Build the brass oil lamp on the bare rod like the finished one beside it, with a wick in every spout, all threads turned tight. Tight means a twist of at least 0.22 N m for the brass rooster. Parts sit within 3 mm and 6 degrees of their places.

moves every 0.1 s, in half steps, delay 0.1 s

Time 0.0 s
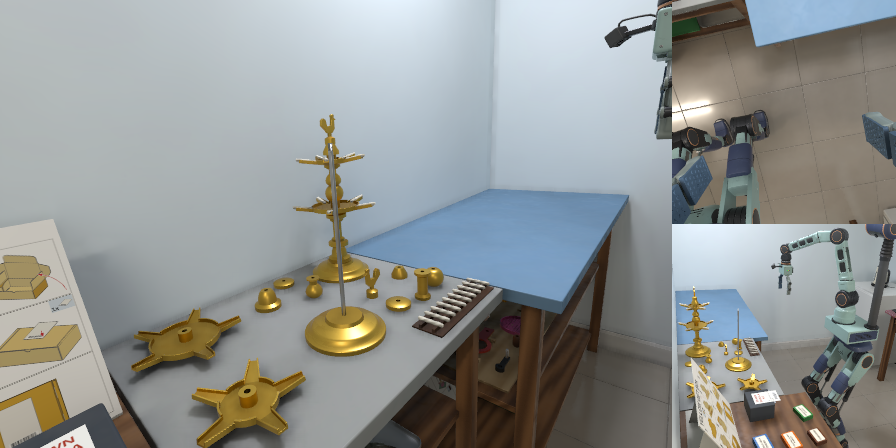C514 R633513395500600499565501576138e633415312

hold
B504502500
B512509500
B524517500
B535524500
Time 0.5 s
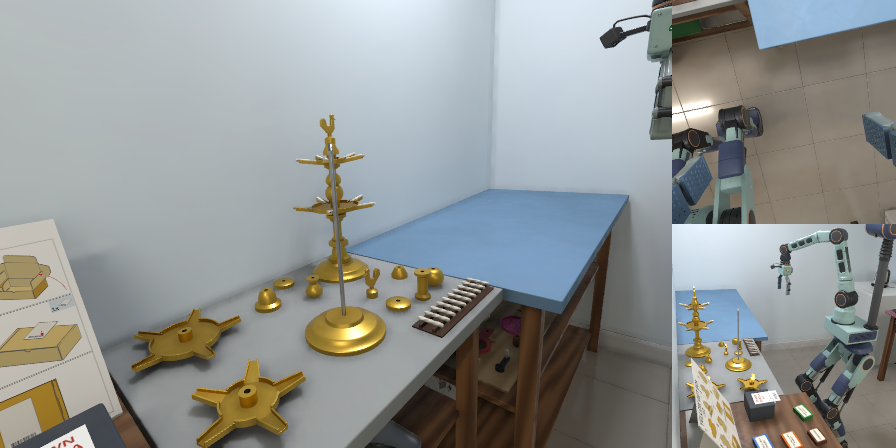C514 R629513395499600499565501576138e631415312

B542528500
B545530500
B544530500
B538526500
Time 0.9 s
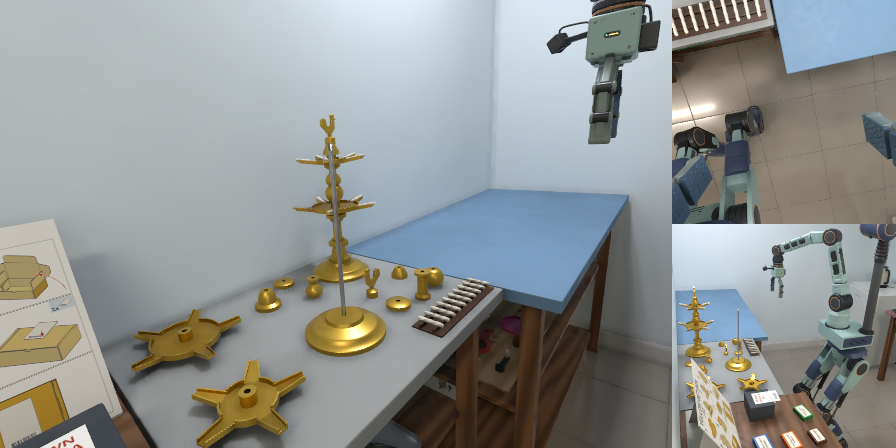C514 R607513398499600499565501576138e610415315

B530521500
B519513500
hold
hold
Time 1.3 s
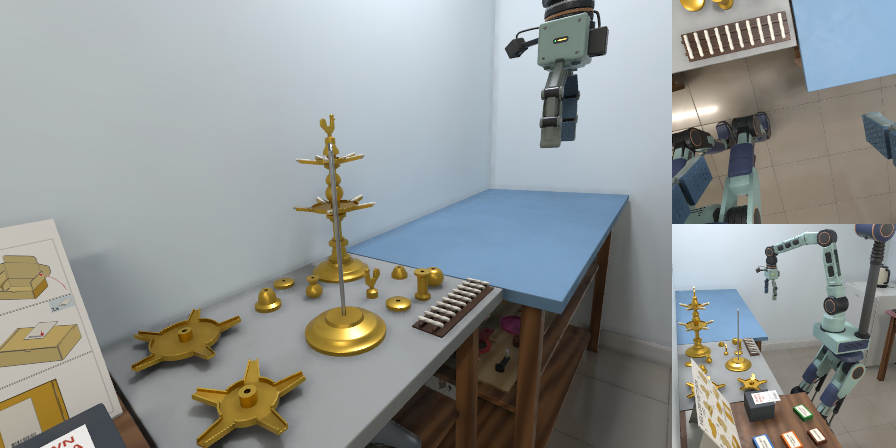C514 R593513399500600499565501576138e594415316

hold
hold
hold
hold
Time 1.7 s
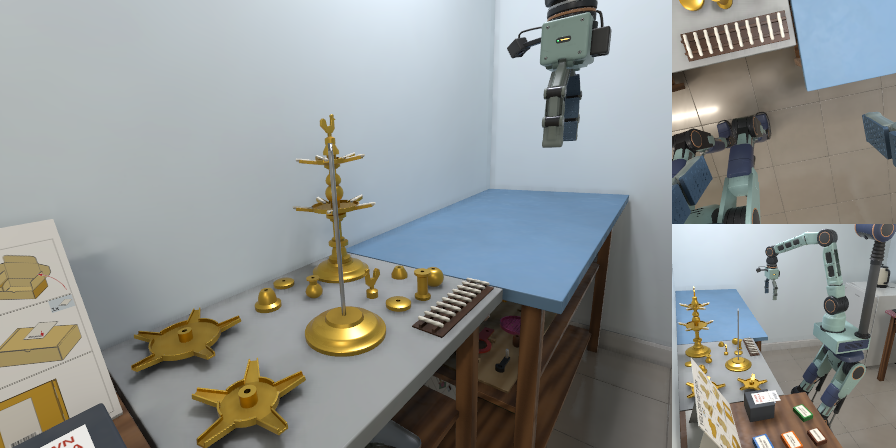C514 R594513399500600499565501576138e594415316

R496500501
R477506508501506501500
R452512517503510506500
R425518527506514508500
R408520535507520507500
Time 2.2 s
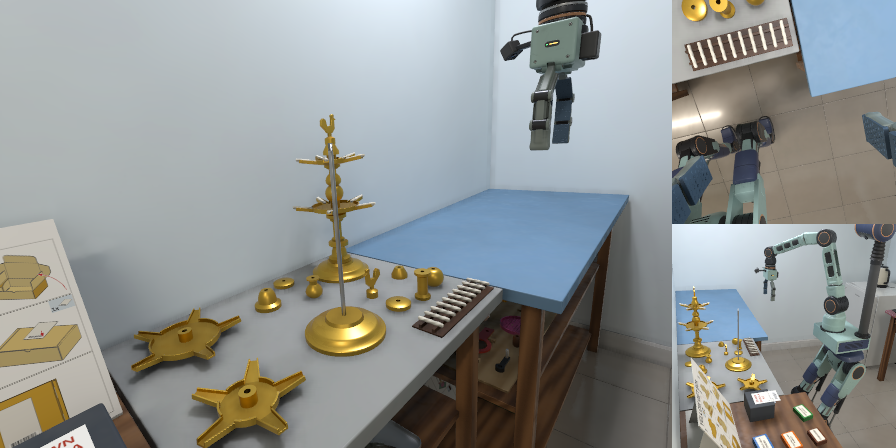C514 R589515401498600500568501574138e594416318

R397518538510520507500
R395514537510518507500
R394506535508518508500
R394500533507516507500
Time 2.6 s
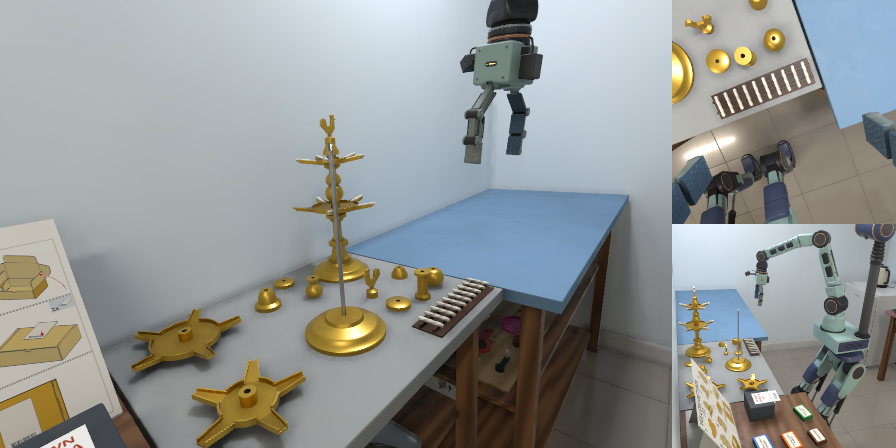C514 R568518409494600507578501563138e590417324

R393498528508514506500
R391496524508512506460
R391494518507512504460
R390496514506510506460
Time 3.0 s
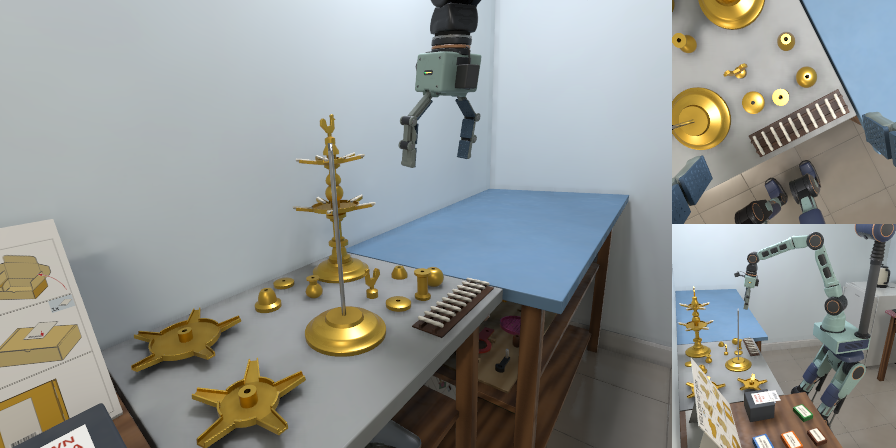C514 R544518415491599513584501554138e583420330

R390502509506510506460
R391508504506510503460e460520525
R390516500506510503471
R390524500507510504500
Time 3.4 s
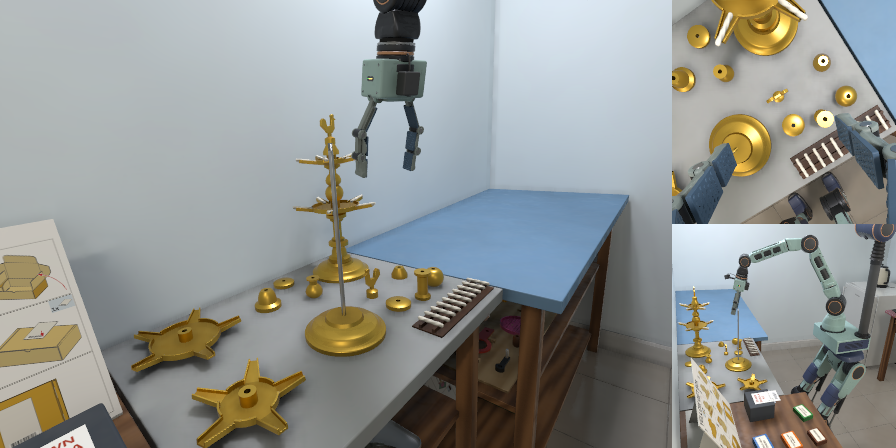C514 R521519417490598517588501547092e574424335

R393530497508512506500
R394536496508514506500
R398542497510514504500
R402550499508514503500
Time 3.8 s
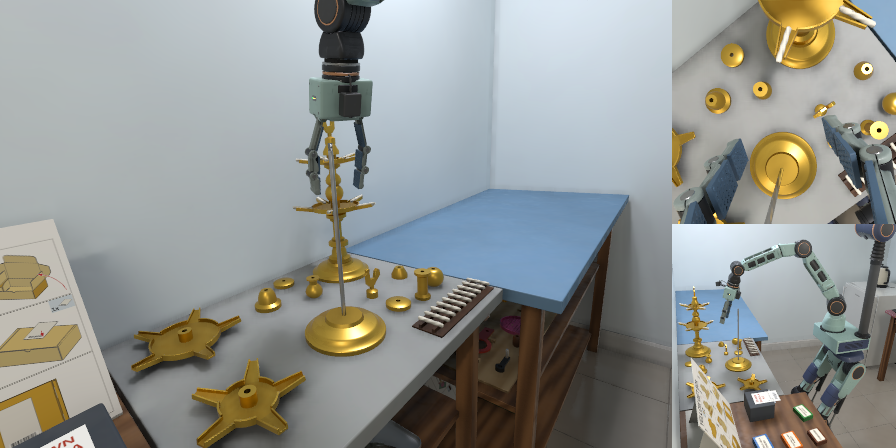C514 R497525417490597523592501538078e562430340

R405556499510516504500
R408562501511518506500
R415570503513520504500
R421576506513522504500
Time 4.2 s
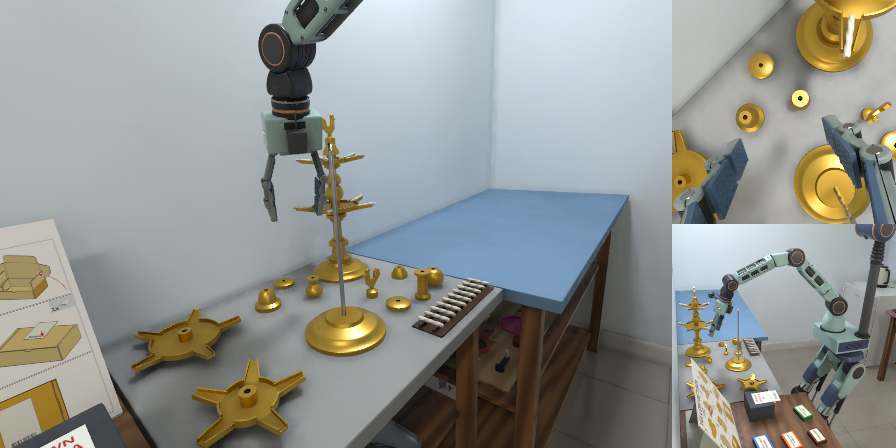C514 R476537417491595531596500527078e545440342

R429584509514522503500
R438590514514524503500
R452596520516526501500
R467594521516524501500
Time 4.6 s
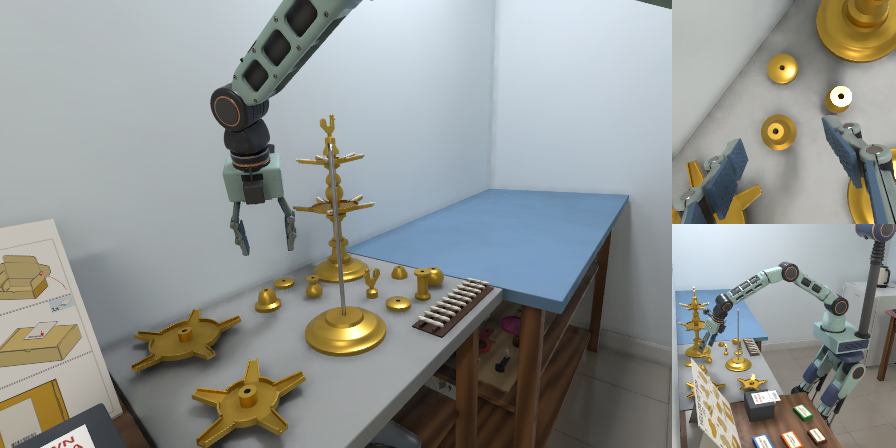C514 R461555418496591540600500510078e527456341

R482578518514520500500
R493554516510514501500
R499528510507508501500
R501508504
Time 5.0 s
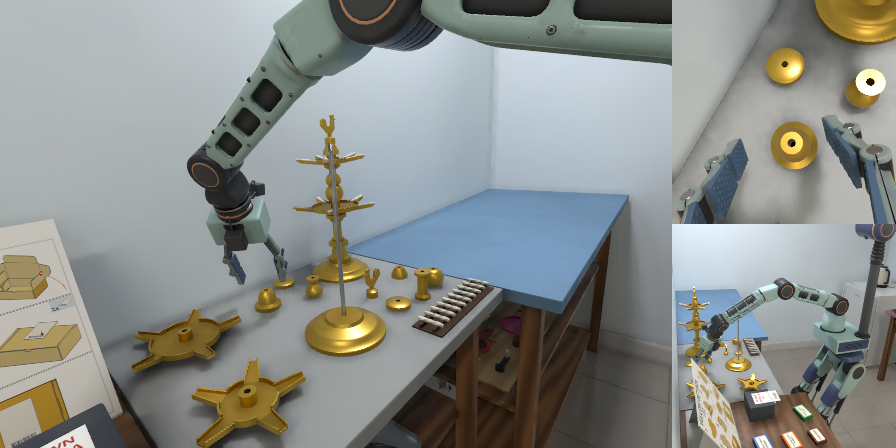C514 R456572422503587549600500494078e516473339

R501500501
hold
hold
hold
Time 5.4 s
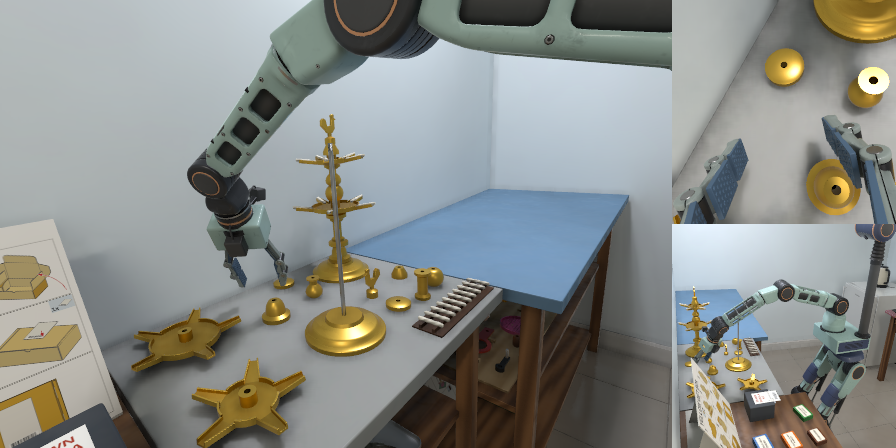C514 R456573423503587550600500493078e516474338

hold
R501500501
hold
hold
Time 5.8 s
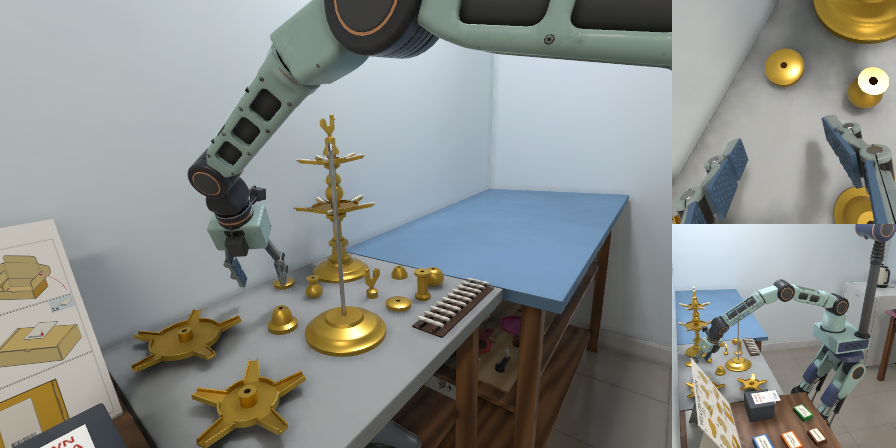C514 R456573423503587550600500493078e516474339

hold
R506498494499494499500
R511494486499486499500
R518490476503476500500e523438492
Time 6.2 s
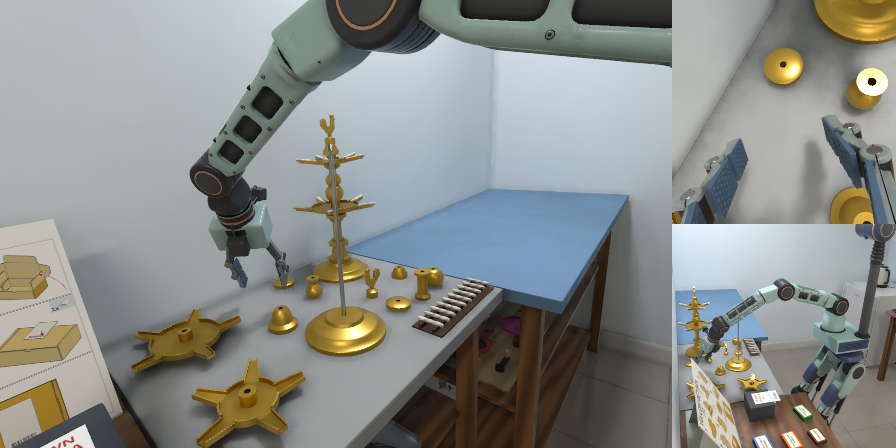C514 R457573422502587550600500496078e516473339

R520490469504470501500e524430484
R523492460504468501500
R524494456503468500500
R528500449504466499500
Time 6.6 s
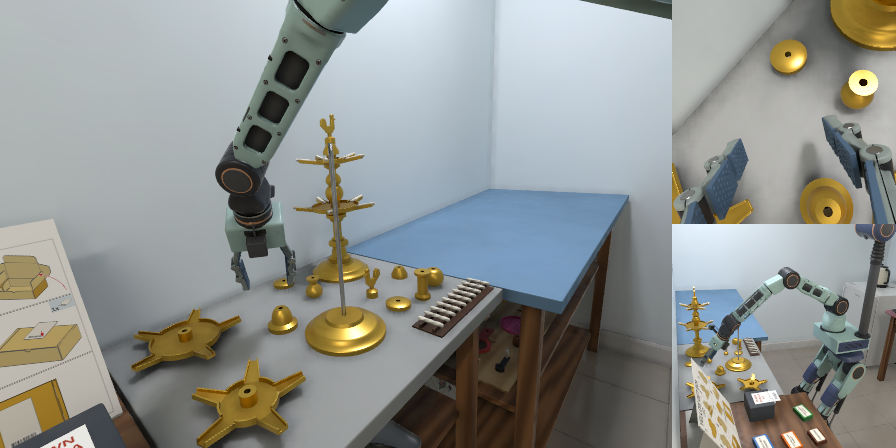C514 R461571415490585552598500519078e521459335

R530504450506468500500
R530508448504470501500
R527508450501472501500
R518508465501476501500
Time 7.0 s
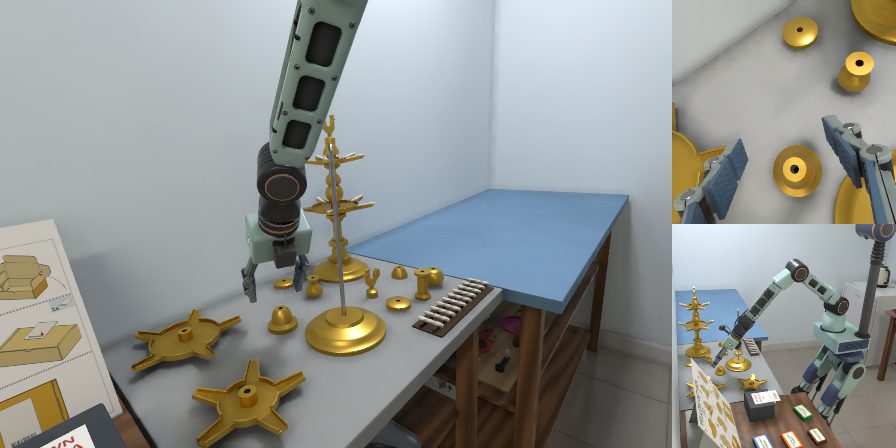C514 R468571404477583551591500542078e522448325

R508506483503484500500
R504506493501492499500
hold
hold
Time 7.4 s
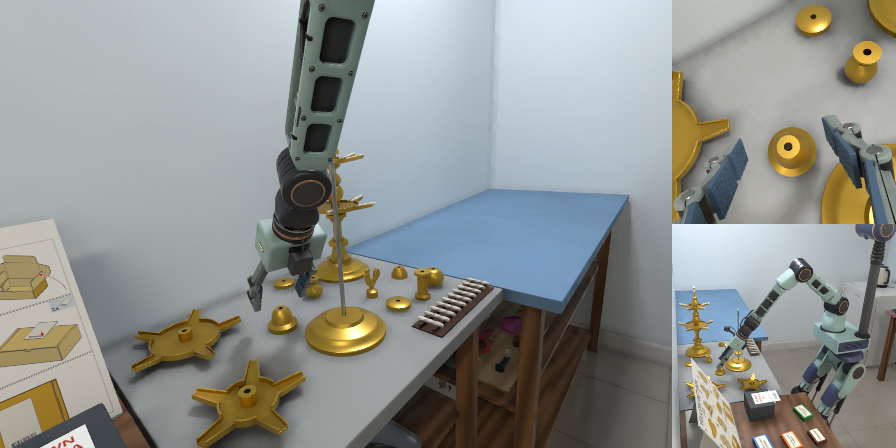C514 R469572400471582549586500551078e521447319

hold
R499522501
R499544501
R497554500
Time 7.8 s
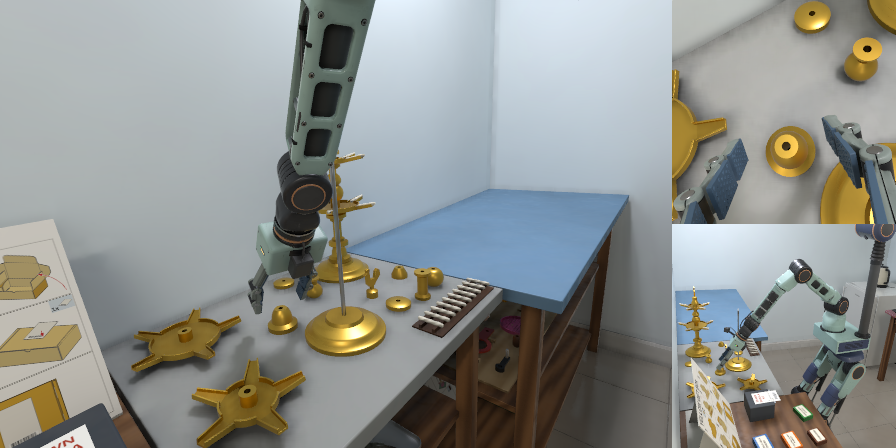C514 R470576400471582549586500551078e520448319

R499544499
R501528499
R500514500
hold
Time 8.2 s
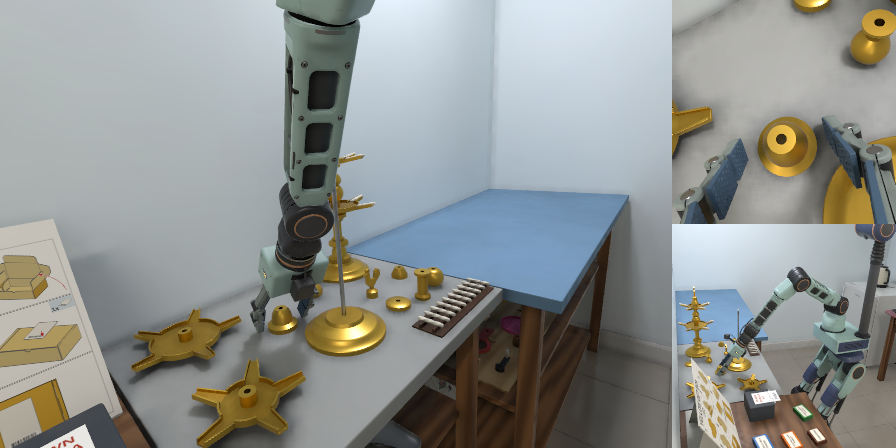C514 R469584400471582549586500551078e513456317

hold
R500500500500500500460
R500500500500500500460
R500500500500500500460
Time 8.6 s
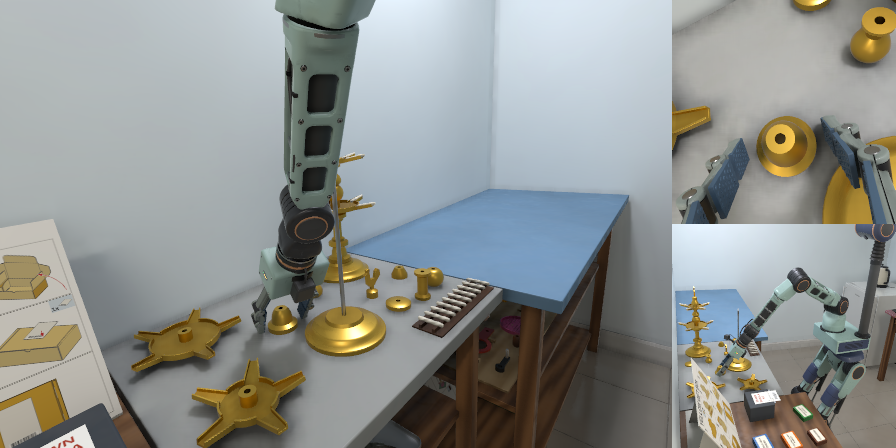C514 R469584401471582549586500551071e513457317

R500500500500500500460
R500500500500500500490
R500500500500500500490
R500500500500500500490
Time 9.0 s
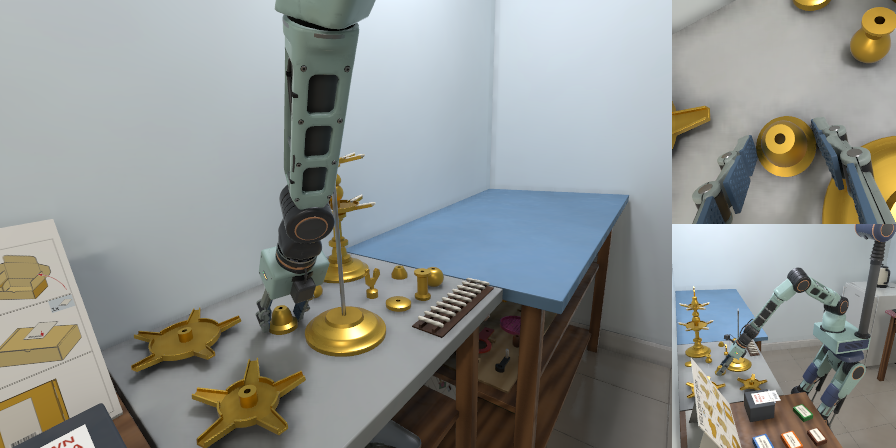C514 R469584401471582549586500551057e513457317

hold
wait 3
R500476500500504500500
R500448497500508500500
R499416496500514500500
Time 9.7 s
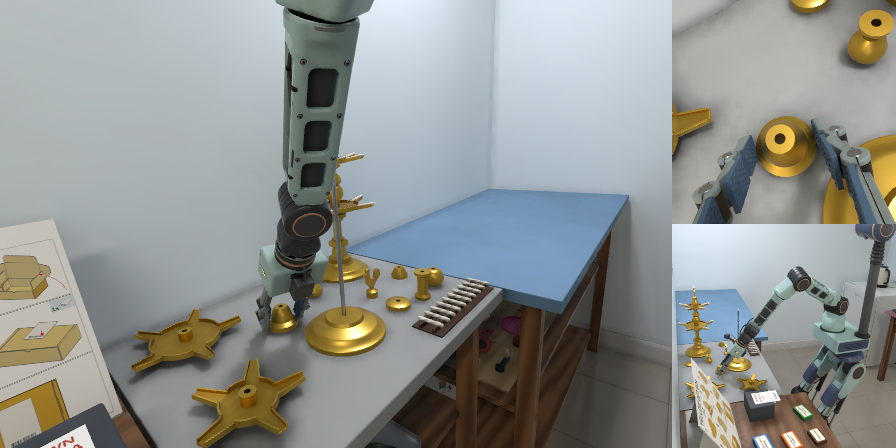C514 R469581401473582550587500549057e514456317

R501394493500518500500
R501384490501518501500e568424500
R503384489501516501500e565432497
R503386489500516500500
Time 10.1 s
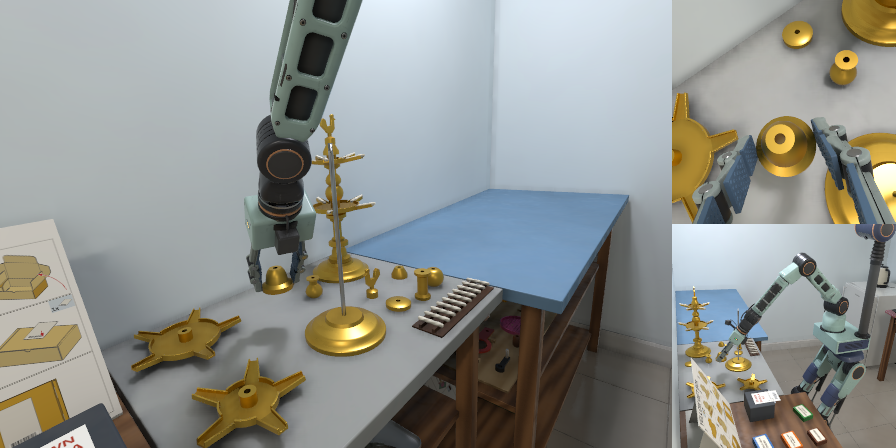C514 R470560398479582553593499538057e525441317

R503386486499514501500
R507386487500514503500
R510386487501514501500
R510386487500514500500
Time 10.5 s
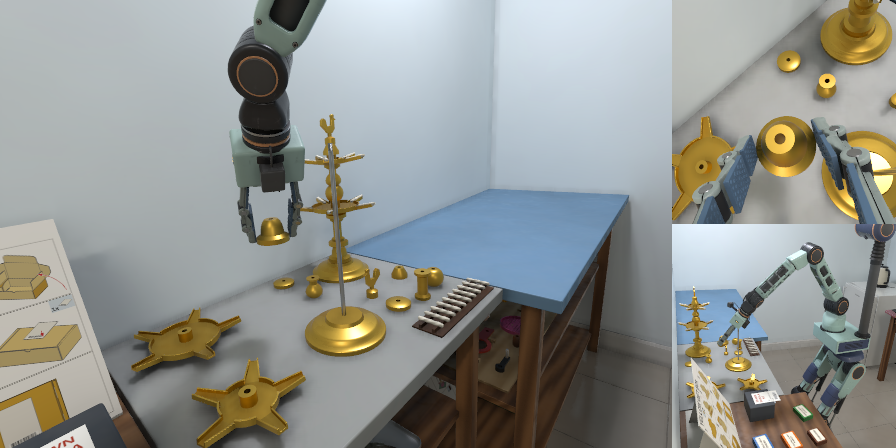C514 R471536396485583554596500527057e538429315

R513386487500516500500
R520388489500518500500
R527392487503518500500
R540396489503522500500
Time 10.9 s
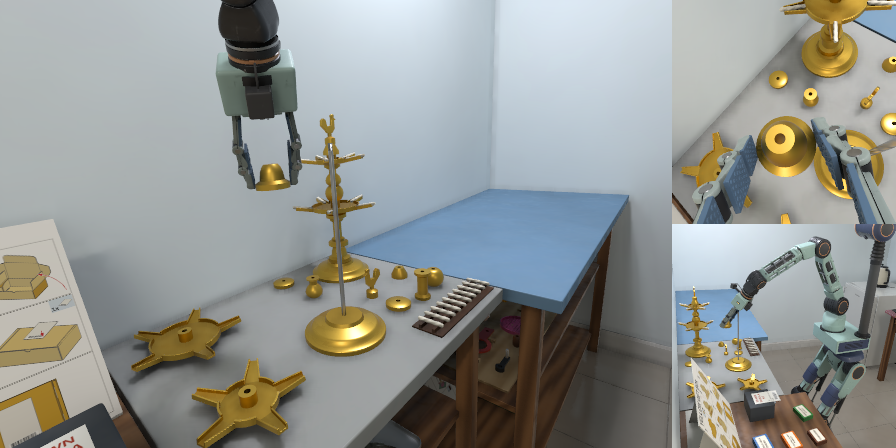C514 R474513393492583555599500515057e547422309

R557404491500526500500
R578434496500532500500
R591466503501534501500
R581490507501528499500
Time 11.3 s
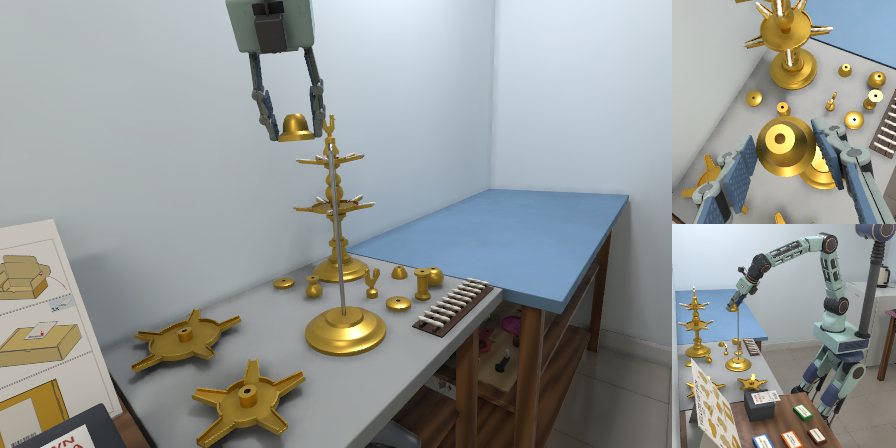C514 R488497391503583556600500495057e556417305

R557500506500518500500
R530504504500510500500
hold
hold
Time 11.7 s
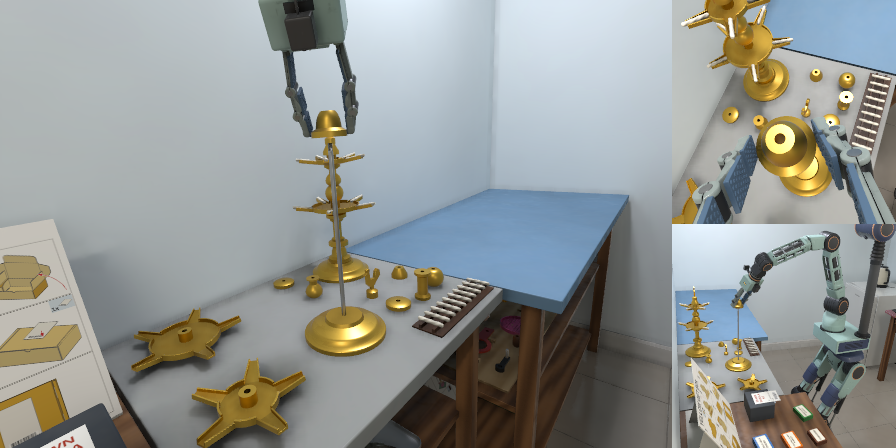C514 R499497392510583556599500483057e560416303

R499498499501500499500
hold
hold
R500504497
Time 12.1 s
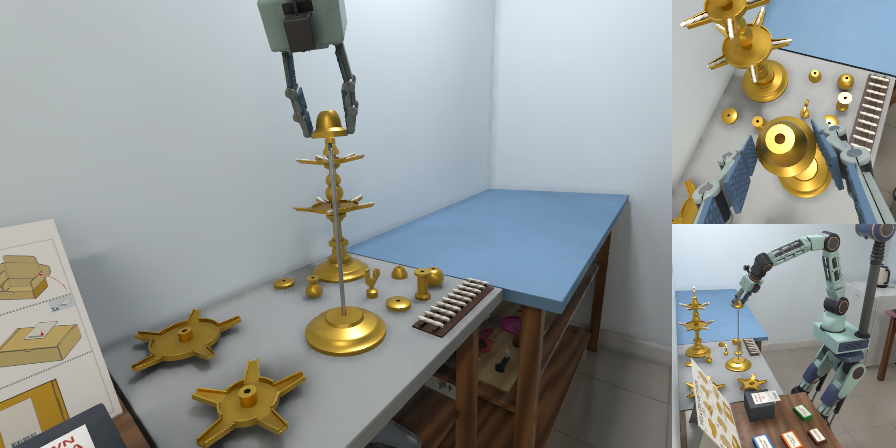C514 R498497392510582556599499483057e560416303

R500512497
R500518497
R500522500
R500540500
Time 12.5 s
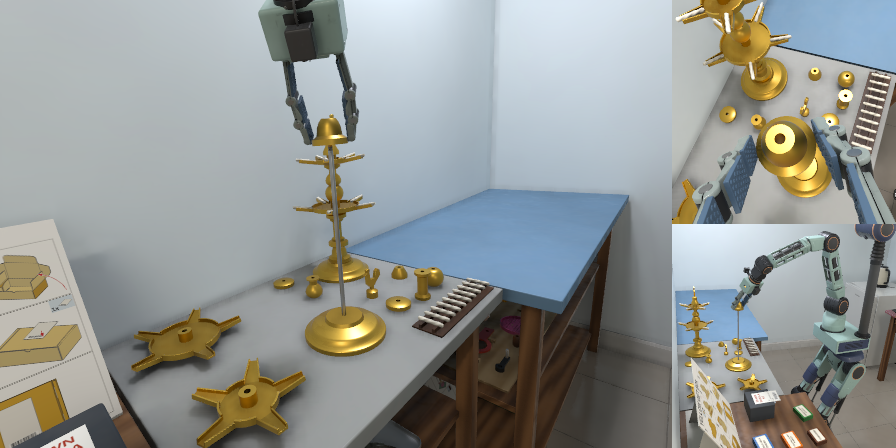C514 R498500392510582556599499483057e559416303

R501562499
R501586499
R500598500
R500604500
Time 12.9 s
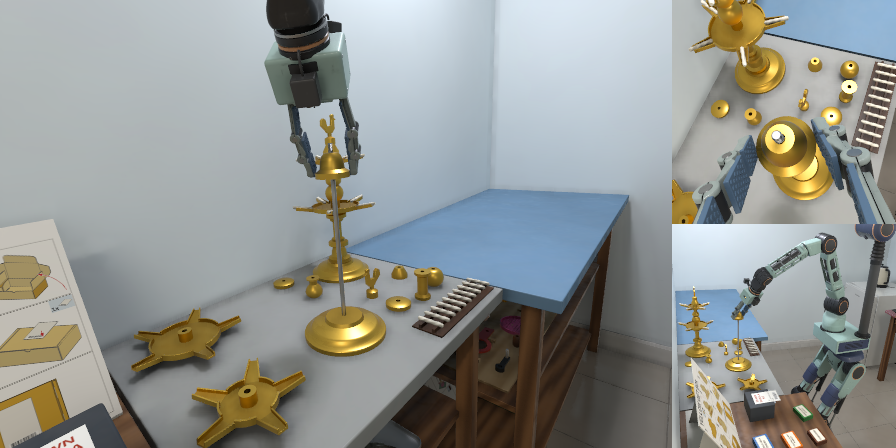C514 R499516392510582556599499483057e555418305

R501604499
R501604499
R501602499
R501602499
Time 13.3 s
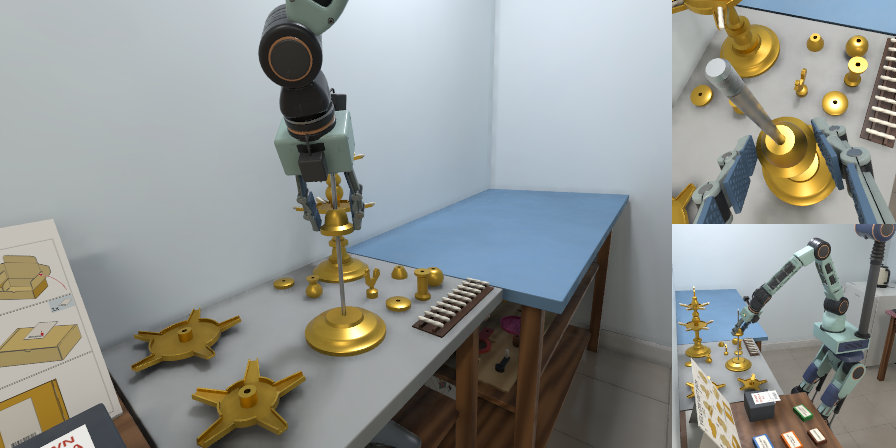C514 R499539392510582556598499483057e544424308

R500602497e439548516
R500600497
R501600499
R501584499
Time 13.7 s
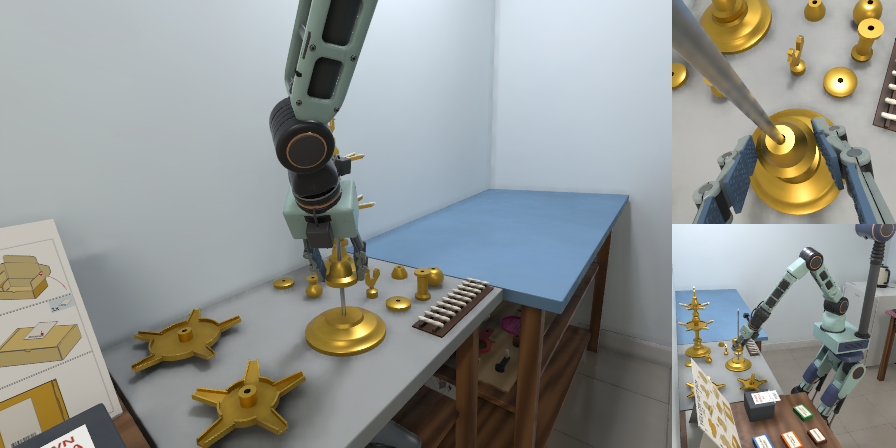C514 R499562392511582556598499483057e530434311

R501564499
R501538499
R500520500
R500506497
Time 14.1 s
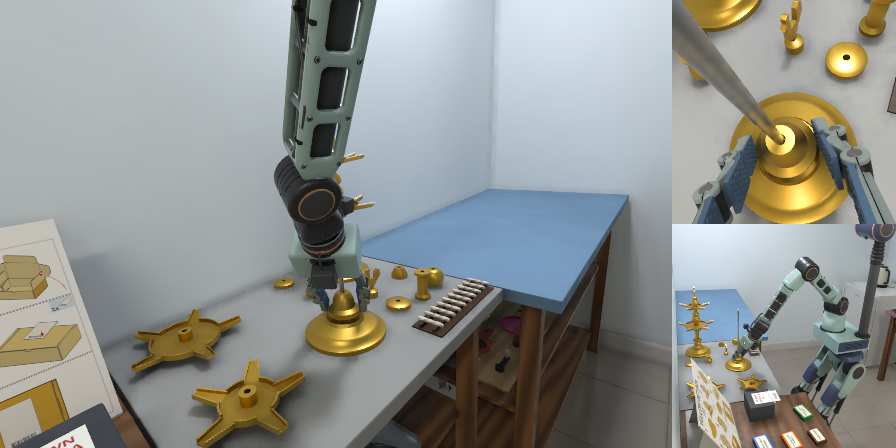C514 R499575392510582556598499483057e520444311

hold
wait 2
R500498500
R500500500500500500521
hold
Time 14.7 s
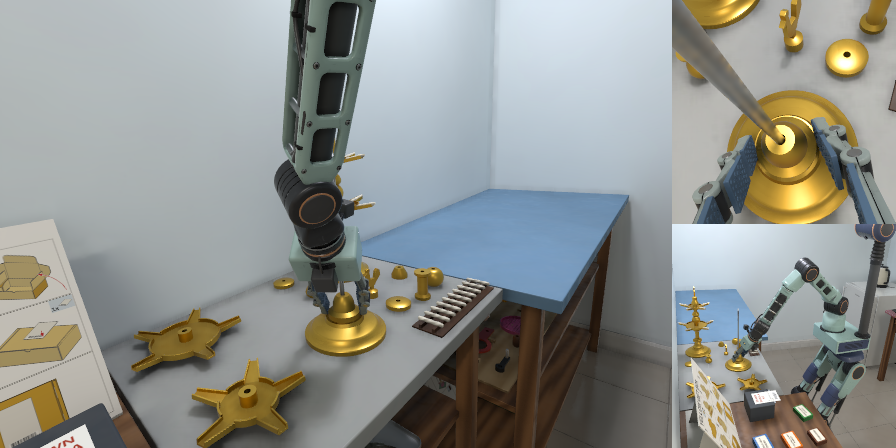C514 R499575392510582556598499483057e519445311

hold
hold
hold
hold
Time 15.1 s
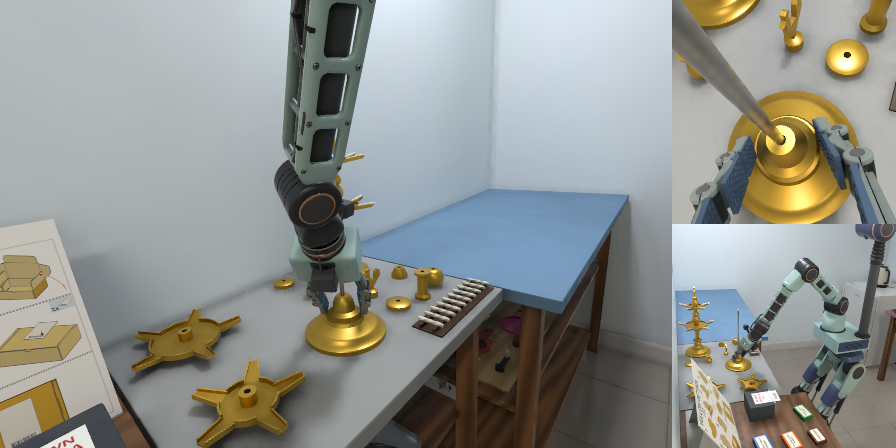C514 R499575392510582556598499483065e519445311

hold
hold
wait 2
R499494482
R496488462
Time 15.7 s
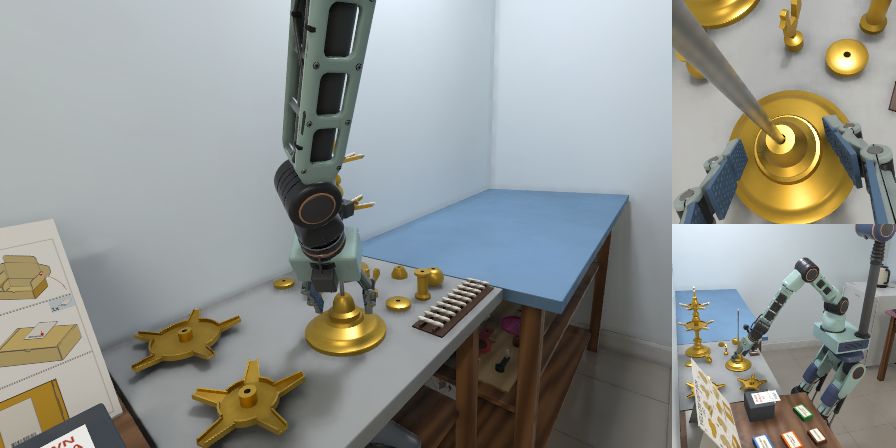C514 R499575392510582556598499483078e519445311

R503478441499500501500
R517470432497498500500
R544458445497496500500e551444472
R565454469494498500494e562440489
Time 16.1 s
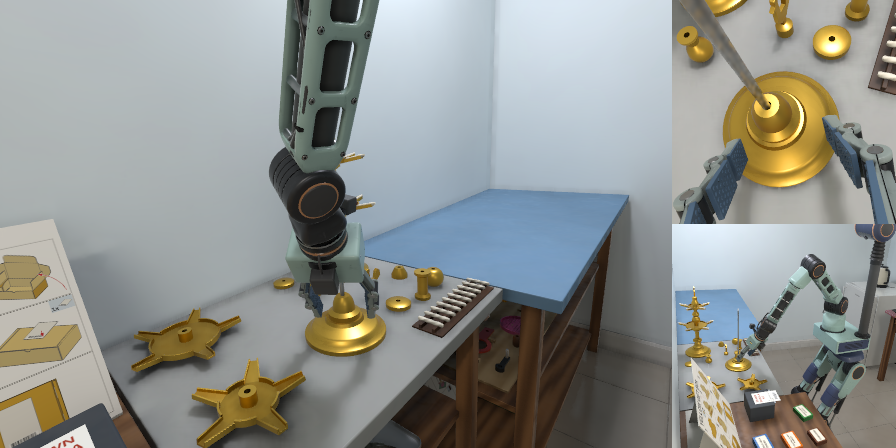C514 R500571381509583556599500484078e522439303

R579464506494498500500e558452507
R578480538494498500500e541472524
R568500565496498499500e518494541
R555516578496498499500
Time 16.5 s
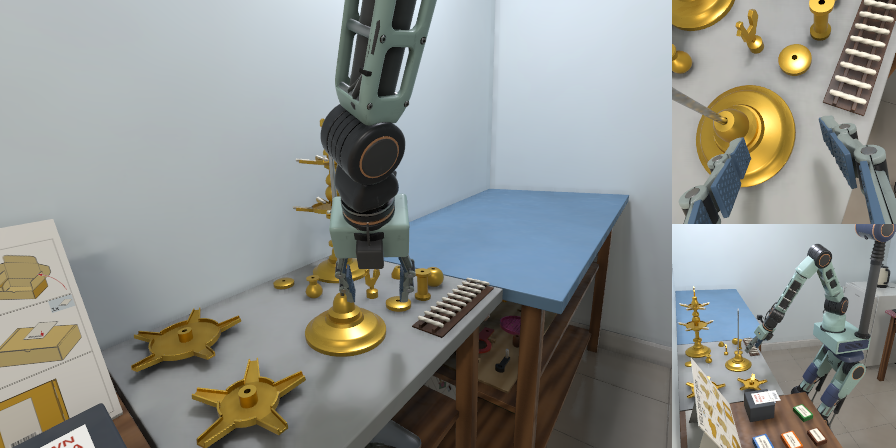C514 R515563381508585553599500486072e534429303

R542530585497498500500
R531536588497498500500
R520542585
R513544578499498501500
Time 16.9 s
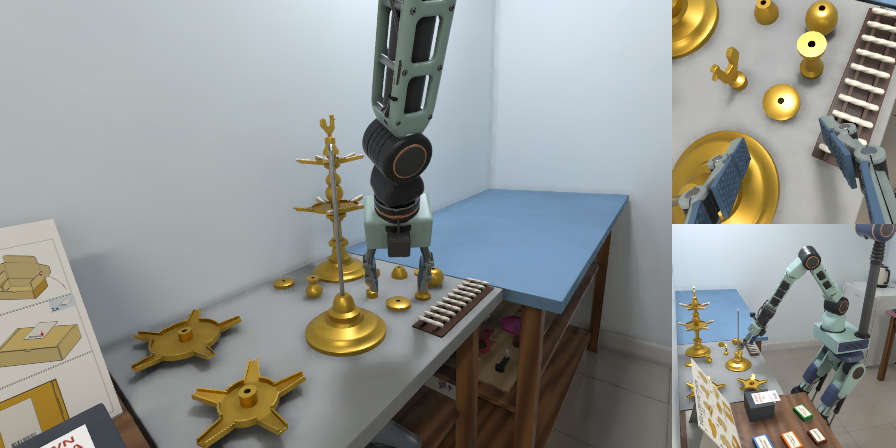C514 R525569398507586551599499488072e532434317

R507536558499498501500
R503526540
R499514518
R499504504
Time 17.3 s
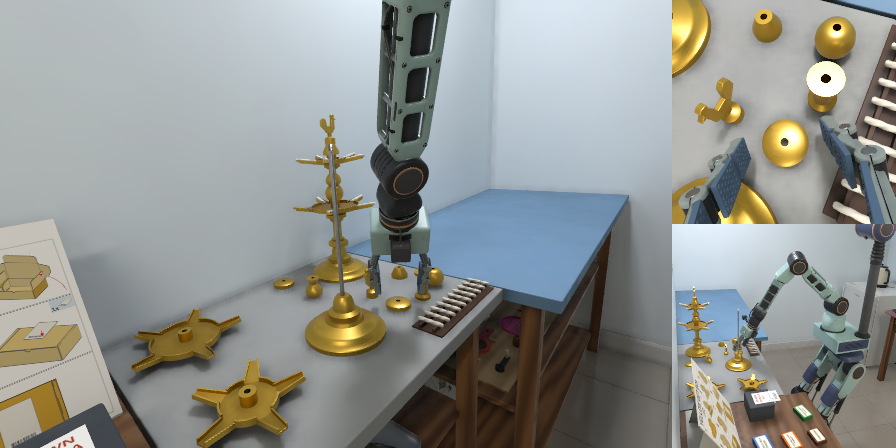C514 R527577411506587549599499488072e531442330

hold
hold
R499512501500498500500
R497522500
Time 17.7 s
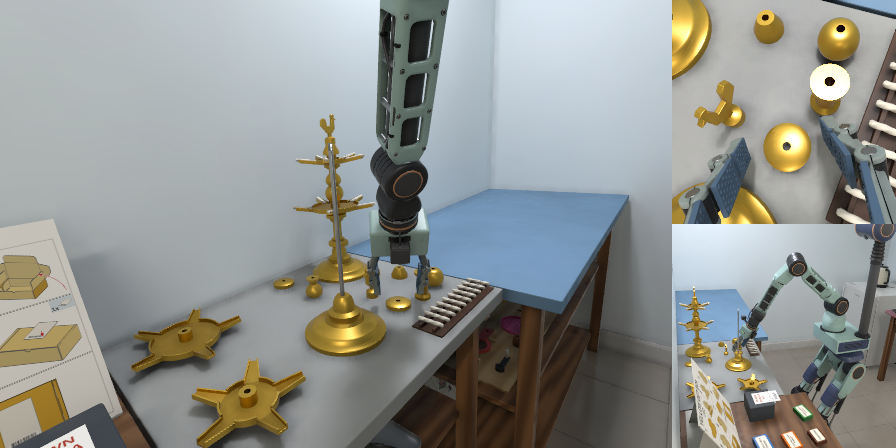C514 R527577412506587550599500488072e530443330

R497526500
R499522499499500501500
R500516500
R500508500500500500500
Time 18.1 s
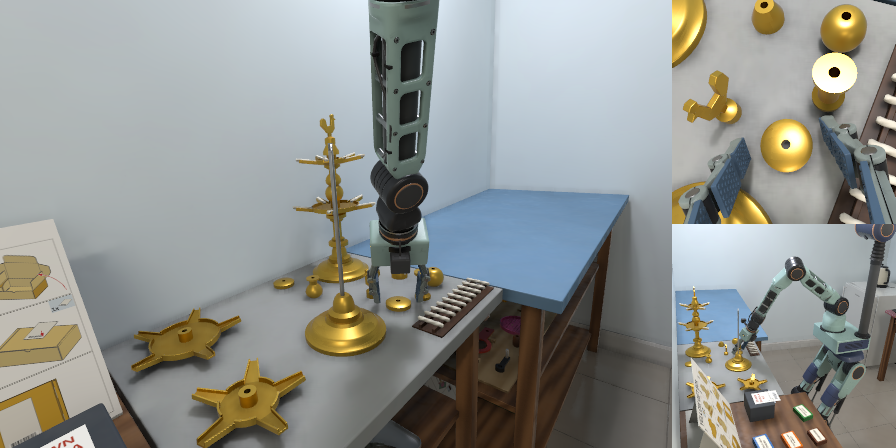C514 R527582412505587549599500489072e525448329

hold
hold
R501502501
R500502500500500500460
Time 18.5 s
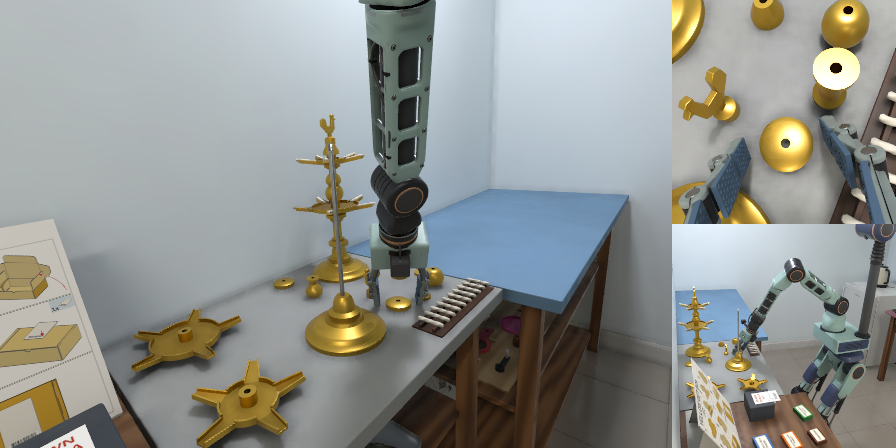C514 R527583412505587549599500489072e524449329

R500500500500500500460
R500498500500500500460
R500500500500500500460
R500500500500500500460
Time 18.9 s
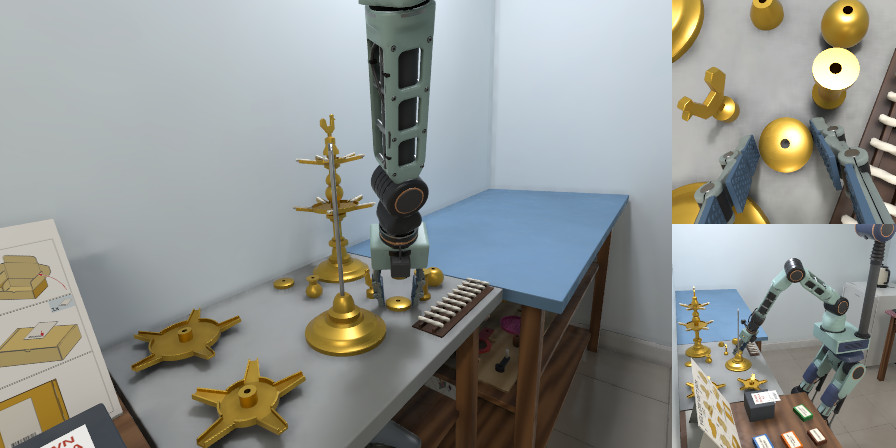C514 R527584412506587549599500489051e524449329

R500500500500500500490
R500500500500500500490
R500500500500500500490
hold
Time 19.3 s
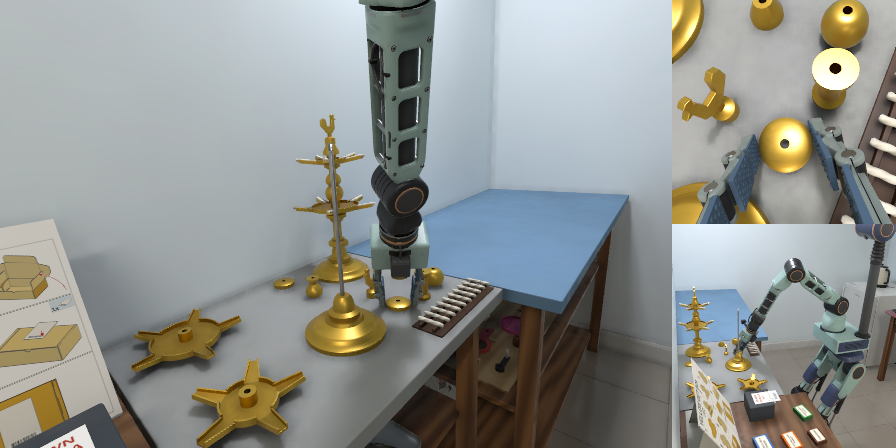C514 R527584412505587549599500489051e524449329

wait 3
R500478497
R501452493500502500500
R501422482
R500404472500502500500e596412489
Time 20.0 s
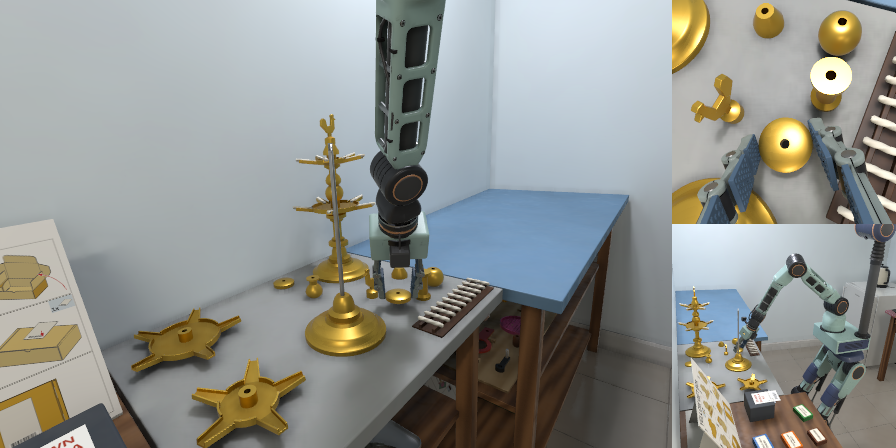C514 R527577411506587549599500489051e529444329

R497392469500502500500e605414480
R497390475500502500500e599428472
R494390480e588442466
R492390486500502500500
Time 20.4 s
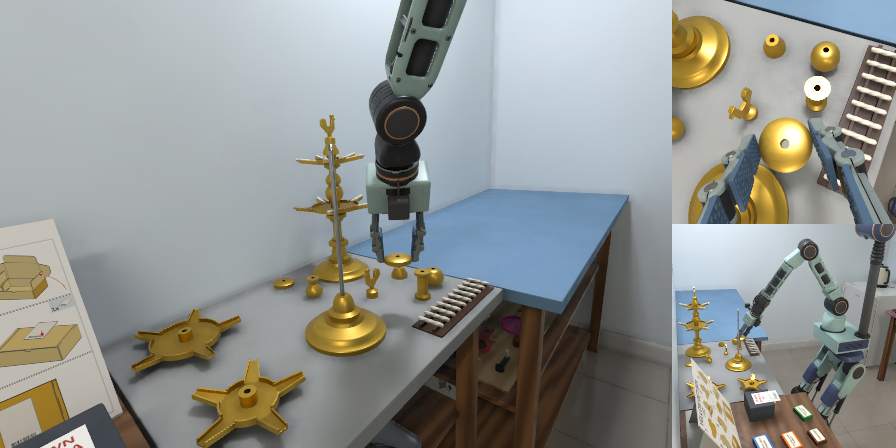C514 R526554405506587549599500487051e549427324

R487388490
R484392493500502500500
R479390499500502500500
R477392503
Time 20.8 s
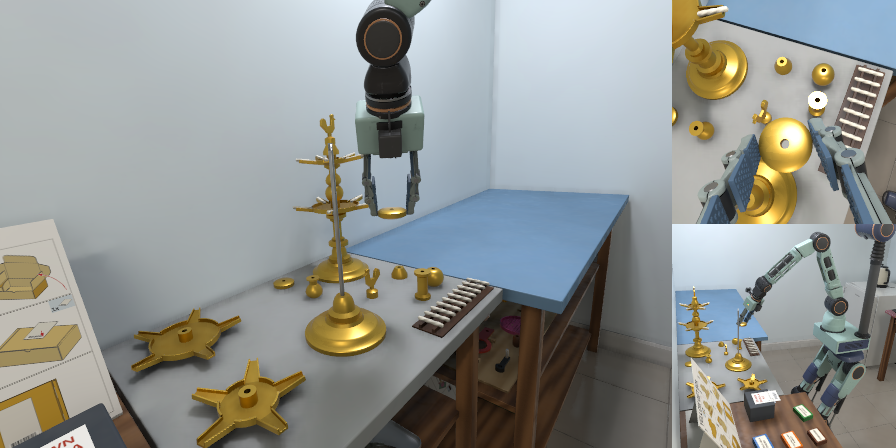C514 R523531403507587549599500486051e563418315

R470390504500502500500
R463392503
R453400499500502500500
R443410492
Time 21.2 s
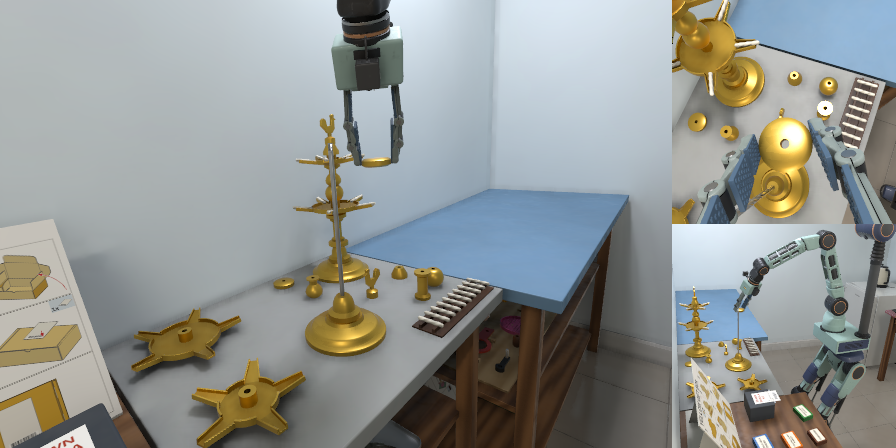C514 R517508403508587548599500485051e568415310

R432434472501502499500
R428464453
R439488451503502500500
R462502462
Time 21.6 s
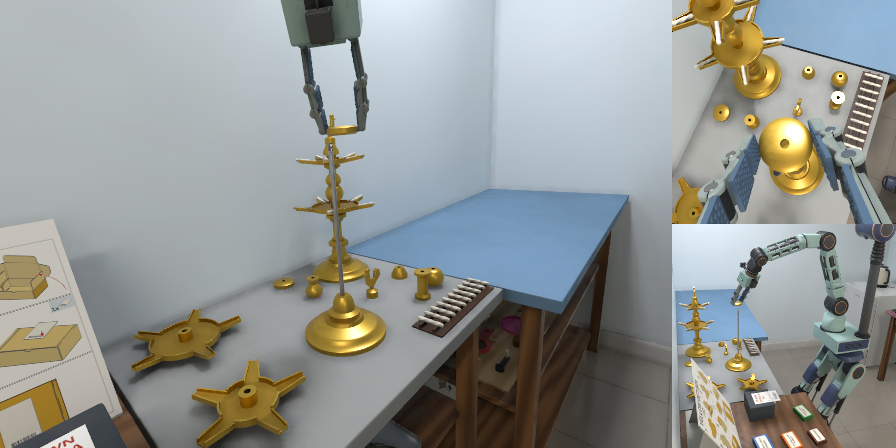C514 R502496396509587549599499484051e564416309

R483504480
R496502493499500501500
hold
hold
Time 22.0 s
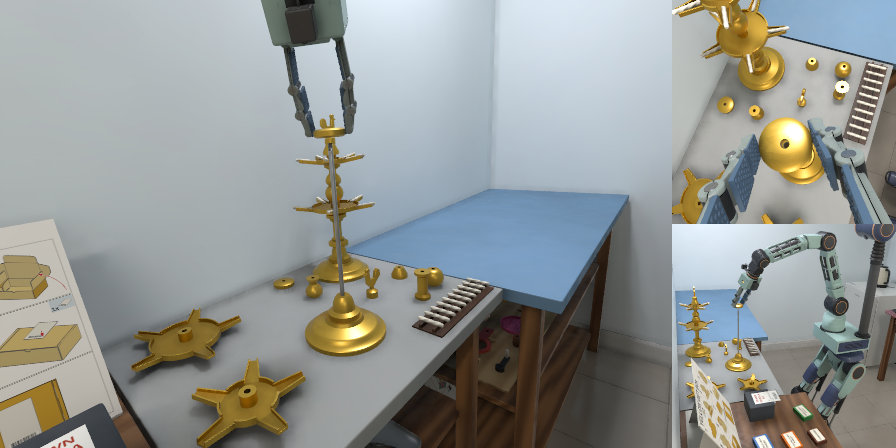C514 R499497392509587549599499483051e563416308

R500506500
R497514500
R497522500
R500528500
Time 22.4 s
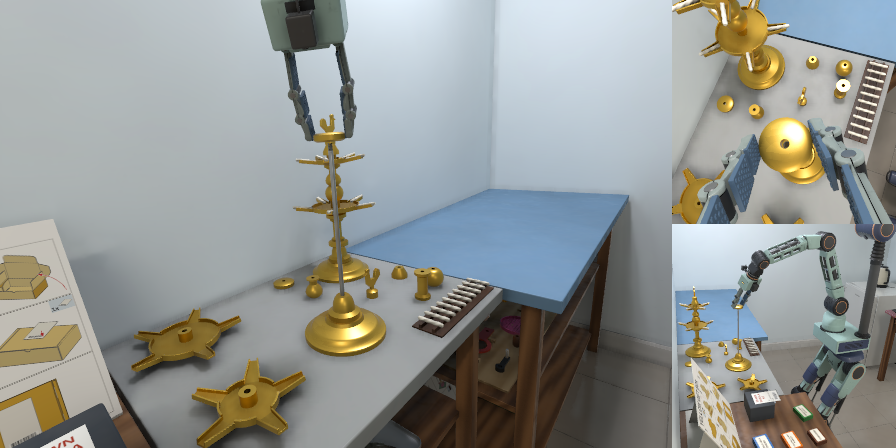C514 R498499392509587549599500483051e562416309

R501548499
R501570499
R500590500
R500598500
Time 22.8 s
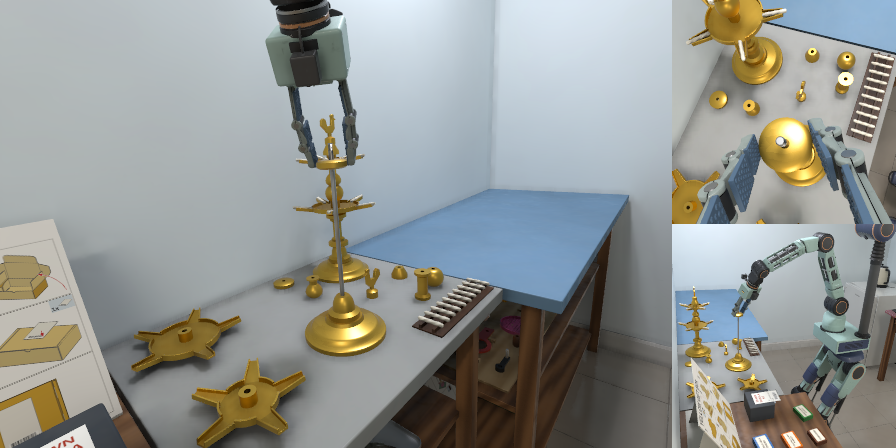C514 R499511392509587549599499483051e560417310

R501604499e469520528
R501606499
R501604499
R501604499
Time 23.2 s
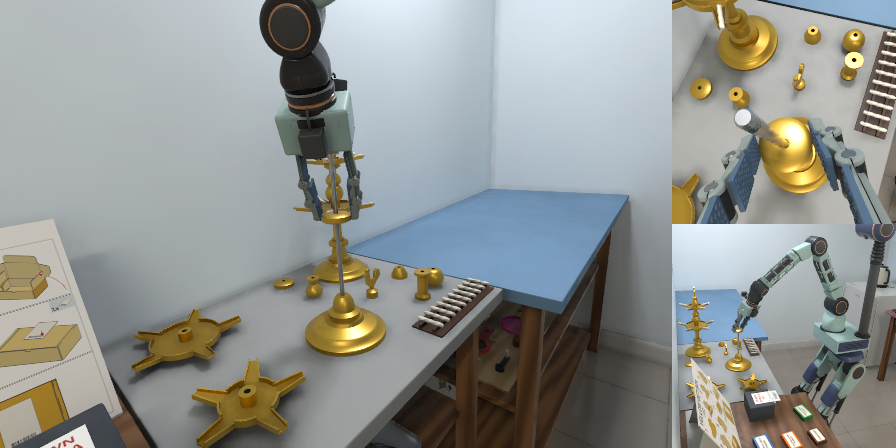C514 R499534392509587549599499483051e553422316

R501604499
R500604500
R501586499
R501566499
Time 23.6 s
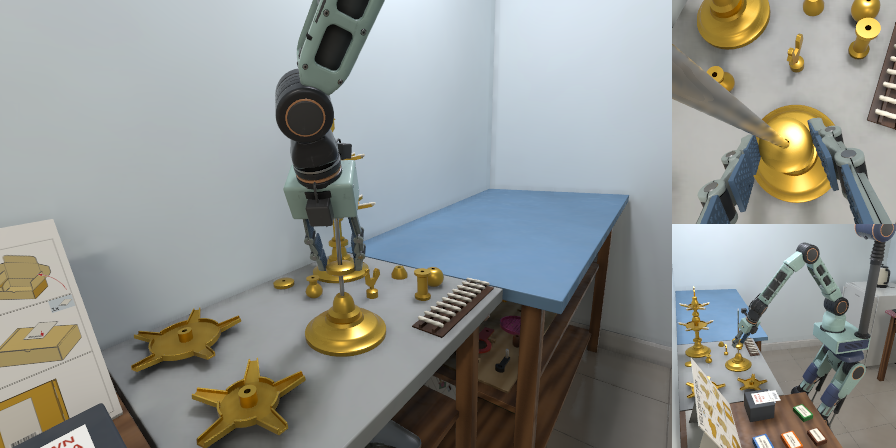C514 R499557392509587549599499483051e541430321

R501540499
R500522500
R500508500
R500502500
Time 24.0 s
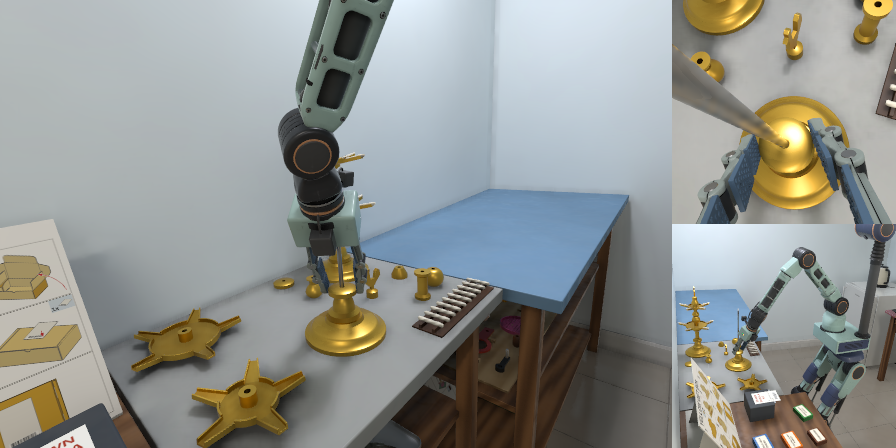C514 R499565392509587549599499483051e535435323

hold
hold
R500498500500500500521
hold
hold
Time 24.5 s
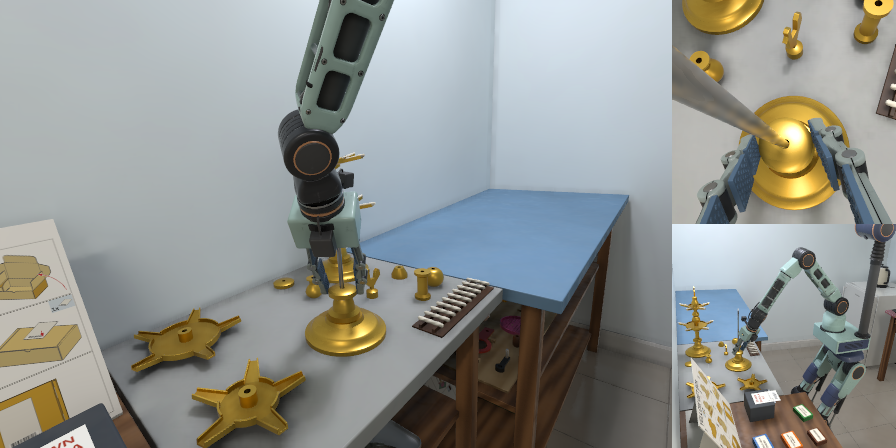C514 R499565392509587549599499483055e534435323

hold
hold
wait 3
R499494479
R499486456
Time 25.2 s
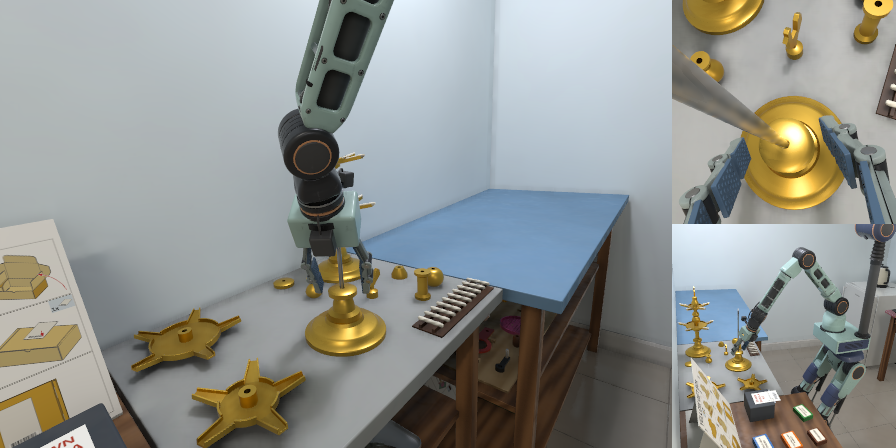C514 R499565392509587549599499483072e535435323

R513474436500502500500e523468466
R537466432500504500482
R565466458
R585474494499502499500
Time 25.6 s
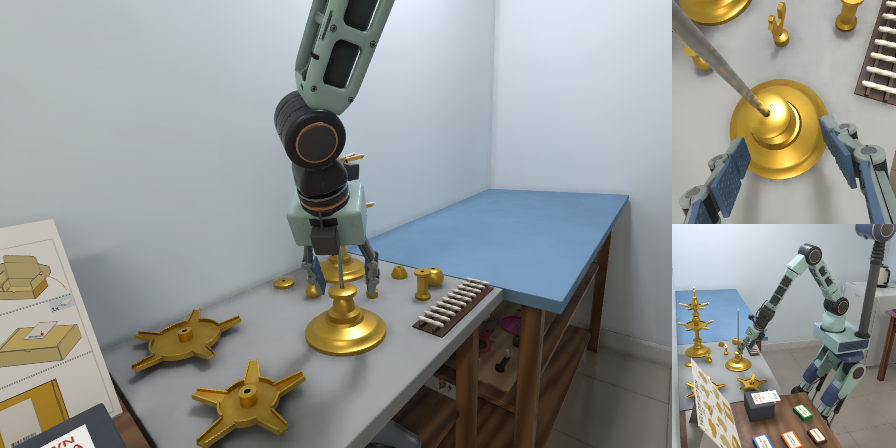C514 R502560380509587549598500482070e539429315

R588492537499504499500
R582504565
R574512579
R565516585
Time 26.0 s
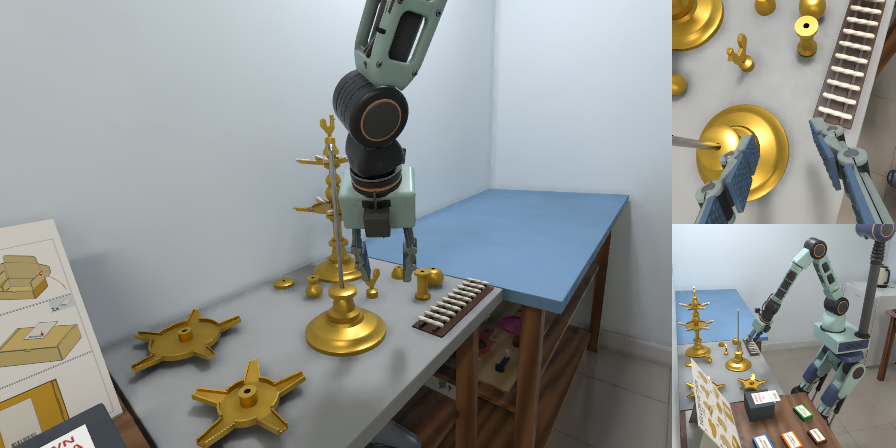C514 R520557386510587549598500480054e547424315

R559518588500502500500
R555520589e507524558
R551522590501502499500e509528562
R545524588
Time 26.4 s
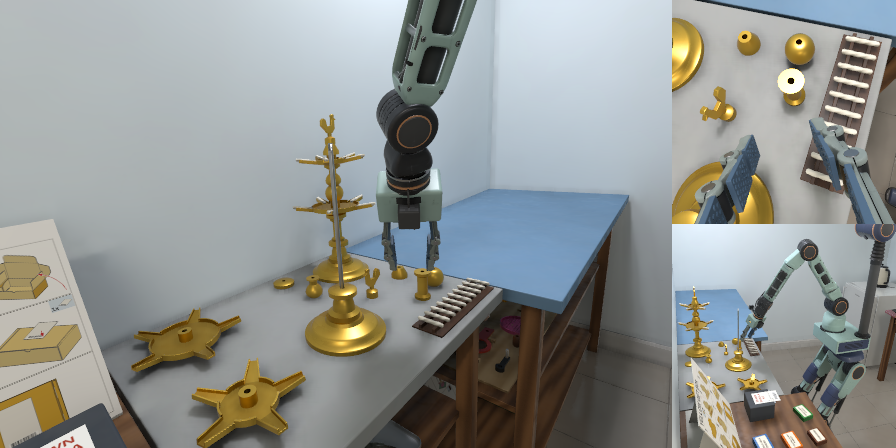C514 R533561404511587548598500479054e549428326

R531522568501502501500
R521516547501502501500
R510508524
hold
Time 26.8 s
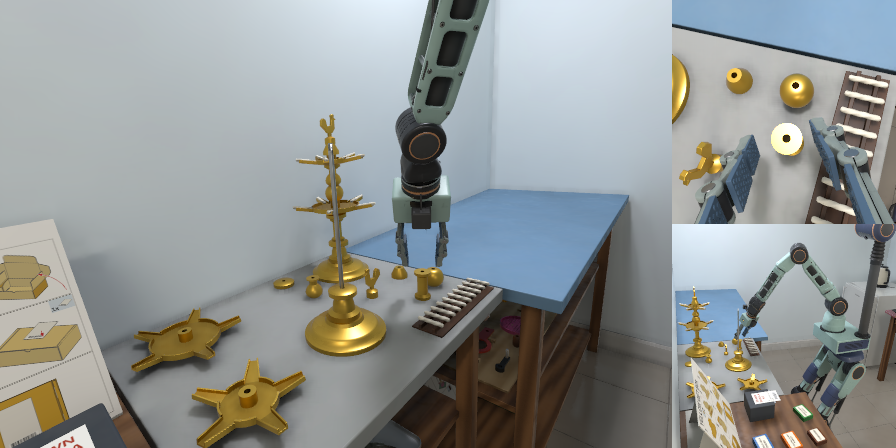C514 R541566419511587548597499478054e551434337

hold
hold
hold
hold
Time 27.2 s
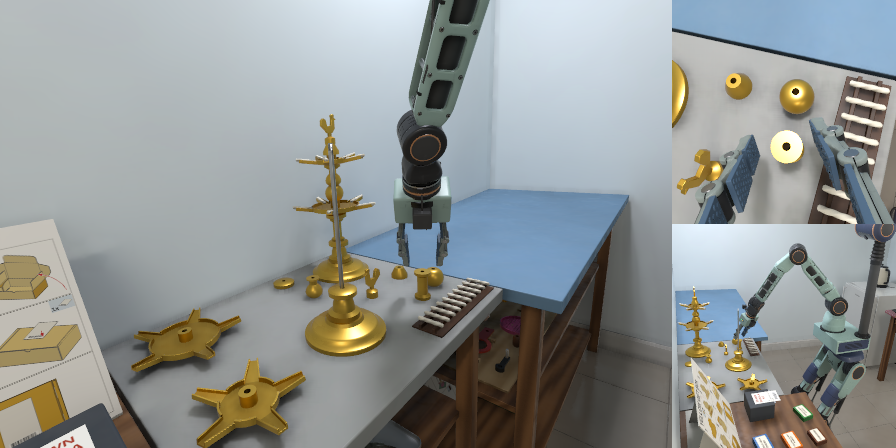C514 R541566420511587548597500478054e550434338

R499500499
hold
R499500499
hold
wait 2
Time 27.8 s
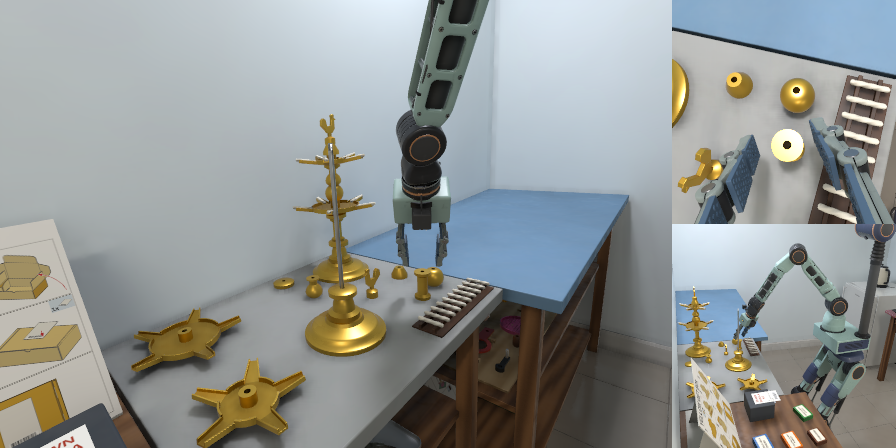C514 R541566420511587548597500478054e550434338

R500512500
R499524501
R499528501
R500522500
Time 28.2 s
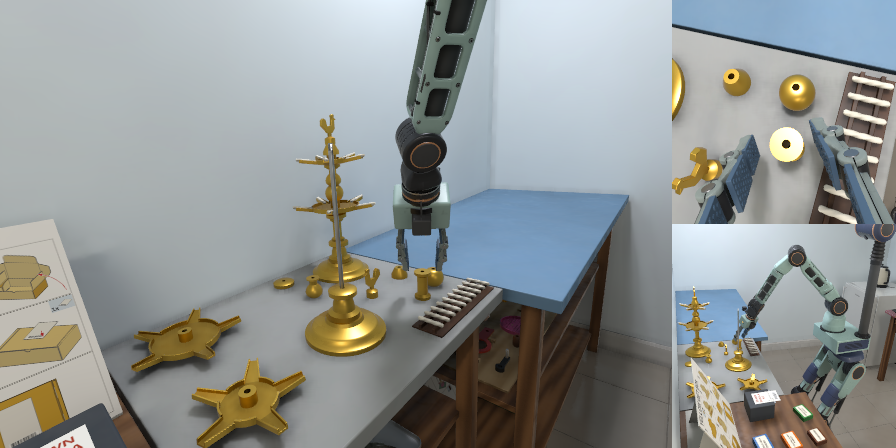C514 R541570420512587548597500477054e548436338

R501516499
R500510500
hold
hold
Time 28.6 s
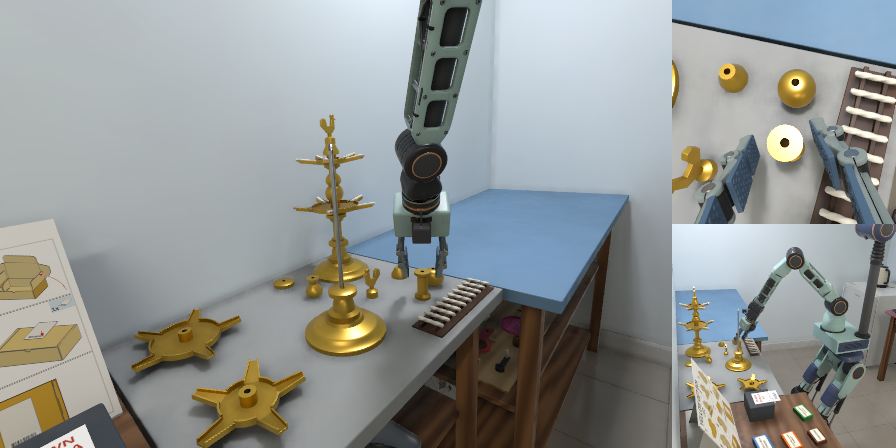C514 R541573420511587548597500478054e544438339

R500500500500502500460
R500500500500502500460
R500500500500500500460
R500500500500500500460
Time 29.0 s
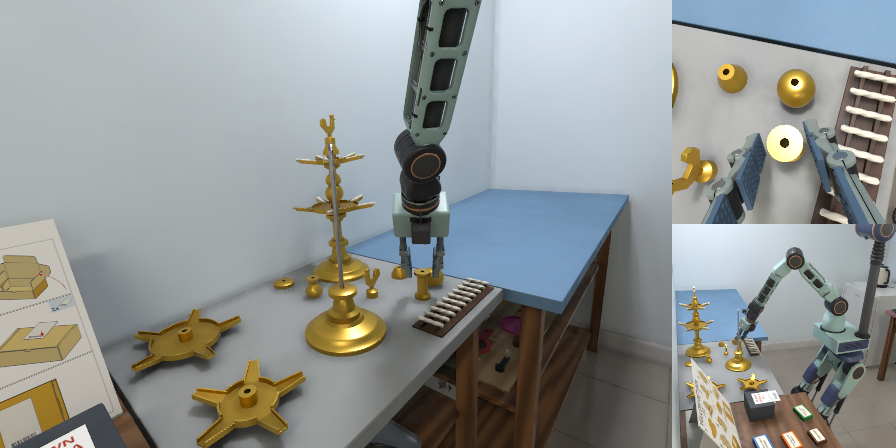C514 R541573420512587548597500477035e544439339

R500500500500500500490
R500500500500500500490
R500500500500500500490
hold
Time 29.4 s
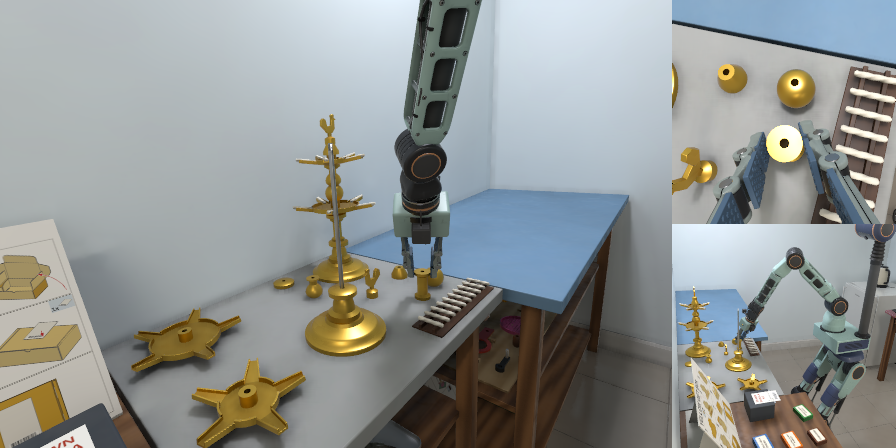C514 R541573420512587548597500477032e544439339

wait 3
R499476499500498500500
R493450496
R483422489500498500500
R472408480
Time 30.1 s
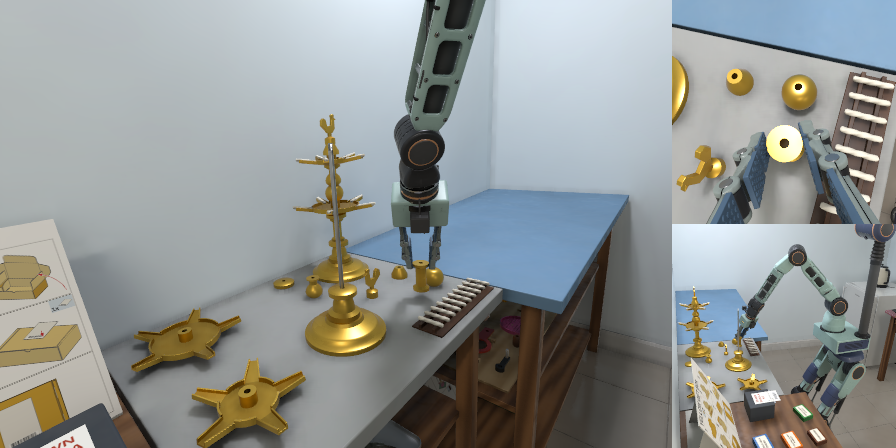C514 R540566420512587548597500478032e548435338

R465398476500498500500
R462398476
R460398475500498500500
R460398475
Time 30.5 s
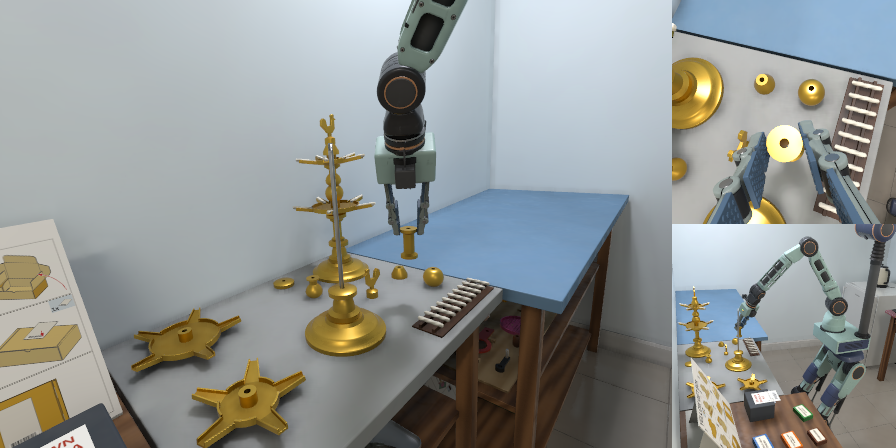C514 R532544414511587548598499479032e559424328

R460398475e533472459
R459398476500498500500
R459398476
R458398475
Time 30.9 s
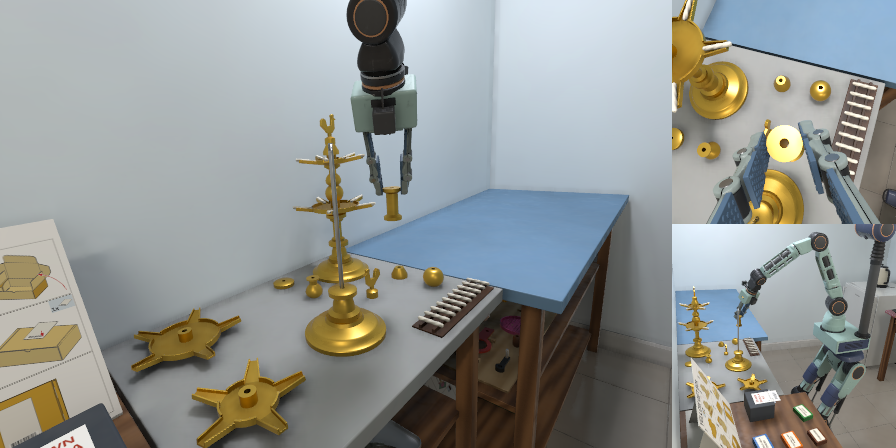C514 R524523409511587548598499480032e566418319

R458398475
R458400475
R456402473501498501500
R452406469
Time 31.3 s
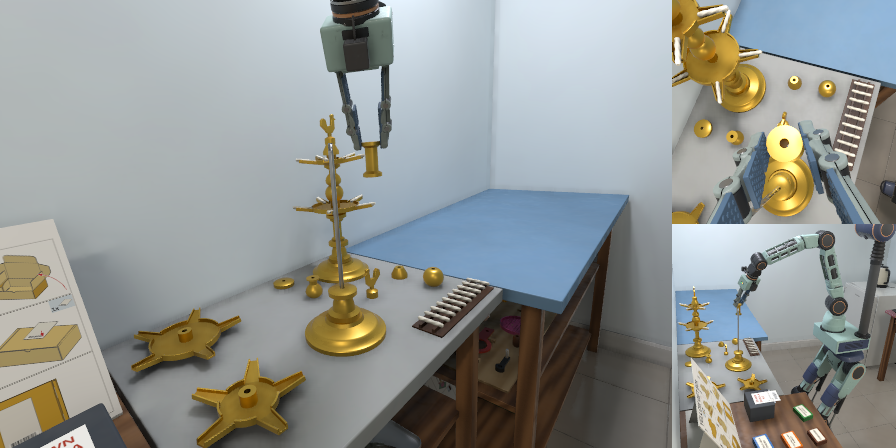C514 R515501403510587548598499480032e569415312

R443418463500498500500
R436434459501498499500
R445466462501498499500
R459492467
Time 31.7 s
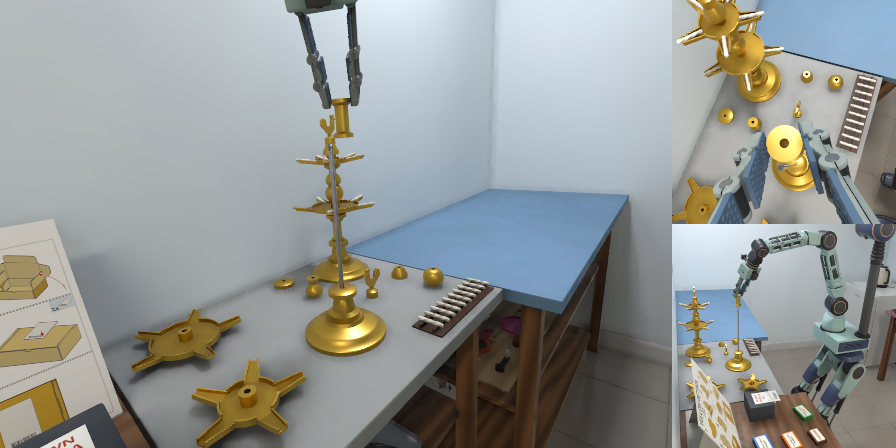C514 R502485395510587549598499482032e567415309

R479504484
R493502496499498501500
hold
hold
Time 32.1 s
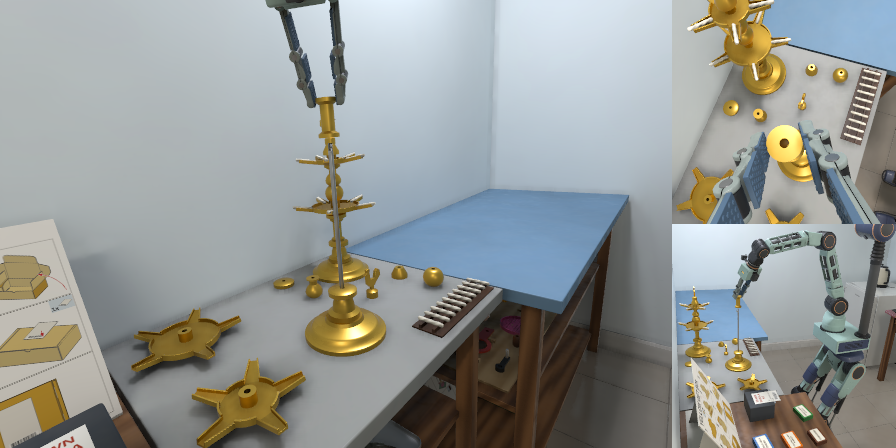C514 R498486392509587548599499483032e565416310

hold
hold
R500506500
R500514500503500500500
R500518500
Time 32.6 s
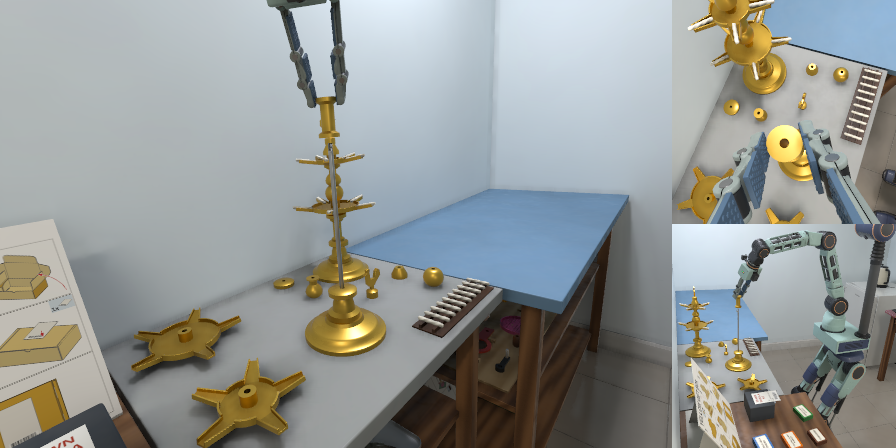C514 R498486392509587548599499483032e565416310

R501520499500500500500
R500532500
R500548500
R500556500
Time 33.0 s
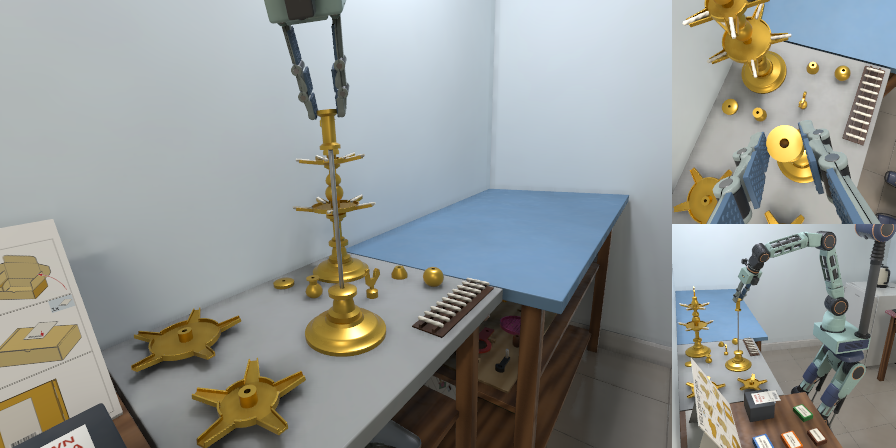C514 R498491392509587549599499483032e564416310

R501558499
R501562499
R500570500
R500582500
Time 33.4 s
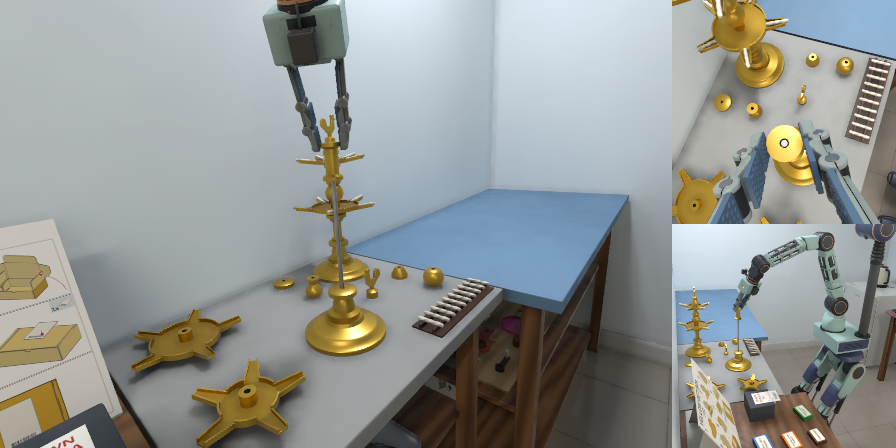C514 R499504392509587549599499483032e562417312

R501594499e479516527
R501600499
R501602499
R500600497
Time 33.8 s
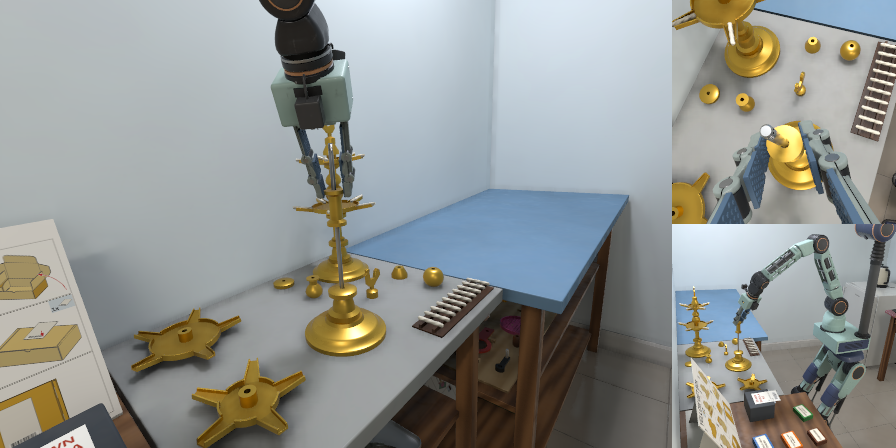C514 R499524392509587549599499483032e557420317

R499596499
R501578499
R501558499
R501538499
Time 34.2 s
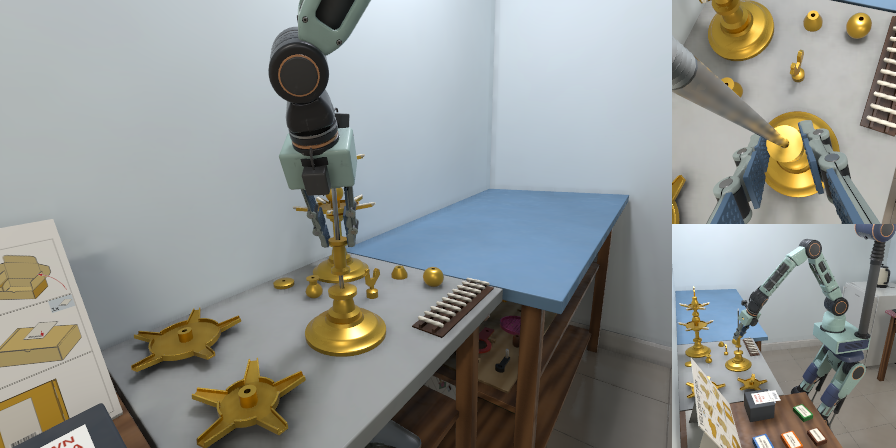C514 R499545392509587549599499483032e548426322

R500522500
R499508499
hold
hold
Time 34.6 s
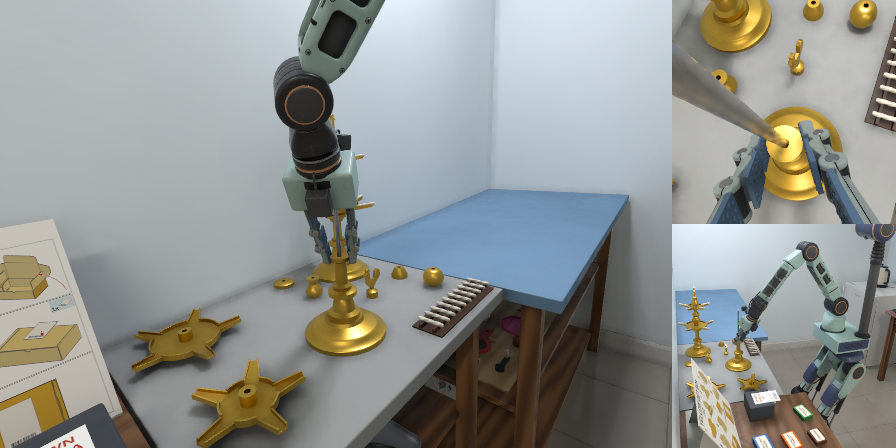C514 R499551392509587549599499483032e545428324

hold
R500500500500500500521
hold
hold
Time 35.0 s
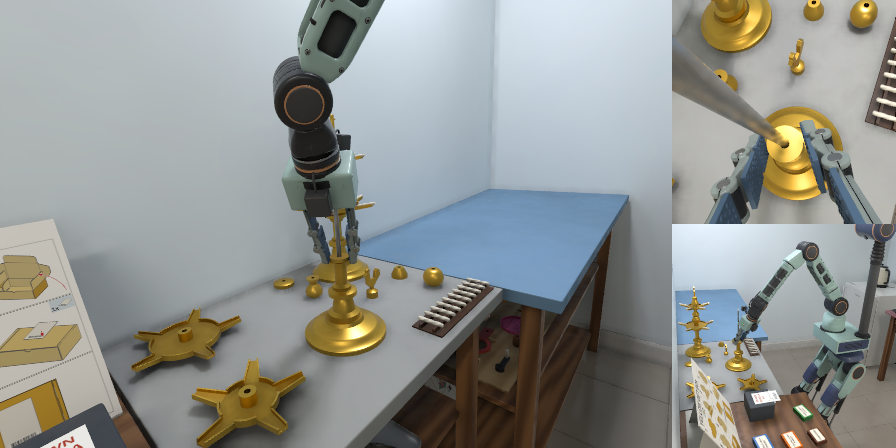C514 R499551392509587549599499483041e545428324

hold
hold
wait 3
R496494479
R489488458
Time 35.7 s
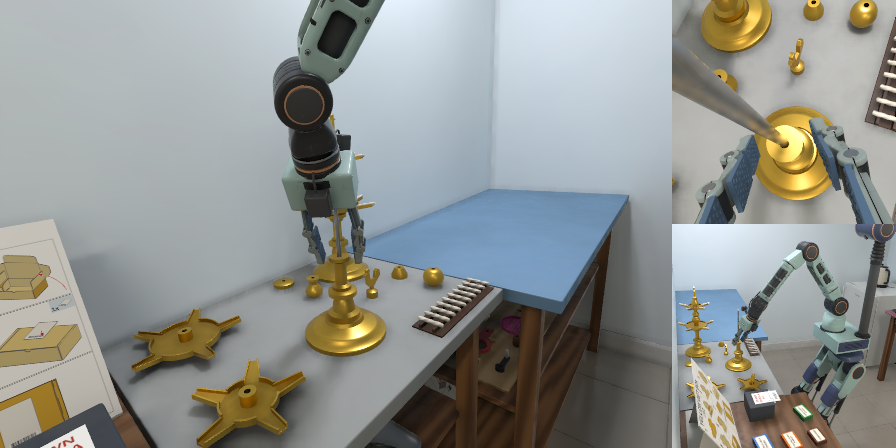C514 R499551392509587549599499483054e545428324

R465482445503498500500
R439482451504496499518
R418484489507494499500
R412488531507494499500e456538521
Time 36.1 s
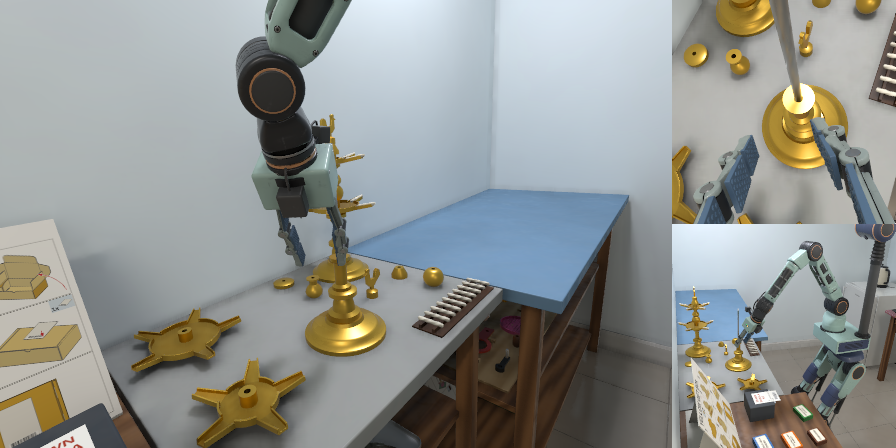C514 R489547381508585551599500485060e543427318

R419496566507496499500e458548540
R434504586506496500500
R445510598506494500500
R456516600
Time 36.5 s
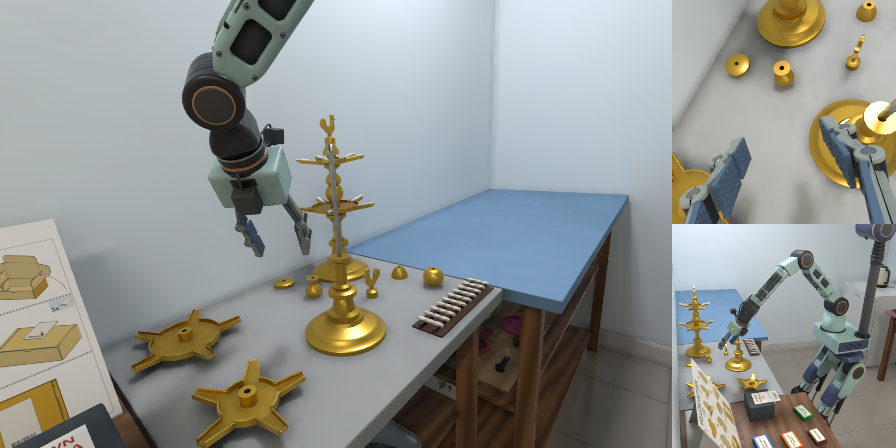C514 R473547396508583555599498488072e534437325

R465522603506496503500
R470530606507496501500
R476538606507494501500
R480544602
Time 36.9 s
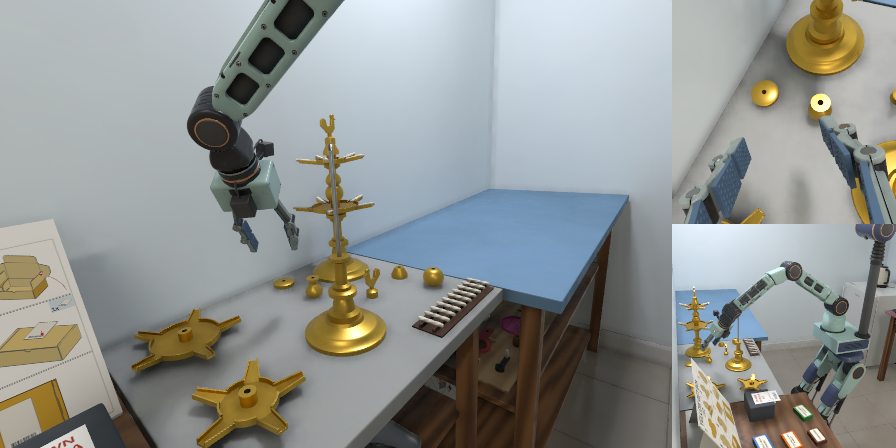C514 R465552418507581558600498490072e527451336

R487552598507496501500
R489564593507494501500
R492576582507494501500
R497578568507494501500
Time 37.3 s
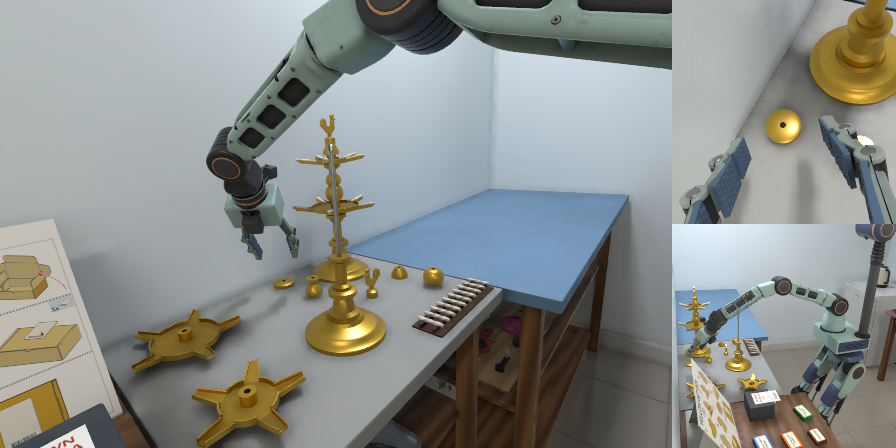C514 R462565438505580560600499493072e523471346

R499568547507494501500
R500550531507496501500
R500526514
hold
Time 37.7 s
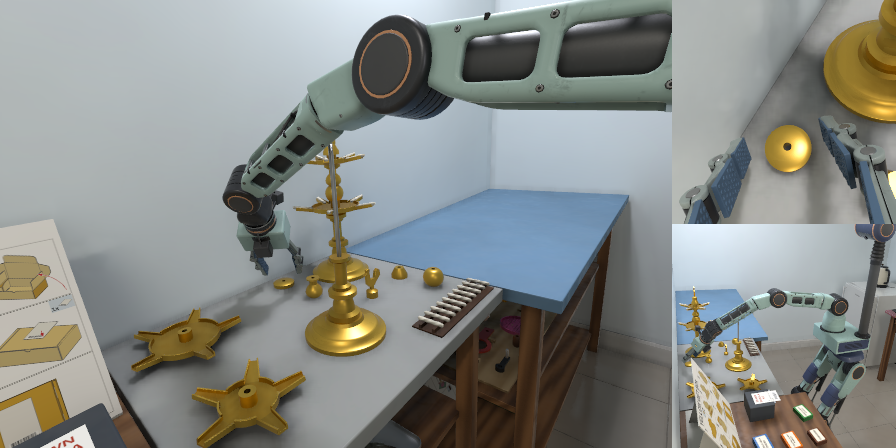C514 R462578447503577563600499496072e522487351

hold
hold
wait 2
R501500501
hold
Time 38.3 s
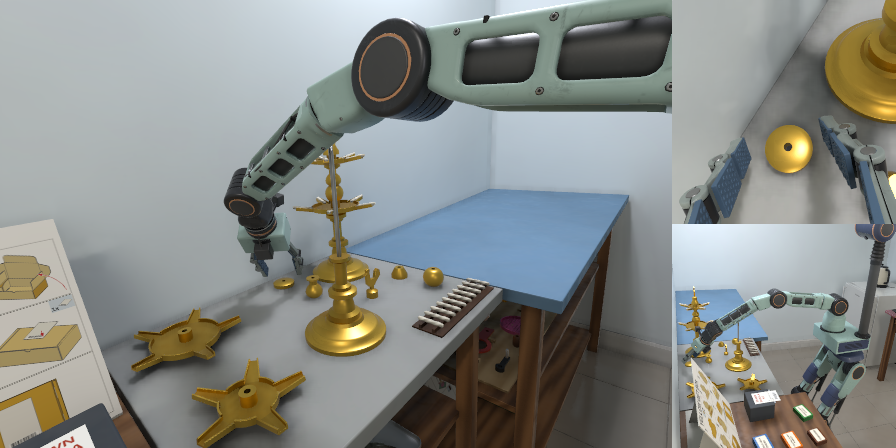C514 R462578447503577564600500496072e521488351

hold
hold
R499514501
R499526501499498499500
R500530500
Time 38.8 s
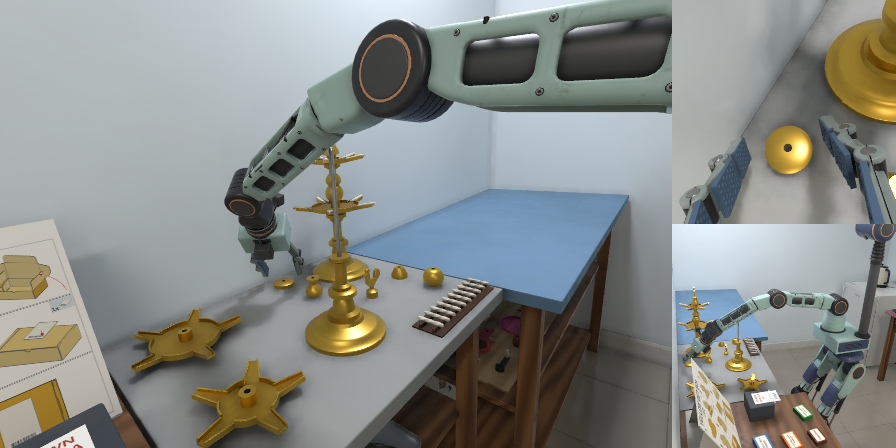C514 R462579447503577564600500496072e521489351

R500522500
R499516499
R499508501
R500504500
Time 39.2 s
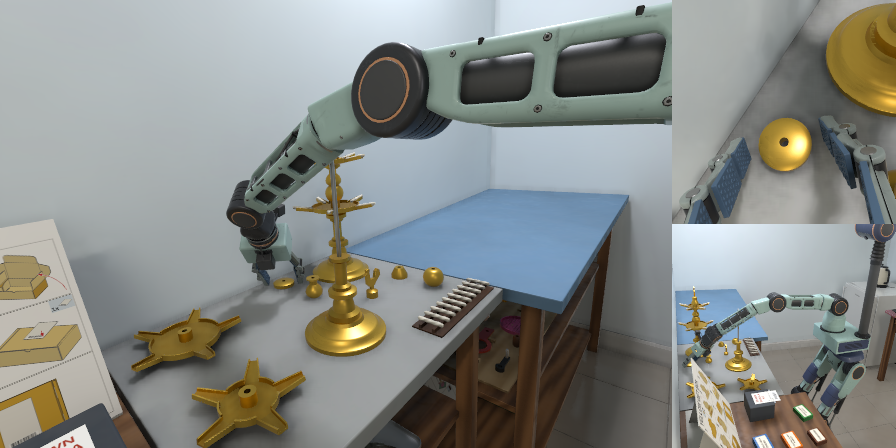C514 R462584447503577563600499497072e521493351

hold
hold
hold
R500500500500500500460
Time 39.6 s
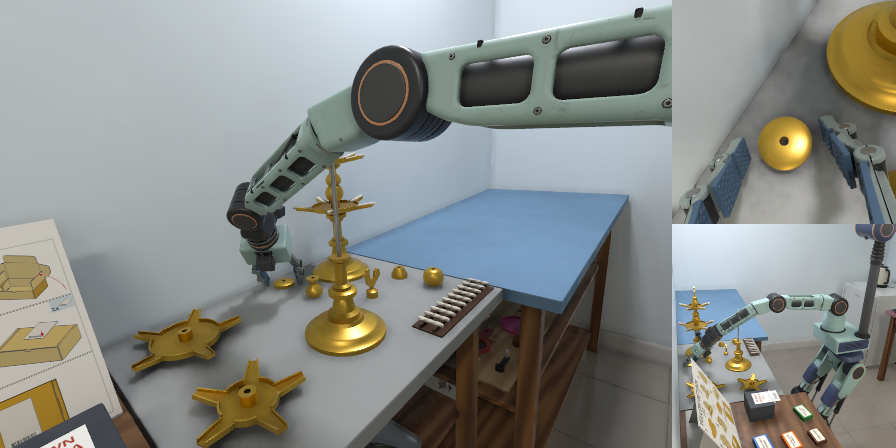C514 R462585447502577563600499497072e521494351

R500500500500500500460
R500500500500500500460
R500500500500500500460
R500500500500500500490
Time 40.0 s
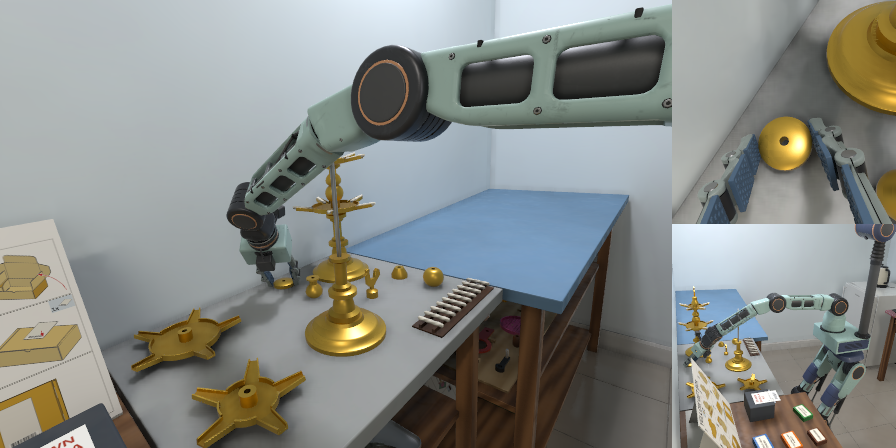C514 R462585447502577563600499497051e521494351

R500500500500500500490
R500500500500500500490
hold
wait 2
R501478499
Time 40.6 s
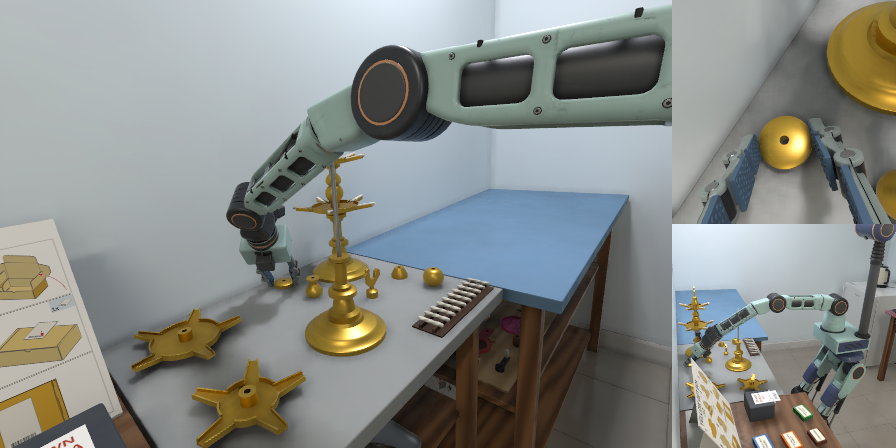C514 R462584447503577563600499497050e521494351

R503452492501502501500e507450501
R507420476
R513408459500500500500
R516402448
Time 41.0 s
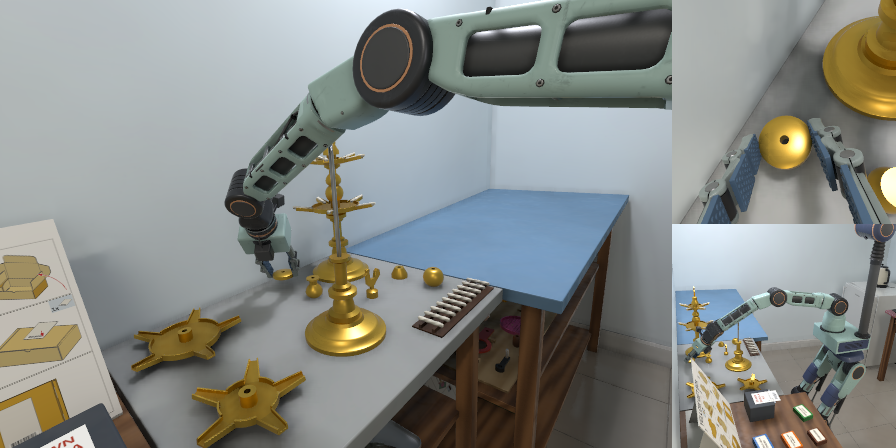C514 R462576445502577564600500496050e522483350

R517402446499500499500
R520402446
R520402446
R521404448
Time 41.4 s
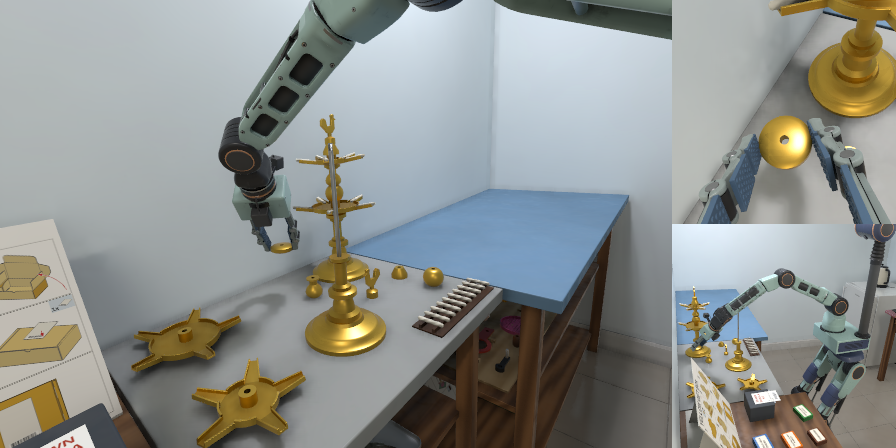C514 R466555434502577564600500497049e527459342

R521404448
R524404448500500500500e545426463
R524404448
R527402448499498499500
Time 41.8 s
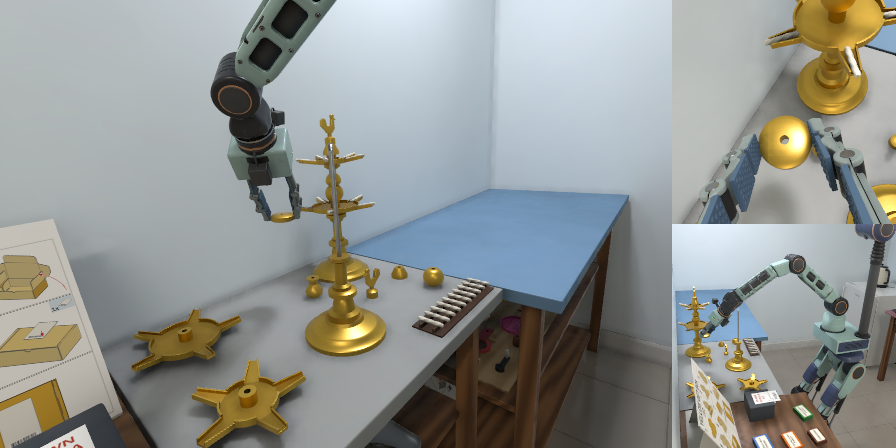C514 R471535422502577564600500498049e535441333

R530404448
R534406449
R538408448
R545414446500500500500
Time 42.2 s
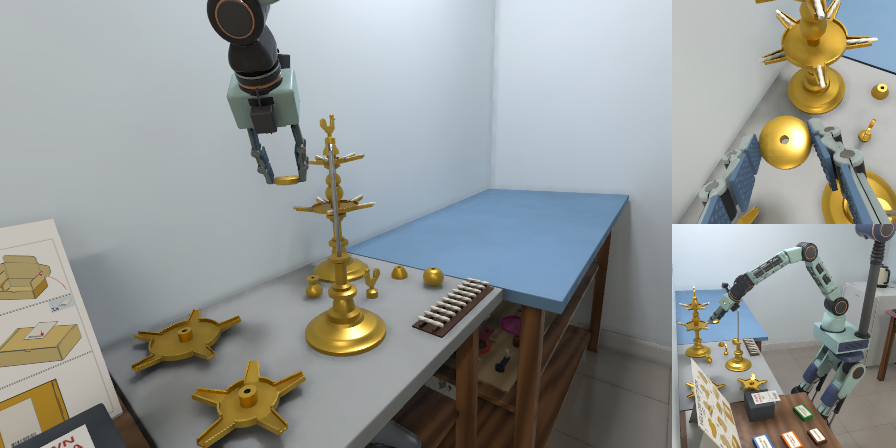C514 R477514411501577564600500499049e546428324

R554422443500498500500
R566442442
R574464441
R562484452500500497500
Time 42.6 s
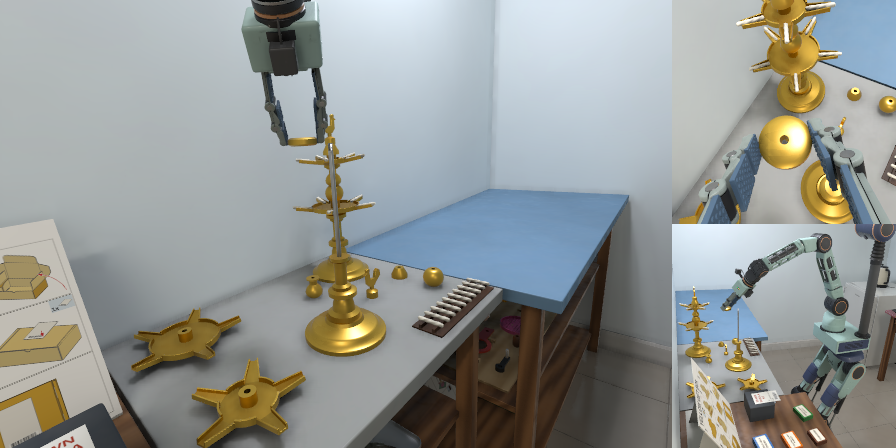C514 R489498399500577564600500500049e561417311

R544498465
R521504482499500499500
hold
hold
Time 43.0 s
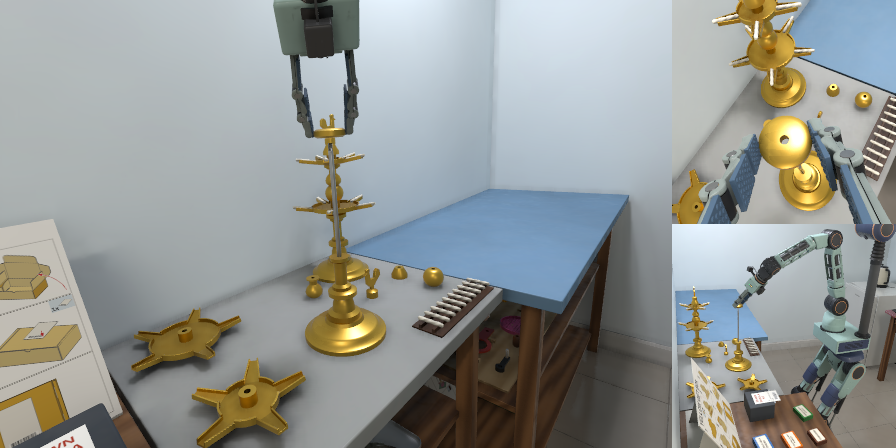C514 R499497391500577564600500500049e570413303

hold
R499506499
R499512499
R497516500
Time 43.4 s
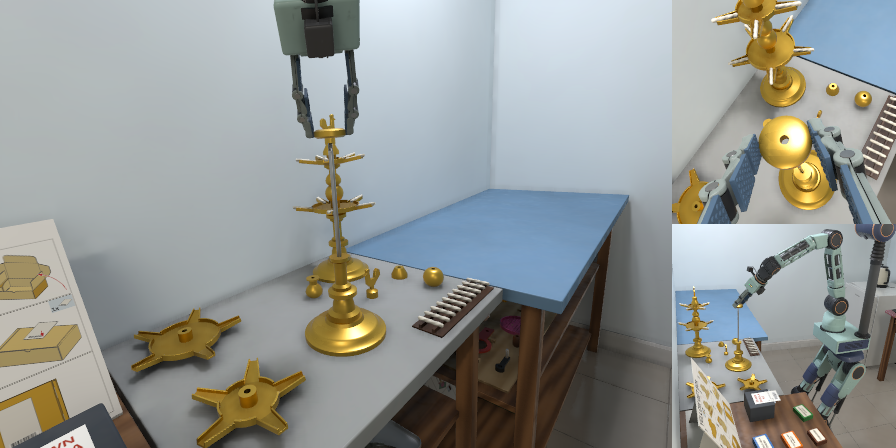C514 R499498391500577564600499500049e569413303

R499520499
R500534500
R500556503
R501576501
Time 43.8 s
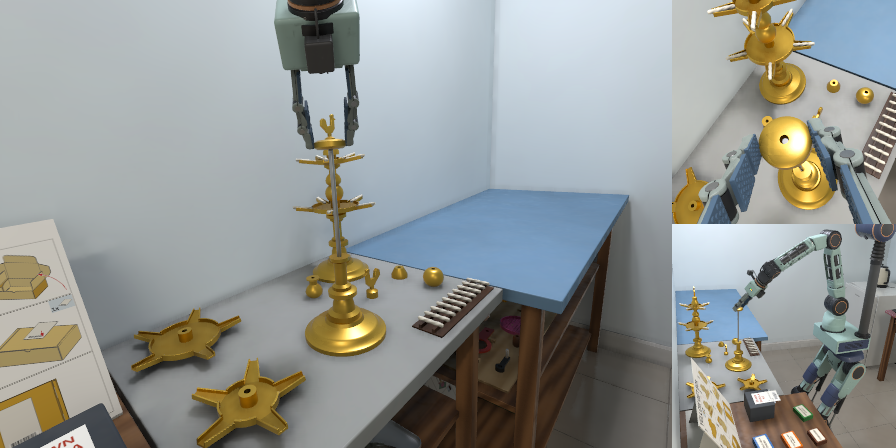C514 R499503391500577564600499500049e568414304

R500592500
R500600500
R501600499
R501600499e456526535
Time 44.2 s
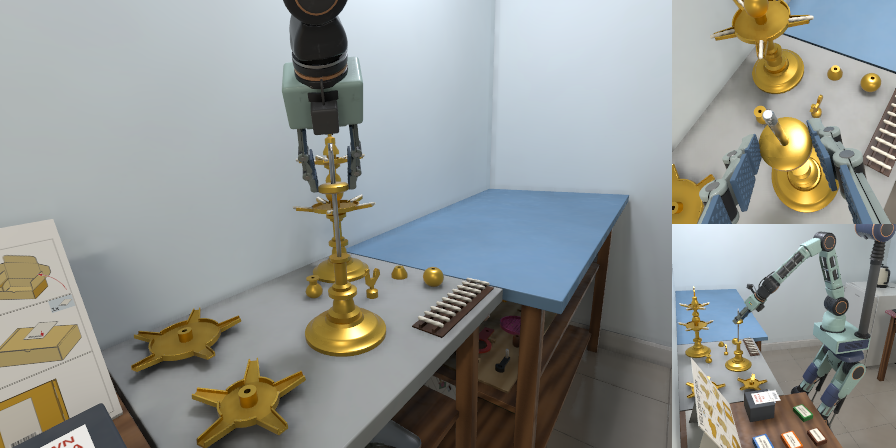C514 R499522391500577564600499500049e560417310

R501596499
R501576499
R501556499
R501534499
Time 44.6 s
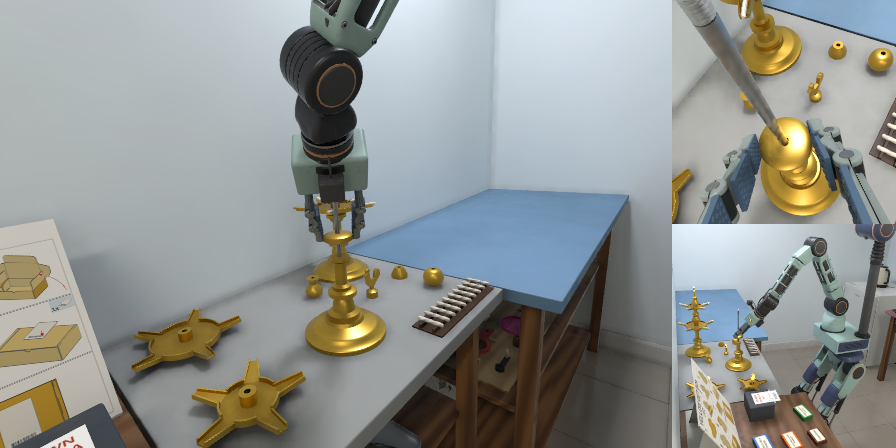C514 R499542391500577564600499500049e550423316

R501520499
R501508499
hold
hold
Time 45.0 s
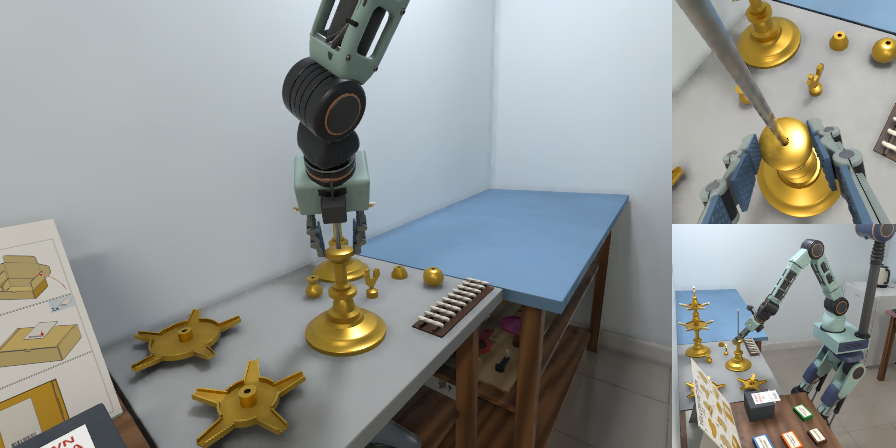C514 R499547391500577564600500500049e547425318

R500502500500500500523
hold
hold
hold
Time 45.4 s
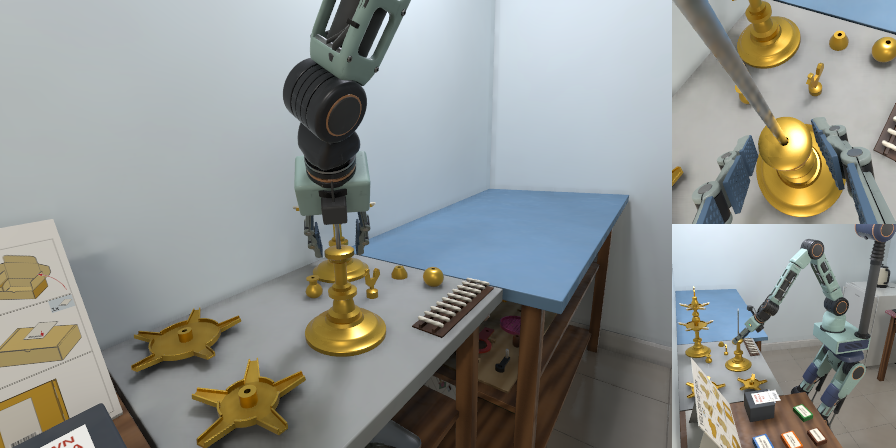C514 R499547391500577564600500500064e547425318

hold
hold
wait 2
R500494477499498499500
R496486453497494500500
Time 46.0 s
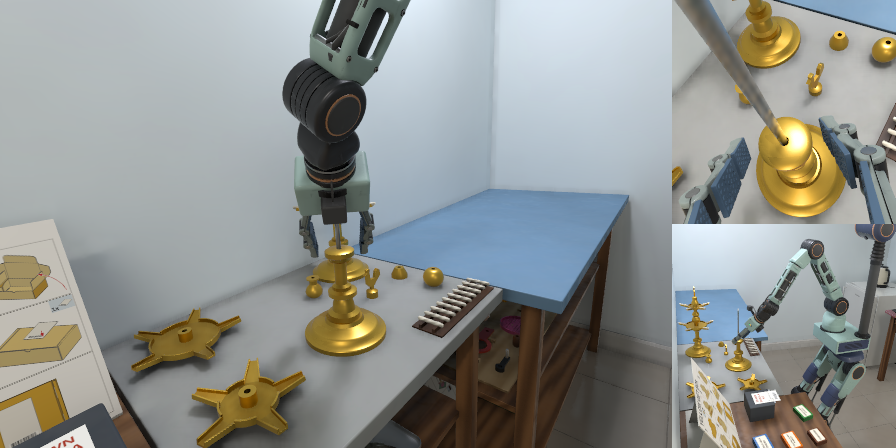C514 R499547391500577564600499500072e547425318

R473472439494484500500
R446466438493472499472
R418476452490468499500
R398494472490470499500
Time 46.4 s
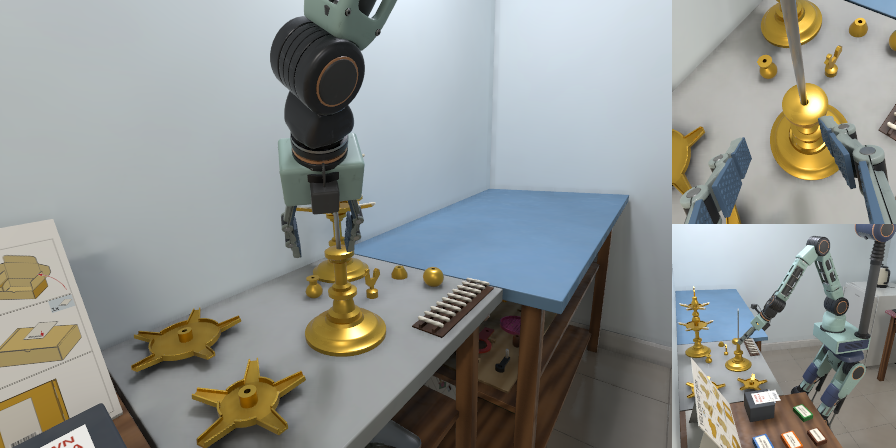C514 R491541378491579560599499515067e552421312

R391516496492474497500
R391530507493476499500
R395540514494478500500
R401546520496482499500e445558552
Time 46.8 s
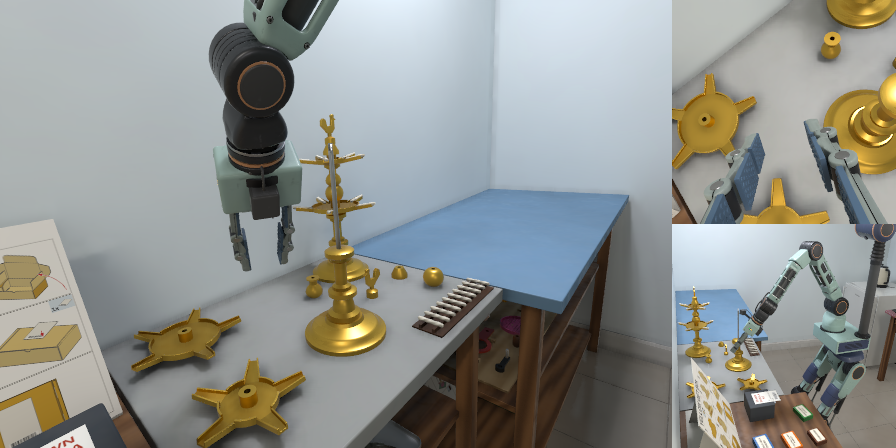C514 R468545377482583552594499534044e544427318

R402552524496484499500
R405558530497484500500
R411560530496486501500
R412562531497486500500
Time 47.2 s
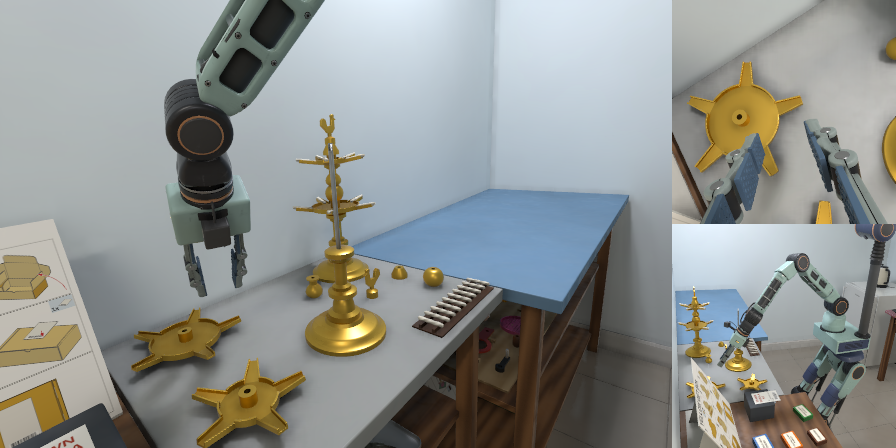C514 R447557382478586547589499545044e532441329

R417566535499486501500
R422566533499488501500
R443554528499490501500
R462540518499490501500
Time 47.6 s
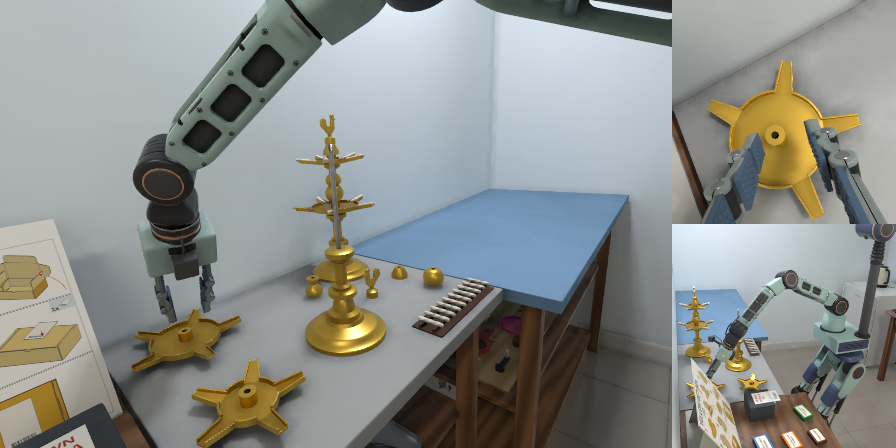C514 R430571389475587542585499553044e521462337

R482522513
hold
hold
R500498500
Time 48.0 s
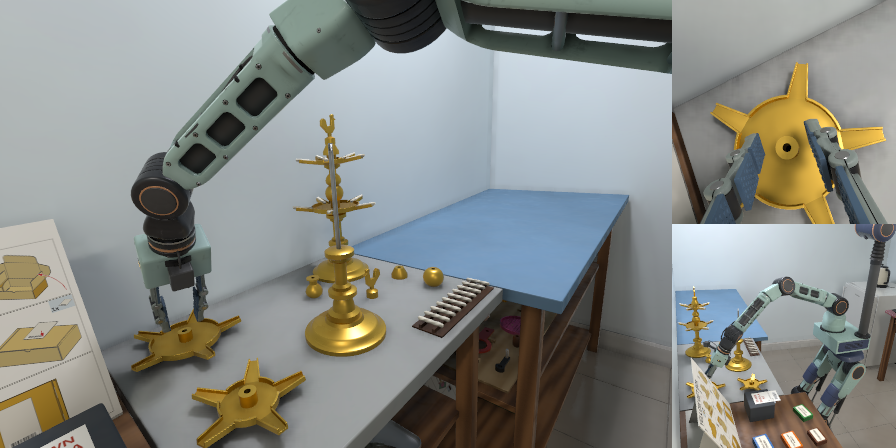C514 R426575391473587541583500556044e518470340

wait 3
R497500500
hold
R499500499
hold
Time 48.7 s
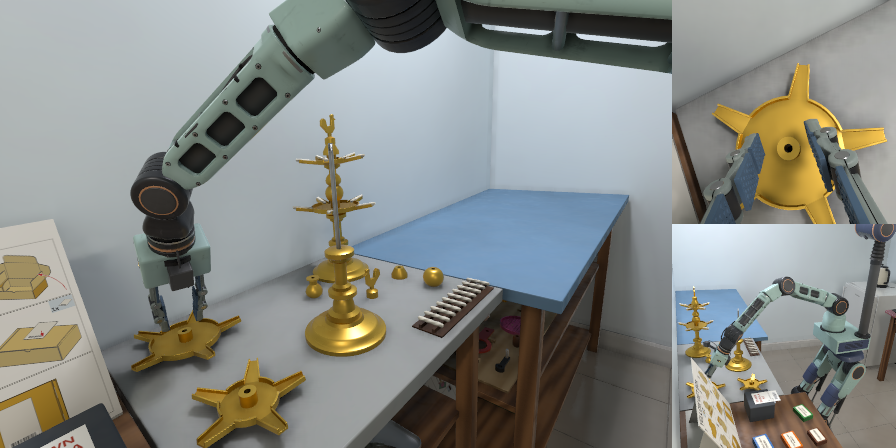C514 R426575391472587541583500556044e518470340

hold
R500512500
R500524500
R500528500e496520507
R501524501
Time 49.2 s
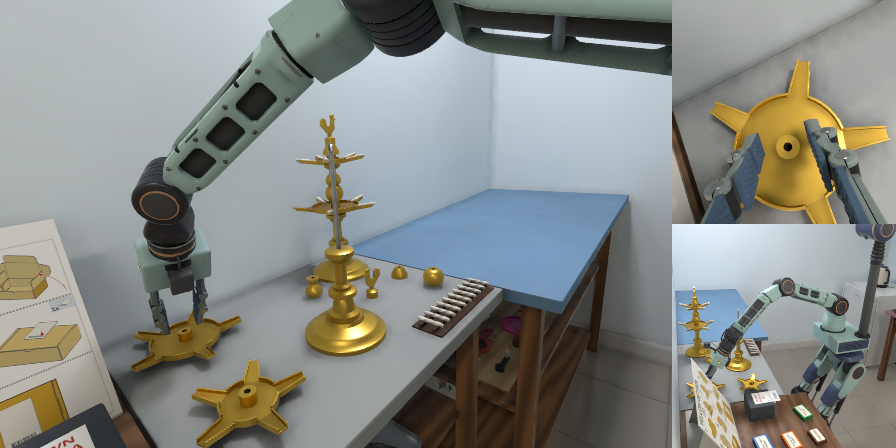C514 R426577390472587541583500556044e518471340

R501516501
R500508500
hold
R501502499
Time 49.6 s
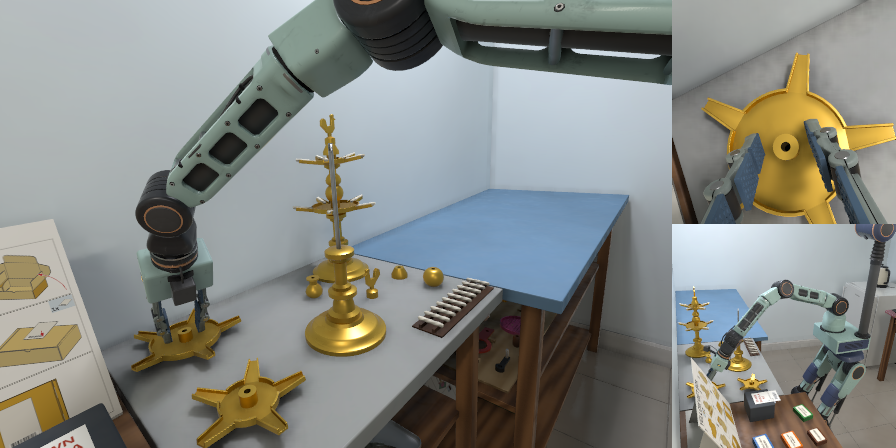C514 R426581391472587541583500556044e517474341

R501502499500500497460
R500500500501500499460
R499500499500500500460
R500500500500500500462
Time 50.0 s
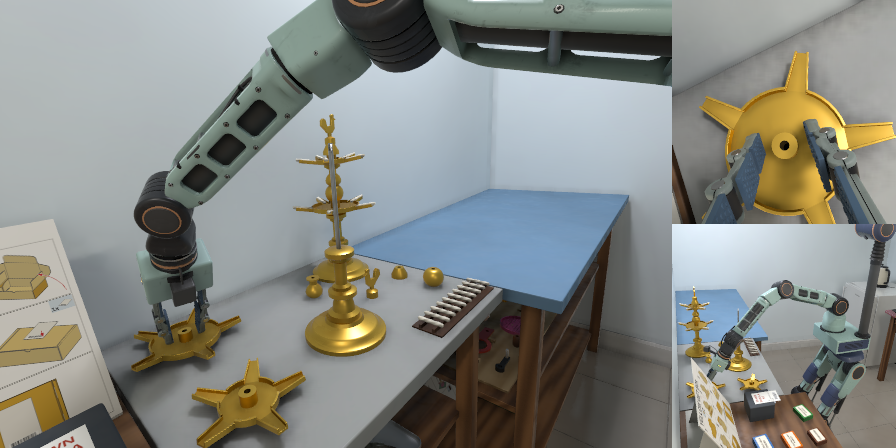C514 R426581390473587541583499556038e517474340

hold
hold
hold
hold
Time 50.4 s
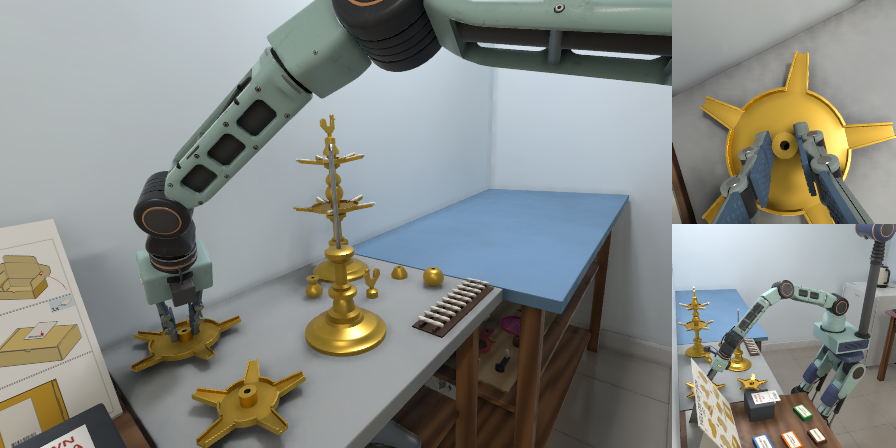C514 R426581390473587541583499556023e517474340

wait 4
R501502501
hold
hold
R503480500500502500500
R507454499499506501500
R516416496500514503500
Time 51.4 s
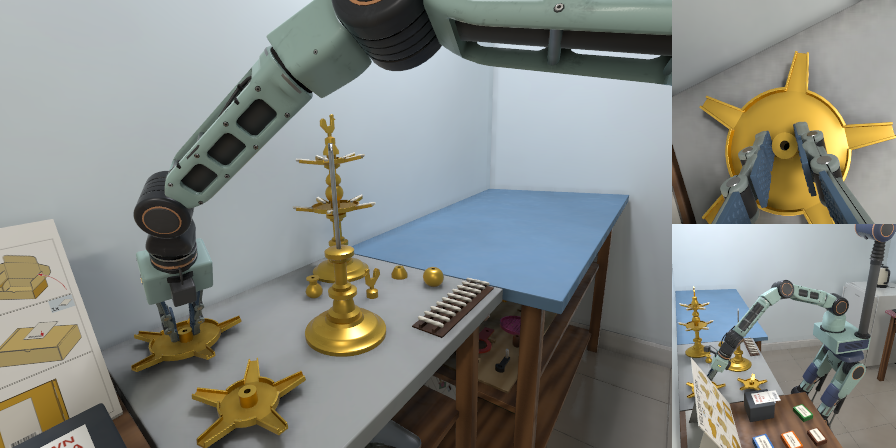C514 R427581390474587541584499555023e517473340

R530390490501520501500
R540388486501520501500
R545392486501520501500
R549396490501518499500e540430483
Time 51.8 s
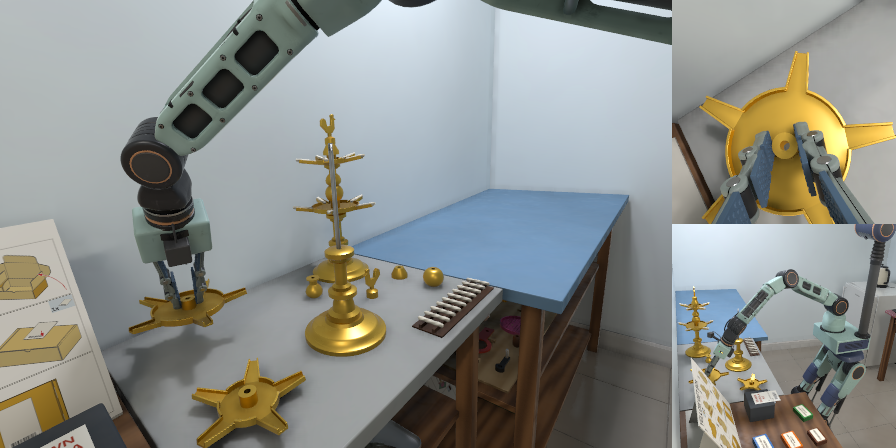C514 R432562388478587544590500544023e522458336

R547394490501518499500
R548394491500518500500
R551394491501518501500
R552396493501518501500
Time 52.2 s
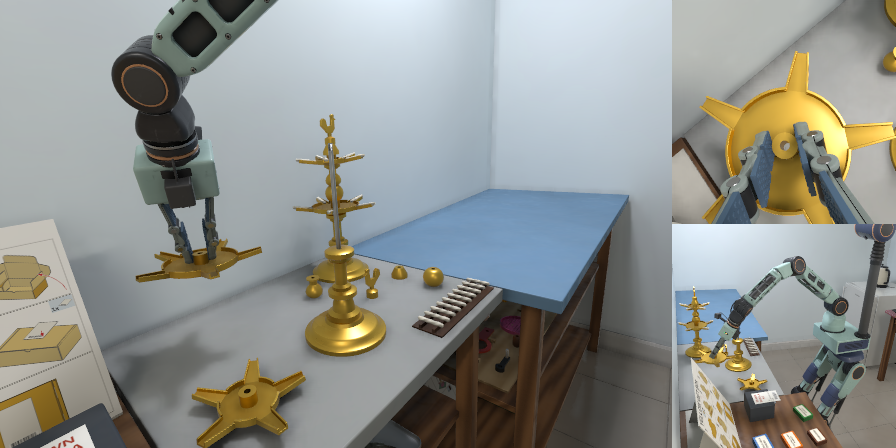C514 R443541386485587546595499532023e531444332

R552398493500518500500
R554398494500518500500
R557400497501518499500
R559400500503520500500
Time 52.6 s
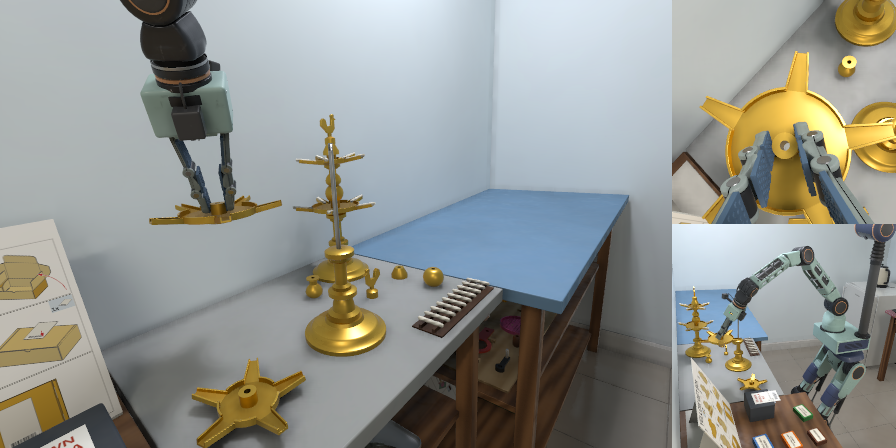C514 R454520385491587548598500519023e541432326

R562402503501522501500e544466479
R569404507501524501500e542470483
R575412513500526500500e538472482
R582428520501530499500
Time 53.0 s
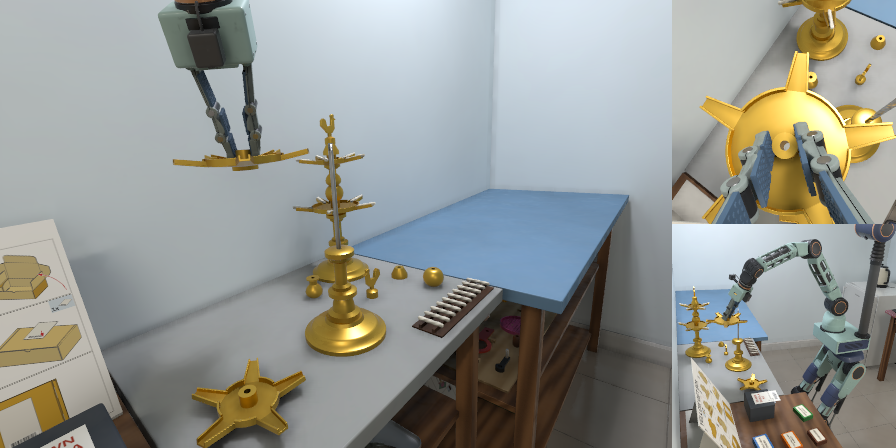C514 R467500386499587549600500503023e550425321

R591448525503534500500
R596478528501534501500
R596502525500532500500
R576514517501526499500
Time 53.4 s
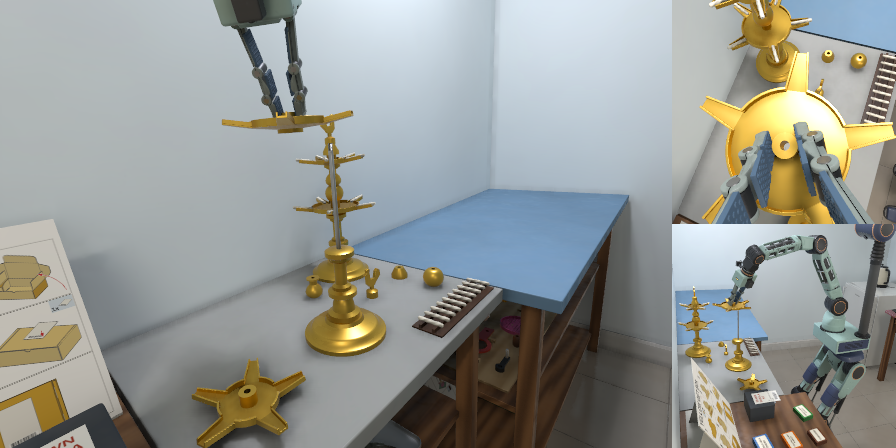C514 R486491391510587548598500479023e558420317

R551512506501518499500
R524504499
hold
hold
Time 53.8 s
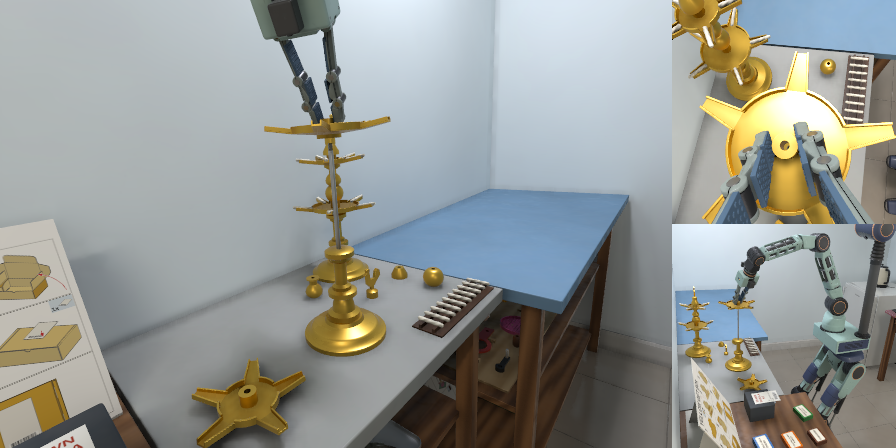C514 R499494393517587546594500466023e561418316

hold
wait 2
R500494497
R500492497
hold
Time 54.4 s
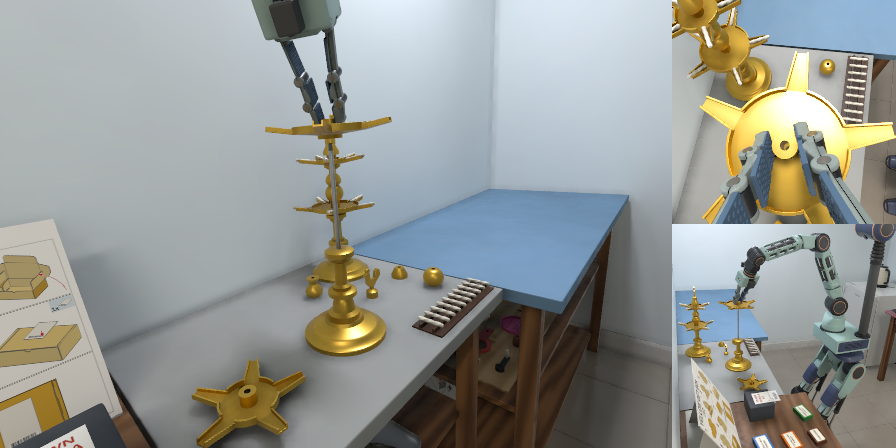C514 R499494393517587546594499466023e561418316

hold
hold
R500502497500502500500
R499510496
R499514496
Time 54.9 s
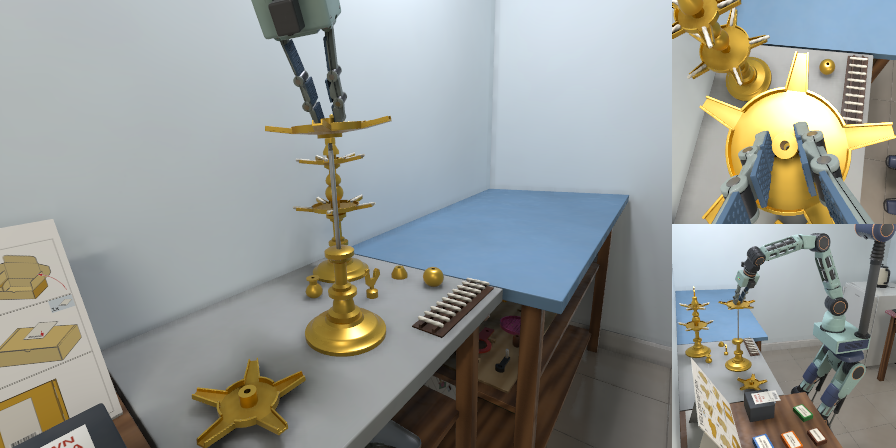C514 R499494393517587546594500465023e561418316

R500516497
R501526499
R500542497
R500558497
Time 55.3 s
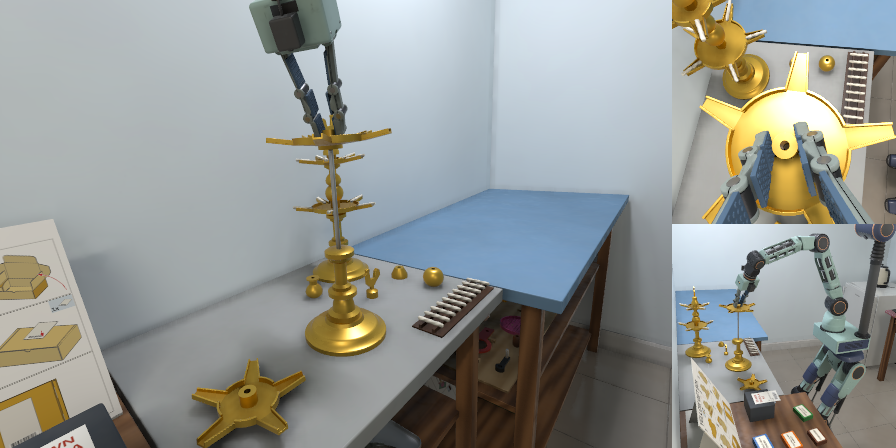C514 R498499393518587546594500465023e560419316

R500568497
R501580499
R501590499e479518527
R501592499
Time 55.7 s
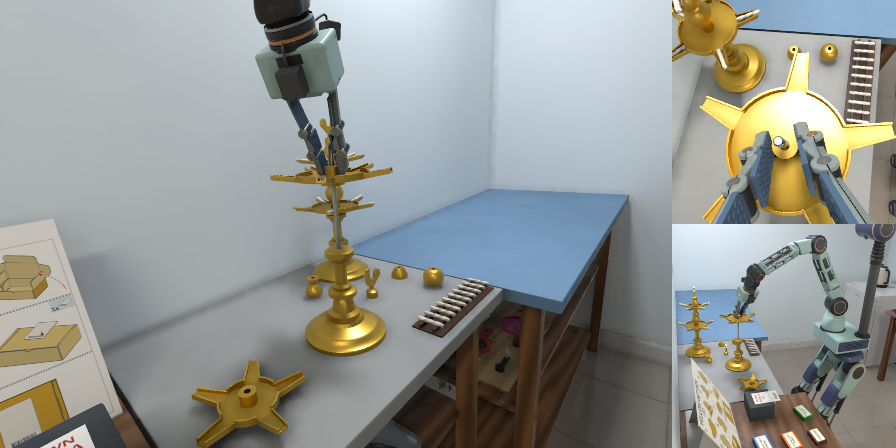C514 R499515393518587546594500465023e557421319

R501590499
R500574497
R501552496
R501530496
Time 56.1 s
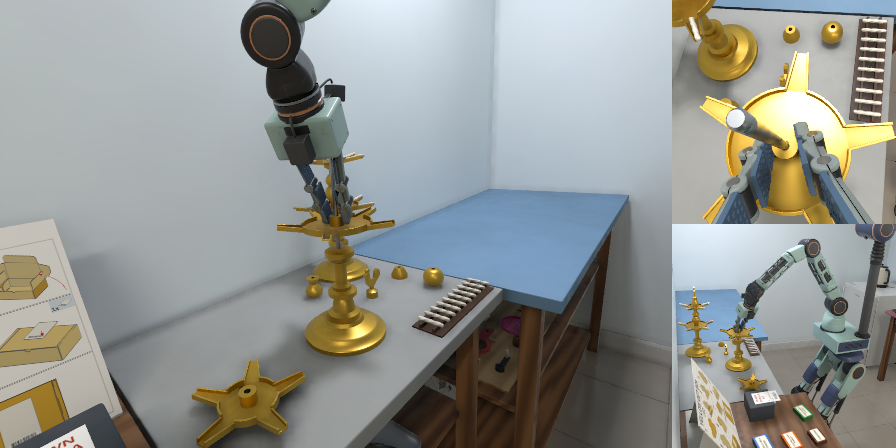C514 R499535393518587546594499465023e551426325

R501514499
R501506499
hold
hold
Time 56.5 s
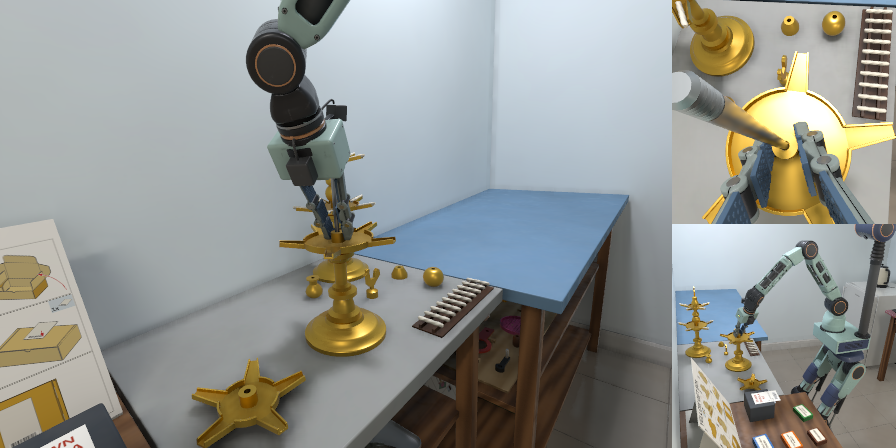C514 R499540393518587546594499465023e549427326

R501498499500500500521
hold
hold
hold
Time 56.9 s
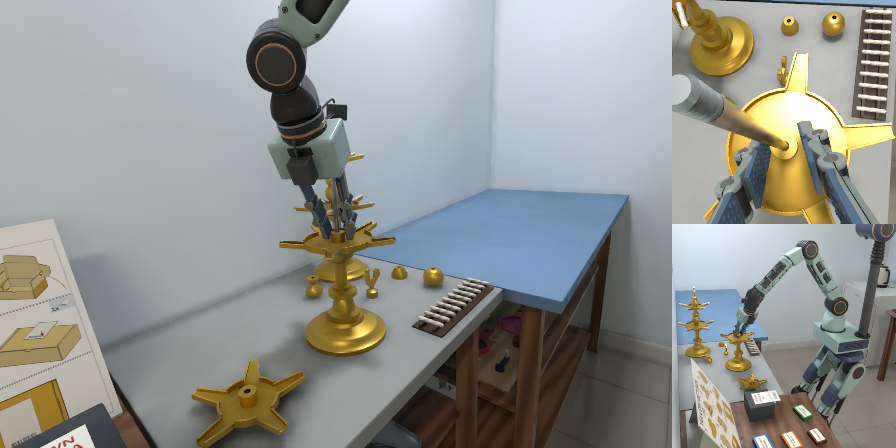C514 R499540393518587546594500465037e549427326

hold
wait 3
R500502500
hold
hold
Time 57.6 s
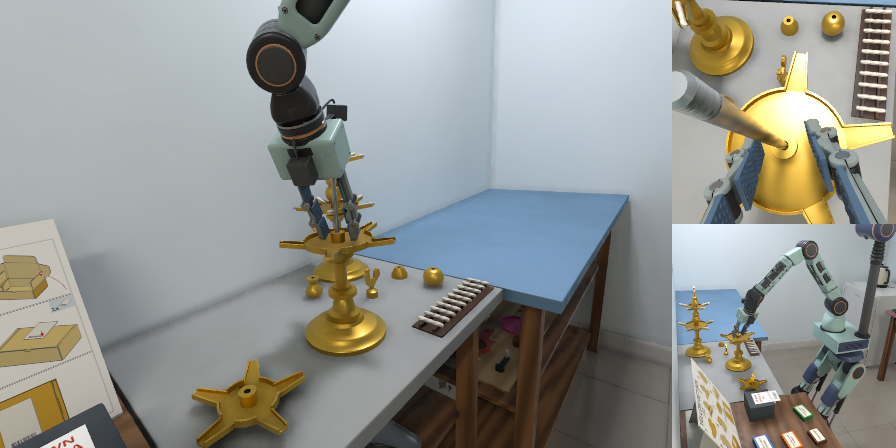C514 R499540392518587546594499465044e549427326

hold
R496482487
R492462472
R489444449
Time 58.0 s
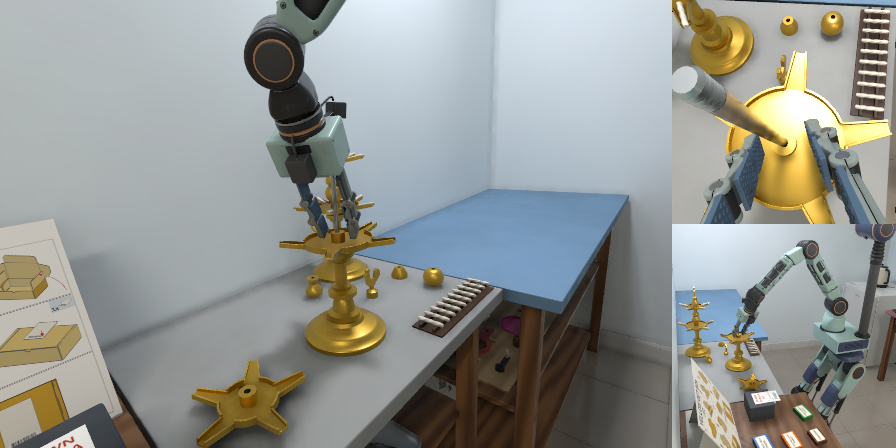C514 R498538391518587546594499465044e550427325

R493440434
R516450431
R541468445500500500523
R569494482
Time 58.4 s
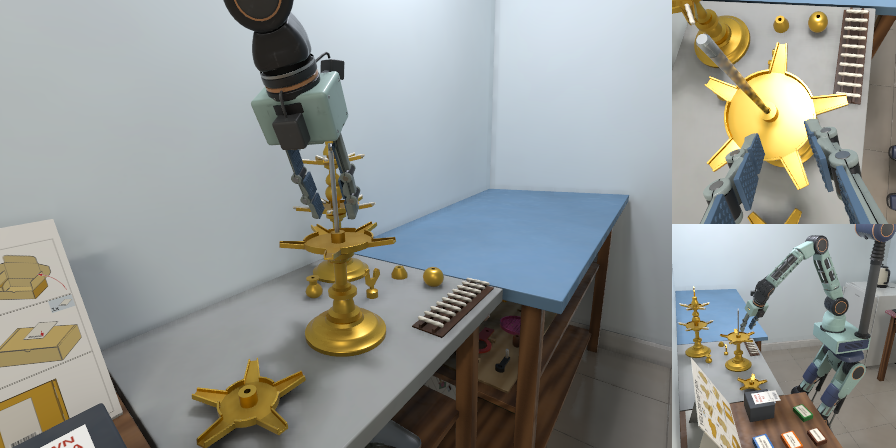C514 R500527377517587547594500465044e555421316

R588514520499500499500
R591526548499498499500
R583530564
R574532571e518504527
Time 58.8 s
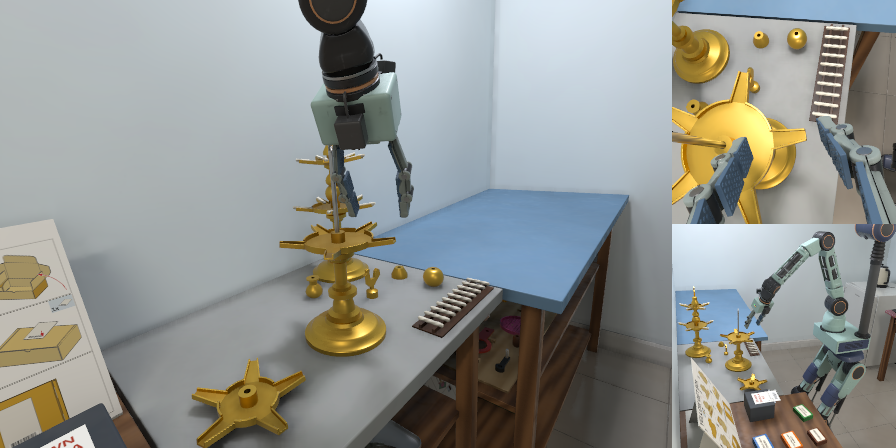C514 R517529382517587547594500466067e564416311

R568532576
R565532579
R561534583500498500500
R555538583
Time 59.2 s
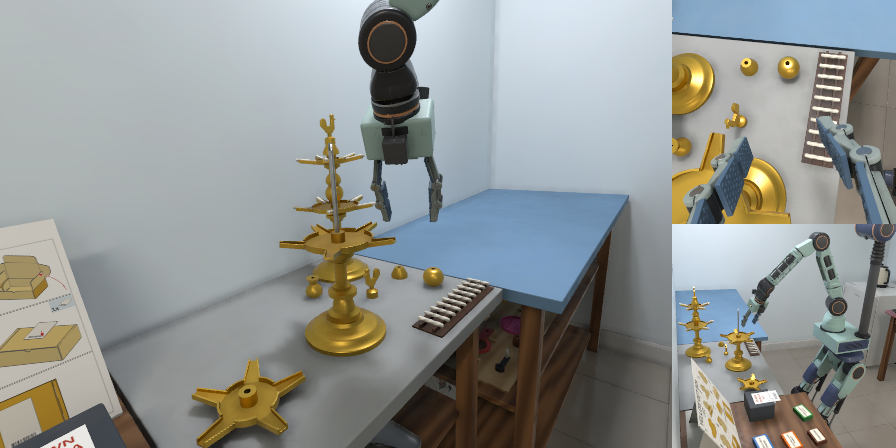C514 R532537399517587546594500466067e567418318

R552544586
R545550585
R541556583503498500500
R535564575
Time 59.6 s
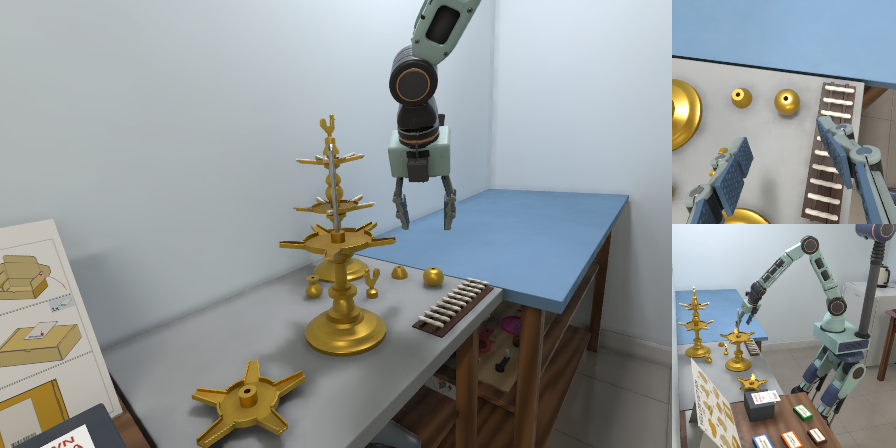C514 R543547417516587546594499467067e566423330

R530572569e489550571
R524582561
R520584551500498500500
R510570535
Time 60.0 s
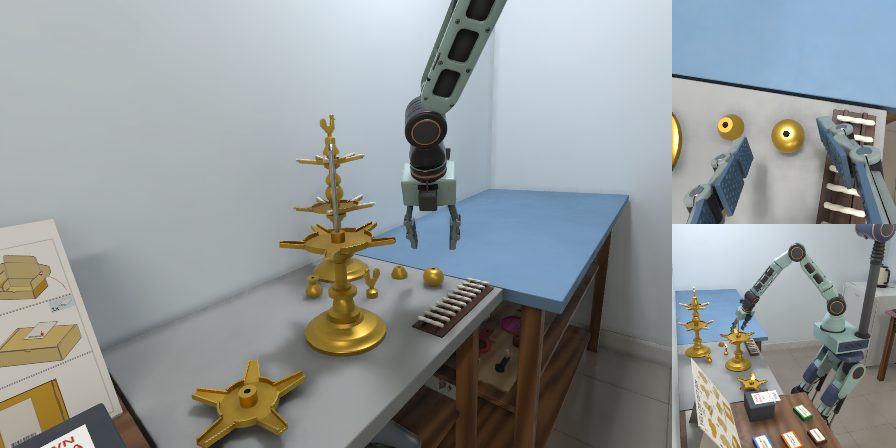C514 R550564431516587546595499468067e564434345

R504548521
R500524508
hold
hold
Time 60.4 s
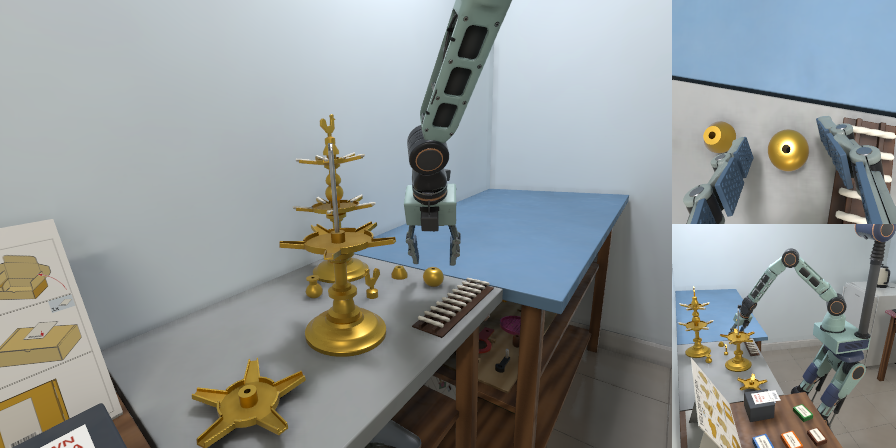C514 R551572435516587546595499469067e560442352

hold
R499520501
R496540501
R497548500
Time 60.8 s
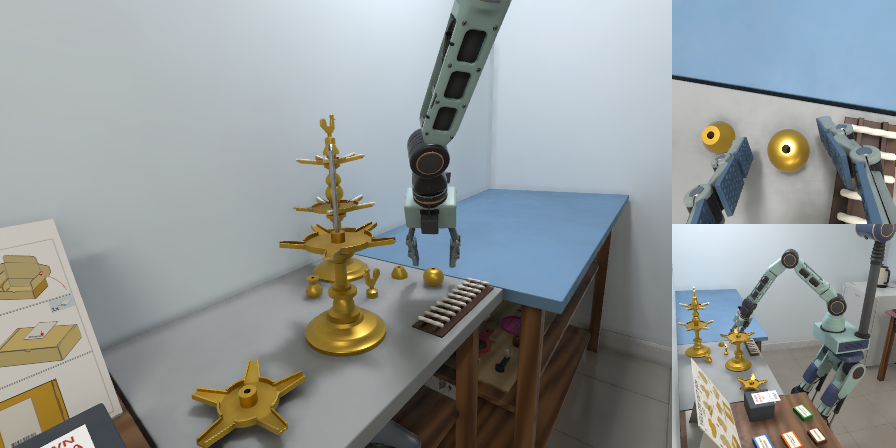C514 R551575435516587546595499469067e559443353

R500542500
R500526500
R499512501
R500504500
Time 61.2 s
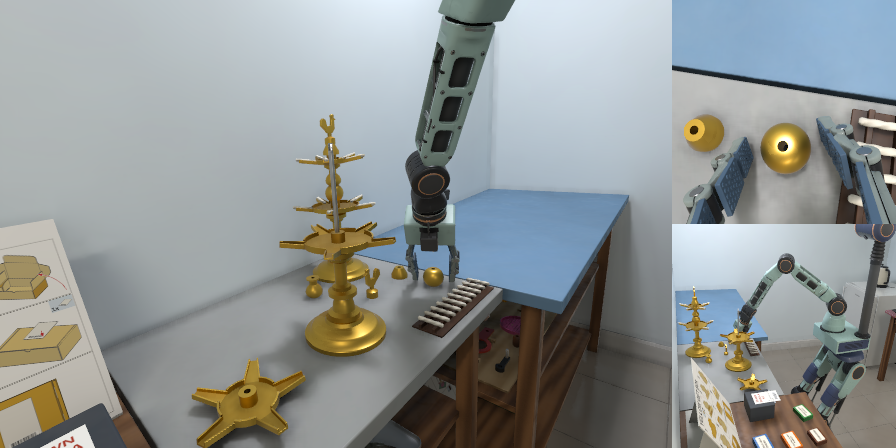C514 R550583436516587547595499468067e553449355

hold
hold
hold
R500500500501500501460
R500500500501500501460
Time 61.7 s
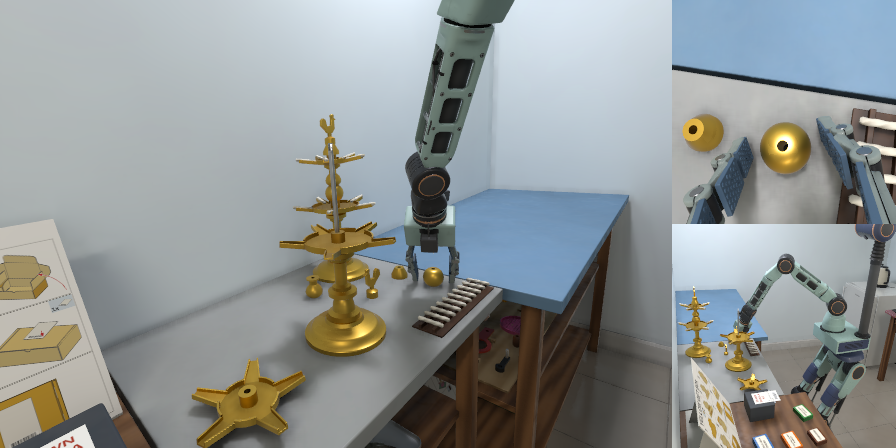C514 R551583435516587547595499469067e553449355

R500500500500500500460
R500500500500500500460
R500500500500500500490
R500500500500500500490
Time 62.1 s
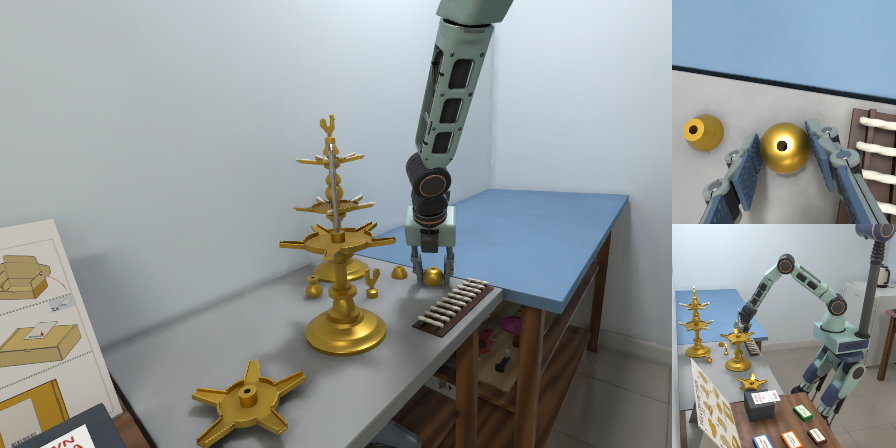C514 R551583435515587547595500469046e552449355

R500500500500500500490
hold
hold
hold
R497478497
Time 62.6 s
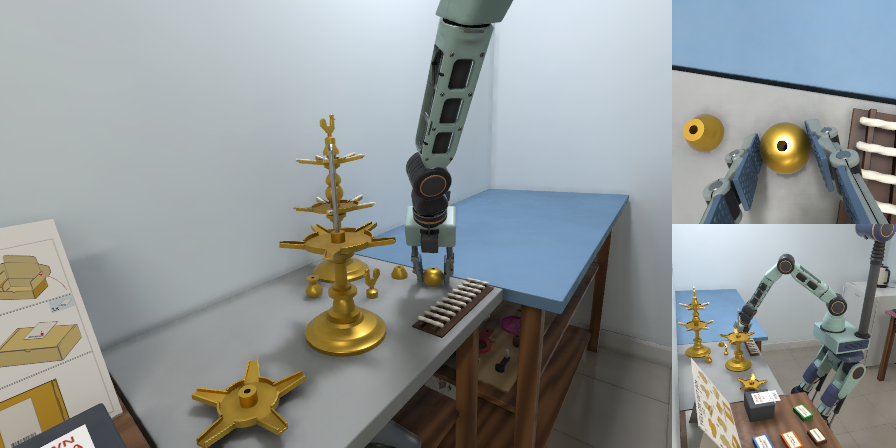C514 R551583435515587547595500469045e552449355

R492452494e534466489
R480426483500498500500
R467412470500496500500
R458406463500496500500
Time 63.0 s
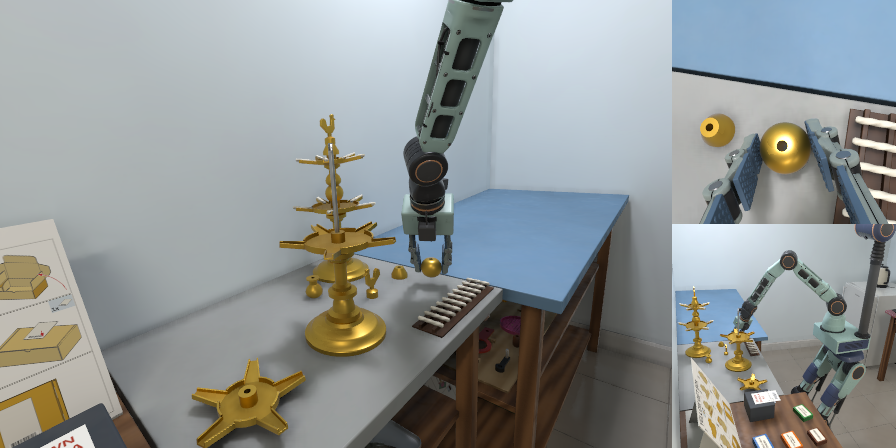C514 R549574434515587547595500469045e557443352

R455404460
R456408459500498500500
R455406460500496500500
R455406460
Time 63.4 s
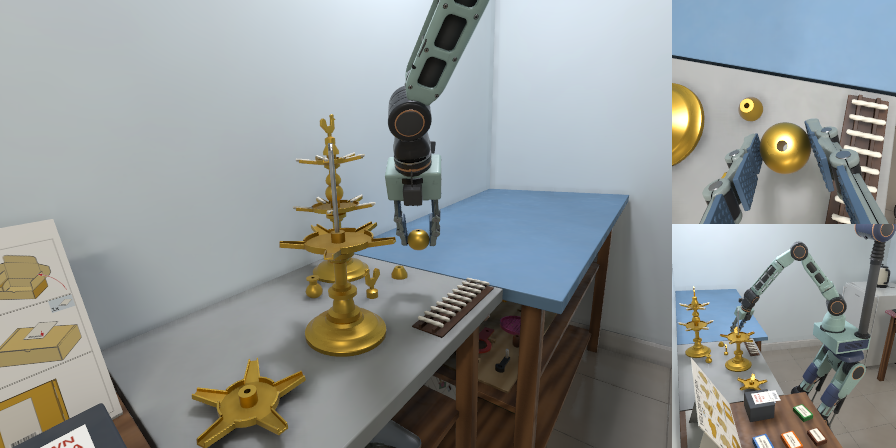C514 R539555426514587547596500471045e562430340

R453406462500498500500
R453406462500498500500e520470455
R453406462500496500500
R455406463
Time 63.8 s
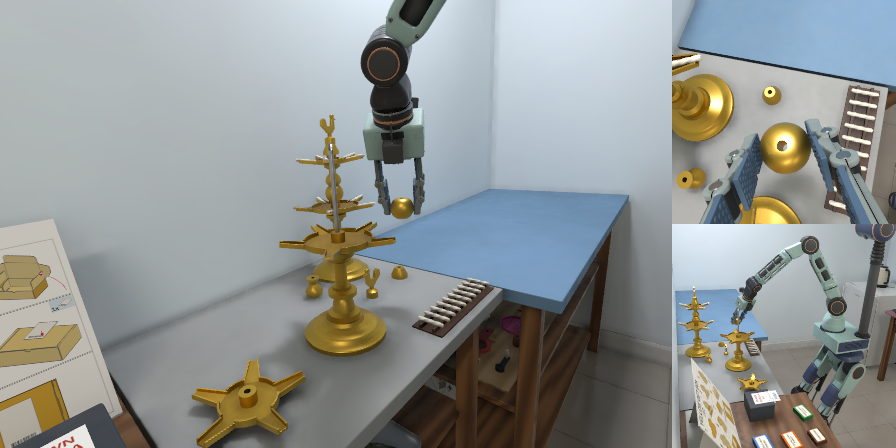C514 R530535417514587547596500473045e566422329

R455406463500496500500
R452408463
R450406462500496500500
R449410460501496501500
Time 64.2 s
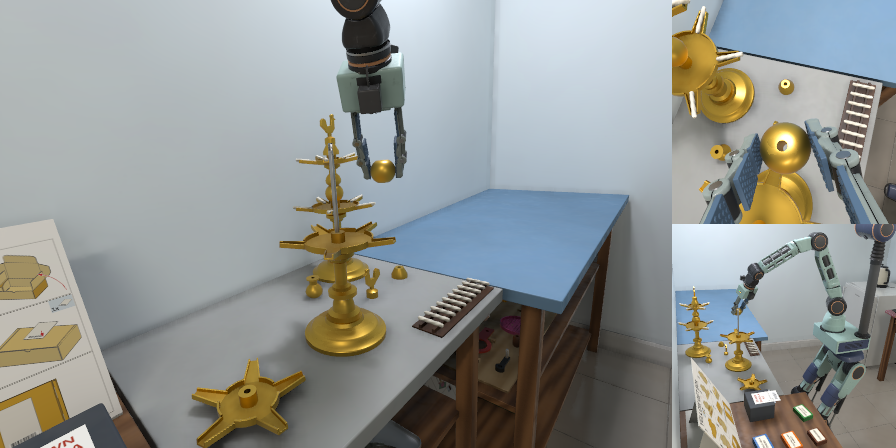C514 R520515409512587547597499476045e569418320

R448414459501496501500
R438430455500494500500
R432450452500492500500
R441478458501494499500
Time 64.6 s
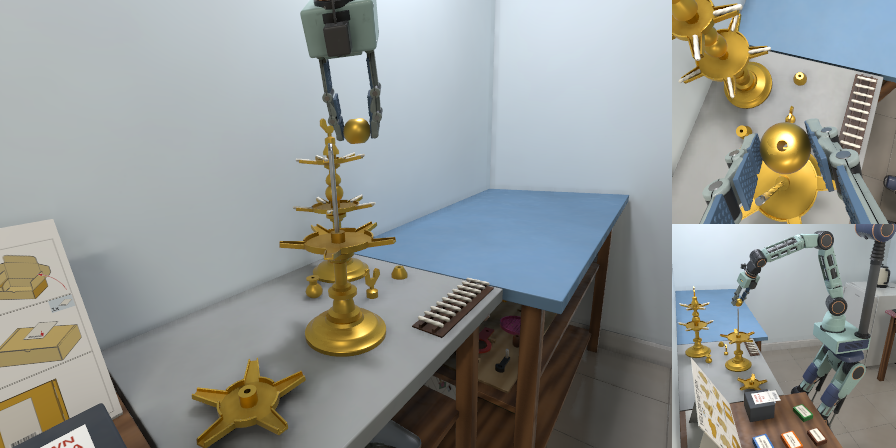C514 R508498400510587548598500479045e568416314

R459498467501496499500
R479504484
hold
hold
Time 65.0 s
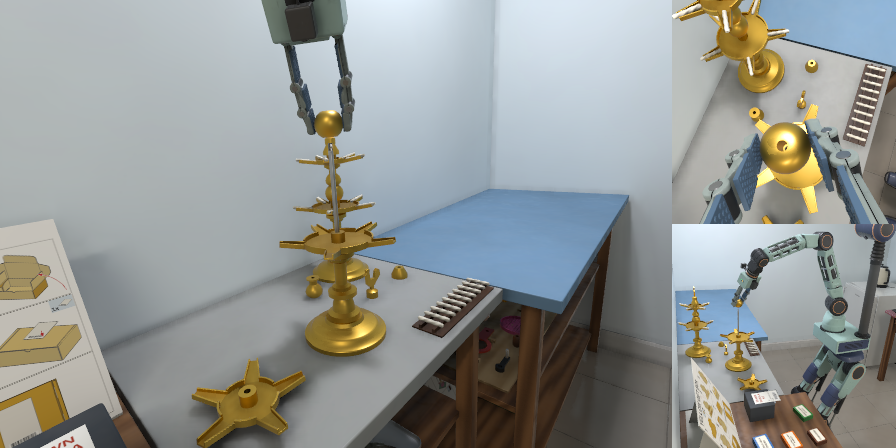C514 R498496393510587549598499483045e565417313

hold
hold
R501506499500498500500
R501514499499498501500
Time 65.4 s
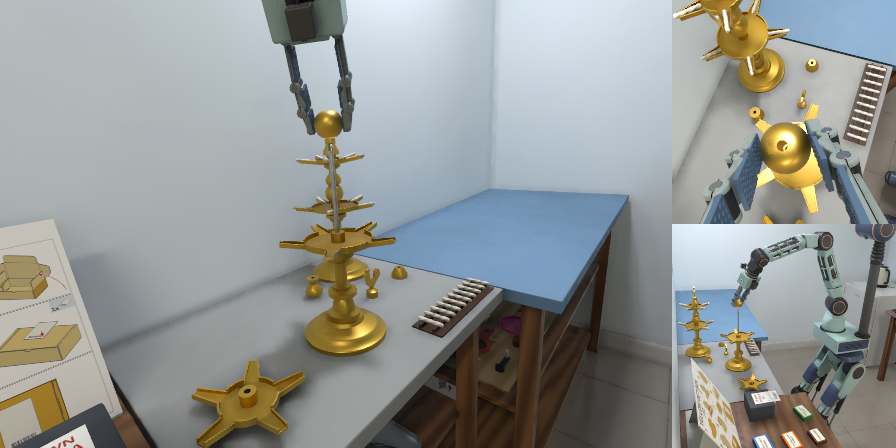C514 R499496393509587549598499483045e565417313

R500516500
R500518500
R501534499
R500550497
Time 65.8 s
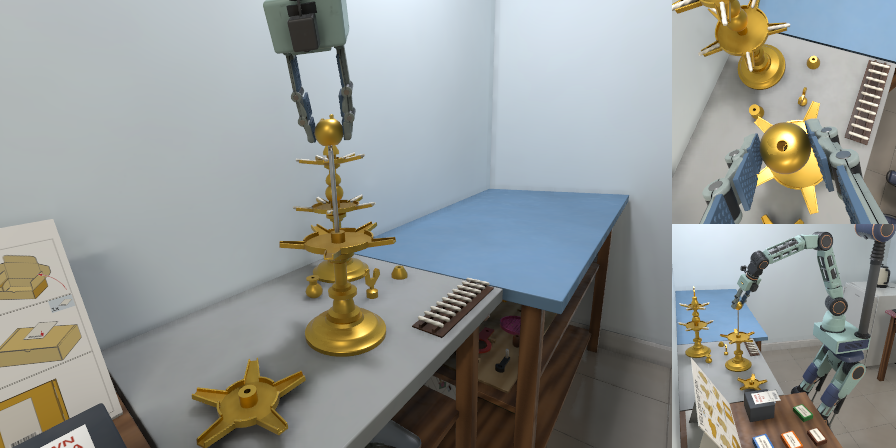C514 R499500393508587548599500484045e565417314

R500570497e489510520
R500584500e484514527
R500594500
R501594499500500500500
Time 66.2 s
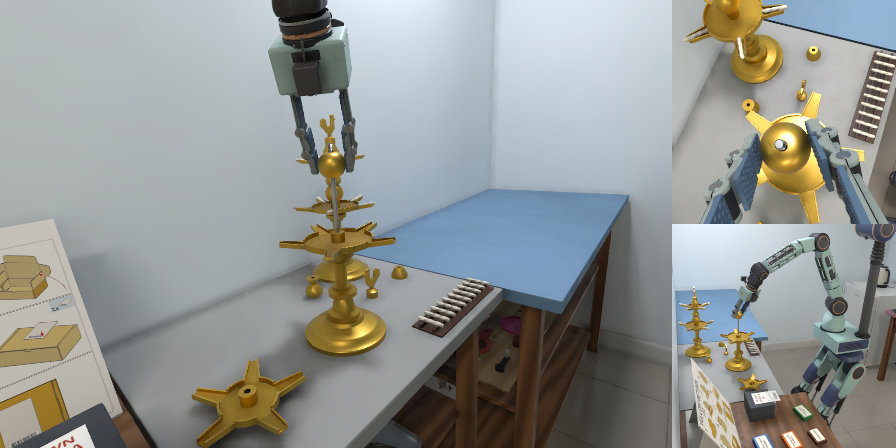C514 R499514393509587548599499483045e563419318

R501580499
R500562497
R501538499
R500520497
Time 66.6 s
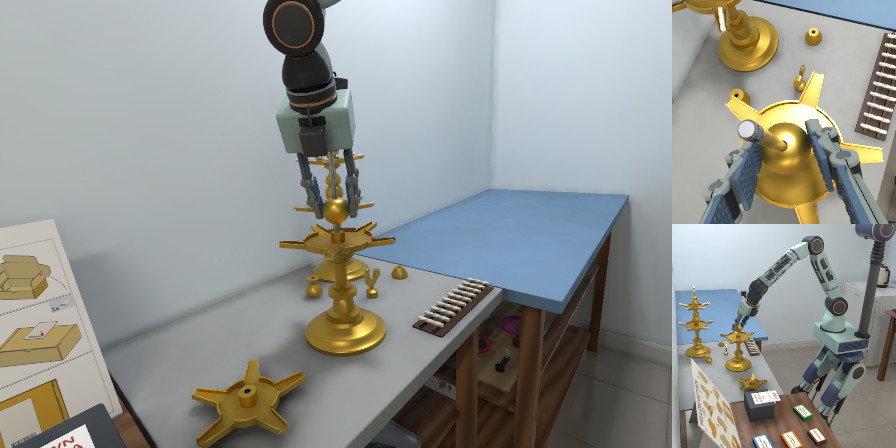C514 R499532393509587549599499483045e557423323

R501506499
R501500499
hold
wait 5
R501498499500500500522
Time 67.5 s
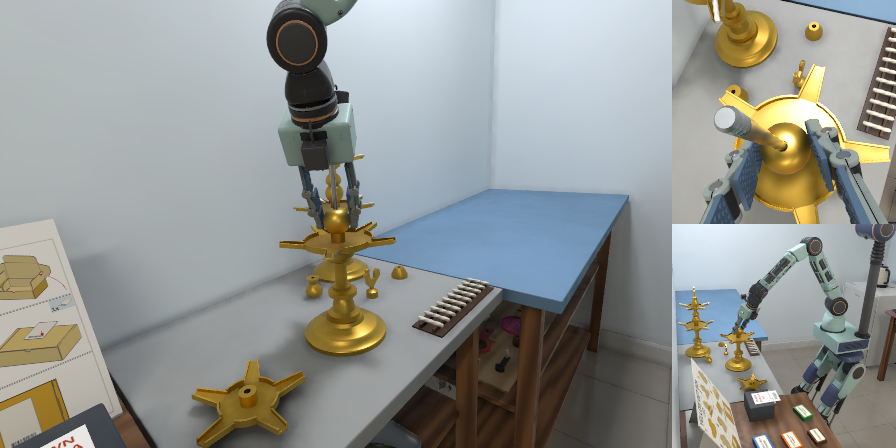C514 R499535393509587549599500483045e556423323

hold
hold
hold
hold
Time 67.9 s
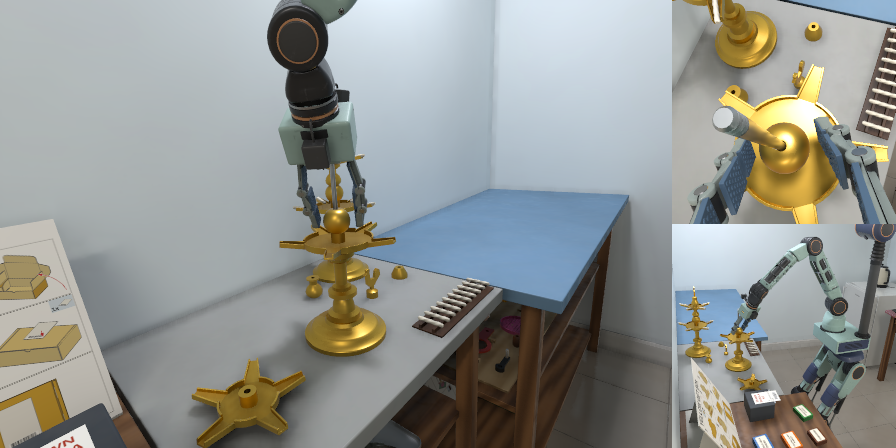C514 R499535393509587549599500483068e556423323

hold
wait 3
R496496479500502500500
R487490456500504500500
R463484435500510500500
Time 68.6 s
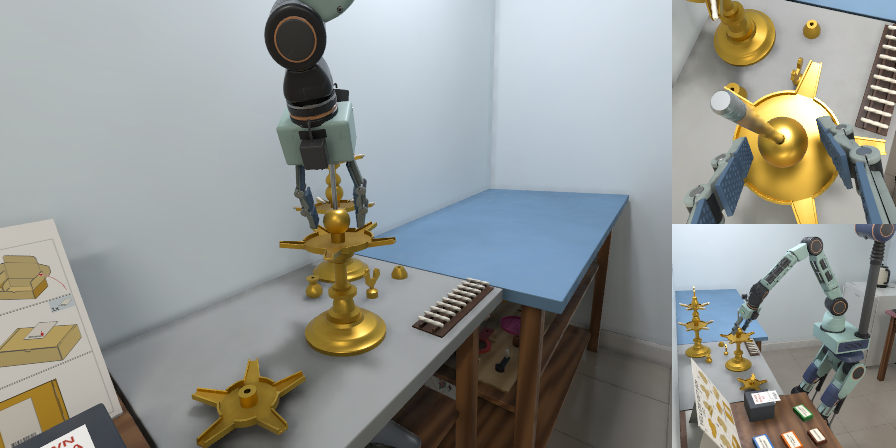C514 R499534390509587548598500482067e556423323

R439486434500516500500
R414492448500520500500e439532510
R398498472501522499500
R393506500500520500500
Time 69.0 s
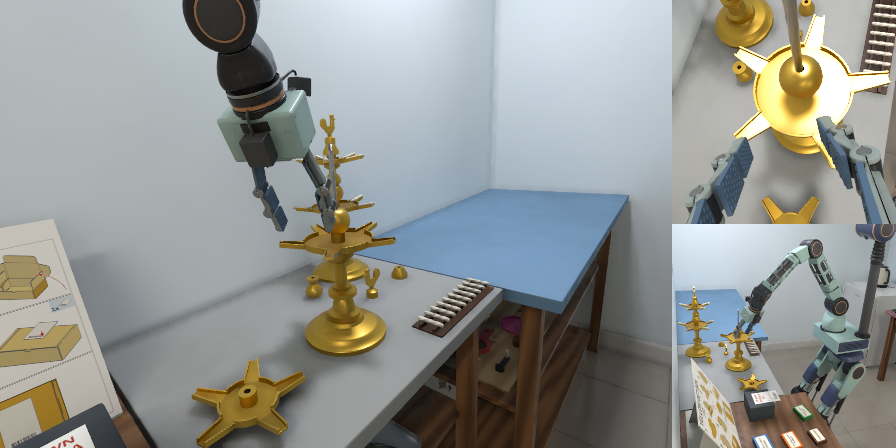C514 R484531378515587547595500470067e548425321

R394512518500518500493
R404522542500520500500
R415534562501518501500
R439546581501518501500
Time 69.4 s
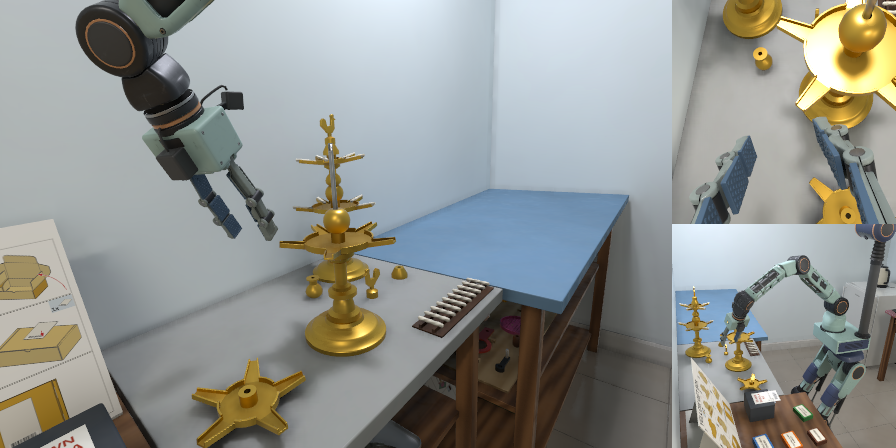C514 R462535383523587544590498456060e528443327

R466550591501516501500
R493556595503514503500
R517560596503512503500
R534558590501510501500
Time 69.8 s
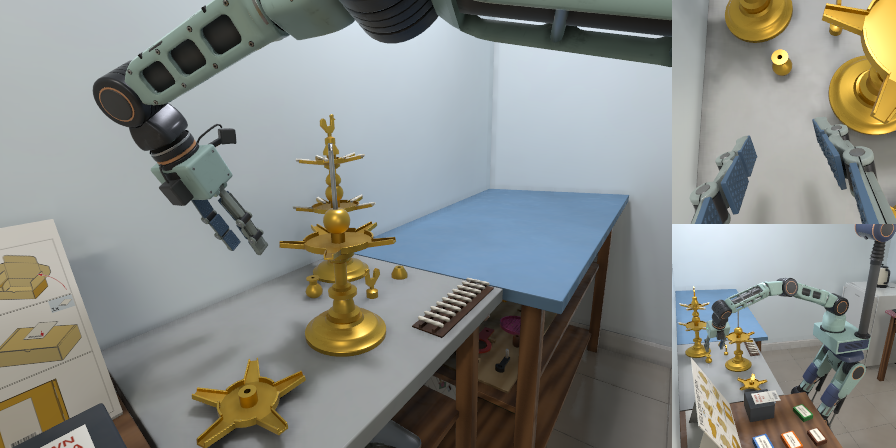C514 R456547402529587541583498445060e515469334

R547558589501510501500
R555558581501510501500
R562556574503510500500
R568554568503510500500e530520544
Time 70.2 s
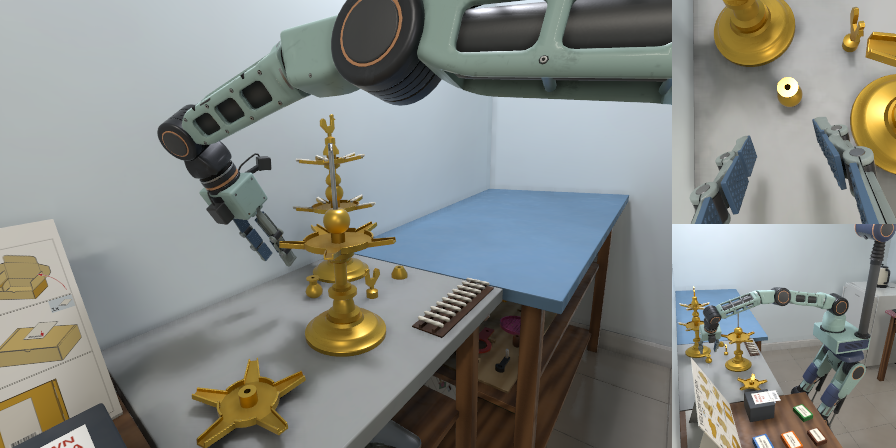C514 R467559419531587538579499438060e516483343

R569552564501510501500
R557544548500510500500
R540532531500510500500
R518516513
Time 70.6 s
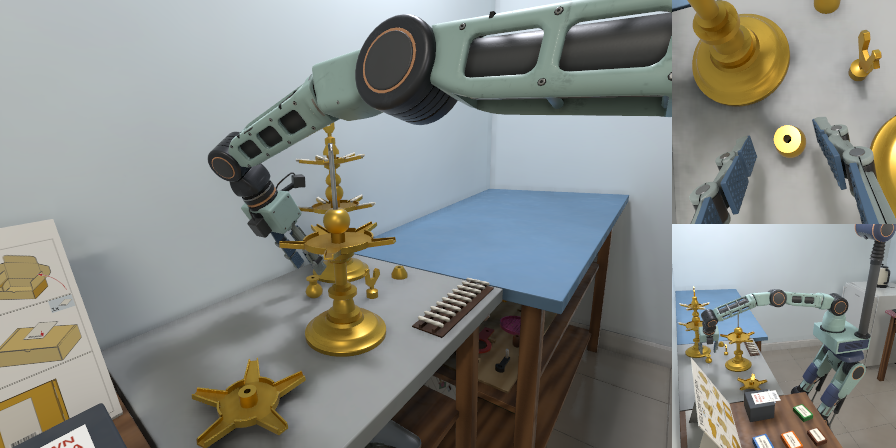C514 R480570431534587536574499432060e522488352

hold
hold
hold
hold
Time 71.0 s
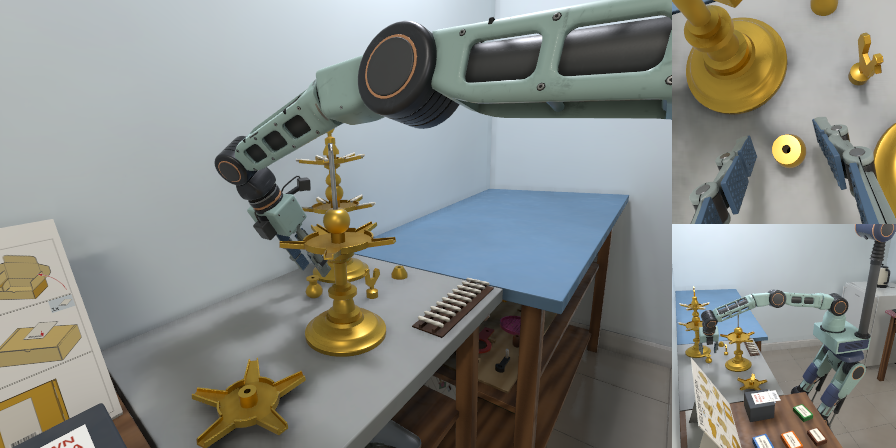C514 R482571432535587535572499431060e523489353

R500500500
hold
R499502501
hold
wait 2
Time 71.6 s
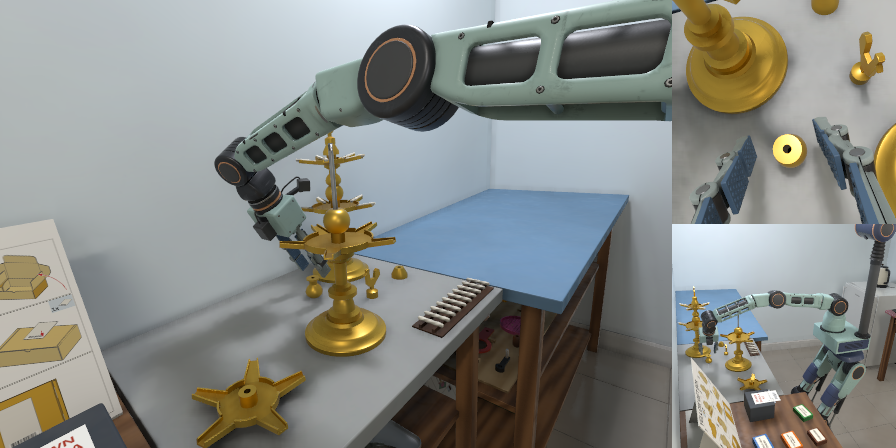C514 R482571432535587535573499431060e523490353

R500512500500502500500
R499528501
R497544500
R499546499
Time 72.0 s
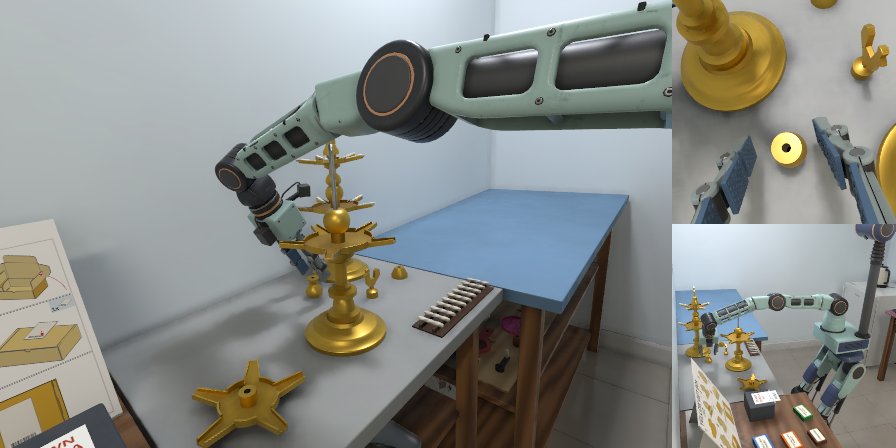C514 R481575432535587535572499430060e522493352

R500540500
R501530501
R499518501
R500510500
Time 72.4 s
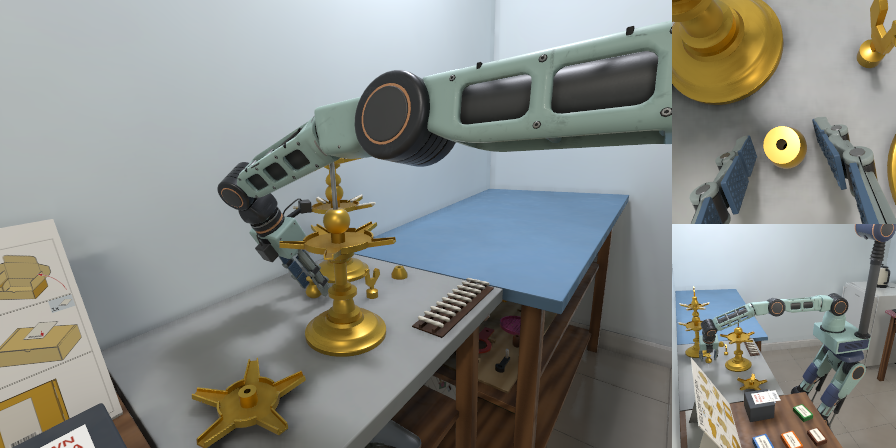C514 R481583432535587535572499430060e522500352

R500504500
hold
hold
R500500500500500500460
R500500500500500500460
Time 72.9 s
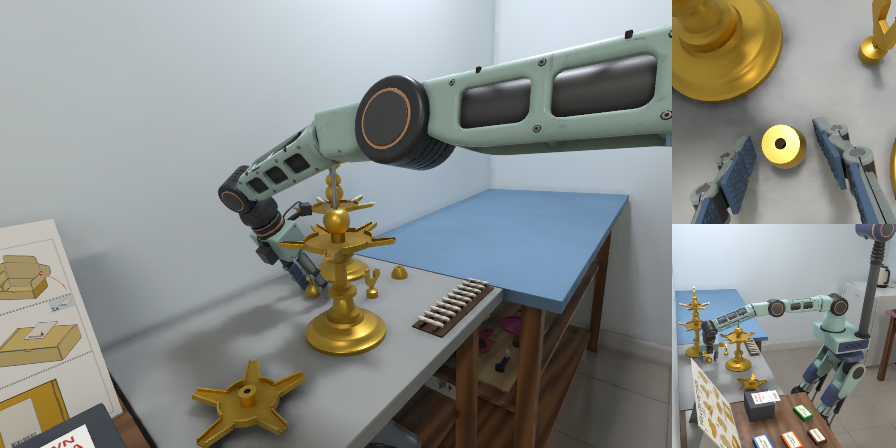C514 R481584432535587535572499431060e521501352

R500500500500500500460
R500500500500500500460
R500500500500500500461
hold
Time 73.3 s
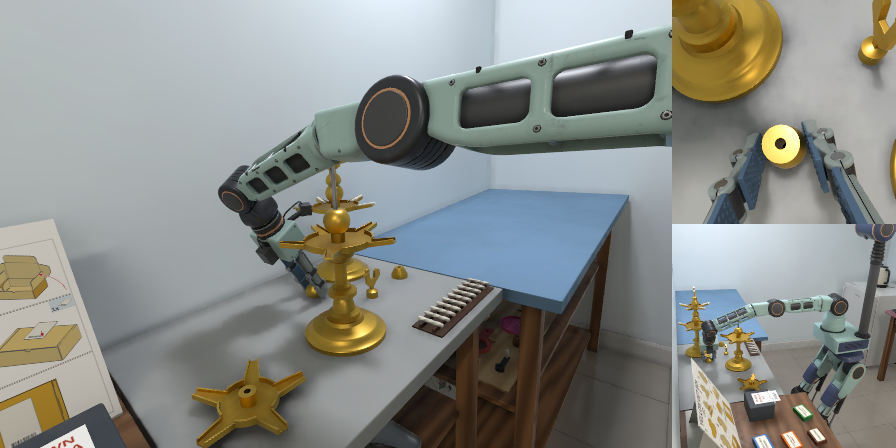C514 R481584432535587535572499431039e521501352

hold
hold
hold
hold
R497480500
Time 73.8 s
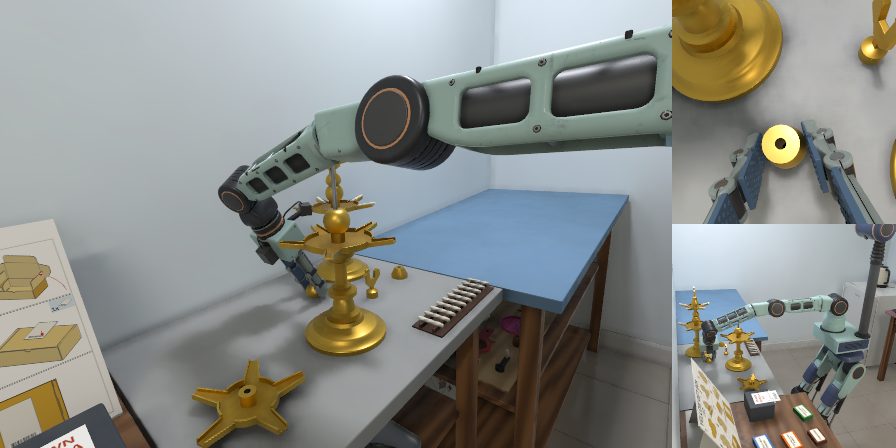C514 R481584432535587535572499431038e521501352

R492456494500496500500
R475428486501488501500
R460414477500480500500
R458404475500476500500
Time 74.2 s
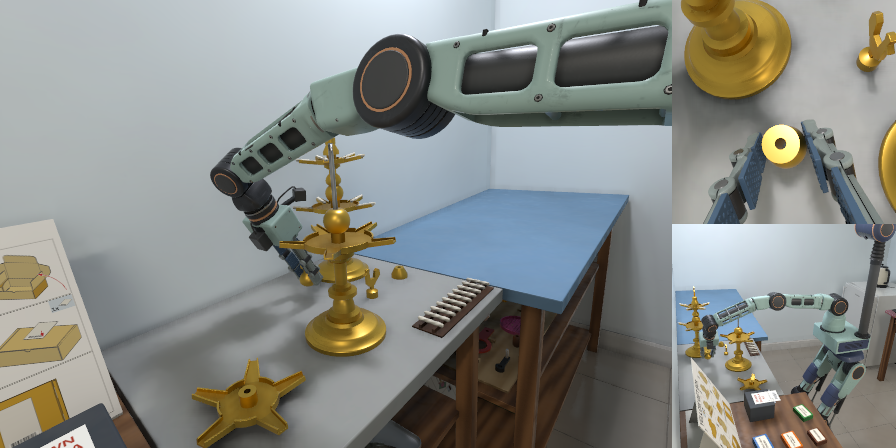C514 R478573430532587538576500435038e521492351

R465400476500474500500
R476392482500472500500e524406487
R486392486499470499500
R499392490499470499500
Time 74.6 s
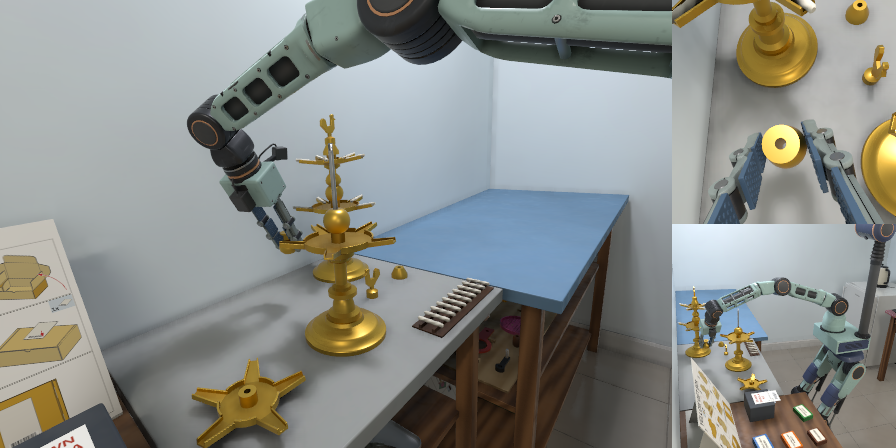C514 R471551426524587544588500452038e524472347

R508390489500472500500
R518392487499474501500
R527396487499476501500
R537400486500476500500
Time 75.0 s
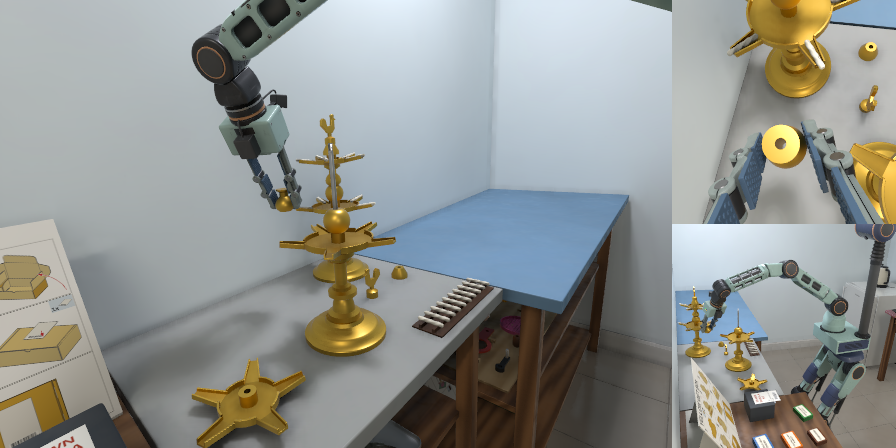C514 R473528423514587547596500472038e534452344

R544402479499478499500e571422475
R551410469499480499500e575426467
R555418459499482499500e576428455
R559430443500484500500
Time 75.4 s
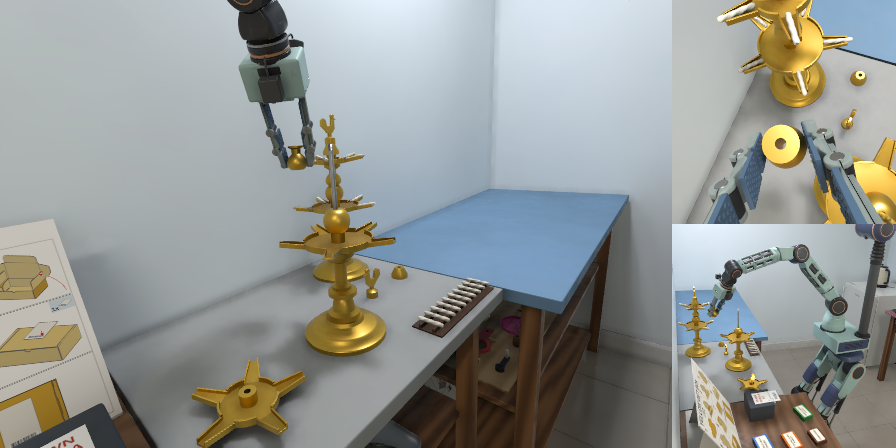C514 R483508418506587549599500488038e549434337

R559442429500486500500
R554462418499490499500
R547476414499492499500
R533490428
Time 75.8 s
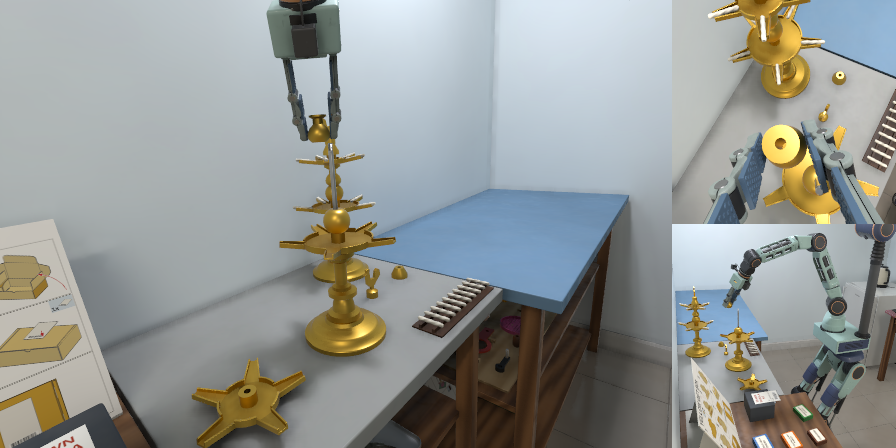C514 R495497402500587550600501499038e565419322

R520496446499498499500
R507500473
R501500493
hold
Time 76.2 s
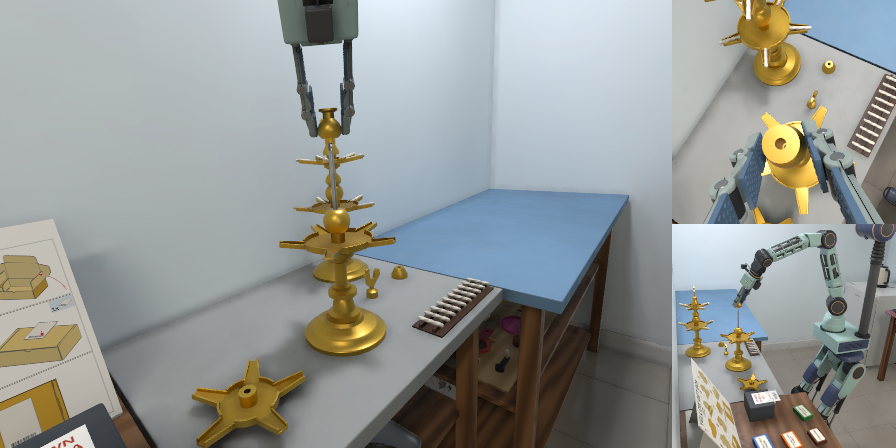C514 R499497393500587550600500500038e571415311

hold
R499506499
R497512497
R499518499
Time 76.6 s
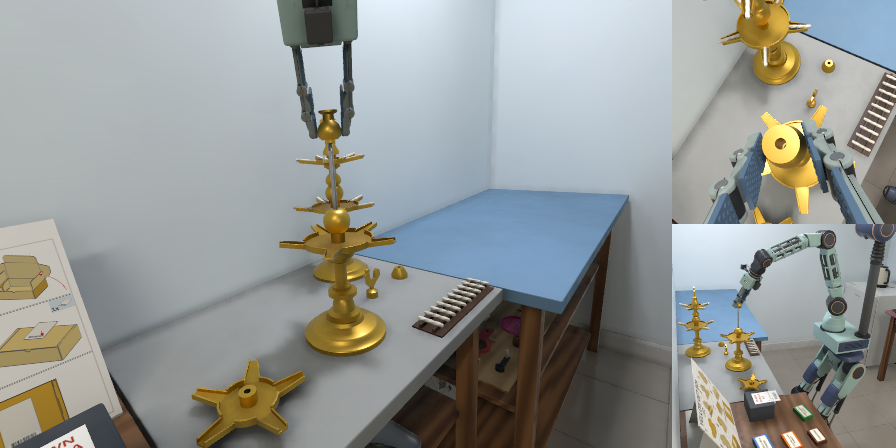C514 R499498393500587549600500500038e570415312

R500522500
R500538500
R501556499
R500574500
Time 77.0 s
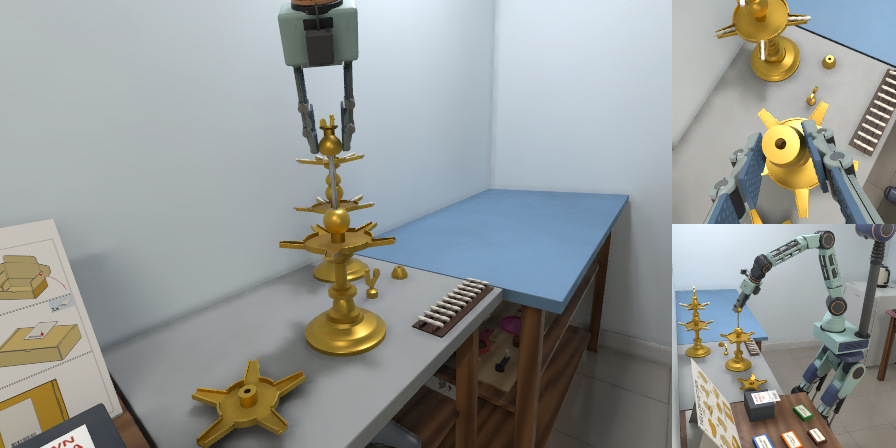C514 R499505393500587549600500500038e569416313

R500584500
R501578499
R500558497
R500534497e493508518
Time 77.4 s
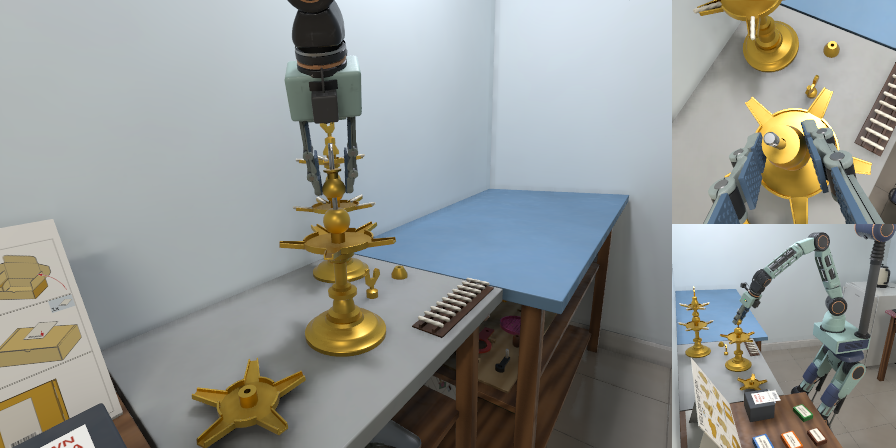C514 R499522393500587549600500500038e565418318

R501520499
R501510499
hold
hold
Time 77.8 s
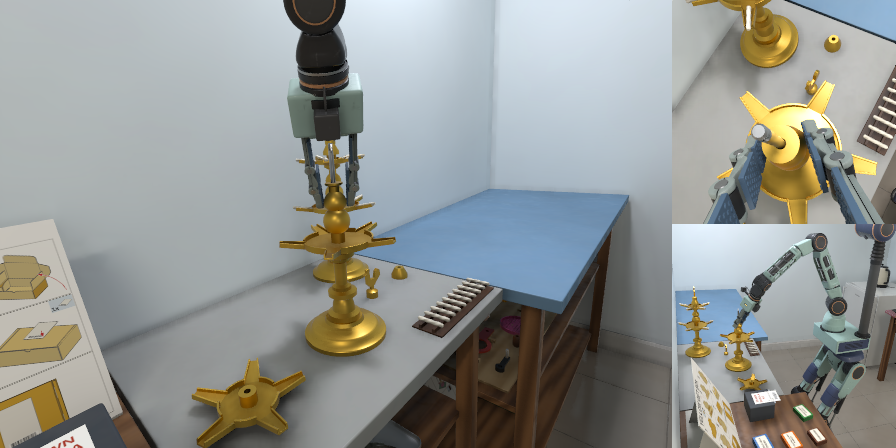C514 R499526393500587550600500500038e564419320

R500500500500500500522
hold
hold
hold
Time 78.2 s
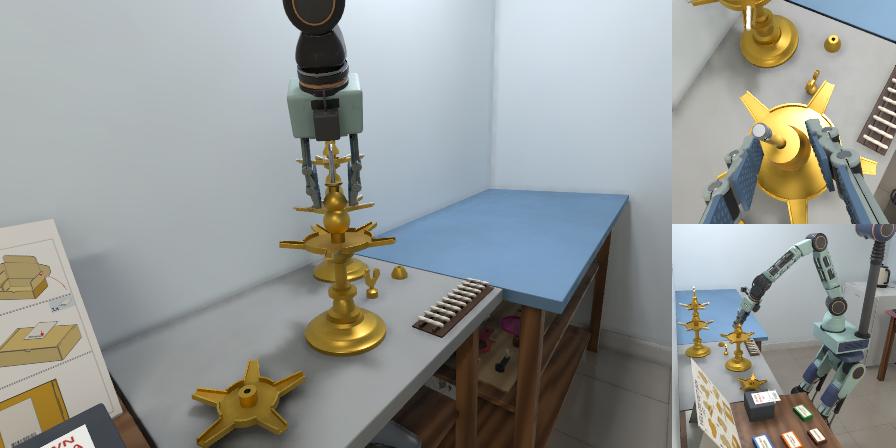C514 R499526393500587550600500500052e564419320

hold
hold
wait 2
R500496480
R499492459500498500500
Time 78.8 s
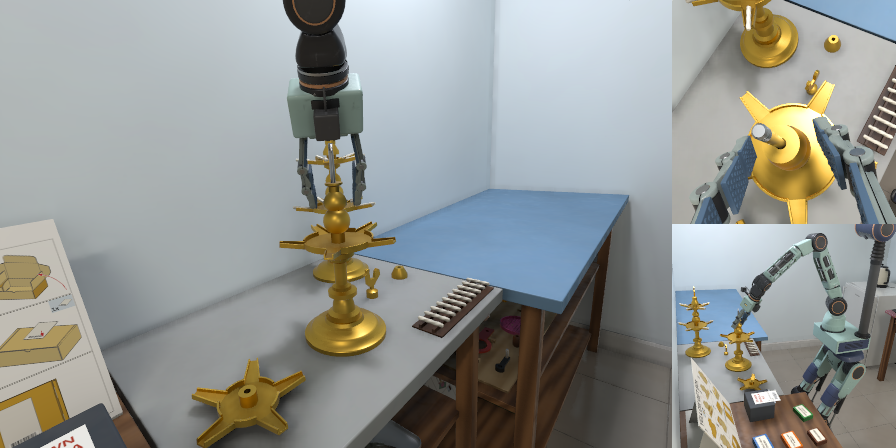C514 R499526392500587549600500500060e564419320

R489492432500494500500
R477502418500488500500
R465514414500482500500
R455524415499478499480
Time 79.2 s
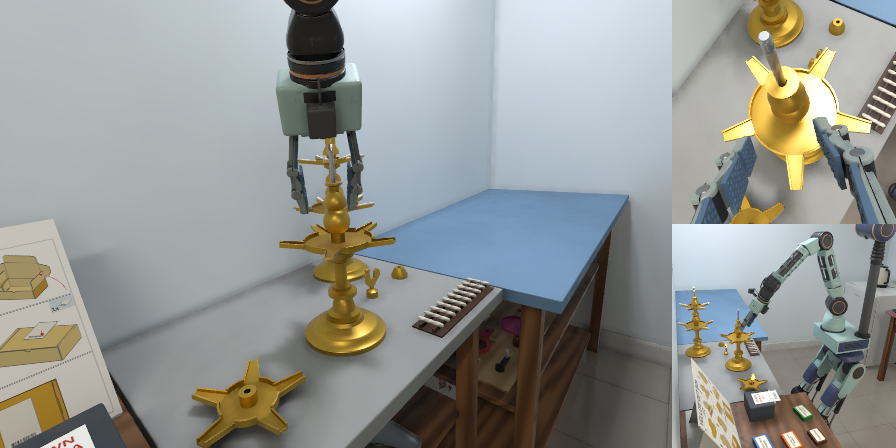C514 R496525377497587550600500507060e565416314

R446536421499476499500
R442548428500474500500
R443558435500472500500
R446566443497472500500
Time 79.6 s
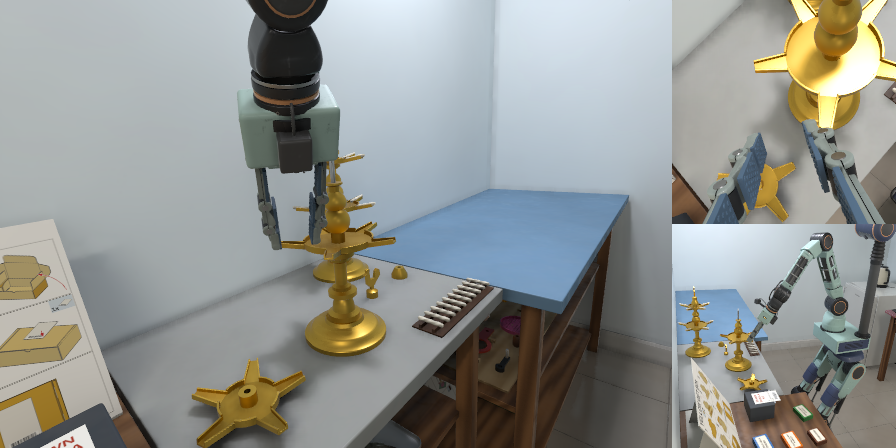C514 R484534361488587549597499525040e561417312

R450574453497472500500e452528528
R453582459499472501500e446534528
R456588467499472501500e441538525
R460590475500474500500e439544524
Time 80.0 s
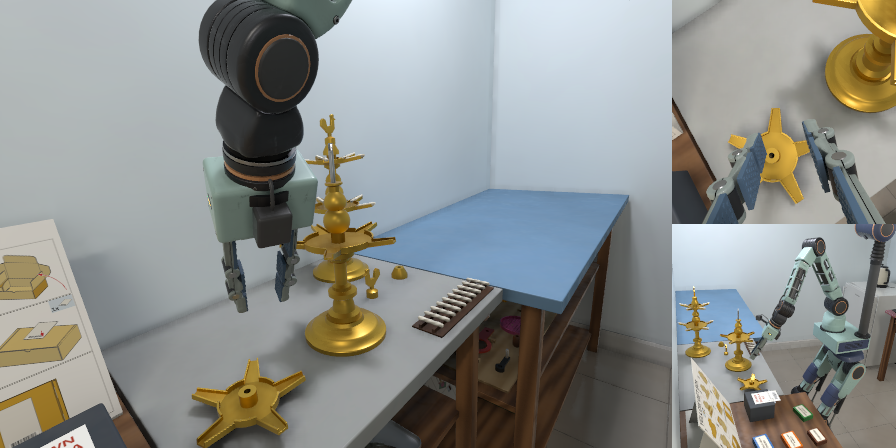C514 R473550351479587544590499544040e550423317

R467594487500474500500e439548527
R475590494500476503500e445548527
R484570501500480503500
R490548504499486501500
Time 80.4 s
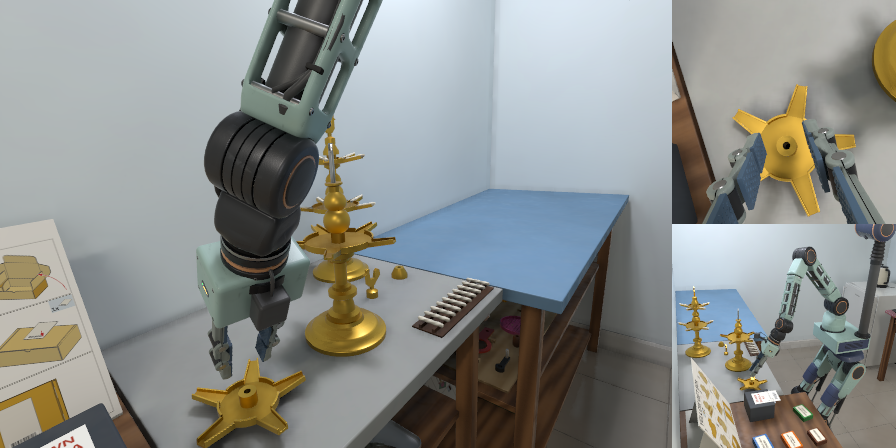C514 R467570348471587540580499560040e536434323

R496522504500492500500
R500506503
R500500500
hold
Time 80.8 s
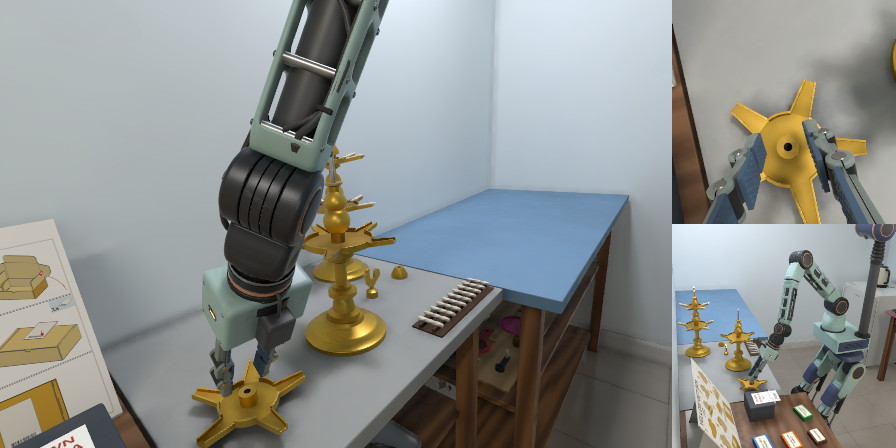C514 R466574349469587538577499564040e533438325

R500502500
R500512500499500501500
R499522501
R499526501
R499522501
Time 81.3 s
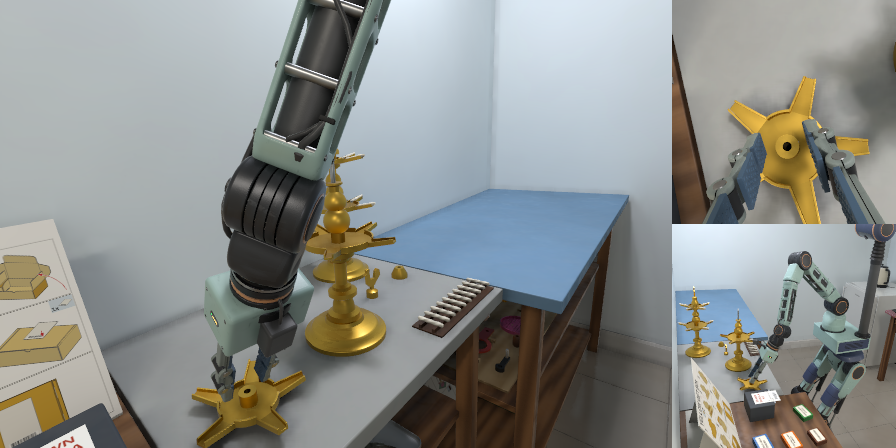C514 R466577349468587538577500564040e532440327

R500514500
R500508500
R500504500
hold
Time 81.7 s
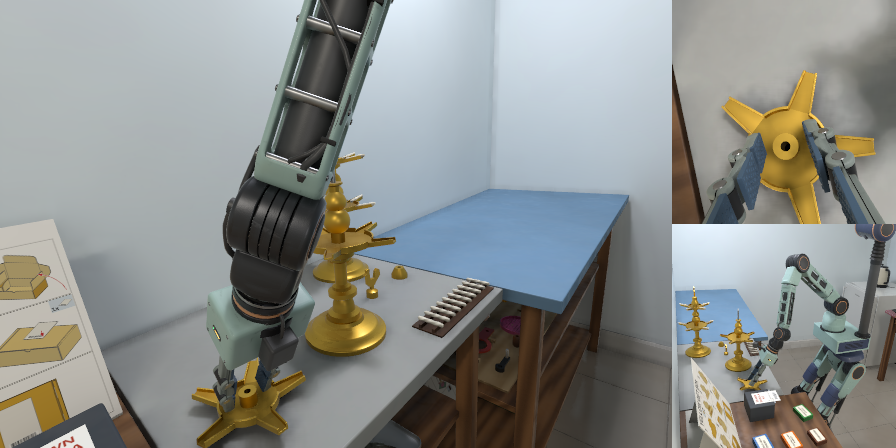C514 R466581349468587538577500564040e530442328

hold
R500500500500500500460
hold
hold
hold
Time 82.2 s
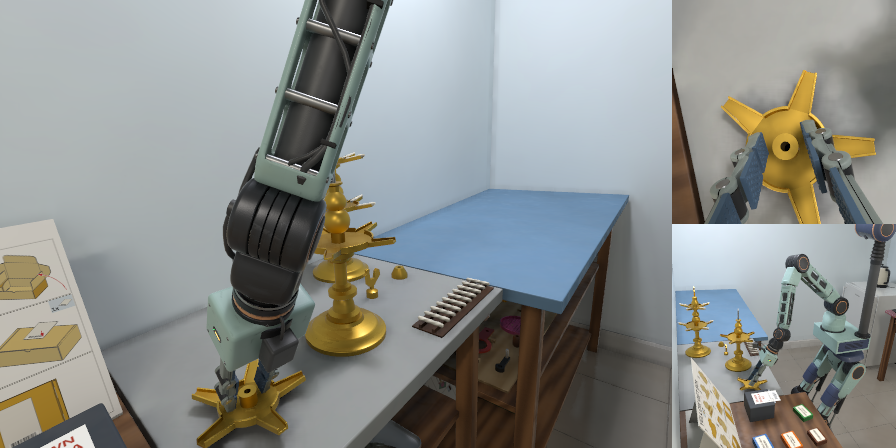C514 R466581349468587538577500564032e530442328

hold
hold
hold
hold
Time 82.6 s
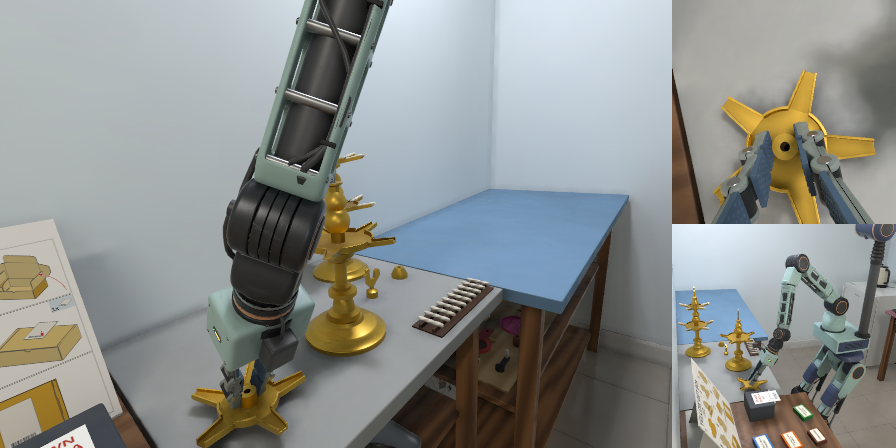C514 R466581349468587538577500564023e530442328

hold
hold
R500476500500502500500
R501450501500504500500
R503418508500508500500
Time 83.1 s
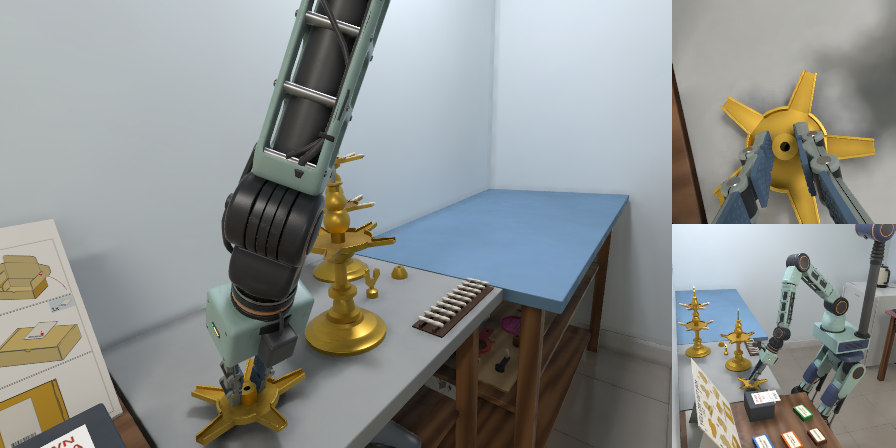C514 R466578349469587538577500563023e531441328

R506396514501514501500
R506386520501518501500
R508388525501518499500
R510390533501520499500
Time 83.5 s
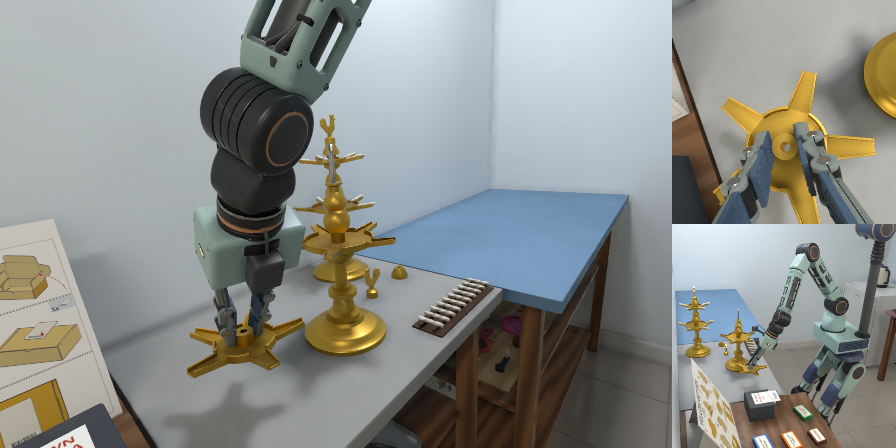C514 R467557352473587541584500555023e541430321

R511390537501522501500
R513392538501522501500
R513394541501524501500e545478489
R516396544501524501500
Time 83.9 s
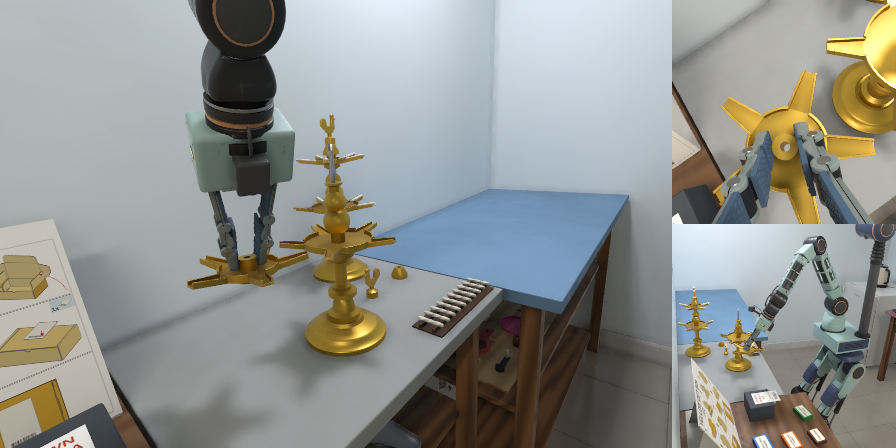C514 R470534360481587545591499541023e553422317

R516398547501524501500
R517396548501526501500
R520398551503528500500
R525402554503530500500
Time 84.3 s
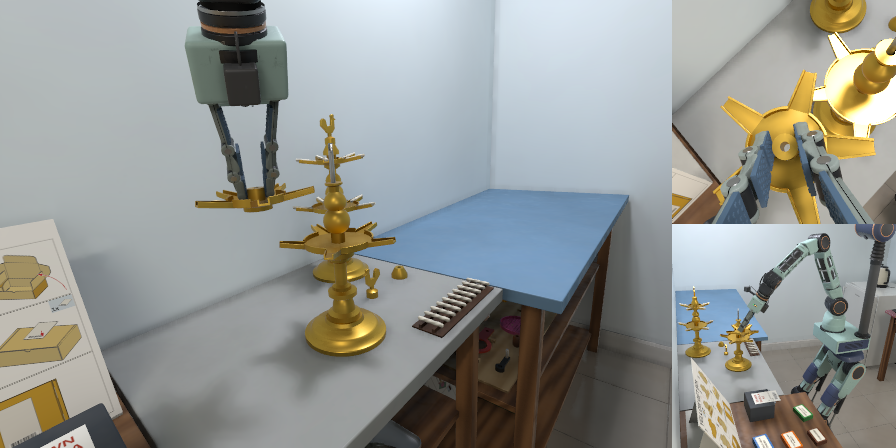C514 R473513370489587547597500523023e559419315

R531410557501532501500
R545418562501534501500
R558434564501534499500
R572462561501534499500
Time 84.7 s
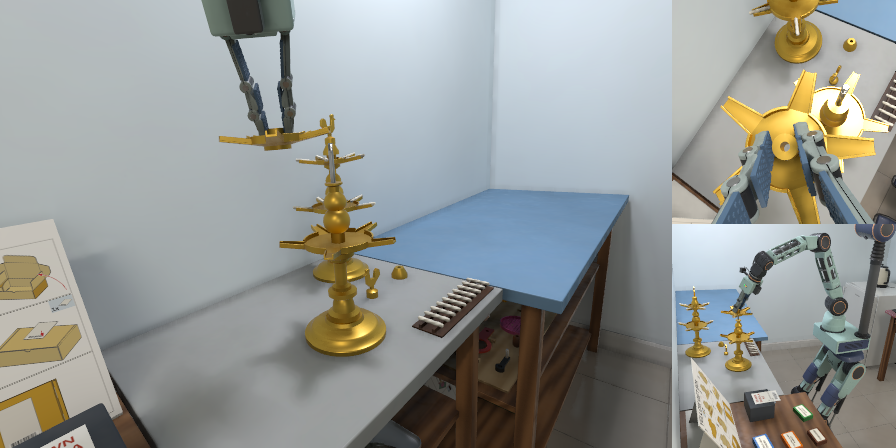C514 R481495382501587549600500499023e561418315

R581488552503530500500
R572504538503520500500
R552508521500512500500
R524506507
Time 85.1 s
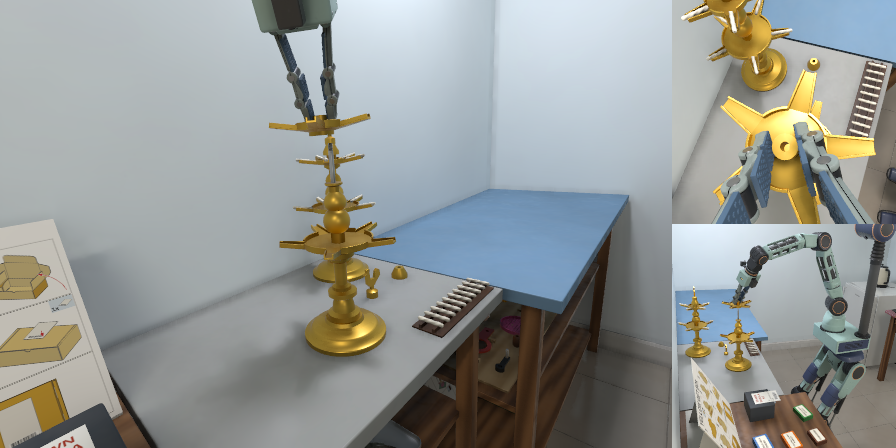C514 R497493392510587548598500480023e564417315

R507502501
hold
hold
R499504499
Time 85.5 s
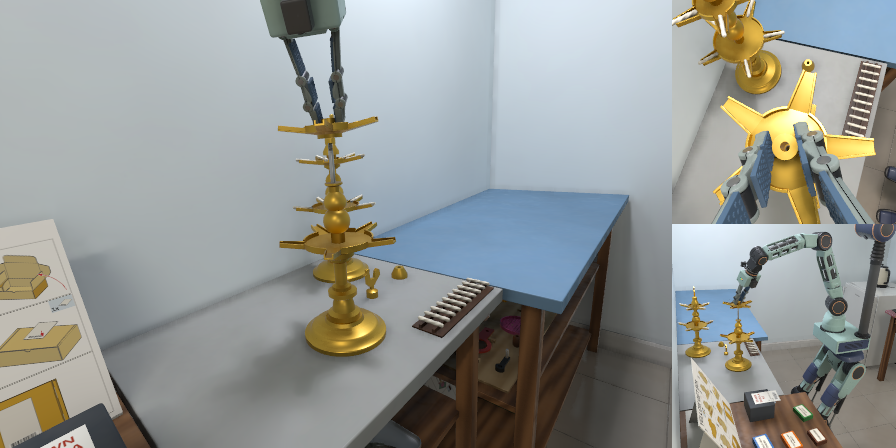C514 R499494393511587548598499479023e565417315

R500510497503500500500
R500516497e503502506
R499520499500498500500
R500534500
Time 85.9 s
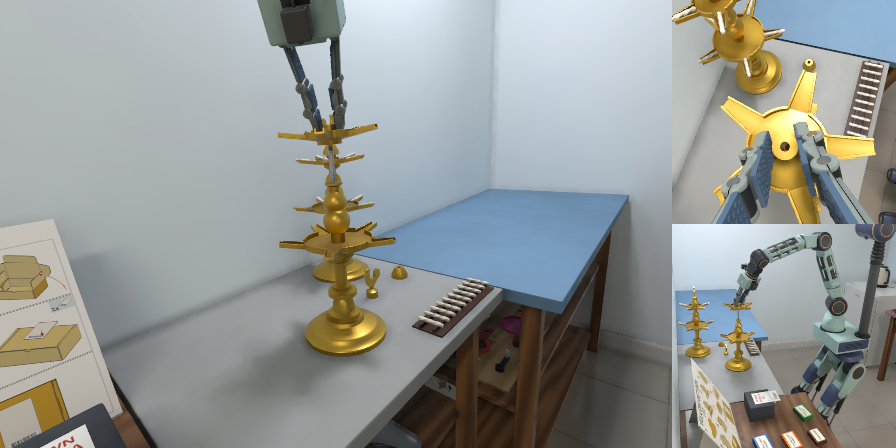C514 R498497393511587549598499479023e565417315

R501548499
R501550499
R501546499
R500534497
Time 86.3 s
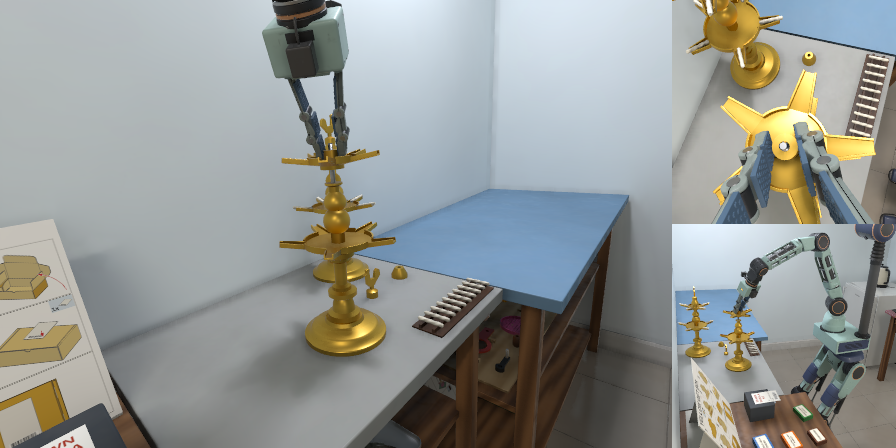C514 R499507393511587548598499479023e564418317

R500520497
hold
R500498500
hold
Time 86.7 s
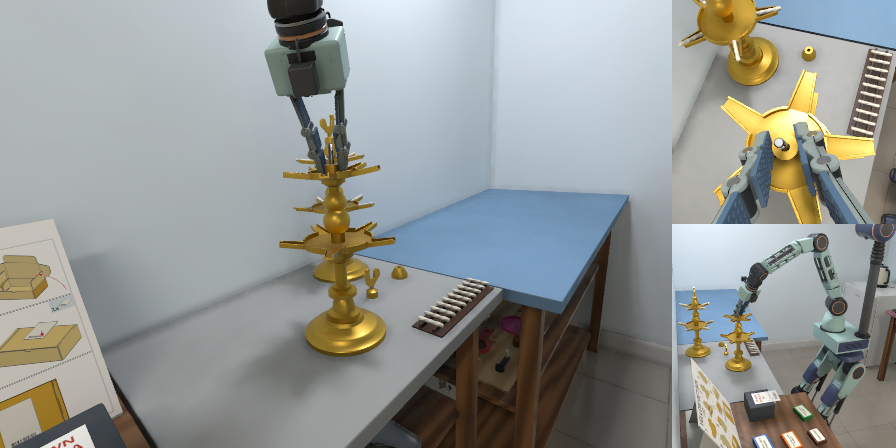C514 R499512393511587548598499479023e563419319

hold
R501500499500500500518
hold
hold
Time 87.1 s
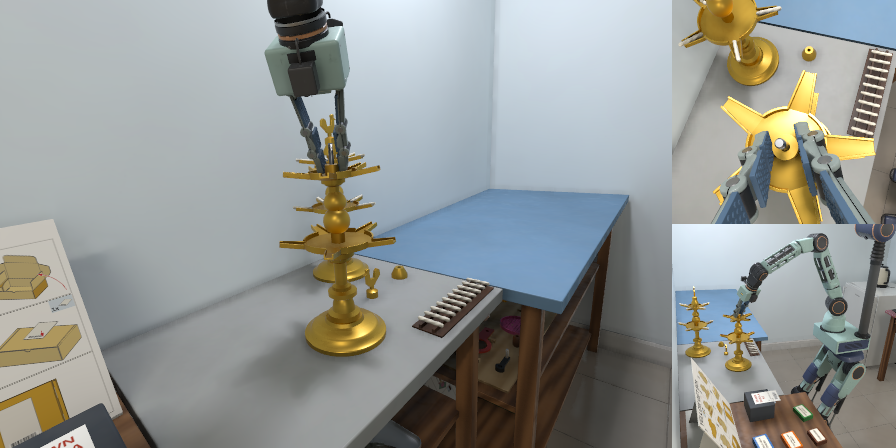C514 R499512393511587548598499479028e563419319

hold
hold
hold
R497482489
R494462475500498500500
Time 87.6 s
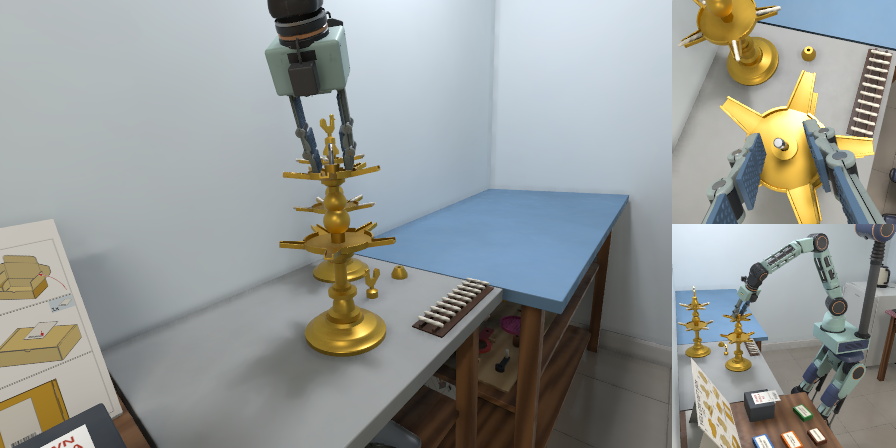C514 R499512393511587548598499479041e563419319

R494438460500492500500
R501428459500484500500
R521430487500476500500
R544444524500472500519
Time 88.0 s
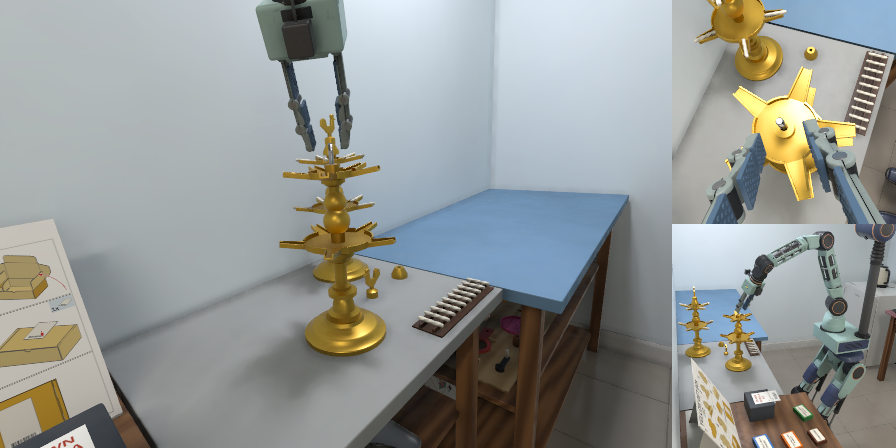C514 R498500386508587549599500486041e568416311

R559470557500474500500
R566496575500476500500
R565518579499480499500
R562530579500484500500
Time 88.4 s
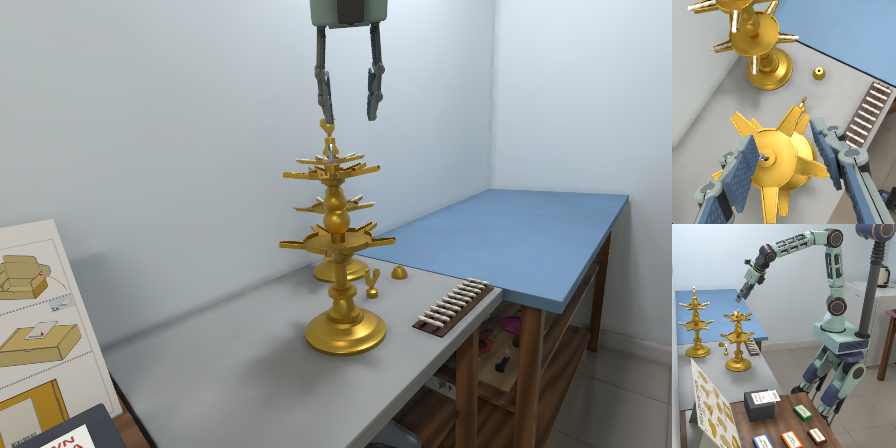C514 R509493395497587549600500505061e576413305

R558542578500486500500
R555552575501488499500
R547562569501490499500
R541570566500492500500e507516558
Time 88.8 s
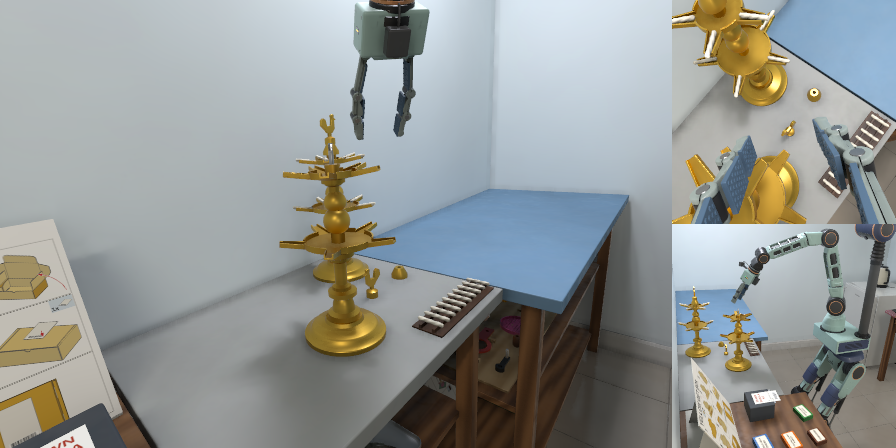C514 R522501412492587548599500516060e578414311

R537576565500492500500e509520565
R533580561501492501500
R524584555501494501500
R520588551501494499500
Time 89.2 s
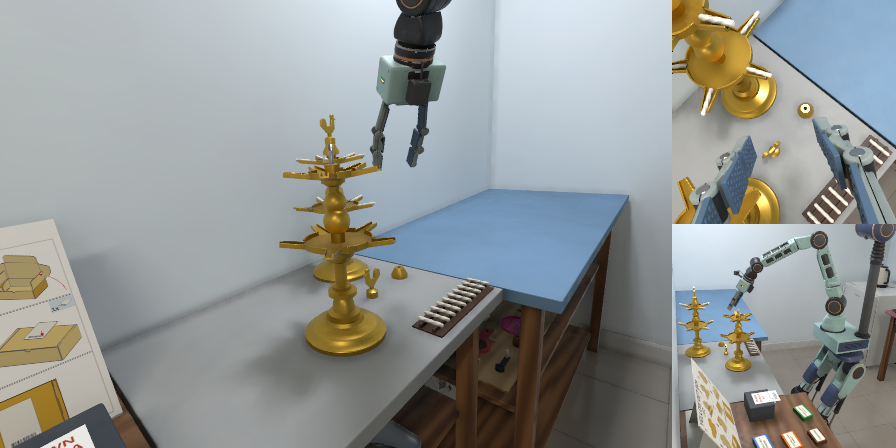C514 R530518426489587548597500522060e579418325

R516592549501494499500
R513596547
R509596542501496501500
R504598538501496501500
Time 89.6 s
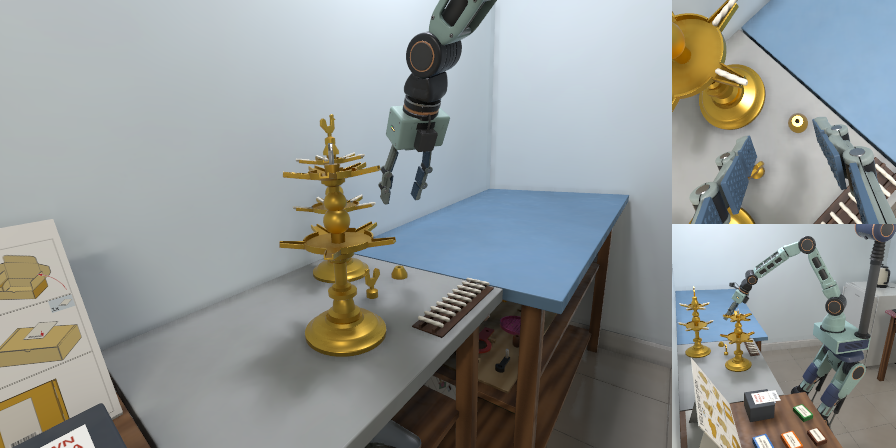C514 R534537437487587547597500526060e577427340

R503598537500496500500
R496598535500496500500
R494598534501496499500
R494592528503496500500
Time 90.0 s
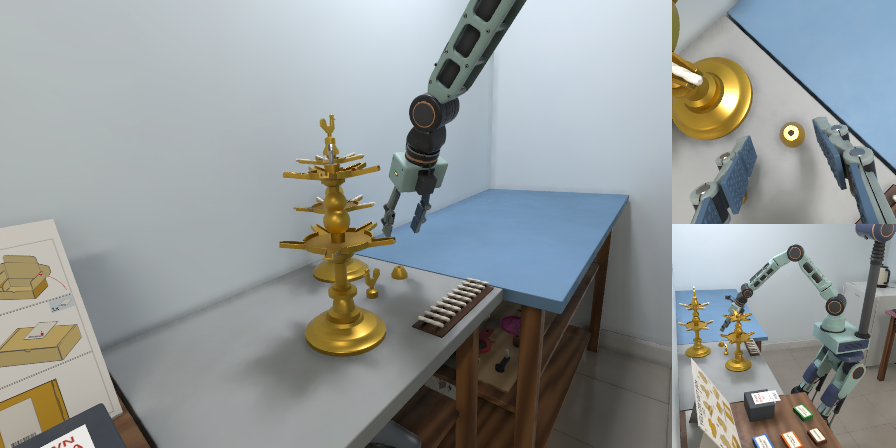C514 R535559445486587546596501529060e574439354

R493574521
R496550516
R496524507
hold
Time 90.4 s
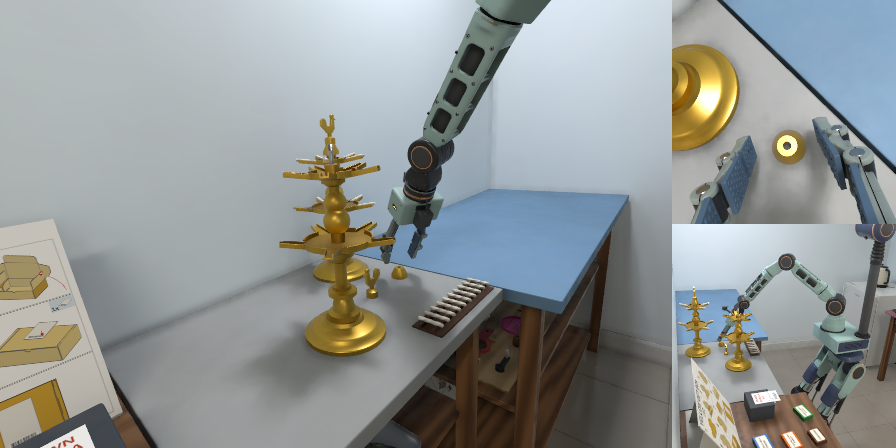C514 R534575450485587547595500531060e569450362

hold
hold
R500516500499498499500
R499530499
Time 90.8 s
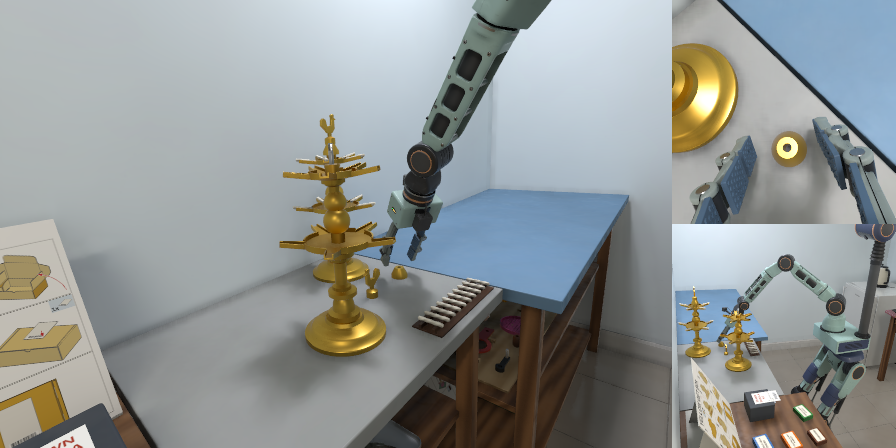C514 R534576451485587547595500531060e569451362

R500536500
R499528501
R500520500
R500510500
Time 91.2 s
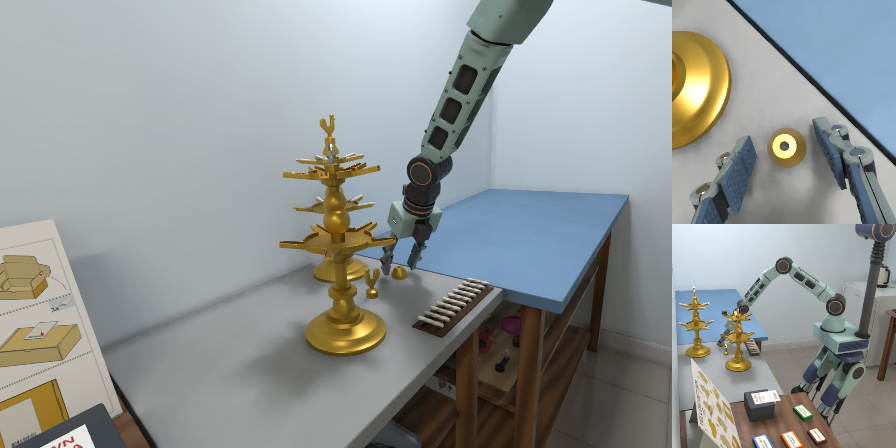C514 R534583451485587546595500531060e567455365

hold
R500500500
R500500500500500500460
R500500500500500500460
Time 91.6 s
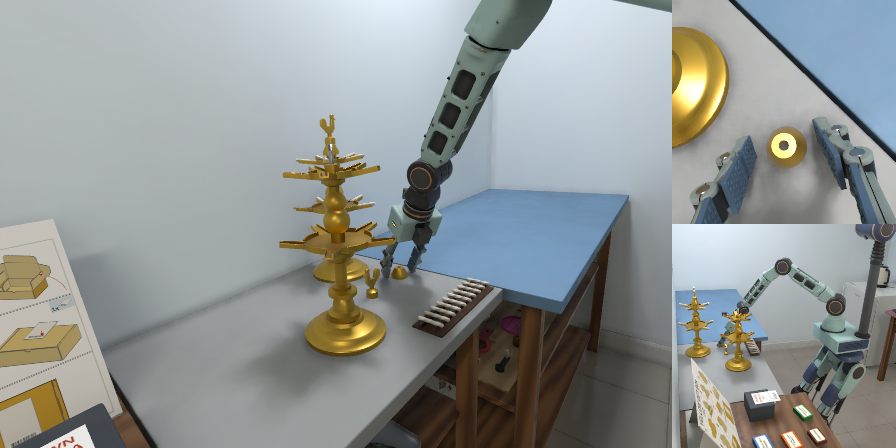C514 R534584450485587547595500531060e566456365

R500500500500500500460
R500500500500500500460
R500500500500500500462
hold
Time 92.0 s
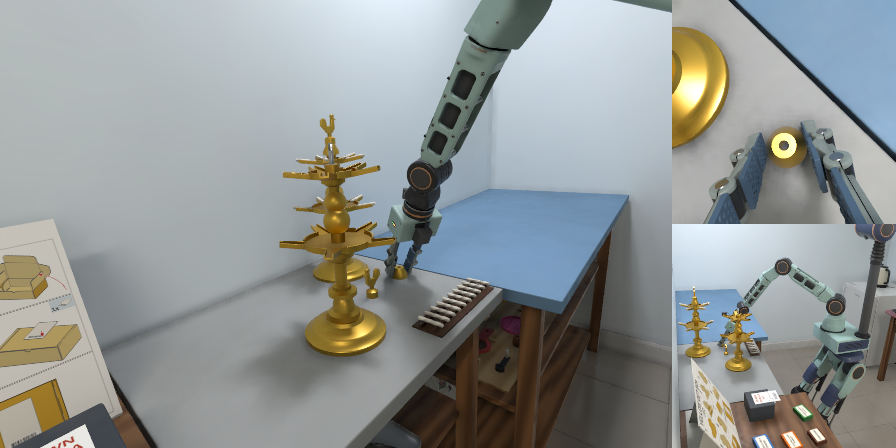C514 R534584451485587547595500531038e566456365

hold
hold
R499478496500502500500
R499450490
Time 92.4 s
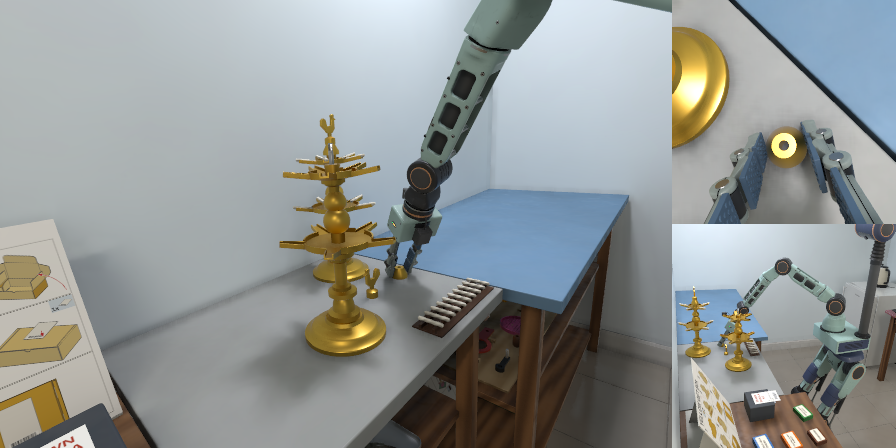C514 R534584450485587546595500531037e566456365

R494420475501504501500
R491406458500506500500
R484400451500506500500e507424436
R483398452500506500500
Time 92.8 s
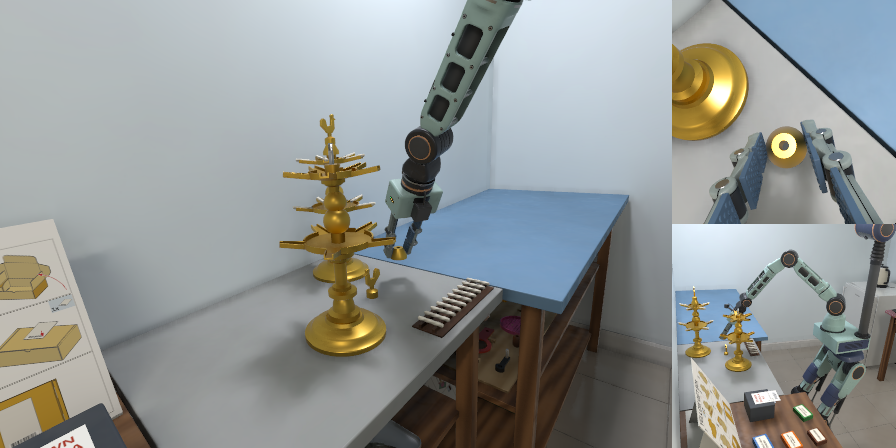C514 R532566444486587548596500528037e567444357

R484398456
R480396458497504500500
R479394459499504499500
R477396460500504500500
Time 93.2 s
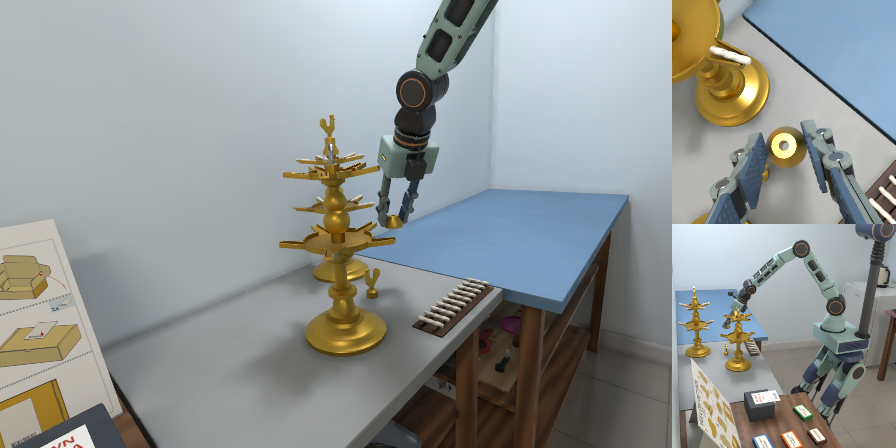C514 R529544434488587548597500524037e570430342

R473396462
R470396462500502500500
R467398459
R462398456500504500500
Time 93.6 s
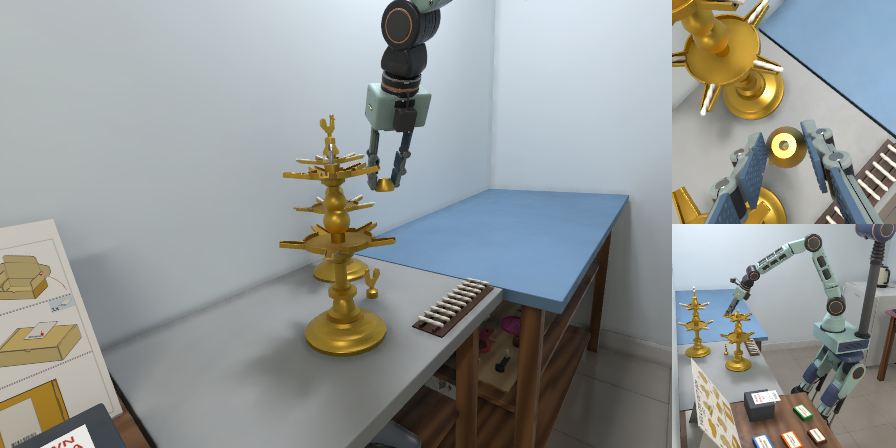C514 R523523426489587548597500523037e572421328

R459404451
R453412448500502500500
R449424438500502500500
R442438428500504500500
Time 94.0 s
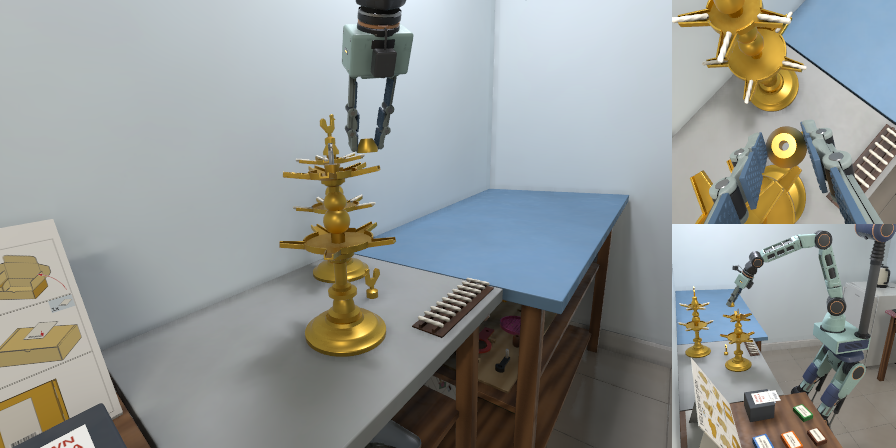C514 R514503415490587549598500521037e573416316

R441464418
R445486417499502501500
R456500431499502501500
R470506451
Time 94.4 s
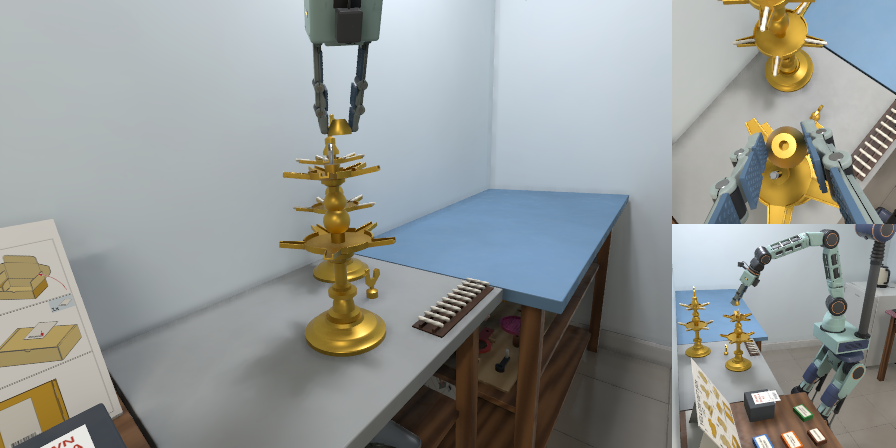C514 R502496398491587549598500518037e573414308

R484504476
R496502493500500500500
hold
hold
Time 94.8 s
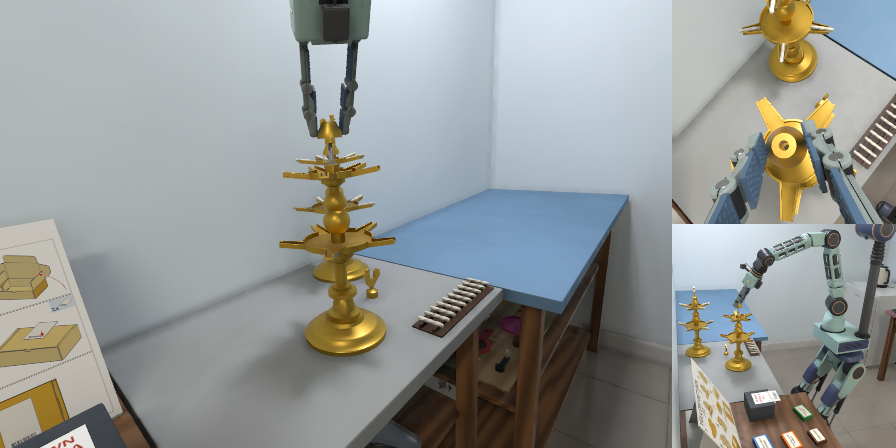C514 R499497393491587549598500518037e572414306

R501506499
R501512499
R500518500
R500520500
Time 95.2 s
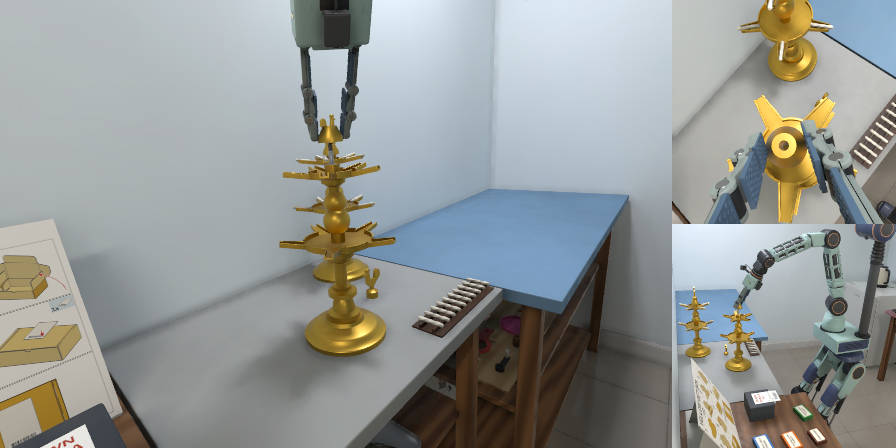C514 R499499393491587549598500518037e572414307

R500528500
R500534500
R500532500
R500520500
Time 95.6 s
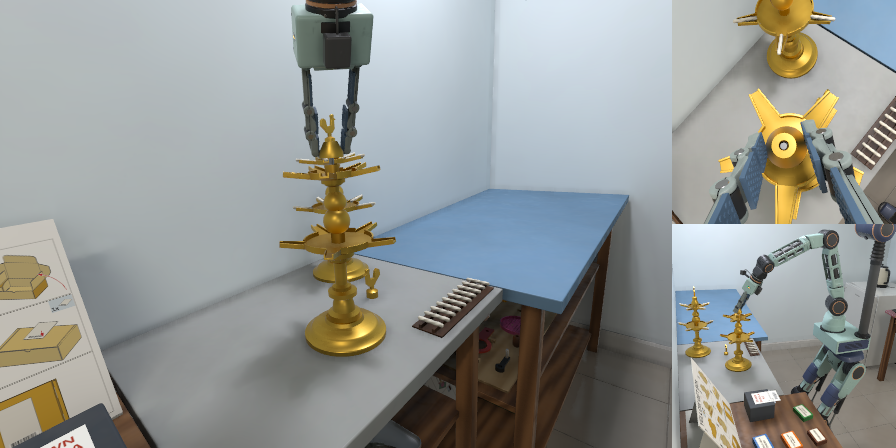C514 R499505393491587549598500518037e571414308

R501508499
R501502499
hold
hold
R500500500497500500523
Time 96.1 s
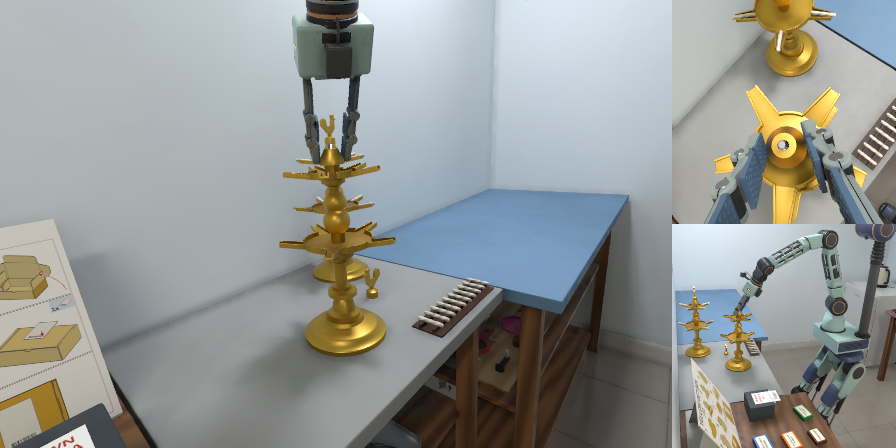C514 R499507393491587549598500518037e570414309

hold
R500500500500500500500
hold
R500500500
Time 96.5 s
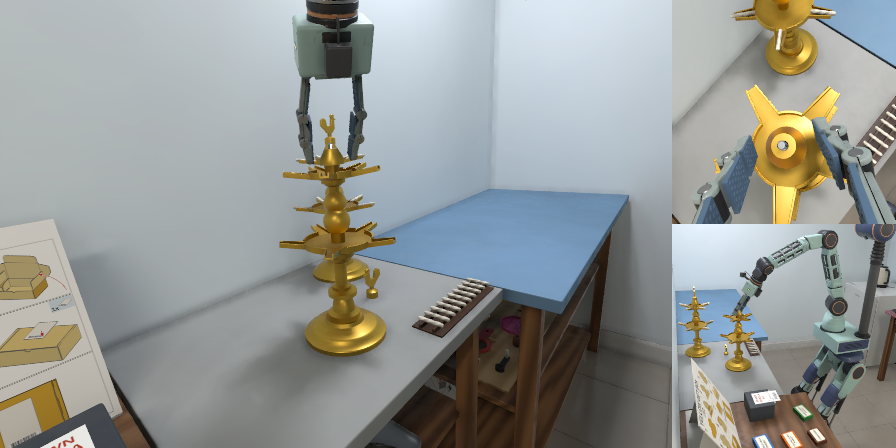C514 R499507393491587548598500518060e570415309

hold
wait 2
R503494483
R506488469500496500500
R507476473499486499500
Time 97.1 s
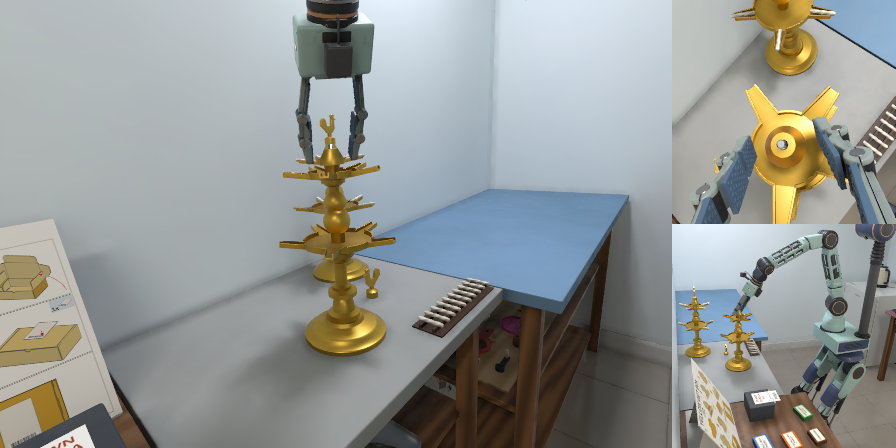C514 R499507392491587548598500518060e571414308

R508466494496478499500
R511450511492470497500
R516436521490464496500
R518436527490462496500
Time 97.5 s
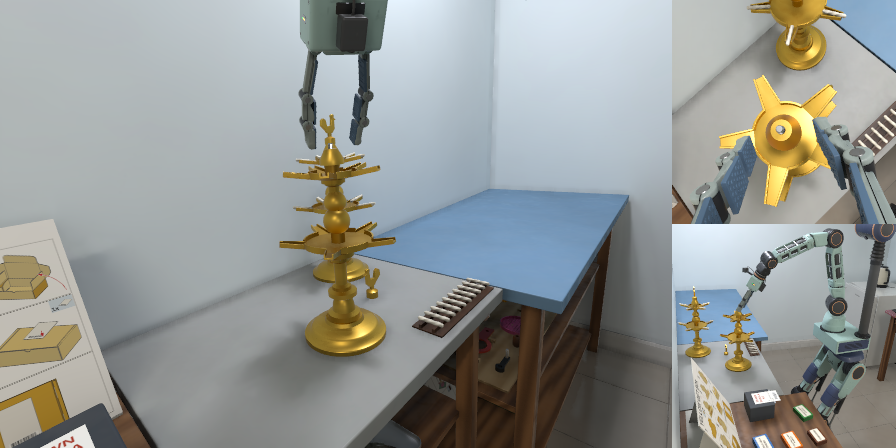C514 R501499389485589544595500533060e575413303

R520444534492462497472
R521454541493462496500
R523468545493462493500
R523486548493462493500e500512557
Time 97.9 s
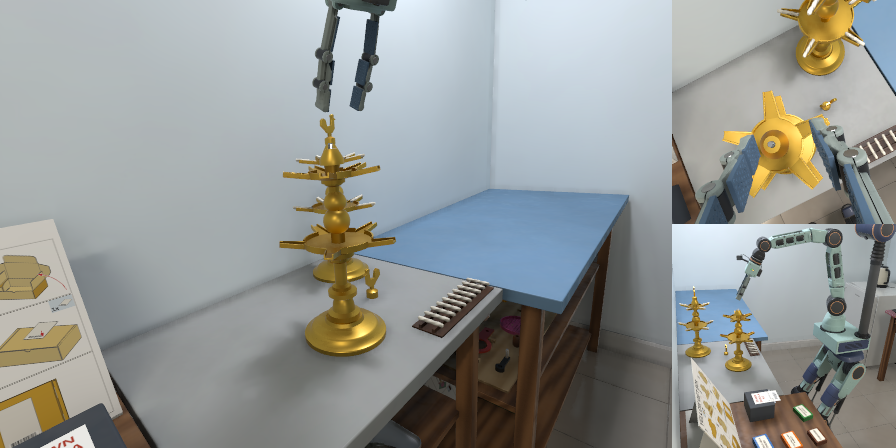C514 R505487396476592532582501558048e577413306

R523500551494462494500
R525516551496462493500
R520530548496462493500
R518546547494462492500
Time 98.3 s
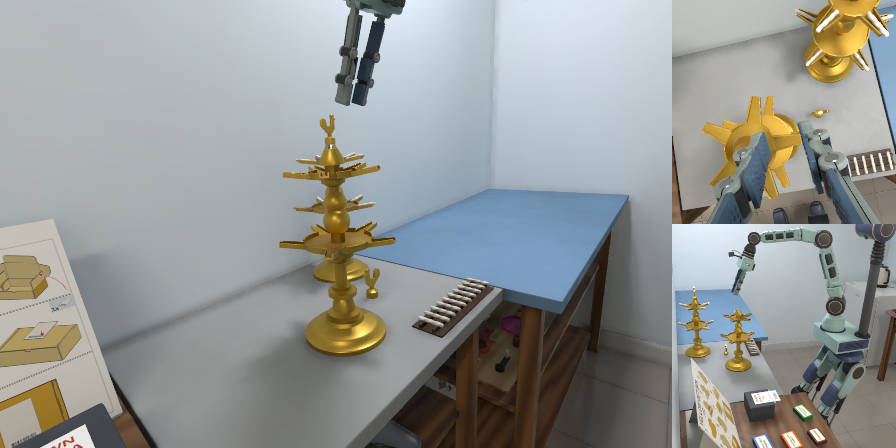C514 R510486407473594520562501578032e577416319

R520556548494462492500
R518566544497462492500
R514574540499462493500
R511582534500462492500
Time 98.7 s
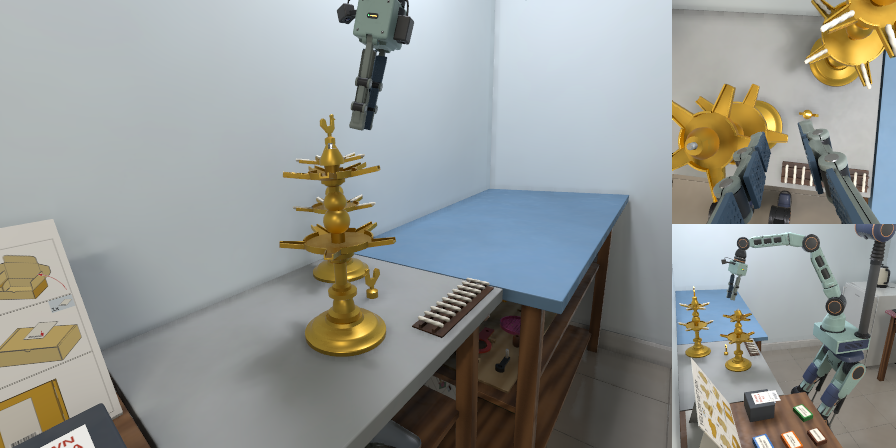C514 R514498417475596509537501593032e576424335

R510584533500464492500
R508586528500464492500
R507590524499462490500
R506590520501462490500
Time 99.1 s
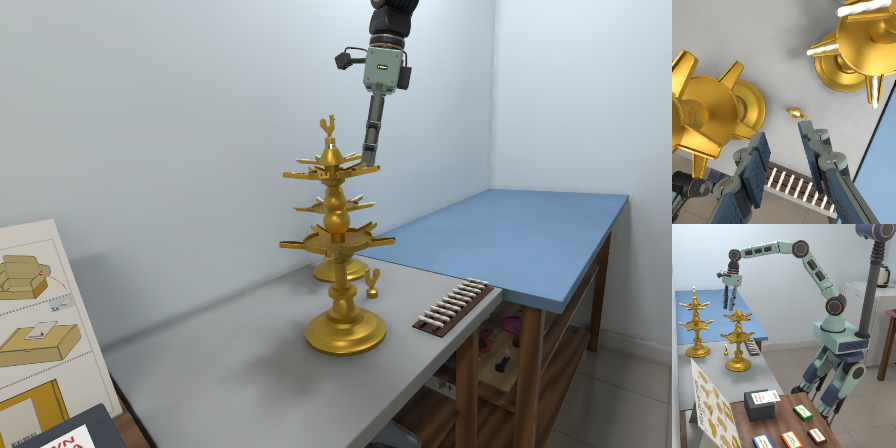C514 R516516424479598501510501600032e574433348

R503586517503464492500
R500584511503464492500
R497582508503462492500
R496578507503462492500
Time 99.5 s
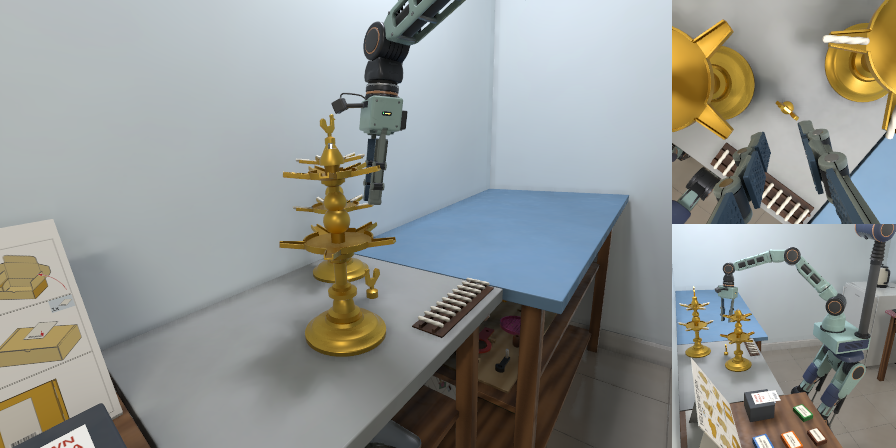C514 R517535427486599496481501598032e571443357

R496574504503464492500
R494572500506464492500
R493570496506462492500e489530517
R492564494506462492500
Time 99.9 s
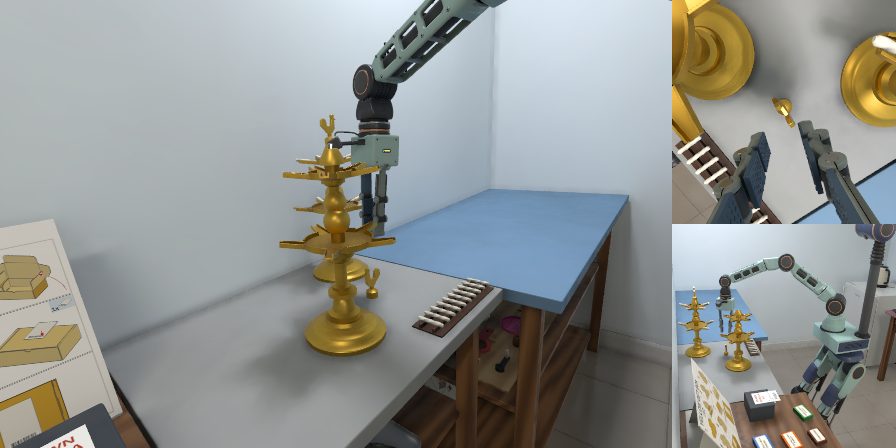C514 R516551428494600495454501589032e567452363

R493560496506464494500
R493544496506472494500
R494530494504482496500
R496514496501490499500
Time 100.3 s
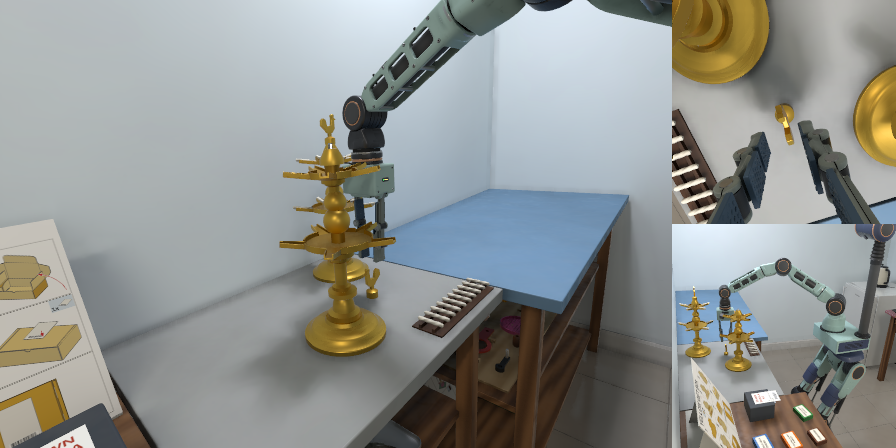C514 R515564427500600498433501574032e565457365

hold
hold
hold
R500516500
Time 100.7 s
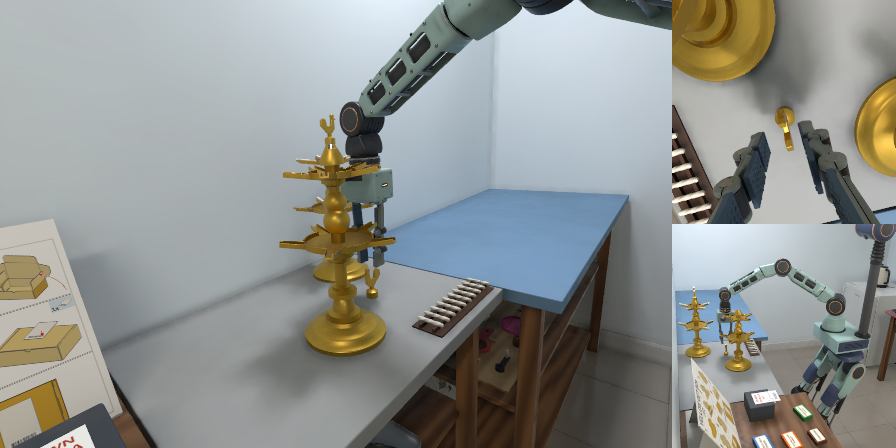C514 R514566427500600499430501571032e564458366

R500532500
R500548500
R500550500
R500546500
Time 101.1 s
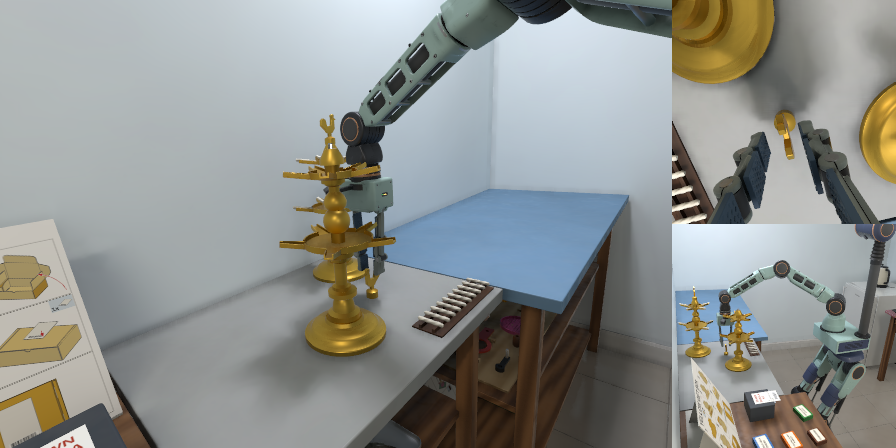C514 R514572427500600499430501571032e563461367

R500532500
R500520500
R500510500
hold
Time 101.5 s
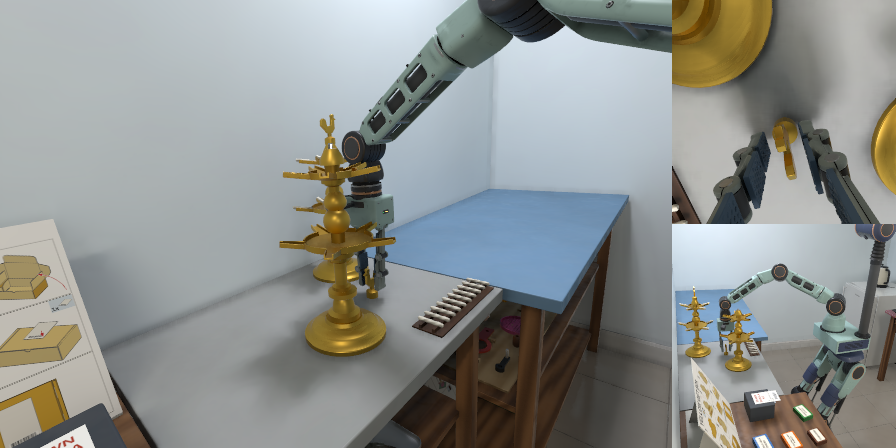C514 R514580427500600499430501571032e562465369

hold
R500500500501500501468
hold
hold
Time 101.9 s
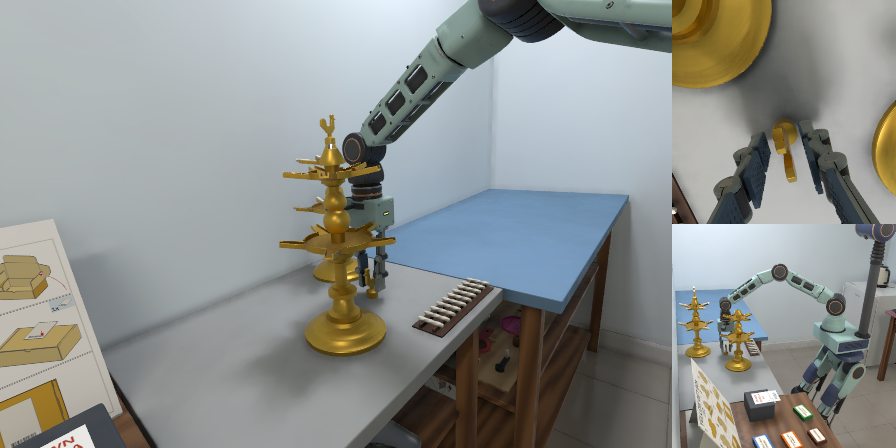C514 R514580426500600499430500571029e562465369

hold
hold
hold
hold
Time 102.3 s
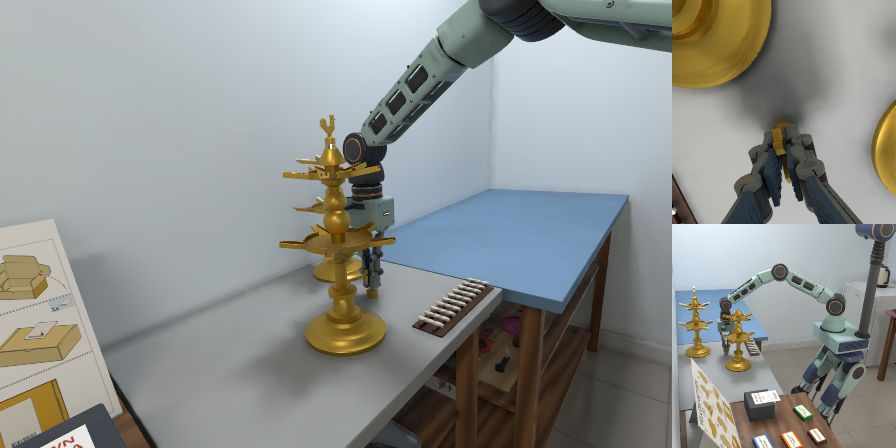C514 R514580427500600499430500571006e563465369

hold
hold
hold
R500478500
R500452500
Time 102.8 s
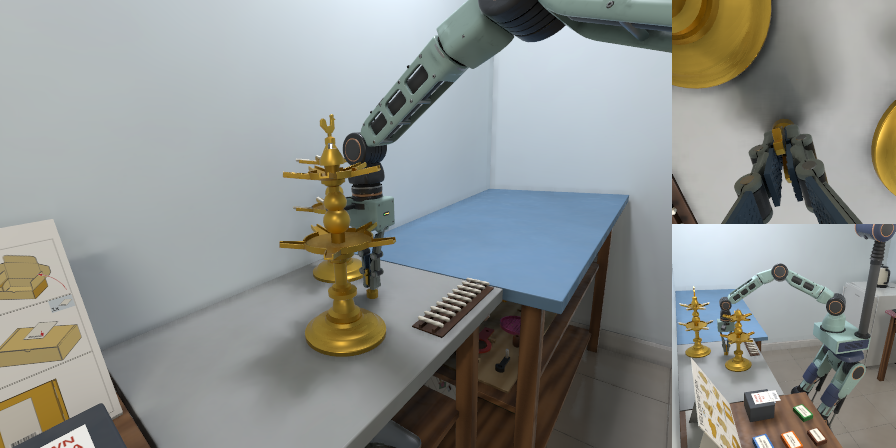C514 R514580426500600499430500571006e563465369

R499424501
R497406503499502499500
R494394506
R493396504
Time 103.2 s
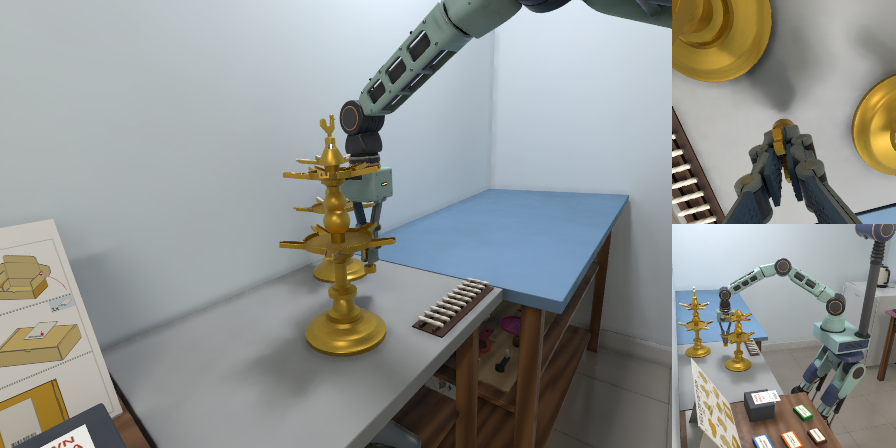C514 R514562427500600499431500572006e564457365

R492394503500502500500
R492394500
R490396499500504500500
R489398497
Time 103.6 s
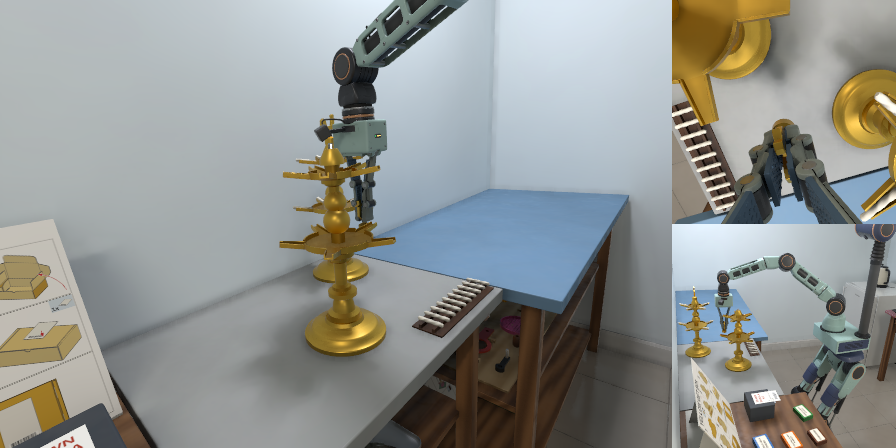C514 R512540428500600499431500573006e564450361

R487396493499504499500
R487396487499504499500
R486398480500506500500
R484400473500506500500
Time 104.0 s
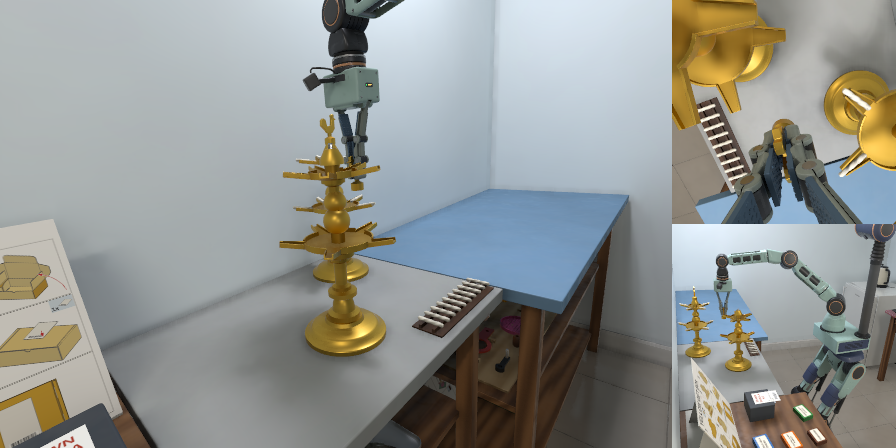C514 R509517426500600499434501575006e562445356

R483404463500506500500
R480412452500506500500
R479424434500508500500
R476442419499508499500
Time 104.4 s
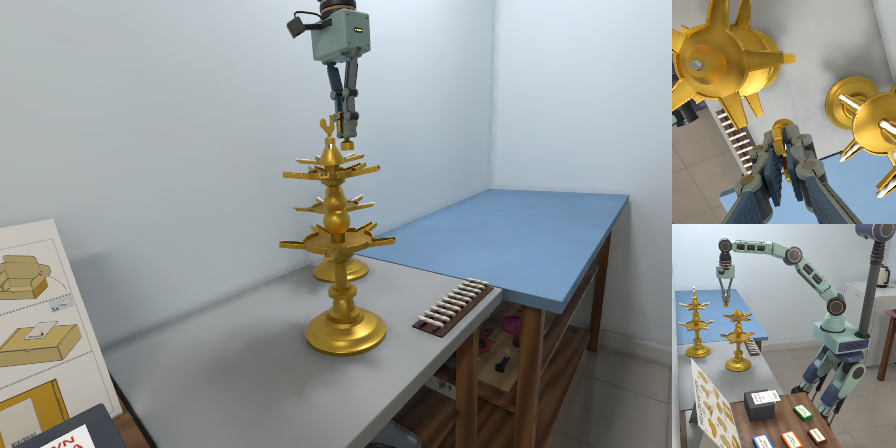C514 R505497417500600500438500578006e560440350

R475466409499506499500
R475490409500506500500
R480504426e518466459
R486508449499502501500
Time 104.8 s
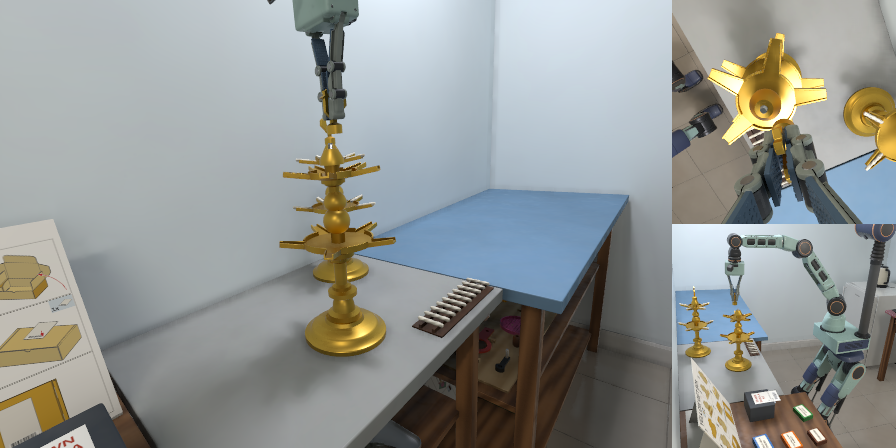C514 R500491398501600500442500581006e562429338

R494508477497502500500
hold
hold
hold
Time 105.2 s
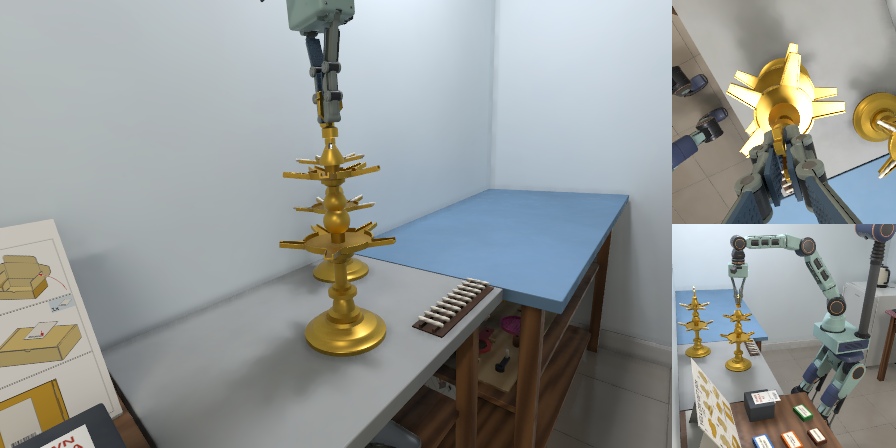C514 R499493393501600499442501582006e564426335

R500504500
R497510500
R499512501
R500510500
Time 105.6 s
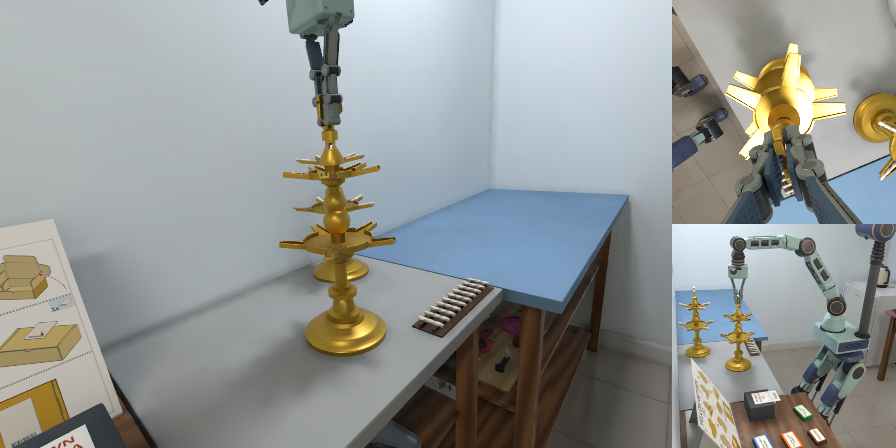C514 R499494393501600499442501582006e564427335

R500508500
R500508500
hold
hold
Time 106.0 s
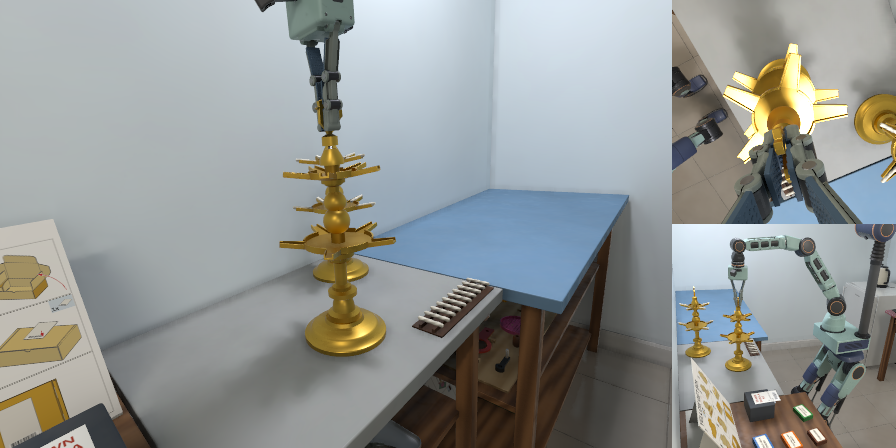C514 R498496393500600499442501582006e564427335

R500502500500544500500
R500502500500586500500
R500502500500604500500
R500502500500604500500
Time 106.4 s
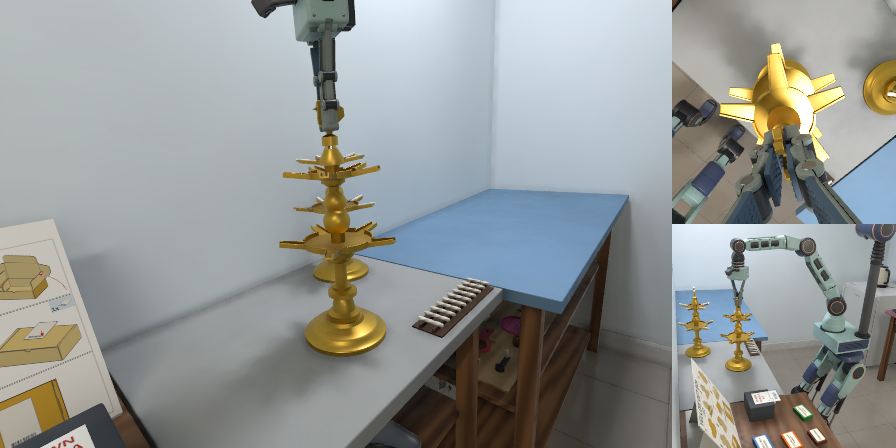C514 R499496393500600499480501598006e563426334

R500502500500604500500
R500502500500604500500
R500502500500606500500
R501502501500606500500
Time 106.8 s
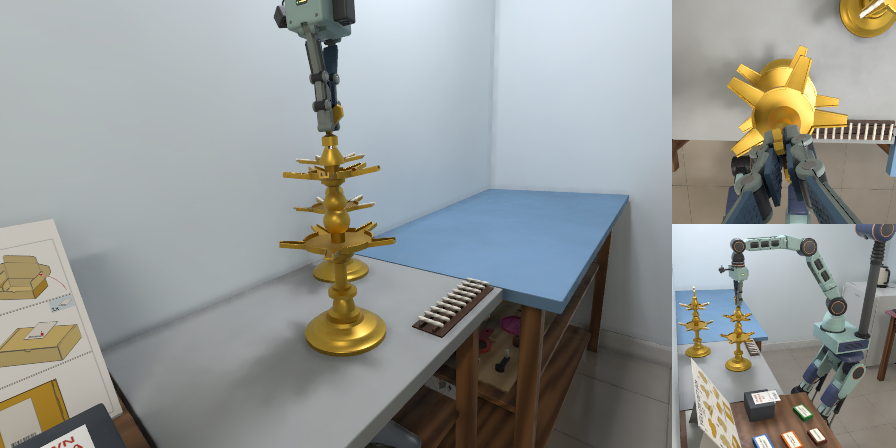C514 R498496393500600499555501584006e560426332

R501502501500604500500
R501502501500606500500
R501502501500606500500
R501502501500606500500
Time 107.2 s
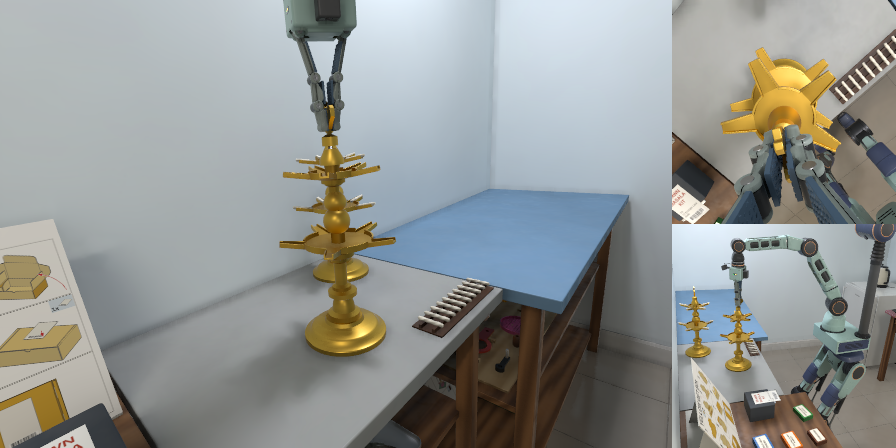C514 R498496393500600499598500521006e558425329

R501502501500606500500
R501502501500606500500
R501502501500604500500
R501502501500604500500
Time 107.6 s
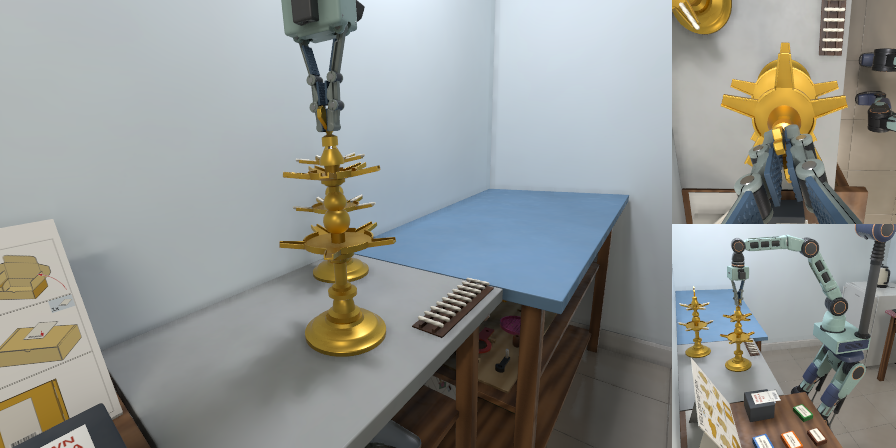C514 R498496393500600499583500445006e555425327

R501502501500604500500e494500494
R503502500500606500500
R503502500500604500500
R503502500500604500500
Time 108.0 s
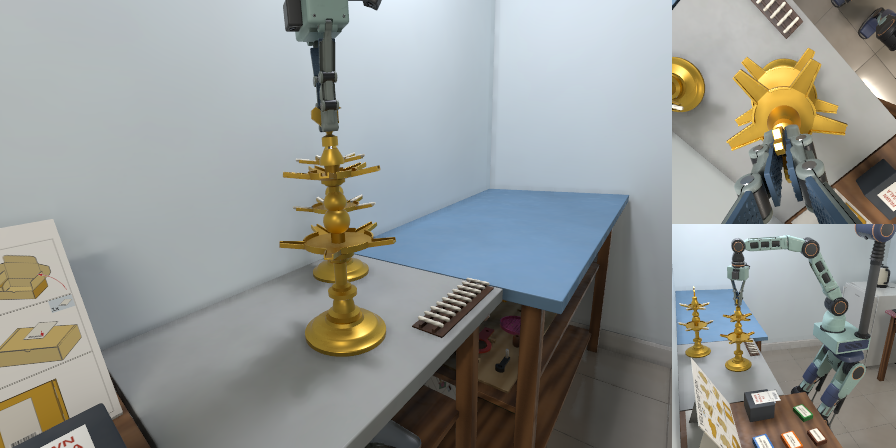C514 R498496393500600499520499402006e554425325

R503502500500604500500
R503502500500600500500
R503502500500564500500
hold
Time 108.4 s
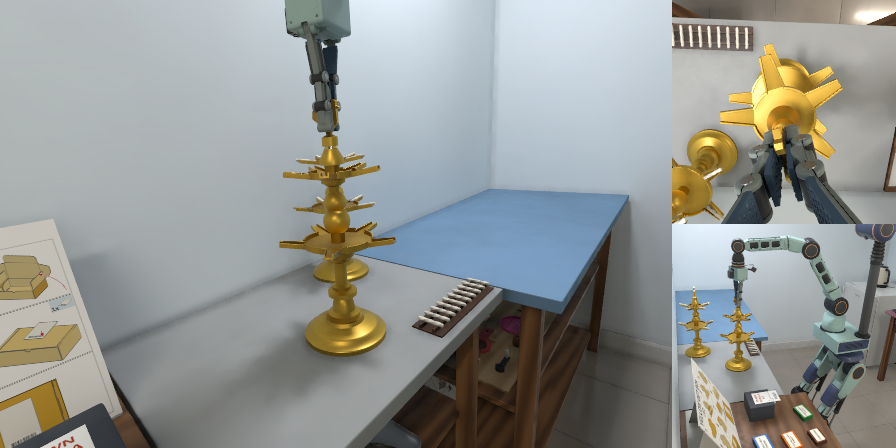C514 R498496393500600499450500413006e551425323

hold
hold
R503502500500500500540
R503502500500500500540
R503502500500500500540
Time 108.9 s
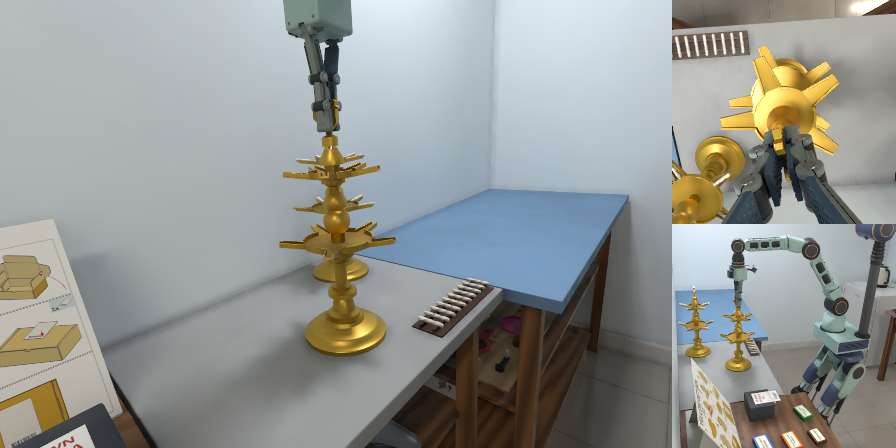C514 R498496393500600499446500416006e551425323

R499500499500498500540
R499500499500498500540
R499500499500500500529
hold
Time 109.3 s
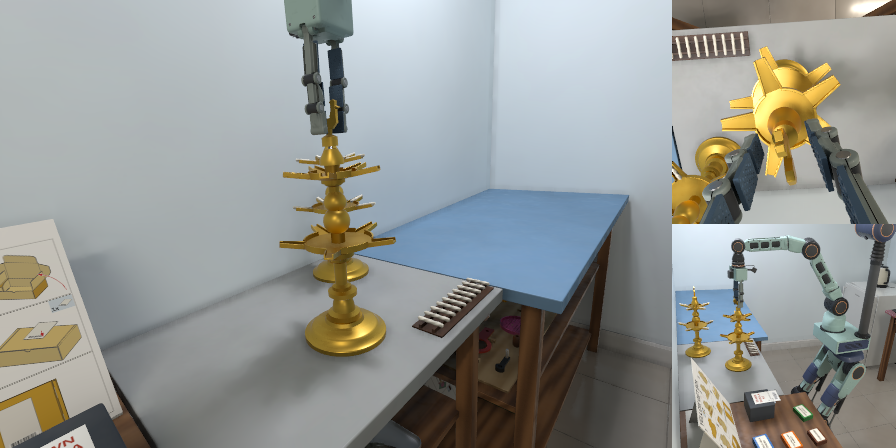C514 R499496393500600499447500415053e551425323

hold
R499498501500474500500
R499500501500430500500
R501500501500398500500
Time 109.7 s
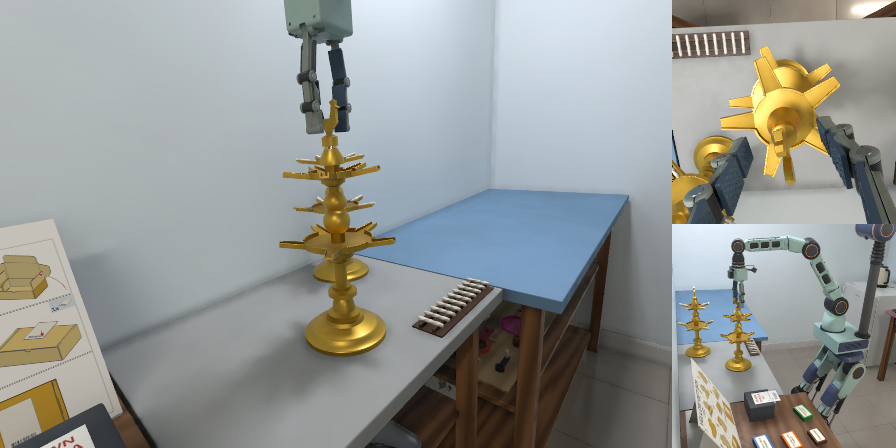C514 R498496393500600499453500412067e551425323

R503500500500390500500
R500500500500390500500
R500500500500386500500
R500500500500386500500
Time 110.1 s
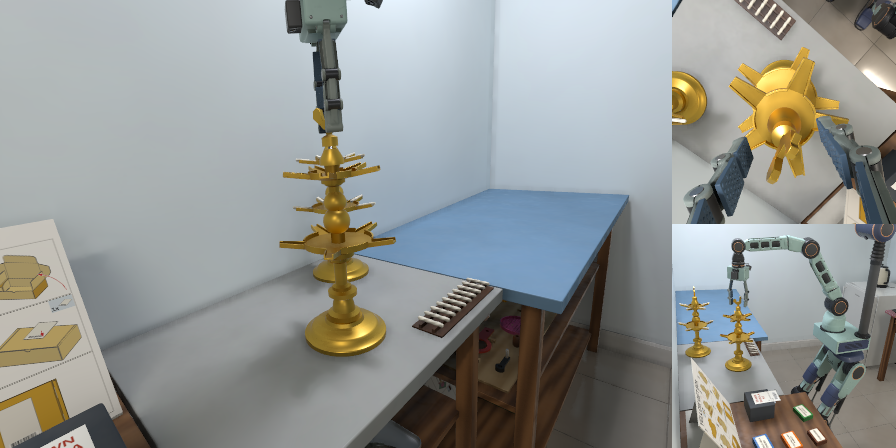C514 R499496393500600499529499404067e553425325

R500500500500390500500
R500500500500388500500
R500500500500388500500e516500516
R500500500500388500500
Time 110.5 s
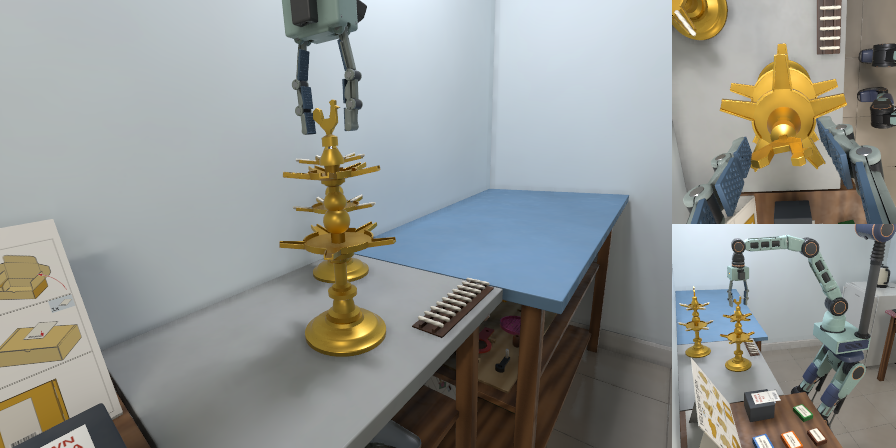C514 R499496393500600499591500458067e556425327

R500500500500388500500
R500500500500388500500
R500500500500390500500
R500500500500388500500
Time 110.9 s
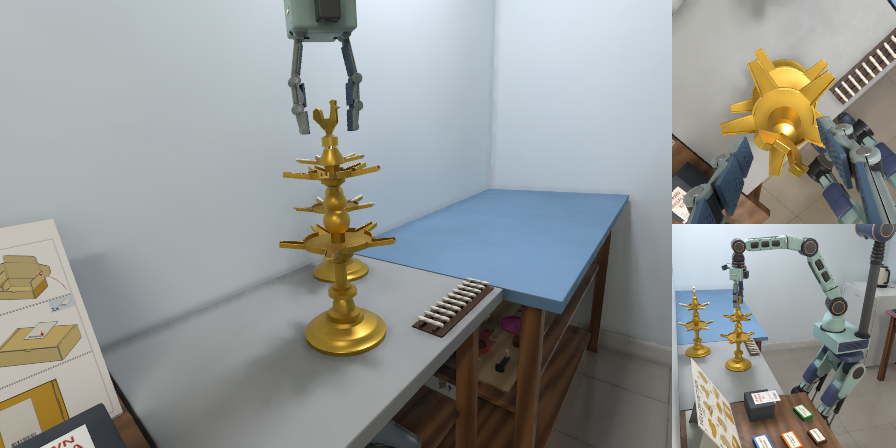C514 R499496393500600499592500539067e559425329

R500500500500388500500
R500500500500388500500
R500500500500388500500
R500502500500388500500
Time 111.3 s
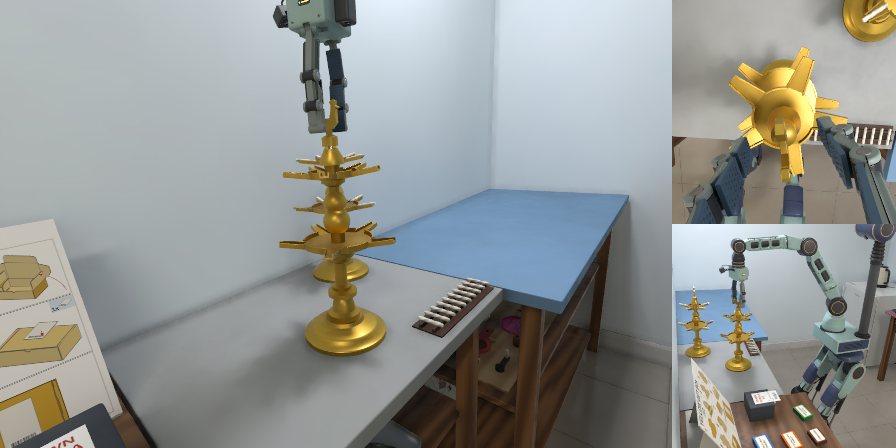C514 R499496393500600499532501595067e561425332

R500502500500390500500
R500500500500390500500e514506517
R500498500501388499500
R500500500500388500500
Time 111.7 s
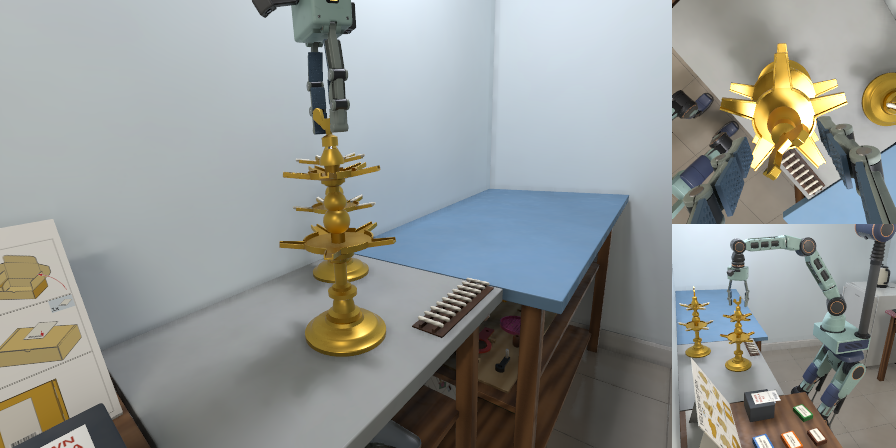C514 R499496393500600499451501587067e564426335

R500502500500390500500
R501500501500390500500
R500500500500388500500
R499500499500388500500
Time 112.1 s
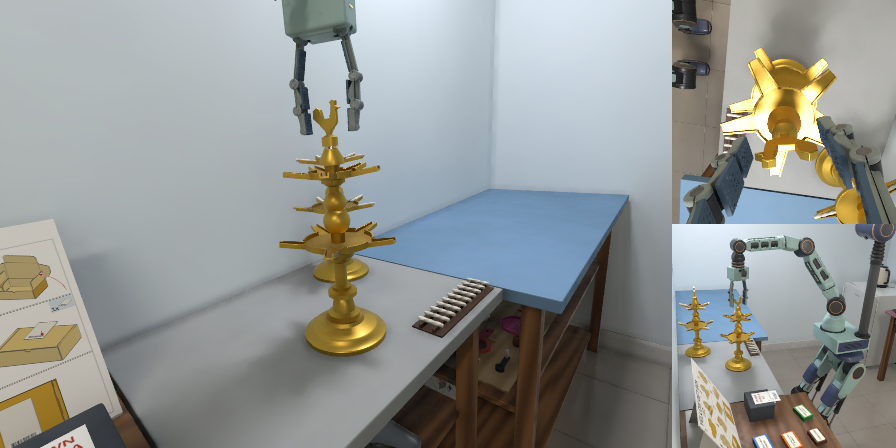C514 R499496393500600499403501523067e566428338

R500502500500388500500
R500500500500414500500e516508518
R500500500500458500500
hold
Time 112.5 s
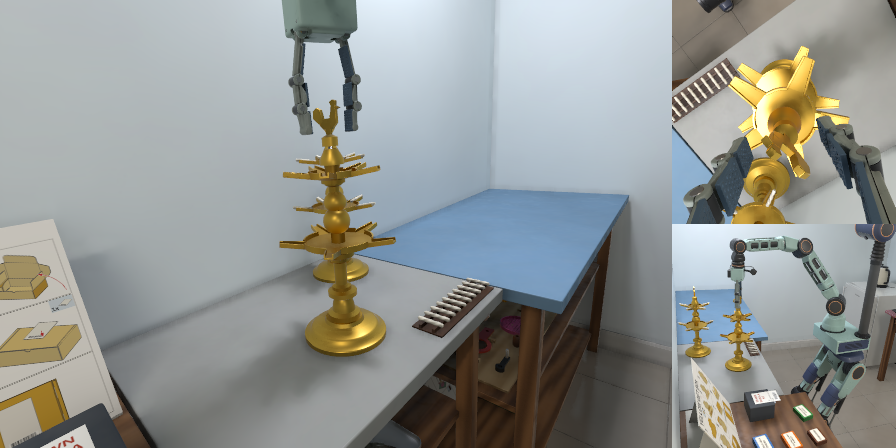C514 R499496393500600499414500448067e569429341

hold
R500500500500500500460
R500500500500500500460
R500500500500500500460
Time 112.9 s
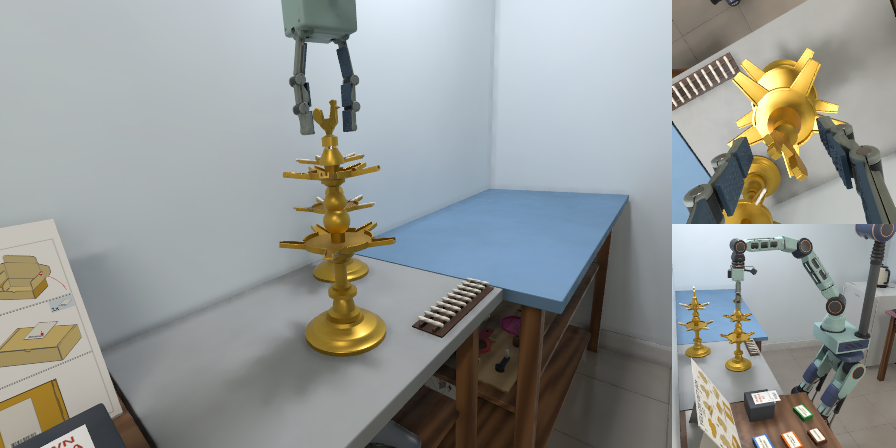C514 R499496393500600499417500444065e569429342

R500500500500500500460
R500500500500500500460
R500500500500500500472
hold
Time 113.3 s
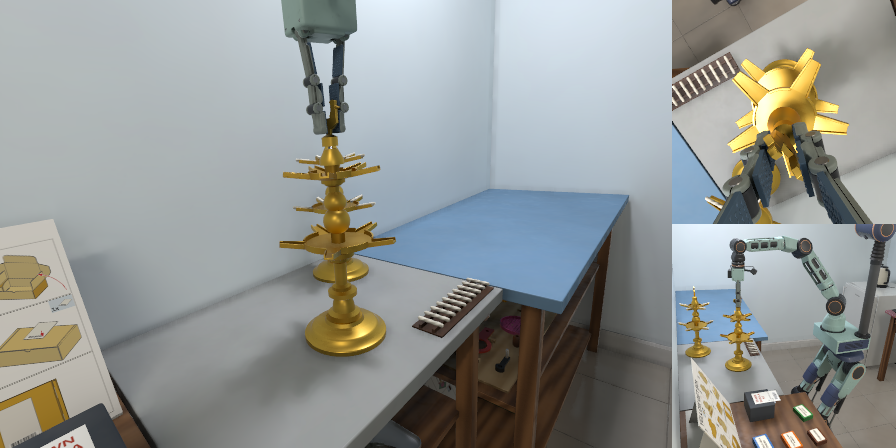C514 R499496393500600499417500444015e569429342

R501498501
hold
hold
hold
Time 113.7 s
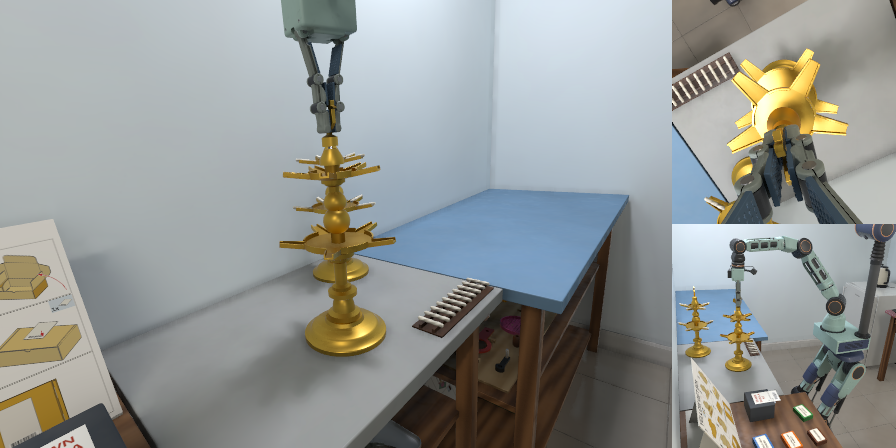C514 R499496393500600499417500444006e569429342

hold
R501498501500546500500
R501498501500594500500
R501498501500612500500
R501498501500612500500
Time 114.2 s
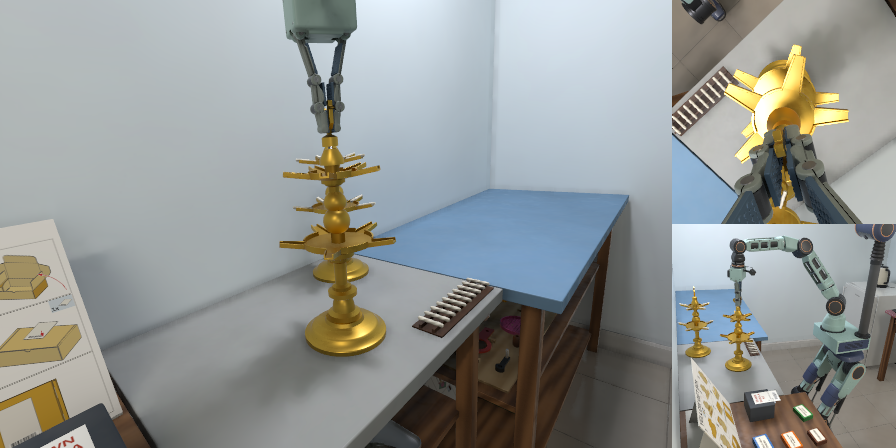C514 R498496393500600499403500474006e568429340

R501498501500612500500
R501498501500614500500
R501498501500614500500
R501498501500614500500
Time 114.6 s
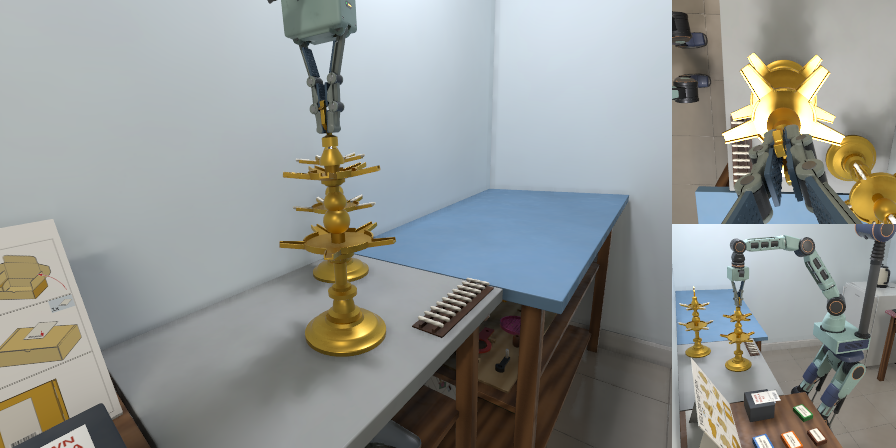C514 R498497393500600499416501554006e565427336

R501498501500614500500
R501498501500614500500
R503498500500612500500
R503498500500612500500
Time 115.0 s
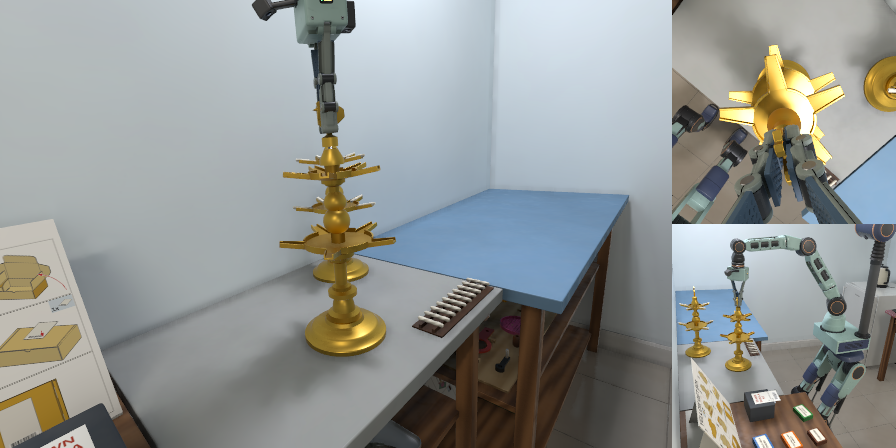C514 R498497393500600499485501599006e562426333

R503498500500612500500
R503498500500612500500
R503496500500612500500
R503496500500612500500
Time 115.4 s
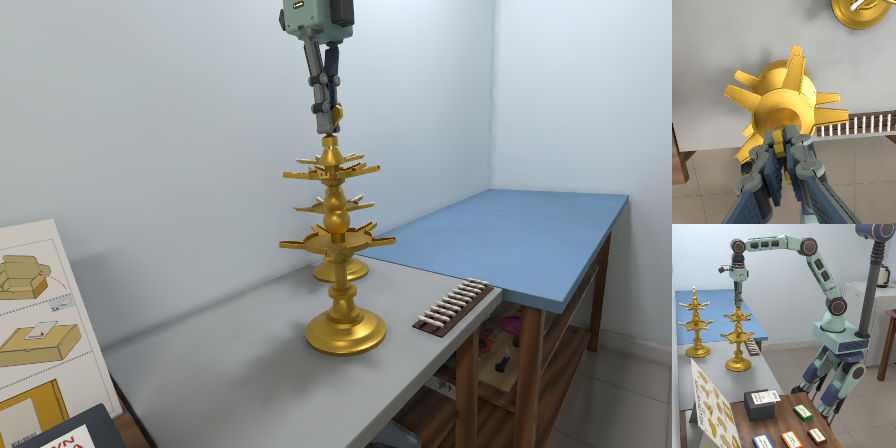C514 R498497393500600499563501577006e560425331

R503496500500614500500
R501496499500612500500
R501496499500610500500e494500494
R501496499500610500500
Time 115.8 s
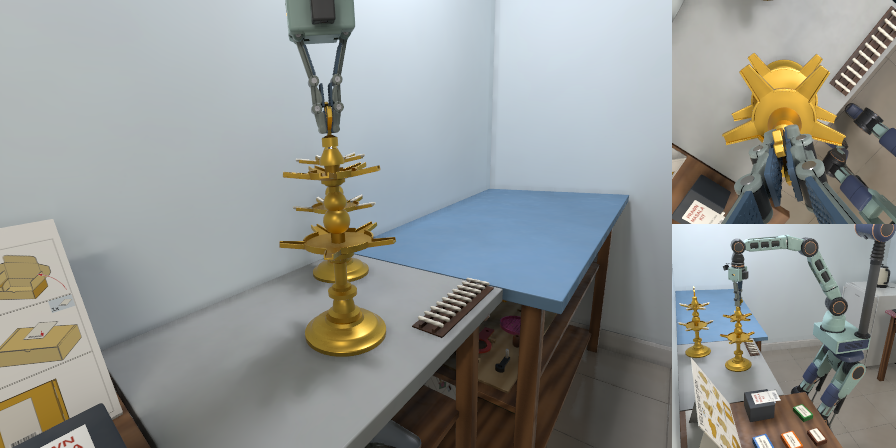C514 R498497394500600499600500504006e557425328

R501496499500612500500
R501496499500614500500
R501496499500612500500
R501496499500612500500
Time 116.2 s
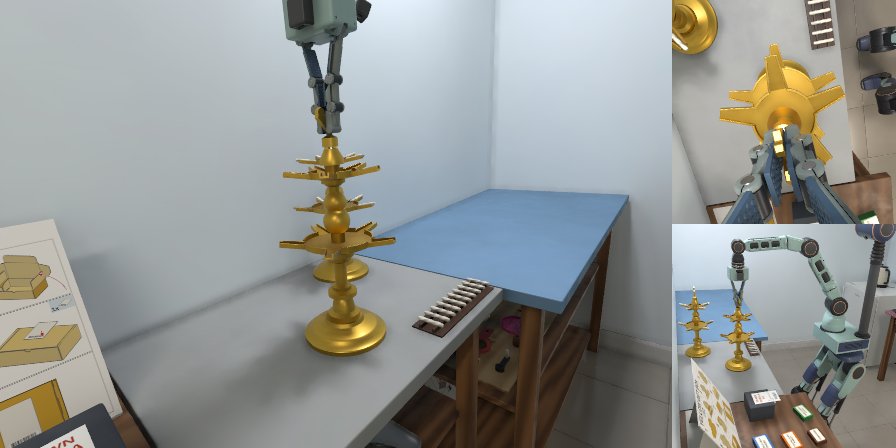C514 R499497394500600499570499429006e555425326

R500496500500612500500
R500496500500612500500
R500496500500612500500
R500496500500604500500
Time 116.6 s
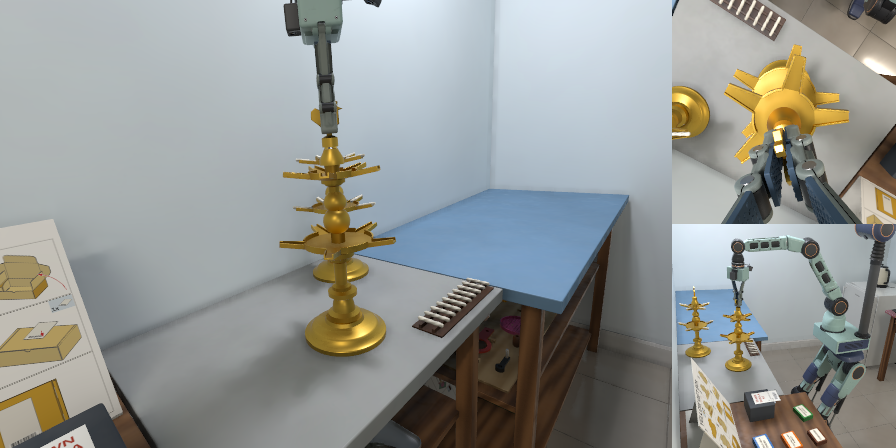C514 R499497393500600499494499400006e552425324

R500496500500564500500
R500496500500526500500
hold
hold
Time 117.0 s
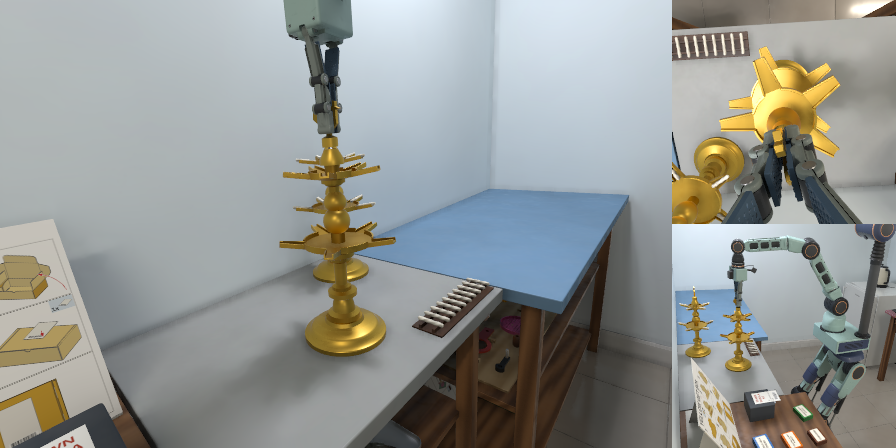C514 R499497393500600499447499415006e550425323

R500496500500498500540
R500496500500498500540
R500496500500500500540
R501502499500500500540
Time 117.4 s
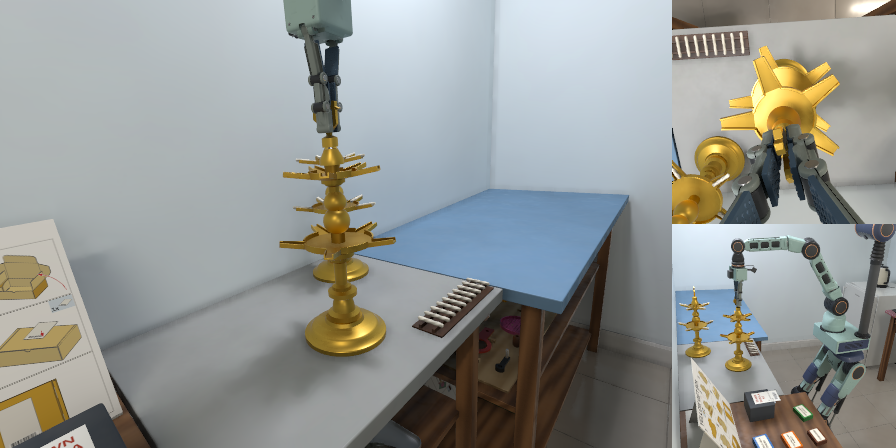C514 R498496393500600499447499415014e551425323

R500502500500500500540
R500500500500500500527
hold
hold
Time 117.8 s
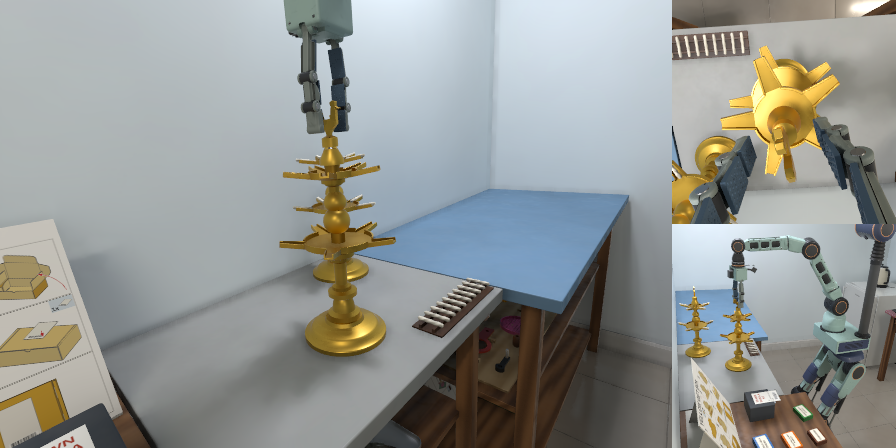C514 R498496393500600499447500415067e551425323

R501502499500492500500
R500502500500454500500
R500500500500412500500
R500498500500392500500
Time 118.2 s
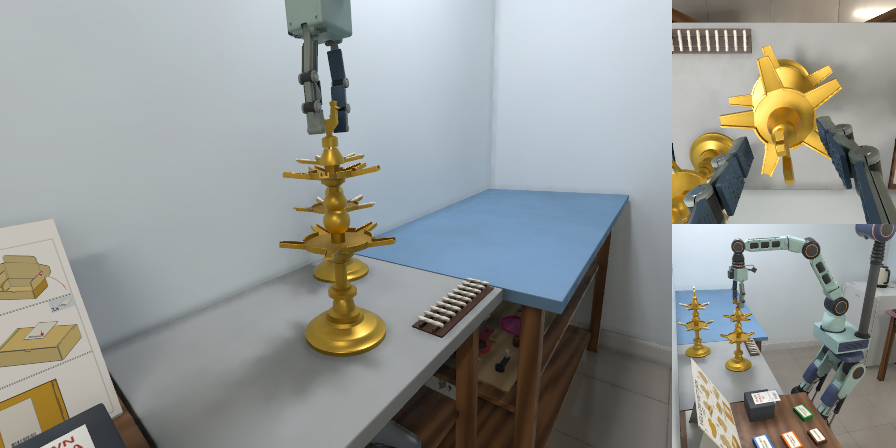C514 R499496393500600499459499409067e551425323

R500498500500388500500
R500500500500386500500
R500500500500390500500
R501500501500388500500
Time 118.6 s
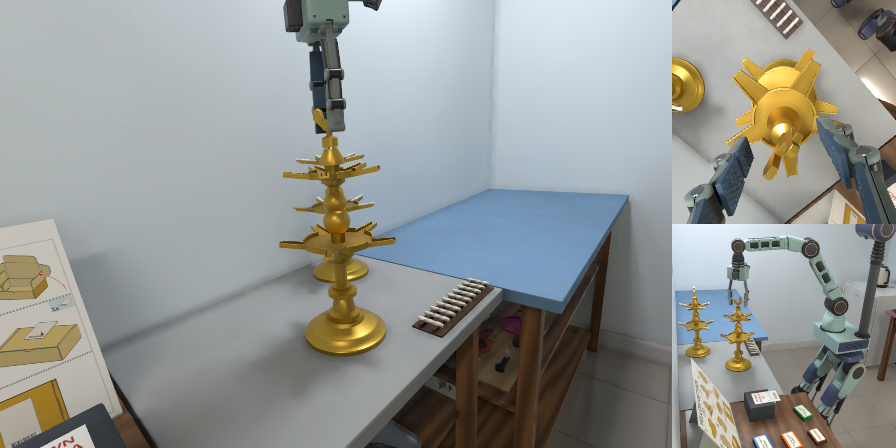C514 R498496393500600499539499408067e553425325

R500500500500388500500
R500500500500388500500e517500514
R500500500500390500500
R501500501500390500500
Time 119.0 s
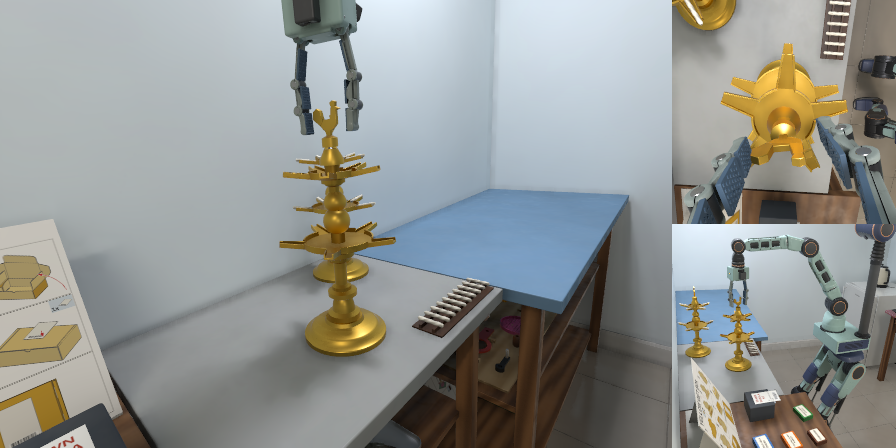C514 R498496393500600499595500468067e556425327

R500500500500388500500
R499500499500388500500
R500500500500390500500
R500500500500386500500
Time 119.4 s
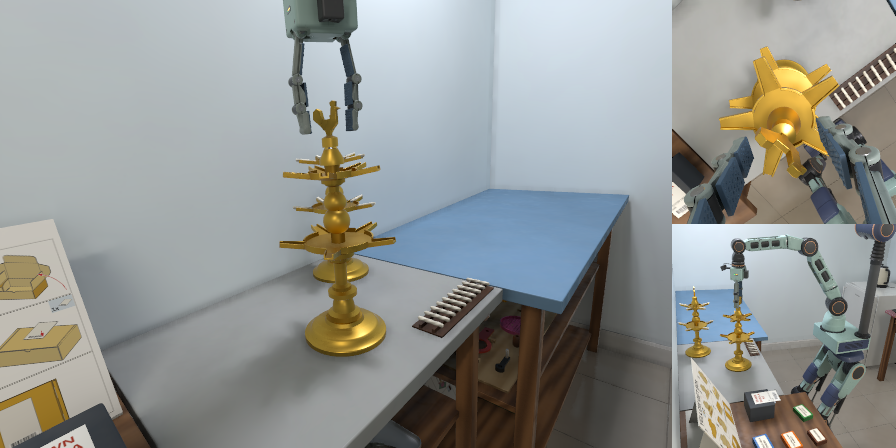C514 R499496393500600499588500548067e559425330

R500500500500386500500
R500500500500388500500
R500500500500390500500
R500500500500388500500
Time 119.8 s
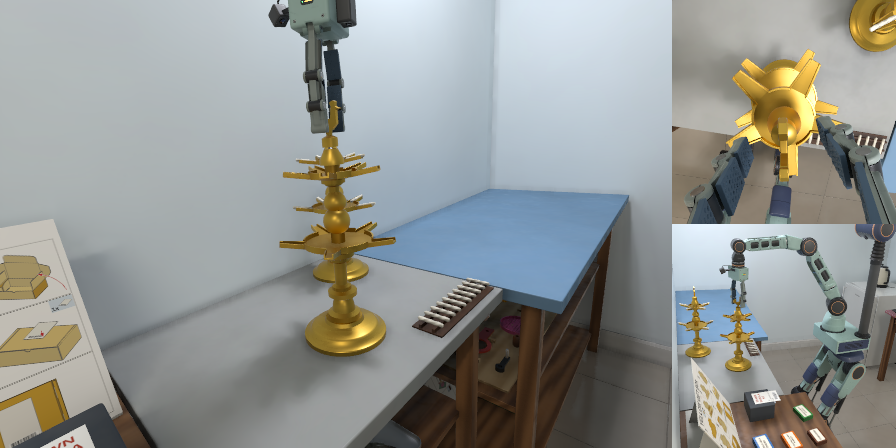C514 R499496393500600499522501597067e561425332

R500500500500388500500
R500500500500390500500e516506518
R500500500500388500500
R501502501500388500500
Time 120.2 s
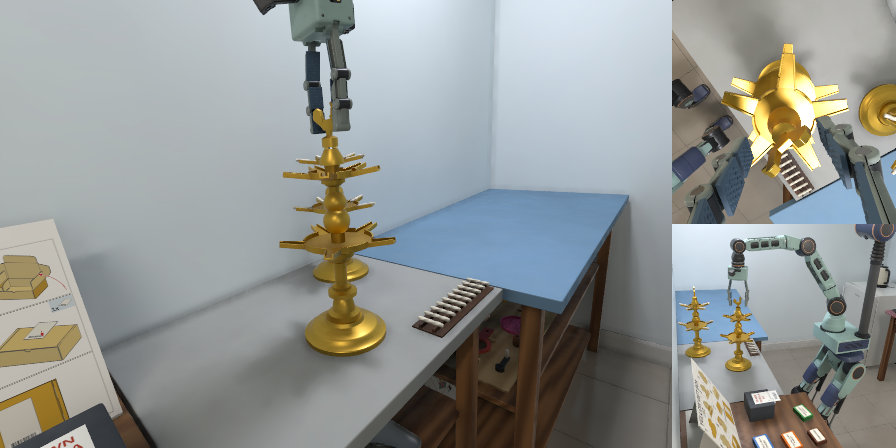C514 R499496393500600499442501582067e564426335

R500502500500388500500
R500500500500390500500
R500500500501390501500
R500500500501388501500
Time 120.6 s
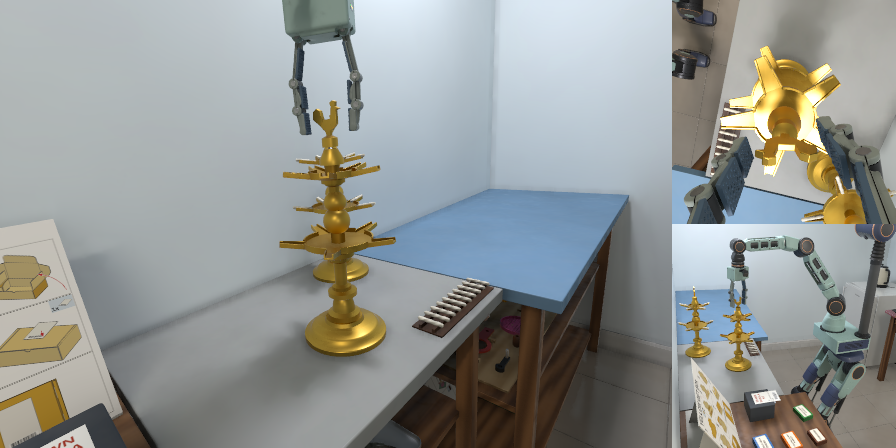C514 R499496393500600499401500512067e567428338

R500500500500396500500
R500500500500434500500
R500500500500476500500
hold
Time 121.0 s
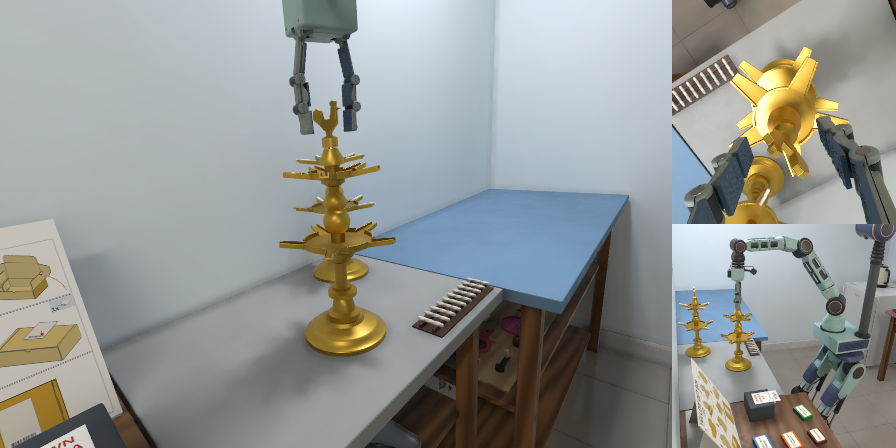C514 R499496393500600499416499446067e569429341

R499500501500500500460
R499500501500500500460
R500500500500500500460
R501500499500500500460
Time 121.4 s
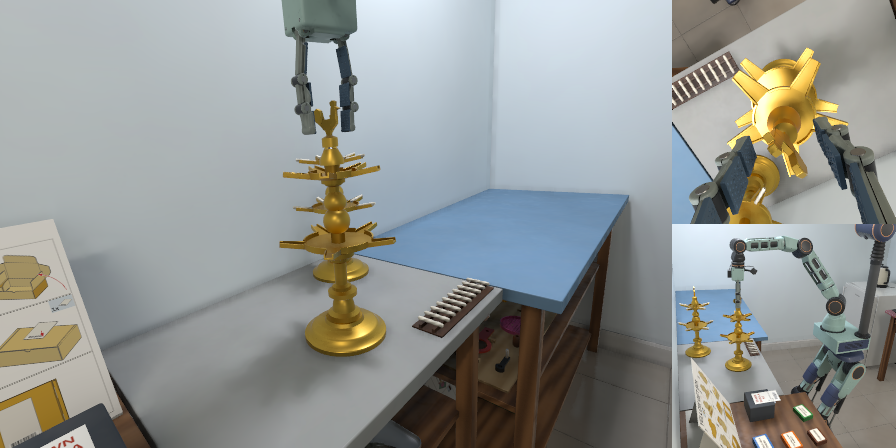C514 R499496394500600499417500444055e569429341

R500500500500502500460
R500500500500502500471
hold
hold
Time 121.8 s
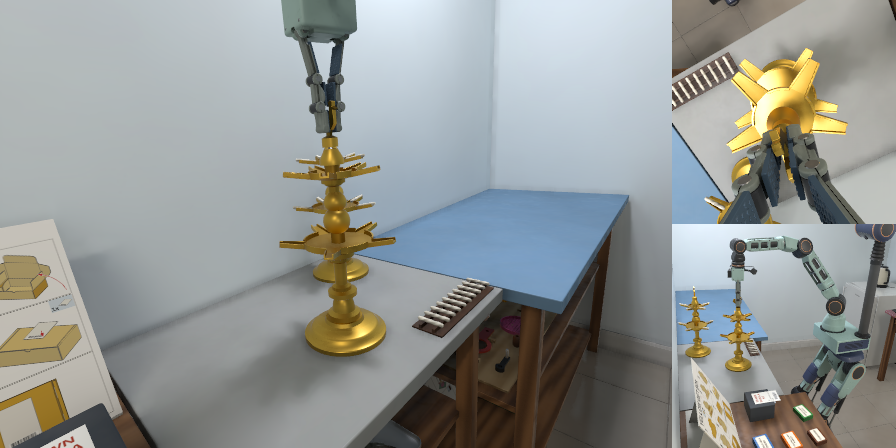C514 R498496393500600499417500445006e569429341

hold
hold
hold
hold
R501500501500546500500
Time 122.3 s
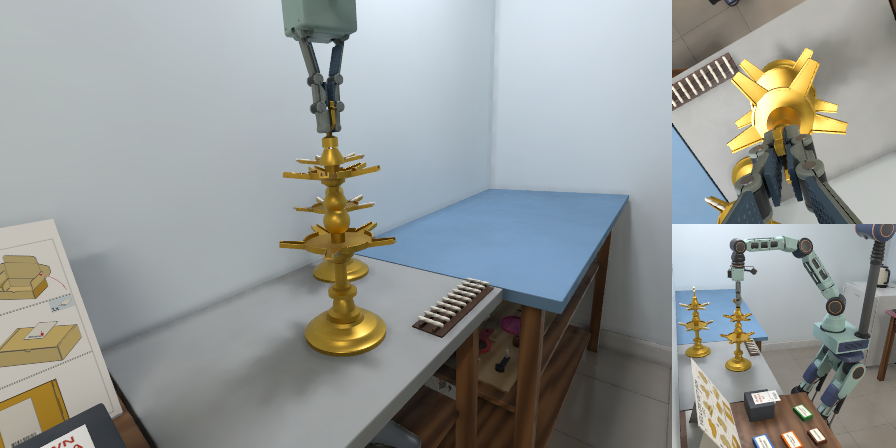C514 R498496393500600499417499445006e569429341

R501500501500592500500
R501500501500610500500
R501500501500612500500
R501500501500614500500
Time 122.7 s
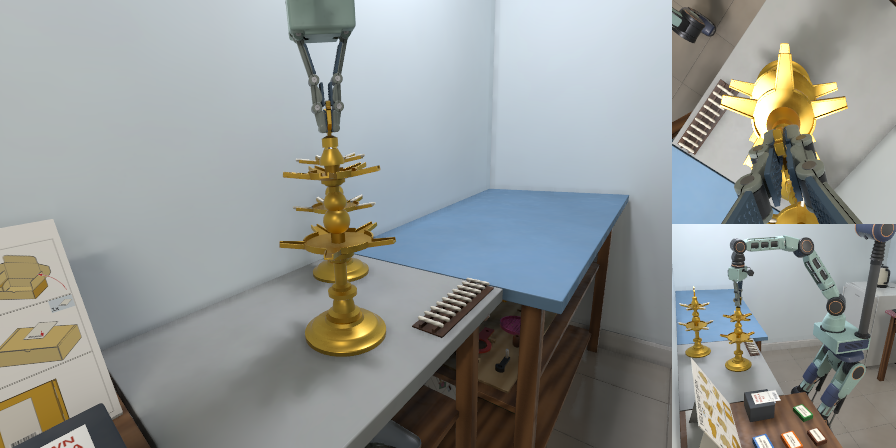C514 R498496393500600499400500495006e567428338

R501498501500614500500e490498490
R501498501500612500500
R501498501500612500500
R501498501500612500500
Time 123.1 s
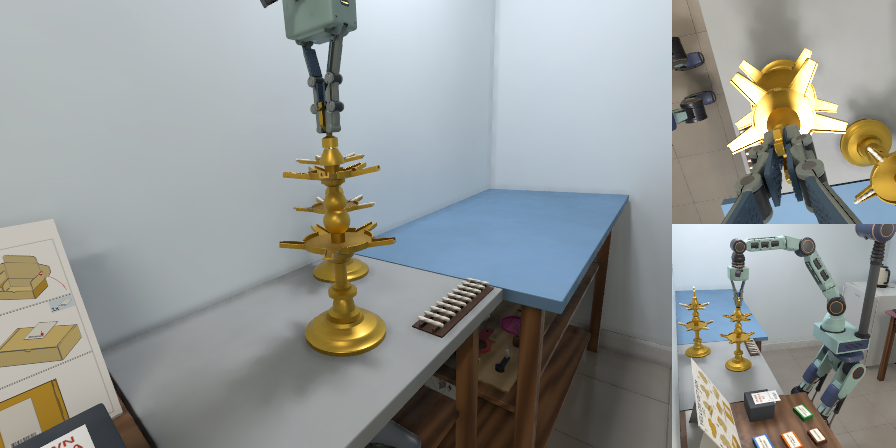C514 R498496393500600499430500571006e565427336

R501498501500612500500
R501498501500612500500
R503498500500612500500
R503498500500612500500
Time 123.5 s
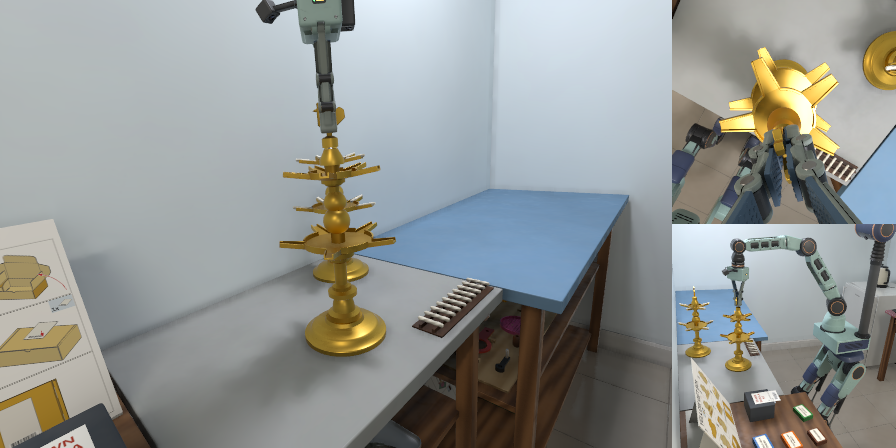C514 R498497393500600499506501600006e562426333

R503498500500612500500
R503498500500614500500
R503498500500612500500
R503498500500612500500
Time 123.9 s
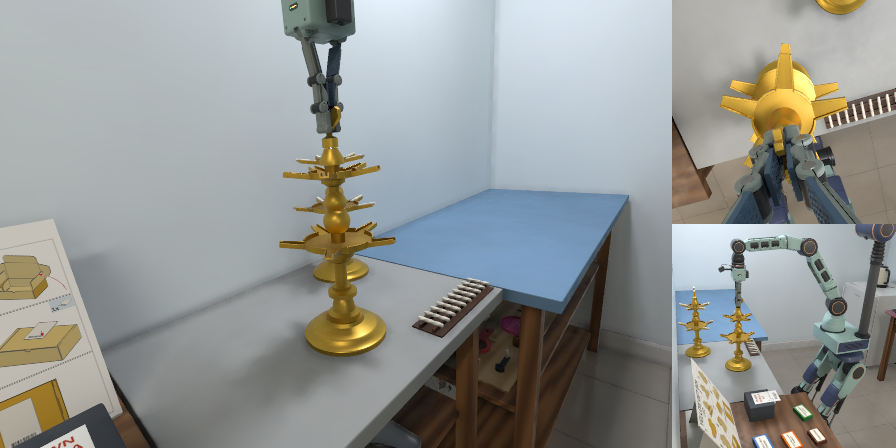C514 R498497393500600499578500562006e559425330

R503498500500614500500
R501498499500612500500
R501498499500612500500
R501498499500612500500
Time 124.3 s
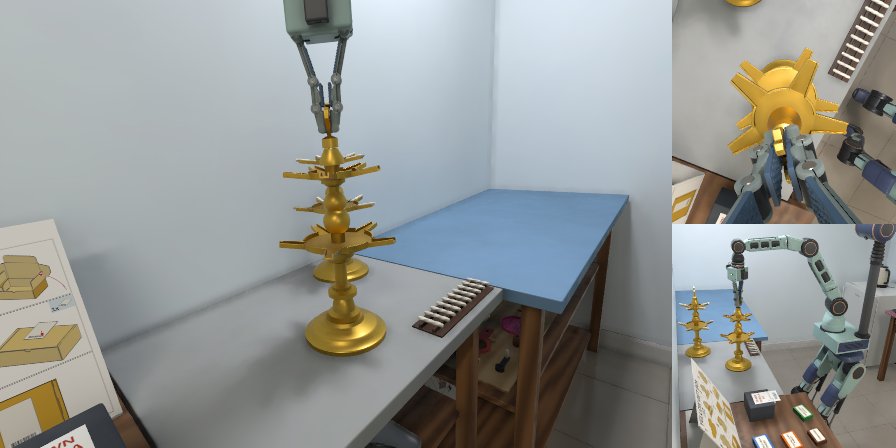C514 R498497393500600499599500483006e556425328

R501498499500612500500
R501498499500612500500e494498494
R500498500500612500500
R500498500500612500500
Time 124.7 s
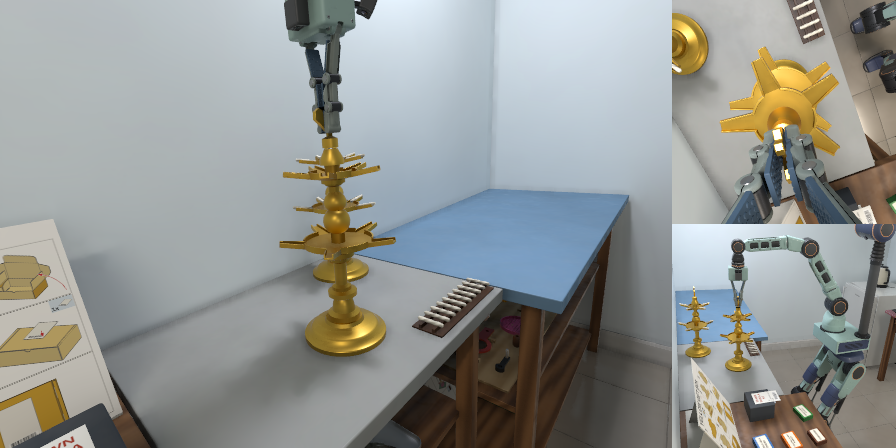C514 R498497393500600499554499416006e554425326

R500496500500612500500
R500496500500612500500
R500496500500604500500
R500496500500566500500
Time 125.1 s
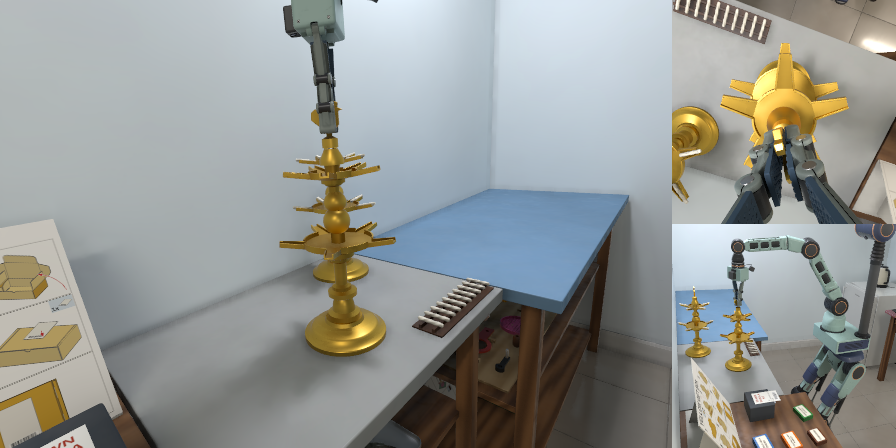C514 R498497393500600499474499403006e552425324

R500496500500524500500
hold
hold
R501496501500500500540
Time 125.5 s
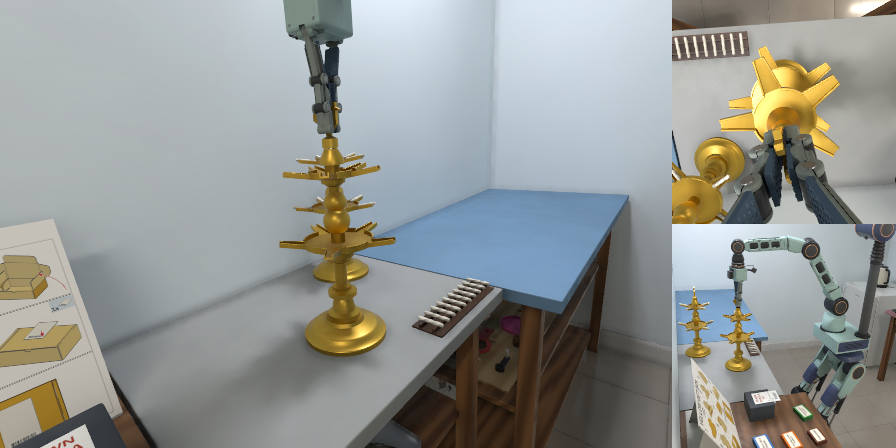C514 R498497393500600499447499415006e551425323

R501496501500500500540
R501498499500500500540
R500502497500500500540
R499502499500500500540
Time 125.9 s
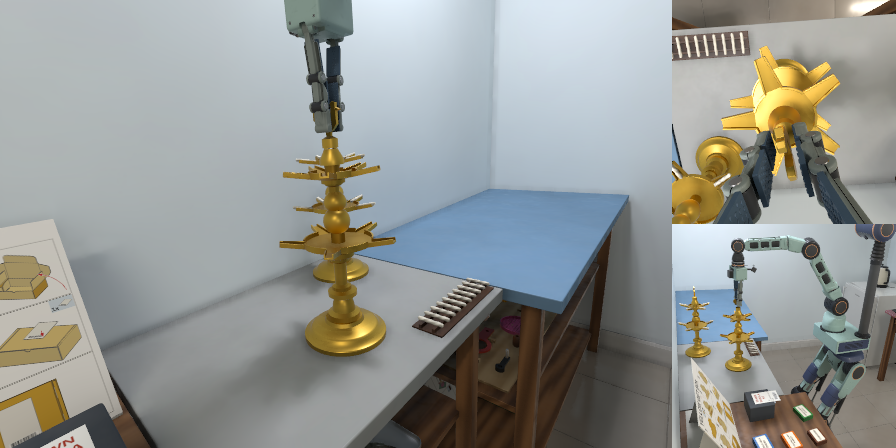C514 R499496394500600499446499416027e551425323

hold
hold
hold
R500500500500492500500
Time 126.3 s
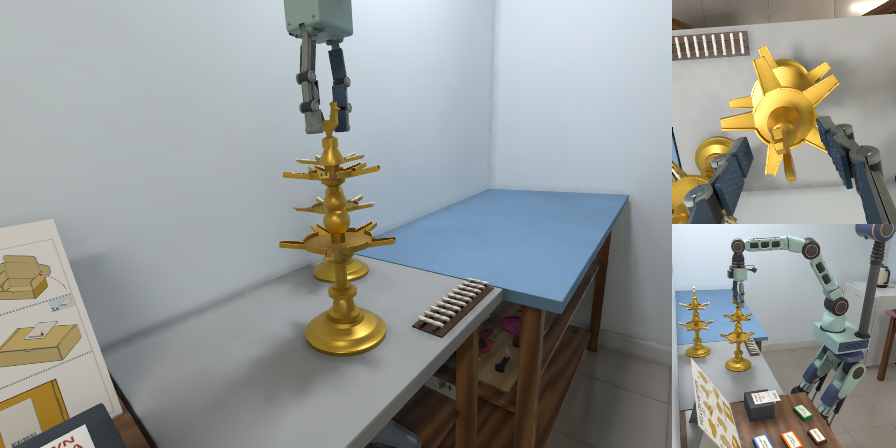C514 R498496393500600499446499416067e551425323

R500500500500452500500
R501500501500410500500
R501500501500394500500
R500500500500390500500
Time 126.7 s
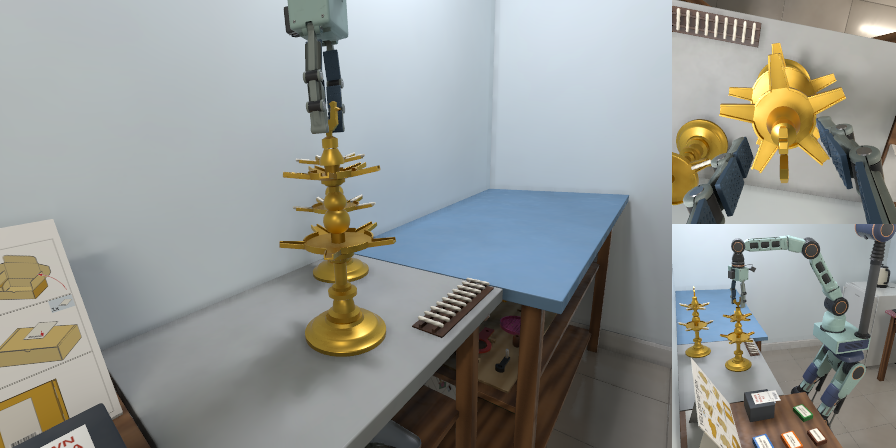C514 R499496393500600499478499402067e552425324

R500500500500388500500
R500500500500386500500
R500500500500388500500
R499500499500388500500
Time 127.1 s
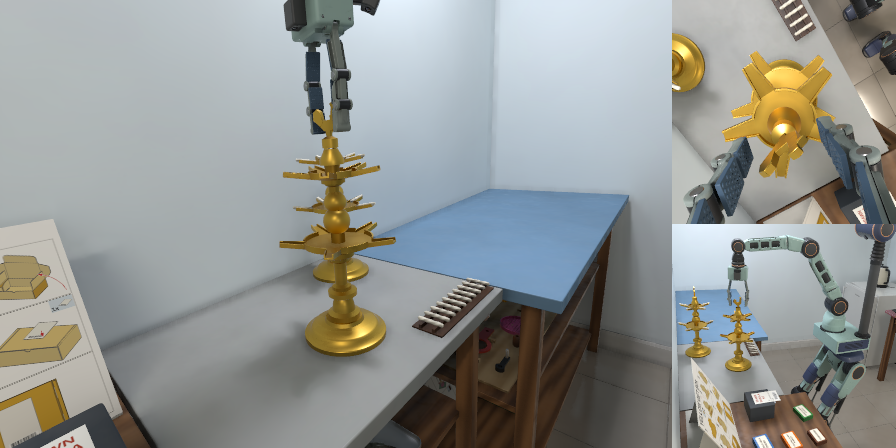C514 R499496394500600499557499418067e554425326

R500500500500390500500
R500498500500390500500
R501500501500388500500
R500500500500388500500e516502516
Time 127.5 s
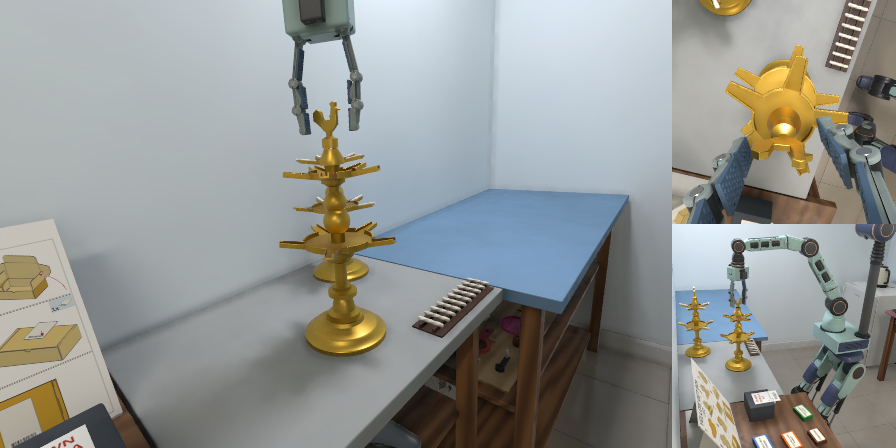C514 R499496393500600499599500488067e557425328

R500500500500388500500
R500500500500388500500
R500500500500390500500
R500500500500388500500
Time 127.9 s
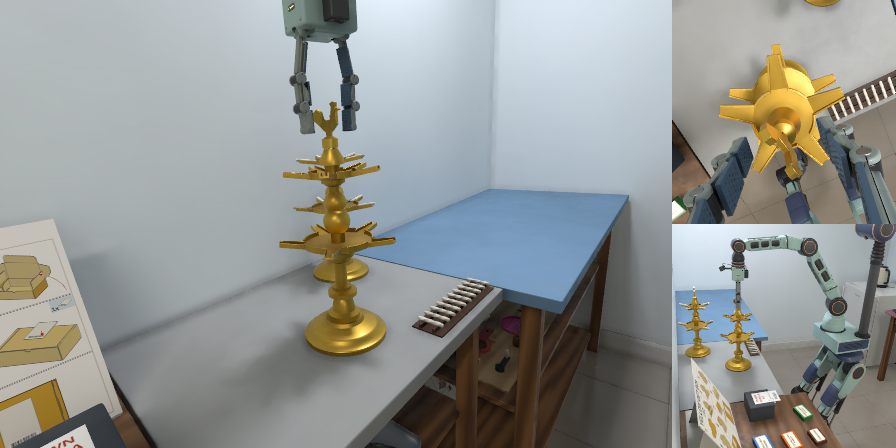C514 R499496394500600499575501566067e560425330

R500500500500390500500
R500502500500390500500
R500502500500388500500
R500500500500388500500
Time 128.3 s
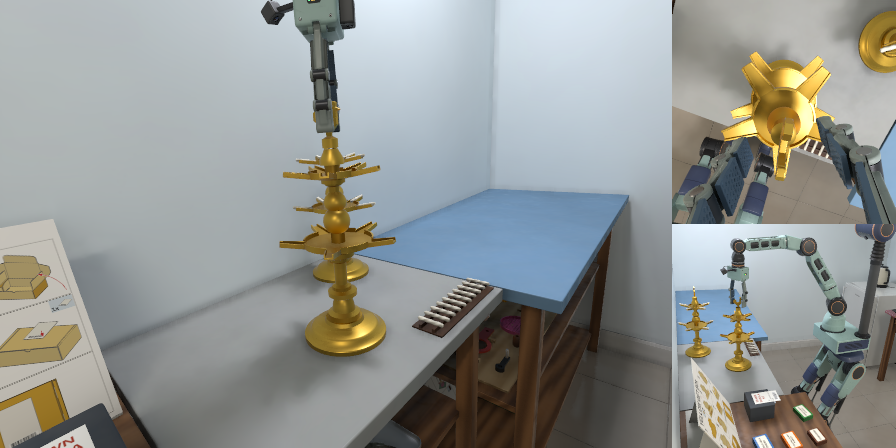C514 R498496393500600499501501600067e562426333

R500498500500388500500
R500500500500388500500
R500502500500390500500e517506517
R500500500500390500500
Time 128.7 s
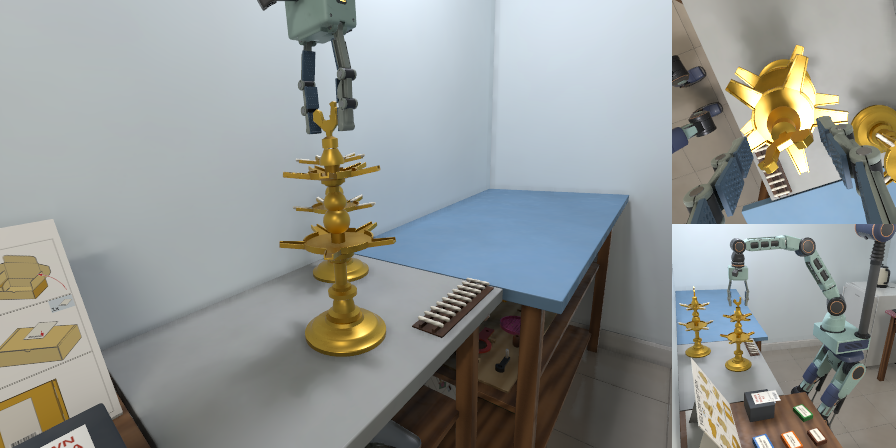C514 R499496393500600499426501568067e564427336

R500500500500388500500
R500500500500388500500
R500500500500390500500
R500500500501396501500
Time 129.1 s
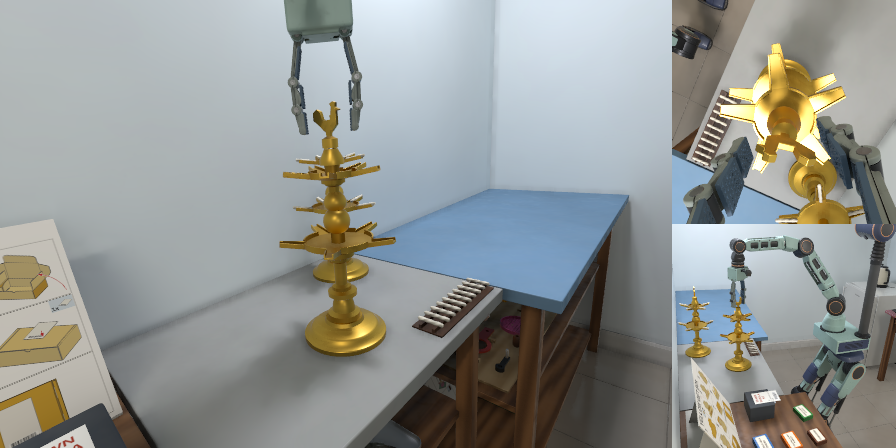C514 R499496393500600499400500491067e567428339

R500500500501434501500
hold
hold
R500500500500502500460
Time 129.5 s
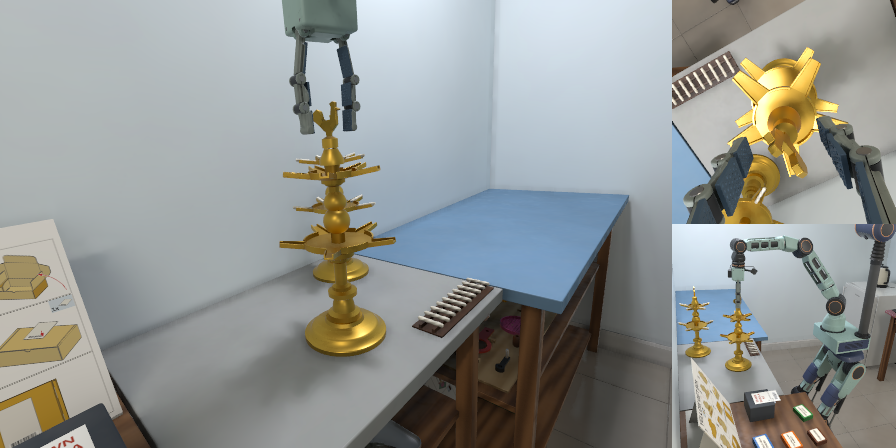C514 R499496393500600500417500444067e569429341

R500500500500500500460
R500500500500500500460
R500500500500500500460
R500500500500500500460
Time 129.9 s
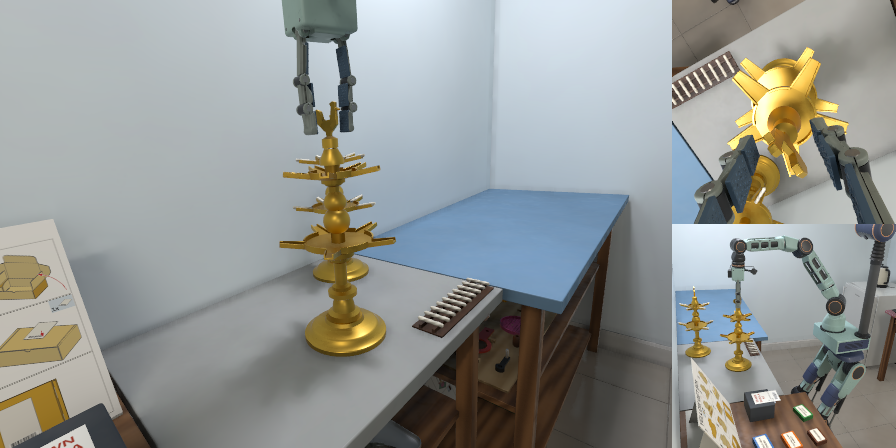C514 R499496393500600500417500444049e569429341

R500500500500500500465
hold
hold
hold
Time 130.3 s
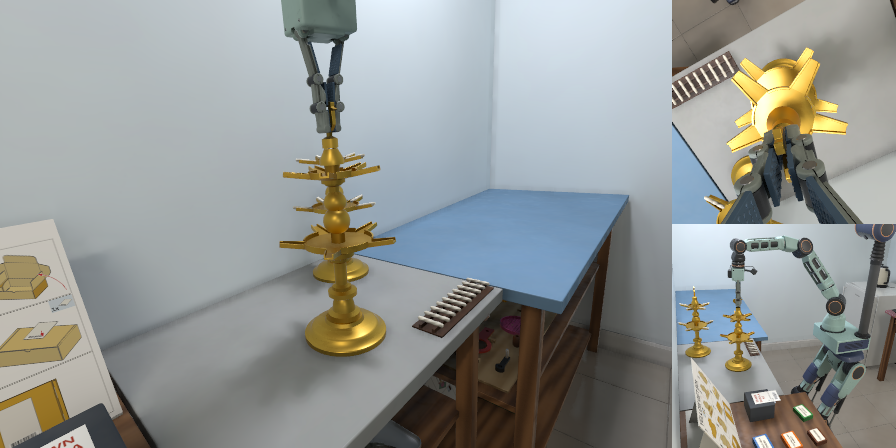C514 R498496393500600500417500444006e569429341

hold
hold
hold
R501498501500546500500
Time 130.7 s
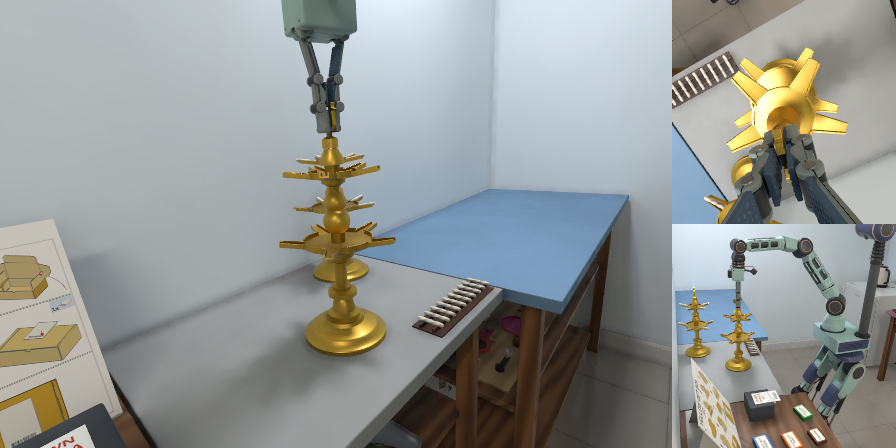C514 R498496393500600499417500444006e569429341

R501498501500594500500
R501498501499612499500
R501498501500612500500
R501498501500614500500
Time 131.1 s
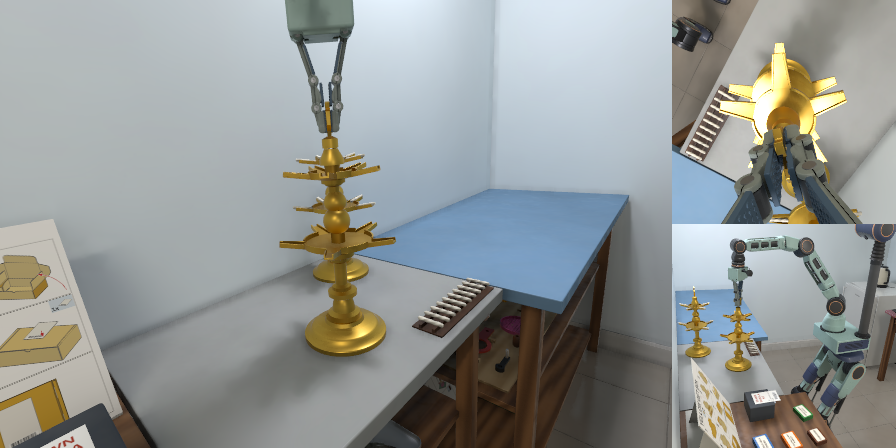C514 R498496393500600499400500505006e567428338

R501498501500614500500
R501498501500612500500
R501498501500614500500
R501498501500612500500e493498493
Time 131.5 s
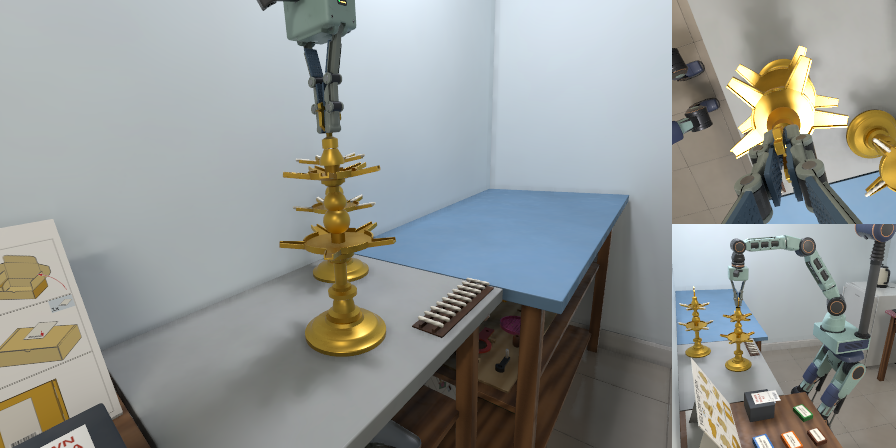C514 R498497393500600499437501578006e564426335

R501498501500612500500
R501498501500612500500
R501498501500612500500
R501498501500612500500
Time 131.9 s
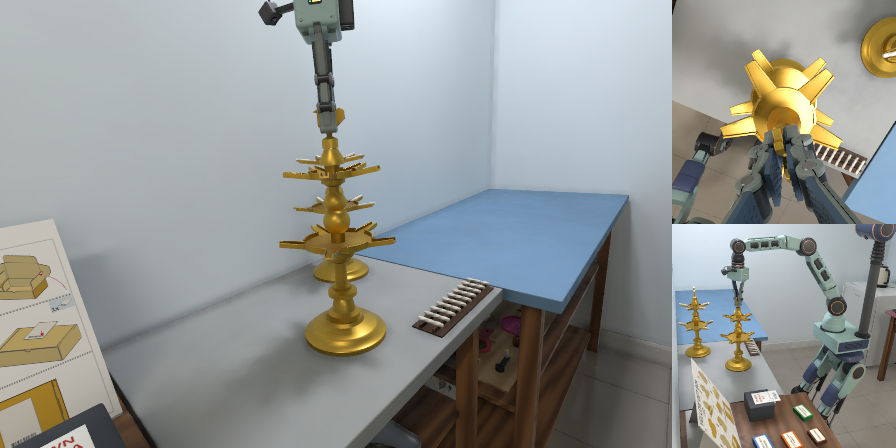C514 R498497393500600499516501599006e562426333

R501498501500614500500
R501498501500612500500
R501498501500612500500
R501498501500612500500
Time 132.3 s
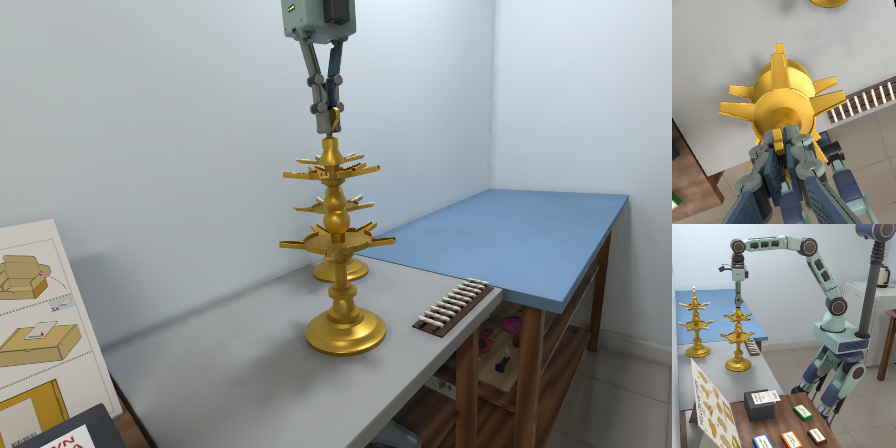C514 R498497393500600499584500554006e559425330

R501498501500612500500
R501498501500610500500
R501496501500612500500
R501496501500612500500
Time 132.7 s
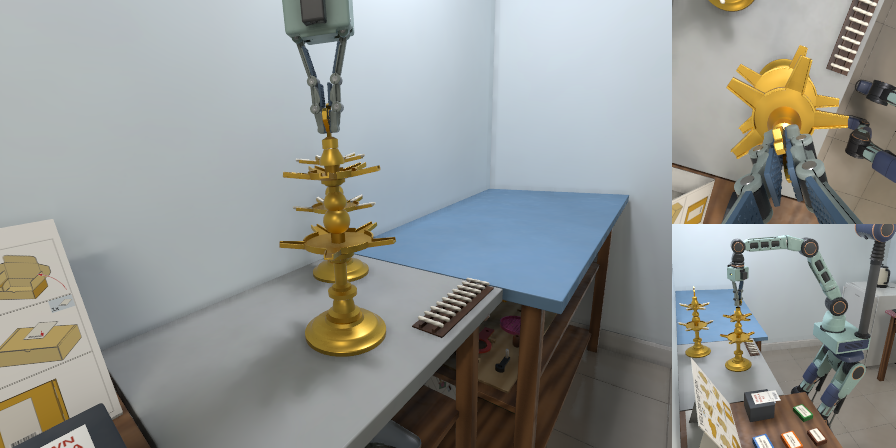C514 R498497393500600499596500474006e556425328

R503496500500612500500
R503496500500612500500
R501496501500612500500
R501496501500614500500
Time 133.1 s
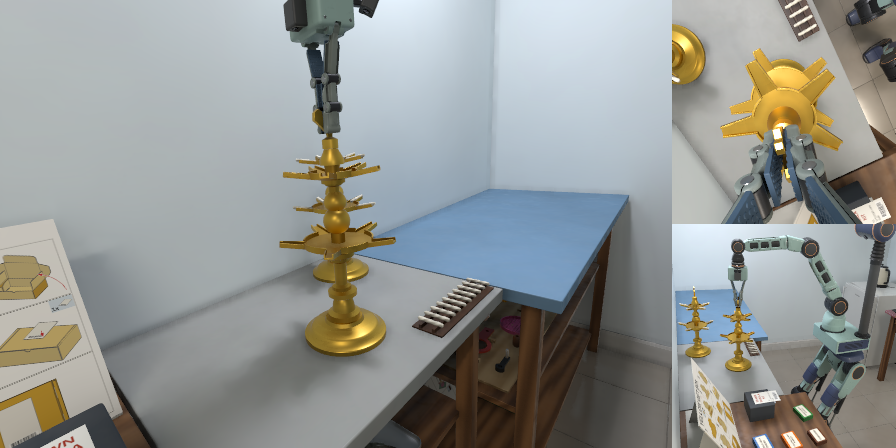C514 R498497393500600499545499411006e554425325

R503496500500610500500
R503496500500612500500e493500493
R503496500500606500500
R503496500500568500500
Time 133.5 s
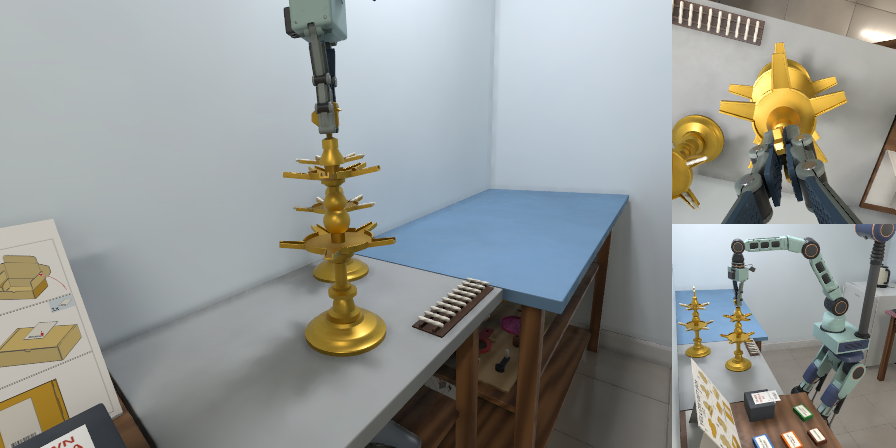C514 R498497393500600499464499407006e552425324

hold
hold
hold
R501496501500500500540
R503496500500500500540
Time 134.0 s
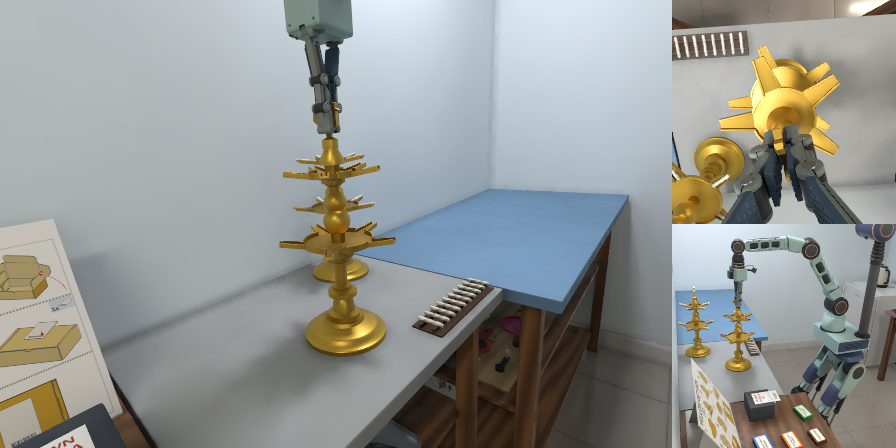C514 R498497393500600499447499415006e551425323

R501496499500498500540
R499498499500498500540
R497502500500500500540
R499502499499500499527
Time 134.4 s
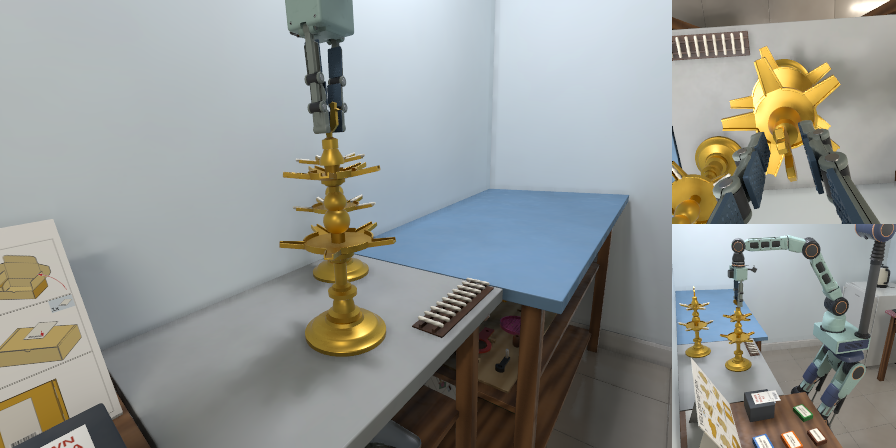C514 R499496394500600499447499415040e551425323

hold
hold
R500500500500476500500
R500500500500434500500
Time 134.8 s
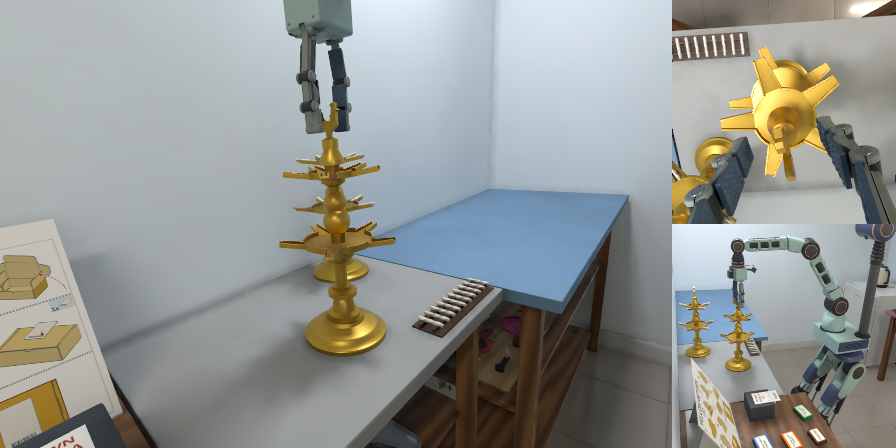C514 R499496393500600499447499415067e550425323

R501500501500404500500
R501500501500396500500
R500500500500392500500
R500500500500392500500
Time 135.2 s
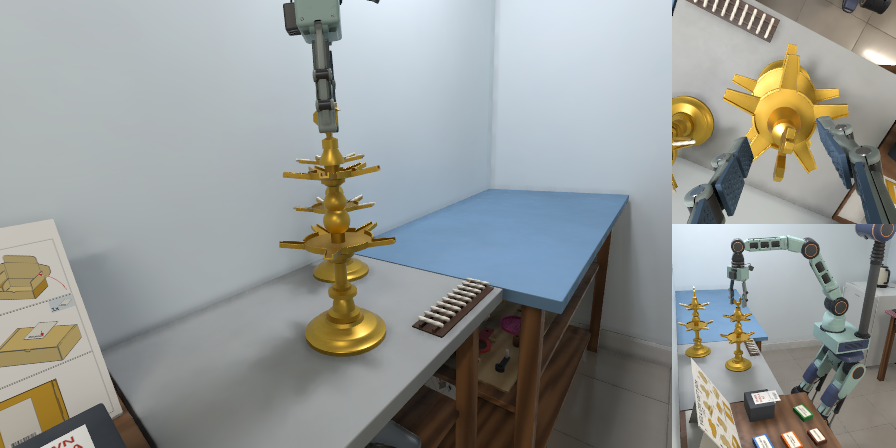C514 R499496393501600499505499400067e552425325

R500500500499394501500
R500500500499394501500
R500500500500392500500
R500500500500394500500
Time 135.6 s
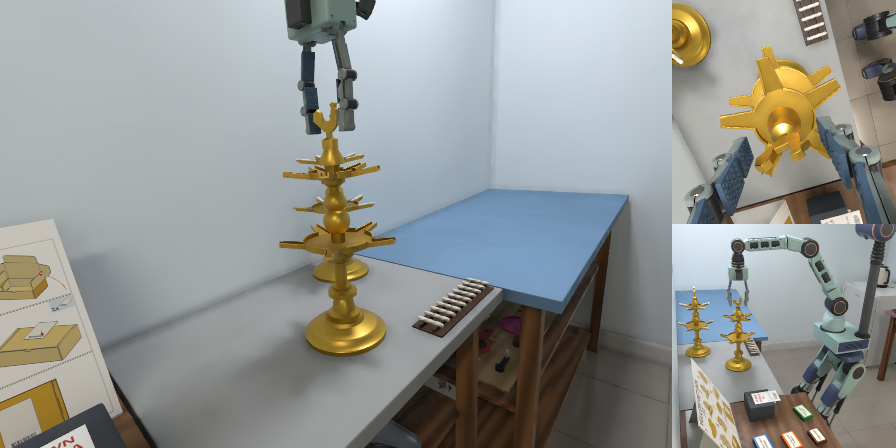C514 R499496393500600499575499434067e555425326

R500500500500394500500
R501500501500394500500
R500500500500394500500e517500514
R500500500500394500500
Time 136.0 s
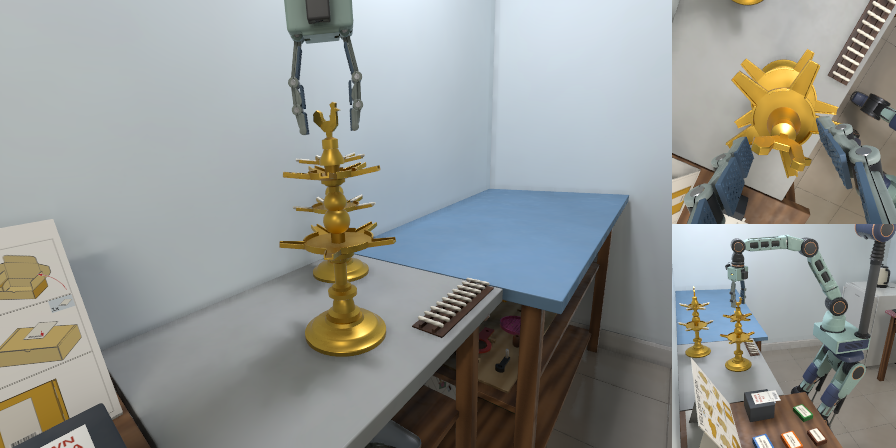C514 R499496394500600499600500508067e557425328

R500500500500418500500
R499500499500458500500
hold
hold
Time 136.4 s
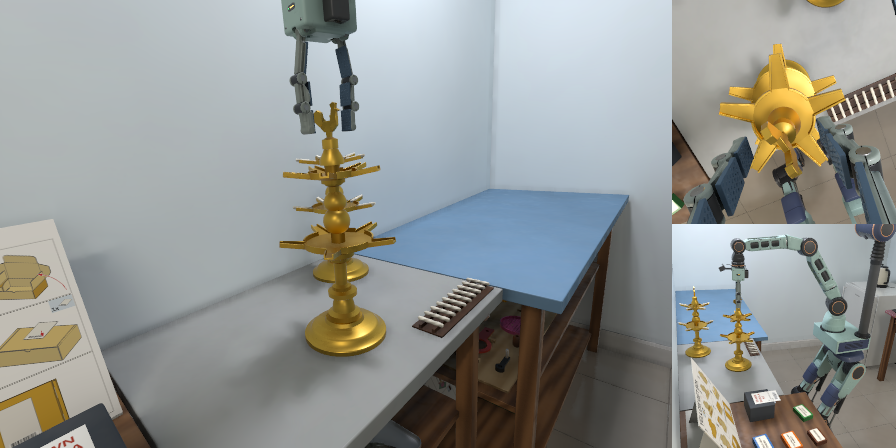C514 R499496393500600499579500561067e559425330

R500500500500502500460
R500500500500502500460
R500500500500500500460
R500500500500500500460
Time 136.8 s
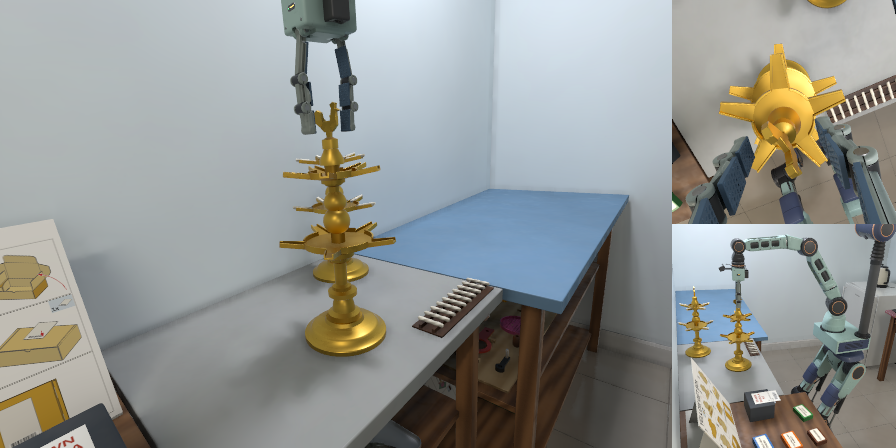C514 R499496393500600499579500561060e559425330

R500500500500500500460
R500500500500500500465
hold
hold
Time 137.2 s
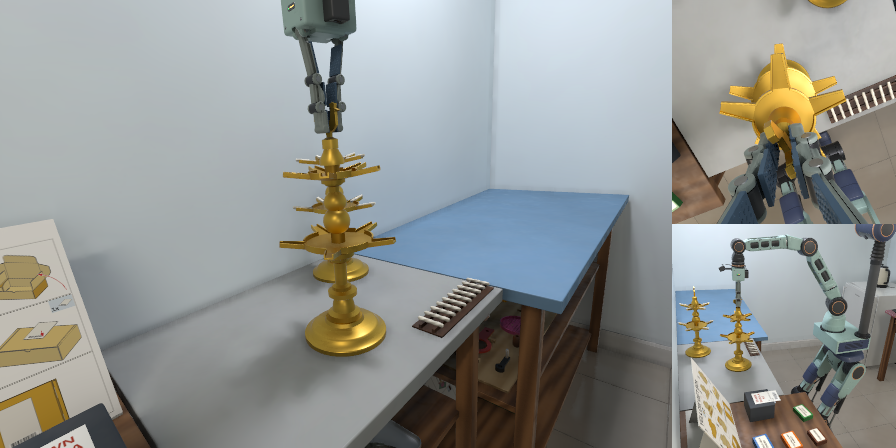C514 R498496393500600499579500562008e559425330

hold
hold
hold
hold
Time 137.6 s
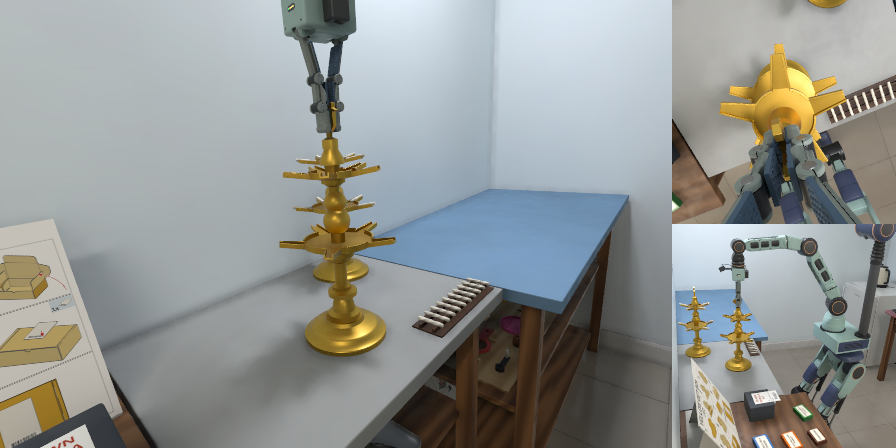C514 R498496393500600499579500561006e559425330

R501500501500540500500
R501500501500578500500
R501500501500592500500
R500500500500594500500
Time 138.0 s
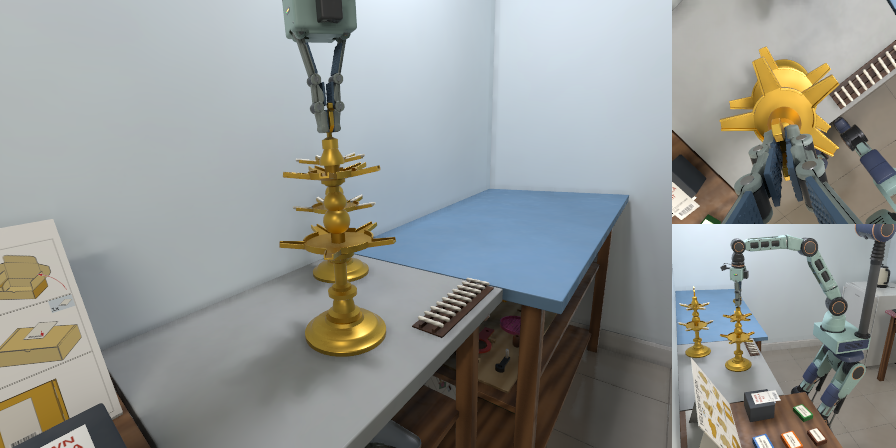C514 R498496393500600499596500529006e558425330

R500500500500596500500
R501498501500594500500
R501498501500592500500
R503498500500594500500
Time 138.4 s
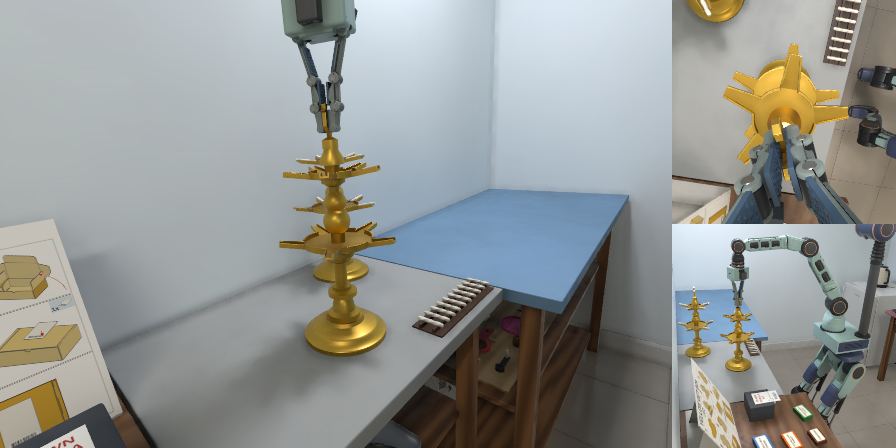C514 R498496393500600499592499460006e556425328

R503498500500594500500
R500498500500592500500
R500498500500586500500
R501498501500578500500
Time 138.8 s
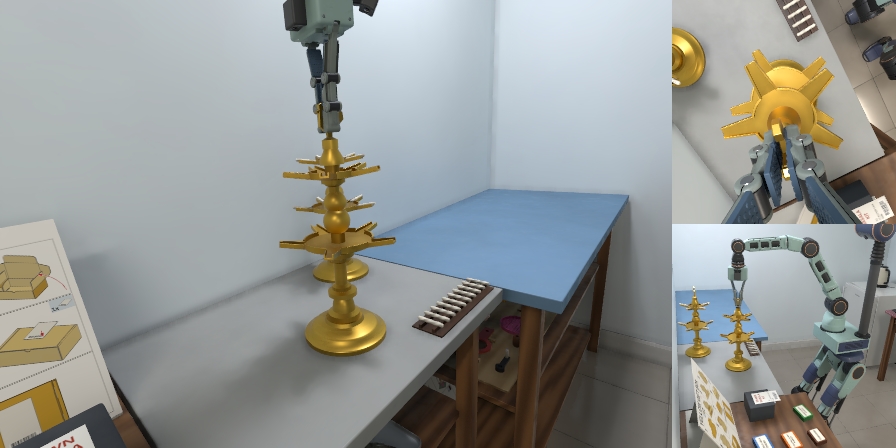C514 R498496393500600499546499411006e554425326

R503498500500570500500
R503498500500560500500
R501498499500550500500
R500498500500540500500
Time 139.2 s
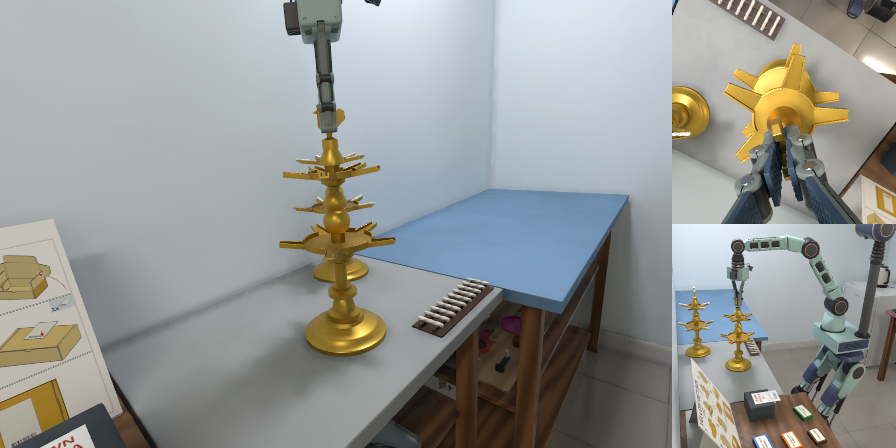C514 R498496393500600499500499400006e552425324

R500498500500524500500
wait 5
R501496499
hold
hold
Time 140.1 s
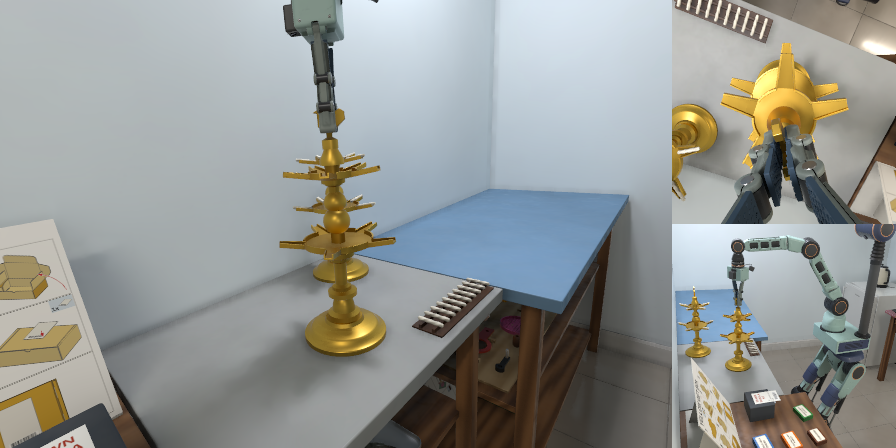C514 R498496393500600499486499401006e552425324

R501496499500504500524
hold
R500496500500502500500
R500502500
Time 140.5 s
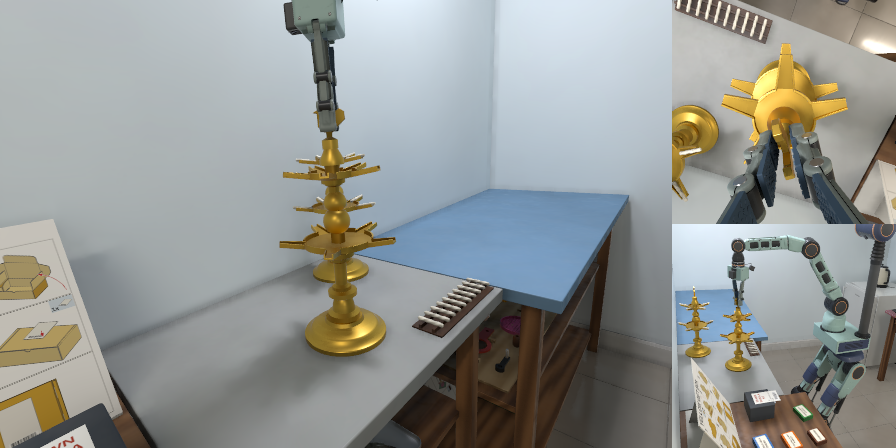C514 R499496393500600499485499401021e552425324

hold
hold
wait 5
R500502500
hold
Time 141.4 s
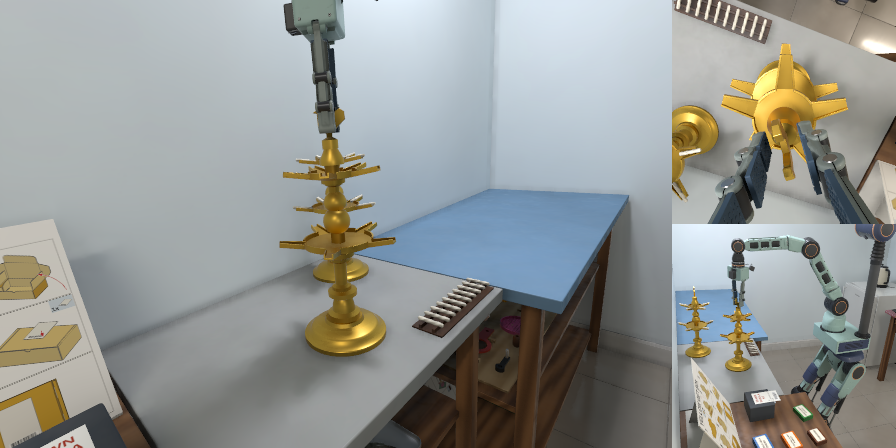C514 R499496393500600499485499401030e552425324

hold
hold
R500478500
R500456500
R501442501501502499500
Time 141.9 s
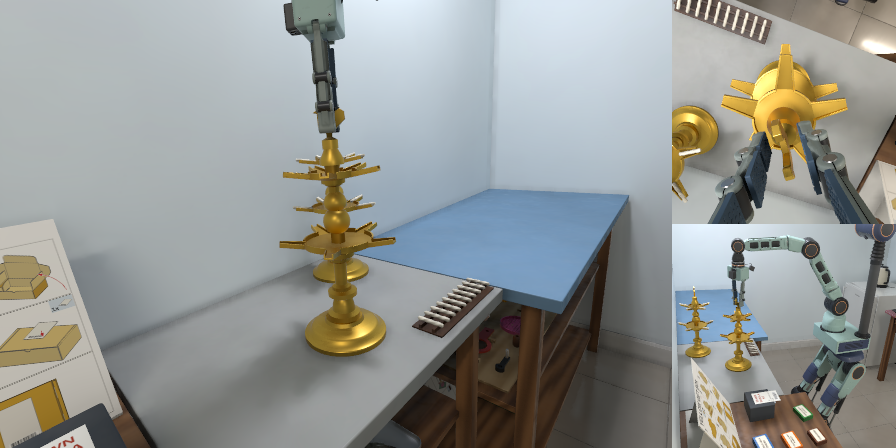C514 R499495393500600499485499401030e552425324

R510442501500504497500
R537458506499510493500
R568478514499518490481
R588508523497522489500
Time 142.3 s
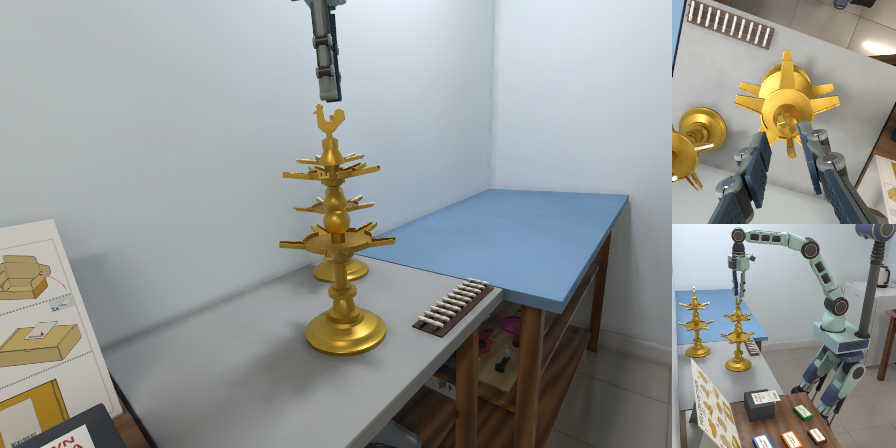C514 R502483394503600499481500402030e552425324

R593532528497520489500
R589552532494520489500
R581562532496518490500e516506521
R571570534497516492500e510508524
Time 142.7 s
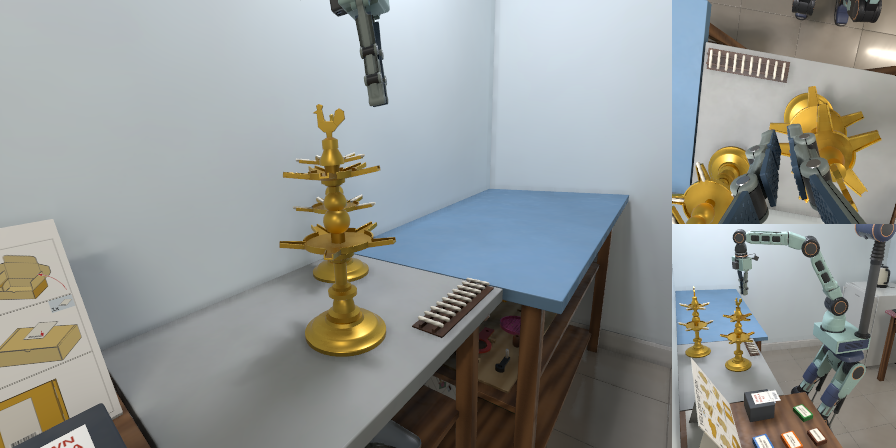C514 R521489399510599495466499406011e556424325

R568574534497516492500e504512527
R562578534497514492500
R559582534497512492500
R557584534497512492500
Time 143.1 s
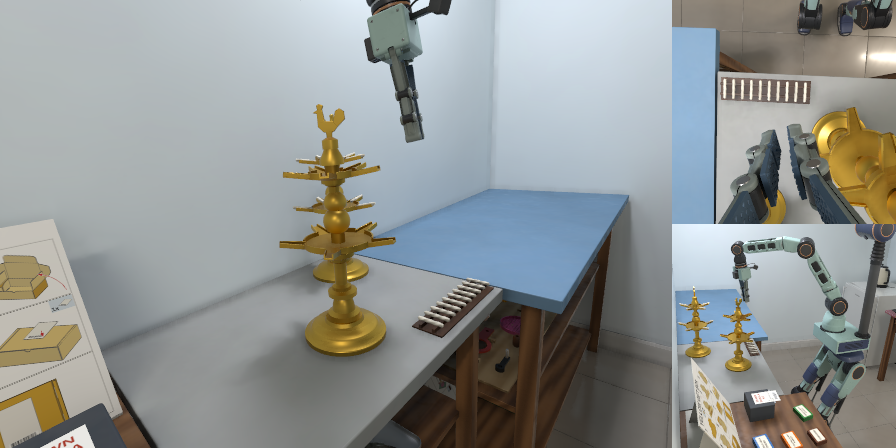C514 R536505407515598491455499411011e557427332

R554586534499512493500
R551588534497512494500
R547588533497512494500
R545590534497512494500
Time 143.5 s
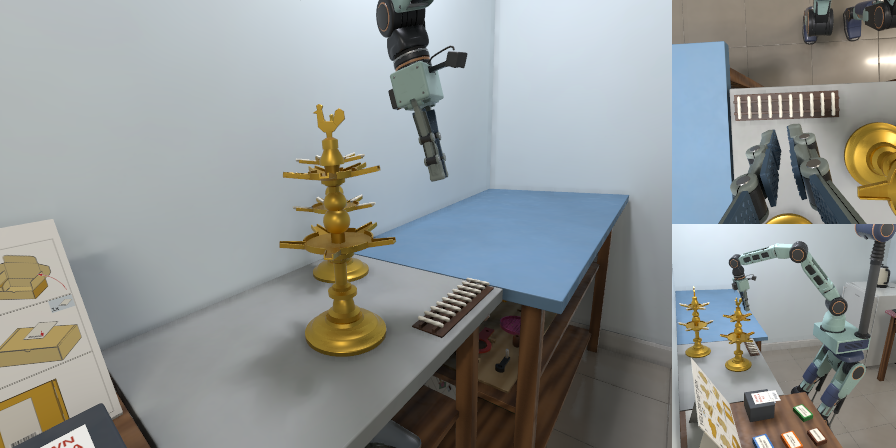C514 R548524414520597487447499415011e556433341

R544590533499510496500
R544592533499510496500
R542594534497510494500
R537594534497510494500
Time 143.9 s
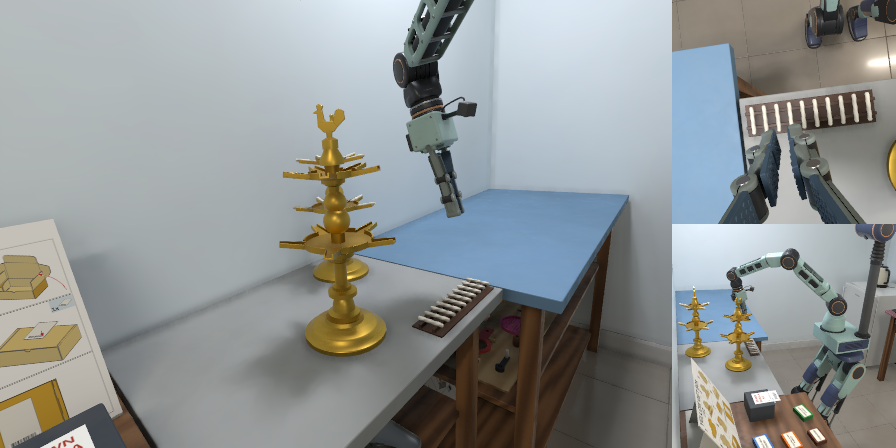C514 R558544421522596482440499420011e555444352

R537594531499510496500
R535594530499510496500
R533590527499508496500
R523572520500506497500
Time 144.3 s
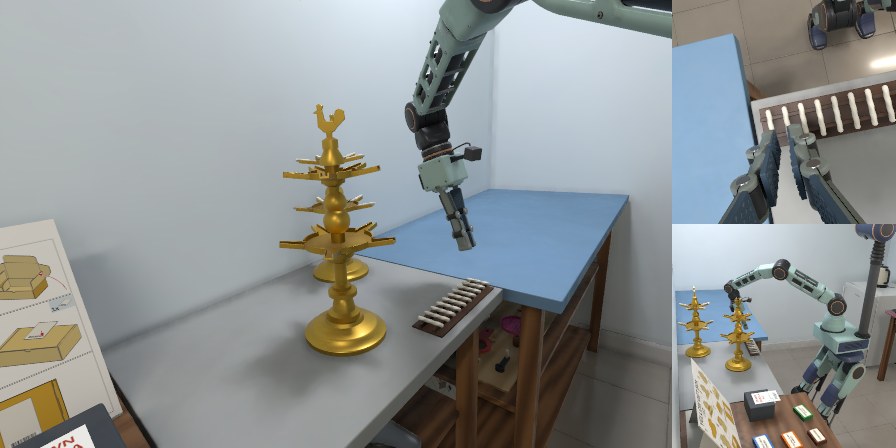C514 R566564428524594478434499425011e556461364

R514548511501506499500e514536523
R508524506e511518514
R503508503500500500500
hold
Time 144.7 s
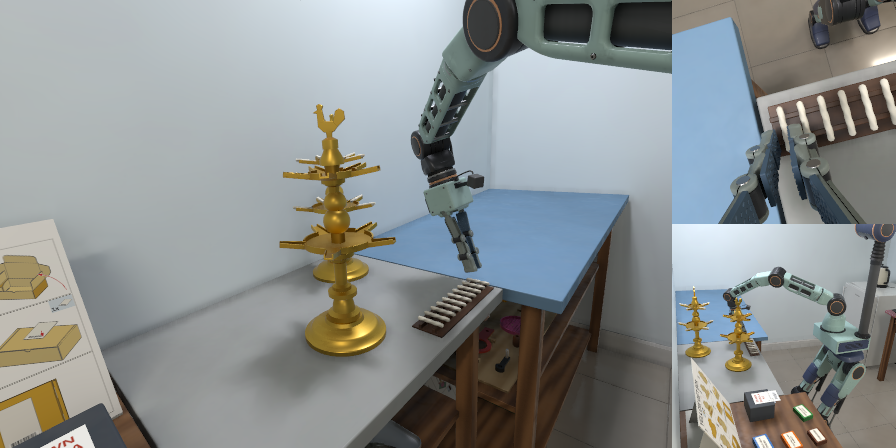C514 R570576431525594476431500428011e558470369

hold
R500510500
R499520501
R497522500
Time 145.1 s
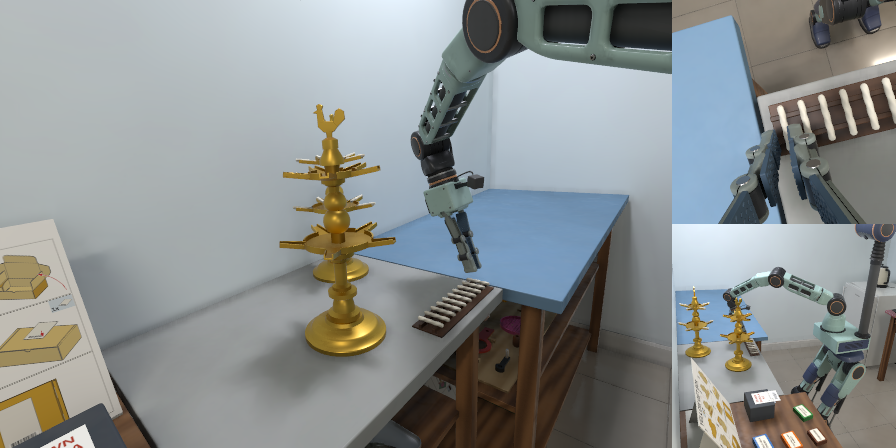C514 R570577431525594476431500428011e558471370

R499520501
R499514501
R499508501
R500504500
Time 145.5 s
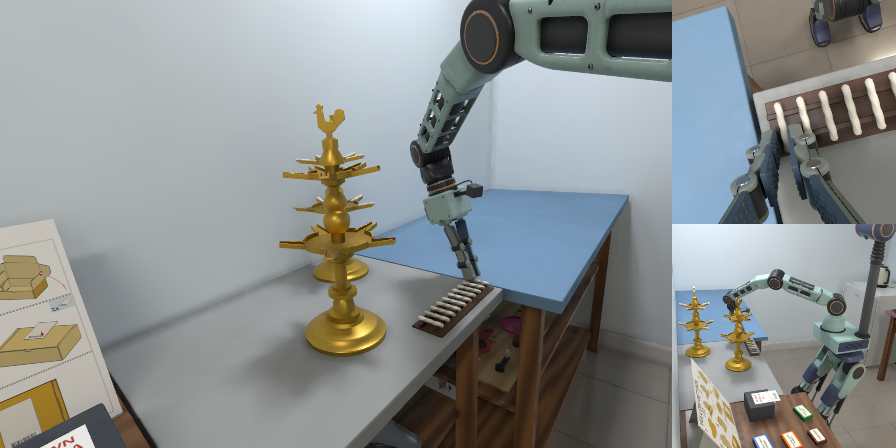C514 R569581431525594476431500428011e558474371

hold
hold
R500500500500500500489
hold
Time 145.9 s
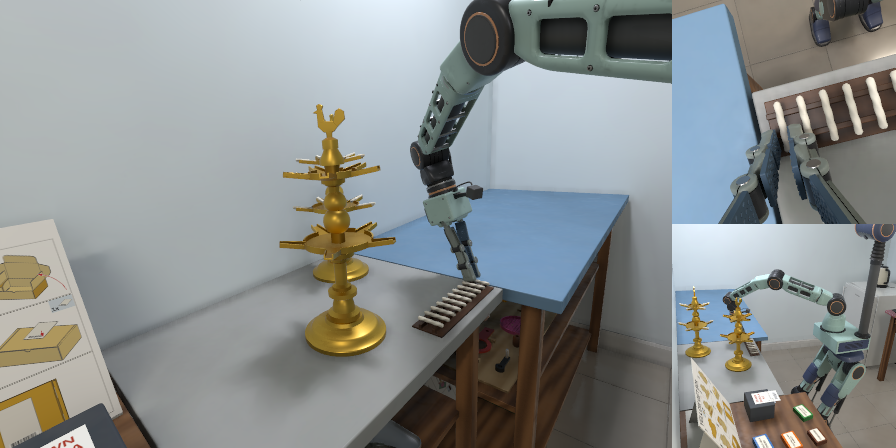C514 R569581431525594476431500428011e558474371

hold
hold
hold
hold
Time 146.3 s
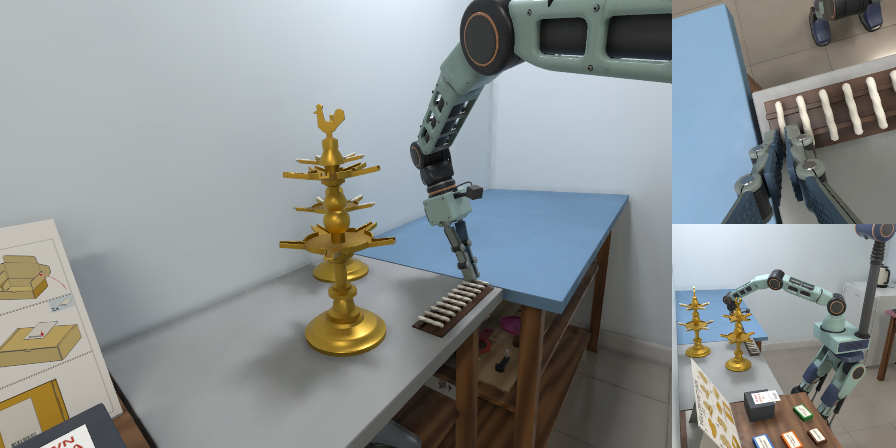C514 R569581431525594476431500428006e557474371

hold
hold
R500476497500498500500
R499450493501496501500
R494422477503488503500
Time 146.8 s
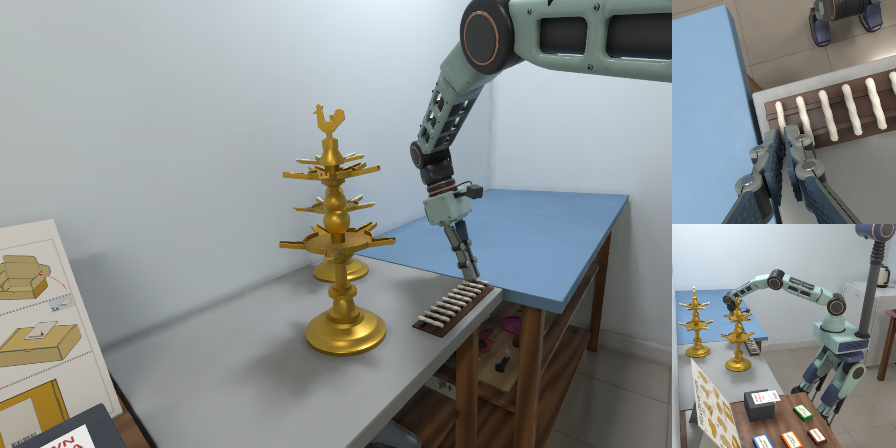C514 R569580431525594476431500427005e557473370

R490410459503480503500
R482412439503478503500
R476424425500478503500
R472436415500478503500
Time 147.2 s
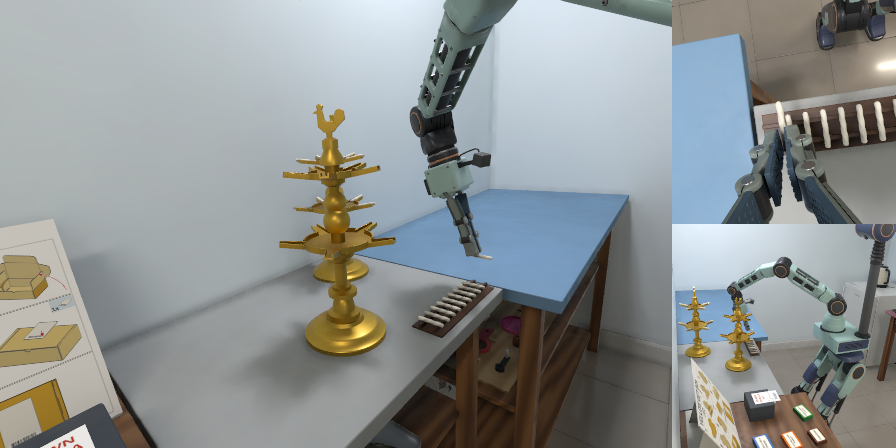C514 R567562423525595482441500419005e555452359

R467444411500480503500
R462452405500482503500
R458458407499482504500
R453460405499482504500e518442422
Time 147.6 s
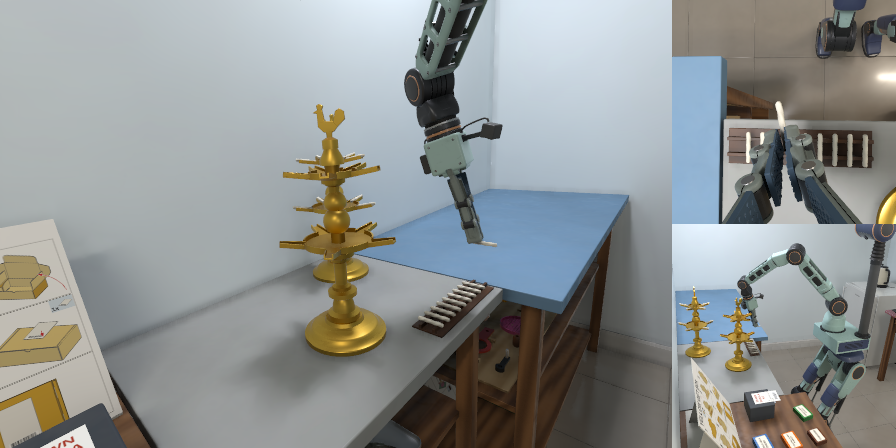C514 R560550404525596488454501411005e555433340

R449464410499484504500e523450426
R445466411500486503500
R438468412500486503500
R431470417499484504500
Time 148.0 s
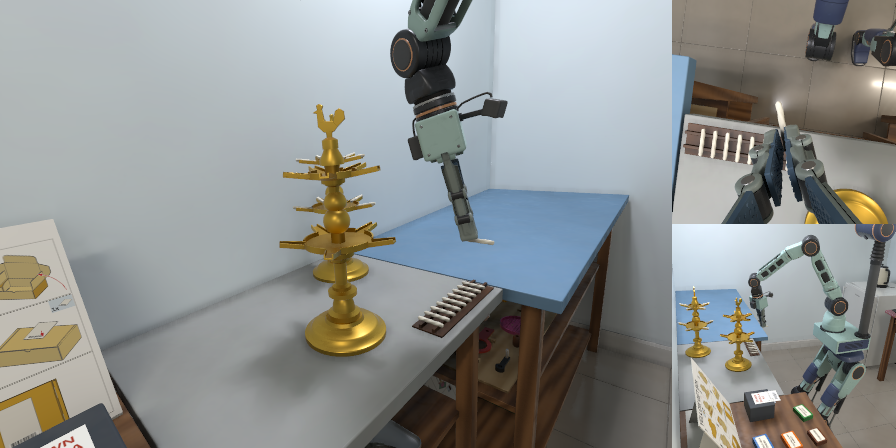C514 R550542384523597492466500406005e559422323

R425472422499484504500
R421474429500486503500
R414474436500486503500
R405476448499486504500
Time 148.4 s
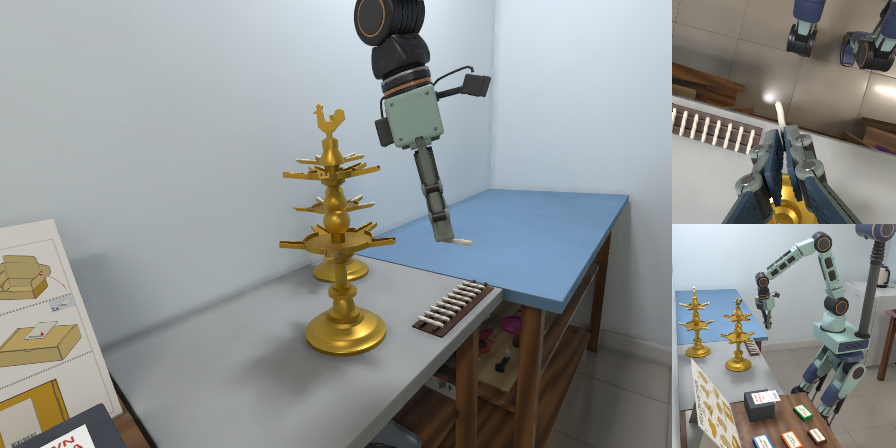C514 R534535367522597495477500403005e561417311

R398478460499488504500
R394480476499488504500
R393480492499488504500
R393482511500490503500
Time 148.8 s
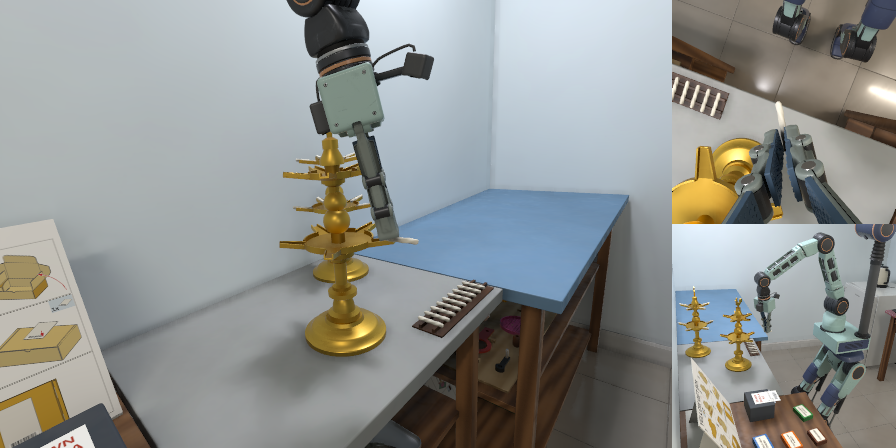C514 R512530358520598497487500401005e556418309

R393486528500490503500
R398492545500490503500
R405496558501490504500
R417502572500488506500
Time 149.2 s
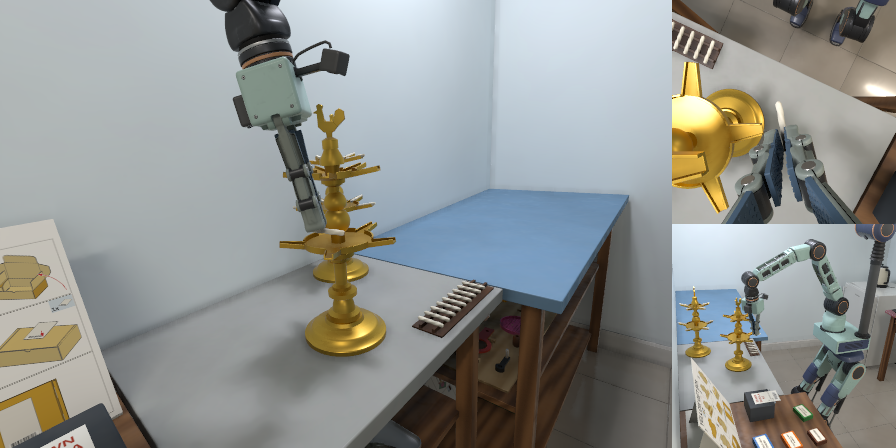C514 R489527363519598498495499400005e542427315

R428508583500486506500
R451524592501482507500e465564564
R475536588501478507500
R499540564501480507500
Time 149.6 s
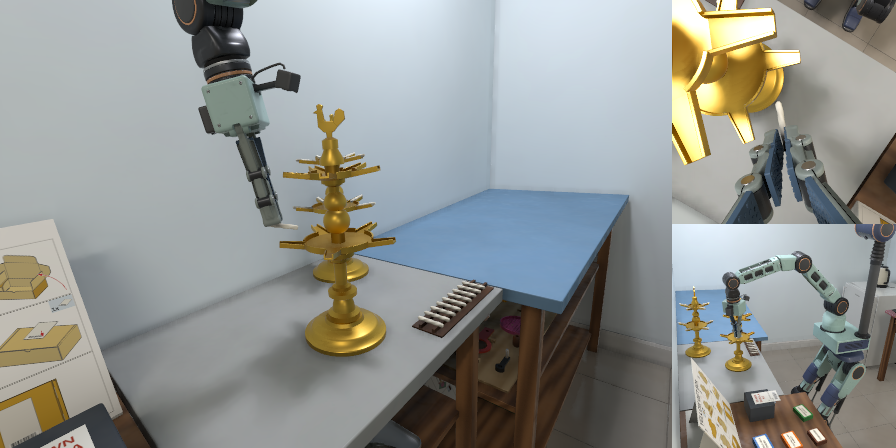C514 R474529380517599500506499400005e530441327

R513536535500486506500
R517528514501492504500
R513520507501496501500
R507512501
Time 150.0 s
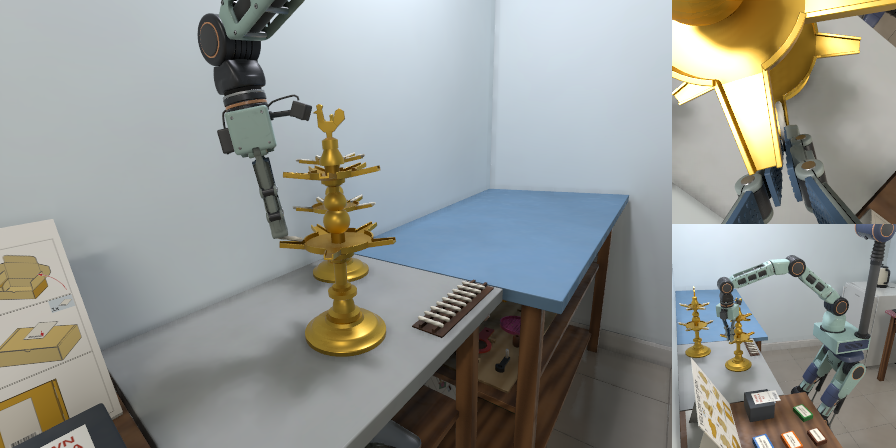C514 R475537389512599501516499401005e531445333

hold
hold
R500500500
R500500500500500500510
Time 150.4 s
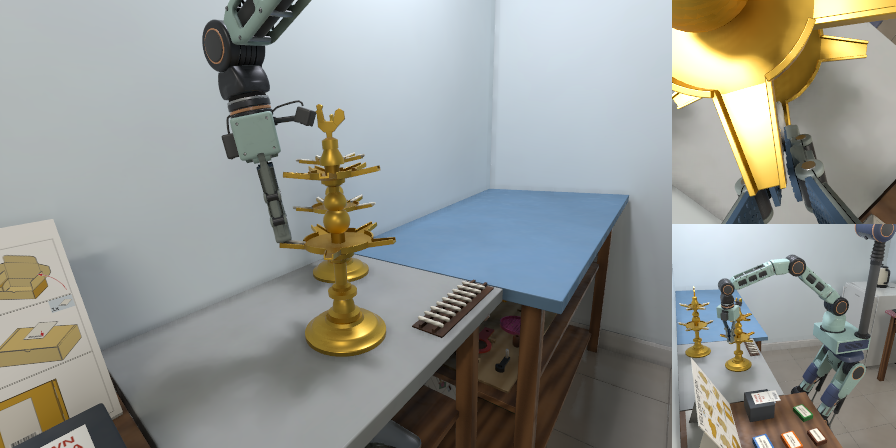C514 R476538389513599501517499401005e531445333

R500500500500500500509
hold
hold
hold
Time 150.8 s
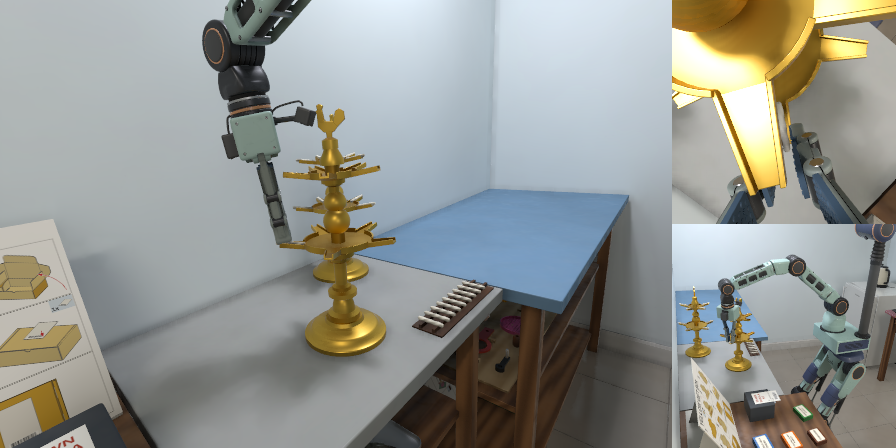C514 R476538389513599501517499401015e531445333

hold
R490478496500502500500
R482454490500504500500
R475432475500510497500
R475420458501518496500
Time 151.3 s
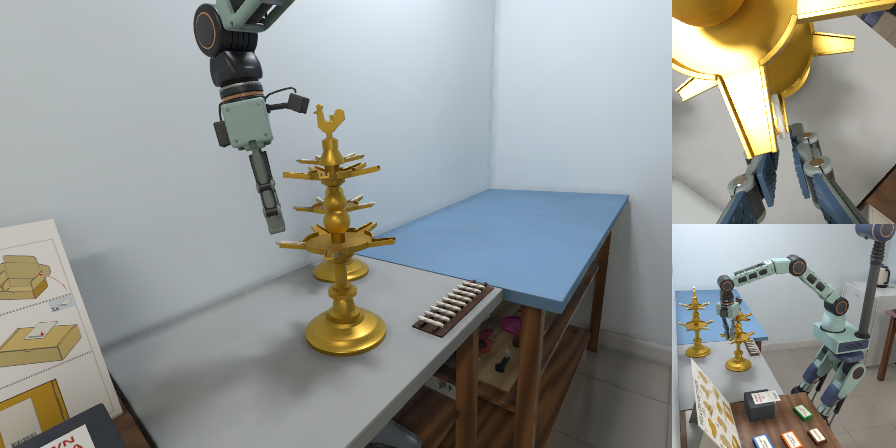C514 R473532388513599501515499401015e531445332

R497424438500522494500
R528434426500524494500
R558452425500526494500
R576468426499524493500
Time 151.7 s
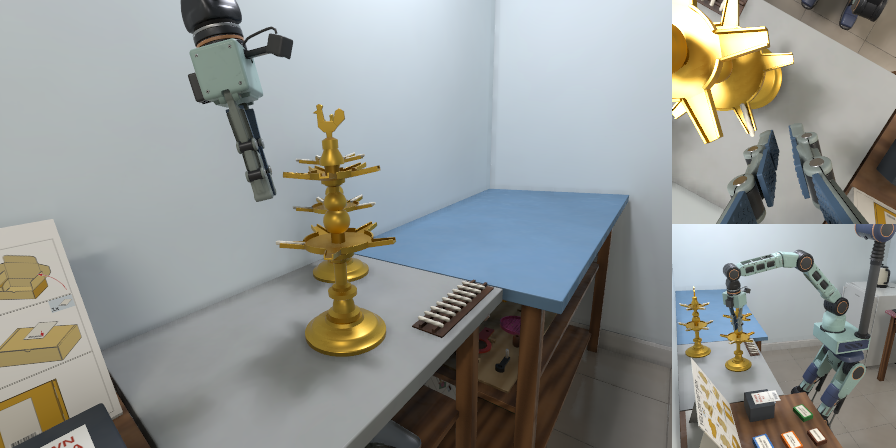C514 R475516374517599500498500400015e532438324

R589484436499522493500
R596494446499522493496
R603504456497522494500
R605512466497520494500
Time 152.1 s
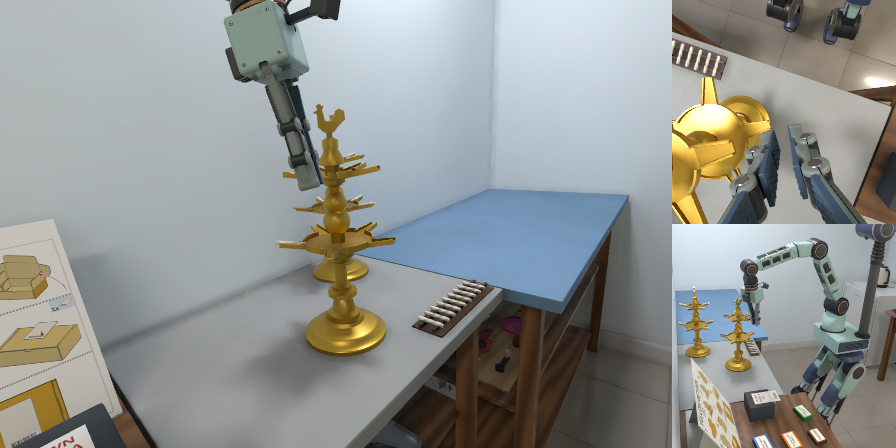C514 R494513361520598496481500402011e546424312

R607518480497518494500
R607524491497518494500
R606530507497518494500
R603534521497516494500
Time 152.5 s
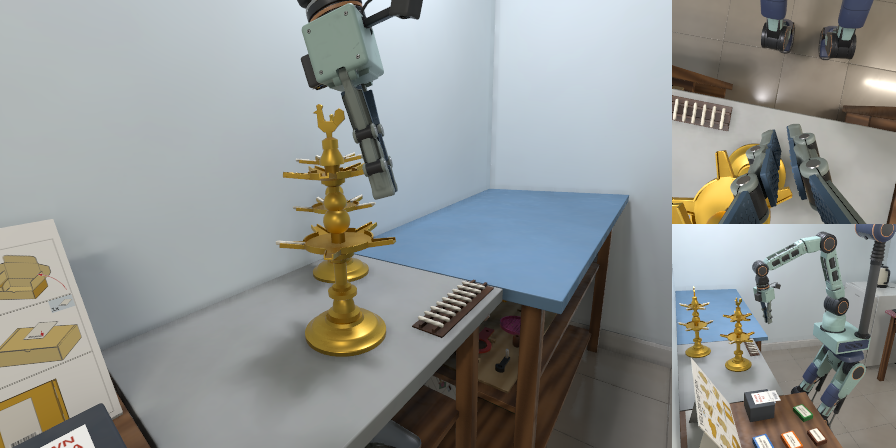C514 R517518357522597492467500405011e559417307

R595538535499514496500
R591542548499514496500
R581544558499512496500
R572546566499512496500
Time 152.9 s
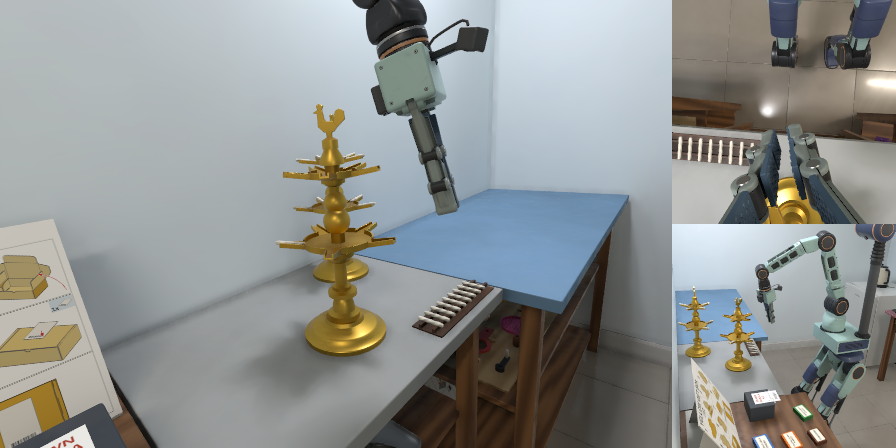C514 R538526365524596488457499410011e564416309

R565546576500510497500e482522558
R557546582500508497500e480528565
R548548585500508497500e476536572
R542552588500508497500
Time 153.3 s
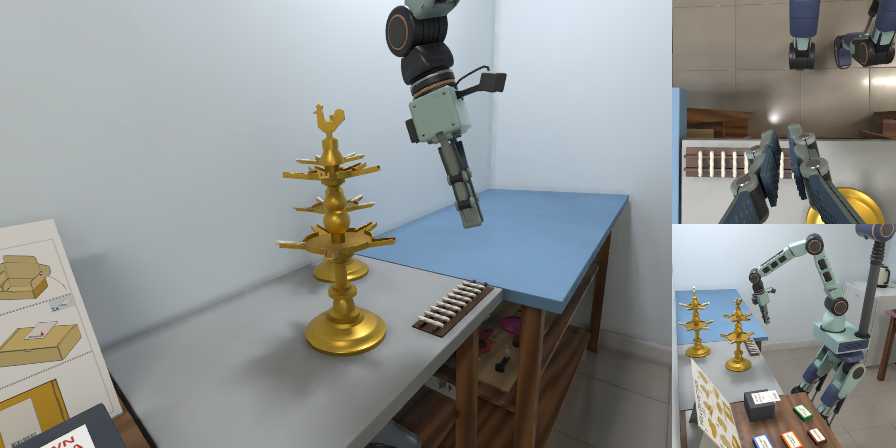C514 R551536382525596484450499413011e560421321

R535552589501508499500
R533552592503508497500
R525554593501508499500
R521556592501508499500
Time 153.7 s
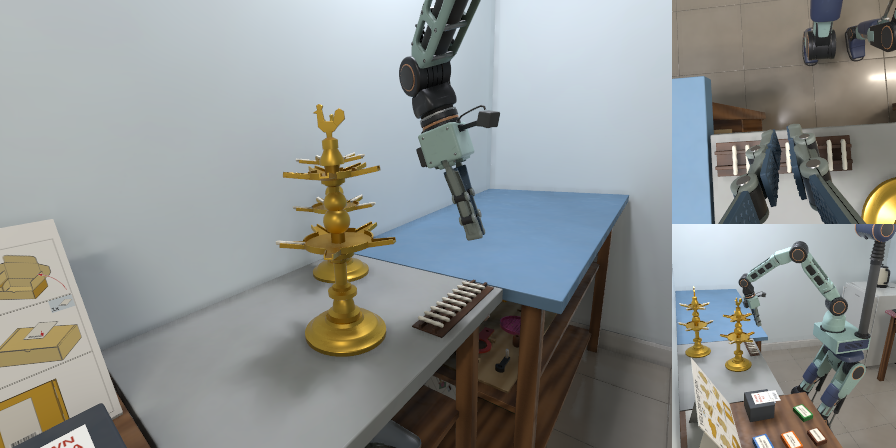C514 R559548401525595482445499417011e555432339

R517562588501510499500
R514568585500512497500
R513576575500514497500
R513582561500514497500
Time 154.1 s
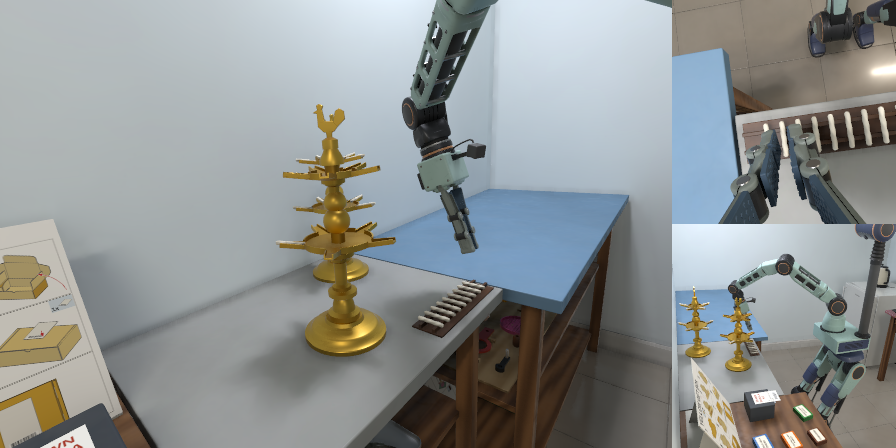C514 R564562420525594478438499422011e553450356

R510572535501514499500
R506552514501512499500
R501524504
hold
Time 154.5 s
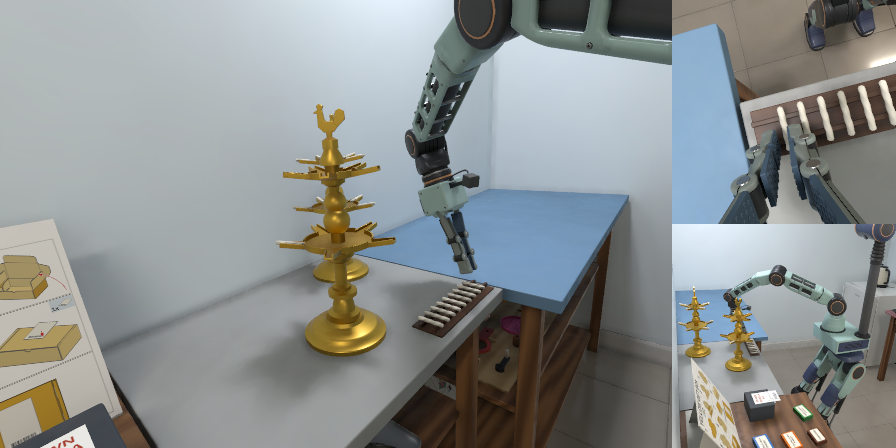C514 R566576427525594475431499428011e554467367

R499500501
hold
R499502499
R497510500
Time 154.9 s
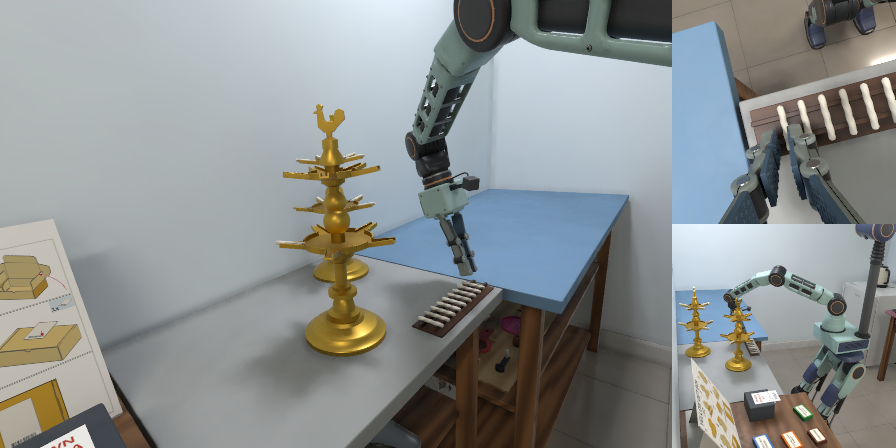C514 R566576427525594476431500428011e554468367

R496518501
R497522503
R499520501
R500514500
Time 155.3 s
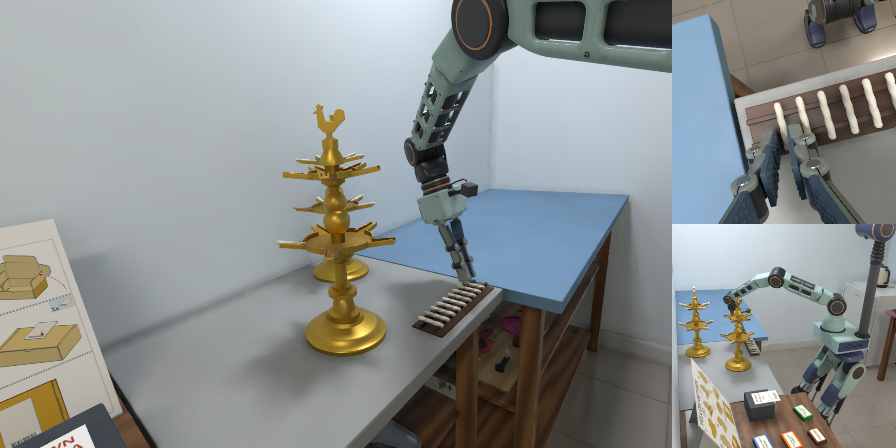C514 R565580427525594476431500428011e554470368

R500508500
R500504500
hold
R500502500500500500489
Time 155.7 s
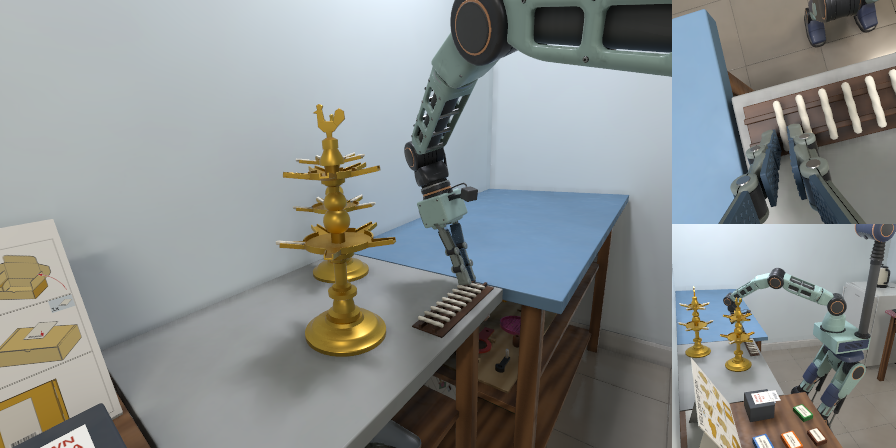C514 R565581427525594476431500428011e554471368

hold
hold
hold
hold
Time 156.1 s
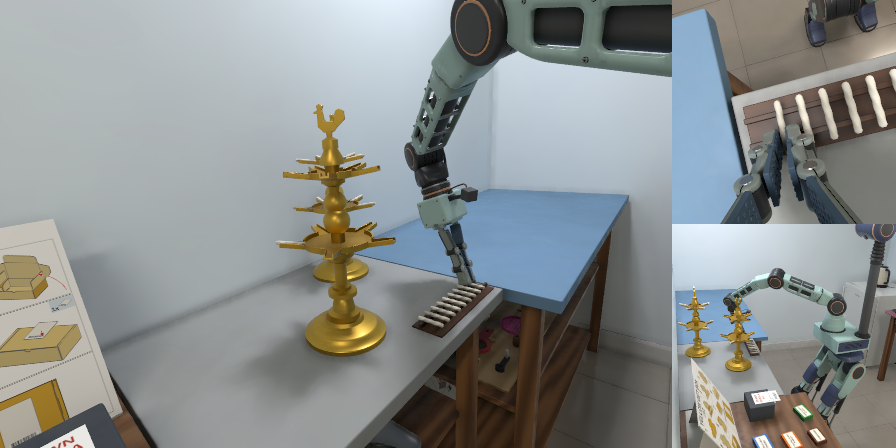C514 R565581427525594476431500428006e554471368

hold
hold
hold
R500478497500496500500e507480496
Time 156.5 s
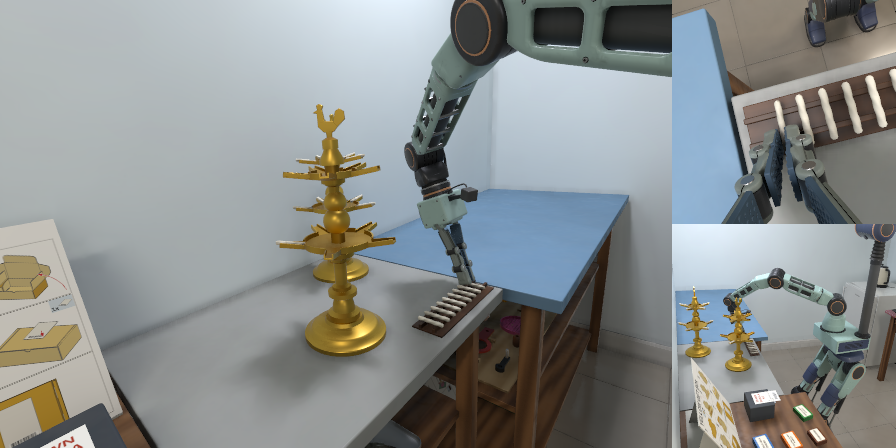C514 R565581427525594476431500428005e554471368

R500454494500492500500
R501438487501482501500
R501434479501470501500
R500434466501464501500
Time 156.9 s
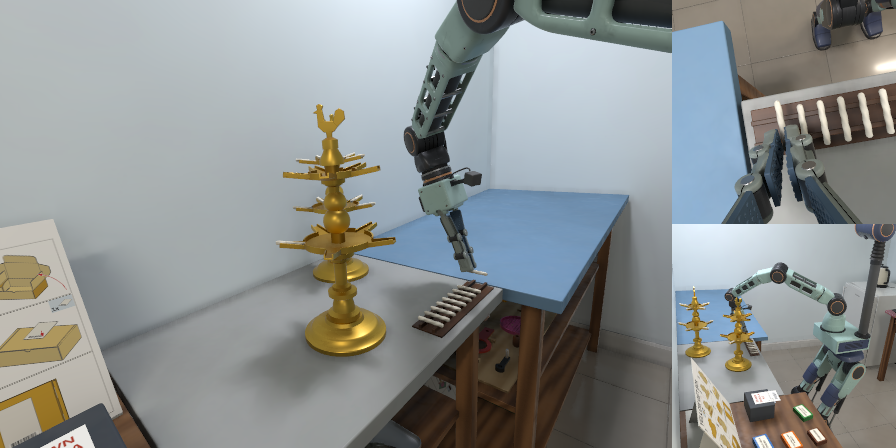C514 R565572425526594479438500421005e554463365

R499436453500464503500
R496440445500464503500
R493444442500462503500
R486450438500462503500
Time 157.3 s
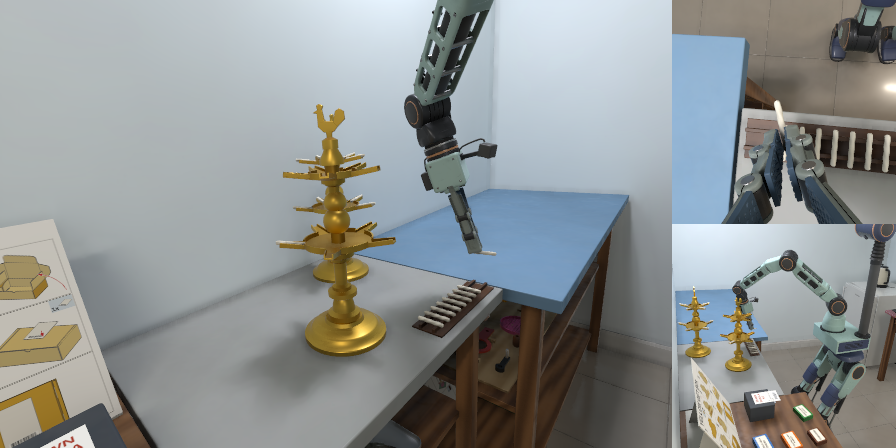C514 R565558415528595489462500407005e554445352

R483452435499464504500
R479456436499464504500
R475460438500464503500
R470462439500464503500
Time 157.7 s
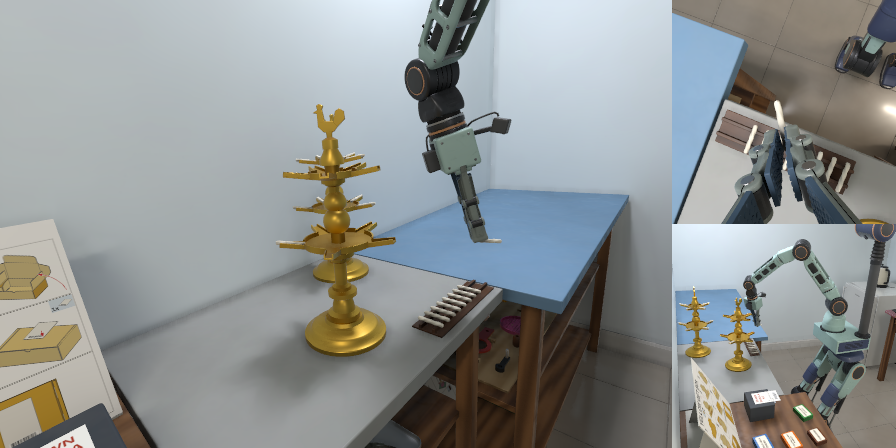C514 R561548401527596497490500400005e557429336

R465464439497464503500
R460466441497464503500
R458470443497464503500
R453472448497464503500
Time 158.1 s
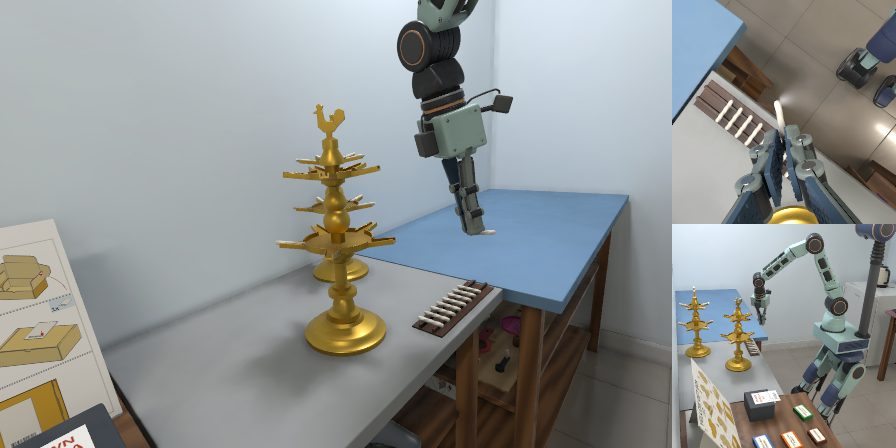C514 R553540388525597505518500402005e562420322

R450474451497462503500
R446478452496464504500
R443478455497464506500
R439480459497464503500
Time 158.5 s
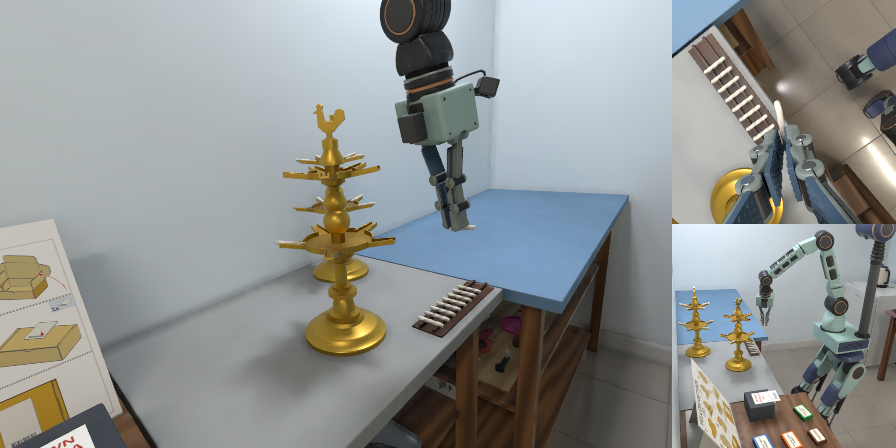C514 R542535377520597509545499411005e567416312

R436482462497462503500
R435486466496462504500
R435488469496464504500
R432490475497464503500
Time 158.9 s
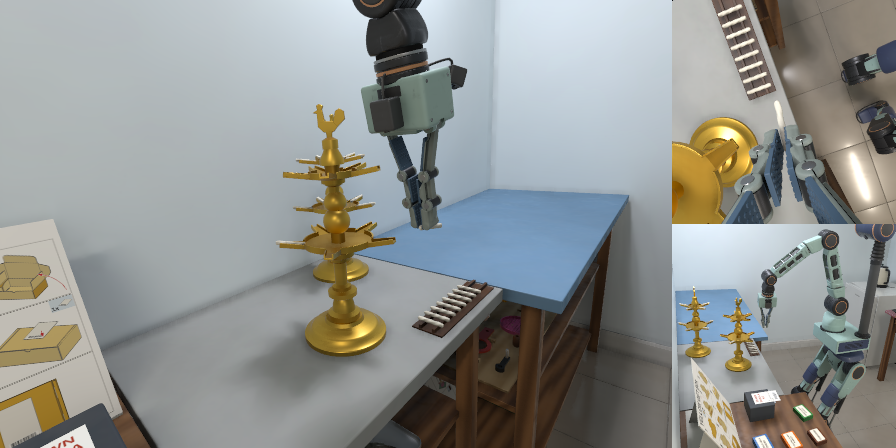C514 R528531369515598512568499427005e568414307

R429492477497464503500
R428496482496462504500
R428498487496462504500
R431504496497462503500
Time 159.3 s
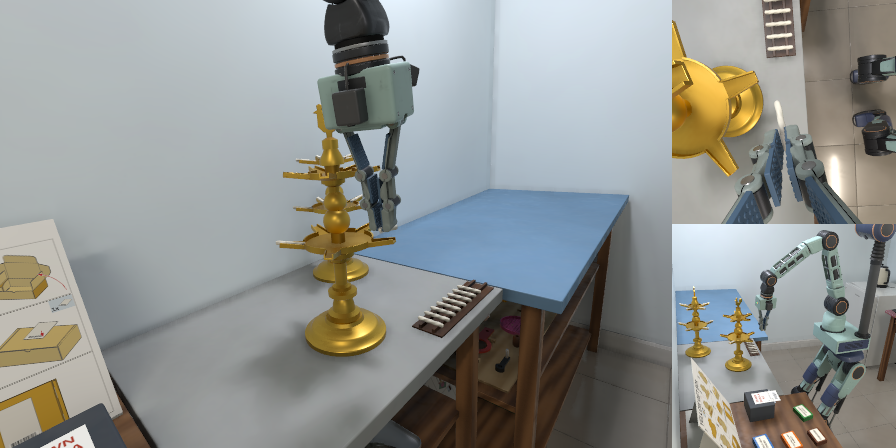C514 R513530365509599513586499448005e565415307

R432508500497462503500
R441516509496464501500
R451520518496466501500e475518537
R467526524497472503500
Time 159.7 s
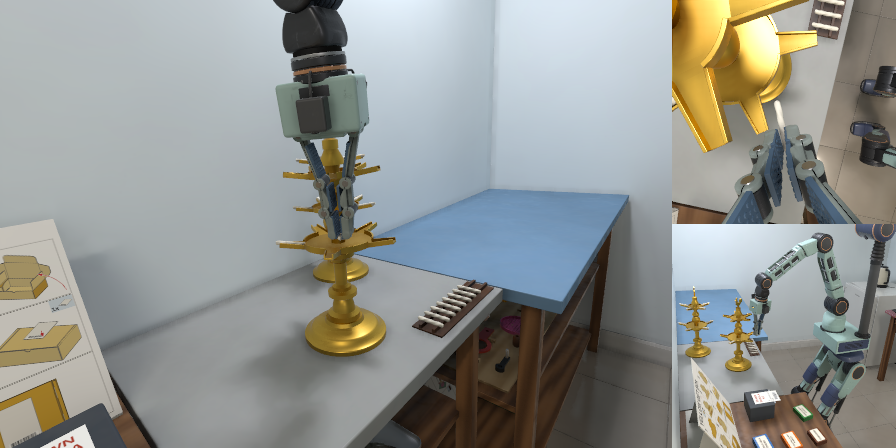C514 R499532365505599512597498474005e559418311

R484526521499482501500
R496524513499490501500
R499520507
R501512504
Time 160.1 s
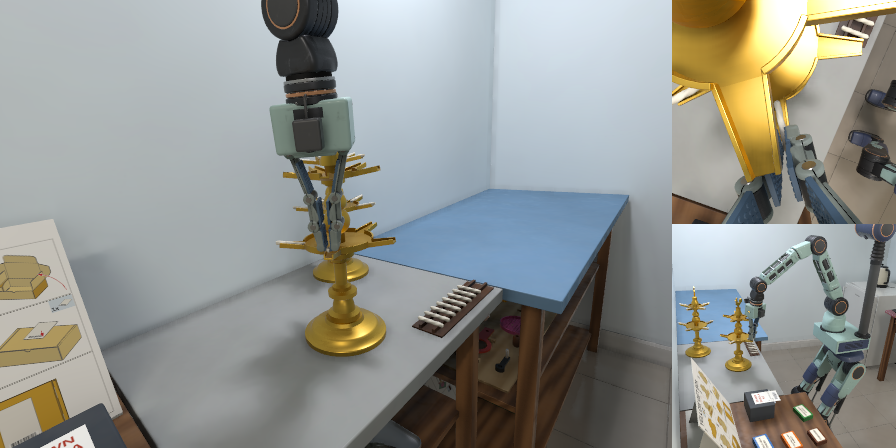C514 R496537369502599511599499486005e555421317

hold
hold
hold
R499500499
R497500497
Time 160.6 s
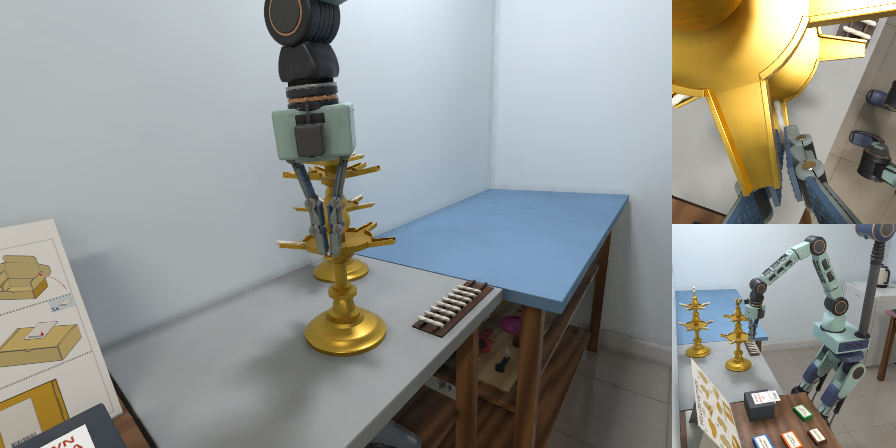C514 R496538370502599511599499486005e555421318

hold
R499498499
hold
hold
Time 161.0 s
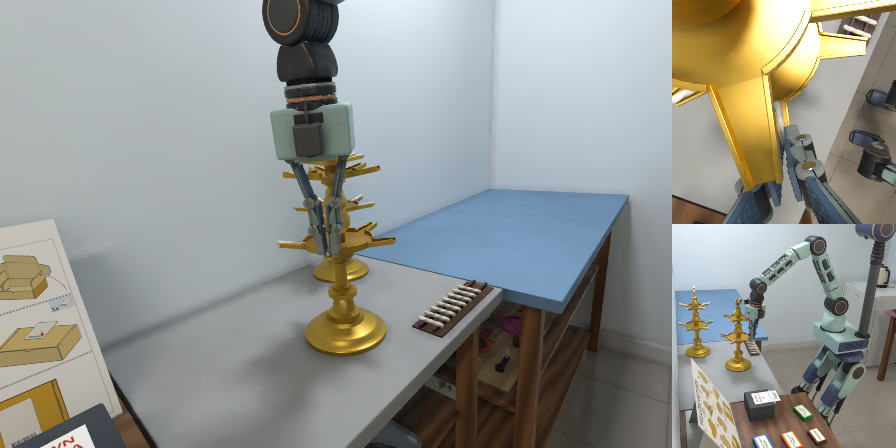C514 R496538369502599511599499486005e554421318

R500500500500500500510
R500500500500500500509
hold
hold
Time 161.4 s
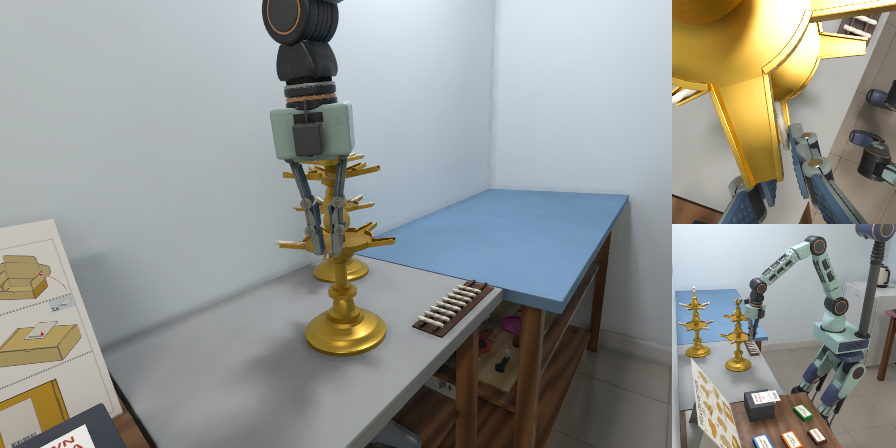C514 R496538369502599511599499486015e555421318

hold
hold
R503486494501498501500
R511472486503496500500
R540472480504488499500
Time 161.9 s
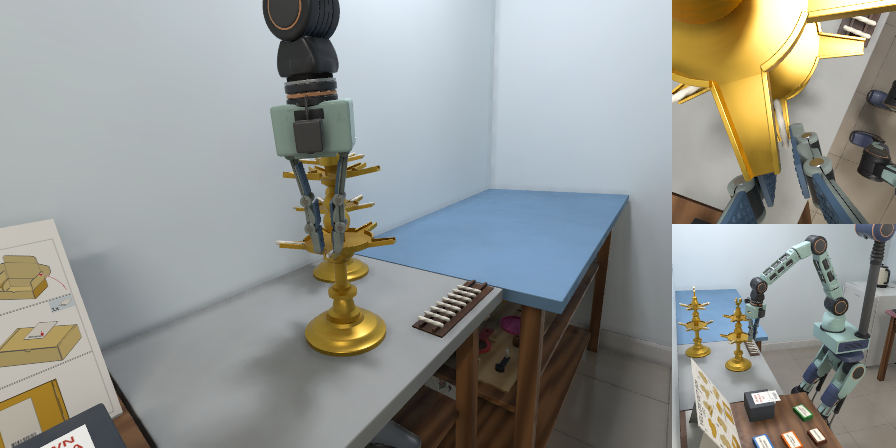C514 R496536369502599512599500487015e555421317

R571484480504478499496
R595500496506474500500
R603510513506472500500
R599520528506474500500
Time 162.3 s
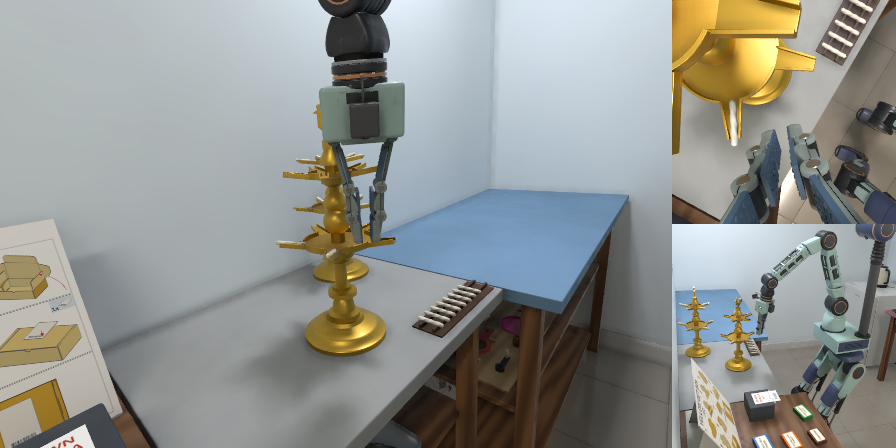C514 R512534366499599516600500503011e566415309

R593528540506474500500
R591534548506474500500
R585536554506476500500
R581540558506476500500
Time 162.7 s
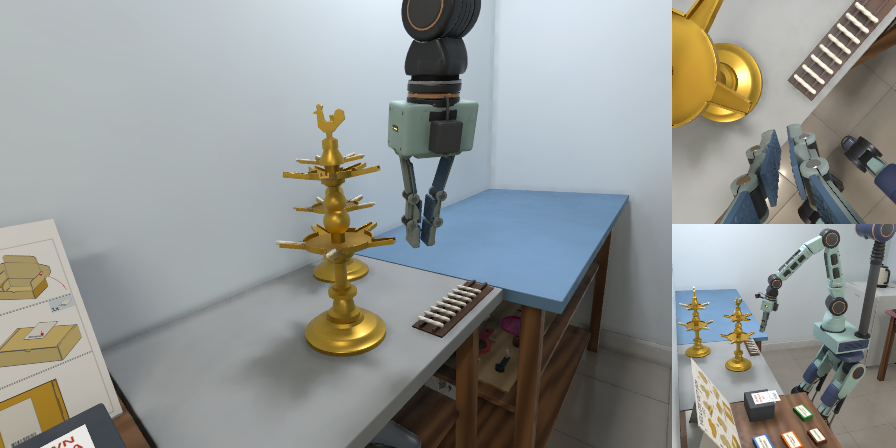C514 R532540375495598520597501523011e574413307

R576542562506476500500
R572544564506476500500
R569546566507476501500
R565550568507476501500
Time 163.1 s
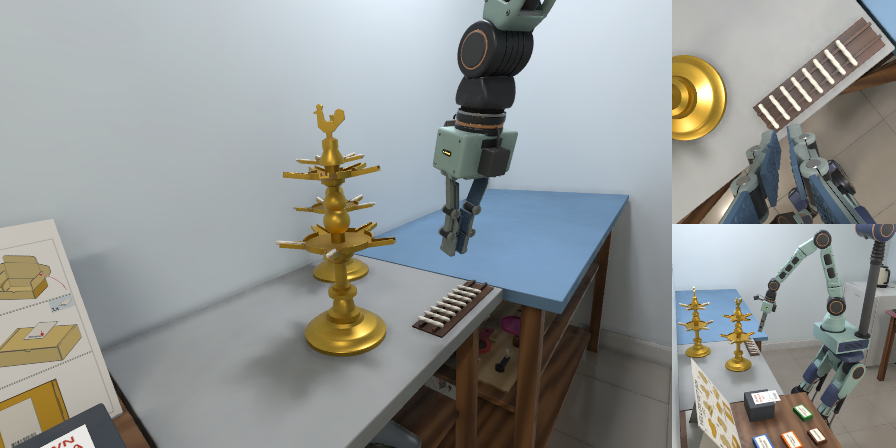C514 R548550388490597522592501539011e577415317

R561552569507476501500
R557554571506474503500
R554558571506474503500
R547564569506474503500
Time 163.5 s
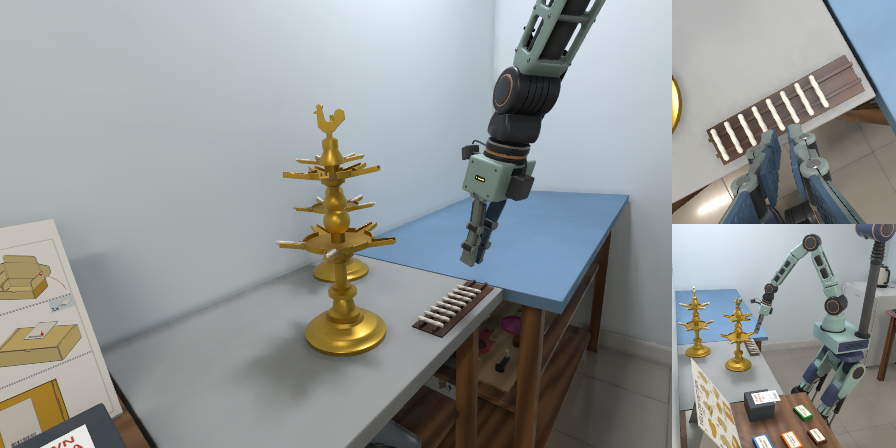C514 R561561404483596523583501556011e586423335

R535566564507472504500
R521556547507476504500
R510540527506482503500
R500520511
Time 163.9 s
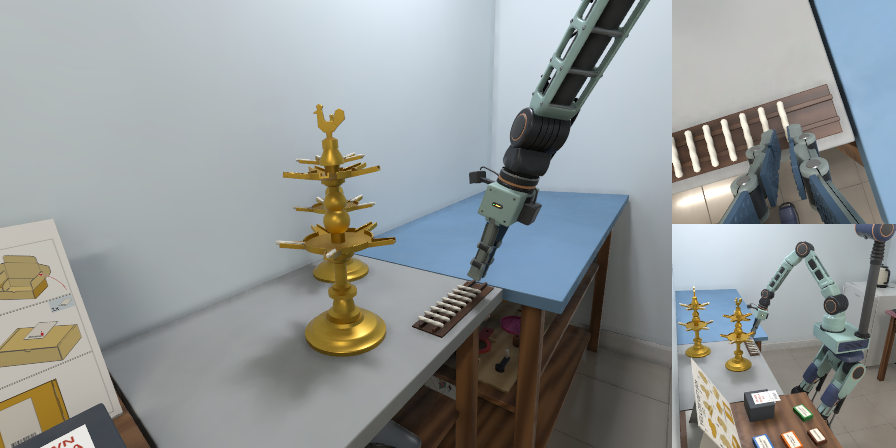C514 R568574415476594523571501570011e601436350

hold
hold
R500498497500500500500
hold
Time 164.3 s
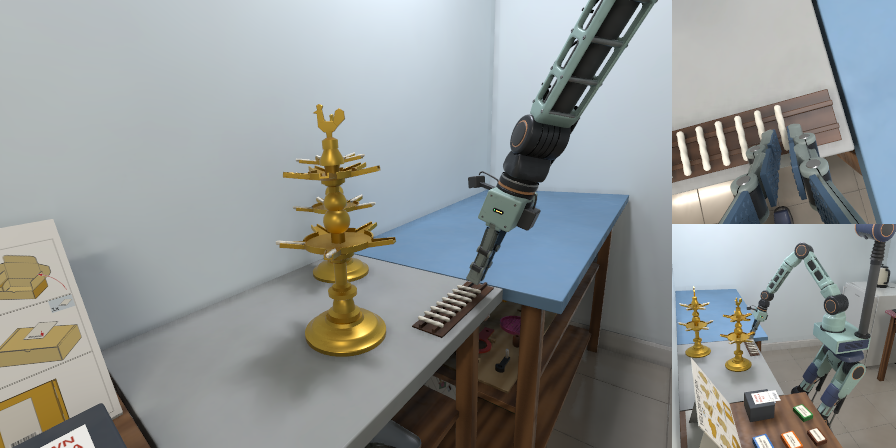C514 R568576416475594523570501572011e603438352

R500502500
R499512499500498500500
R499520499
R499522499
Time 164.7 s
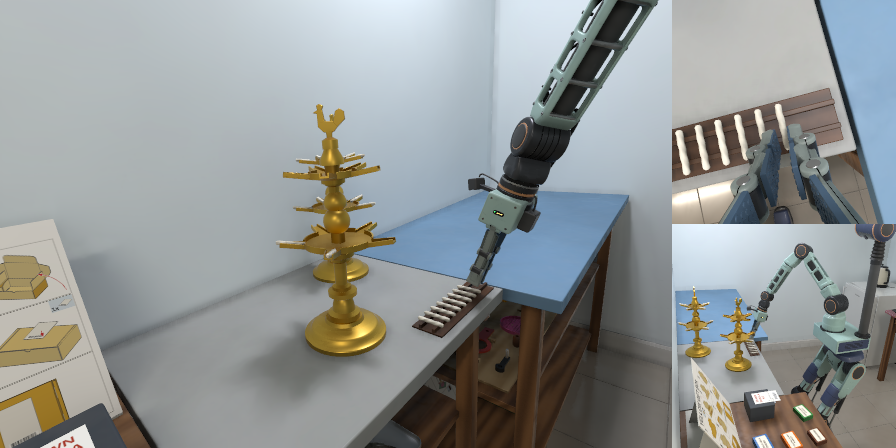C514 R568578416475594523569501572011e604439353

R500520500
R500514500
R500508500
hold
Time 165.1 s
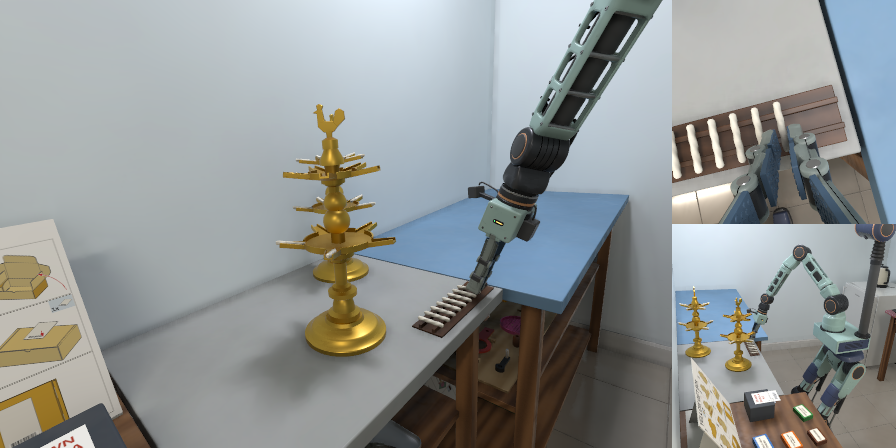C514 R568581416475594523569501572011e604442355

hold
R500500500500500500489
hold
hold
hold
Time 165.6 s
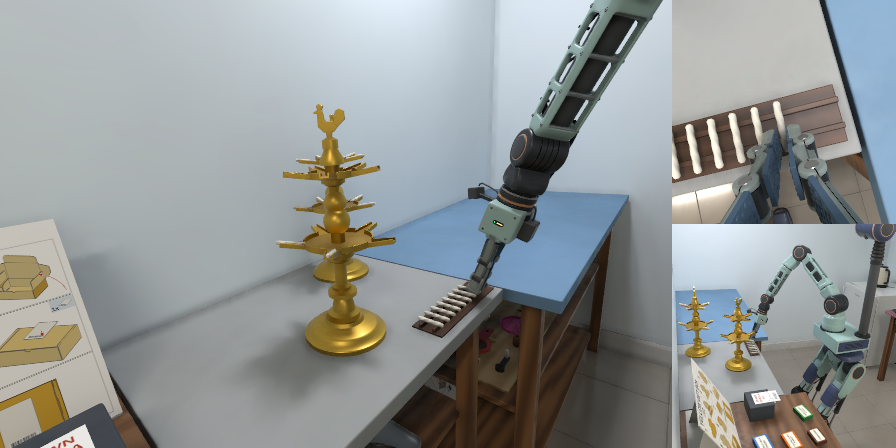C514 R568581416475594523569501573008e604442356

hold
hold
hold
hold
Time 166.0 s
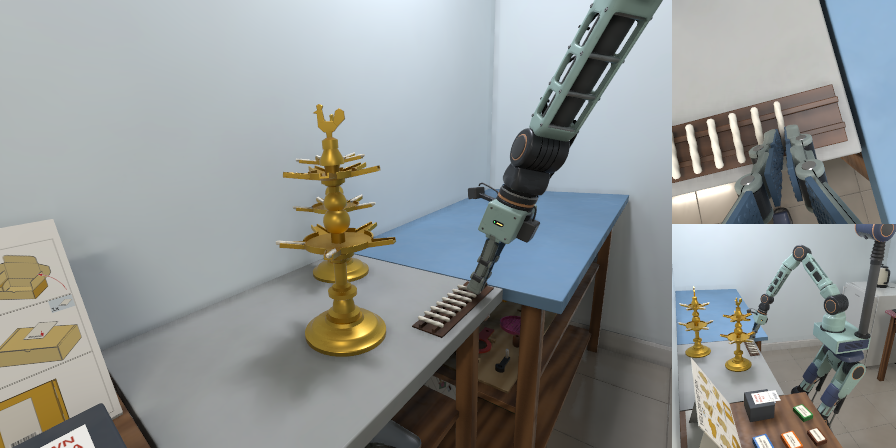C514 R568581416475594523569501572005e604442356

R497480497499498499500
R493458493
R475438480496494496500
R453428467494490494500
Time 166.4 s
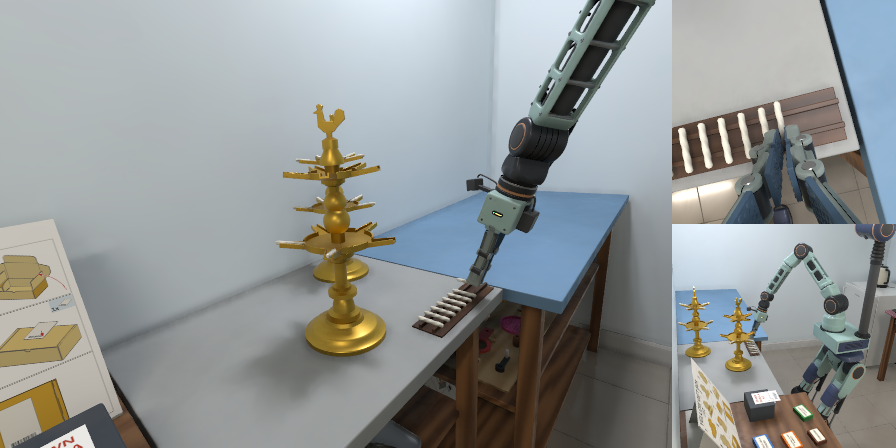C514 R567575415475594522568501573005e603439353

R442424462494488492500e453448448
R439424456493488493500e458452443
R439426453494490494500
R435428452494490494500
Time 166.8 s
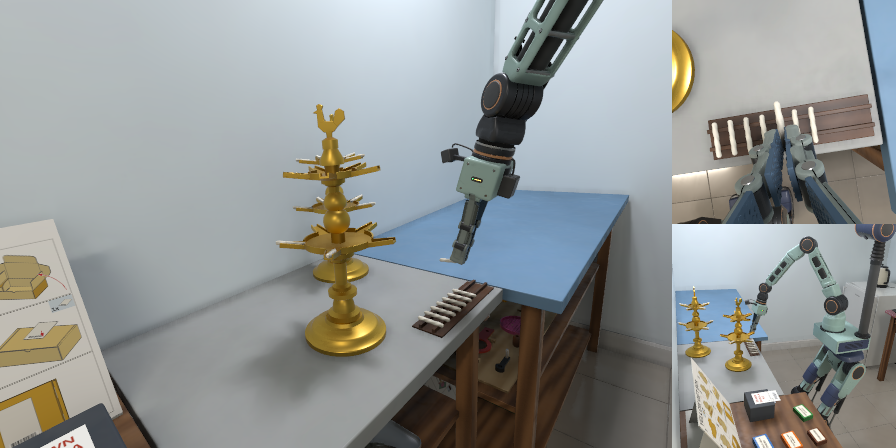C514 R554559406479596516561500579005e593428342

R435432452494488494500
R432434452494488494500
R428436448494488494500
R426442446494488494500
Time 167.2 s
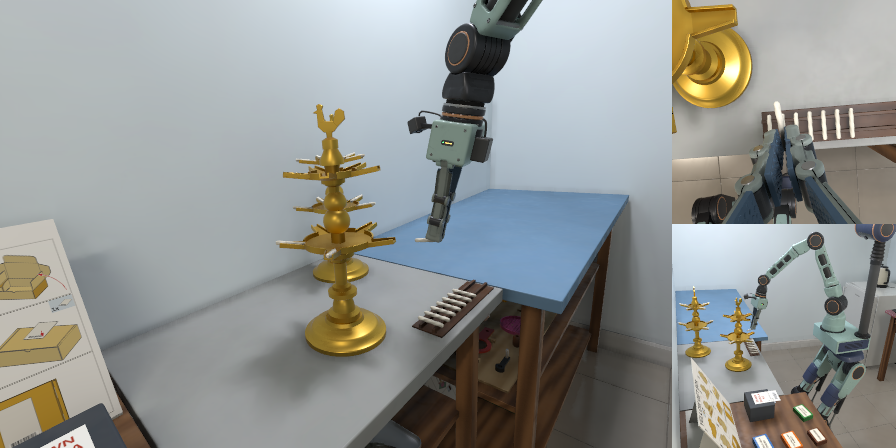C514 R540544395483598511555500584005e585420329

R426454446496488493500
R428466448494488492500
R442490462494488492500
R462508482496490496500
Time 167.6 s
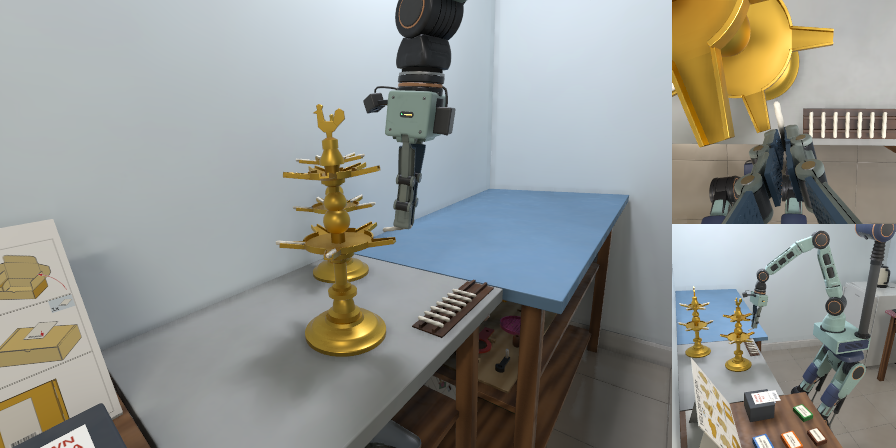C514 R524535384488599506547500588005e579417321

R479518493
R492518500
R499512501500500500500
hold
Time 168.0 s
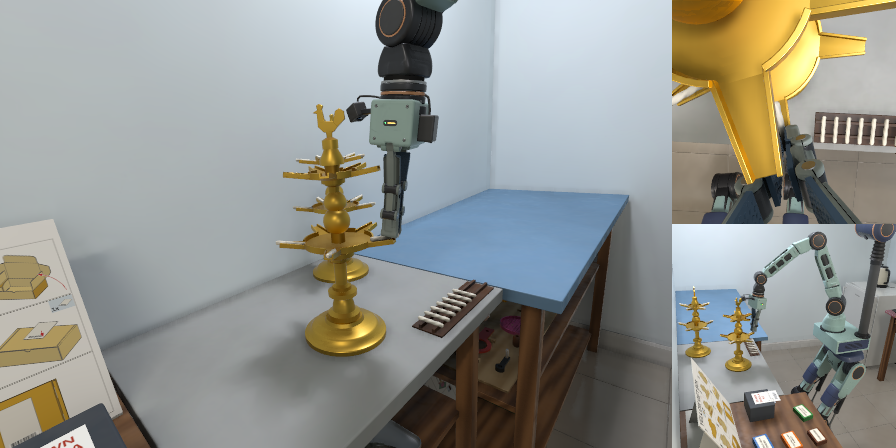C514 R521538383489599504544501590005e576419325

R500500500
hold
R500500500500500500510
R500500500500500500509
hold
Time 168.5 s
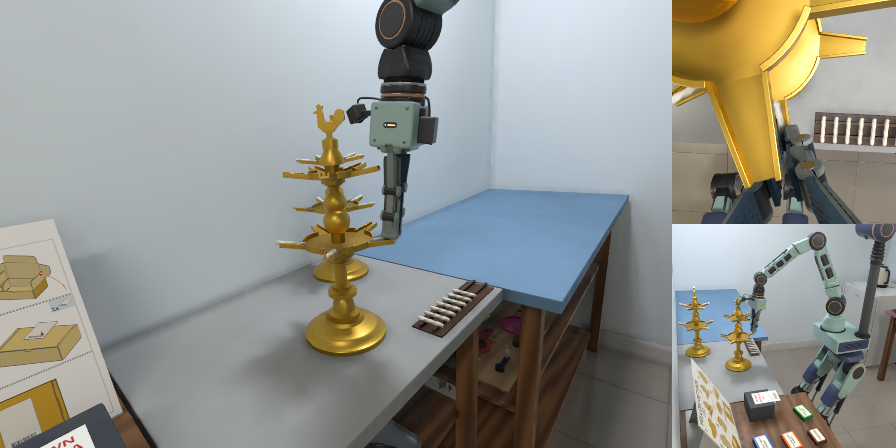C514 R521538383489599504544501590007e576419325

hold
hold
hold
R506486500
R517474500501502501500
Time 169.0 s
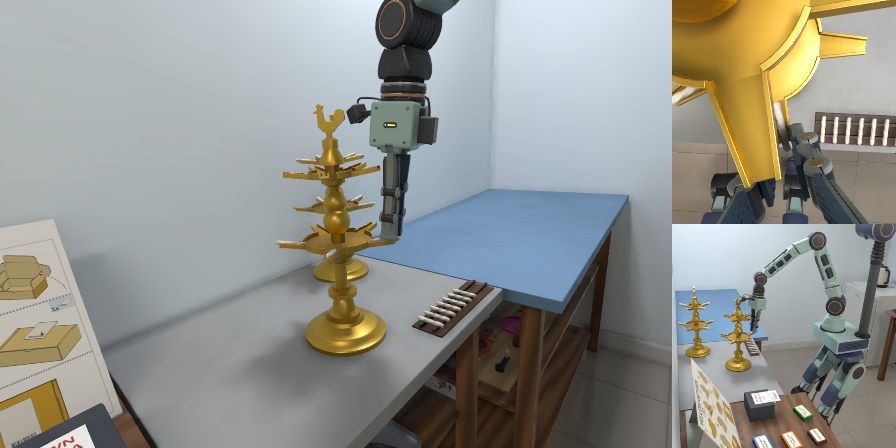C514 R521538383489599504544501590015e576419325

R542478506503508506500
R569494516504510507496
R583516530504512507500
R586536538503514508500
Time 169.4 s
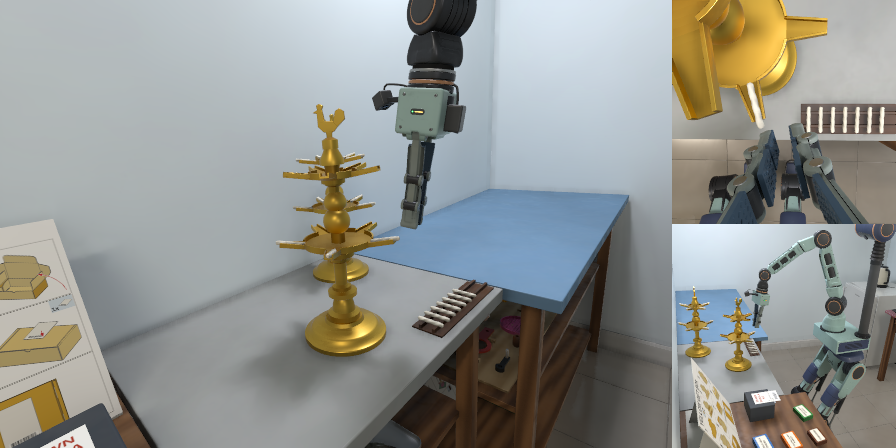C514 R531535385486599508549500587013e580416319

R582552545503514508500
R574560548506514508500
R565566548507514507500e535522555
R559572548507514507500e540530562
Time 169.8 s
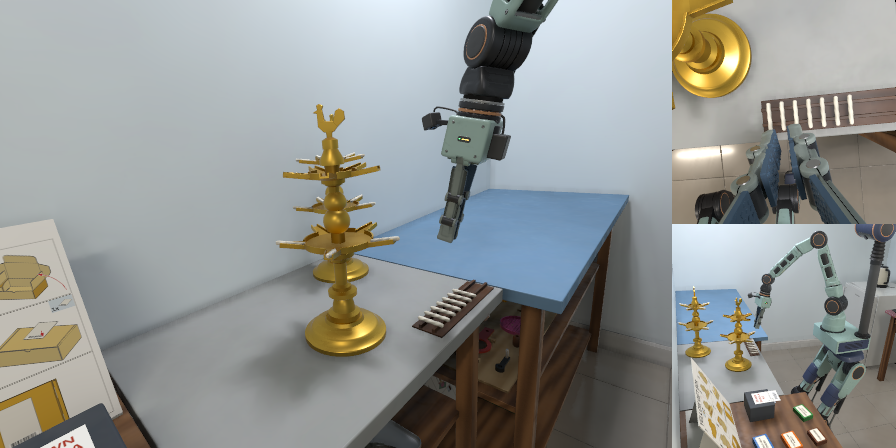C514 R548547395480597513558501581011e586418325

R552576549507512507500
R547578549507512507500
R542582548506512506500
R537580545507512504500
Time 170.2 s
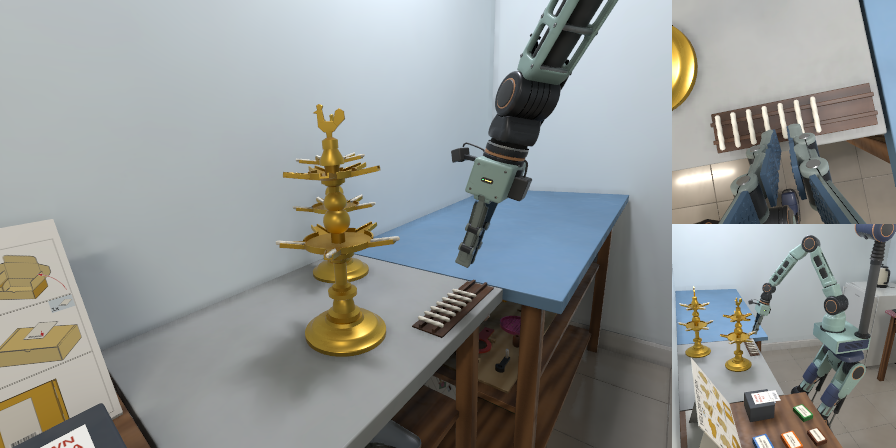C514 R559563405476595519565502576011e595426339

R525564537506508503500
R514544523
R506522511503502500500
hold
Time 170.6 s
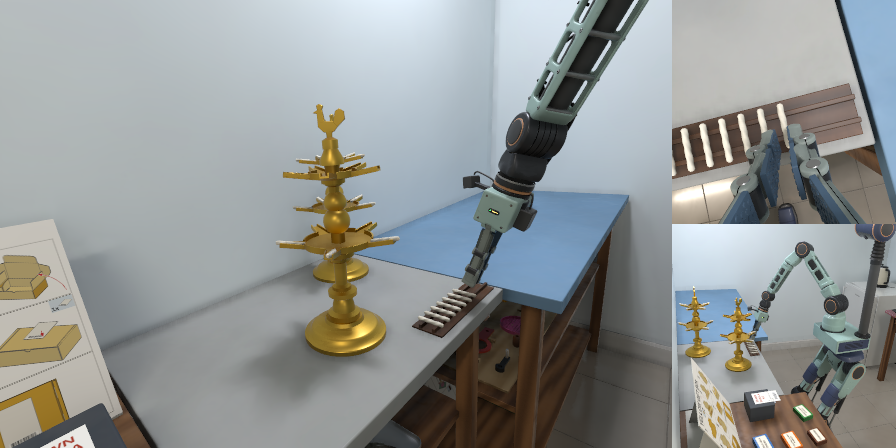C514 R564576412475594522569501573011e601436351

hold
hold
R497510500
R497520500
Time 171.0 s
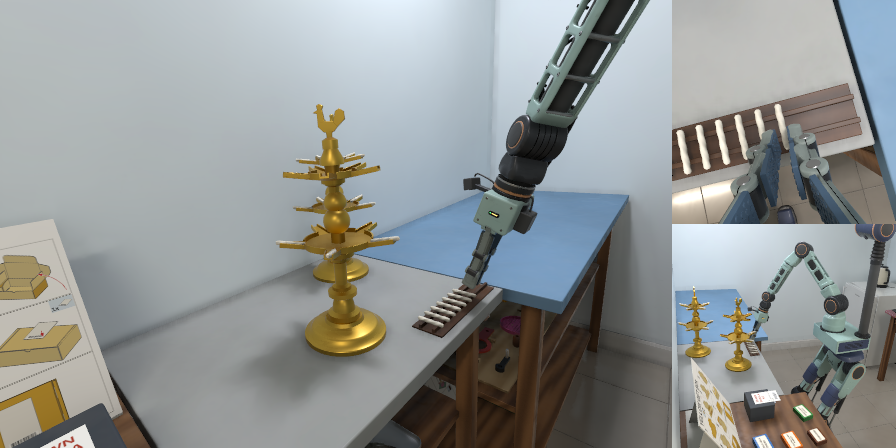C514 R564576412475594523569500572011e601437351

R500522500
R501520499
R500514500
R499508501
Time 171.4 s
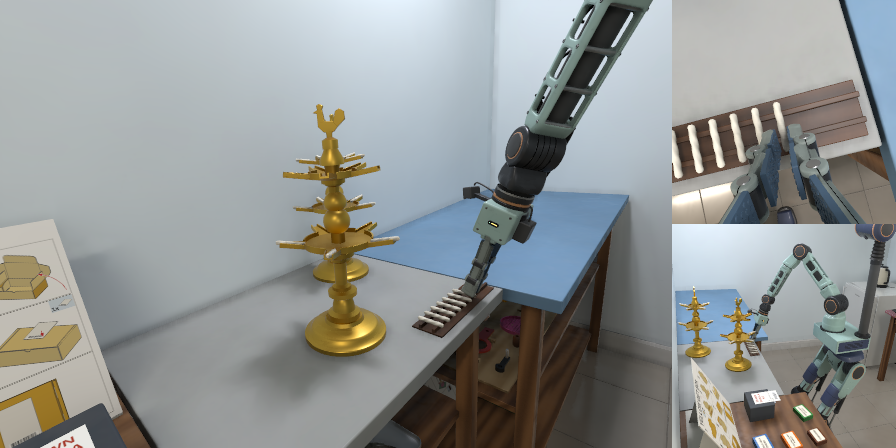C514 R564581412475594523569501572011e601439354

hold
hold
R501500499497500500489
hold
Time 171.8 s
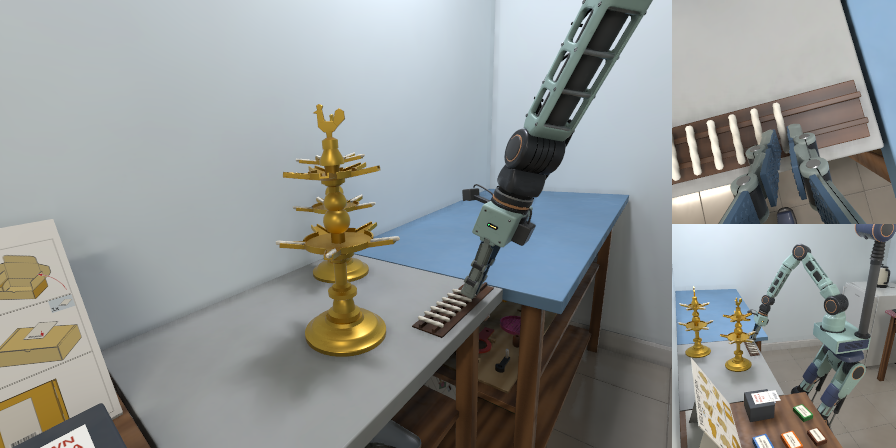C514 R564581412475594523569501572011e601440355

R500500500500500500500
hold
hold
hold
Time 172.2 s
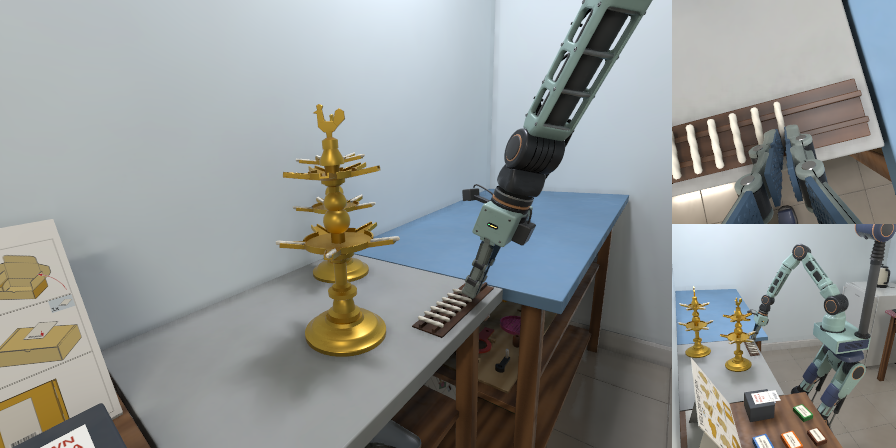C514 R564581412475594522569501572005e601440355

hold
hold
R500482500500498500500
R499464501500494500500
R494452503499484499500
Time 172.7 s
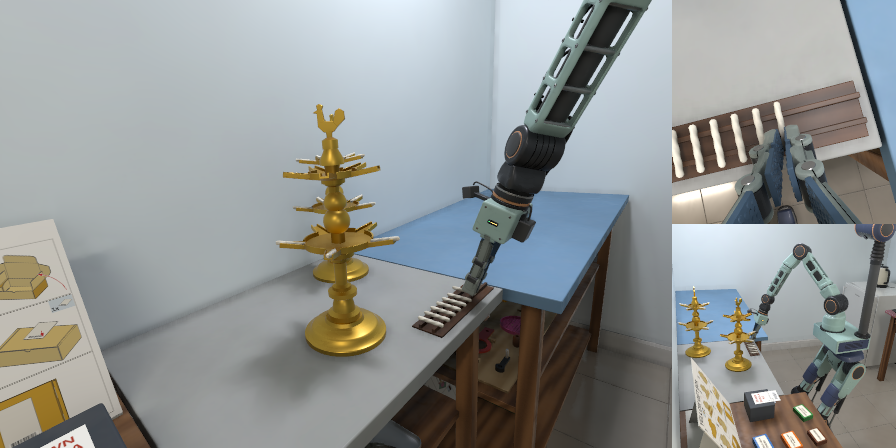C514 R564579412475594522568501573005e601439354

R487452507497474497500
R483448508499466496500
R477446508499464496500
R473444510497464494500
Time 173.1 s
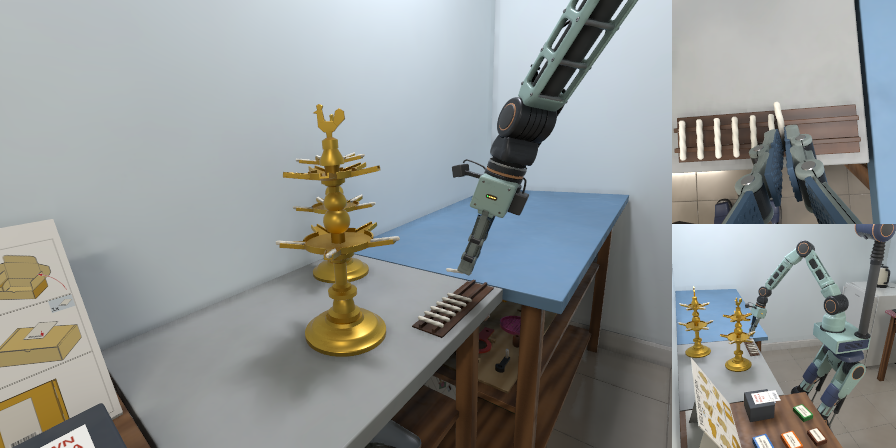C514 R561568413473595516552500586005e602435349

R472446511496464496500
R470446510497464497500
R469448508499464496500
R466448508500464494500
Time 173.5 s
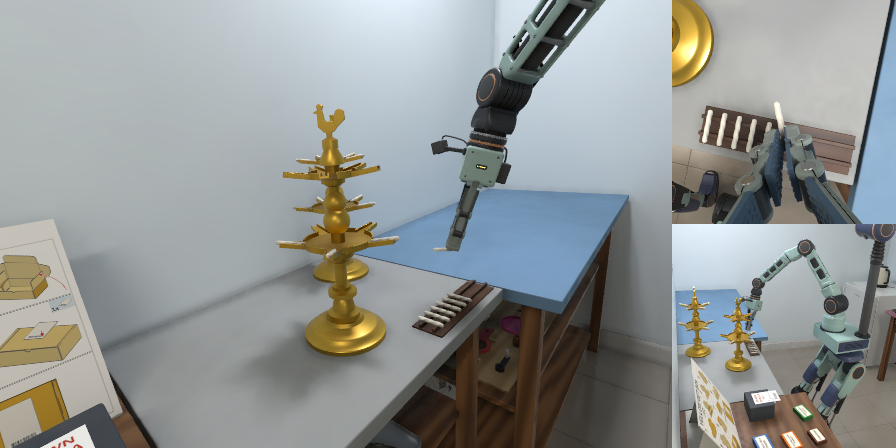C514 R555556416473596507527501596005e600433348

R460450508500464494500
R462452507499464496500
R460456506499464496500
R458458506500464494500
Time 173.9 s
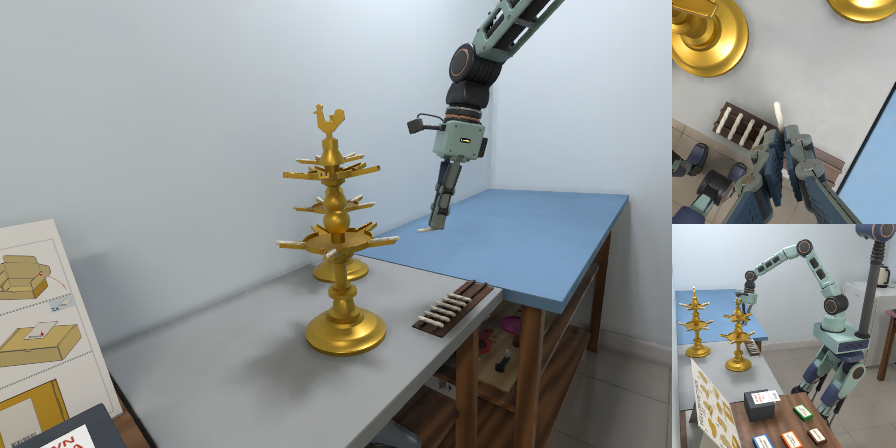C514 R547545417476597499500501600005e597433348

R455460503500464494500
R452462500501464496500
R451466499501464496500
R448470496501464496500
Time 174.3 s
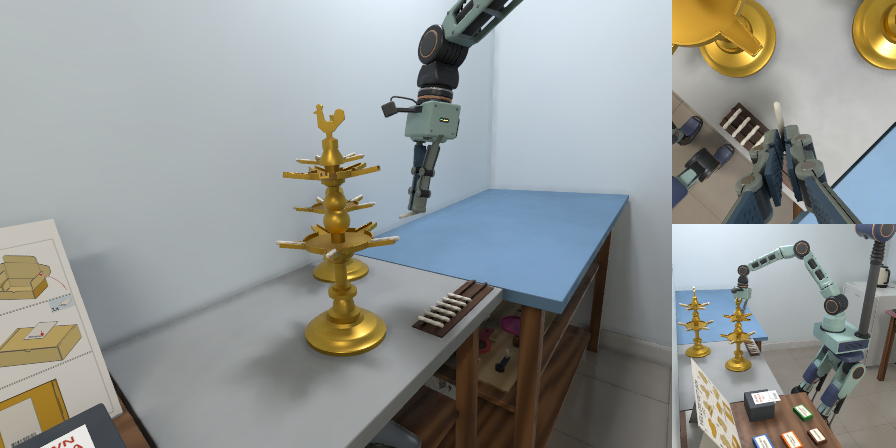C514 R537536418481598494473501596005e592435351

R445478493501464496500
R445486487503464494500
R443496483504464496500
R446506480503464497500
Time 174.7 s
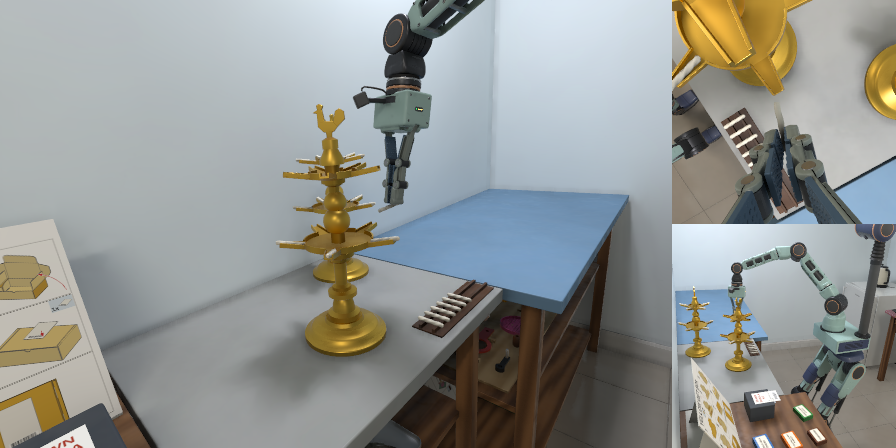C514 R525532416487599491448501585005e585438354

R455516477503466497500
R466520480503474497500
R479522484501482499500
R489520492
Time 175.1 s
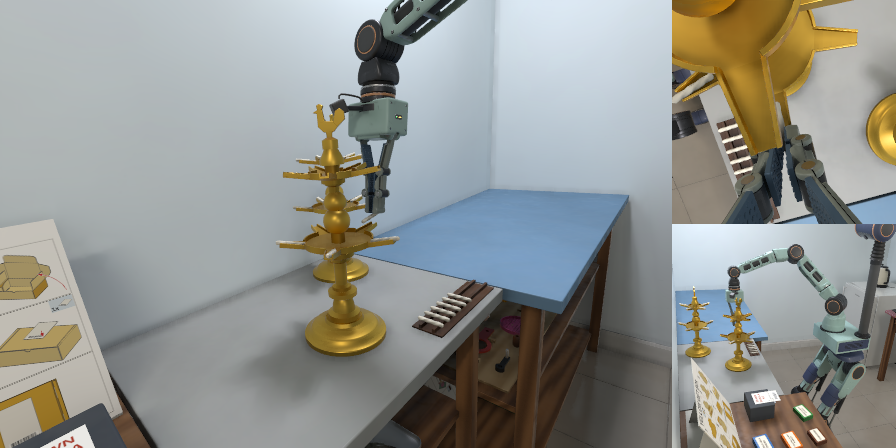C514 R516535411491599490430501571005e579440356

R496518496500496500500
R499510496
R499504499
hold
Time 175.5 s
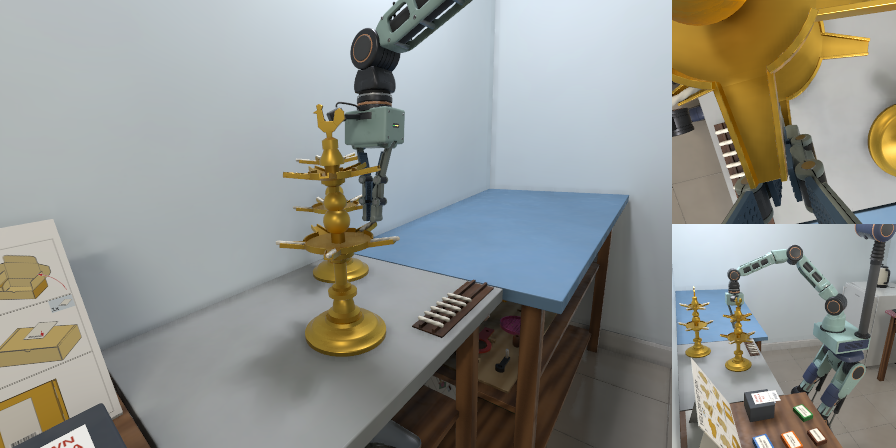C514 R515538410492599490428501569005e578441356

hold
R500500500500500500510
R500500500500500500509
hold
hold
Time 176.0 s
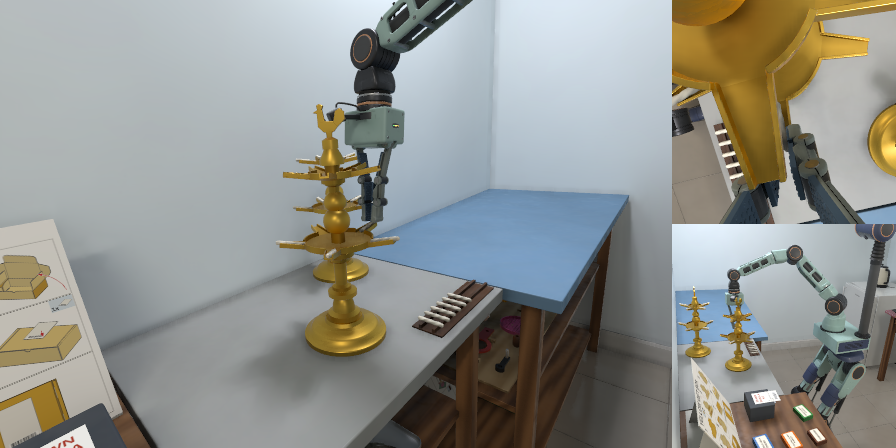C514 R515538410492599490428501569015e578441356

hold
hold
R504486501500502500500
R511476506500506500500
R525478506500516503500
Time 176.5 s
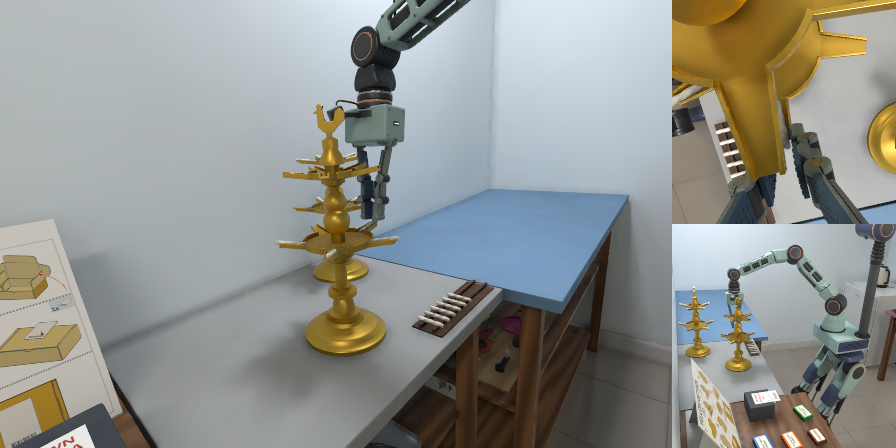C514 R516536411492599490428501570015e578441356

R541488504497524503500
R554496503497532503500
R557502503496536504496
R557508500497536506500
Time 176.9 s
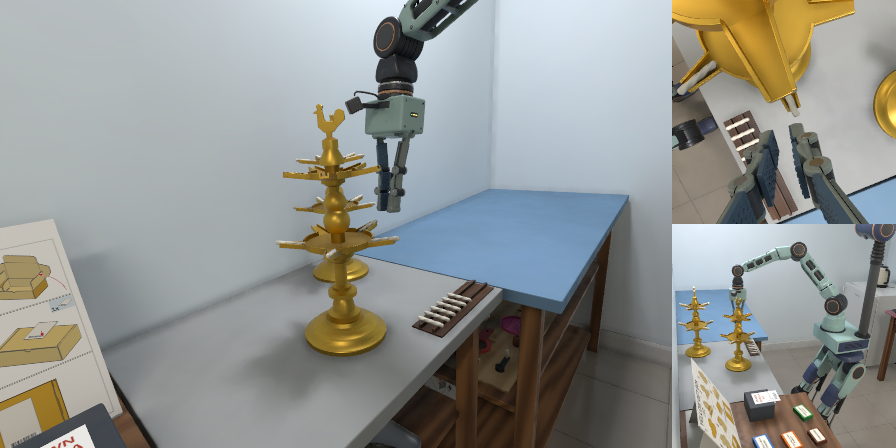C514 R525534411488599491444501583015e584437353

R555512499497536506500
R552518496499538504500
R551520497499538504500
R548524497499536504500
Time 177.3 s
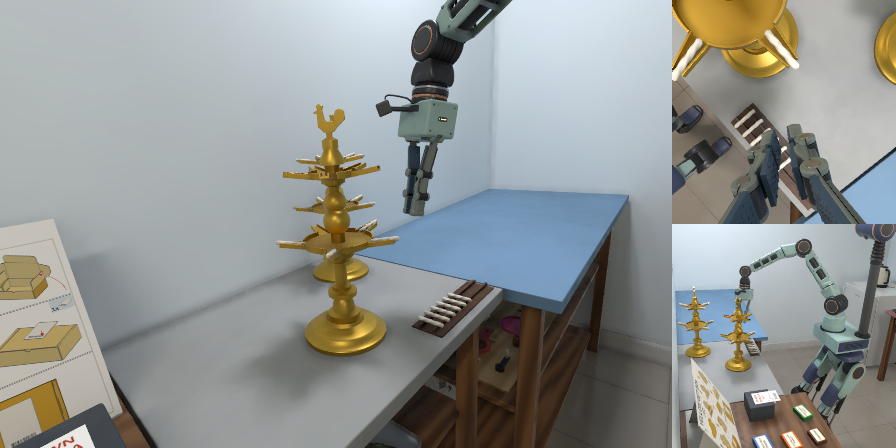C514 R536538411482598494469500595011e591432348

R545528497497536506500
R544534496499536504500
R541536496499536504500
R537538494500536506500
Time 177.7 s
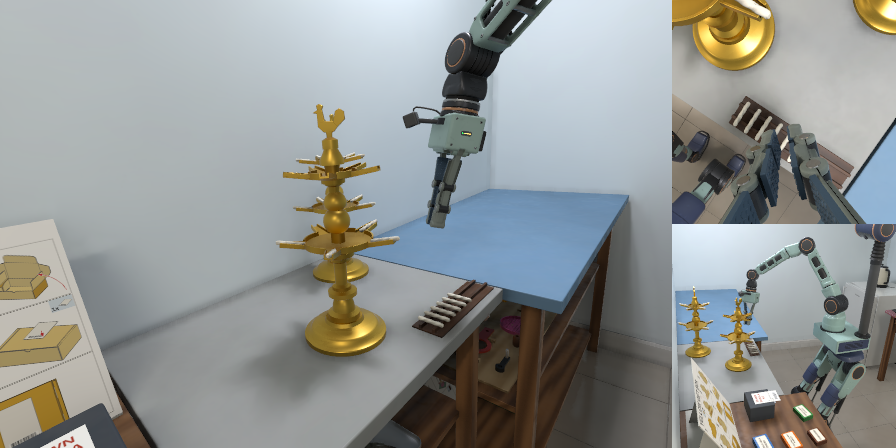C514 R546544410477597498496501600011e596430344

R537542494501536504500
R534544494501536504500
R531548494501536504500
R528552494500536506500
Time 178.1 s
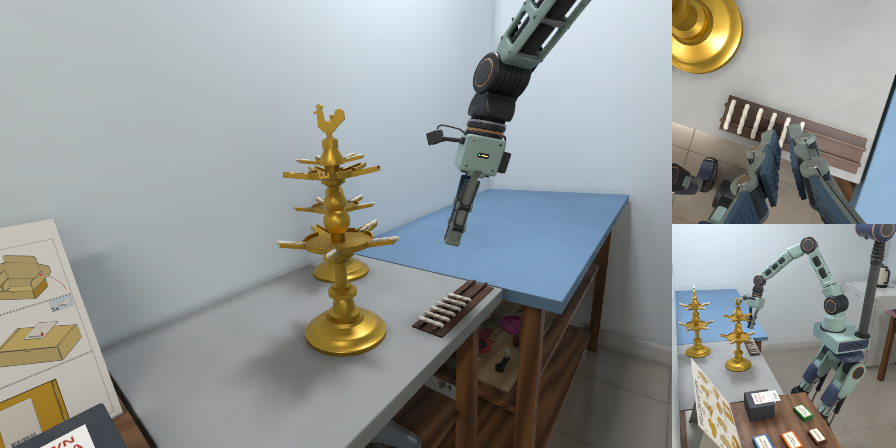C514 R554553409474596506523501597011e599429343

R524554493501538504500
R520554494501536504500
R516556496503536506500
R511556500504536504500
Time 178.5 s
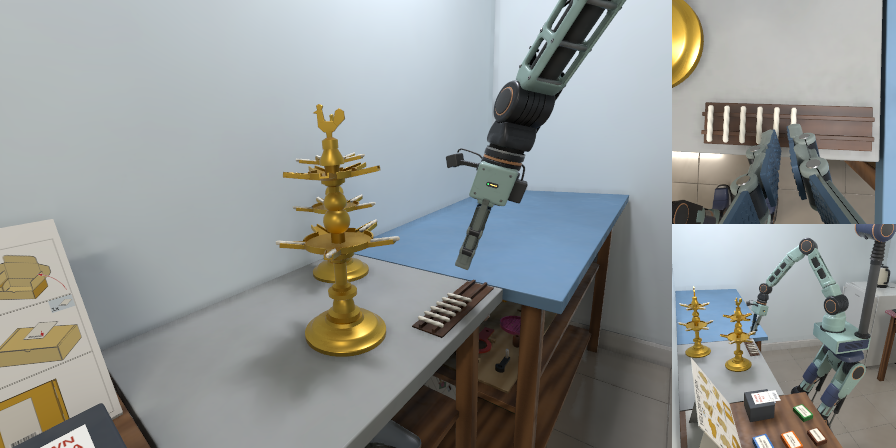C514 R559565408473595514549501587011e600431345

R507550499503534503500
R501538499503528503500
R499524501501518501500
R499512501500510500500
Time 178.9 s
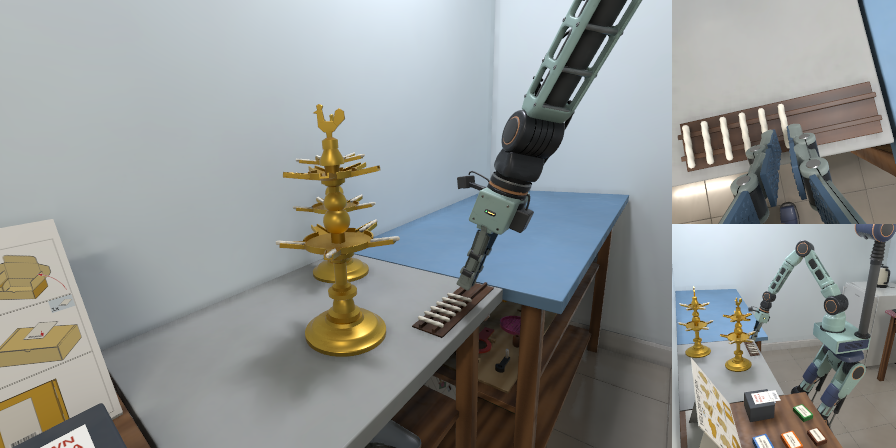C514 R560575407474594522568501574011e599434349

hold
hold
hold
hold
R503510500501498499500
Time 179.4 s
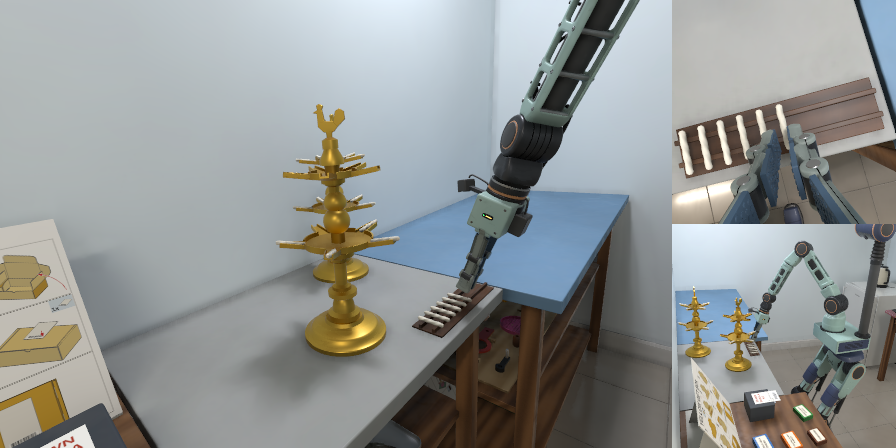C514 R560576408475594523570501572011e597435350

R503520500
R500524500
R500520500
R500514500
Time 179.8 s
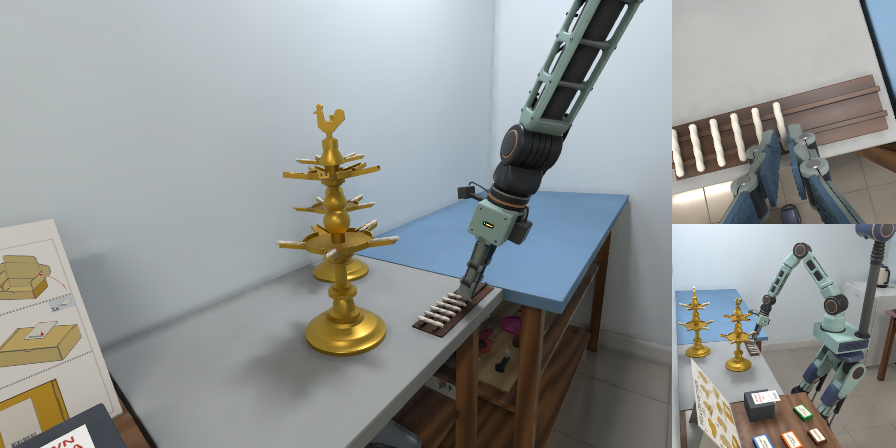C514 R560580408476594523569500572011e597437352

R499508499
R499504499
R500502500
R500500500500500500489
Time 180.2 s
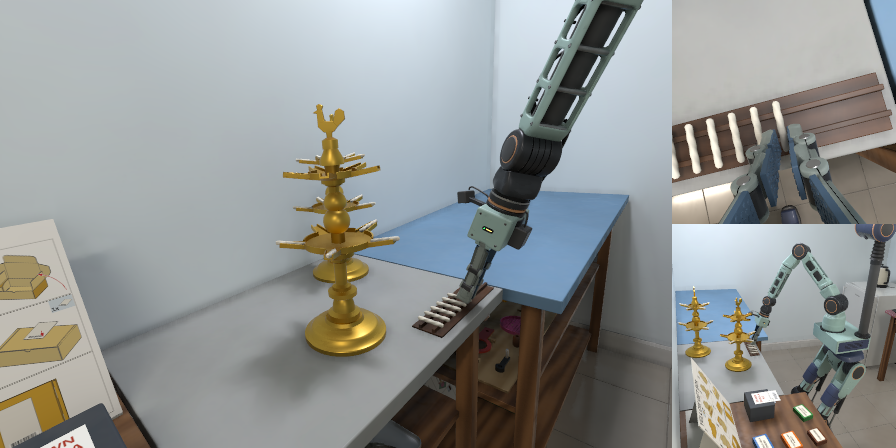C514 R560581408476594523569500572011e597438354

R500500500
hold
hold
hold
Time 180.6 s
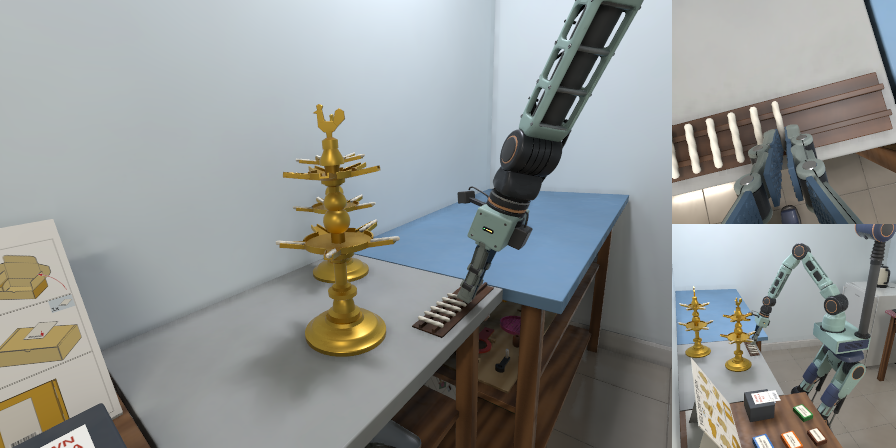C514 R560581408476594523569500572006e597438354

hold
hold
hold
R499482501500498500500
R499466504499494501500
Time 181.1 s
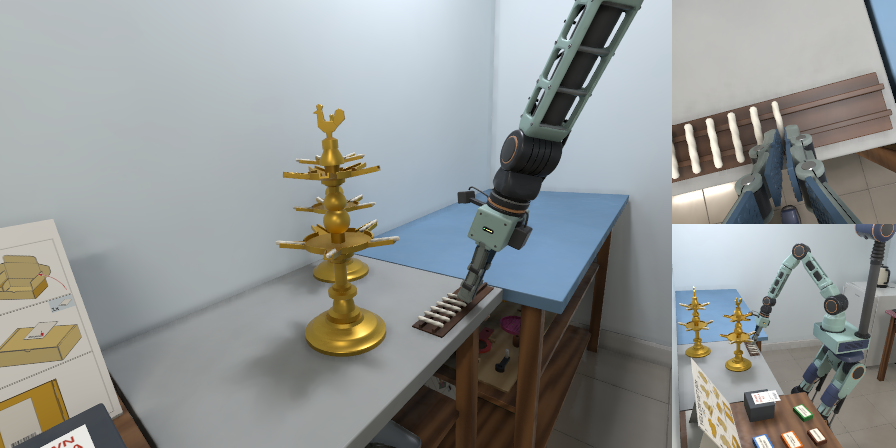C514 R560581408476594523569500572005e597438354

R493460510497484500500
R489460520499474499500
R482458524499466499500
R479456527499462499500
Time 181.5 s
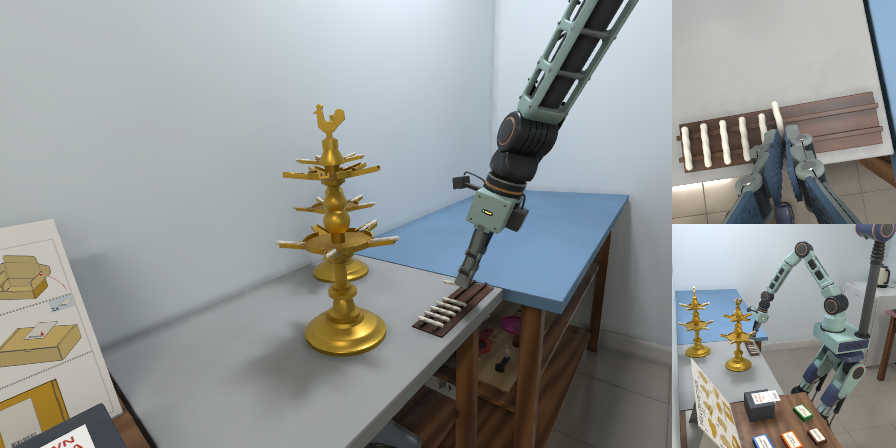C514 R559573410473594519560501580005e599435350

R475456528499462499500
R470456527500462497500
R469458525500462497500
R467460524500462497500
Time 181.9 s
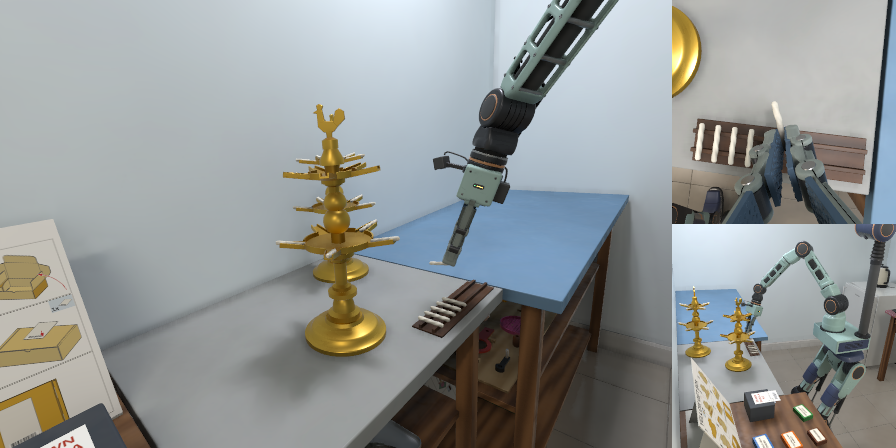C514 R553564416471595510535501594005e600436351

R466462523500462497500
R465462521500462497500
R462462518500462497500
R463466517500462497500
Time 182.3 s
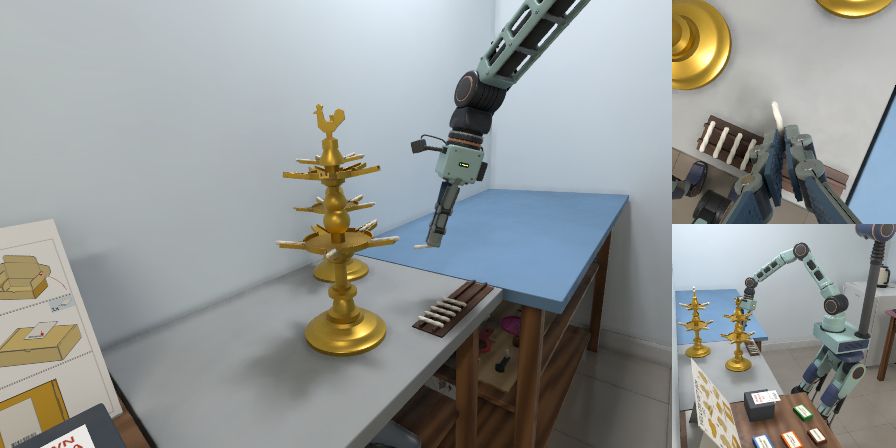C514 R546555421471596501507501600005e598439354

R460470514500464497500
R462470513500464497500
R459470510500462497500
R459472510501462499500
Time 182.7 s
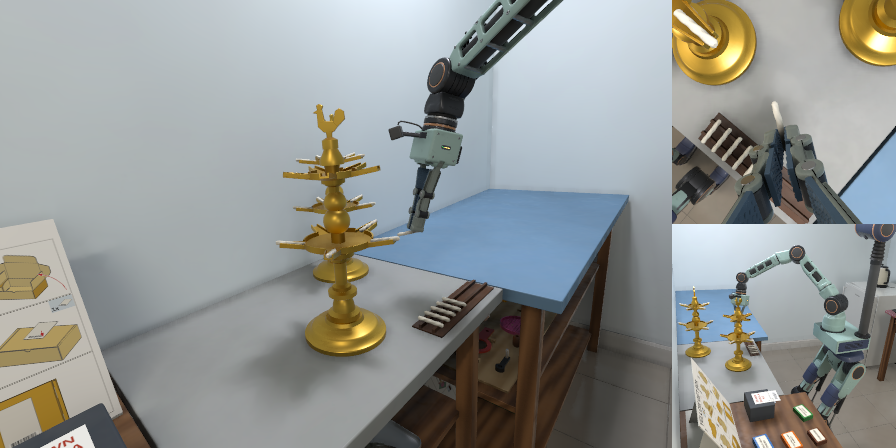C514 R538548424474596493479501598005e594443358

R458474509503462497500
R455474506503462497500
R455478503501462496500
R458480503501464499500
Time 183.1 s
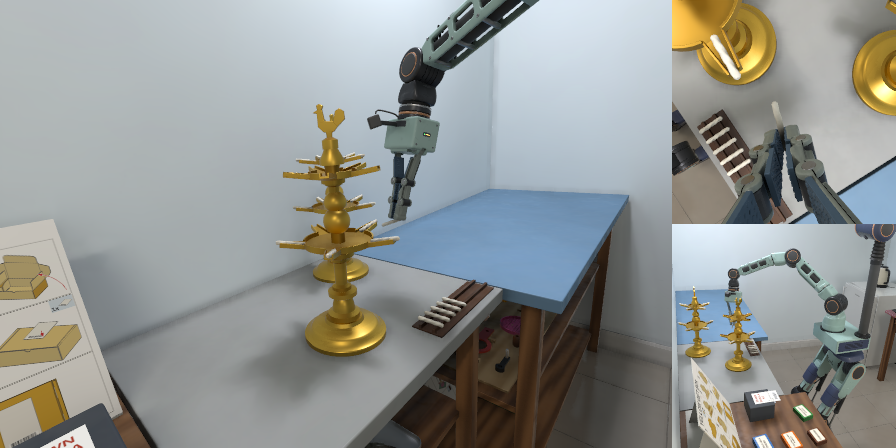C514 R528542426479597487451501587005e587448363

R456482501501462499500
R456482499503462497500
R455486494503462497500
R455486494503462497500
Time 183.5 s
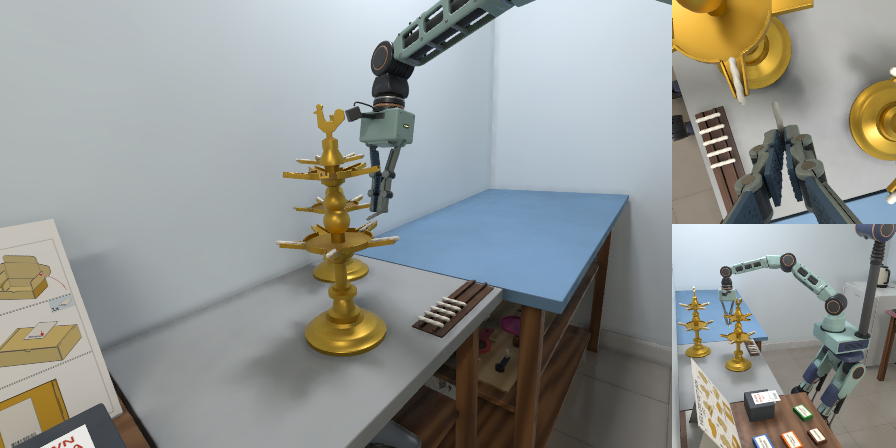C514 R519538426485597483429501570005e578453366

R455488494501462499500
R455490492503462500500
R456492490503462500500
R456492487504462499500
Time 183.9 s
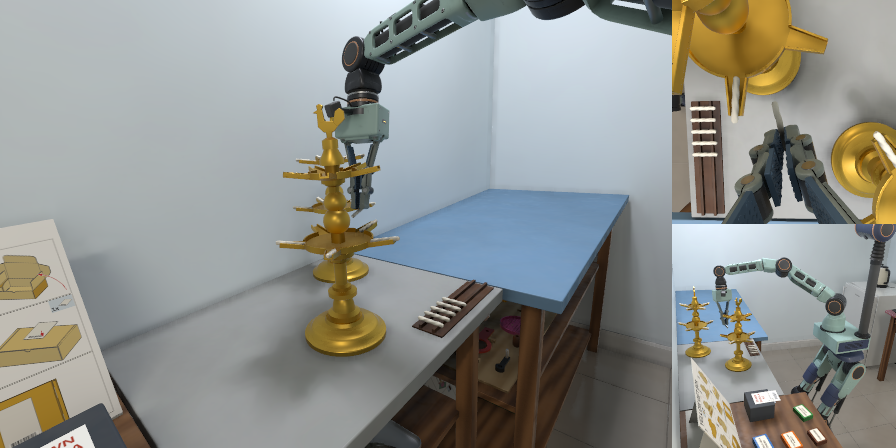C514 R509535425491598481412501547005e568459367

R456496487504464499500
R459498487503464500500
R460500486503462500500
R462500484503462500500
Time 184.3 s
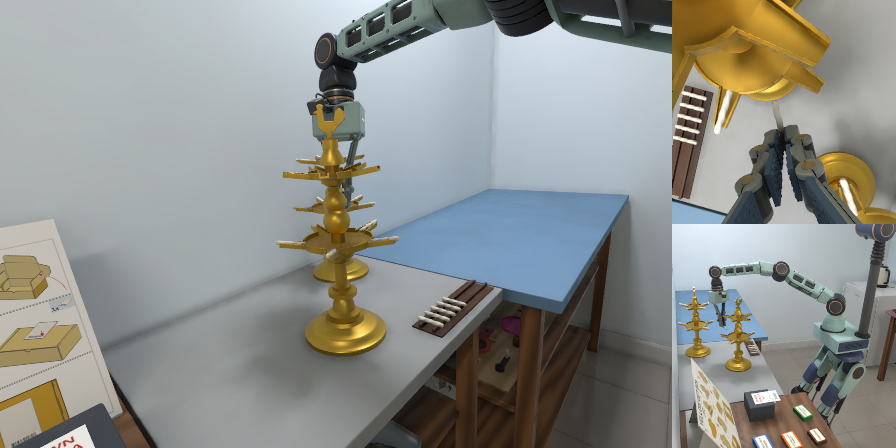C514 R500534422497598482402500520005e559463367

R463500483504462499500
R466502483503462500500
R472504486503462500500
R476506487503462500500
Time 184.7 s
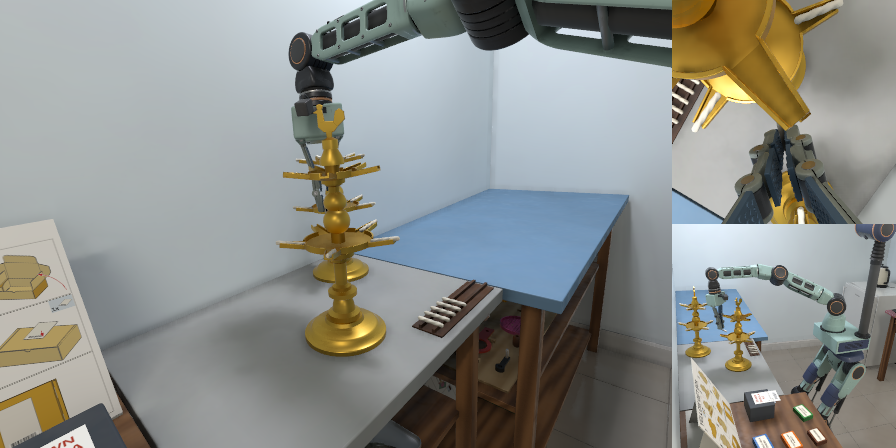C514 R492534418502599484400500491005e550466365

R479506487504464501500
R484506487503464503500
R492504492501470501500
R496508493501476501500e507500504
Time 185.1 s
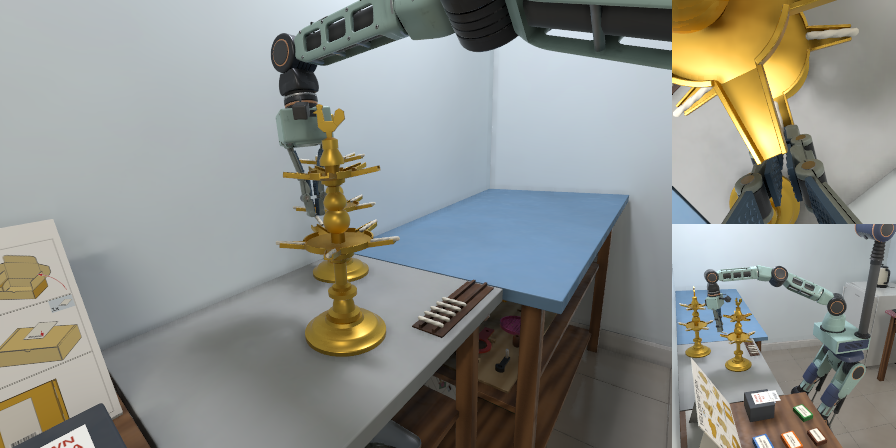C514 R488535416505599487407500464005e547466363

R499514493501486501500
R503518494500494500500
hold
R500504500
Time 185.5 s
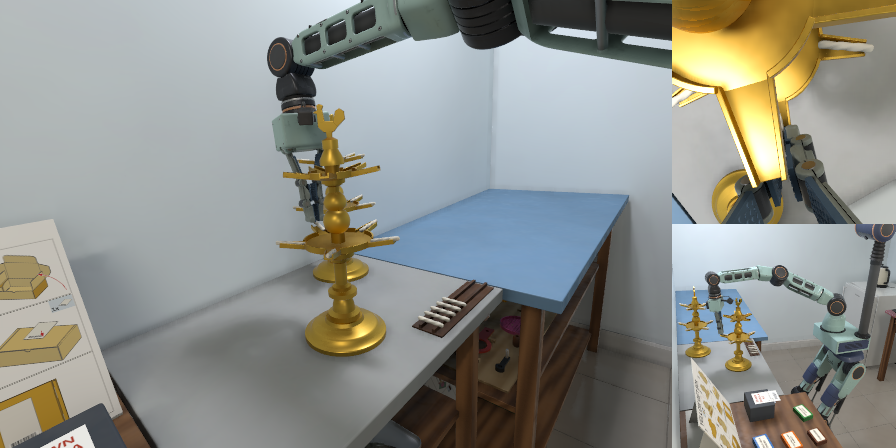C514 R487538414506599489412500453005e549466364

hold
hold
R499500501
hold
hold
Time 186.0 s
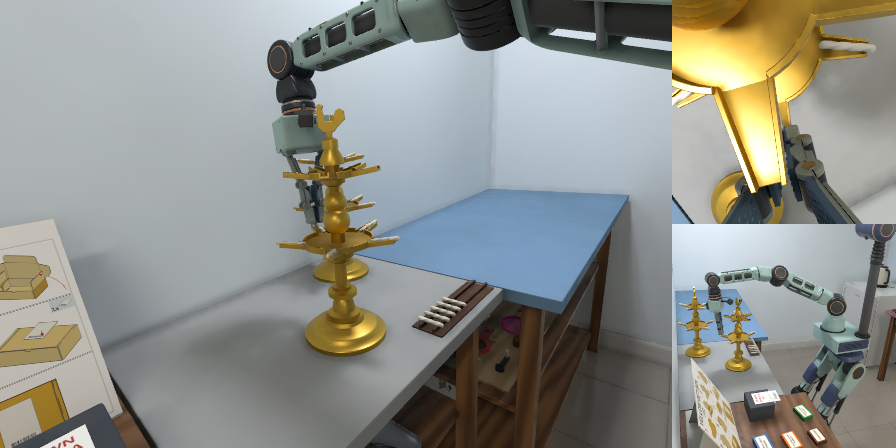C514 R487538414506599488412500453005e549466364

hold
R500500500500500500510
R499500501500500500509
hold
hold
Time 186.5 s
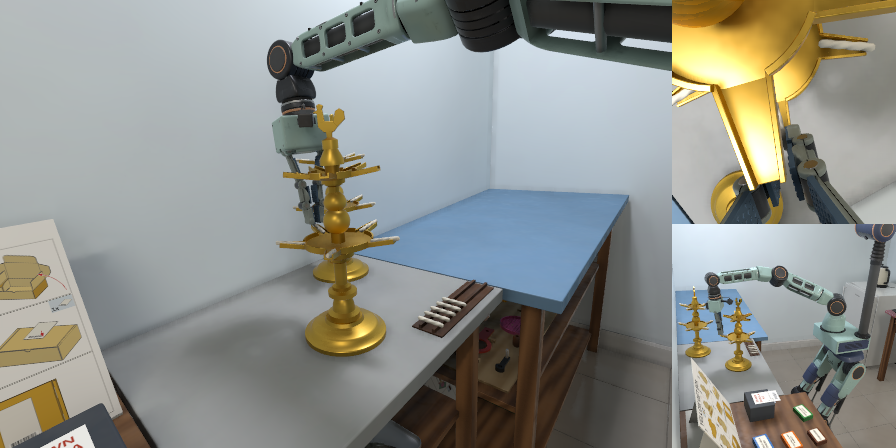C514 R487538414506599488412500453013e548467364

hold
hold
R500488503500504500500
R500478506500510500500
R501480507499520499500
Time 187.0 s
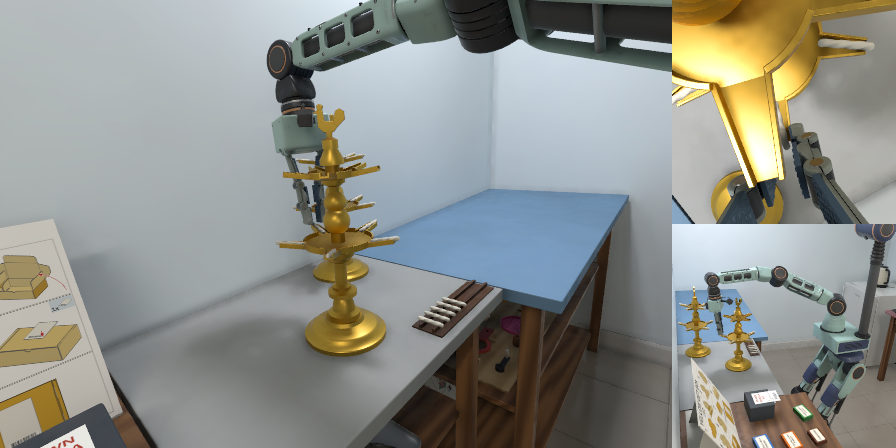C514 R487537415506599488411500454015e548467364

R506490508499528499500
R513494510497534500500
R521492513497538500500
R527492516497540500500
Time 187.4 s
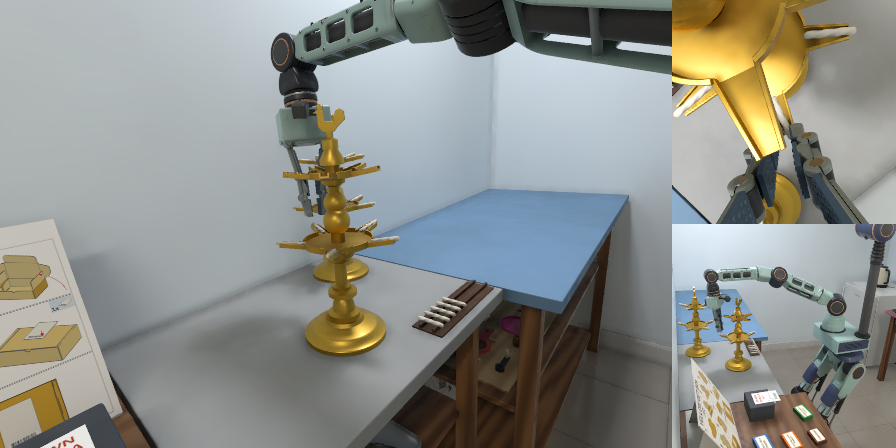C514 R488534416504599486404500472015e548468364

R530494516497538500500
R534496514497538500500
R538498513497538500500
R541498513497538500500
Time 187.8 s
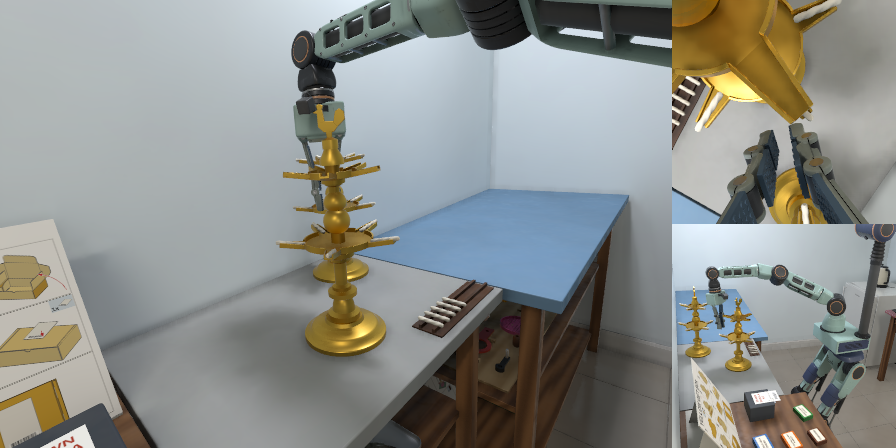C514 R495533420500599483400500501015e554465366

R542500511496538501496
R542502508496538501500
R545506508497538500500
R544508507497538500500
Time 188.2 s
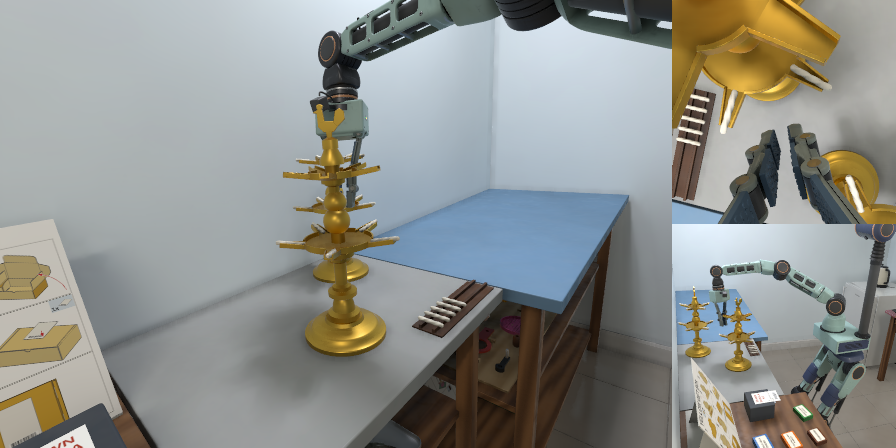C514 R504533422494598482404500529011e563460367

R544510504496536501500
R544512504497536503500
R545514503497538503500
R545516500499540501500
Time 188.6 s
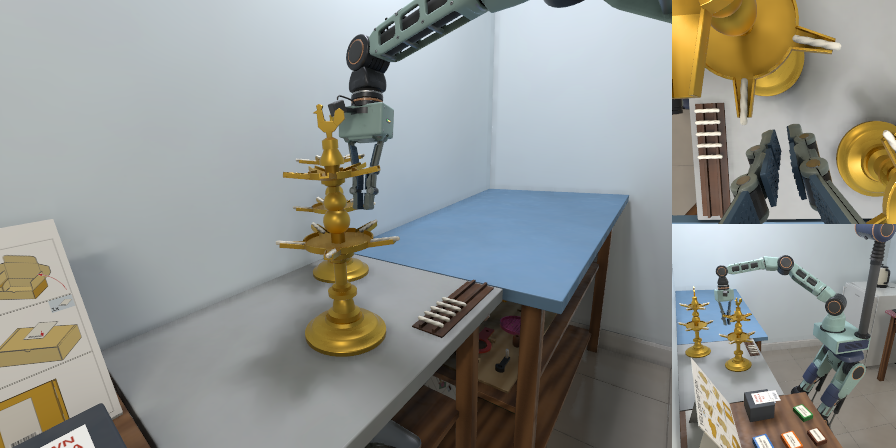C514 R513535423489598482416500555011e574455366

R545518497499538501500
R542518494497536503500e545478489
R542520494497538503500e544478487
R541524493497538503500e538478484
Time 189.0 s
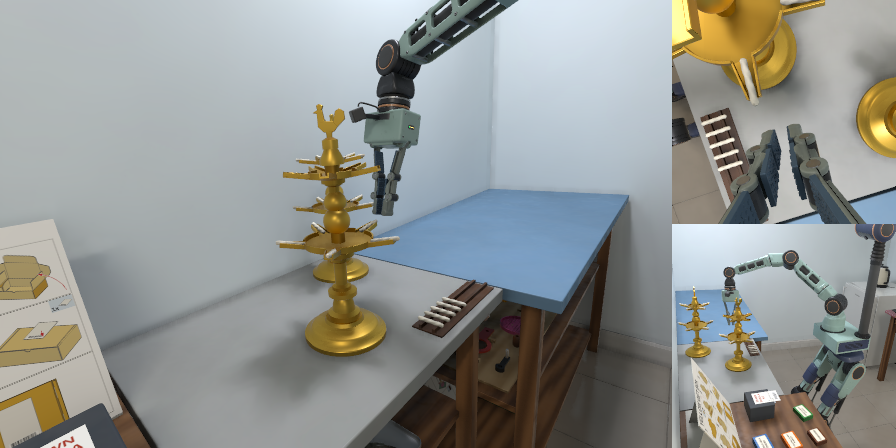C514 R523539423482597485436500577011e584449363

R541526490499538501500e535476482
R540526489499538501500e531476480
R538526487497538503500
R538530487499538504500
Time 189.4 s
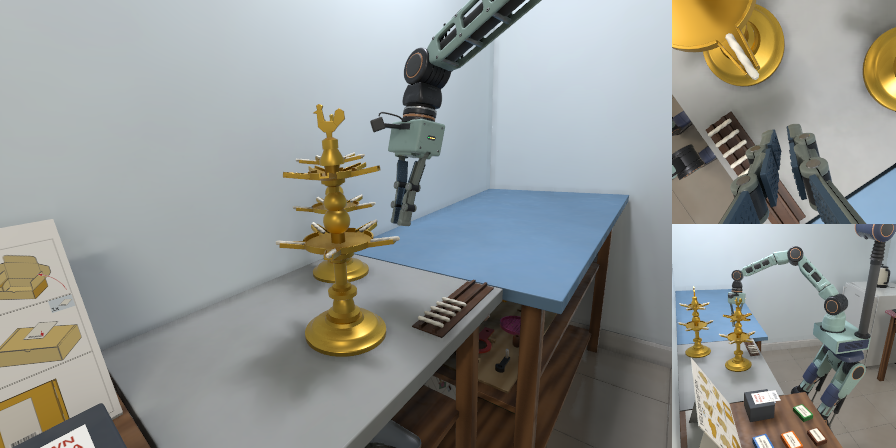C514 R532545421477597489460501592011e592444359

R537532486500538503500
R537532483500538503500
R534532483500538503500
R533534482500536503500
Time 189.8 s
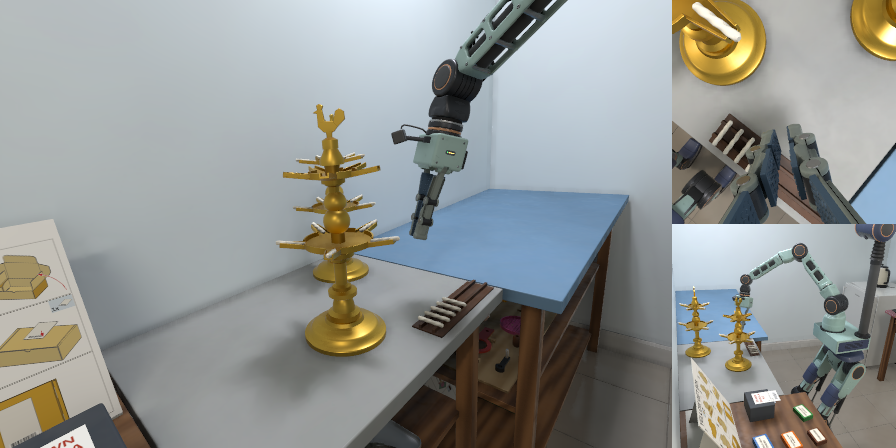C514 R540551417472596496489500599011e597439354

R531536480499536501500
R530536479499538501500
R530536479500538503500
R528538477501538504500
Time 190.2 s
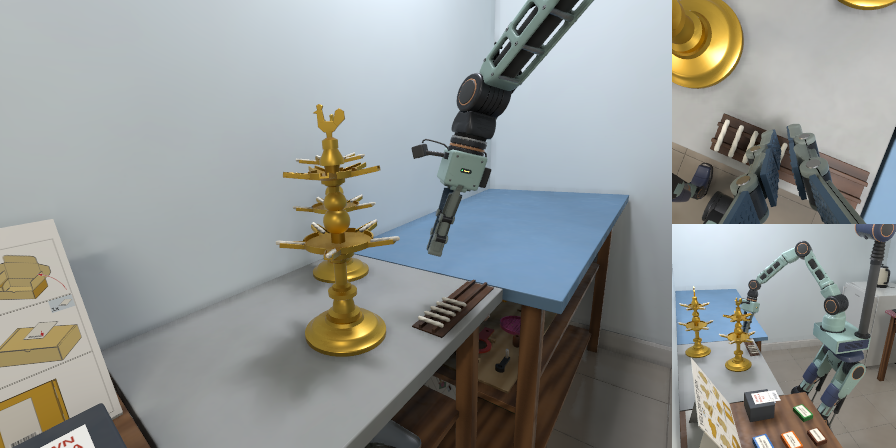C514 R547559413471596504517501599011e599436351

R527538476500538503500
R524538476501538501500
R521538476501538501500
R518538479501536501500
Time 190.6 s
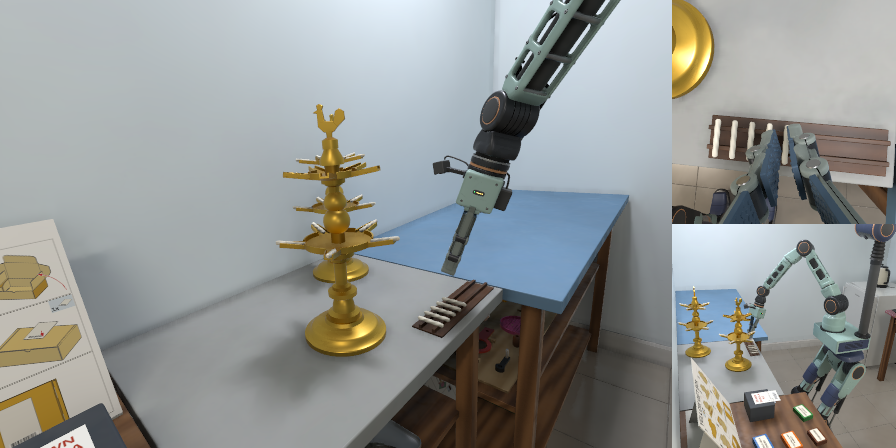C514 R553567408471595513545501590011e599434348

R516536482501536501500
R510526487501530501500
R504516493501518501500
R503508497500510500500
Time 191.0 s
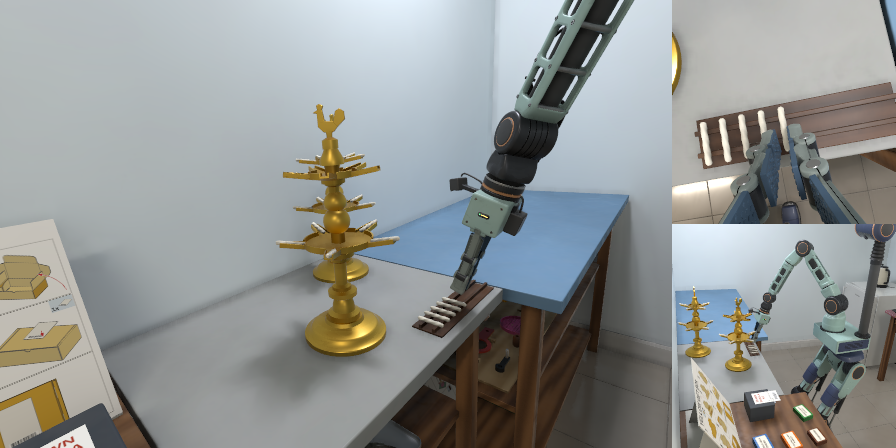C514 R556575404474594522566501575011e596434349

hold
hold
hold
R500510500500498500500
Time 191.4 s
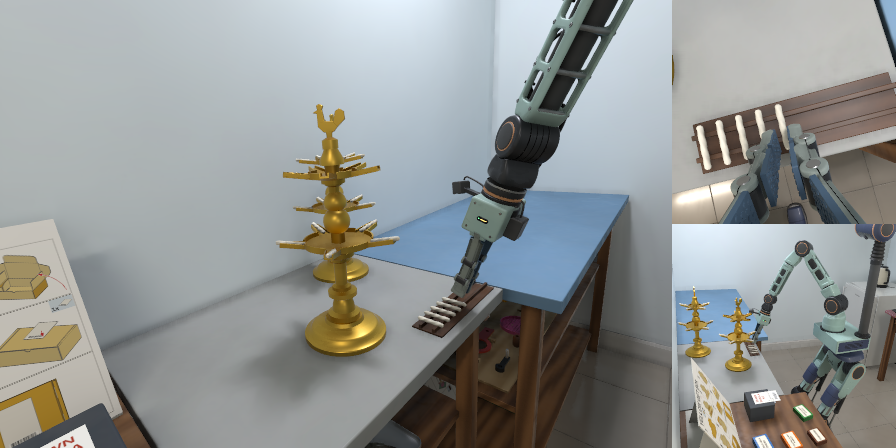C514 R556576404475594523569501572011e595434349

R499522499
R499524499
R500520500
R500514500
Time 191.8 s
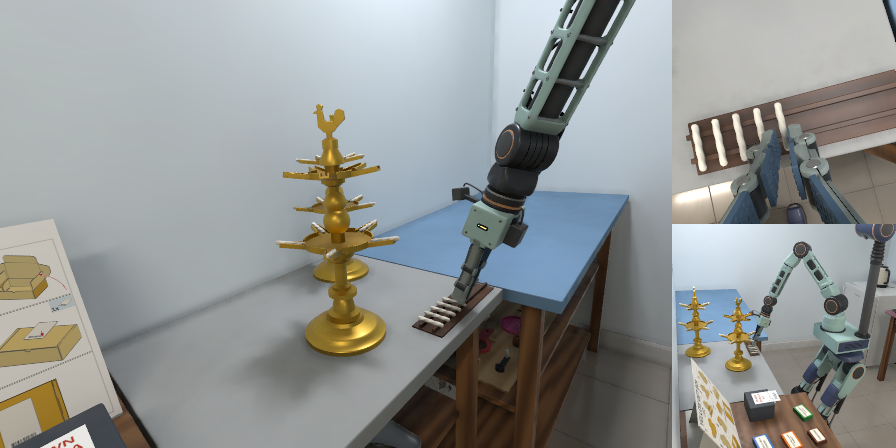C514 R556579404475594523569501572011e595436352

R500508500
hold
hold
R500500500500500500489
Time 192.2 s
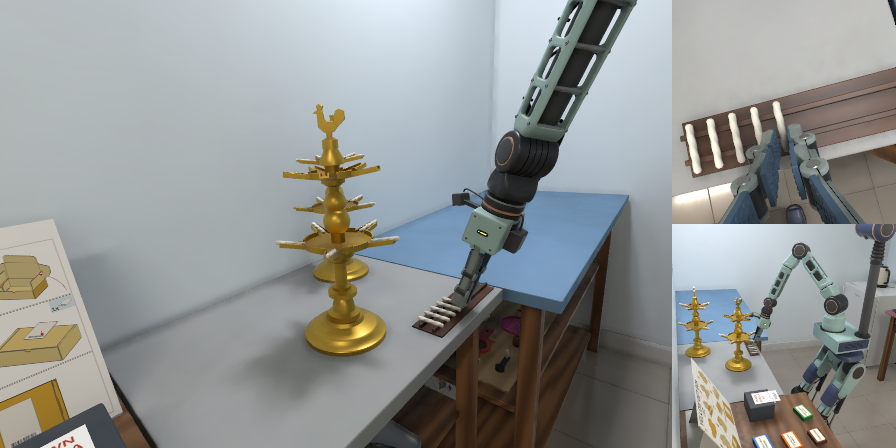C514 R556581403475594523569501573011e595437353

hold
hold
hold
hold
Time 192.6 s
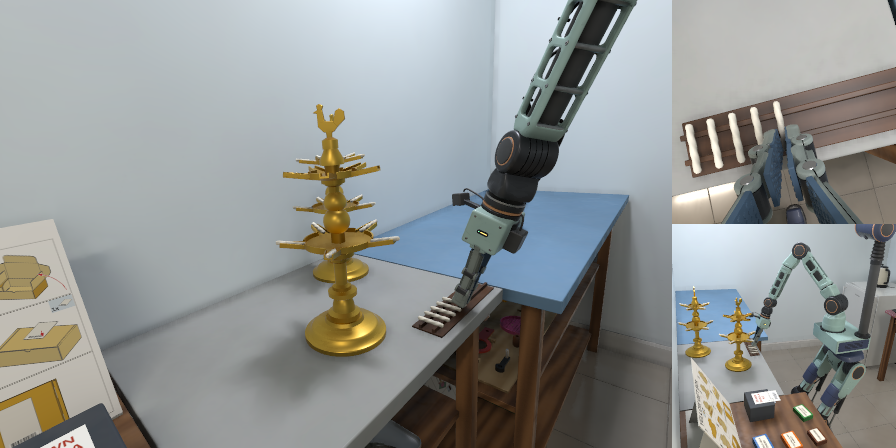C514 R556581403475594523569501573006e595437353

hold
hold
hold
R500482500500498500500
R501462501500492500500
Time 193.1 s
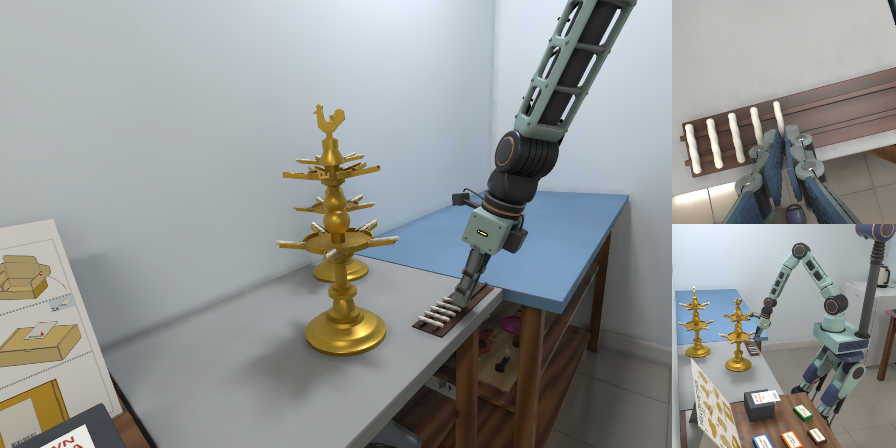C514 R556581403475594523569501573005e595437353

R504450504499482499500
R506448508499472499500
R508438514497464497500
R510426518497462497500
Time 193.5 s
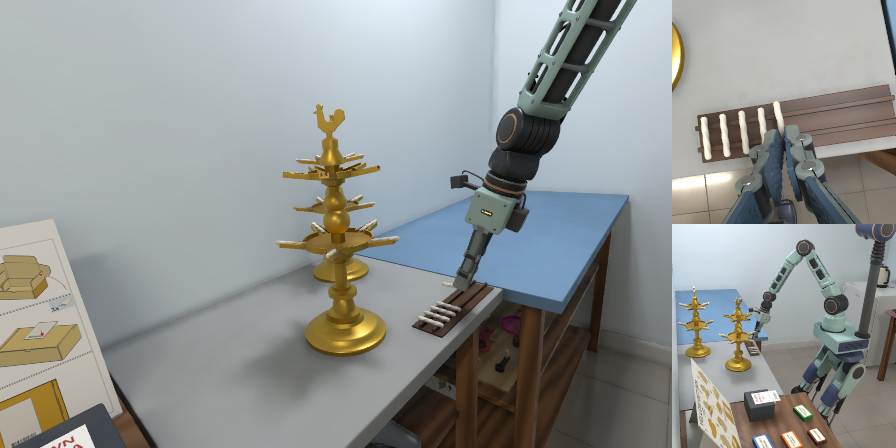C514 R557572404473594519559500581005e599433347

R510420524499462499500
R508418525499462499500
R507418527499462499500
R506418528499462499500
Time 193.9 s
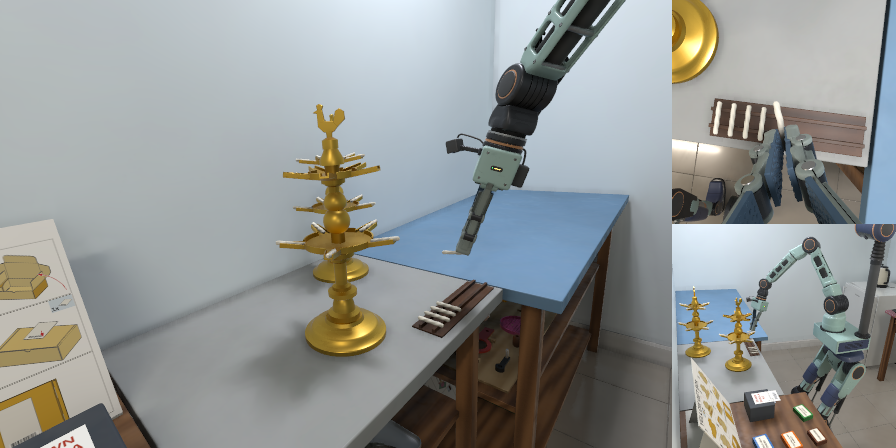C514 R559555409471595510534501594005e605429342

R503420528500462497500
R499422527500462497500
R492426525499460496500
R487432524499460496500
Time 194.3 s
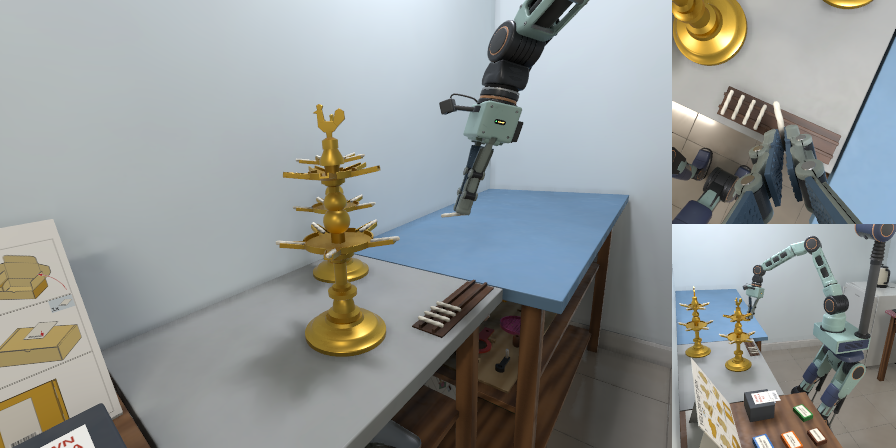C514 R559537415471596501505500600005e606429341

R484436521500462497500
R482440518501462499500
R476446516500462497500
R473450516500462497500
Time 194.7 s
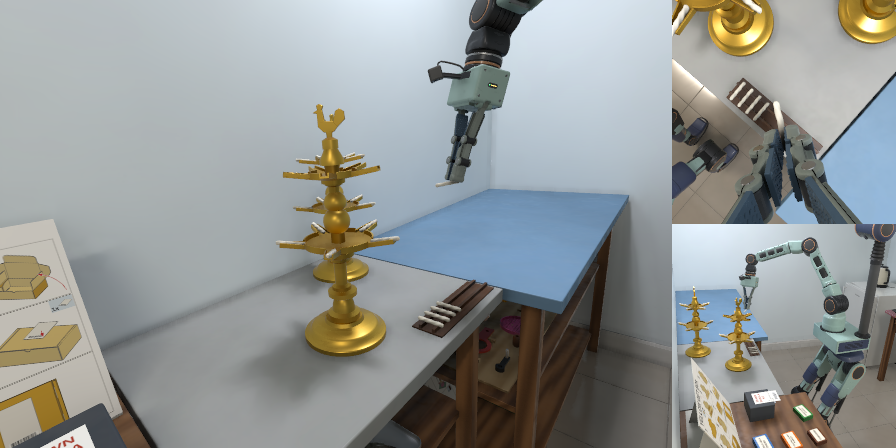C514 R557522420474596493476500597005e604432345

R470454513500462497500
R469456508501462499500
R466462508503462497500
R463466506503462497500
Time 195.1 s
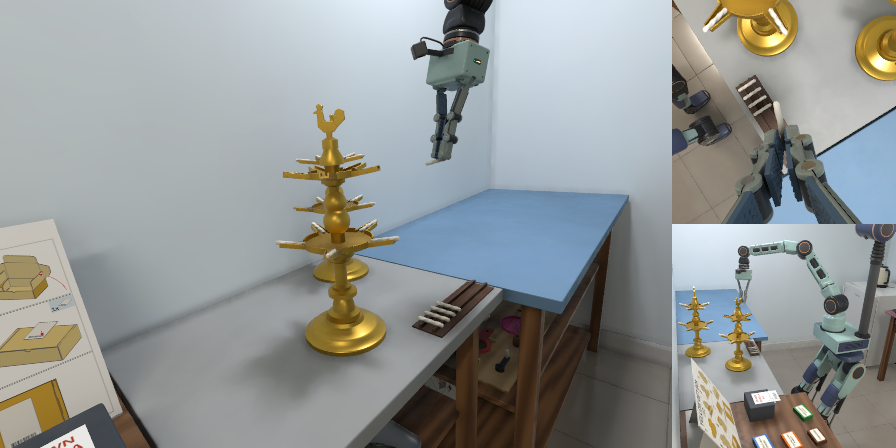C514 R551512422479597486449501586005e599436351

R460470503501462499500
R458472503501462499500
R456478501503462497500
R453480499503462497500
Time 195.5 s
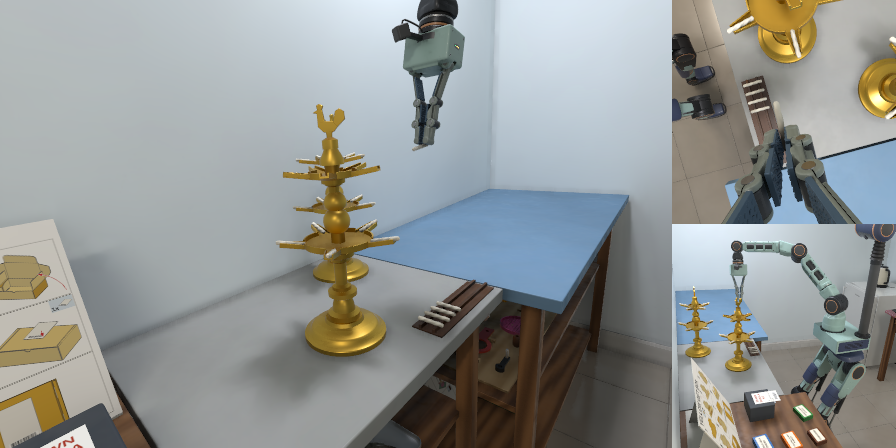C514 R542505423485597483427500568005e592441356

R451482496504462499500
R449486494503462500500
R449490494501462499500
R448492493503460497500
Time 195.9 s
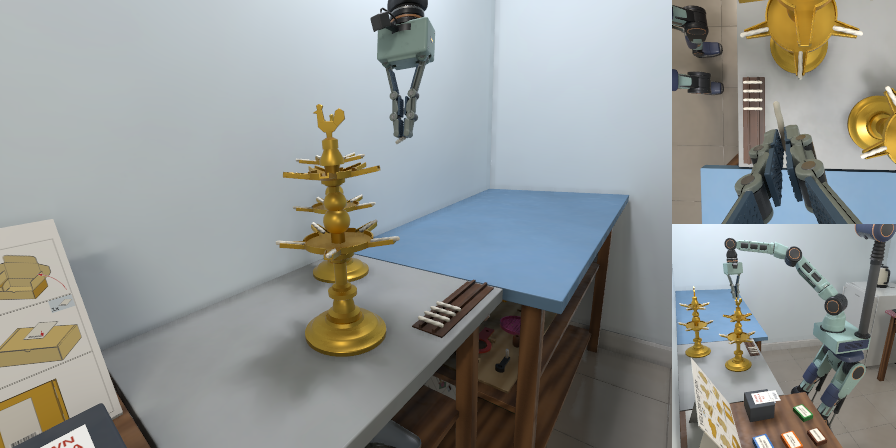C514 R532501423491598482410500544005e582445360

R445496490504462499500
R442498487503462500500
R442500487503462500500
R439504487503462500500
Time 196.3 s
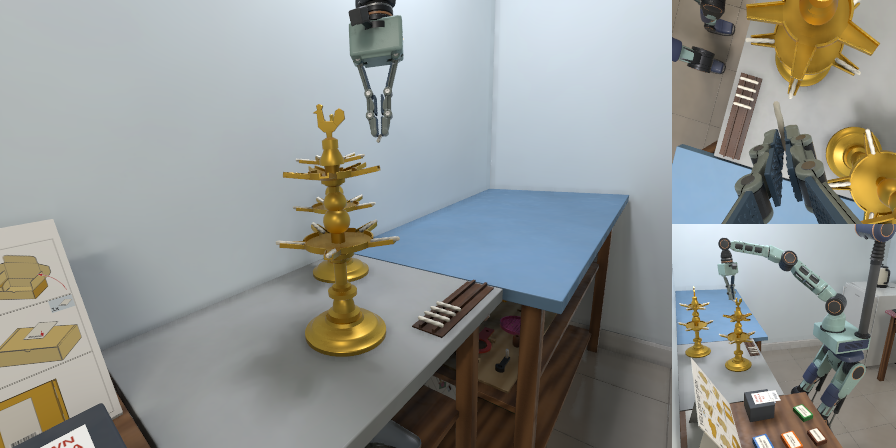C514 R520499421497598482401500517005e569450362

R439506484504462501500
R438510483504462501500
R436512482504462501500
R435516480503462500500
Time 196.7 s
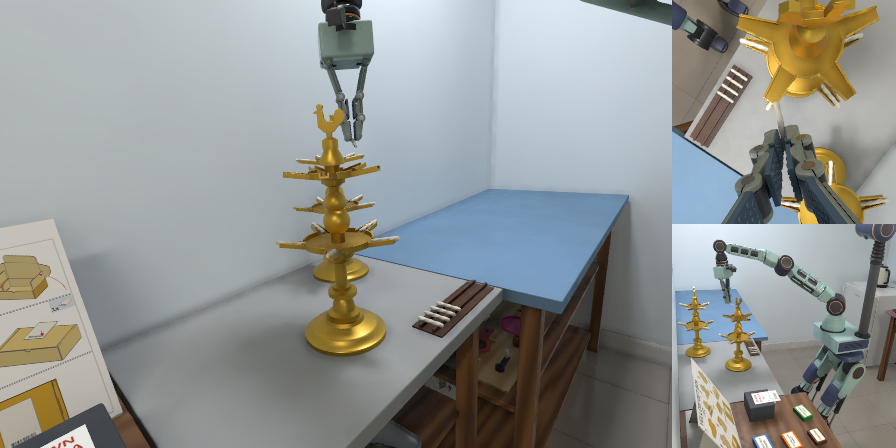C514 R507501417502599484401500487005e558454361

R436518479503462500500
R438520477504464501500
R453520479503472503500
R472520483501482501500
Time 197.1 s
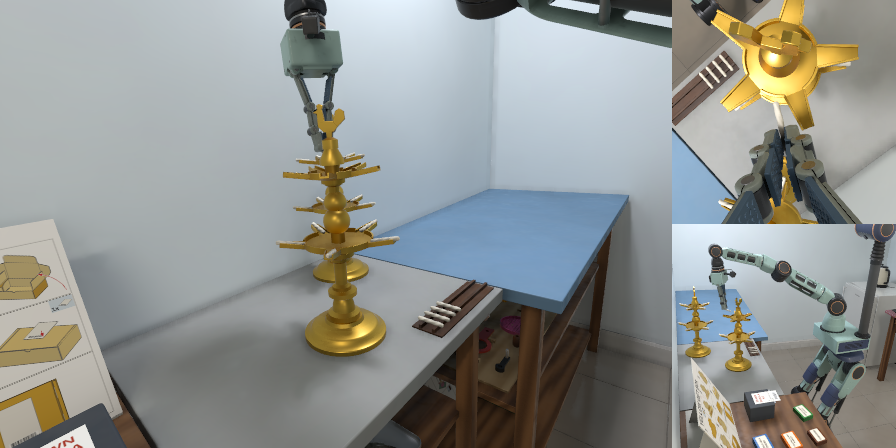C514 R493505413506599488408500460005e546459358

R487520490500490500500
R497518494
R503512497
hold
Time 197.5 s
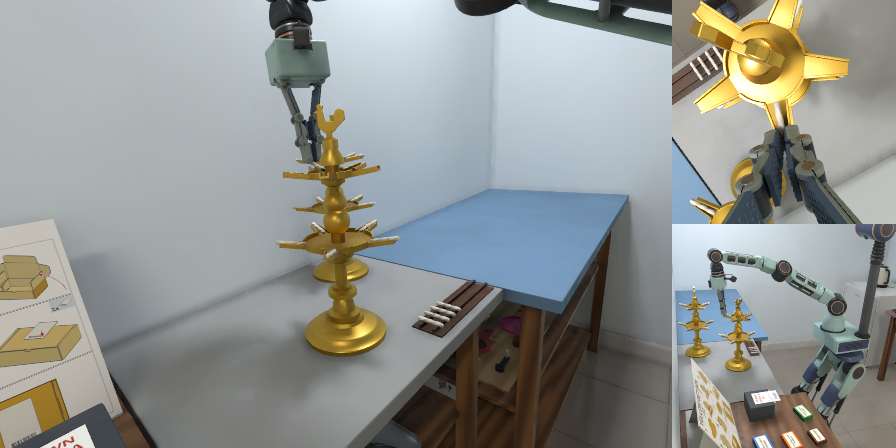C514 R489509410507599489412501452005e546458358

hold
hold
R500500500500500500510
R500500500500500500509
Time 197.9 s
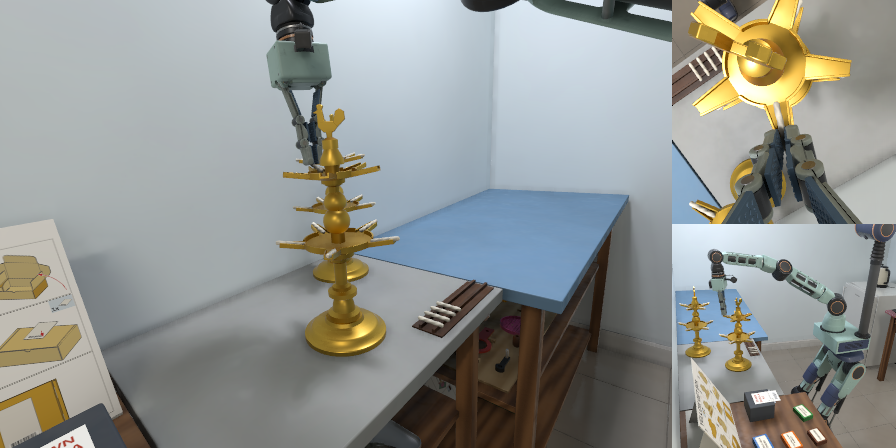C514 R489510410506599489412500452005e548457358

hold
hold
hold
hold
R501486504500502500500
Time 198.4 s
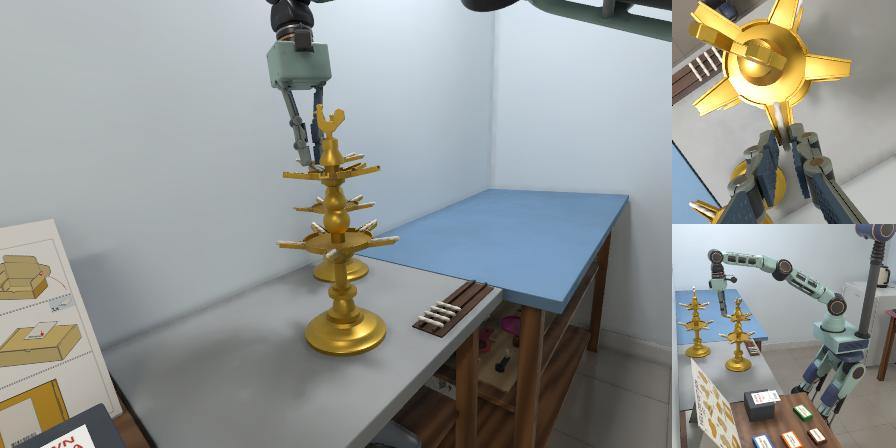C514 R489510410506599489412500452015e548457358

R507472507500506500500
R525472506499518499500
R547478504497528500500
R565482503497534500500e579458511
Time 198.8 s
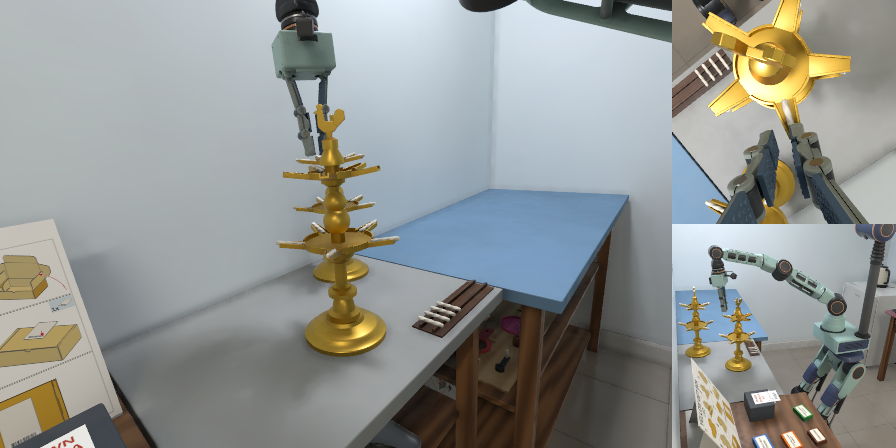C514 R493505411506599488408500460015e547457358

R571488500497538500500
R569494499497538500500
R568496497496538499500
R566500496496538499500
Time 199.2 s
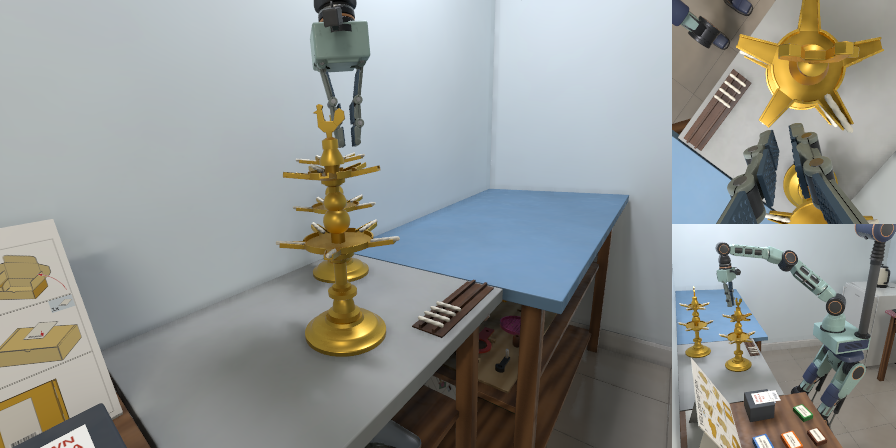C514 R508503411502599485401500487015e565448359

R564504496496538501496
R561506496496538501500
R558510496497538500500
R555516496497540500500
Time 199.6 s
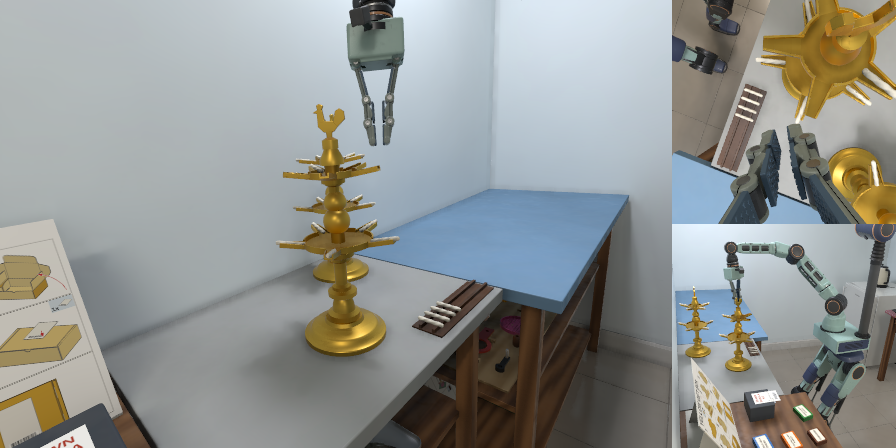C514 R522503410497598482401500516011e579440356

R554516494496538501500
R551518494496538501500
R547524493497538500500
R544526493497538500500
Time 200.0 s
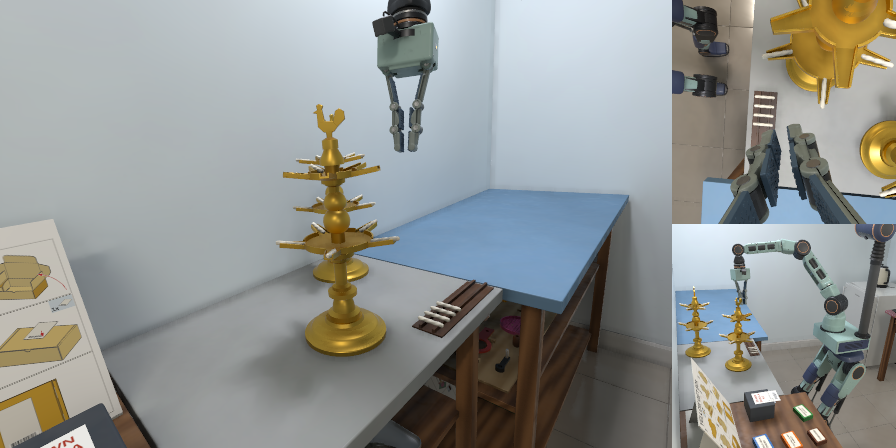C514 R533508409491598482410500544011e589434350

R541528493496538501500
R540530494496538501500
R538532493499538501500
R534536492499538501500
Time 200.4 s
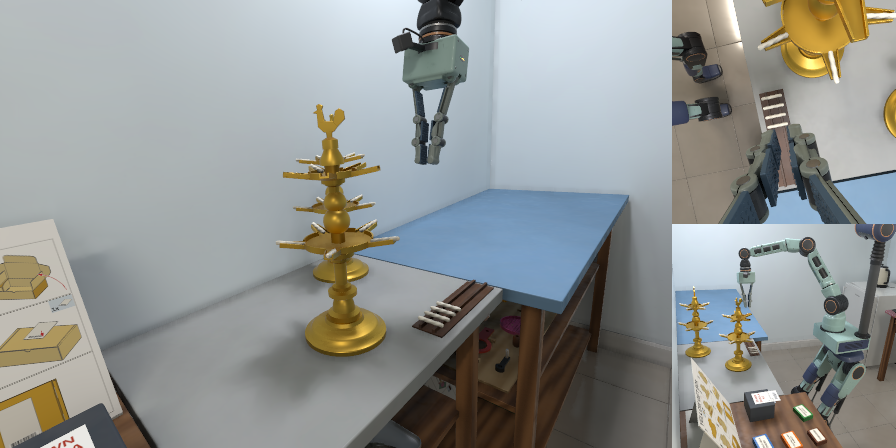C514 R542514407485597483427501568011e595430345

R531538492497538503500
R528542492497538503500
R525542492499538501500
R524546490499538501500
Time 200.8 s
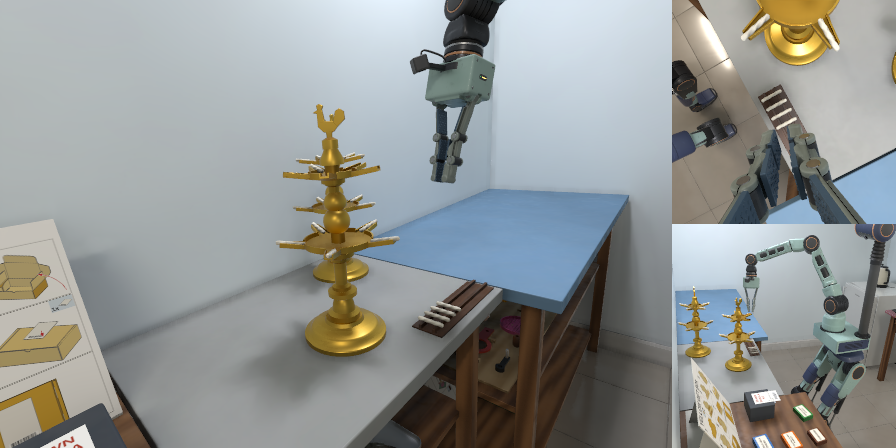C514 R548523405479597487449501586011e599427340

R521548493500538503500
R520550492500538503500
R516552490500538503500
R513552493500538503500
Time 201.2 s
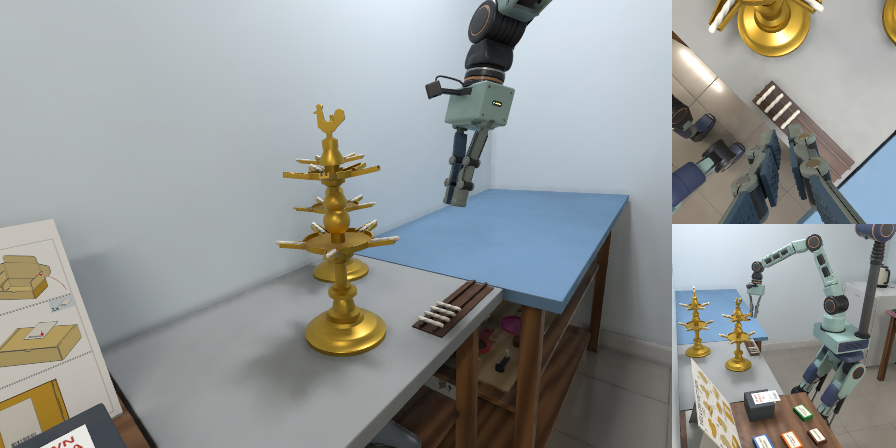C514 R553533403474596493476501597011e601425337

R510554493500538503500
R508556492500538503500
R504558490500538503500
R503560492500538503500
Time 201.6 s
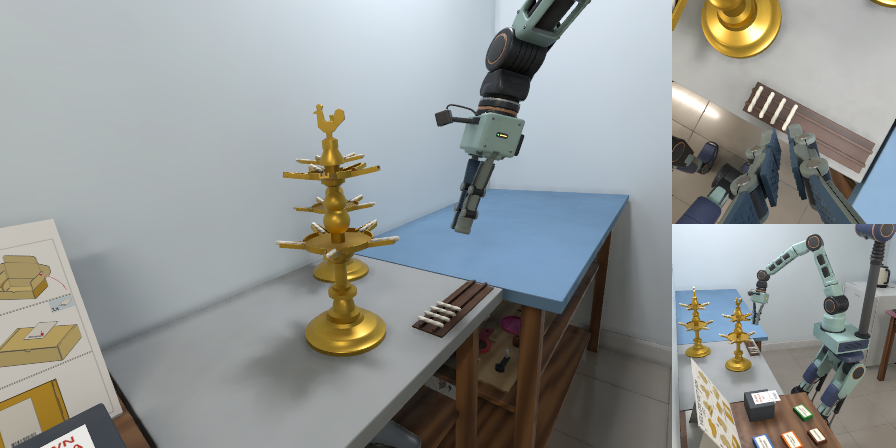C514 R555546402471596501505501600011e602425336

R500560492500538503500
R499560493501540501500
R497560494501538501500
R494560494503538503500
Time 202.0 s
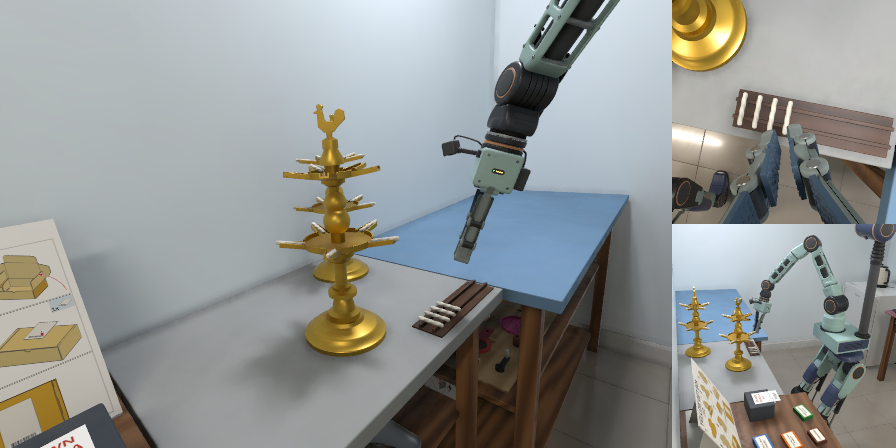C514 R555559400471595510534501594011e600427339

R493560496503538503500
R490554499501538501500
R492548500501536501500
R493536501501530501500
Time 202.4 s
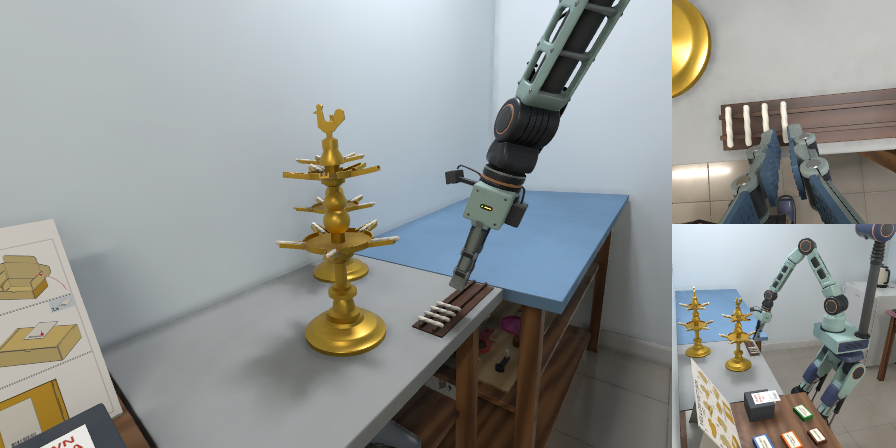C514 R553571399473595519559501581011e596430345

R496524501501520501500
R496510501501510501500
hold
hold
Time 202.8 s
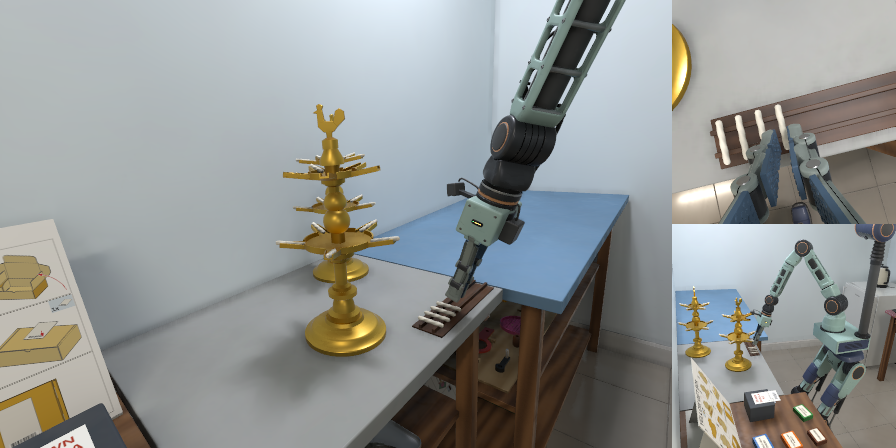C514 R552576400475594523569501572011e592432348

R500500500
R500502500
R500510500
R500520500499500499500
R500524500
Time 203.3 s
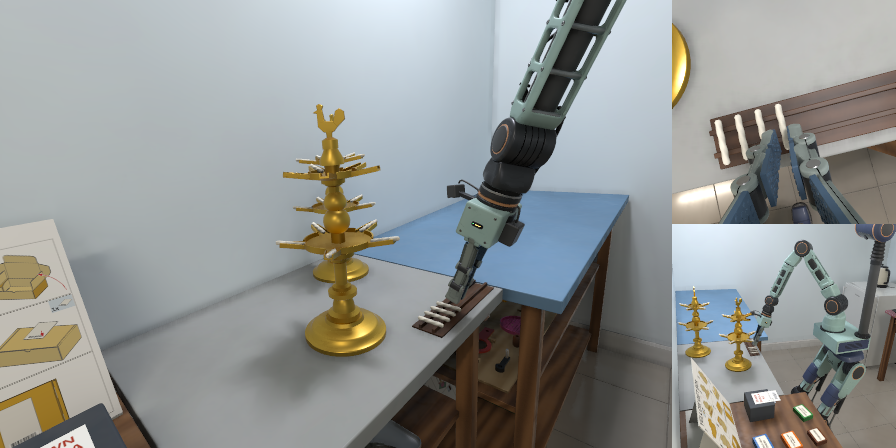C514 R552577399475594523569501572011e592433349

R500520500
R501514499
R500508500
hold
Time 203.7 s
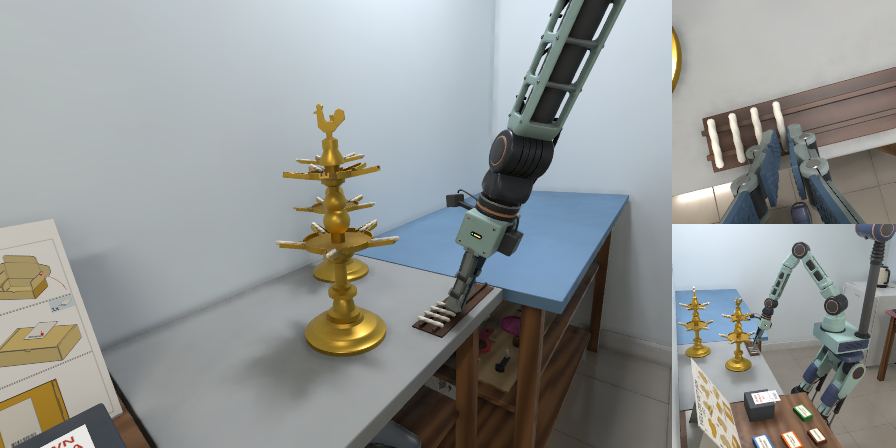C514 R552581399475594522569501572011e591436352

hold
R500500500500500500489
hold
hold
hold
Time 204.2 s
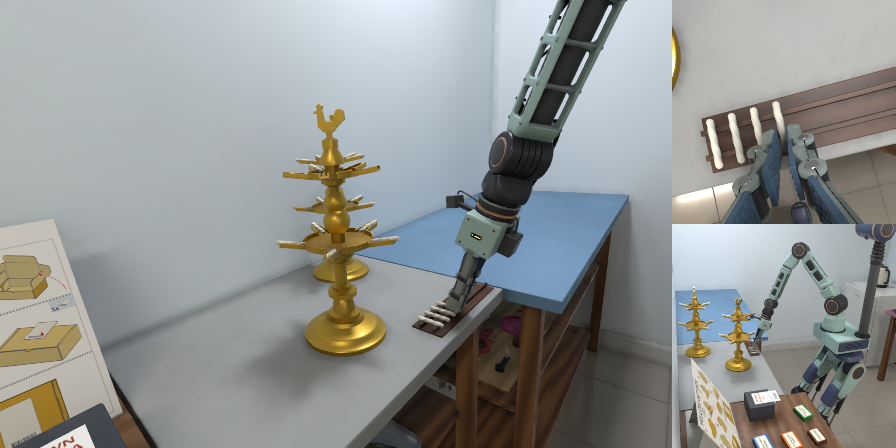C514 R552581399476594522569501572008e591436352

hold
hold
hold
hold
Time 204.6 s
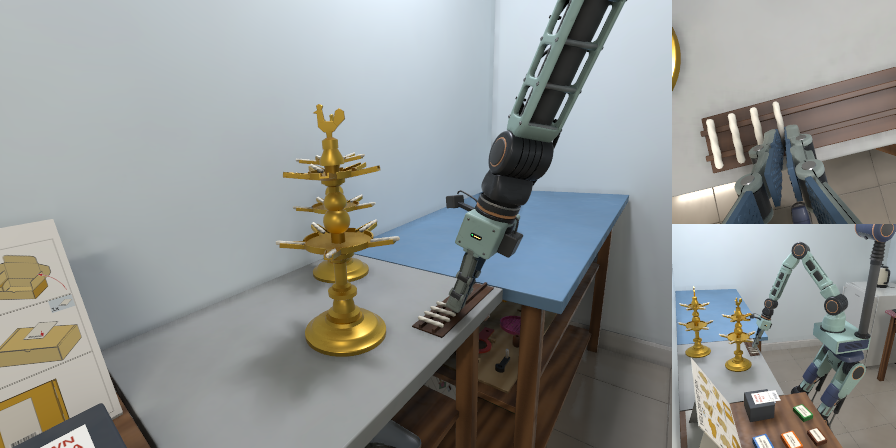C514 R552581399476594522569501572005e591436352

R500478500500496500500
R501456501500492500500
R500436506499482499500
R497426511497472497500
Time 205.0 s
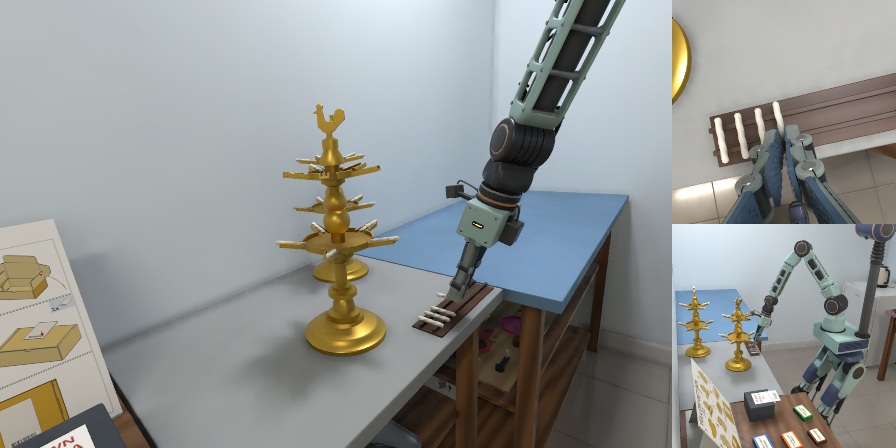C514 R552575399475594521566501575005e592433349

R497422520496466496500
R494420525499464496500
R493422530499462496500
R490422533499462496500
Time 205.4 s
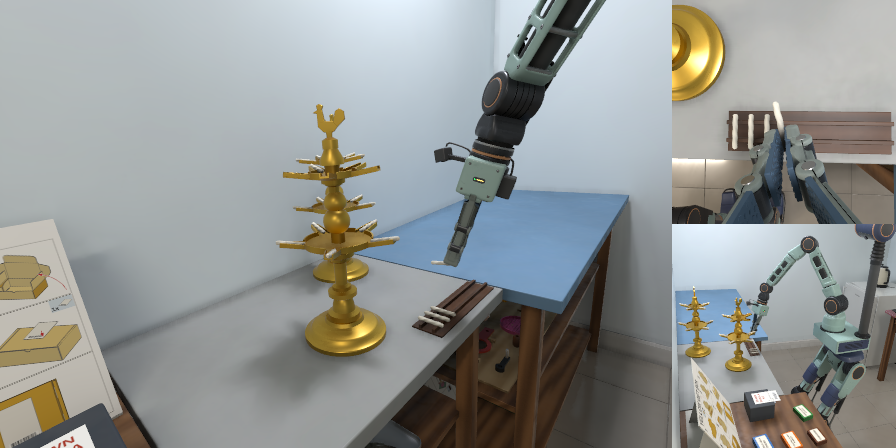C514 R551558404473595513545500589005e594427341

R487426533497464494500
R484426533497464494500
R482428533499464496500
R477426534499464496500
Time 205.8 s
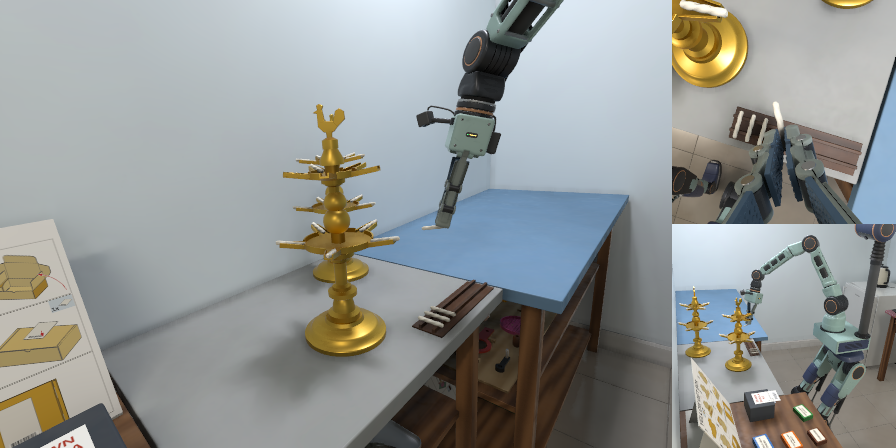C514 R548541411474597504518501598005e595426339

R475430528499464496500
R469430525500464494500
R466430523501464496500
R460432517501464496500
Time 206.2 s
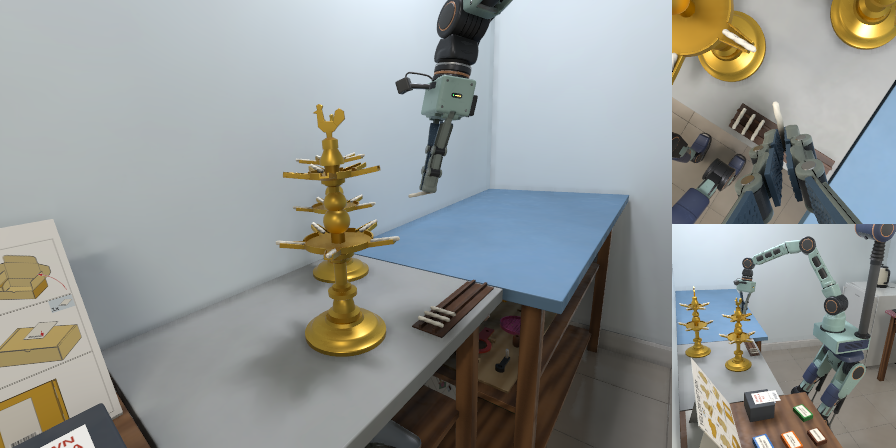C514 R543526417478597497491501600005e593428343

R456434510501464496500
R453438504501464496500
R448444496501464496500
R443448489503464494500
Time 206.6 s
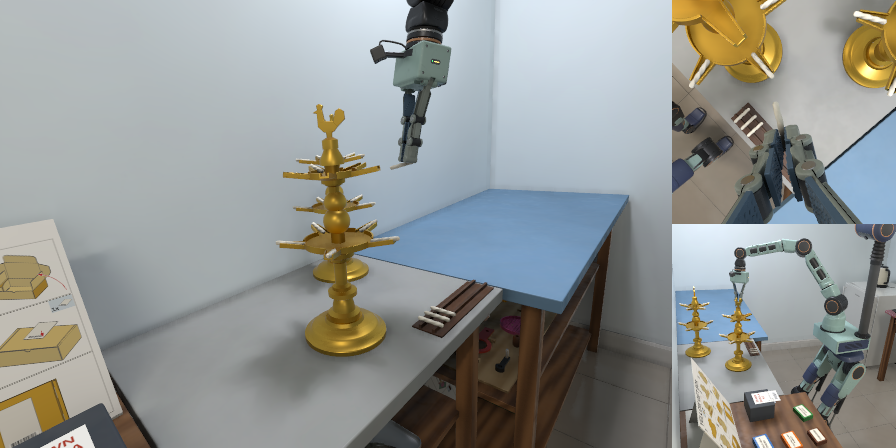C514 R533511419482598493464501593005e587431347

R439460479503464494500
R436470470501464496500
R438490463503464497500
R445508459503466497500e482500499
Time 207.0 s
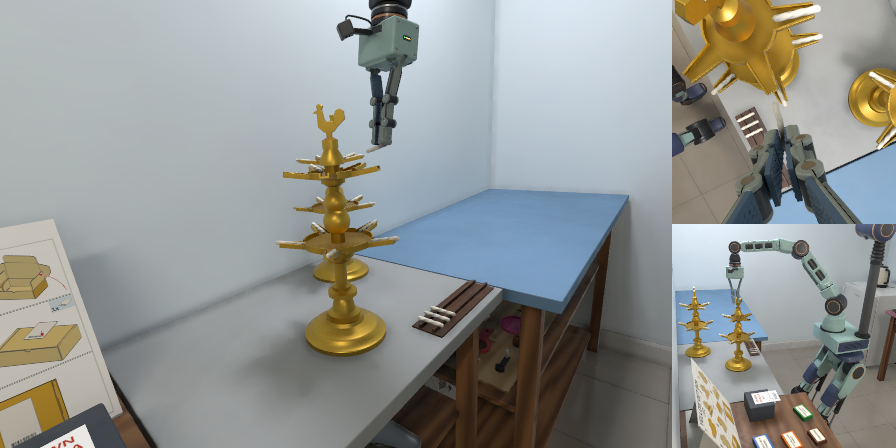C514 R520503414488599490441501580005e579433349

R459520465503474497500
R473524476501484499500
R486524486
R493520493500498500500
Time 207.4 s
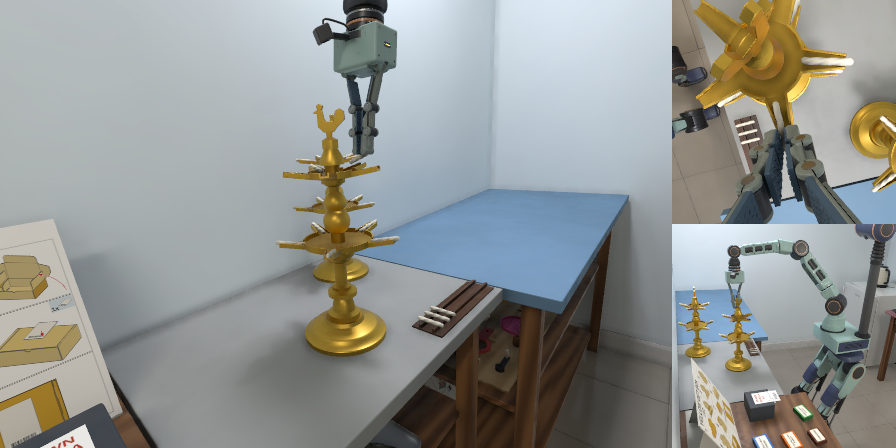C514 R512507407492599490428501569005e576433348

hold
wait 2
R500500500
hold
R500500500500500500510
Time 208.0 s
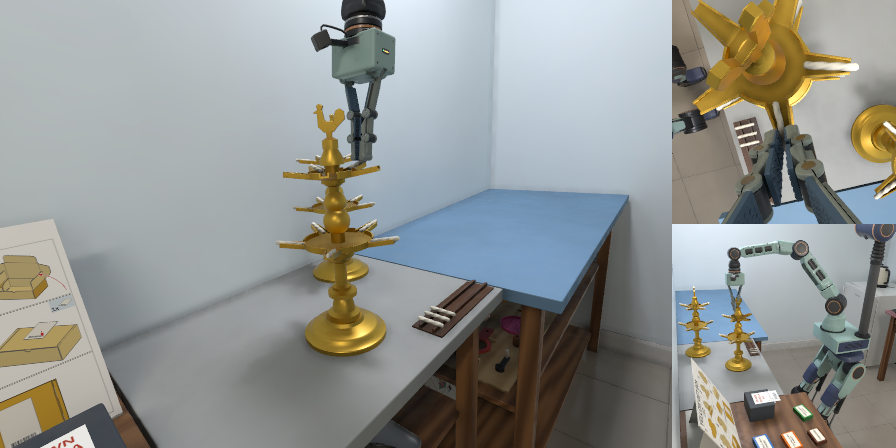C514 R512509407492599490428501569005e576433348

R500500500500500500509
hold
hold
hold
hold
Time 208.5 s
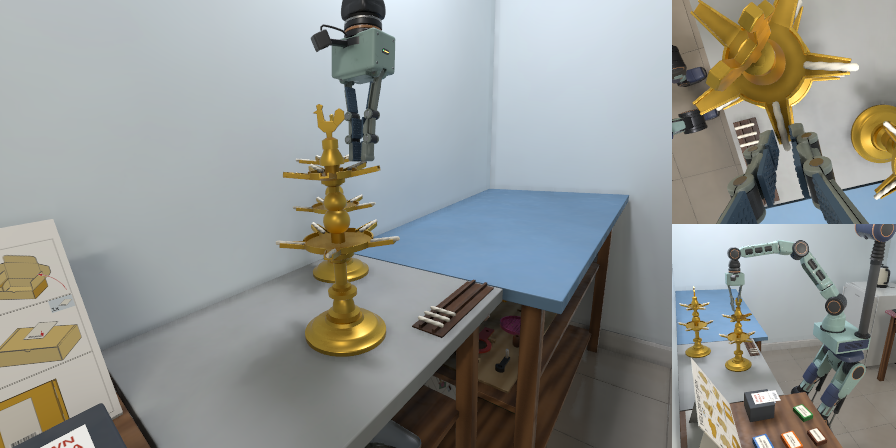C514 R512509407492599490428501569015e576433348

R504488504
R513476507499504501500
R531480511499516501500
R551494514497526503500
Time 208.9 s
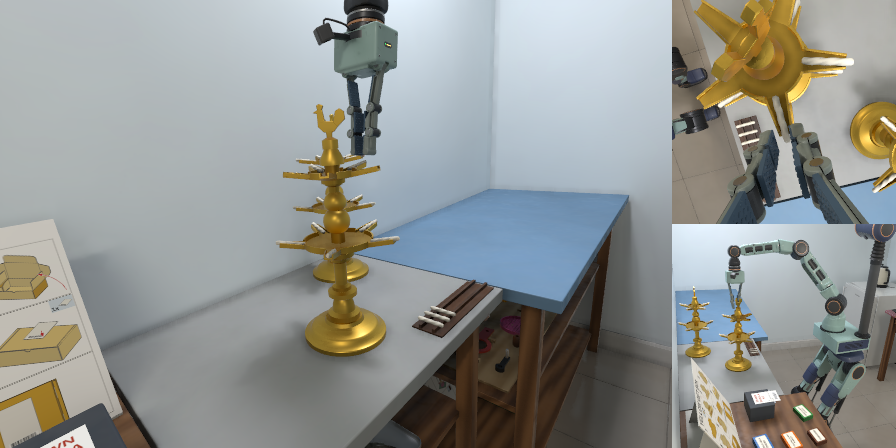C514 R514506408491599490429501571015e576433348

R564510513497532503500
R568522508497534506496
R564534501497536506500
R558540496499538504500
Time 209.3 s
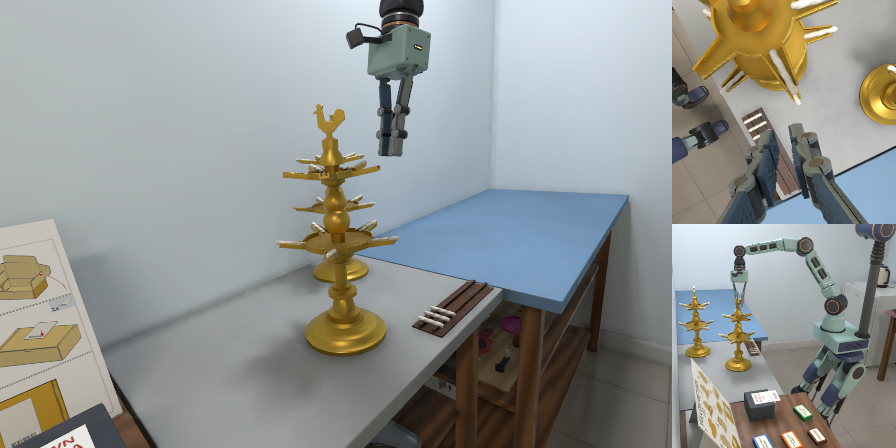C514 R527509410486599491448500586011e584429344

R548546491497536503500
R545552489499536504500
R541558487499538504500
R537560483499538504500
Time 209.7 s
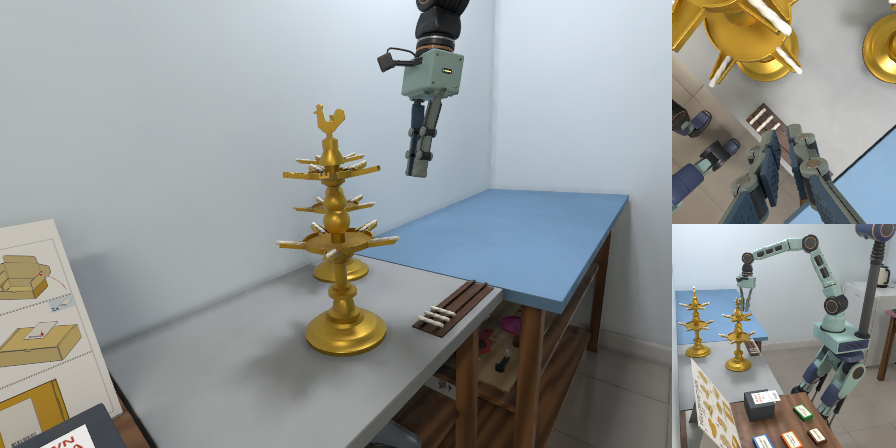C514 R538520408481598494474500597011e590425339

R533564482499536504500
R530566482500536506500
R525566480500536506500
R521568479500536506500
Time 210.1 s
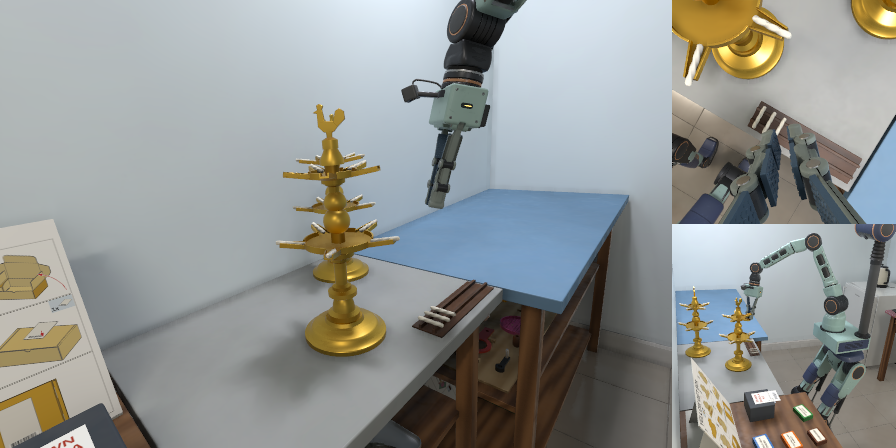C514 R544534404476597500502501600011e593423335

R517570477500536506500
R517572477501538504500
R513572479501538504500
R508574480501536504500
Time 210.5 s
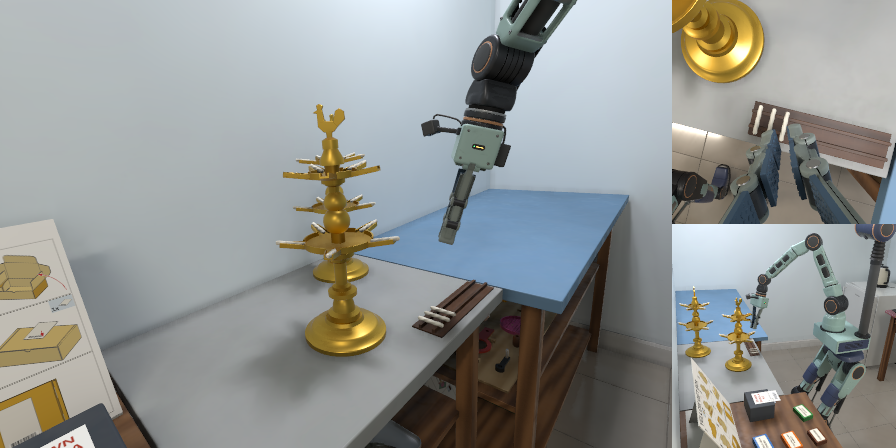C514 R548550399473596507530501595011e594423335

R506574483501536504500
R503572486503536503500
R499570487504536504500
R497566492504534504500
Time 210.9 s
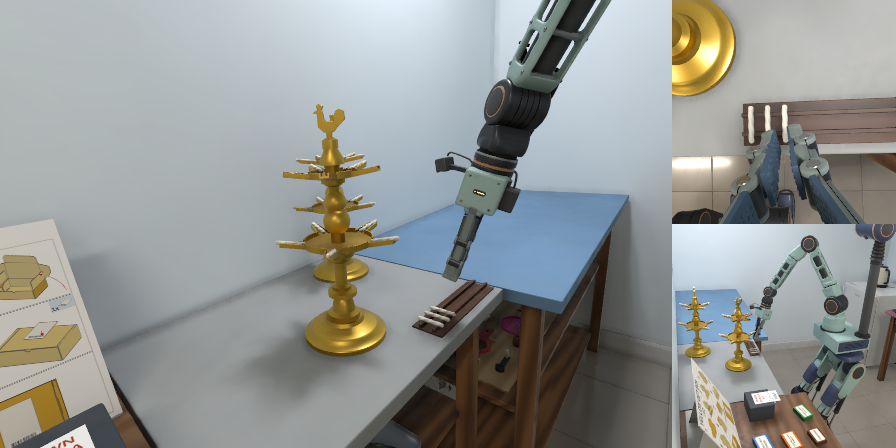C514 R549566396473595516555501584011e592426340

R497552497503526503500
R496534501501518501500
R497516500500510500500
hold
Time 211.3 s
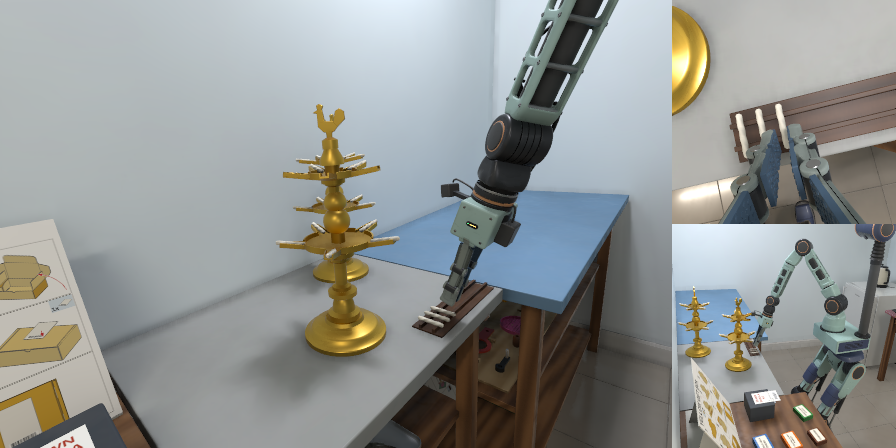C514 R548576395475594522569501572011e589431347

R500498500
hold
hold
hold
R500510500
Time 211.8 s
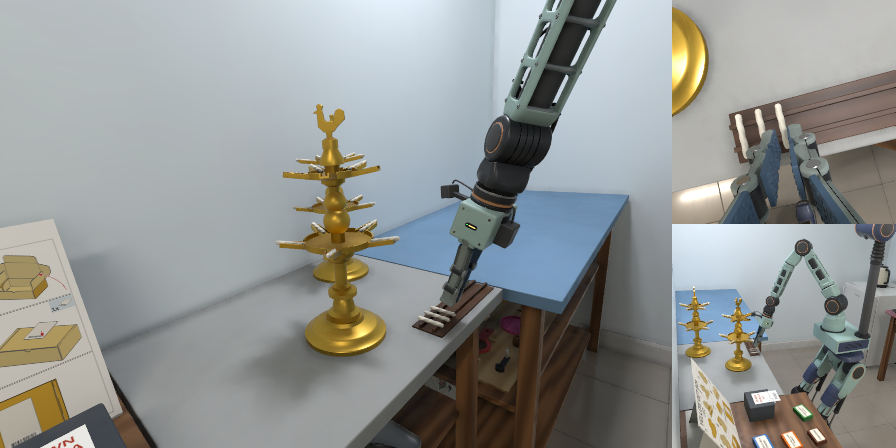C514 R548576395475594522569501572011e588431347

R497522500
R497526500
R500520500
R501512499
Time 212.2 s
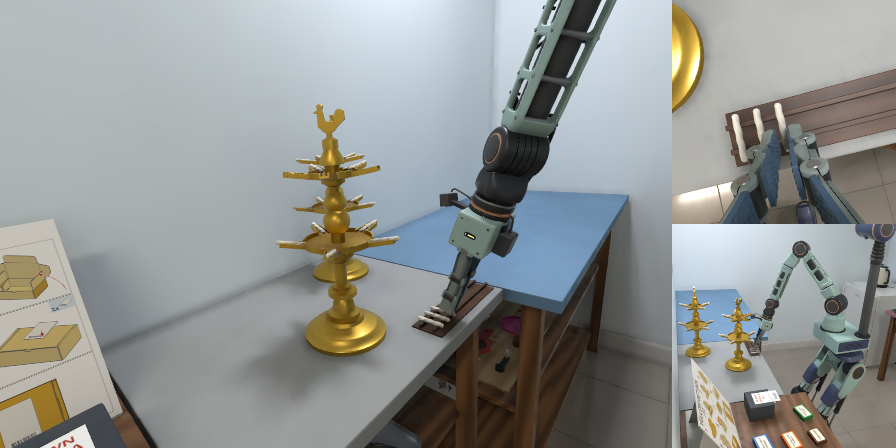C514 R548580395475594522569501572011e588434350

R500508500
R500504500
hold
R500500500500500500489
hold
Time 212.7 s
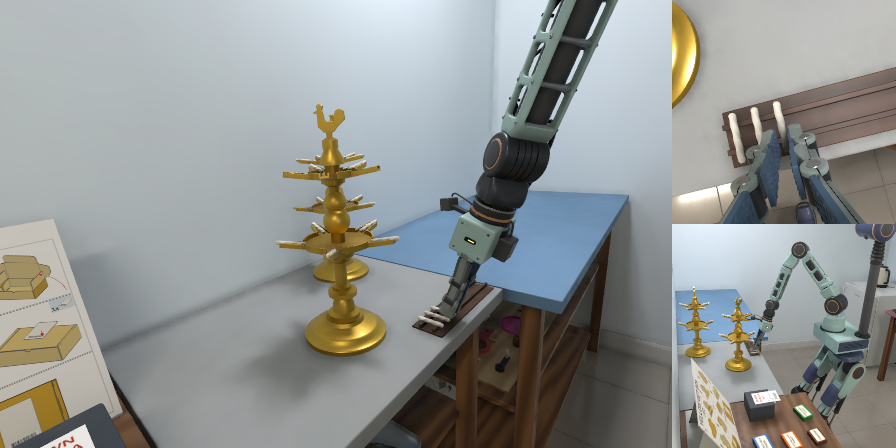C514 R548581395475594522569501572011e588435351

hold
hold
hold
hold
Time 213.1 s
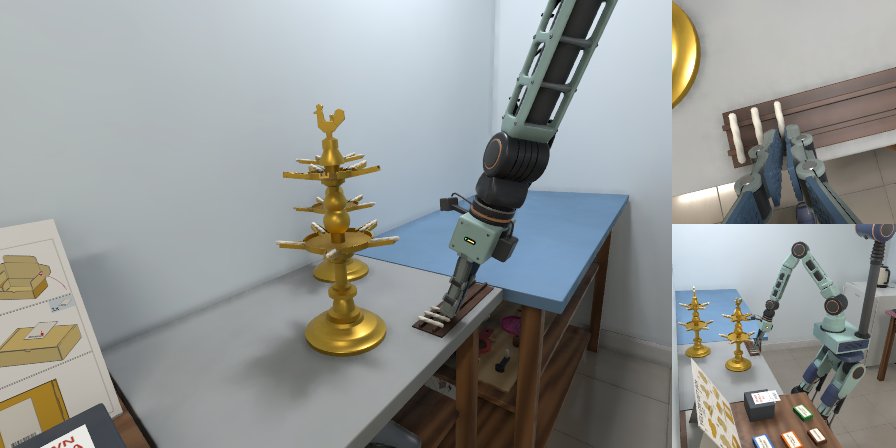C514 R548581395475594522569501572006e588435351

hold
hold
R500478500
R497452503500498500500
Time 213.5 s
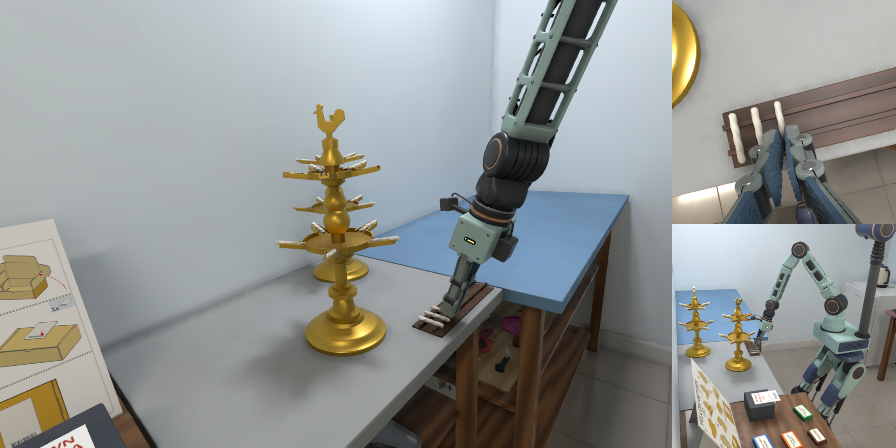C514 R548581395475594522569501572005e588435351

R492424508499496499500
R484408513497494497500
R479400513496492496500
R476398510496492496500
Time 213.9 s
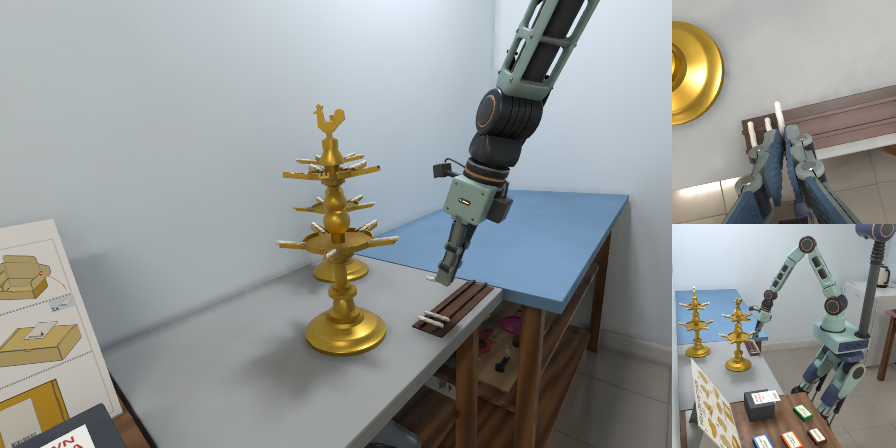C514 R546564397476595521567501575005e586426340

R473396510496492496500
R472400506494492494500
R466398503496490493500
R465398499496490493500
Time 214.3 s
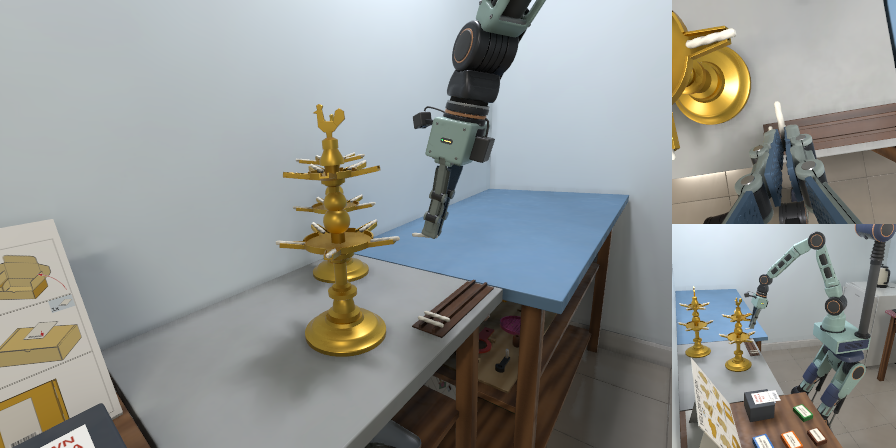C514 R540541399478596516562501579005e582419326

R463402492494490494500
R459406487496488496500
R452408477494488494500
R448414467494488492500
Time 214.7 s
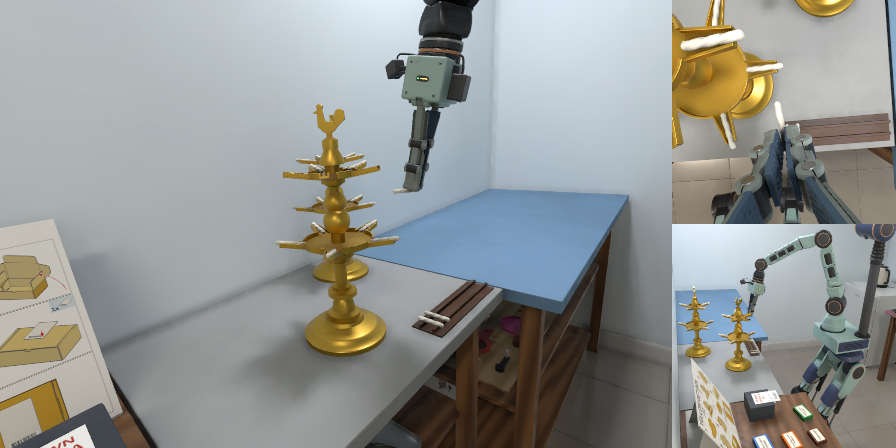C514 R532520397482598511555500584005e580415318

R443432458494486492500
R442452451494484492500
R452480458496488493500
R466502472497490494500
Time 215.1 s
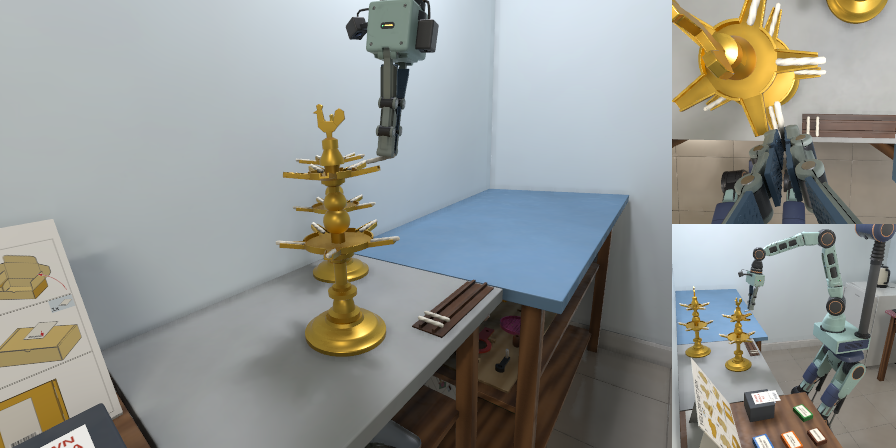C514 R520506387487599506546500589005e578414313

R483516489497494497500
R492520500
R496514501
hold
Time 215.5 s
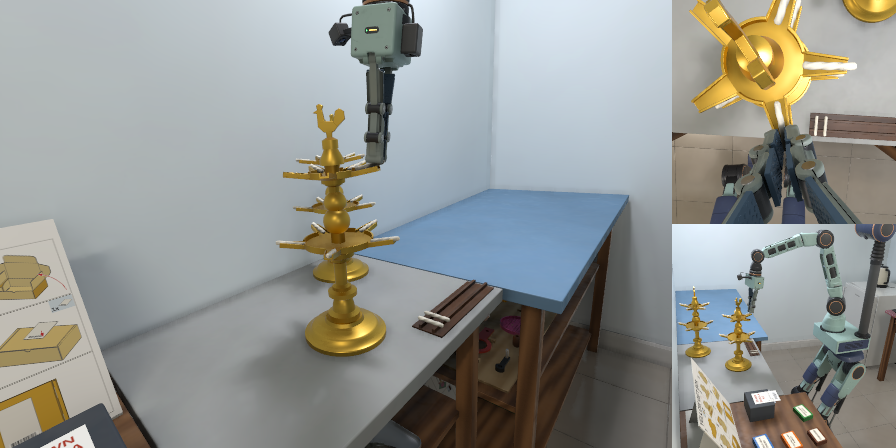C514 R516509385489599504543501590005e576415315

hold
hold
R499500501
hold
hold
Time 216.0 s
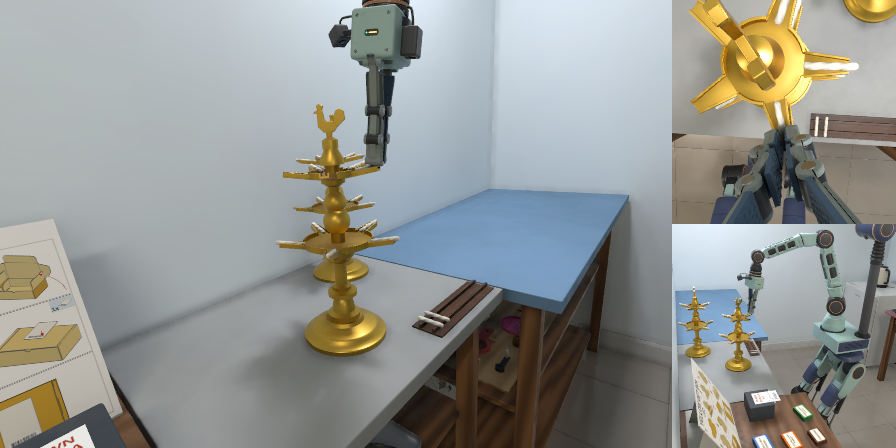C514 R516510385489599505543501590005e576415315

hold
R499500499499500501510
R499500499499500501509
R500500500500500500500
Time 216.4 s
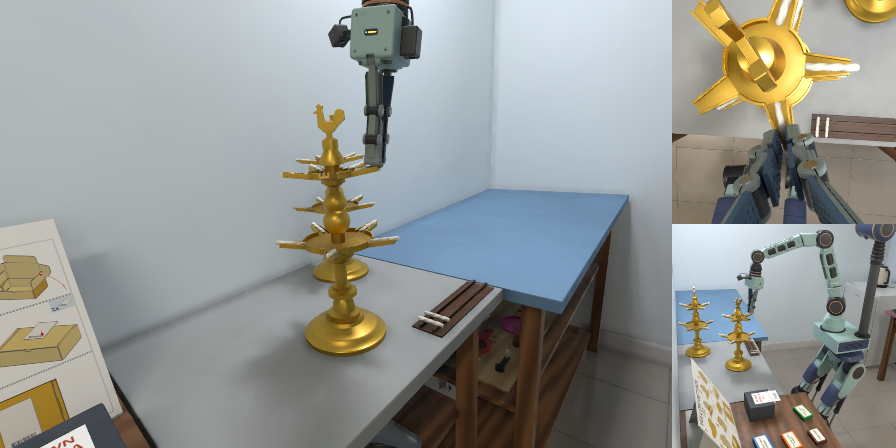C514 R516510385489599504543501590013e576415315

hold
hold
hold
R507484501
R518472507500498497500
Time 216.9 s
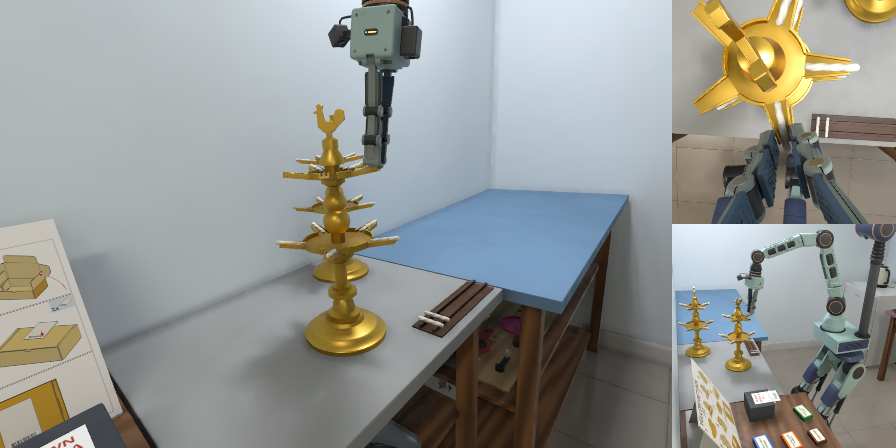C514 R516509385489599504543501590015e576415315

R542478525500502500500
R561500544501506504496
R571534548503512508500
R568562540506516511500
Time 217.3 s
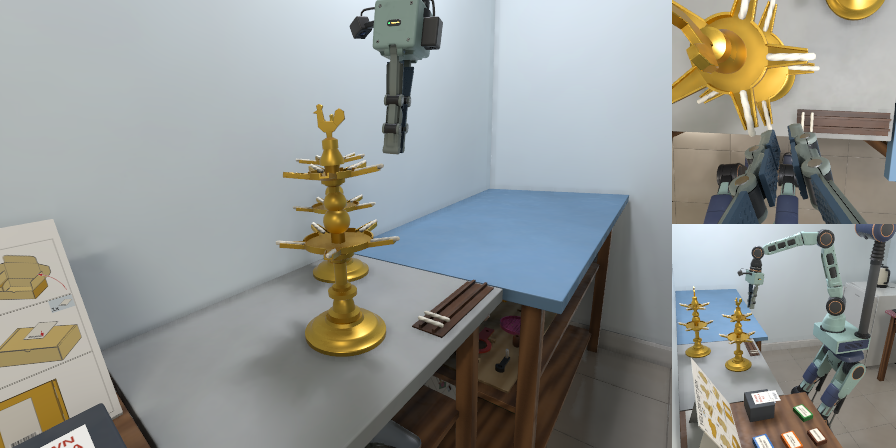C514 R526507391487599505545501589011e578415315

R558584527507516510500
R547594516507514507500
R535602507506514506500
R528604500504512507500
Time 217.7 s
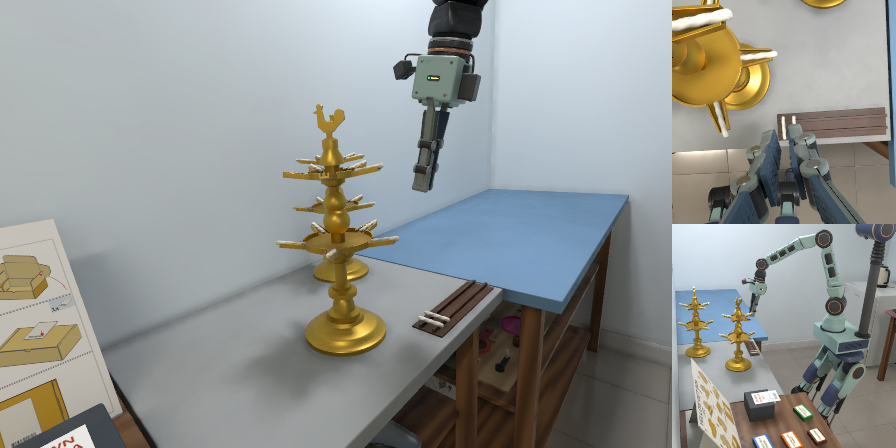C514 R537526397481598511555501583011e581415317

R525604494506510506500e511514540
R520604492506510506500
R516606487506510506500
R511608486506510506500
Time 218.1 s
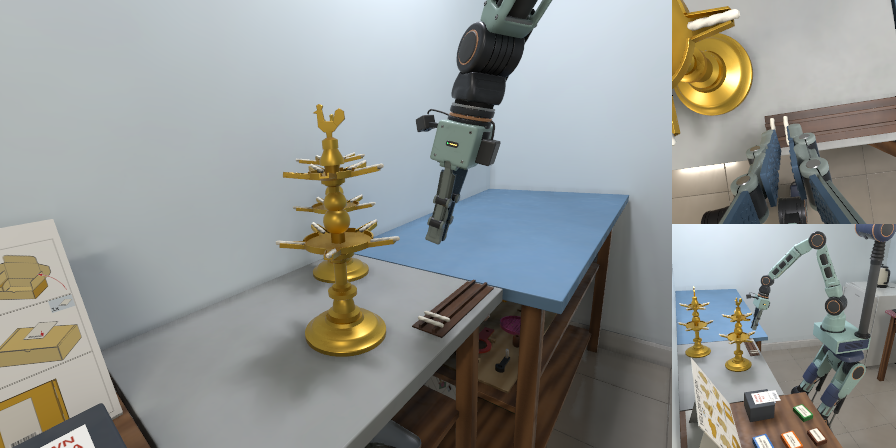C514 R542549395478596516562501579011e583418326

R510606484504510504500
R508600483504510504500
R504578487504508504500
R503552492504506504500
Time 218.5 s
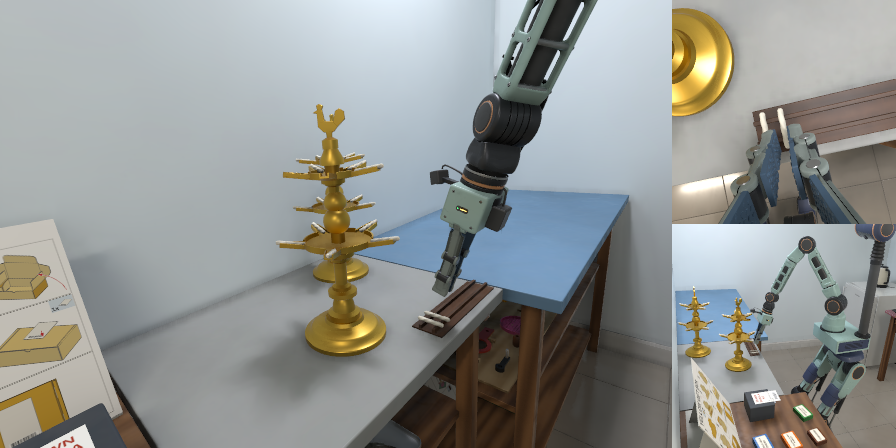C514 R544571392476595521567501574011e584426340

R501526496
hold
hold
R499500501
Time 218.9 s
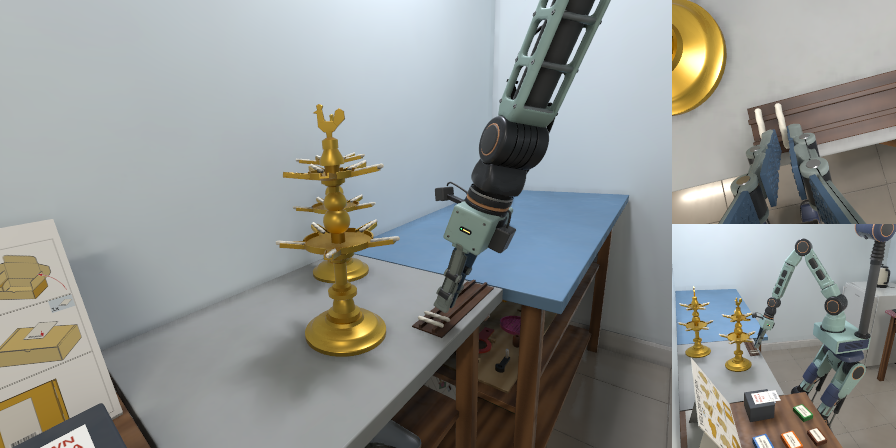C514 R545576391475594523569501573011e586430346

R499500501
R500506500500502500500
R500516500
R497522500
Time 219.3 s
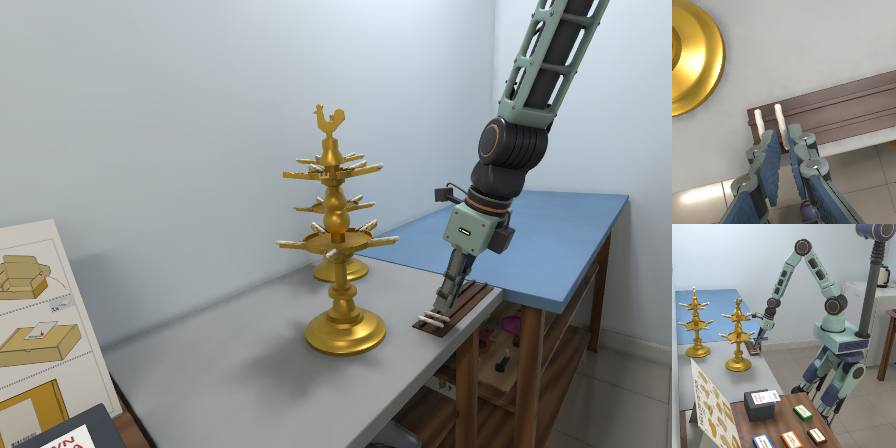C514 R545577391475594523569501572011e585431346

R499522501
R500518500
R500512500
hold
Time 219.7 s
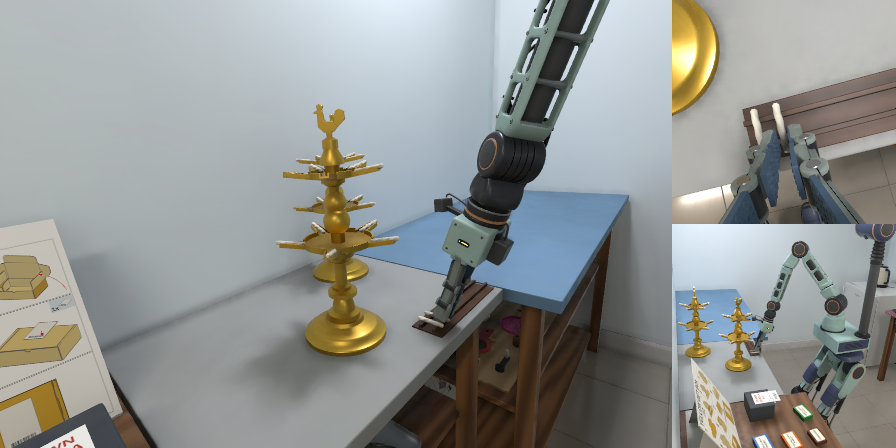C514 R544581391475594523569501572011e585434350

hold
R500500500500500500489
hold
hold
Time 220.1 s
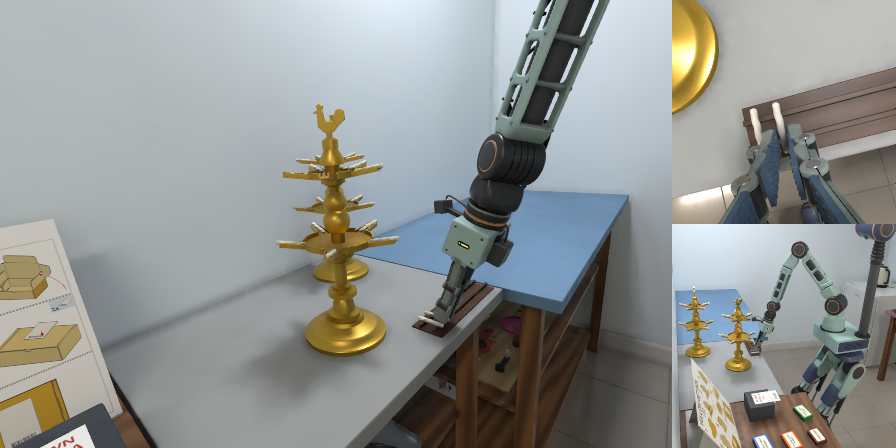C514 R544581391475594523569501572008e585434350

hold
hold
hold
hold
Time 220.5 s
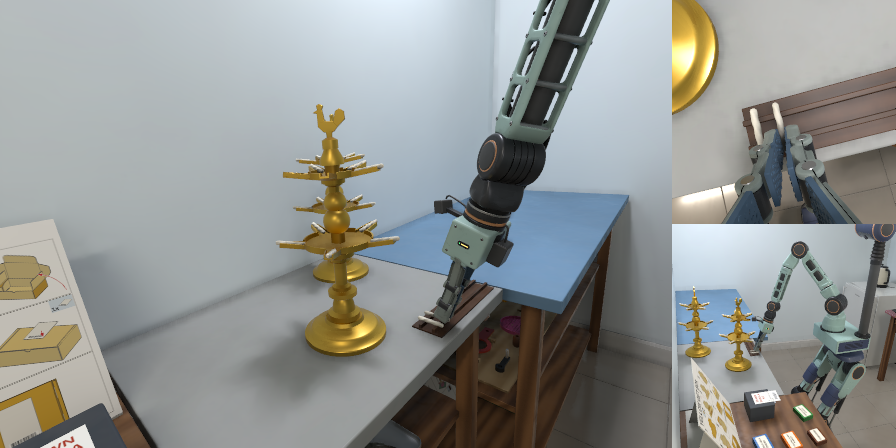C514 R544581391475594523569501572005e585434350

hold
R499484499
R493466493499504499500
R477458475497512497500
R460456458497518497500
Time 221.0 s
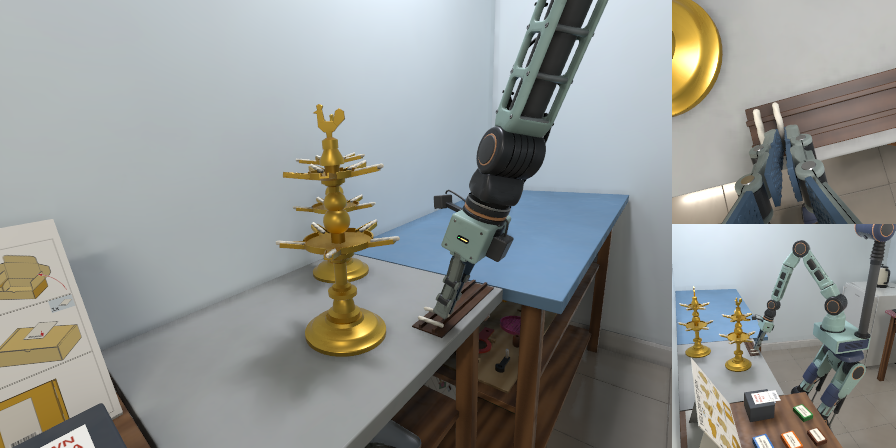C514 R544578391476594523570501571005e584431347

R450454448496520496500
R446452443496520496500
R445450442497520497500e432466401
R445446445497518497500e452470401
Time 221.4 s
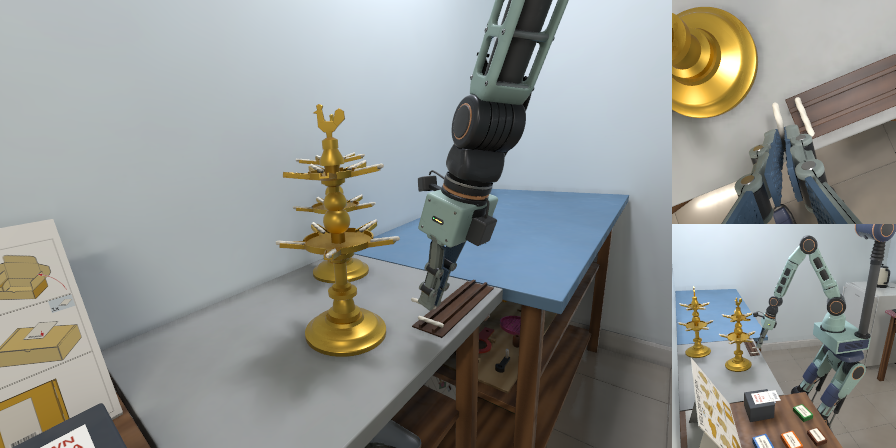C514 R534568380481595523579501561005e568423330

R445444445494518497500e470476408
R441438443494520497500e491478415
R439432445496520496500e507480425
R441426449496520499500
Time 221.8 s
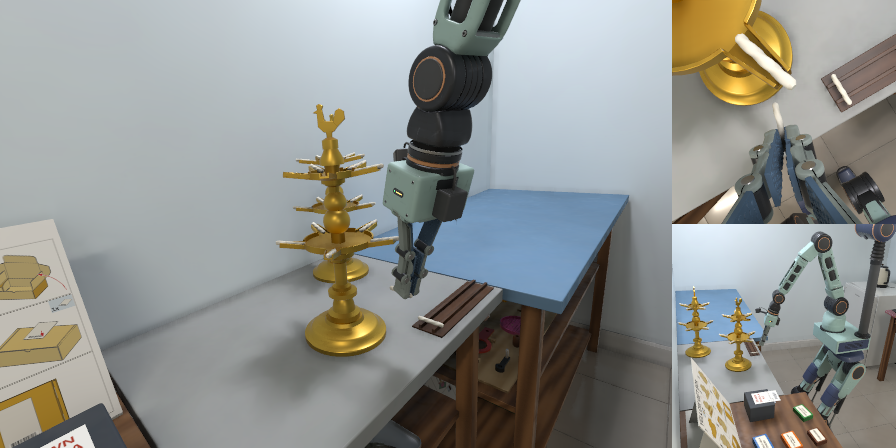C514 R522556368487596523587500549005e562417310

R442422453496522499500
R445420459493522499500
R445416465493524499500
R449412472493524499500
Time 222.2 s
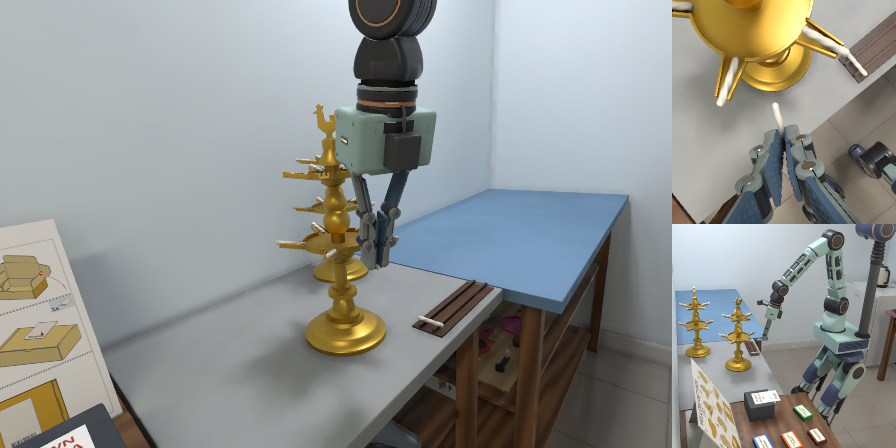C514 R510539359492597522594500534005e566414299

R453408482493524499500
R456406493493526499500
R462406510493528499500
R469408531492530500500
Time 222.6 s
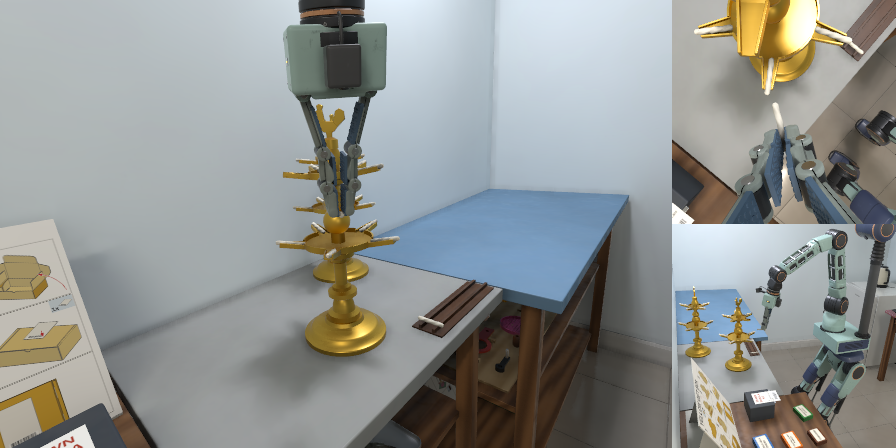C514 R500519355497598519599499516005e568413297

R479430555492530500500
R493468578493530501500
R501504581496524501500
R504522561496514501500
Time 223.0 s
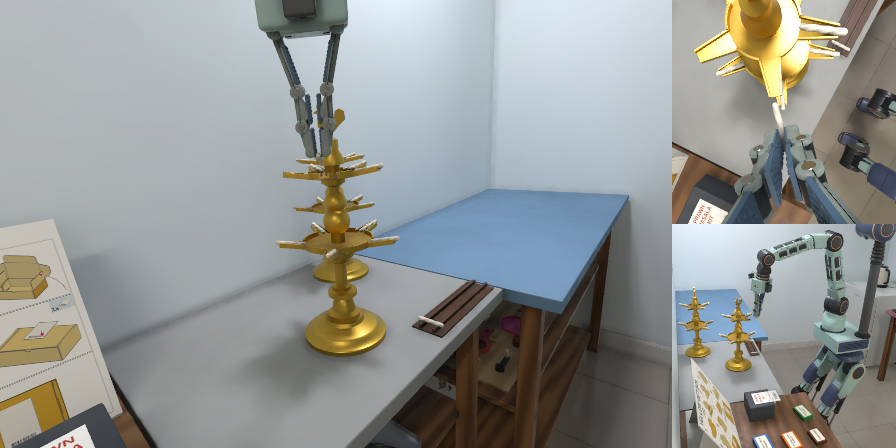C514 R496504365502599513600499494005e561415301

R503526534499506501500
R500524517
R501518507
hold
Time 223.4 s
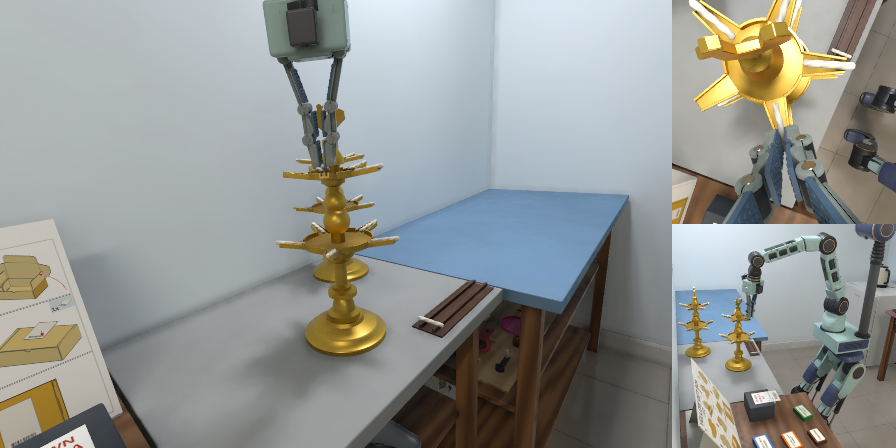C514 R496508374502599511599500487005e556418305

R501502501
hold
hold
R497502500500502500500
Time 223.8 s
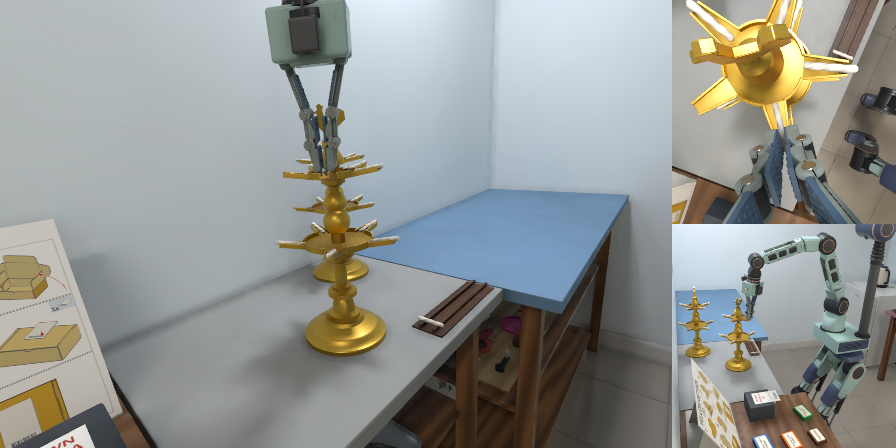C514 R497509374502599512599500487005e555418306

R496502501
hold
hold
hold
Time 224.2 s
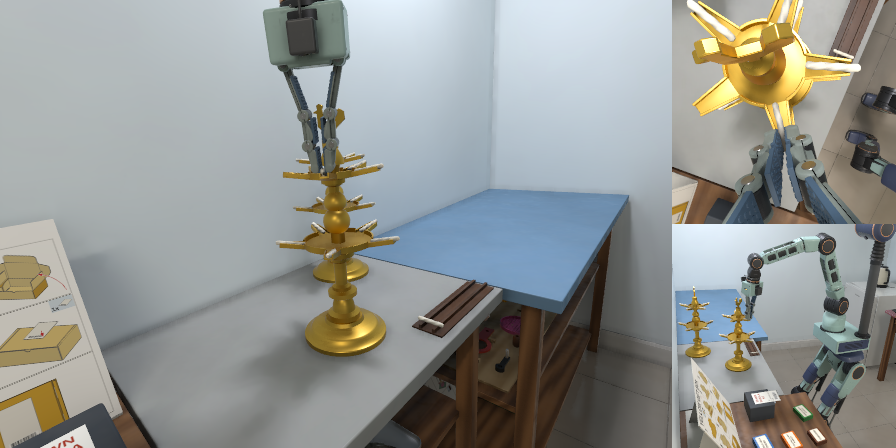C514 R496510375502599512599500486005e555418306

R499500499499500499510
R499500499499500499509
hold
hold
hold
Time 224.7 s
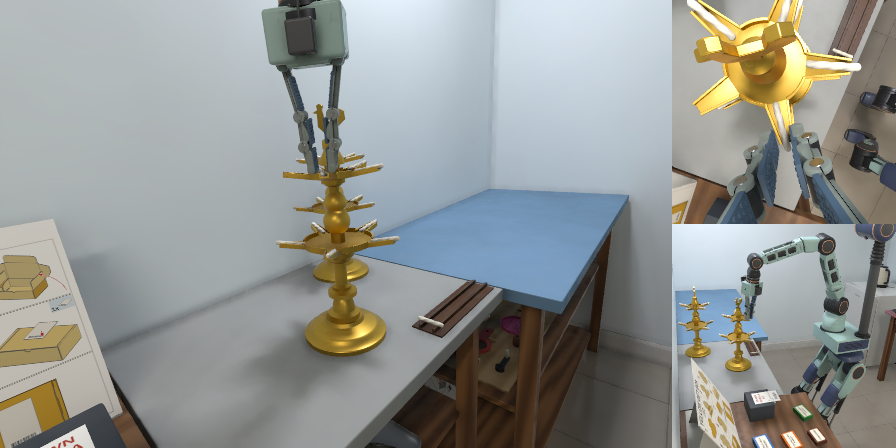C514 R496510374502599511599499486015e554418306

hold
R497484489501496501500
R496474473503492500500
R494496446506482500500
R493536431507472499496
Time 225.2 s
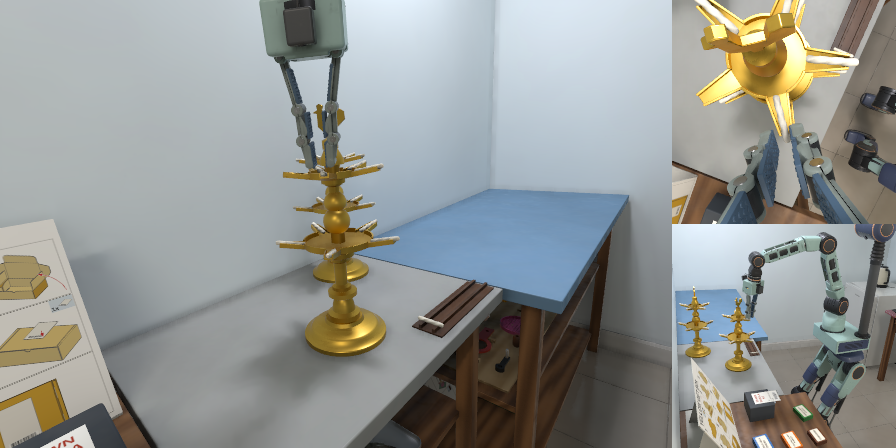C514 R495507372502599512599500489015e557417304

R506570441508466500500
R521590462507464501500
R540600483507466501500
R548600500507468501500
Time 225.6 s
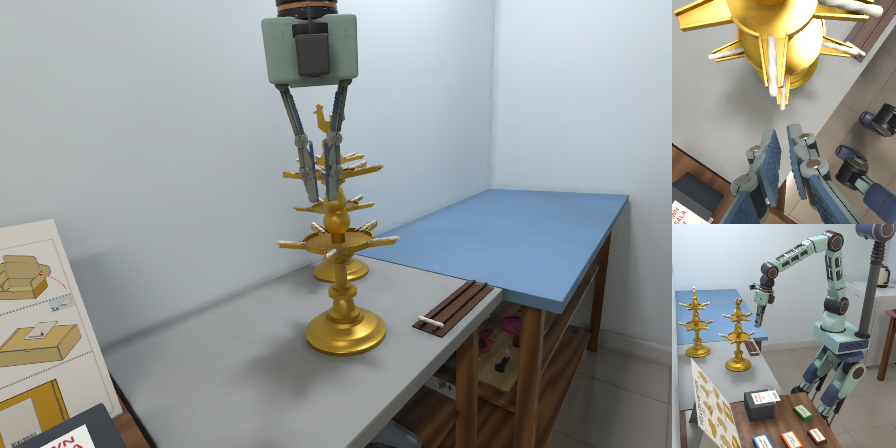C514 R497520360498598518599500513011e562415299

R554594514507470501500
R559588525506472503500
R562584534506474503500
R565580540506474503500
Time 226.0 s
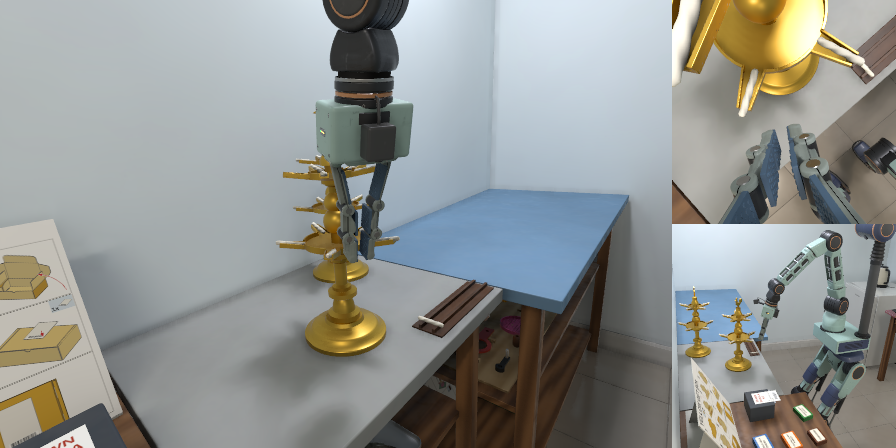C514 R508541362492597522594500535011e563415302

R565576545506476503500
R568572548506476503500
R562562548504478501500
R558556547504480501500
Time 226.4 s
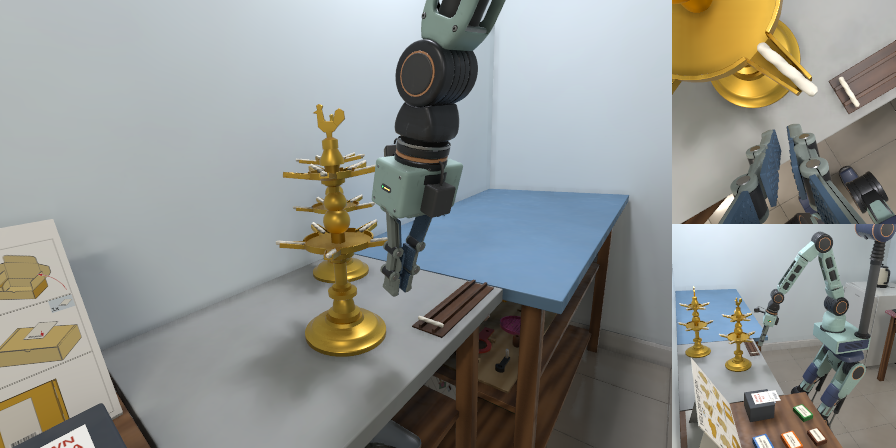C514 R522558371485596523586500552011e561418314

R558554547503480503500
R558554549504478504500
R555548549504478504500
R540536537504482504500
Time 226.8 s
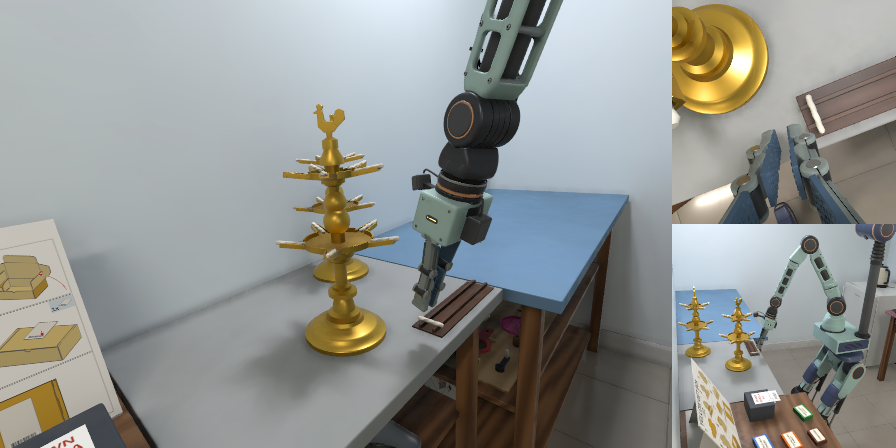C514 R535570381480595523576501565011e571424334

R525524523503486503500
R511512511
hold
R500500500
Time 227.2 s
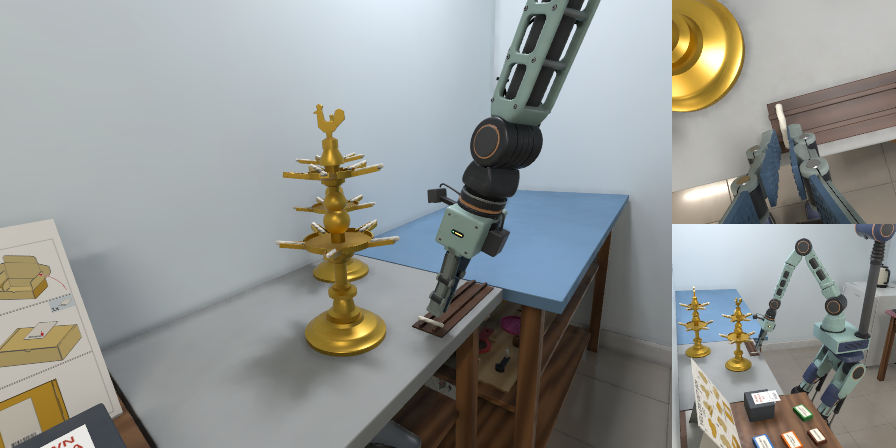C514 R541576387475594522569501573011e582429344

hold
hold
R499512499
R499522499
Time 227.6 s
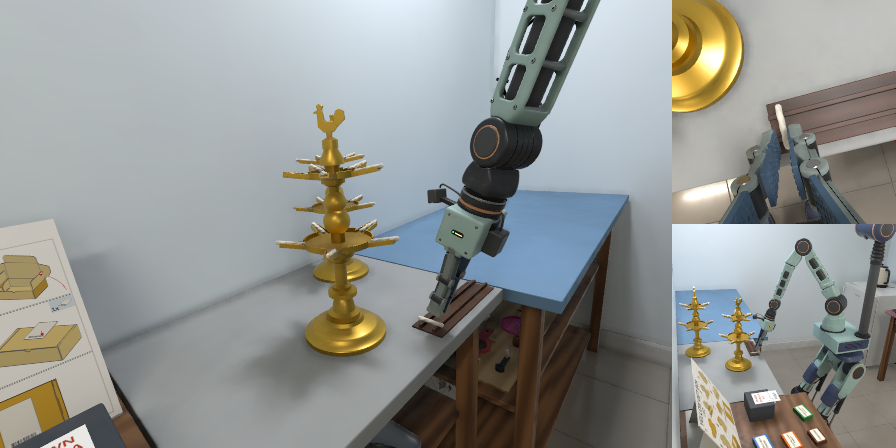C514 R541576387475594522569501572011e582429344

R500524500
R501520499
R500514500
R500510500
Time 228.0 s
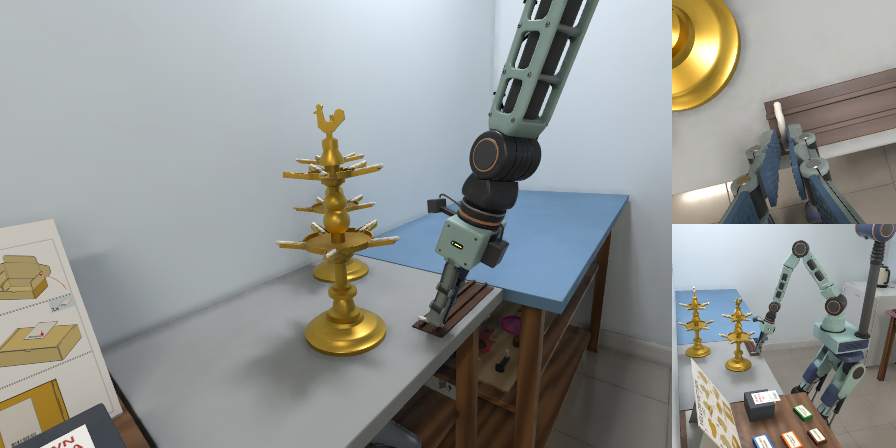C514 R540580387475594522569501572011e580432348

hold
hold
R500500500501500499489
hold
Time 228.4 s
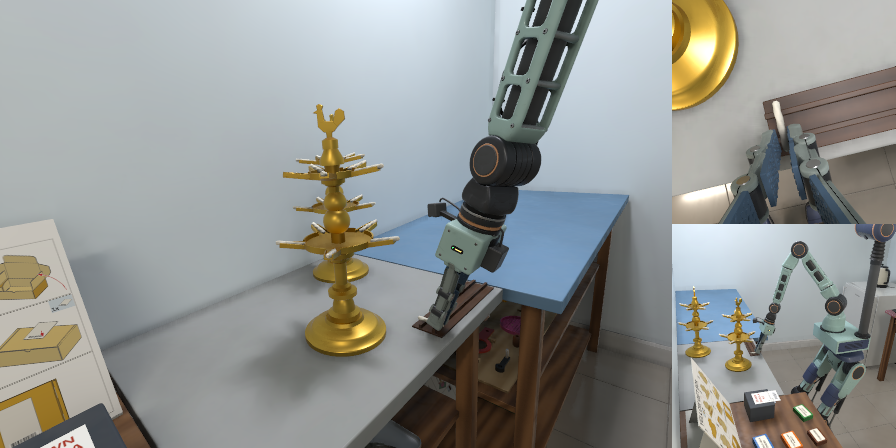C514 R541582387475594522569501572011e580433349

hold
hold
hold
hold
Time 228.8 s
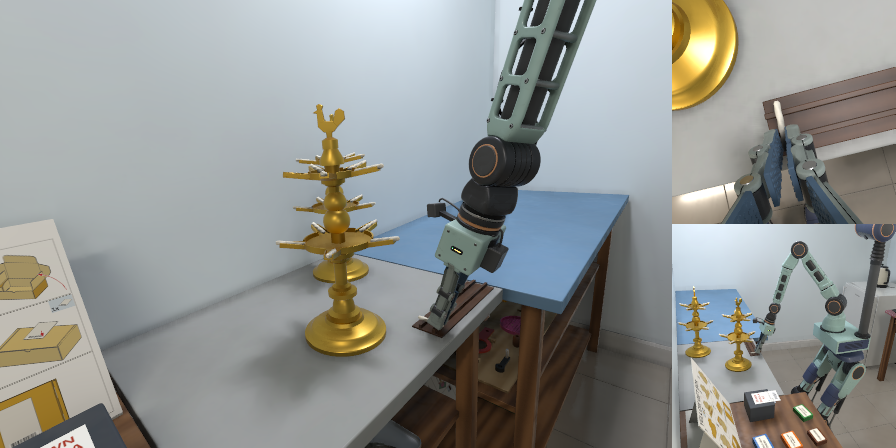C514 R541582387476594523569500572006e579433348

hold
hold
R499480499499502501500
R497460497499508501500
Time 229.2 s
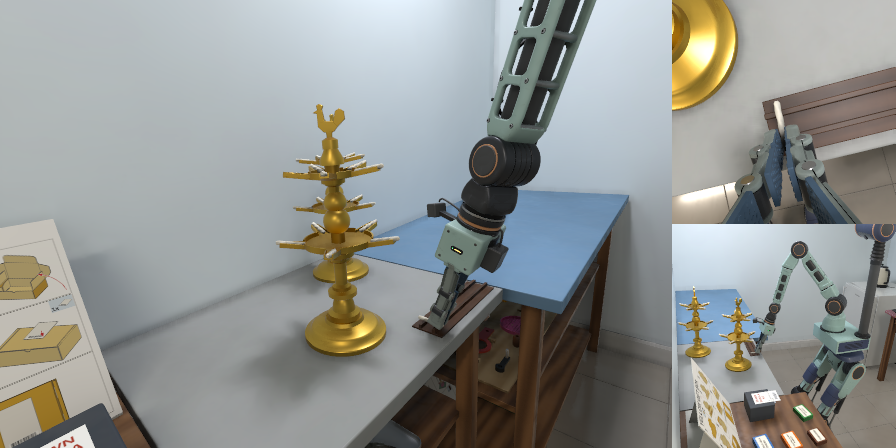C514 R540581387476594523569500572005e579433348

R493450490499518499500
R484450484497528497500
R477452477497534497500
R473452473497536497500
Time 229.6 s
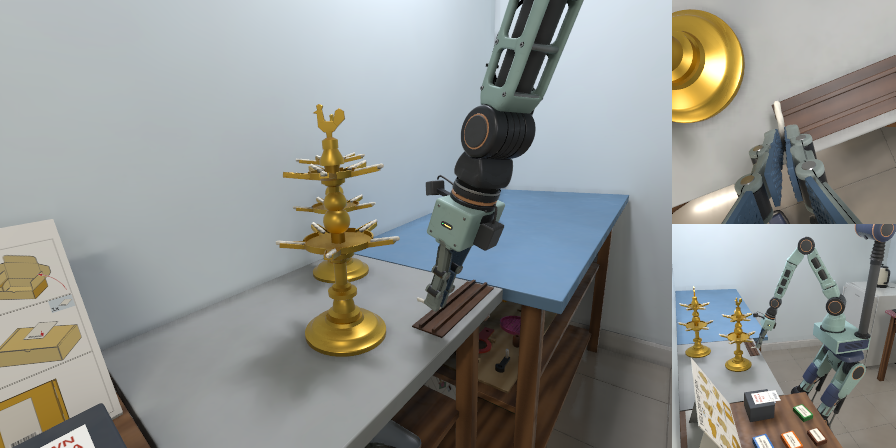C514 R538571384480595525580501560005e575426338

R470454470497534497500
R466458469497532497500
R462458467496534499500e456484422
R456454465496536499500e472486426
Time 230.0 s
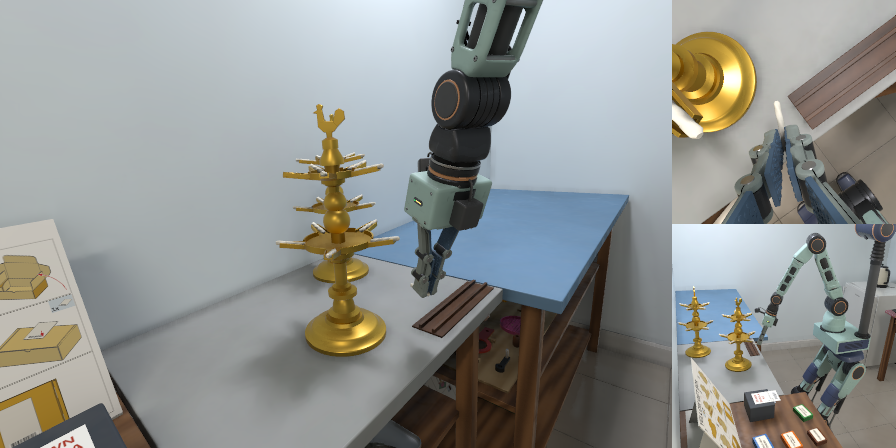C514 R532561378488596527593501538005e561420319

R456454465497538497500e480490435
R453456465497538497500e484494442
R449454466497538500500e487496451
R449454466496536501500
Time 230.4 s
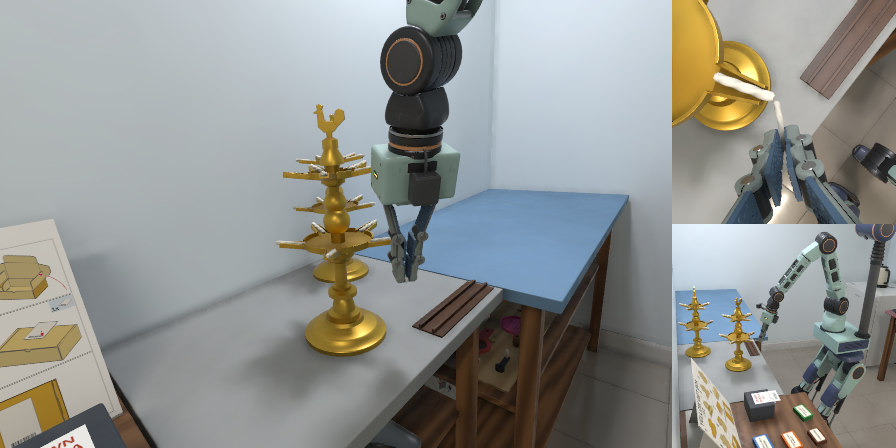C514 R522551371498596527599499511005e557417305

R448454467496538501500
R445454470494538500500
R443452475496538499500
R443452477496538501500
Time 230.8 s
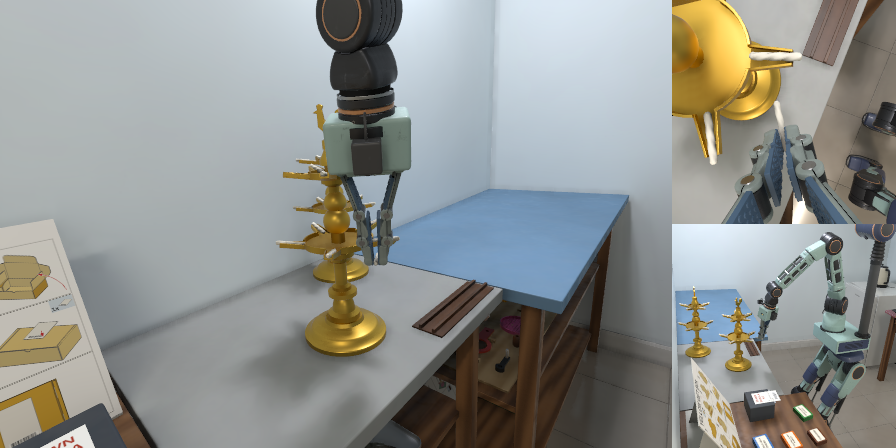C514 R511540364505597524598499483005e555417298

R445452482497536503500
R443450486496536501500
R443450492496538501500
R442448499497538503500
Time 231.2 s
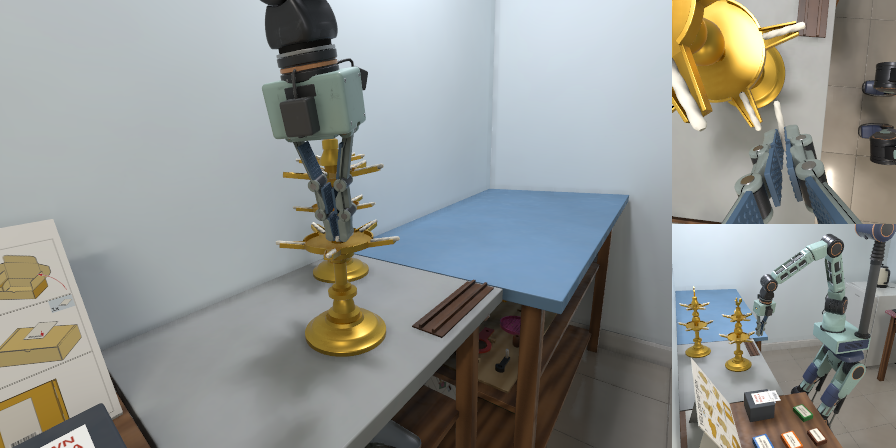C514 R498529360510598519590499456005e550419295

R443448506497536503500
R443446511497538503500
R446448523497538503500
R448448533497536503500
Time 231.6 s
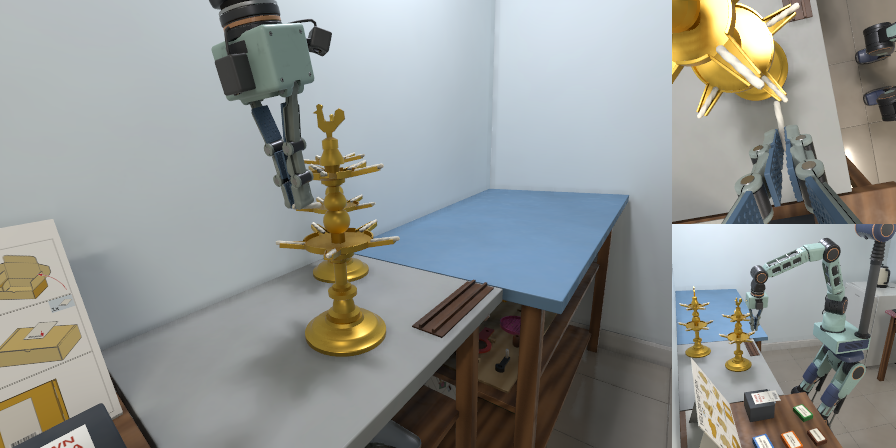C514 R486518362513598514574500432005e541423296

R455450545497536503500
R458452557499538504500
R469460568497538506500
R482468578499538504500
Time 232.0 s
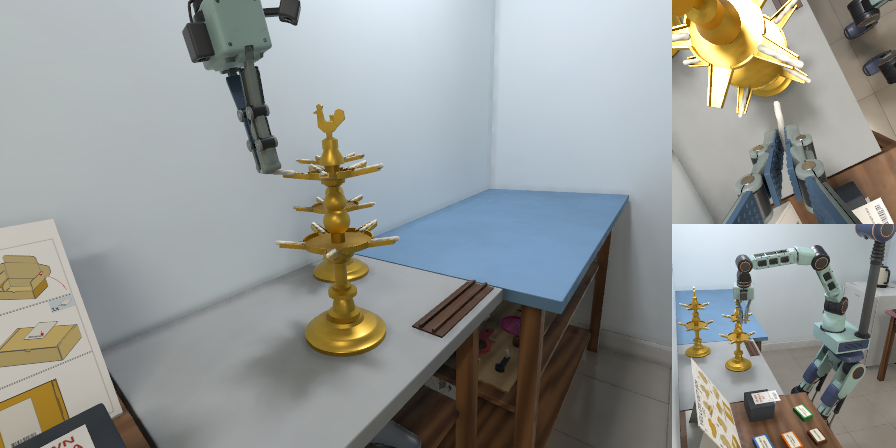C514 R476507372514599508552499415005e530432303

R499484578499536504500
R513502569499536504500
R523516551500530506500
R525522531501524504500
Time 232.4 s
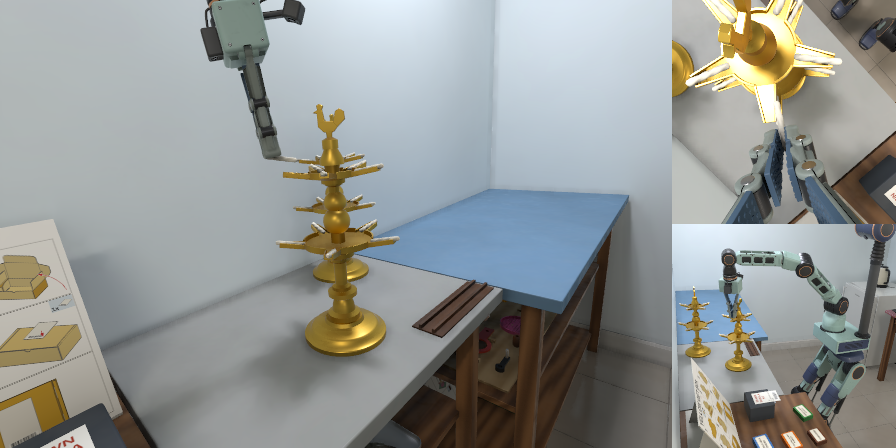C514 R476504387513599502527499404005e525442318

R520522514501514501500
R511520506500506500500
R506516503
hold
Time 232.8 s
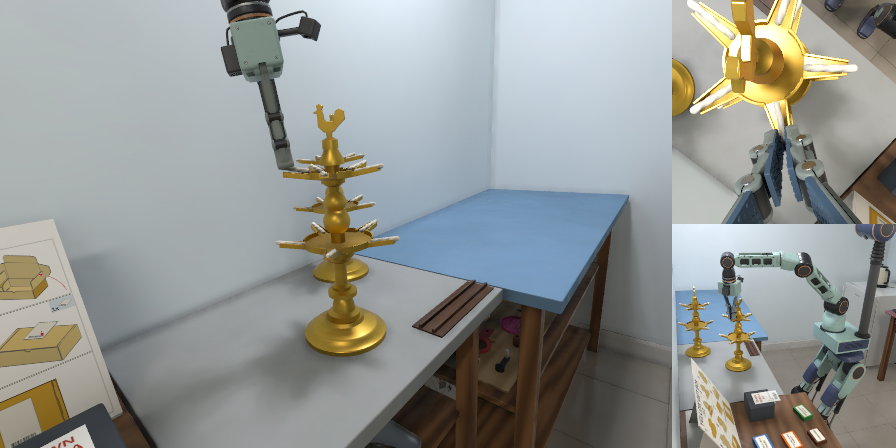C514 R480509390512599501518499402006e526442319

hold
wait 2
R497502500
R496502501
hold
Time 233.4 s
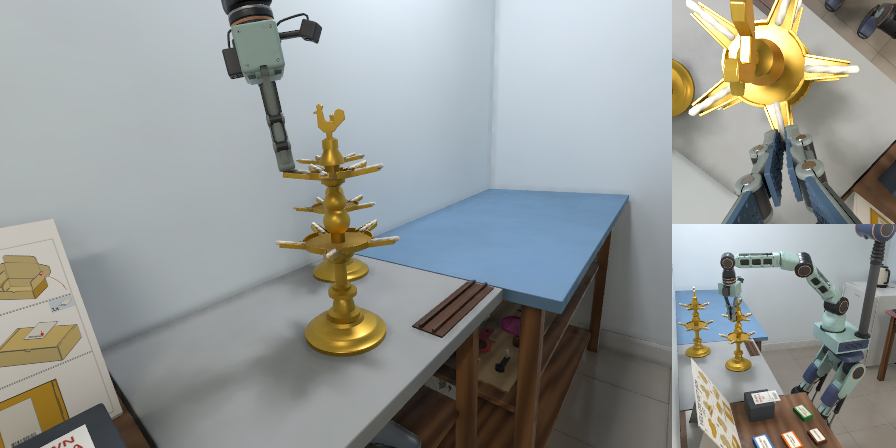C514 R480510390512599502518499402006e526442319

hold
hold
R500500500500500500510
R500500500500500500509
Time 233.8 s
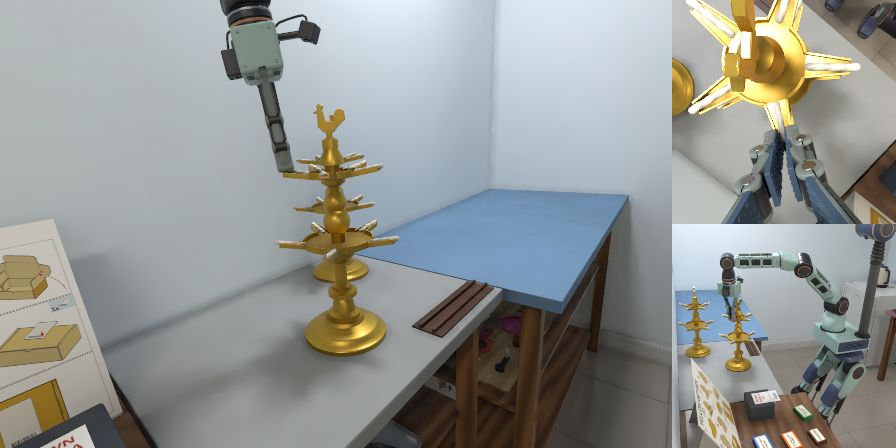C514 R480510390512599501518499402006e525442320

hold
hold
hold
hold
R496484501
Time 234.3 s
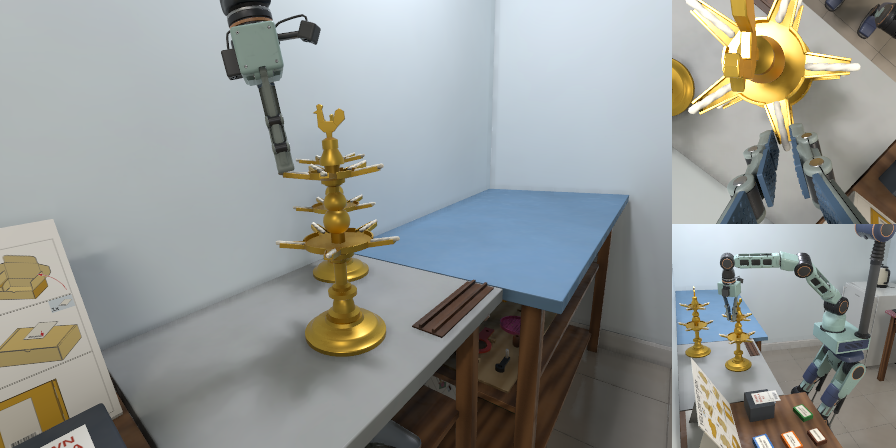C514 R480510390512599501518499402015e525442320

R490468504503500503500
R487450516506500506500
R486438528508500508535
R482428541511500511500
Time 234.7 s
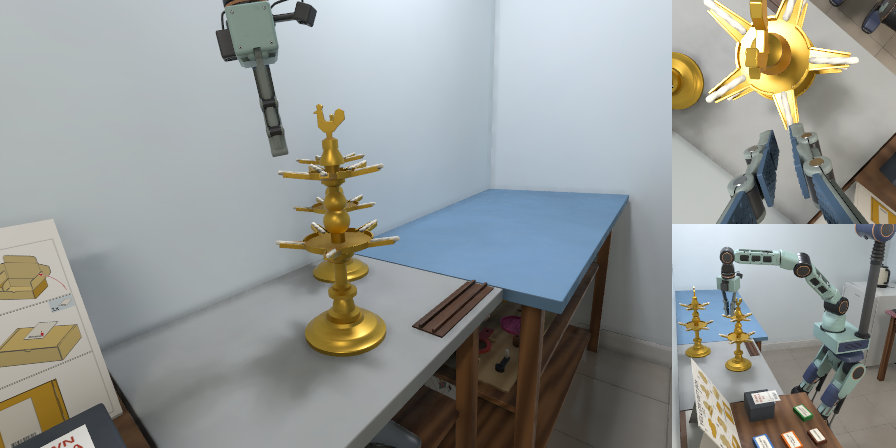C514 R477501392509599504518503402015e526442321

R482426547513500516500
R483428548514498517500
R486432548517498517500
R487448538513498513500
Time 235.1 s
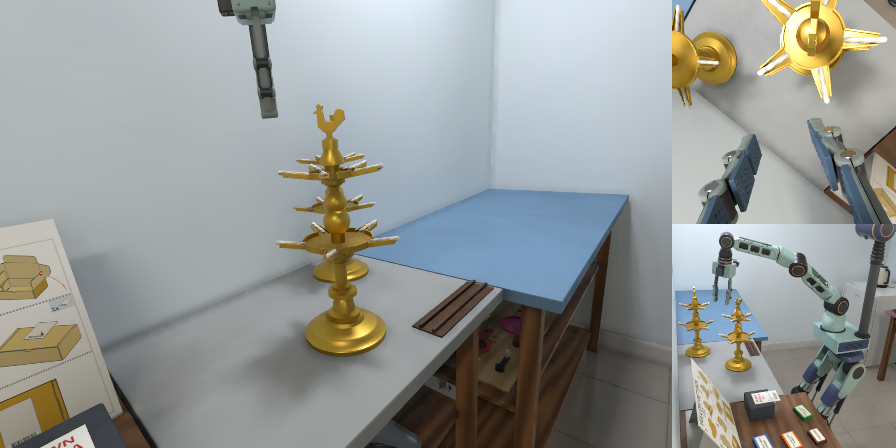C514 R474486402498599514518514403050e529443328

R493464524507498507500
R497484514
R499496504501500501500
hold
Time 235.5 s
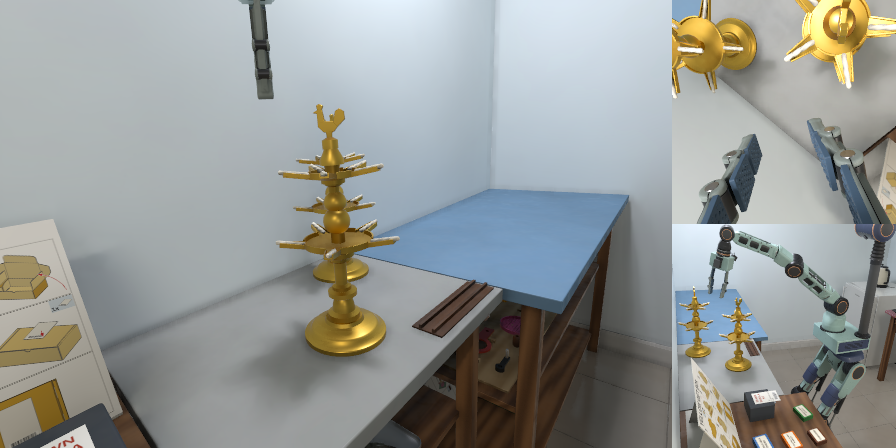C514 R473479407493598519518520404050e530445333

hold
hold
hold
hold
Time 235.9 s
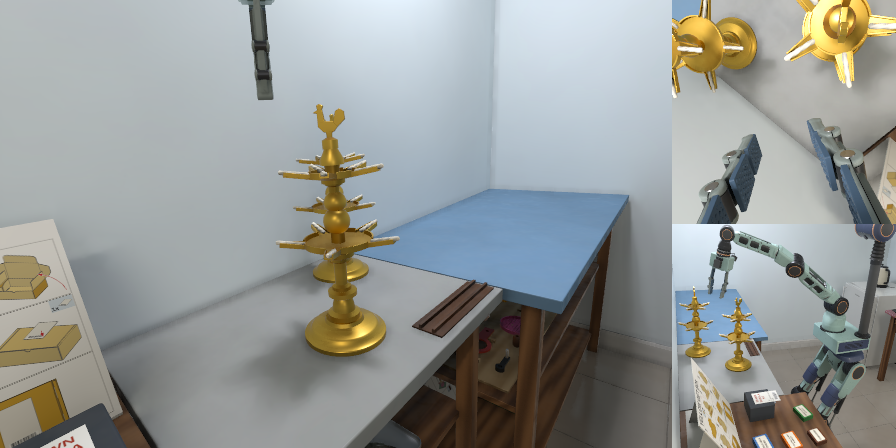C514 R472479407493598519518520404050e530445332

hold
hold
hold
hold
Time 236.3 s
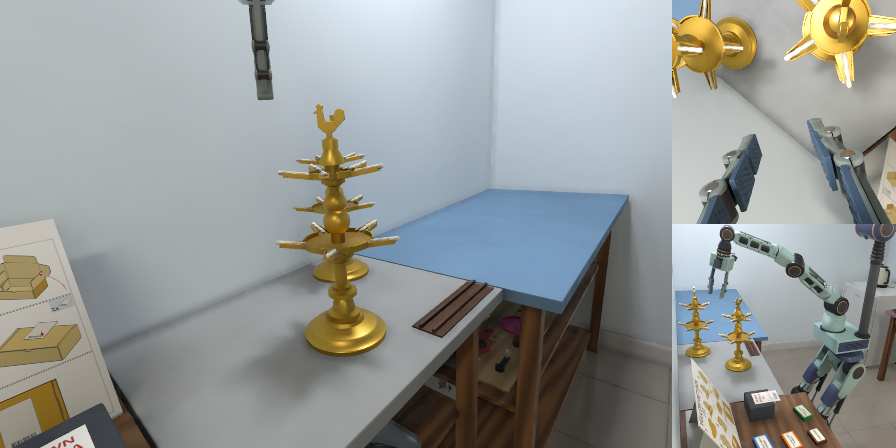C514 R472479407493598519518520404050e530445332

done
